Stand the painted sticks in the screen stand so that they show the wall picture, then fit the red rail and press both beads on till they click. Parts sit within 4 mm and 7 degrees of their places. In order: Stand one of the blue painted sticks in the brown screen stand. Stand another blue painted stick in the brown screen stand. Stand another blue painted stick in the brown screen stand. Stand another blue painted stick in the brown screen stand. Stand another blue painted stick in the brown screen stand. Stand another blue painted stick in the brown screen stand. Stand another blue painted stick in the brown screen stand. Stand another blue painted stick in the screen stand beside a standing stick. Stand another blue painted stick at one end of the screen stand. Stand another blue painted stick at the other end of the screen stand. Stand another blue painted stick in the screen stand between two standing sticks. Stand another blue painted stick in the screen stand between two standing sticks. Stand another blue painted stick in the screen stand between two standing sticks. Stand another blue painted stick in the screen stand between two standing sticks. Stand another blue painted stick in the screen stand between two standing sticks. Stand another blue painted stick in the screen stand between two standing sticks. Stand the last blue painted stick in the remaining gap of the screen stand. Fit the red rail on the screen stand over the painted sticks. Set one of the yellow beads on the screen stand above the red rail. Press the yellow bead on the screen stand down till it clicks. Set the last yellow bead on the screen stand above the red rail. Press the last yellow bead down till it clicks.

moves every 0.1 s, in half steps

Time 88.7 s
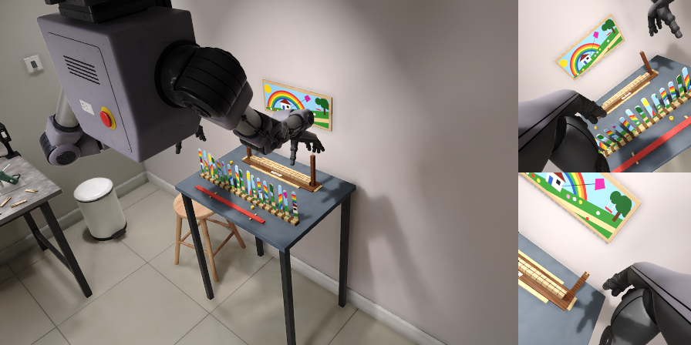C535 R523707576500600500568500573096t515488623i526605624m505606625r484606622l460602603e491628482 L420688579500600500432500426096t515512623i526395624m505394625r484394622l460398603e344639506

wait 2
Lr501511501l500502501
Lr504542494l505524507
Lr505563467l511553495
Lr504552447l512561467
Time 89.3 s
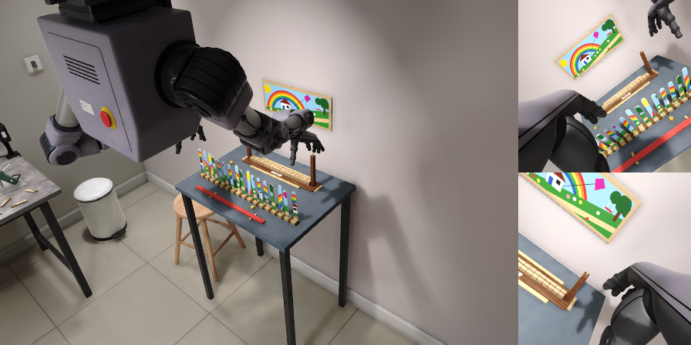C535 R523707576500600500568500573096t515488623i526605624m505606625r484606622l460602603e491628482 L420688579500600500432500426096t515512623i526395624m505394625r488436615l466424610e344639506

Lr501524456l507540453
Lr500504478l502512465
Lr500501493l499498484
Lr500500495l500499494
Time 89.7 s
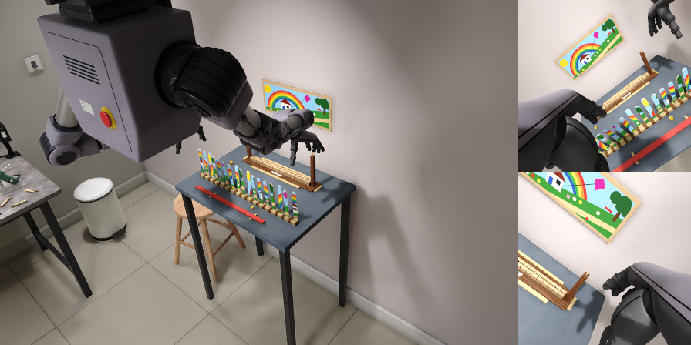C535 R523707576500600500568500573096t515488623i526605624m505606625r484606622l460602603e491628482 L420688579500600500432500426096t515512623i526395624m505394625r489461570l473463563e344639506

R515494499501502497500 L498502514t500497501i500503501m500504500l500500496
R539484497504504494500 L497506535502500499500t500493501i499507501m500507500
R557474495507508492500 L495510560503500496500t500490501i499510501m500510500
R568472490508510489500 L492516581503500496500t500489501i499510500m500511500
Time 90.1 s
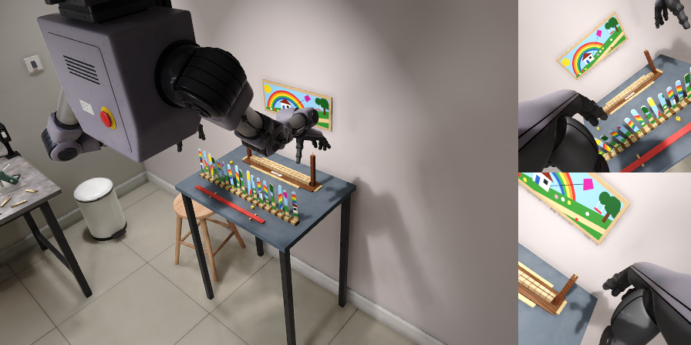C535 R531704575504600502570496571096t515488623i526605624m505606625r484606622l460602603e492629480 L419689586501600501432501426089t515506624i525402626m505401625r489460566l473463560e343638512

R570466489509508487500 L488518596504500498500t500489500i499510500m500511500
R577462485509508487500 L490518600504500498500t500489500i499510500m500511500
R579458480511510486500 L490520600504500498500t500489500i499511500m500511500
R581452479510510484500 L491520602504500498500t500489500i499510500m500511500
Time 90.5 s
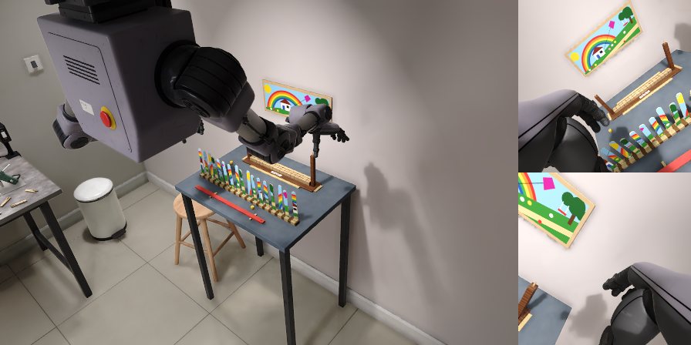C535 R547696572514599509574483565096t515488623i526605624m505606625r484606622l460602603e495633476 L417693608503600502432504427063t515492625i524415626m505414625r489460566l473463559e348637526

R577448476509510482500 L489518603504500498500t500489500i499510500m500511500
R577446475509510482500 L490518600504500498500t500490500i499510500m500511500
R573444472509510482500 L491518597504500498500t500491500i499511500m500511500
R571442468509510482500 L491520597504500498500t500491500i499511500m500511500
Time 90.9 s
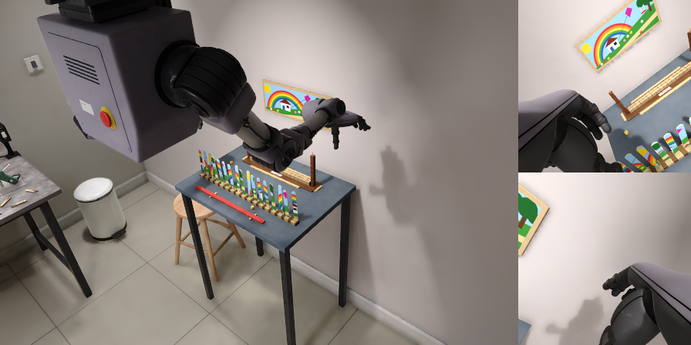C535 R565684567528595515575469558096t515488623i526605624m505606625r484606622l460602603e499636471 L414698630505600504432506427037t515480625i523428626m505428625r489460566l473463559e360637539

R563444470510508484500 L491516579504498498500t500490500i499507500m500510500
R556444469510506484500 L494512558504498498500t500490500i499507500m500505500
R552444469507506483500 L498508534504500500500t500496500m500504500
R545446470506506484500 Lt500499500i500502500m500501500
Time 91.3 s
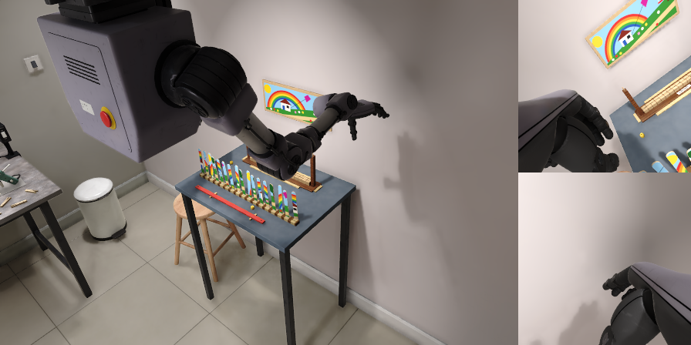C535 R578671561540590520574456551096t515488623i526605624m505606625r484606622l460602603e502638465 L413700644506600506433509427018t515470625i522437626m505437625r489460566l473463559e370635549

R540450472507506486500 L499502503t500495499i500504499m500504499r500500499l500500499
R533454476507504488500 L499502498500500500500t500498500i500501500m500501500r500499500l500499500
R521468483505504491500 Li500501500r500499500
R509486491 Li500499500r500500501l500500501
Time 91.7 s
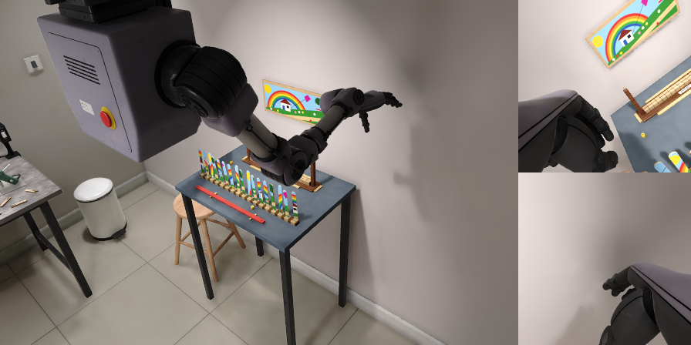C535 R586661555548585522571447546096t515488623i526605624m505606625r484606622l460602603e504639461 L413700644506600507433509427014t515468624i522439626m505439625r489459566l473462559e371635549

hold
Lr500501500
L500500500
L498500501
L497500499 B500501498
L494500496500498500500 B500502496
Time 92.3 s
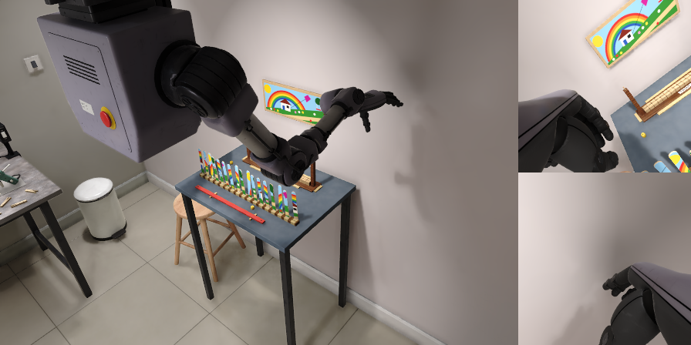C535 R586661555549584522571447546096t515488623i526605624m505606625r484606622l460602603e504639461 L413700644506600507432509427014t515468625i522438625m505439625r489460566l473462560e370635549

L490500494 B500504495
L488500493500498500500 B500505494
L485500492500496500500 B500505492
L484500490500496500500 B500506490
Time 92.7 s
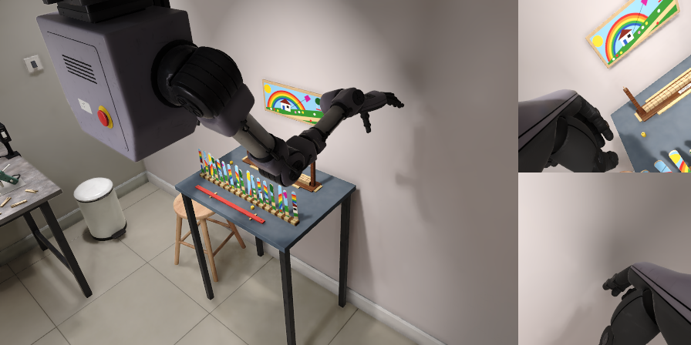C535 R586661553549585521572447545096t515488623i526605624m505606625r484606622l460602603e502639461 L412700644506600507433509427014t515468625i522438625m505439625r489460566l473462560e367635549

L481500487500496500500 B499507488
L476498487500494500500 B499509486
L475500485500494500500 B500510485
L475500485500494500500 B500510484
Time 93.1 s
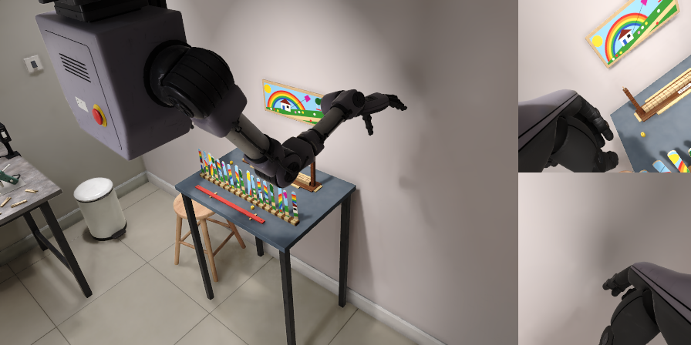C535 R588661549550585519574447542096t515488623i526605624m505606625r484606622l460602603e500639460 L413701644506600507432509427014t515468625i522438625m505439625r489460566l473462560e362634551

L472500482500492500500 B500511483
R500500500 L468502480500492500500 B500512482
L466500481500492500500 B500512481
L466498481500492500500 B500513480
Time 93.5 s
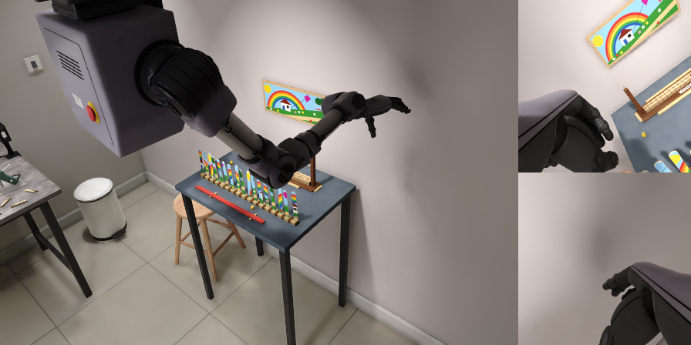C535 R589661544551585517576447538096t515488623i526605624m505606625r484606622l460602603e497639460 L412700644505600507433509426014t515468625i522438625m505439625r489460566l473462560e355633555

L466502476499492498500 B499514479
L463500478500492500500 B499514478
L462500476500492500500 B500514477
L464500475500490500500 B500515477
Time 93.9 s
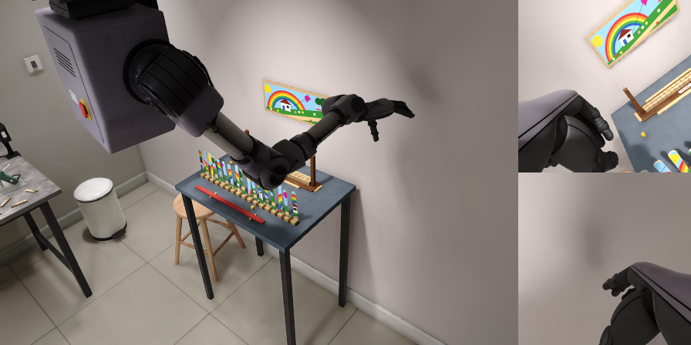C535 R590661536552585513578447532096t515488623i526605624m505606625r484606622l460602603e492639459 L413700644506600507433509427014t515468625i522438625m505439625r489460566l473462560e348629560

L459500475500490500500 B500515476
L459500475500492500500 B500515477
L461502474499492498500 B500516476
L459500475500490500500 B499516476
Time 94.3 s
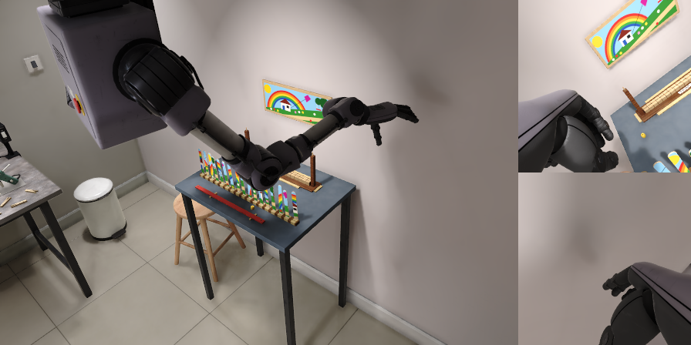C535 R591661529553585509580447527096t515488623i526605624m505606625r484606622l460602603e488639459 L413700644506600507433509427015t515468625i522438625m505439625r489460566l473462560e341624568

L458500473500490500500 B499516475
L460502472500490500500 B500516475
L462500476500490500500 B500515476
L463500478499490498500 B500514477
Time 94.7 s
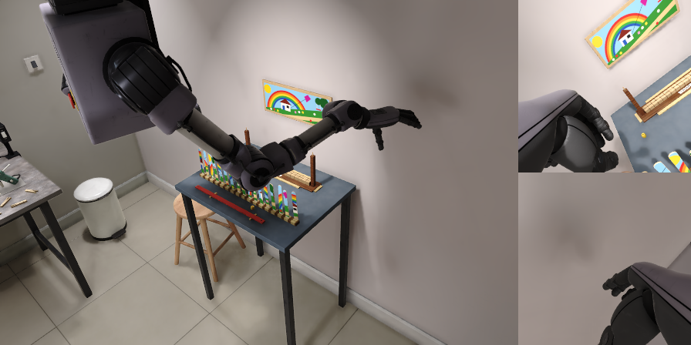C535 R591661521553585505582447521096t515488623i526605624m505606625r484606622l460602603e483639459 L413700644506600508433509427015t515468625i522438625m505439625r489460566l473462560e337618577

L461502474497490499500 B500515477
L465500477498492501500 B500514478
L466498479500492500500 B499514479
L466500479499492498500 B499513480
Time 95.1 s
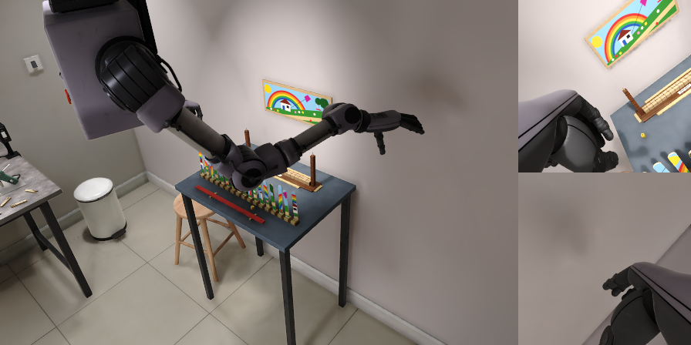C535 R591661514553584502583447515096t515488623i526605624m505606625r484606622l460602603e478639459 L413700644506600507432509427015t515468625i522438625m505439625r489460566l473462560e335611588

L466500481499492498500 B500513480
L471500481500492500500 B500512482
L472500482500492500500 B500511483
L472502482498494501500 B500510484
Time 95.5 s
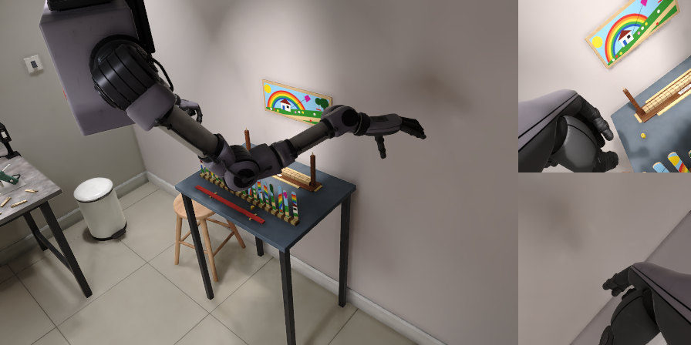C535 R590661508553585499584447510096t515488623i526605624m505606625r484606622l460602603e475639460 L413700644506600507433509427015t515468625i522438625m505439625r489460566l473462560e336604598

L475500485498494501500 B500510485
L478500486 B500509487
L481500487499496498500 B499507488
L484500490499496498500 B499506489
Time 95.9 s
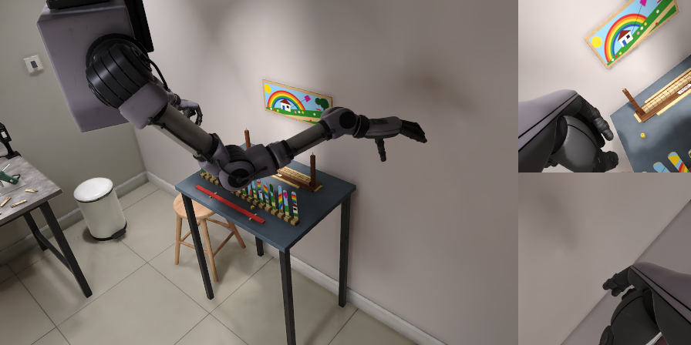C535 R589661504553584496584447507096t515488623i526605624m505606625r484606622l460602603e472639460 L413700644506600507432509427015t515468625i522438625m505439625r489460566l473462560e338599606

L487500491500496500500 B500506491
L488500494 B500505493
L490500494500498500500 B500503495
B500502496
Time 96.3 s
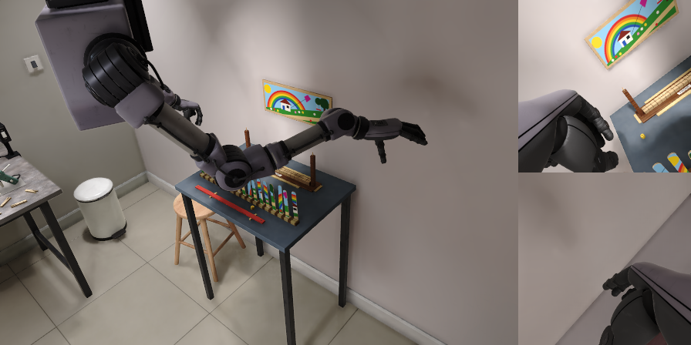C535 R589661501553584495585447505096t515488623i526605624m505606625r484606622l460602603e471639461 L413700644506600507432509427015t515468625i522438625m505439625r489460566l473462560e339596610

L497500499
hold
hold
hold
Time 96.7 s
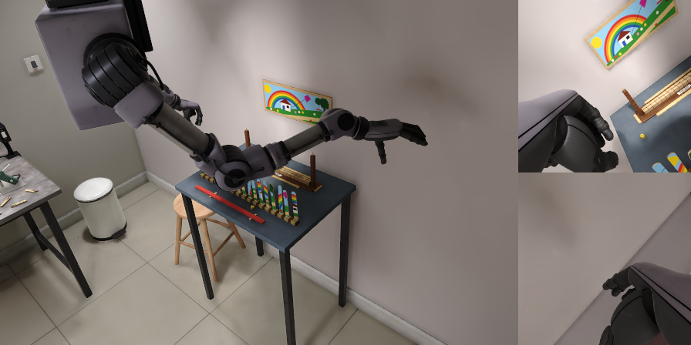C535 R589661501553584495585447504096t515488623i526605624m505606625r484606622l460602603e471639461 L413700644506600507432509427015t515468625i522438625m505439625r489460566l473462560e340596611

hold
R500506500e500506500 L500506500e500506500
R500520500e500520500 L500520500e500520500
R500536500e500534500 L500536500e498540496
R500550500e500542500 L500550500e493560486
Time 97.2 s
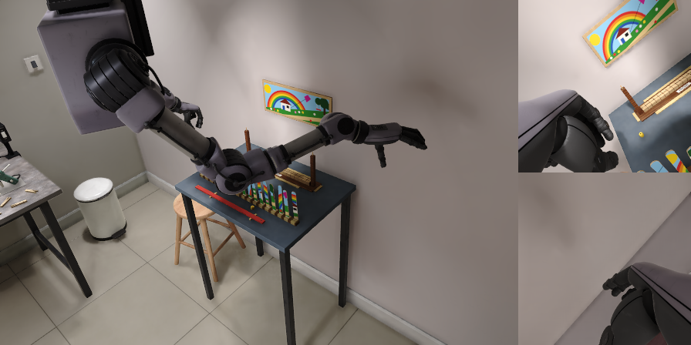C535 R589665501553584495585447504096t515488623i526605624m505606625r484606622l460602603e471643461 L413705644506600507432509427015t515468625i522438625m505439625r489460566l473462560e339601610

R500550500e500544500 L502552499e493562486
R499548498e500544500 L501548497e496554491
R500542500e500540500 L500540500e500540500
R500542500e500542500 L500540500e501538502
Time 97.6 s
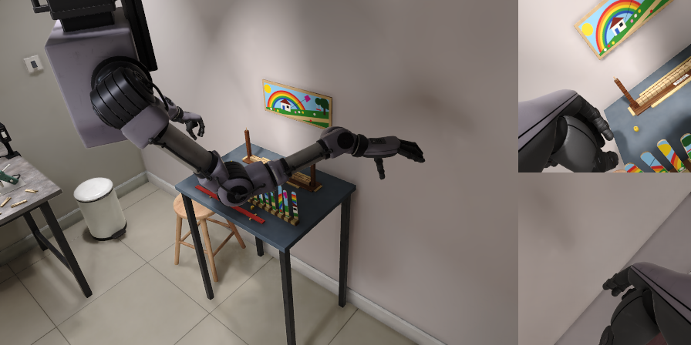C535 R589676501553584495585447504096t515488623i526605624m505606625r484606622l460602603e470653461 L413715644506600507432509427015t515468625i522438625m505439625r489460566l473462560e338613608

R500536500e500540500 L500538500e503534505
R500530500e500542500 L500530500e509518520
R500514500e500526500 L500514500e510502522
hold
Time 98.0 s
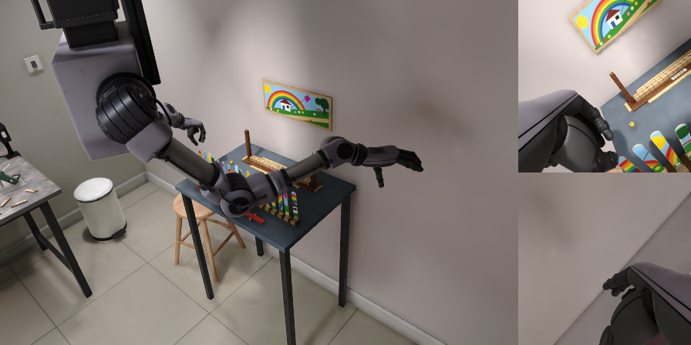C535 R589682501553585495585447504096t515488623i526605624m505606625r484606622l460602603e470661461 L413722644506600507432510427015t515468625i522438625m505439625r489460566l473462560e340617611

hold
hold
hold
L497522504
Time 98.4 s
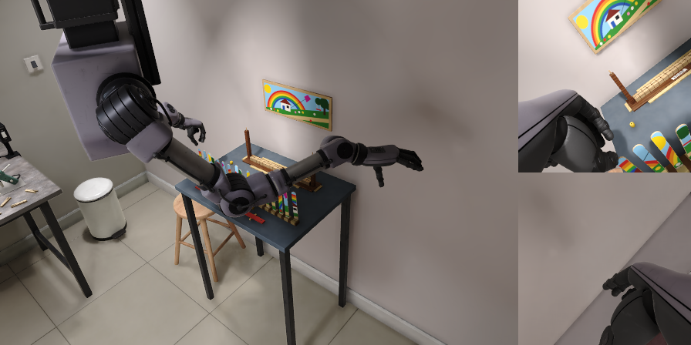C535 R589682501553584495585447504096t515488623i526605624m505606625r484606622l460602603e471660461 L413721644506600507432509427015t515468625i522438625m505439625r489460566l473462560e340617611

L494544505
L497552499
L501546502500498500500
L501528502
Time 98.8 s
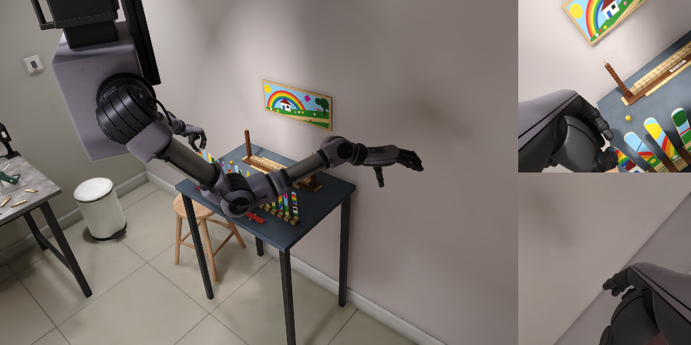C535 R589682501553584495585447504096t515488623i526605624m505606625r484606622l460602603e471660461 L413731645506600507433509427015t515468625i522438625m505439625r489460566l473462560e337633598

hold
hold
hold
L500504500t500497500i500502500m500502500
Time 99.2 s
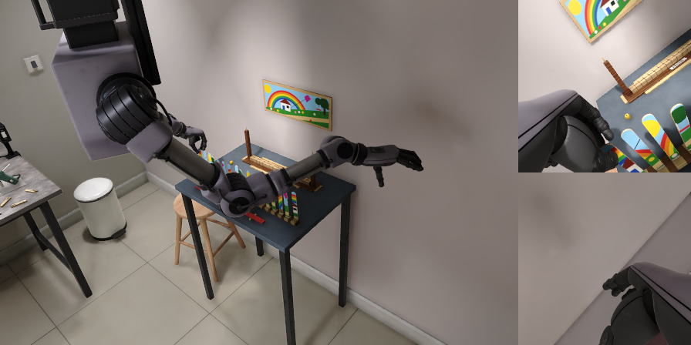C535 R589682501553584495585447504096t515488623i526605624m505606625r484606622l460602603e471660461 L413733645506600507433509427015t515468625i522438625m505439625r489460566l473462560e337635597

L500506500t500494500i500505500m500505500
Lt500494500m500505500
L500502500t500494500i499506500m500505500
Lt500494500i499506500m500506500
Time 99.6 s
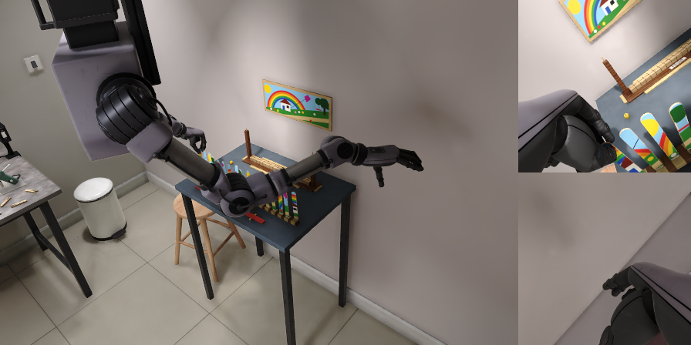C535 R589682501553584495585447504096t515488623i526605624m505606625r484606622l460602603e471660461 L413733645506600507433509427003t515462625i521443626m505444626r489460566l473462560e338636596

L500500500t500495500i499506500m500506500
Lt501493497i500504498m500504498l500500499
Lt502482492i499508496m500507495r500500498l500500497
Lt504472487i499512494m500511493r500500497
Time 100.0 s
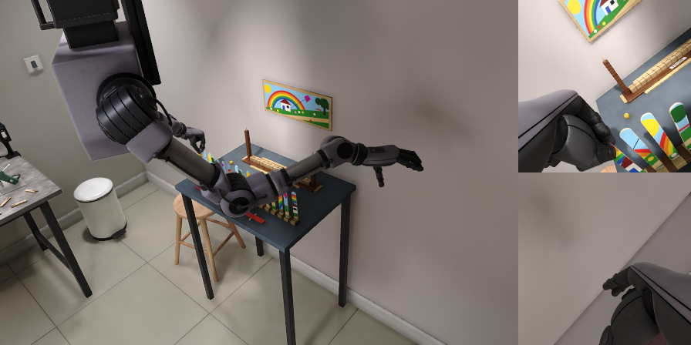C535 R589682501553584495585447504096t515488623i526605624m505606625r484606622l460602603e471660461 L413733644506600507433509427000t515460624i521447625m505447625r489460566l473462559e338636596

L500498500t504472486i499513494m500512493
Lt504473487m500513493r500500497l500500498
Li499514494r500500497l500500498
L500496500l500500498
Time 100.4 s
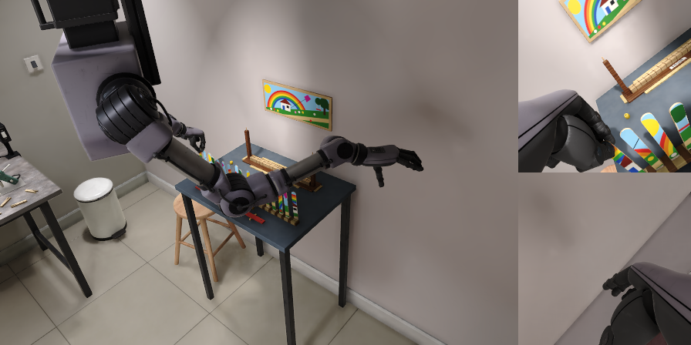C535 R589682501553584495585447504096t515488623i526605624m505606625r484606622l460602603e471660461 L413733644506600507433509427000t515458624i521447625m505447625r489460562l473462556e338636597

L500478500r500500497l500500498
L502458504
L510452513r500499497l500499498
L521458521
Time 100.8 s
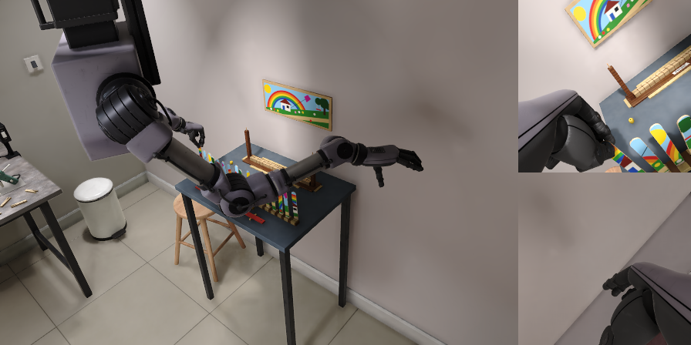C535 R589682501553585495585447504096t515488623i526605624m505606625r484606622l460602603e471660461 L413726646506600507433509427000t515458624i521447625m505447625r489460559l473462554e338626605

L537474527500502500500
L551486529r500499498l500499498
L573494518
L590498503502502499500
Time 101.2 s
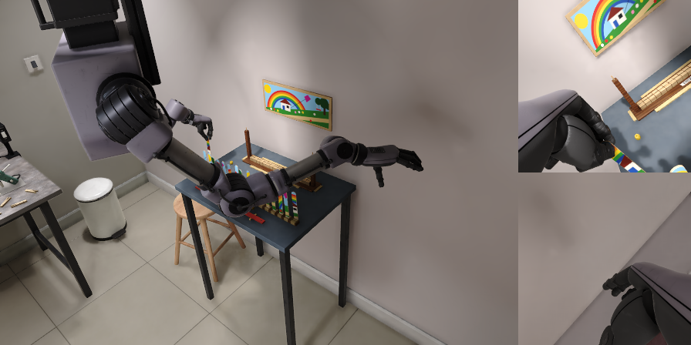C535 R589682501553584495585447504096t515488623i526605624m505606625r484606622l460602603e471660461 L425722652506600507432509427000t515458624i521447625m505447625r488459556l472461552e343630606

L601502485r500498499l500499499
L602502478502502499500
L605502474
L605502474502502499500
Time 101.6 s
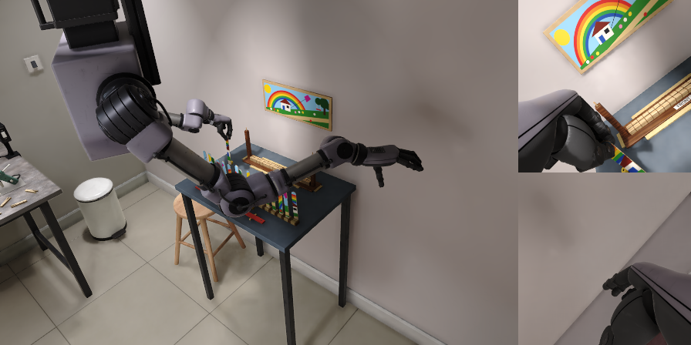C535 R589682501553584495585447504096t515488623i526605624m505606625r484606622l460602603e470660461 L447722648507600507431510428000t515458624i521447625m505447625r488457555l472460551e355652595

L602502473
L602502476502502499500
L602504487502504499500
L600506497
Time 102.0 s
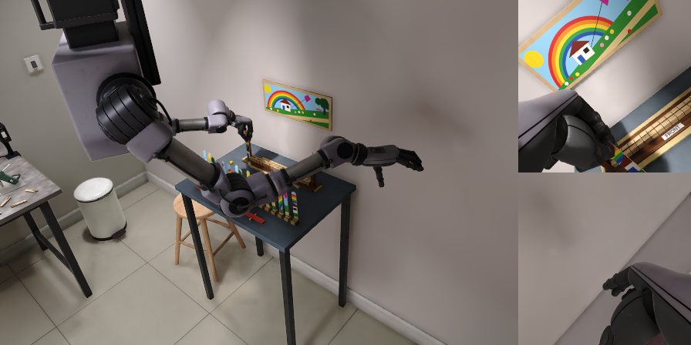C535 R589682501553584495585447504096t515488623i526605624m505606625r484606622l460602603e471660461 L470723643508599507430511430000t515458624i521447625m505447625r488457555l472460551e377666584

L591508514
L576510528501502497500
L555510536
L537508536
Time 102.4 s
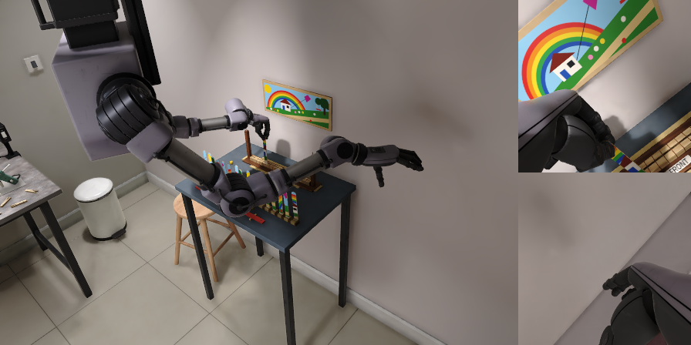C535 R589682501553584495585447504096t515488623i526605624m505606625r484606622l460602603e470660461 L487725648509599507429512431000t515458624i521447625m505447625r488457555l472460551e398668584

L518506520
L503502507
hold
hold
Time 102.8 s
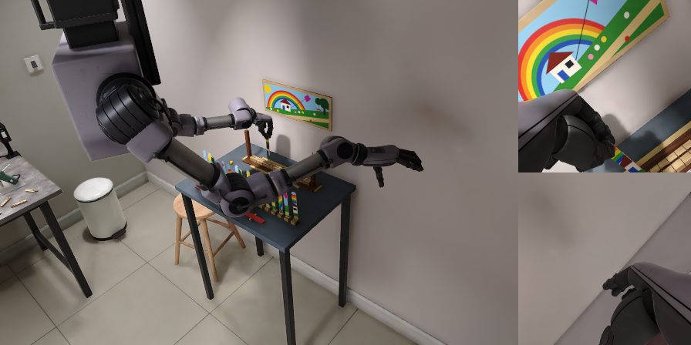C535 R589682501553584495585447504096t515488623i526605624m505606625r484606622l460602603e471660461 L489726651509599508429512431000t515458624i521447625m505447625r488457555l472460551e401667585

hold
L499502498500496500500
L498504496500494500500
L498508496
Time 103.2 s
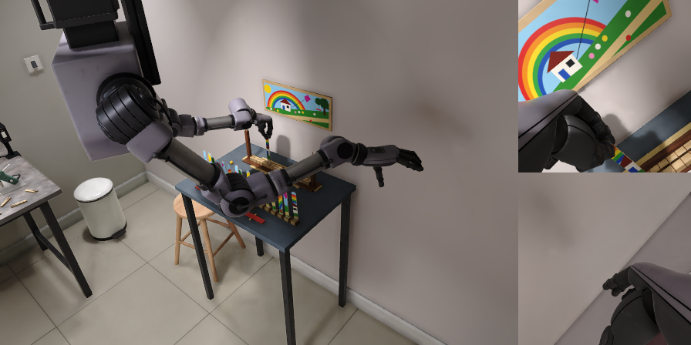C535 R589682501553584495585447504096t515488623i526605624m505606625r484606622l460602603e471660461 L489726650509599508431512429000t515458624i521447625m505447625r488457555l472460551e402668584

L499510498
L500510500
L500510500
L497514499
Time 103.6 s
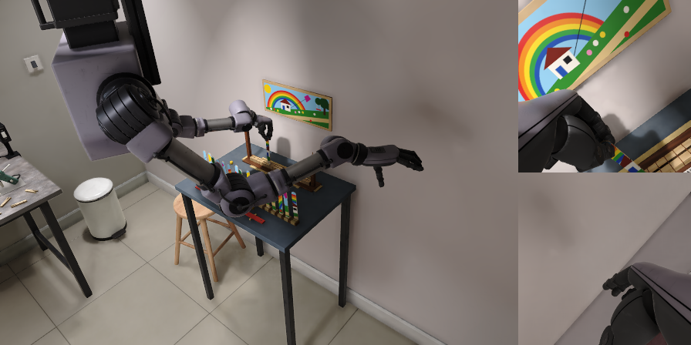C535 R589682501553584495585447504096t515488623i526605624m505606625r484606622l460602603e471660461 L489729650509599508431512429000t515458624i521447625m505447625r488457555l472460551e402668583

L500512500
L501510502
L500510500
hold
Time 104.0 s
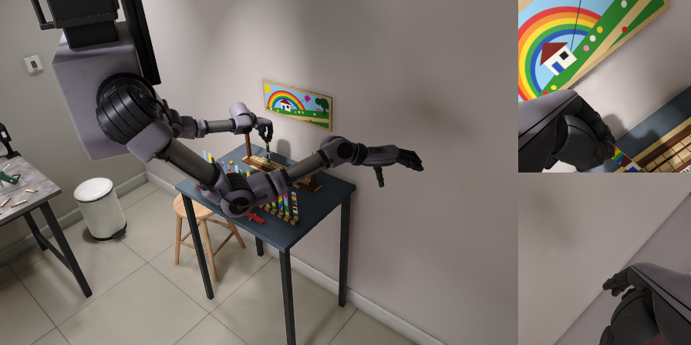C535 R589682501553584495585447504096t515488623i526605624m505606625r484606622l460602603e471660461 L489731650509599508431512429000t515458624i521447625m505447625r488457555l472460551e403668583

hold
hold
L500502500t502487495i499508497m500507497
L500504500t500501500i500501500m500501500
Li500499500m500499500
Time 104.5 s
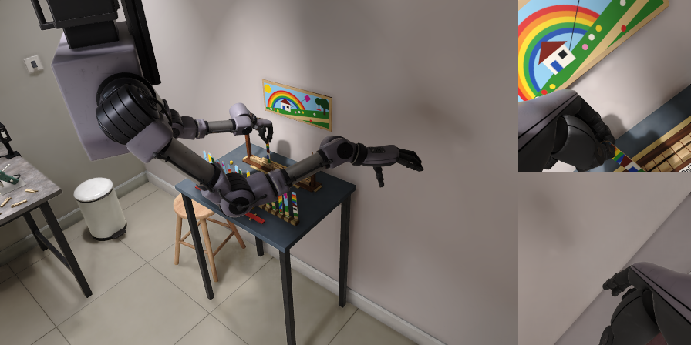C535 R589682501553584495585447504096t515488623i526605624m505606625r484606622l460602603e471660461 L489732650509599508431512429000t515459624i521446626m505447625r488457555l472460551e404668583

L497500499502500499500
L497496499t500499500i500499500m500499500
L498492496t500500499i500499500m500499500
L499474498t500504499i500495499m500495499
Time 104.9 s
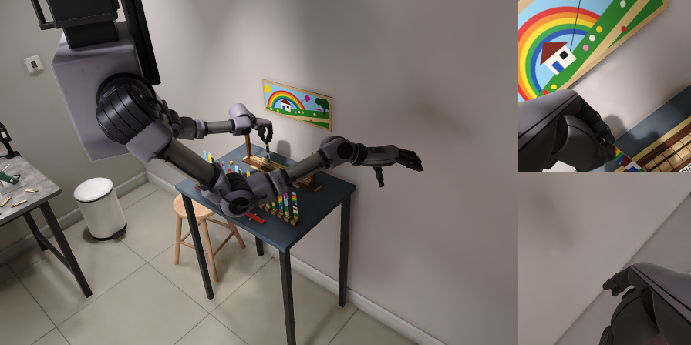C535 R589682501553584495585447504096t515488623i526605624m505606625r484606622l460602603e471660461 L488731650509599509431513429001t515461624i521445626m505445626r488457555l472460551e402668582

L497458499t500508499i501493499m500493499r500502505l500501504
L489454492t500507500i501495500m500494500r500501505l501503505
L479462479t500504501r500501505l501502506
L459476466r500501505l500501505
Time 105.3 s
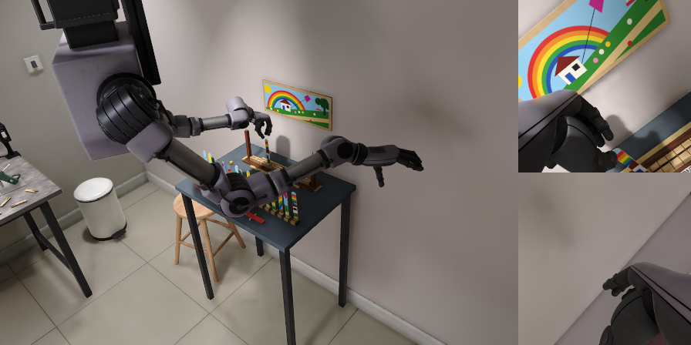C535 R589682501553584495585447504096t515488623i526605624m505606625r484606622l460602603e471660461 L486722648509599509431513429014t515468624i522438625m505439625r488458560l473462555e396668583

L442488461498498501500r500501505
L419496470r500501504l500500502
L405500481r500501503l500500501
L396504492499500503500
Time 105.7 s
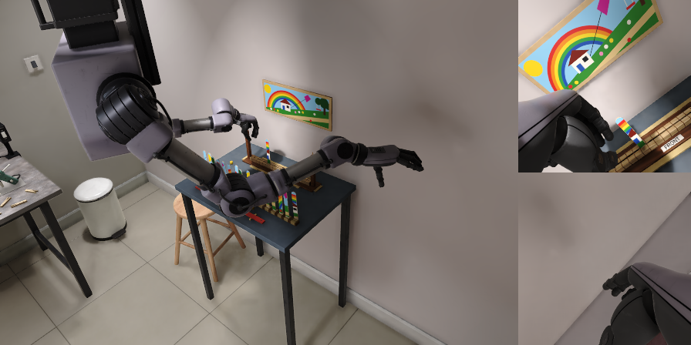C535 R589682501553585495585447504096t515488623i526605624m505606625r484606622l460602603e471660461 L470720641509599509432512428014t515468624i522439625m505438625r489460565l473462559e376667583

L394504495
L394504497498500501500
L397504498498498501500
L394506497
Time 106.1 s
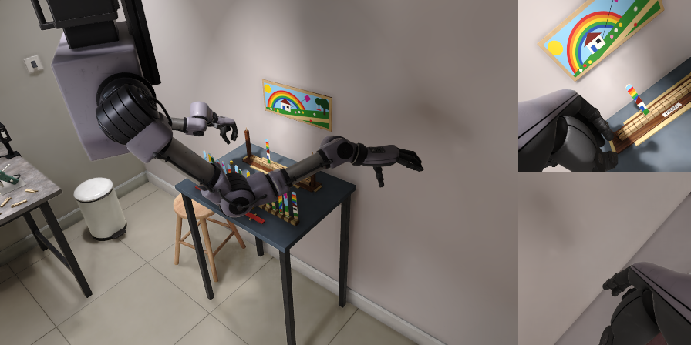C535 R589682501553585495585447504096t515488623i526605624m505606625r484606622l460602603e471660461 L447721640508599508432511428014t515468624i522439625m505438625r489460566l473462559e352653590

L394506497498500501500
L399508497496500502500
L408514497
L430526498
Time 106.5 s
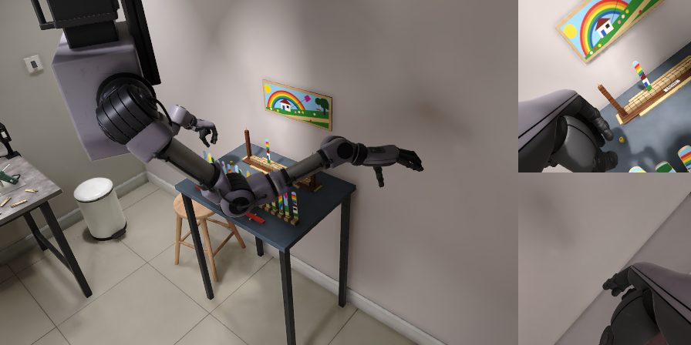C535 R589682501553585495585447504096t515488623i526605624m505606625r484606622l460602603e471660461 L424723639507600507432510427014t515468624i522439625m505438625r489460566l473462559e338634599

L459536497
L484542499498498501500
L496542502
L500526500
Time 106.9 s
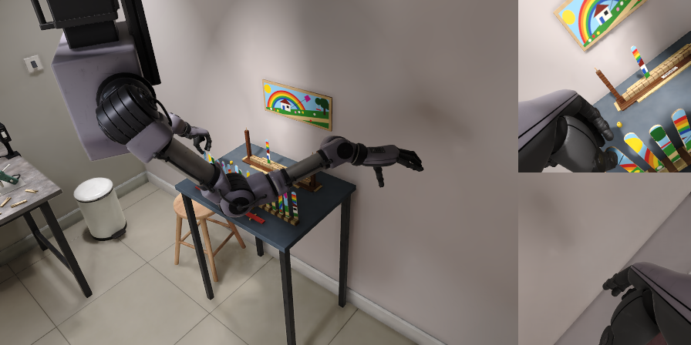C535 R589682501553584495585447504096t515488623i526605624m505606625r484606622l460602603e471660461 L419731639506600506432509427014t515468624i522439625m505438625r489460566l473462559e338639593

L500510500
hold
hold
L502502499t500498500i500502500m500501500
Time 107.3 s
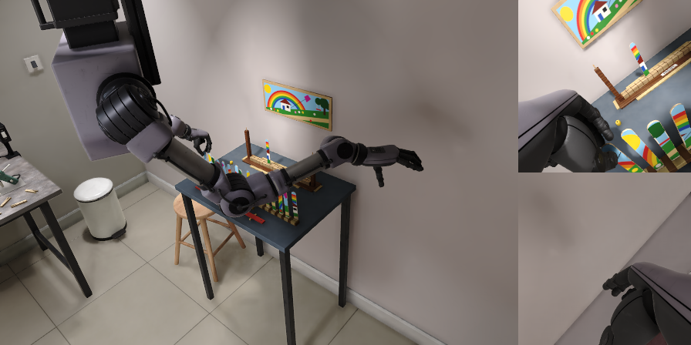C535 R589682501553584495585447504096t515488623i526605624m505606625r484606622l460602603e471660461 L419733639506600506432509427014t515468624i522439625m505438625r489460566l473462559e338641592

L500506500t500495500i500505500m500505500
Lt500495500
L500502500t500495500i499505500m500505500
Lt500495500i499505500m500505500
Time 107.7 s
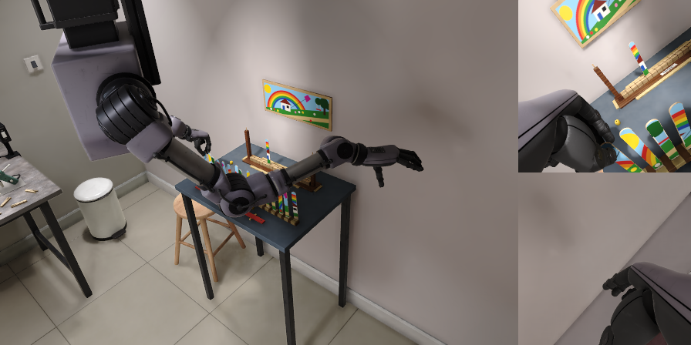C535 R589682501553584495585447504096t515488623i526605624m505606625r484606622l460602603e471660461 L419734639506600506432509427005t515463624i521444625m505443625r489460566l473462559e338642591

L500498500t500495500i499505500m500505500
L500498500t500495500i500505500m500505500
Lt501490497i500505498m500504498r500500499
Lt503480491i499510495m500508495r500500497l500500498
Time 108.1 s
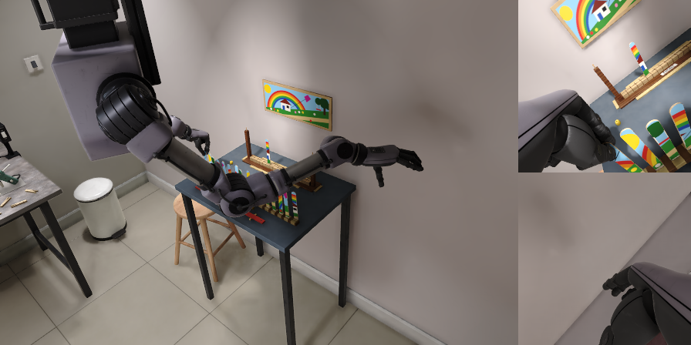C535 R589682501553584495585447504096t515488623i526605624m505606625r484606622l460602603e471660461 L419733639506600506432509427000t514460625i521447626m505447626r489460566l473462559e338641591

Lt504472485i499514493m500511492
L500496500t504474486r500500497l500500497
L500476500t504473487i499516493m500513493r500500497
L502456504r500500497l500500498
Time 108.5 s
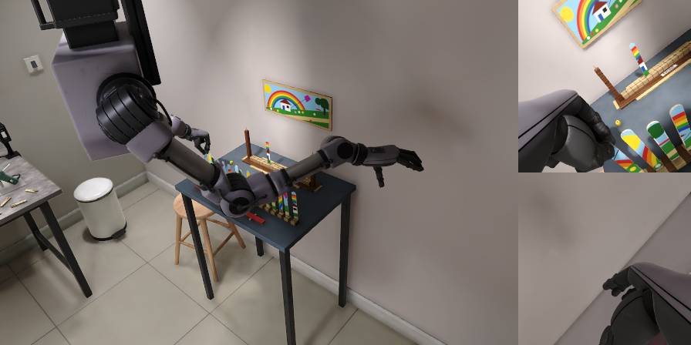C535 R589682501553584495585447504096t515488623i526605624m505606625r484606622l460602603e471660461 L419731639506600506433509427000t514458623i521447625m505447624r489460562l473462556e338639593

L511452515r500500497l500500498
L524458522
L540472528500502500500r500499497l500499498
L555486527
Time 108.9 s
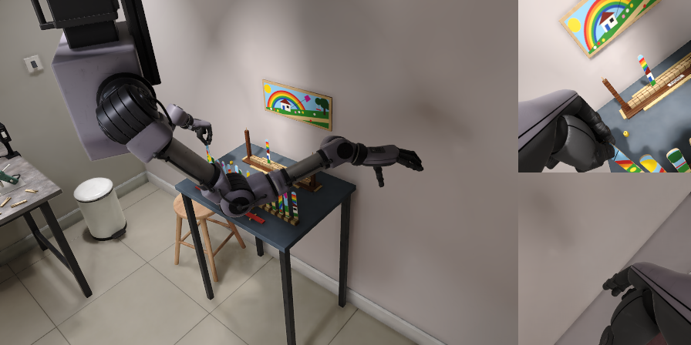C535 R589682501553584495585447504096t515488623i526605624m505606625r484606622l460602603e471660461 L424722643506600506432509427000t514458624i521447625m505447625r489460559l473462554e339631602

L578494510502500499500r500499498l500499498
L594500488502500499500
L602502471502502499500r500499499l500499498
L606500463
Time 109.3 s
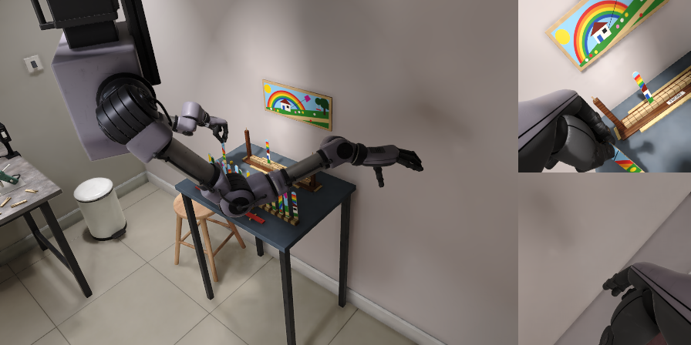C535 R589682501553584495585447504096t515488623i526605624m505606625r484606622l460602603e471661461 L443722642507600507432510428000t514458624i521447625m505447625r488459557l473461552e350650593

L603500460502502499500
L603502460r500499499l500499499
L601502461500502500500
L601502461500502500500
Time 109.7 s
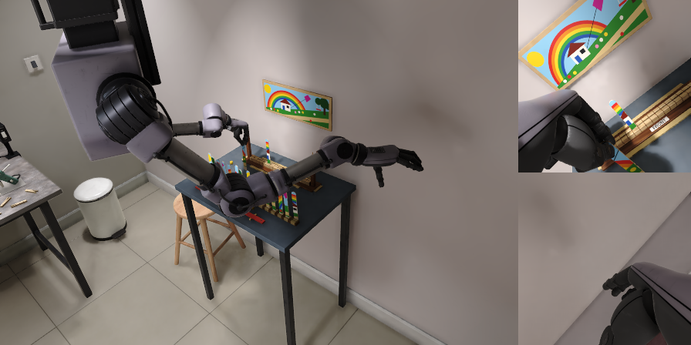C535 R589682501553584495585447504096t515488623i526605624m505606625r484606622l460602603e471660461 L466723633507599507431510429000t514458624i521447625m505447625r488457556l472460551e372668579

L602500463502502499500
L604502463501502497500
L606504472
L602506482502502499500
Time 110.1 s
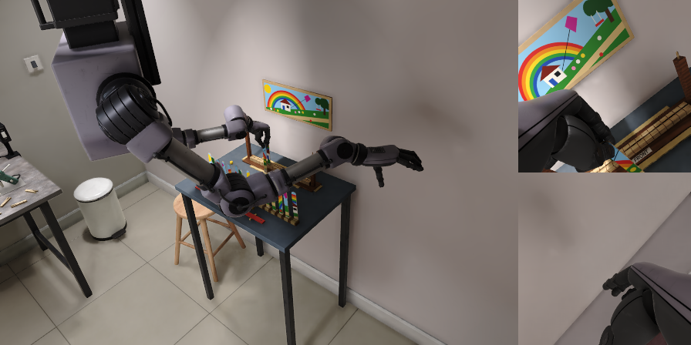C535 R589682501553584495585447504096t515488623i526605624m505606625r484606622l460602603e471660461 L489723626508599507430511430000t514458624i521447625m505447625r488457556l472460550e395673568

L592508503
L575510522499502498500
L557510535
L539508535
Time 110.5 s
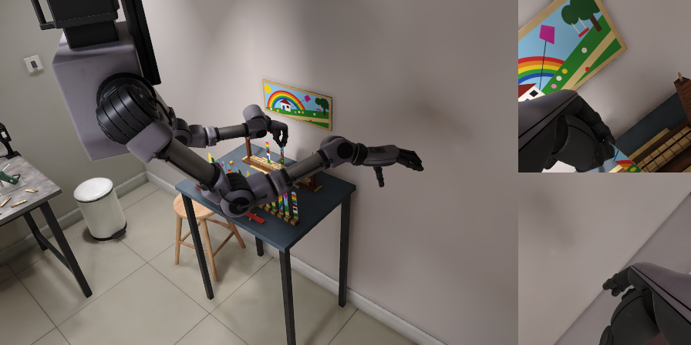C535 R589682501553584495585447504096t515488623i526605624m505606625r484606622l460602603e470660461 L506725630509599507429511431000t514458624i521447625m505447625r488457556l472460550e414670570

L519506522
hold
hold
hold
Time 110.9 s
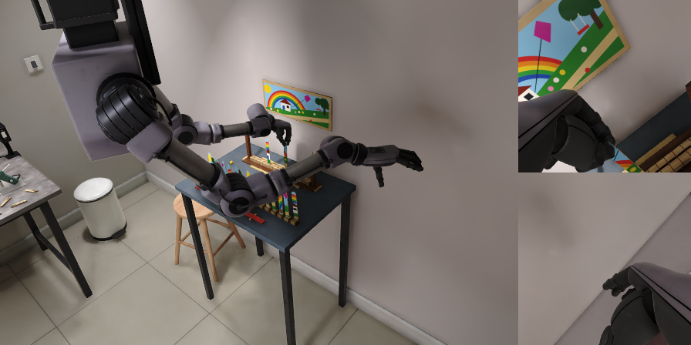C535 R589682501553584495585447504096t515488623i526605624m505606625r484606622l460602603e471660461 L508726632509599507429511431000t514458624i521447625m505447625r488457556l472460550e418669571

hold
L500500500502496499500
L500502500502492499500
L500508500
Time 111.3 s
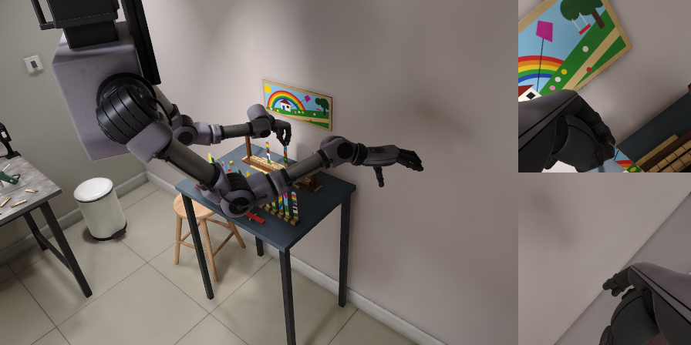C535 R589682501553584495585447504096t515488623i526605624m505606625r484606622l460602603e471660461 L508726632509599508431512429000t514458624i521447625m505447625r488457556l472460550e418669571

L500510500
L500512500
L500512500
L500510500
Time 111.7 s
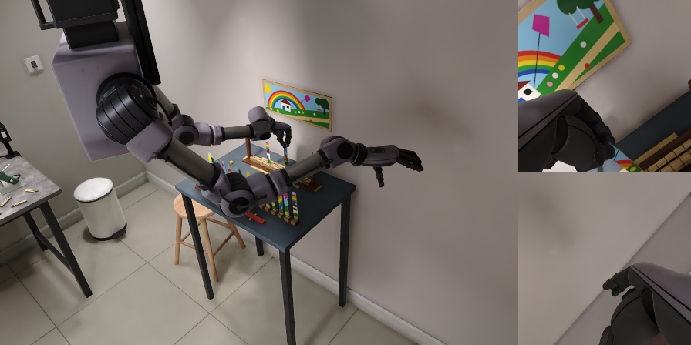C535 R589682501553584495585447504096t515488623i526605624m505606625r484606622l460602603e471660461 L509729633509599508431512428000t514458624i521447625m505447625r488457556l472460550e418669571

L500510500
L500512500
L500510500
L499506498
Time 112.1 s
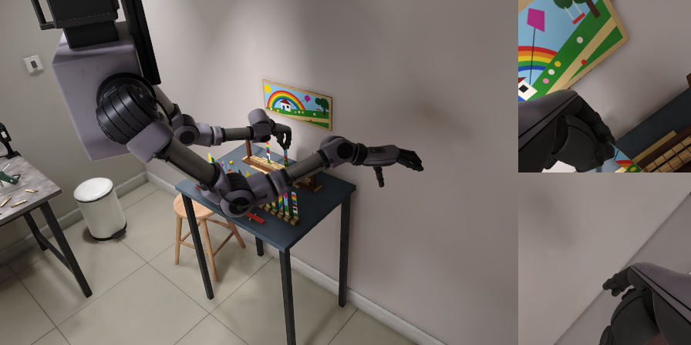C535 R589682501553584495585447504096t515488623i526605624m505606625r484606622l460602603e471660461 L508731633509599508431512428000t514458624i521447625m505447625r488457556l472460550e419668571

hold
hold
hold
L500502500t503486495i499508497m500506497
Lt500499500i500501500m500501500
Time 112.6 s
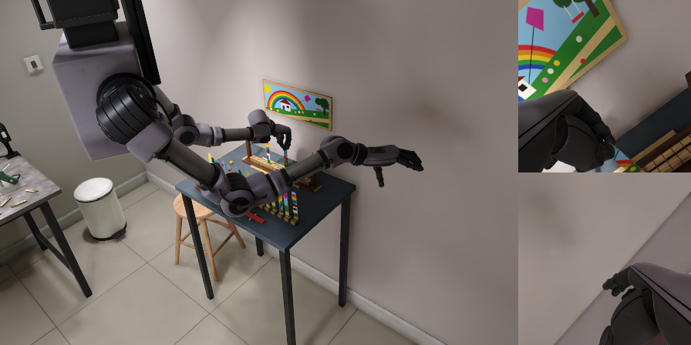C535 R589682501553584495585447504096t515488623i526605624m505606625r484606622l460602603e471660461 L508731632509599508431512428000t515459624i521447626m505447625r488457556l472460550e419668570

Lt500501500i500499500m500499500
L499500498501500497500
L497498499t500500499i500499499m500499499
L497492499502500499500i500499500m500499500
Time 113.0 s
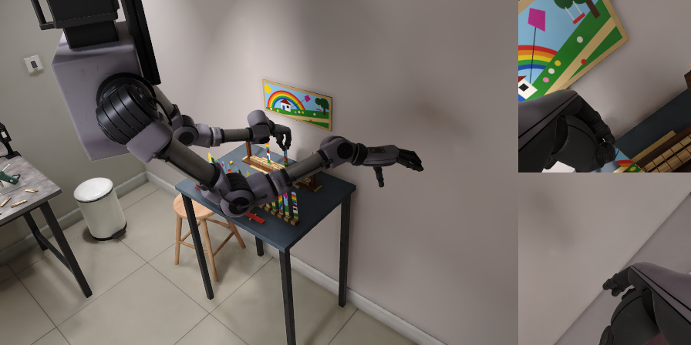C535 R589682501553584495585447504096t515488623i526605624m505606625r484606622l460602603e471660461 L508731632510599509432513428001t514461624i521445625m505445625r488457556l472460550e418669570

L500474500t500504500i501495500m500495500
L498458496t500508500i501493500m500493500r500502505l500501504
L488454488r500501505
L476462478t501504500i500497500r500501505l500501504
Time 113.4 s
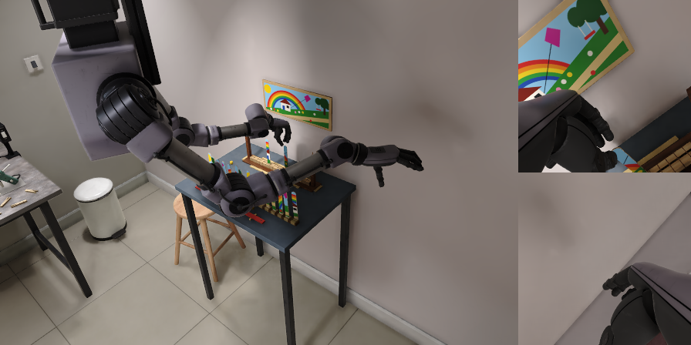C535 R589682501553584495585447504096t515488623i526605624m505606625r484606622l460602603e471660461 L507723631511599509432514428013t514467624i522439625m505439625r488459559l472461553e415670569

L459478469r500501505l500501504
L442490468498498501500r500501505l500501504
L420498481497498504500r500501504l500501504
L403500495
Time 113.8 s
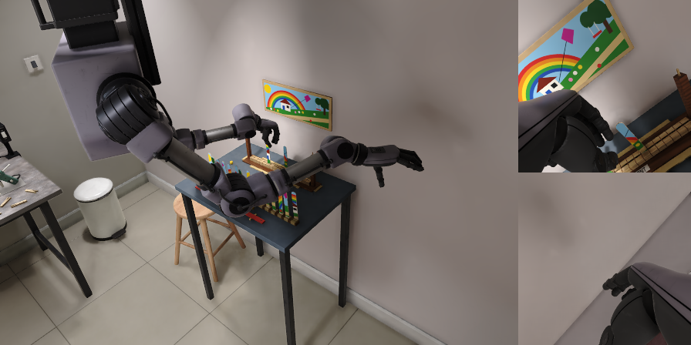C535 R589682501553585495585447504096t515488623i526605624m505606625r484606622l460602603e471660461 L492720625509599509432513428015t515468624i522439625m505438625r489460565l473462559e401673566

L393502509
L391504512498500501500
L394504515
L392504516499500503500
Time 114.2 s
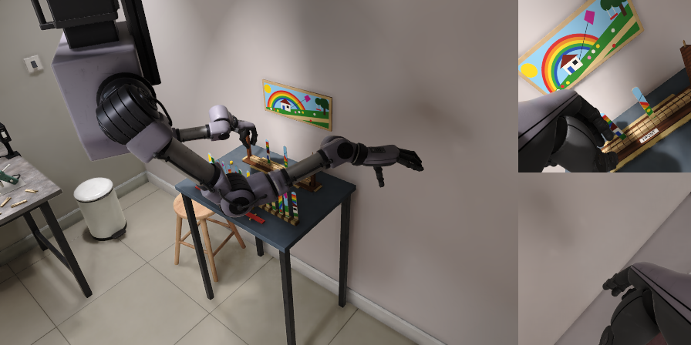C535 R589682501553585495585447504096t515488623i526605624m505606625r484606622l460602603e471660461 L468721627509599508432512428015t515468624i522439625m505438625r489460566l473462559e376671572

L394504515
L394504515499500503500
L392504516
L395504517498498501500
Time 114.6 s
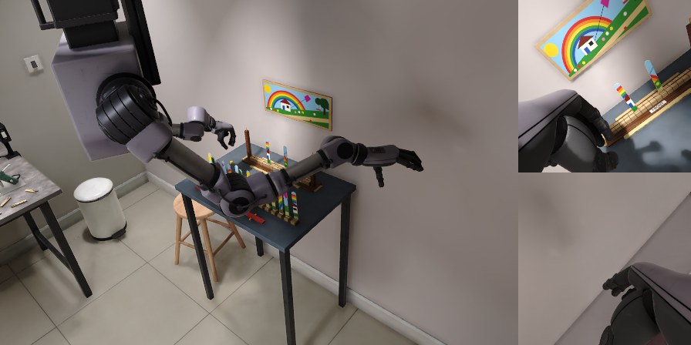C535 R589682501553585495585447504096t515488623i526605624m505606625r484606622l460602603e471660461 L445721630507599508432510427015t515468624i522439625m505438625r489460566l473462559e352658582

R500500500 L397508516
L405512514499500503500
L429524509
L458534505498500501500
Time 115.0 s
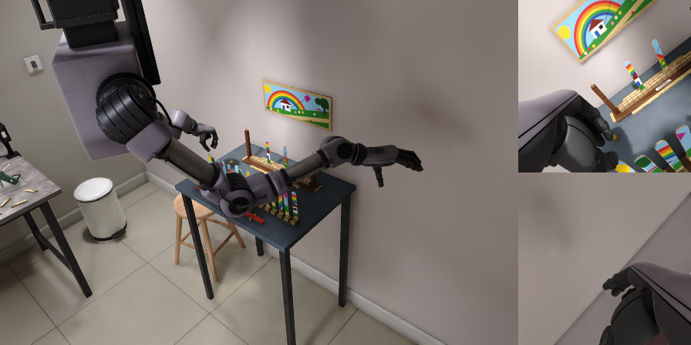C535 R589682501553585495585447504096t515488623i526605624m505606625r484606622l460602603e471660461 L427725633506600507432509427015t515468624i522439625m505438625r489460566l473462559e338642591

L480544501
L495544503
L503528501
hold
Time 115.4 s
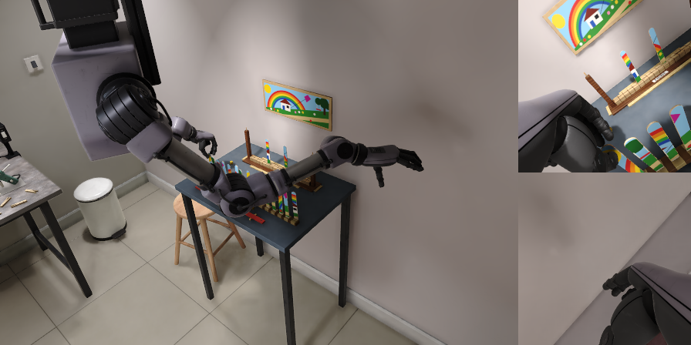C535 R589682501553584495585447504096t515488623i526605624m505606625r484606622l460602603e471660461 L425733633506600506432509427015t515468624i522439625m505438625r489460566l473462559e340647586

L498500501
hold
Li500502500m500501501
L500504500t500496501i500505500m500504501
L500506500
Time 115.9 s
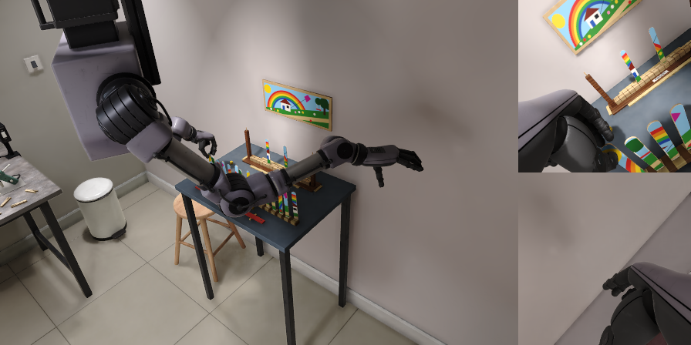C535 R589682501553584495585447504096t515488623i526605624m505606625r484606622l460602603e470660461 L425733633506600506432509427013t515468624i522440626m505439626r489460566l473462559e340647585

Lt500496500i499506500m500506500
L500502500t500494500i499506500m500506500
Lt500494500i499506500m500506500
Lm500505500
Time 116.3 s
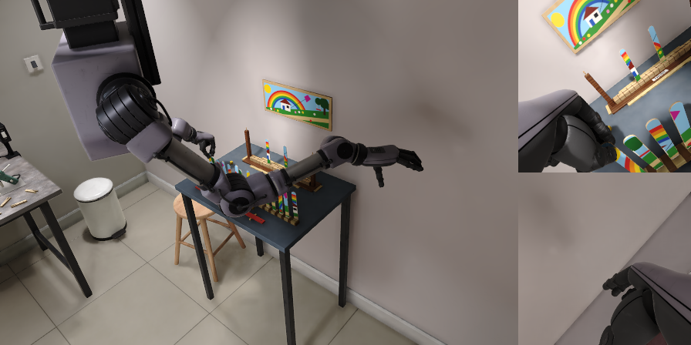C535 R589682501553584495585447504096t515488623i526605624m505606625r484606622l460602603e470660461 L425734633506600506432509427000t515462625i521447626m505446626r489460566l473462559e340648585

L500498500t500495498i500504498m500503498
Lt502484493i499509496m500507495r500500498l500500498
Lt503474488i499513494m500511493r500500497
Lt504472487i499515494m500512493l500500497
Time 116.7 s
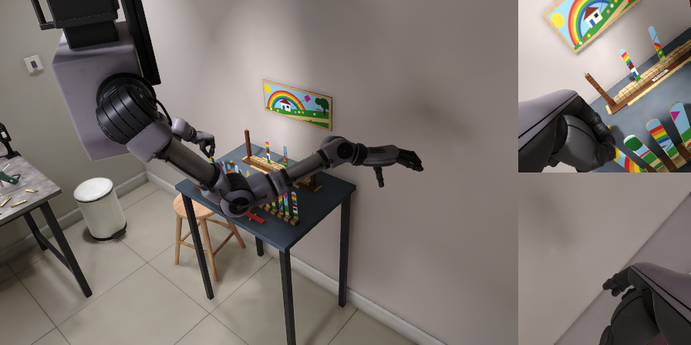C535 R589682501553584495585447504096t515488623i526605624m505606625r484606622l460602603e471660461 L425733633506600506432509427000t515460624i521448625m505448625r489460564l473462558e340647585

L500496500i499515493m500512493r500500497
L500480500r500500497l500500498
L501462502l500500498
L507454510r500500497l500500498
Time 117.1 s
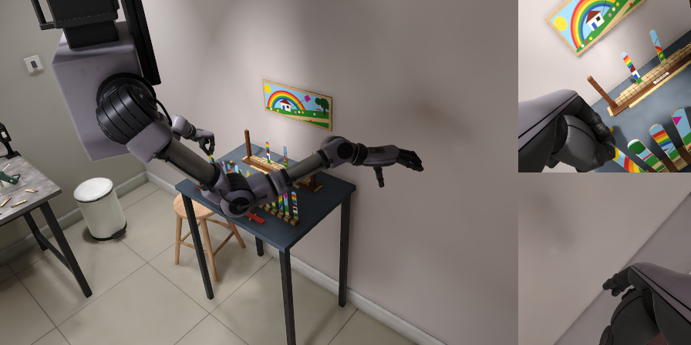C535 R589682501553584495585447504096t515488623i526605624m505606625r484606622l460602603e471660461 L425729633506600506432509427000t515460624i521448625m505448625r489460561l473462555e338644589

L518458518
L537470531500502500500r500499497l500499498
L554484543501502497500
L572492548501502497500
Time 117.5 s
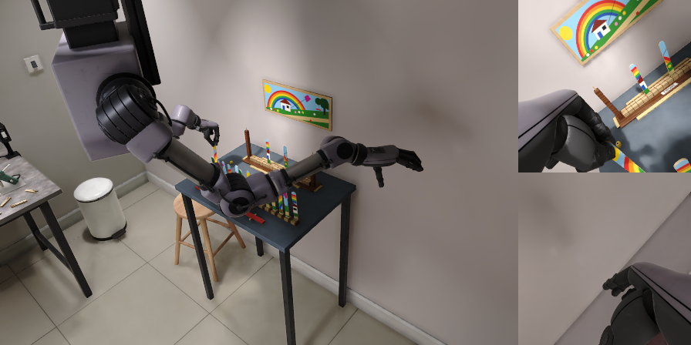C535 R589682501553584495585447504096t515488623i526605624m505606625r484606622l460602603e470661461 L433722640507600506432509428000t515459624i521448625m505448625r488459557l473461553e342641596

L583498544502502499500m500512494r500499499l500499498
L590502541502502499500
L591504537502502499500
L590504539502502499500i499515493r500499499
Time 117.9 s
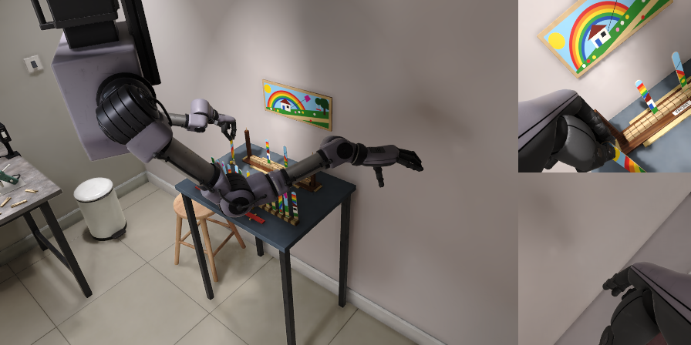C535 R589682501553584495585447504096t515488623i526605624m505606625r484606622l460602603e470661461 L452723649508599507430510429000t515460624i521448625m505449625r488458557l472460551e360655594

L587506543502502499500
L582510552502504499500
L572512554
L553510546
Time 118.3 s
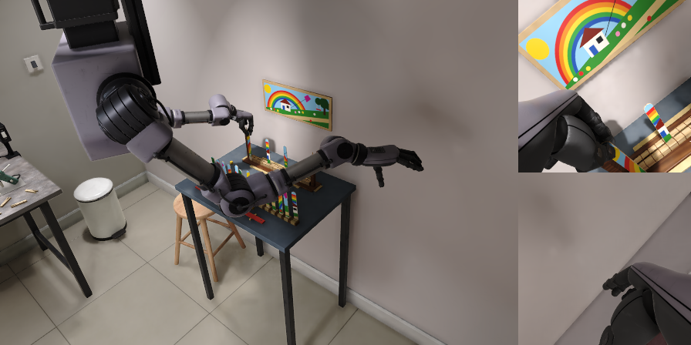C535 R589682501553584495585447504096t515488623i526605624m505606625r484606622l460602603e470661461 L469725660508599507429511431000t515460624i521448625m505449625r488457556l472460551e383662594

L534508535502500499500
L515506517
L503502505
hold
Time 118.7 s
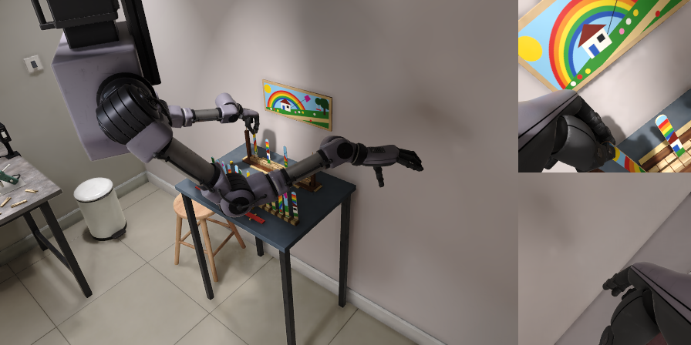C535 R589682501553584495585447504096t515488623i526605624m505606625r484606622l460602603e470660461 L474726665509599507429511431000t515460624i521448625m505449625r488457556l472460551e391662595

hold
L498502501500498500500
L496504502500496500500
hold
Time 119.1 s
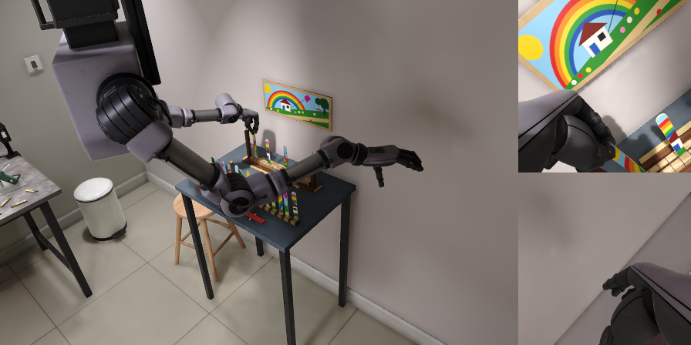C535 R589682501553584495585447504096t515488623i526605624m505606625r484606622l460602603e470660461 L474726665509599507430511430000t515460624i521448625m505449625r488457556l472460551e391662594

L498502501
hold
L500500500
hold
L500504500
L500508500
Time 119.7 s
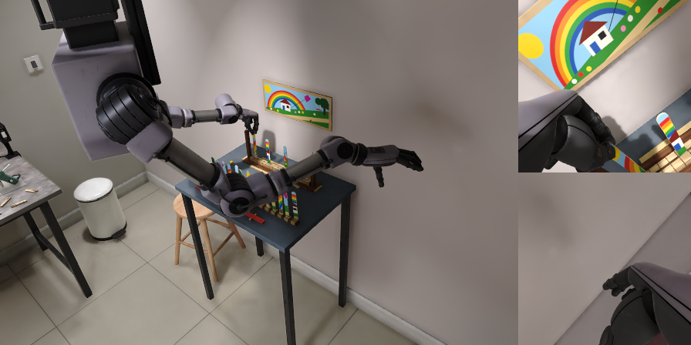C535 R589682501553584495585447504096t515488623i526605624m505606625r484606622l460602603e471660461 L474727665509599508430511430000t515460624i521448625m505449625r488457556l472460551e391662594

L500510500
L500512500
L500512500
L500510500
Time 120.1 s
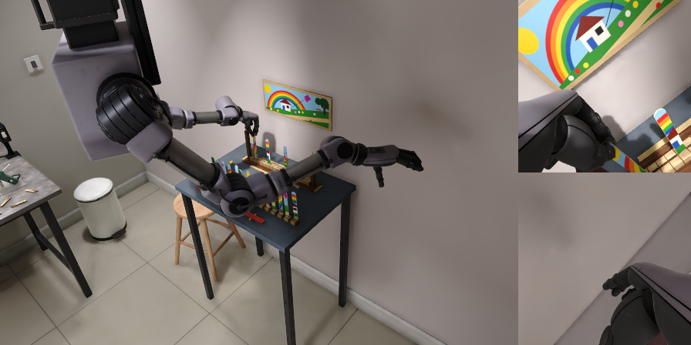C535 R589682501553584495585447504096t515488623i526605624m505606625r484606622l460602603e470660461 L474729665509599508430511430000t515460624i521448625m505449625r488457556l472460551e392663594

L500510500
L500510500
hold
hold
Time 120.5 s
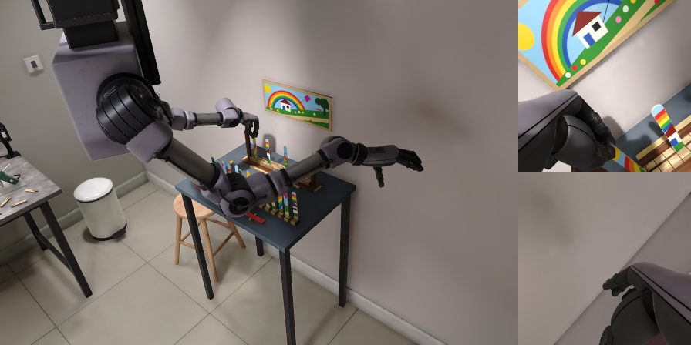C535 R589682501553584495585447504096t515488623i526605624m505606625r484606622l460602603e470660461 L473731665509599508430511430000t515460624i521448625m505449625r488457556l472460551e393663593

hold
Lt502486495i499508497m500506497
L500502500t501500500i500501500m500501500
Lt500501500i500499500m500499500
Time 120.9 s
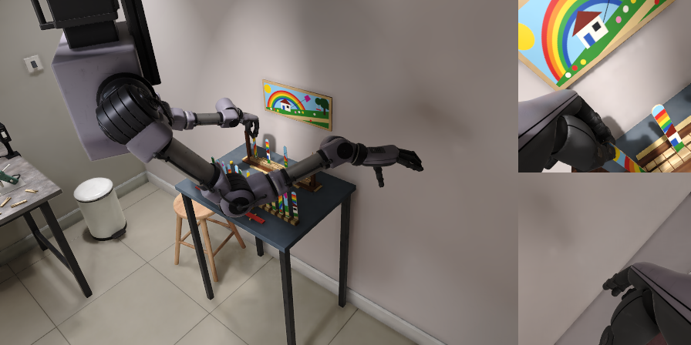C535 R589682501553584495585447504096t515488623i526605624m505606625r484606622l460602603e470660461 L473731665509599508430511430000t515460624i521448626m505448625r488457556l472460551e393663593

L499500498
L497498499502500499500t500500499i500499499m500499499
L497492499i500499500m500499500
L499476498t500504500i501495500m500494500r500500501
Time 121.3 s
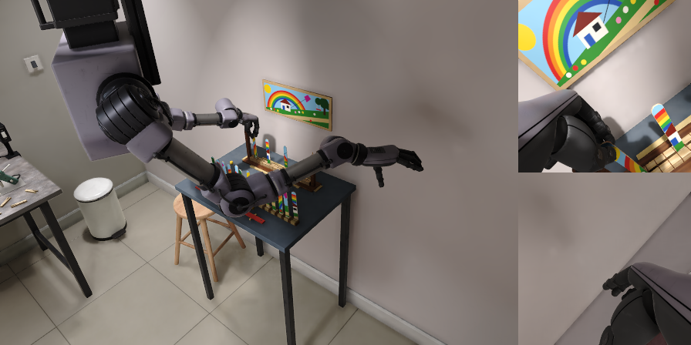C535 R589682501553584495585447504096t515488623i526605624m505606625r484606622l460602603e471660461 L473731665509599508430512430001t515462624i521446625m505447625r488457556l472460551e392663593

L499460498t500508500i501492500m500492500r500502505l500501504
L489456492t500507500r500501505l501502505
L480462481502500499500t500503500r500501505l501502506
L461476461i500499500r500501505l500501505
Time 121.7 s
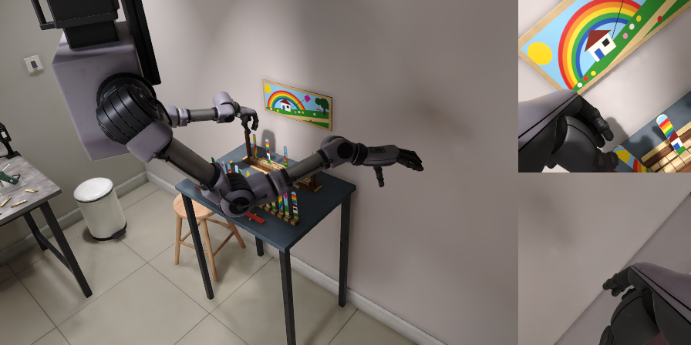C535 R589682501553584495585447504096t515488623i526605624m505606625r484606622l460602603e471660461 L471722663509599509430513430015t515469624i522438625m505439625r488459561l473462556e384662595

L445488444499498498500t500499500r500501505
L430496436501498497500
L426502433l500500501
L423504432
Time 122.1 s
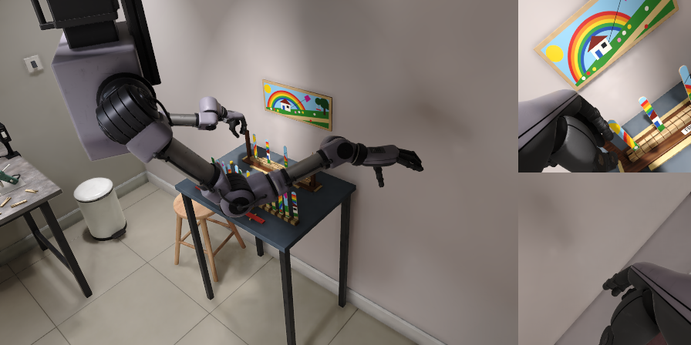C535 R589682501553585495585447504096t515488623i526605624m505606625r484606622l460602603e471660461 L457720649510599511431515429015t515468624i522439625m505439625r489460566l473462559e363658592

L424506434499498498500
L422506435501498497500
L422508435
L426512438500498500500
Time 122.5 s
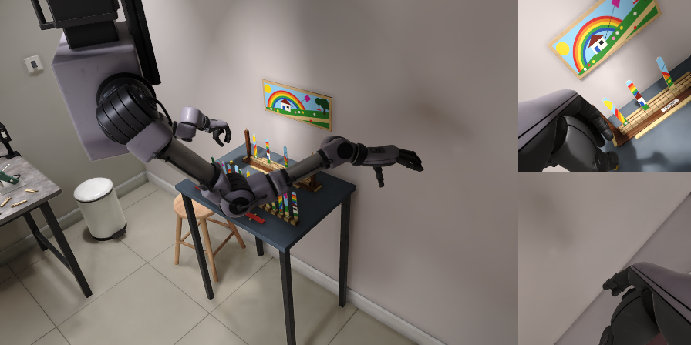C535 R589682501553585495585447504096t515488623i526605624m505606625r484606622l460602603e471660461 L442721636511599512432516428015t515468624i522439625m505439625r489460566l473462559e345650587

L433518443500498500500
L452528459
L472536478501500497500
L489542492
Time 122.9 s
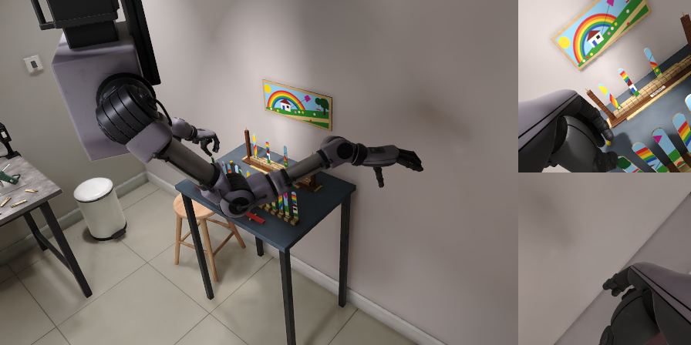C535 R589682501553585495585447504096t515488623i526605624m505606625r484606622l460602603e471660461 L430727625512598513433518428015t515468624i522439625m505439625r489460566l473462559e337648580

L498542496500500500500
L502526499
hold
hold
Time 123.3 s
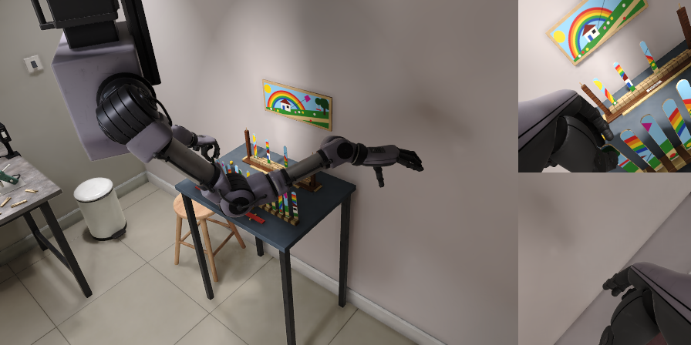C535 R589682501553584495585447504096t515488623i526605624m505606625r484606622l460602603e470660461 L429733625512598513433518428015t515468624i522439625m505439625r489460566l473462559e340652576

hold
L500502500i500501500m500501500
L499506503t500496500i500505500m500505500
hold
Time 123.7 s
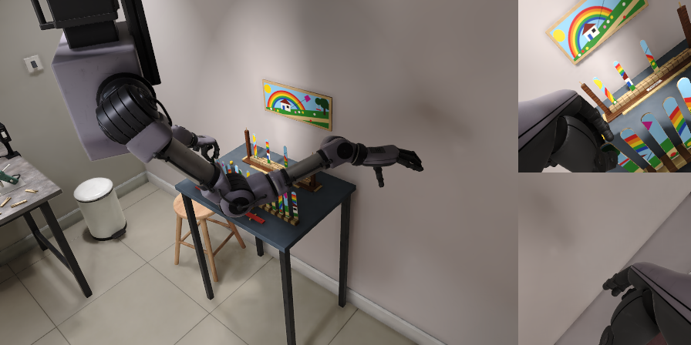C535 R589682501553584495585447504096t515488623i526605624m505606625r484606622l460602603e470660461 L429733625512598513433518428010t515466624i521441625m505441625r489460566l473462559e340652576

L500502500i500505500m500505500
Lt500497500i500505500m500505500
L500498500t500497500i500505500m500505500
L500498500t500497500i500505500m500505500
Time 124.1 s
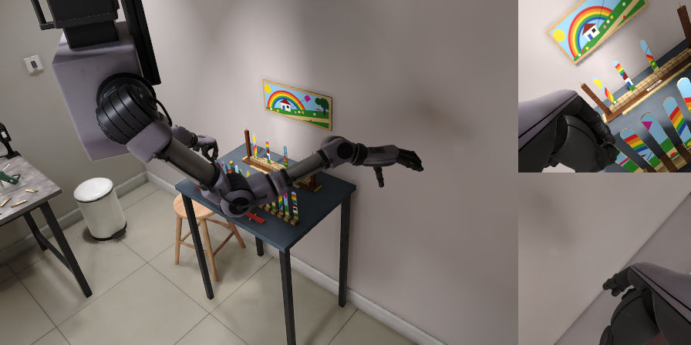C535 R589682501553584495585447504096t515488623i526605624m505606625r484606622l460602603e471660461 L429733625512598513433518428001t515463624i521447626m505447625r489460566l473462559e340652576

Lt500496500
Lt500496499i500503499m500502499
Lt501485494i499507496m500506496r500500498l500500498
L500496500t503476489i499512494m500511493r500500497
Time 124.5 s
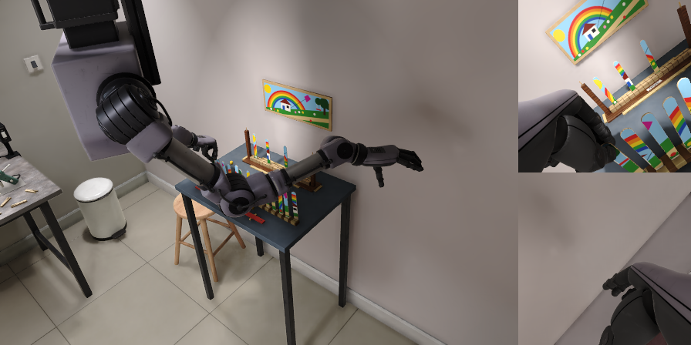C535 R589682501553584495585447504096t515488623i526605624m505606625r484606622l460602603e471660461 L429733625512598513433518428000t515461624i521448625m505449625r489460565l473462559e340652576

L500478500t503474488i499513494m500512493l500500497
L501458502i499514494m500513493r500500497
L510452511r500500497l500500498
L520458519t504476489l500500498
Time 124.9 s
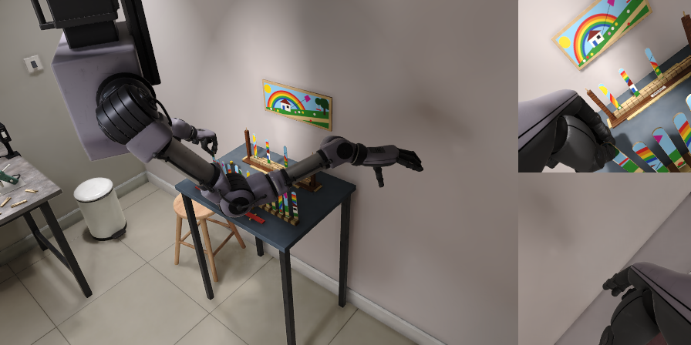C535 R589682501553584495585447504096t515488623i526605624m505606625r484606622l460602603e471660461 L431725627512598513433518428000t515460623i521449625m505449625r489460561l473462556e338648581

L535472527m500512493r500500497l500500498
L550484530
L569494516499502503500r500499497l500499498
L587498496
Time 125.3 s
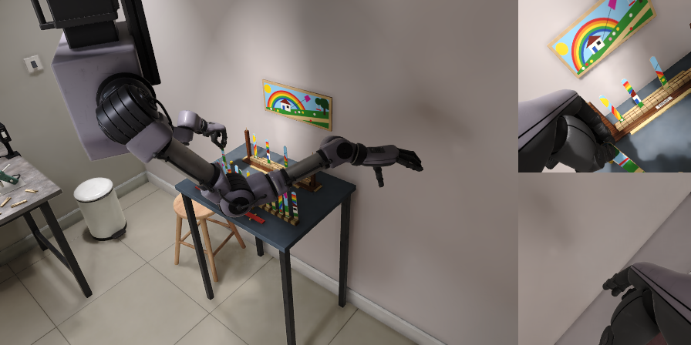C535 R589682501553584495585447504096t515488623i526605624m505606625r484606622l460602603e470661461 L443722631511599512432516428000t515460624i521449625m505449625r488459558l473462554e345652584

L599500479498502501500
L601500470r500499499l500499498
L599500466498502501500
L600500463
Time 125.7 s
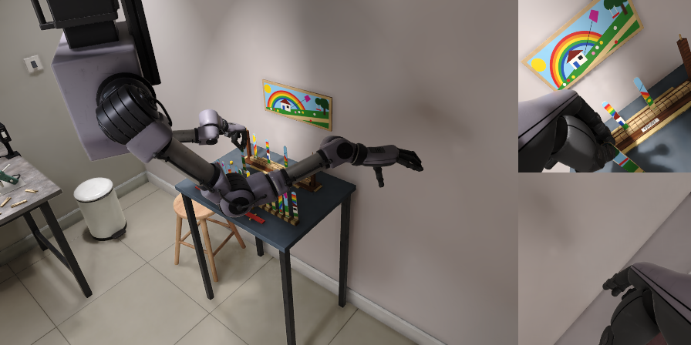C535 R589682501553584495585447504096t515488623i526605624m505606625r484606622l460602603e470661461 L465722625511599510431515429000t515460624i521449625m505449625r488458556l472461551e365668572

L598502464
L598502464499502503500
L598502464
L601500465
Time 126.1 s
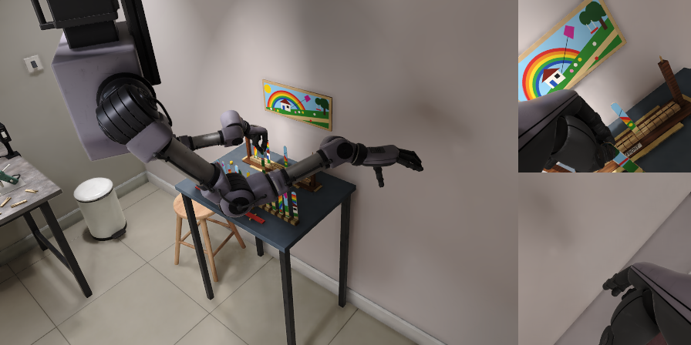C535 R589682501553584495585447504096t515488623i526605624m505606625r484606622l460602603e470661461 L486723617510599510430514429000t515460624i521449625m505449625r488458556l472461551e389675561

L601500465498502501500
L600502468
L596504479
L595506490498502501500
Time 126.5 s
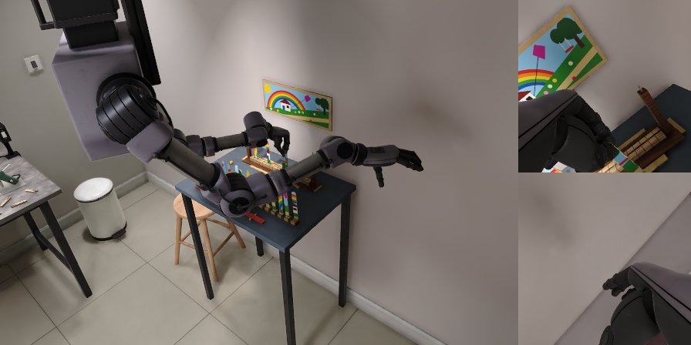C535 R589682501553584495585447504096t515488623i526605624m505606625r484606622l460602603e470661461 L508723611509599508429512430000t515460623i521449625m505449625r488458556l472461551e411673555

L585508511
L570508526
L549510534
L533508533
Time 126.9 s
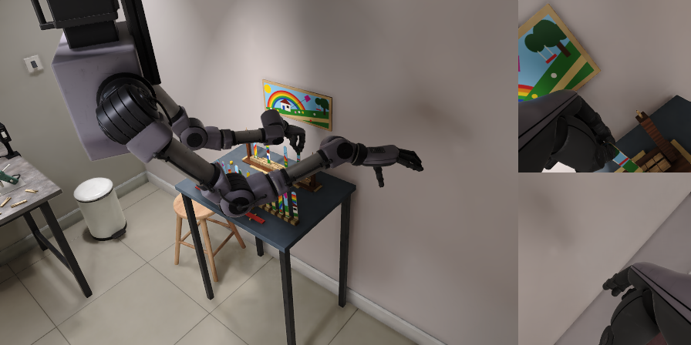C535 R589682501553584495585447504096t515488623i526605624m505606625r484606622l460602603e470661461 L523725617508599508429511431000t515460623i521449625m505449625r488458556l472461551e428667560

L517506521
L503502507
hold
hold
hold
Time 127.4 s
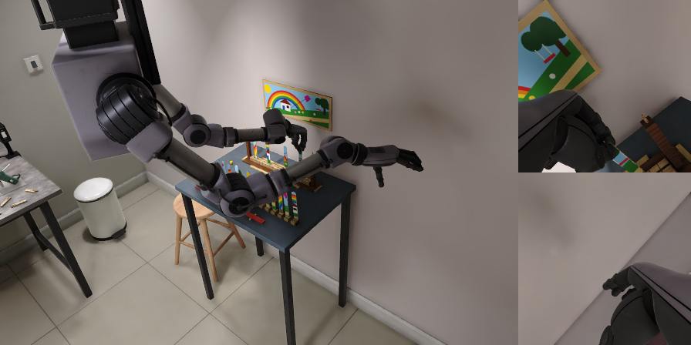C535 R589682501553584495585447504096t515488623i526605624m505606625r484606622l460602603e470660461 L524726618509599508429512431000t515460623i521449625m505449625r488458556l472461551e431665562

L501502502
L504504503
L503506501
L500510500
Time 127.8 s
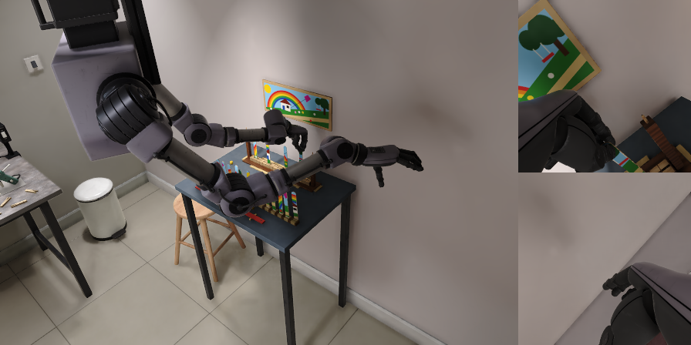C535 R589682501553584495585447504096t515488623i526605624m505606625r484606622l460602603e471660461 L524727619509599508429512431000t515460623i521449625m505449625r488458556l472461551e432665563

L500512500
L500512500
L500510500
L500512500
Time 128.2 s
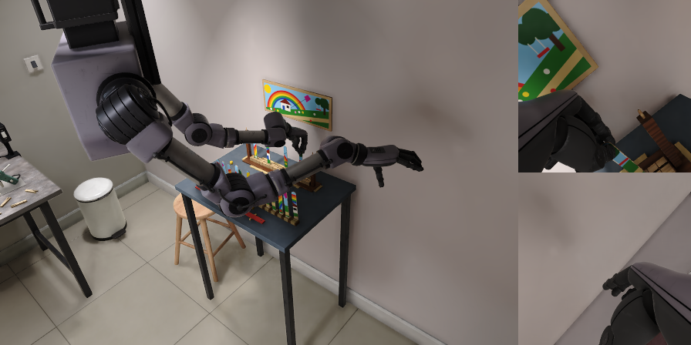C535 R589682501553584495585447504096t515488623i526605624m505606625r484606622l460602603e471660461 L524730619509599508429512431000t515460623i521449625m505449625r488458556l472461551e432665563

L500512500
L500508500
L500506500
hold
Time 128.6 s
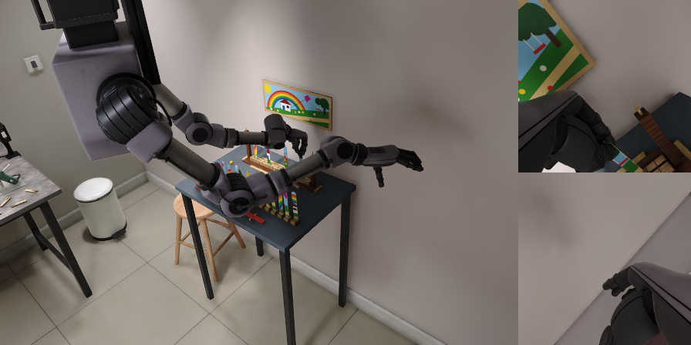C535 R589682501553584495585447504096t515488623i526605624m505606625r484606622l460602603e470660461 L524731619509599508429512431000t515460623i521449625m505449625r488458556l472461551e433664563

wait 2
Lt503481492i499511495m500509495r500499499l500499500
L500502500t501493498i500504499m500503499r500499500
L499502498t500501500i500499500m500499500r500501500l500501500
Lr500501501l500501500
L499498498502500499500t500501500i500499500
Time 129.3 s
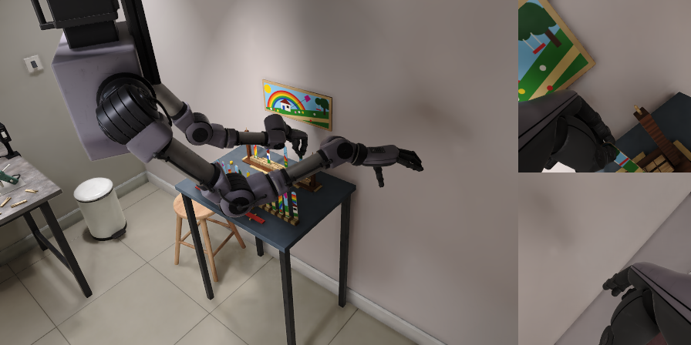C535 R589682501553584495585447504096t515488623i526605624m505606625r484606622l460602603e470660461 L524732619509599508429512431000t515462624i521447625m505448625r488458556l472461551e433664563

L499492498m500499500
L499476498t500502500i500497500m500497500
L497458499t500507500i501492500m500491500r500501502l500501502
L489456492r500501505l500501505
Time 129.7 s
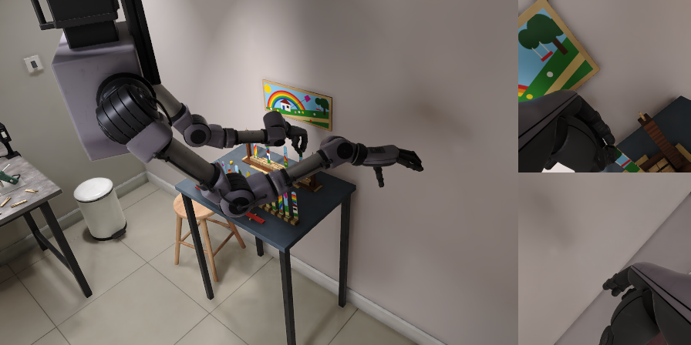C535 R589682501553584495585447504096t515488623i526605624m505606625r484606622l460602603e471660461 L524726618510599509429513431005t515465624i521444625m505445625r488458557l473461552e431666562

L480462481t500504500r500502506l500502505
L465474468500500500500r500501506l500501505
L451488466501500497500t500499500r500500504l500500504
L426498475502498499500r500500503
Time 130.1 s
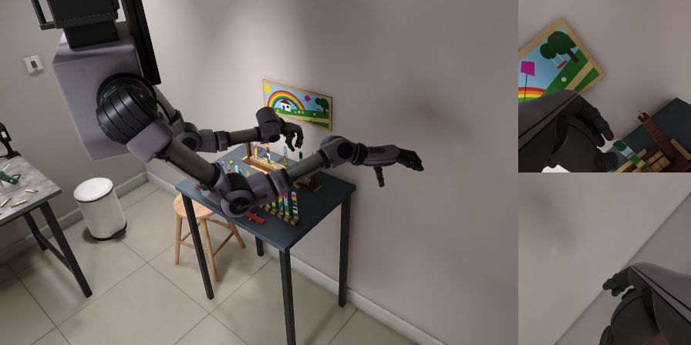C535 R589682501553584495585447504096t515488623i526605624m505606625r484606622l460602603e471660461 L517720612510599509429514431015t515469624i522438626m505439625r489460564l473463558e421670557

L409500490
L400500503500498500500
L398504509
L397504511502498499500
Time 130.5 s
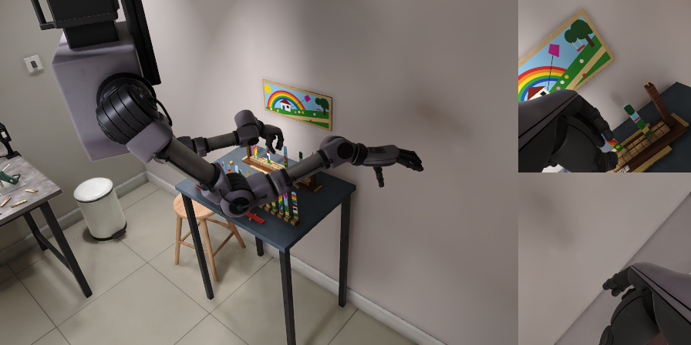C535 R589682501553585495585447504096t515488623i526605624m505606625r484606622l460602603e471660461 L495720612511599510430514430015t515468624i522438626m505439625r489460566l473462559e400675555

L400504512
L398504513
L397504516500498500500
L396504514502498499500
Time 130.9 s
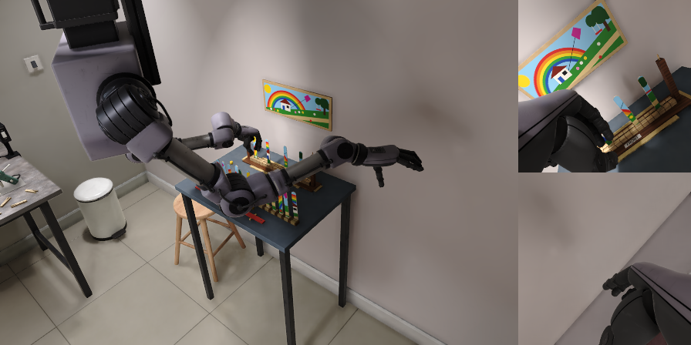C535 R589682501553585495585447504096t515488623i526605624m505606625r484606622l460602603e471660461 L473721615511599511431515429015t515468624i522438626m505439625r489460566l473462559e377674559

L398504513502498499500
L398504513
L398504513500498500500
L404508513502498499500
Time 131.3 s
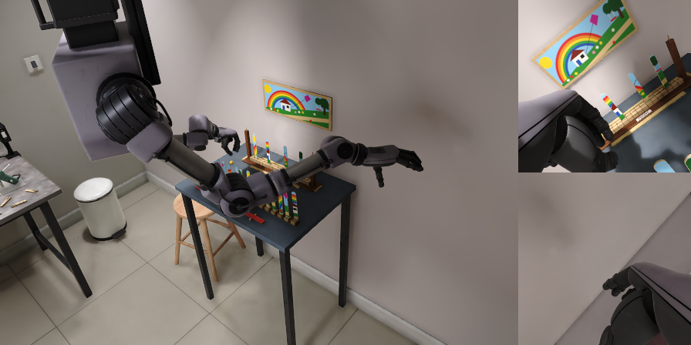C535 R589682501553585495585447504096t515488623i526605624m505606625r484606622l460602603e471660461 L450721617511599512432516428015t515468624i522438626m505439625r489460566l473462559e353664566

L412516511
L435526509
L462536505
L485542501
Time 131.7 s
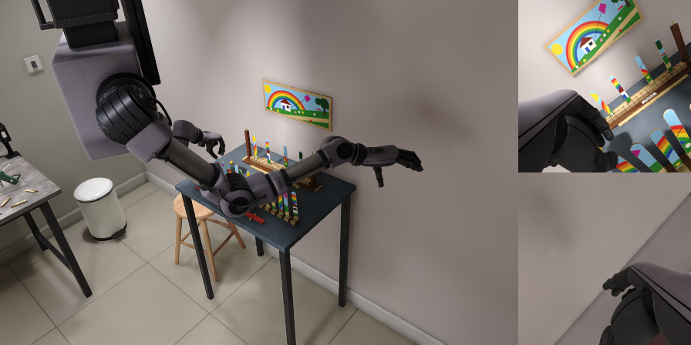C535 R589682501553585495585447504096t515488623i526605624m505606625r484606622l460602603e471660461 L436727619512598513433517428015t515468624i522438626m505439625r489460566l473462559e342656571

L496544500
L500528500
hold
hold
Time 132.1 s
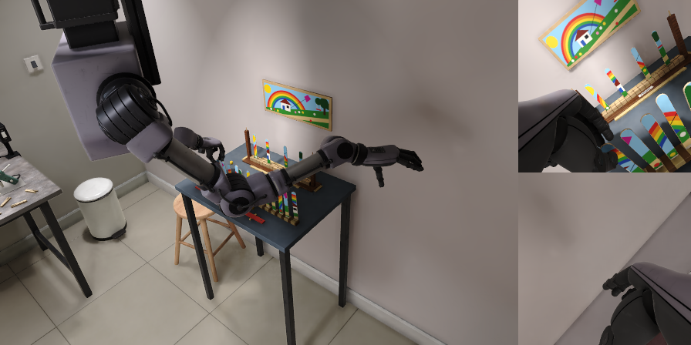C535 R589682501553584495585447504096t515488623i526605624m505606625r484606622l460602603e471660461 L435733619512599513433517428015t515468624i522438626m505439625r489460566l473462559e344658568

hold
L501502502t500499500i500503500m500501500
L501506502t500496500i499506500m500505500
hold
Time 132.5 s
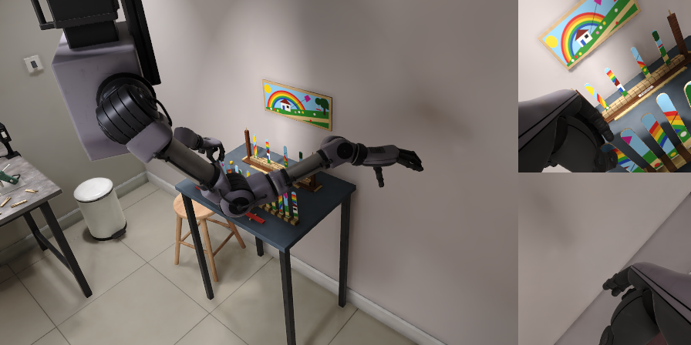C535 R589682501553584495585447504096t515488623i526605624m505606625r484606622l460602603e470660461 L436733619512599513433517428012t515467624i522441626m505440625r489460566l473462559e344658568

Lt500496500i499506499m500505500
Lt500497500i499506499m500505500
Lt500497500m500505500
L500498500t500497500i500503500m500505500
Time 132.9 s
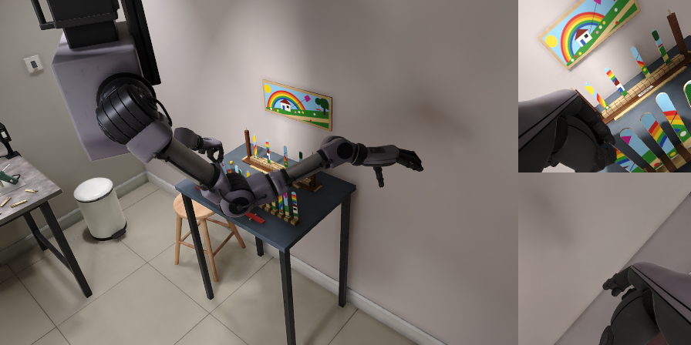C535 R589682501553584495585447504096t515488623i526605624m505606625r484606622l460602603e470660461 L436733619512599513433517428001t515463624i521448625m505447625r489460566l473462559e344658568

Lt500499500i500500499m500501500
L500500500t501490496i500505498m500504497r500500499l500500499
Lt502479491i499510495m500508494r500500497l500500497
L500498500t503474488i499514494m500512493
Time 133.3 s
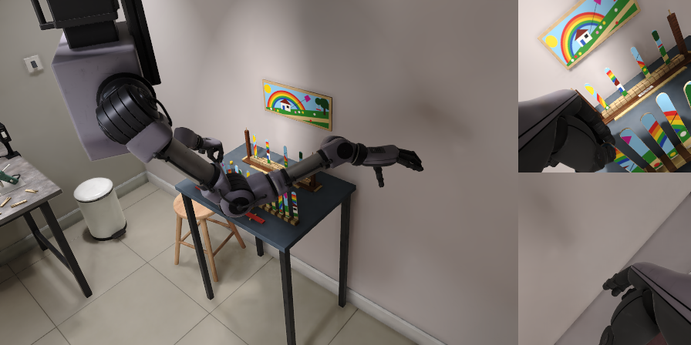C535 R589682501553584495585447504096t515488623i526605624m505606625r484606622l460602603e471660461 L436733619512599513433517428000t515461623i521448625m505448624r489460565l473462558e344658568

L500480500r500500497
L501460502r500500497l500500498
L508454507l500500498
L517458516r500500497l500500498
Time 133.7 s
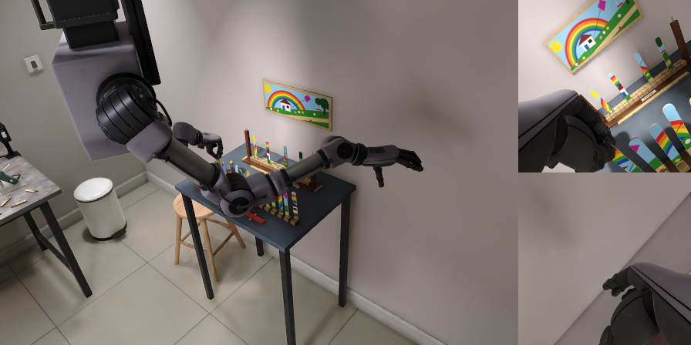C535 R589682501553584495585447504096t515488623i526605624m505606625r484606622l460602603e471660461 L436727620512599513433517428000t515460623i521448625m505449624r489460561l473462555e342655572

L533470528498500501500r500499497l500499498
L549482538
L574490538498502501500i499514494r500499498l500499498
L587498529
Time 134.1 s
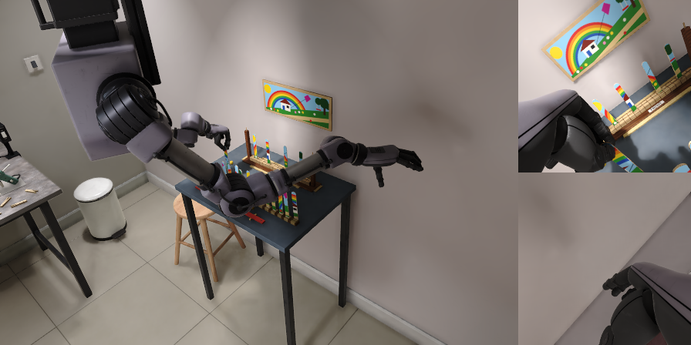C535 R589682501553584495585447504096t515488623i526605624m505606625r484606622l460602603e470661461 L447722627511599511432516428000t515460623i521448625m505449624r488459558l473461553e350658578

L598500520498502501500
L599502513499502503500r500499499l500499498
L598502511499502503500
L600502510498502501500
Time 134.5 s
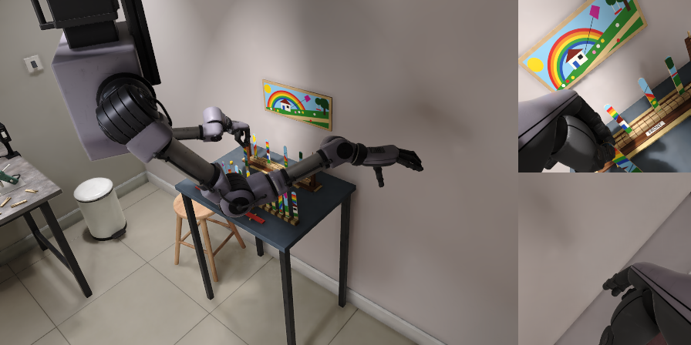C535 R589682501553584495585447504096t515488623i526605624m505606625r484606622l460602603e470661461 L468723631510599510431514429000t515460623i521449625m505449624r488458557l472460551e372669575

L599504517498502501500
L596506525498502501500
L586508536499502503500
L576510543
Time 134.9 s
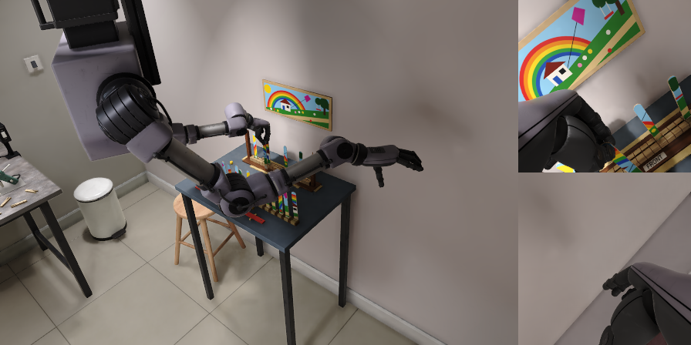C535 R589682501553584495585447504096t515488623i526605624m505606625r484606622l460602603e470661461 L489724636509599508429512430000t515460623i521449625m505449624r488458556l472460551e396671576

L556510542500502500500
L536508534
L514506520
L503502505
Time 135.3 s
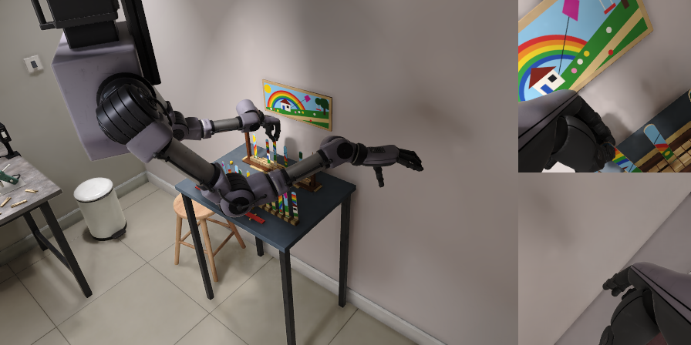C535 R589682501553584495585447504096t515488623i526605624m505606625r484606622l460602603e470661461 L497726644509599507429511431000t515460623i521449625m505449624r488458556l472460551e408668579

hold
hold
hold
L500500500499498498500
L502502499497498499500
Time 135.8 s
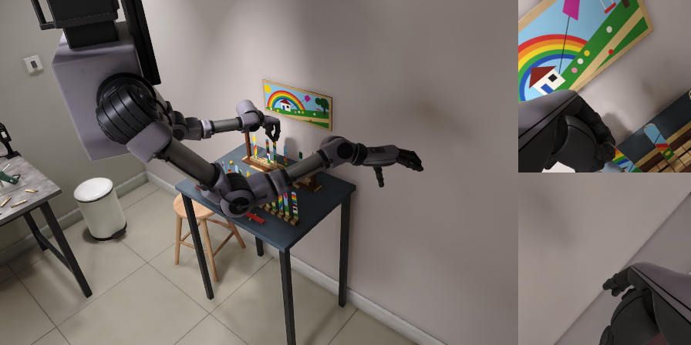C535 R589682501553584495585447504096t515488623i526605624m505606625r484606622l460602603e471660461 L497726643509599507429512430000t515460623i521449625m505449624r488458556l472460551e408668579

L502506499497498499500
L500508500t504476489i499514493m500510495r500499499
L500510500
L500512500
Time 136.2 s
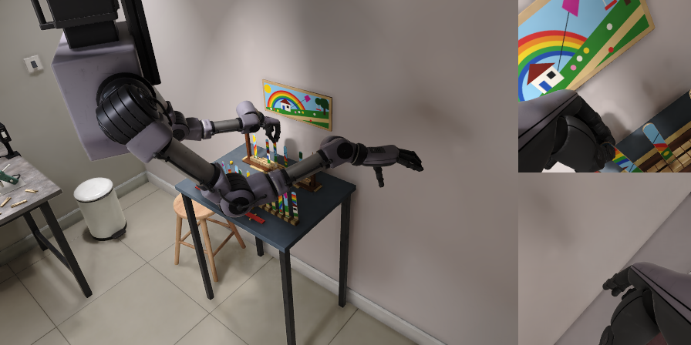C535 R589682501553584495585447504096t515488623i526605624m505606625r484606622l460602603e471660461 L498727644510599506430511430000t515460623i521449625m505449625r488457556l472460551e409668579

L499516498
L496500497
L496498495
hold
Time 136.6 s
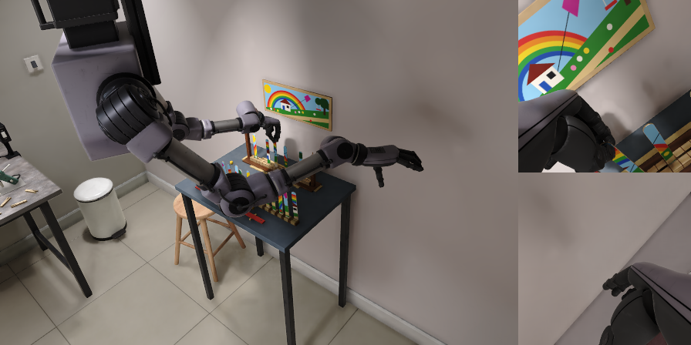C535 R589682501553585495585447504096t515488623i526605624m505606625r484606622l460602603e471661461 L497727643510599506430511430000t515460623i521449625m505449625r488457555l472460551e409668579

hold
hold
hold
L499496498
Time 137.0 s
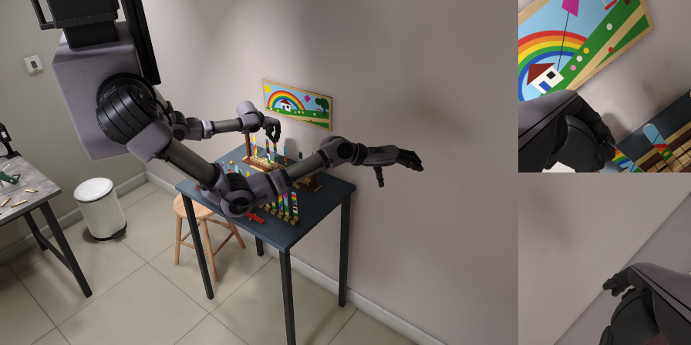C535 R589682501553584495585447504096t515488623i526605624m505606625r484606622l460602603e471661461 L498727643510599506430511430000t515460623i521449625m505449625r488457555l472460551e409668579

L499492498
L498494501503500501500
L499500503504500500500
hold
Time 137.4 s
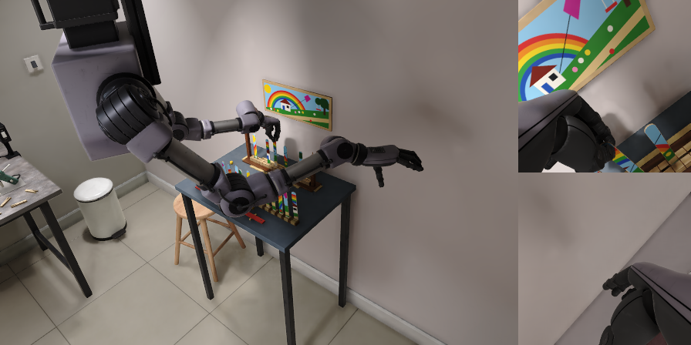C535 R589682501553584495585447504096t515488623i526605624m505606625r484606622l460602603e471660461 L497726644510599508430512430000t515460623i521449625m505449625r488457555l472460551e408669579

L499502498502500499500
L500500500
hold
hold
L499498503
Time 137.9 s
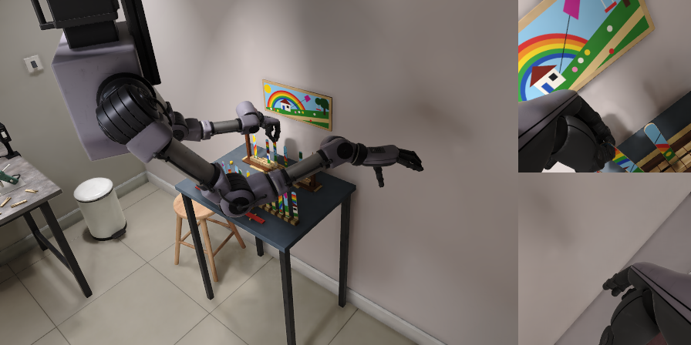C535 R589682501553584495585447504096t515488623i526605624m505606625r484606622l460602603e471660461 L497727644510599509430513430000t515460623i521449625m505449625r488457555l472460551e408669579

hold
L499504503
L500510500
L500510500
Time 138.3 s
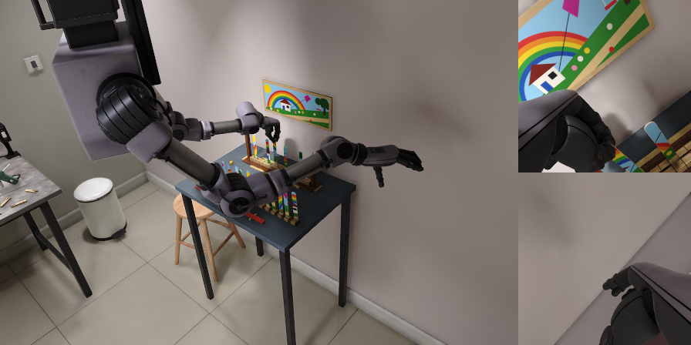C535 R589682501553584495585447504096t515488623i526605624m505606625r484606622l460602603e471660461 L497728644510599509430513430000t515460623i521449625m505449625r488457555l472460551e408669579

L500510500
L500512500
L500512500
L500512500
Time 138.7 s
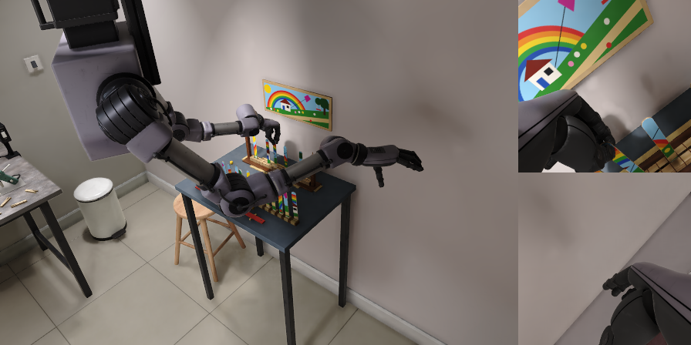C535 R589682501553584495585447504096t515488623i526605624m505606625r484606622l460602603e470660461 L497730644510599509430513430000t515460623i521449625m505449625r488457555l472460551e409669578

L500510500
hold
L500502500
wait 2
Lt503482493i499511495m500508496
L500502500t501494498i500504499m500503499
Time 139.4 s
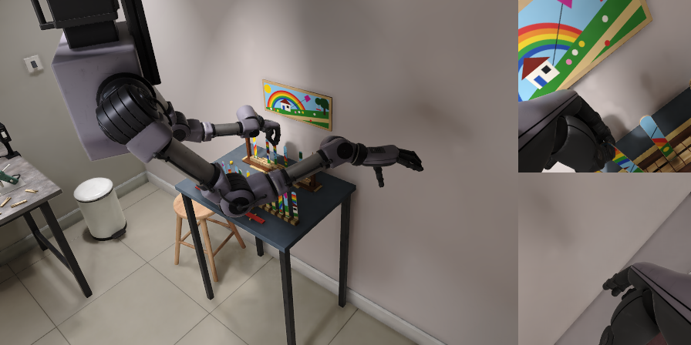C535 R589682501553584495585447504096t515488623i526605624m505606625r484606622l460602603e470660461 L497731644510599509430513430000t515460623i521448625m505449625r488457555l472460551e410668578

Lt500501500i500499500m500499500
L497500499502500499500
L497498499i500499500m500499500
L498492496t500500499m500499500
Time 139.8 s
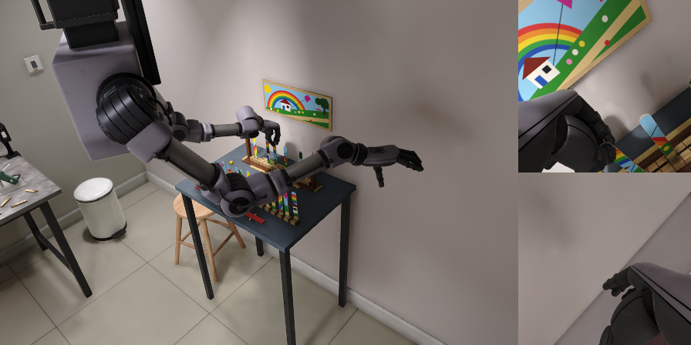C535 R589682501553584495585447504096t515488623i526605624m505606625r484606622l460602603e471660461 L497731644510599509430514430000t515462624i521447625m505447625r488457555l472460551e409669578

L499474498t500502500i500497500m500497500
L497458499t500506500i501492499m500492499r500501503l500501502
L489456490502498499500t500507501i501493500m500493500r500503506l501502505
L477462475t500504501r500502507l501502506
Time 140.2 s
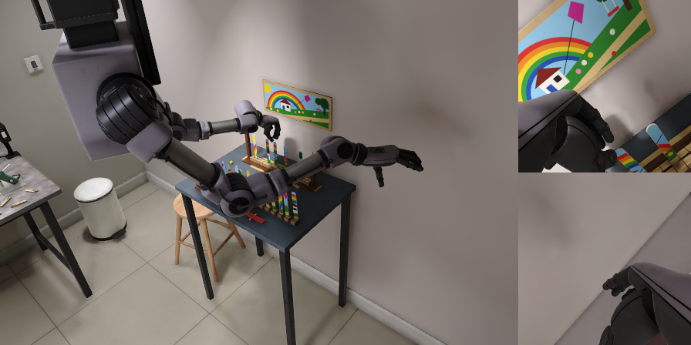C535 R589682501553584495585447504096t515488623i526605624m505606625r484606622l460602603e471660461 L496724643511599510430515430011t515467624i522440625m505441625r488458558l473461553e405669578

L454476460t500501501m500498501r500502506l500501505
L434488450r500500505l500500504
L417498447500498500500
L407502449r500500502l500500502
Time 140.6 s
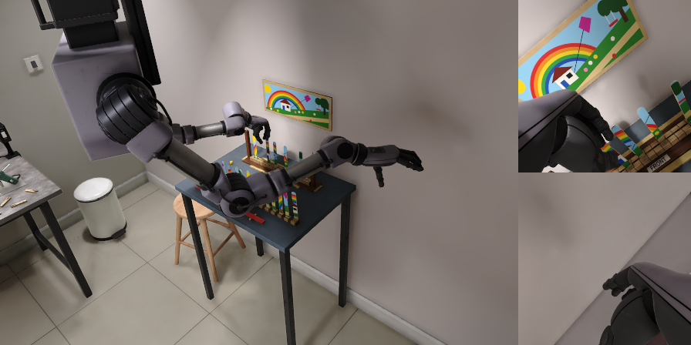C535 R589682501553585495585447504096t515488623i526605624m505606625r484606622l460602603e471660461 L483720633511599511431515429014t515468625i522439625m505439625r489460565l473462558e388672573

L405504454502500499500
L404506457502500499500
L402508456
L404508457499498498500
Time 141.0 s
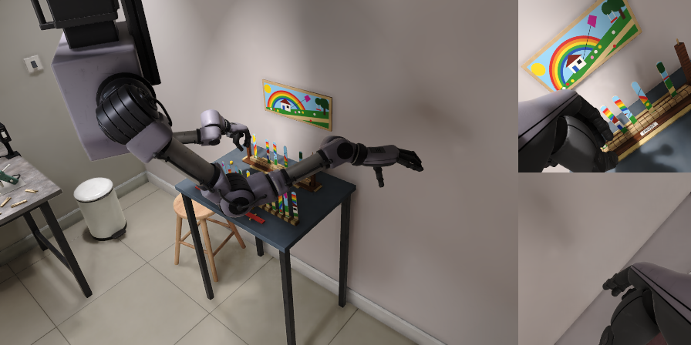C535 R589682501553585495585447504096t515488623i526605624m505606625r484606622l460602603e471660461 L462721623511599512432516429014t515468625i522439625m505439625r489460566l473462559e365669568

L404510457
L416514463500498500500
L438526472
L463538482
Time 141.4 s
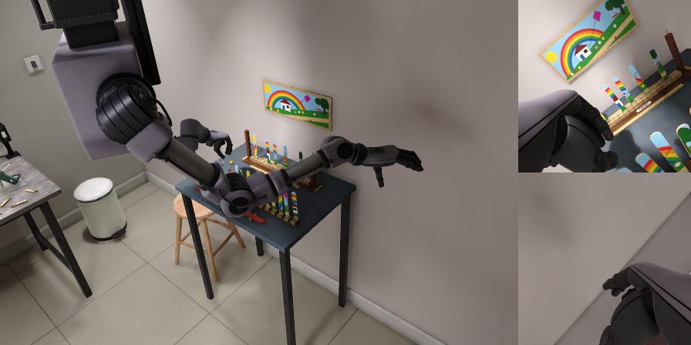C535 R589682501553585495585447504096t515488623i526605624m505606625r484606622l460602603e471660461 L444724614512599513433517428014t515468625i522439625m505439625r489460566l473462559e347662564

L483544493502500499500
L495544498
L500528500
hold
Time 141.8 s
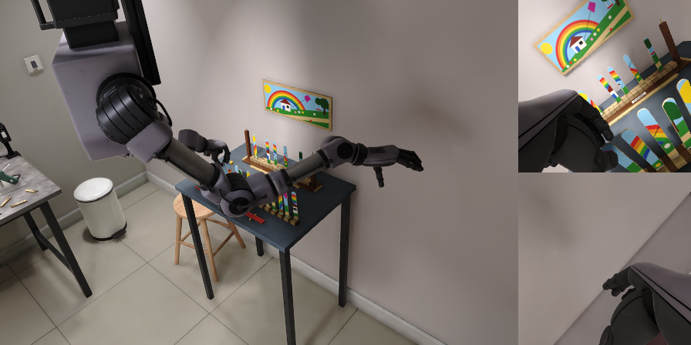C535 R589682501553584495585447504096t515488623i526605624m505606625r484606622l460602603e471660461 L442733613512598513433518428014t515468625i522439625m505439625r489460566l473462559e348663561

hold
L500500500
Lt500497500i500501500m500502500
L500504500t500494500i500504500m500505500
L500506500i500504500m500506500
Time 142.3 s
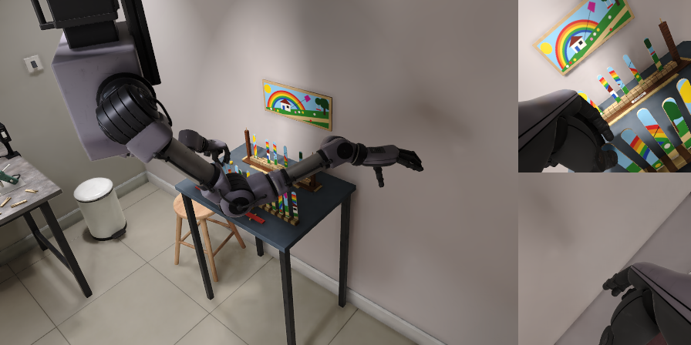C535 R589682501553584495585447504096t515488623i526605624m505606625r484606622l460602603e470660461 L442733613512598513433518428010t515465625i522440625m505441626r489460566l473462559e348663561

Lt500494500i500505500m500506500
L500502500t500495500i500505500m500506500
Lt500495500i500505500m500505500
L500500500t500499500i500505500m500501500
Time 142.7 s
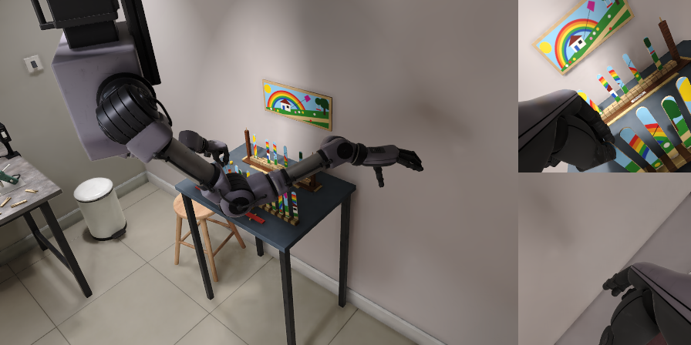C535 R589682501553584495585447504096t515488623i526605624m505606625r484606622l460602603e470660461 L442733613512598513433518428000t515461625i521446626m505447626r489460566l473462559e349663560

L500500500t501488496i500504498m500505497r500500499l500500499
L500500500t503477490i499508496m500510494r500500497l500500497
Lt504470485i499512493m500514491
Lt504472486r500500497
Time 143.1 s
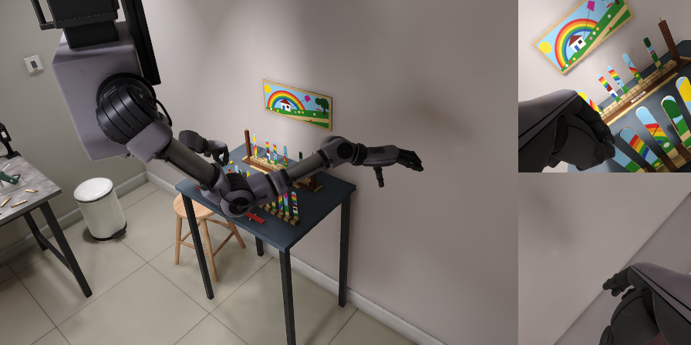C535 R589682501553584495585447504096t515488623i526605624m505606625r484606622l460602603e471661461 L442734613512598513433518428000t515458624i521446625m505447626r489460564l473462557e349663560

L502496499t504473487i499514494m500515492r500500497l500500498
L502478499l500500498
L501458502m500515492r500500497l500500498
L507452510r500499497l500499498
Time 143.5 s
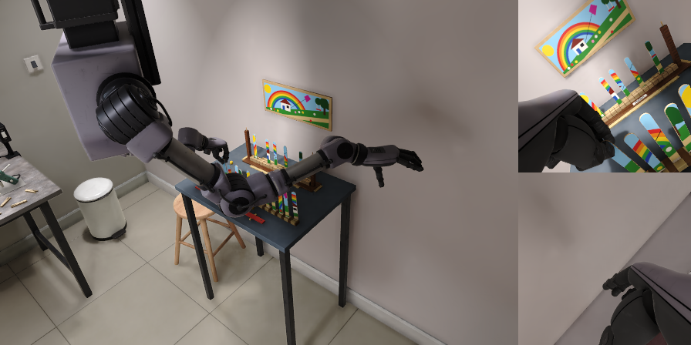C535 R589682501553584495585447504096t515488623i526605624m505606625r484606622l460602603e471660461 L442729613512598513433518428000t515458624i521446625m505447626r489460560l473462555e347662562

L518458518
L536470529498500501500r500499497l500499498
L552482535498502501500
L573492527499502503500
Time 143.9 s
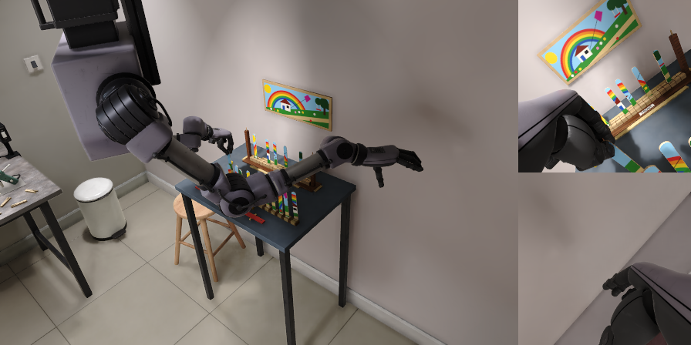C535 R589682501553584495585447504096t515488623i526605624m505606625r484606622l460602603e470661461 L449722619512599512432517428000t515458624i521446625m505447626r488459557l473461553e352663568

L587498511499502503500r500499499l500499498
L600500497498502501500
L603500489498502501500
L604502486
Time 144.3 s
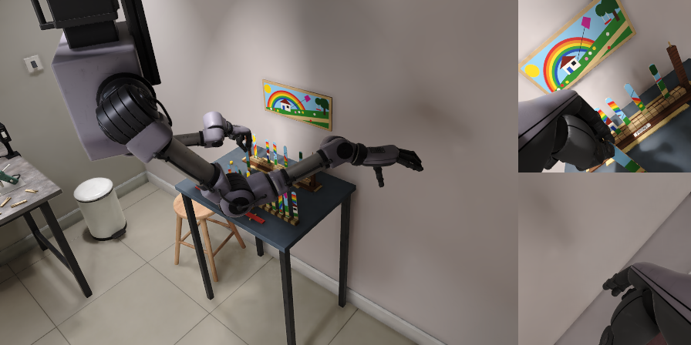C535 R589682501553584495585447504096t515488623i526605624m505606625r484606622l460602603e470661461 L470722620511599511431515429000t515458624i521446625m505447626r488458556l472460551e373672564

L601502485498502501500
L601502485
L599502488499502503500
L599504495
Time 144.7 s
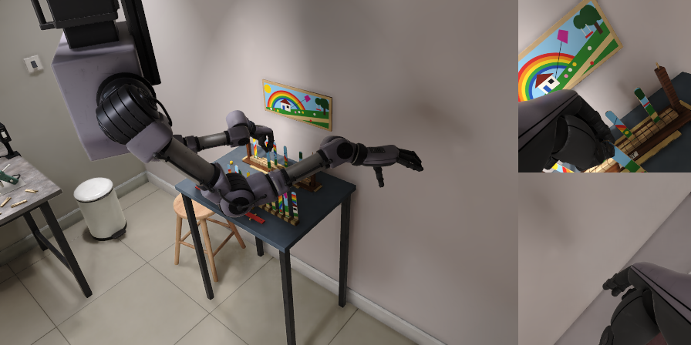C535 R589682501553584495585447504096t515488623i526605624m505606625r484606622l460602603e470661461 L492723617509599509430513430000t515458624i521446625m505447626r488458556l472460551e397675559

L598504506498502501500
L587508520
L574510535500502500500
L556510538
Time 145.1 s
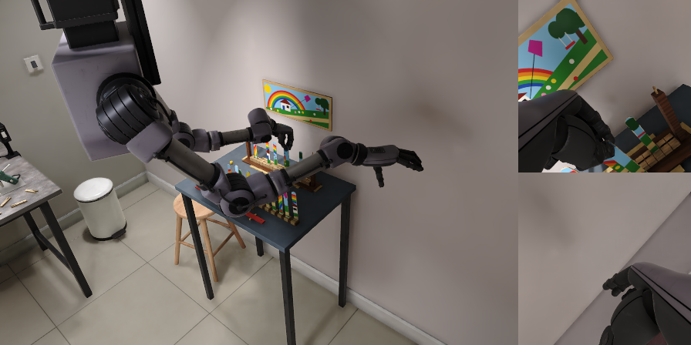C535 R589682501553584495585447504096t515488623i526605624m505606625r484606622l460602603e470661461 L511725621509599508429512431000t515458624i521446625m505447626r488458556l472460551e418670563

L537508536
L517506521
hold
hold
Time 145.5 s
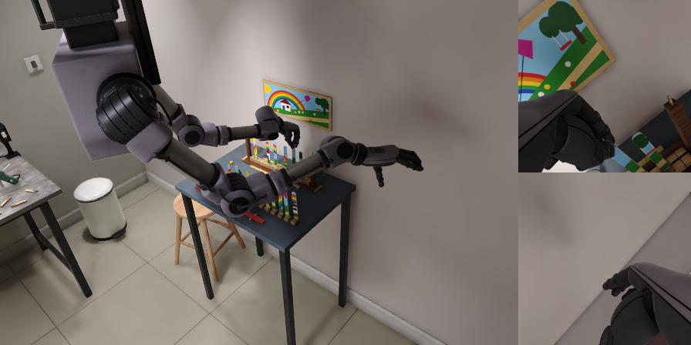C535 R589682501553584495585447504096t515488623i526605624m505606625r484606622l460602603e470661461 L517726626509599508429512431000t515458624i521446625m505447626r488458556l472460551e425667567

hold
hold
L497502499
L495502498
L495506498
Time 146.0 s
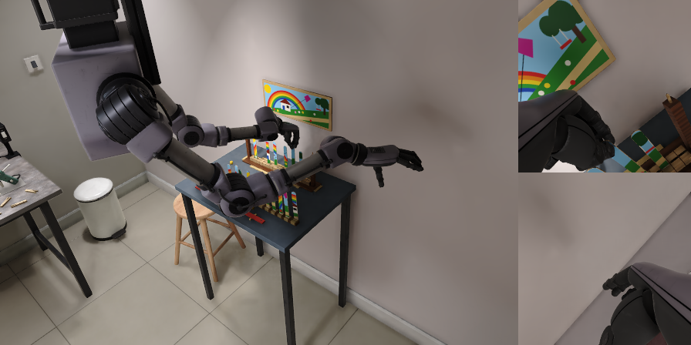C535 R589682501553584495585447504096t515488623i526605624m505606625r484606622l460602603e471660461 L516726625509599508429512431000t515458624i521446625m505447626r488458556l472460551e424668566

L497510499
L500512500
L502510499
L499500498
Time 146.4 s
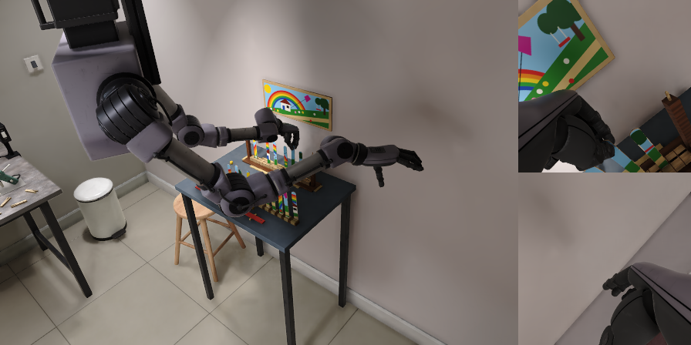C535 R589682501553584495585447504096t515488623i526605624m505606625r484606622l460602603e471660461 L516727626509599509429513431000t515457624i521446625m505447625r488458556l472460551e424668566

hold
hold
hold
hold
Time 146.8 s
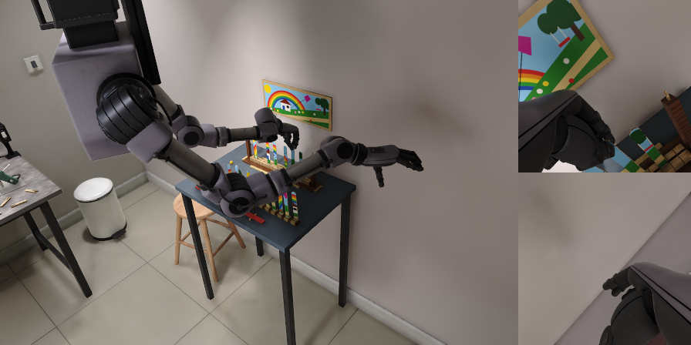C535 R589682501553584495585447504096t515488623i526605624m505606625r484606622l460602603e471661461 L516727625509599508429512431000t515458624i521446625m505447625r488458556l472460551e424668566

hold
hold
hold
hold
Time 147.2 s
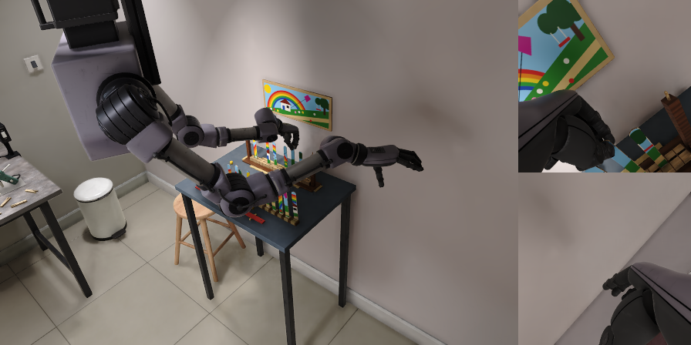C535 R589682501553584495585447504096t515488623i526605624m505606625r484606622l460602603e471660461 L516727625509599508429512431000t515458624i521446625m505447625r488458556l472460551e424668566

L500494500
L500490500
L501496502500502500500
L501502502500504500500
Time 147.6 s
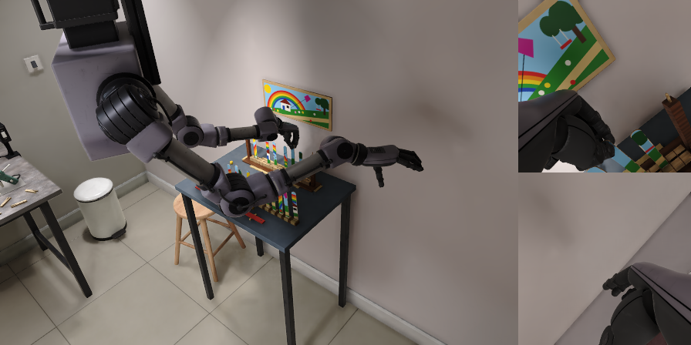C535 R589682501553584495585447504096t515488623i526605624m505606625r484606622l460602603e471660461 L516726625509599508428512431000t515458624i521446625m505447625r488458556l472460551e424668566

Lt505474487i499515493m500515491r500499500l500499500
L502500499
hold
hold
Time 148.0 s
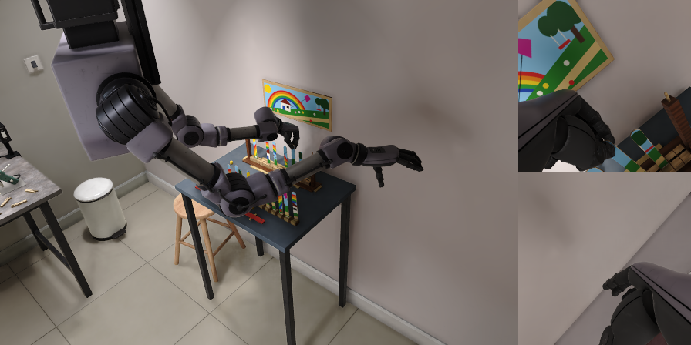C535 R589682501553584495585447504096t515488623i526605624m505606625r484606622l460602603e471660461 L516726625509599508428512432000t515458624i521446625m505448625r488457556l472459551e424668567

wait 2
L501498502
L501502502
L500508500
L500512500
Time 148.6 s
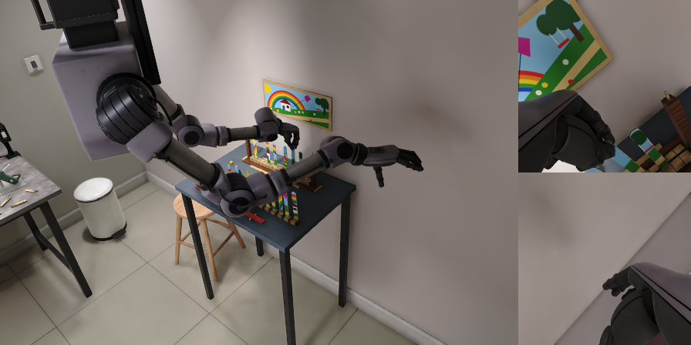C535 R589682501553584495585447504096t515488623i526605624m505606625r484606622l460602603e471660461 L516728626509599508428512432000t515458624i521446625m505448625r488457556l472459551e424668567

L500512500
L500510500
L500512500
L500512500
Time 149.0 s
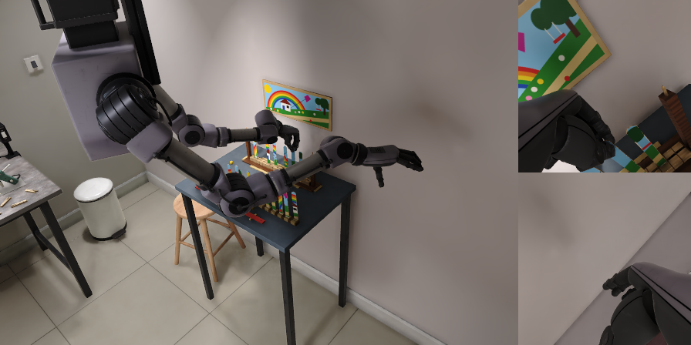C535 R589682501553584495585447504096t515488623i526605624m505606625r484606622l460602603e470660461 L516730626509599508428512432000t515458624i521446625m505448625r488457556l472459551e425667567

L500510500
hold
L500502500
L500502500
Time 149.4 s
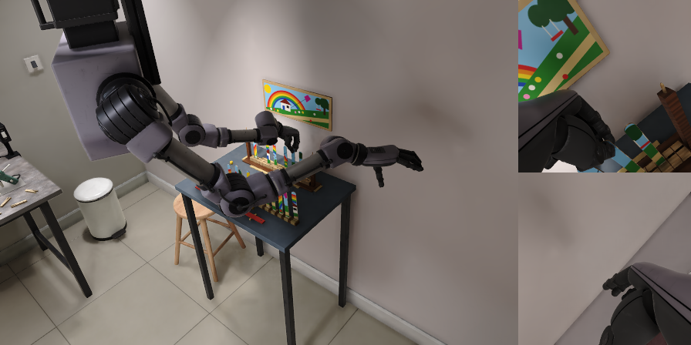C535 R589682501553584495585447504096t515488623i526605624m505606625r484606622l460602603e470660461 L516731626509599508428512432000t515458624i521446625m505448625r488457556l472459551e425667567

hold
Lt503480491i499511495m500511494
Lt501493498i500504499m500504499
L500502500t500501500i500499500m500499500
L499502498
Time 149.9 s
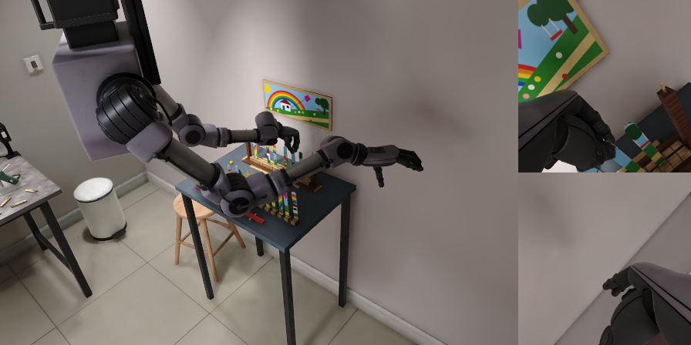C535 R589682501553584495585447504096t515488623i526605624m505606625r484606622l460602603e471660461 L516731626509599508428512432000t515460625i521445625m505446626r488457556l472459551e425667567

Lm500499499
L497498499501500497500t500500499i500499500
L497492499t500502500i500497500m500497500
L497476499t500508500i501493500m500492500r500501503l500501502
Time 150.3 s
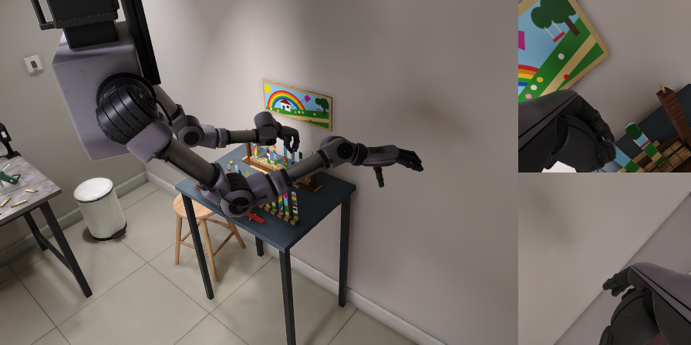C535 R589682501553584495585447504096t515488623i526605624m505606625r484606622l460602603e471660461 L516730625510599509428513432003t515461624i521443625m505444625r488457556l472459551e424668566

L499458498t500508500m500493500r500502506l501502505
L491454491t500505500i500496500r500503507l501503505
L479462479i500499500m500499500r500502506l501502506
L461476465500498500500i500501500r500501504
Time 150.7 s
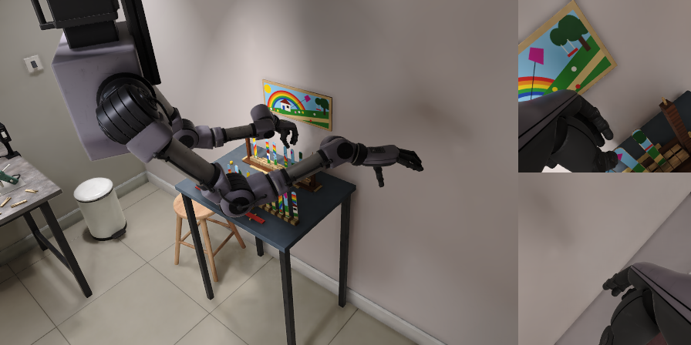C535 R589682501553585495585447504096t515488623i526605624m505606625r484606622l460602603e471660461 L513721622511599509428514432015t515468624i522438625m505438625r489460564l473463557e419670564

L443488459502498499500r500500503l500500503
L420498463502498499500
L405502472500496500500
L400504481500496500500
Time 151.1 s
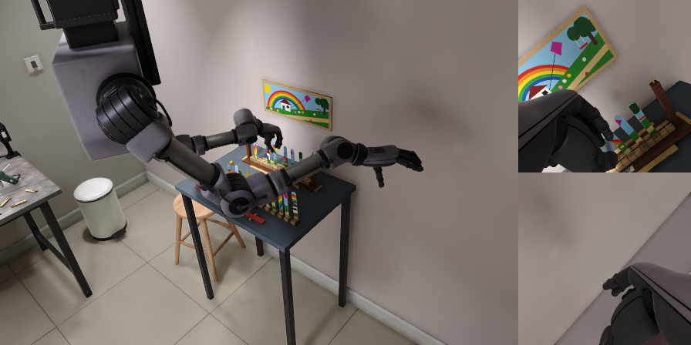C535 R589682501553585495585447504096t515488623i526605624m505606625r484606622l460602603e471660461 L495720614511599510430515430014t515468624i522439625m505438625r489460566l473462559e402675558

L397504485502498499500
L396506486502498499500
L398504486
L398504486500498500500
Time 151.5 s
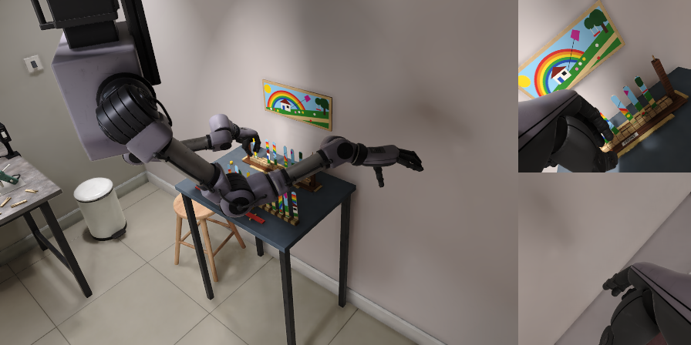C535 R589682501553585495585447504096t515488623i526605624m505606625r484606622l460602603e471660461 L472721611512599511431516430014t515468624i522439625m505438625r489460566l473462559e378674555

L398506486500496500500
L401510487
L411516489502498499500
L434526492502498499500
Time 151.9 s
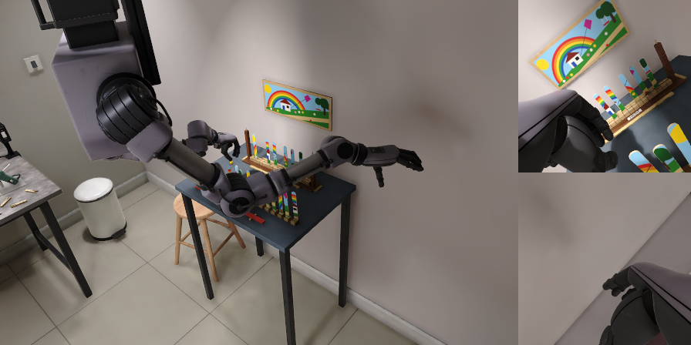C535 R589682501553585495585447504096t515488623i526605624m505606625r484606622l460602603e471660461 L451724608512599512432517428014t515468624i522439625m505438625r489460566l473462559e356668555

L462536494
L486542498
L496542500
L500528500
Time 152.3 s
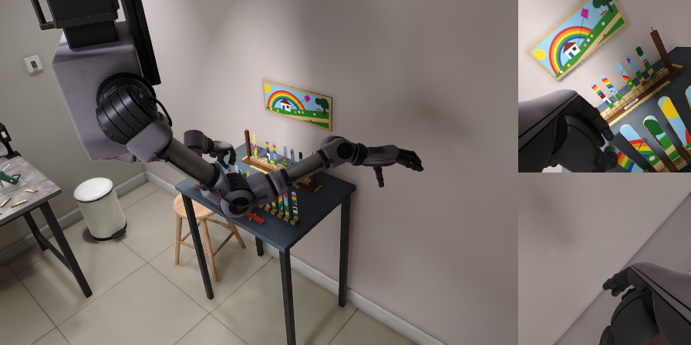C535 R589682501553584495585447504096t515488623i526605624m505606625r484606622l460602603e471660461 L448732608512599512433517428014t515468624i522439625m505438625r489460566l473462559e354666554

hold
hold
hold
L502502499t500499500i500501500m500501500
L502506499t500496500i500504500m500505500
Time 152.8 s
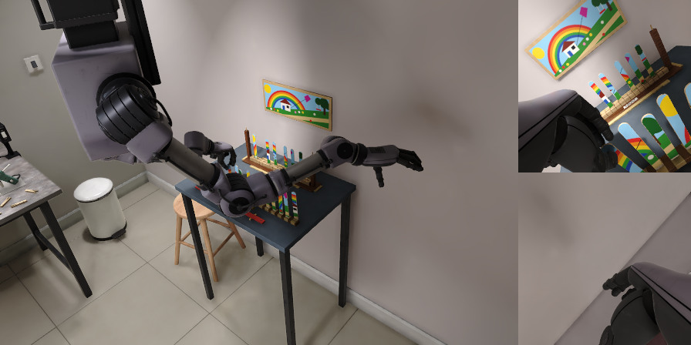C535 R589682501553584495585447504096t515488623i526605624m505606625r484606622l460602603e470660461 L448733608512599512433517428013t515467624i522439625m505439625r489460566l473462559e354667553

Lt500496500i500504500
Lt500496500i500505500m500505500
Lt500496500i500505500m500505500
Lt500496500i500505500m500505500
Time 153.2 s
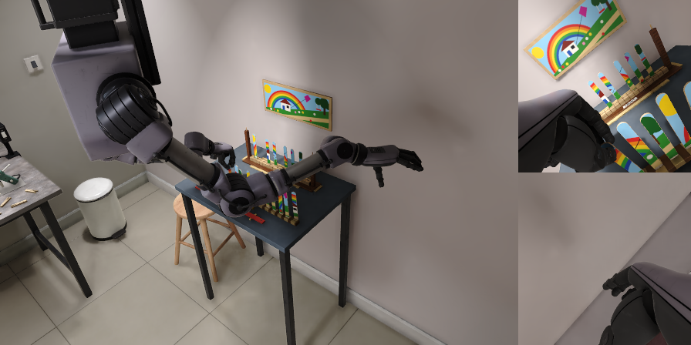C535 R589682501553584495585447504096t515488623i526605624m505606625r484606622l460602603e470660461 L448733608512599512433517428002t515462624i521445625m505445625r489460566l473462559e355667553

Lt500496500i500505500m500505500
Lt500499500i500503500m500501500
Lt501490496i500505498m500504497r500500499l500500499
Lt503479491i499509495m500509494r500500497l500500498
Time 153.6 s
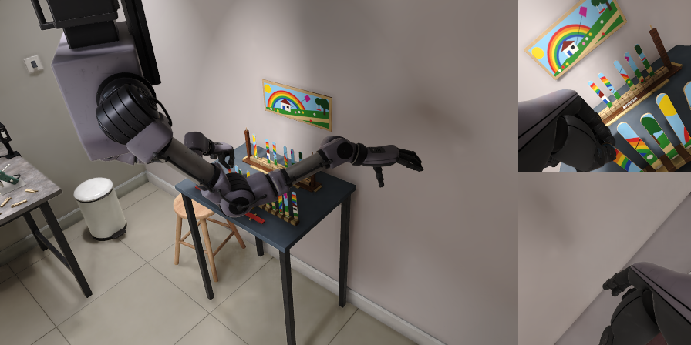C535 R589682501553584495585447504096t515488623i526605624m505606625r484606622l460602603e470660461 L448733608512599512433517428000t515461624i521447625m505448625r489460565l473462559e355667553

L498496501t504472487i499513494m500512493l500500497
L500478500t503474488i499513494r500500497
L501460502m500512493r500500497l500500498
L508454507l500500498
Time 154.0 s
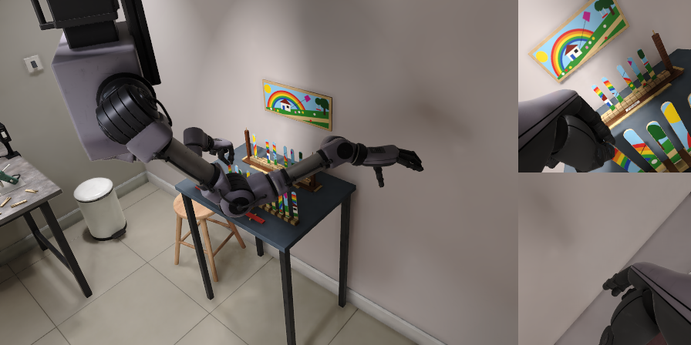C535 R589682501553584495585447504096t515488623i526605624m505606625r484606622l460602603e471660461 L448728608512599512433517428000t515459624i521447625m505448625r489460561l473462556e353666554

L518458518r500500497l500500498
L534470539498502501500
L548482559r500499497l500499498
L551492575499502503500
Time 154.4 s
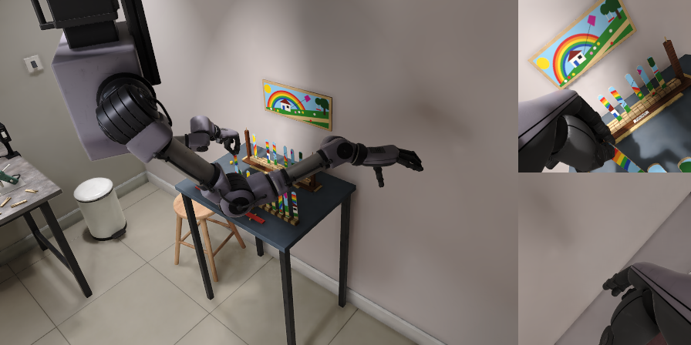C535 R589682501553584495585447504096t515488623i526605624m505606625r484606622l460602603e470661461 L456722618511599511432516428000t515459624i521447625m505448625r488459558l473462553e357667563

L551498584497502504500
L551500589t504475488i499514493r500499498l500499498
L548502588498502501500
L548506588498504501500
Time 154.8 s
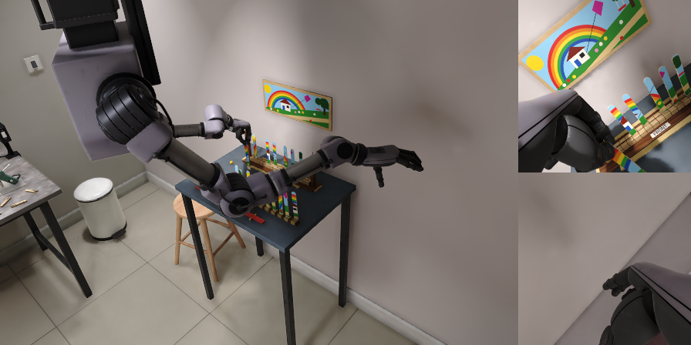C535 R589682501553584495585447504096t515488623i526605624m505606625r484606622l460602603e470661461 L467723637510599509430513430000t515459623i521447625m505448625r488458556l472461551e370667579

L549506585
L554510581499502503500
L557510573
L548510555
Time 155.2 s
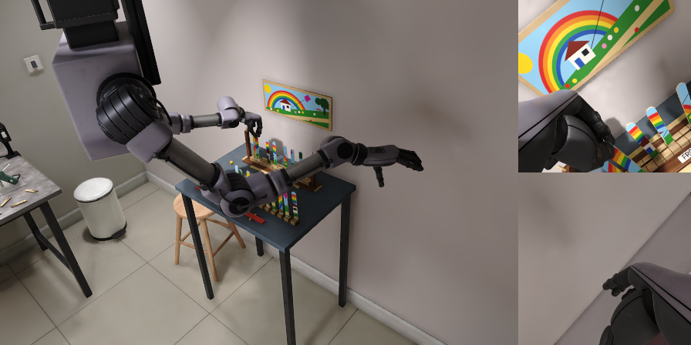C535 R589682501553584495585447504096t515488623i526605624m505606625r484606622l460602603e470661461 L479725654509599507429512430000t515459623i521447625m505448625r488458556l472461551e388666588

L533510537500500500500
L517508516
L506502504
hold
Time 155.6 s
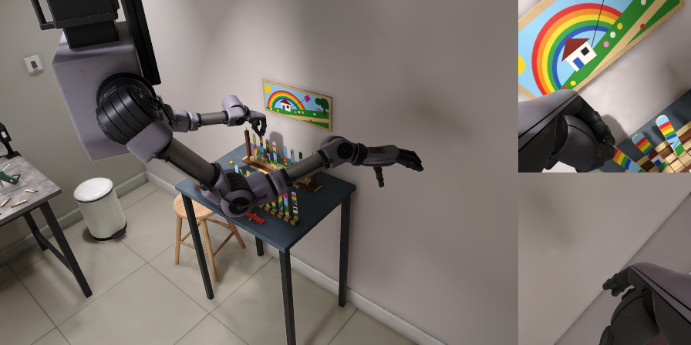C535 R589682501553584495585447504096t515488623i526605624m505606625r484606622l460602603e470660461 L482726658509599507429511431000t515459623i521447625m505448625r488458556l472461551e396665590

hold
L497502499501500502500
L497504499
L497504499
hold
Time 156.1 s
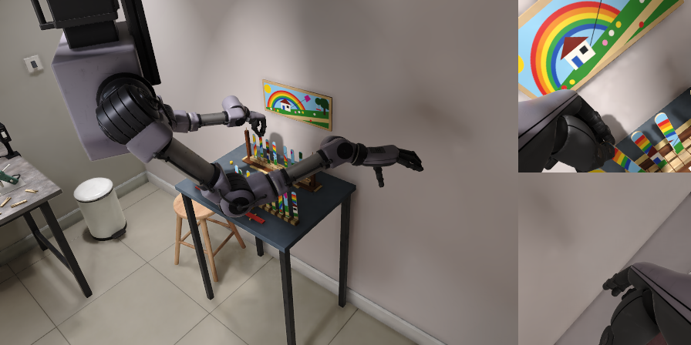C535 R589682501553584495585447504096t515488623i526605624m505606625r484606622l460602603e471660461 L481727657508599507429511431000t515459623i521447625m505448625r488458556l472461551e396665589

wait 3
L500498500
L501500502
L501506502
L500510500
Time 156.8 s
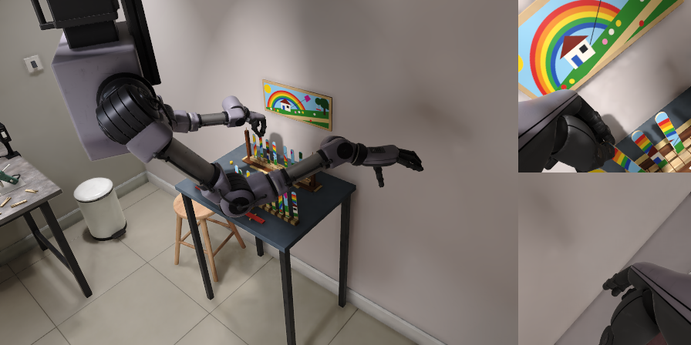C535 R589682501553584495585447504096t515488623i526605624m505606625r484606622l460602603e471660461 L481727658508599507429511431000t515459623i521447625m505448625r488458556l472461551e396665589

L499512498
L500510500
L501510502
L500510500
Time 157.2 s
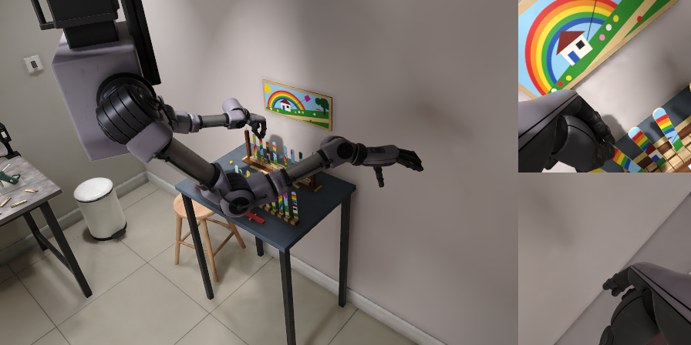C535 R589682501553584495585447504096t515488623i526605624m505606625r484606622l460602603e470660461 L481730658508599507429511431000t515459623i521447625m505448625r488458556l472461551e397665589

L500512500
L500510500
hold
hold
L499502498t503481492i499511496m500509496r500499500l500499500
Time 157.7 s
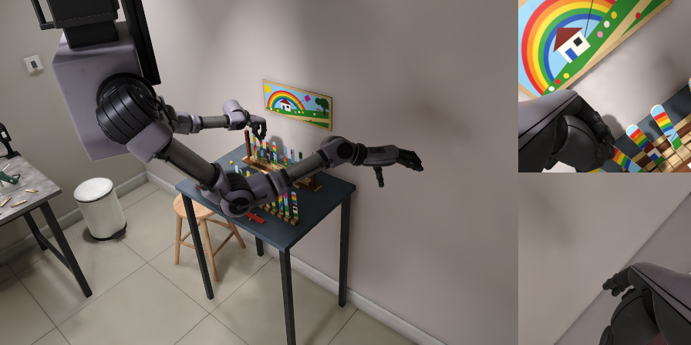C535 R589682501553584495585447504096t515488623i526605624m505606625r484606622l460602603e470660461 L481731658508599507429511431000t515459623i521447625m505448625r488458556l472461551e398666588

Lt501493498i500504499m500503499
L499502498t500501500i500499500m500499500r500501500l500501500
Lr500501500l500501500
L497498499502500499500t500500499i500499499m500499499
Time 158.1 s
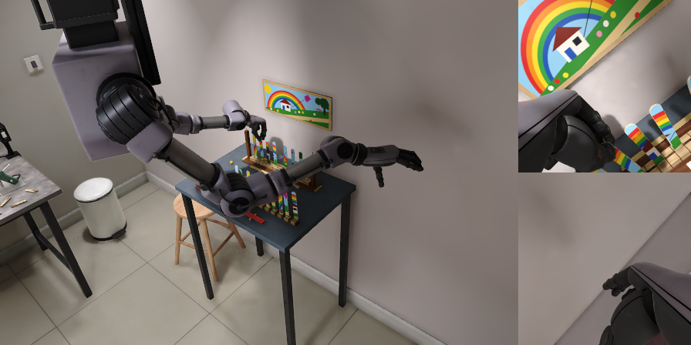C535 R589682501553584495585447504096t515488623i526605624m505606625r484606622l460602603e470660461 L481731657508599508429511431000t515461624i521445625m505446625r488458556l473461551e398666588

L497492499t500500499
L499476498t500502500i500497500m500497500
L499458498t500507500i501493500m500493500r500501503l500501502
L491454491t500507501r500501505l500501505
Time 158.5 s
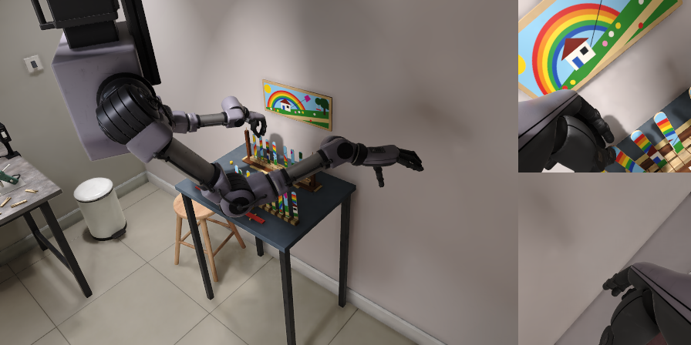C535 R589682501553584495585447504096t515488623i526605624m505606625r484606622l460602603e471660461 L481725657509599508429512431008t515465624i522441625m505442625r488459557l473462552e395665589

L480462481498498501500t500505501i500496501m500496501r500500507l500502505
L467476458i500499501r500501506l500501505
L455486437r500501505l500500504
L451496421498498501500
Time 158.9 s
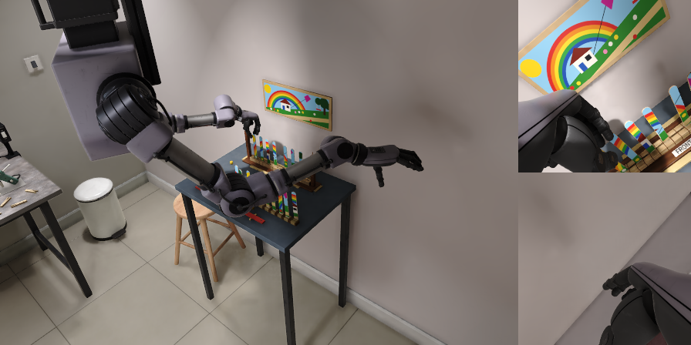C535 R589682501553585495585447504096t515488623i526605624m505606625r484606622l460602603e471660461 L473720646508599508430511430014t515468625i522439626m505439626r489460565l473463558e382666588

L456502412
L462504407498498501500
L462506403
L463506404498498501500
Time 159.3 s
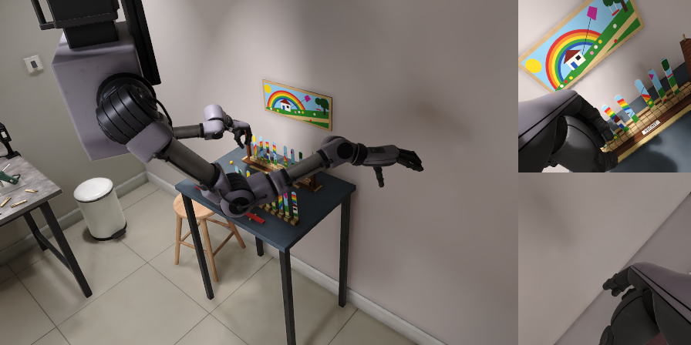C535 R589682501553585495585447504096t515488623i526605624m505606625r484606622l460602603e471660461 L464721625507599507431511428014t515468625i522439626m505439626r489460566l473462559e370668575

L465508408498498501500
L467510412498498501500
L469516417
L478526440498498501500
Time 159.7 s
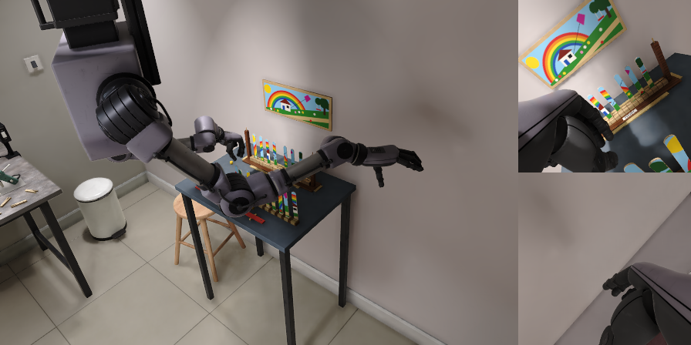C535 R589682501553585495585447504096t515488623i526605624m505606625r484606622l460602603e471660461 L457724607507600507432510427014t515468625i522439626m505439626r489460566l473462559e363670555

L489536468
L496542487498500501500
L498544496
L500526500
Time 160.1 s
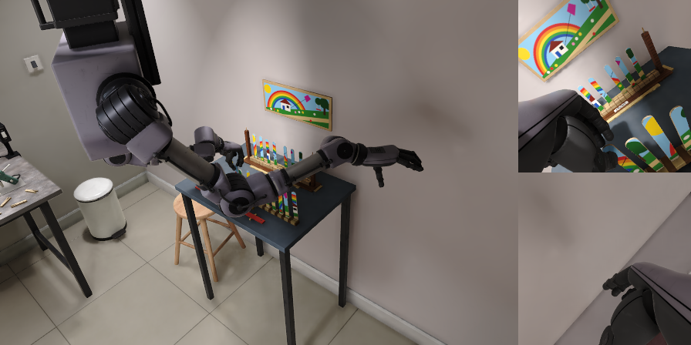C535 R589682501553584495585447504096t515488623i526605624m505606625r484606622l460602603e471660461 L456732604506600506432509427014t515468625i522439626m505439626r489460566l473462559e364671550

L500508500
hold
hold
L501502502t500497500i500503500m500502500
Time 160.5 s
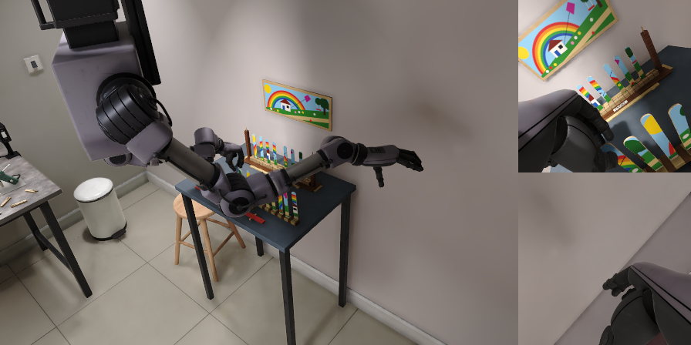C535 R589682501553584495585447504096t515488623i526605624m505606625r484606622l460602603e470660461 L456733604506600506432509427014t515468625i522439626m505439626r489460566l473462559e364671550

L501506502t500494500i499506500m500506500
hold
Lt500494500i499507500m500506500
Lt500495500i499506500m500506500
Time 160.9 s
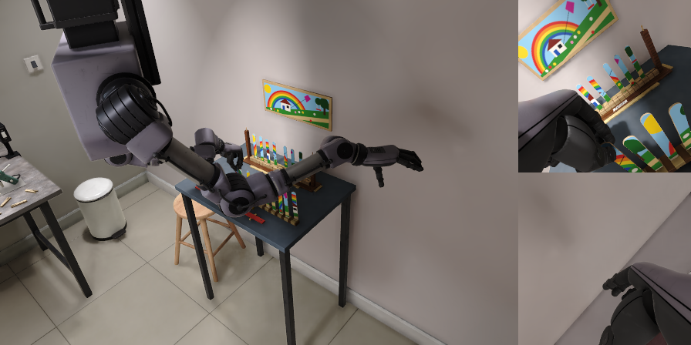C535 R589682501553584495585447504096t515488623i526605624m505606625r484606622l460602603e470660461 L456733604506600506432509427001t515462625i521445626m505446626r489460566l473462559e364671550

Lt500495500
Lt501494498i500504498m500503498
Lt502483493i499509496m500507495r500499498l500500498
Lt504473487i499513493m500511492r500500497
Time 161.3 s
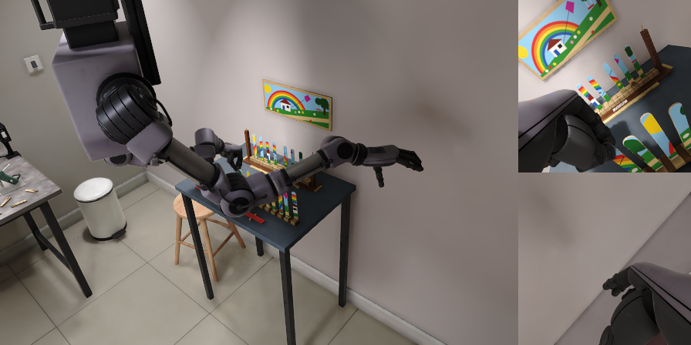C535 R589682501553584495585447504096t515488623i526605624m505606625r484606622l460602603e471660461 L456733604506600506432509427000t515460624i521448626m505448625r489460565l473462558e364671550

Lt504473486i499514493m500512492l500500497
L500496500t504473487i499516493m500513493r500500497
L500478500r500500497l500500498
L501460502l500500498
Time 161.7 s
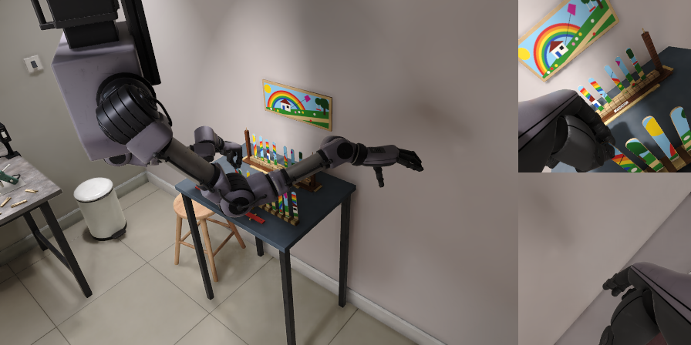C535 R589682501553584495585447504096t515488623i526605624m505606625r484606622l460602603e471660461 L456730604507600506432509427000t514459624i521448626m505448625r489460561l473462556e364671550

L506454508r500500497l500500498
L517458516
L536468534500502500500r500499497l500499498
L553484546
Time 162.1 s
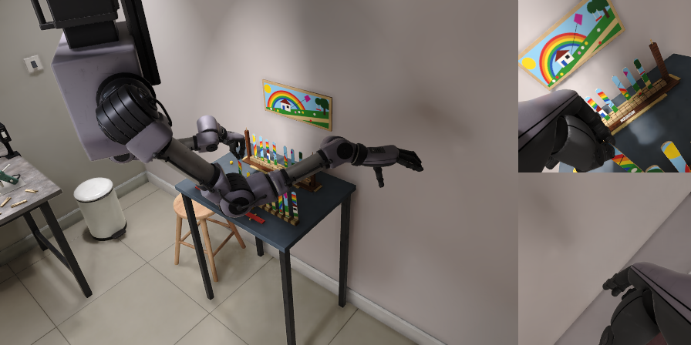C535 R589682501553584495585447504096t515488623i526605624m505606625r484606622l460602603e471660461 L462722609506600506432509427000t514459624i521448626m505448625r488459558l473462553e366671555

L572492550502502499500
L583498544502504499500r500499499l500499498
L589502542
L590502541501502497500
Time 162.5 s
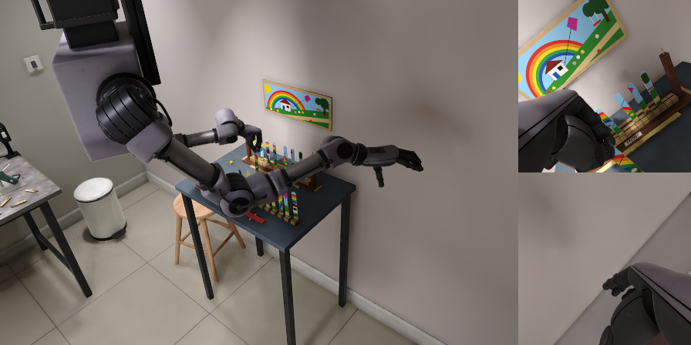C535 R589682501553584495585447504096t515488623i526605624m505606625r484606622l460602603e470661461 L480722620507600506430509429000t514459624i521448626m505448625r488458556l472461551e383674563

L590504541r500499499l500499499
L585508544502502499500
L579510549502504499500
L570510553
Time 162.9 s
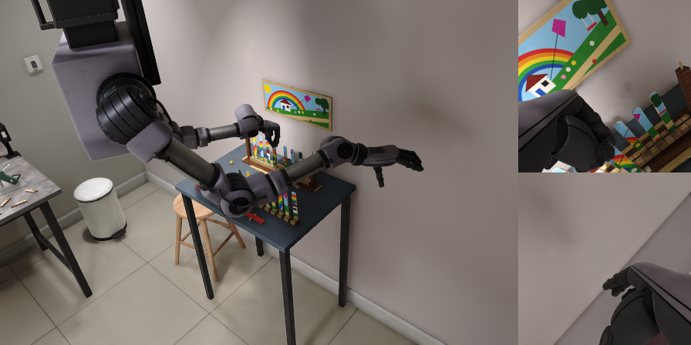C535 R589682501553584495585447504096t515488623i526605624m505606625r484606622l460602603e470661461 L498724630508599507429510430000t514459624i521448626m505448625r488457556l472460550e404672569

L551510547
L534508535501500497500
L516506519
hold
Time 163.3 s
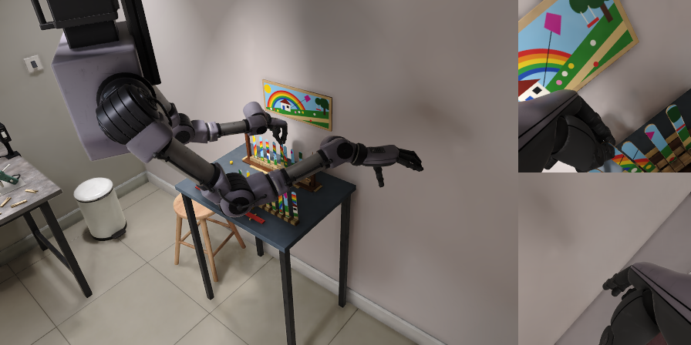C535 R589682501553584495585447504096t515488623i526605624m505606625r484606622l460602603e470661461 L505726636509599507429511431000t514459624i521448626m505448625r488457556l472460550e414669574

L500500500
hold
hold
L500502500500496500500
L502504499498494501500
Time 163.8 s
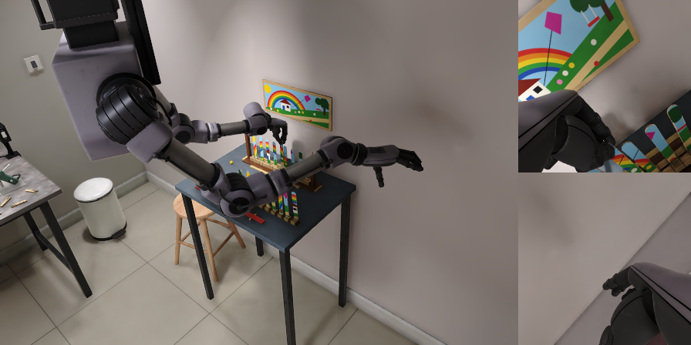C535 R589682501553584495585447504096t515488623i526605624m505606625r484606622l460602603e471660461 L505726636509599507430511429000t514459624i521448626m505448625r488457556l472460550e415669574

L502506499
L500510500
L500512500
L500510500
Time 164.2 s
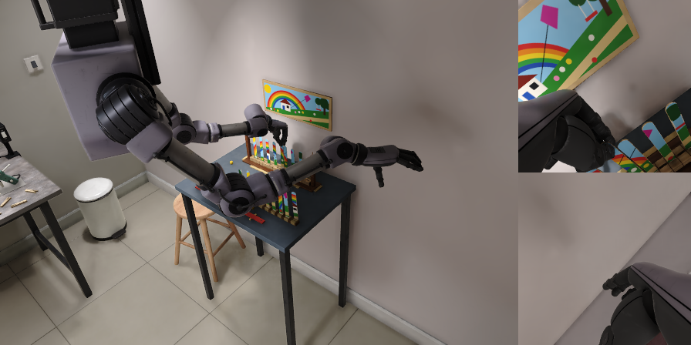C535 R589682501553584495585447504096t515488623i526605624m505606625r484606622l460602603e471660461 L505728636508599506431510429000t514459624i521448626m505448625r488457556l472460550e416669574

L500510500
L500512500
L500512500
L500510500
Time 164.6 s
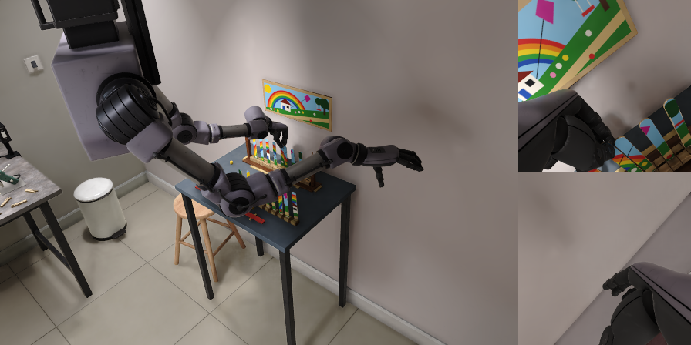C535 R589682501553584495585447504096t515488623i526605624m505606625r484606622l460602603e470660461 L505731636508599506431510429000t514459624i521448626m505448625r488457556l472460550e416668574

hold
hold
hold
L500502500t502486495i499508497m500507497
Lt500501500i500501500m500501500
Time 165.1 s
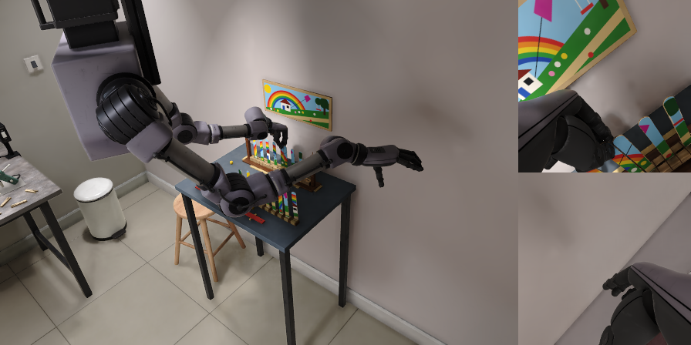C535 R589682501553584495585447504096t515488623i526605624m505606625r484606622l460602603e470660461 L505731636508599506431510429000t514459624i521447626m505448625r488457556l472460550e417668573

L499502498502500499500i500499500m500499500
hold
L499498498501500497500t500500499i500499499m500499499
L499492498i500499500m500499500
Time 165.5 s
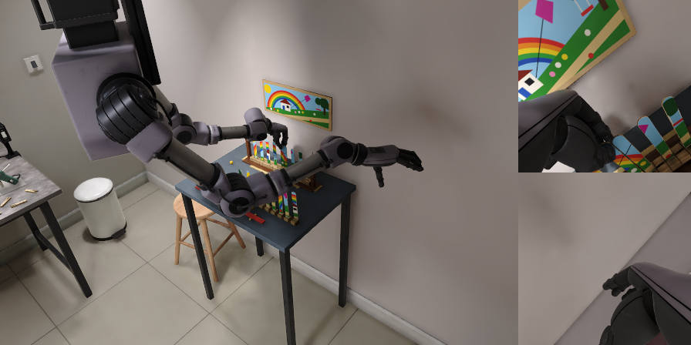C535 R589682501553584495585447504096t515488623i526605624m505606625r484606622l460602603e471660461 L505731636510599507431512429001t514462624i521446625m505446625r488457556l472460550e416669573

L497476499t500504500i501495500m500494500r500500501
L497460499t500508500i501492500m500492500r500502505l500501504
L491454491t501507501m500494500r500501505l501502506
L479460479502498499500t501503500i500496500r500501505l501502506
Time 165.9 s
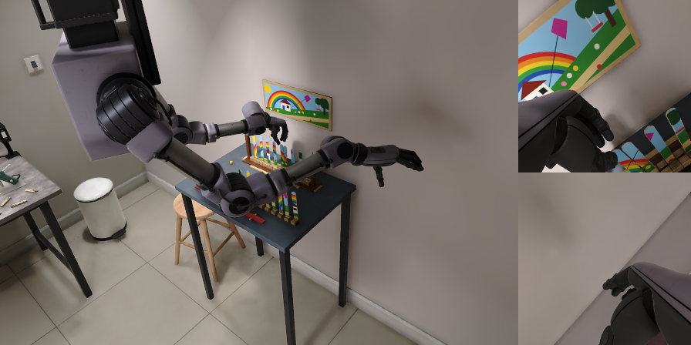C535 R589682501553584495585447504096t515488623i526605624m505606625r484606622l460602603e471660461 L503723634510599508431513429015t515468624i522439625m505439625r488459560l473462555e412670573

L461476461r500501505l500501505
L445488444t500499500r500501505
L431498435502500499500l500500502
L423502432r500500502
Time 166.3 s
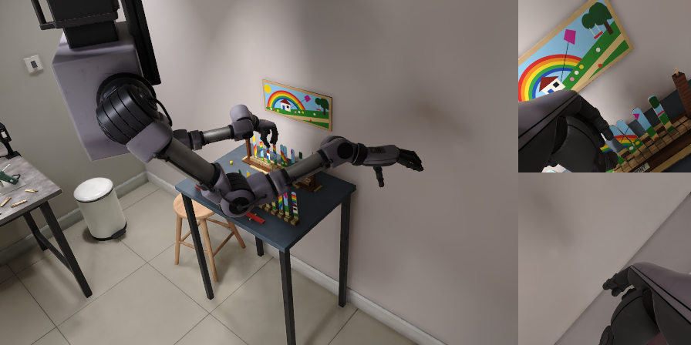C535 R589682501553585495585447504096t515488623i526605624m505606625r484606622l460602603e471660461 L491720622511599510432515428014t515468624i522438626m505439625r489460565l473462559e398674565

L421506431
L423506432502498499500
L424506434
L424508434
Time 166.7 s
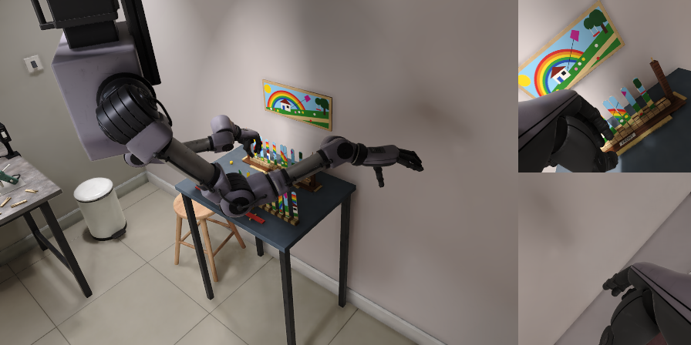C535 R589682501553585495585447504096t515488623i526605624m505606625r484606622l460602603e471660461 L474721607511599511433516428014t515468624i522438626m505439625r489460566l473462559e380675552

L426512438502500499500
L433516443
L454526460
L474536477500500500500
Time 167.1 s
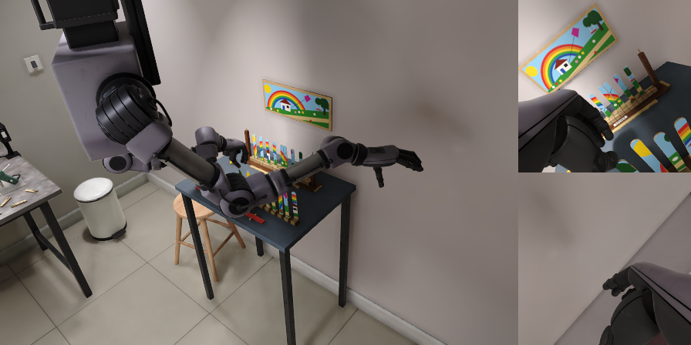C535 R589682501553585495585447504096t515488623i526605624m505606625r484606622l460602603e471660461 L462725597512599512433517428014t515468624i522438626m505439625r489460566l473462559e367672540

L489544490
L496544497
L501526502
L501508502
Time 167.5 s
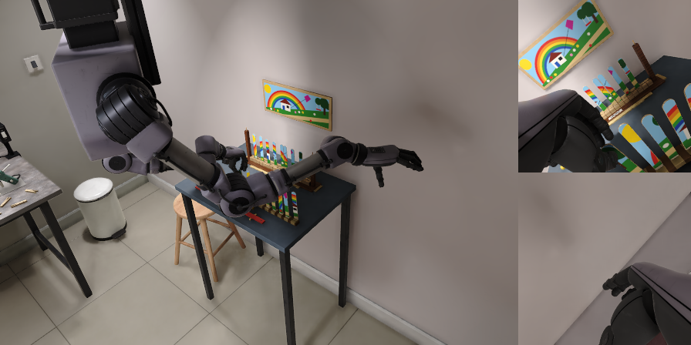C535 R589682501553584495585447504096t515488623i526605624m505606625r484606622l460602603e471660461 L461733596512599512433517428014t515468624i522438626m505439625r489460566l473462559e367671539

hold
hold
L500502500t500499500i500503500m500501500
L500506500t500495500i499506500m500505500
hold
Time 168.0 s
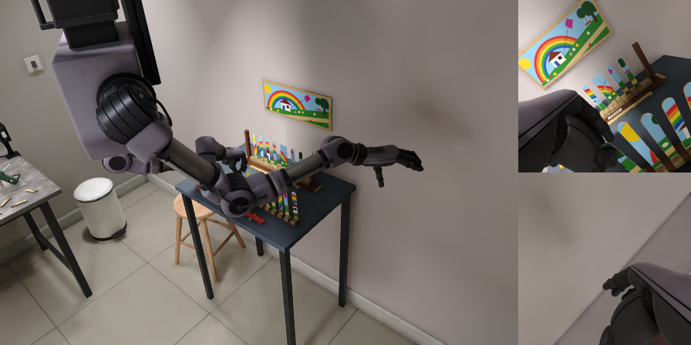C535 R589682501553584495585447504096t515488623i526605624m505606625r484606622l460602603e470660461 L461733596512599512433517428009t515465624i521442626m505442625r489460566l473462559e367671539

Lt500496500i499506500m500505500
Lt500496500i499506500m500505500
Lt500496500m500505500
Lt500496500i500504499m500505500
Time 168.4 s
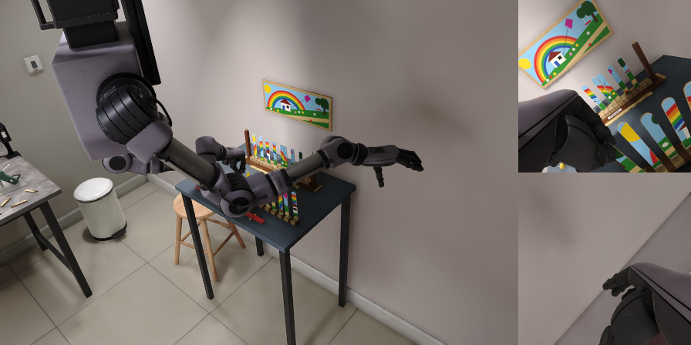C535 R589682501553584495585447504096t515488623i526605624m505606625r484606622l460602603e470660461 L461733596512599512433517428000t515462625i521447626m505447626r489460566l473462559e367671539

Lt500495498i500505498m500502499
Lt502484494i499509496m500506496r500500498l500500499
Lt503475488i499514494m500510493r500500497l500500497
L502496499t504473487i499515494m500512493
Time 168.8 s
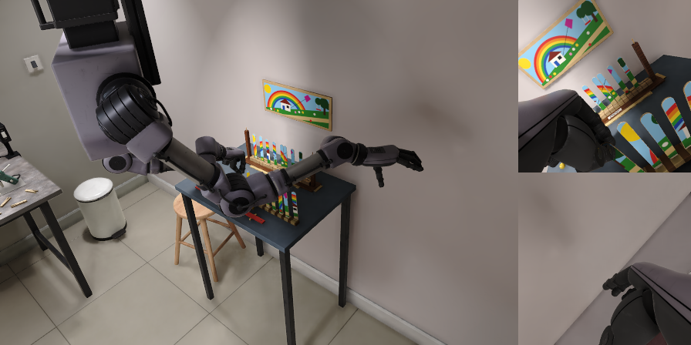C535 R589682501553584495585447504096t515488623i526605624m505606625r484606622l460602603e471660461 L461733596512599512433517428000t515460624i521448626m505448625r489460564l473462557e367671539

L502476499i499516493r500500497
L502456504r500500497l500500498
L510450513l500500498
L524458522r500500497l500500498
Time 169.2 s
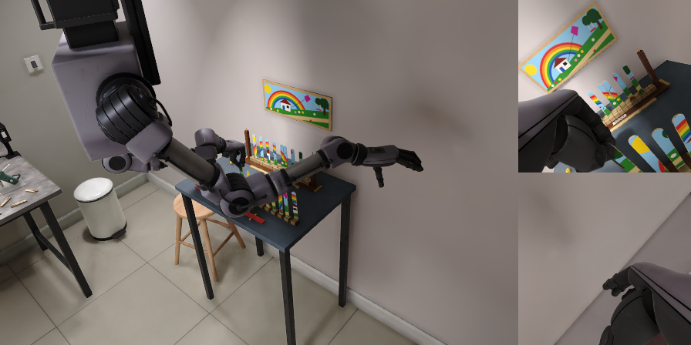C535 R589682501553584495585447504096t515488623i526605624m505606625r484606622l460602603e471660461 L462725598512599512433517428000t515459624i521448626m505448624r489460560l473462555e367671539

L544472532l500499498
L561486535498502501500
L583494525r500499498l500499498
L603498511498502501500
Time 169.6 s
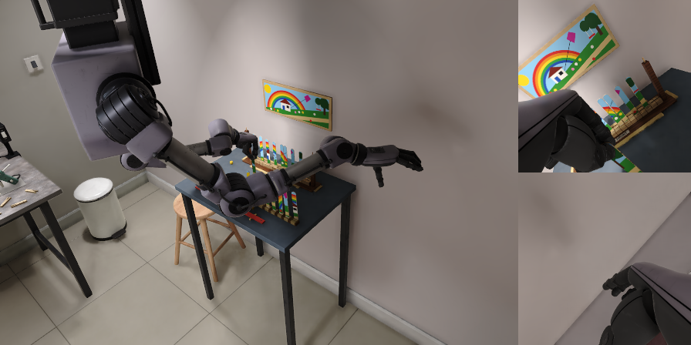C535 R589682501553584495585447504096t515488623i526605624m505606625r484606622l460602603e470661461 L477722604512599511432516428000t515459624i521448626m505448624r488459558l473461552e379675546

L610500498496502502500
L607500493r500499499l500499499
L610502490498502501500
L610504490498504501500
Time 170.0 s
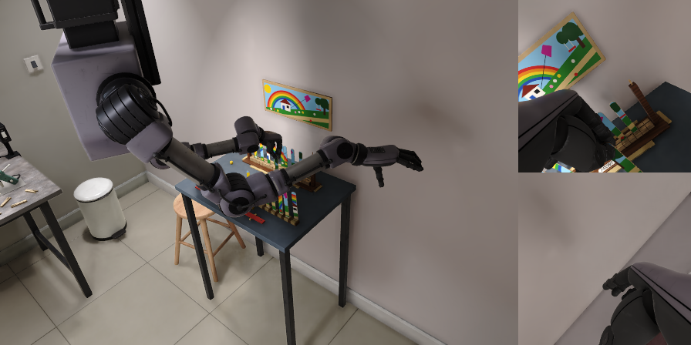C535 R589682501553584495585447504096t515488623i526605624m505606625r484606622l460602603e470661461 L501723602510599508431513429000t515459624i521448626m505448624r488458557l472460551e403675547

L610504498
L607504506498502501500
L599508522497502499500
L583510536497502499500
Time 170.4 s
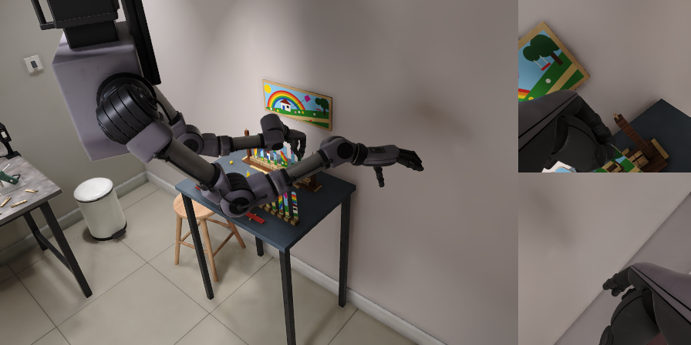C535 R589682501553584495585447504096t515488623i526605624m505606625r484606622l460602603e470661461 L524724605510599507429512430000t515459624i521448626m505448624r488458557l472460551e426669552

L560512542
L540510537
L517508523
L504502509
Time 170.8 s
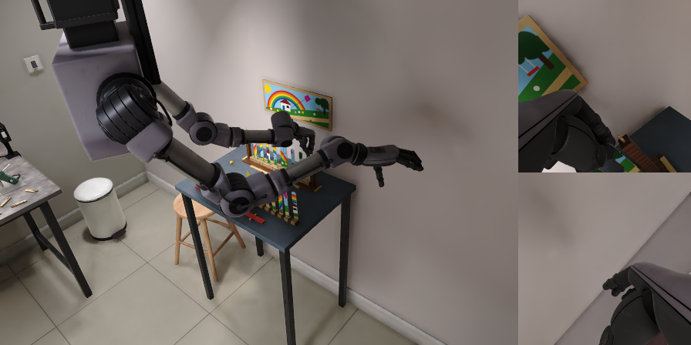C535 R589682501553584495585447504096t515488623i526605624m505606625r484606622l460602603e470661461 L532726612510599506429511431000t515459624i521448626m505448624r488458557l472460551e437662559

hold
hold
L499502498497496499500
L499504498496494497500
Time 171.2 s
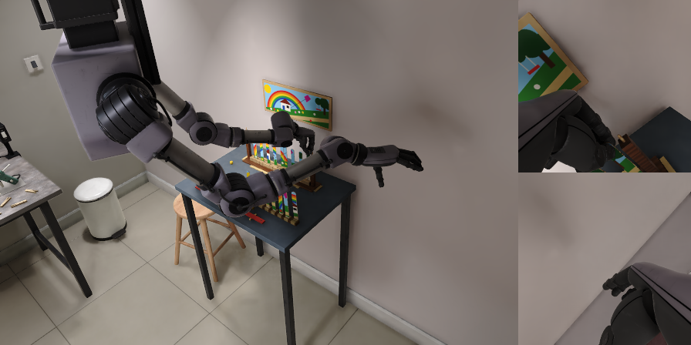C535 R589682501553584495585447504096t515488623i526605624m505606625r484606622l460602603e470660461 L532726612510599505430511429000t515459624i521448626m505448624r488458557l472460551e437662560

L502504499499496498500
L500502500500498500500
hold
hold
hold
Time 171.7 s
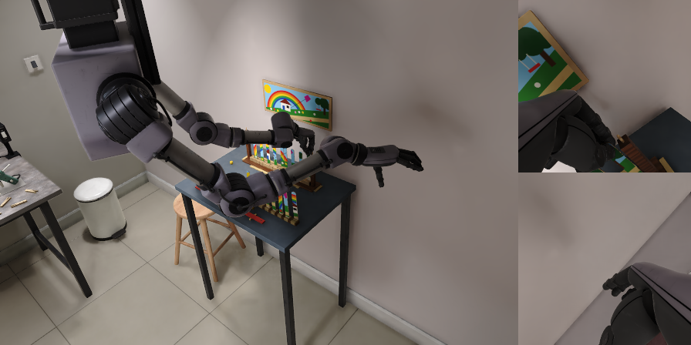C535 R589682501553584495585447504096t515488623i526605624m505606625r484606622l460602603e471660461 L532726612511599505431511428000t515459624i521448626m505448624r488458557l472460551e438662559

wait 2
L498504501
L498510501
L500512500
L502510499
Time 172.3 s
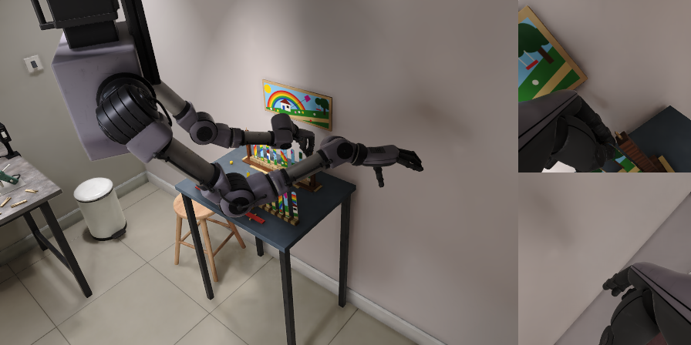C535 R589682501553584495585447504096t515488623i526605624m505606625r484606622l460602603e471660461 L531728612511599505431511428000t515459624i521448626m505448624r488458557l472460551e438662560

L500510500
L501510502
L501512502
L500510500
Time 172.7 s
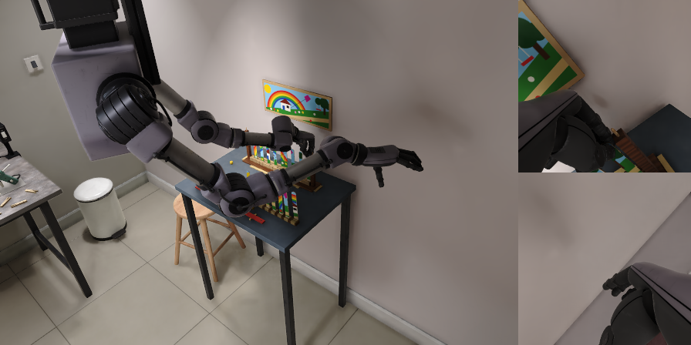C535 R589682501553584495585447504096t515488623i526605624m505606625r484606622l460602603e470660461 L532730612511599505431511428000t515459624i521448626m505448624r488458557l472460551e439661560

hold
hold
hold
L500502500t503480492i499513495m500508496r500499499
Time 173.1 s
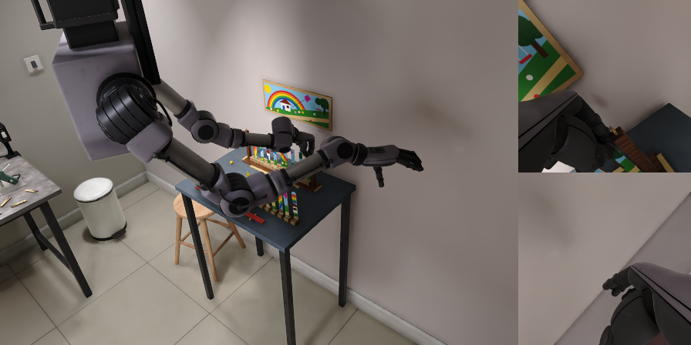C535 R589682501553584495585447504096t515488623i526605624m505606625r484606622l460602603e470660461 L531731612511599505431511428000t515459624i521448626m505448624r488458557l472460551e439661560

Lt501493498i500504499m500503499r500499500
Lt500501500i500499500m500499500r500501500
L499500498502500499500r500501501
Lt500500499
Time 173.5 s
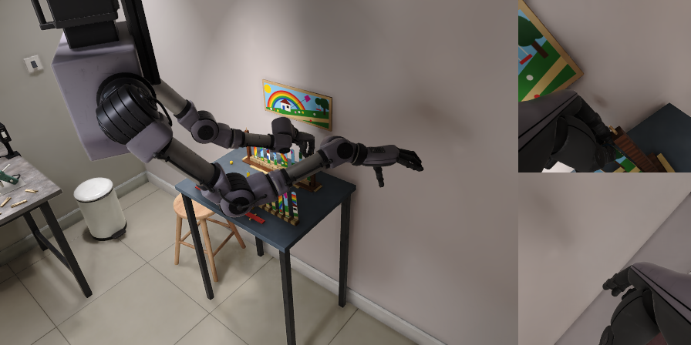C535 R589682501553584495585447504096t515488623i526605624m505606625r484606622l460602603e471660461 L531731611511599506431512428000t515462624i521447626m505447625r488458557l472460551e439661560

L499494498t500500499i500499500m500499500
L500474500t500502500i500497500m500497500
L498458496t500507500i501491499m500492500r500501502l500501502
L491456491m500493500r500501505l500501504
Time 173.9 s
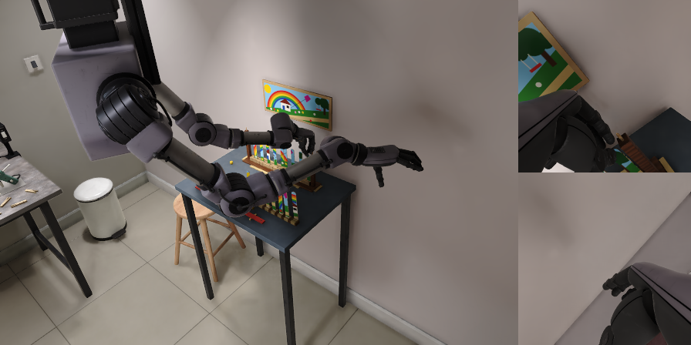C535 R589682501553584495585447504096t515488623i526605624m505606625r484606622l460602603e471660461 L531725611512599506431512428009t515466624i521442625m505442625r488459558l472461552e437663559

L480462481t500504500r500501505l500501504
L465472468i500498500r500501506l500501505
L450478460l500501504
L431478462499498503500r500500503l500501504
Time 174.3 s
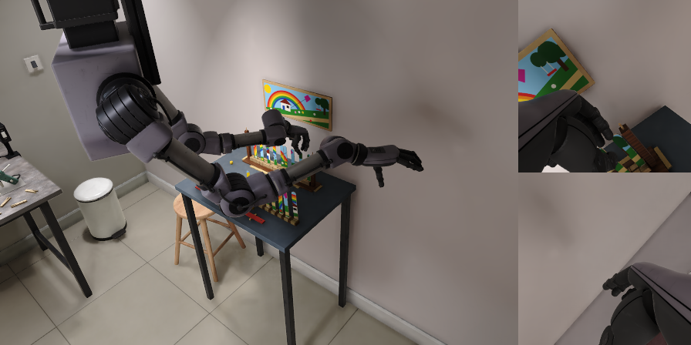C535 R589682501553585495585447504096t515488623i526605624m505606625r484606622l460602603e471660461 L522719604511599506432512428015t515468624i522438625m505439625r489460564l473462558e427668552

L416470469r500500502
L409464477
L407462482500500504500
L408462484
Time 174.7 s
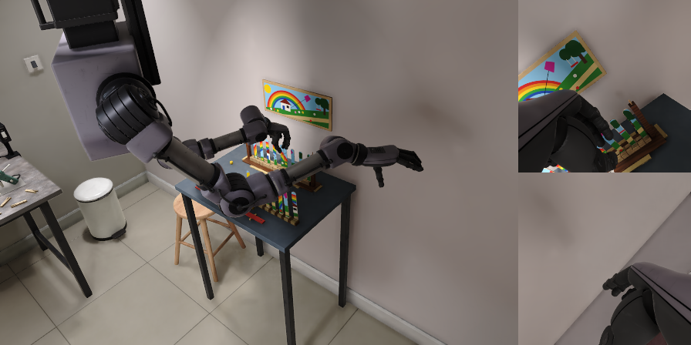C535 R589682501553585495585447504096t515488623i526605624m505606625r484606622l460602603e471660461 L502711599510599506432511428015t515468624i522438625m505439625r489460566l473462560e410674544

L410462483
L408464484500498504500
L409464486
L411462485
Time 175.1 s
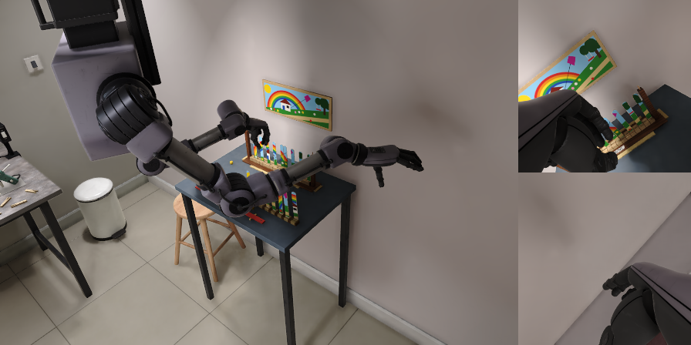C535 R589682501553585495585447504096t515488623i526605624m505606625r484606622l460602603e471660461 L482702595508599506432510427015t515468624i522438625m505439625r489460566l473462560e395675537

L413464486499500503500
L432472488500500504500
L455480493
L479490497
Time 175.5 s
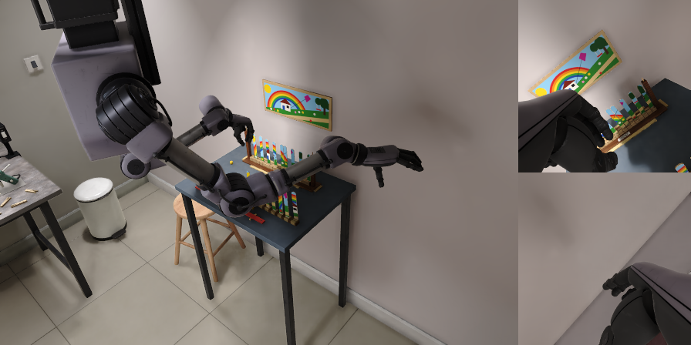C535 R589682501553585495585447504096t515488623i526605624m505606625r484606622l460602603e471660461 L469697592507600506432509427015t515468624i522438625m505439625r489460566l473462560e383674533

L493498499
hold
hold
L501500502
L500500504500498500500 B499499498
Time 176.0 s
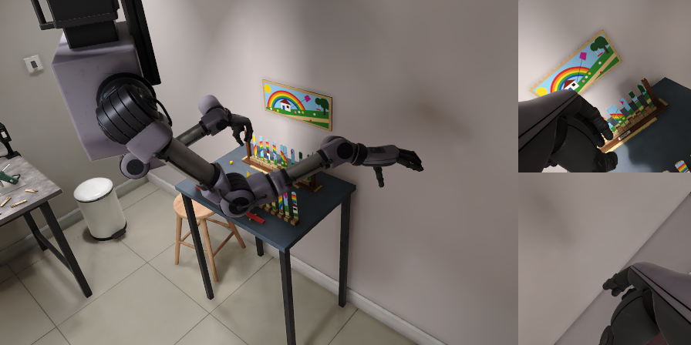C535 R589682501553584495585447504096t515488623i526605624m505606625r484606622l460602603e471660461 L469697592506600506432509427015t515468624i522438625m505439625r489460566l473462560e383674532

L500500509 B497498496
L499500512500498500500 B495498495
L499500516500498500500 B494497494
L501500520500496500500 B493497492
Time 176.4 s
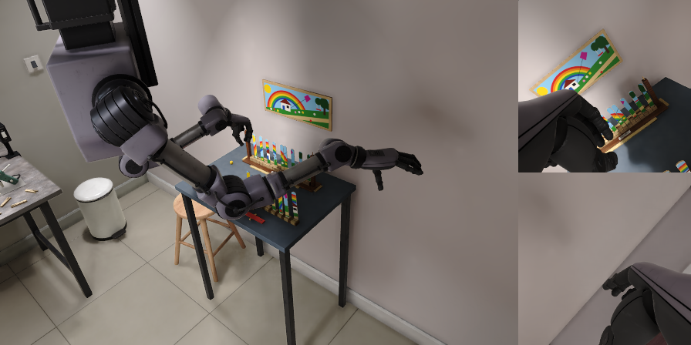C535 R587682496553585494585447503096t515488623i526605624m505606625r484606622l460602603e469660458 L469697593506600506432509427015t515468624i522438625m505439625r489460566l473462560e381674535

L501500521500496500500 B492496490
L499500525500496500500 B491495488
L498502528500494500500 B490494487
L499500531500494500500 B489494486
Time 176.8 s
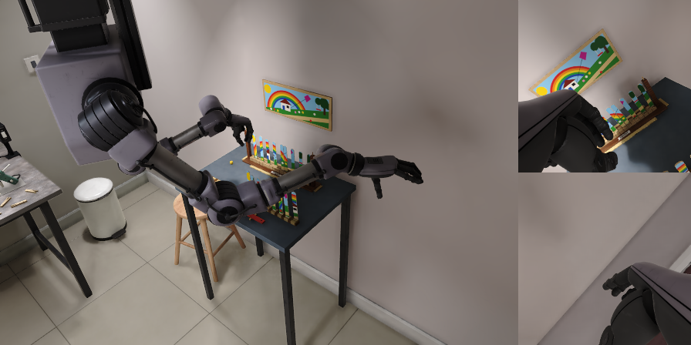C535 R584682485553584492585447500096t515488623i526605624m505606625r484606622l460602603e464660453 L469697592506600506433508427015t515468624i522438625m505439625r489460566l473462560e379675540

L499498536500494500500 B487494485
L498500538500494500500 B486494484
L498502537500494500500 B486493483
L500500538500494500500 B486493483
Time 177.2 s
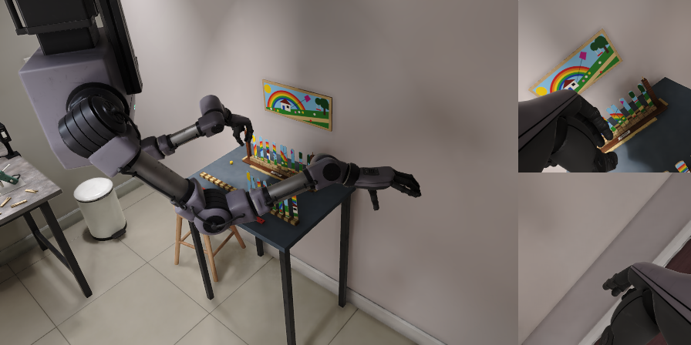C535 R578682472552584489585447495096t515488623i526605624m505606625r484606622l460602603e457661445 L469697592506600506432508427015t515468624i522438625m505439625r489460566l473462560e375674549

L500498538500494500500 B486493483
L497498539500492500500 B486493483
L498500538500492500500 B486492482
L498500538500494500500 B486492482
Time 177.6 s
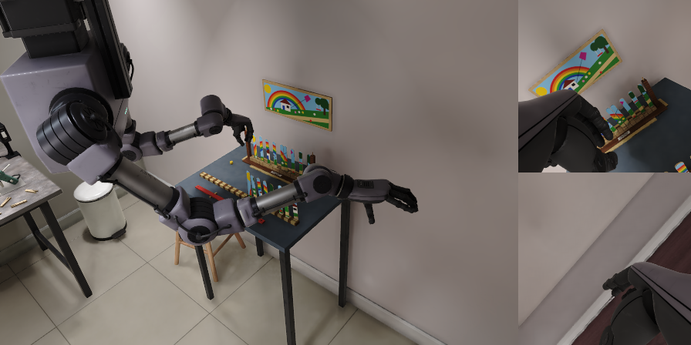C535 R572682457552584487584447491096t515488623i526605624m505606625r484606622l460602603e450661437 L470697592506600505432508427015t515468624i522438625m505439625r489460566l473462560e372672556

L498500538500494500500 B486493483
L498500538503494501500 B486493483
L499500536502494499500 B486494484
L499500531500494500500 B488494485
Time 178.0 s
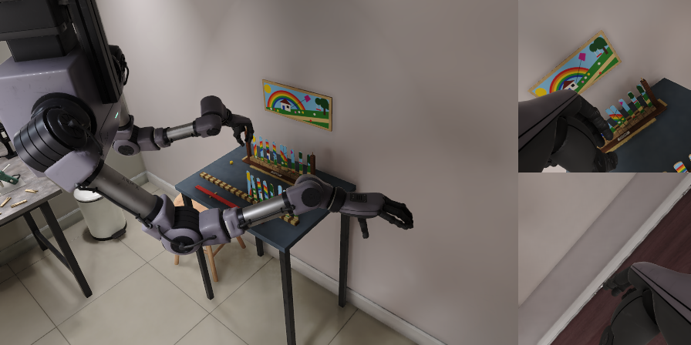C535 R565682444551584484584447487096t515488623i526605624m505606625r484606622l460602603e442661430 L469697592506600506432509427015t515468624i522438625m505439625r489460566l473462560e370669563

L498500534500494500500 B489494486
L501498530500494500500 B489494487
L499500525500496500500 B490495488
L500500522500496500500 B492496490
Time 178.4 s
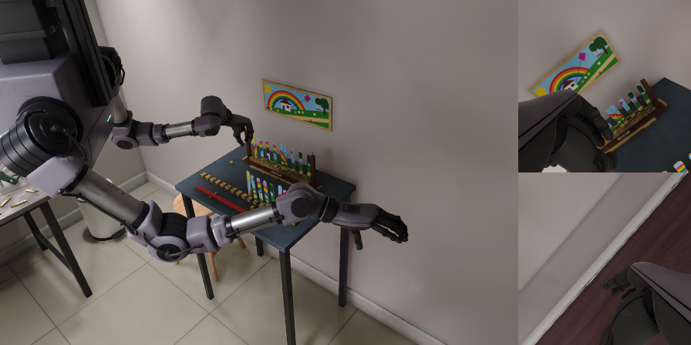C535 R559682434550585482583447483096t515488623i526605624m505606625r484606622l460602603e436660425 L469697592506600506432508427015t515468624i522438625m505439625r489460566l473462560e369666567

L501500520 B493497492
L501498515500498500500 B494497493
L499500512500498500500 B496498495
L501500506 B497498496
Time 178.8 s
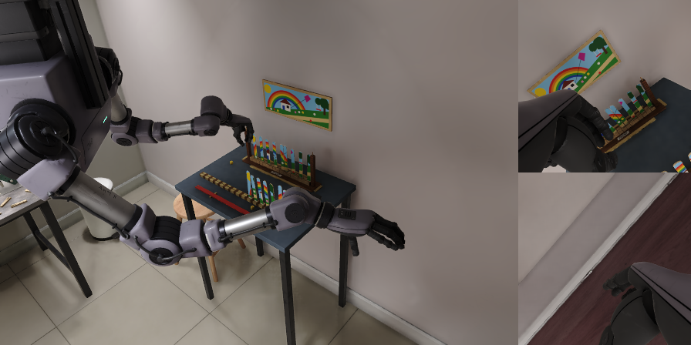C535 R556682429550584481583447482096t515488623i526605624m505606625r484606622l460602603e432661422 L470697592506600506432508427015t515468624i522438625m505439625r489460566l473462560e369664570

L500500504
hold
hold
hold
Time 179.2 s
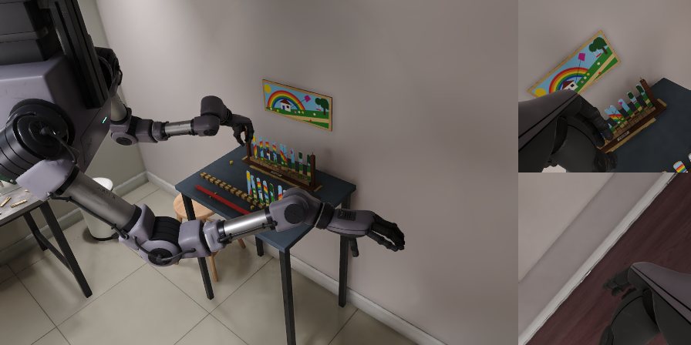C535 R556682429550584481583447482096t515488623i526605624m505606625r484606622l460602603e431660421 L470697592506600506432508427015t515468624i522438625m505439625r489460566l473462560e368663570

hold
R500502500 L500502500
R500510500e500510500 L500510500e500510500
R500524500e500526500 L500524500e500524500
R500540500e500538500 L500538500e500538500
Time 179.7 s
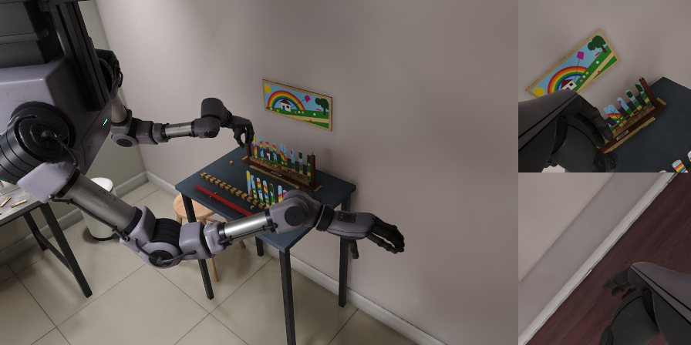C535 R556685429550584481583447482096t515488623i526605624m505606625r484606622l460602603e431663421 L470699592506600506432508427015t515468624i522438625m505439625r489460566l473462560e368666570

R500550500e500542500 L500550500e500544496
R500550500e500542500 L500550500e499544494
R500544500e500540500 L500542500e499540498
R500542500e500542500 L500542500e500542500
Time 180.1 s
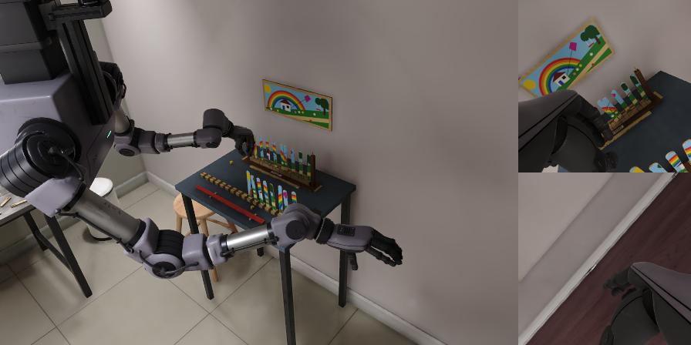C535 R556695429550584481583447482096t515488623i526605624m505606625r484606622l460602603e431672421 L470710592506600506432508427015t515468624i522438625m505439625r489460566l473462560e368675569

R500540500e500542500 L500542500e500542500
R500540500e500542500 L500540500e500542500
R500538500e500540500 L500538500e501540502
R500534500e500540500 L500532500e500538504
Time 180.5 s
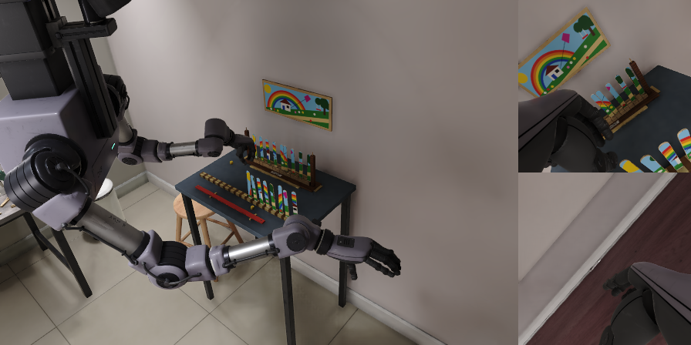C535 R556704429550584481583447482096t515488623i526605624m505606625r484606622l460602603e431681422 L470719592506600506432508427015t515468624i522438625m505439625r489460566l473462560e368684569

R500522500e500534500 L500520500e502530508
R500508500
hold
hold
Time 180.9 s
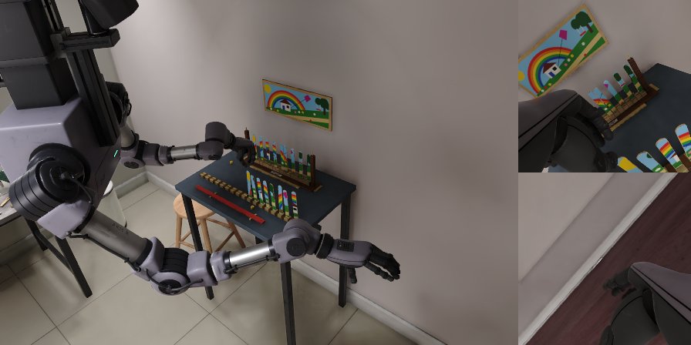C535 R556707429550584481583447482096t515488623i526605624m505606625r484606622l460602603e432686422 L470721592506600506432508427015t515468624i522438625m505439625r489460566l473462560e368688570

hold
hold
L498524501
L495546504
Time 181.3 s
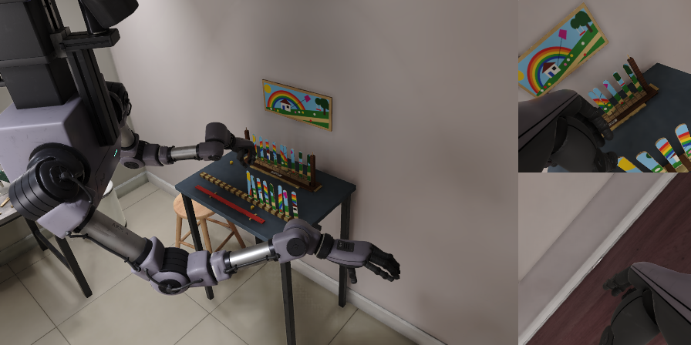C535 R556707429550584481583447482096t515488623i526605624m505606625r484606622l460602603e431685421 L470723592506600506432508427015t515468624i522438625m505439625r489460566l473462560e368689569

L495554503502498499500
L498546501
L500528500
L500510500
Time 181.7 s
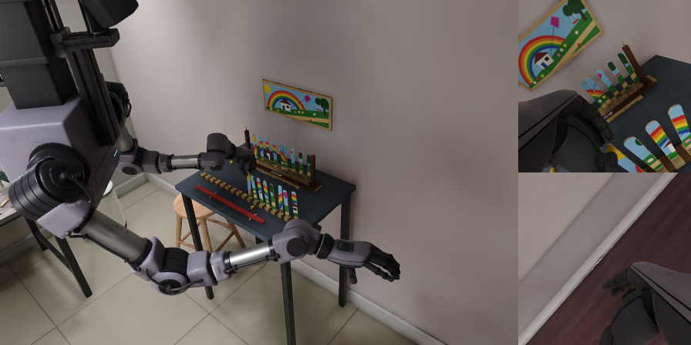C535 R556707429550584481583447482096t515488623i526605624m505606625r484606622l460602603e432685421 L469733592506600506432509427015t515468624i522438625m505439625r489460566l473462560e367691564

hold
hold
L500502500i500501500m500501500
L501506502t500497500i500504500m500504500
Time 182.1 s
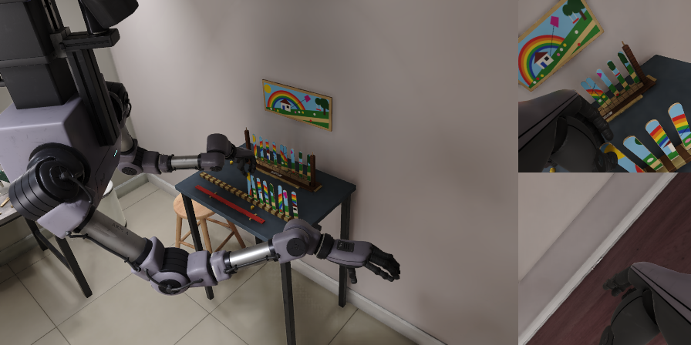C535 R556707429550584481583447482096t515488623i526605624m505606625r484606622l460602603e432685421 L469733592506600507432509427014t515468624i522439625m505439625r489460566l473462560e367691564

hold
L500502500i500504500m500504500
L500500500t500497500i500504500m500504500
L500498500i500504500m500504500
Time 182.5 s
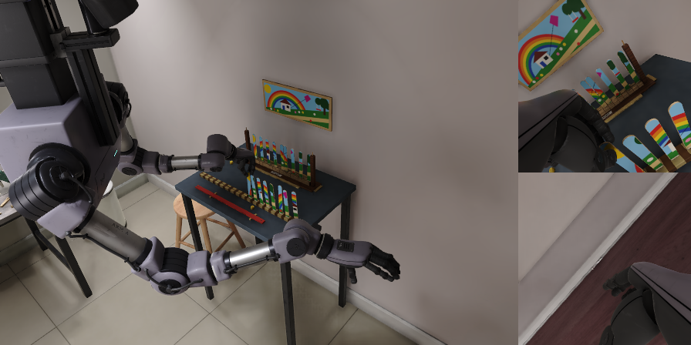C535 R556707429550584481583447482096t515488623i526605624m505606625r484606622l460602603e432685421 L469734592506600507432509427006t515464624i521444625m505444625r489460566l473462560e367691564

Lt500497500i500505500m500505500
Lt500497500i500505500m500505500
Lt500497501m500503500
Lt501497499i500502499m500502499
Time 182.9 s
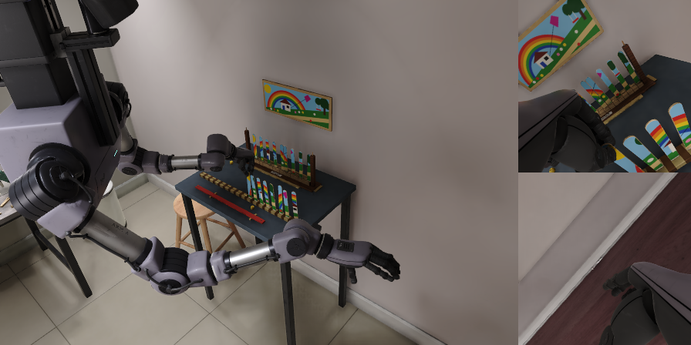C535 R556707429550584481583447482096t515488623i526605624m505606625r484606622l460602603e432685421 L469733593506600507432509427000t515463625i521448626m505448626r489460566l473462560e367691564

L500498500t502486495i500506497m500506496r500500498l500500498
L500480500t503477489i499511494m500511493r500500497
L501458502t503474488i499513494m500512493l500500497
L510452511i499514494m500512493r500500497
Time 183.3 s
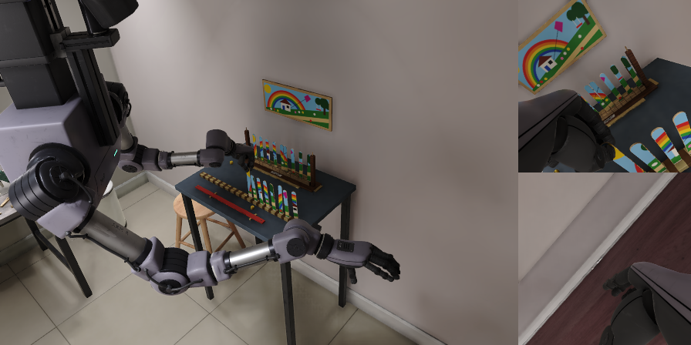C535 R556707429550584481583447482096t515488623i526605624m505606625r484606622l460602603e431685421 L469728593506600507432509427000t515460623i521448625m505449624r489460563l473462557e367690567

L518458520r500500497l500500498
L526470536l500500498
L529484552500502500500r500500497l500500498
L517494574
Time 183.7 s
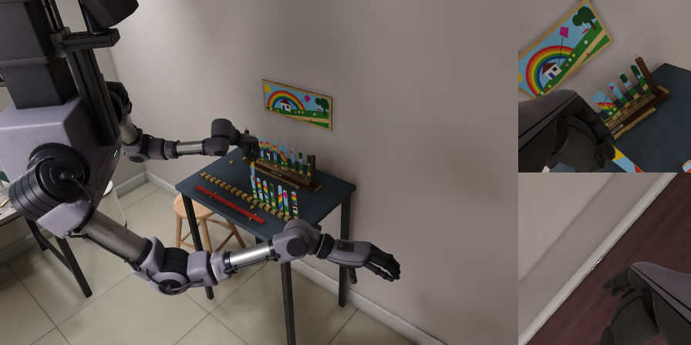C535 R556707429550584481583447482096t515488623i526605624m505606625r484606622l460602603e431685421 L475722602506600506432509427000t515460623i521448625m505449624r489460560l473462555e372685575

L499498591502502499500r500499497l500499498
L483500599502502499500
L474502599502502499500
L471502602502502499500r500499498l500499498
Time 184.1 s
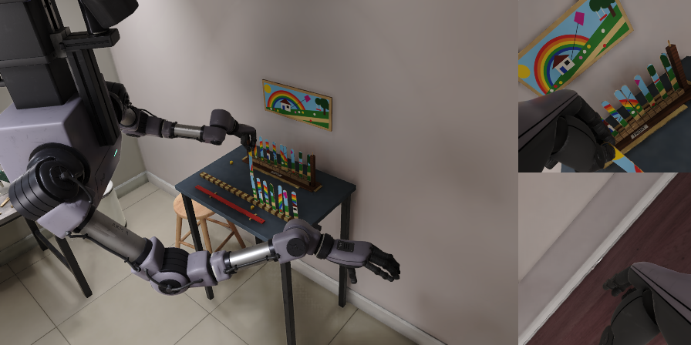C535 R556707429550584481583447482096t515488623i526605624m505606625r484606622l460602603e431685421 L470722624506600508431510429000t515460623i521448625m505449624r488459557l473461553e369669593

L472502600
L471502598502502499500
L473502597
L479504601502502499500
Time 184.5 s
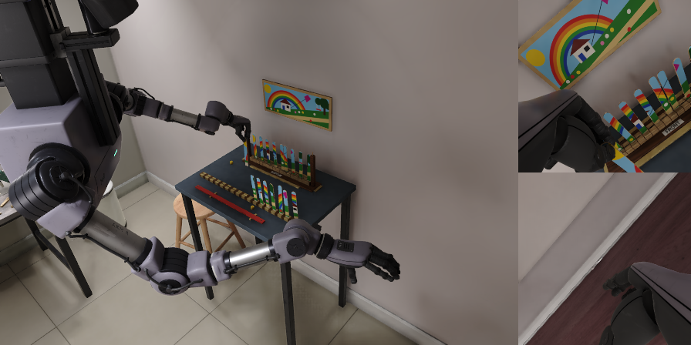C535 R556707429550585481583447482096t515488623i526605624m505606625r484606622l460602603e432685421 L464723646507599508430511430000t515460623i521448625m505449624r488458556l472461551e368652603

L493506601
L511510592502502499500
L525512575
L530512548
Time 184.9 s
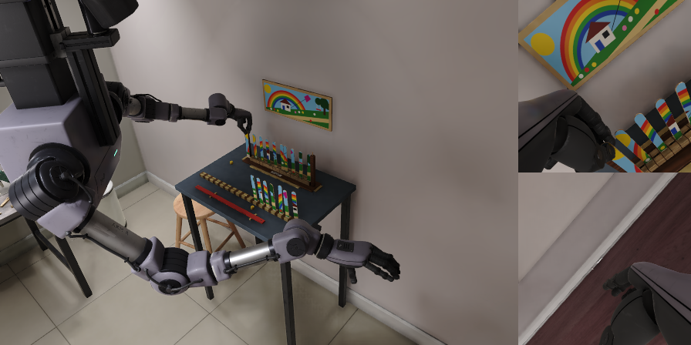C535 R556707429550584481583447482096t515488623i526605624m505606625r484606622l460602603e431685422 L467725665508599508429511431000t515460623i521448625m505449624r488458556l472461551e377659601

L527510529
L518508516
L512504507
L506502504
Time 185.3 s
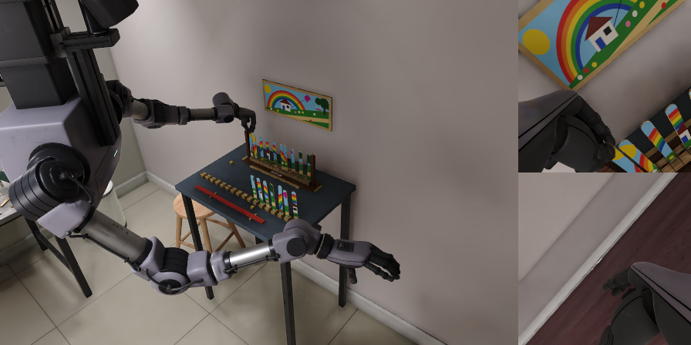C535 R556707429550584481583447482096t515488623i526605624m505606625r484606622l460602603e431685422 L470726668507599508429511431000t515460623i521448625m505449624r488458556l472461551e386664597

L504500503
hold
hold
hold
L502502499499500498500
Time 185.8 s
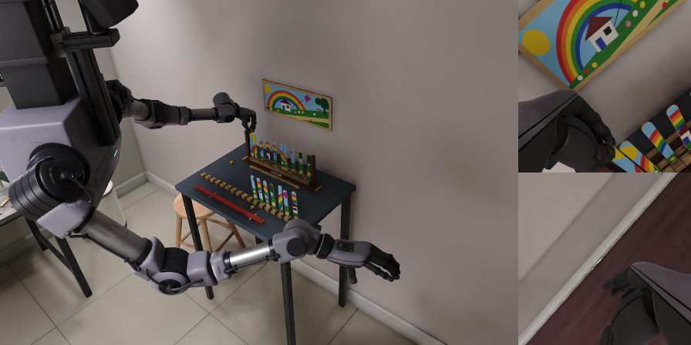C535 R556707429550584481583447482096t515488623i526605624m505606625r484606622l460602603e432685421 L471726668508599509429512431000t515460623i521448625m505449624r488458556l472461551e387664597

L503504501
hold
hold
hold
L499500498
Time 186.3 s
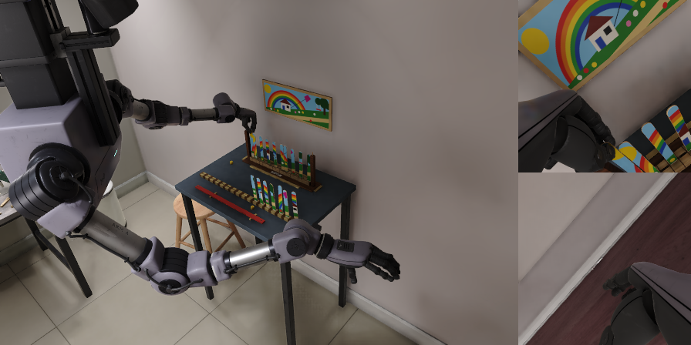C535 R556707429550584481583447482096t515488623i526605624m505606625r484606622l460602603e432685421 L471727668508599508429512431000t515460623i521448625m505449624r488458556l472461551e387664597

L501498497
L499500498
L500506500
L500510500
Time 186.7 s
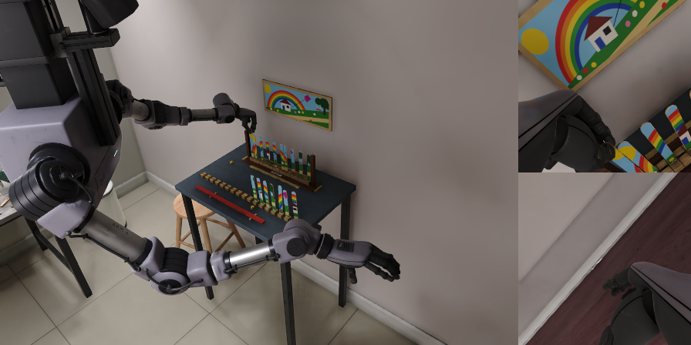C535 R556707429550584481583447482096t515488623i526605624m505606625r484606622l460602603e432685421 L471727668508599508429512431000t515460623i521448625m505449624r488458556l472461551e387664597

L501512497
L500512500
L500512500
L500512500
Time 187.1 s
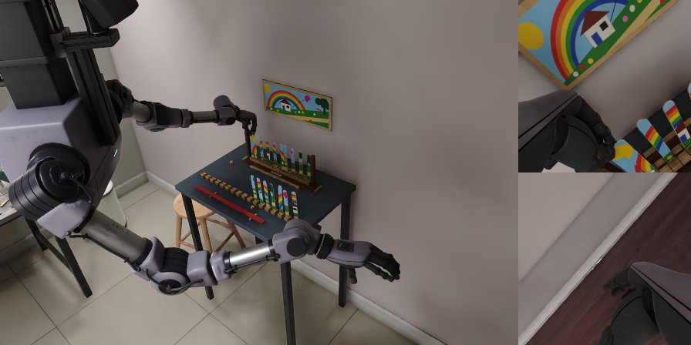C535 R556707429550584481583447482096t515488623i526605624m505606625r484606622l460602603e432685421 L471730668508599508429512431000t515460623i521448625m505449624r488458556l472461551e389666595

L500510500
L500508500
hold
hold
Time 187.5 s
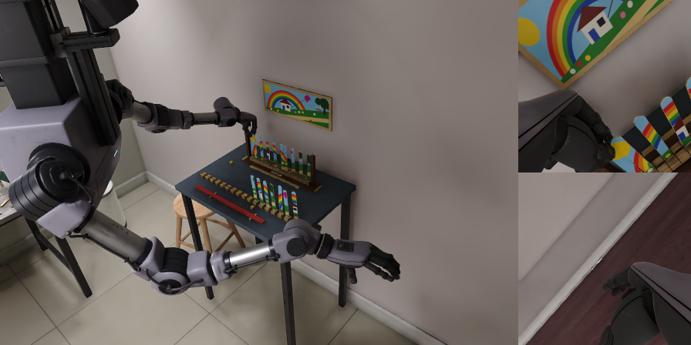C535 R556707429550584481583447482096t515488623i526605624m505606625r484606622l460602603e431685422 L471731668508599508429512431000t515460623i521448625m505449624r488458556l472461551e390667594

hold
Lt501487495i499507497m500506497r500499500
L500502500t500499500i500501500m500501500r500500501
Lt500501500i500499500m500499500r500501500
L499500498r500501500
L496498497502500499500t500500499i500499499m500499499
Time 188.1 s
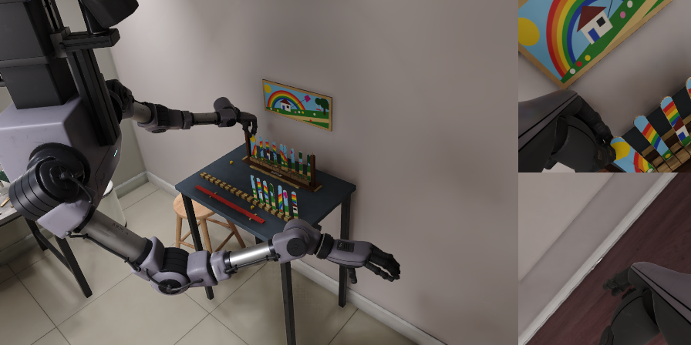C535 R556707429550584481583447482096t515488623i526605624m505606625r484606622l460602603e432685421 L471731668508599508429512431000t515462624i521447625m505448625r488459556l472461551e390667594

L497492499t500500499i500499500m500499500
L498474501t500504500i501495500m500495500
L497458499t500507500i501492500m500492500r500501505l500501504
L489454490499498498500t500506501m500493500r500501506
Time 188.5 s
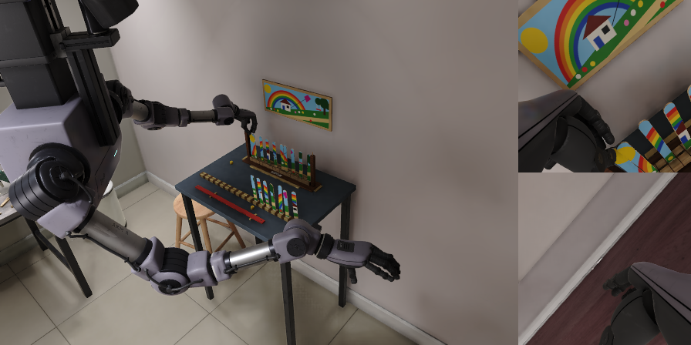C535 R556707429550584481583447482096t515488623i526605624m505606625r484606622l460602603e432685421 L470726668509599510429513431008t515465623i521443625m505443625r488459557l473461552e385664597

L477462475t500503501r500501508l500501505
L470478457500500500500t500500501m500498501l500501504
L471488439502500499500r500500504l500501504
L482498416
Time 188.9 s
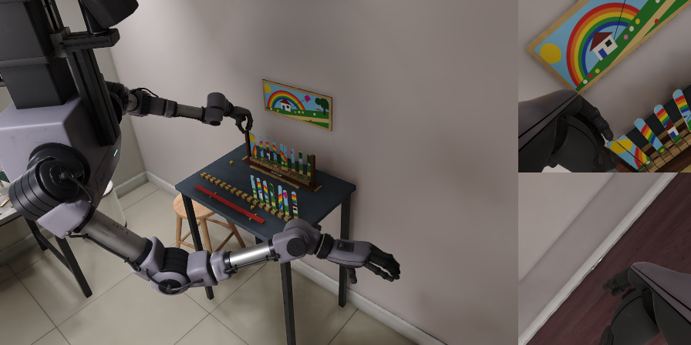C535 R556707429550585481583447482096t515488623i526605624m505606625r484606622l460602603e432685421 L465720659509599511430514430015t515468624i522438625m505439625r489460565l473462558e371651604

L496502398
L506502393499498498500
L512502395
L515504393499498498500
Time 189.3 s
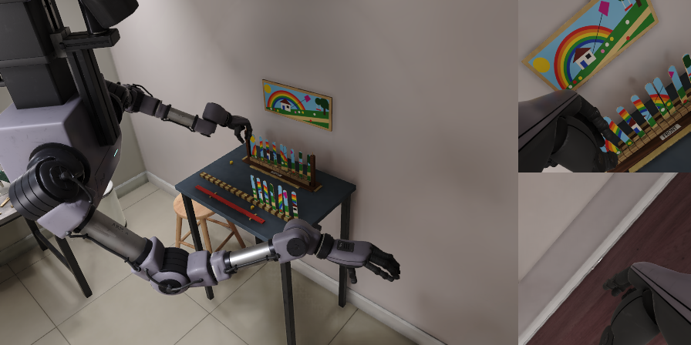C535 R556707429550584481583447482096t515488623i526605624m505606625r484606622l460602603e432685421 L465721636510599511431515429015t515468625i522438625m505438625r489460566l473463559e366650604

L516504395
L514504396500500500500
L515502393500498500500
L515504393502498499500
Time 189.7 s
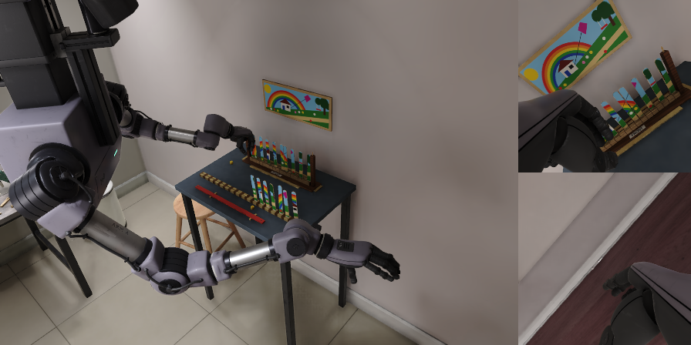C535 R556707429550584481583447482096t515488623i526605624m505606625r484606622l460602603e432685422 L469721613511599512432516428015t515468625i522438625m505438625r489460566l473463559e364672589

L516504395
L514508396
L513512405499498498500
L508524429
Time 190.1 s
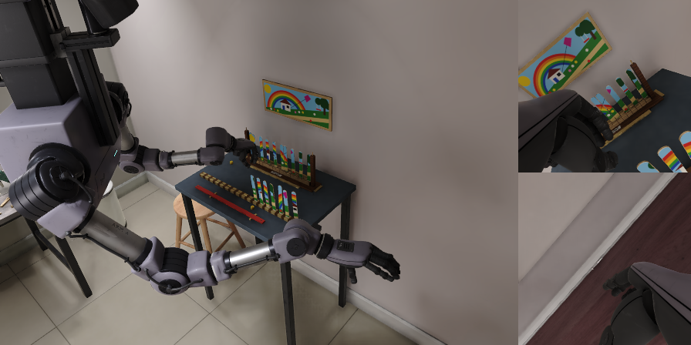C535 R556707429550584481583447482096t515488623i526605624m505606625r484606622l460602603e431685422 L472723590512599513433517428015t515468625i522438625m505438625r489460566l473463559e369692562

L506536457500500500500
L503544483
L500544496
L498528501
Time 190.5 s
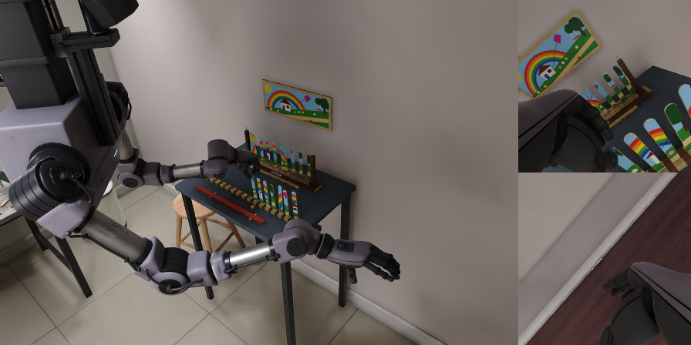C535 R556707429550584481583447482096t515488623i526605624m505606625r484606622l460602603e431685422 L473732584511599513433517428015t515468625i522438625m505438625r489460566l473463559e370697551

hold
hold
hold
L500504500t500498500m500502500
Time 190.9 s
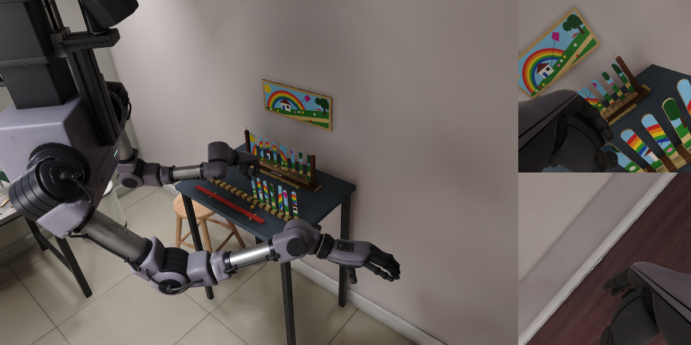C535 R556707429550584481583447482096t515488623i526605624m505606625r484606622l460602603e432685421 L473733585512599513433517428015t515468625i522438625m505438625r489460566l473463559e370697551

L500506500t500494500i500504501m500505500
Lm500505500
L500502500t500495500i500505500m500506500
Lt500495500i499506500m500506500
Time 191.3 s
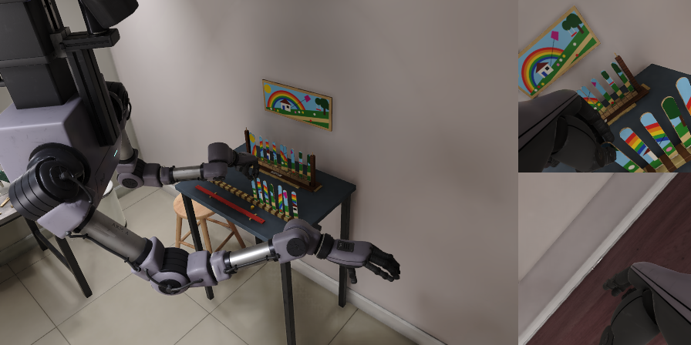C535 R556707429550584481583447482096t515488623i526605624m505606625r484606622l460602603e431685421 L473734585512599513433517428003t515462625i521443626m505445626r489460566l473463559e370697551

L500498500t500495500i499507500m500506500
Lt500495500
Lt501489496i500505497m500505497r500500499l500500499
Lt503478490i499508495m500509493r500500497l500500498
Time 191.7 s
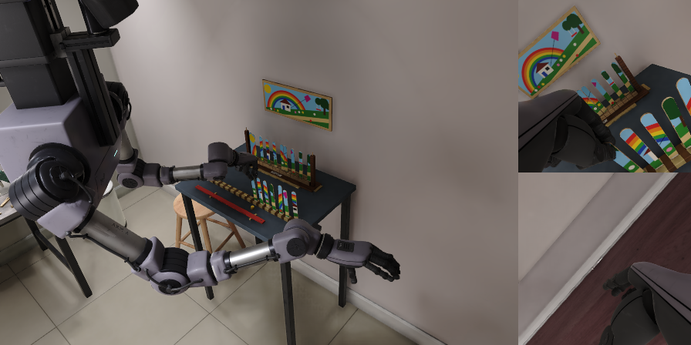C535 R556707429550584481583447482096t515488623i526605624m505606625r484606622l460602603e431685421 L473733585512599513433517428000t514460625i521447626m505447626r489460565l473463559e370697551

Lt504471485i499512493m500513491l500500497
L500496500r500500497
L502478499t504474488i499514494m500515492r500500497l500500498
L503460501l500500498
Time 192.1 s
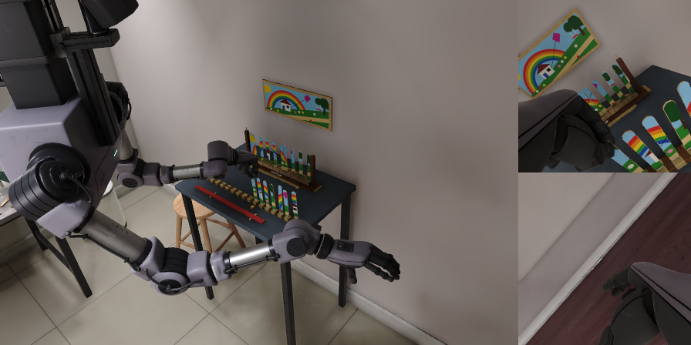C535 R556707429550584481583447482096t515488623i526605624m505606625r484606622l460602603e432685421 L473730584512599512433517428000t514458624i521446625m505447625r489460561l473463556e370697552

L509452509r500500497l500500498
L518458520
L538472537498502501500r500499497l500499498
L555482551
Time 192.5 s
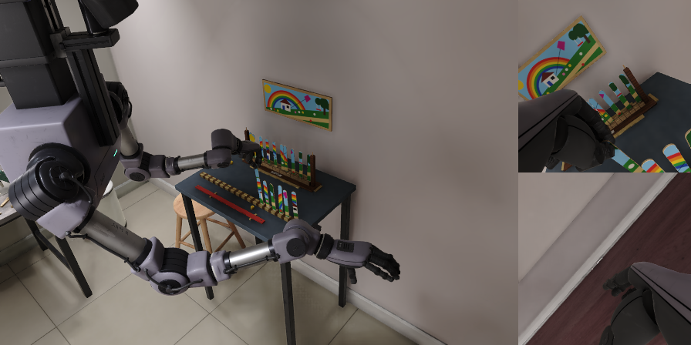C535 R556707429550584481583447482096t515488623i526605624m505606625r484606622l460602603e431685421 L479723590511599512432516428000t514458624i521446625m505447625r488459558l473462554e375695558

L572492559499502503500
L579498555499502503500r500499498l500499498
L583500553498502501500
L583502553498502501500
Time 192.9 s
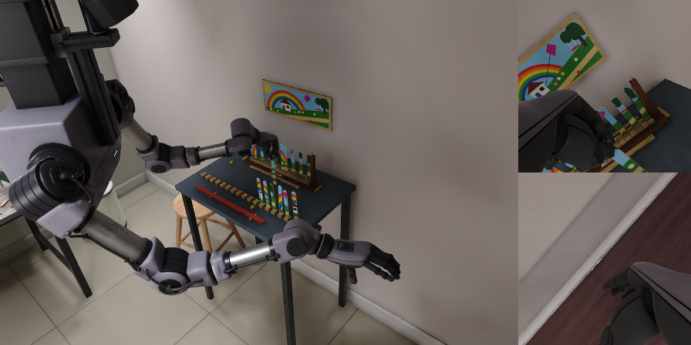C535 R556707429550584481583447482096t515488623i526605624m505606625r484606622l460602603e431685422 L496722603510599510431514429000t514458624i521446625m505447625r488458556l473461552e392691564

L587506556498502501500
L584508555498502501500r500499500l500499499
L579512558498502501500
L569512556500502500500
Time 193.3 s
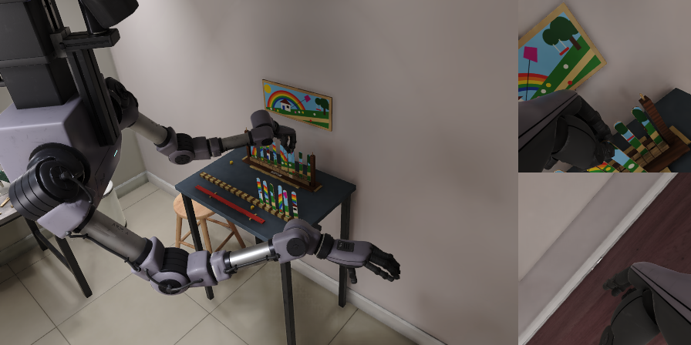C535 R556707429550584481583447482096t515488623i526605624m505606625r484606622l460602603e431685422 L514724616509599507430511430000t514458624i521446625m505447625r488457556l472460551e414684565

L547510544500502500500
L529510528
L517508516
L511506508
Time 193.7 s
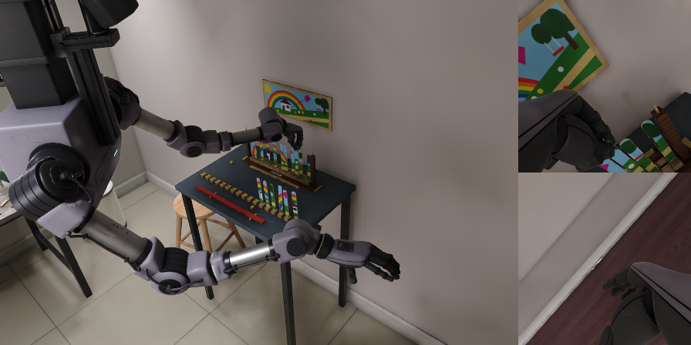C535 R556707429550584481583447482096t515488623i526605624m505606625r484606622l460602603e431685422 L520726622509599507429511430000t514458624i521446625m505447625r488457556l472460551e425677565

L506502504
hold
L501500502
hold
L500500500
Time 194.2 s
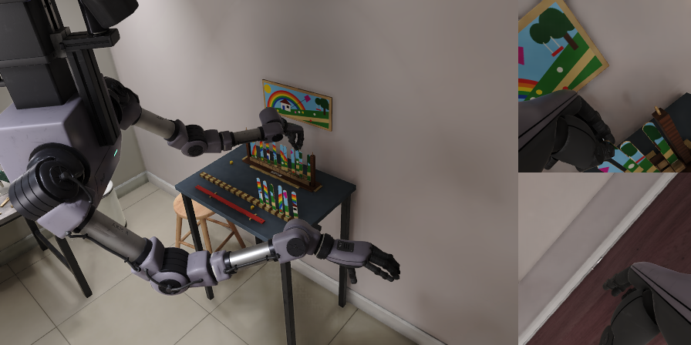C535 R556707429550584481583447482096t515488623i526605624m505606625r484606622l460602603e431685421 L521726622509599507429512430000t514458624i521446625m505447625r488457556l472460551e426676564

hold
hold
L497502499501502502500
L497504499
L497504499501502502500
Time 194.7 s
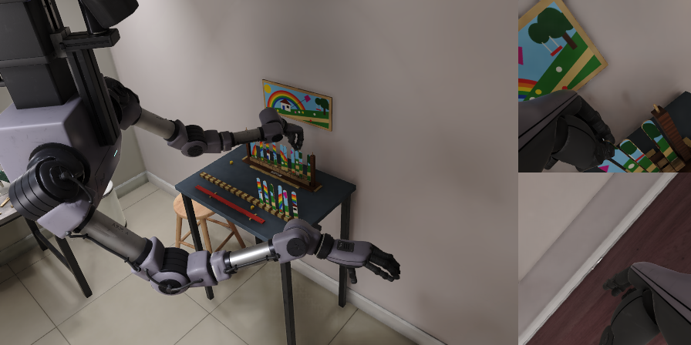C535 R556707429550584481583447482096t515488623i526605624m505606625r484606622l460602603e432685421 L520726622508599508429511431000t514458624i521446625m505447625r488457556l472460551e426676564

hold
hold
hold
L502502499
L502506499
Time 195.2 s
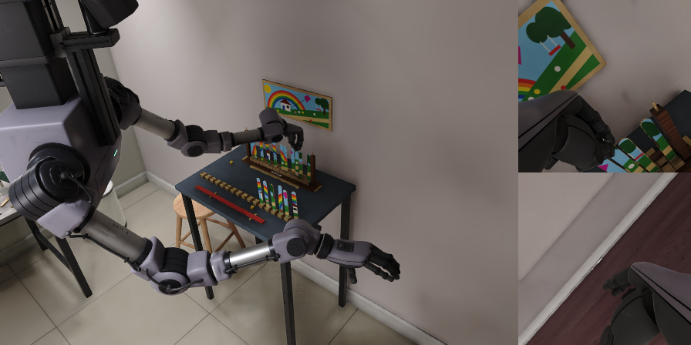C535 R556707429550584481583447482096t515488623i526605624m505606625r484606622l460602603e432685421 L520727622508599508428511431000t514458624i521446625m505447625r488457556l472460551e426676564

L500510500t505474487
L500510500
L500510500
L500510500
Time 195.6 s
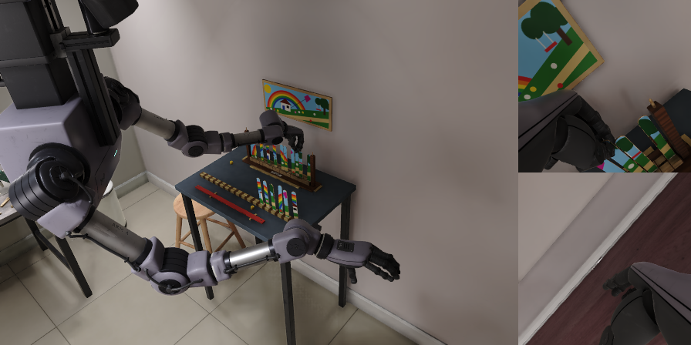C535 R556707429550584481583447482096t515488623i526605624m505606625r484606622l460602603e431685421 L520729622508599508428511431000t515457624i521446625m505447625r488457556l472460551e427676564

L498510501
L500510500
L500508500
L500504500
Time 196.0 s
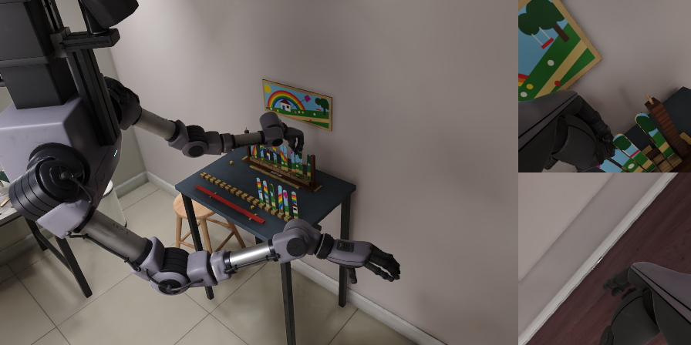C535 R556707429550584481583447482096t515488623i526605624m505606625r484606622l460602603e432685421 L520731622508599508428511431000t515457624i521446625m505447625r488457556l472460551e427676563

hold
hold
L500502500t503480491i499510496m500511494
L500504500t501493498i500504499m500504498
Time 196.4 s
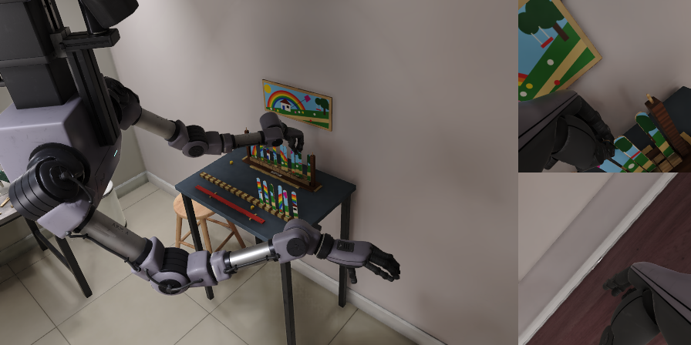C535 R556707429550584481583447482096t515488623i526605624m505606625r484606622l460602603e432685421 L520731622508599508428511431000t515458624i521446625m505447625r488457556l472460551e427676563

L499502498502500499500t500501500i500499500m500499500
hold
L497498499501500497500i500499500m500499500
L499492498t500500499i500499500
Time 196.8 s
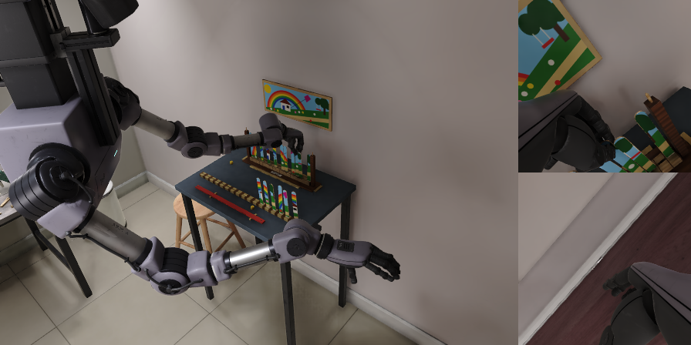C535 R556707429550584481583447482096t515488623i526605624m505606625r484606622l460602603e431685421 L520731622509599509428513432000t515460624i521444626m505445626r488457556l472460551e426677563

L499476498t500502500i500497500m500497500
L499460498t500508500i501493500m500493500r500501503l500501502
L492456493t500508500r500501505l500501504
L480460481502498499500t500506500i500497500m500496500r500501505l500501504
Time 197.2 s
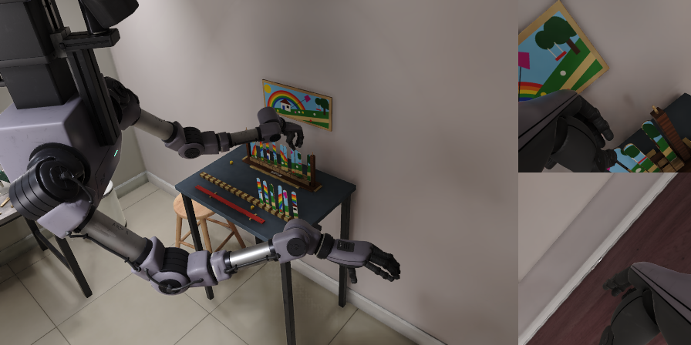C535 R556707429550584481583447482096t515488623i526605624m505606625r484606622l460602603e432685421 L519723620509599509428513431014t515467624i522438626m505439626r488458559l473461553e423678565

L461474461t500502500r500501505l500501505
L446488442500498500500r500501505l500501505
L437498433500498500500r500501504
L432504428501498497500r500501503
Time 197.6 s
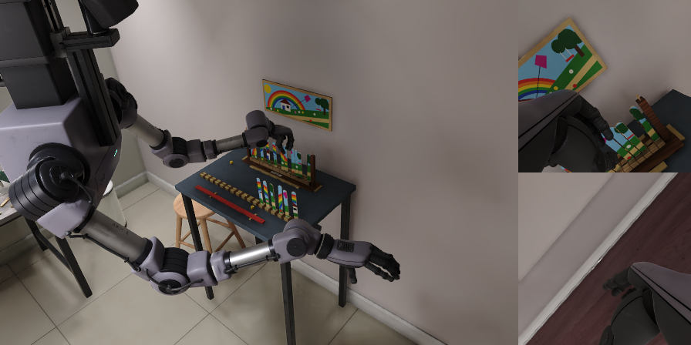C535 R556707429550585481583447482096t515488623i526605624m505606625r484606622l460602603e432685421 L507720608510599511430515430014t515468624i522438625m505439625r489459565l473462559e409687564

L430506427
L427506426500496500500l500500501
L429506425
L432508426500498500500
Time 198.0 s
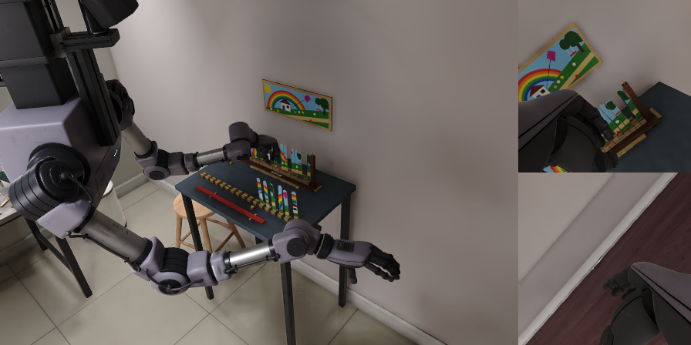C535 R556707429550585481583447482096t515488623i526605624m505606625r484606622l460602603e432685421 L491721591511599512431516429014t515468624i522438625m505439625r489460566l473462560e392694558

L433512430500498500500
L439518436500496500500
L456528454
L476538474500500500500
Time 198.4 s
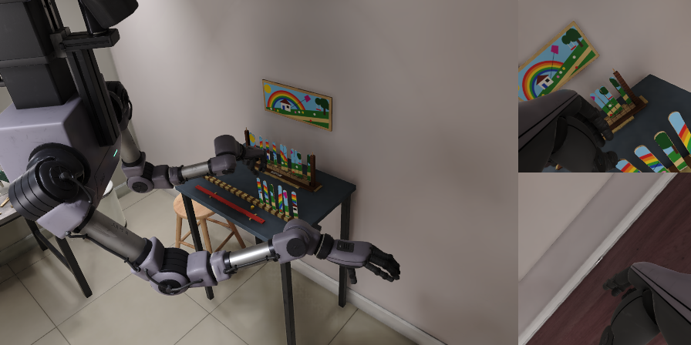C535 R556707429550585481583447482096t515488623i526605624m505606625r484606622l460602603e432685421 L480726580511599513433517428014t515468624i522438625m505439625r489460566l473462560e379699546

L490544489
L496542497
L500526500
hold
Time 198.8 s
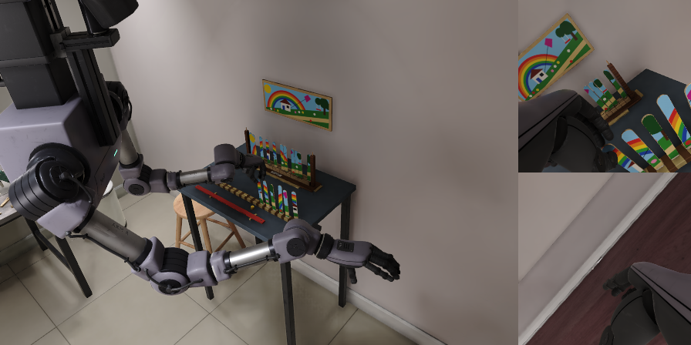C535 R556707429550584481583447482096t515488623i526605624m505606625r484606622l460602603e432685421 L479733579511599513433517428014t515468624i522438625m505439625r489460566l473462560e377699543

hold
L500500500
Lt500499500i500502500m500502500
L500504500t500496500i499505500m500505500
L500506500i499506500m500505500
L500506500t500496501i499506500m500506500
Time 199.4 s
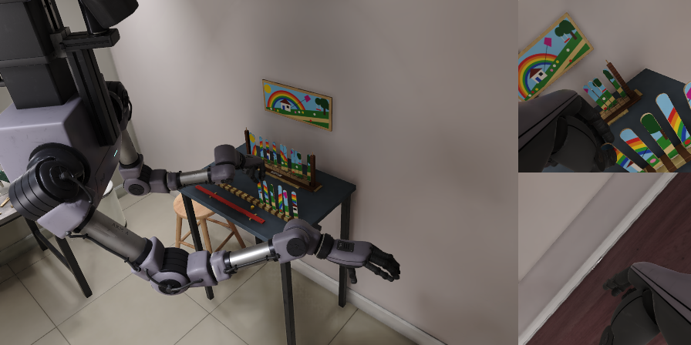C535 R556707429550584481583447482096t515488623i526605624m505606625r484606622l460602603e432685421 L479733579511599513433517428006t515464624i521443626m505443626r489460566l473462560e377699543

Lt500496501i499506500m500506500
L500500500t500496500i499506500m500506500
Lt500494499
Lt501488496i500506497m500505497r500500499l500500499
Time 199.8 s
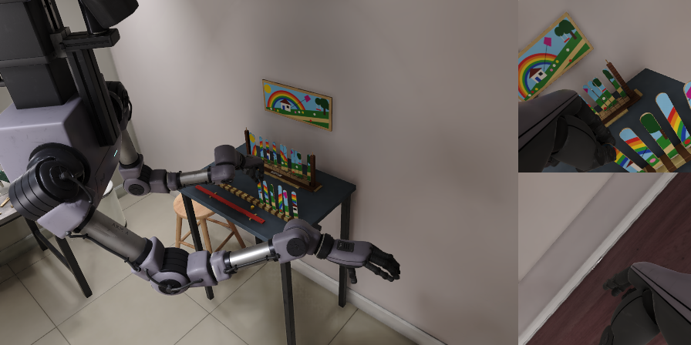C535 R556707429550584481583447482096t515488623i526605624m505606625r484606622l460602603e432685421 L479733579511599513433517428000t515462625i521448626m505448626r489460566l473462560e377699543

Lt503478491i499510495m500509494r500500497l500500497
Lt504470486i499514493m500513492
Lt504472486m500513492r500500497
L500494500t504473487i499515493m500514492r500500497l500500498
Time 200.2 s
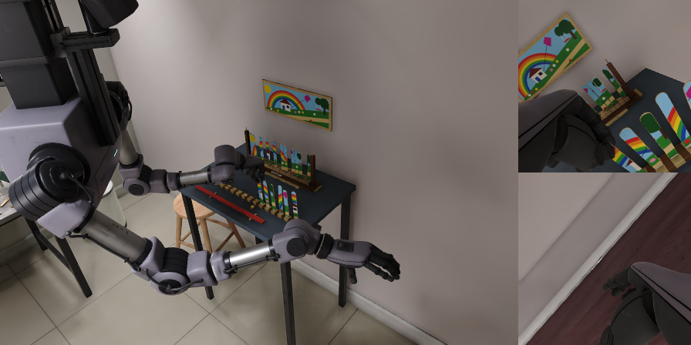C535 R556707429550584481583447482096t515488623i526605624m505606625r484606622l460602603e432685421 L479733579511599512433517428000t514459624i521448625m505448625r489460563l473462557e377699543

L500476500l500500498
L503460501r500500497l500500498
L511452508r500499497l500500498
L518456520
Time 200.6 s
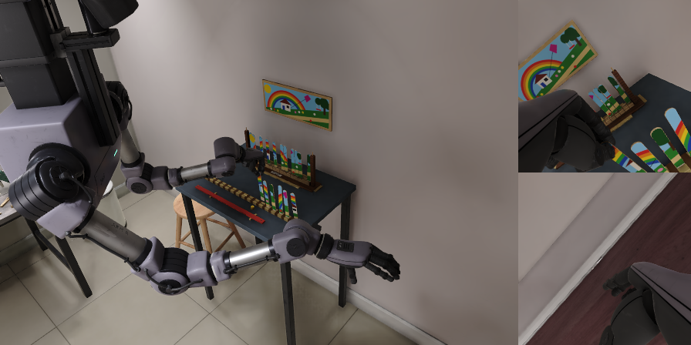C535 R556707429550584481583447482096t515488623i526605624m505606625r484606622l460602603e431685421 L481725580512599513433517428000t514459624i521448625m505448625r488459559l473462554e379699545

L526470536r500499497l500499498
L529484552
L522492574498502501500
L507496590r500499499l500499498
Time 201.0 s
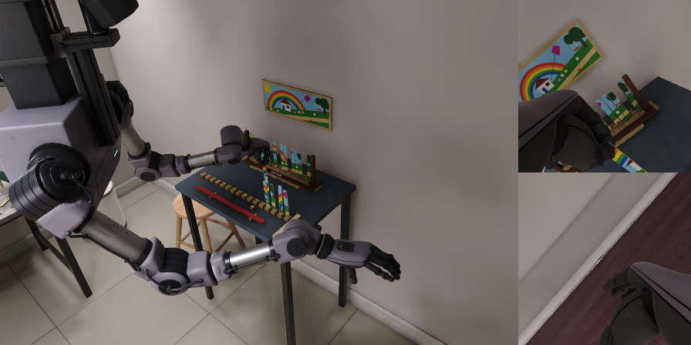C535 R556707429550584481583447482096t515488623i526605624m505606625r484606622l460602603e431685421 L486722593511599511432516428000t514459624i521448625m505448625r488459557l473461553e384695558

L491500597498502501500
L482502602498502501500
L478502603498502501500
L479502601
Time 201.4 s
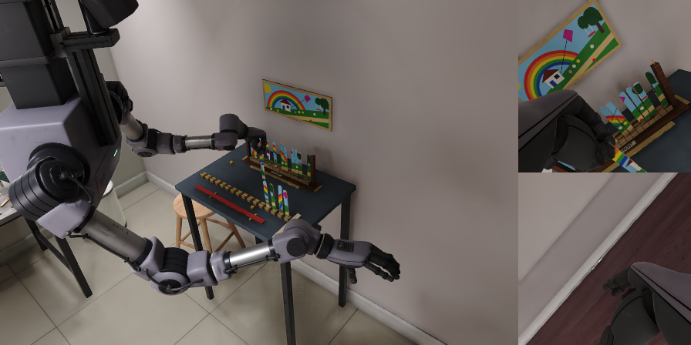C535 R556707429550585481583447482096t515488623i526605624m505606625r484606622l460602603e431685421 L482722616510599510431514429000t514459624i521448625m505448625r488458556l472460551e379683579

L480502598498502501500
L481502600
L487504604499502503500
L498506598
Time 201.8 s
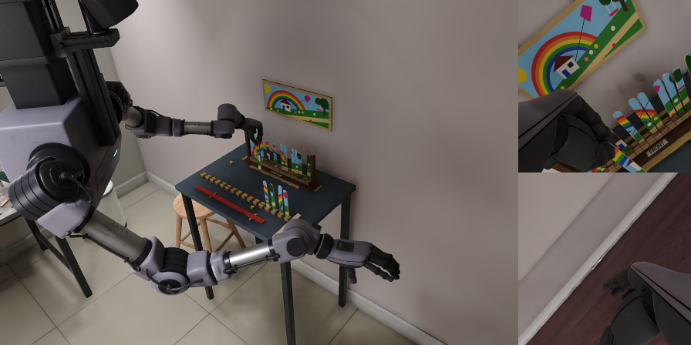C535 R556707429550585481583447482096t515488623i526605624m505606625r484606622l460602603e432685421 L478723638509599508430512430000t514459624i521448625m505448625r488458556l472460551e377670592

L516508590500502500500
L527512576500502500500
L531512552
L527508529
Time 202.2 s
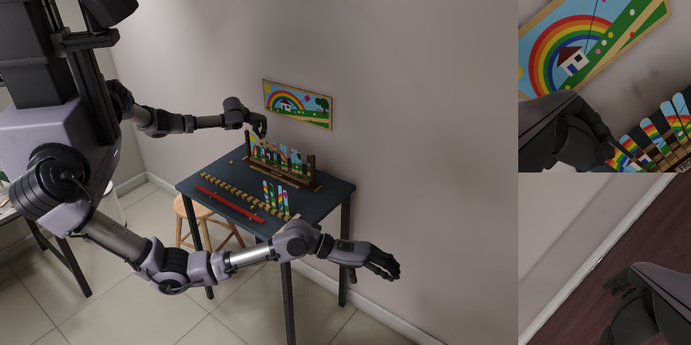C535 R556707429550584481583447482096t515488623i526605624m505606625r484606622l460602603e431685422 L484725652509599507429512431000t514459624i521448625m505448625r488458556l472460551e389670592

L518506514
L511504508
L507502505
hold
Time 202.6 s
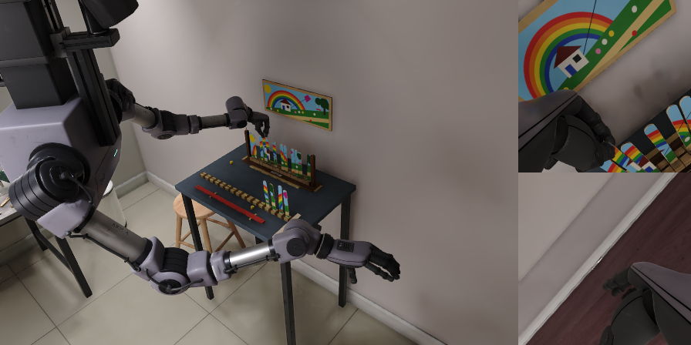C535 R556707429550584481583447482096t515488623i526605624m505606625r484606622l460602603e431685422 L486726654509599508429512431000t514459624i521448625m505448625r488458556l472460551e395671590

hold
hold
L500504500501500502500
L499506498
hold
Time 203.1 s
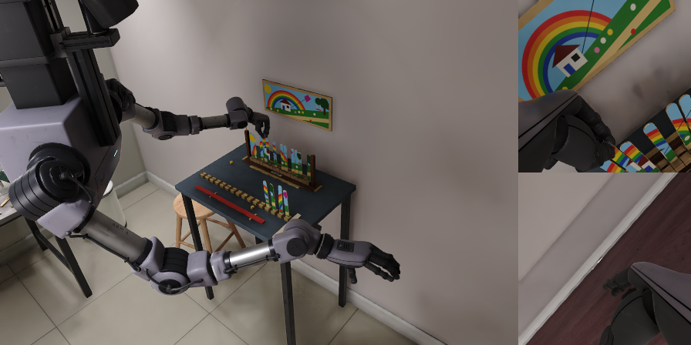C535 R556707429550584481583447482096t515488623i526605624m505606625r484606622l460602603e432685421 L486726654508599508429512431000t514459624i521448625m505448625r488458556l472460551e396672589

hold
hold
hold
L498498501
L496498502
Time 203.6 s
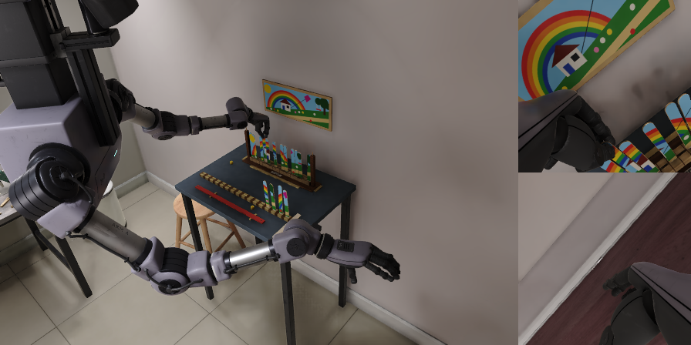C535 R556707429550584481583447482096t515488623i526605624m505606625r484606622l460602603e432685421 L485726654508599508429512431000t514459624i521448625m505448625r488458556l472460551e395672589

L498502501t505474488i499516493r500499500l500499500
L500508500
L500512500
L500512500
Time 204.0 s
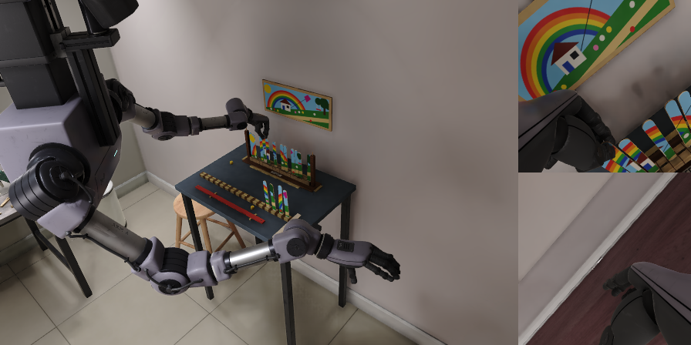C535 R556707429550584481583447482096t515488623i526605624m505606625r484606622l460602603e431685421 L485728654508599508429512431000t515459624i521448625m505449625r488457556l472459551e396672589

L500512500
L500512500
L500512500
L500510500
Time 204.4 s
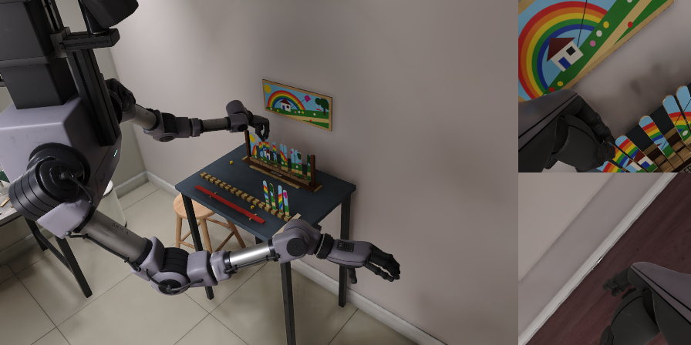C535 R556707429550584481583447482096t515488623i526605624m505606625r484606622l460602603e432685421 L485730654508599508429512431000t515459624i521448625m505449625r488457556l472459551e397673588

L500506500
hold
hold
hold
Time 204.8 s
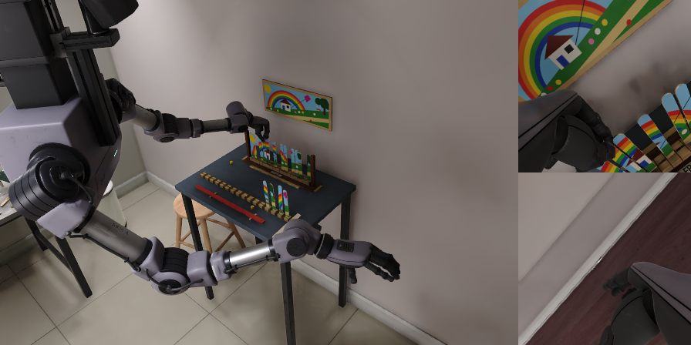C535 R556707429550584481583447482096t515488623i526605624m505606625r484606622l460602603e432685421 L485731654508599508429512431000t515459624i521448625m505449625r488457556l472459551e397673587

L500500500t503484493i499510496m500509495
L500502500t500497499i500502499m500502499
L499502498502500499500t500501500i500499500m500499500
hold
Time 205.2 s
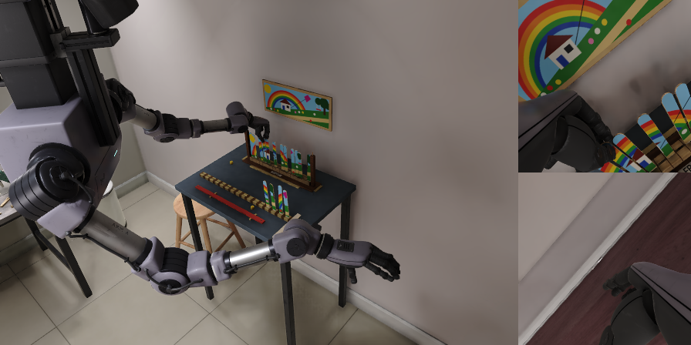C535 R556707429550584481583447482096t515488623i526605624m505606625r484606622l460602603e432685421 L485731654508599509429512431000t515461624i521447626m505448625r488457556l472459551e397673587

L497498499t500500499i500499500m500499500
L497492499502500499500i500499500m500499500
L497474499t500503500i500496500m500496500
L496458497t500508500i501492499m500492499r500502504l500502503
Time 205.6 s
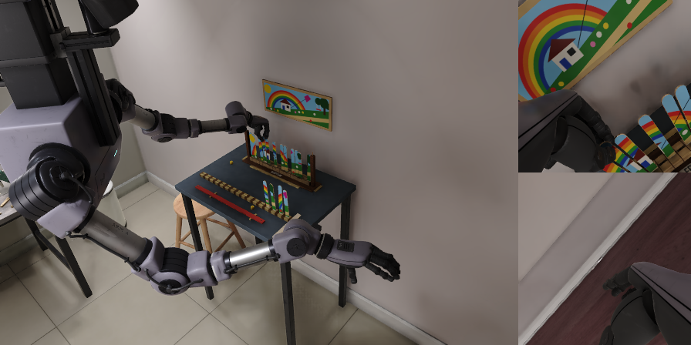C535 R556707429550584481583447482096t515488623i526605624m505606625r484606622l460602603e432685421 L485729654509599510429513431002t515462624i521445626m505446625r488457556l472459551e395673588

L491456491i501493500m500493500r500503506l500501504
L481460478500498500500t500504500r500503507l500501504
L469476459i500499500r500501506l500501505
L468490442t500499500
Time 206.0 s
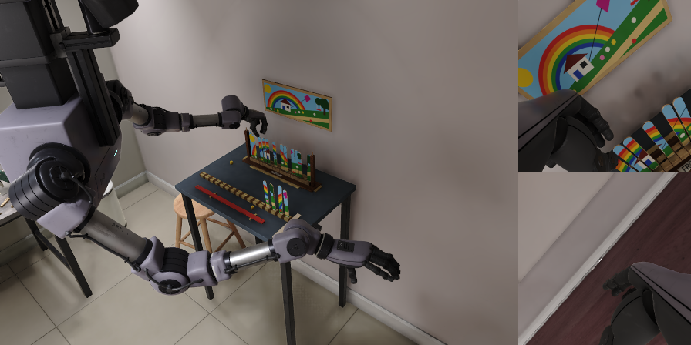C535 R556707429550585481583447482096t515488623i526605624m505606625r484606622l460602603e432685421 L481721649509599511430514430015t515469624i522438626m505439625r489460563l473461556e384668594

L479496419499500498500l500501504
L494500403499498498500r500500501l500501502
L504504396r500500501
L509504394500498500500
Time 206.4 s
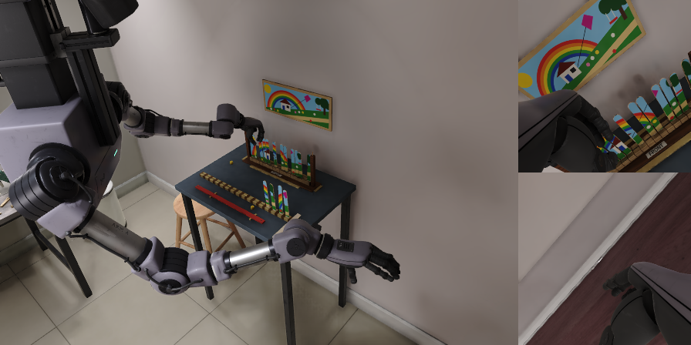C535 R556707429550584481583447482096t515488623i526605624m505606625r484606622l460602603e432685421 L479720629510599511431515430014t515468624i522439625m505439625r489460566l473462559e376671591

L513504396
L514504394499500498500
L512504395501498497500
L513504396
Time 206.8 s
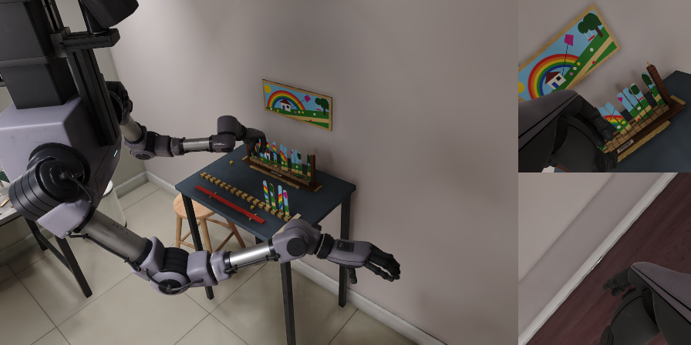C535 R556707429550584481583447482096t515488623i526605624m505606625r484606622l460602603e432685422 L481721606511599512432516429014t515468624i522439625m505439625r489460566l473463559e378686574

L514504396
L514504394500500500500
L512508399500498500500
L510514409500498500500
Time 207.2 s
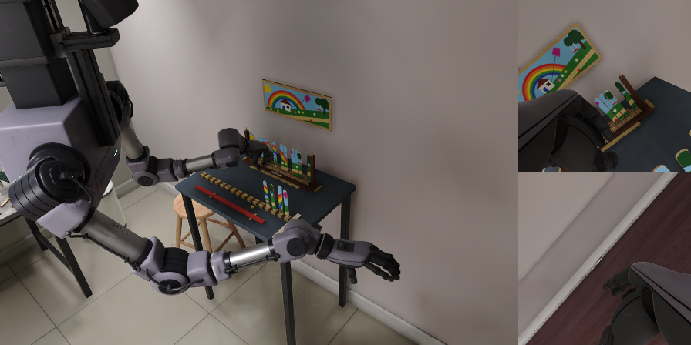C535 R556707429550584481583447482096t515488623i526605624m505606625r484606622l460602603e431685422 L484722583511599513433517428014t515468624i522439625m505439625r489460566l473463559e383698549

L509526431
L505536460
L501542484499500498500
L500544496
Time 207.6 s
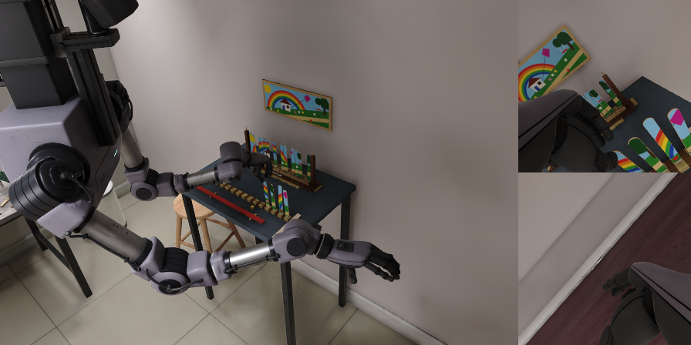C535 R556707429550584481583447482096t515488623i526605624m505606625r484606622l460602603e432685422 L486729573511599513433517428014t515468624i522439625m505439625r489460566l473463559e384700536

L498530501
hold
hold
hold
hold
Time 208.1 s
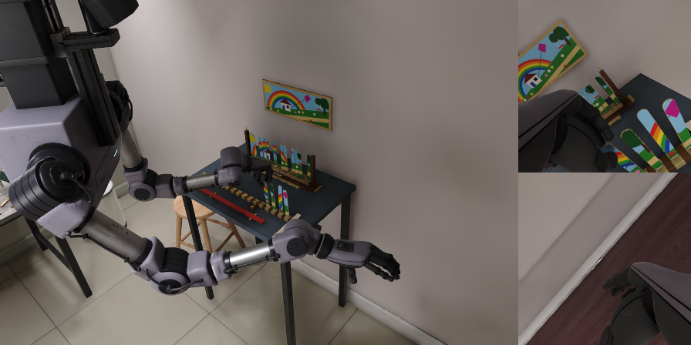C535 R556707429550584481583447482096t515488623i526605624m505606625r484606622l460602603e432685421 L486733573512599512433517428014t515468624i522439625m505439625r489460566l473463559e383700536

L500504500i500501500m500502500
L501506502t500496500i500504500m500505500
L500504500m500505500
Li500504500m500505500
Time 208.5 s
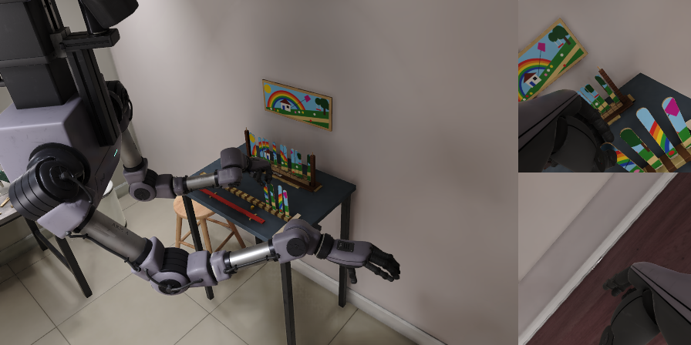C535 R556707429550584481583447482096t515488623i526605624m505606625r484606622l460602603e431685421 L486733573512599512433517428007t515465624i521442625m505443626r489460566l473463559e383700536

Lt500497500i500505500m500505500
Lt500497500m500505500
Lt500497501i500505500m500504500
Lt500496500i500504500
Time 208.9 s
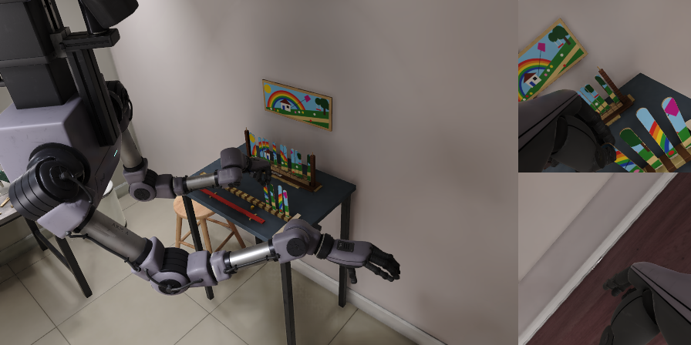C535 R556707429550584481583447482096t515488623i526605624m505606625r484606622l460602603e431685421 L486733573512599512433517428000t515463625i521447625m505448626r489460566l473463559e383700536

Lt501495498i500502499m500503498
L500500500t502485494i499506497m500508495r500500498l500500498
L500496500t503476488i499511494m500513492r500500497
L500478500t503475488i499512494m500513492l500500497
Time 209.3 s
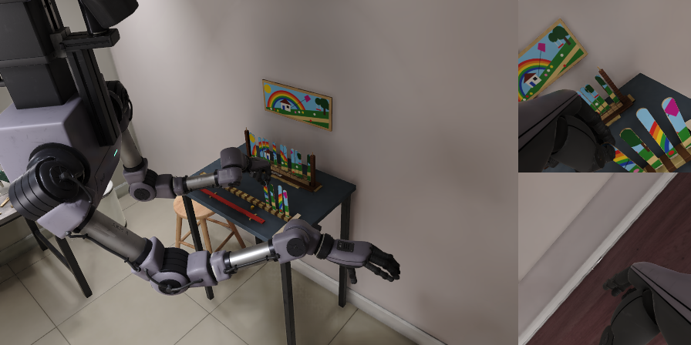C535 R556707429550584481583447482096t515488623i526605624m505606625r484606622l460602603e431685421 L485733573512599512433517428000t515460623i521448625m505449625r489460564l473463558e383700536

L504458503t503475488i499513494m500514492r500500497
L511452510r500500497l500500498
L518456520t503476489l500500498
L527470538m500513493r500500497l500500498
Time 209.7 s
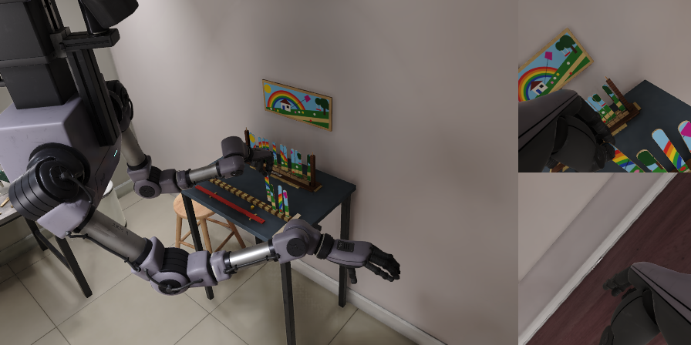C535 R556707429550584481583447482096t515488623i526605624m505606625r484606622l460602603e431685421 L489723576512599512433517428000t515460623i521448625m505449625r489460561l473463555e387700539

L534486557499502503500
L529494579r500499497l500499498
L514496595498502501500
L502500601498502501500
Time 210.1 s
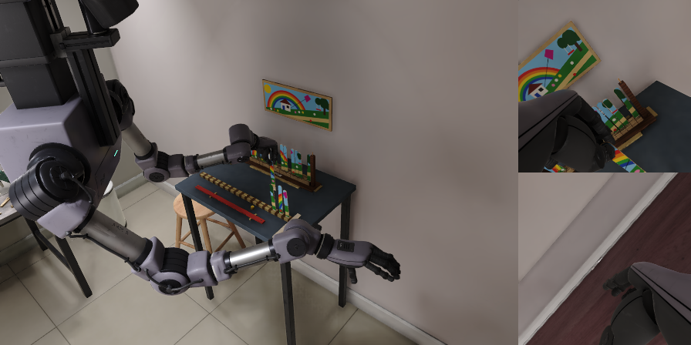C535 R556707429550584481583447482096t515488623i526605624m505606625r484606622l460602603e431685421 L493722594511599511432515428000t515460623i521448625m505449625r488459557l473462553e392695555

L496502604498502501500r500499498l500499498
L494504605498502501500
L496502604498504501500
L501504604
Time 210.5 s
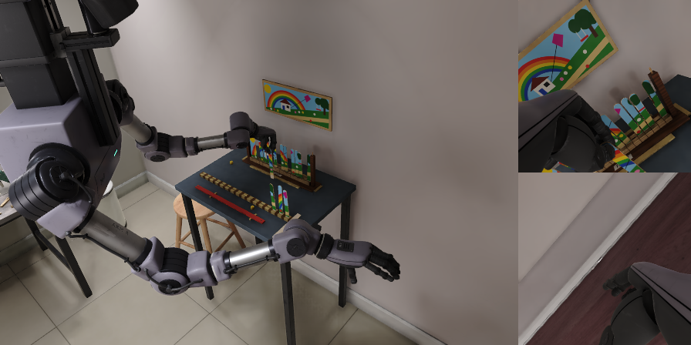C535 R556707429550584481583447482096t515488623i526605624m505606625r484606622l460602603e431685421 L492723617510599509430513430000t515460623i521448625m505449625r488458556l472461551e390686574

L511506601498502501500
L523510591
L534510581501502502500
L535510554
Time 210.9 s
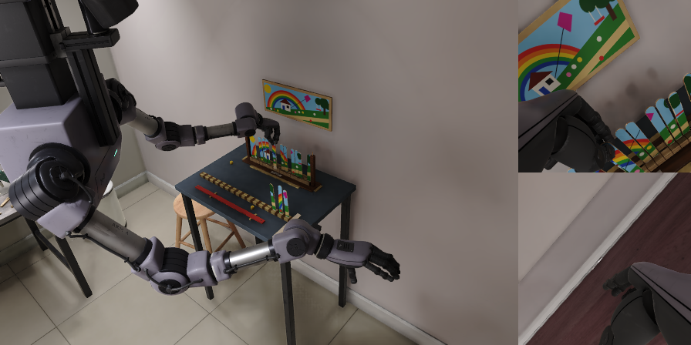C535 R556707429550584481583447482096t515488623i526605624m505606625r484606622l460602603e431685421 L497725636509599508429511431000t515460623i521448625m505449625r488458556l472461551e399679581

L528508531
L518508514500500500500
L511504508
hold
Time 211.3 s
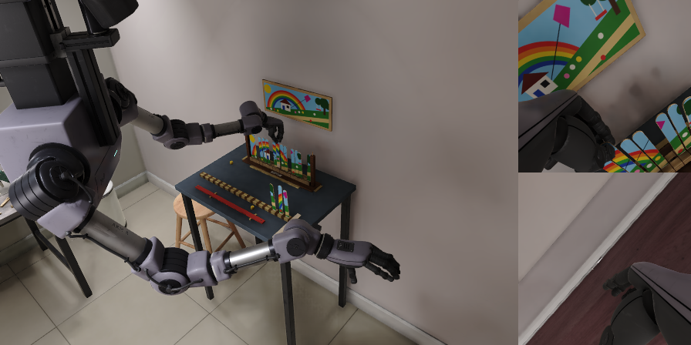C535 R556707429550584481583447482096t515488623i526605624m505606625r484606622l460602603e431685422 L501726640509599507429511431000t515460623i521448625m505449625r488458556l472461551e407677579

L504500503
hold
L502500499
hold
hold
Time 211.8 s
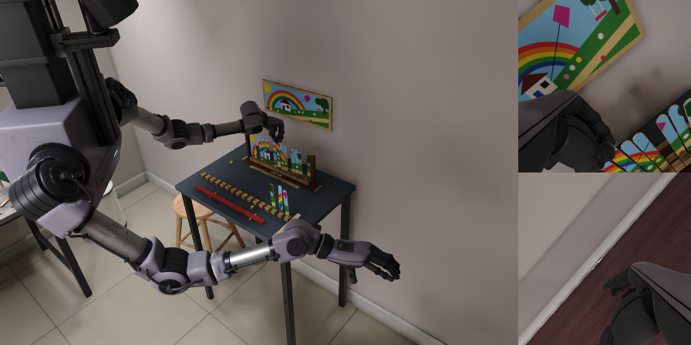C535 R556707429550584481583447482096t515488623i526605624m505606625r484606622l460602603e432685421 L501726640509599508429511431000t515460623i521448625m505449625r488458556l472461551e408676579

hold
L500502500500502500500
L500504500503504501500
L500506500503504501500
L500510500500502500500
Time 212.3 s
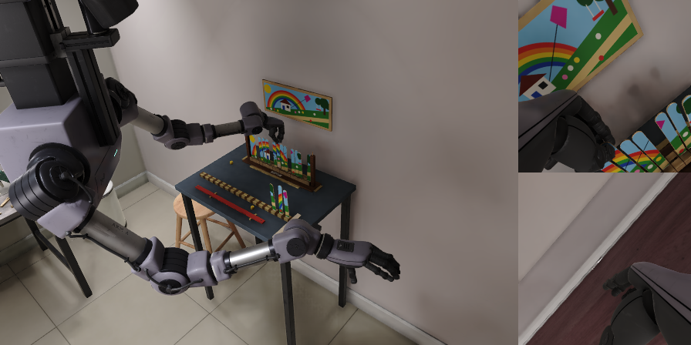C535 R556707429550584481583447482096t515488623i526605624m505606625r484606622l460602603e432685421 L501727640508599509427512432000t515460623i521448625m505449625r488458556l472461551e408677579

L500512500
L500510500
L500512500
L500512500
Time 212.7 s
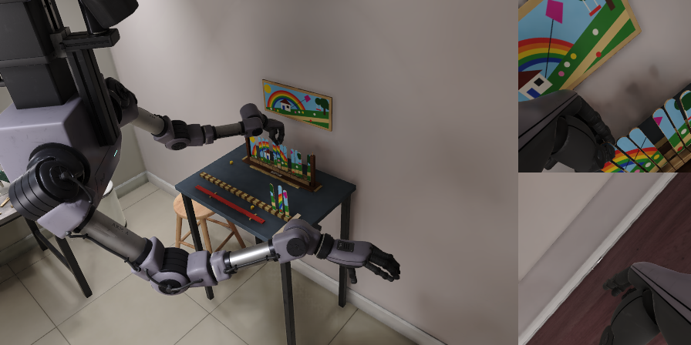C535 R556707429550584481583447482096t515488623i526605624m505606625r484606622l460602603e431685421 L501729640509599508427512432000t515460623i521448625m505449625r488458556l472461551e409677578

L500512500
L500510500
hold
hold
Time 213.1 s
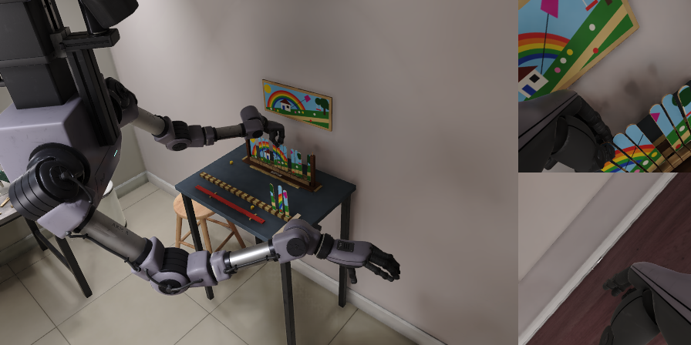C535 R556707429550584481583447482096t515488623i526605624m505606625r484606622l460602603e432685421 L501731640508599508427512432000t515460623i521448625m505449625r488458556l472461551e410677578

L500500500
hold
hold
hold
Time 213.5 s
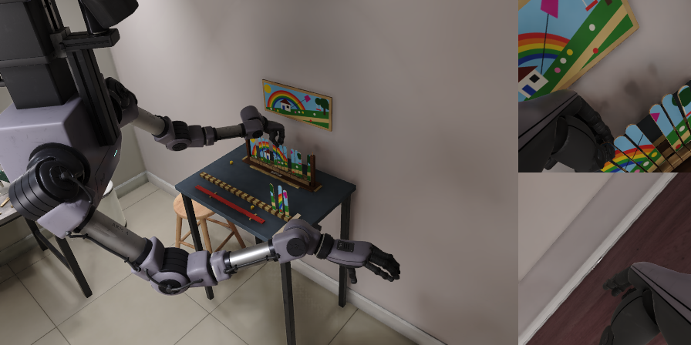C535 R556707429550584481583447482096t515488623i526605624m505606625r484606622l460602603e432685421 L501731640509599508427512432000t515460623i521448625m505449625r488458556l472461551e410677578

Lt502486495i499507497m500508496r500499500l500499500
L500502500t500499500i500501500m500501500r500499500l500499500
Lt500501500i500499500m500499500r500501500l500501500
L499500498502500499500r500501500l500501500
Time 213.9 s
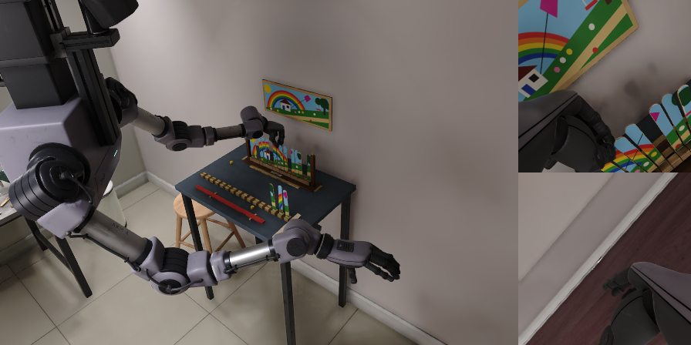C535 R556707429550584481583447482096t515488623i526605624m505606625r484606622l460602603e432685421 L501731640509599508427512432000t515462624i521447625m505448626r488457556l472460551e410677577

L499498498t500500499i500499499m500499499
L497492499t500500499i500499500m500499500
L497474499t500504500i500495500m500495500
L497458499t500507501i501493501m500491500r500501504l500501504
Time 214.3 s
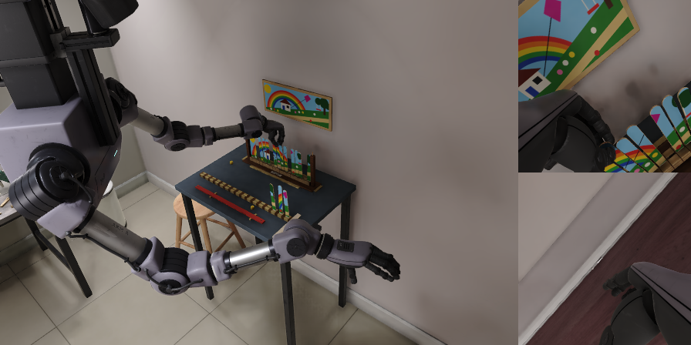C535 R556707429550584481583447482096t515488623i526605624m505606625r484606622l460602603e431685421 L501729640509599509427513433002t515463623i521445625m505446625r488458556l473461551e408677578

L490454489r500501507
L479460475501498497500t500503501r500501508l500502505
L467478454m500499500r500501506l500500505
L463490436500498500500t500499500l500500504
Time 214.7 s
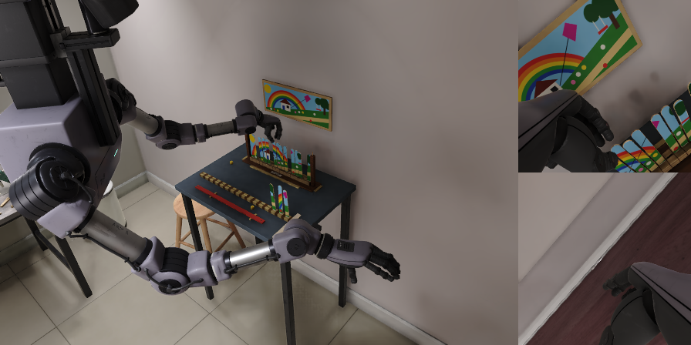C535 R556707429550585481583447482096t515488623i526605624m505606625r484606622l460602603e432685421 L496721634510599510428514432015t515468624i522439625m505438625r489460564l473463557e398678582

L473498415500498500500r500500502
L485502399499498498500
L493504393500498500500
L497504391500496500500
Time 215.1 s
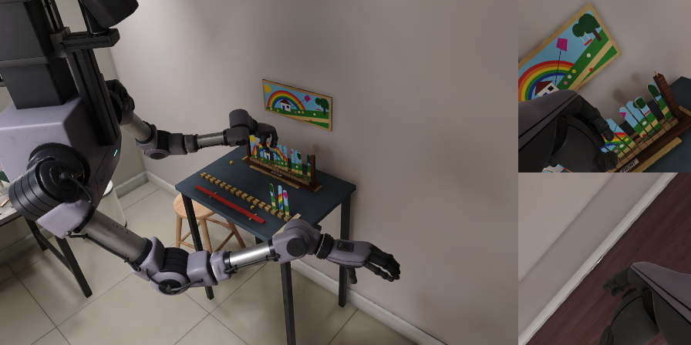C535 R556707429550585481583447482096t515488623i526605624m505606625r484606622l460602603e432685421 L492720613510599511429515431014t515468624i522439626m505439625r489460566l473462559e390685575

L499506392
L498506390500498500500
L498504393502498499500
L499504392501496497500
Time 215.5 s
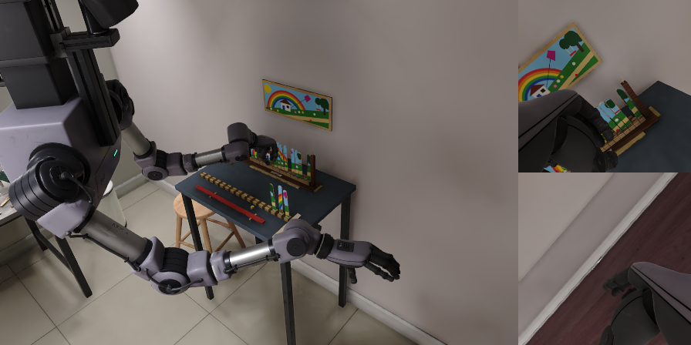C535 R556707429550584481583447482096t515488623i526605624m505606625r484606622l460602603e432685422 L492721590511599512431516429014t515468624i522439626m505439625r489460566l473462559e391695554

L499510396
L500514402500498500500
L499524428
L499536456500498500500
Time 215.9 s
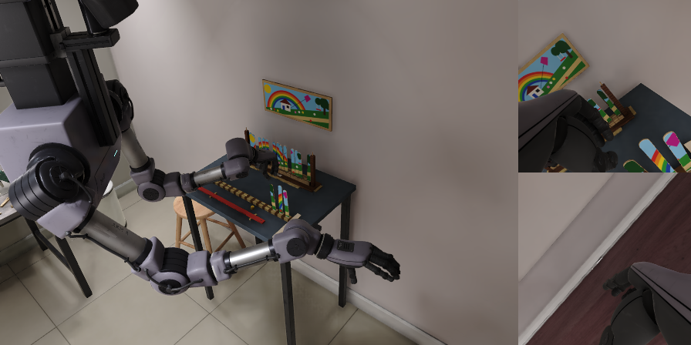C535 R556707428550584481583447482096t515488623i526605624m505606625r484606622l460602603e432685422 L492724569512599513433517428014t515468624i522439626m505439625r489460566l473462559e391700532

L500544482
L500544496
L500530500
hold
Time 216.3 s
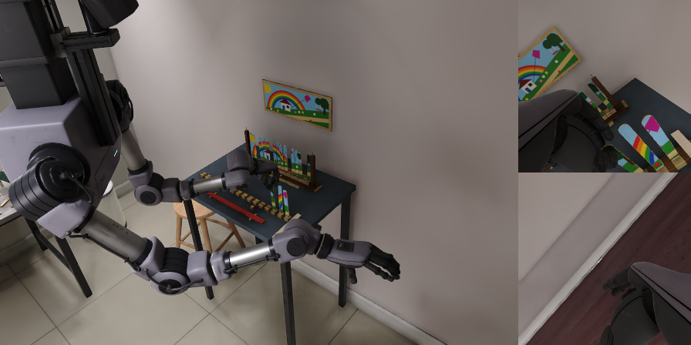C535 R556707429550584481583447482096t515488623i526605624m505606625r484606622l460602603e432685422 L492733567512598513433517427014t515468624i522439626m505439625r489460566l473462559e390700529

hold
hold
L500502500t500497500i500504500m500503500
L500506500t500495500i499506500m500504500
Lm500505500
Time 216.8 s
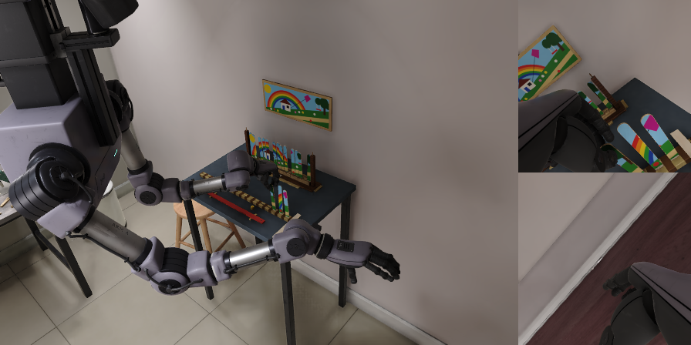C535 R556707429550584481583447482096t515488623i526605624m505606625r484606622l460602603e432685421 L492733567512599513433517428009t515465624i521442626m505441625r489460566l473462559e390700529

L500502500t500496500i499506500m500505500
Lt500496500i499506500m500505500
L500498500t500496500m500505500
Lm500504500
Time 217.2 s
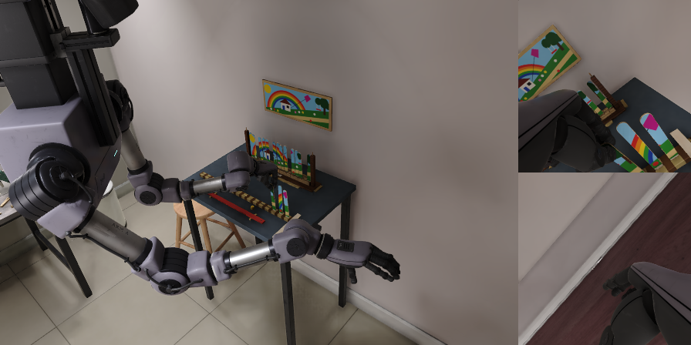C535 R556707429550584481583447482096t515488623i526605624m505606625r484606622l460602603e431685421 L492733567512598513433517428000t515462625i521447626m505446625r489460566l473462559e390700529

Lt501490496i499507497m500504498r500500499l500500499
Lt503479491i499512495m500507495r500500497l500500498
Lt504472486i499515493m500511493
L500496500t504473487r500500497l500500498
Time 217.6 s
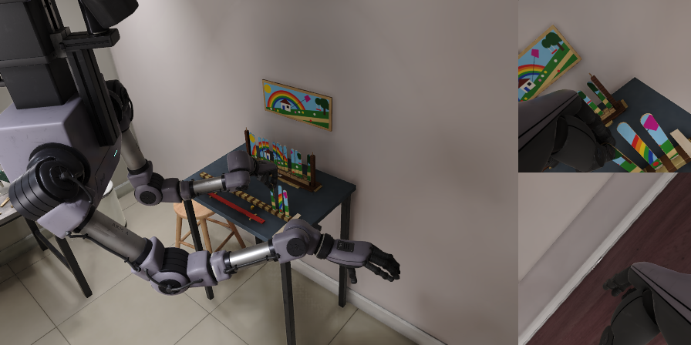C535 R556707429550584481583447482096t515488623i526605624m505606625r484606622l460602603e431685421 L492733567512599513433517428000t515460624i521448626m505448625r489460563l473462558e390700529

L500480500i499516493m500512494r500500497l500500498
L501462502l500500498
L507454510r500500497l500500498
L518458518
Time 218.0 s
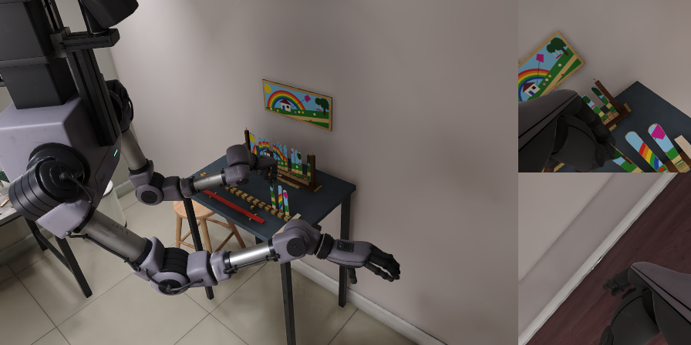C535 R556707429550584481583447482096t515488623i526605624m505606625r484606622l460602603e431685421 L493726568512598513433517427000t515459624i521448626m505448625r489460560l473462555e392700530

L533470537498502501500i499517493r500499497l500499498
L547482557499504503500
L557490573499504503500
L558498581496502502500t504474488r500499498l500499498
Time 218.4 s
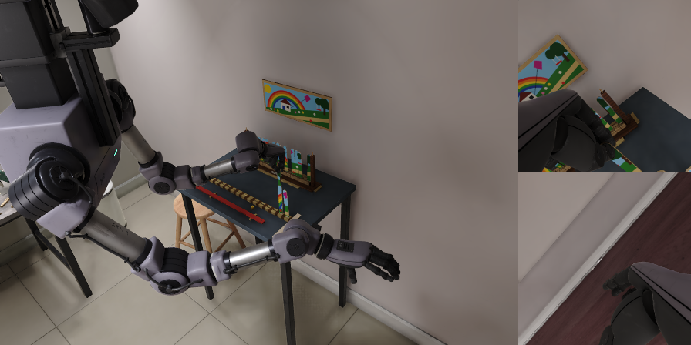C535 R556707429550584481583447482096t515488623i526605624m505606625r484606622l460602603e431686421 L502722579510599511431516429000t514459624i521449626m505448625r488459557l473461553e402696542

L555502582
L553502583498502501500
L557504582498504501500
L559508583
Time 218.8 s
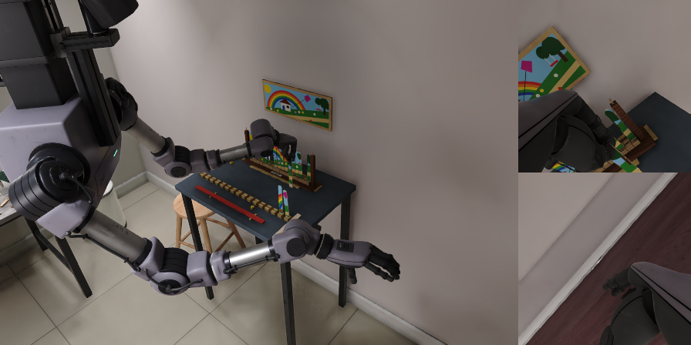C535 R556707429550584481583447482096t515488623i526605624m505606625r484606622l460602603e431686421 L514723598509599509430513430000t514460624i521449626m505448625r488458556l472461552e414688554

L559510576500502500500
L555512569498502501500
L541510549
L528508531
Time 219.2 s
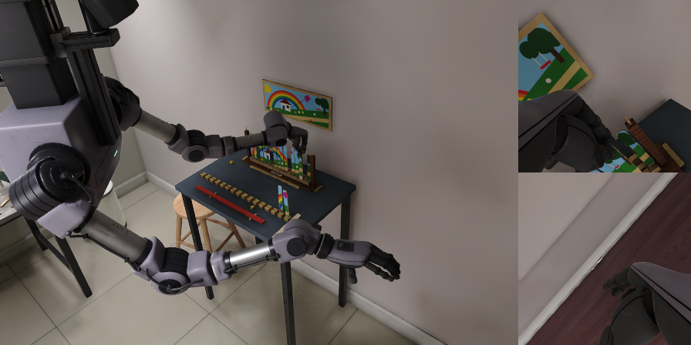C535 R556707429550584481583447482096t515488623i526605624m505606625r484606622l460602603e431685422 L525725612509599507429511430000t514460624i521449626m505448625r488458556l472461552e429677559

L516508515
L511504508
hold
L504502503
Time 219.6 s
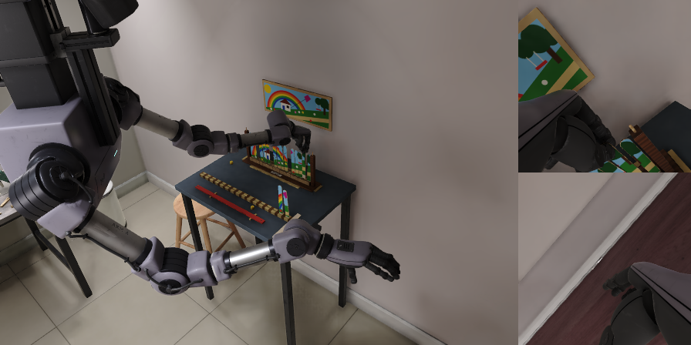C535 R556707429550584481583447482096t515488623i526605624m505606625r484606622l460602603e431685422 L528726615509599508429512430000t514460624i521449626m505448625r488458556l472461552e433674559

hold
L500500500
hold
hold
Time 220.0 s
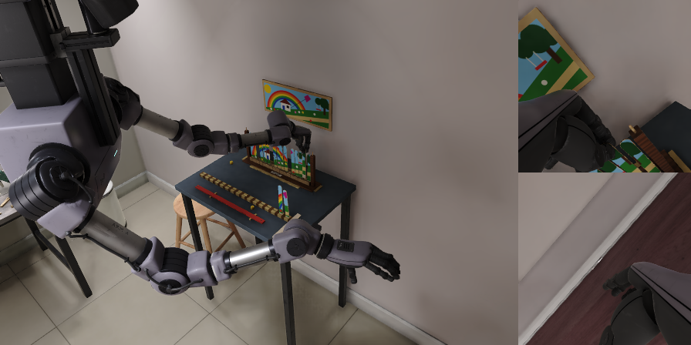C535 R556707429550584481583447482096t515488623i526605624m505606625r484606622l460602603e432685421 L528726615509599508429512430000t514460624i521449626m505448625r488458556l472461552e433674559

hold
L501500497500494500500
L503500496502488499500
L504502498
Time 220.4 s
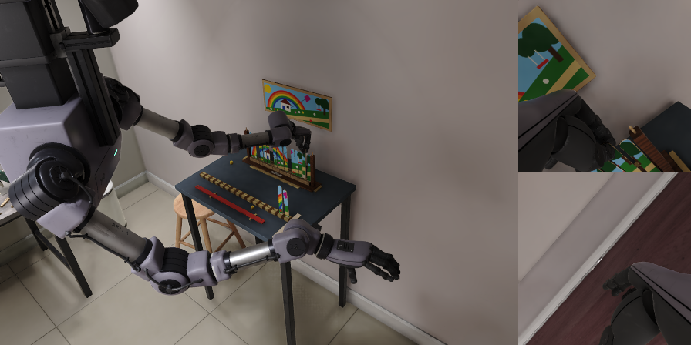C535 R556707429550584481583447482096t515488623i526605624m505606625r484606622l460602603e432685421 L528726615509599509432512427000t514460624i521449626m505448625r488458556l472461552e434674558

L503504501500496500500
hold
hold
hold
L502500499
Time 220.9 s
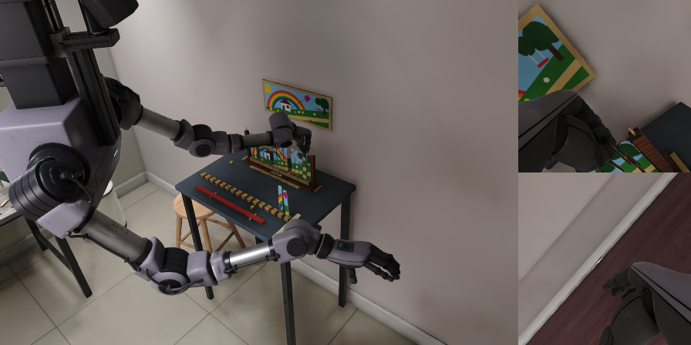C535 R556707429550584481583447482096t515488623i526605624m505606625r484606622l460602603e432685421 L528726615509599509434512426000t514460624i521449626m505448625r488458556l472461552e435673557

L504500498
L504502498
L501506497
L500510500
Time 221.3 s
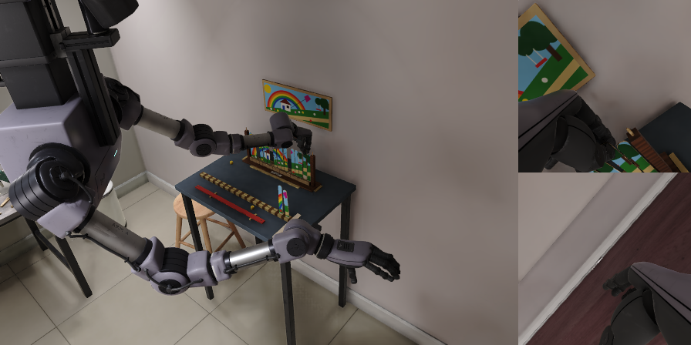C535 R556707429550584481583447482096t515488623i526605624m505606625r484606622l460602603e432685421 L529727615509599509434512426000t514460624i521449626m505448625r488458556l472461552e435673557

L500512500
L500510500
L500510500
L500512500
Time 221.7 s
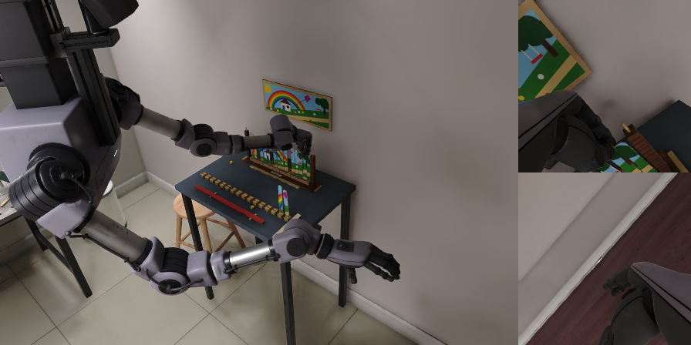C535 R556707429550584481583447482096t515488623i526605624m505606625r484606622l460602603e432685421 L529729614509599509434512426000t514460624i521449626m505448625r488458556l472461552e436672557

L500512500
L500508500
hold
hold
hold
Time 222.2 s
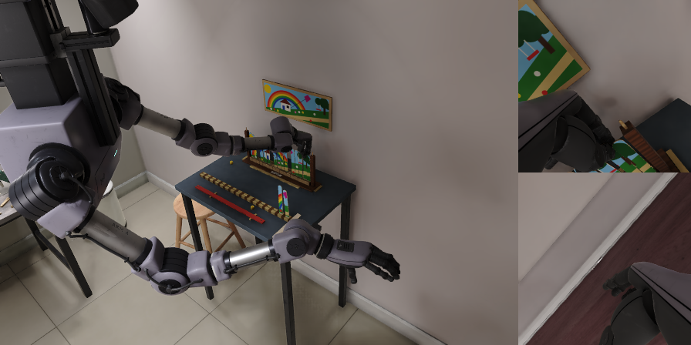C535 R556707429550584481583447482096t515488623i526605624m505606625r484606622l460602603e432685421 L529731614509599509434512426000t514460624i521449626m505448625r488458556l472461552e437672556

L500502500t503486495i499509497m500506497
Lt500501500i500501500m500501500
Li500499500m500499500
L497500499501500497500
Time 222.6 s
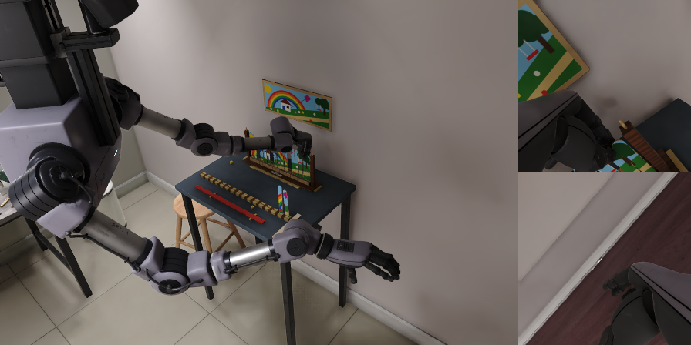C535 R556707429550584481583447482096t515488623i526605624m505606625r484606622l460602603e432685421 L529731614509599509434512426000t514463624i521449626m505447625r488458556l472461552e437672556

L497498499t500499500i500497501m500498500
L497494499t500499500i501494502
L500476500t500503499i501493500m500495500r500500501
L499460498t500507500i501488500m500493500r500501505l500501504
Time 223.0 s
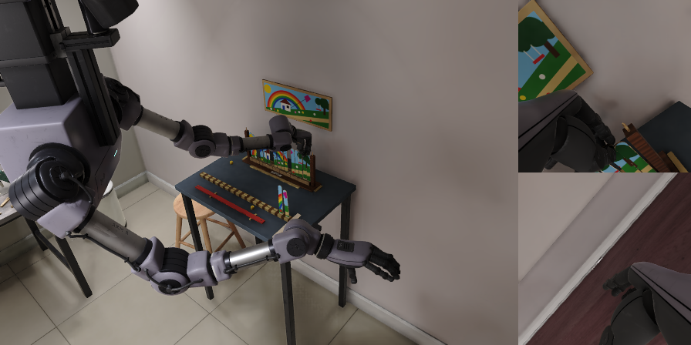C535 R556707429550584481583447482096t515488623i526605624m505606625r484606622l460602603e432685421 L529728614510599509434514426005t514464624i521444627m505444625r488458556l472461552e435673557

L491456491l500502505
L482460480t501503500i500496499r500501505l500502505
L465474459499502503500r500501505l500501504
L453486438r500501505l500500503
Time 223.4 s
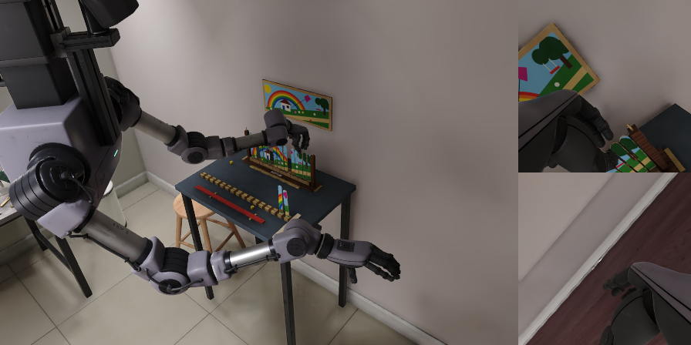C535 R556707429550584481583447482096t515488623i526605624m505606625r484606622l460602603e432685421 L523720608509599509433513427015t515468624i522438625m505439625r489460563l473463558e427679557

L448498423499500503500
L451504415
L455506411497500504500
L454506409
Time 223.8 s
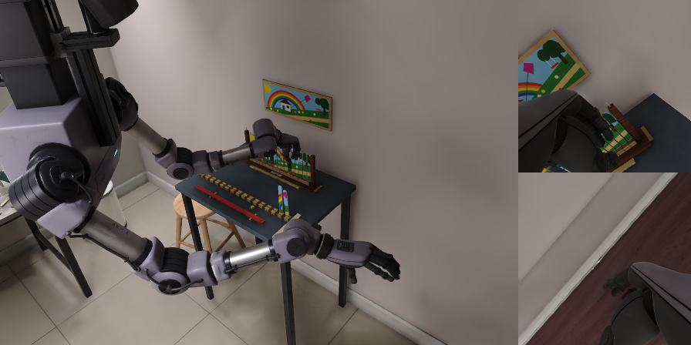C535 R556707429550585481583447482096t515488623i526605624m505606625r484606622l460602603e432685421 L512720589508599508433512427014t515468624i522438625m505439625r489460566l473462559e415690549

L457506410
L457508410
L459512413497502504500
L462518421
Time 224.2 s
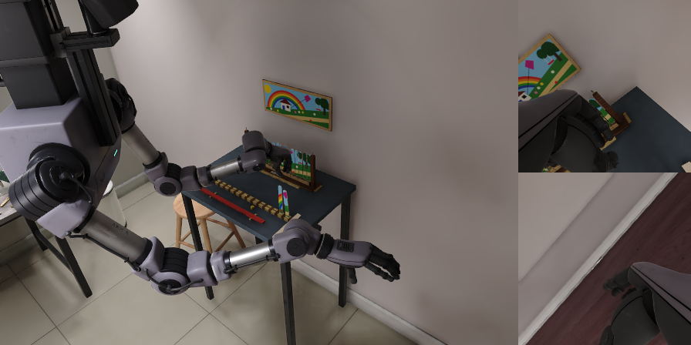C535 R556707429550585481583447482096t515488623i526605624m505606625r484606622l460602603e432685422 L503722570507599507433510427014t515468624i522438625m505439625r489460566l473462559e406696535

L474526446
L485536468498500501500
L494544487
L499540498
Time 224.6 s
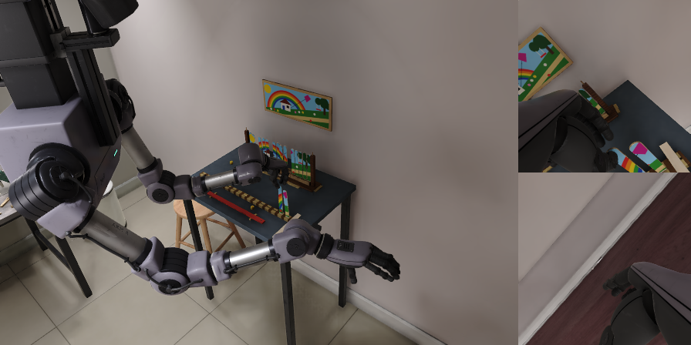C535 R556707429550584481583447482096t515488623i526605624m505606625r484606622l460602603e432685422 L500731564506600507432509427014t515468624i522438625m505439625r489460566l473462559e401698528

L500526500
hold
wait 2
L500502500t500498500i500504500m500503500
L500506500t500497500i500505500m500505500
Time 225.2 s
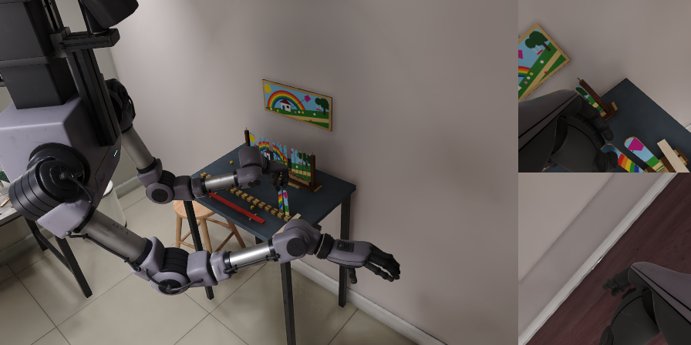C535 R556707429550584481583447482096t515488623i526605624m505606625r484606622l460602603e432685421 L500733564506600507432509427014t515468624i522439625m505440625r489460566l473462559e401698528

Li500505500m500505500
L500502500t500497501i499505500m500505500
Lt500497501i499505500m500505500
Lt500496500i499506500m500505500
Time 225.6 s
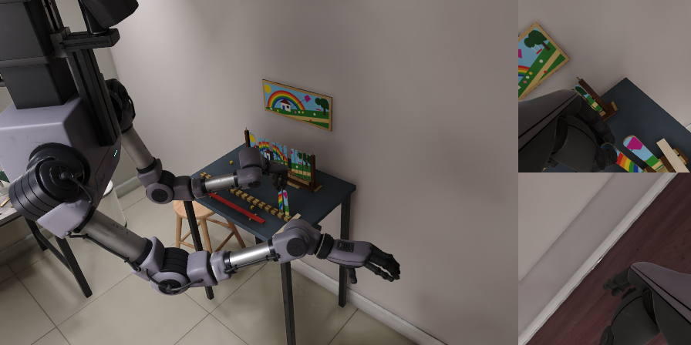C535 R556707429550584481583447482096t515488623i526605624m505606625r484606622l460602603e431685421 L500733564506600507432509427004t515464625i521445626m505446625r489460566l473462559e401698528

L500498500t500494500
hold
Lt501489496i500506497m500505497r500500499l500500499
Lt502479491i499511495m500510494r500500497l500500498
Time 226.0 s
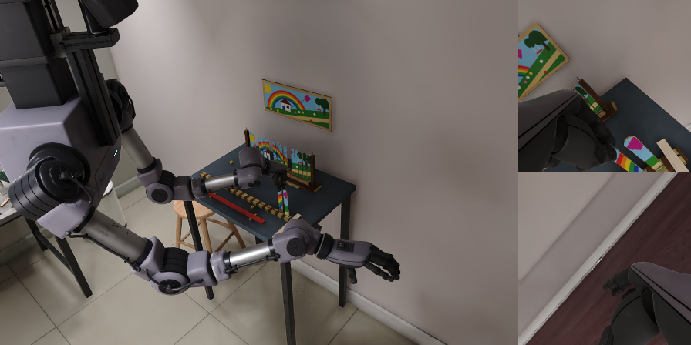C535 R556707429550584481583447482096t515488623i526605624m505606625r484606622l460602603e431685421 L500733564506600507432509427000t515462625i521448626m505448626r489460566l473462559e401698528

L500496500t504472486i499515493m500514492l500500497
L500476500r500500497
L504456503i499516493m500514492r500500497l500500498
L512452512l500500498
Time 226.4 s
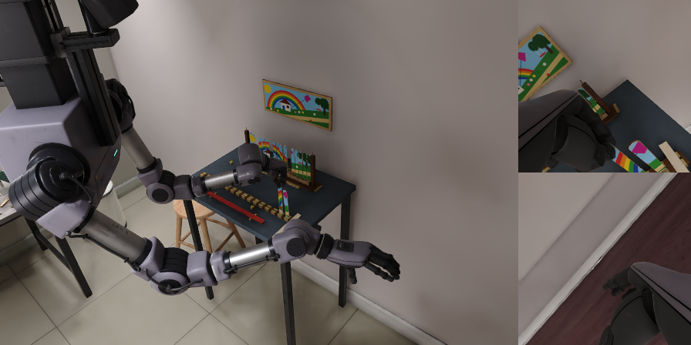C535 R556707429550584481583447482096t515488623i526605624m505606625r484606622l460602603e431685421 L500728564506600507432509427000t515460624i521448626m505449625r489460562l473462556e402698528

L521458525r500500497l500500498
L527470543
L523484558m500513493r500499497l500499498
L503496576
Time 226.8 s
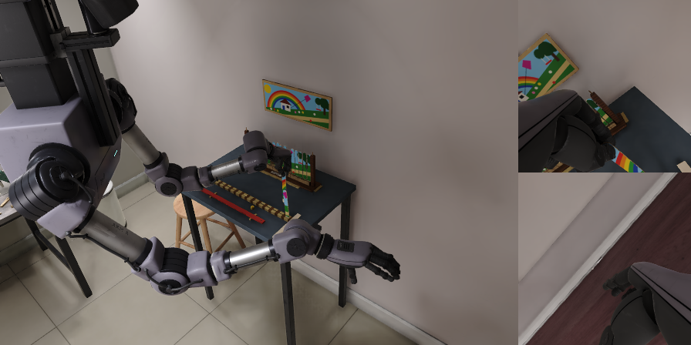C535 R556707429550584481583447482096t515488623i526605624m505606625r484606622l460602603e431685421 L505722573506600507432509427000t515460624i521449626m505449625r489460559l473462554e408695536

L479498590500502500500
L461500599r500499499l500499498
L453500600502502499500
L451502597502502499500
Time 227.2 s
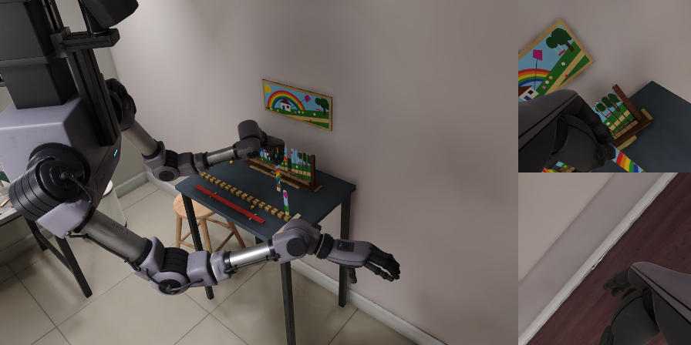C535 R556707429550585481583447482096t515488623i526605624m505606625r484606622l460602603e431685421 L498722593506600507431509428000t515460624i521449626m505450625r488458557l472461552e399693556

L449502597501502497500r500499499l500499499
L449502597
L449500597500502500500
L450500599
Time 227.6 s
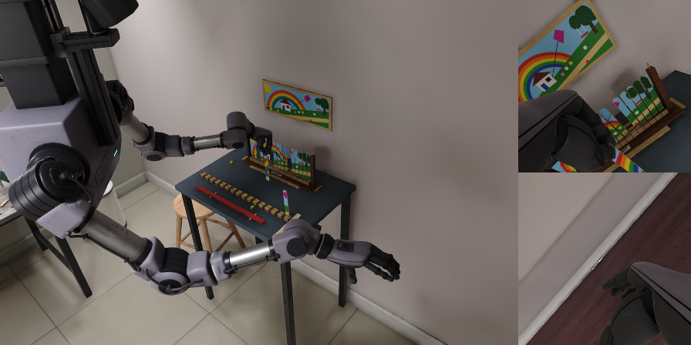C535 R556707429550585481583447482096t515488623i526605624m505606625r484606622l460602603e432685421 L487722614507600507431510429000t515460624i521449626m505450625r488457556l472460551e385683578

L450502599502502499500
L449502597
L451502597
L460504601499502498500
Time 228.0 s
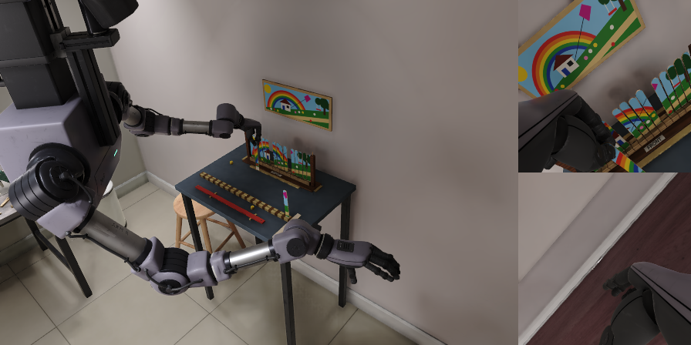C535 R556707429550585481583447482096t515488623i526605624m505606625r484606622l460602603e432685421 L475723636507599507430511430000t515460624i521449626m505450625r488457556l472460551e375667595

L472504600
L495508591502502499500
L515510577
L527512551
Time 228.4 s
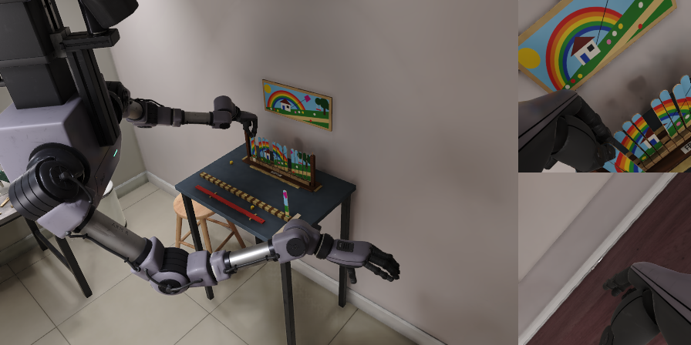C535 R556707429550584481583447482096t515488623i526605624m505606625r484606622l460602603e431686421 L473724656509599507429511431000t515460624i521449626m505450625r488457556l472460551e380664597

L526510532
L519506517
L513504509
hold
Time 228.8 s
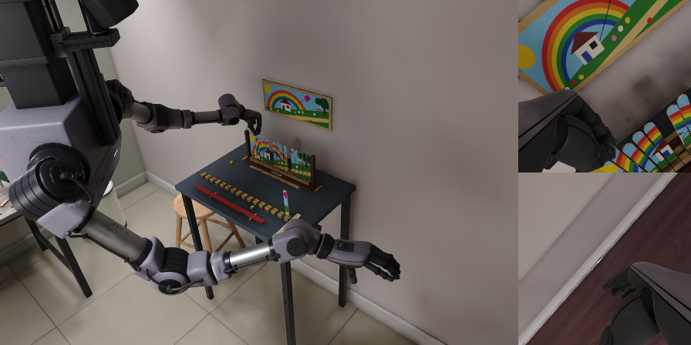C535 R556707429550584481583447482096t515488623i526605624m505606625r484606622l460602603e431685422 L477726661508599507429511431000t515460624i521449626m505450625r488457556l472460551e389667594

L504502503
hold
hold
hold
hold
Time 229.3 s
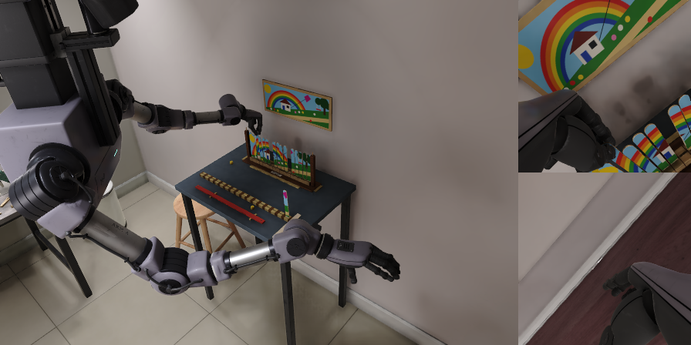C535 R556707429550584481583447482096t515488623i526605624m505606625r484606622l460602603e431685422 L478726661508599508429511431000t515460624i521449626m505450625r488457556l472460551e390667594

hold
L502502499
L503508501
L501510502
L500510500
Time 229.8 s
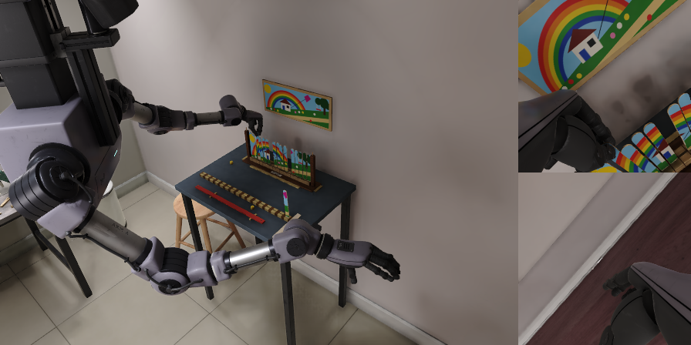C535 R556707429550584481583447482096t515488623i526605624m505606625r484606622l460602603e432685421 L478727662508599508429511431000t515460624i521449626m505450625r488457556l472460551e392668593

L499512498
L500512500
L500510500
L500510500
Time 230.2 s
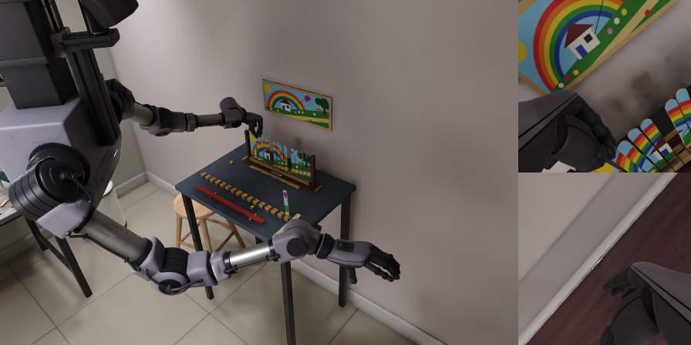C535 R556707429550584481583447482096t515488623i526605624m505606625r484606622l460602603e431685421 L478730661508599508429511431000t515460624i521449626m505450625r488457556l472460551e393669592

L500510500
L500508500
hold
hold
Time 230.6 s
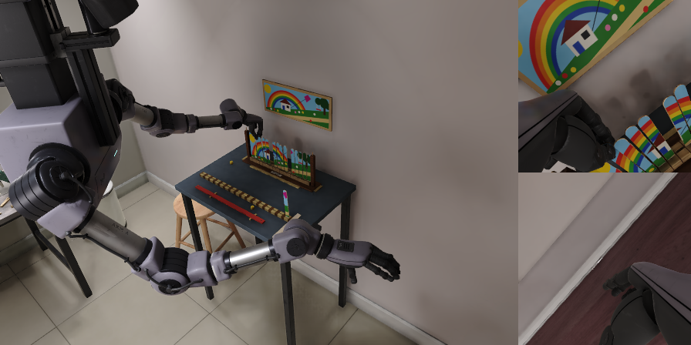C535 R556707429550584481583447482096t515488623i526605624m505606625r484606622l460602603e432685421 L478731661508599508429511431000t515460624i521449626m505450625r488457556l472460551e394670591

hold
Lt502486495i499508497m500507496
Lt500499500i500501500m500501500
L500502500t500501500i500499500m500499500
L499502498501500497500
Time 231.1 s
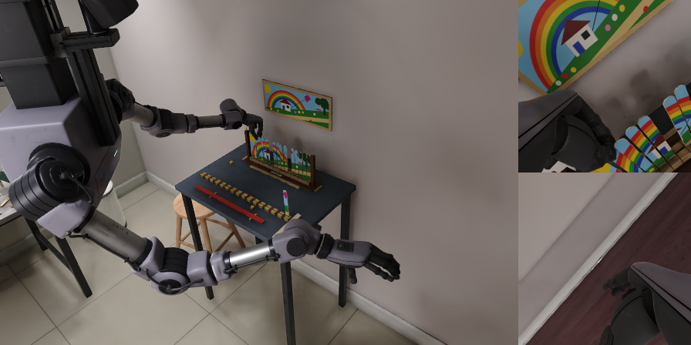C535 R556707429550584481583447482096t515488623i526605624m505606625r484606622l460602603e432685421 L478731661508599508429511431000t515462625i521448626m505449626r488457556l472460551e394670591

L499498498t500500499i500499499m500499499
L497492499502500499500i500499500m500499500
L498472501t500504500i501495500m500494500
L496456497t500508500i501490500m500490500r500502505l500501504
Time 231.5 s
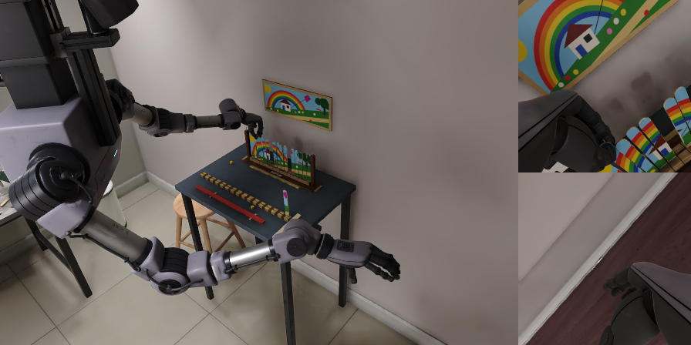C535 R556707429550584481583447482096t515488623i526605624m505606625r484606622l460602603e432685421 L478729661510599509429513431002t515463624i521446626m505446625r488457556l472460551e391669593

L486452489t500507500i501492499m500492500r500501505l501503505
L476462474t500503500i500496500r500501505l501502506
L472476456t500499500r500501506l500501505
L478490440500498500500
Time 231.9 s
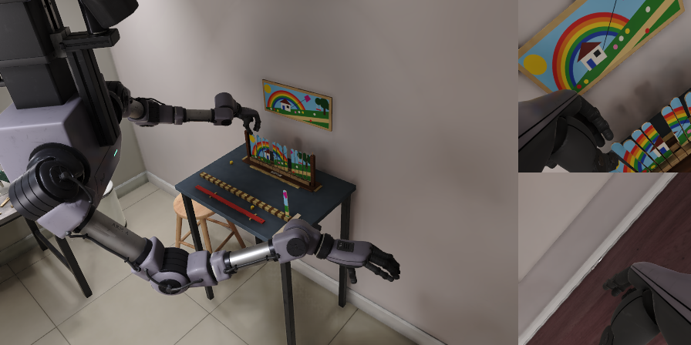C535 R556707429550585481583447482096t515488623i526605624m505606625r484606622l460602603e432685421 L474720656510599509429513431016t515469624i522438626m505439625r489459562l473462557e378661599

L494498418l500500502
L513500401l500500501
L527502394499500498500r500500501l500500501
L535502392499498498500
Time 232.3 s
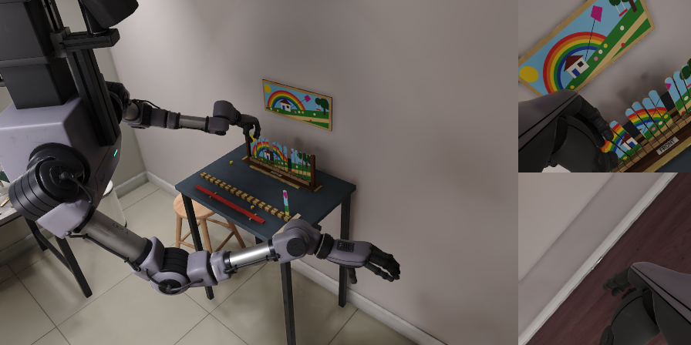C535 R556707429550584481583447482096t515488623i526605624m505606625r484606622l460602603e432685421 L475720636510599510430514430014t515468624i522439626m505438625r489460566l473462559e373665596

L538502393500498500500
L538502393
L539504395502500499500
L538504398502498499500
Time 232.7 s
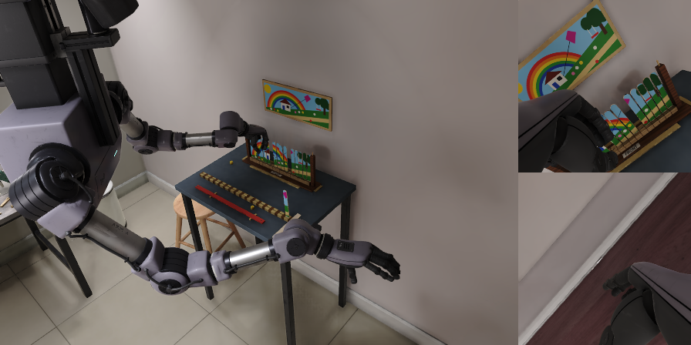C535 R556707429550584481583447482096t515488623i526605624m505606625r484606622l460602603e432685422 L484721613510599511431515429014t515468624i522439626m505438625r489460566l473462559e380683579

L537504396
L537504396
L539502395501498497500
L538502393
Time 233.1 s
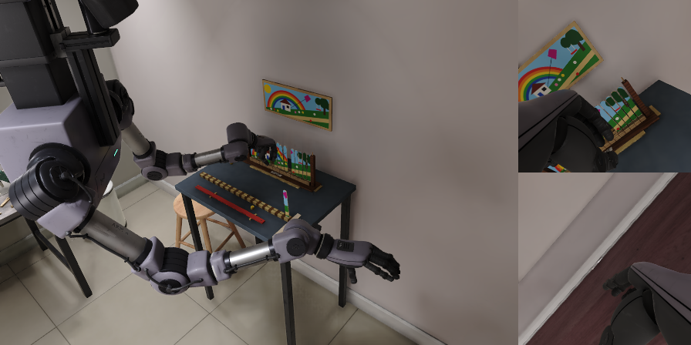C535 R556707429550584481583447482096t515488623i526605624m505606625r484606622l460602603e431685422 L492721590511599512432516428014t515468624i522439626m505438625r489460566l473462559e391696554

L536504394
L535504397
L536506399500498500500
L534512404502498499500
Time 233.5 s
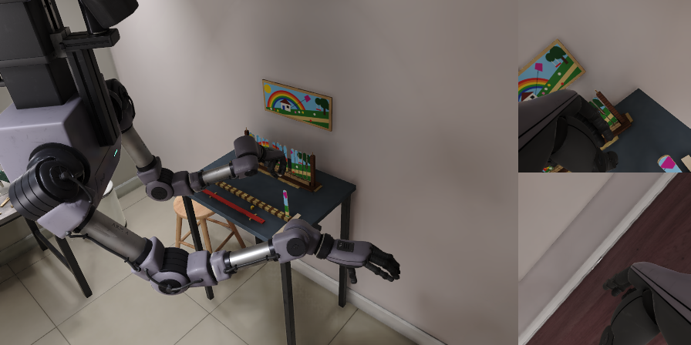C535 R556707429550584481583447482096t515488623i526605624m505606625r484606622l460602603e431685422 L500722567511599512433517428014t515468624i522439626m505438625r489460566l473462559e401698529

L525524428
L515534457
L507544481
L502546495
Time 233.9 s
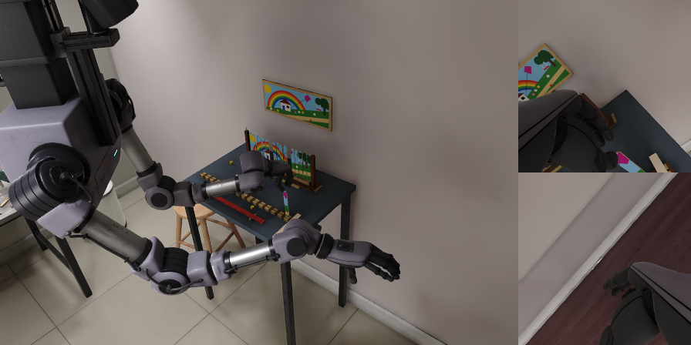C535 R556707429550584481583447482096t515488623i526605624m505606625r484606622l460602603e431685422 L505728556512598513433518428014t515468624i522439626m505438625r489460566l473462559e403697519

L500532500
L500510500
hold
hold
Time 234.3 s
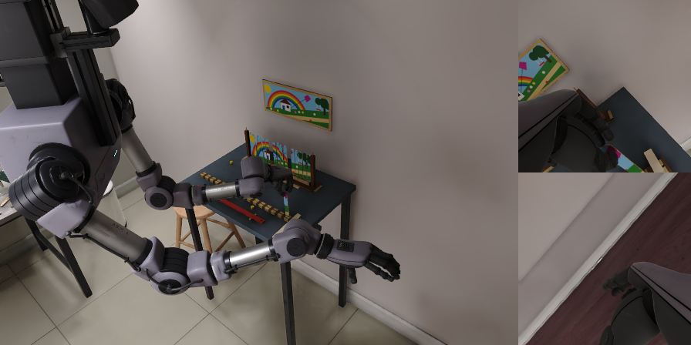C535 R556707429550584481583447482096t515488623i526605624m505606625r484606622l460602603e431685422 L505733556512598513433518428014t515468624i522439626m505438625r489460566l473462559e402697519

L498504501t500499500i500503500m500502500
L500506500t500496500i499506500m500505500
L500504500
Lt500496500i499506499m500505500
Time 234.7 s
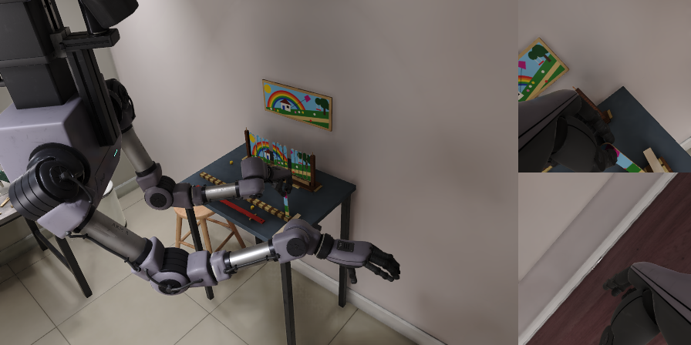C535 R556707429550584481583447482096t515488623i526605624m505606625r484606622l460602603e431685421 L505733556512598513433517428006t515465624i521444626m505443625r489460566l473462559e402697519

Lt500496500i499506499m500505500
Lt500496500m500505500
Lt500496500i500503500m500505500
Lt500496498i500502499m500502498
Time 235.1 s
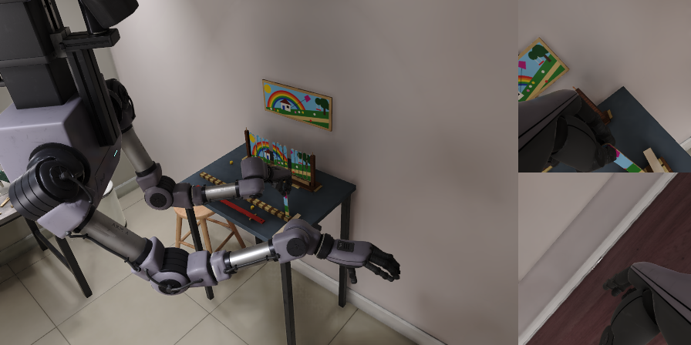C535 R556707429550584481583447482096t515488623i526605624m505606625r484606622l460602603e431685421 L505733556512598513433518428000t515462625i521448626m505448626r489460566l473462559e402697519

L500500500t502485494i499507497m500506496r500500498l500500498
Lt503476489i499512494m500510493r500500497
L500496500t503474488i499513494m500511494l500500497
L500478500i499514494m500511494r500500497
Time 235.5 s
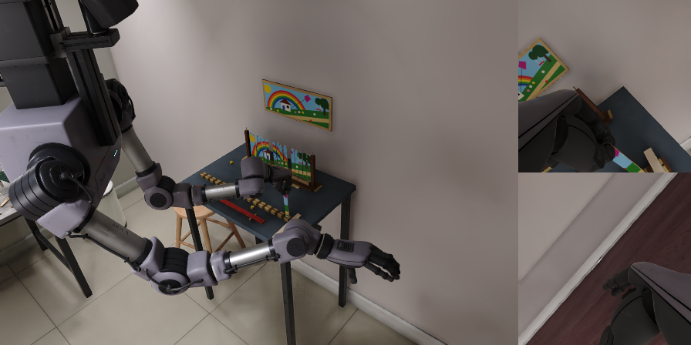C535 R556707429550584481583447482096t515488623i526605624m505606625r484606622l460602603e431685421 L504733556512598513433517428000t515460623i521448625m505448624r489460563l473462557e402697519

L501460502r500500497l500500498
L509454509t504476489l500500498
L518456518r500500497l500500498
L528468535498500501500
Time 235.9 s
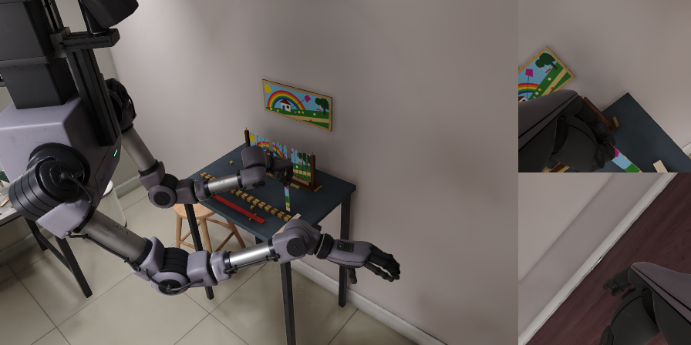C535 R556707429550584481583447482096t515488623i526605624m505606625r484606622l460602603e431685421 L507723558512599513433517428000t515460623i521448625m505449624r489460560l473462555e405697520

L530484550r500499497l500499498
L522494569499502503500
L508498587
L495498597498502501500i499514493r500499498l500499498
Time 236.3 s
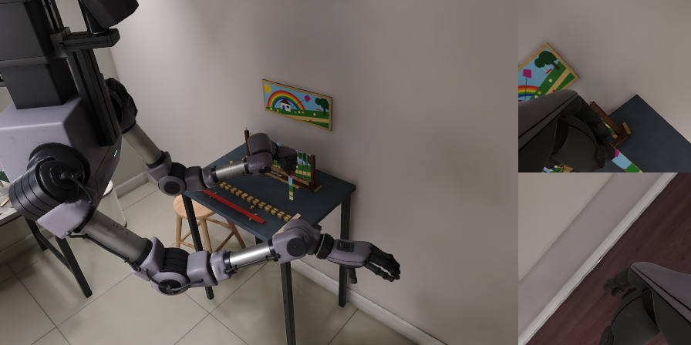C535 R556707429550584481583447482096t515488623i526605624m505606625r484606622l460602603e431685421 L511722575510599511432515428000t515460623i521448625m505449624r488459557l473461553e410695534

L487500599498502501500
L483502599498502501500
L481502600498502501500
L481502600498502501500
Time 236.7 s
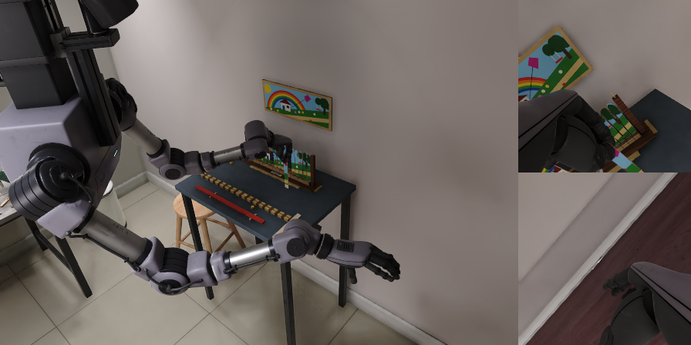C535 R556707429550584481583447482096t515488623i526605624m505606625r484606622l460602603e431685421 L507722597510599509431514429000t515460623i521449625m505449624r488458556l472461551e407692553

L485502598
L492504599498502501500
L503506598
L518508589501502502500
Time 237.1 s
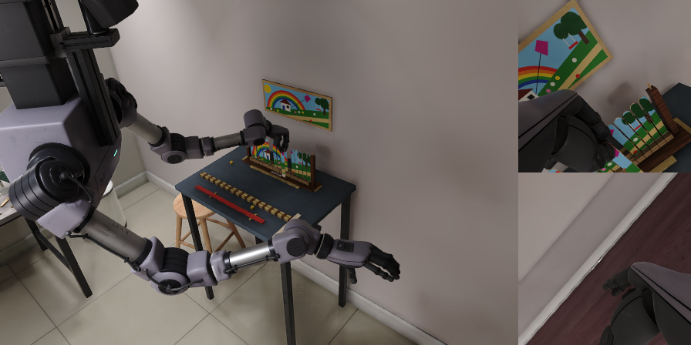C535 R556707429550584481583447482096t515488623i526605624m505606625r484606622l460602603e431685421 L506724618509599508430512430000t515460623i521449625m505449624r488458556l472461551e406685568

L530510572501502502500
L532510549
L525508528500500500500
L516506515
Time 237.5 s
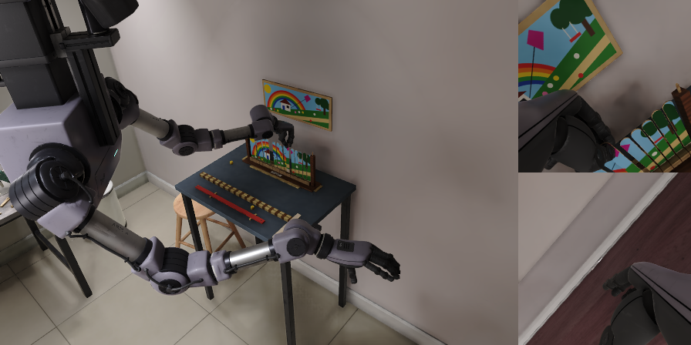C535 R556707429550584481583447482096t515488623i526605624m505606625r484606622l460602603e431685422 L511726628508599507429511430000t515460623i521449625m505449624r488458556l472461551e416679571

L511502508
L506502504
L504500503
hold
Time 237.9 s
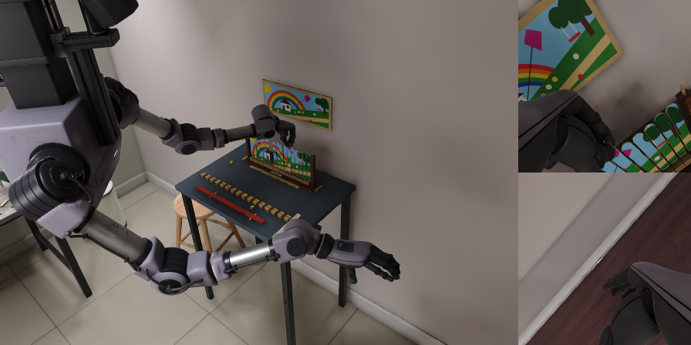C535 R556707429550584481583447482096t515488623i526605624m505606625r484606622l460602603e431685422 L513726629508599508429511430000t515460623i521449625m505449624r488458556l472461551e419677570

L500500500
hold
hold
L502502499500496500500
L504504498500494500500i499515493m500510495r500499500l500499499
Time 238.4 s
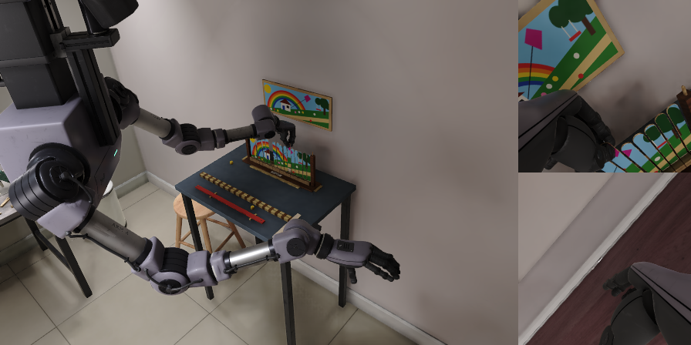C535 R556707429550584481583447482096t515488623i526605624m505606625r484606622l460602603e432685421 L513726629508599508430511429000t515460623i521449625m505449624r488458556l472461551e419677570

L503504496
hold
hold
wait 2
L501498502
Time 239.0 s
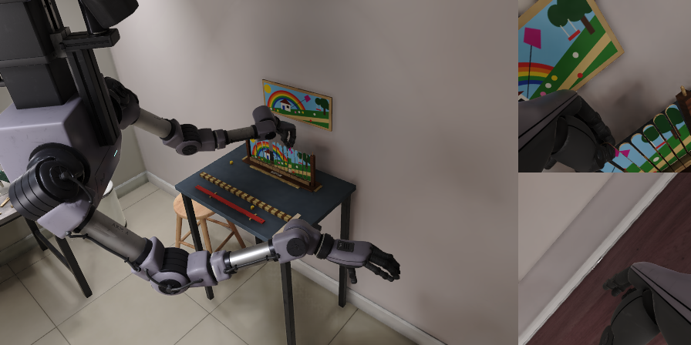C535 R556707429550584481583447482096t515488623i526605624m505606625r484606622l460602603e432685421 L513727629508599508431511429000t515460623i521449625m505449625r488457556l472460550e420677569

L499500503
L499504503
L498508501
L500510500
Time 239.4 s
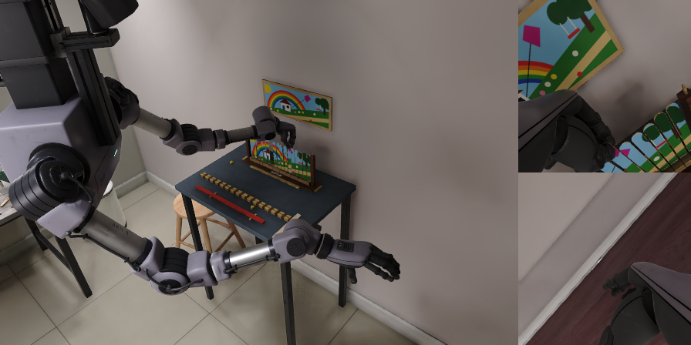C535 R556707429550584481583447482096t515488623i526605624m505606625r484606622l460602603e432685421 L513727629508599508431511429000t515460623i521449625m505449625r488457556l472460550e420677569

L500512500
L500512500
L500510500
L500512500
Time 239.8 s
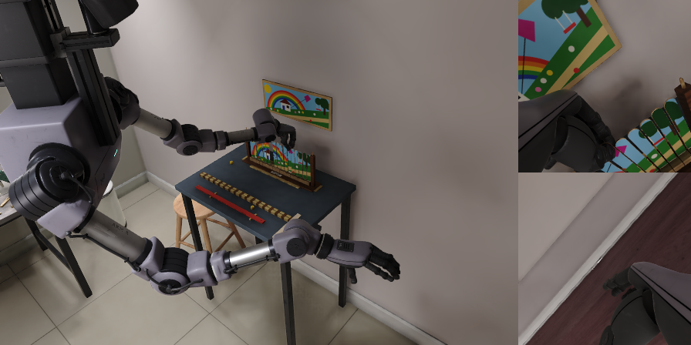C535 R556707429550584481583447482096t515488623i526605624m505606625r484606622l460602603e432685421 L513730629508599508431511429000t515460623i521449625m505449625r488457556l472460550e421677569

L500510500
L500506500
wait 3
Lt502487496i499508497m500505498
L500502500t501500500i500501500m500501500
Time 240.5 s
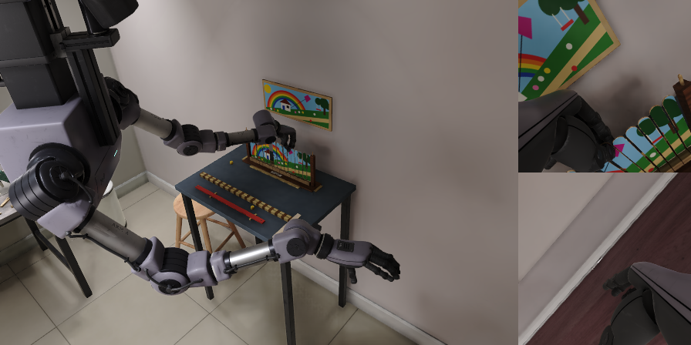C535 R556707429550584481583447482096t515488623i526605624m505606625r484606622l460602603e432685421 L513731629508599508431511429000t515460623i521448625m505448625r488457556l472460550e421677568

Lt500501500i500499500m500499500
L499500498502500499500
L496498497t500500499i500499499m500499499
L496494497i500499500m500499500
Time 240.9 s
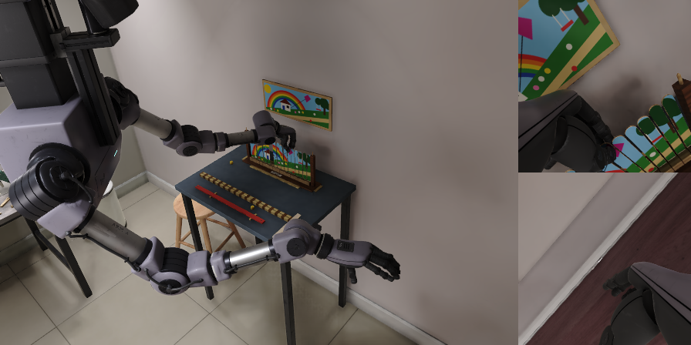C535 R556707429550584481583447482096t515488623i526605624m505606625r484606622l460602603e432685421 L513731629508599509431512429000t515462624i521447625m505447625r488457556l472460550e420678568

L500476500t500504500i501495500m500494500
L500460500t500510500i501489500m500490500r500502505l500501504
L492456493t500513501i501487500m500487500r500501505l500501505
L482460480i501489501m500489501r500501505l500501505
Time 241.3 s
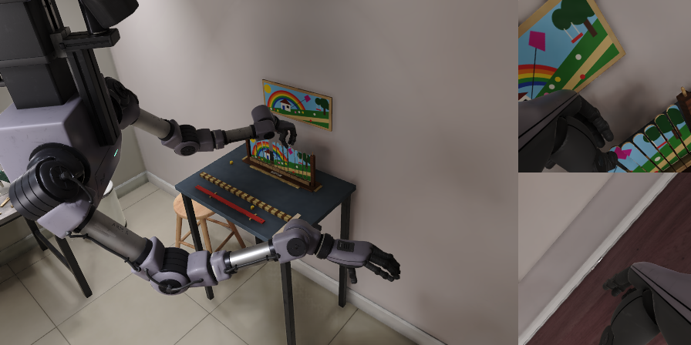C535 R556707429550584481583447482096t515488623i526605624m505606625r484606622l460602603e432685421 L512724628509599509431512429018t515470624i522437625m505438625r488459559l472461553e417679570

L464472462t500505501r500501505l500501504
L448482447i500498500r500501505l500501504
L439486436r500501504l500501503
L435484429l500501502
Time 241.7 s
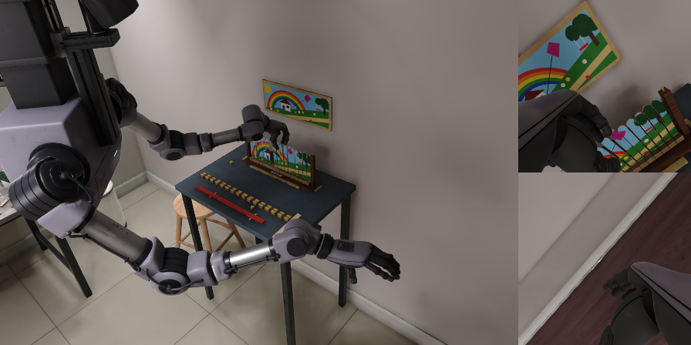C535 R556707429550585481583447482096t515488623i526605624m505606625r484606622l460602603e432685421 L502719617509599509431513429029t515475625i522432625m505431626r489460565l473462558e402684572

L436482431
L439484436
L449486449
L465490464
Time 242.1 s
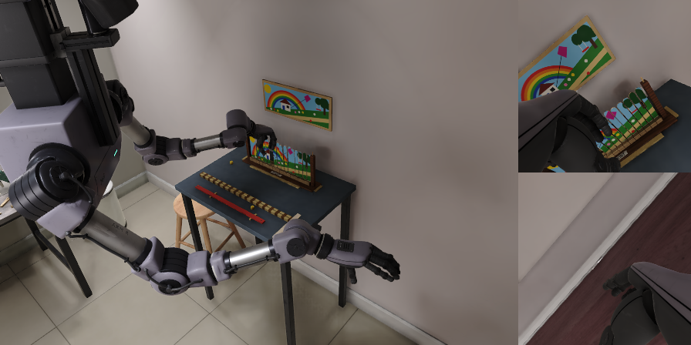C535 R556707429550585481583447482096t515488623i526605624m505606625r484606622l460602603e432685421 L489715604509599509431513429029t515475625i522432625m505431626r489460566l473462559e388688572

L484496481
hold
L500500500500500500500
hold
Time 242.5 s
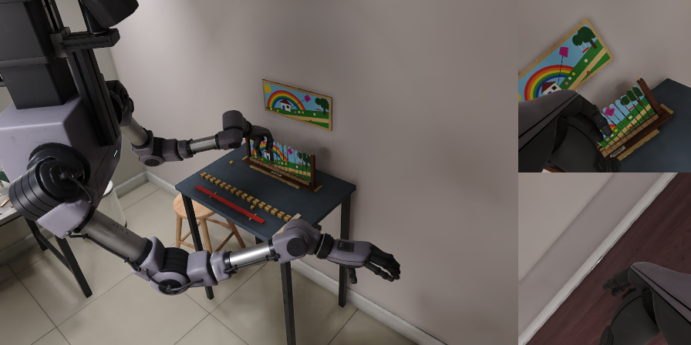C535 R556707429550584481583447482096t515488623i526605624m505606625r484606622l460602603e432685421 L487714601509599509431513429029t515475625i522432625m505431626r489460566l473462559e385688571

hold
hold
L503500501 B501499501
hold
L503500501 B501497502
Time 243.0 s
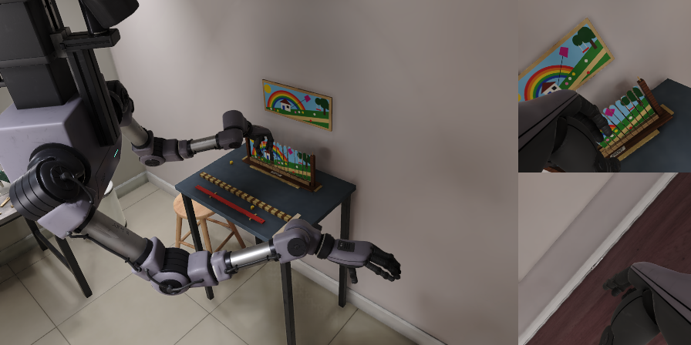C535 R557707429550584481583447482096t515488623i526605624m505606625r484606622l460602603e432685421 L487714601509599509431513429029t515475625i522432625m505431626r489460566l473462559e386688571

B501496503
L501502502500502500500 B502496504
L504500503 B502496504
L504498505500502500500 B502495504
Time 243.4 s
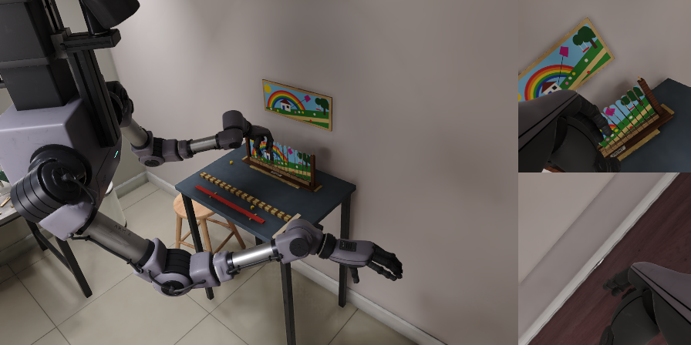C535 R558707429550584482583447483096t515488623i526605624m505606625r484606622l460602603e433685420 L487714601509599509431513428029t515475625i522432625m505431626r489460566l473462559e386688570

L504500503 B503494505
L504502503500502500500 B503494506
L504500505500502500500 B503493506
L503500507500504500500 B503492506
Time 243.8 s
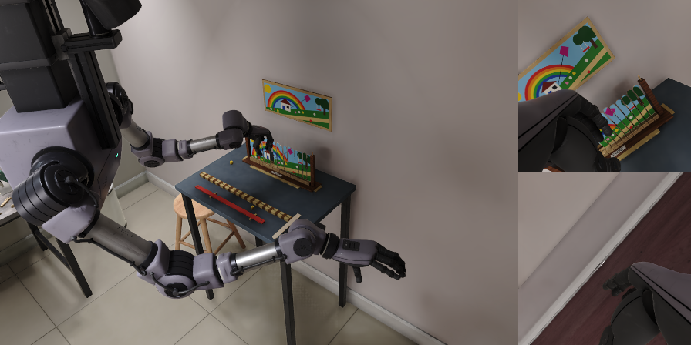C535 R560707430551584482583447484096t515488623i526605624m505606625r484606622l460602603e435685419 L487715601509599509431512428029t515475625i522432625m505431626r489460566l473462559e386687568

L504500505 B504492507
L506500504500502500500 B504491508
L507500505500504500500 B505490508
L506500504 B505490508
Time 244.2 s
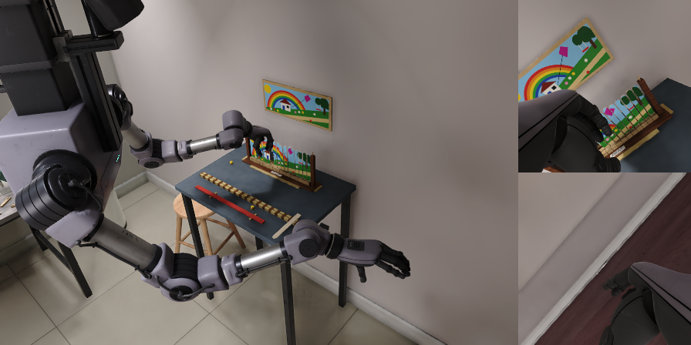C535 R563707430551584484584447486096t515488623i526605624m505606625r484606622l460602603e438685416 L487715601509599509431512429029t515475625i522432625m505431626r489460566l473462559e386686566

L507500505500504500500 B505490509
L506498508 B505489510
L506500508500504500500 B505488510
L507500505500504500500 B505488510
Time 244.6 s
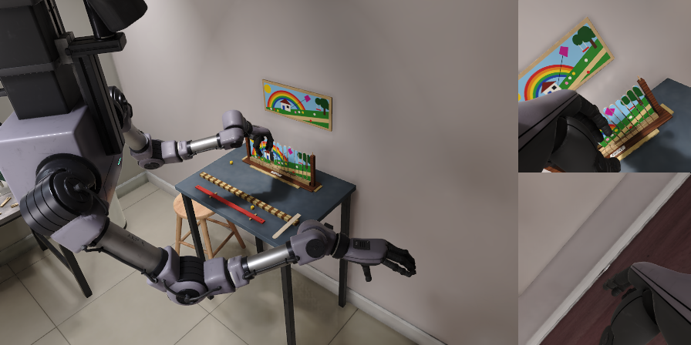C535 R566707431551584485584447489096t515488623i526605624m505606625r484606622l460602603e442685413 L487715601509599509431512429029t515475625i522432625m505431626r489460566l473462559e387686562

L508500507500504500500 B506488510
L507500510500504500500 B507487511
L510500506500504500500 B506487512
L510500506500506500500 B506487512
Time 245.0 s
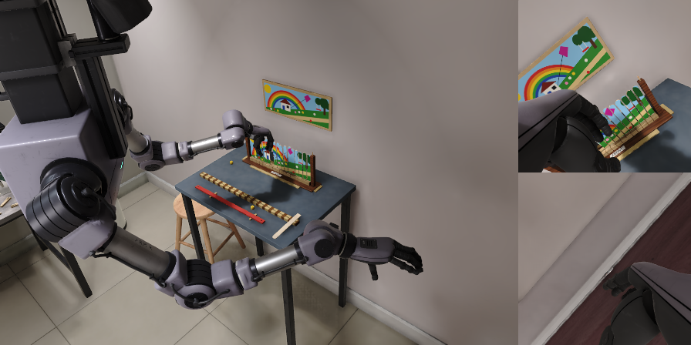C535 R571707432552584487584447492096t515488623i526605624m505606625r484606622l460602603e447685411 L487715601509599509431512428029t515475625i522432625m505431626r489460566l473462559e388685559

L507500510500506500500 B507486512
L509500509500504500500 B507486512
L511500508500504500500 B507485513
L506500508500506500500 B507485513
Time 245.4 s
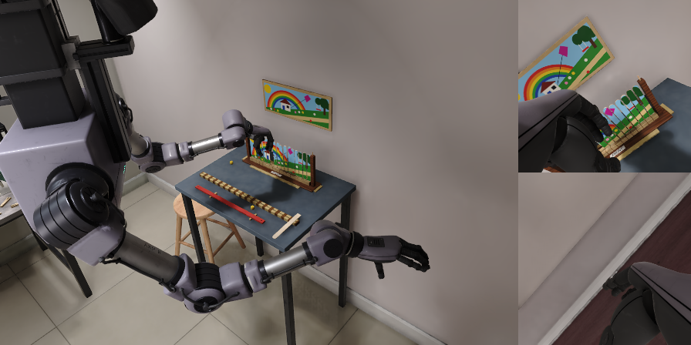C535 R575707434552584489585447495096t515488623i526605624m505606625r484606622l460602603e453685407 L487715602508599509431512428029t515475625i522432625m505431626r489460566l473462559e389684554

L507500510502506499500 B507485513
L510498511502504499500 B507485513
L511500508500504500500 B507485513
L509500509500506500500 B507485513
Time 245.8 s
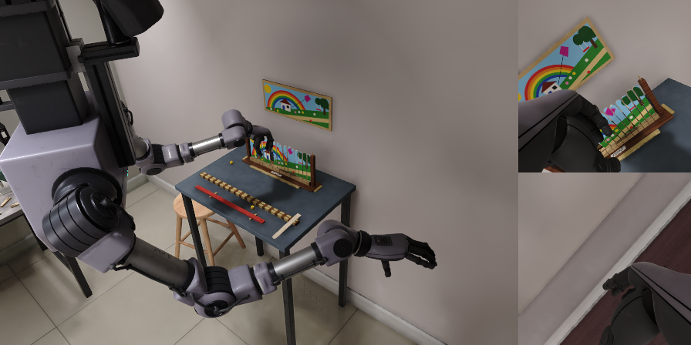C535 R580707435553584491585447498096t515488623i526605624m505606625r484606622l460602603e458685404 L487715602509599509431512428029t515475625i522432625m505431626r489460566l473462559e391683549

L509500509500506500500 B507484513
L511500508500504500500 B507484513
L511500508500506500500 B508484514
L509500509500506500500 B508485514
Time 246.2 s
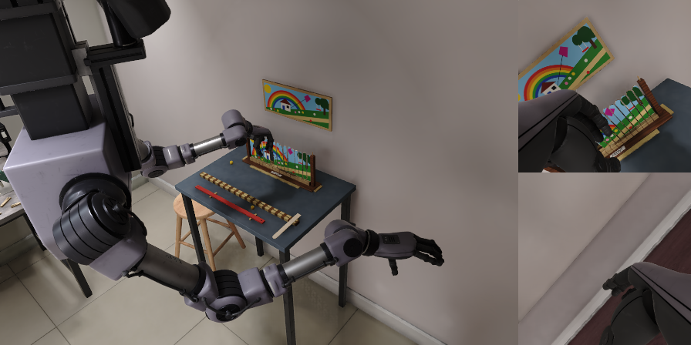C535 R585707437553584493585447502096t515488623i526605624m505606625r484606622l460602603e465685401 L487715602509599509431512429029t515475625i522432625m505431626r489460566l473462559e393682544

L508500512500506500500 B507484514
L509500509 B507484513
L510500506500504500500 B507484513
L511500510500506500500 B507485513
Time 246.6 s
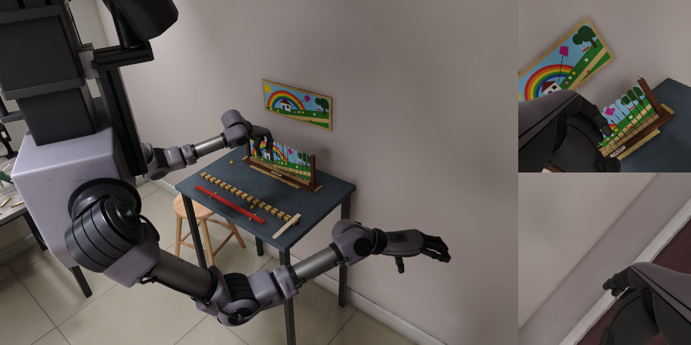C535 R589707439553584495585447505096t515488623i526605624m505606625r484606622l460602603e471685398 L487715601509599509431512428029t515475625i522432625m505431626r489460566l473462559e395681539

L510500511500506500500 B507485513
L507500510500506500500 B508485513
L509500509 B508485513
L511498508500504500500 B507485513
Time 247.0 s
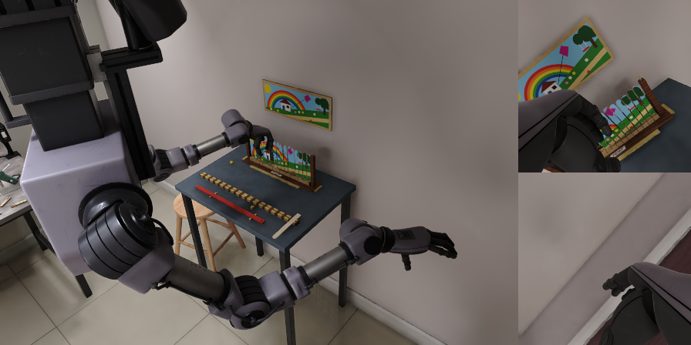C535 R594707441554584497584447509096t515488623i526605624m505606625r484606622l460602603e477685396 L487714602509599509432512428029t515475625i522432625m505431626r489460566l473462559e399681535

L509500509500506500500 B506485513
L506502508500506500500 B506486513
L508500507500504500500 B507486512
L509498509502504499500 B507487511
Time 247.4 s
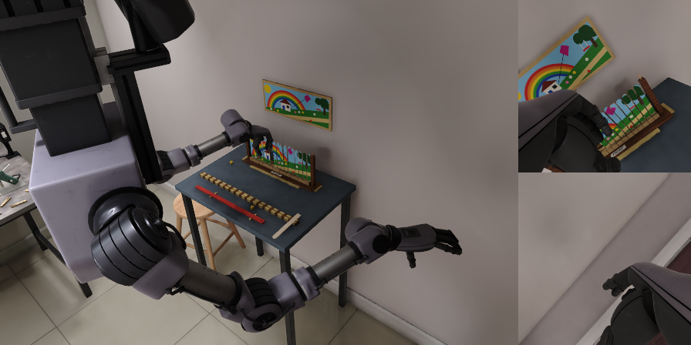C535 R598707444554584500584447512096t515488623i526605624m505606625r484606622l460602603e483685394 L486714602509599509431512428029t515475625i522432625m505431626r489460566l473462559e401680531

L510498506502504499500 B506487511
L506502508500504500500 B506487511
L506502508500504500500 B505488510
L508498507500504500500 B505488510
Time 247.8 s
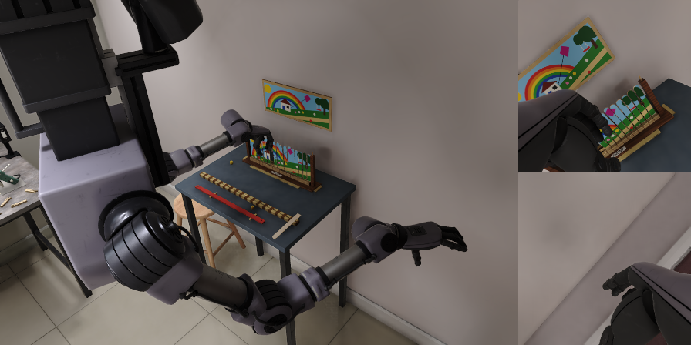C535 R602707446554584501583447514096t515488623i526605624m505606625r484606622l460602603e488685392 L487714602509599509431513428029t515475625i522432625m505431626r489460566l473462559e405679527

L505500506500504500500 B505488510
L507500505500504500500 B505489509
L507498505500504500500 B505490509
L506498508 B505490509
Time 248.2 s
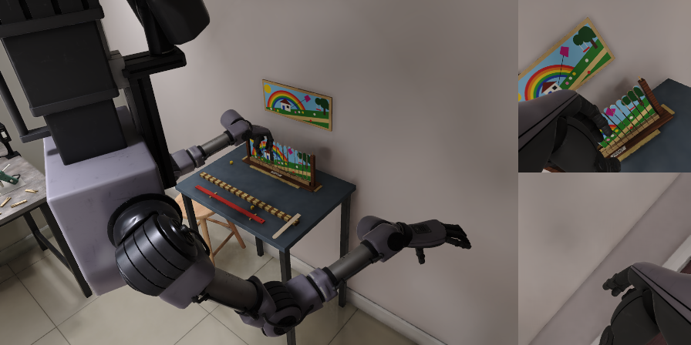C535 R604707448553584503583447517096t515488623i526605624m505606625r484606622l460602603e493685390 L486714602509599509431513428029t515475625i522432625m505431626r489460566l473462559e407678524

L505502506500502500500 B505491508
L506502504500504500500 B504492507
L504500505 B504492507
L503498505500502500500 B503492507
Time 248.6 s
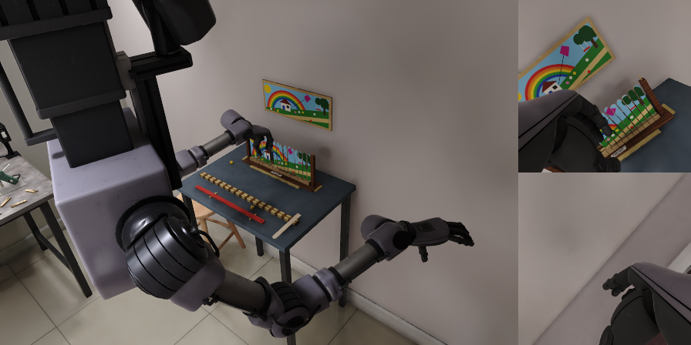C535 R607707449553584504583447519096t515488623i526605624m505606625r484606622l460602603e497685390 L487715602509599509432513428029t515475625i522432625m505431626r489460566l473462559e410677521

L504500505500502500500 B503493506
L502500504500502500500 B503494505
L502500504500502500500 B503495505
L502498504 B502495504
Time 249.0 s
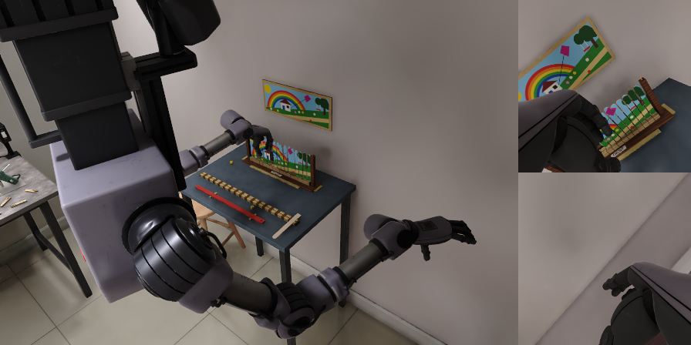C535 R609707451553584505582447520096t515488623i526605624m505606625r484606622l460602603e500685389 L486715602509599509432513428029t515475625i522432625m505431626r489460566l473462559e412677520

L504500503500502500500 B502496503
B502496503
L503500501 B501497503
L501500502 B501498502
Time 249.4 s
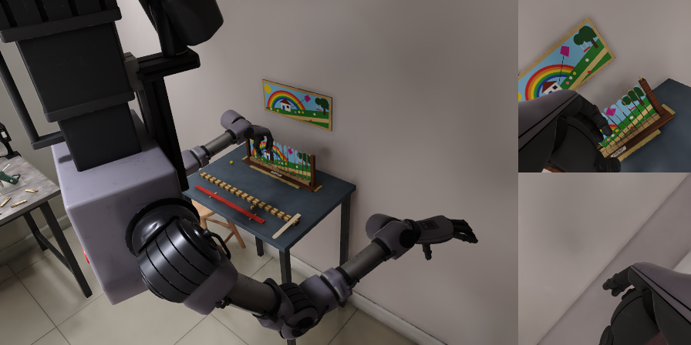C535 R609707451553584505582447521096t515488623i526605624m505606625r484606622l460602603e501685389 L487715602509599509432513428029t515475625i522432625m505431626r489460566l473462559e413677519

hold
hold
hold
hold
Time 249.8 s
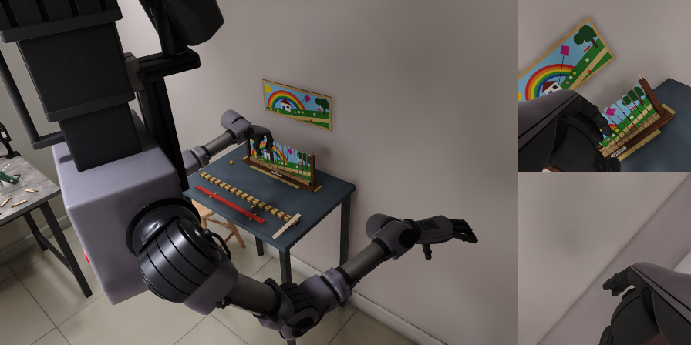C535 R609707451553584505582447521096t515488623i526605624m505606625r484606622l460602603e501685389 L487715602509599509432513428029t515475625i522432625m505431626r489460566l473462559e413677519

L510506484494492501500
L521510470489482501500
L527512463487478502500
L524510462487478502500
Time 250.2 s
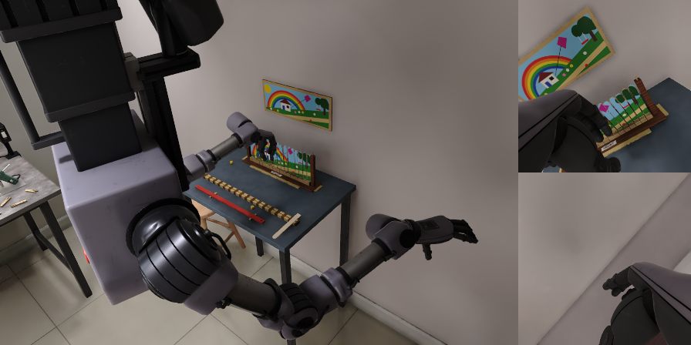C535 R610707451553584505582447521096t515488623i526605624m505606625r484606622l460602603e501685389 L491717595508600502441506419029t515475625i522432625m505431626r489460566l473462559e417679515

L523506465490478502500
L521506466490476502500
L522506463489474501500
L519504462492474502500
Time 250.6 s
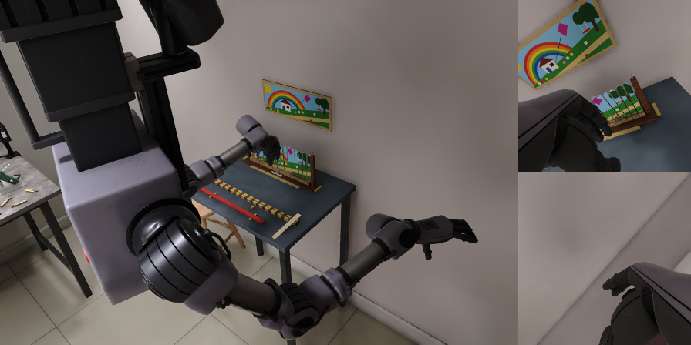C535 R610707451553584505582447521096t515488623i526605624m505606625r484606622l460602603e501685389 L495718587507600496457499410029t515475625i522432625m505431626r489460566l473462559e424682510

L516504464492474502500
L516502464492474502500
L514502464494472501500
L514502464496472502500
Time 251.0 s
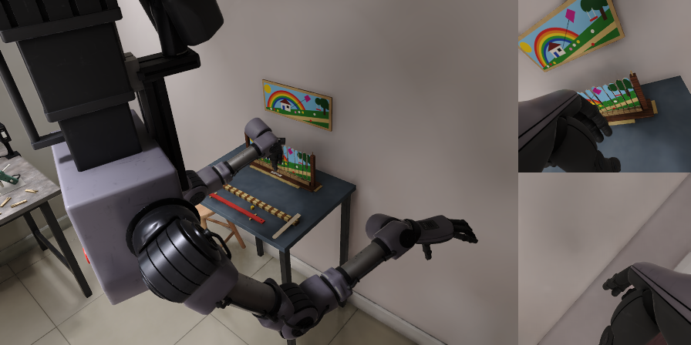C535 R610707451553584505582447521096t515488623i526605624m505606625r484606622l460602603e501685389 L499718579508599493477494403029t515475625i522432625m505431626r489460566l473462559e430684504

L511502464496472502500
L509502463496470502500
L504502463496470502500
L505502460496470502500
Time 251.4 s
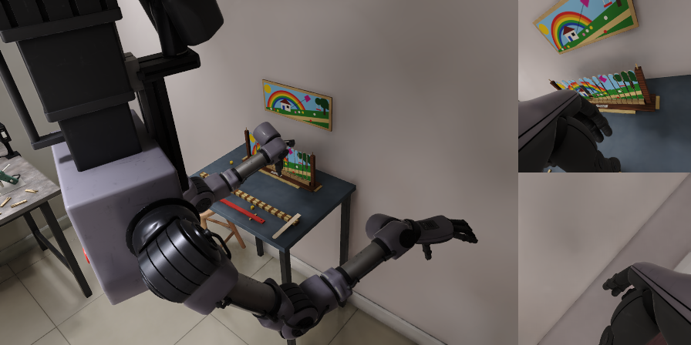C535 R609707451553584505582447521096t515488623i526605624m505606625r484606622l460602603e501685389 L500719571508599492500492400029t515475625i522432625m505431626r489460566l473462559e436686497

L503500461498470501500
L502500462499470503500
L499500461499468503500
L497500461501468502500
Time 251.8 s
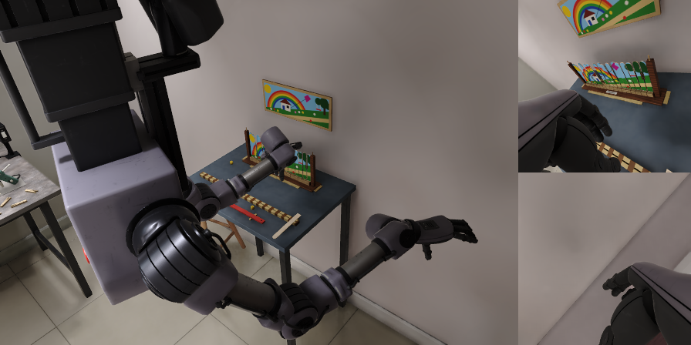C535 R610707451553584505582447521096t515488623i526605624m505606625r484606622l460602603e501685389 L501718563509599494524492403029t515475625i522432625m505431626r489460566l473462559e441688490

L496500460504468503500
L495500456504468503500
L493498457504468503500
L490496456506466504500
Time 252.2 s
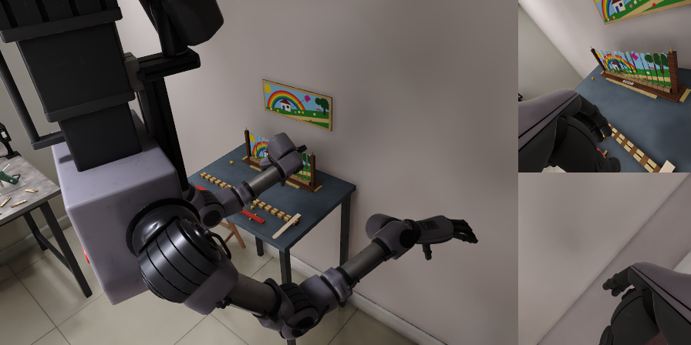C535 R609707451553584505582447521096t515488623i526605624m505606625r484606622l460602603e501685389 L499718554509600499547495412029t515475625i522432625m505431626r489460566l473462559e445689483

L490496456508466503500
L489494454508466503500
L487492453508466503500
L487492453510468502500
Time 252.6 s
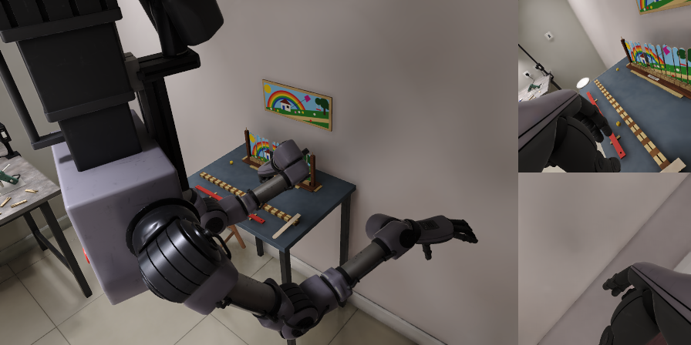C535 R610707451553584505582447521096t515488623i526605624m505606625r484606622l460602603e501685389 L497716544506599508568502426029t515475625i522432625m505431626r489460566l473462559e448689474

L487490453510468502500
L487488455511468504500
L493492472508480503500
hold
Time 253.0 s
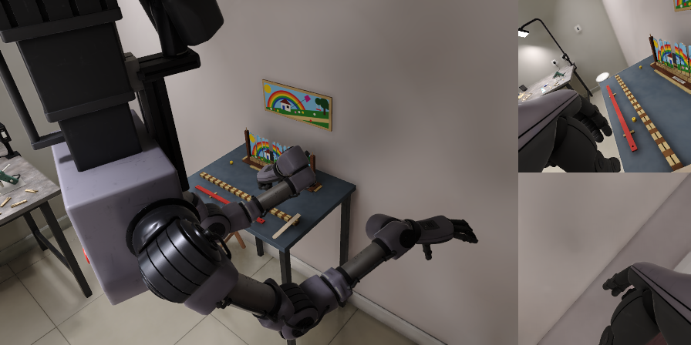C535 R610707451553584505582447521096t515488623i526605624m505606625r484606622l460602603e501685389 L495714536503599516580508440029t515475625i522432625m505431626r489460566l473462559e450689467

hold
hold
L500500500i500499500
Lt500504501i501494502m500504497
Lt500515502i502483503m500517486
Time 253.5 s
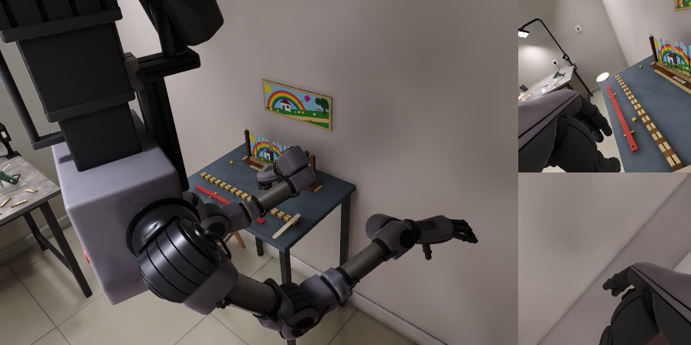C535 R609707451553584505582447521096t515488623i526605624m505606625r484606622l460602603e501685389 L495715536502599516580508440030t515476625i523430626m505432625r489460566l473462559e450689467

Lt500527501i503472501m500524469
Lt500531498i503472498m500519458
Lt500523496i502481496m500508467
Lm500502480
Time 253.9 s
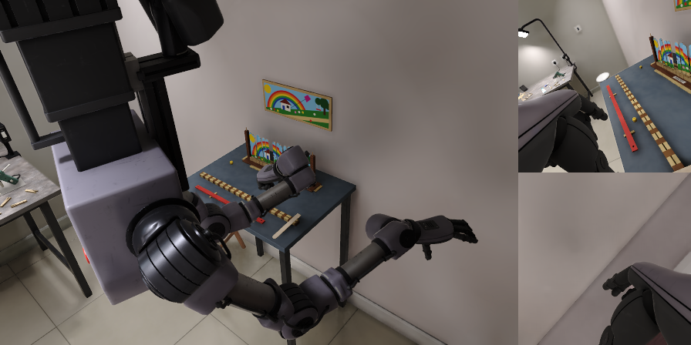C535 R609707451553584505582447521096t515488623i526605624m505606625r484606622l460602603e501685389 L495715536502599515580507440066t515508624i526398626m505456583r489460566l473462559e450689467

hold
hold
hold
Lm500500499
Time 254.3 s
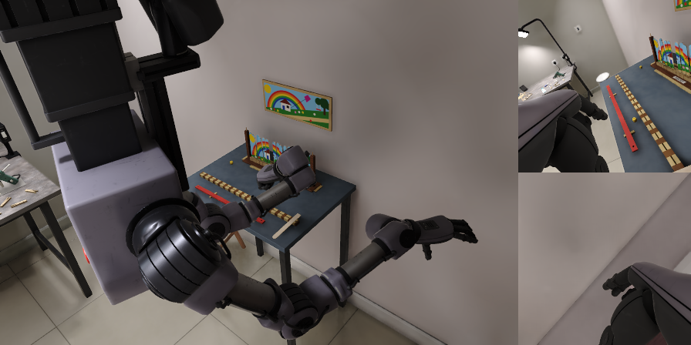C535 R610707451553584505582447521096t515488623i526605624m505606625r484606622l460602603e501685389 L495715536502599515580507440069t515512623i525400626m505457575r489460566l473462559e450689467

L500508500t500492502i500500499
L500526500t501488502i500504500
L500542500t500486501i499506499
L500548500t500488496i499505498
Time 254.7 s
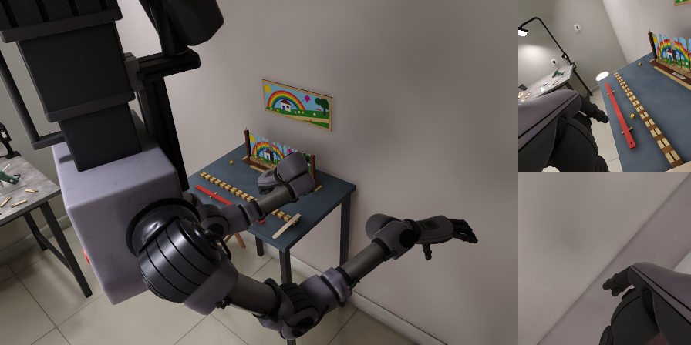C535 R609707451553584505582447521096t515488623i526605624m505606625r484606622l460602603e501685389 L495721536502599515580508440052t515499625i525407627m505457574r489460566l473462559e449690467

L500550500t500490492i500503498
L500550500t500491488i499504497
L500552500t500491487i499507493
L500550500t500490491i499510489
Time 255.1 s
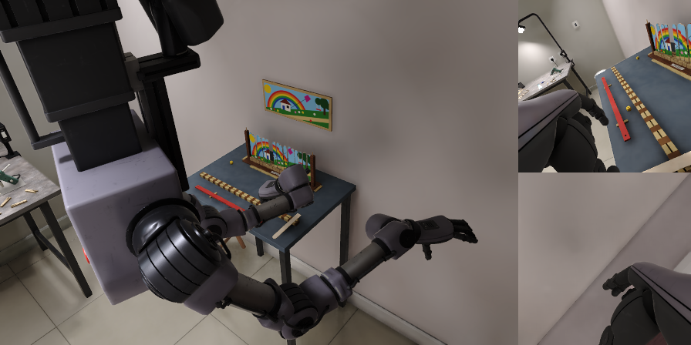C535 R609707451553584505582447521096t515488623i526605624m505606625r484606622l460602603e501685389 L495732536502599515580508440035t515486611i524415621m505457574r489460566l473462559e447691467

L498550501t500490495i499510486
L500550500t500491499i499509491
L500550500i499509495
L500550500t500499500i500503500
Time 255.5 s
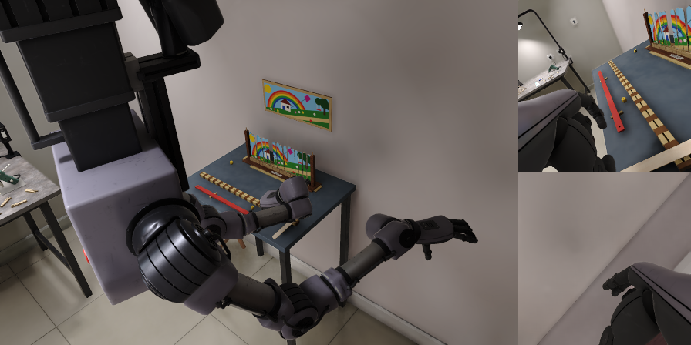C535 R610707451553584505582447521096t515488623i526605624m505606625r484606622l460602603e501685389 L494743537502599515580508440020t515476609i523427610m505457574r489460566l473462559e447691468

L500550500t501496499i500503499m500500499r500500499
L500550500t500503500i500501500m500499500r500500501
L500552500t500499500i500505500
L500550500t500500499i500504499r500499500
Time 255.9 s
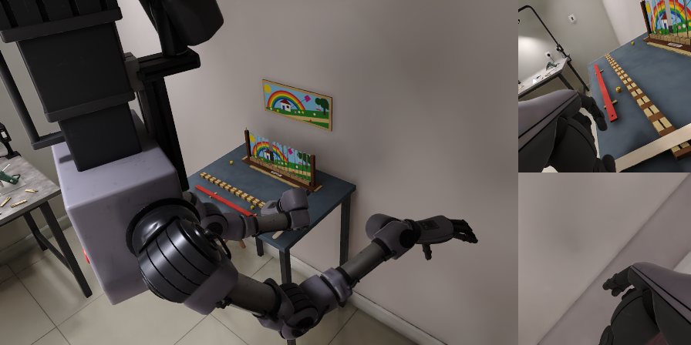C535 R609707451553584505582447521096t515488623i526605624m505606625r484606622l460602603e501685389 L494755537502599515580508440019t516477609i523430610m505456574r489460566l473462559e448690469

L502548499t501491497i499510496m500500497r500500497l500500498
L502544499t500499500i500501500m500501500r500500499l500500501
L500532500t500499500i500503500m500501500l500500501
L501514502t499504502i500496502m500500502r500500502l500500501
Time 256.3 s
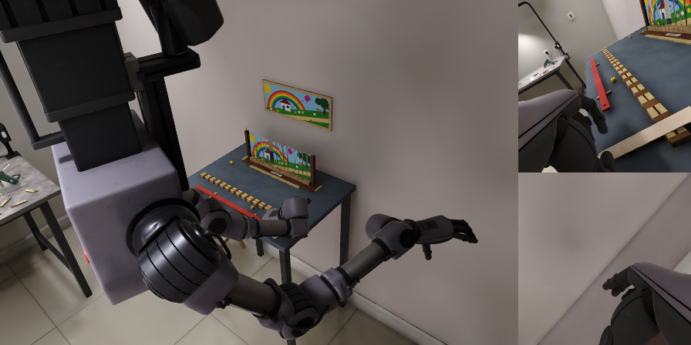C535 R609707451553584505582447521096t515488623i526605624m505606625r484606622l460602603e501685389 L495763536502599515580508440013t516473608i523435609m505457574r489460565l473462560e451688472

L500506500
hold
L500500500
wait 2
L498502501
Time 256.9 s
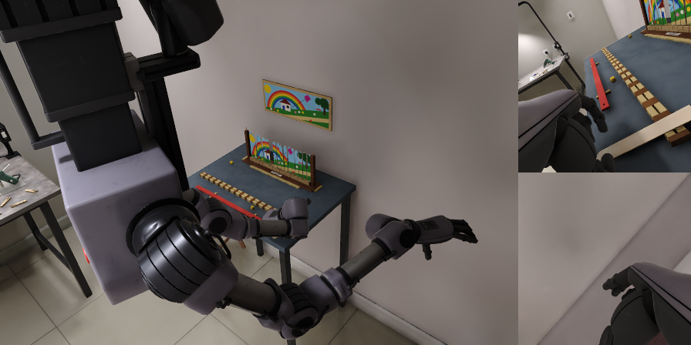C535 R609707451553584505582447521096t515488623i526605624m505606625r484606622l460602603e501685389 L495763536502599515580507440016t515475609i523432609m505456574r489460566l473462559e451688472

L498504501
L498508501500498500500
L498508501
L498508501500498500500
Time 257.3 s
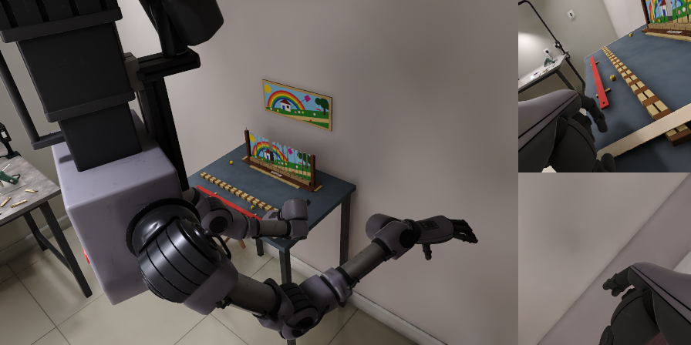C535 R610707451553584505582447521096t515488623i526605624m505606625r484606622l460602603e501685389 L494765537502599516580507441016t515475609i523432609m505456574r489460566l473462559e451688472

L498508501
L498508501499498498500
L498508501
L497508499
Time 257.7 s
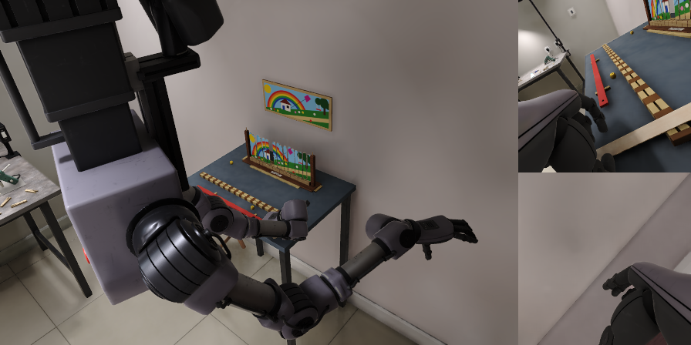C535 R610707451553584505582447521096t515488623i526605624m505606625r484606622l460602603e501685389 L494766537503599515581507442016t515475609i523432609m505456574r489460566l473462559e452687473

L500508500
L502508499
L500508500
L500510500
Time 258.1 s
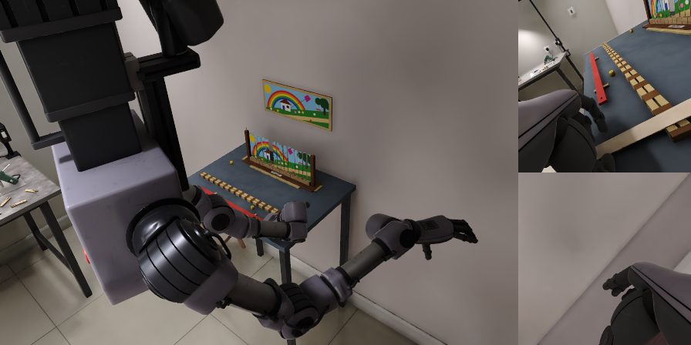C535 R610707451553584505582447521096t515488623i526605624m505606625r484606622l460602603e501685389 L494768537503599515581507442016t515475609i523432609m505456574r489460566l473462559e453686474

L500510500
L500508500
L500500500
hold
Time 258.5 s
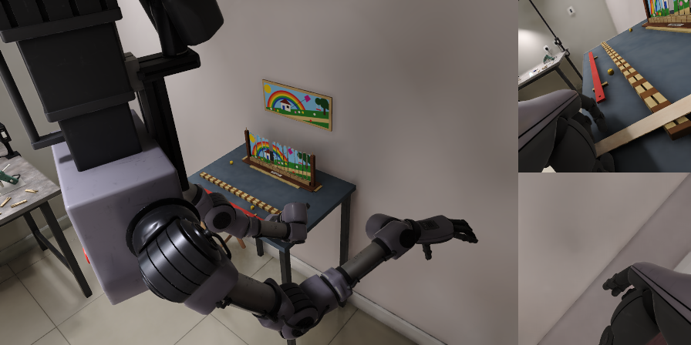C535 R610707451553584505582447521096t515488623i526605624m505606625r484606622l460602603e501685389 L494769537503599515581506442016t515475608i523432609m505456574r489460566l473462559e454686475

hold
hold
hold
Lt501500500
hold
hold
L500502500
hold
L500502500
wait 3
Lt500499500i500502500
Lt500496500i500505500
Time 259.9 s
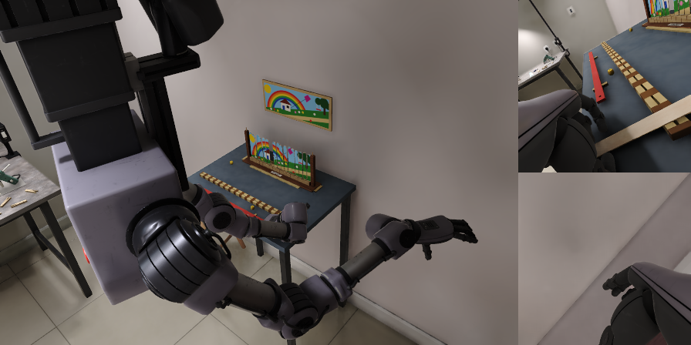C535 R610707451553584505582447521096t515488623i526605624m505606625r484606622l460602603e501685389 L494769537503599515581507442016t516475608i523432609m505456574r489460566l473462559e454686475

hold
Li500505500
L498502501i500505500
Lt499498500i499505500
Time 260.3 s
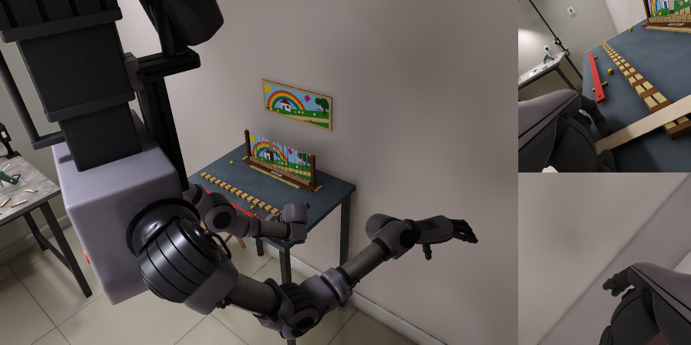C535 R610707451553584505582447521096t515488623i526605624m505606625r484606622l460602603e501685389 L494770537503599515581507442009t516471608i522439609m505456574r489460566l473462559e454686475

Lt499498501i499505500
Lt500497501i500505500
Lt501500500i500501499
Lt501497499i500503498m500500497r500500498l500500498
L499504498r500500497
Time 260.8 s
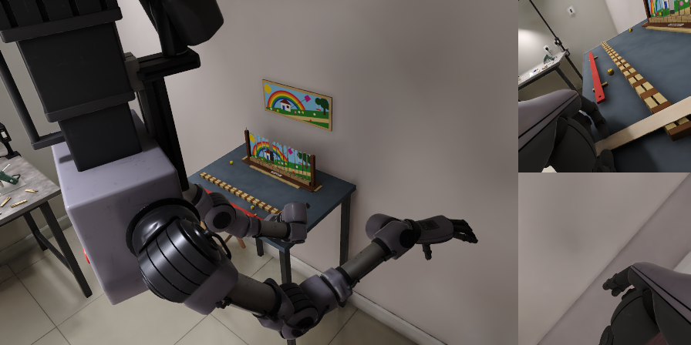C535 R610707451553584505582447521096t515488623i526605624m505606625r484606622l460602603e501685389 L494769537503599515581507442007t516470608i522442609m505456574r489460566l473462559e454686475

Lt500495499i500504498m500500497l500500497
Lm500500497r500500497
L499500498m500500497r500500497l500500498
L499502498i500504499m500500497l500500498
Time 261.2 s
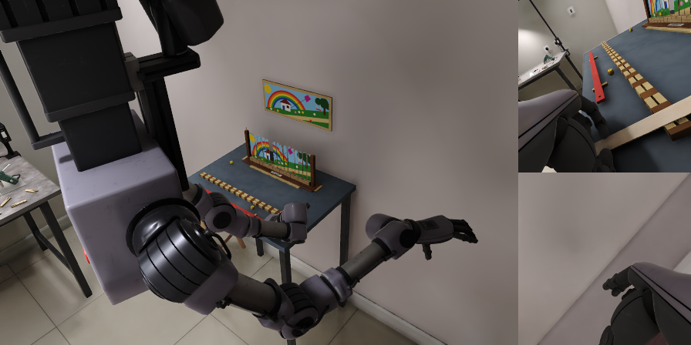C535 R610707451553584505582447521096t515488623i526605624m505606625r484606622l460602603e501685389 L494769537503599515581507442005t515469608i522442609m505456570r489460562l473462556e454686475

Lm500500497r500500497
hold
Lm500500498r500499498l500499499
hold
L499502498
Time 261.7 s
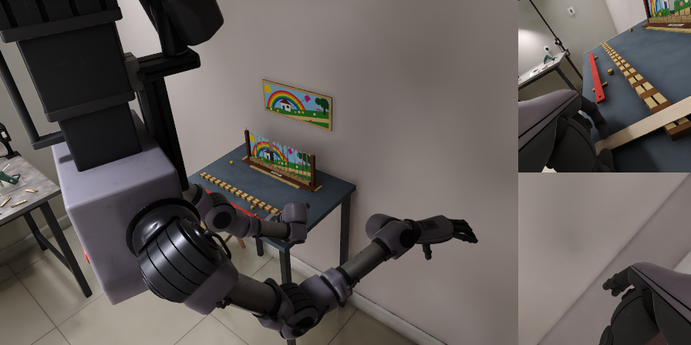C535 R610707451553584505582447521096t515488623i526605624m505606625r484606622l460602603e501685389 L494769537503599515581507442005t515469608i522442609m505456566r488459559l473462554e454685475

hold
hold
L500496500
L499492498
L499488498
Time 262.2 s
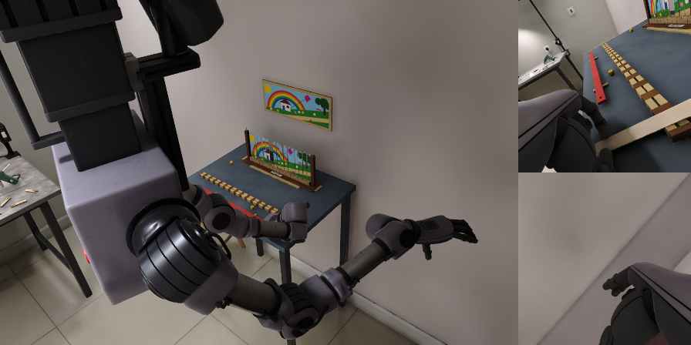C535 R610707451553584505582447521096t515488623i526605624m505606625r484606622l460602603e501685389 L494769537503599515581507442005t515469608i522443610m505456566r488459559l473461554e453686474

L500484500t501495498i500505498l500499499
L500482500500498500500
L500482500
L500480500
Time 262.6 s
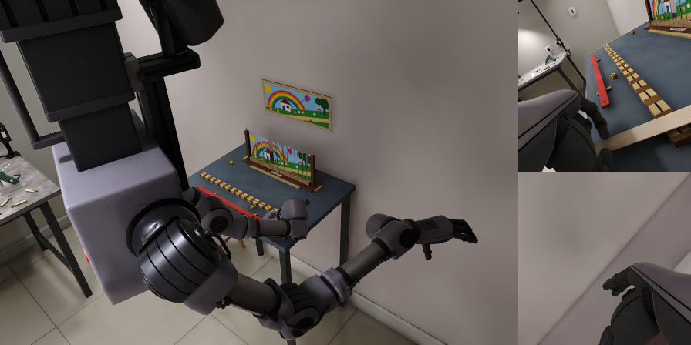C535 R609707451553584505582447521096t515488623i526605624m505606625r484606622l460602603e501685389 L494765537503599515581507442004t515469608i522443610m505456566r488459559l472461553e451688473

L500480500
L500482500
L500484500
hold
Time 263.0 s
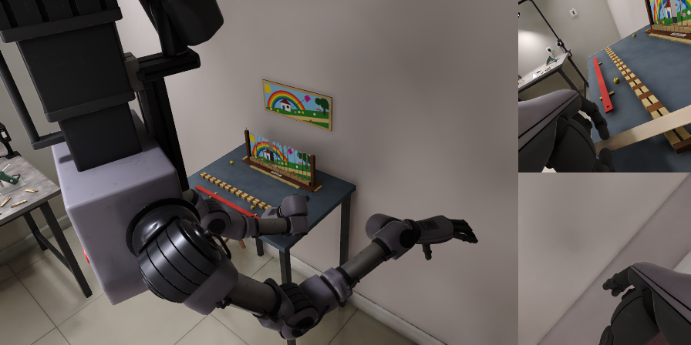C535 R610707451553584505582447521096t515488623i526605624m505606625r484606622l460602603e501685389 L494761537503599515581507442004t515469608i522443610m505456566r488459559l472461553e450689471

hold
hold
L501498502i500503499l500501500
hold
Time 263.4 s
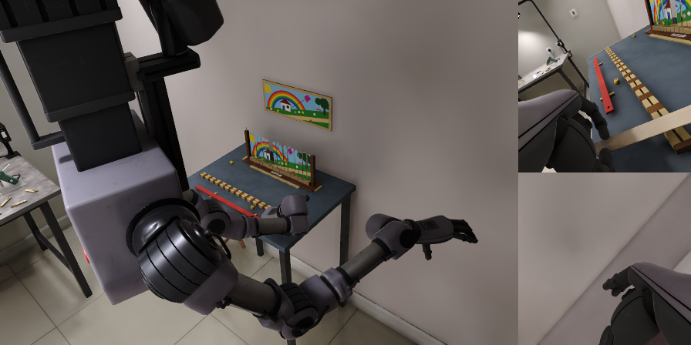C535 R610707451553584505582447521096t515488623i526605624m505606625r484606622l460602603e501685389 L494760537503599515581507442004t515469608i522443610m505456566r488459559l472461553e450689471

hold
Ll500501500
Lt501496499
Li500503499
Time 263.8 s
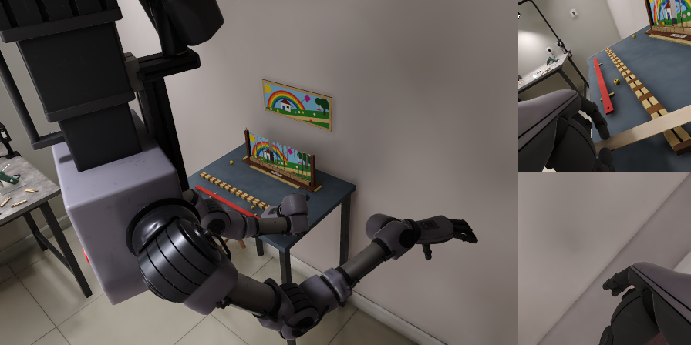C535 R609707451553584505582447521096t515488623i526605624m505606625r484606622l460602603e501685389 L494760537503599515581507442004t515468608i522443610m505456566r488459559l473462553e450689471

hold
hold
hold
L500478500
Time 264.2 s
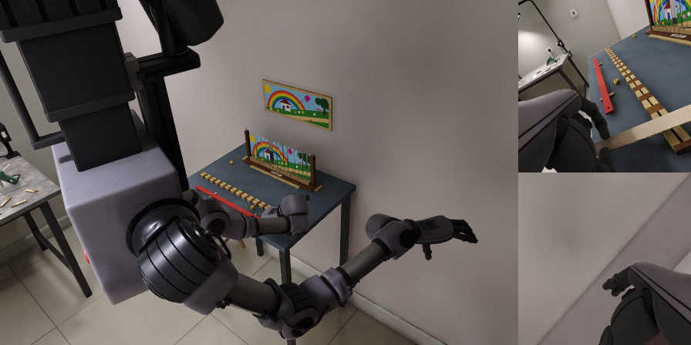C535 R609707451553584505582447521096t515488623i526605624m505606625r484606622l460602603e501685389 L494760537503599515581507442004t515468608i522442611m505456566r488459559l473462553e450689471

L500450500
L500424500
L499408498
L500400500
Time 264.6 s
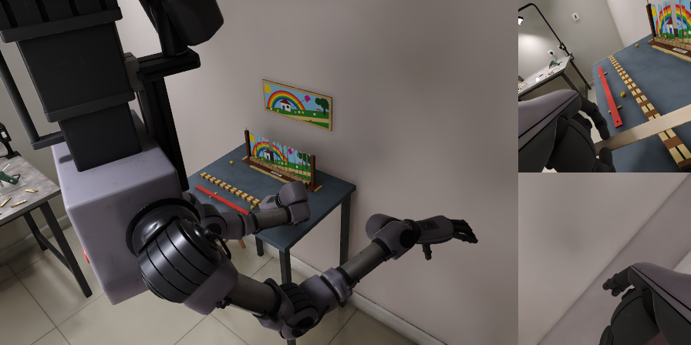C535 R609707451553585505582447521096t515488623i526605624m505606625r484606622l460602603e501685389 L494745537503599515581506442004t515468608i522442611m505456566r488459559l473462553e447691469

L500396500
L500394500
L502402499
L502422499
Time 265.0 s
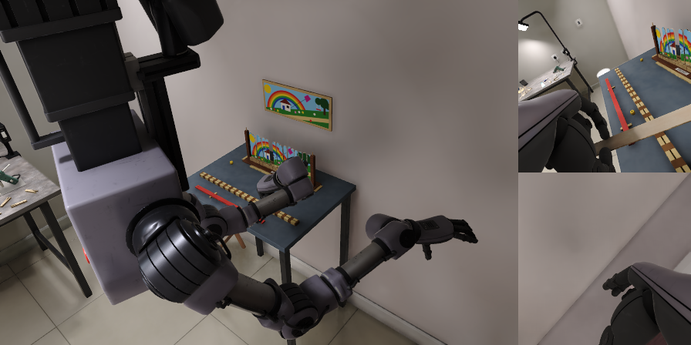C535 R610707451553584505582447521096t515488623i526605624m505606625r484606622l460602603e501685389 L494722537503599515581506442004t515468608i522442611m505456566r488459559l473462553e448690468

L500444500
L500472500
L500490500
hold
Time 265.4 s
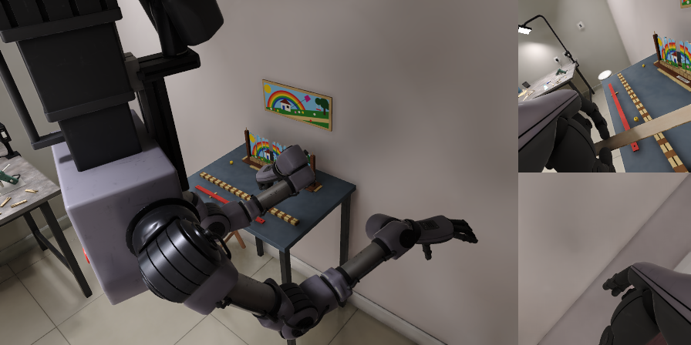C535 R610707451553584505582447521096t515488623i526605624m505606625r484606622l460602603e501685389 L494715537503599515581507442004t515468608i522442611m505456566r488459559l473462553e450689468

hold
B500501499
B498506491
B496516476
B493528459
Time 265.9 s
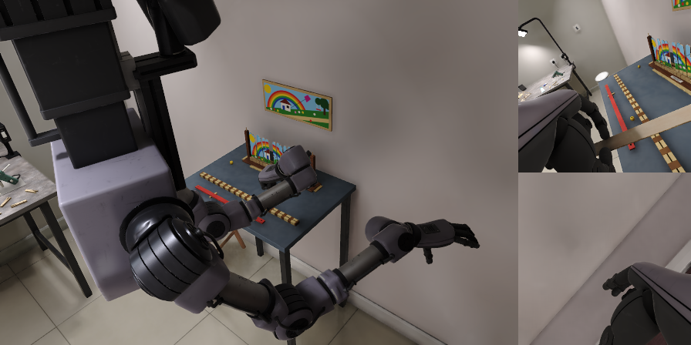C535 R608707445553584503583447517096t515488623i526605624m505606625r484606622l460602603e499685388 L497715536503599515579507439004t515468608i522442611m505456566r488459559l473462553e450689470

B491537446
B490544436
B490545434
B490544436
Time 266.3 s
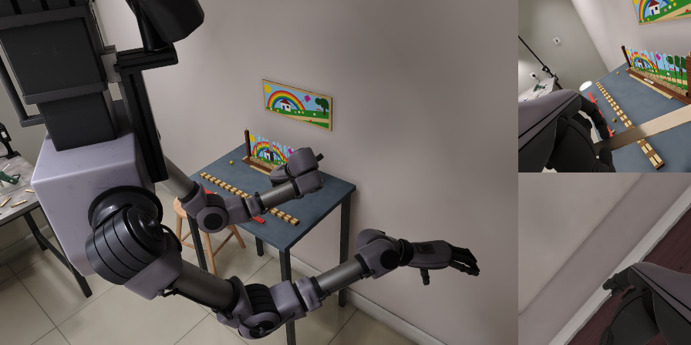C535 R600707425553585493585447501096t515488623i526605624m505606625r484606622l460602603e483686389 L508715536506599514565507425004t515468608i522442611m505456566r488459559l473462553e450689478

B491539444
B493531454
B495520469
B498509486
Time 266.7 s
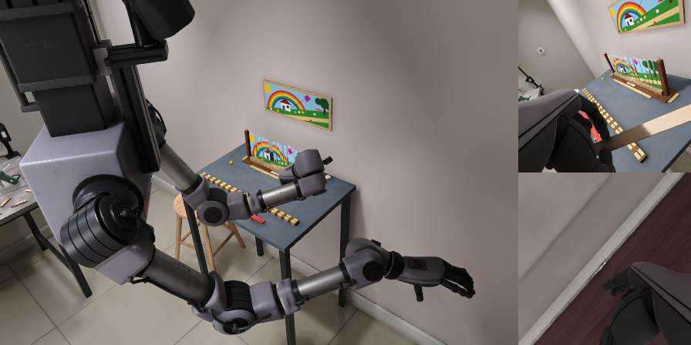C535 R593707413552584486584447490096t515488623i526605624m505606625r484606622l460602603e471686392 L516715534508599513556507417004t515468608i522442611m505456566r488459559l473462553e450689485

hold
hold
hold
hold
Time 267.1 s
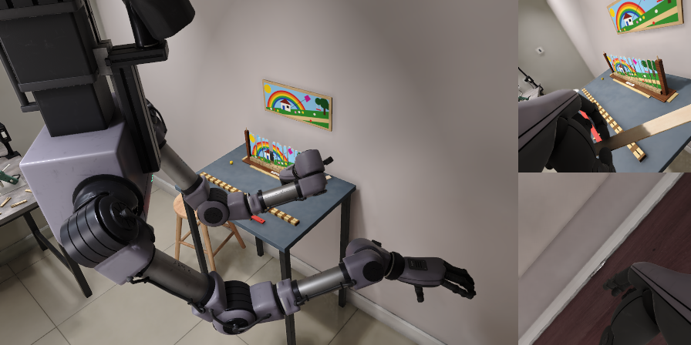C535 R594707413552584486584447490096t515488623i526605624m505606625r484606622l460602603e471685393 L516715534508599513556507417004t515468608i522442611m505456566r488459559l473462553e451689485

hold
hold
L477512531512498506500
L452522563522496509500
L439524576526496512500
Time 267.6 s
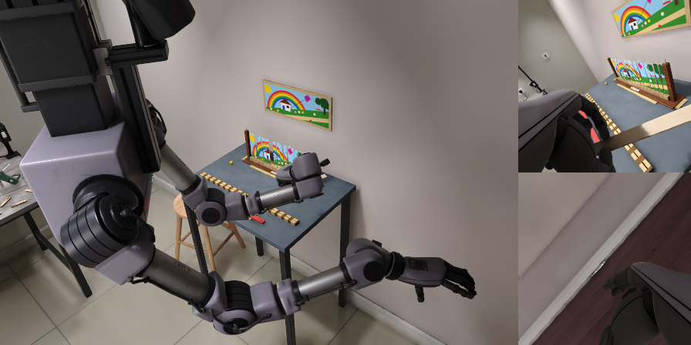C535 R594707413552584486584447490096t515488623i526605624m505606625r484606622l460602603e471685393 L511717541504598521557515419004t515468608i522442611m505456566r488459559l473462553e447691489

L441520572527498514500
L444516569528498513500
L443510567528498513500
L444506564527500514500
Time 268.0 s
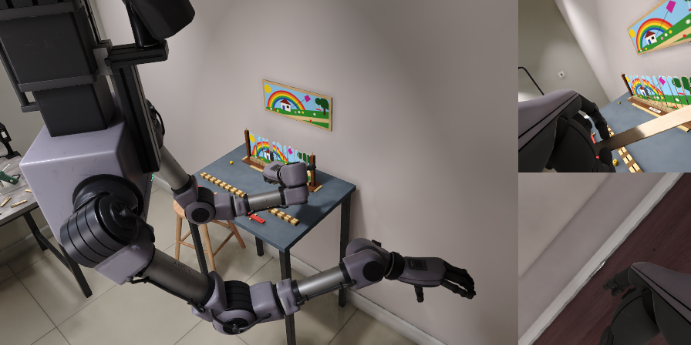C535 R594707413552585486584447490096t515488623i526605624m505606625r484606622l460602603e470685393 L497720557494591540555537425004t515468608i522442611m505456566r488459559l473462553e437696497

L446504563527502514500
L448502558527504514500
L449498555527504514500
L449494555525504515500
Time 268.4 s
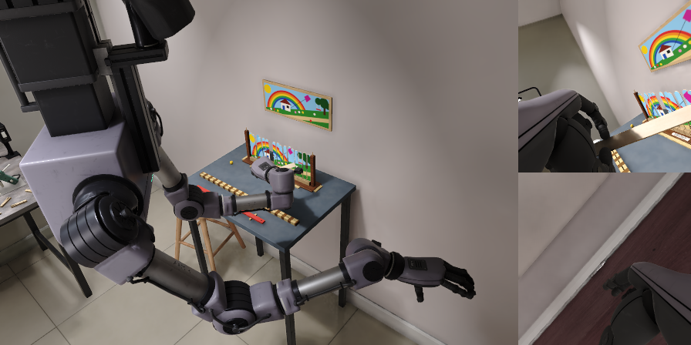C535 R594707413552585486584447490096t515488623i526605624m505606625r484606622l460602603e470685393 L485720571486580558548557433004t515468608i522442611m505456566r488459559l473462553e426698505

L451492555525506515500
L454490553526508517500
L456488547526508517500
L458484547526508517500
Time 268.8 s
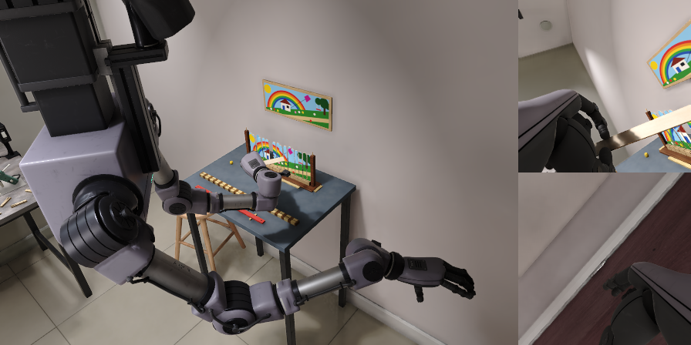C535 R594707413552585486584447490096t515488623i526605624m505606625r484606622l460602603e470685393 L475717582480566572537574443004t515468608i522442611m505456566r488459559l473462553e415698513

L460482546526510517500
L464482541523510516500
L465482539524510517500
L468480535522512518500
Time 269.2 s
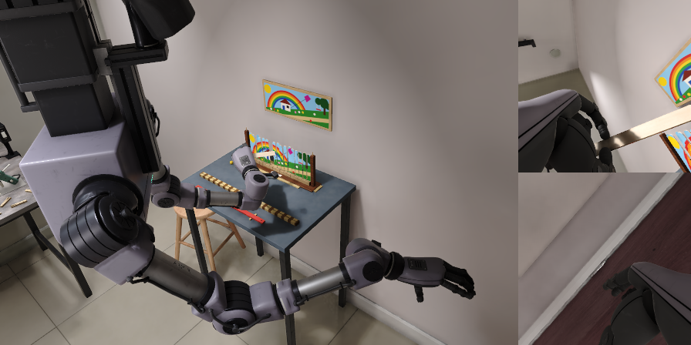C535 R594707413552585486584447490096t515488623i526605624m505606625r484606622l460602603e470685393 L466713592478549585522587456004t515468608i522442611m505456566r488459559l473462553e405696520

L472478533522514518500
L475478532522514518500
L479480530520514519500
L480480527520514519500
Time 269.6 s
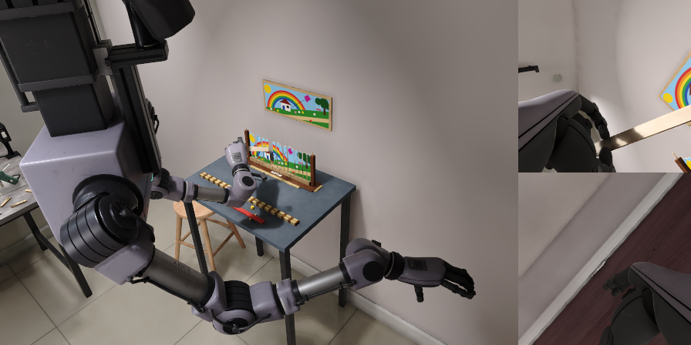C535 R594707413552585486584447490096t515488623i526605624m505606625r484606622l460602603e470685393 L461707600482531593505595469004t515468608i522442611m505456566r488459559l473462553e396692528

L481480525520514519500
L484480521518516520500
L487480519518516520500
L489480519518516520500
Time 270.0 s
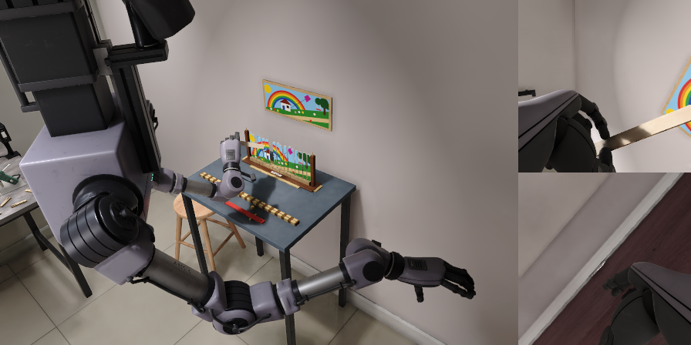C535 R594707413552585486584447490096t515488623i526605624m505606625r484606622l460602603e470685393 L457702605490515598487598484004t515468608i522442611m505456566r488459559l473462553e387686535

L491482518517518521500
L492486515517518523500
L493486512517518523500
L496488511516518524500
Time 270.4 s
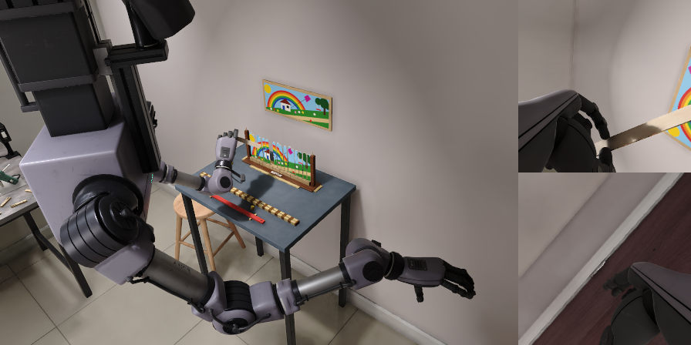C535 R594707413552585486584447490096t515488623i526605624m505606625r484606622l460602603e470685393 L456698608502501600470595499004t515468608i522442611m505456566r488459559l473462553e380679542

L497490508515518522500
L499492507513520523500
L500494504514520524500
L502496504514518524500
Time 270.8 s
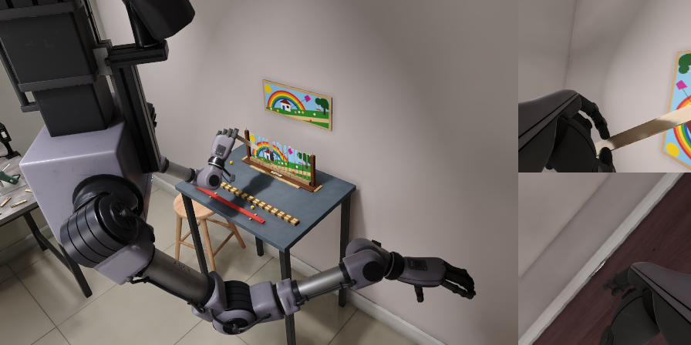C535 R594707413552585486584447490096t515488623i526605624m505606625r484606622l460602603e470685393 L456696610517492598454587515004t515468608i522442611m505456566r488459559l473462553e375671548

L501498502514518524500
L501500502512520525500
L500502500512520525500
L501504497512520525500
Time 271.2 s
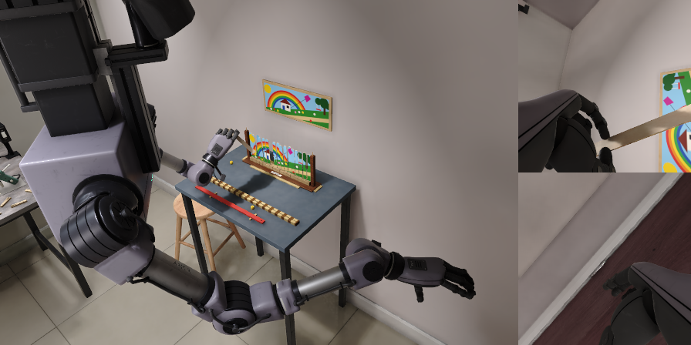C535 R594707413552585486584447490096t515488623i526605624m505606625r484606622l460602603e470685393 L457696610533488594441575531004t515468608i522442611m505456566r488459559l473462553e373662554

L503508496509518524500
L501510497510520526500
L500512496510520526500
L499512494510520526500
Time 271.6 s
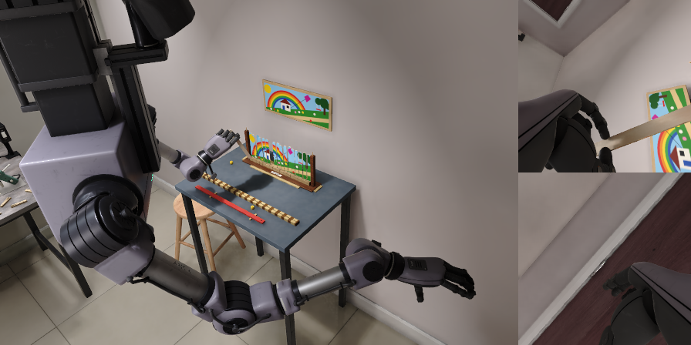C535 R594707413552584486584447490096t515488623i526605624m505606625r484606622l460602603e470685393 L458698608549489587434560545004t515468608i522442611m505456566r488459559l473462553e372654560

L499514494508520527500
L497518495508520527500
L497520493509518529500
L494520492509518529500
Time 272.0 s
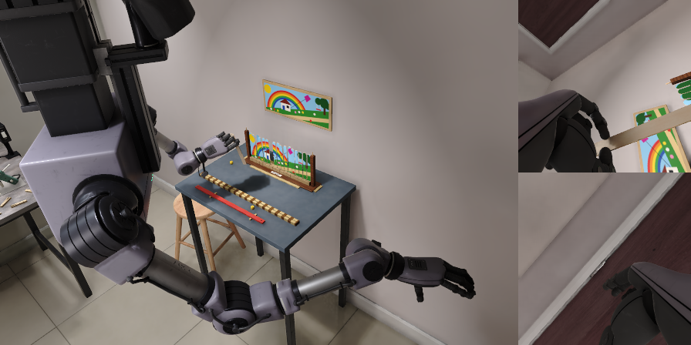C535 R594707413552584486584447490096t515488623i526605624m505606625r484606622l460602603e470685393 L458702606563495578431542559004t515468608i522442611m505456566r488459559l473462553e373645565

L494522492508520527500
L492524493508520527500
L492522493508518525500
L494514496503510516500
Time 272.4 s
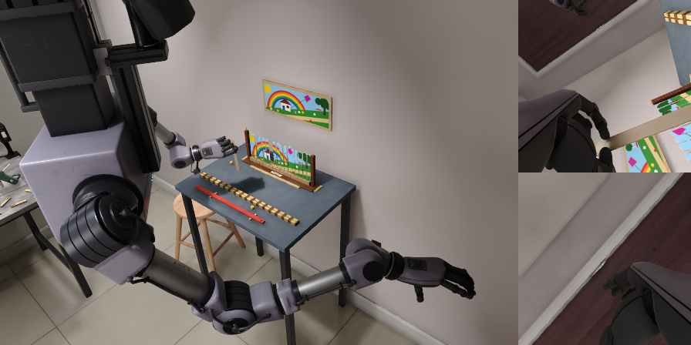C535 R594707413552584486584447490096t515488623i526605624m505606625r484606622l460602603e470685393 L457707604574504568434524571004t515468608i522442611m505456566r488459559l473462553e376638569

L497504499501504506500
hold
hold
L500516500
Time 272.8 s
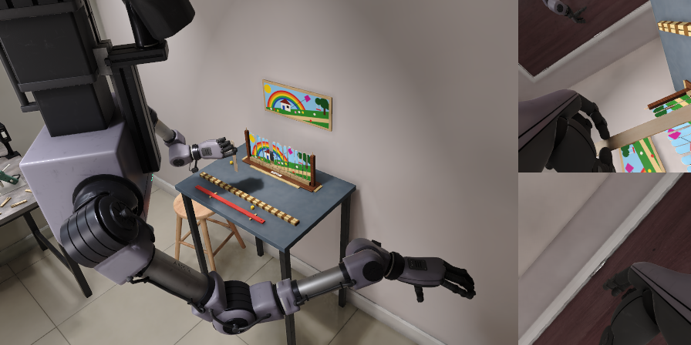C535 R594707413552584486584447490096t515488623i526605624m505606625r484606622l460602603e470685393 L456708604575506566434521572004t515468608i522442611m505456566r488459559l473462553e377637569

L500536500
L500554500
L500564500
L501568502
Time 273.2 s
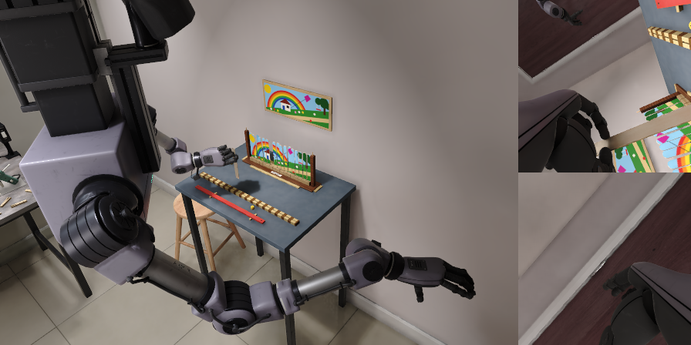C535 R594707413552584486584447490096t515488623i526605624m505606625r484606622l460602603e470685393 L456718604575505566434522572004t515468608i522442611m505456566r488459559l473462553e374651563

L502568499
L502554499
L500540500
L498522501
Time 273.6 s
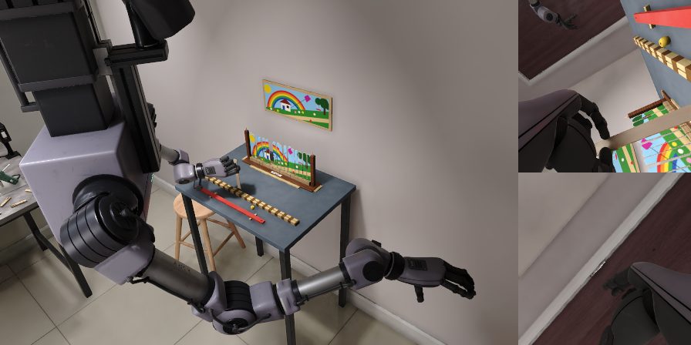C535 R594707413552584486584447490096t515488623i526605624m505606625r484606622l460602603e470685393 L457730604575505566434522572004t515468608i522442611m505456566r488459559l473462553e379664556

L500508500
hold
hold
hold
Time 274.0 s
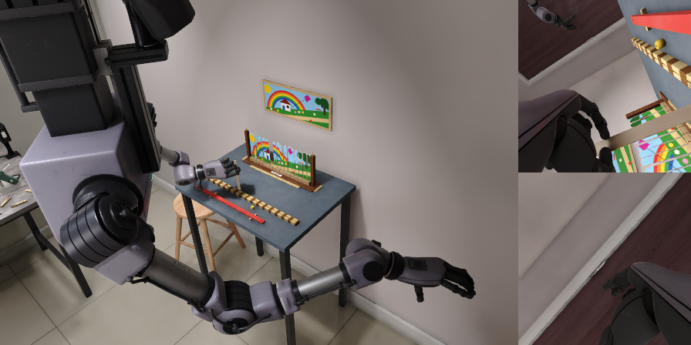C535 R594707413552584486584447490096t515488623i526605624m505606625r484606622l460602603e470685393 L457732604575506566434522572004t515468608i522442611m505456566r488459559l473462553e379665556

L498504501
L497508499
L496510497502500499500
L496510497
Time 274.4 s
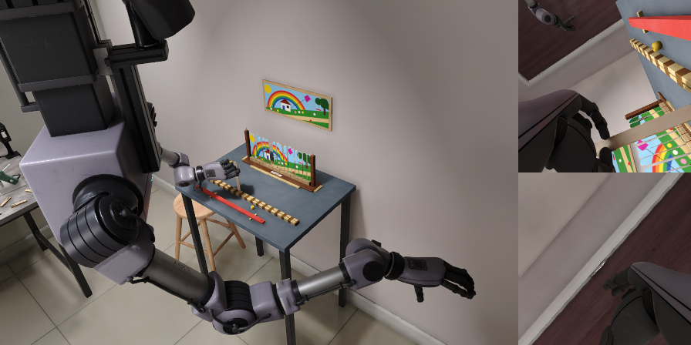C535 R594707413552584486584447490096t515488623i526605624m505606625r484606622l460602603e470685393 L456733604575505566434521572004t515468608i522442611m505456566r488459559l473462553e380666555

hold
L500502500
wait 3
L500502500
L500504500
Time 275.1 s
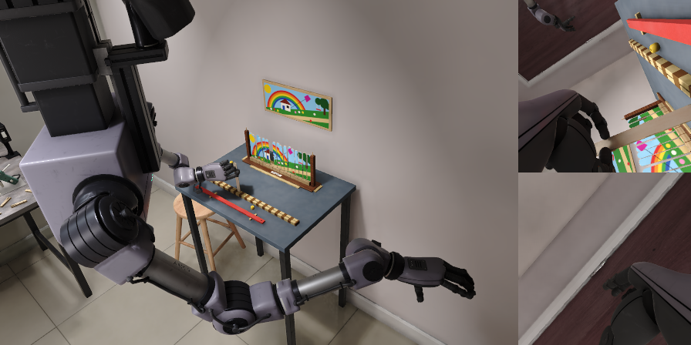C535 R594707413552584486584447490096t515488623i526605624m505606625r484606622l460602603e470685393 L456734604575505566434521572004t515468608i522442611m505456566r488459559l473462553e380667554

L500506500
hold
L500504500
L500504500
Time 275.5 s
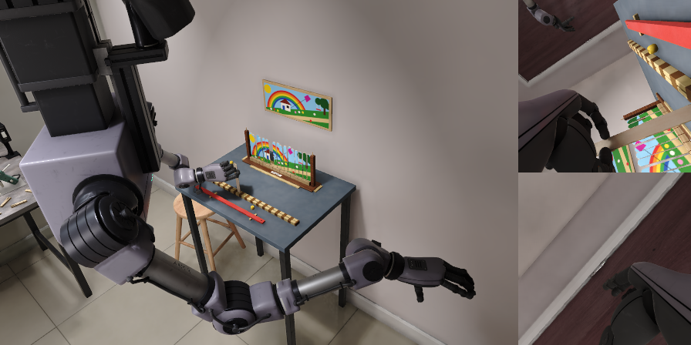C535 R594707413552584486584447490096t515488623i526605624m505606625r484606622l460602603e470685393 L456735604575505566434521572004t515468608i522442611m505456566r488459559l473462553e381668554

L500506500
L500506500
L500504500
hold
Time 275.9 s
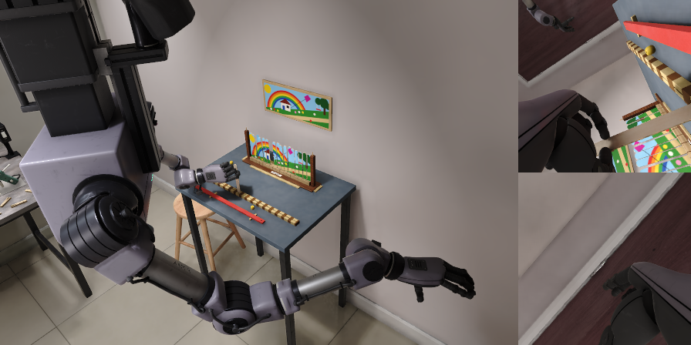C535 R594707413552584486584447490096t515488623i526605624m505606625r484606622l460602603e470685393 L456736604575505566434521572004t515468608i522442611m505456566r488459559l473462553e382669553

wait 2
L500504500
L500506500
L500506500
L500506500
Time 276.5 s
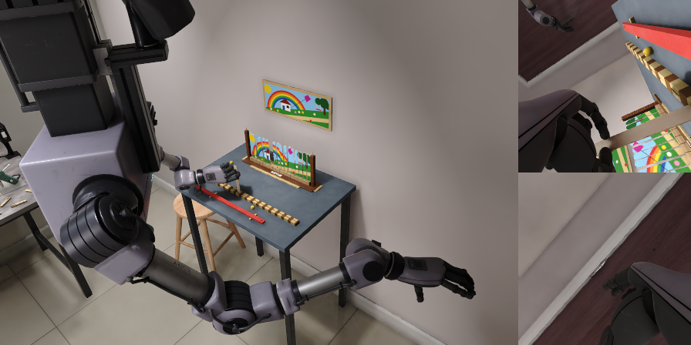C535 R594707413552584486584447490096t515488623i526605624m505606625r484606622l460602603e470685393 L456737604575505566434521572004t515468608i522442611m505456566r488459559l473462553e383670553

L500506500
L500504500
hold
hold
L500502500t501497499i500503499
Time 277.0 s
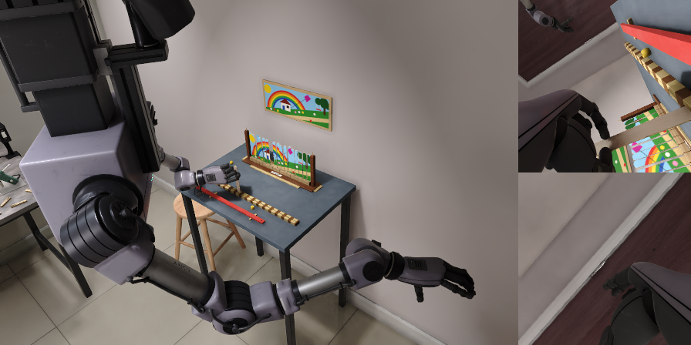C535 R594707413552584486584447490096t515488623i526605624m505606625r484606622l460602603e470685393 L456738604575505566434521572004t515468608i522442611m505456566r488459559l473462553e384671553

Lt500499500i500501500
Lt500501500i500499500
hold
Lt500502500i500498500
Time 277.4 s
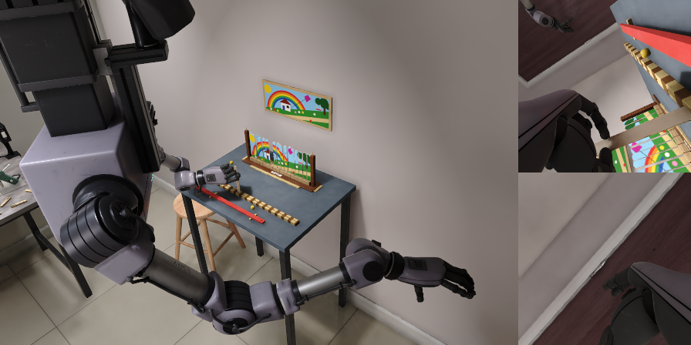C535 R594707413552584486584447490096t515488623i526605624m505606625r484606622l460602603e470685393 L456738604575505566434521572005t515468608i522442611m505456566r488459559l473462553e384671552

Lt500502500
Lt500504500i500496500
Lt500506500i501491499m500500502r500501502l500500502
Lt500508500i501490499m500500505r500501505l500500504
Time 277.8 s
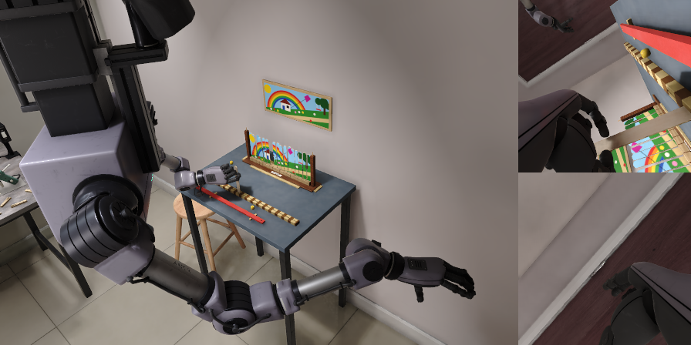C535 R594707413552584486584447490096t515488623i526605624m505606625r484606622l460602603e470685393 L456738604575505566434521572011t515472608i522437611m505456566r488459559l473462553e384671552

Lt500505500i501494499m500500506r500501505l500500505
Lt500501500m500500505r500500505l500500504
Lm500500503r500500503
Lm500500502
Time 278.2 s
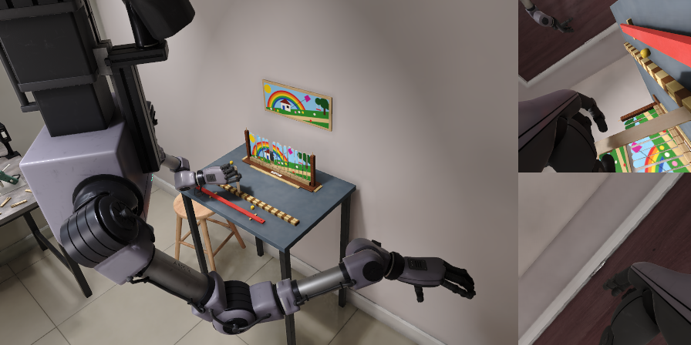C535 R594707413552584486584447490096t515488623i526605624m505606625r484606622l460602603e470685393 L456738604575505566434521572018t515476608i523431610m505456573r489460565l473462559e384671552

Ll500500501
Lm500500501
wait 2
L486496485
L473492471
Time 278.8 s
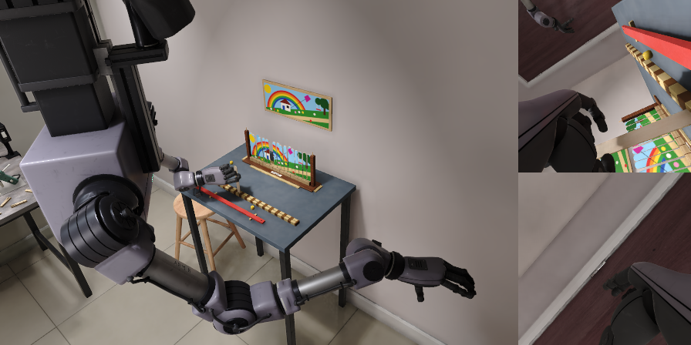C535 R594707413552584486584447490096t515488623i526605624m505606625r484606622l460602603e470685393 L454737601575505566434521572017t515476608i523431610m505456574r489460566l473462559e382671552

L468480471
L480460481
L491436491
L496420497
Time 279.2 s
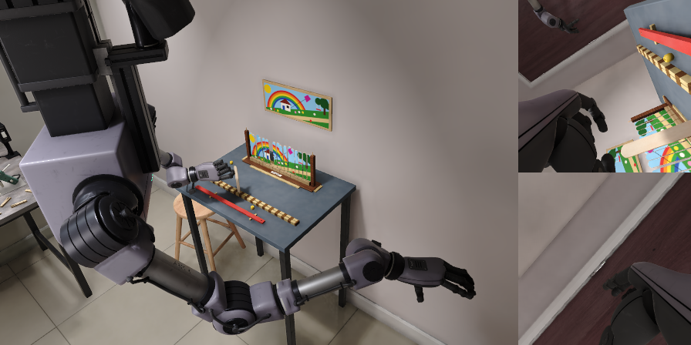C535 R594707413552585486584447490096t515488623i526605624m505606625r484606622l460602603e470685393 L450727598574505567434521572017t515476608i523431610m505456574r489460566l473462559e372660556

L497414499
L499414498
L499424498
L500442500
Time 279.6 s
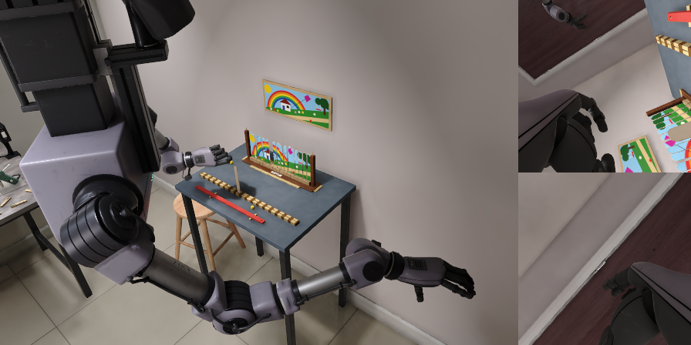C535 R594707413552584486584447490096t515488623i526605624m505606625r484606622l460602603e470685393 L450710597574506566434521572017t515476608i523431610m505456574r489460566l473462559e372638567

L500468500
hold
hold
hold
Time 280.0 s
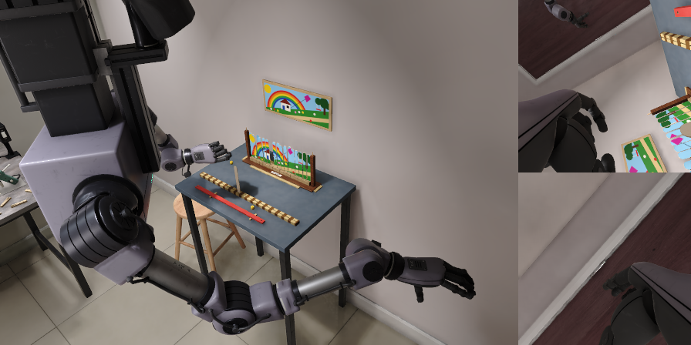C535 R594707413552584486584447490096t515488623i526605624m505606625r484606622l460602603e470685393 L450708597575505566434521572017t515476608i523431610m505456574r489460566l473462559e375634569

L500498500
R500490500e500490500 L500490500e500490500
R500476500e500476500 L500476500e500476500
R500460500e500462500 L500462500e503460501
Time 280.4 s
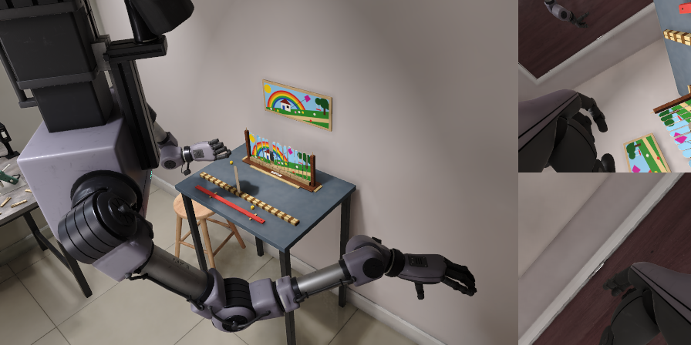C535 R594703413552584486584447490096t515488623i526605624m505606625r484606622l460602603e470683393 L450704597575505566434521572017t515476608i523431610m505456574r489460566l473462559e375631569

R500450500e500458500 L500450500e510446506
R500452500e500458500 L500450500e510446506
R500458500e500458500 L500456500e504454503
R500460500e500458500 L500460500e497462499
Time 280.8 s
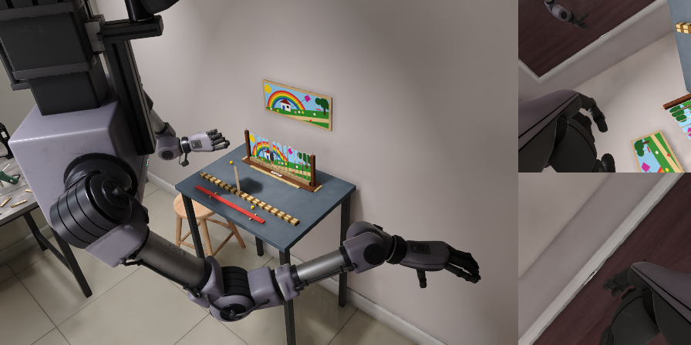C535 R594693413552584486584447490096t515488623i526605624m505606625r484606622l460602603e471674393 L450693597575505566434521572017t515476608i523431610m505456574r489460566l473462559e377620571

R500460500e500458500 L500460500e497460499
R500462500e500458500 L501462502e496464497
R500472500e500460500 L500472500e487476491
Re500476500 L500488500e487492491
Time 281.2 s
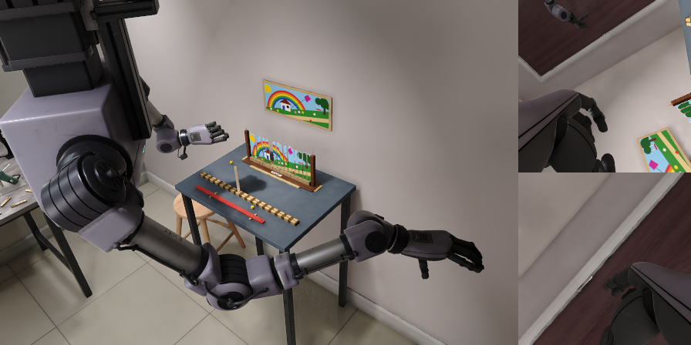C535 R594686413552584486584447490096t515488623i526605624m505606625r484606622l460602603e471665393 L450686597575505566434521572017t515476608i523431610m505456574r489460566l473462559e375613570

hold
hold
L500498500
hold
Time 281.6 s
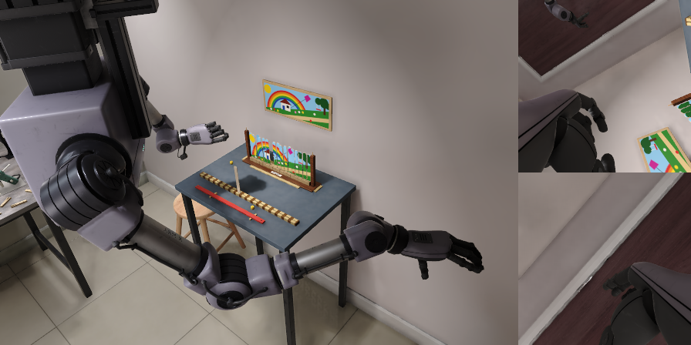C535 R594686413552584486584447490096t515488623i526605624m505606625r484606622l460602603e470664393 L450686597575505566434521572017t515476608i523431610m505456574r489460566l473462559e375613569

R500498500
B497504497
B492511492
B486519486
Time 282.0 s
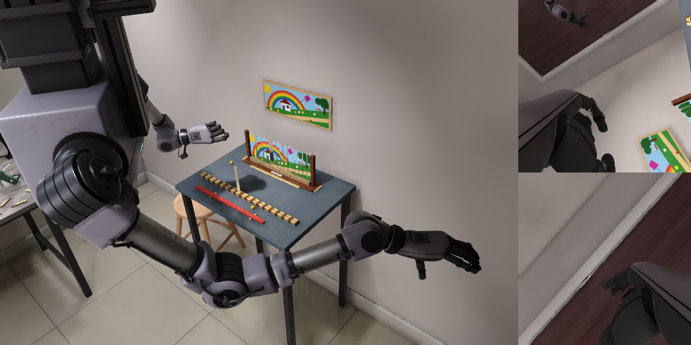C535 R591686412552584485584447489096t515488623i526605624m505606625r484606622l460602603e468664394 L450686599576505565435521573017t515476608i523431610m505456574r489460566l473462559e374613571

B479528480
B474535475
B471541472
B468546468
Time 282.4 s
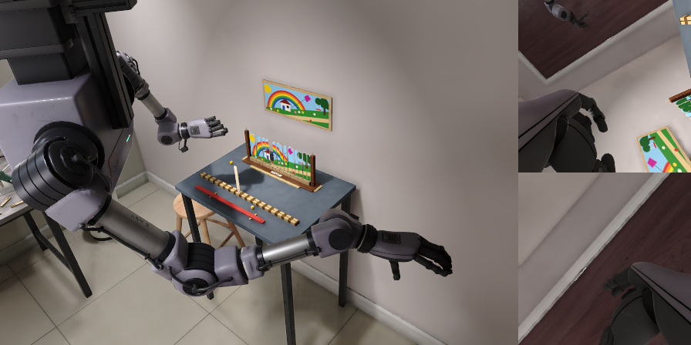C535 R575686412550584481583447483096t515488623i526605624m505606625r484606622l460602603e453664402 L449686610580505559441521578017t515476608i523431610m505456574r489460566l473462559e372613586

B465550465
B463552462
B462554462
B461556460
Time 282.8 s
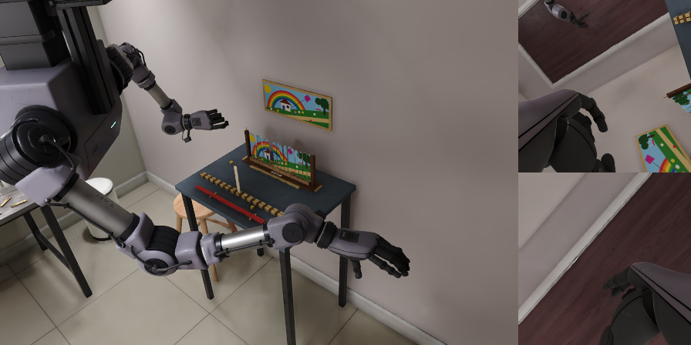C535 R552686414548585476580447473096t515488623i526605624m505606625r484606622l460602603e430664418 L450686625587505549451521584017t515476608i523431610m505456574r489460566l473462559e371613610

B462554462
B464552463
B465549465
B469543470
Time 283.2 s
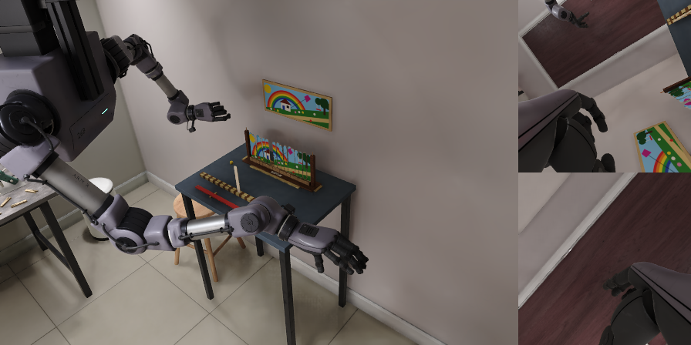C535 R531686419545585471577447464096t515488623i526605624m505606625r484606622l460602603e410664436 L452686639592505540460521589017t515476608i523431610m505456574r489460566l473462559e372613634

B473538473
B477532477
B482524482
B488516488
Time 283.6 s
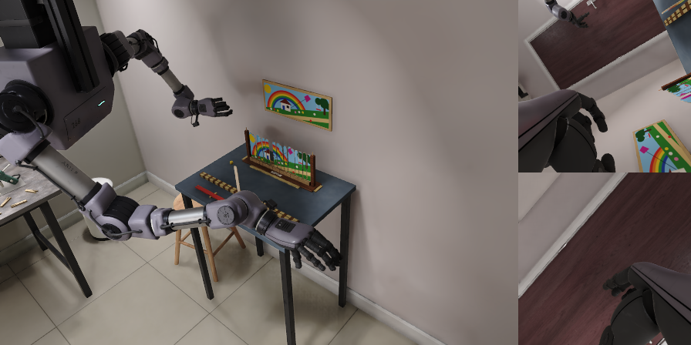C535 R518686423543585468574447459096t515488623i526605624m505606625r484606622l460602603e398664449 L454686648594505534466521592017t515476608i523431610m505456574r489460566l473462559e374613649

B494508494
hold
hold
hold
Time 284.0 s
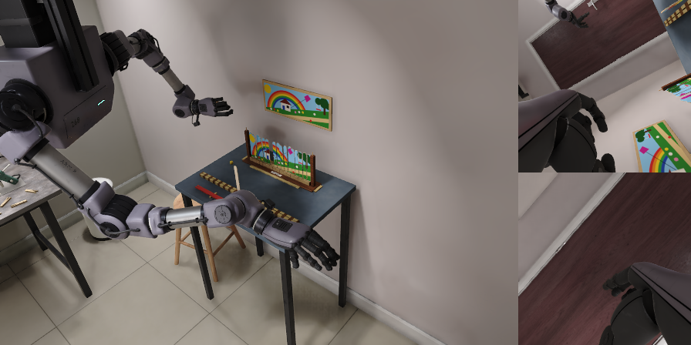C535 R518686422543584467574447459096t515488623i526605624m505606625r484606622l460602603e396664451 L455686648594505533467521592017t515476608i523431610m505456574r489460566l473462559e375613651

hold
hold
hold
L513486505503494492500
L528472509507488486500
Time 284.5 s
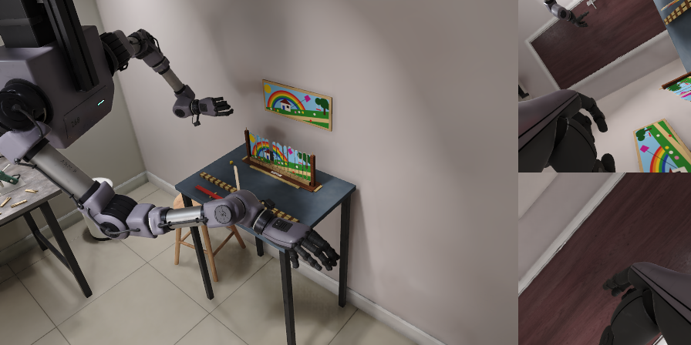C535 R518686423543584468574447459096t515488623i526605624m505606625r484606622l460602603e396664451 L456685648594502535466521591017t515476608i523431610m505456574r489460566l473462559e375613651

L534468510507484483500
L530468512507484483500
L527468514508484485500
L527466514508484485500
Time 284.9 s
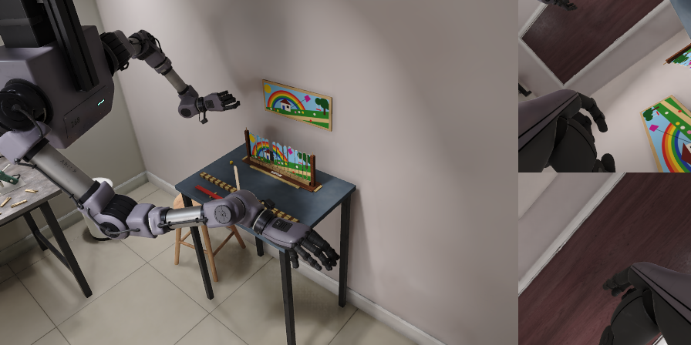C535 R517686423543584468574447459096t515488623i526605624m505606625r484606622l460602603e396664451 L462677652588489545457520588017t515476608i523431610m505456574r489460566l473462559e376613650

L527468514507482486500
L525470515507482486500
L523470516507482488500
L521468516507482488500
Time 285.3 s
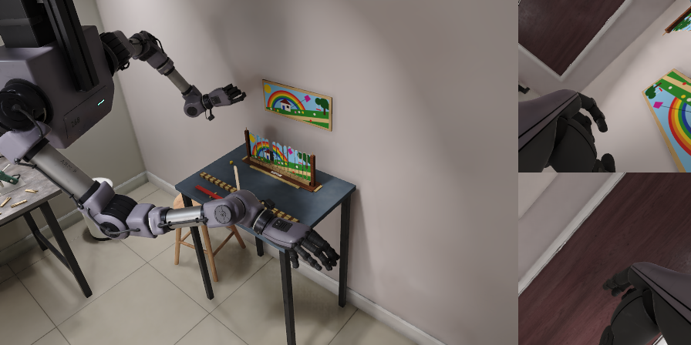C535 R518686423543584468574447459096t515488623i526605624m505606625r484606622l460602603e396664451 L468670656580478556448520583017t515476608i523431610m505456574r489460566l473462559e377614650

L519470517507482488500
L518472518506480490500
L515472517506480490500
L515470517506480490500
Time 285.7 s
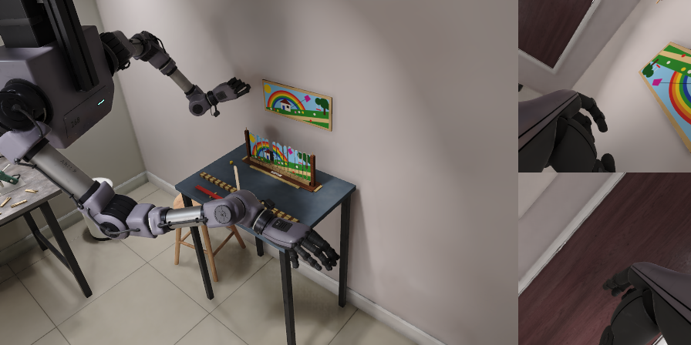C535 R518686423543584468574447459096t515488623i526605624m505606625r484606622l460602603e396664451 L471663660569469565438521576017t515476608i523431610m505456574r489460566l473462559e379615650

L513472518505480491500
L511474519505480493500
L512474521505478493500
L509476520505478493500
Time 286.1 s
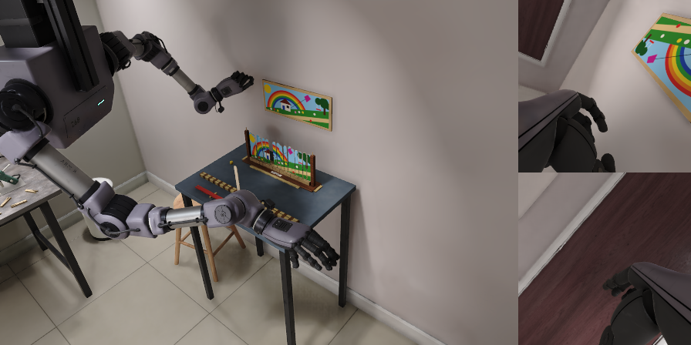C535 R518686423543584468574447459096t515488623i526605624m505606625r484606622l460602603e396664451 L474657664556462573428522566017t515476608i523431610m505456574r489460566l473462559e380615650

L508476521504478494500
L506478522505480496500
L505478520505480496500
L505478520503478496500
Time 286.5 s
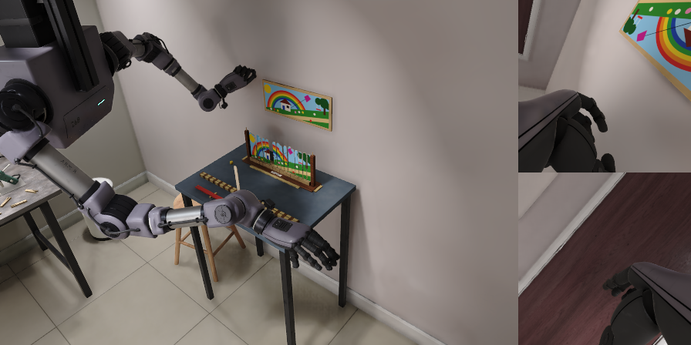C535 R518686423543584468574447459096t515488623i526605624m505606625r484606622l460602603e396664451 L474652669542457580419522555017t515476608i523431610m505456574r489460566l473462559e381616649

L503480521504478498500
L502482519504478498500
L501484520502478499500
L499486521500478500500
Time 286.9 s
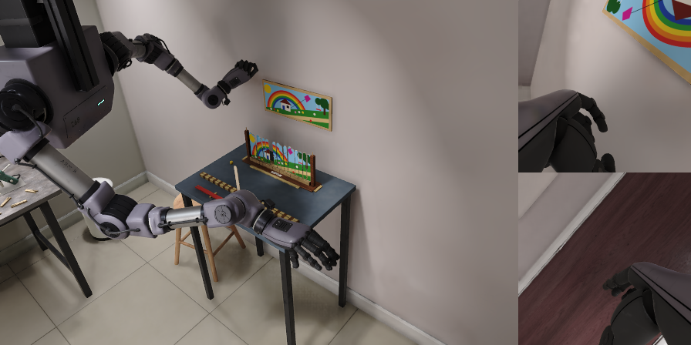C535 R518686423543584468574447459096t515488623i526605624m505606625r484606622l460602603e396664451 L474648674528455585411522541017t515476608i523431610m505456574r489460566l473462559e382617649

L499486521501478502500
L498486519501478502500
L498488519501478502500
L496490520501478502500
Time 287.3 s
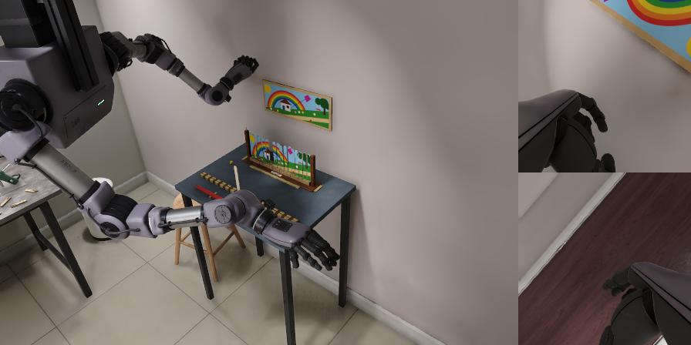C535 R518686423543584468574447459096t515488623i526605624m505606625r484606622l460602603e396664451 L473645679514455588406521525017t515476608i523431610m505456574r489460566l473462559e383618649

L494492520500478504500
L495492518498478505500
L495492518498478505500
L493494519498480505500
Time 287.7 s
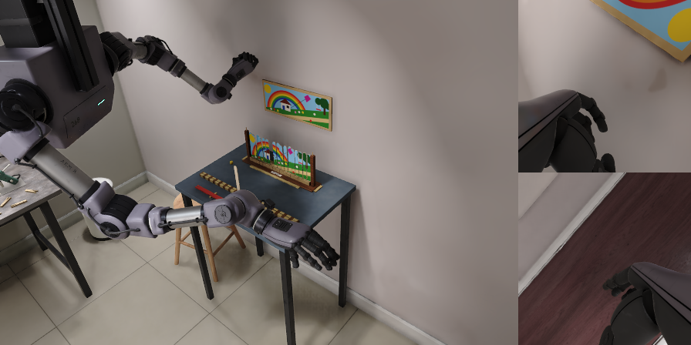C535 R518686423543584468574447459096t515488623i526605624m505606625r484606622l460602603e396664451 L472643683500456590402518509017t515476608i523431610m505456574r489460566l473462559e384619649

L493496519496480506500
L493498517497480508500
L490500516497478508500
L490500516495480509500
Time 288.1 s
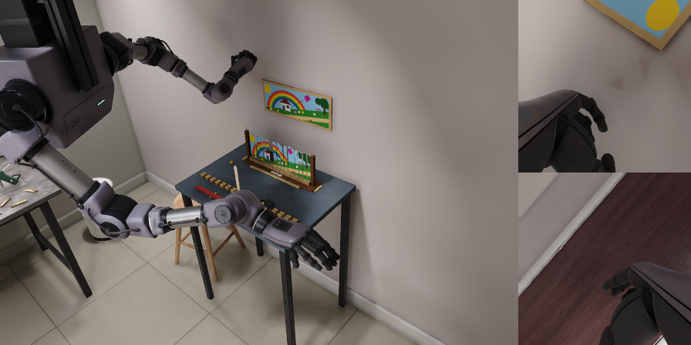C535 R518686423543584468574447459096t515488623i526605624m505606625r484606622l460602603e396664451 L469642687488458590401512493017t515476608i523431610m505456574r489460566l473462559e384620648

L492500515494480510500
L492502515494480510500
L489504514494480512500
L488506512494482512500
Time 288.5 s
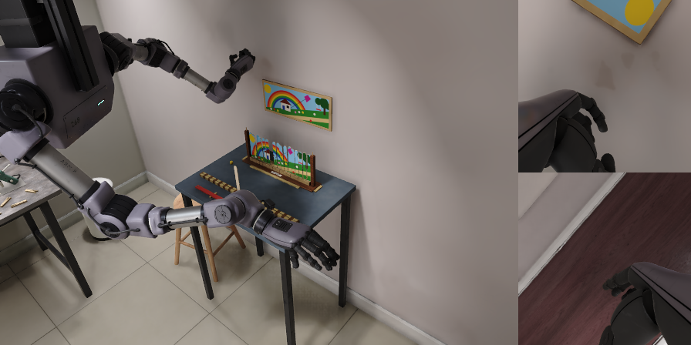C535 R518686423543584467574447459096t515488623i526605624m505606625r484606622l460602603e396664451 L467643690478461589403504477017t515476608i523431610m505456574r489460566l473462559e385621648

L488506512493482512500
L488508512493482512500
L490506511493484512500
L487510510491482513500
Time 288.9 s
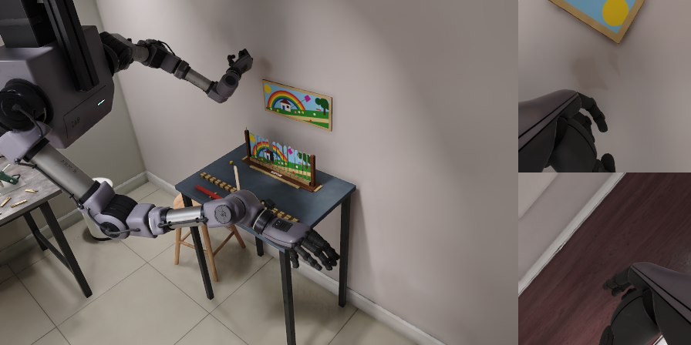C535 R518686423543584468574447459096t515488623i526605624m505606625r484606622l460602603e396664451 L464645693470463588407493465017t515476608i523431610m505456574r489460566l473462559e386622647

L489510510491484513500
L488512508489484514500
L488512508489486514500
L488514508489486514500
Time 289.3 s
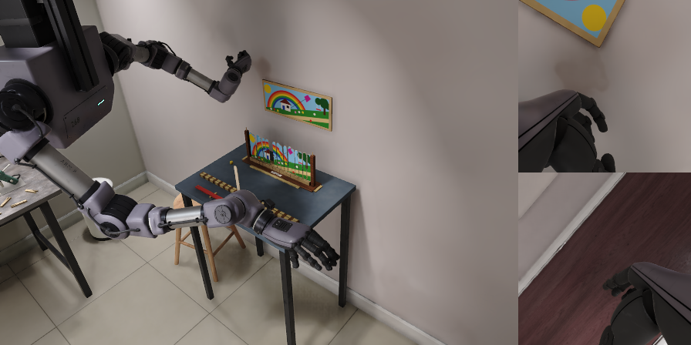C535 R518686423543584468574447459096t515488623i526605624m505606625r484606622l460602603e396664451 L461647695463466586413480455017t515476608i523431610m505456574r489460566l473462559e386623647

L489514505487486515500
L489516505487486515500
L489516505488486517500
L487520504486488518500
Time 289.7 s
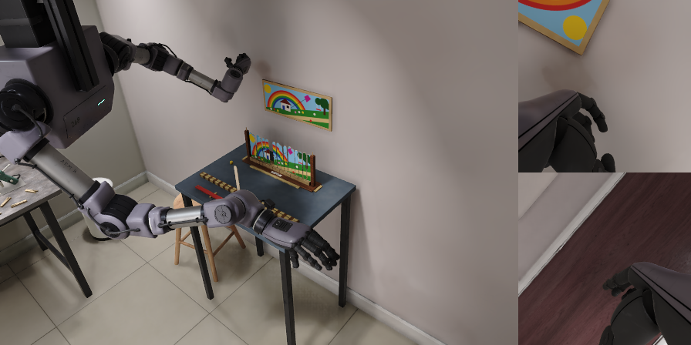C535 R518686423543584468574447459096t515488623i526605624m505606625r484606622l460602603e396664451 L458651696457469585422465448017t515476608i523431610m505456574r489460566l473462559e387625646

L487518502485490516500
L487518502485488516500
L489520501484488517500
L488522499484490517500
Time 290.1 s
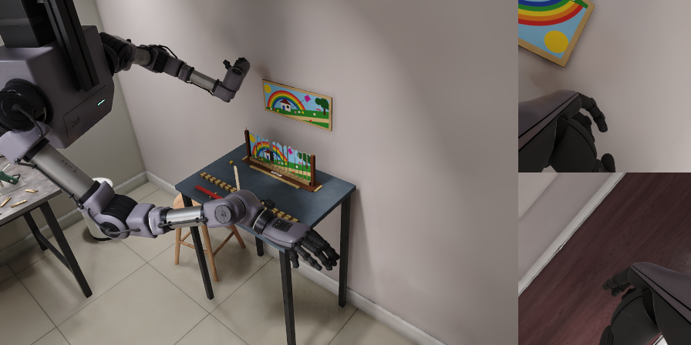C535 R518686423543584467574447459096t515488623i526605624m505606625r484606622l460602603e396664451 L455655696454474585431450447017t515476608i523431610m505456574r489460566l473462559e387626645

L488522499484492518500
L488524497483492519500
L489524496482494518500
L491524495482494518500
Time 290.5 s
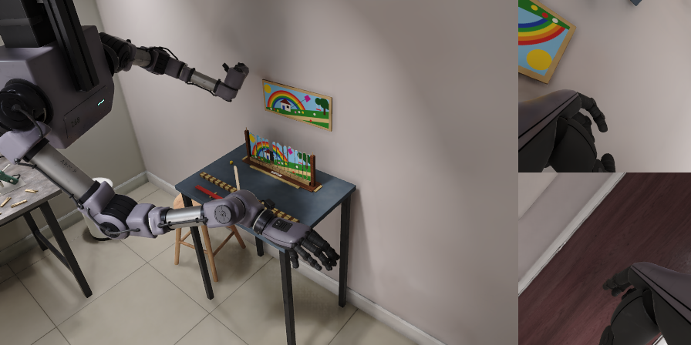C535 R518686423543584468574447459096t515488623i526605624m505606625r484606622l460602603e396664451 L452661696452478585442435451017t515476608i523431610m505456574r489460566l473462559e388628645

L490526494482494518500
L489526492479494517500
L489526492479496517500
L491526491480498518500
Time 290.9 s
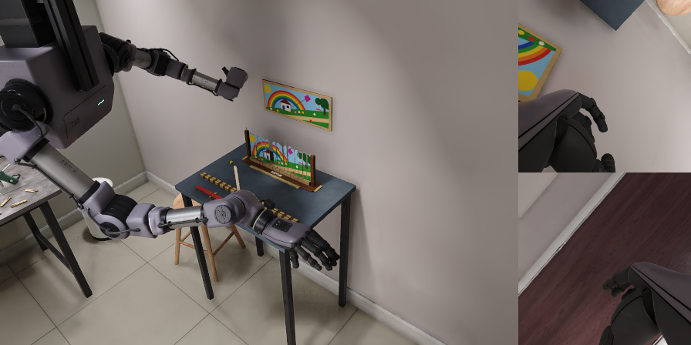C535 R518686423543584468574447459096t515488623i526605624m505606625r484606622l460602603e396664451 L450666694452485586454421460017t515476608i523431610m505456574r489460566l473462559e388630644

L492528488480498518500
L492528488479498517500
L492528488477498517500
L493528486477500517500
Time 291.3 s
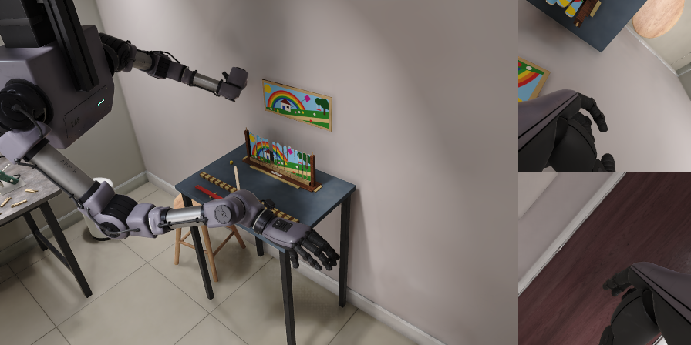C535 R518686423543584468574447459096t515488623i526605624m505606625r484606622l460602603e396664451 L448673692452492587466410473017t515476608i523431610m505456574r489460566l473462559e389632642

L494530483476500516500
L492528484478500515500
L496516491486500509500
hold
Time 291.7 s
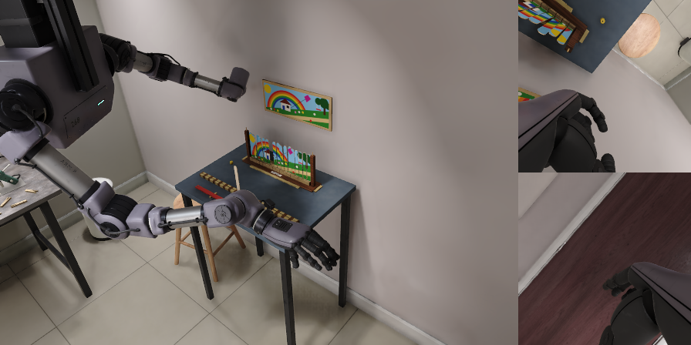C535 R518686423543584468574447459096t515488623i526605624m505606625r484606622l460602603e396664451 L447679689453500588475404487017t515476608i523431610m505456574r489460566l473462559e389634641

L500500500
L500500500500500500500
hold
hold
L498512492490502507500
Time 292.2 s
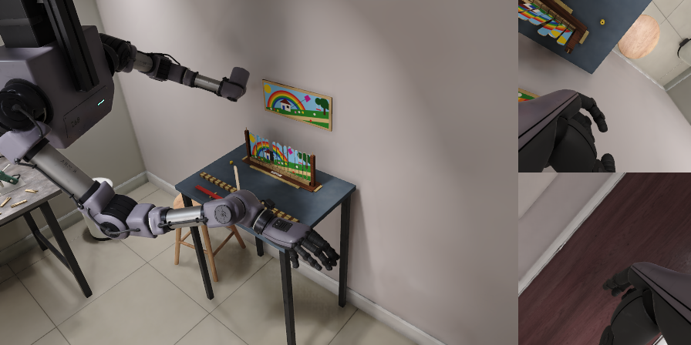C535 R518686423543584468574447459096t515488623i526605624m505606625r484606622l460602603e396664451 L447679688453501588476404488017t515476608i523431610m505456574r489460566l473462559e390634641

L496526482480502514500
L493532477475504517500
L493530477474504515500
L496528478476506514500
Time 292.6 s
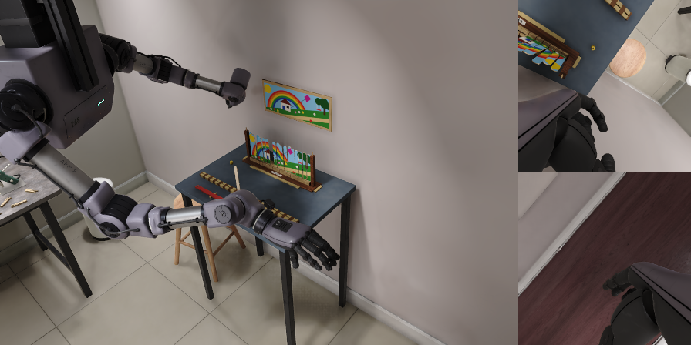C535 R518686423543584468574447459096t515488623i526605624m505606625r484606622l460602603e396664451 L446686684455512589487401507017t515476608i523431610m505456574r489460566l473462559e390636640

L497530475476506514500
L496530473474506515500
L498528472473506513500
L500530471473508513500
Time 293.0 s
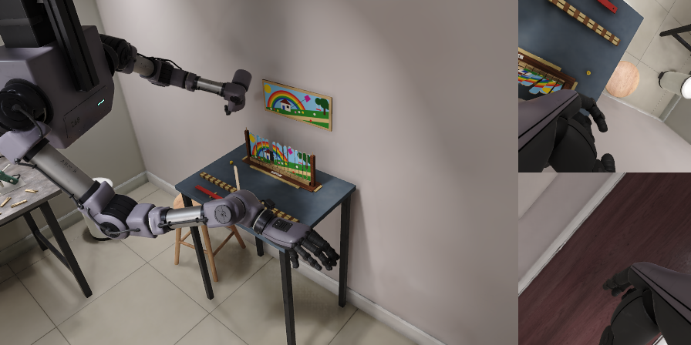C535 R518686423543584468574447459096t515488623i526605624m505606625r484606622l460602603e396664451 L446693678458525587498404527017t515476608i523431610m505456574r489460566l473462559e391639638

L499530470473508513500
L498528468472508511500
L500526467472510511500
L502526466471510509500
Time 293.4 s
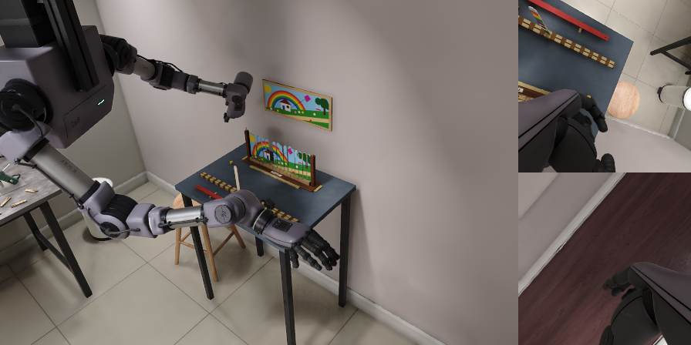C535 R518686423543584468574447459096t515488623i526605624m505606625r484606622l460602603e396664451 L446700670462539584509412546017t515476608i523431610m505456574r489460566l473462559e392642636

L501528464471510509500
L500528462471510509500
L501526460471512509500
L503524459470512507500
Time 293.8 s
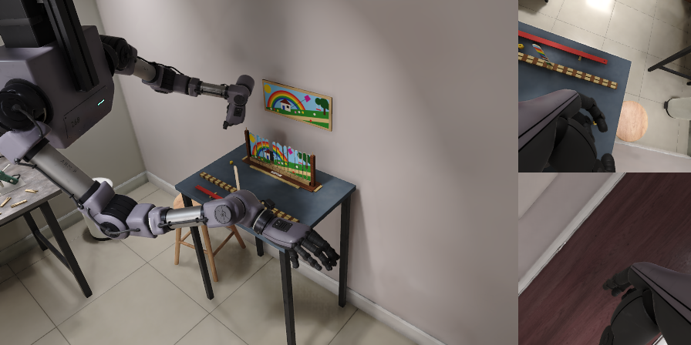C535 R518686423543584467574447459096t515488623i526605624m505606625r484606622l460602603e396664451 L446706661465554576519424563017t515476608i523431610m505456574r489460566l473462559e393644634

L503524459471512505500
L504522458471512505500
L504520458469514506500
L504520456469514506500
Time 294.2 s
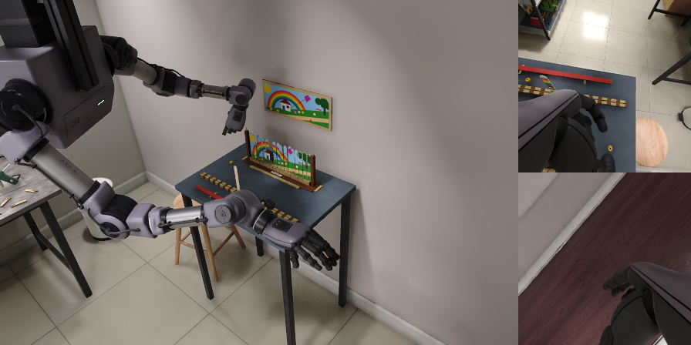C535 R518686423543584467574447459096t515488623i526605624m505606625r484606622l460602603e396664451 L447711652470569566529441575017t515476608i523431610m505456574r489460566l473462559e394647632

L503520454470514503500
L505518451470514503500
L506516453470514503500
L506516453470514501500
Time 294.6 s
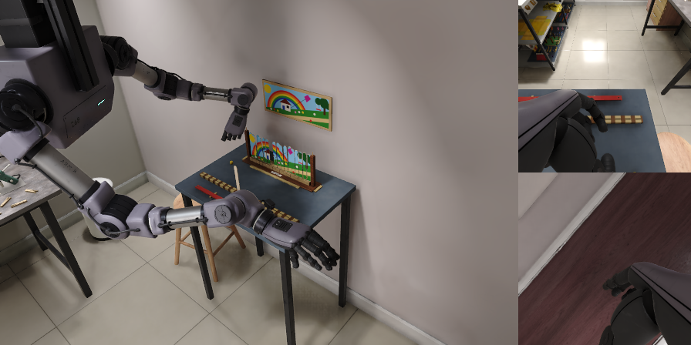C535 R518686423543584467574447459096t515488623i526605624m505606625r484606622l460602603e396664451 L449716640475582551539460583017t515476608i523431610m505456574r489460566l473462559e396649629

L506514453470514501500
L507512450469514499500
L507510446469514499500
L508508447469516499500
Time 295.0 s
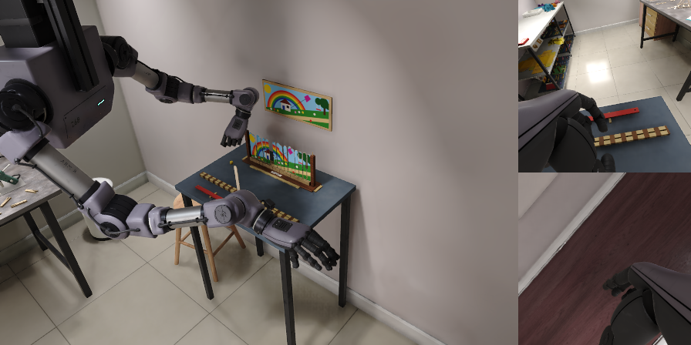C535 R518686423543584468574447459096t515488623i526605624m505606625r484606622l460602603e396664451 L450719628481592533549479585017t515476608i523431610m505456574r489460566l473462559e397652626

L508508447468516498500
L508506447467514496500
L508502447469514495500
L509500445469516495500
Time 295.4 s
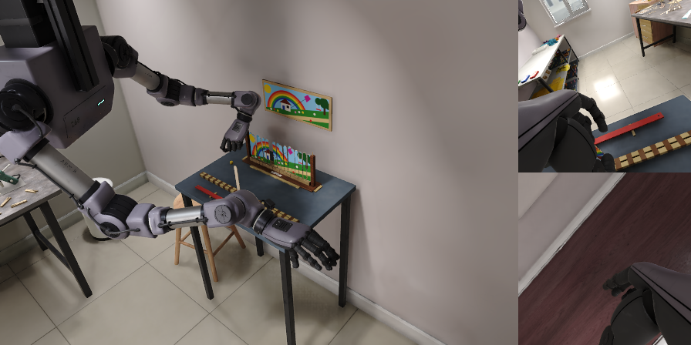C535 R518686423543584468574447459096t515488623i526605624m505606625r484606622l460602603e396664451 L453720616487598513558498581017t515476608i523431610m505456574r489460566l473462559e399654624

L507500446469516495500
L509498445467514496500
L510496451471512494500
L505498469482508495500
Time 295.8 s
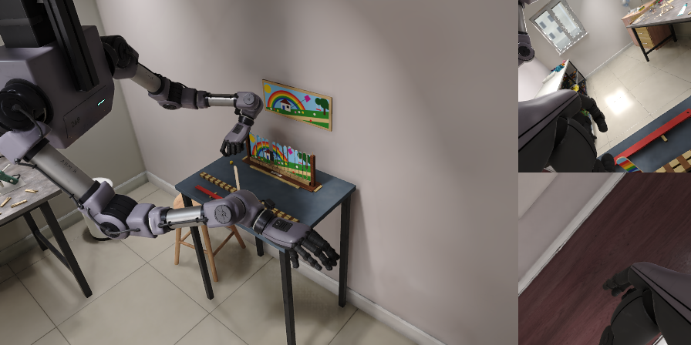C535 R518686423543584467574447459096t515488623i526605624m505606625r484606622l460602603e396664451 L455719604491599491566512574017t515476608i523431610m505456574r489460566l473462559e401656620

hold
hold
hold
Lt500501502i500499502m500500501
Lt500506508i501492510m500499512
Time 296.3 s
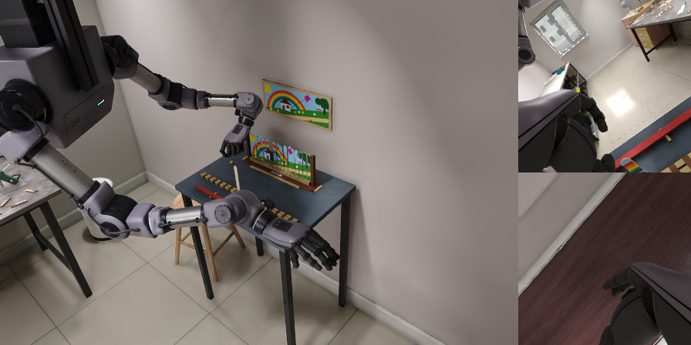C535 R518686423543584468574447459096t515488623i526605624m505606625r484606622l460602603e396664451 L455720603491599490567513573018t515476609i523430611m505456575r489460566l473462559e401656620

Lt499518515i502478515m500486535
Lt500527514i502470512m500463547
Lt500529507i502475505m500443538
Lm500451517
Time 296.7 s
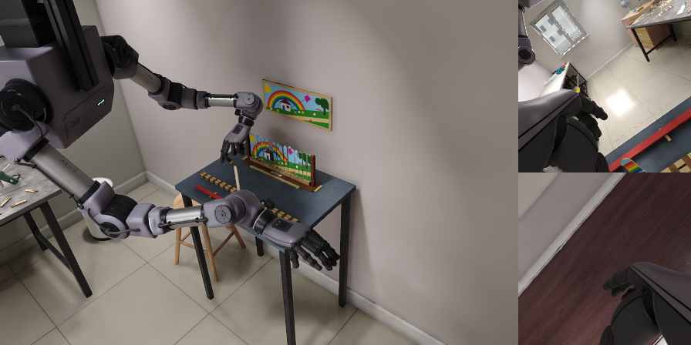C535 R518686423543584468574447459096t515488623i526605624m505606625r484606622l460602603e396664451 L455720603491599491567513573086t515506625i526398625m505413626r489460566l473462559e401656620

Lt500510498i501494498m500471502
Li500497499m500489499
hold
hold
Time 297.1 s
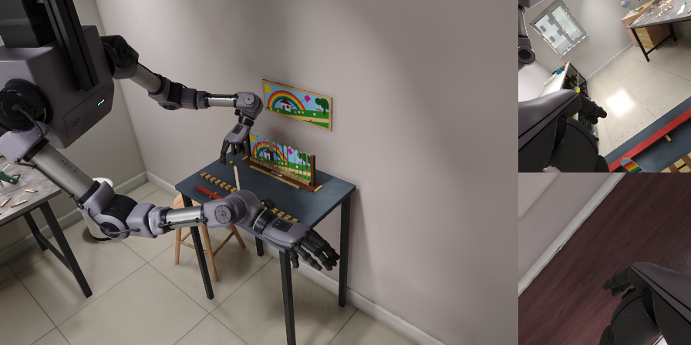C535 R518686423543584468574447459096t515488623i526605624m505606625r484606622l460602603e396664451 L455720603491599491567513573096t515512623i526395625m505394626r489460566l473462559e401656620

hold
hold
L500504500t500492502i500503501m500503500
L499508498t500488502i499507501m500506500
L499510498t500486501i499510501m500509500
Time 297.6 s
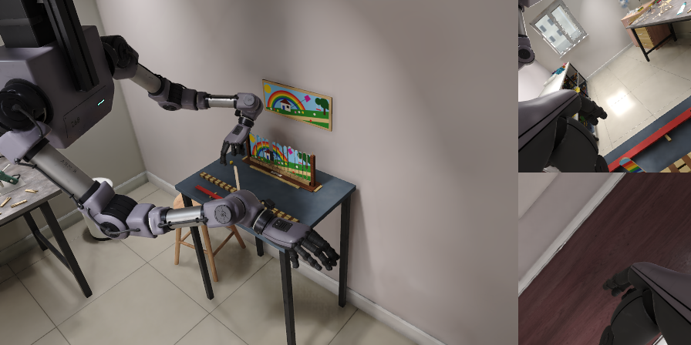C535 R518686423543584468574447459096t515488623i526605624m505606625r484606622l460602603e396664451 L455721603491599490567513573090t515504625i525400626m505398626r489460566l473462559e401656620

L500512500t500488500i499510500m500510500
L500512500t500490500i499510500m500511500
L499510498t500490500i499510500m500511500
L499510498t500490500i499510500m500511500
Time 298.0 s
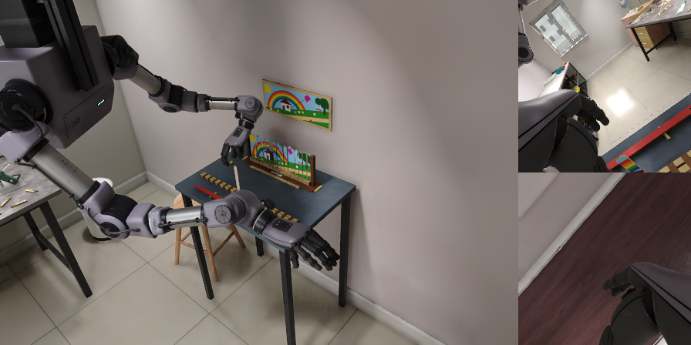C535 R518686423543584468574447459096t515488623i526605624m505606625r484606622l460602603e396664451 L455723603491599490567513573063t515490625i524413626m505412626r489460566l473462559e401658618

L500510500t500489500i499511500m500511500
L500510500t500489500i499511500m500511500
L500510500t500491500i499511500m500512500
L500512500t500491500i499511500m500512500
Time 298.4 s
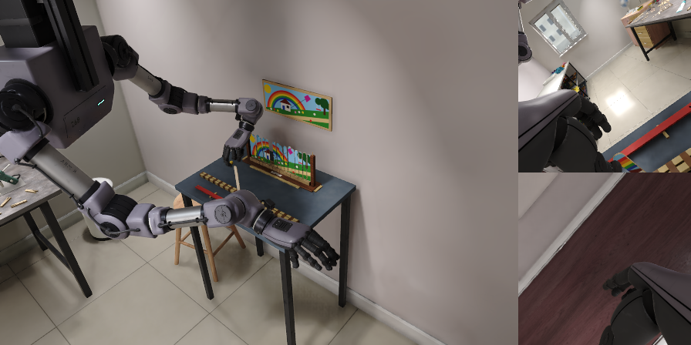C535 R518686423543584468574447459096t515488623i526605624m505606625r484606622l460602603e396664451 L454725603491599491567513573037t515478625i523426626m505426626r489460566l473462559e402659616

L499512498t500491500i499511500m500511500
L499510498t500491500i499506500m500508500
L500510500t500496500i499506500m500506500
L500510500i500502500m500502500
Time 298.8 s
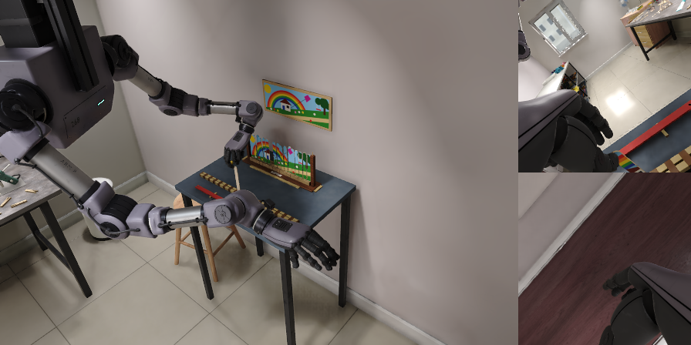C535 R518686423543584468574447459096t515488623i526605624m505606625r484606622l460602603e396664451 L454728603491599490567513573019t515470625i522436626m505436626r489460566l473462559e402660615

L500510500t500496499i500505499m500503499l500500499
L500510500t500498500i500502500l500501500
L500512500t500497499i500503499m500502499l500501500
L499512498t501494498i500504499m500504499r500500498l500500499
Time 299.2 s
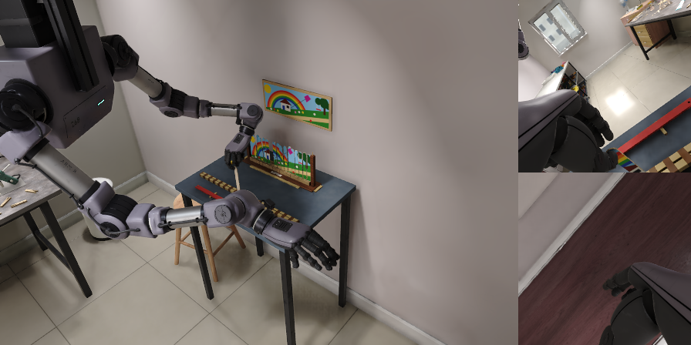C535 R518686423543584468574447459096t515488623i526605624m505606625r484606622l460602603e396664451 L454730603491599490567513573014t515467624i522439625m505438625r489460566l473463559e403660613

L499510498t500501500i500500499m500501500r500500501l500499500
L500510500t500502501i500499501m500500501r500500501
L500510500i500498501l500500501
hold
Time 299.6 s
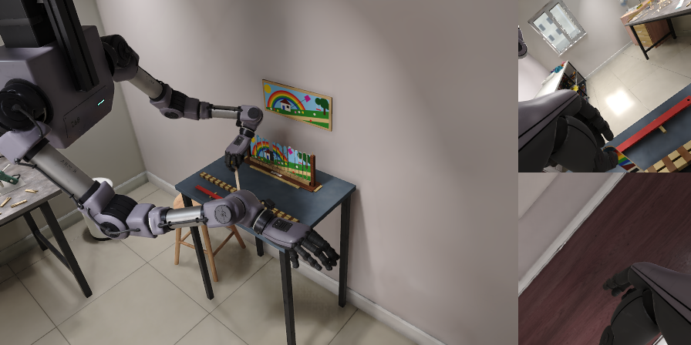C535 R518686423543584468574447459096t515488623i526605624m505606625r484606622l460602603e396664451 L454732603491599490567513573014t515468625i522439626m505439626r489460566l473462559e403661612

hold
hold
L500504500t500495500i500504500m500504500
L500508500t500494500i499506500m500506500
Lt500494500
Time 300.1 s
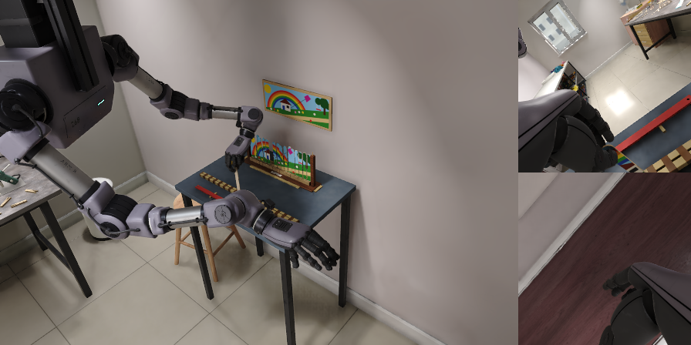C535 R518686423543584468574447459096t515488623i526605624m505606625r484606622l460602603e396664451 L454733603491599491567513573008t515465625i521442626m505442626r489460566l473462560e404662611

Lt500494500i499506500m500506500
Lt500494500i499506500m500506500
Lt500498499i500502499m500502499
Lt501488495i499506497m500505496r500500498l500500499
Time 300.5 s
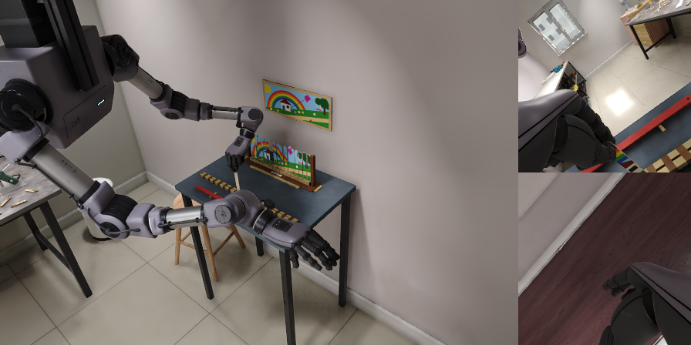C535 R518686423543584468574447459096t515488623i526605624m505606625r484606622l460602603e396664451 L454733603491599491567513573000t515461625i521447626m505447626r489460566l473462560e404662611

Lt503477490i499510495m500510494r500500497l500500497
Lt504471487i499514494m500513493
L500498500t504473487r500500497
Li499515494r500500497l500500498
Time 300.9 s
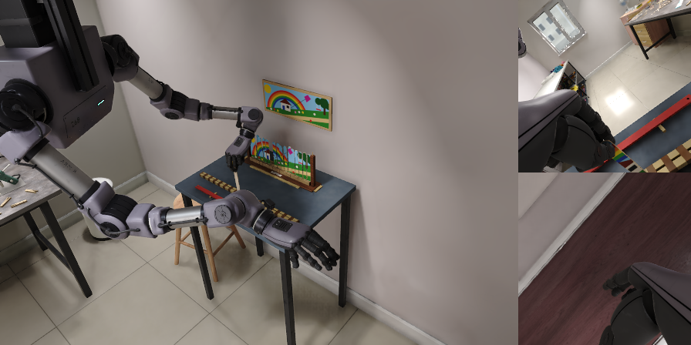C535 R518686423543584468574447459096t515488623i526605624m505606625r484606622l460602603e396664451 L454733603491599491567513573000t515458624i521447625m505447625r489460563l473462557e404662611

L500496500l500500498
L500484500r500500497l500500498
L500470500i499515493l500500498
L500456500
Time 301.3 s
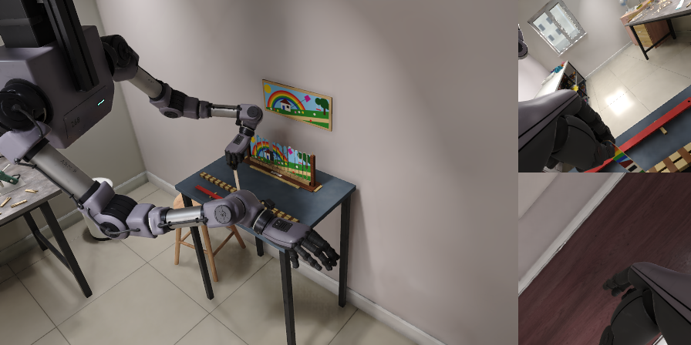C535 R518686423543584468574447459096t515488623i526605624m505606625r484606622l460602603e396664451 L454730603491599491567513573000t515458624i521447626m505447625r489460559l473462554e403661613

L500448500t504475488r500499497l500499498
L500452500498500501500
L498466501
L500482500r500499499l500499499
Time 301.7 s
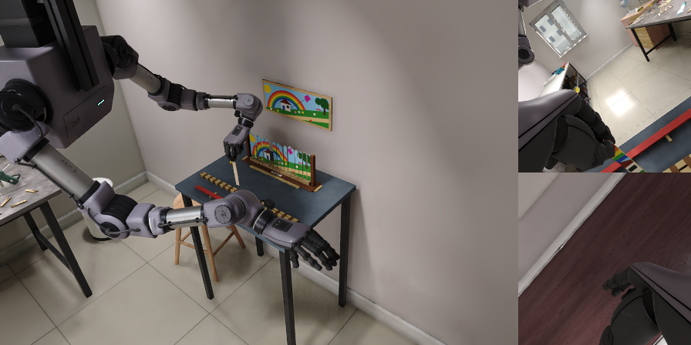C535 R518686423543584468574447459096t515488623i526605624m505606625r484606622l460602603e396664451 L454720603491599490567513573000t515458624i521447625m505447625r488459557l473462553e400656620

hold
hold
Lr500499499l500499499
L501502502503498501500
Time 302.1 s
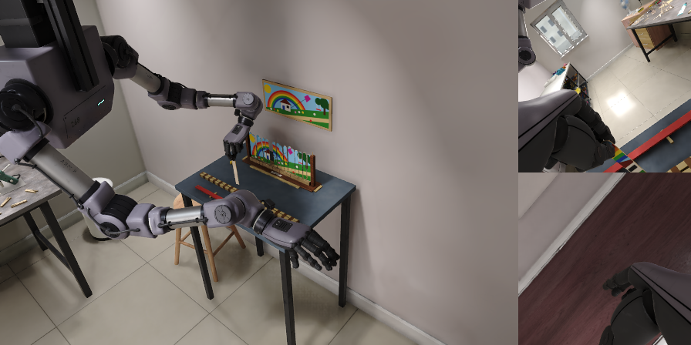C535 R518686423543584468574447459096t515488623i526605624m505606625r484606622l460602603e396664451 L454719603491599490567513573000t515458624i521447625m505447625r488458556l472460551e400656620

L503502507512490503500
L509502514521482503500
L510502517526478503500
L510502517527476505500
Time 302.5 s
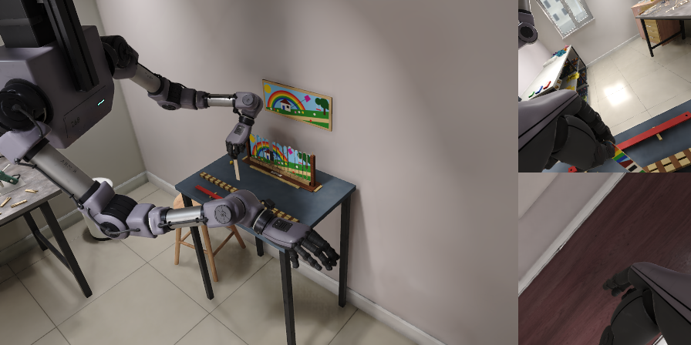C535 R518686423543584468574447459096t515488623i526605624m505606625r484606622l460602603e396664451 L456720606488599505556503583000t515458624i521447625m505447625r488457555l472460551e400656620

L510502515526474503500
L510502515526474503500
L508500516525476501500
L510500513524474500500
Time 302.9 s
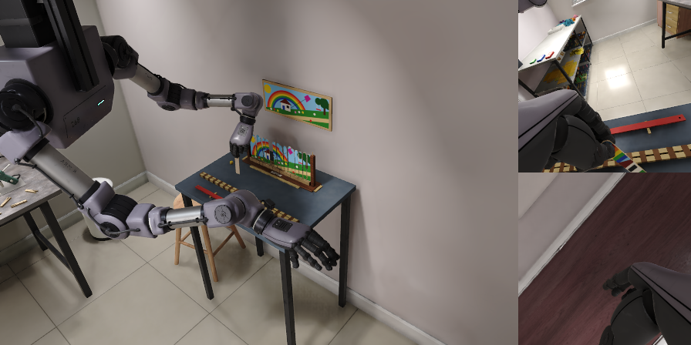C535 R518686423543584468574447459096t515488623i526605624m505606625r484606622l460602603e396664451 L458720610484596521539487591000t515458624i521447625m505447625r488457555l472460551e400657620

L510498513524474500500
L509498514522474500500
L510498513522474500500
L510498513523472498500
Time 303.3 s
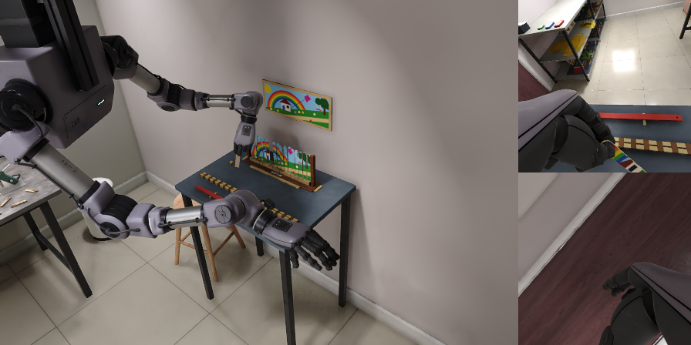C535 R518686423543584468574447459096t515488623i526605624m505606625r484606622l460602603e396664451 L460719614478592534520471593000t515458624i521447625m505447625r488457555l472460551e400657619

L510498511522472496500
L508498512521472497500
L509498509519472498500
L511498508520472495500
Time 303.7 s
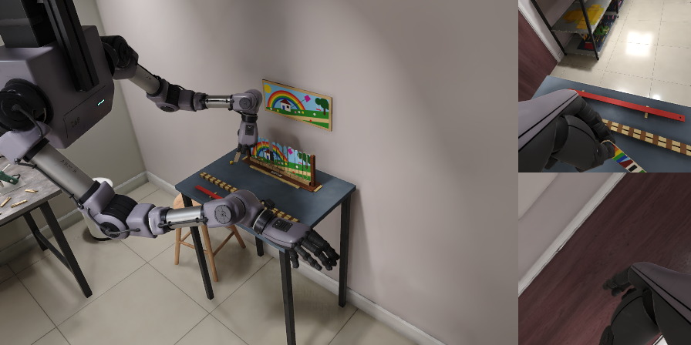C535 R518686423543584468574447459096t515488623i526605624m505606625r484606622l460602603e396664451 L461719616471586542499456590000t515458624i521447625m505447625r488457555l472460551e399657619

L511498508519472493500
L509498509517472494500
L510498506517472494500
L510498506517472494500
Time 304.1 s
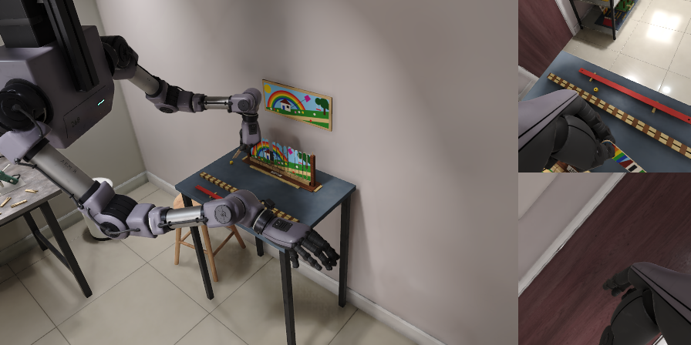C535 R518686423543584468574447459096t515488623i526605624m505606625r484606622l460602603e396664451 L463718618465581547478445580000t515458624i521447625m505447625r488457555l472460551e398658619

L507498505514472493500
L508498507515472490500
L507498505515472490500
L508498503514472491500
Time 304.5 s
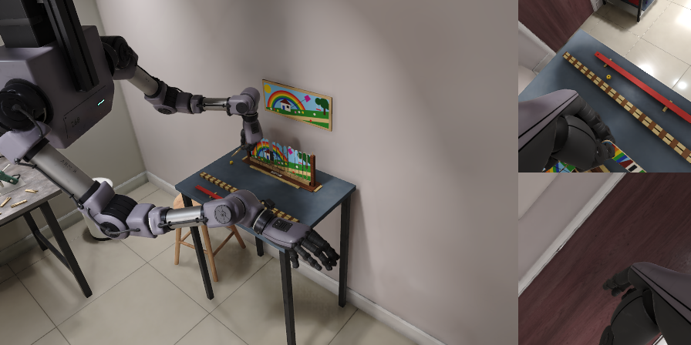C535 R518686423543584468574447459096t515488623i526605624m505606625r484606622l460602603e396664451 L465717620460578547458438566000t515458624i521447625m505447625r488457555l472460551e396659618

L508498503513472490500
L508498503513472490500
L506500504511472490500
L506500504510472489500
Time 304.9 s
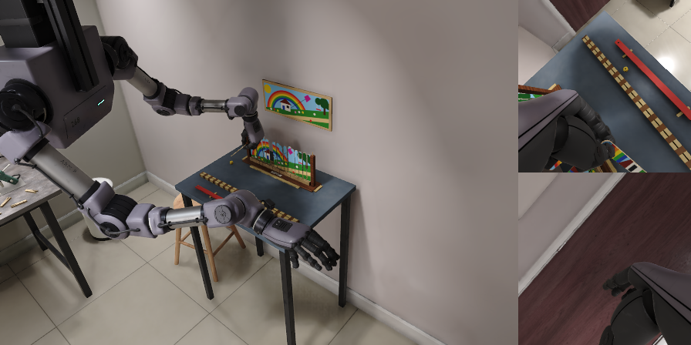C535 R518686423543584468574447459096t515488623i526605624m505606625r484606622l460602603e396664451 L466717620456578545441437550000t515458624i521447625m505447625r488457555l472460551e395660617

L506500504510472489500
L505500502510472489500
L507500501509472487500
L505500502509474487500
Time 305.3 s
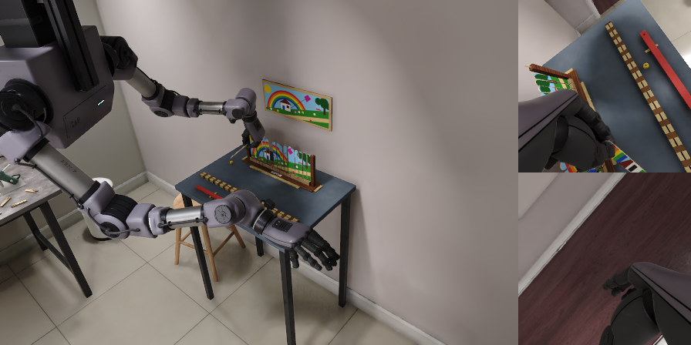C535 R518686423543584468574447459096t515488623i526605624m505606625r484606622l460602603e396664451 L468717621454579541426440531000t515458624i521447625m505447625r488457555l472460551e393661617

L504500500508474485500
L504500500508474485500
L504500500507472486500
L504500500506474484500
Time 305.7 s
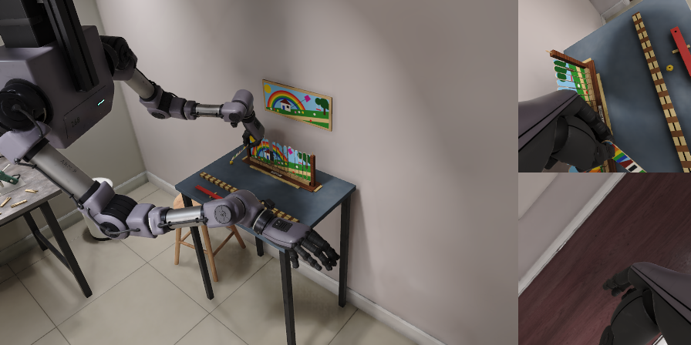C535 R518686423543584468574447459096t515488623i526605624m505606625r484606622l460602603e396664451 L469717620455582536415448512000t515458624i521447625m505447625r488457555l472460551e391662616

L504500500506474484500
L502502499506474484500
L504500498504476485500
L501500497504476485500
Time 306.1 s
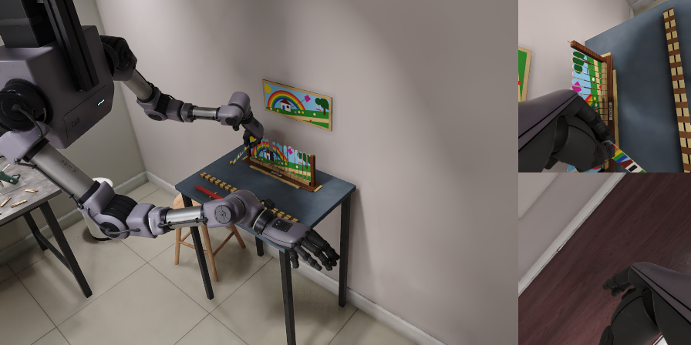C535 R518686423543584468574447459096t515488623i526605624m505606625r484606622l460602603e396664451 L470717620458586531409458493000t515458624i521447625m505447625r488457555l472460551e388664615

L502500499503476483500
L501500497503476483500
L501500497503476483500
L501500497500476482500
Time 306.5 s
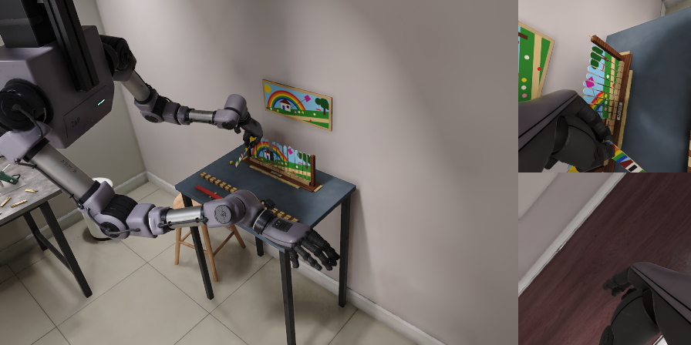C535 R518686423543584468574447459096t515488623i526605624m505606625r484606622l460602603e396664451 L470718619465590525408471475000t515458624i521447625m505447625r488457555l472460551e384665614

L501500497500478482500
L501500497500478482500
L500498496500478482500
L498498496499478480500
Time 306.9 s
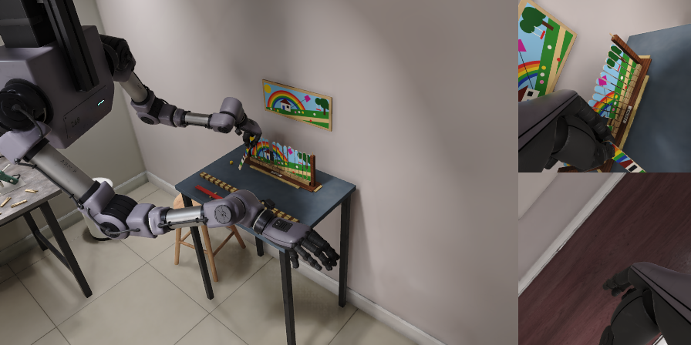C535 R518686423543584468574447459096t515488623i526605624m505606625r484606622l460602603e396664451 L471717618474594520410484459000t515458624i521447625m505447625r488457555l472460551e381666613

L498498496499480480500
L497498495498480481500
L497496495498480481500
L498496496498480481500
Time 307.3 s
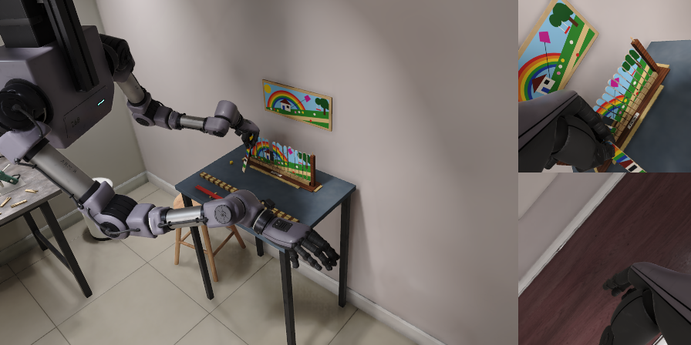C535 R518686423543584468574447459096t515488623i526605624m505606625r484606622l460602603e396664451 L471717617485598516416496446000t515458624i521447625m505447625r488457555l472460551e377667612

L497496495498482481500
L496496495497482479500
L496494495497482479500
L497492495497482479500
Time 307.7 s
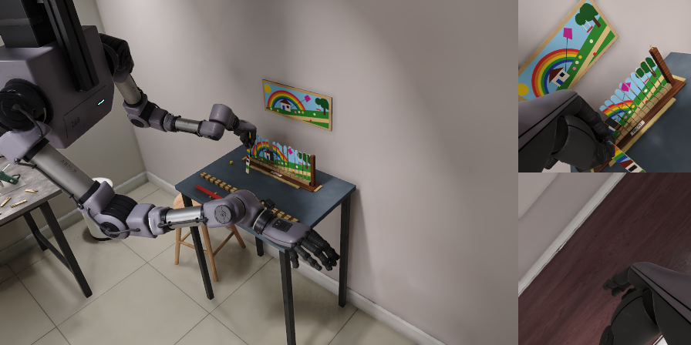C535 R517686423543585468574447459096t515488623i526605624m505606625r484606622l460602603e396664451 L470716616498599512425507434000t515458624i521447625m505447625r488457555l472460551e372667610

L497492495494482478500t505475488i499516492
L496494495495484480500
L496496497497490488500
hold
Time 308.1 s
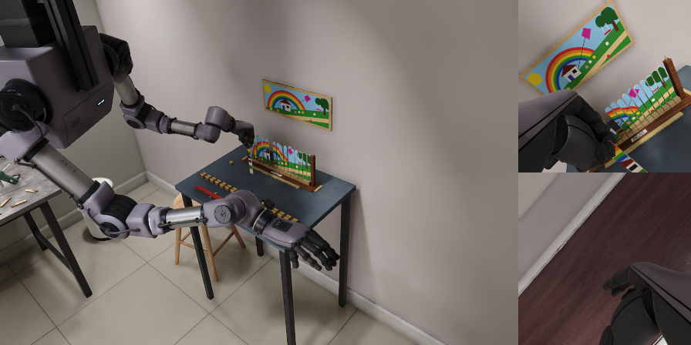C535 R517686423543584468574447459096t515488623i526605624m505606625r484606622l460602603e396664451 L470714615509599509433513427000t515458624i521447625m505448625r488457555l472460551e368668609

hold
hold
L510506517500502500500
L522514536
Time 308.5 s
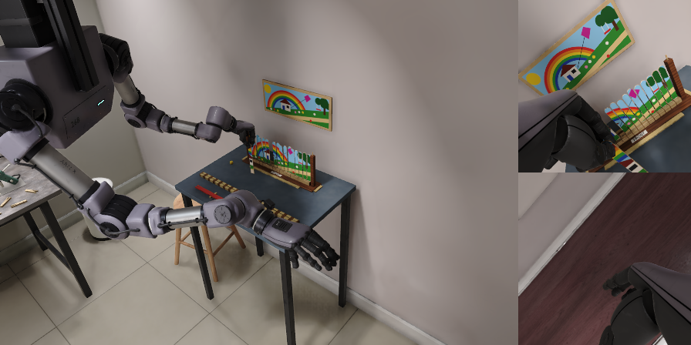C535 R517686423543584467574447459096t515488623i526605624m505606625r484606622l460602603e396664451 L472715617509599509432513428000t515458624i521447625m505448625r488457555l472460551e369667611

L536520556500502500500
L543526568498504501500
L550528576
L552526577500502500500
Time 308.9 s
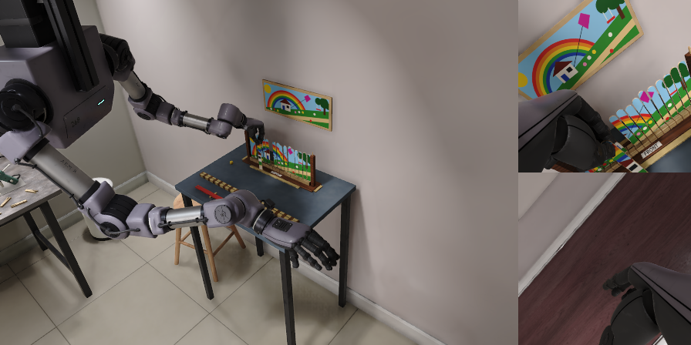C535 R518686423543584468574447459096t515488623i526605624m505606625r484606622l460602603e396664451 L481721633508599508431512429000t515458624i521447625m505448625r488457555l472460551e377663617

L554526572500502500500
L553522565500502500500
L541514549500504500500
L527506529
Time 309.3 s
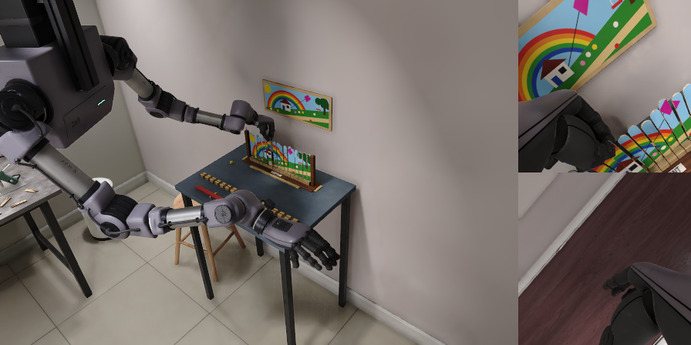C535 R518686423543584468574447459096t515488623i526605624m505606625r484606622l460602603e396664451 L491725645508599507429511430000t515458624i521447625m505448625r488457555l472460551e389662617

L514504515
L509504509
L504502505
L503500501
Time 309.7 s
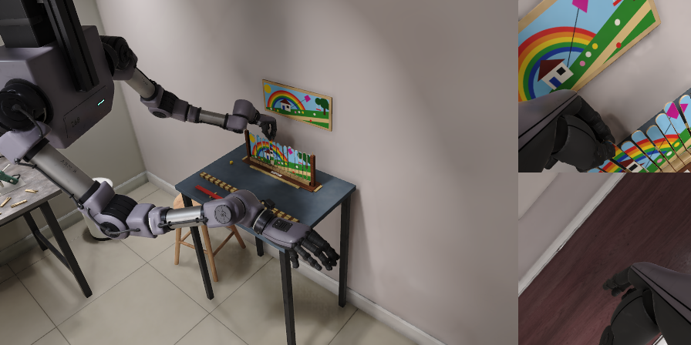C535 R518686423543584468574447459096t515488623i526605624m505606625r484606622l460602603e396664451 L493726647508599508429511431000t515458624i521447625m505448625r488457555l472460551e392662616

hold
hold
hold
L498500501502500499500
L496502502503500501500
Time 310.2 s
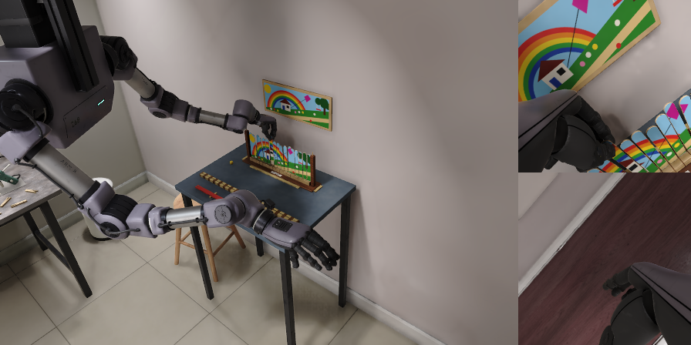C535 R518686423543584468574447459096t515488623i526605624m505606625r484606622l460602603e396664451 L493726647509599508429512431000t515458624i521447625m505448625r488457555l472460551e392662616

L498504501
L501502502
L501502502
hold
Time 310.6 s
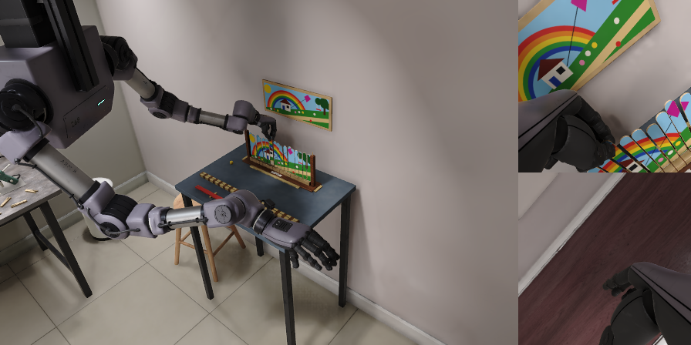C535 R518686423543584468574447459096t515488623i526605624m505606625r484606622l460602603e396664451 L493726647508599509429512431000t515458624i521447625m505448625r488457555l472460551e392662616

Lt503475488i499516493
hold
hold
L502498499
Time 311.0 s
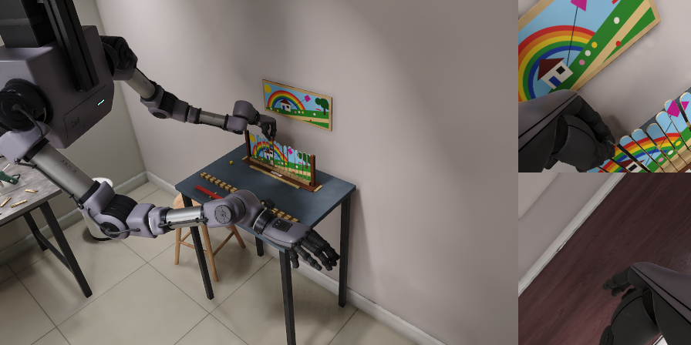C535 R518686423543584468574447459096t515488623i526605624m505606625r484606622l460602603e396664451 L493726647508599509429512431000t515458624i521447625m505448625r488457555l472460551e392662616

hold
L503504501
L501510502
L500512500
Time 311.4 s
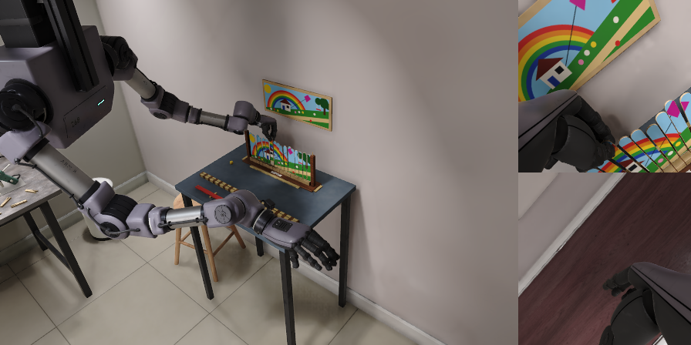C535 R518686423543584468574447459096t515488623i526605624m505606625r484606622l460602603e396664451 L493727647508599509429512431000t515458624i521447625m505448625r488457555l472460551e392663615

L499512498
L500510500
L500510500
L500510500
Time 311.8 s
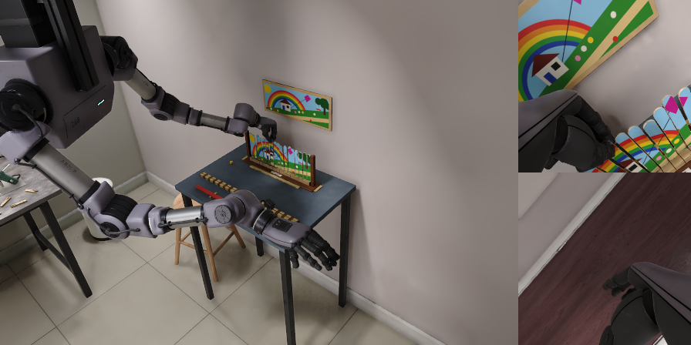C535 R518686423543584468574447459096t515488623i526605624m505606625r484606622l460602603e396664451 L493730647508599509429512431000t515458624i521447625m505448625r488457555l472460551e393663614

L500512500
hold
hold
hold
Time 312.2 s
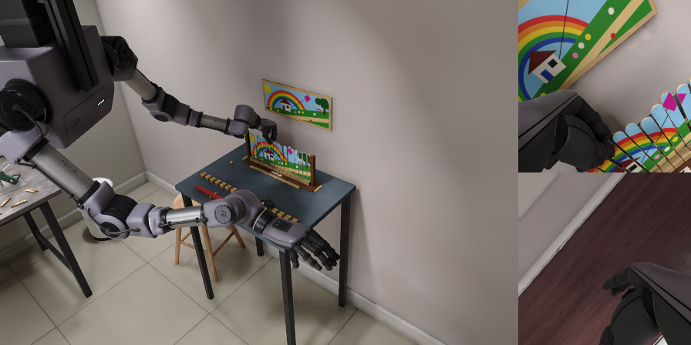C535 R518686423543584468574447459096t515488623i526605624m505606625r484606622l460602603e396664451 L493731647508599509429512431000t515458624i521447625m505448625r488457555l472460551e394664613

Lt502487495i499508497m500506497
L500502500t501500500i500501500m500501500
L499502498502500499500t500501500i500499500m500499500
hold
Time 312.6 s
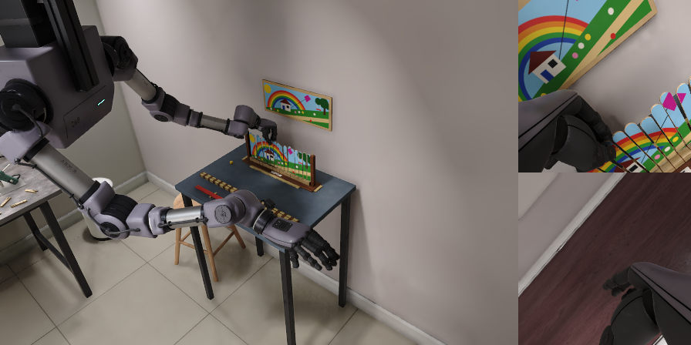C535 R518686423543584468574447459096t515488623i526605624m505606625r484606622l460602603e396664451 L493731647508599510429513431000t515461624i521446626m505446625r488457555l472460551e394664612

L496498497t500500499i500499499m500499499
L497492499501500497500i500499500m500499500
L500478500t500504500i501495500m500495500r500500501
L500464500t500510500i501491500m500491500r500502505l500501504
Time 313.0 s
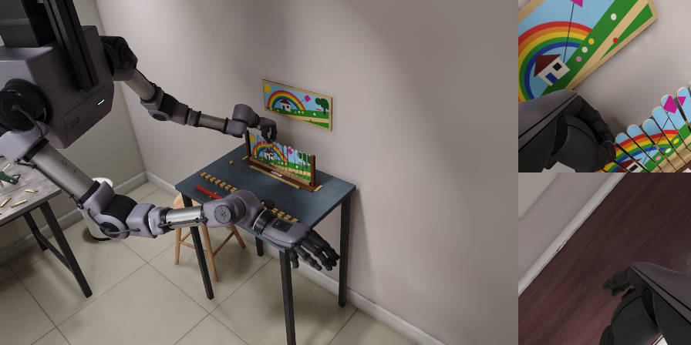C535 R517686423543584468574447459096t515488623i526605624m505606625r484606622l460602603e396664451 L493728647510599510429514431005t515463624i521442625m505443625r488457556l472460551e392664614

L500462500t500512501i501490500m500489500r500503506
L500470500t500512500i501489500m500489500r500503507l500501504
L500482500t500511500i501489500m500489500r500501506l500501504
Lt500509500m500491500l500501504
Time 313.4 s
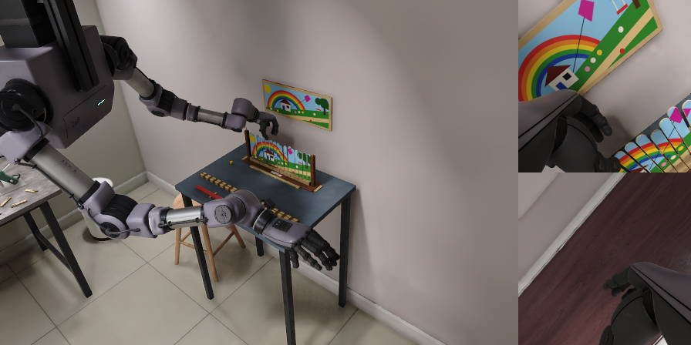C535 R518686423543584468574447459096t515488623i526605624m505606625r484606622l460602603e396664451 L493723647510599510429514431033t515477624i523429625m505429625r489460564l473462557e390661618

hold
Li500498500r500500501l500501502
hold
Lt500503501i501495501m500504498
Lt500513501i502485502m500519487
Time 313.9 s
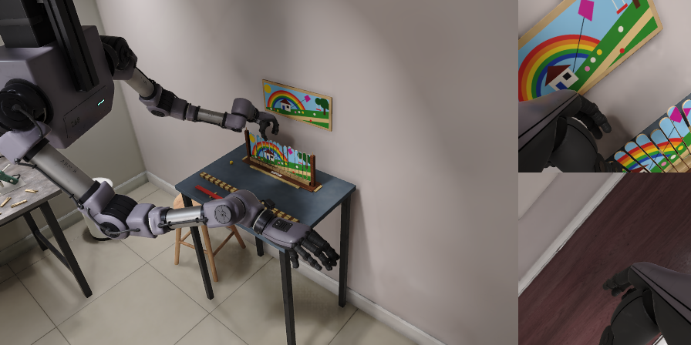C535 R518686423543584468574447459096t515488623i526605624m505606625r484606622l460602603e396664451 L493723647509599510429514431041t515482625i523425626m505426625r489460566l473463559e390661618

Lt500523501i502476501m500527471
Lt500527498i502476498m500525456
Li501484497m500513467
Lt500510497m500502482
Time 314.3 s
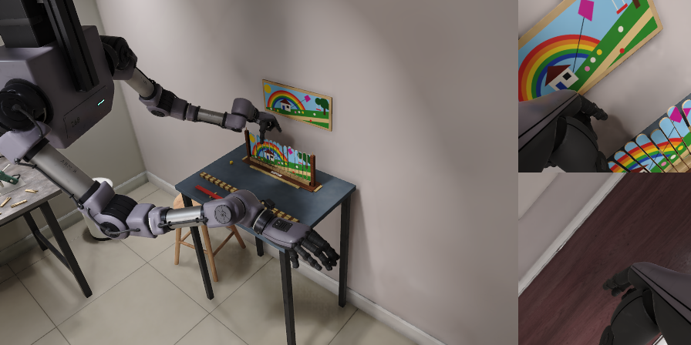C535 R518686423543584468574447459096t515488623i526605624m505606625r484606622l460602603e396664451 L493723647509599510429514431066t515508624i525399626m505456582r489460566l473463559e390661618

Lt500504499m500500492
hold
hold
hold
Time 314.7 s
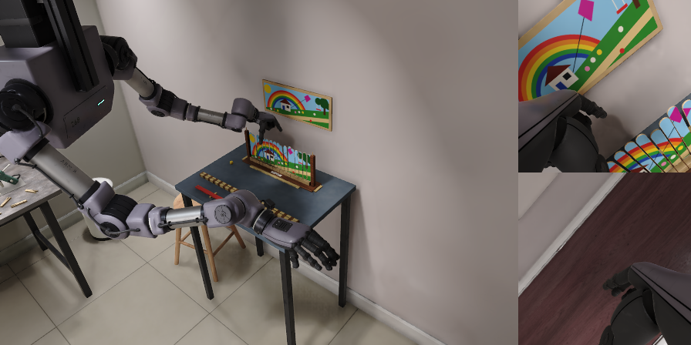C535 R518686423543584468574447459096t515488623i526605624m505606625r484606622l460602603e396664451 L493723647509599510429514431072t515512623i526396625m505456575r489460566l473463559e390661618

L486494480t500493502i500503501
L470490457t500489502i499507501
L453496434499498503500t500487501i499510500
L442502421498494501500t500488498i499510500
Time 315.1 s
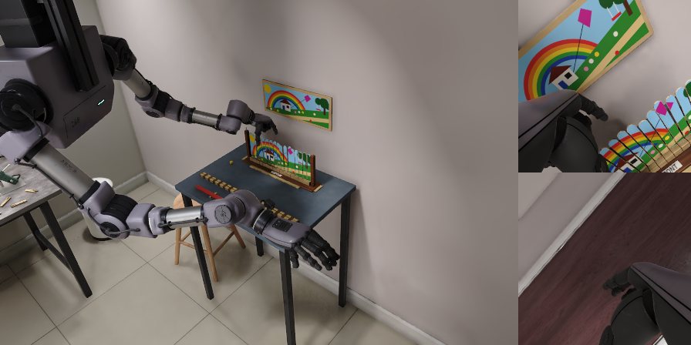C535 R518686423543585468574447459096t515488623i526605624m505606625r484606622l460602603e396664451 L487721639509599510430513430057t515502625i525404626m505456574r489460566l473463559e384662618

L434514416498492501500t500491494i499509496
L429526416496490502500t500491490i499510492
L432534422496488502500t500491488i499510488
L433538425498488501500t500490489i499510487
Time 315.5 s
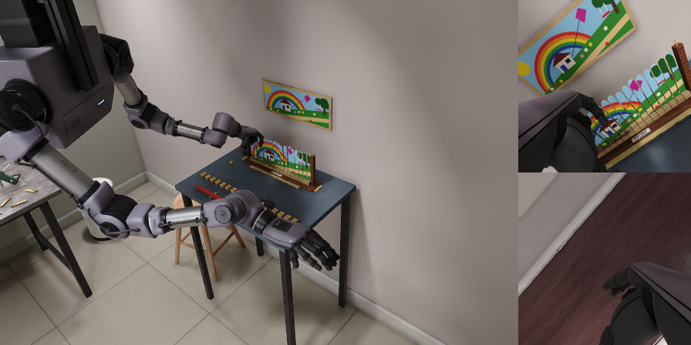C535 R518686423543584468574447459096t515488623i526605624m505606625r484606622l460602603e396664451 L472726620508599509435512425037t515489615i524418618m505456574r489460566l473463559e371669607

L433540424498490501500t500490493i499509492
L433542424496490502500t500490497i499510496
L434546427496490502500t500498499i500503499
L435552429496490502500t501493498i500508497m500500498r500499498l500500498
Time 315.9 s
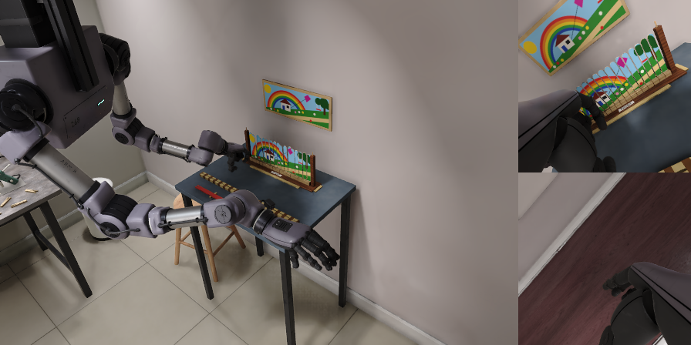C535 R518686423543584468574447459096t515488623i526605624m505606625r484606622l460602603e396664451 L457735604507599508441511420021t515478609i523429610m505456574r489460566l473463559e359675589

L440562434496488502500t500499500i500502500m500501500r500500501l500499500
L447570441498488501500t500499499i500503499r500500501
L457582452498490501500t500494498i499507498m500500498r500500499l500500499
L468586466496490502500t500500501i500500501m500499500r500500501l500500501
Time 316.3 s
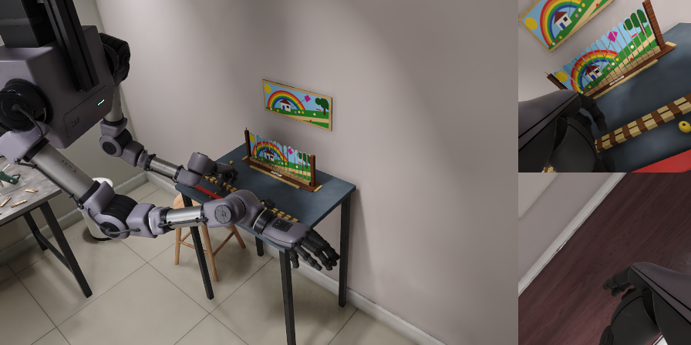C535 R517686423543584467574447459096t515488623i526605624m505606625r484606622l460602603e396664451 L445751590505600507448509415016t516476607i523433608m505457574r489460566l473462559e354677574

L485566483t500499500i500502500r500499500l500501500
L495546494t500502501i500496502m500500502r500500501l500500501
L496528497
L497516499
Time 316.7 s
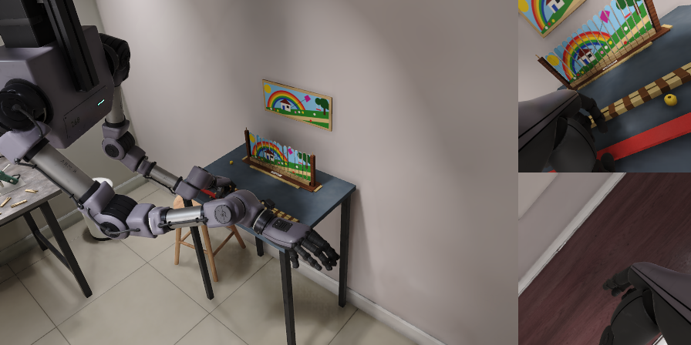C535 R518686423543584468574447459096t515488623i526605624m505606625r484606622l460602603e396664451 L443762588505600506451508413016t516475608i523432609m505456574r489460566l473462559e357678571

hold
L500504500499498498500
hold
L500500500500500500500
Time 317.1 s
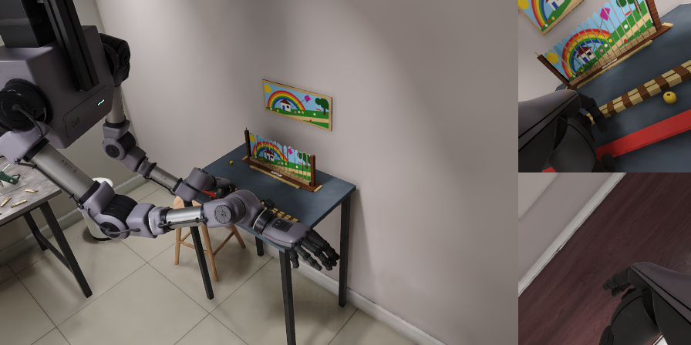C535 R518686423543584468574447459096t515488623i526605624m505606625r484606622l460602603e396664451 L443763587505600506451508413016t516475608i523432610m505456574r489460566l473462559e357678571

hold
hold
L500510500
L500522500
L501524502
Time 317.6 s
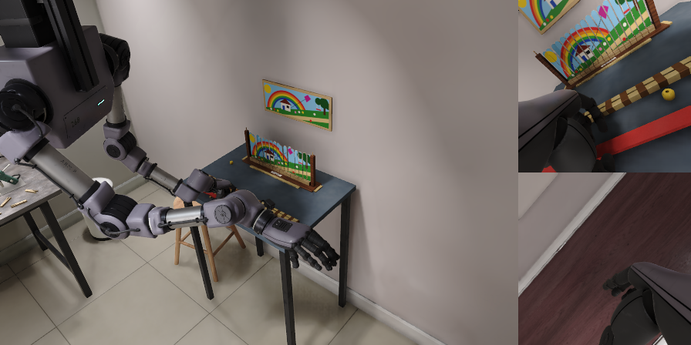C535 R518686423543584468574447459096t515488623i526605624m505606625r484606622l460602603e396664451 L443765587505600506451508413016t516475608i523432610m505456574r489460566l473462559e359678571

L501522502
hold
L500504500
hold
hold
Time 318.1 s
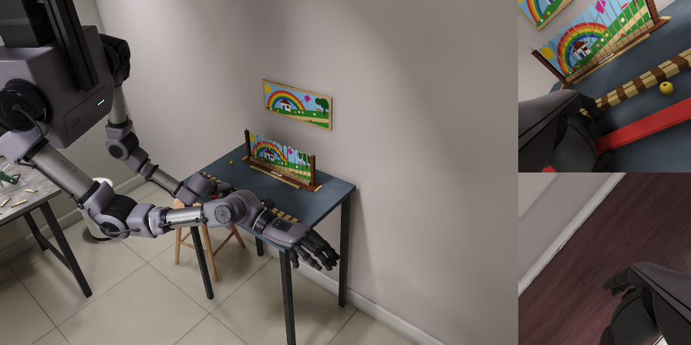C535 R518686423543584468574447459096t515488623i526605624m505606625r484606622l460602603e396664451 L443768588505600506451508413016t516475608i523432610m505456574r489460566l473462559e361678571

Lt500498500i500502500
Lt500495500i500505500
hold
Li500505500
Li500505500
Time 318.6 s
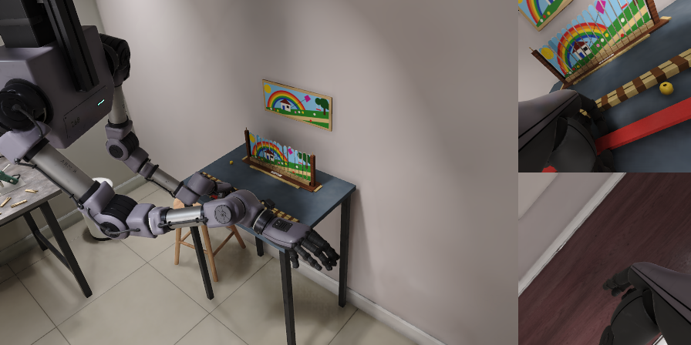C535 R518686423543584468574447459096t515488623i526605624m505606625r484606622l460602603e396664451 L443768588505600506451508413009t516471608i522437610m505456574r489460566l473462559e360678571

Lt500499500i500505500
Lt500498500i500505500
Lt500501500i500501499
Lt500498499i500502498m500500499r500500499
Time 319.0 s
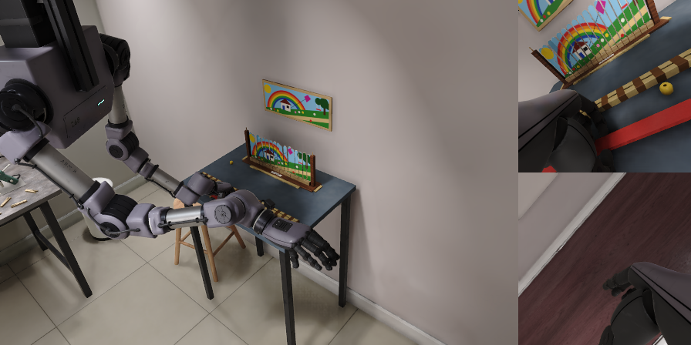C535 R518686423543584468574447459096t515488623i526605624m505606625r484606622l460602603e396664451 L443768588505600506451508413007t515470608i522441610m505456574r489460566l473462559e360678571

Lt501496498i500504497m500500497r500500497l500500497
Lt501494497i500506497
Lt501494498m500500497r500500497
Lt501493498i500506498m500500497r500500497l500500498
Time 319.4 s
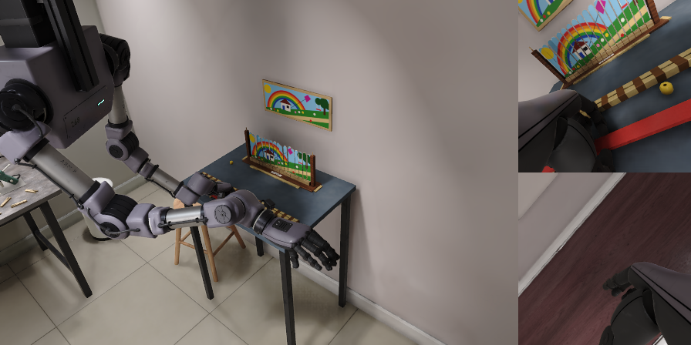C535 R518686423543584468574447459096t515488623i526605624m505606625r484606622l460602603e396664451 L443768588505600506451508413006t515470607i522442609m505456571r489460563l473462557e360678571

Lm500500497l500500498
Lm500500497r500500497l500500498
Lm500500497r500499497l500500498
hold
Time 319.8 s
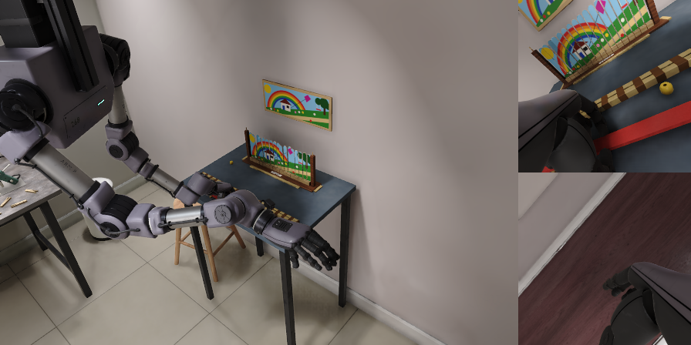C535 R518686423543584468574447459096t515488623i526605624m505606625r484606622l460602603e396664451 L443768588505600506451508413005t515469608i522442609m505456568r489460559l473462554e360678571

Lm500500497r500499497l500499498
hold
Lm500500497r500499498l500499498
hold
Lm500499498r500499499l500501501
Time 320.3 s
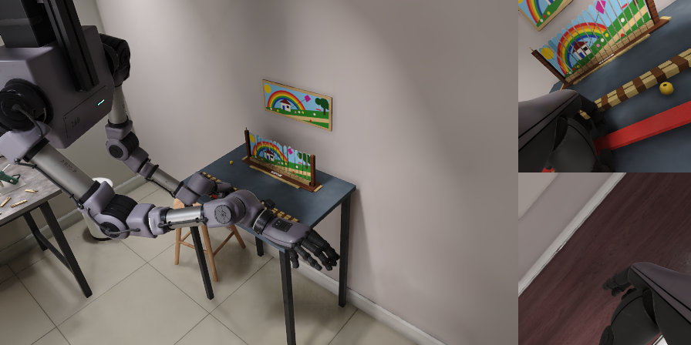C535 R518686423543584468574447459096t515488623i526605624m505606625r484606622l460602603e396664451 L443768588505600506451508413005t515469608i522442609m505456563r488458556l473461552e360678571

hold
hold
Ll500501501
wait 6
L502476499
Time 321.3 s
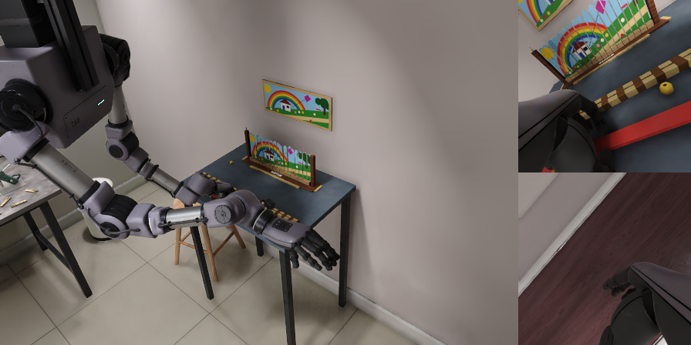C535 R518686423543584468574447459096t515488623i526605624m505606625r484606622l460602603e396664451 L443768588505600506451508413006t515469608i522442609m505455563r488457555l473463554e360678571

L504450503
L506426508
L512406512
L523402520
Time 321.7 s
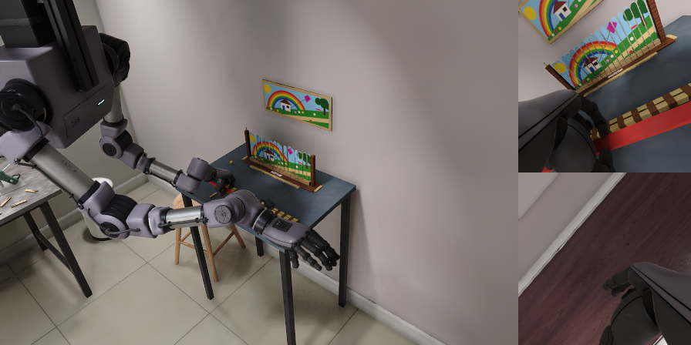C535 R517686423543585468574447459096t515488623i526605624m505606625r484606622l460602603e396664451 L445750589505600506451508413006t515469608i522442609m505455563r488457555l473463554e354677573

L533404528
L546416540501498502500
L557424550
L567436557500498500500
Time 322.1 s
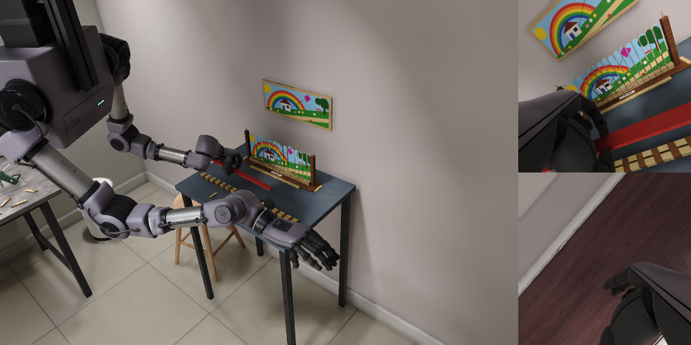C535 R518686423543584468574447459096t515488623i526605624m505606625r484606622l460602603e396664451 L456733599505600506452507413006t515469608i522442609m505455563r488457555l473463554e359677582

L570448559
L572458563
L576462566500498500500
L577468569
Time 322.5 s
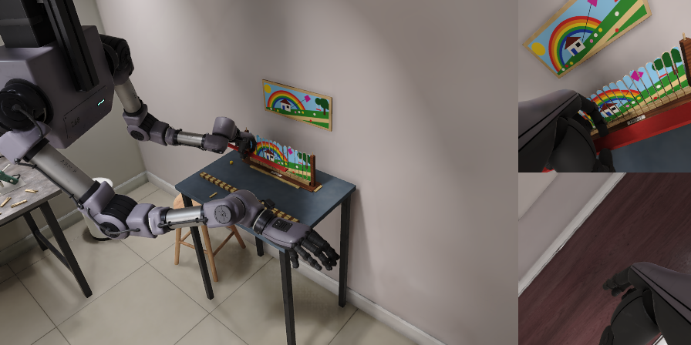C535 R517686423543584468574447459096t515488623i526605624m505606625r484606622l460602603e396664451 L472724613505600505453507412006t515469608i522442609m505455563r488457555l473463554e374674596

L578474571
L576482570500498500500
L576488570
L574494571
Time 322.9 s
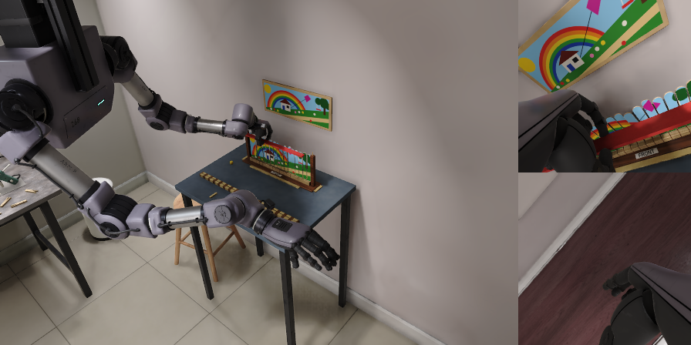C535 R518686423543584468574447459096t515488623i526605624m505606625r484606622l460602603e396664451 L489720629504600505454506412006t515469608i522442609m505455563r488457555l473463554e390669605

L570500568
L551502551
L533502531502500499500
L517504516
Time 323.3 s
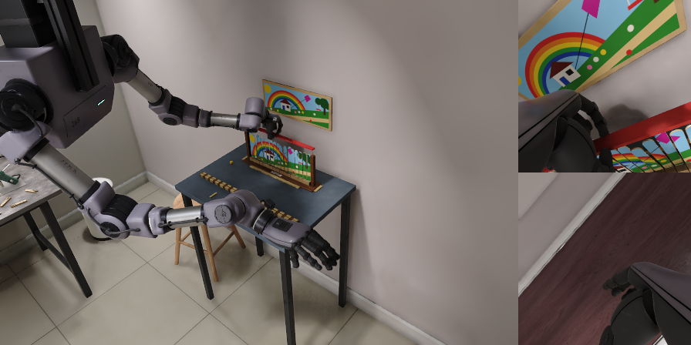C535 R518686423543584468574447459096t515488623i526605624m505606625r484606622l460602603e396664451 L498720639504600505454506412006t515469608i522442609m505455563r488457555l473463554e403665606

L511502508
L507500505
L504500503
hold
hold
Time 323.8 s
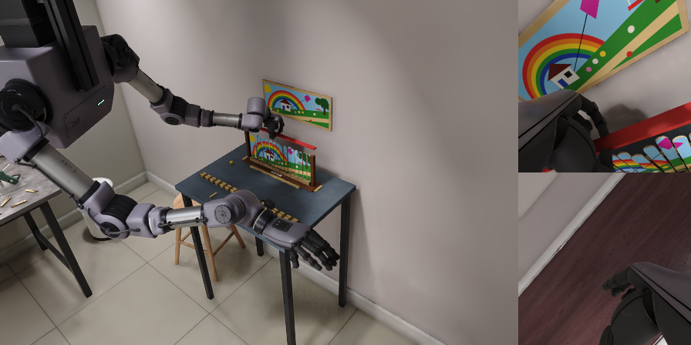C535 R518686423543584468574447459096t515488623i526605624m505606625r484606622l460602603e396664451 L500721640504600506454507412006t515469608i522442609m505455563r488457555l473463554e405665605

L500514500
L499526503497500499500
L498520501
hold
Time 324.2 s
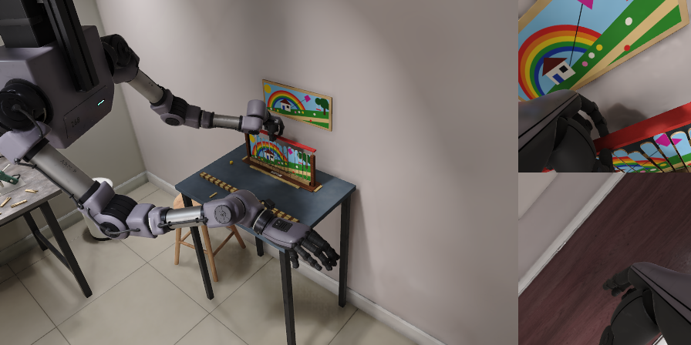C535 R518686423543584468574447459096t515488623i526605624m505606625r484606622l460602603e396664451 L500724641505600504454506412006t515469608i522442609m505455563r488457555l473463554e405665604

L500502500
hold
hold
hold
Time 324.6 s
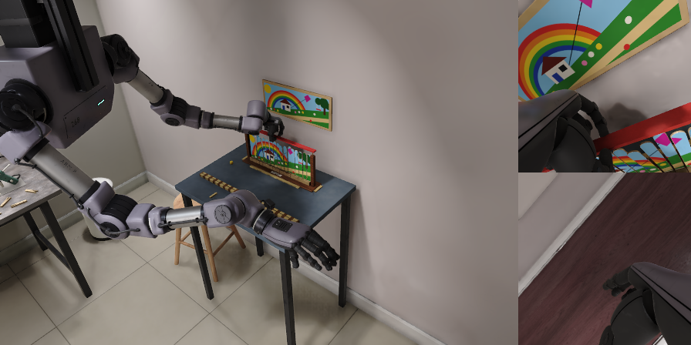C535 R518686423543584468574447459096t515488623i526605624m505606625r484606622l460602603e396664451 L500724641505600504454506412006t515469608i522442609m505455563r488457555l473463554e405665604

L500500500498502501500
L500502500497502504500
L500504500497500504500
L500504500
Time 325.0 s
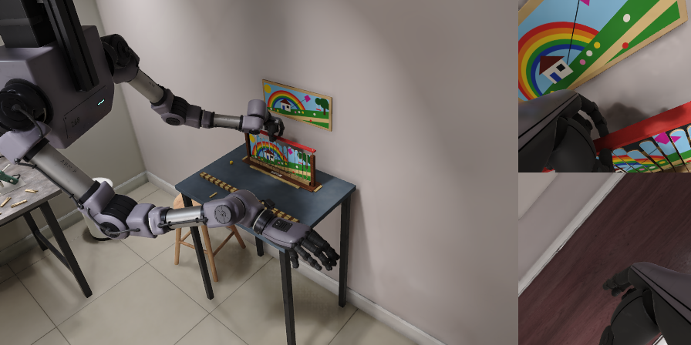C535 R518686423543584468574447459096t515488623i526605624m505606625r484606622l460602603e396664451 L500725641503600503453504412006t515469608i522442609m505455563r488457555l473463554e406665604

L500506500
L500508500
L500508500
L500508500
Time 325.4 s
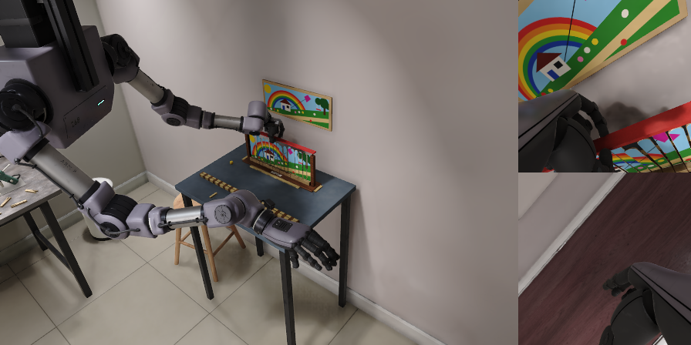C535 R518686423543584468574447459096t515488623i526605624m505606625r484606622l460602603e396664451 L499727641503600503453504412006t515469608i522442609m505455563r488457555l473463554e406665604

L500508500
L502508499
L500510500
L500510500
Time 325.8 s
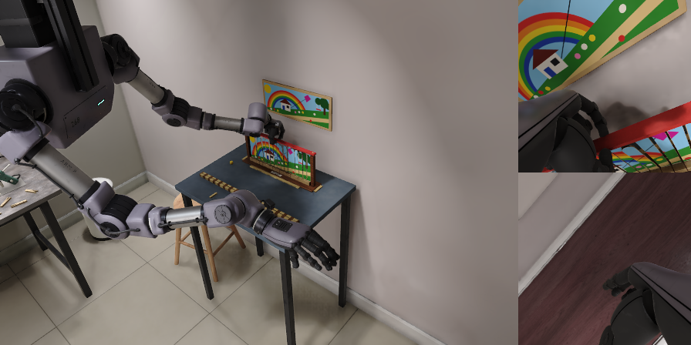C535 R518686423543584468574447459096t515488623i526605624m505606625r484606622l460602603e396664451 L500728641503600503453504412006t515469608i522442609m505455563r488457555l473463554e407665602

L500508500
hold
hold
hold
Lt501497499i500503499
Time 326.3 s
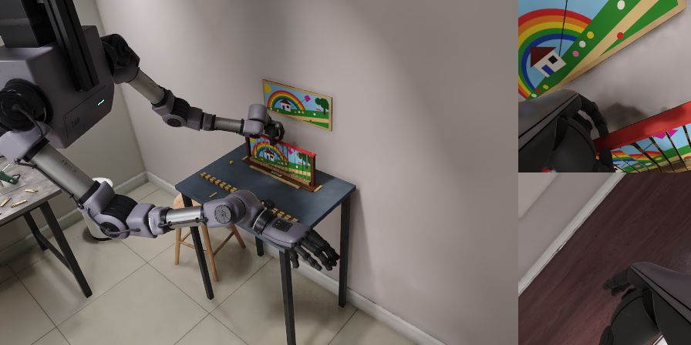C535 R518686423543584468574447459096t515488623i526605624m505606625r484606622l460602603e396664451 L500730641503600503453504412006t515469608i522442609m505455563r488457555l473463554e407665602

L500502500t499500500i500501500
Lt500501500i500499500
L499500498
L496498497502500499500t500501500i500499500
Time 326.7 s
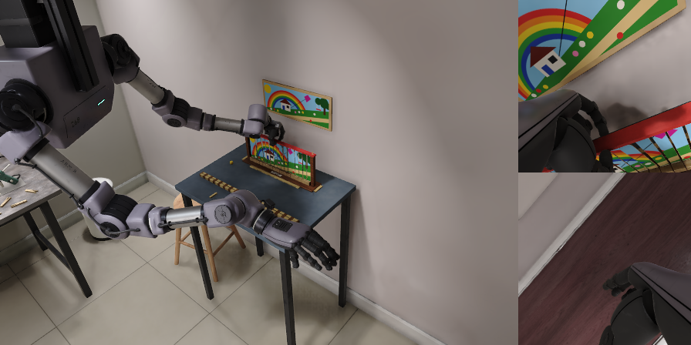C535 R518686423543584468574447459096t515488623i526605624m505606625r484606622l460602603e396664451 L499730640503600503453504412008t515471608i522440610m505455563r488457555l473463554e407665602

L497494499t500501500i500499500
L499482498t500505500i500495500m500500501r500500501
L502470499t501506500i501490499m500501505r500502505l500500503
L500470500t501504500i501490499m500501506r500501505l500500504
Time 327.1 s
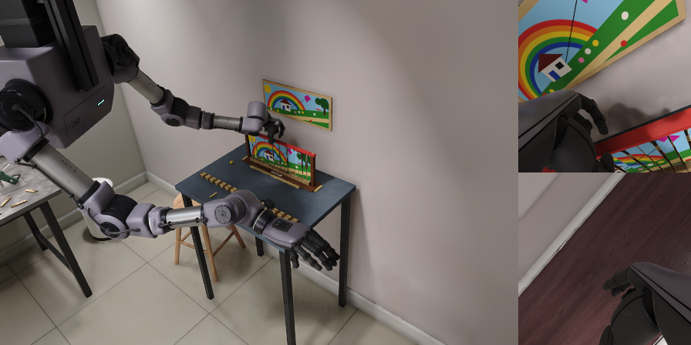C535 R518686423543584468574447459096t515488623i526605624m505606625r484606622l460602603e396664451 L499725640504600504453505412016t515476608i523433609m505456565r488459558l473463555e406665603

L498476501i500495500m500500506r500501505l500500504
L500488500i500500501m500500506r500501506l500499503
Li500502500m500500505
Lm500500504r500501504
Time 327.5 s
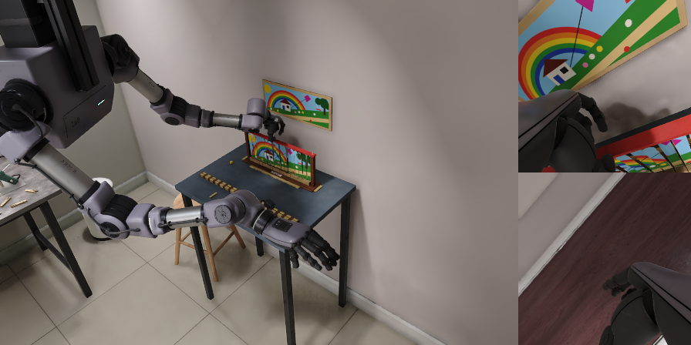C535 R518686423543584468574447459096t515488623i526605624m505606625r484606622l460602603e396664451 L499723640503600503453505412018t516476608i523431610m505456573r489460565l473462559e405665605

Lm500500502
hold
Lt500500501i500499502
Lt500504506i500493508m500500508
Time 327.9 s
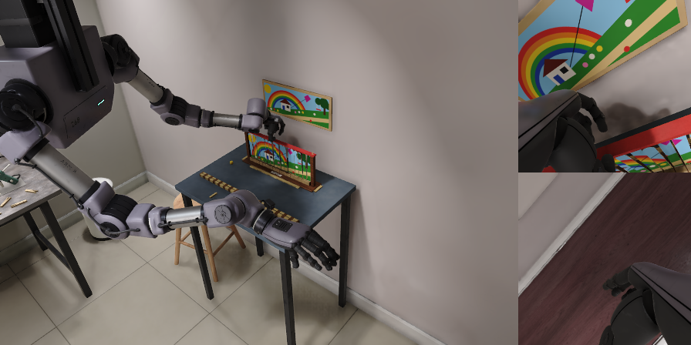C535 R518686423543584468574447459096t515488623i526605624m505606625r484606622l460602603e396664451 L499723640503600503453505412018t516476609i523431611m505456574r489460566l473462559e405665605

Lt499515514i501481515m500492528
Lt500528515i502470513m500465546
Lt500531508i502472506m500443541
Li501485500m500452523
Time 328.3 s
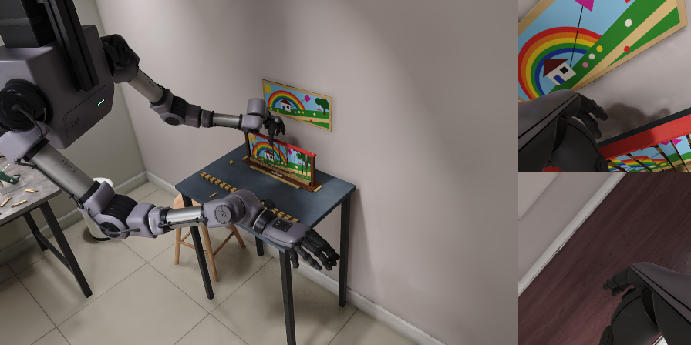C535 R518686423543584468574447459096t515488623i526605624m505606625r484606622l460602603e396664451 L499723640503600503453505412085t515506624i526398625m505415624r489460566l473462559e405665605

Li501494499m500470505
Lm500486500
hold
Lt500501500
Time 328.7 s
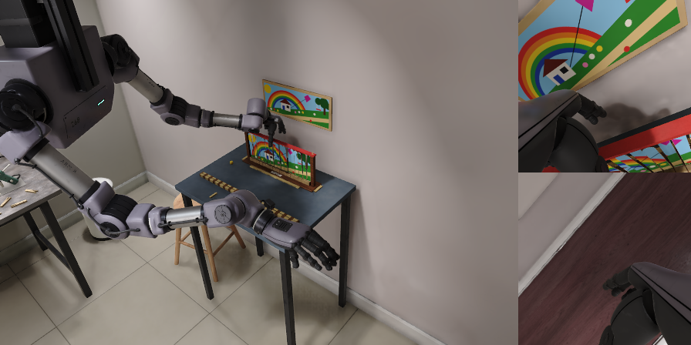C535 R518686423543584468574447459096t515488623i526605624m505606625r484606622l460602603e396664451 L499723640503600503453505412096t515512623i526395624m505394625r489460566l473462559e405665605

hold
hold
L484494485t500492502i500502501m500503500
L470490470t500488502i499506501m500506500
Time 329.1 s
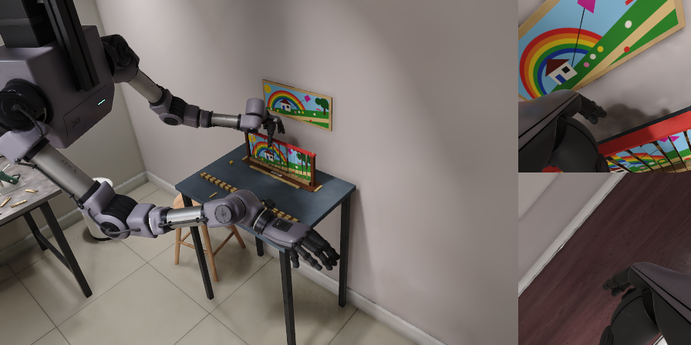C535 R518686423543584468574447459096t515488623i526605624m505606625r484606622l460602603e396664451 L497722638504600504453505412096t515509624i526396625m505395625r489460566l473462559e403665605

L455494466i499509501m500509500
L449498471t500491500i499510500m500511500
L442510490500502500500t500492500i499510500m500511500
L434522511t500491500i499510500m500511500
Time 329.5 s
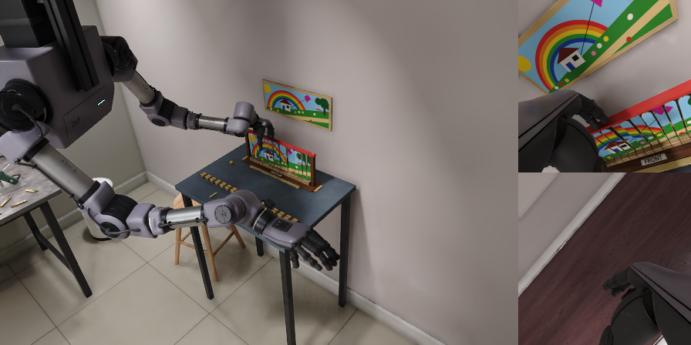C535 R518686423543584468574447459096t515488623i526605624m505606625r484606622l460602603e396664451 L486723634504600504453505412073t515496625i525409626m505408625r489460566l473462559e391667609

L430536534503500501500t500490500i499510500m500511500
L428544548t500490500i499511500m500511500
L428548554t500491500i499511500m500511500
L429546556500502500500t500491500i499511500m500511500
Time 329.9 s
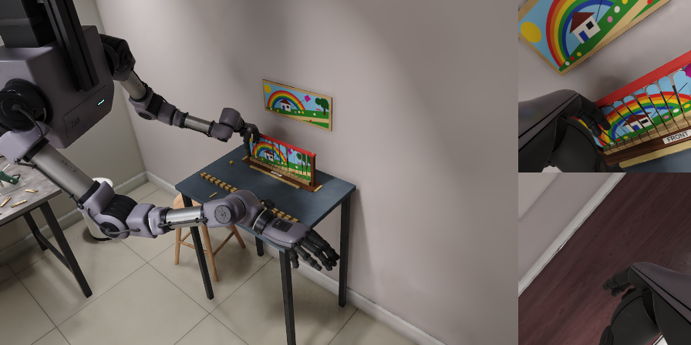C535 R518686423543585468574447459096t515488623i526605624m505606625r484606622l460602603e396664451 L470732644503600505453506412048t515485625i523422626m505422625r489460566l473462559e378663617

L429550556t500491500i499511500m500511500
L428552554502500499500t500491500i499506500m500507500
L434554552t500496500i499506500m500505500
L435558553t500495500m500504500
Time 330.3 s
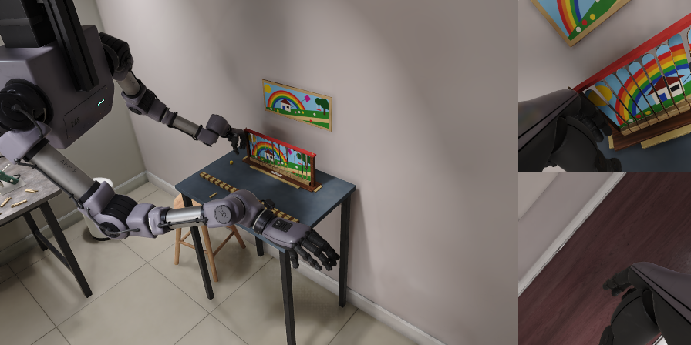C535 R518686423543585468574447459096t515488623i526605624m505606625r484606622l460602603e396664451 L455744656504600506452507412030t515476625i522432626m505431626r489460566l473462559e369659622

L439562549t500497499i500504499m500502499
L446562546t500491498i500505499m500504499r500499498l500500499
L462548531502500499500t500498500i500500499m500501500r500499500l500500501
L479532517i500499500r500500501
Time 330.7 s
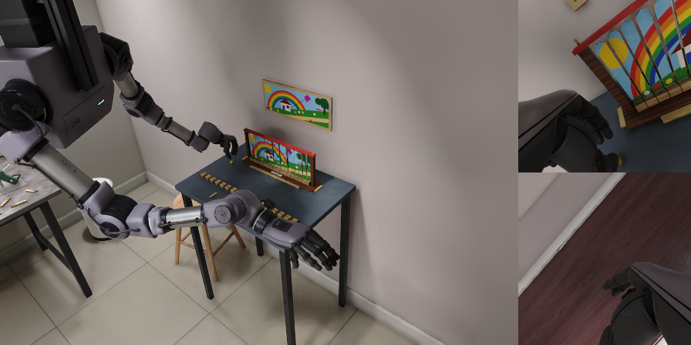C535 R517686423543584468574447459096t515488623i526605624m505606625r484606622l460602603e396664451 L444756664504600507452508413021t515471624i522435625m505434625r489459565l473462559e368661620

L489518510l500500501
L495512507t500501500
L497506504
hold
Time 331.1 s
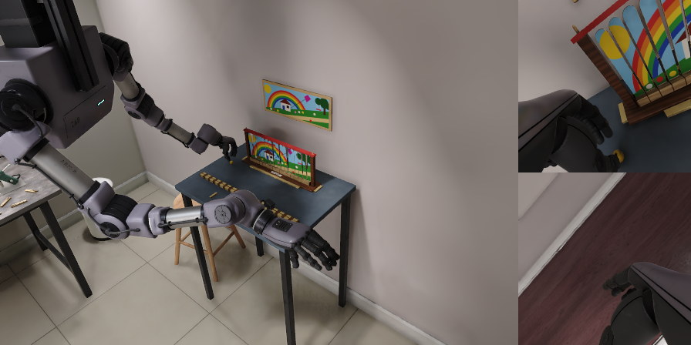C535 R518686423543584468574447459096t515488623i526605624m505606625r484606622l460602603e396664451 L443758665504600507452508413024t515472624i522434625m505434625r489460567l473462560e369662618

L500500500
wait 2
L500512500
L500526500
L499530498
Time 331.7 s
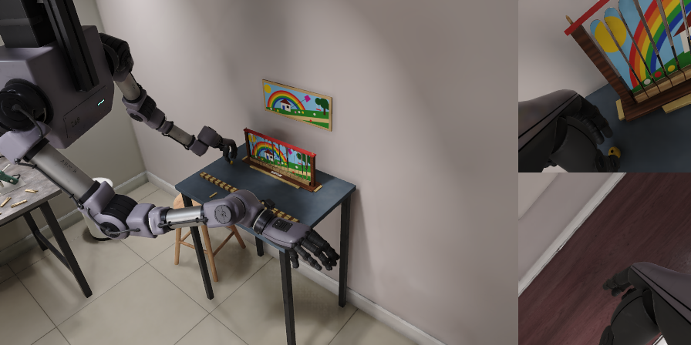C535 R518686423543584467574447459096t515488623i526605624m505606625r484606622l460602603e396664451 L443761665504600507452508412024t515472624i522434625m505434625r489460567l473462560e370664616

L500526500
L498516501
hold
hold
hold
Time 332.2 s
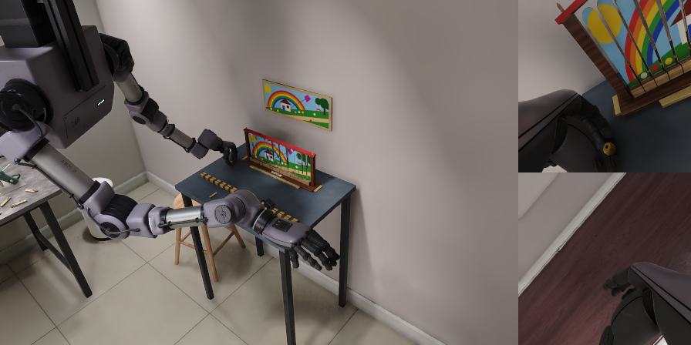C535 R518686423543584468574447459096t515488623i526605624m505606625r484606622l460602603e396664451 L443764665504600507452508413024t515472624i522434625m505434625r489460567l473462560e373666614

L500502500t500498500m500502500
Lt500494500i500504500m500505500
L502502499m500505500
L502502499t500495500i500504500m500505500
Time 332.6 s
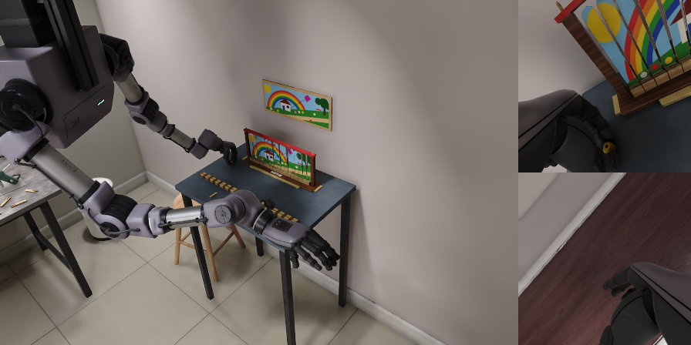C535 R518686423543584468574447459096t515488623i526605624m505606625r484606622l460602603e396664451 L443765665504600507452508412016t515468625i522437625m505438625r489460567l473462560e374666613

L500502500t500495500i500504500m500505500
Lt500496500i500504500m500505500
Lt499500500i500504500m500501500
L500498500t500500499i500504500
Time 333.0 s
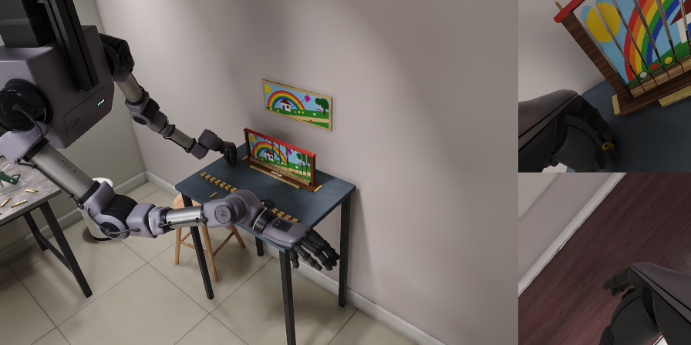C535 R518686423543584468574447459096t515488623i526605624m505606625r484606622l460602603e396664451 L443765665504600507452508412010t515466625i522440625m505441626r489460567l473462560e374666613

L502478499t500495499i500501500m500503499r500500499
L505452497t501489497i500501499m500505498r500500497l500500498
L507424497500502500500
L508408494500504500500i500503499r500500497l500500497
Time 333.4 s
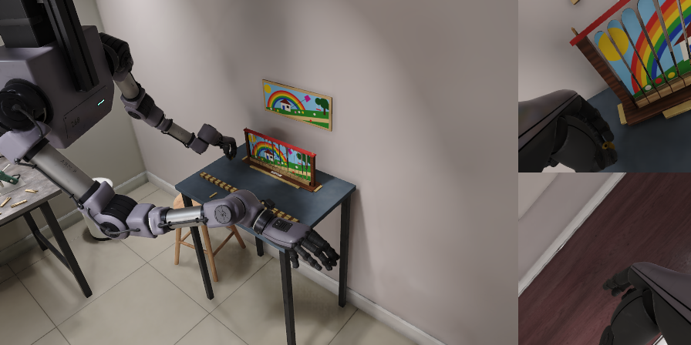C535 R518686423543584468574447459096t515488623i526605624m505606625r484606622l460602603e396664451 L444755665504600507452508413008t515464624i522440625m505441626r489460564l473462558e367661620

L511396495i500504499m500506498r500500497
L514394498499504503500t500491497i500505498m500506497r500500497l500500498
L520394504r500500497l500500498
L524402513500502500500t500490497r500500497l500500498
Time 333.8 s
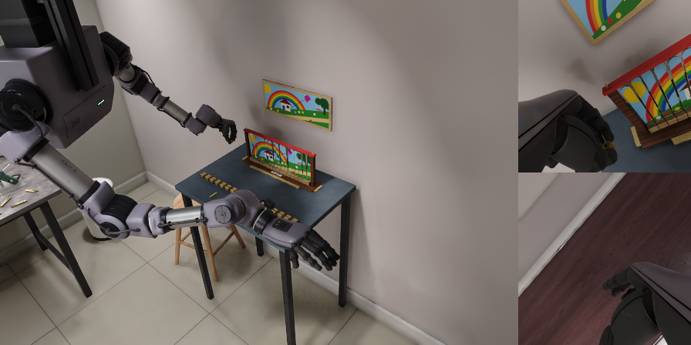C535 R518686423543585468574447459096t515488623i526605624m505606625r484606622l460602603e396664451 L447732664504600507450508414008t515464624i522441625m505442625r489460561l473462556e364640638

L530418517500504500500i500504499l500500498
L540436519r500499497l500499498
L552462520498502501500
L560482520500502500500t501490497l500499498
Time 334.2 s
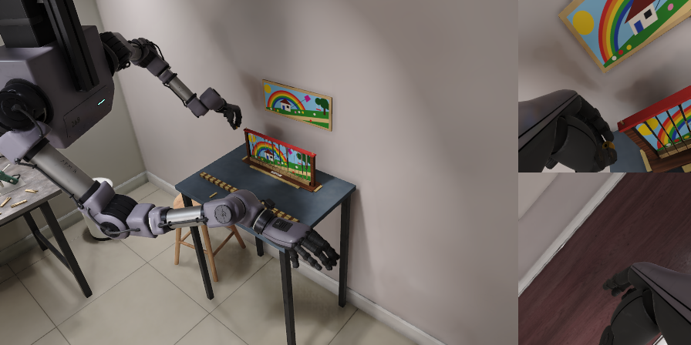C535 R518686423543584468574447459096t515488623i526605624m505606625r484606622l460602603e396664451 L455718668504600506448508415008t515464624i522441625m505442625r488459557l473461553e376621648

L552498517r500499499l500499498
L538508511
L523508507
L514506502t500490497r500499499l500499499
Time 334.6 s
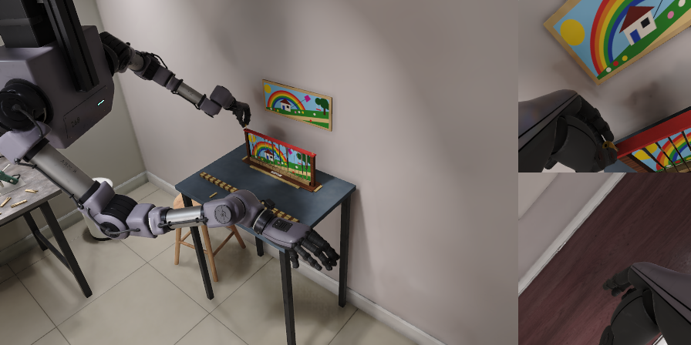C535 R518686423543584467574447459096t515488623i526605624m505606625r484606622l460602603e396664451 L464719671504600506447507415008t516464624i522441625m505442625r488458556l472460551e377633643

L508504503
hold
hold
hold
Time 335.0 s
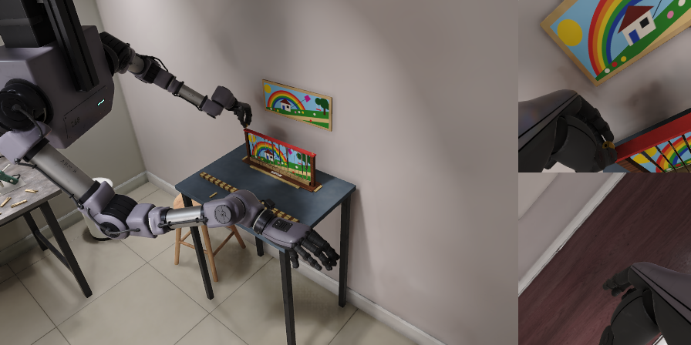C535 R518686423543584468574447459096t515488623i526605624m505606625r484606622l460602603e396664451 L465719671504600507447508415008t515464624i522441625m505442625r488457556l472460551e377635642

hold
L501504502
L501506502
L500508500
L500508500
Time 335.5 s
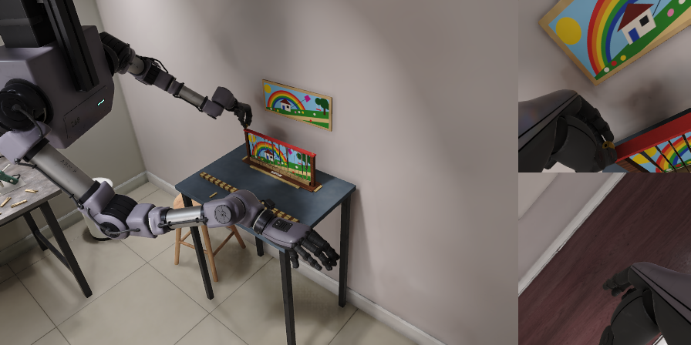C535 R518686423543584468574447459096t515488623i526605624m505606625r484606622l460602603e396664451 L465720672504600507447508415008t515464624i522441625m505442625r488457556l472460551e377637641

L500508500
L501508502
L501508502
L500506500
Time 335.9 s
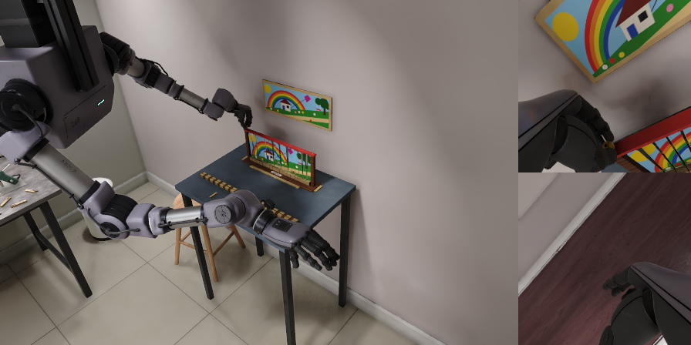C535 R518686423543584468574447459096t515488623i526605624m505606625r484606622l460602603e396664451 L465722672504600507447508415008t515464624i522441625m505442625r488457556l472460551e376639639

hold
L500500500
hold
hold
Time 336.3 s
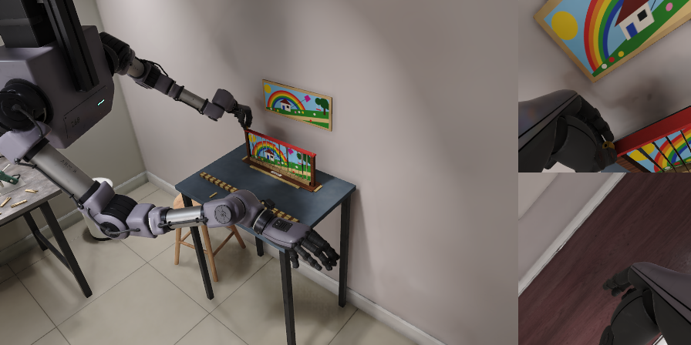C535 R518686423543584468574447459096t515488623i526605624m505606625r484606622l460602603e396664451 L465722672504600507447508415008t515464624i522441625m505442625r488457556l472460551e376640639

hold
L500502500t500492498m500504499
Lt500497499i500501499m500502499
Lt500501500i500499500m500499500
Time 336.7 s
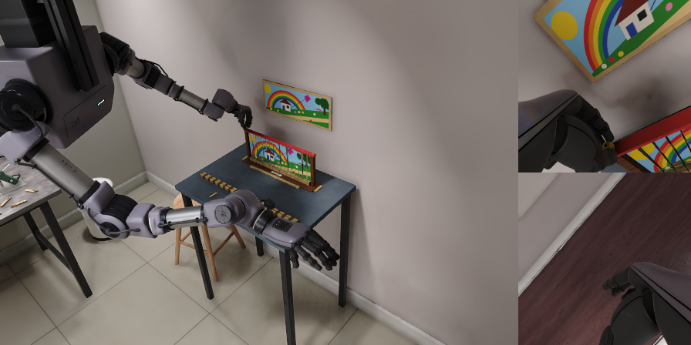C535 R518686423543584468574447459096t515488623i526605624m505606625r484606622l460602603e396664451 L465722672504600507447508415008t515464625i522441625m505442625r488457556l472460551e376640639

L500500500
L500494500i500499500m500499500
L498488501502500499500t500501500i500499500m500499500
L495480503512502492500t500502500i500497500m500497500
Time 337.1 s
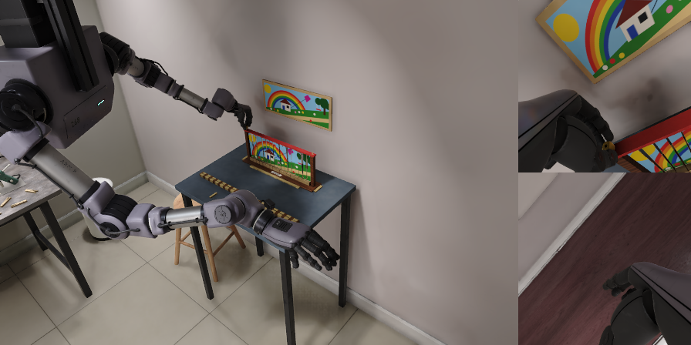C535 R518686423543584468574447459096t515488623i526605624m505606625r484606622l460602603e396664451 L465721672504600507447509415011t515466625i522439625m505440625r488457556l472460551e376638640

L488476503520500486500t500505499i500495500m500495499
L492484502515500490500t500504500m500496500r500500501
L498494501t500503500i500498500r500502505l500501504
Li500501500r500503506
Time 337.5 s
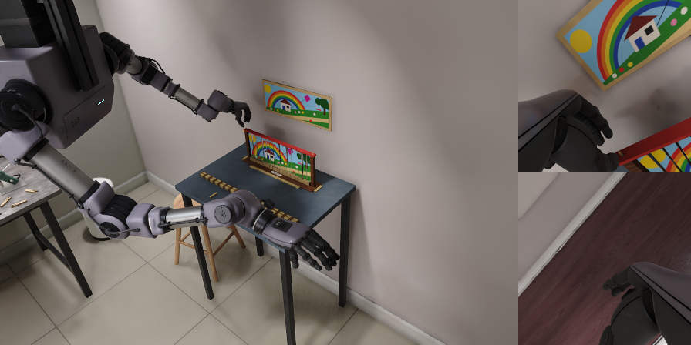C535 R518686423543584468574447459096t515488623i526605624m505606625r484606622l460602603e396664451 L464718673510598517448520417020t515470624i522435625m505436625r488458557l472460551e374636641

Li500501500r500502507l500501504
Lr500501506l500501504
Li500499501r500500504l500501504
Lt517495500i501484502m500493502r500500504
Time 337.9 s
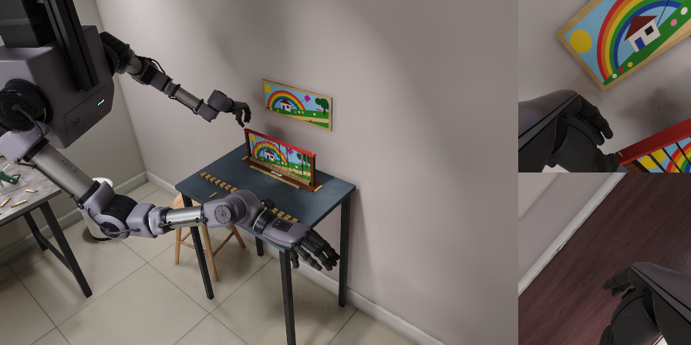C535 R518686423543584468574447459096t515488623i526605624m505606625r484606622l460602603e396664451 L464718673510598517448520417020t515471624i522436625m505435625r489460565l473461557e374636642

Lt540475490i504458497m500477505r500499521l501502508
Lt549456475i506441485m500443499r498469550l499491532
Lt533444460i506443476m500423478r493417544l491453545
Lt503447459i504462476m500438472r491399511l483419521
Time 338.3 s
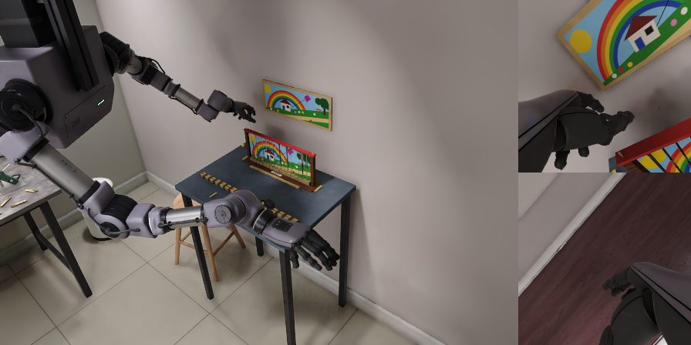C535 R518686423543584468574447459096t515488623i526605624m505606625r484606622l460602603e396664451 L464718673510598517448520417038t568432603i528377614m505381626r487432616l472453591e374636642

Lt488465473i502481485m500467477r493424482l485428498
Lt489485489i501494494
Lt495500501i499511511m500508507r499494495
Lt496515510i495542527m500547523r502522515l502509506
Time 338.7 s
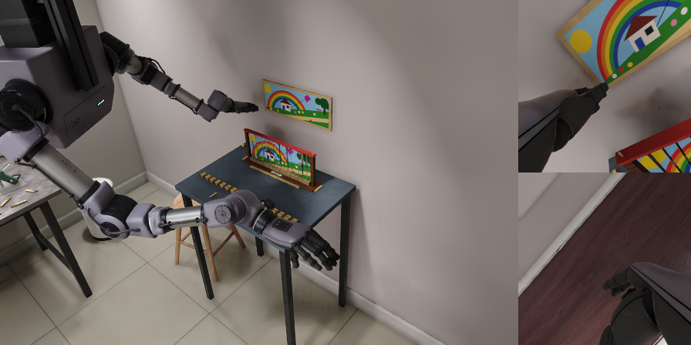C535 R518686423543584468574447459096t515488623i526605624m505606625r484606622l460602603e396664451 L464718673510598517448520417029t558399577i530361602m505349605r480357599l457382589e374636642

Lt489530512i492574527m500592505r507575516l509542515
Lt476541507i492576514m500594466r508598480l515573494
Lt468544496m500560449r506575452l514567468
Lt476529494i498522497l507538457
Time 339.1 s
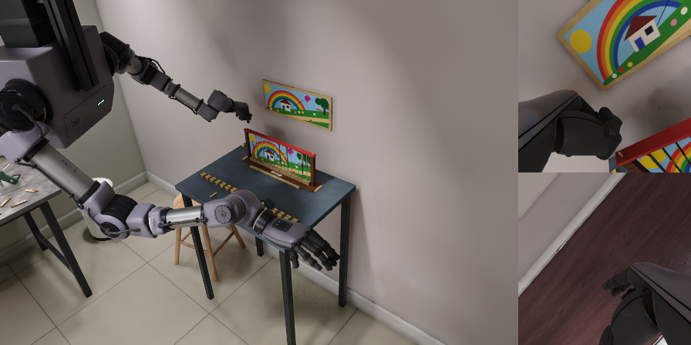C535 R518686423543584468574447459096t515488623i526605624m505606625r484606622l460602603e396664451 L464718673510598517448520417000t536438587i521442628m505454588r489456590l472453588e374636642

Lt487514495r500505480
Lt495503496i500502499r500501493
L500502500t498502499i500504499m500500499r500500496l500500497
L500506500t498502499i500504499
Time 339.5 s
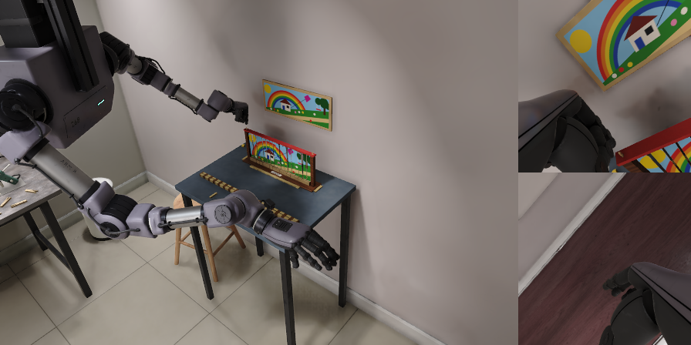C535 R518686423543584468574447459096t515488623i526605624m505606625r484606622l460602603e396664451 L464718673510598517448520417000t523454582i521450625m505457575r489460567l473463560e374636641

L500510500
Lt499501498
hold
hold
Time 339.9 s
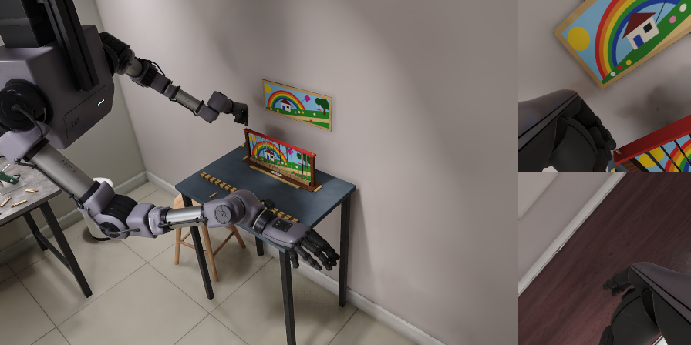C535 R518686423543584468574447459096t515488623i526605624m505606625r484606622l460602603e396664451 L464719673510598517448520417000t521456580i520452625m505457575r489460566l473462560e373638640

L498502501
L497504499
L497506499
L497508499
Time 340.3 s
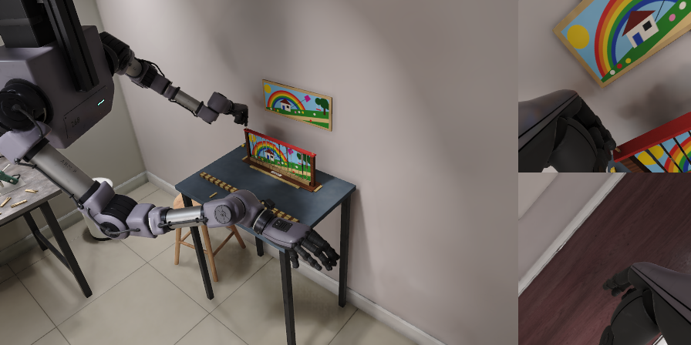C535 R518686423543584468574447459096t515488623i526605624m505606625r484606622l460602603e396664451 L464720672510598517448520417000t521456580i520452625m505457575r489460566l473462560e373639640

L495514498
L492518497
L492514497
L492514497500500500500
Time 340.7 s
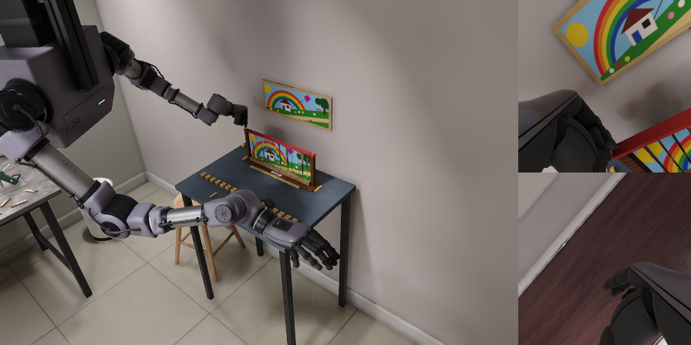C535 R518686423543584468574447459096t515488623i526605624m505606625r484606622l460602603e396664451 L463721672511598518448521417000t521456580i520453625m505457575r489460566l473462560e372641639

hold
hold
hold
L488522497
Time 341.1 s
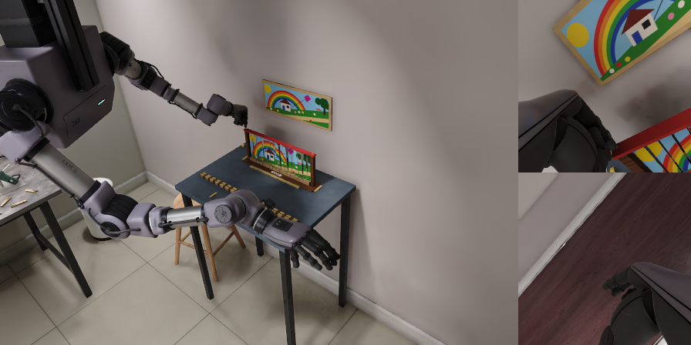C535 R518686423543584468574447459096t515488623i526605624m505606625r484606622l460602603e396664451 L463721672512598518448522418000t521456580i520453625m505457575r489460566l473462560e372641639

L482528495
L481530493
hold
hold
Li500501500
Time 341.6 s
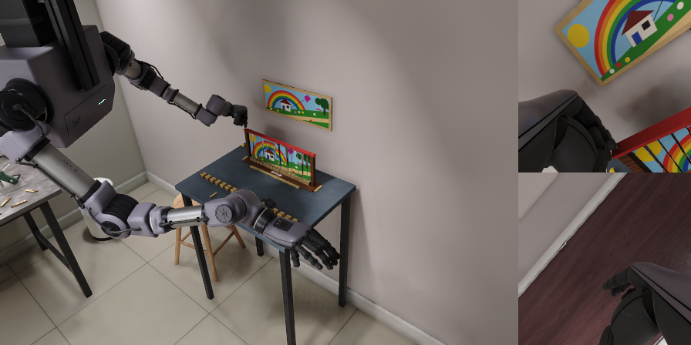C535 R518686423543584468574447459096t515488623i526605624m505606625r484606622l460602603e396664451 L463721672513597519448522418000t521456580i520452625m505457575r489460566l473462560e371641638

hold
L483530497
L480534496
L478538495
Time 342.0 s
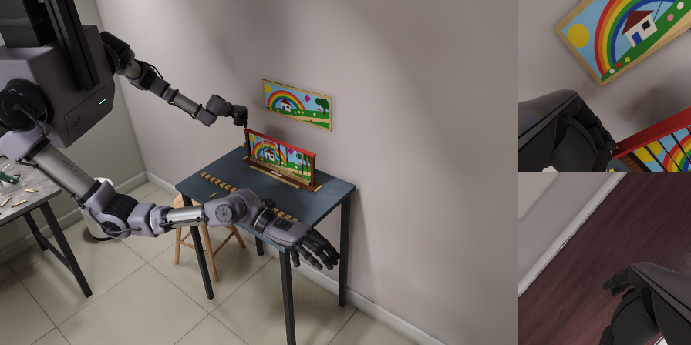C535 R518686423543584468574447459096t515488623i526605624m505606625r484606622l460602603e396664451 L463721672513597519448523418000t521456580i520453624m505457575r489460566l473462560e371641638

Li500499500
Li500501500
hold
hold
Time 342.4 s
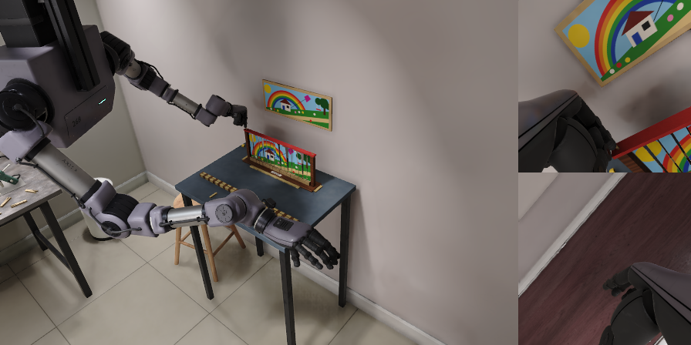C535 R518686424543584468574447459096t515488623i526605624m505606625r484606622l460602603e396664451 L463721672513597519448523418000t521456580i520452625m505457575r489460566l473462560e371641638

L483530497i500501500
L488524499
L493516499
L497506499
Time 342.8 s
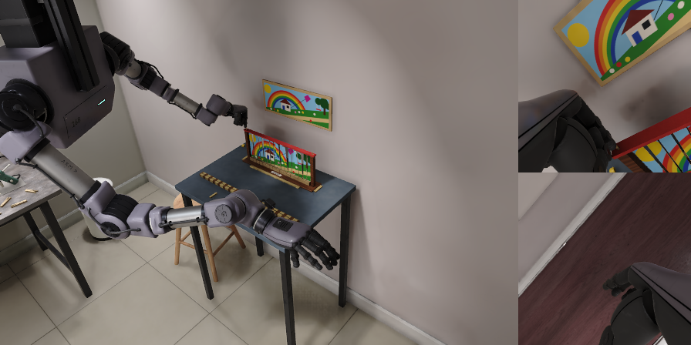C535 R518686423543584468574447459096t515488623i526605624m505606625r484606622l460602603e396664451 L463721672512598518448522418000t521456580i520453625m505457575r489460566l473462560e372641639

L501498502
L505492502
L505484502
L505480502
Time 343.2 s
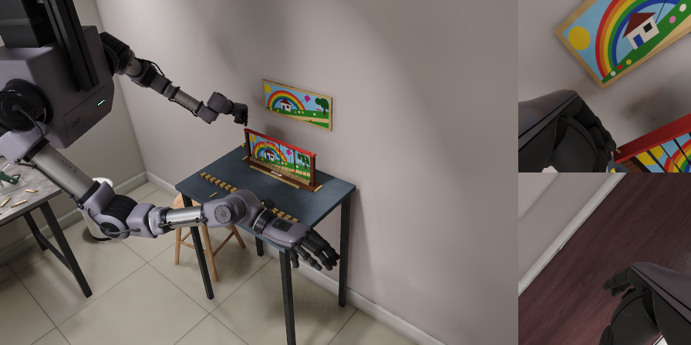C535 R518686423543584468574447459096t515488623i526605624m505606625r484606622l460602603e396664451 L464719673511598518448521417000t521456580i520454624m505457575r489460566l473462560e373638640

L501486502
L500496500
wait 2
Li500498500
Lt500499508i501490503
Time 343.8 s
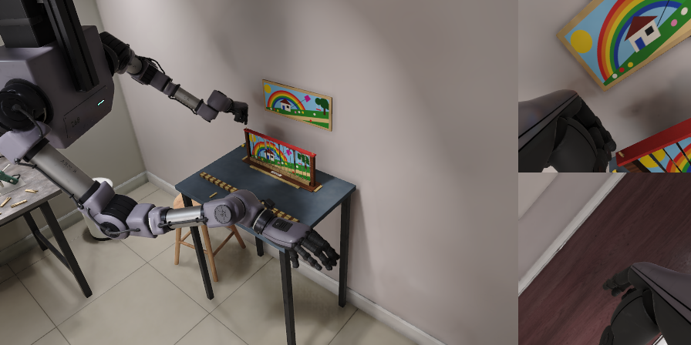C535 R518686423543584468574447459096t515488623i526605624m505606625r484606622l460602603e396664451 L464718673511598518448521417000t521456580i520454624m505457575r489460566l473462560e373636642

Lt498508529i503471506
Lt495531543i504458504
Lt495550535i505452499
Lt496548515i504464495
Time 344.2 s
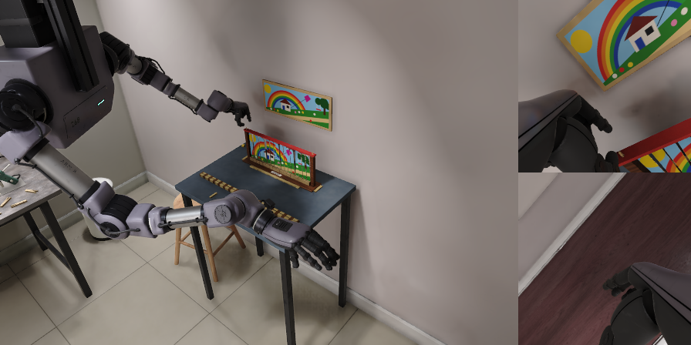C535 R518686423543584468574447459096t515488623i526605624m505606625r484606622l460602603e396664451 L464718673511598518448521417030t517482623i524417629m505457575r489460566l473462560e373636641

hold
Lt499513497
hold
hold
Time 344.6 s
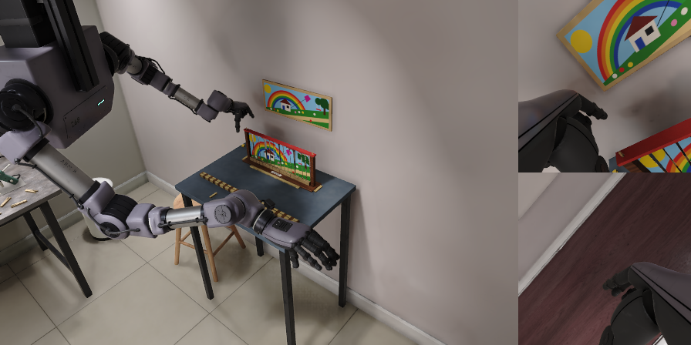C535 R518686423543584468574447459096t515488623i526605624m505606625r484606622l460602603e396664451 L464718673511598518448521417070t515512623i526399626m505457575r489460566l473462560e373636641

L500486500t500492501i500501500
L500474500t500488502i499505500
L500480500t500486501i499507500
L500494500t500487501i500506499
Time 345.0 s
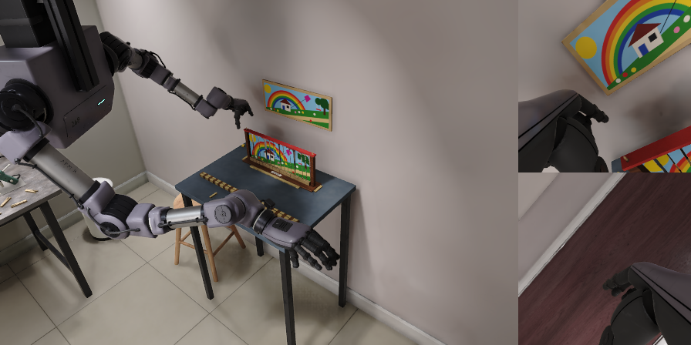C535 R518686423543584468574447459096t515488623i526605624m505606625r484606622l460602603e396664451 L464714673511598518448521417056t515502624i525405628m505457575r489460566l473462560e375630645

Lt500488500
Lt500489500i500504499
Lt500489500i499507500
Lt500489500i499509500 B500500503
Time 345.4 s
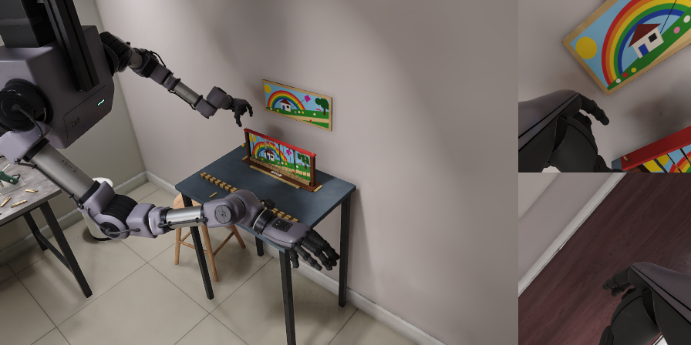C535 R518686423543584468574447459096t515488623i526605624m505606625r484606622l460602603e396664451 L464714673511598518448521417039t515488625i524412626m505457575r489460566l473462560e375629645

Lt500491500i499510500 B499503514
Lt500493500i499510500 B498506531
Lt500493500i499510500 B498510547
Lt500499500i499511500 B497512559
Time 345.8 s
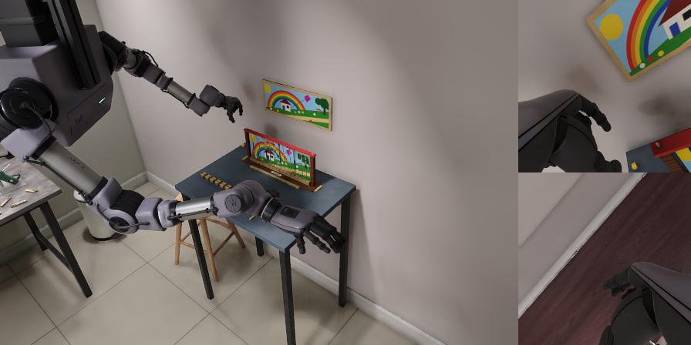C535 R525686439545584471577447466096t515488623i526605624m505606625r484606622l460602603e401664457 L450714684509598518455521413022t515478625i523424626m505457575r489460566l473462560e364630649

Lt500498500i499506500 B496513563
Lt500499499i500503499 B496513561
Lt500492498i499506498m500500498r500500499l500500498 B496511555
Lt500499500i500502500m500500499r500499500l500500499 B497508541
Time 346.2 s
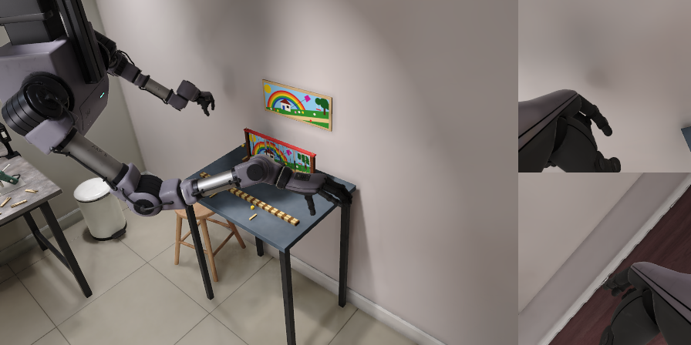C535 R535686479550585480582447480096t515488623i526605624m505606625r484606622l460602603e410664473 L417714705506598520472521406015t515474624i522432625m505457574r489460566l473462559e339629654

Lt500498500i500504500r500500499 B499505525
L501500497t500496499i499506499m500500498r500500498l500500498
Lt500501500i500499500m500500501r500501500l500500501
Lr500500501
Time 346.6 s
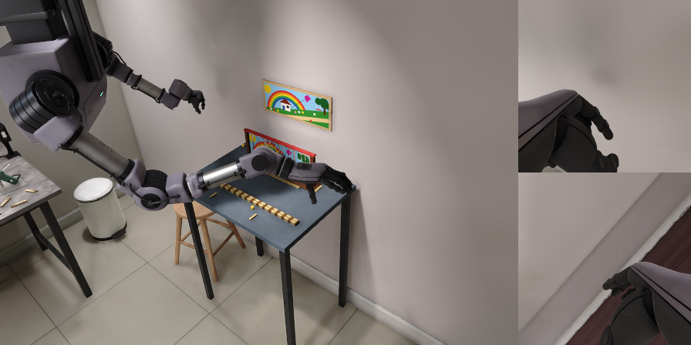C535 R537686488550584482583447484096t515488623i526605624m505606625r484606622l460602603e412664477 L409714709505598520476521405009t515471623i522437625m505457572r489460564l473462558e333629655

Lt500504501
hold
hold
hold
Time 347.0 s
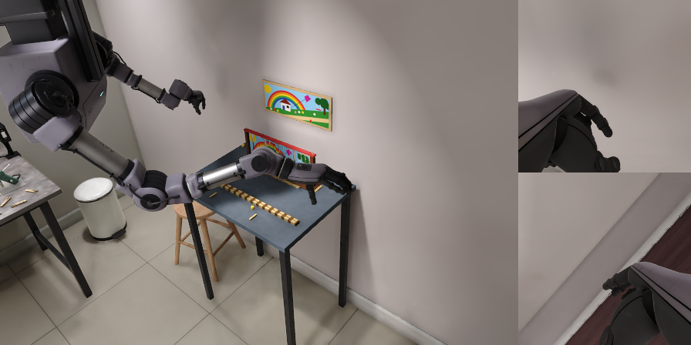C535 R537686487550584482583447484096t515488623i526605624m505606625r484606622l460602603e412664477 L409714709505598520476521405015t515475624i522433625m505457574r489460566l473462560e333629655

R500506500 L500506500
R500516500e500516500 L500516500e500516500
R500530500e500532500 L499530498e500524504
R500540500e500542500 L500540500e500540500
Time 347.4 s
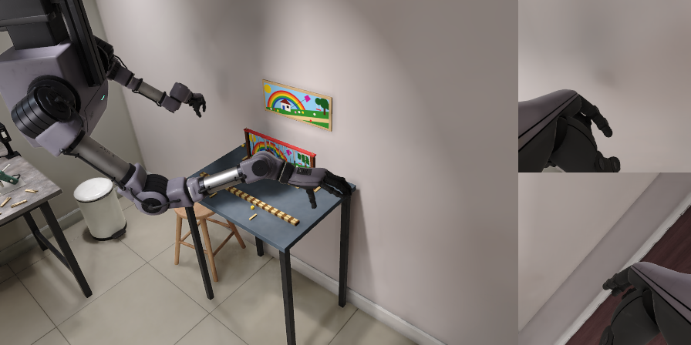C535 R537691487550585482583447484096t515488623i526605624m505606625r484606622l460602603e412668477 L409719709505598520476521405015t515475624i522433625m505457574r489460566l473462560e333633655

R500550500e500542500 L500552500e498560490
R500550500e500542500 L500552500e498558490
R500546500e500542500 L500546500e500550496
R500542500e500542500 L501540502e500542500
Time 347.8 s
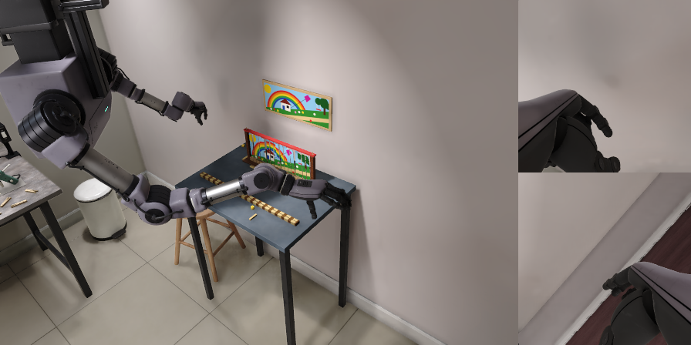C535 R537701488551584482583447484096t515488623i526605624m505606625r484606622l460602603e412677477 L409730709505598520476521405015t515475624i522433625m505457574r489460566l473462560e332645653

R500540500e500542500 L500540500e500540500
R500540500e500540500 L500540500e500538500
R500540500e500542500 L500540500e501538502
R500540500e500542500 L500540500e501540502
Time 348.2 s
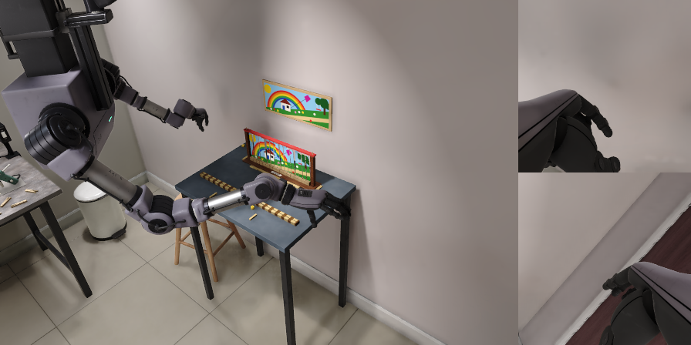C535 R537710487551584482583447484096t515488623i526605624m505606625r484606622l460602603e412686477 L409738709505598520476521405015t515475624i522433625m505457574r489460566l473462560e332654653

R500542500e500542500 L500540500e500540500
R500542500e500542500 L500542500e500542500
R500540500e500542500 L500542500e500540500
R500536500e500542500 L500536500e501530506
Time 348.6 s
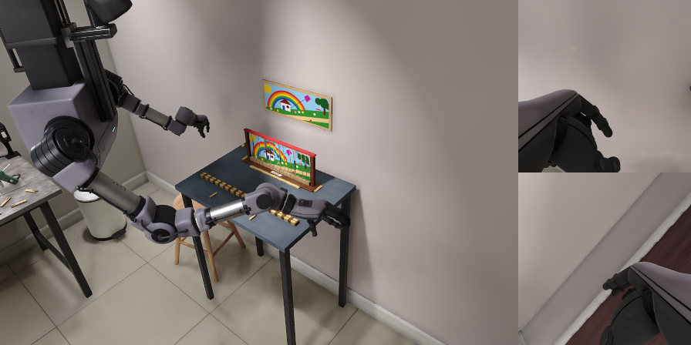C535 R537719487550584482583447484096t515488623i526605624m505606625r484606622l460602603e412695477 L409748709505598520476521405015t515475624i522433625m505457574r489460566l473462560e332663653

R500524500e500538500 L500524500e502512514
R500510500 L500510500e502502510
hold
hold
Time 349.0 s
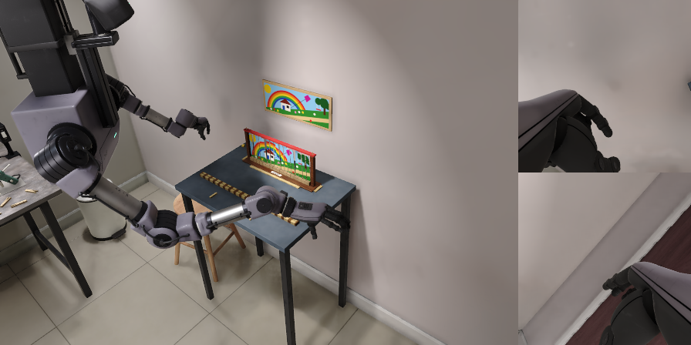C535 R537721487551584482583447484096t515488623i526605624m505606625r484606622l460602603e412700477 L409750709505598520476521405015t515475624i522433625m505457574r489460566l473462560e333665655

hold
hold
L514502502490504489500
L529504501481508478500
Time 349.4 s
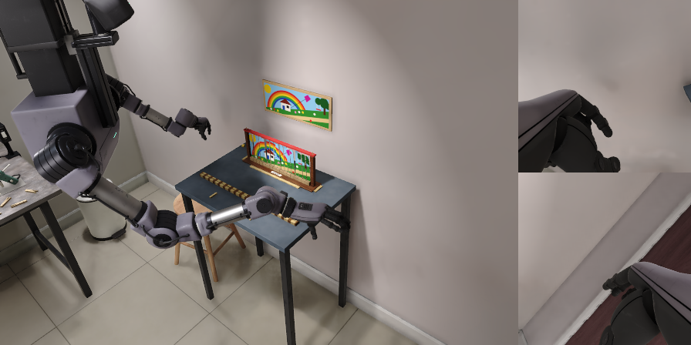C535 R537721487550584482583447484096t515488623i526605624m505606625r484606622l460602603e412700477 L411750709511598515475517405015t515475624i522433625m505457574r489460566l473462560e333664656

L545502501478510473500
L557504499478510473500
L570508498476508474500
L574508498476508474500
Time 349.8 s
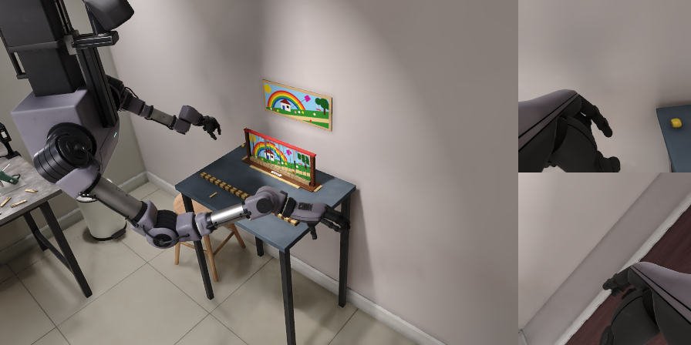C535 R537722487550584482583447484096t515488623i526605624m505606625r484606622l460602603e412700477 L425751708531595497471506405015t515475624i522433625m505457574r489460566l473462560e336669654

L577508499478510473500
L575510500478510473500
L574514498478508473500
L572518499479508475500
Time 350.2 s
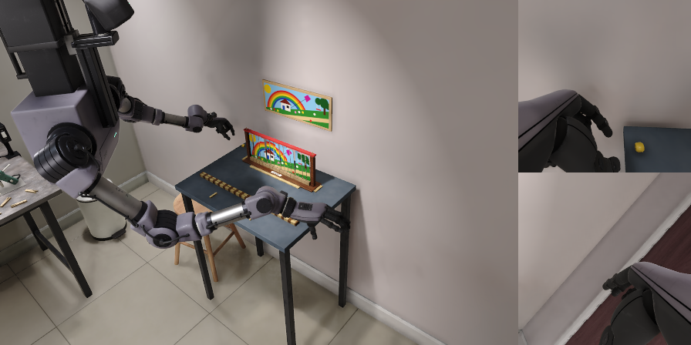C535 R537722487551584482583447484096t515488623i526605624m505606625r484606622l460602603e412700477 L442753707549584478465497407015t515475624i522433625m505457574r489460566l473462560e347681649

L563522497480508476500
L548526495481508478500
L535526494485506483500
L523522493490504489500
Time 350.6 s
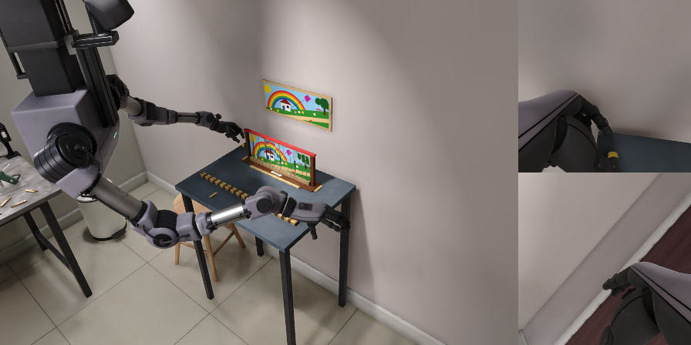C535 R537721487551584482583447484096t515488623i526605624m505606625r484606622l460602603e412700477 L453758706560572466459491409015t515475624i522433625m505457574r489460566l473462560e362685646

L515516495495504494500
L507510497
L504506498
hold
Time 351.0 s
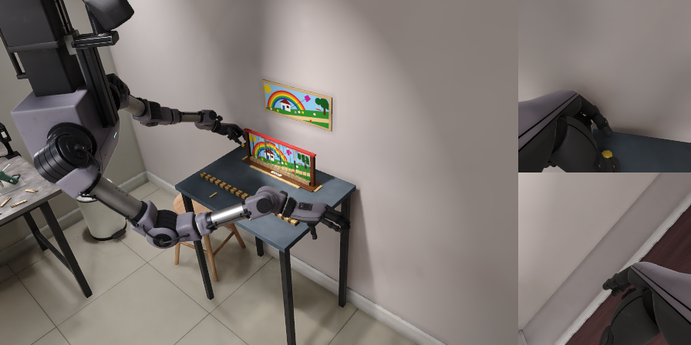C535 R537722487550584482583447484096t515488623i526605624m505606625r484606622l460602603e412700477 L455760705561571464458490410015t515475624i522433625m505457574r489460566l473462560e367685645

hold
hold
L500508500
L500518500
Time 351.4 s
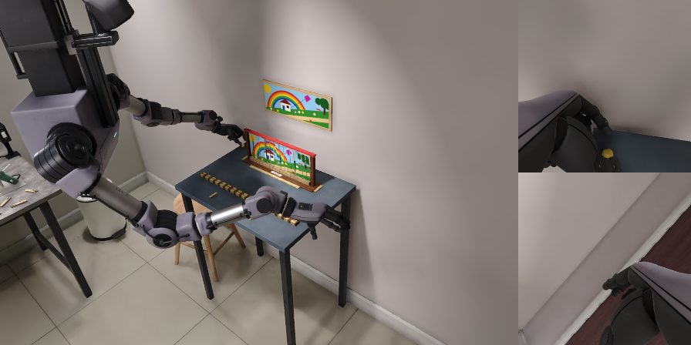C535 R537722487550584482583447484096t515488623i526605624m505606625r484606622l460602603e412700477 L454761705561571464458490410015t515475624i522433625m505457574r489460566l473462560e368685645

L500520500
L500520500500498500500
L500520500
L499518498
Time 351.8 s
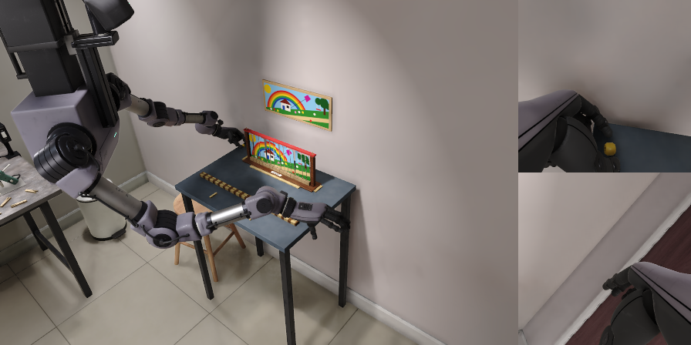C535 R537722487550584482583447484096t515488623i526605624m505606625r484606622l460602603e412700477 L455765705561571464458490410015t515475624i522433625m505457574r489460566l473462560e375685644

L500510500
hold
hold
hold
Lt499496500i500503500
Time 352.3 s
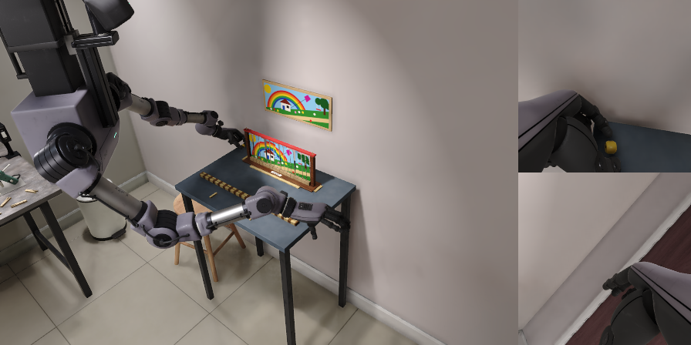C535 R537722487550584482583447484096t515488623i526605624m505606625r484606622l460602603e412700477 L454766705561571464458490410016t516475624i522433625m505457574r489460566l473462560e377684644

Lt499495500i499504500
Lt499494500i499504500
Lt499494500i500505500
Lt499494500i500505500
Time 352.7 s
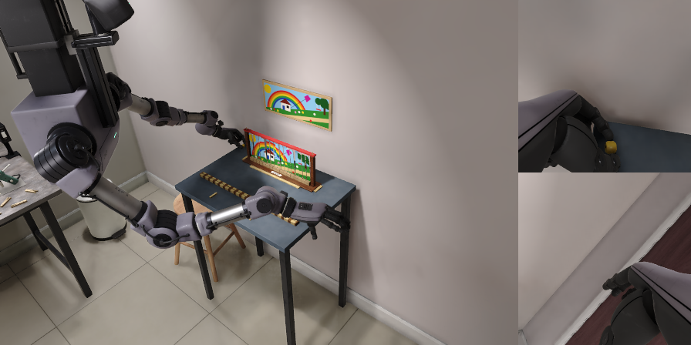C535 R537722487550584482583447484096t515488623i526605624m505606625r484606622l460602603e412700477 L454766705561571464458490410009t516471625i522438626m505457574r489460566l473462560e377684644

Lt499494499i500505500
Lt499493499i500505500
Lt498493499i499505500
Lt499496499i500503499
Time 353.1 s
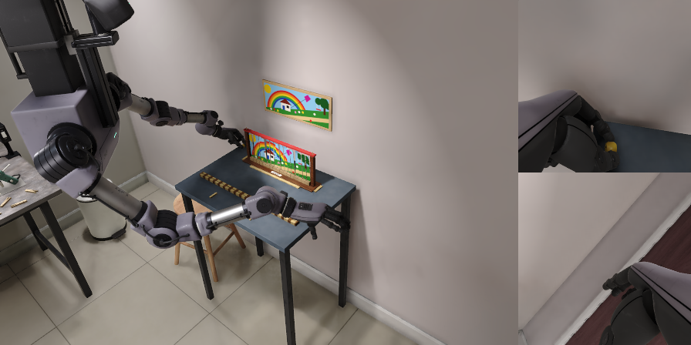C535 R537722487550584482583447484096t515488623i526605624m505606625r484606622l460602603e412700477 L454766705561571464458490410004t516469625i521442626m505457574r489460566l473462560e377684644

Lt499492497i499506497m500500498r500500498l500500498
Lt499491497i499506497m500500497r500500497
Lt499490497i499508497m500500497l500500497
Lm500500497r500500497
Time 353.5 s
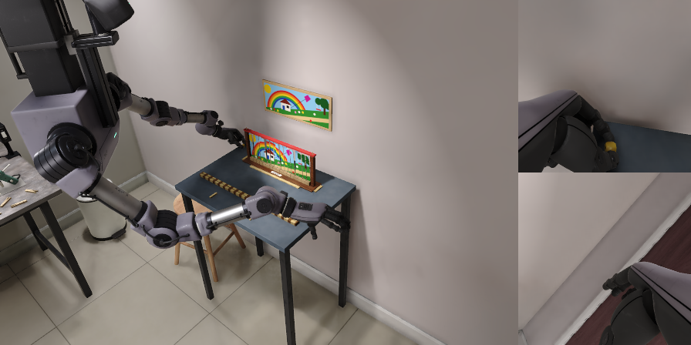C535 R537722487550584482583447484096t515488623i526605624m505606625r484606622l460602603e412700477 L455766705561571464458490410003t516468624i521443625m505456571r489460563l473462557e378684644

Lm500500497r500500497l500500498
Lm500500497l500500498
L499500498m500500497r500500497l500500498
L499498498
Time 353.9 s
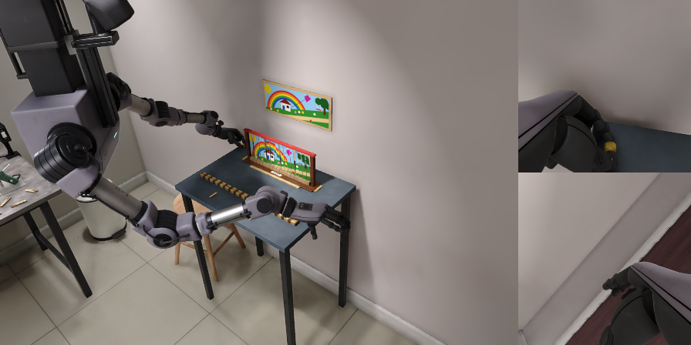C535 R537722487550584482583447484096t515488623i526605624m505606625r484606622l460602603e412700477 L455766704561571464458490410003t515467624i521443625m505456568r489460560l473462555e377685644

L499496498t501491498m500500497r500499498l500499498
L499494498t502492498i500506498
L501494497t503494499i500505499m500499499r500499500
Lm500500501l500499500
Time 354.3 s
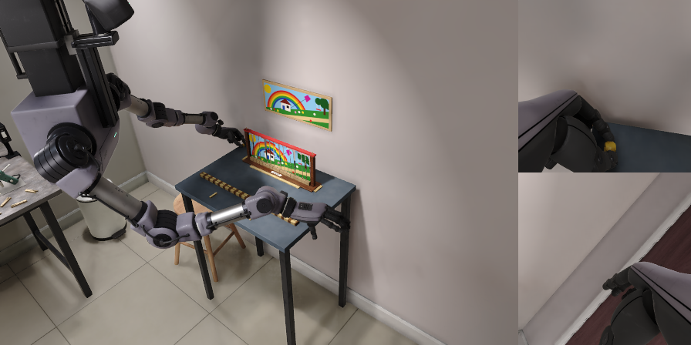C535 R537722487550584482583447484096t515488623i526605624m505606625r484606622l460602603e412700477 L454765704561571464458490410003t515467624i521442626m505456565r488459558l473461553e373686644

Lm500500502r500500501l500500501
Lt501495499r500500501
hold
L499496498
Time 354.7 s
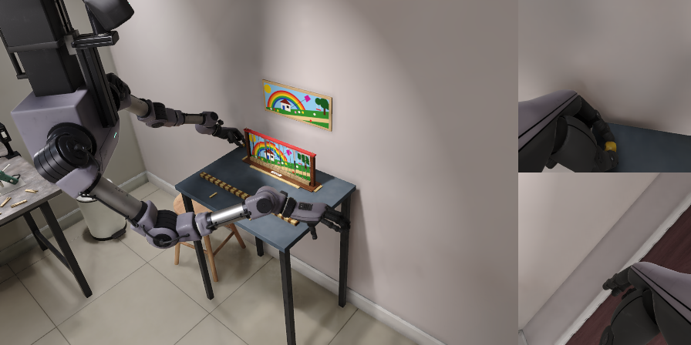C535 R537722487550584482583447484096t515488623i526605624m505606625r484606622l460602603e412700477 L455765704561571464458490410003t516468625i521442626m505456567r488459559l473461554e373686644

L499488494
L496484491
L496484487
L493484481
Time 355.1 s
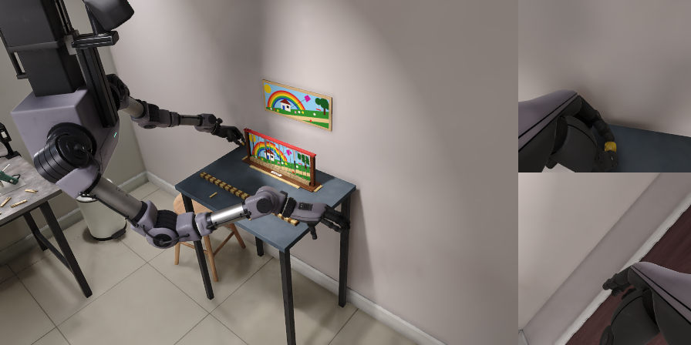C535 R537722487550585482583447484096t515488623i526605624m505606625r484606622l460602603e412700477 L454761702561571464458490410004t516468625i521442626m505456567r488459560l473461554e366687644

L489488472
L483492468502500504500
L485494468508500512500
L488496470513500518500
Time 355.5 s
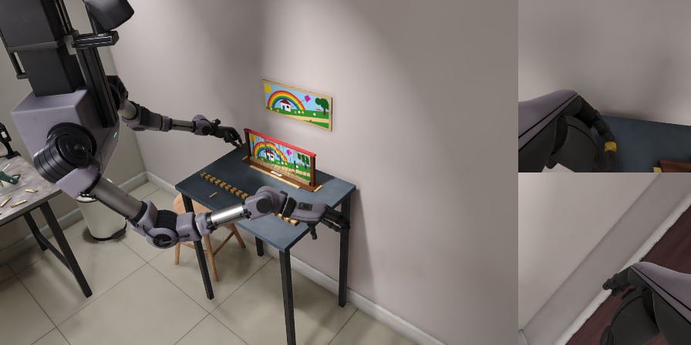C535 R537722487550585482583447484096t515488623i526605624m505606625r484606622l460602603e412700477 L450760695556576467459491409004t516468625i521442626m505456567r488459560l473461554e354688643

L487496468517500523500
L485496463520500528500t502493498i499507497r500500501
L482496462521500530500
L484496461523500529500t502492498i499508497m500500499r500500499
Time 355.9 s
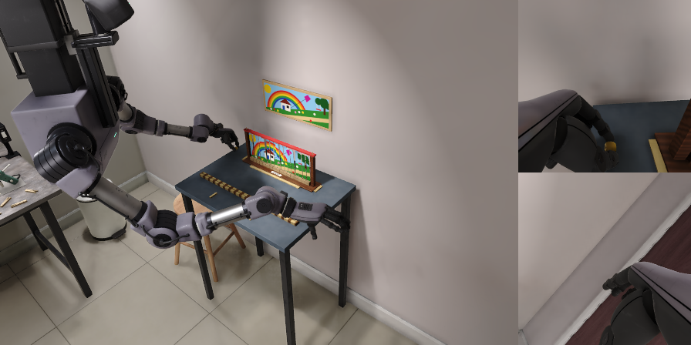C535 R537722487550584482583447484096t515488623i526605624m505606625r484606622l460602603e412700477 L446759688538590480460496408003t516468625i521443625m505456567r488459560l473461554e348690641

L483498459524500531500t502491498l500499499
L482498458522500532500m500499498r500499498
L483500459521500530500
L484498461522500532500i499509497r500499499l500500499
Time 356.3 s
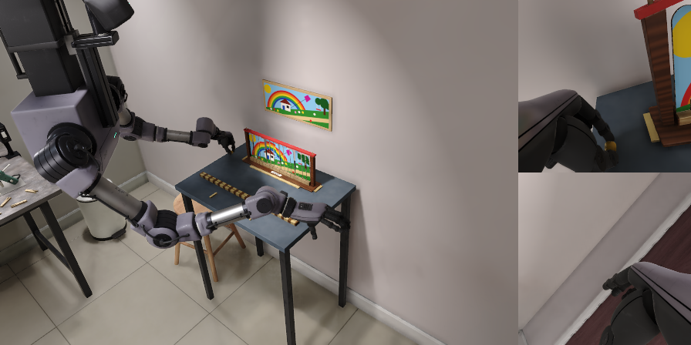C535 R537722487550584482583447484096t515488623i526605624m505606625r484606622l460602603e412700477 L441759680516599496461503408003t516467625i521442626m505455565r488458558l472461553e347695635

L485498459522500532500
L486500456522500532500
L490502456520500533500
L492502455520500533500
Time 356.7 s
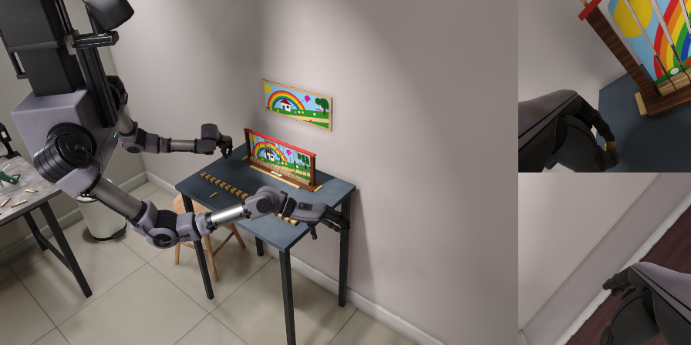C535 R537722487550584482583447484096t515488623i526605624m505606625r484606622l460602603e412700477 L438759671491599512460508409004t516467625i521443626m505455565r488458558l472461552e351703624

L496502455523500534500
L501502455523500534500
L507502455522500532500
L513502458522500532500
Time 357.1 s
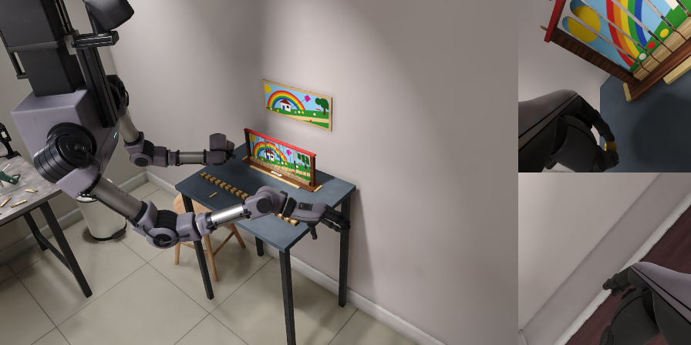C535 R537722487551584482583447484096t515488623i526605624m505606625r484606622l460602603e412700477 L437759662468590528457513411004t516467625i521443626m505455565r488458558l472461552e361711608

L517504461522500532500t502492498i499508497
L519508465522500532500t501494498i499506498m500501501r500501501l500500501
L515512471520500528500
L509516478515502522500m500501502r500501502l500500502
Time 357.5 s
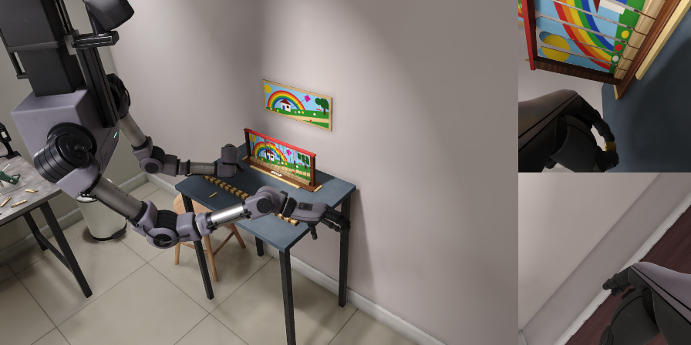C535 R537721487551584482583447484096t515488623i526605624m505606625r484606622l460602603e412700477 L440760655449576541454516413003t516468625i521443626m505456566r488458559l472461553e374712596

L506518488508502512500
L502518495
L500512500
L500506500500500500500
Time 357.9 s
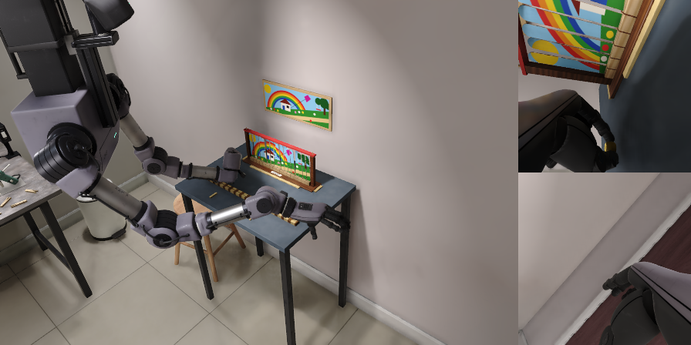C535 R537722487550584482583447484096t515488623i526605624m505606625r484606622l460602603e412700477 L441763654447573543453516413003t516468625i521443626m505456567r488459560l473461554e378712594

hold
hold
hold
L498496501
L501476502
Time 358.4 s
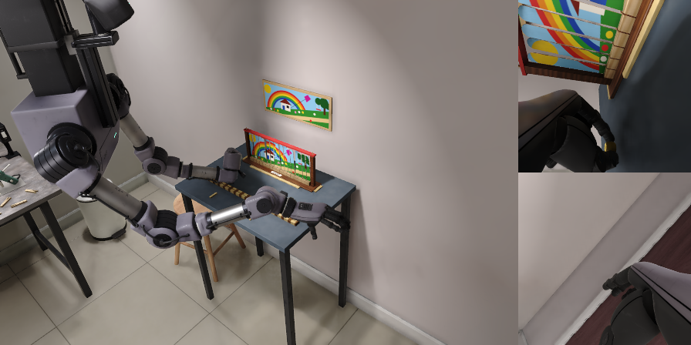C535 R537722487550584482583447484096t515488623i526605624m505606625r484606622l460602603e412700477 L441763654447573543453516413003t516468625i521443626m505456567r488459560l473461554e378712594

L505450502
L508424503503498501500
L511410504
L516404506
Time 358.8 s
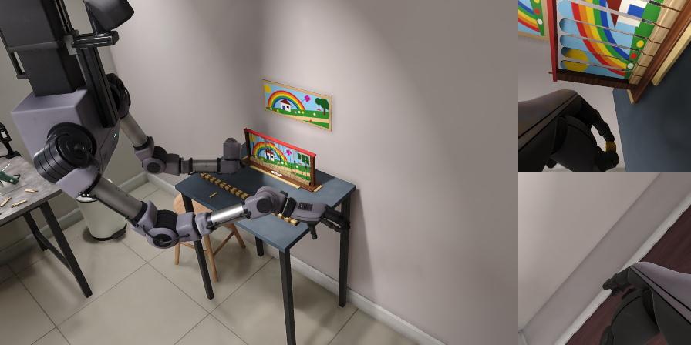C535 R537722487550584482583447484096t515488623i526605624m505606625r484606622l460602603e412700477 L442748654447573543453517413003t516468625i521443626m505456567r488459560l473461554e377712595

L521404508503500501500
L530406512
L539414517
L547422524503500501500
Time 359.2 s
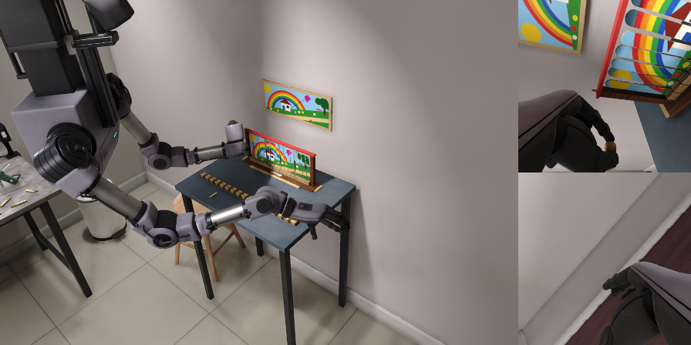C535 R537722487550584482583447484096t515488623i526605624m505606625r484606622l460602603e412700477 L448728657447572544453518414003t516468625i521443626m505456567r488459560l473461554e384709599

L555434531
L561458544
L562480550502500499500
L547496544
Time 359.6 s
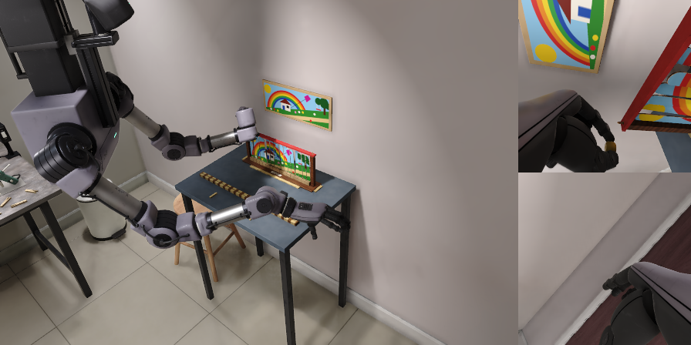C535 R537721487551584482583447484096t515488623i526605624m505606625r484606622l460602603e412700477 L461718666446571545453519414003t516468625i521443626m505456567r488459560l473461554e398702604

L531506532
L518510520t502493499l500501500
L512506512t501494499
L507502505
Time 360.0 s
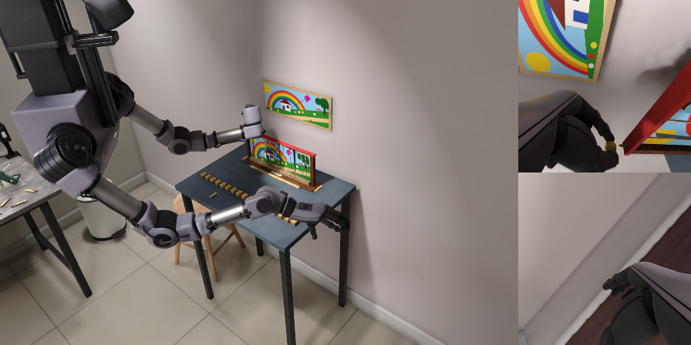C535 R537722487550584482583447484096t515488623i526605624m505606625r484606622l460602603e412700477 L466719671446571545453519414003t516468625i521443626m505456567r488459560l473461554e403698606

L502502504m500500501
hold
hold
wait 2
L500504500
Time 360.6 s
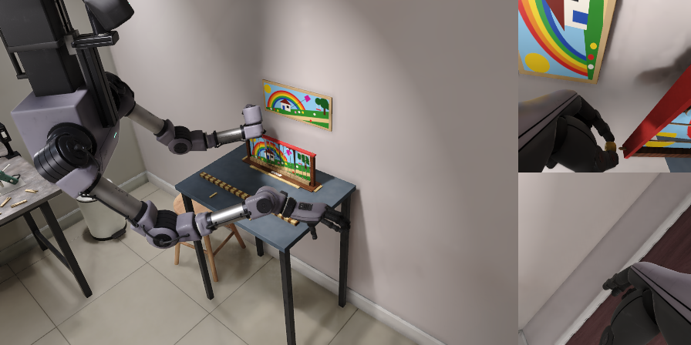C535 R537722487550584482583447484096t515488623i526605624m505606625r484606622l460602603e412700477 L466719672447572545453519414003t516468625i521443626m505456568r488459560l473462554e403698606

L500506500
L500508500
L500508500
L500508500
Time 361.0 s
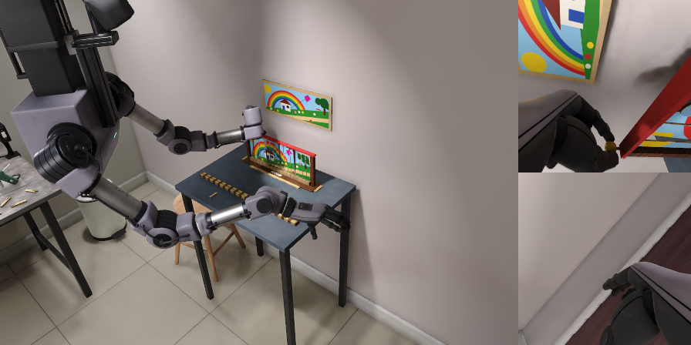C535 R537722487550584482583447484096t515488623i526605624m505606625r484606622l460602603e412700477 L466721672447571545453519414003t516468625i521443626m505456568r488459560l473462554e403698606

L500508500
L500508500
L500506500
hold
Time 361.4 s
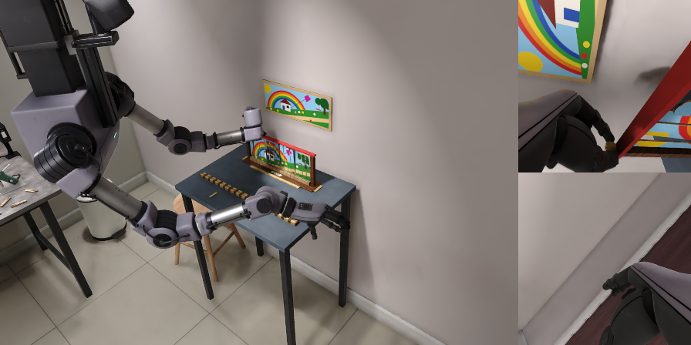C535 R537722487550584482583447484096t515488623i526605624m505606625r484606622l460602603e412700477 L466722672447572545453520414003t516468625i521443626m505456568r488459560l473462554e403698605

hold
hold
Lt501497499i500503499
Lt501500500i500501500
Lt500501500i500499500
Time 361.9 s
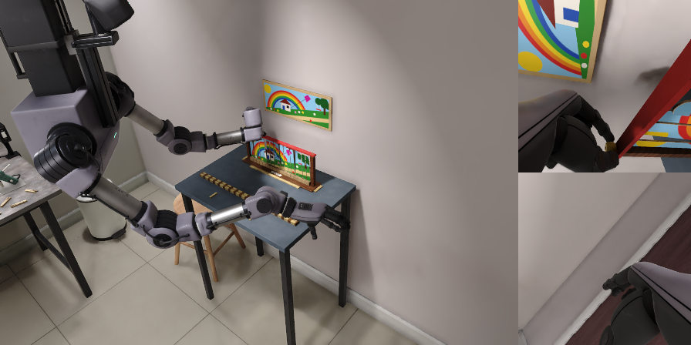C535 R537722487550584482583447484096t515488623i526605624m505606625r484606622l460602603e412700477 L466722672447572545453519414005t516469625i521442626m505456568r488459560l473462554e403698605

Li500499500
Lt500501500i500499500
Lt500501500i500499500
Lt500505500i501495500
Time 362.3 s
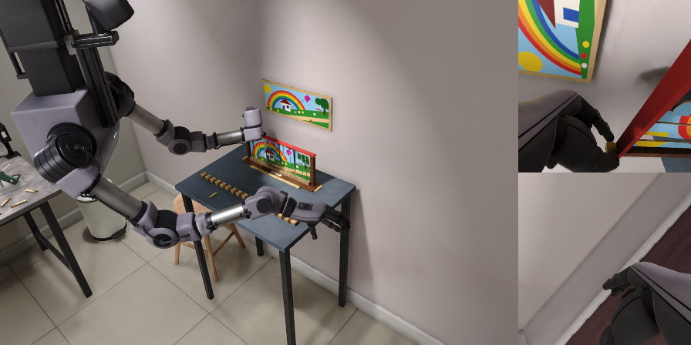C535 R537722487550584482583447484096t515488623i526605624m505606625r484606622l460602603e412700477 L466722672447572545453519414007t516470625i522440626m505456568r488459560l473462554e403698605

Li501494500m500500503r500501503l500501502
Lt499503500m500500504r500501504l500501504
Lm500500505r500501505
Ll500500503
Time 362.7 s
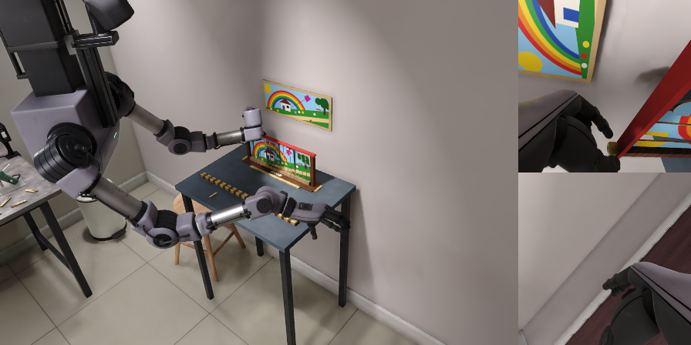C535 R537722487550584482583447484096t515488623i526605624m505606625r484606622l460602603e412700477 L466722672447572545453519414013t515474625i522435626m505457573r489460564l473463558e403698605

Lt500499499m500500502r500500502
hold
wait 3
L502502499507500514500
L504504498515500526500
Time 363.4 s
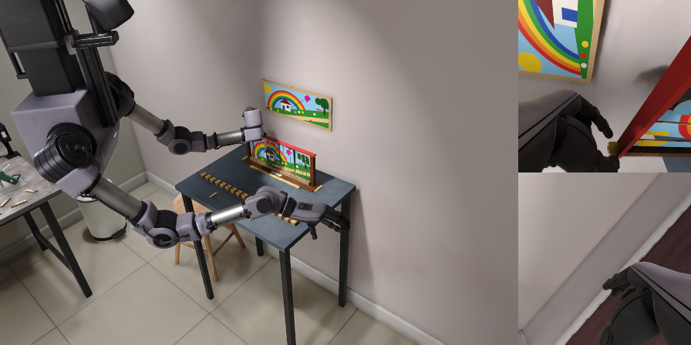C535 R537722487550584482583447484096t515488623i526605624m505606625r484606622l460602603e412700477 L466723672444568547452519414012t515473624i522435626m505457574r489460566l473462559e404697605

L505504496515500526500
R500500500 L503504496510500522500
L500502500506500513500
hold
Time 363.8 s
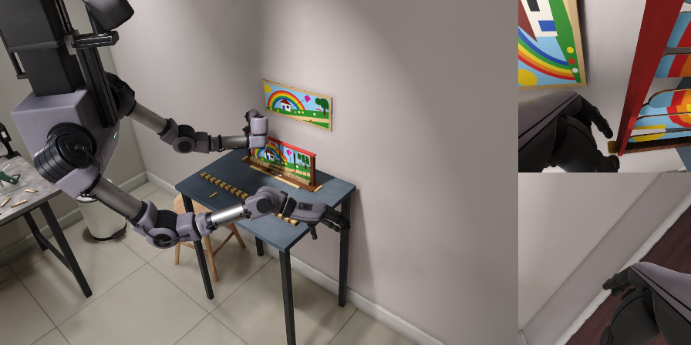C535 R537722487550584482583447484096t515488623i526605624m505606625r484606622l460602603e412700477 L466723671434554552449518416012t515473624i522435626m505457574r489460566l473462559e409695603

hold
hold
Lt500497500i500505499
Lt500496500i500506499
Lt500496500
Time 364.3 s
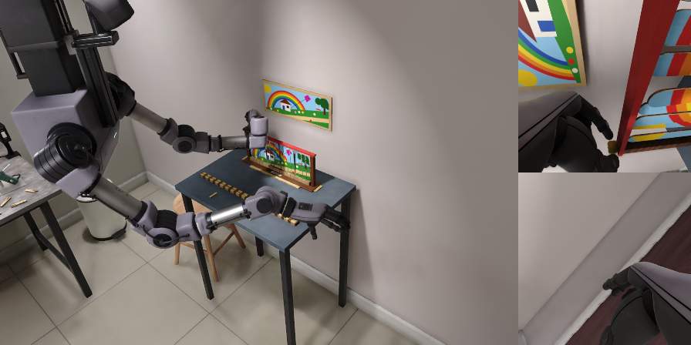C535 R537722487550584482583447484096t515488623i526605624m505606625r484606622l460602603e412700477 L466723671434554552449518416008t515471624i522438625m505457574r489460566l473462559e409695603

Lt500496500i500504500
Lt500497500
Lt500496500i500503500
Lt500498499i500502499
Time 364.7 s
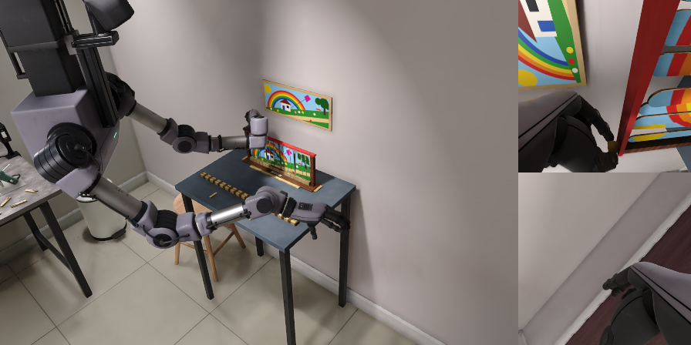C535 R537722487550584482583447484096t515488623i526605624m505606625r484606622l460602603e412700477 L466723671434554552449518416004t515468624i521441626m505457574r489460566l473462559e409695603

Lt501494498i500506498m500500498r500500498l500500498
Lm500500497r500500497
Lt501493498i500507498m500500497l500500497
Lt501494499m500500497r500500497
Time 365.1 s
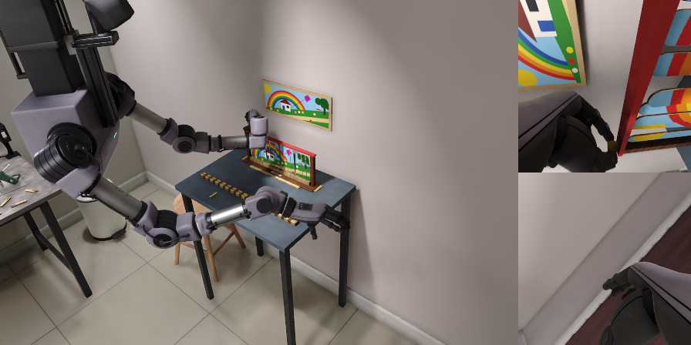C535 R537722487550584482583447484096t515488623i526605624m505606625r484606622l460602603e412700477 L466723671434554552449518416003t515467624i521442625m505456571r489460563l473462557e409695603

Lm500500497r500500497l500500498
Lm500500497l500500498
L500498500m500500497r500500497l500500498
L500496500
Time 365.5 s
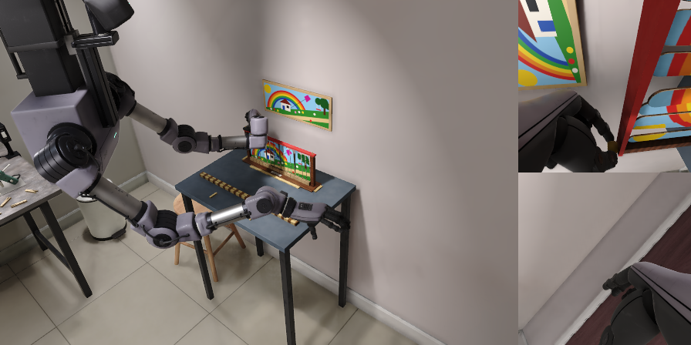C535 R537722487550584482583447484096t515488623i526605624m505606625r484606622l460602603e412700477 L466723671434554552449518416003t515467624i521442625m505456568r489460560l473462555e409695603

L500492500m500500497r500499498l500499498
L500488500
L500484500
L499480498
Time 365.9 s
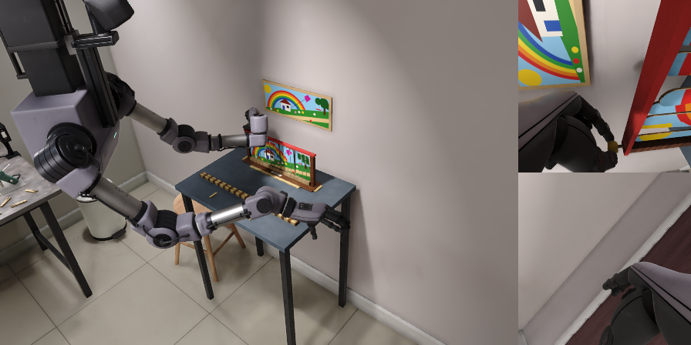C535 R537722487550584482583447484096t515488623i526605624m505606625r484606622l460602603e412700477 L466720671434554552449518416003t515467624i521442625m505456565r488459558l473462553e409695603

L496480495498500496500m500499500r500499499l500499499
L489480492492500488500
L479484484487500482500
L471490476483500475500
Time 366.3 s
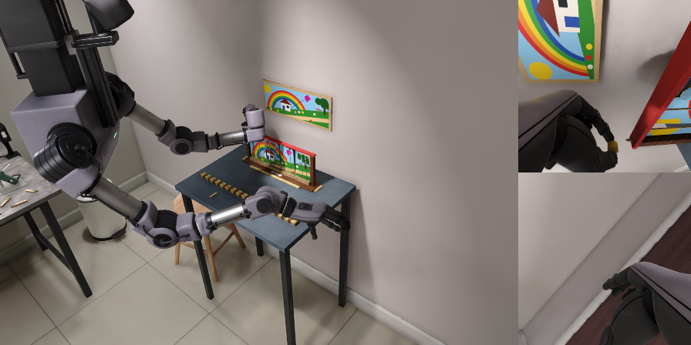C535 R537722487550584482583447484096t515488623i526605624m505606625r484606622l460602603e412700477 L464716669439562549451518415003t515467624i521442625m505456565r488458557l472461552e404698604

L466496470480498472500
L462498467479498470500
L466506470480500472500
L467514472477500471500
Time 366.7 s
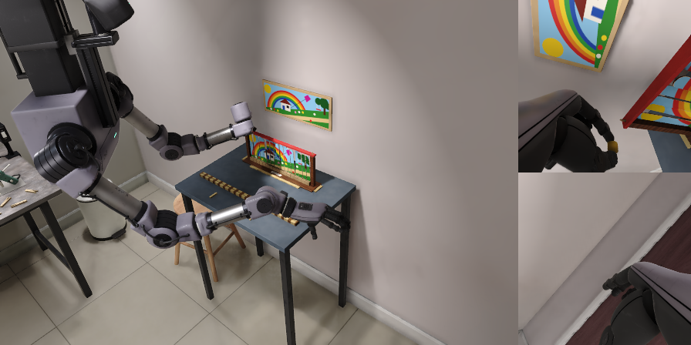C535 R537722487550585482583447484096t515488623i526605624m505606625r484606622l460602603e412700477 L458716663453579539454516413003t515467624i521442625m505455565r488458557l472461552e392704605

L468522475478500473500
L470530479480500472500
L471540481479498470500
L475542485479498470500
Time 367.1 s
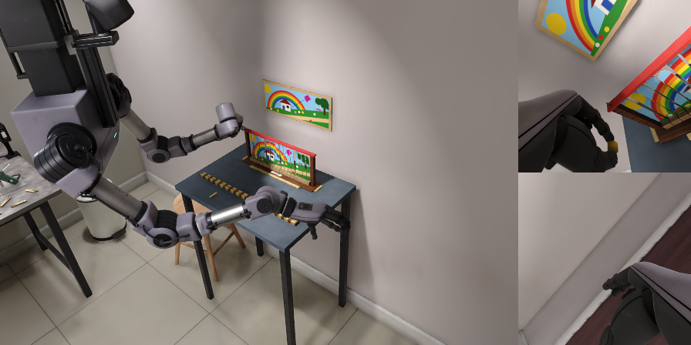C535 R537722487550585482583447484096t515488623i526605624m505606625r484606622l460602603e412700477 L451724656474594524458511410003t515467624i521442625m505455565r488458557l472461552e377708609

L479544488479500470500
L480546490479500470500
L480550492479500470500
L481550493479500470500
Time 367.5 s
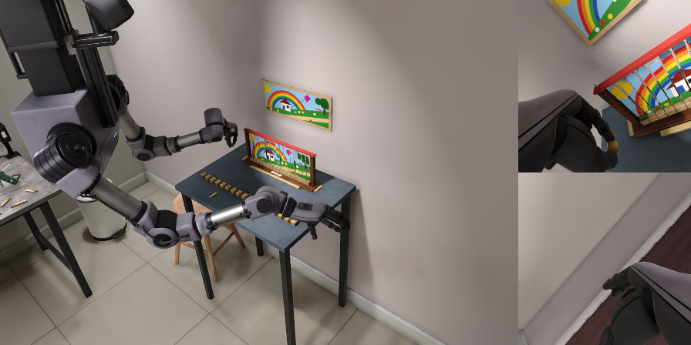C535 R537722487550585482583447484096t515488623i526605624m505606625r484606622l460602603e412700477 L448734653496600509460507409003t515467624i521442625m505455565r488458557l472461552e360708616

L484550494479500470500
L484550494479500470500
L487552495479500470500
L488554499479502470500
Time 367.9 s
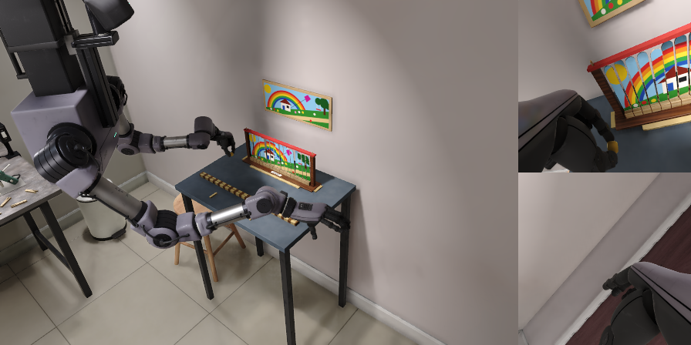C535 R537722487550585482583447484096t515488623i526605624m505606625r484606622l460602603e412700477 L445746651519598494461502408003t515467624i521442625m505455565r488458557l472461552e344703623

L491554500479500470500
L491552500479500470500
L493554499480500472500
L494550501485500478500
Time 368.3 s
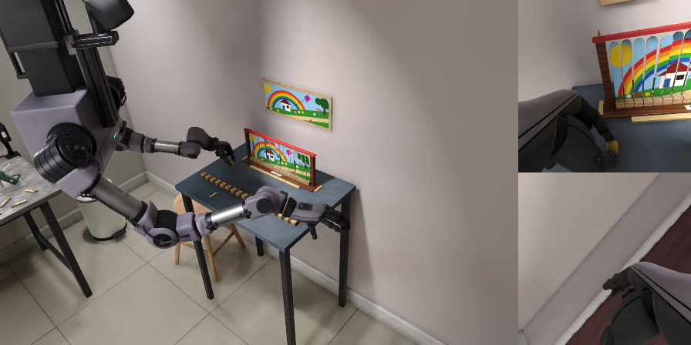C535 R537722487550585482583447484096t515488623i526605624m505606625r484606622l460602603e412700477 L444757651539589479460496408003t515467624i521442625m505455565r488458557l472461552e335700625

L496542500490500485500
L497530499
L500518500
L501508502
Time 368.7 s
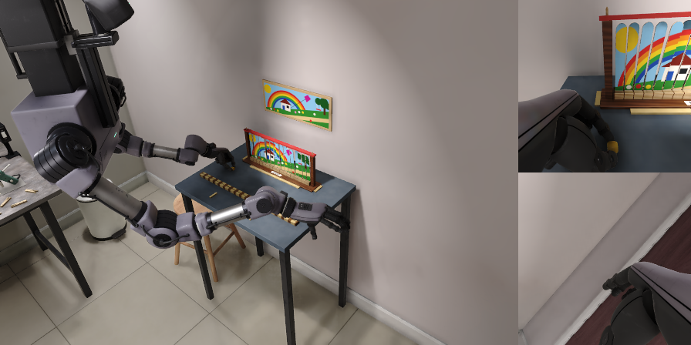C535 R537722487550584482583447484096t515488623i526605624m505606625r484606622l460602603e412700477 L444764650546585475460495408003t515467624i521442625m505455565r488458557l472461552e334701622

L501504502
hold
hold
hold
L500502500
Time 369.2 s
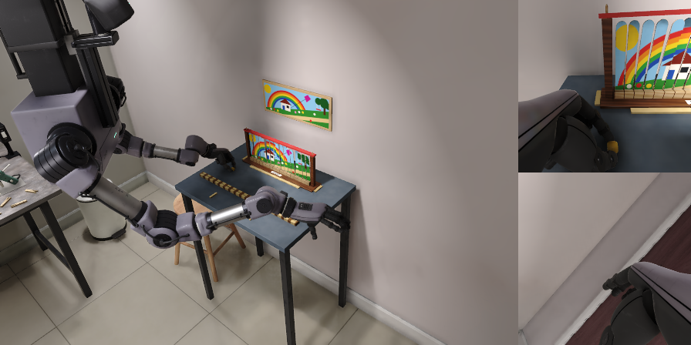C535 R537722487550584482583447484096t515488623i526605624m505606625r484606622l460602603e412700477 L444764650545586475460495408003t515467624i521442625m505455565r488458557l472461552e335702622

L500504500
L499506498t502494498
hold
L500502500
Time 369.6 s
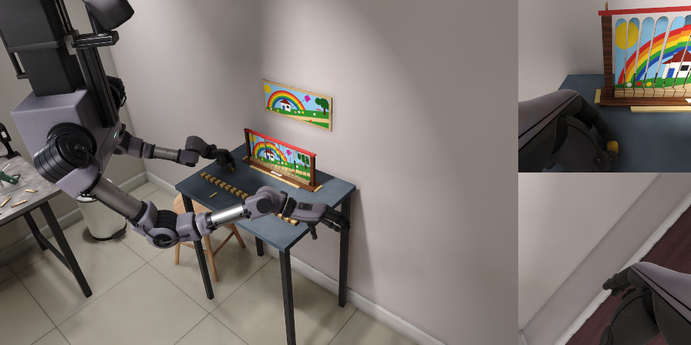C535 R537722487550584482583447484096t515488623i526605624m505606625r484606622l460602603e412700477 L444765650545586475460495408003t515467624i521442625m505455565r488458557l472461552e335702621

hold
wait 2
Lt501497499i500503499
Lt499500500i500501500
Lt500501500i500499500
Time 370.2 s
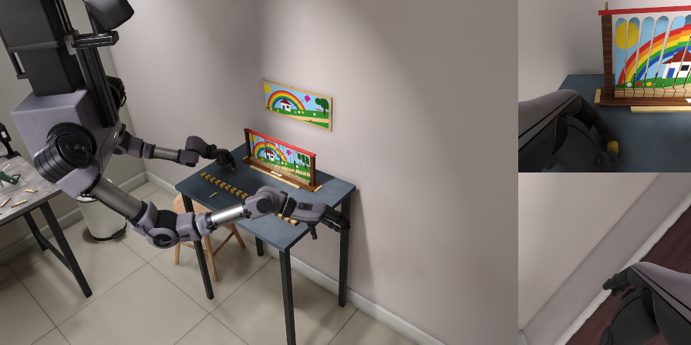C535 R537722487550584482583447484096t515488623i526605624m505606625r484606622l460602603e412700477 L444765650545586475460495408004t515468624i521442625m505455565r488458557l472461552e335702621

Li500499500
Lt501501500i500499500
Lt500501500i500499500
Lt500505500i500495500
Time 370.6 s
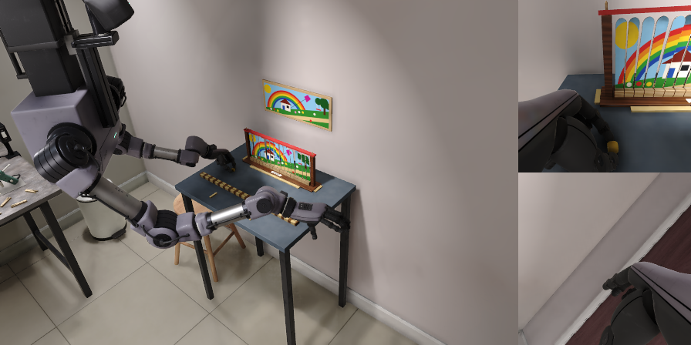C535 R537722487550584482583447484096t515488623i526605624m505606625r484606622l460602603e412700477 L444765650545586475460495408006t515469624i522440626m505455565r488458557l472461552e335702621

Lt500505500i501494500m500501504r500501504l500501504
Lm500501507r500501505l500502505
Lt500501500i500497500m500501507r500501505l500502505
Lm500500505r500501505l500501504
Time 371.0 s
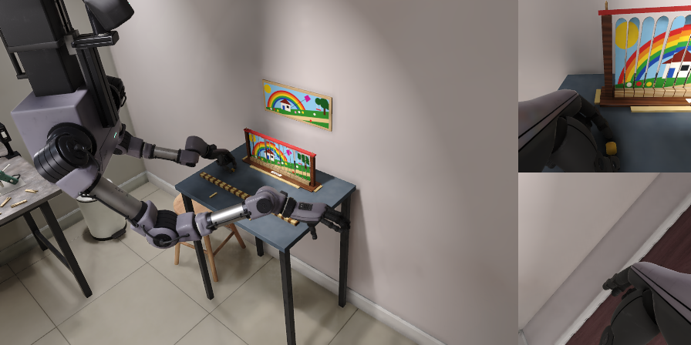C535 R537722487550584482583447484096t515488623i526605624m505606625r484606622l460602603e412700477 L444765650545586475460495408013t515474624i522434625m505457571r489459562l473462556e335702621

Li500499500m500500503r500501504l500500503
hold
hold
L502498499508500512500r500500501
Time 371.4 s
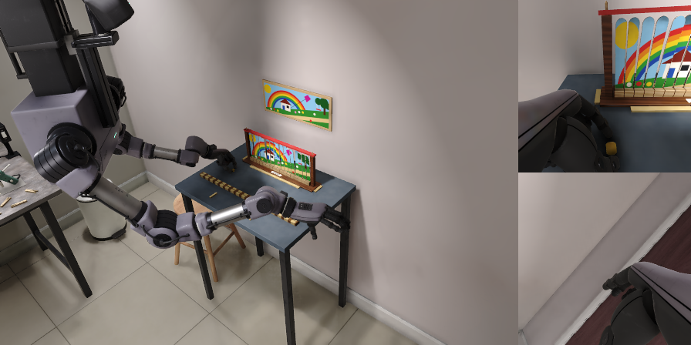C535 R537722487550584482583447484096t515488623i526605624m505606625r484606622l460602603e412700477 L444765650545586475460495408013t515473624i522434626m505457574r489460565l473462559e335702621

L504496498518500524500
L507494497521502530500
L507496497521502530500
L505496497521500530500
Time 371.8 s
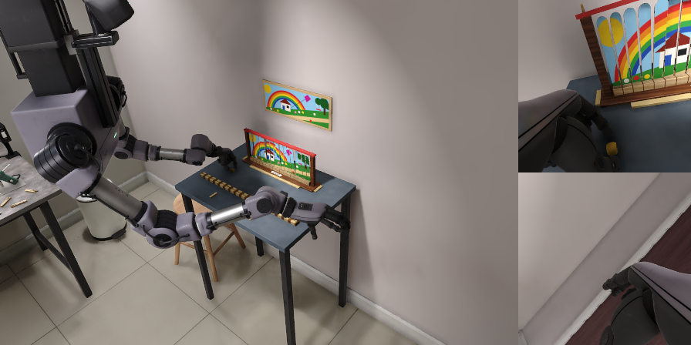C535 R537722487551584482583447484096t515488623i526605624m505606625r484606622l460602603e412700477 L444765650527596488460500408013t515473624i522433626m505457574r489460566l473462559e342706616

L506496495521500530500
L506498495521500530500
L506498495522500532500
L506500495521500530500
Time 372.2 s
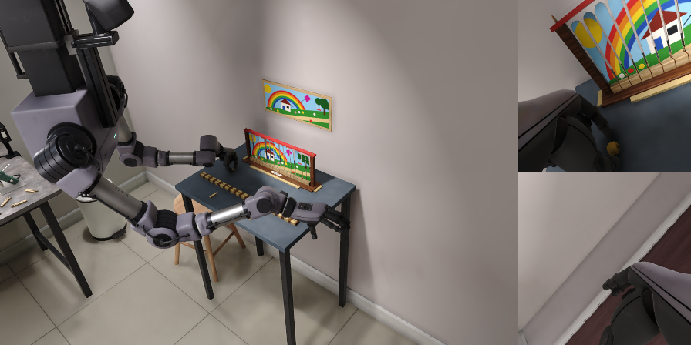C535 R537722487551584482583447484096t515488623i526605624m505606625r484606622l460602603e412700477 L444764650504600503459505409013t515473624i522433626m505457574r489460566l473462559e352711608

L506500495523502529500
L507500497523502529500
L507500497521500530500
L506502495521500530500
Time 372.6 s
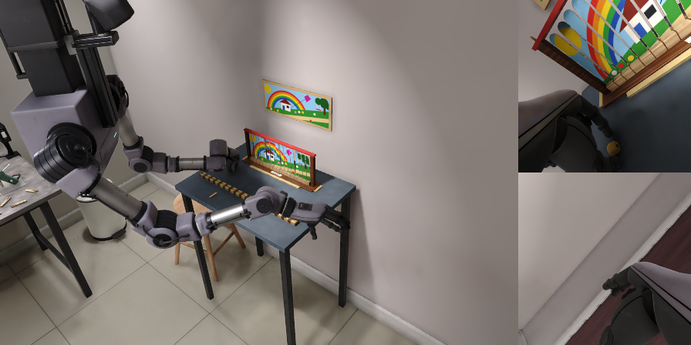C535 R537722487550584482583447484096t515488623i526605624m505606625r484606622l460602603e412700477 L445764650482596519457510410013t515473624i522433626m505457574r489460566l473462559e364713599

L506502495521500530500
L506502495520500528500
L506504495523500529500
L506504495523500529500
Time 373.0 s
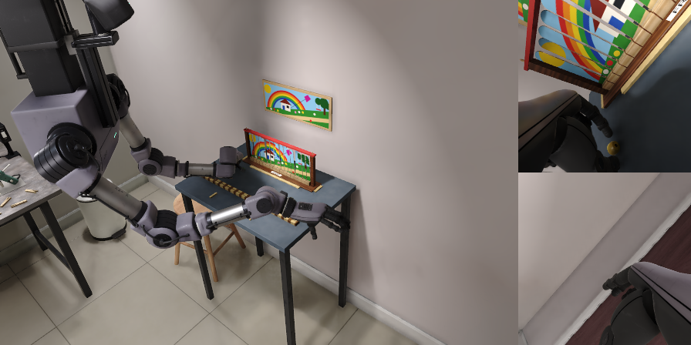C535 R537722487551584482583447484096t515488623i526605624m505606625r484606622l460602603e412700477 L446764649461586534454514412013t515473624i522433626m505457574r489460566l473462559e374713593

L505504496520502528500
L505506497520502528500
L505508497520500528500
L503504496512500516500
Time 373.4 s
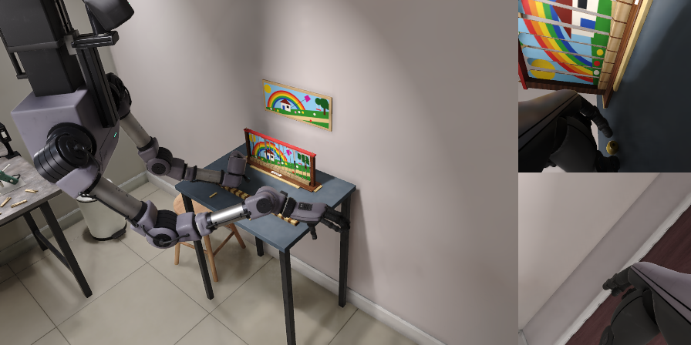C535 R537722487550584482583447484096t515488623i526605624m505606625r484606622l460602603e412700477 L446765649444569546450517415013t515473624i522433626m505457574r489460566l473462559e385710589

hold
hold
L500500500500500500500
L503500501
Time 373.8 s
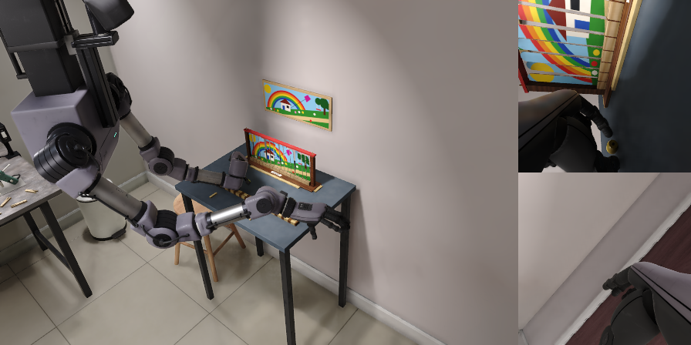C535 R537722487550584482583447484096t515488623i526605624m505606625r484606622l460602603e412700477 L446765649443567548449517415013t515473624i522433626m505457574r489460566l473462559e386710589

hold
Lt500499500i500501500
Lt500496500i500505500
hold
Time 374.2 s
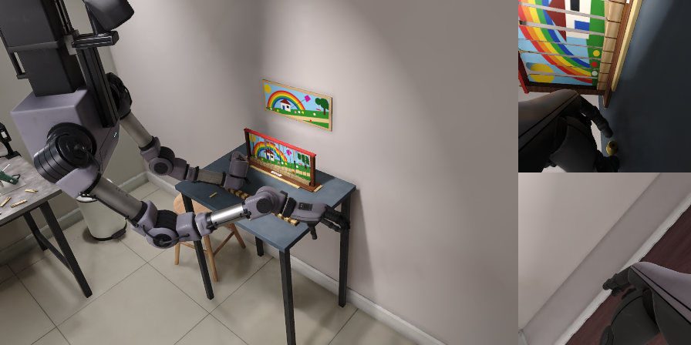C535 R537722487550584482583447484096t515488623i526605624m505606625r484606622l460602603e412700477 L446765649443567548450517415012t515472624i522435626m505457574r489460566l473462559e386710589

Lt500496500i500505500
Lt500496500i500505500
Li500505500
Lt500496500i500505500
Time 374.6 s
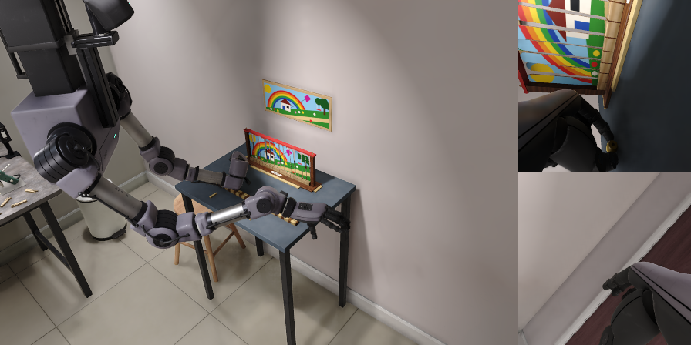C535 R537722487550584482583447484096t515488623i526605624m505606625r484606622l460602603e412700477 L446765649443567548450517415004t515468624i522441626m505457574r489460566l473462559e386710589

Lt500499500i500502499
Lt501495499i500506498m500500499r500500498l500500499
Lt501493498i499507497m500500497r500500497l500500497
Lt501492498i499508498
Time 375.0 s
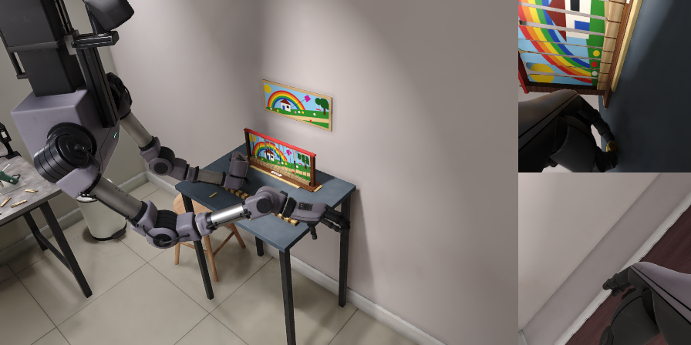C535 R537722487550584482583447484096t515488623i526605624m505606625r484606622l460602603e412700477 L446765649443567548450517415003t515467624i521442625m505457573r489460565l473462558e386710589

Lm500500497r500500497
Lm500500497r500500497l500500498
Lm500500497l500500498
Lm500500497r500500497l500500498
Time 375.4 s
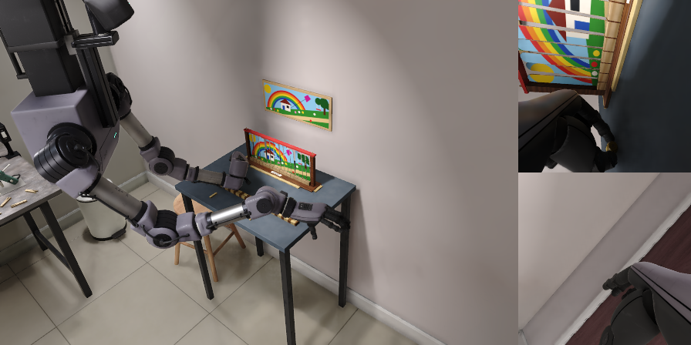C535 R537722487550584482583447484096t515488623i526605624m505606625r484606622l460602603e412700477 L446765649443567548450517415003t514467624i521443626m505457568r489460560l473462555e386710589

hold
L499496498t502492498m500500497r500499498l500499498
L500490500
L502482499
L503476501499500498500m500499499r500499499l500499499
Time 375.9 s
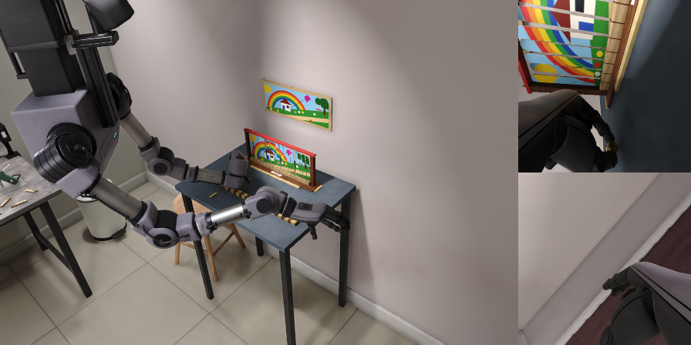C535 R537722487550584482583447484096t515488623i526605624m505606625r484606622l460602603e412700477 L446763649443567548449517415003t514467624i521443626m505457565r488459558l473461553e385710589

L504466503492500488500
L504456505483500477500
L503450505478500473500
L504448505480500472500
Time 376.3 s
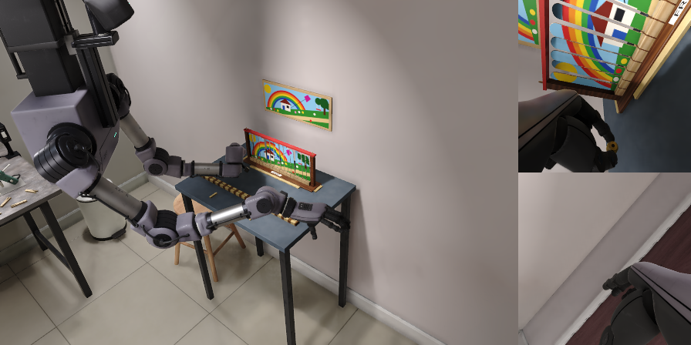C535 R537722487550585482583447484096t515488623i526605624m505606625r484606622l460602603e412700477 L448754649454579540452515414003t514467624i521443626m505456564r488458558l472461552e379712592

L505448506480500472500
L506446508477500471500
L507448510477500471500
L507448510479498470500
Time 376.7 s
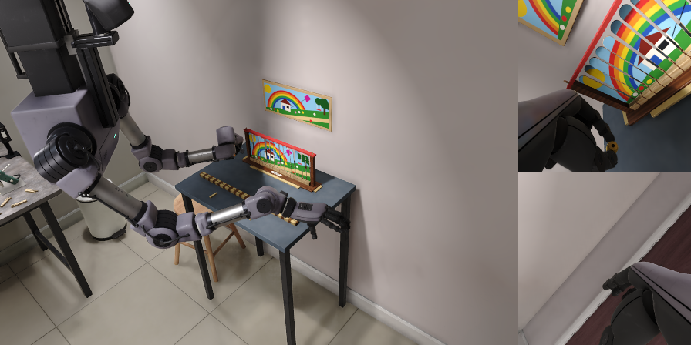C535 R537722487550585482583447484096t515488623i526605624m505606625r484606622l460602603e412700477 L450743650473593526455512412003t514467624i521443626m505456564r488458558l472461552e372712599

L506450513480498472500
L507450514478500473500
L508450516477500471500
L509452518479500470500
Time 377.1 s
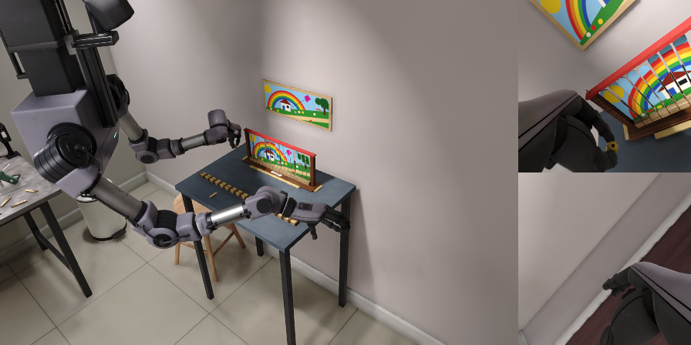C535 R537722487550585482583447484096t515488623i526605624m505606625r484606622l460602603e412700477 L452733652495599510457507410003t514467624i521443626m505456564r488458558l472461552e366709613

L508454521479500470500
L509456523477500471500
L511458528477500471500
L515464531477500471500
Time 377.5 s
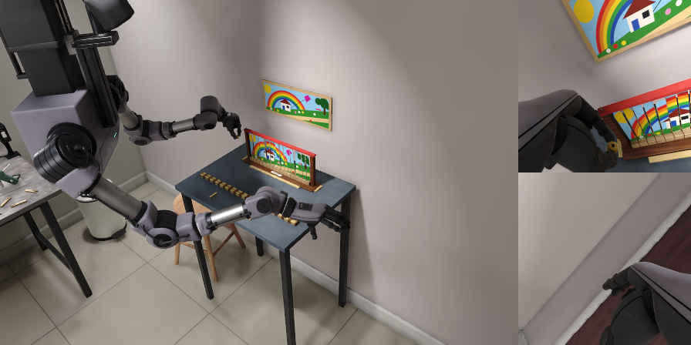C535 R537722487550585482583447484096t515488623i526605624m505606625r484606622l460602603e412700477 L455723657517598495459502409003t514467624i521443626m505456564r488458558l472461552e356696634

L514474533477502471500
L515482537478500468500
L515492541478500468500
L518500542476500469500
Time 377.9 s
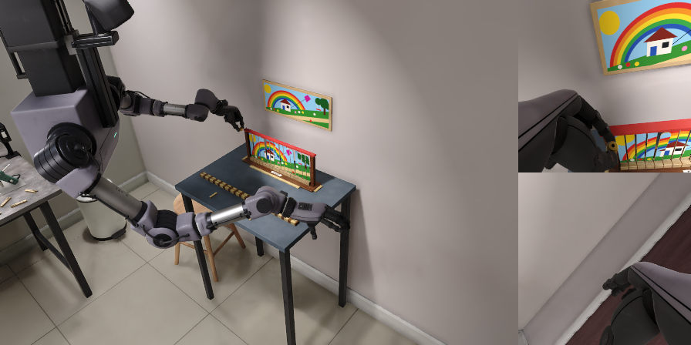C535 R537722487550585482583447484096t515488623i526605624m505606625r484606622l460602603e412700477 L459719664539590479458497409003t514467624i521443626m505456564r488458558l472461552e347672655

L518506542477500471500t503492498
L516510543480500472500
L508510531485500478500
L506508522490500485500
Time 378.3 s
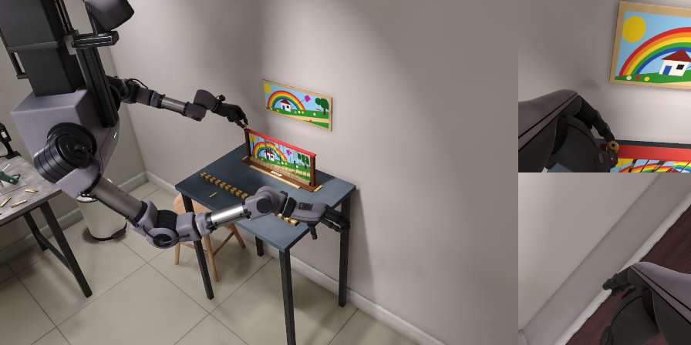C535 R537722487550584482583447484096t515488623i526605624m505606625r484606622l460602603e412700477 L463719672555577467457492410003t515467624i521442626m505456564r488458558l472461552e345663659

L503506512
L503504507499500498500
hold
hold
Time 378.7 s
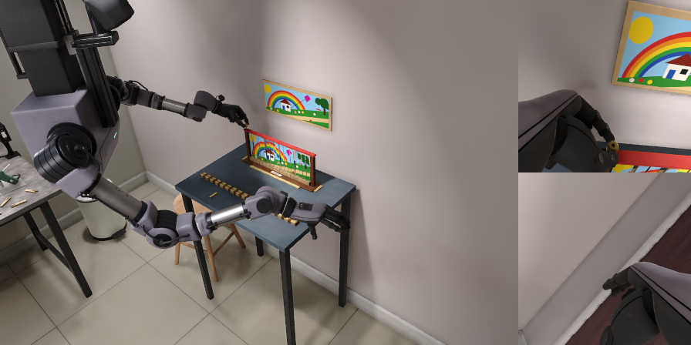C535 R537722487550584482583447484096t515488623i526605624m505606625r484606622l460602603e412700477 L464720674557574465456491410003t515467624i521442626m505456564r488458558l472461552e345665658

hold
hold
L501500502
L499504503
L499506503
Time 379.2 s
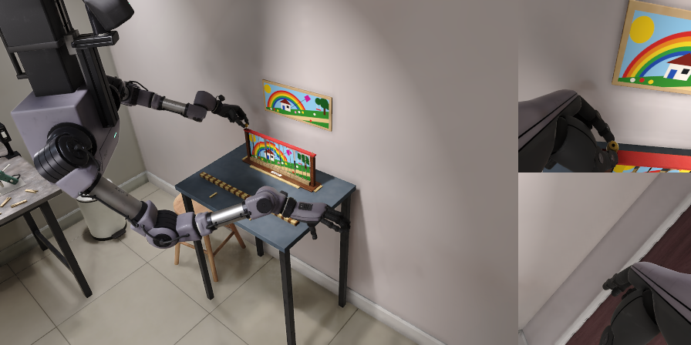C535 R537722487550584482583447484096t515488623i526605624m505606625r484606622l460602603e412700477 L463721674557574465457491410003t515467624i521442626m505456564r488458558l472461552e345665658

hold
L500504500
L500506500
L500508500
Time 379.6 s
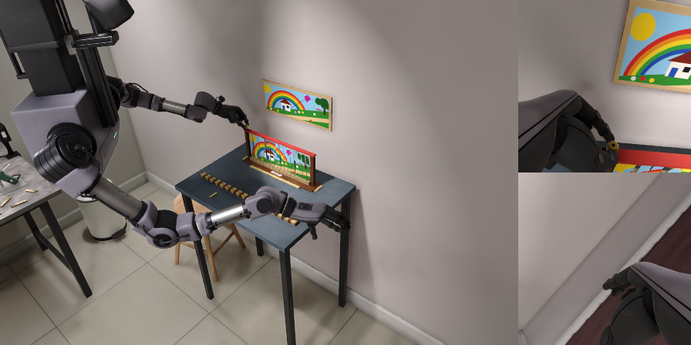C535 R537722487550584482583447484096t515488623i526605624m505606625r484606622l460602603e412700477 L463722674557574465456491410003t515467624i521442626m505456564r488458558l472461552e345667657

L500508500
L501506502
L501506502
hold
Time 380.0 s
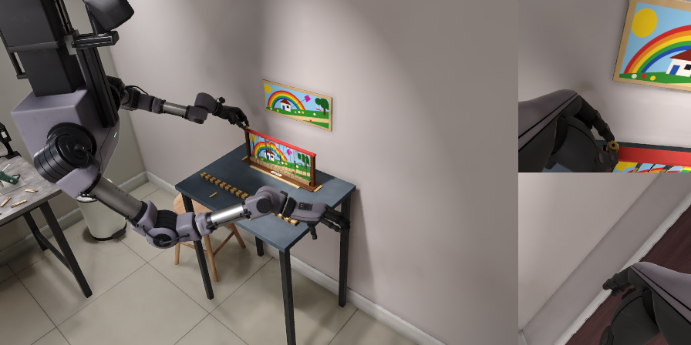C535 R537722487550584482583447484096t515488623i526605624m505606625r484606622l460602603e412700477 L464723674557574465456491410003t515467624i521442626m505456564r488458558l472461552e345670656

L500502500
Lt501493498
hold
hold
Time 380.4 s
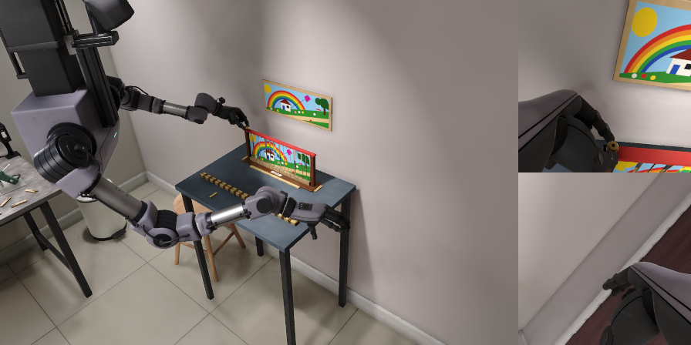C535 R537722487550584482583447484096t515488623i526605624m505606625r484606622l460602603e412700477 L464723674557574465456491410003t515467624i521443626m505456564r488458558l472461552e345670656

Lt501496499i500503499
Lt501500500i500499500
hold
Lt500501500i500499500
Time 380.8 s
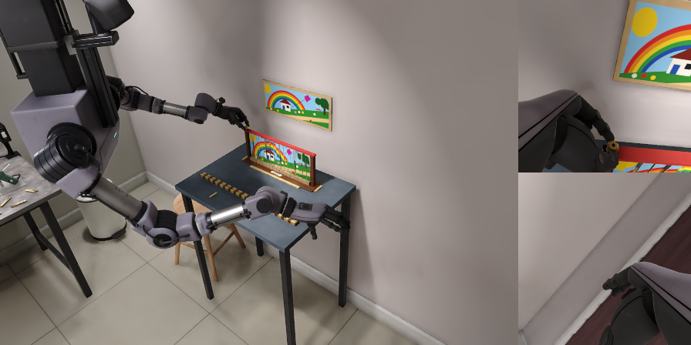C535 R537722487550584482583447484096t515488623i526605624m505606625r484606622l460602603e412700477 L464723674557574465456491410005t515468625i521441626m505456564r488458558l472461552e345670656

Lt500501500
Lt500501500i500499500
Lt500505500i500495500
Lt500507500i501493500m500501505r500501504l500501503
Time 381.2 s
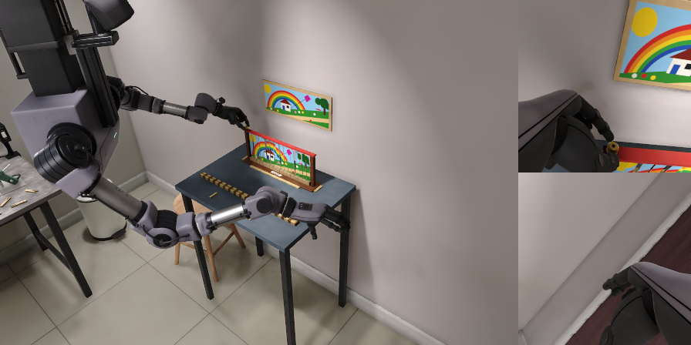C535 R537722487550584482583447484096t515488623i526605624m505606625r484606622l460602603e412700477 L464723674557574465456491410010t515472625i522438626m505456565r488458558l472461552e345670656

Lt500505500m500501507r500501505l500501505
Lt500501500m500501507r500501506l500502505
Lt500498500m500500505r500501505l500501504
hold
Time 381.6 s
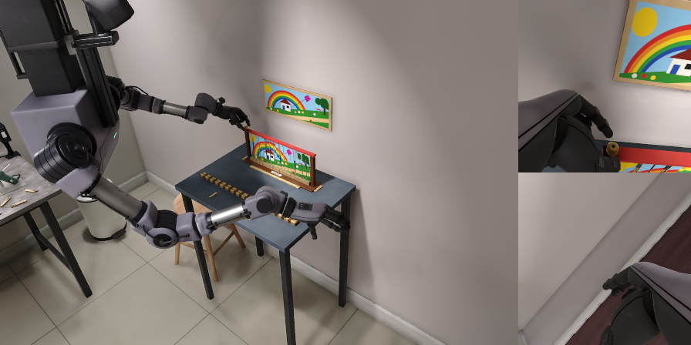C535 R537722487550584482583447484096t515488623i526605624m505606625r484606622l460602603e412700477 L464723674557574465456491410014t515474625i522434626m505457573r489460565l473463558e345670656

Ll500500502
Lm500500501
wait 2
L500494500
L500490500501500502500
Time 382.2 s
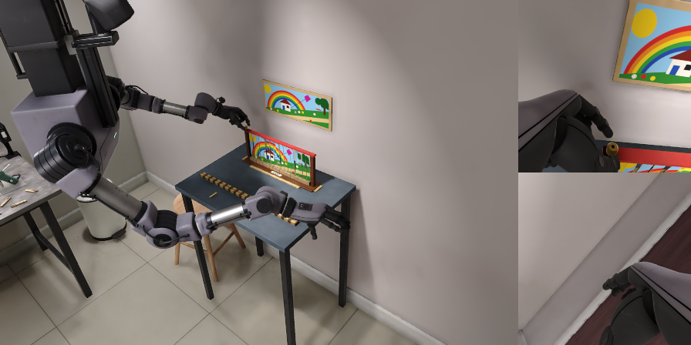C535 R537722487550584482583447484096t515488623i526605624m505606625r484606622l460602603e412700477 L464723674557574465457491410013t515473625i522434626m505457574r489460566l473463559e345669656

L502488499511502508500
L503490496521502516500
L504490494527502520500
L504490494528502522500
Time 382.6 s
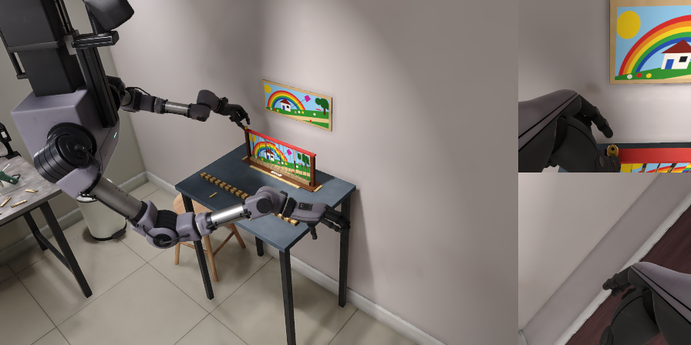C535 R537722487550584482583447484096t515488623i526605624m505606625r484606622l460602603e412700477 L464721674547586477456500410013t515473625i522434626m505457574r489460566l473463559e347672655

L504488494526502523500
L504488494526502523500
L504488494528504522500
L504490494526504521500
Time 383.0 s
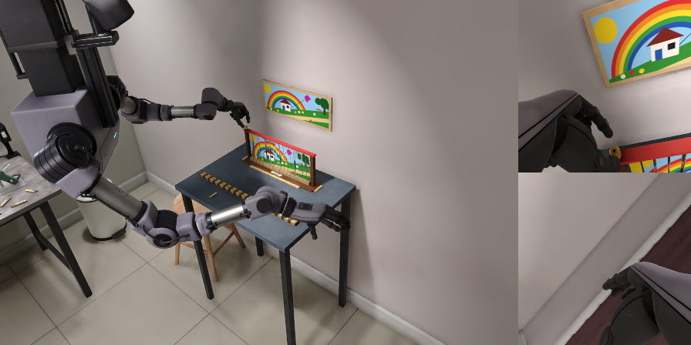C535 R537722487551584482583447484096t515488623i526605624m505606625r484606622l460602603e412700477 L464719673531595494453510412013t515473625i522434626m505457574r489460566l473463559e354683648

L504492494526502523500
L505494496528502522500
L505494493528502522500
L504496494526502521500
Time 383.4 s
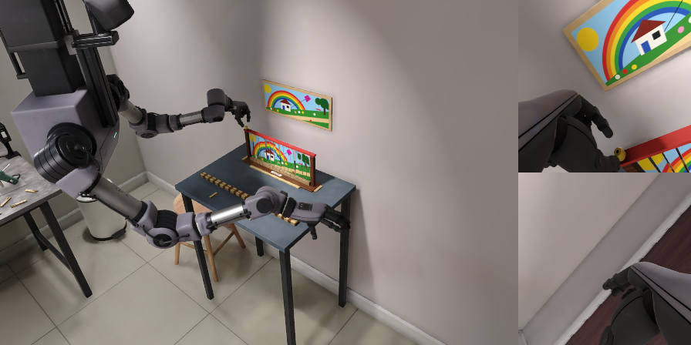C535 R537722487550584482583447484096t515488623i526605624m505606625r484606622l460602603e412700477 L464717673515598513449519416013t515473625i522434626m505457574r489460566l473463559e364694637

L503498496515502513500
hold
hold
hold
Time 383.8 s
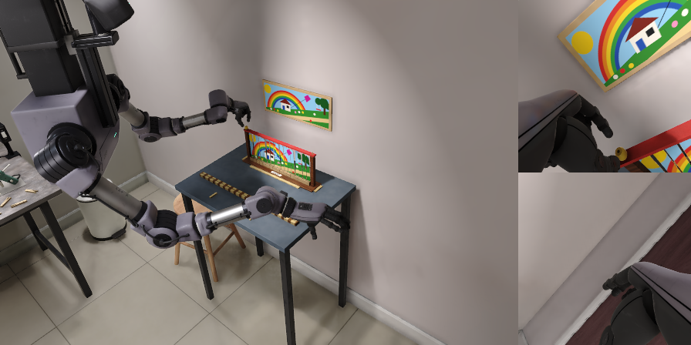C535 R537722487550584482583447484096t515488623i526605624m505606625r484606622l460602603e412700477 L464717673511598518448521417013t515473625i522434626m505457574r489460566l473463559e367697633

hold
Lt515493500i501488501m500500506r500500502
Lt539476492i504463497m500489531r500501516l500501506
Lt549457476i506438483m500447551r499475547l499493528
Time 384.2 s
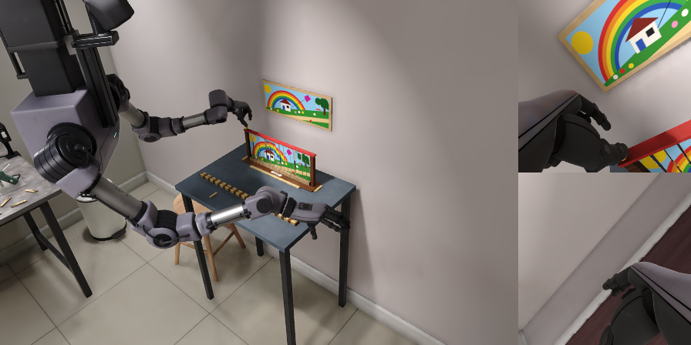C535 R537722487550584482583447484096t515488623i526605624m505606625r484606622l460602603e412700477 L464717673511598518448521417014t542461622i524410626m505454594r489462575l473463563e367697633

Lt536444461i507439472m500403530r494424547l492457544
Lt503443457i504464479m500402496r492402519l484421524
Li502485488r492418485l484423497
Lt490485489i501494494m500487491r497469485l492461487
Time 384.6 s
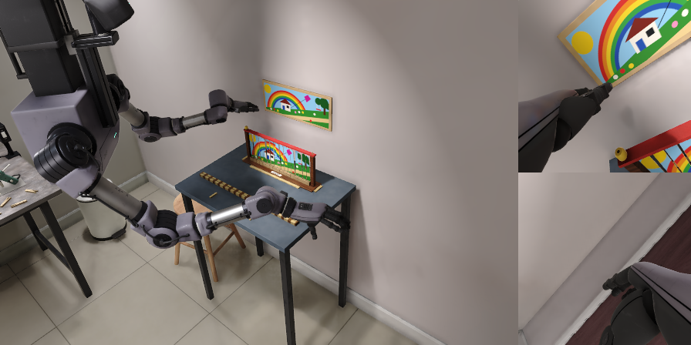C535 R537722487550584482583447484096t515488623i526605624m505606625r484606622l460602603e412700477 L464717673511598518448521417029t560399576i530361602m505350606r481362605l458386593e367697633

Lt495500501i499507507m500507506r499493494l498491493
Lt497514510i496536524m500546520r502524514l501507505
Lt489527512i493571528m500587500r506567512l508535513
Lt477540508i492580515m500591464r508593479l515570495
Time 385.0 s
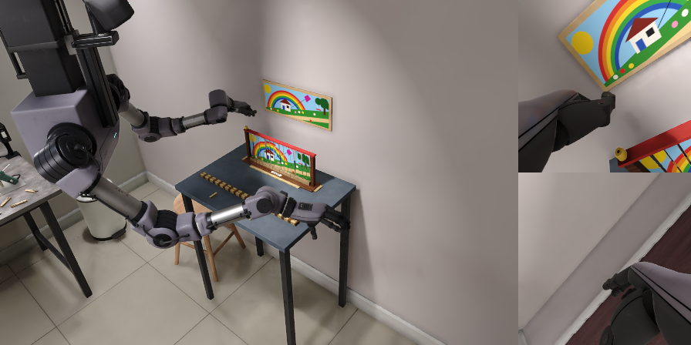C535 R537722487550584482583447484096t515488623i526605624m505606625r484606622l460602603e412700477 L464717673511598518448521417000t552416587i524409628m505420621r485407620l462405602e367697633

Lt468543497i495555502m500558454r506573453l514569466
Lr502533454l508541459
Lt485518494i499507498m500503490l502511474
Lt494505497m500501494r500501493
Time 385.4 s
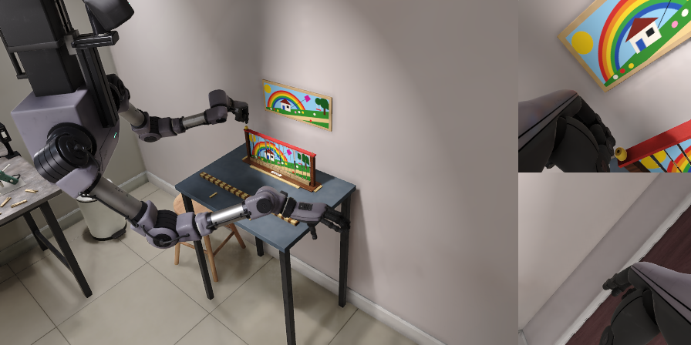C535 R537722487550584482583447484096t515488623i526605624m505606625r484606622l460602603e412700477 L464717673511598518448521417000t523453582i521448626m505457579r489461570l473463564e367697633

L500502500t497504498i500504499m500500495r500499495l500500495
L500508500i500504499
L500514500
L500512500
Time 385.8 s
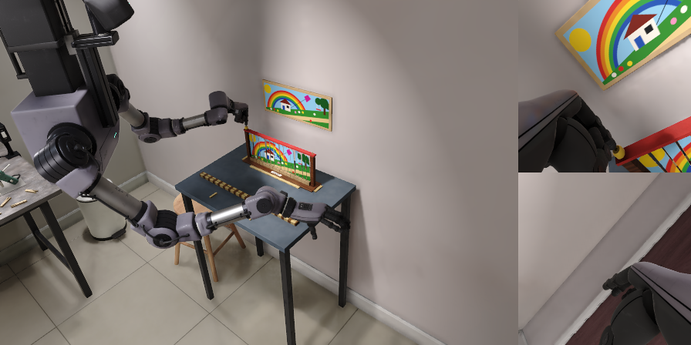C535 R537722487550584482583447484096t515488623i526605624m505606625r484606622l460602603e412700477 L464719673511598518448521417000t521456581i520452625m505456575r489460566l473462560e367697633

hold
hold
hold
L500502500
L500504500
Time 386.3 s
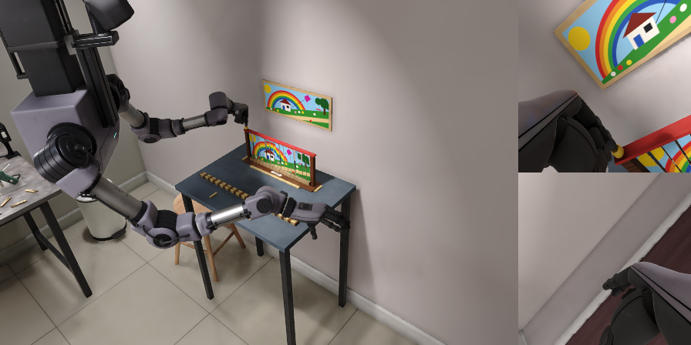C535 R537722487550584482583447484096t515488623i526605624m505606625r484606622l460602603e412700477 L464719673511598518448521417000t521456581i520453625m505456575r489460566l473462559e367698632

L499506498
L499510498
L494518496
L491528495
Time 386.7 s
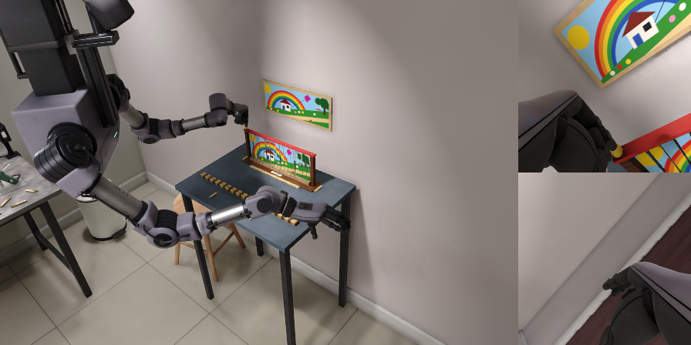C535 R537721488551584482583447484096t515488623i526605624m505606625r484606622l460602603e412700477 L464720673512598518448522418000t521456581i520452625m505456575r489460566l473462559e366698632

L490528494
hold
L491528495
Li500501500
L492524497
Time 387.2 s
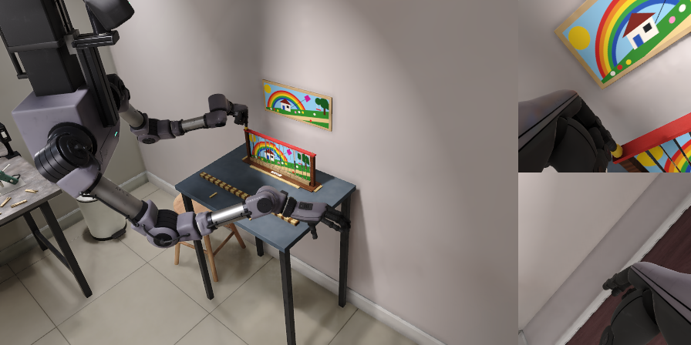C535 R537722488551584482583447484096t515488623i526605624m505606625r484606622l460602603e412700477 L464720673513597519448523418000t521456581i520453625m505456575r489460566l473462559e365698631

L496512497
L500496500
L503484501
L503474501
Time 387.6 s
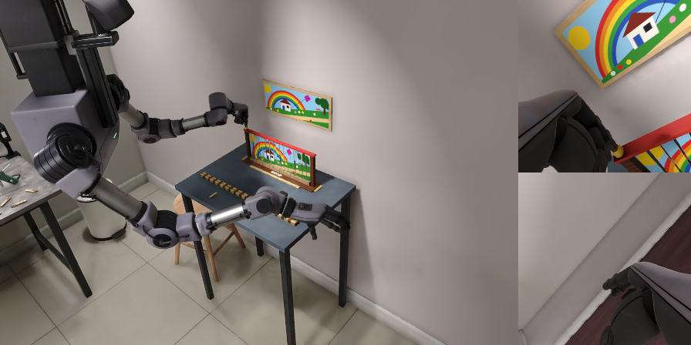C535 R536722487550584482583447484096t515488623i526605624m505606625r484606622l460602603e412700477 L464719672511598518448521417000t521456581i520453624m505456575r489460566l473462559e367698632

L501480502
hold
hold
hold
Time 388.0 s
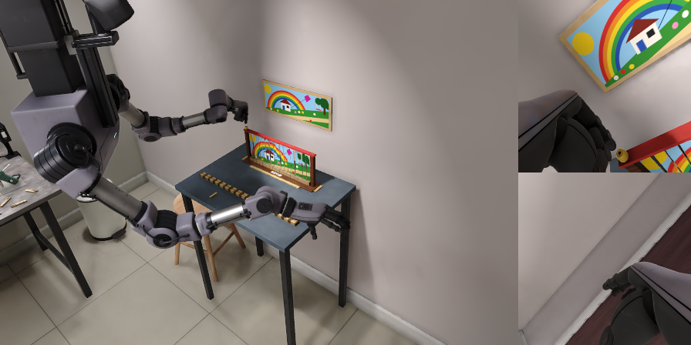C535 R537722487550584482583447484096t515488623i526605624m505606625r484606622l460602603e412700477 L464716673511598518448521417000t521456581i520453624m505456575r489460566l473462559e367697633

Li500499501
Lt500499508i501491503m500500504
Lt498508529i502473505m500495522
Lt495532542i504454502m500478541
Lt495551534i504454498m500446544
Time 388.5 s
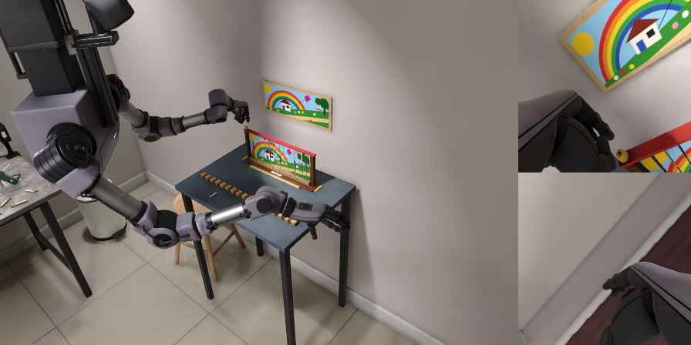C535 R537722487550584482583447484096t515488623i526605624m505606625r484606622l460602603e412700477 L464716673511598518448521417008t519463608i523429629m505452597r489460566l473462559e367697633

Lt496546515i503470496m500447528
Lt498529500i502481495m500460509
Lt499512498m500482500
Lm500492500
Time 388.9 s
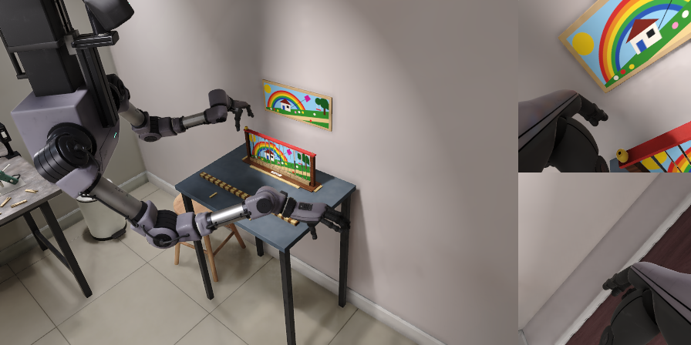C535 R537722487550584482583447484096t515488623i526605624m505606625r484606622l460602603e412700477 L464716673511598518448521417096t515510623i525400626m505397625r489460566l473462559e367697633

hold
hold
L500500491t500495502i500498500m500502500
L499500480t500491502i500502500m500506500
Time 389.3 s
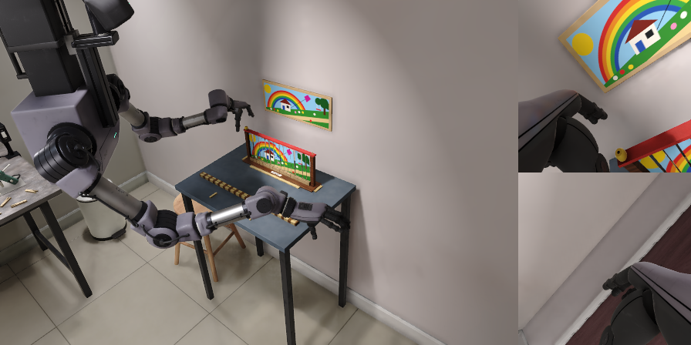C535 R537722487550584482583447484096t515488623i526605624m505606625r484606622l460602603e412700477 L464716671511598518448521417096t515510624i526398626m505395625r489460566l473462559e367697633

L499500470t500488501i499506500m500509500
L497502461t500489500i499509500m500510500
L496502453500502500500i499510500m500510500
L497502446500506500500i499509500m500511500
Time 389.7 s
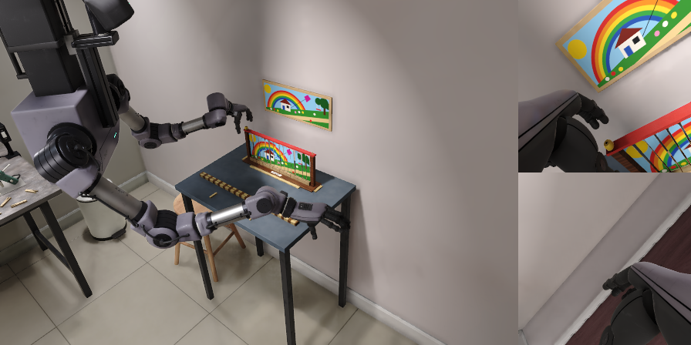C535 R537722487550584482583447484096t515488623i526605624m505606625r484606622l460602603e412700477 L464716662512598518447521418073t515496625i524410626m505407625r489460566l473462559e368701627

L497506442499518503500t500498498i499510499m500511500
L497510444499532503500t500495500i499509500m500511500
L497512446499538503500t500492500i499509500m500511500
L498514445499538503500t500489500i499509500m500511500
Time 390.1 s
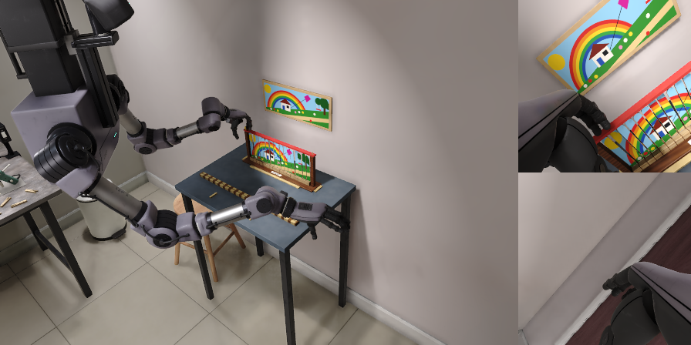C535 R537722488550585482583447484096t515488623i526605624m505606625r484606622l460602603e412700477 L463719650513598515429520432055t515491625i523421626m505421626r489460566l473462559e363705622

L500518445499538503500t500490500i499510500m500511500
L499520447499538503500t500490500i499511500m500511500
L499520447499538503500t500490500i499506500m500505500
L499522447497536504500t500490500i500505500m500504500
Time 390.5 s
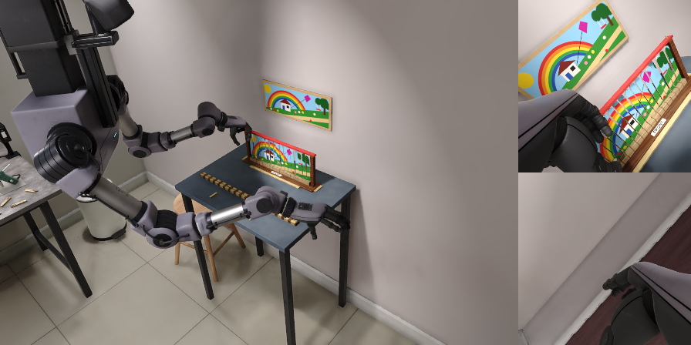C535 R537722487550585482583447484096t515488623i526605624m505606625r484606622l460602603e412700477 L463723638514598511412518455032t515479625i522432626m505432626r489460566l473462559e358706619

L501522446497536504500t500497499i500504499m500503499
L502522448499538503500t500501500i500501500m500502500
L500522449499538503500t500499500
L498522450499536503500t500498500i500501500
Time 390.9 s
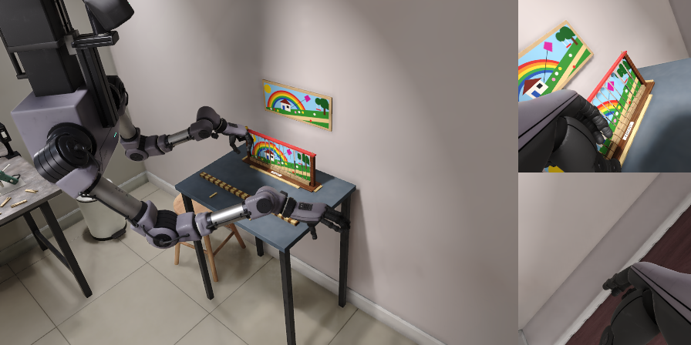C535 R537722487550584482583447484096t515488623i526605624m505606625r484606622l460602603e412700477 L463727628514599507404516478028t515477624i522434626m505434625r489460566l473462559e355708615

L501522446499538503500t501492499i500503499m500503499r500500498l500500498
L501522446497538504500t500498500i500500499m500499500r500501500l500501500
L503520450499536503500t500499500i500498500m500499500l500500501
L503522450499536503500r500500501l500500501
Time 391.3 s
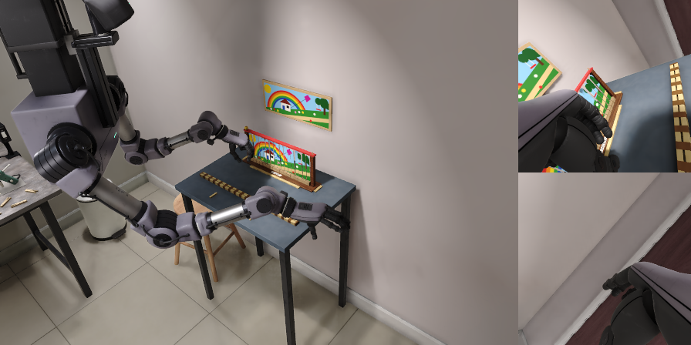C535 R537722488550584482583447484096t515488623i526605624m505606625r484606622l460602603e412700477 L464733615513599502401513509024t515473624i522434625m505434625r489460566l473463559e356710611

L501524446500538504500
L500524449498538505500
L502522448497538504500
L503522450499536503500
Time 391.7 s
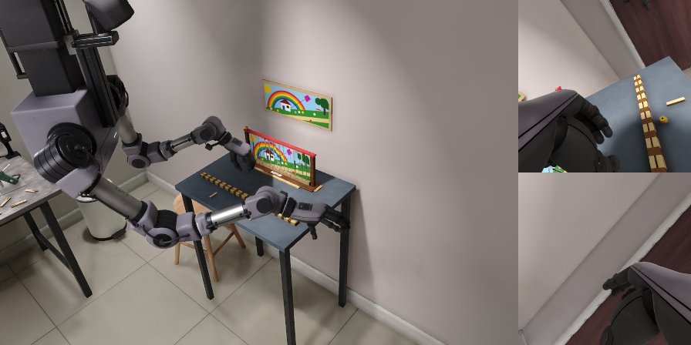C535 R537722488550584482583447484096t515488623i526605624m505606625r484606622l460602603e412700477 L464738603510599498408510537025t515473624i522433625m505434625r489460566l473462559e359711606

L502526448499538503500
L503526450499536503500
L506528453499536503500
L508528452499536503500
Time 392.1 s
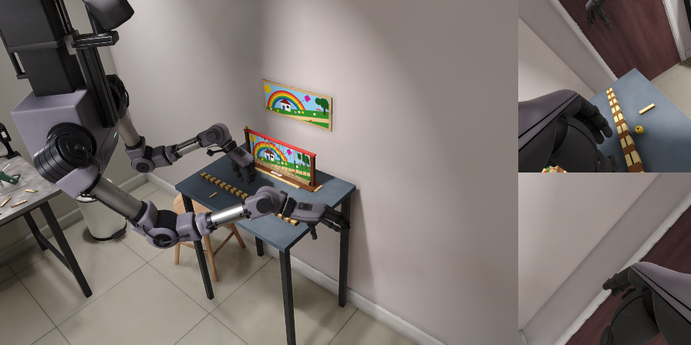C535 R537722487550584482583447484096t515488623i526605624m505606625r484606622l460602603e412700477 L465744592508600495421509561025t515473624i522433625m505434625r489460566l473462559e365713600

L508530452499526503500
L507532455499512503500
L509536458
L511536462
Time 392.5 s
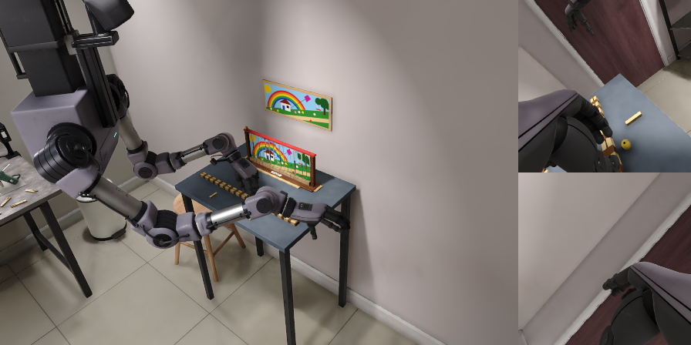C535 R537722487550584482583447484096t515488623i526605624m505606625r484606622l460602603e412700477 L467751582506600494427508568025t515473624i522433625m505434625r489460566l473462559e370714590

L512534470
L512530479
L509522487
L505512493
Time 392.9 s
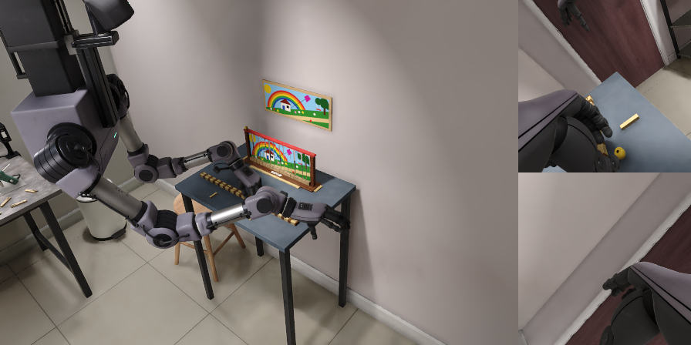C535 R537722487550584482583447484096t515488623i526605624m505606625r484606622l460602603e412700477 L469757578506600494427508567025t515473624i522433625m505434625r489460566l473462559e372714583

L503506496
L504504498
L502504499
hold
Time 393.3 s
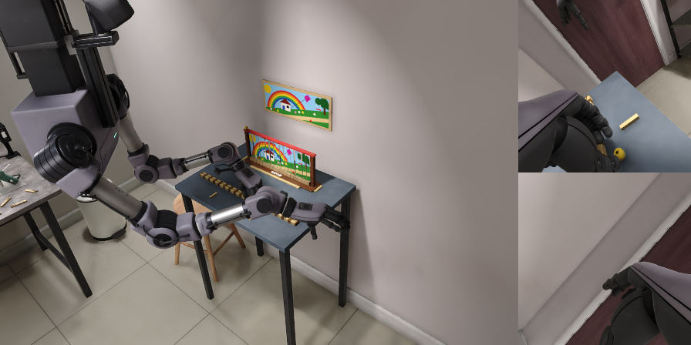C535 R537722487550584482583447484096t515488623i526605624m505606625r484606622l460602603e412700477 L470758578506600494427508567025t515473624i522433625m505434625r489460566l473462559e372714583

hold
hold
L501512497500494500500
L500524496500486500500
L497528495500482500500
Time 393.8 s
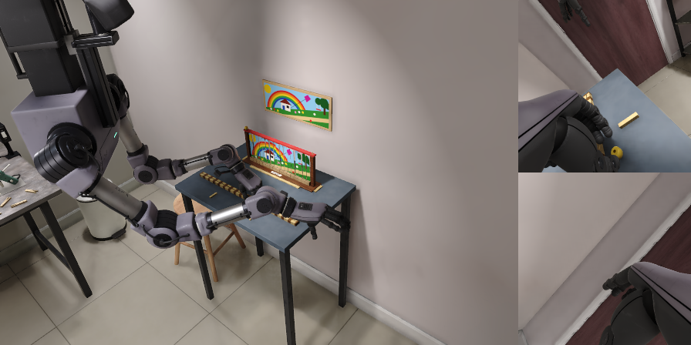C535 R537722487550584482583447484096t515488623i526605624m505606625r484606622l460602603e412700477 L470761577506600495423508564025t515473624i522433625m505434625r489460566l473462559e371714581

L498526496500482500500
L497516499
L500504500502496499500
hold
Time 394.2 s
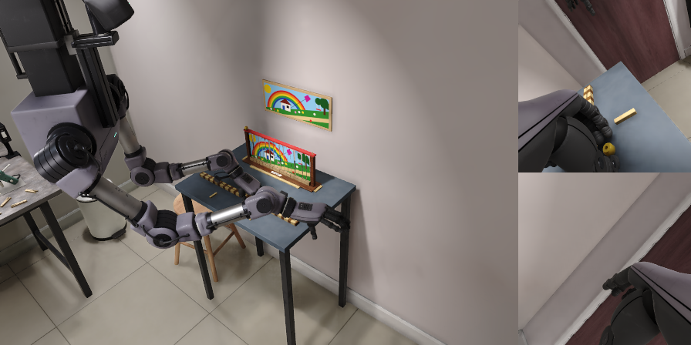C535 R537722487550584482583447484096t515488623i526605624m505606625r484606622l460602603e412700477 L469764577507600495418508557025t515473624i522433625m505434625r489460566l473462559e369714578

hold
L500502500t500499500i500501500m500502500
L500504500t500495500i500504500m500505500
L500504500m500505500
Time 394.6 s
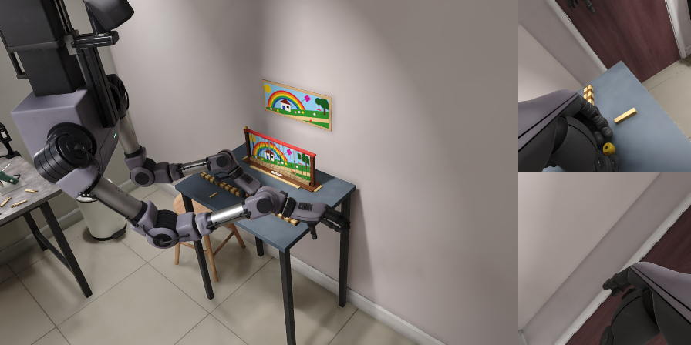C535 R537722487550584482583447484096t515488623i526605624m505606625r484606622l460602603e412700477 L469765577507600496418508557022t515472624i522434625m505435625r489460566l473462559e370714578

L500504500i500505500m500505500
Lt500497500i500505500m500505500
Lt500497500i500505500m500505500
Lt500496500i500505500m500505500
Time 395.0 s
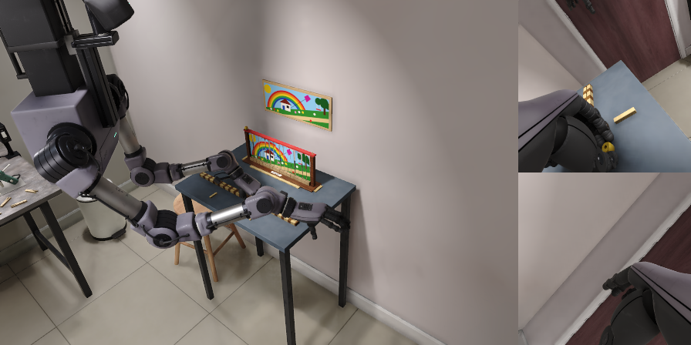C535 R537722487550584482583447484096t515488623i526605624m505606625r484606622l460602603e412700477 L469765577507600496418508557012t515468624i522441625m505441626r489460566l473462559e370714578

Lt500501500i500505500m500501500
Li499505500
Lt500496499i500501499m500503498
Lt500490498i500502499m500505498r500500498l500500498
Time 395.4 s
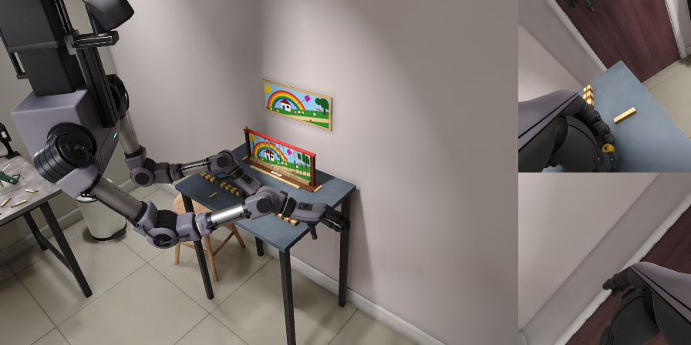C535 R537722487550584482583447484096t515488623i526605624m505606625r484606622l460602603e412700477 L470765577507600496418508557011t515469624i521444626m505442626r489460566l473462559e370714578

L500498500i500501499r500500497
L499492498i500502499l500500497
L505478496t501493498i500503499r500500497
L511466490500498500500r500500497l500500498
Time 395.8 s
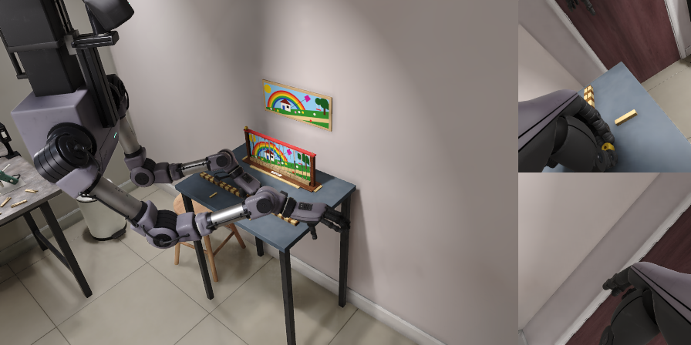C535 R537722487550584482583447484096t515488623i526605624m505606625r484606622l460602603e412700477 L470763576506600496418508557009t515466625i521443625m505442626r489460563l473462556e370714578

L522446490500486500500m500505498l500500498
L531432490500474500500r500500497l500500498
L541428498500466500500
L550432507500464500500t500493498r500499498l500499498
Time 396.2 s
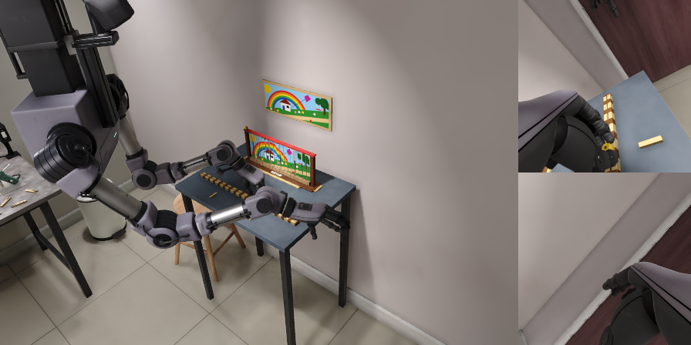C535 R537722487550584482583447484096t515488623i526605624m505606625r484606622l460602603e412700477 L476749575507600497410508542009t516466624i521443625m505443626r489460559l473462554e374713571

L558438519500464500500
L561444526500464500500
L562452532500464500500
L564454536500464500500r500499499l500499499
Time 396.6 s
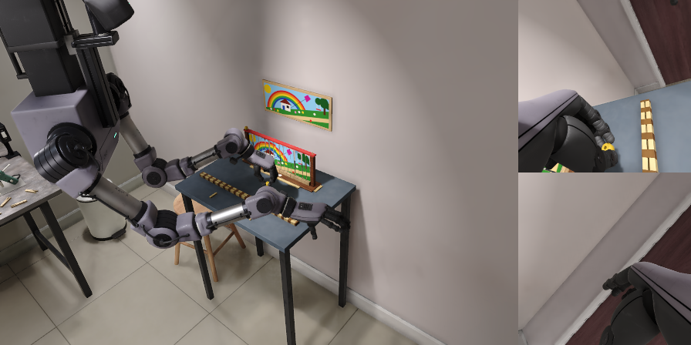C535 R537722487551584482583447484096t515488623i526605624m505606625r484606622l460602603e412700477 L489737580508600498402508516009t515466624i521443625m505443626r488459558l473462553e386710569

L565454540502464499500
L565456540502464499500t500491498m500506498
L565458538500464500500t501490497i500504498m500506497r500499499l500499499
L565458538500464500500
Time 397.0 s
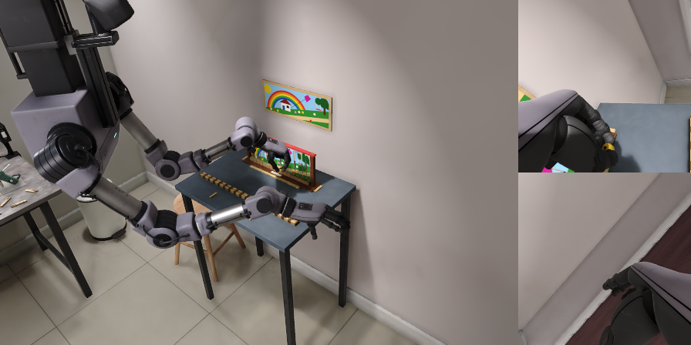C535 R537722487551584482583447484096t515488623i526605624m505606625r484606622l460602603e412700477 L503727589507600500401507488008t515466625i521443625m505443626r488458557l472460552e400703571

L568458541502462499500
L568464541502464499500i500503499r500500499
L572468539502464499500t500490497
L574476540502464499500
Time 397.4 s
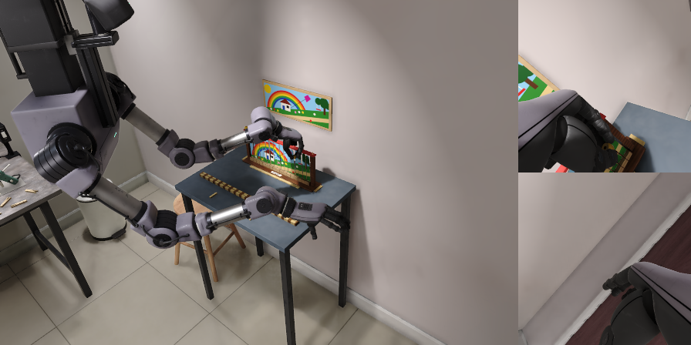C535 R537722487551584482583447484096t515488623i526605624m505606625r484606622l460602603e412700477 L519719598507600503408507461008t516466624i521443625m505443625r488457556l472460551e415693574

L574488538502472499500
L570500535502484499500
L551506524499492498500
L529508515499498498500
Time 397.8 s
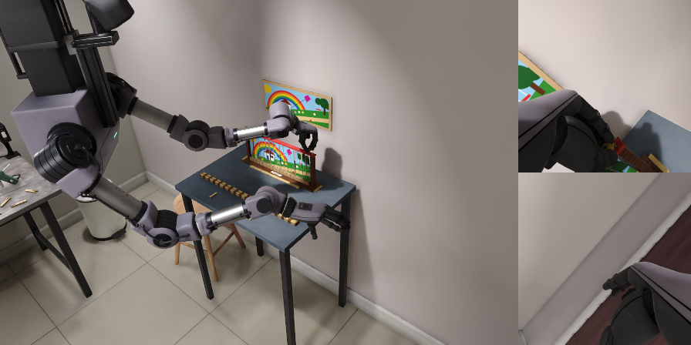C535 R537721487551584482583447484096t515488623i526605624m505606625r484606622l460602603e412700477 L533718606506600504415508448008t515466624i521443625m505443626r488457556l472460551e428678579

L514508507
L508506503t500492498
L505502502t500494498i500502500m500505498r500500501
L503502501
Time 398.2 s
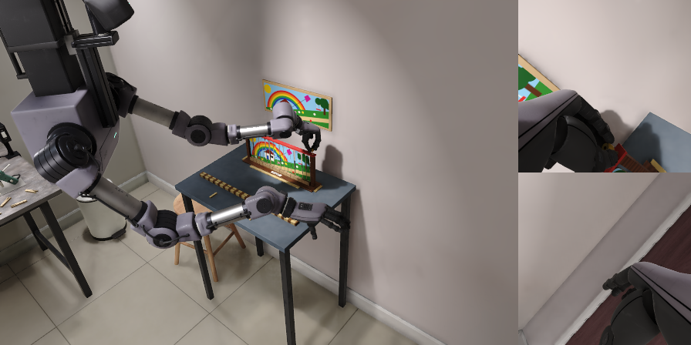C535 R537722487550584482583447484096t515488623i526605624m505606625r484606622l460602603e412700477 L535719607507600504415508448008t515466624i521443625m505443625r488457556l472460551e431675580

Lt500493498l500500501
hold
hold
L502502499
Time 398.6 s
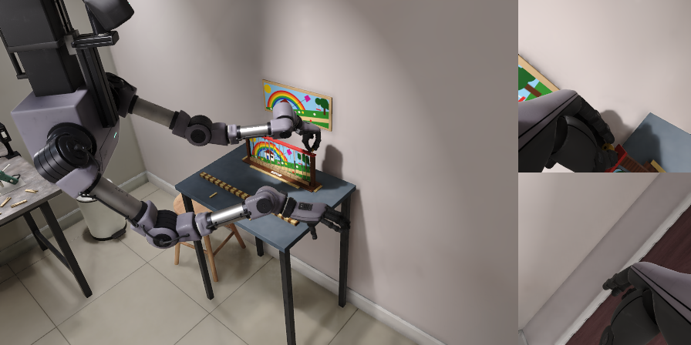C535 R537722487550584482583447484096t515488623i526605624m505606625r484606622l460602603e412700477 L535719607507600504415508449009t515466624i521443625m505443626r488457557l472460552e431675580

L504504498
L503506496
L501508497
L500508500
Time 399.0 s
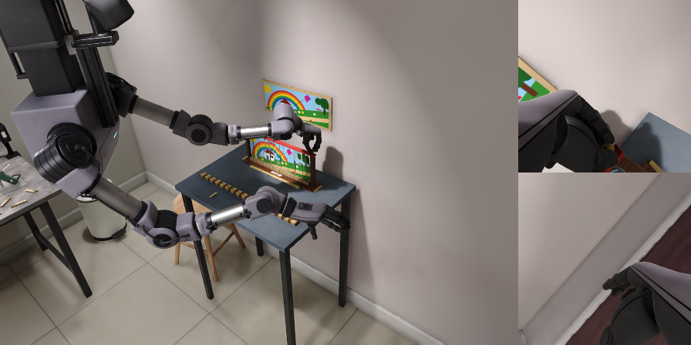C535 R537722487550584482583447484096t515488623i526605624m505606625r484606622l460602603e412700477 L536721606507600504415508449009t515466624i521443625m505443626r488457557l472460552e431674580

L501508502
L501508502
L500506500
L500506500
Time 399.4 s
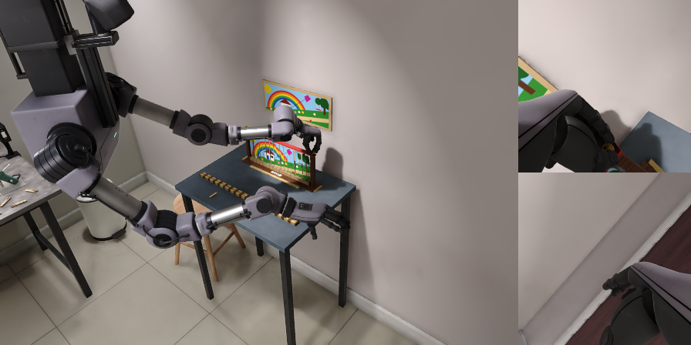C535 R537722487550584482583447484096t515488623i526605624m505606625r484606622l460602603e412700477 L536722606507600504415508449009t515466624i521443625m505443626r488457557l472460552e431674580

hold
hold
hold
hold
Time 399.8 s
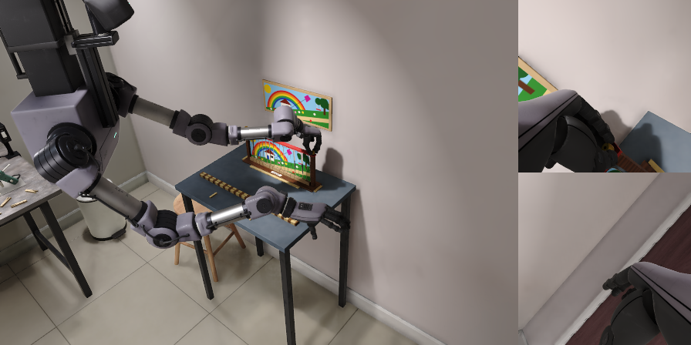C535 R537722487550584482583447484096t515488623i526605624m505606625r484606622l460602603e412700477 L536722607507600504415508449009t515466624i521443625m505443626r488457557l472460552e431674580

hold
Lt500496499m500503499
Lt500499500i500501500m500501500
Lt500501500i500499500m500499500
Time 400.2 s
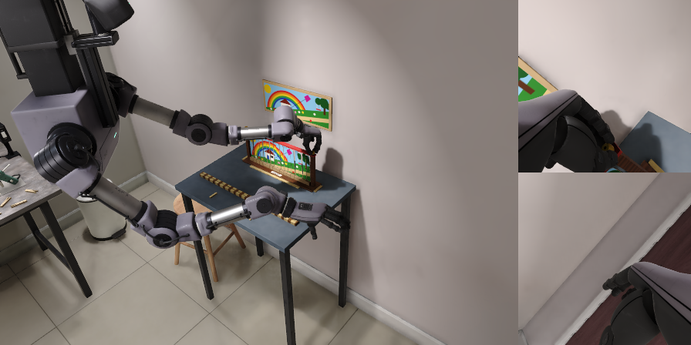C535 R537722487550584482583447484096t515488623i526605624m505606625r484606622l460602603e412700477 L536722607507600504415508449010t515467625i521443626m505442626r488457557l472460552e431674580

hold
Lt500501500i500498500m500499500
Lt500501500i500498500m500498500
Lt500504500i500496500m500495500
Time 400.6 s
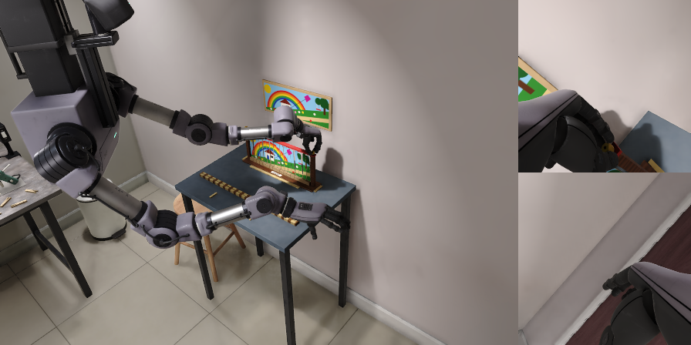C535 R537722487550584482583447484096t515488623i526605624m505606625r484606622l460602603e412700477 L536723607507600504415508449013t515469625i521441625m505440626r488457557l472460552e431674580

Lt500506500i501493500m500493500r500502504l500501503
Lt500504500r500501505l501502505
Lt500501500m500497500r500501505l501502505
Lt500499500r500501505l500501504
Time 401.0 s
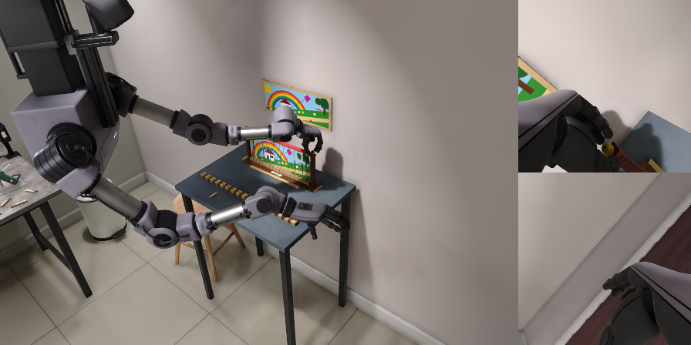C535 R537722487550584482583447484096t515488623i526605624m505606625r484606622l460602603e412700477 L536723607507600504415508449024t515473625i522435625m505434626r488459562l473462557e431674580

Lr500501504
Lr500501503l500500502
Lr500500502
hold
Lr500500501
hold
L500498500
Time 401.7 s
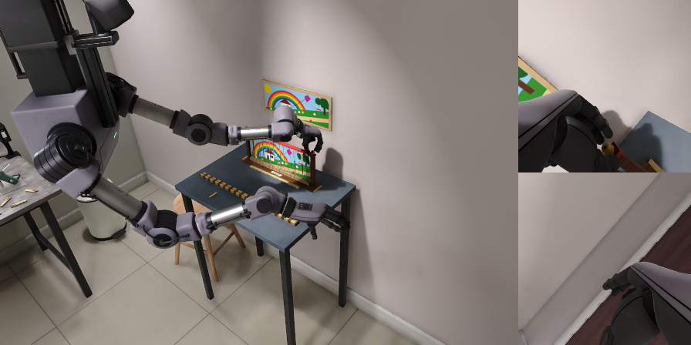C535 R537722487550584482583447484096t515488623i526605624m505606625r484606622l460602603e412700477 L536723607507600504415508449023t515472625i522435625m505434626r489460566l473462559e431674580

L500492500
L498488501501500497500
L495484503505500493500
L491482504507500488500
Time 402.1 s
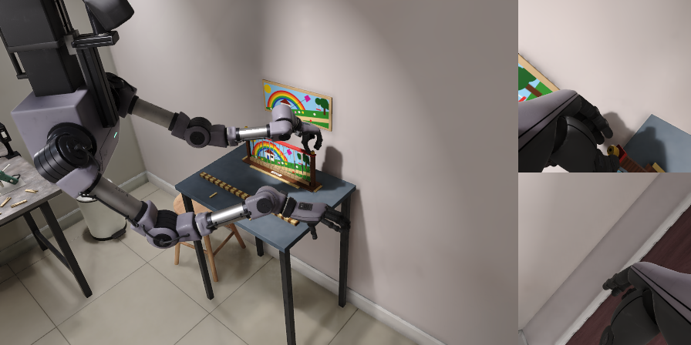C535 R537722487550584482583447484096t515488623i526605624m505606625r484606622l460602603e412700477 L535719607511599507415512449023t515472625i522435625m505434626r489460566l473462559e430676579

L491484504508500485500
L494486505507500488500
L497492504504500494500
hold
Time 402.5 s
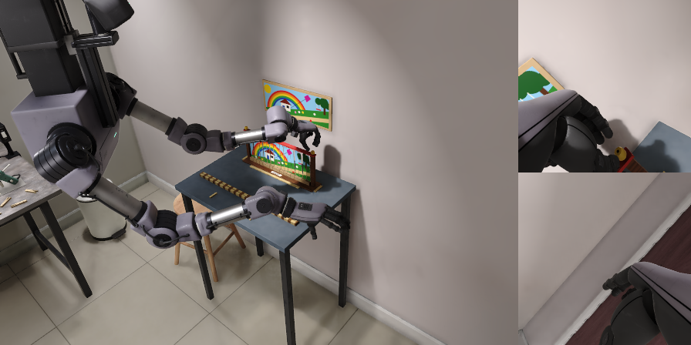C535 R537722487550584482583447484096t515488623i526605624m505606625r484606622l460602603e412700477 L534717608518598510416521450023t515472625i522435625m505434626r489460566l473462559e425682579

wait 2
Lt502499500i500498500
Lt522489498i502482501m500490503r500501504
Lt544471488i505454495m500466504r500498524l500501512
Lt548453472i507433478m500435493r498463551l497484536
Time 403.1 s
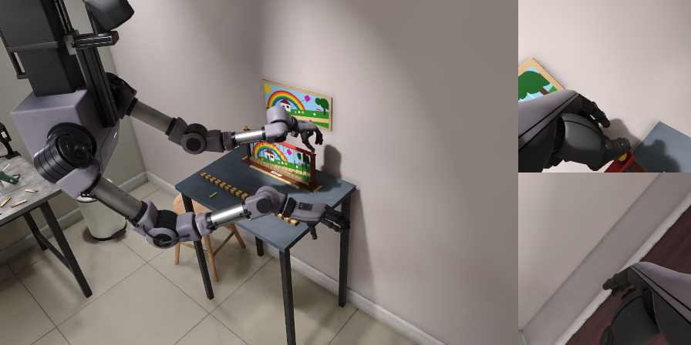C535 R537722487550584482583447484096t515488623i526605624m505606625r484606622l460602603e412700477 L534717608518598510416521450033t548456620i525404625m505413630r489461581l473464566e425682579

Lt528443459i506446476m500428477r493410538l489443541
Lt500450460i504467476m500451476r492405511l483417513
Lt487468475r494435485
Lt493489491i500497496m500496496l493467482
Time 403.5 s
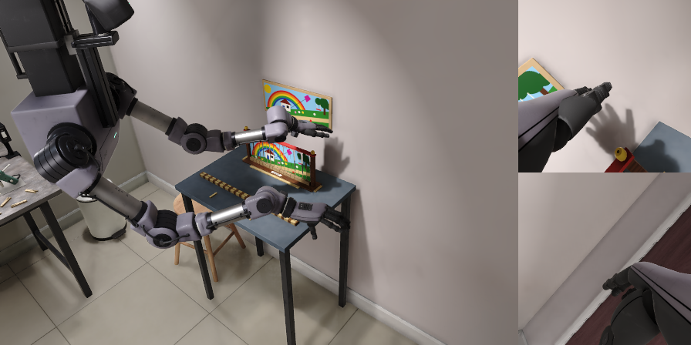C535 R537722487550584482583447484096t515488623i526605624m505606625r484606622l460602603e412700477 L535717608518598510416521450029t561399576i530359599m505352607r481364606l457383590e425682579

Lt497503504i498516515m500515510r500500499
Lt495517511i495549529m500558519r503531514l503512509
Lt484531512i492582525m500594493r507580504l512554515
Lt473542505i492576510m500584459r507590465l516579488
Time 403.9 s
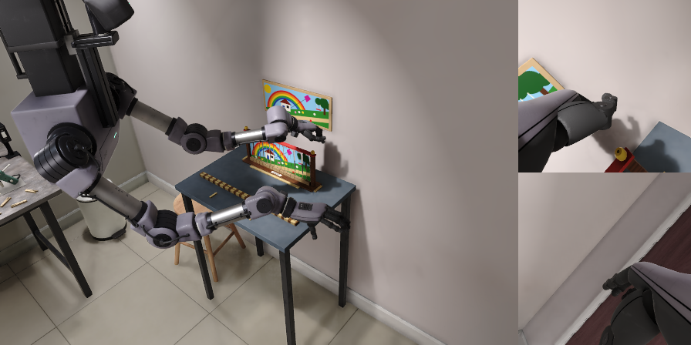C535 R537722487550584482583447484096t515488623i526605624m505606625r484606622l460602603e412700477 L535717608518598510416521450000t550419587i523420629m505430617r486419618l464414604e425682579

Lt468542495i495549498m500547453r505562449l513566465
Lt478527494i498521495r501521462l506530459
L500500500t489514496i500506499
Lt493504497i500501500m500501495r500500494
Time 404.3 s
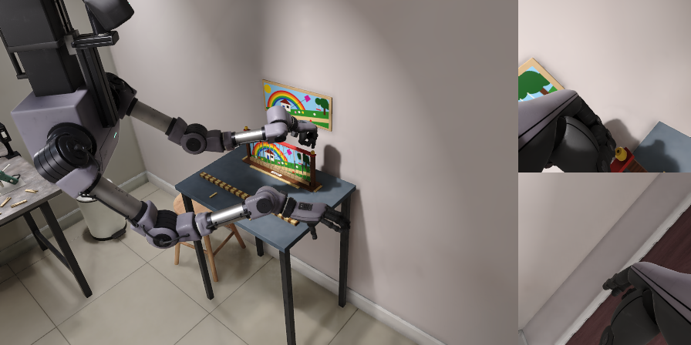C535 R537722487550584482583447484096t515488623i526605624m505606625r484606622l460602603e412700477 L534717608518598510416521450000t524454583i521451625m505456578r489460571l473462561e425682579

L500504500t497501498l500500497
L500512500t497501499i500502499
L500514500t499501498r500500499l500500499
hold
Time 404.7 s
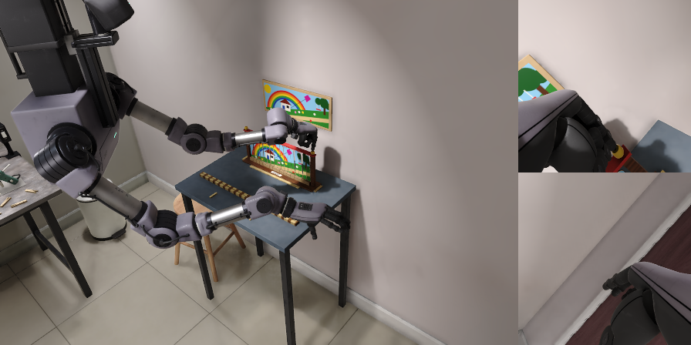C535 R537722487550584482583447484096t515488623i526605624m505606625r484606622l460602603e412700477 L534719608518598510416521450000t521456581i520453624m505457574r489460566l473462559e425682579

L501502502i500501500
Li500500501
L500500500
hold
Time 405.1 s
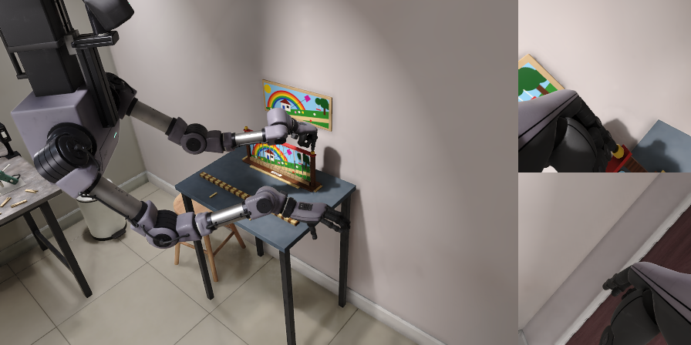C535 R537722487550584482583447484096t515488623i526605624m505606625r484606622l460602603e412700477 L535719608518598510416521450000t521456580i520454624m505457574r489460566l473462559e425682579

L500502500
L500506500
L497508499
L495516498
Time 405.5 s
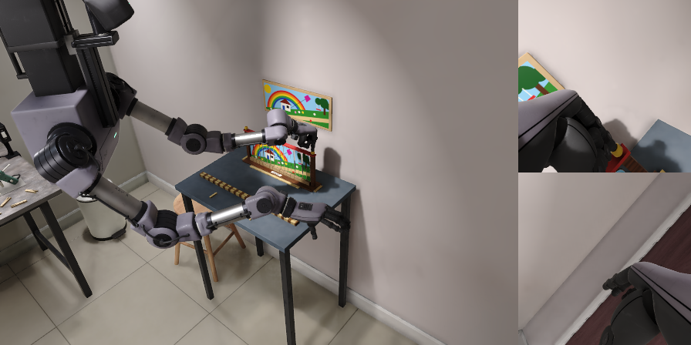C535 R537721487550584482583447484096t515488623i526605624m505606625r484606622l460602603e412700477 L534720608518598511416521450000t521456580i520454624m505457574r489460566l473462559e425683579

L489530496
L485538496
L485538496i500498501
L485538496
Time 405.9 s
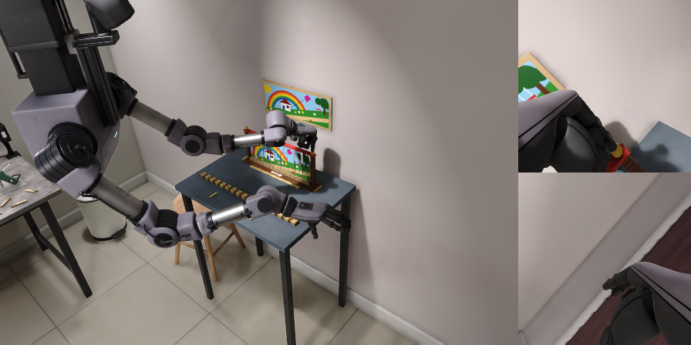C535 R537721488551584482583447484096t515488623i526605624m505606625r484606622l460602603e412700477 L535720608521597511417523450000t521456580i520454624m505457574r489460566l473462559e423684578

Li500497501
hold
hold
L490524498i500498501
L497504499
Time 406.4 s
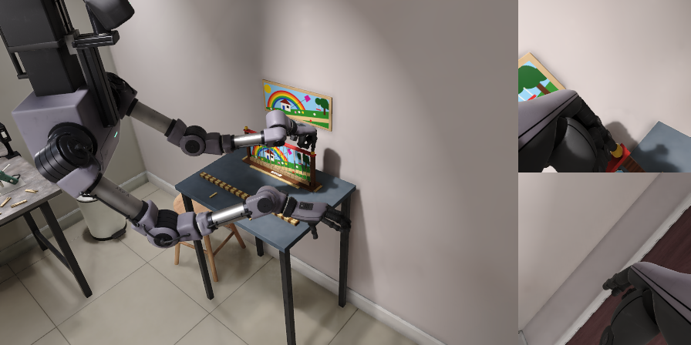C535 R537721488551584482583447484096t515488623i526605624m505606625r484606622l460602603e412700477 L534720608520597511417523450000t521456580i520453624m505457574r489460566l473462559e424684579

L502488499
L503476501501500502500
L503474501
Li500501500
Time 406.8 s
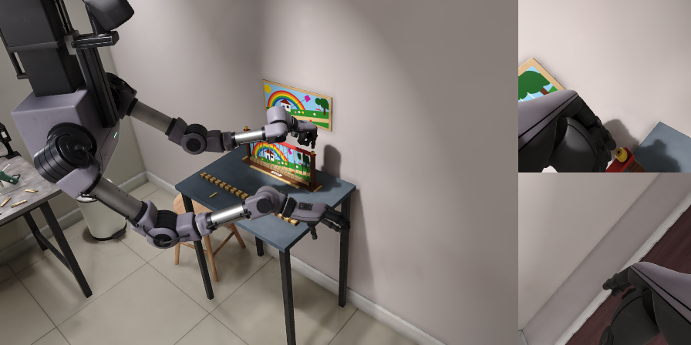C535 R537721487551584482583447484096t515488623i526605624m505606625r484606622l460602603e412700477 L535717608518598511416521450000t521456580i520452625m505457574r489460566l473462559e425682579

hold
hold
hold
Lt500499504i500495502m500500502
Lt499504522i502478505m500498515
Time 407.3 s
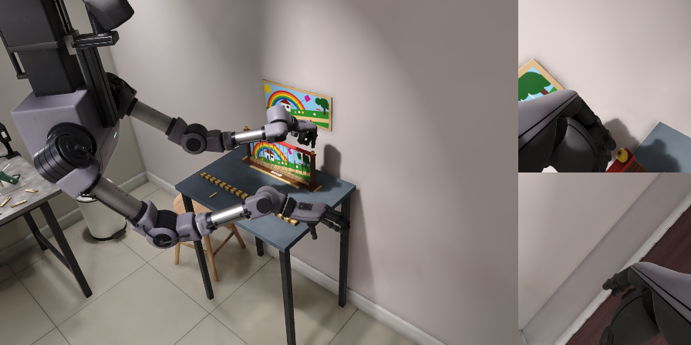C535 R537722487550584482583447484096t515488623i526605624m505606625r484606622l460602603e412700477 L534716608518598511416521450000t521456583i521451625m505457576r489460566l473462559e425682579

Lt496524540i503462504m500484536
Lt495548538i504454500m500453546
Lt495551521i504461495m500441534
Lm500457514
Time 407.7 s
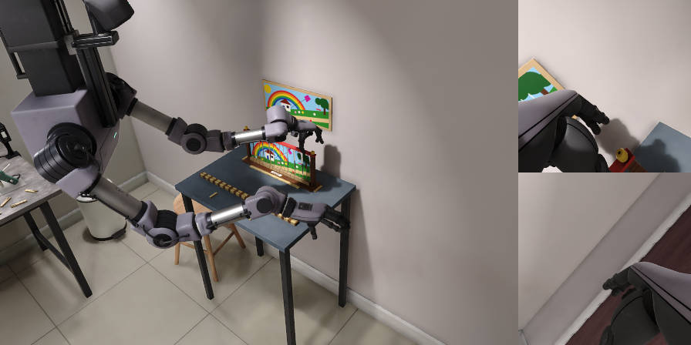C535 R537722487550584482583447484096t515488623i526605624m505606625r484606622l460602603e412700477 L534716608518598511416521450082t515503625i525404627m505408625r489460566l473462559e425682579

Lt499516498i501486496m500477501
Lm500491500
hold
hold
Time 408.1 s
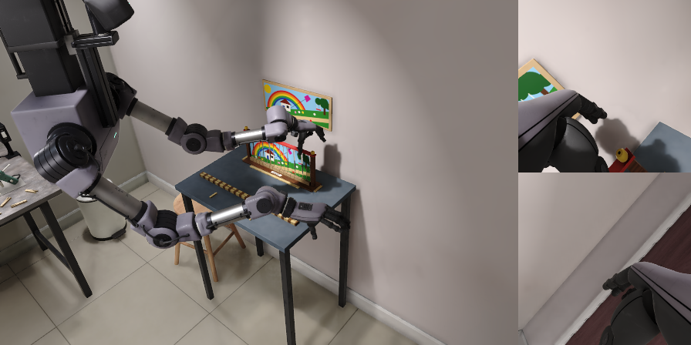C535 R537722487550584482583447484096t515488623i526605624m505606625r484606622l460602603e412700477 L534716608518598511416521450096t515512623i526397625m505393625r489460566l473462559e425682579

L481500498
L457500494
L429502490
L413498490
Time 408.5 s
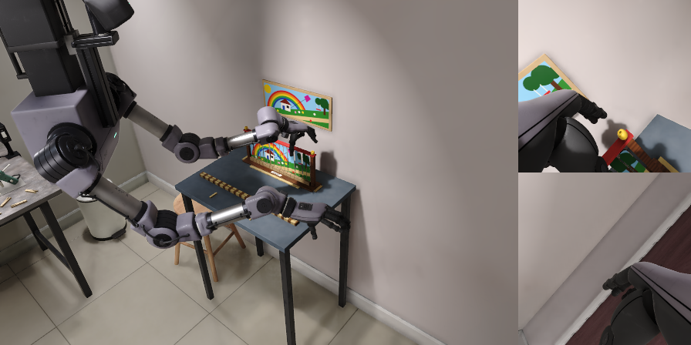C535 R537722487550585482583447484096t515488623i526605624m505606625r484606622l460602603e412700477 L523716606518598511416521450096t515512623i526397625m505393625r489460566l473462559e418690577

L404494495
L404488499
L403484506
L403480511
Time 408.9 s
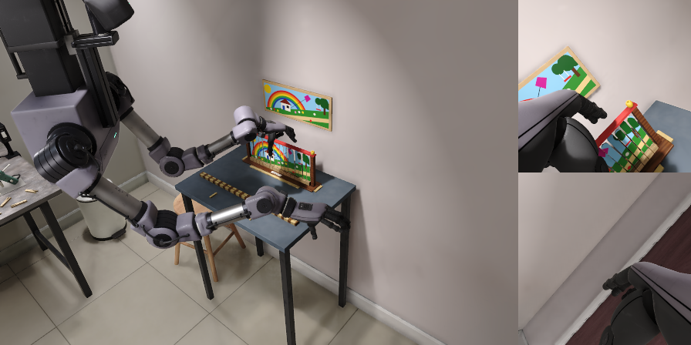C535 R537722487550585482583447484096t515488623i526605624m505606625r484606622l460602603e412700477 L502713607519598511416522450096t515512623i526397625m505393625r489460566l473462559e402703574

L406478512
L404476513
L409478513
L413478513
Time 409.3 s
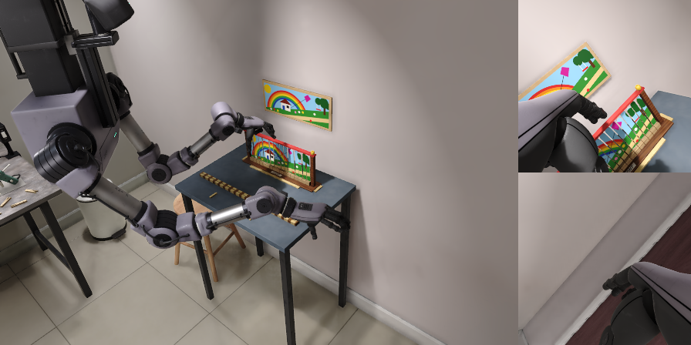C535 R537722487550585482583447484096t515488623i526605624m505606625r484606622l460602603e412700477 L482708609519598511416521450096t515512623i526397625m505393625r489460566l473462559e388709573

L432484510
L451488508
L475494503
hold
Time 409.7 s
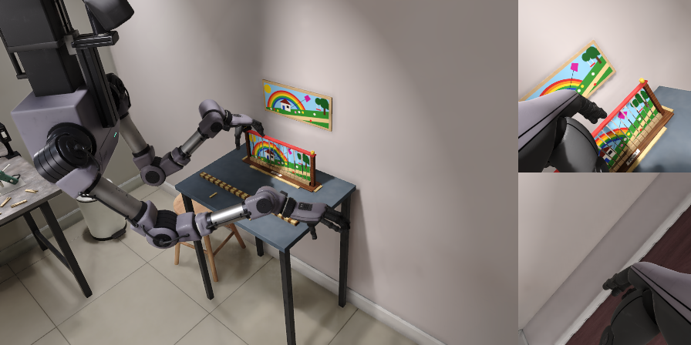C535 R537722487550585482583447484096t515488623i526605624m505606625r484606622l460602603e412700477 L473706610518598511416521450096t515512623i526397625m505393625r489460566l473462559e382712574

L500500500
L500500500
hold
hold
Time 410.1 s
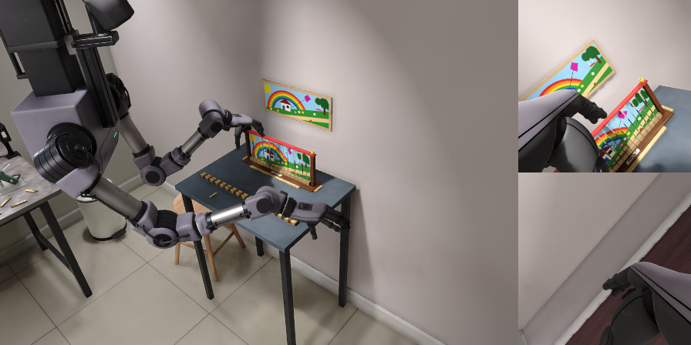C535 R537722487550584482583447484096t515488623i526605624m505606625r484606622l460602603e412700477 L473706610518598511416521450096t515512623i526397625m505393625r489460566l473462559e382712574

hold
hold
hold
hold
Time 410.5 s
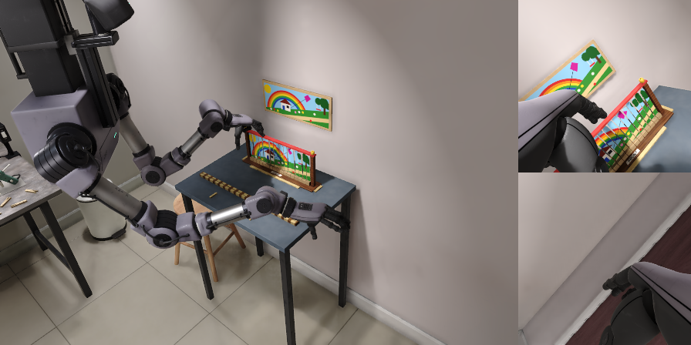C535 R537722487550584482583447484096t515488623i526605624m505606625r484606622l460602603e412700477 L473706610518598511416521450096t515512623i526397625m505393625r489460566l473462559e382712574

hold
hold
hold
hold
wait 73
done
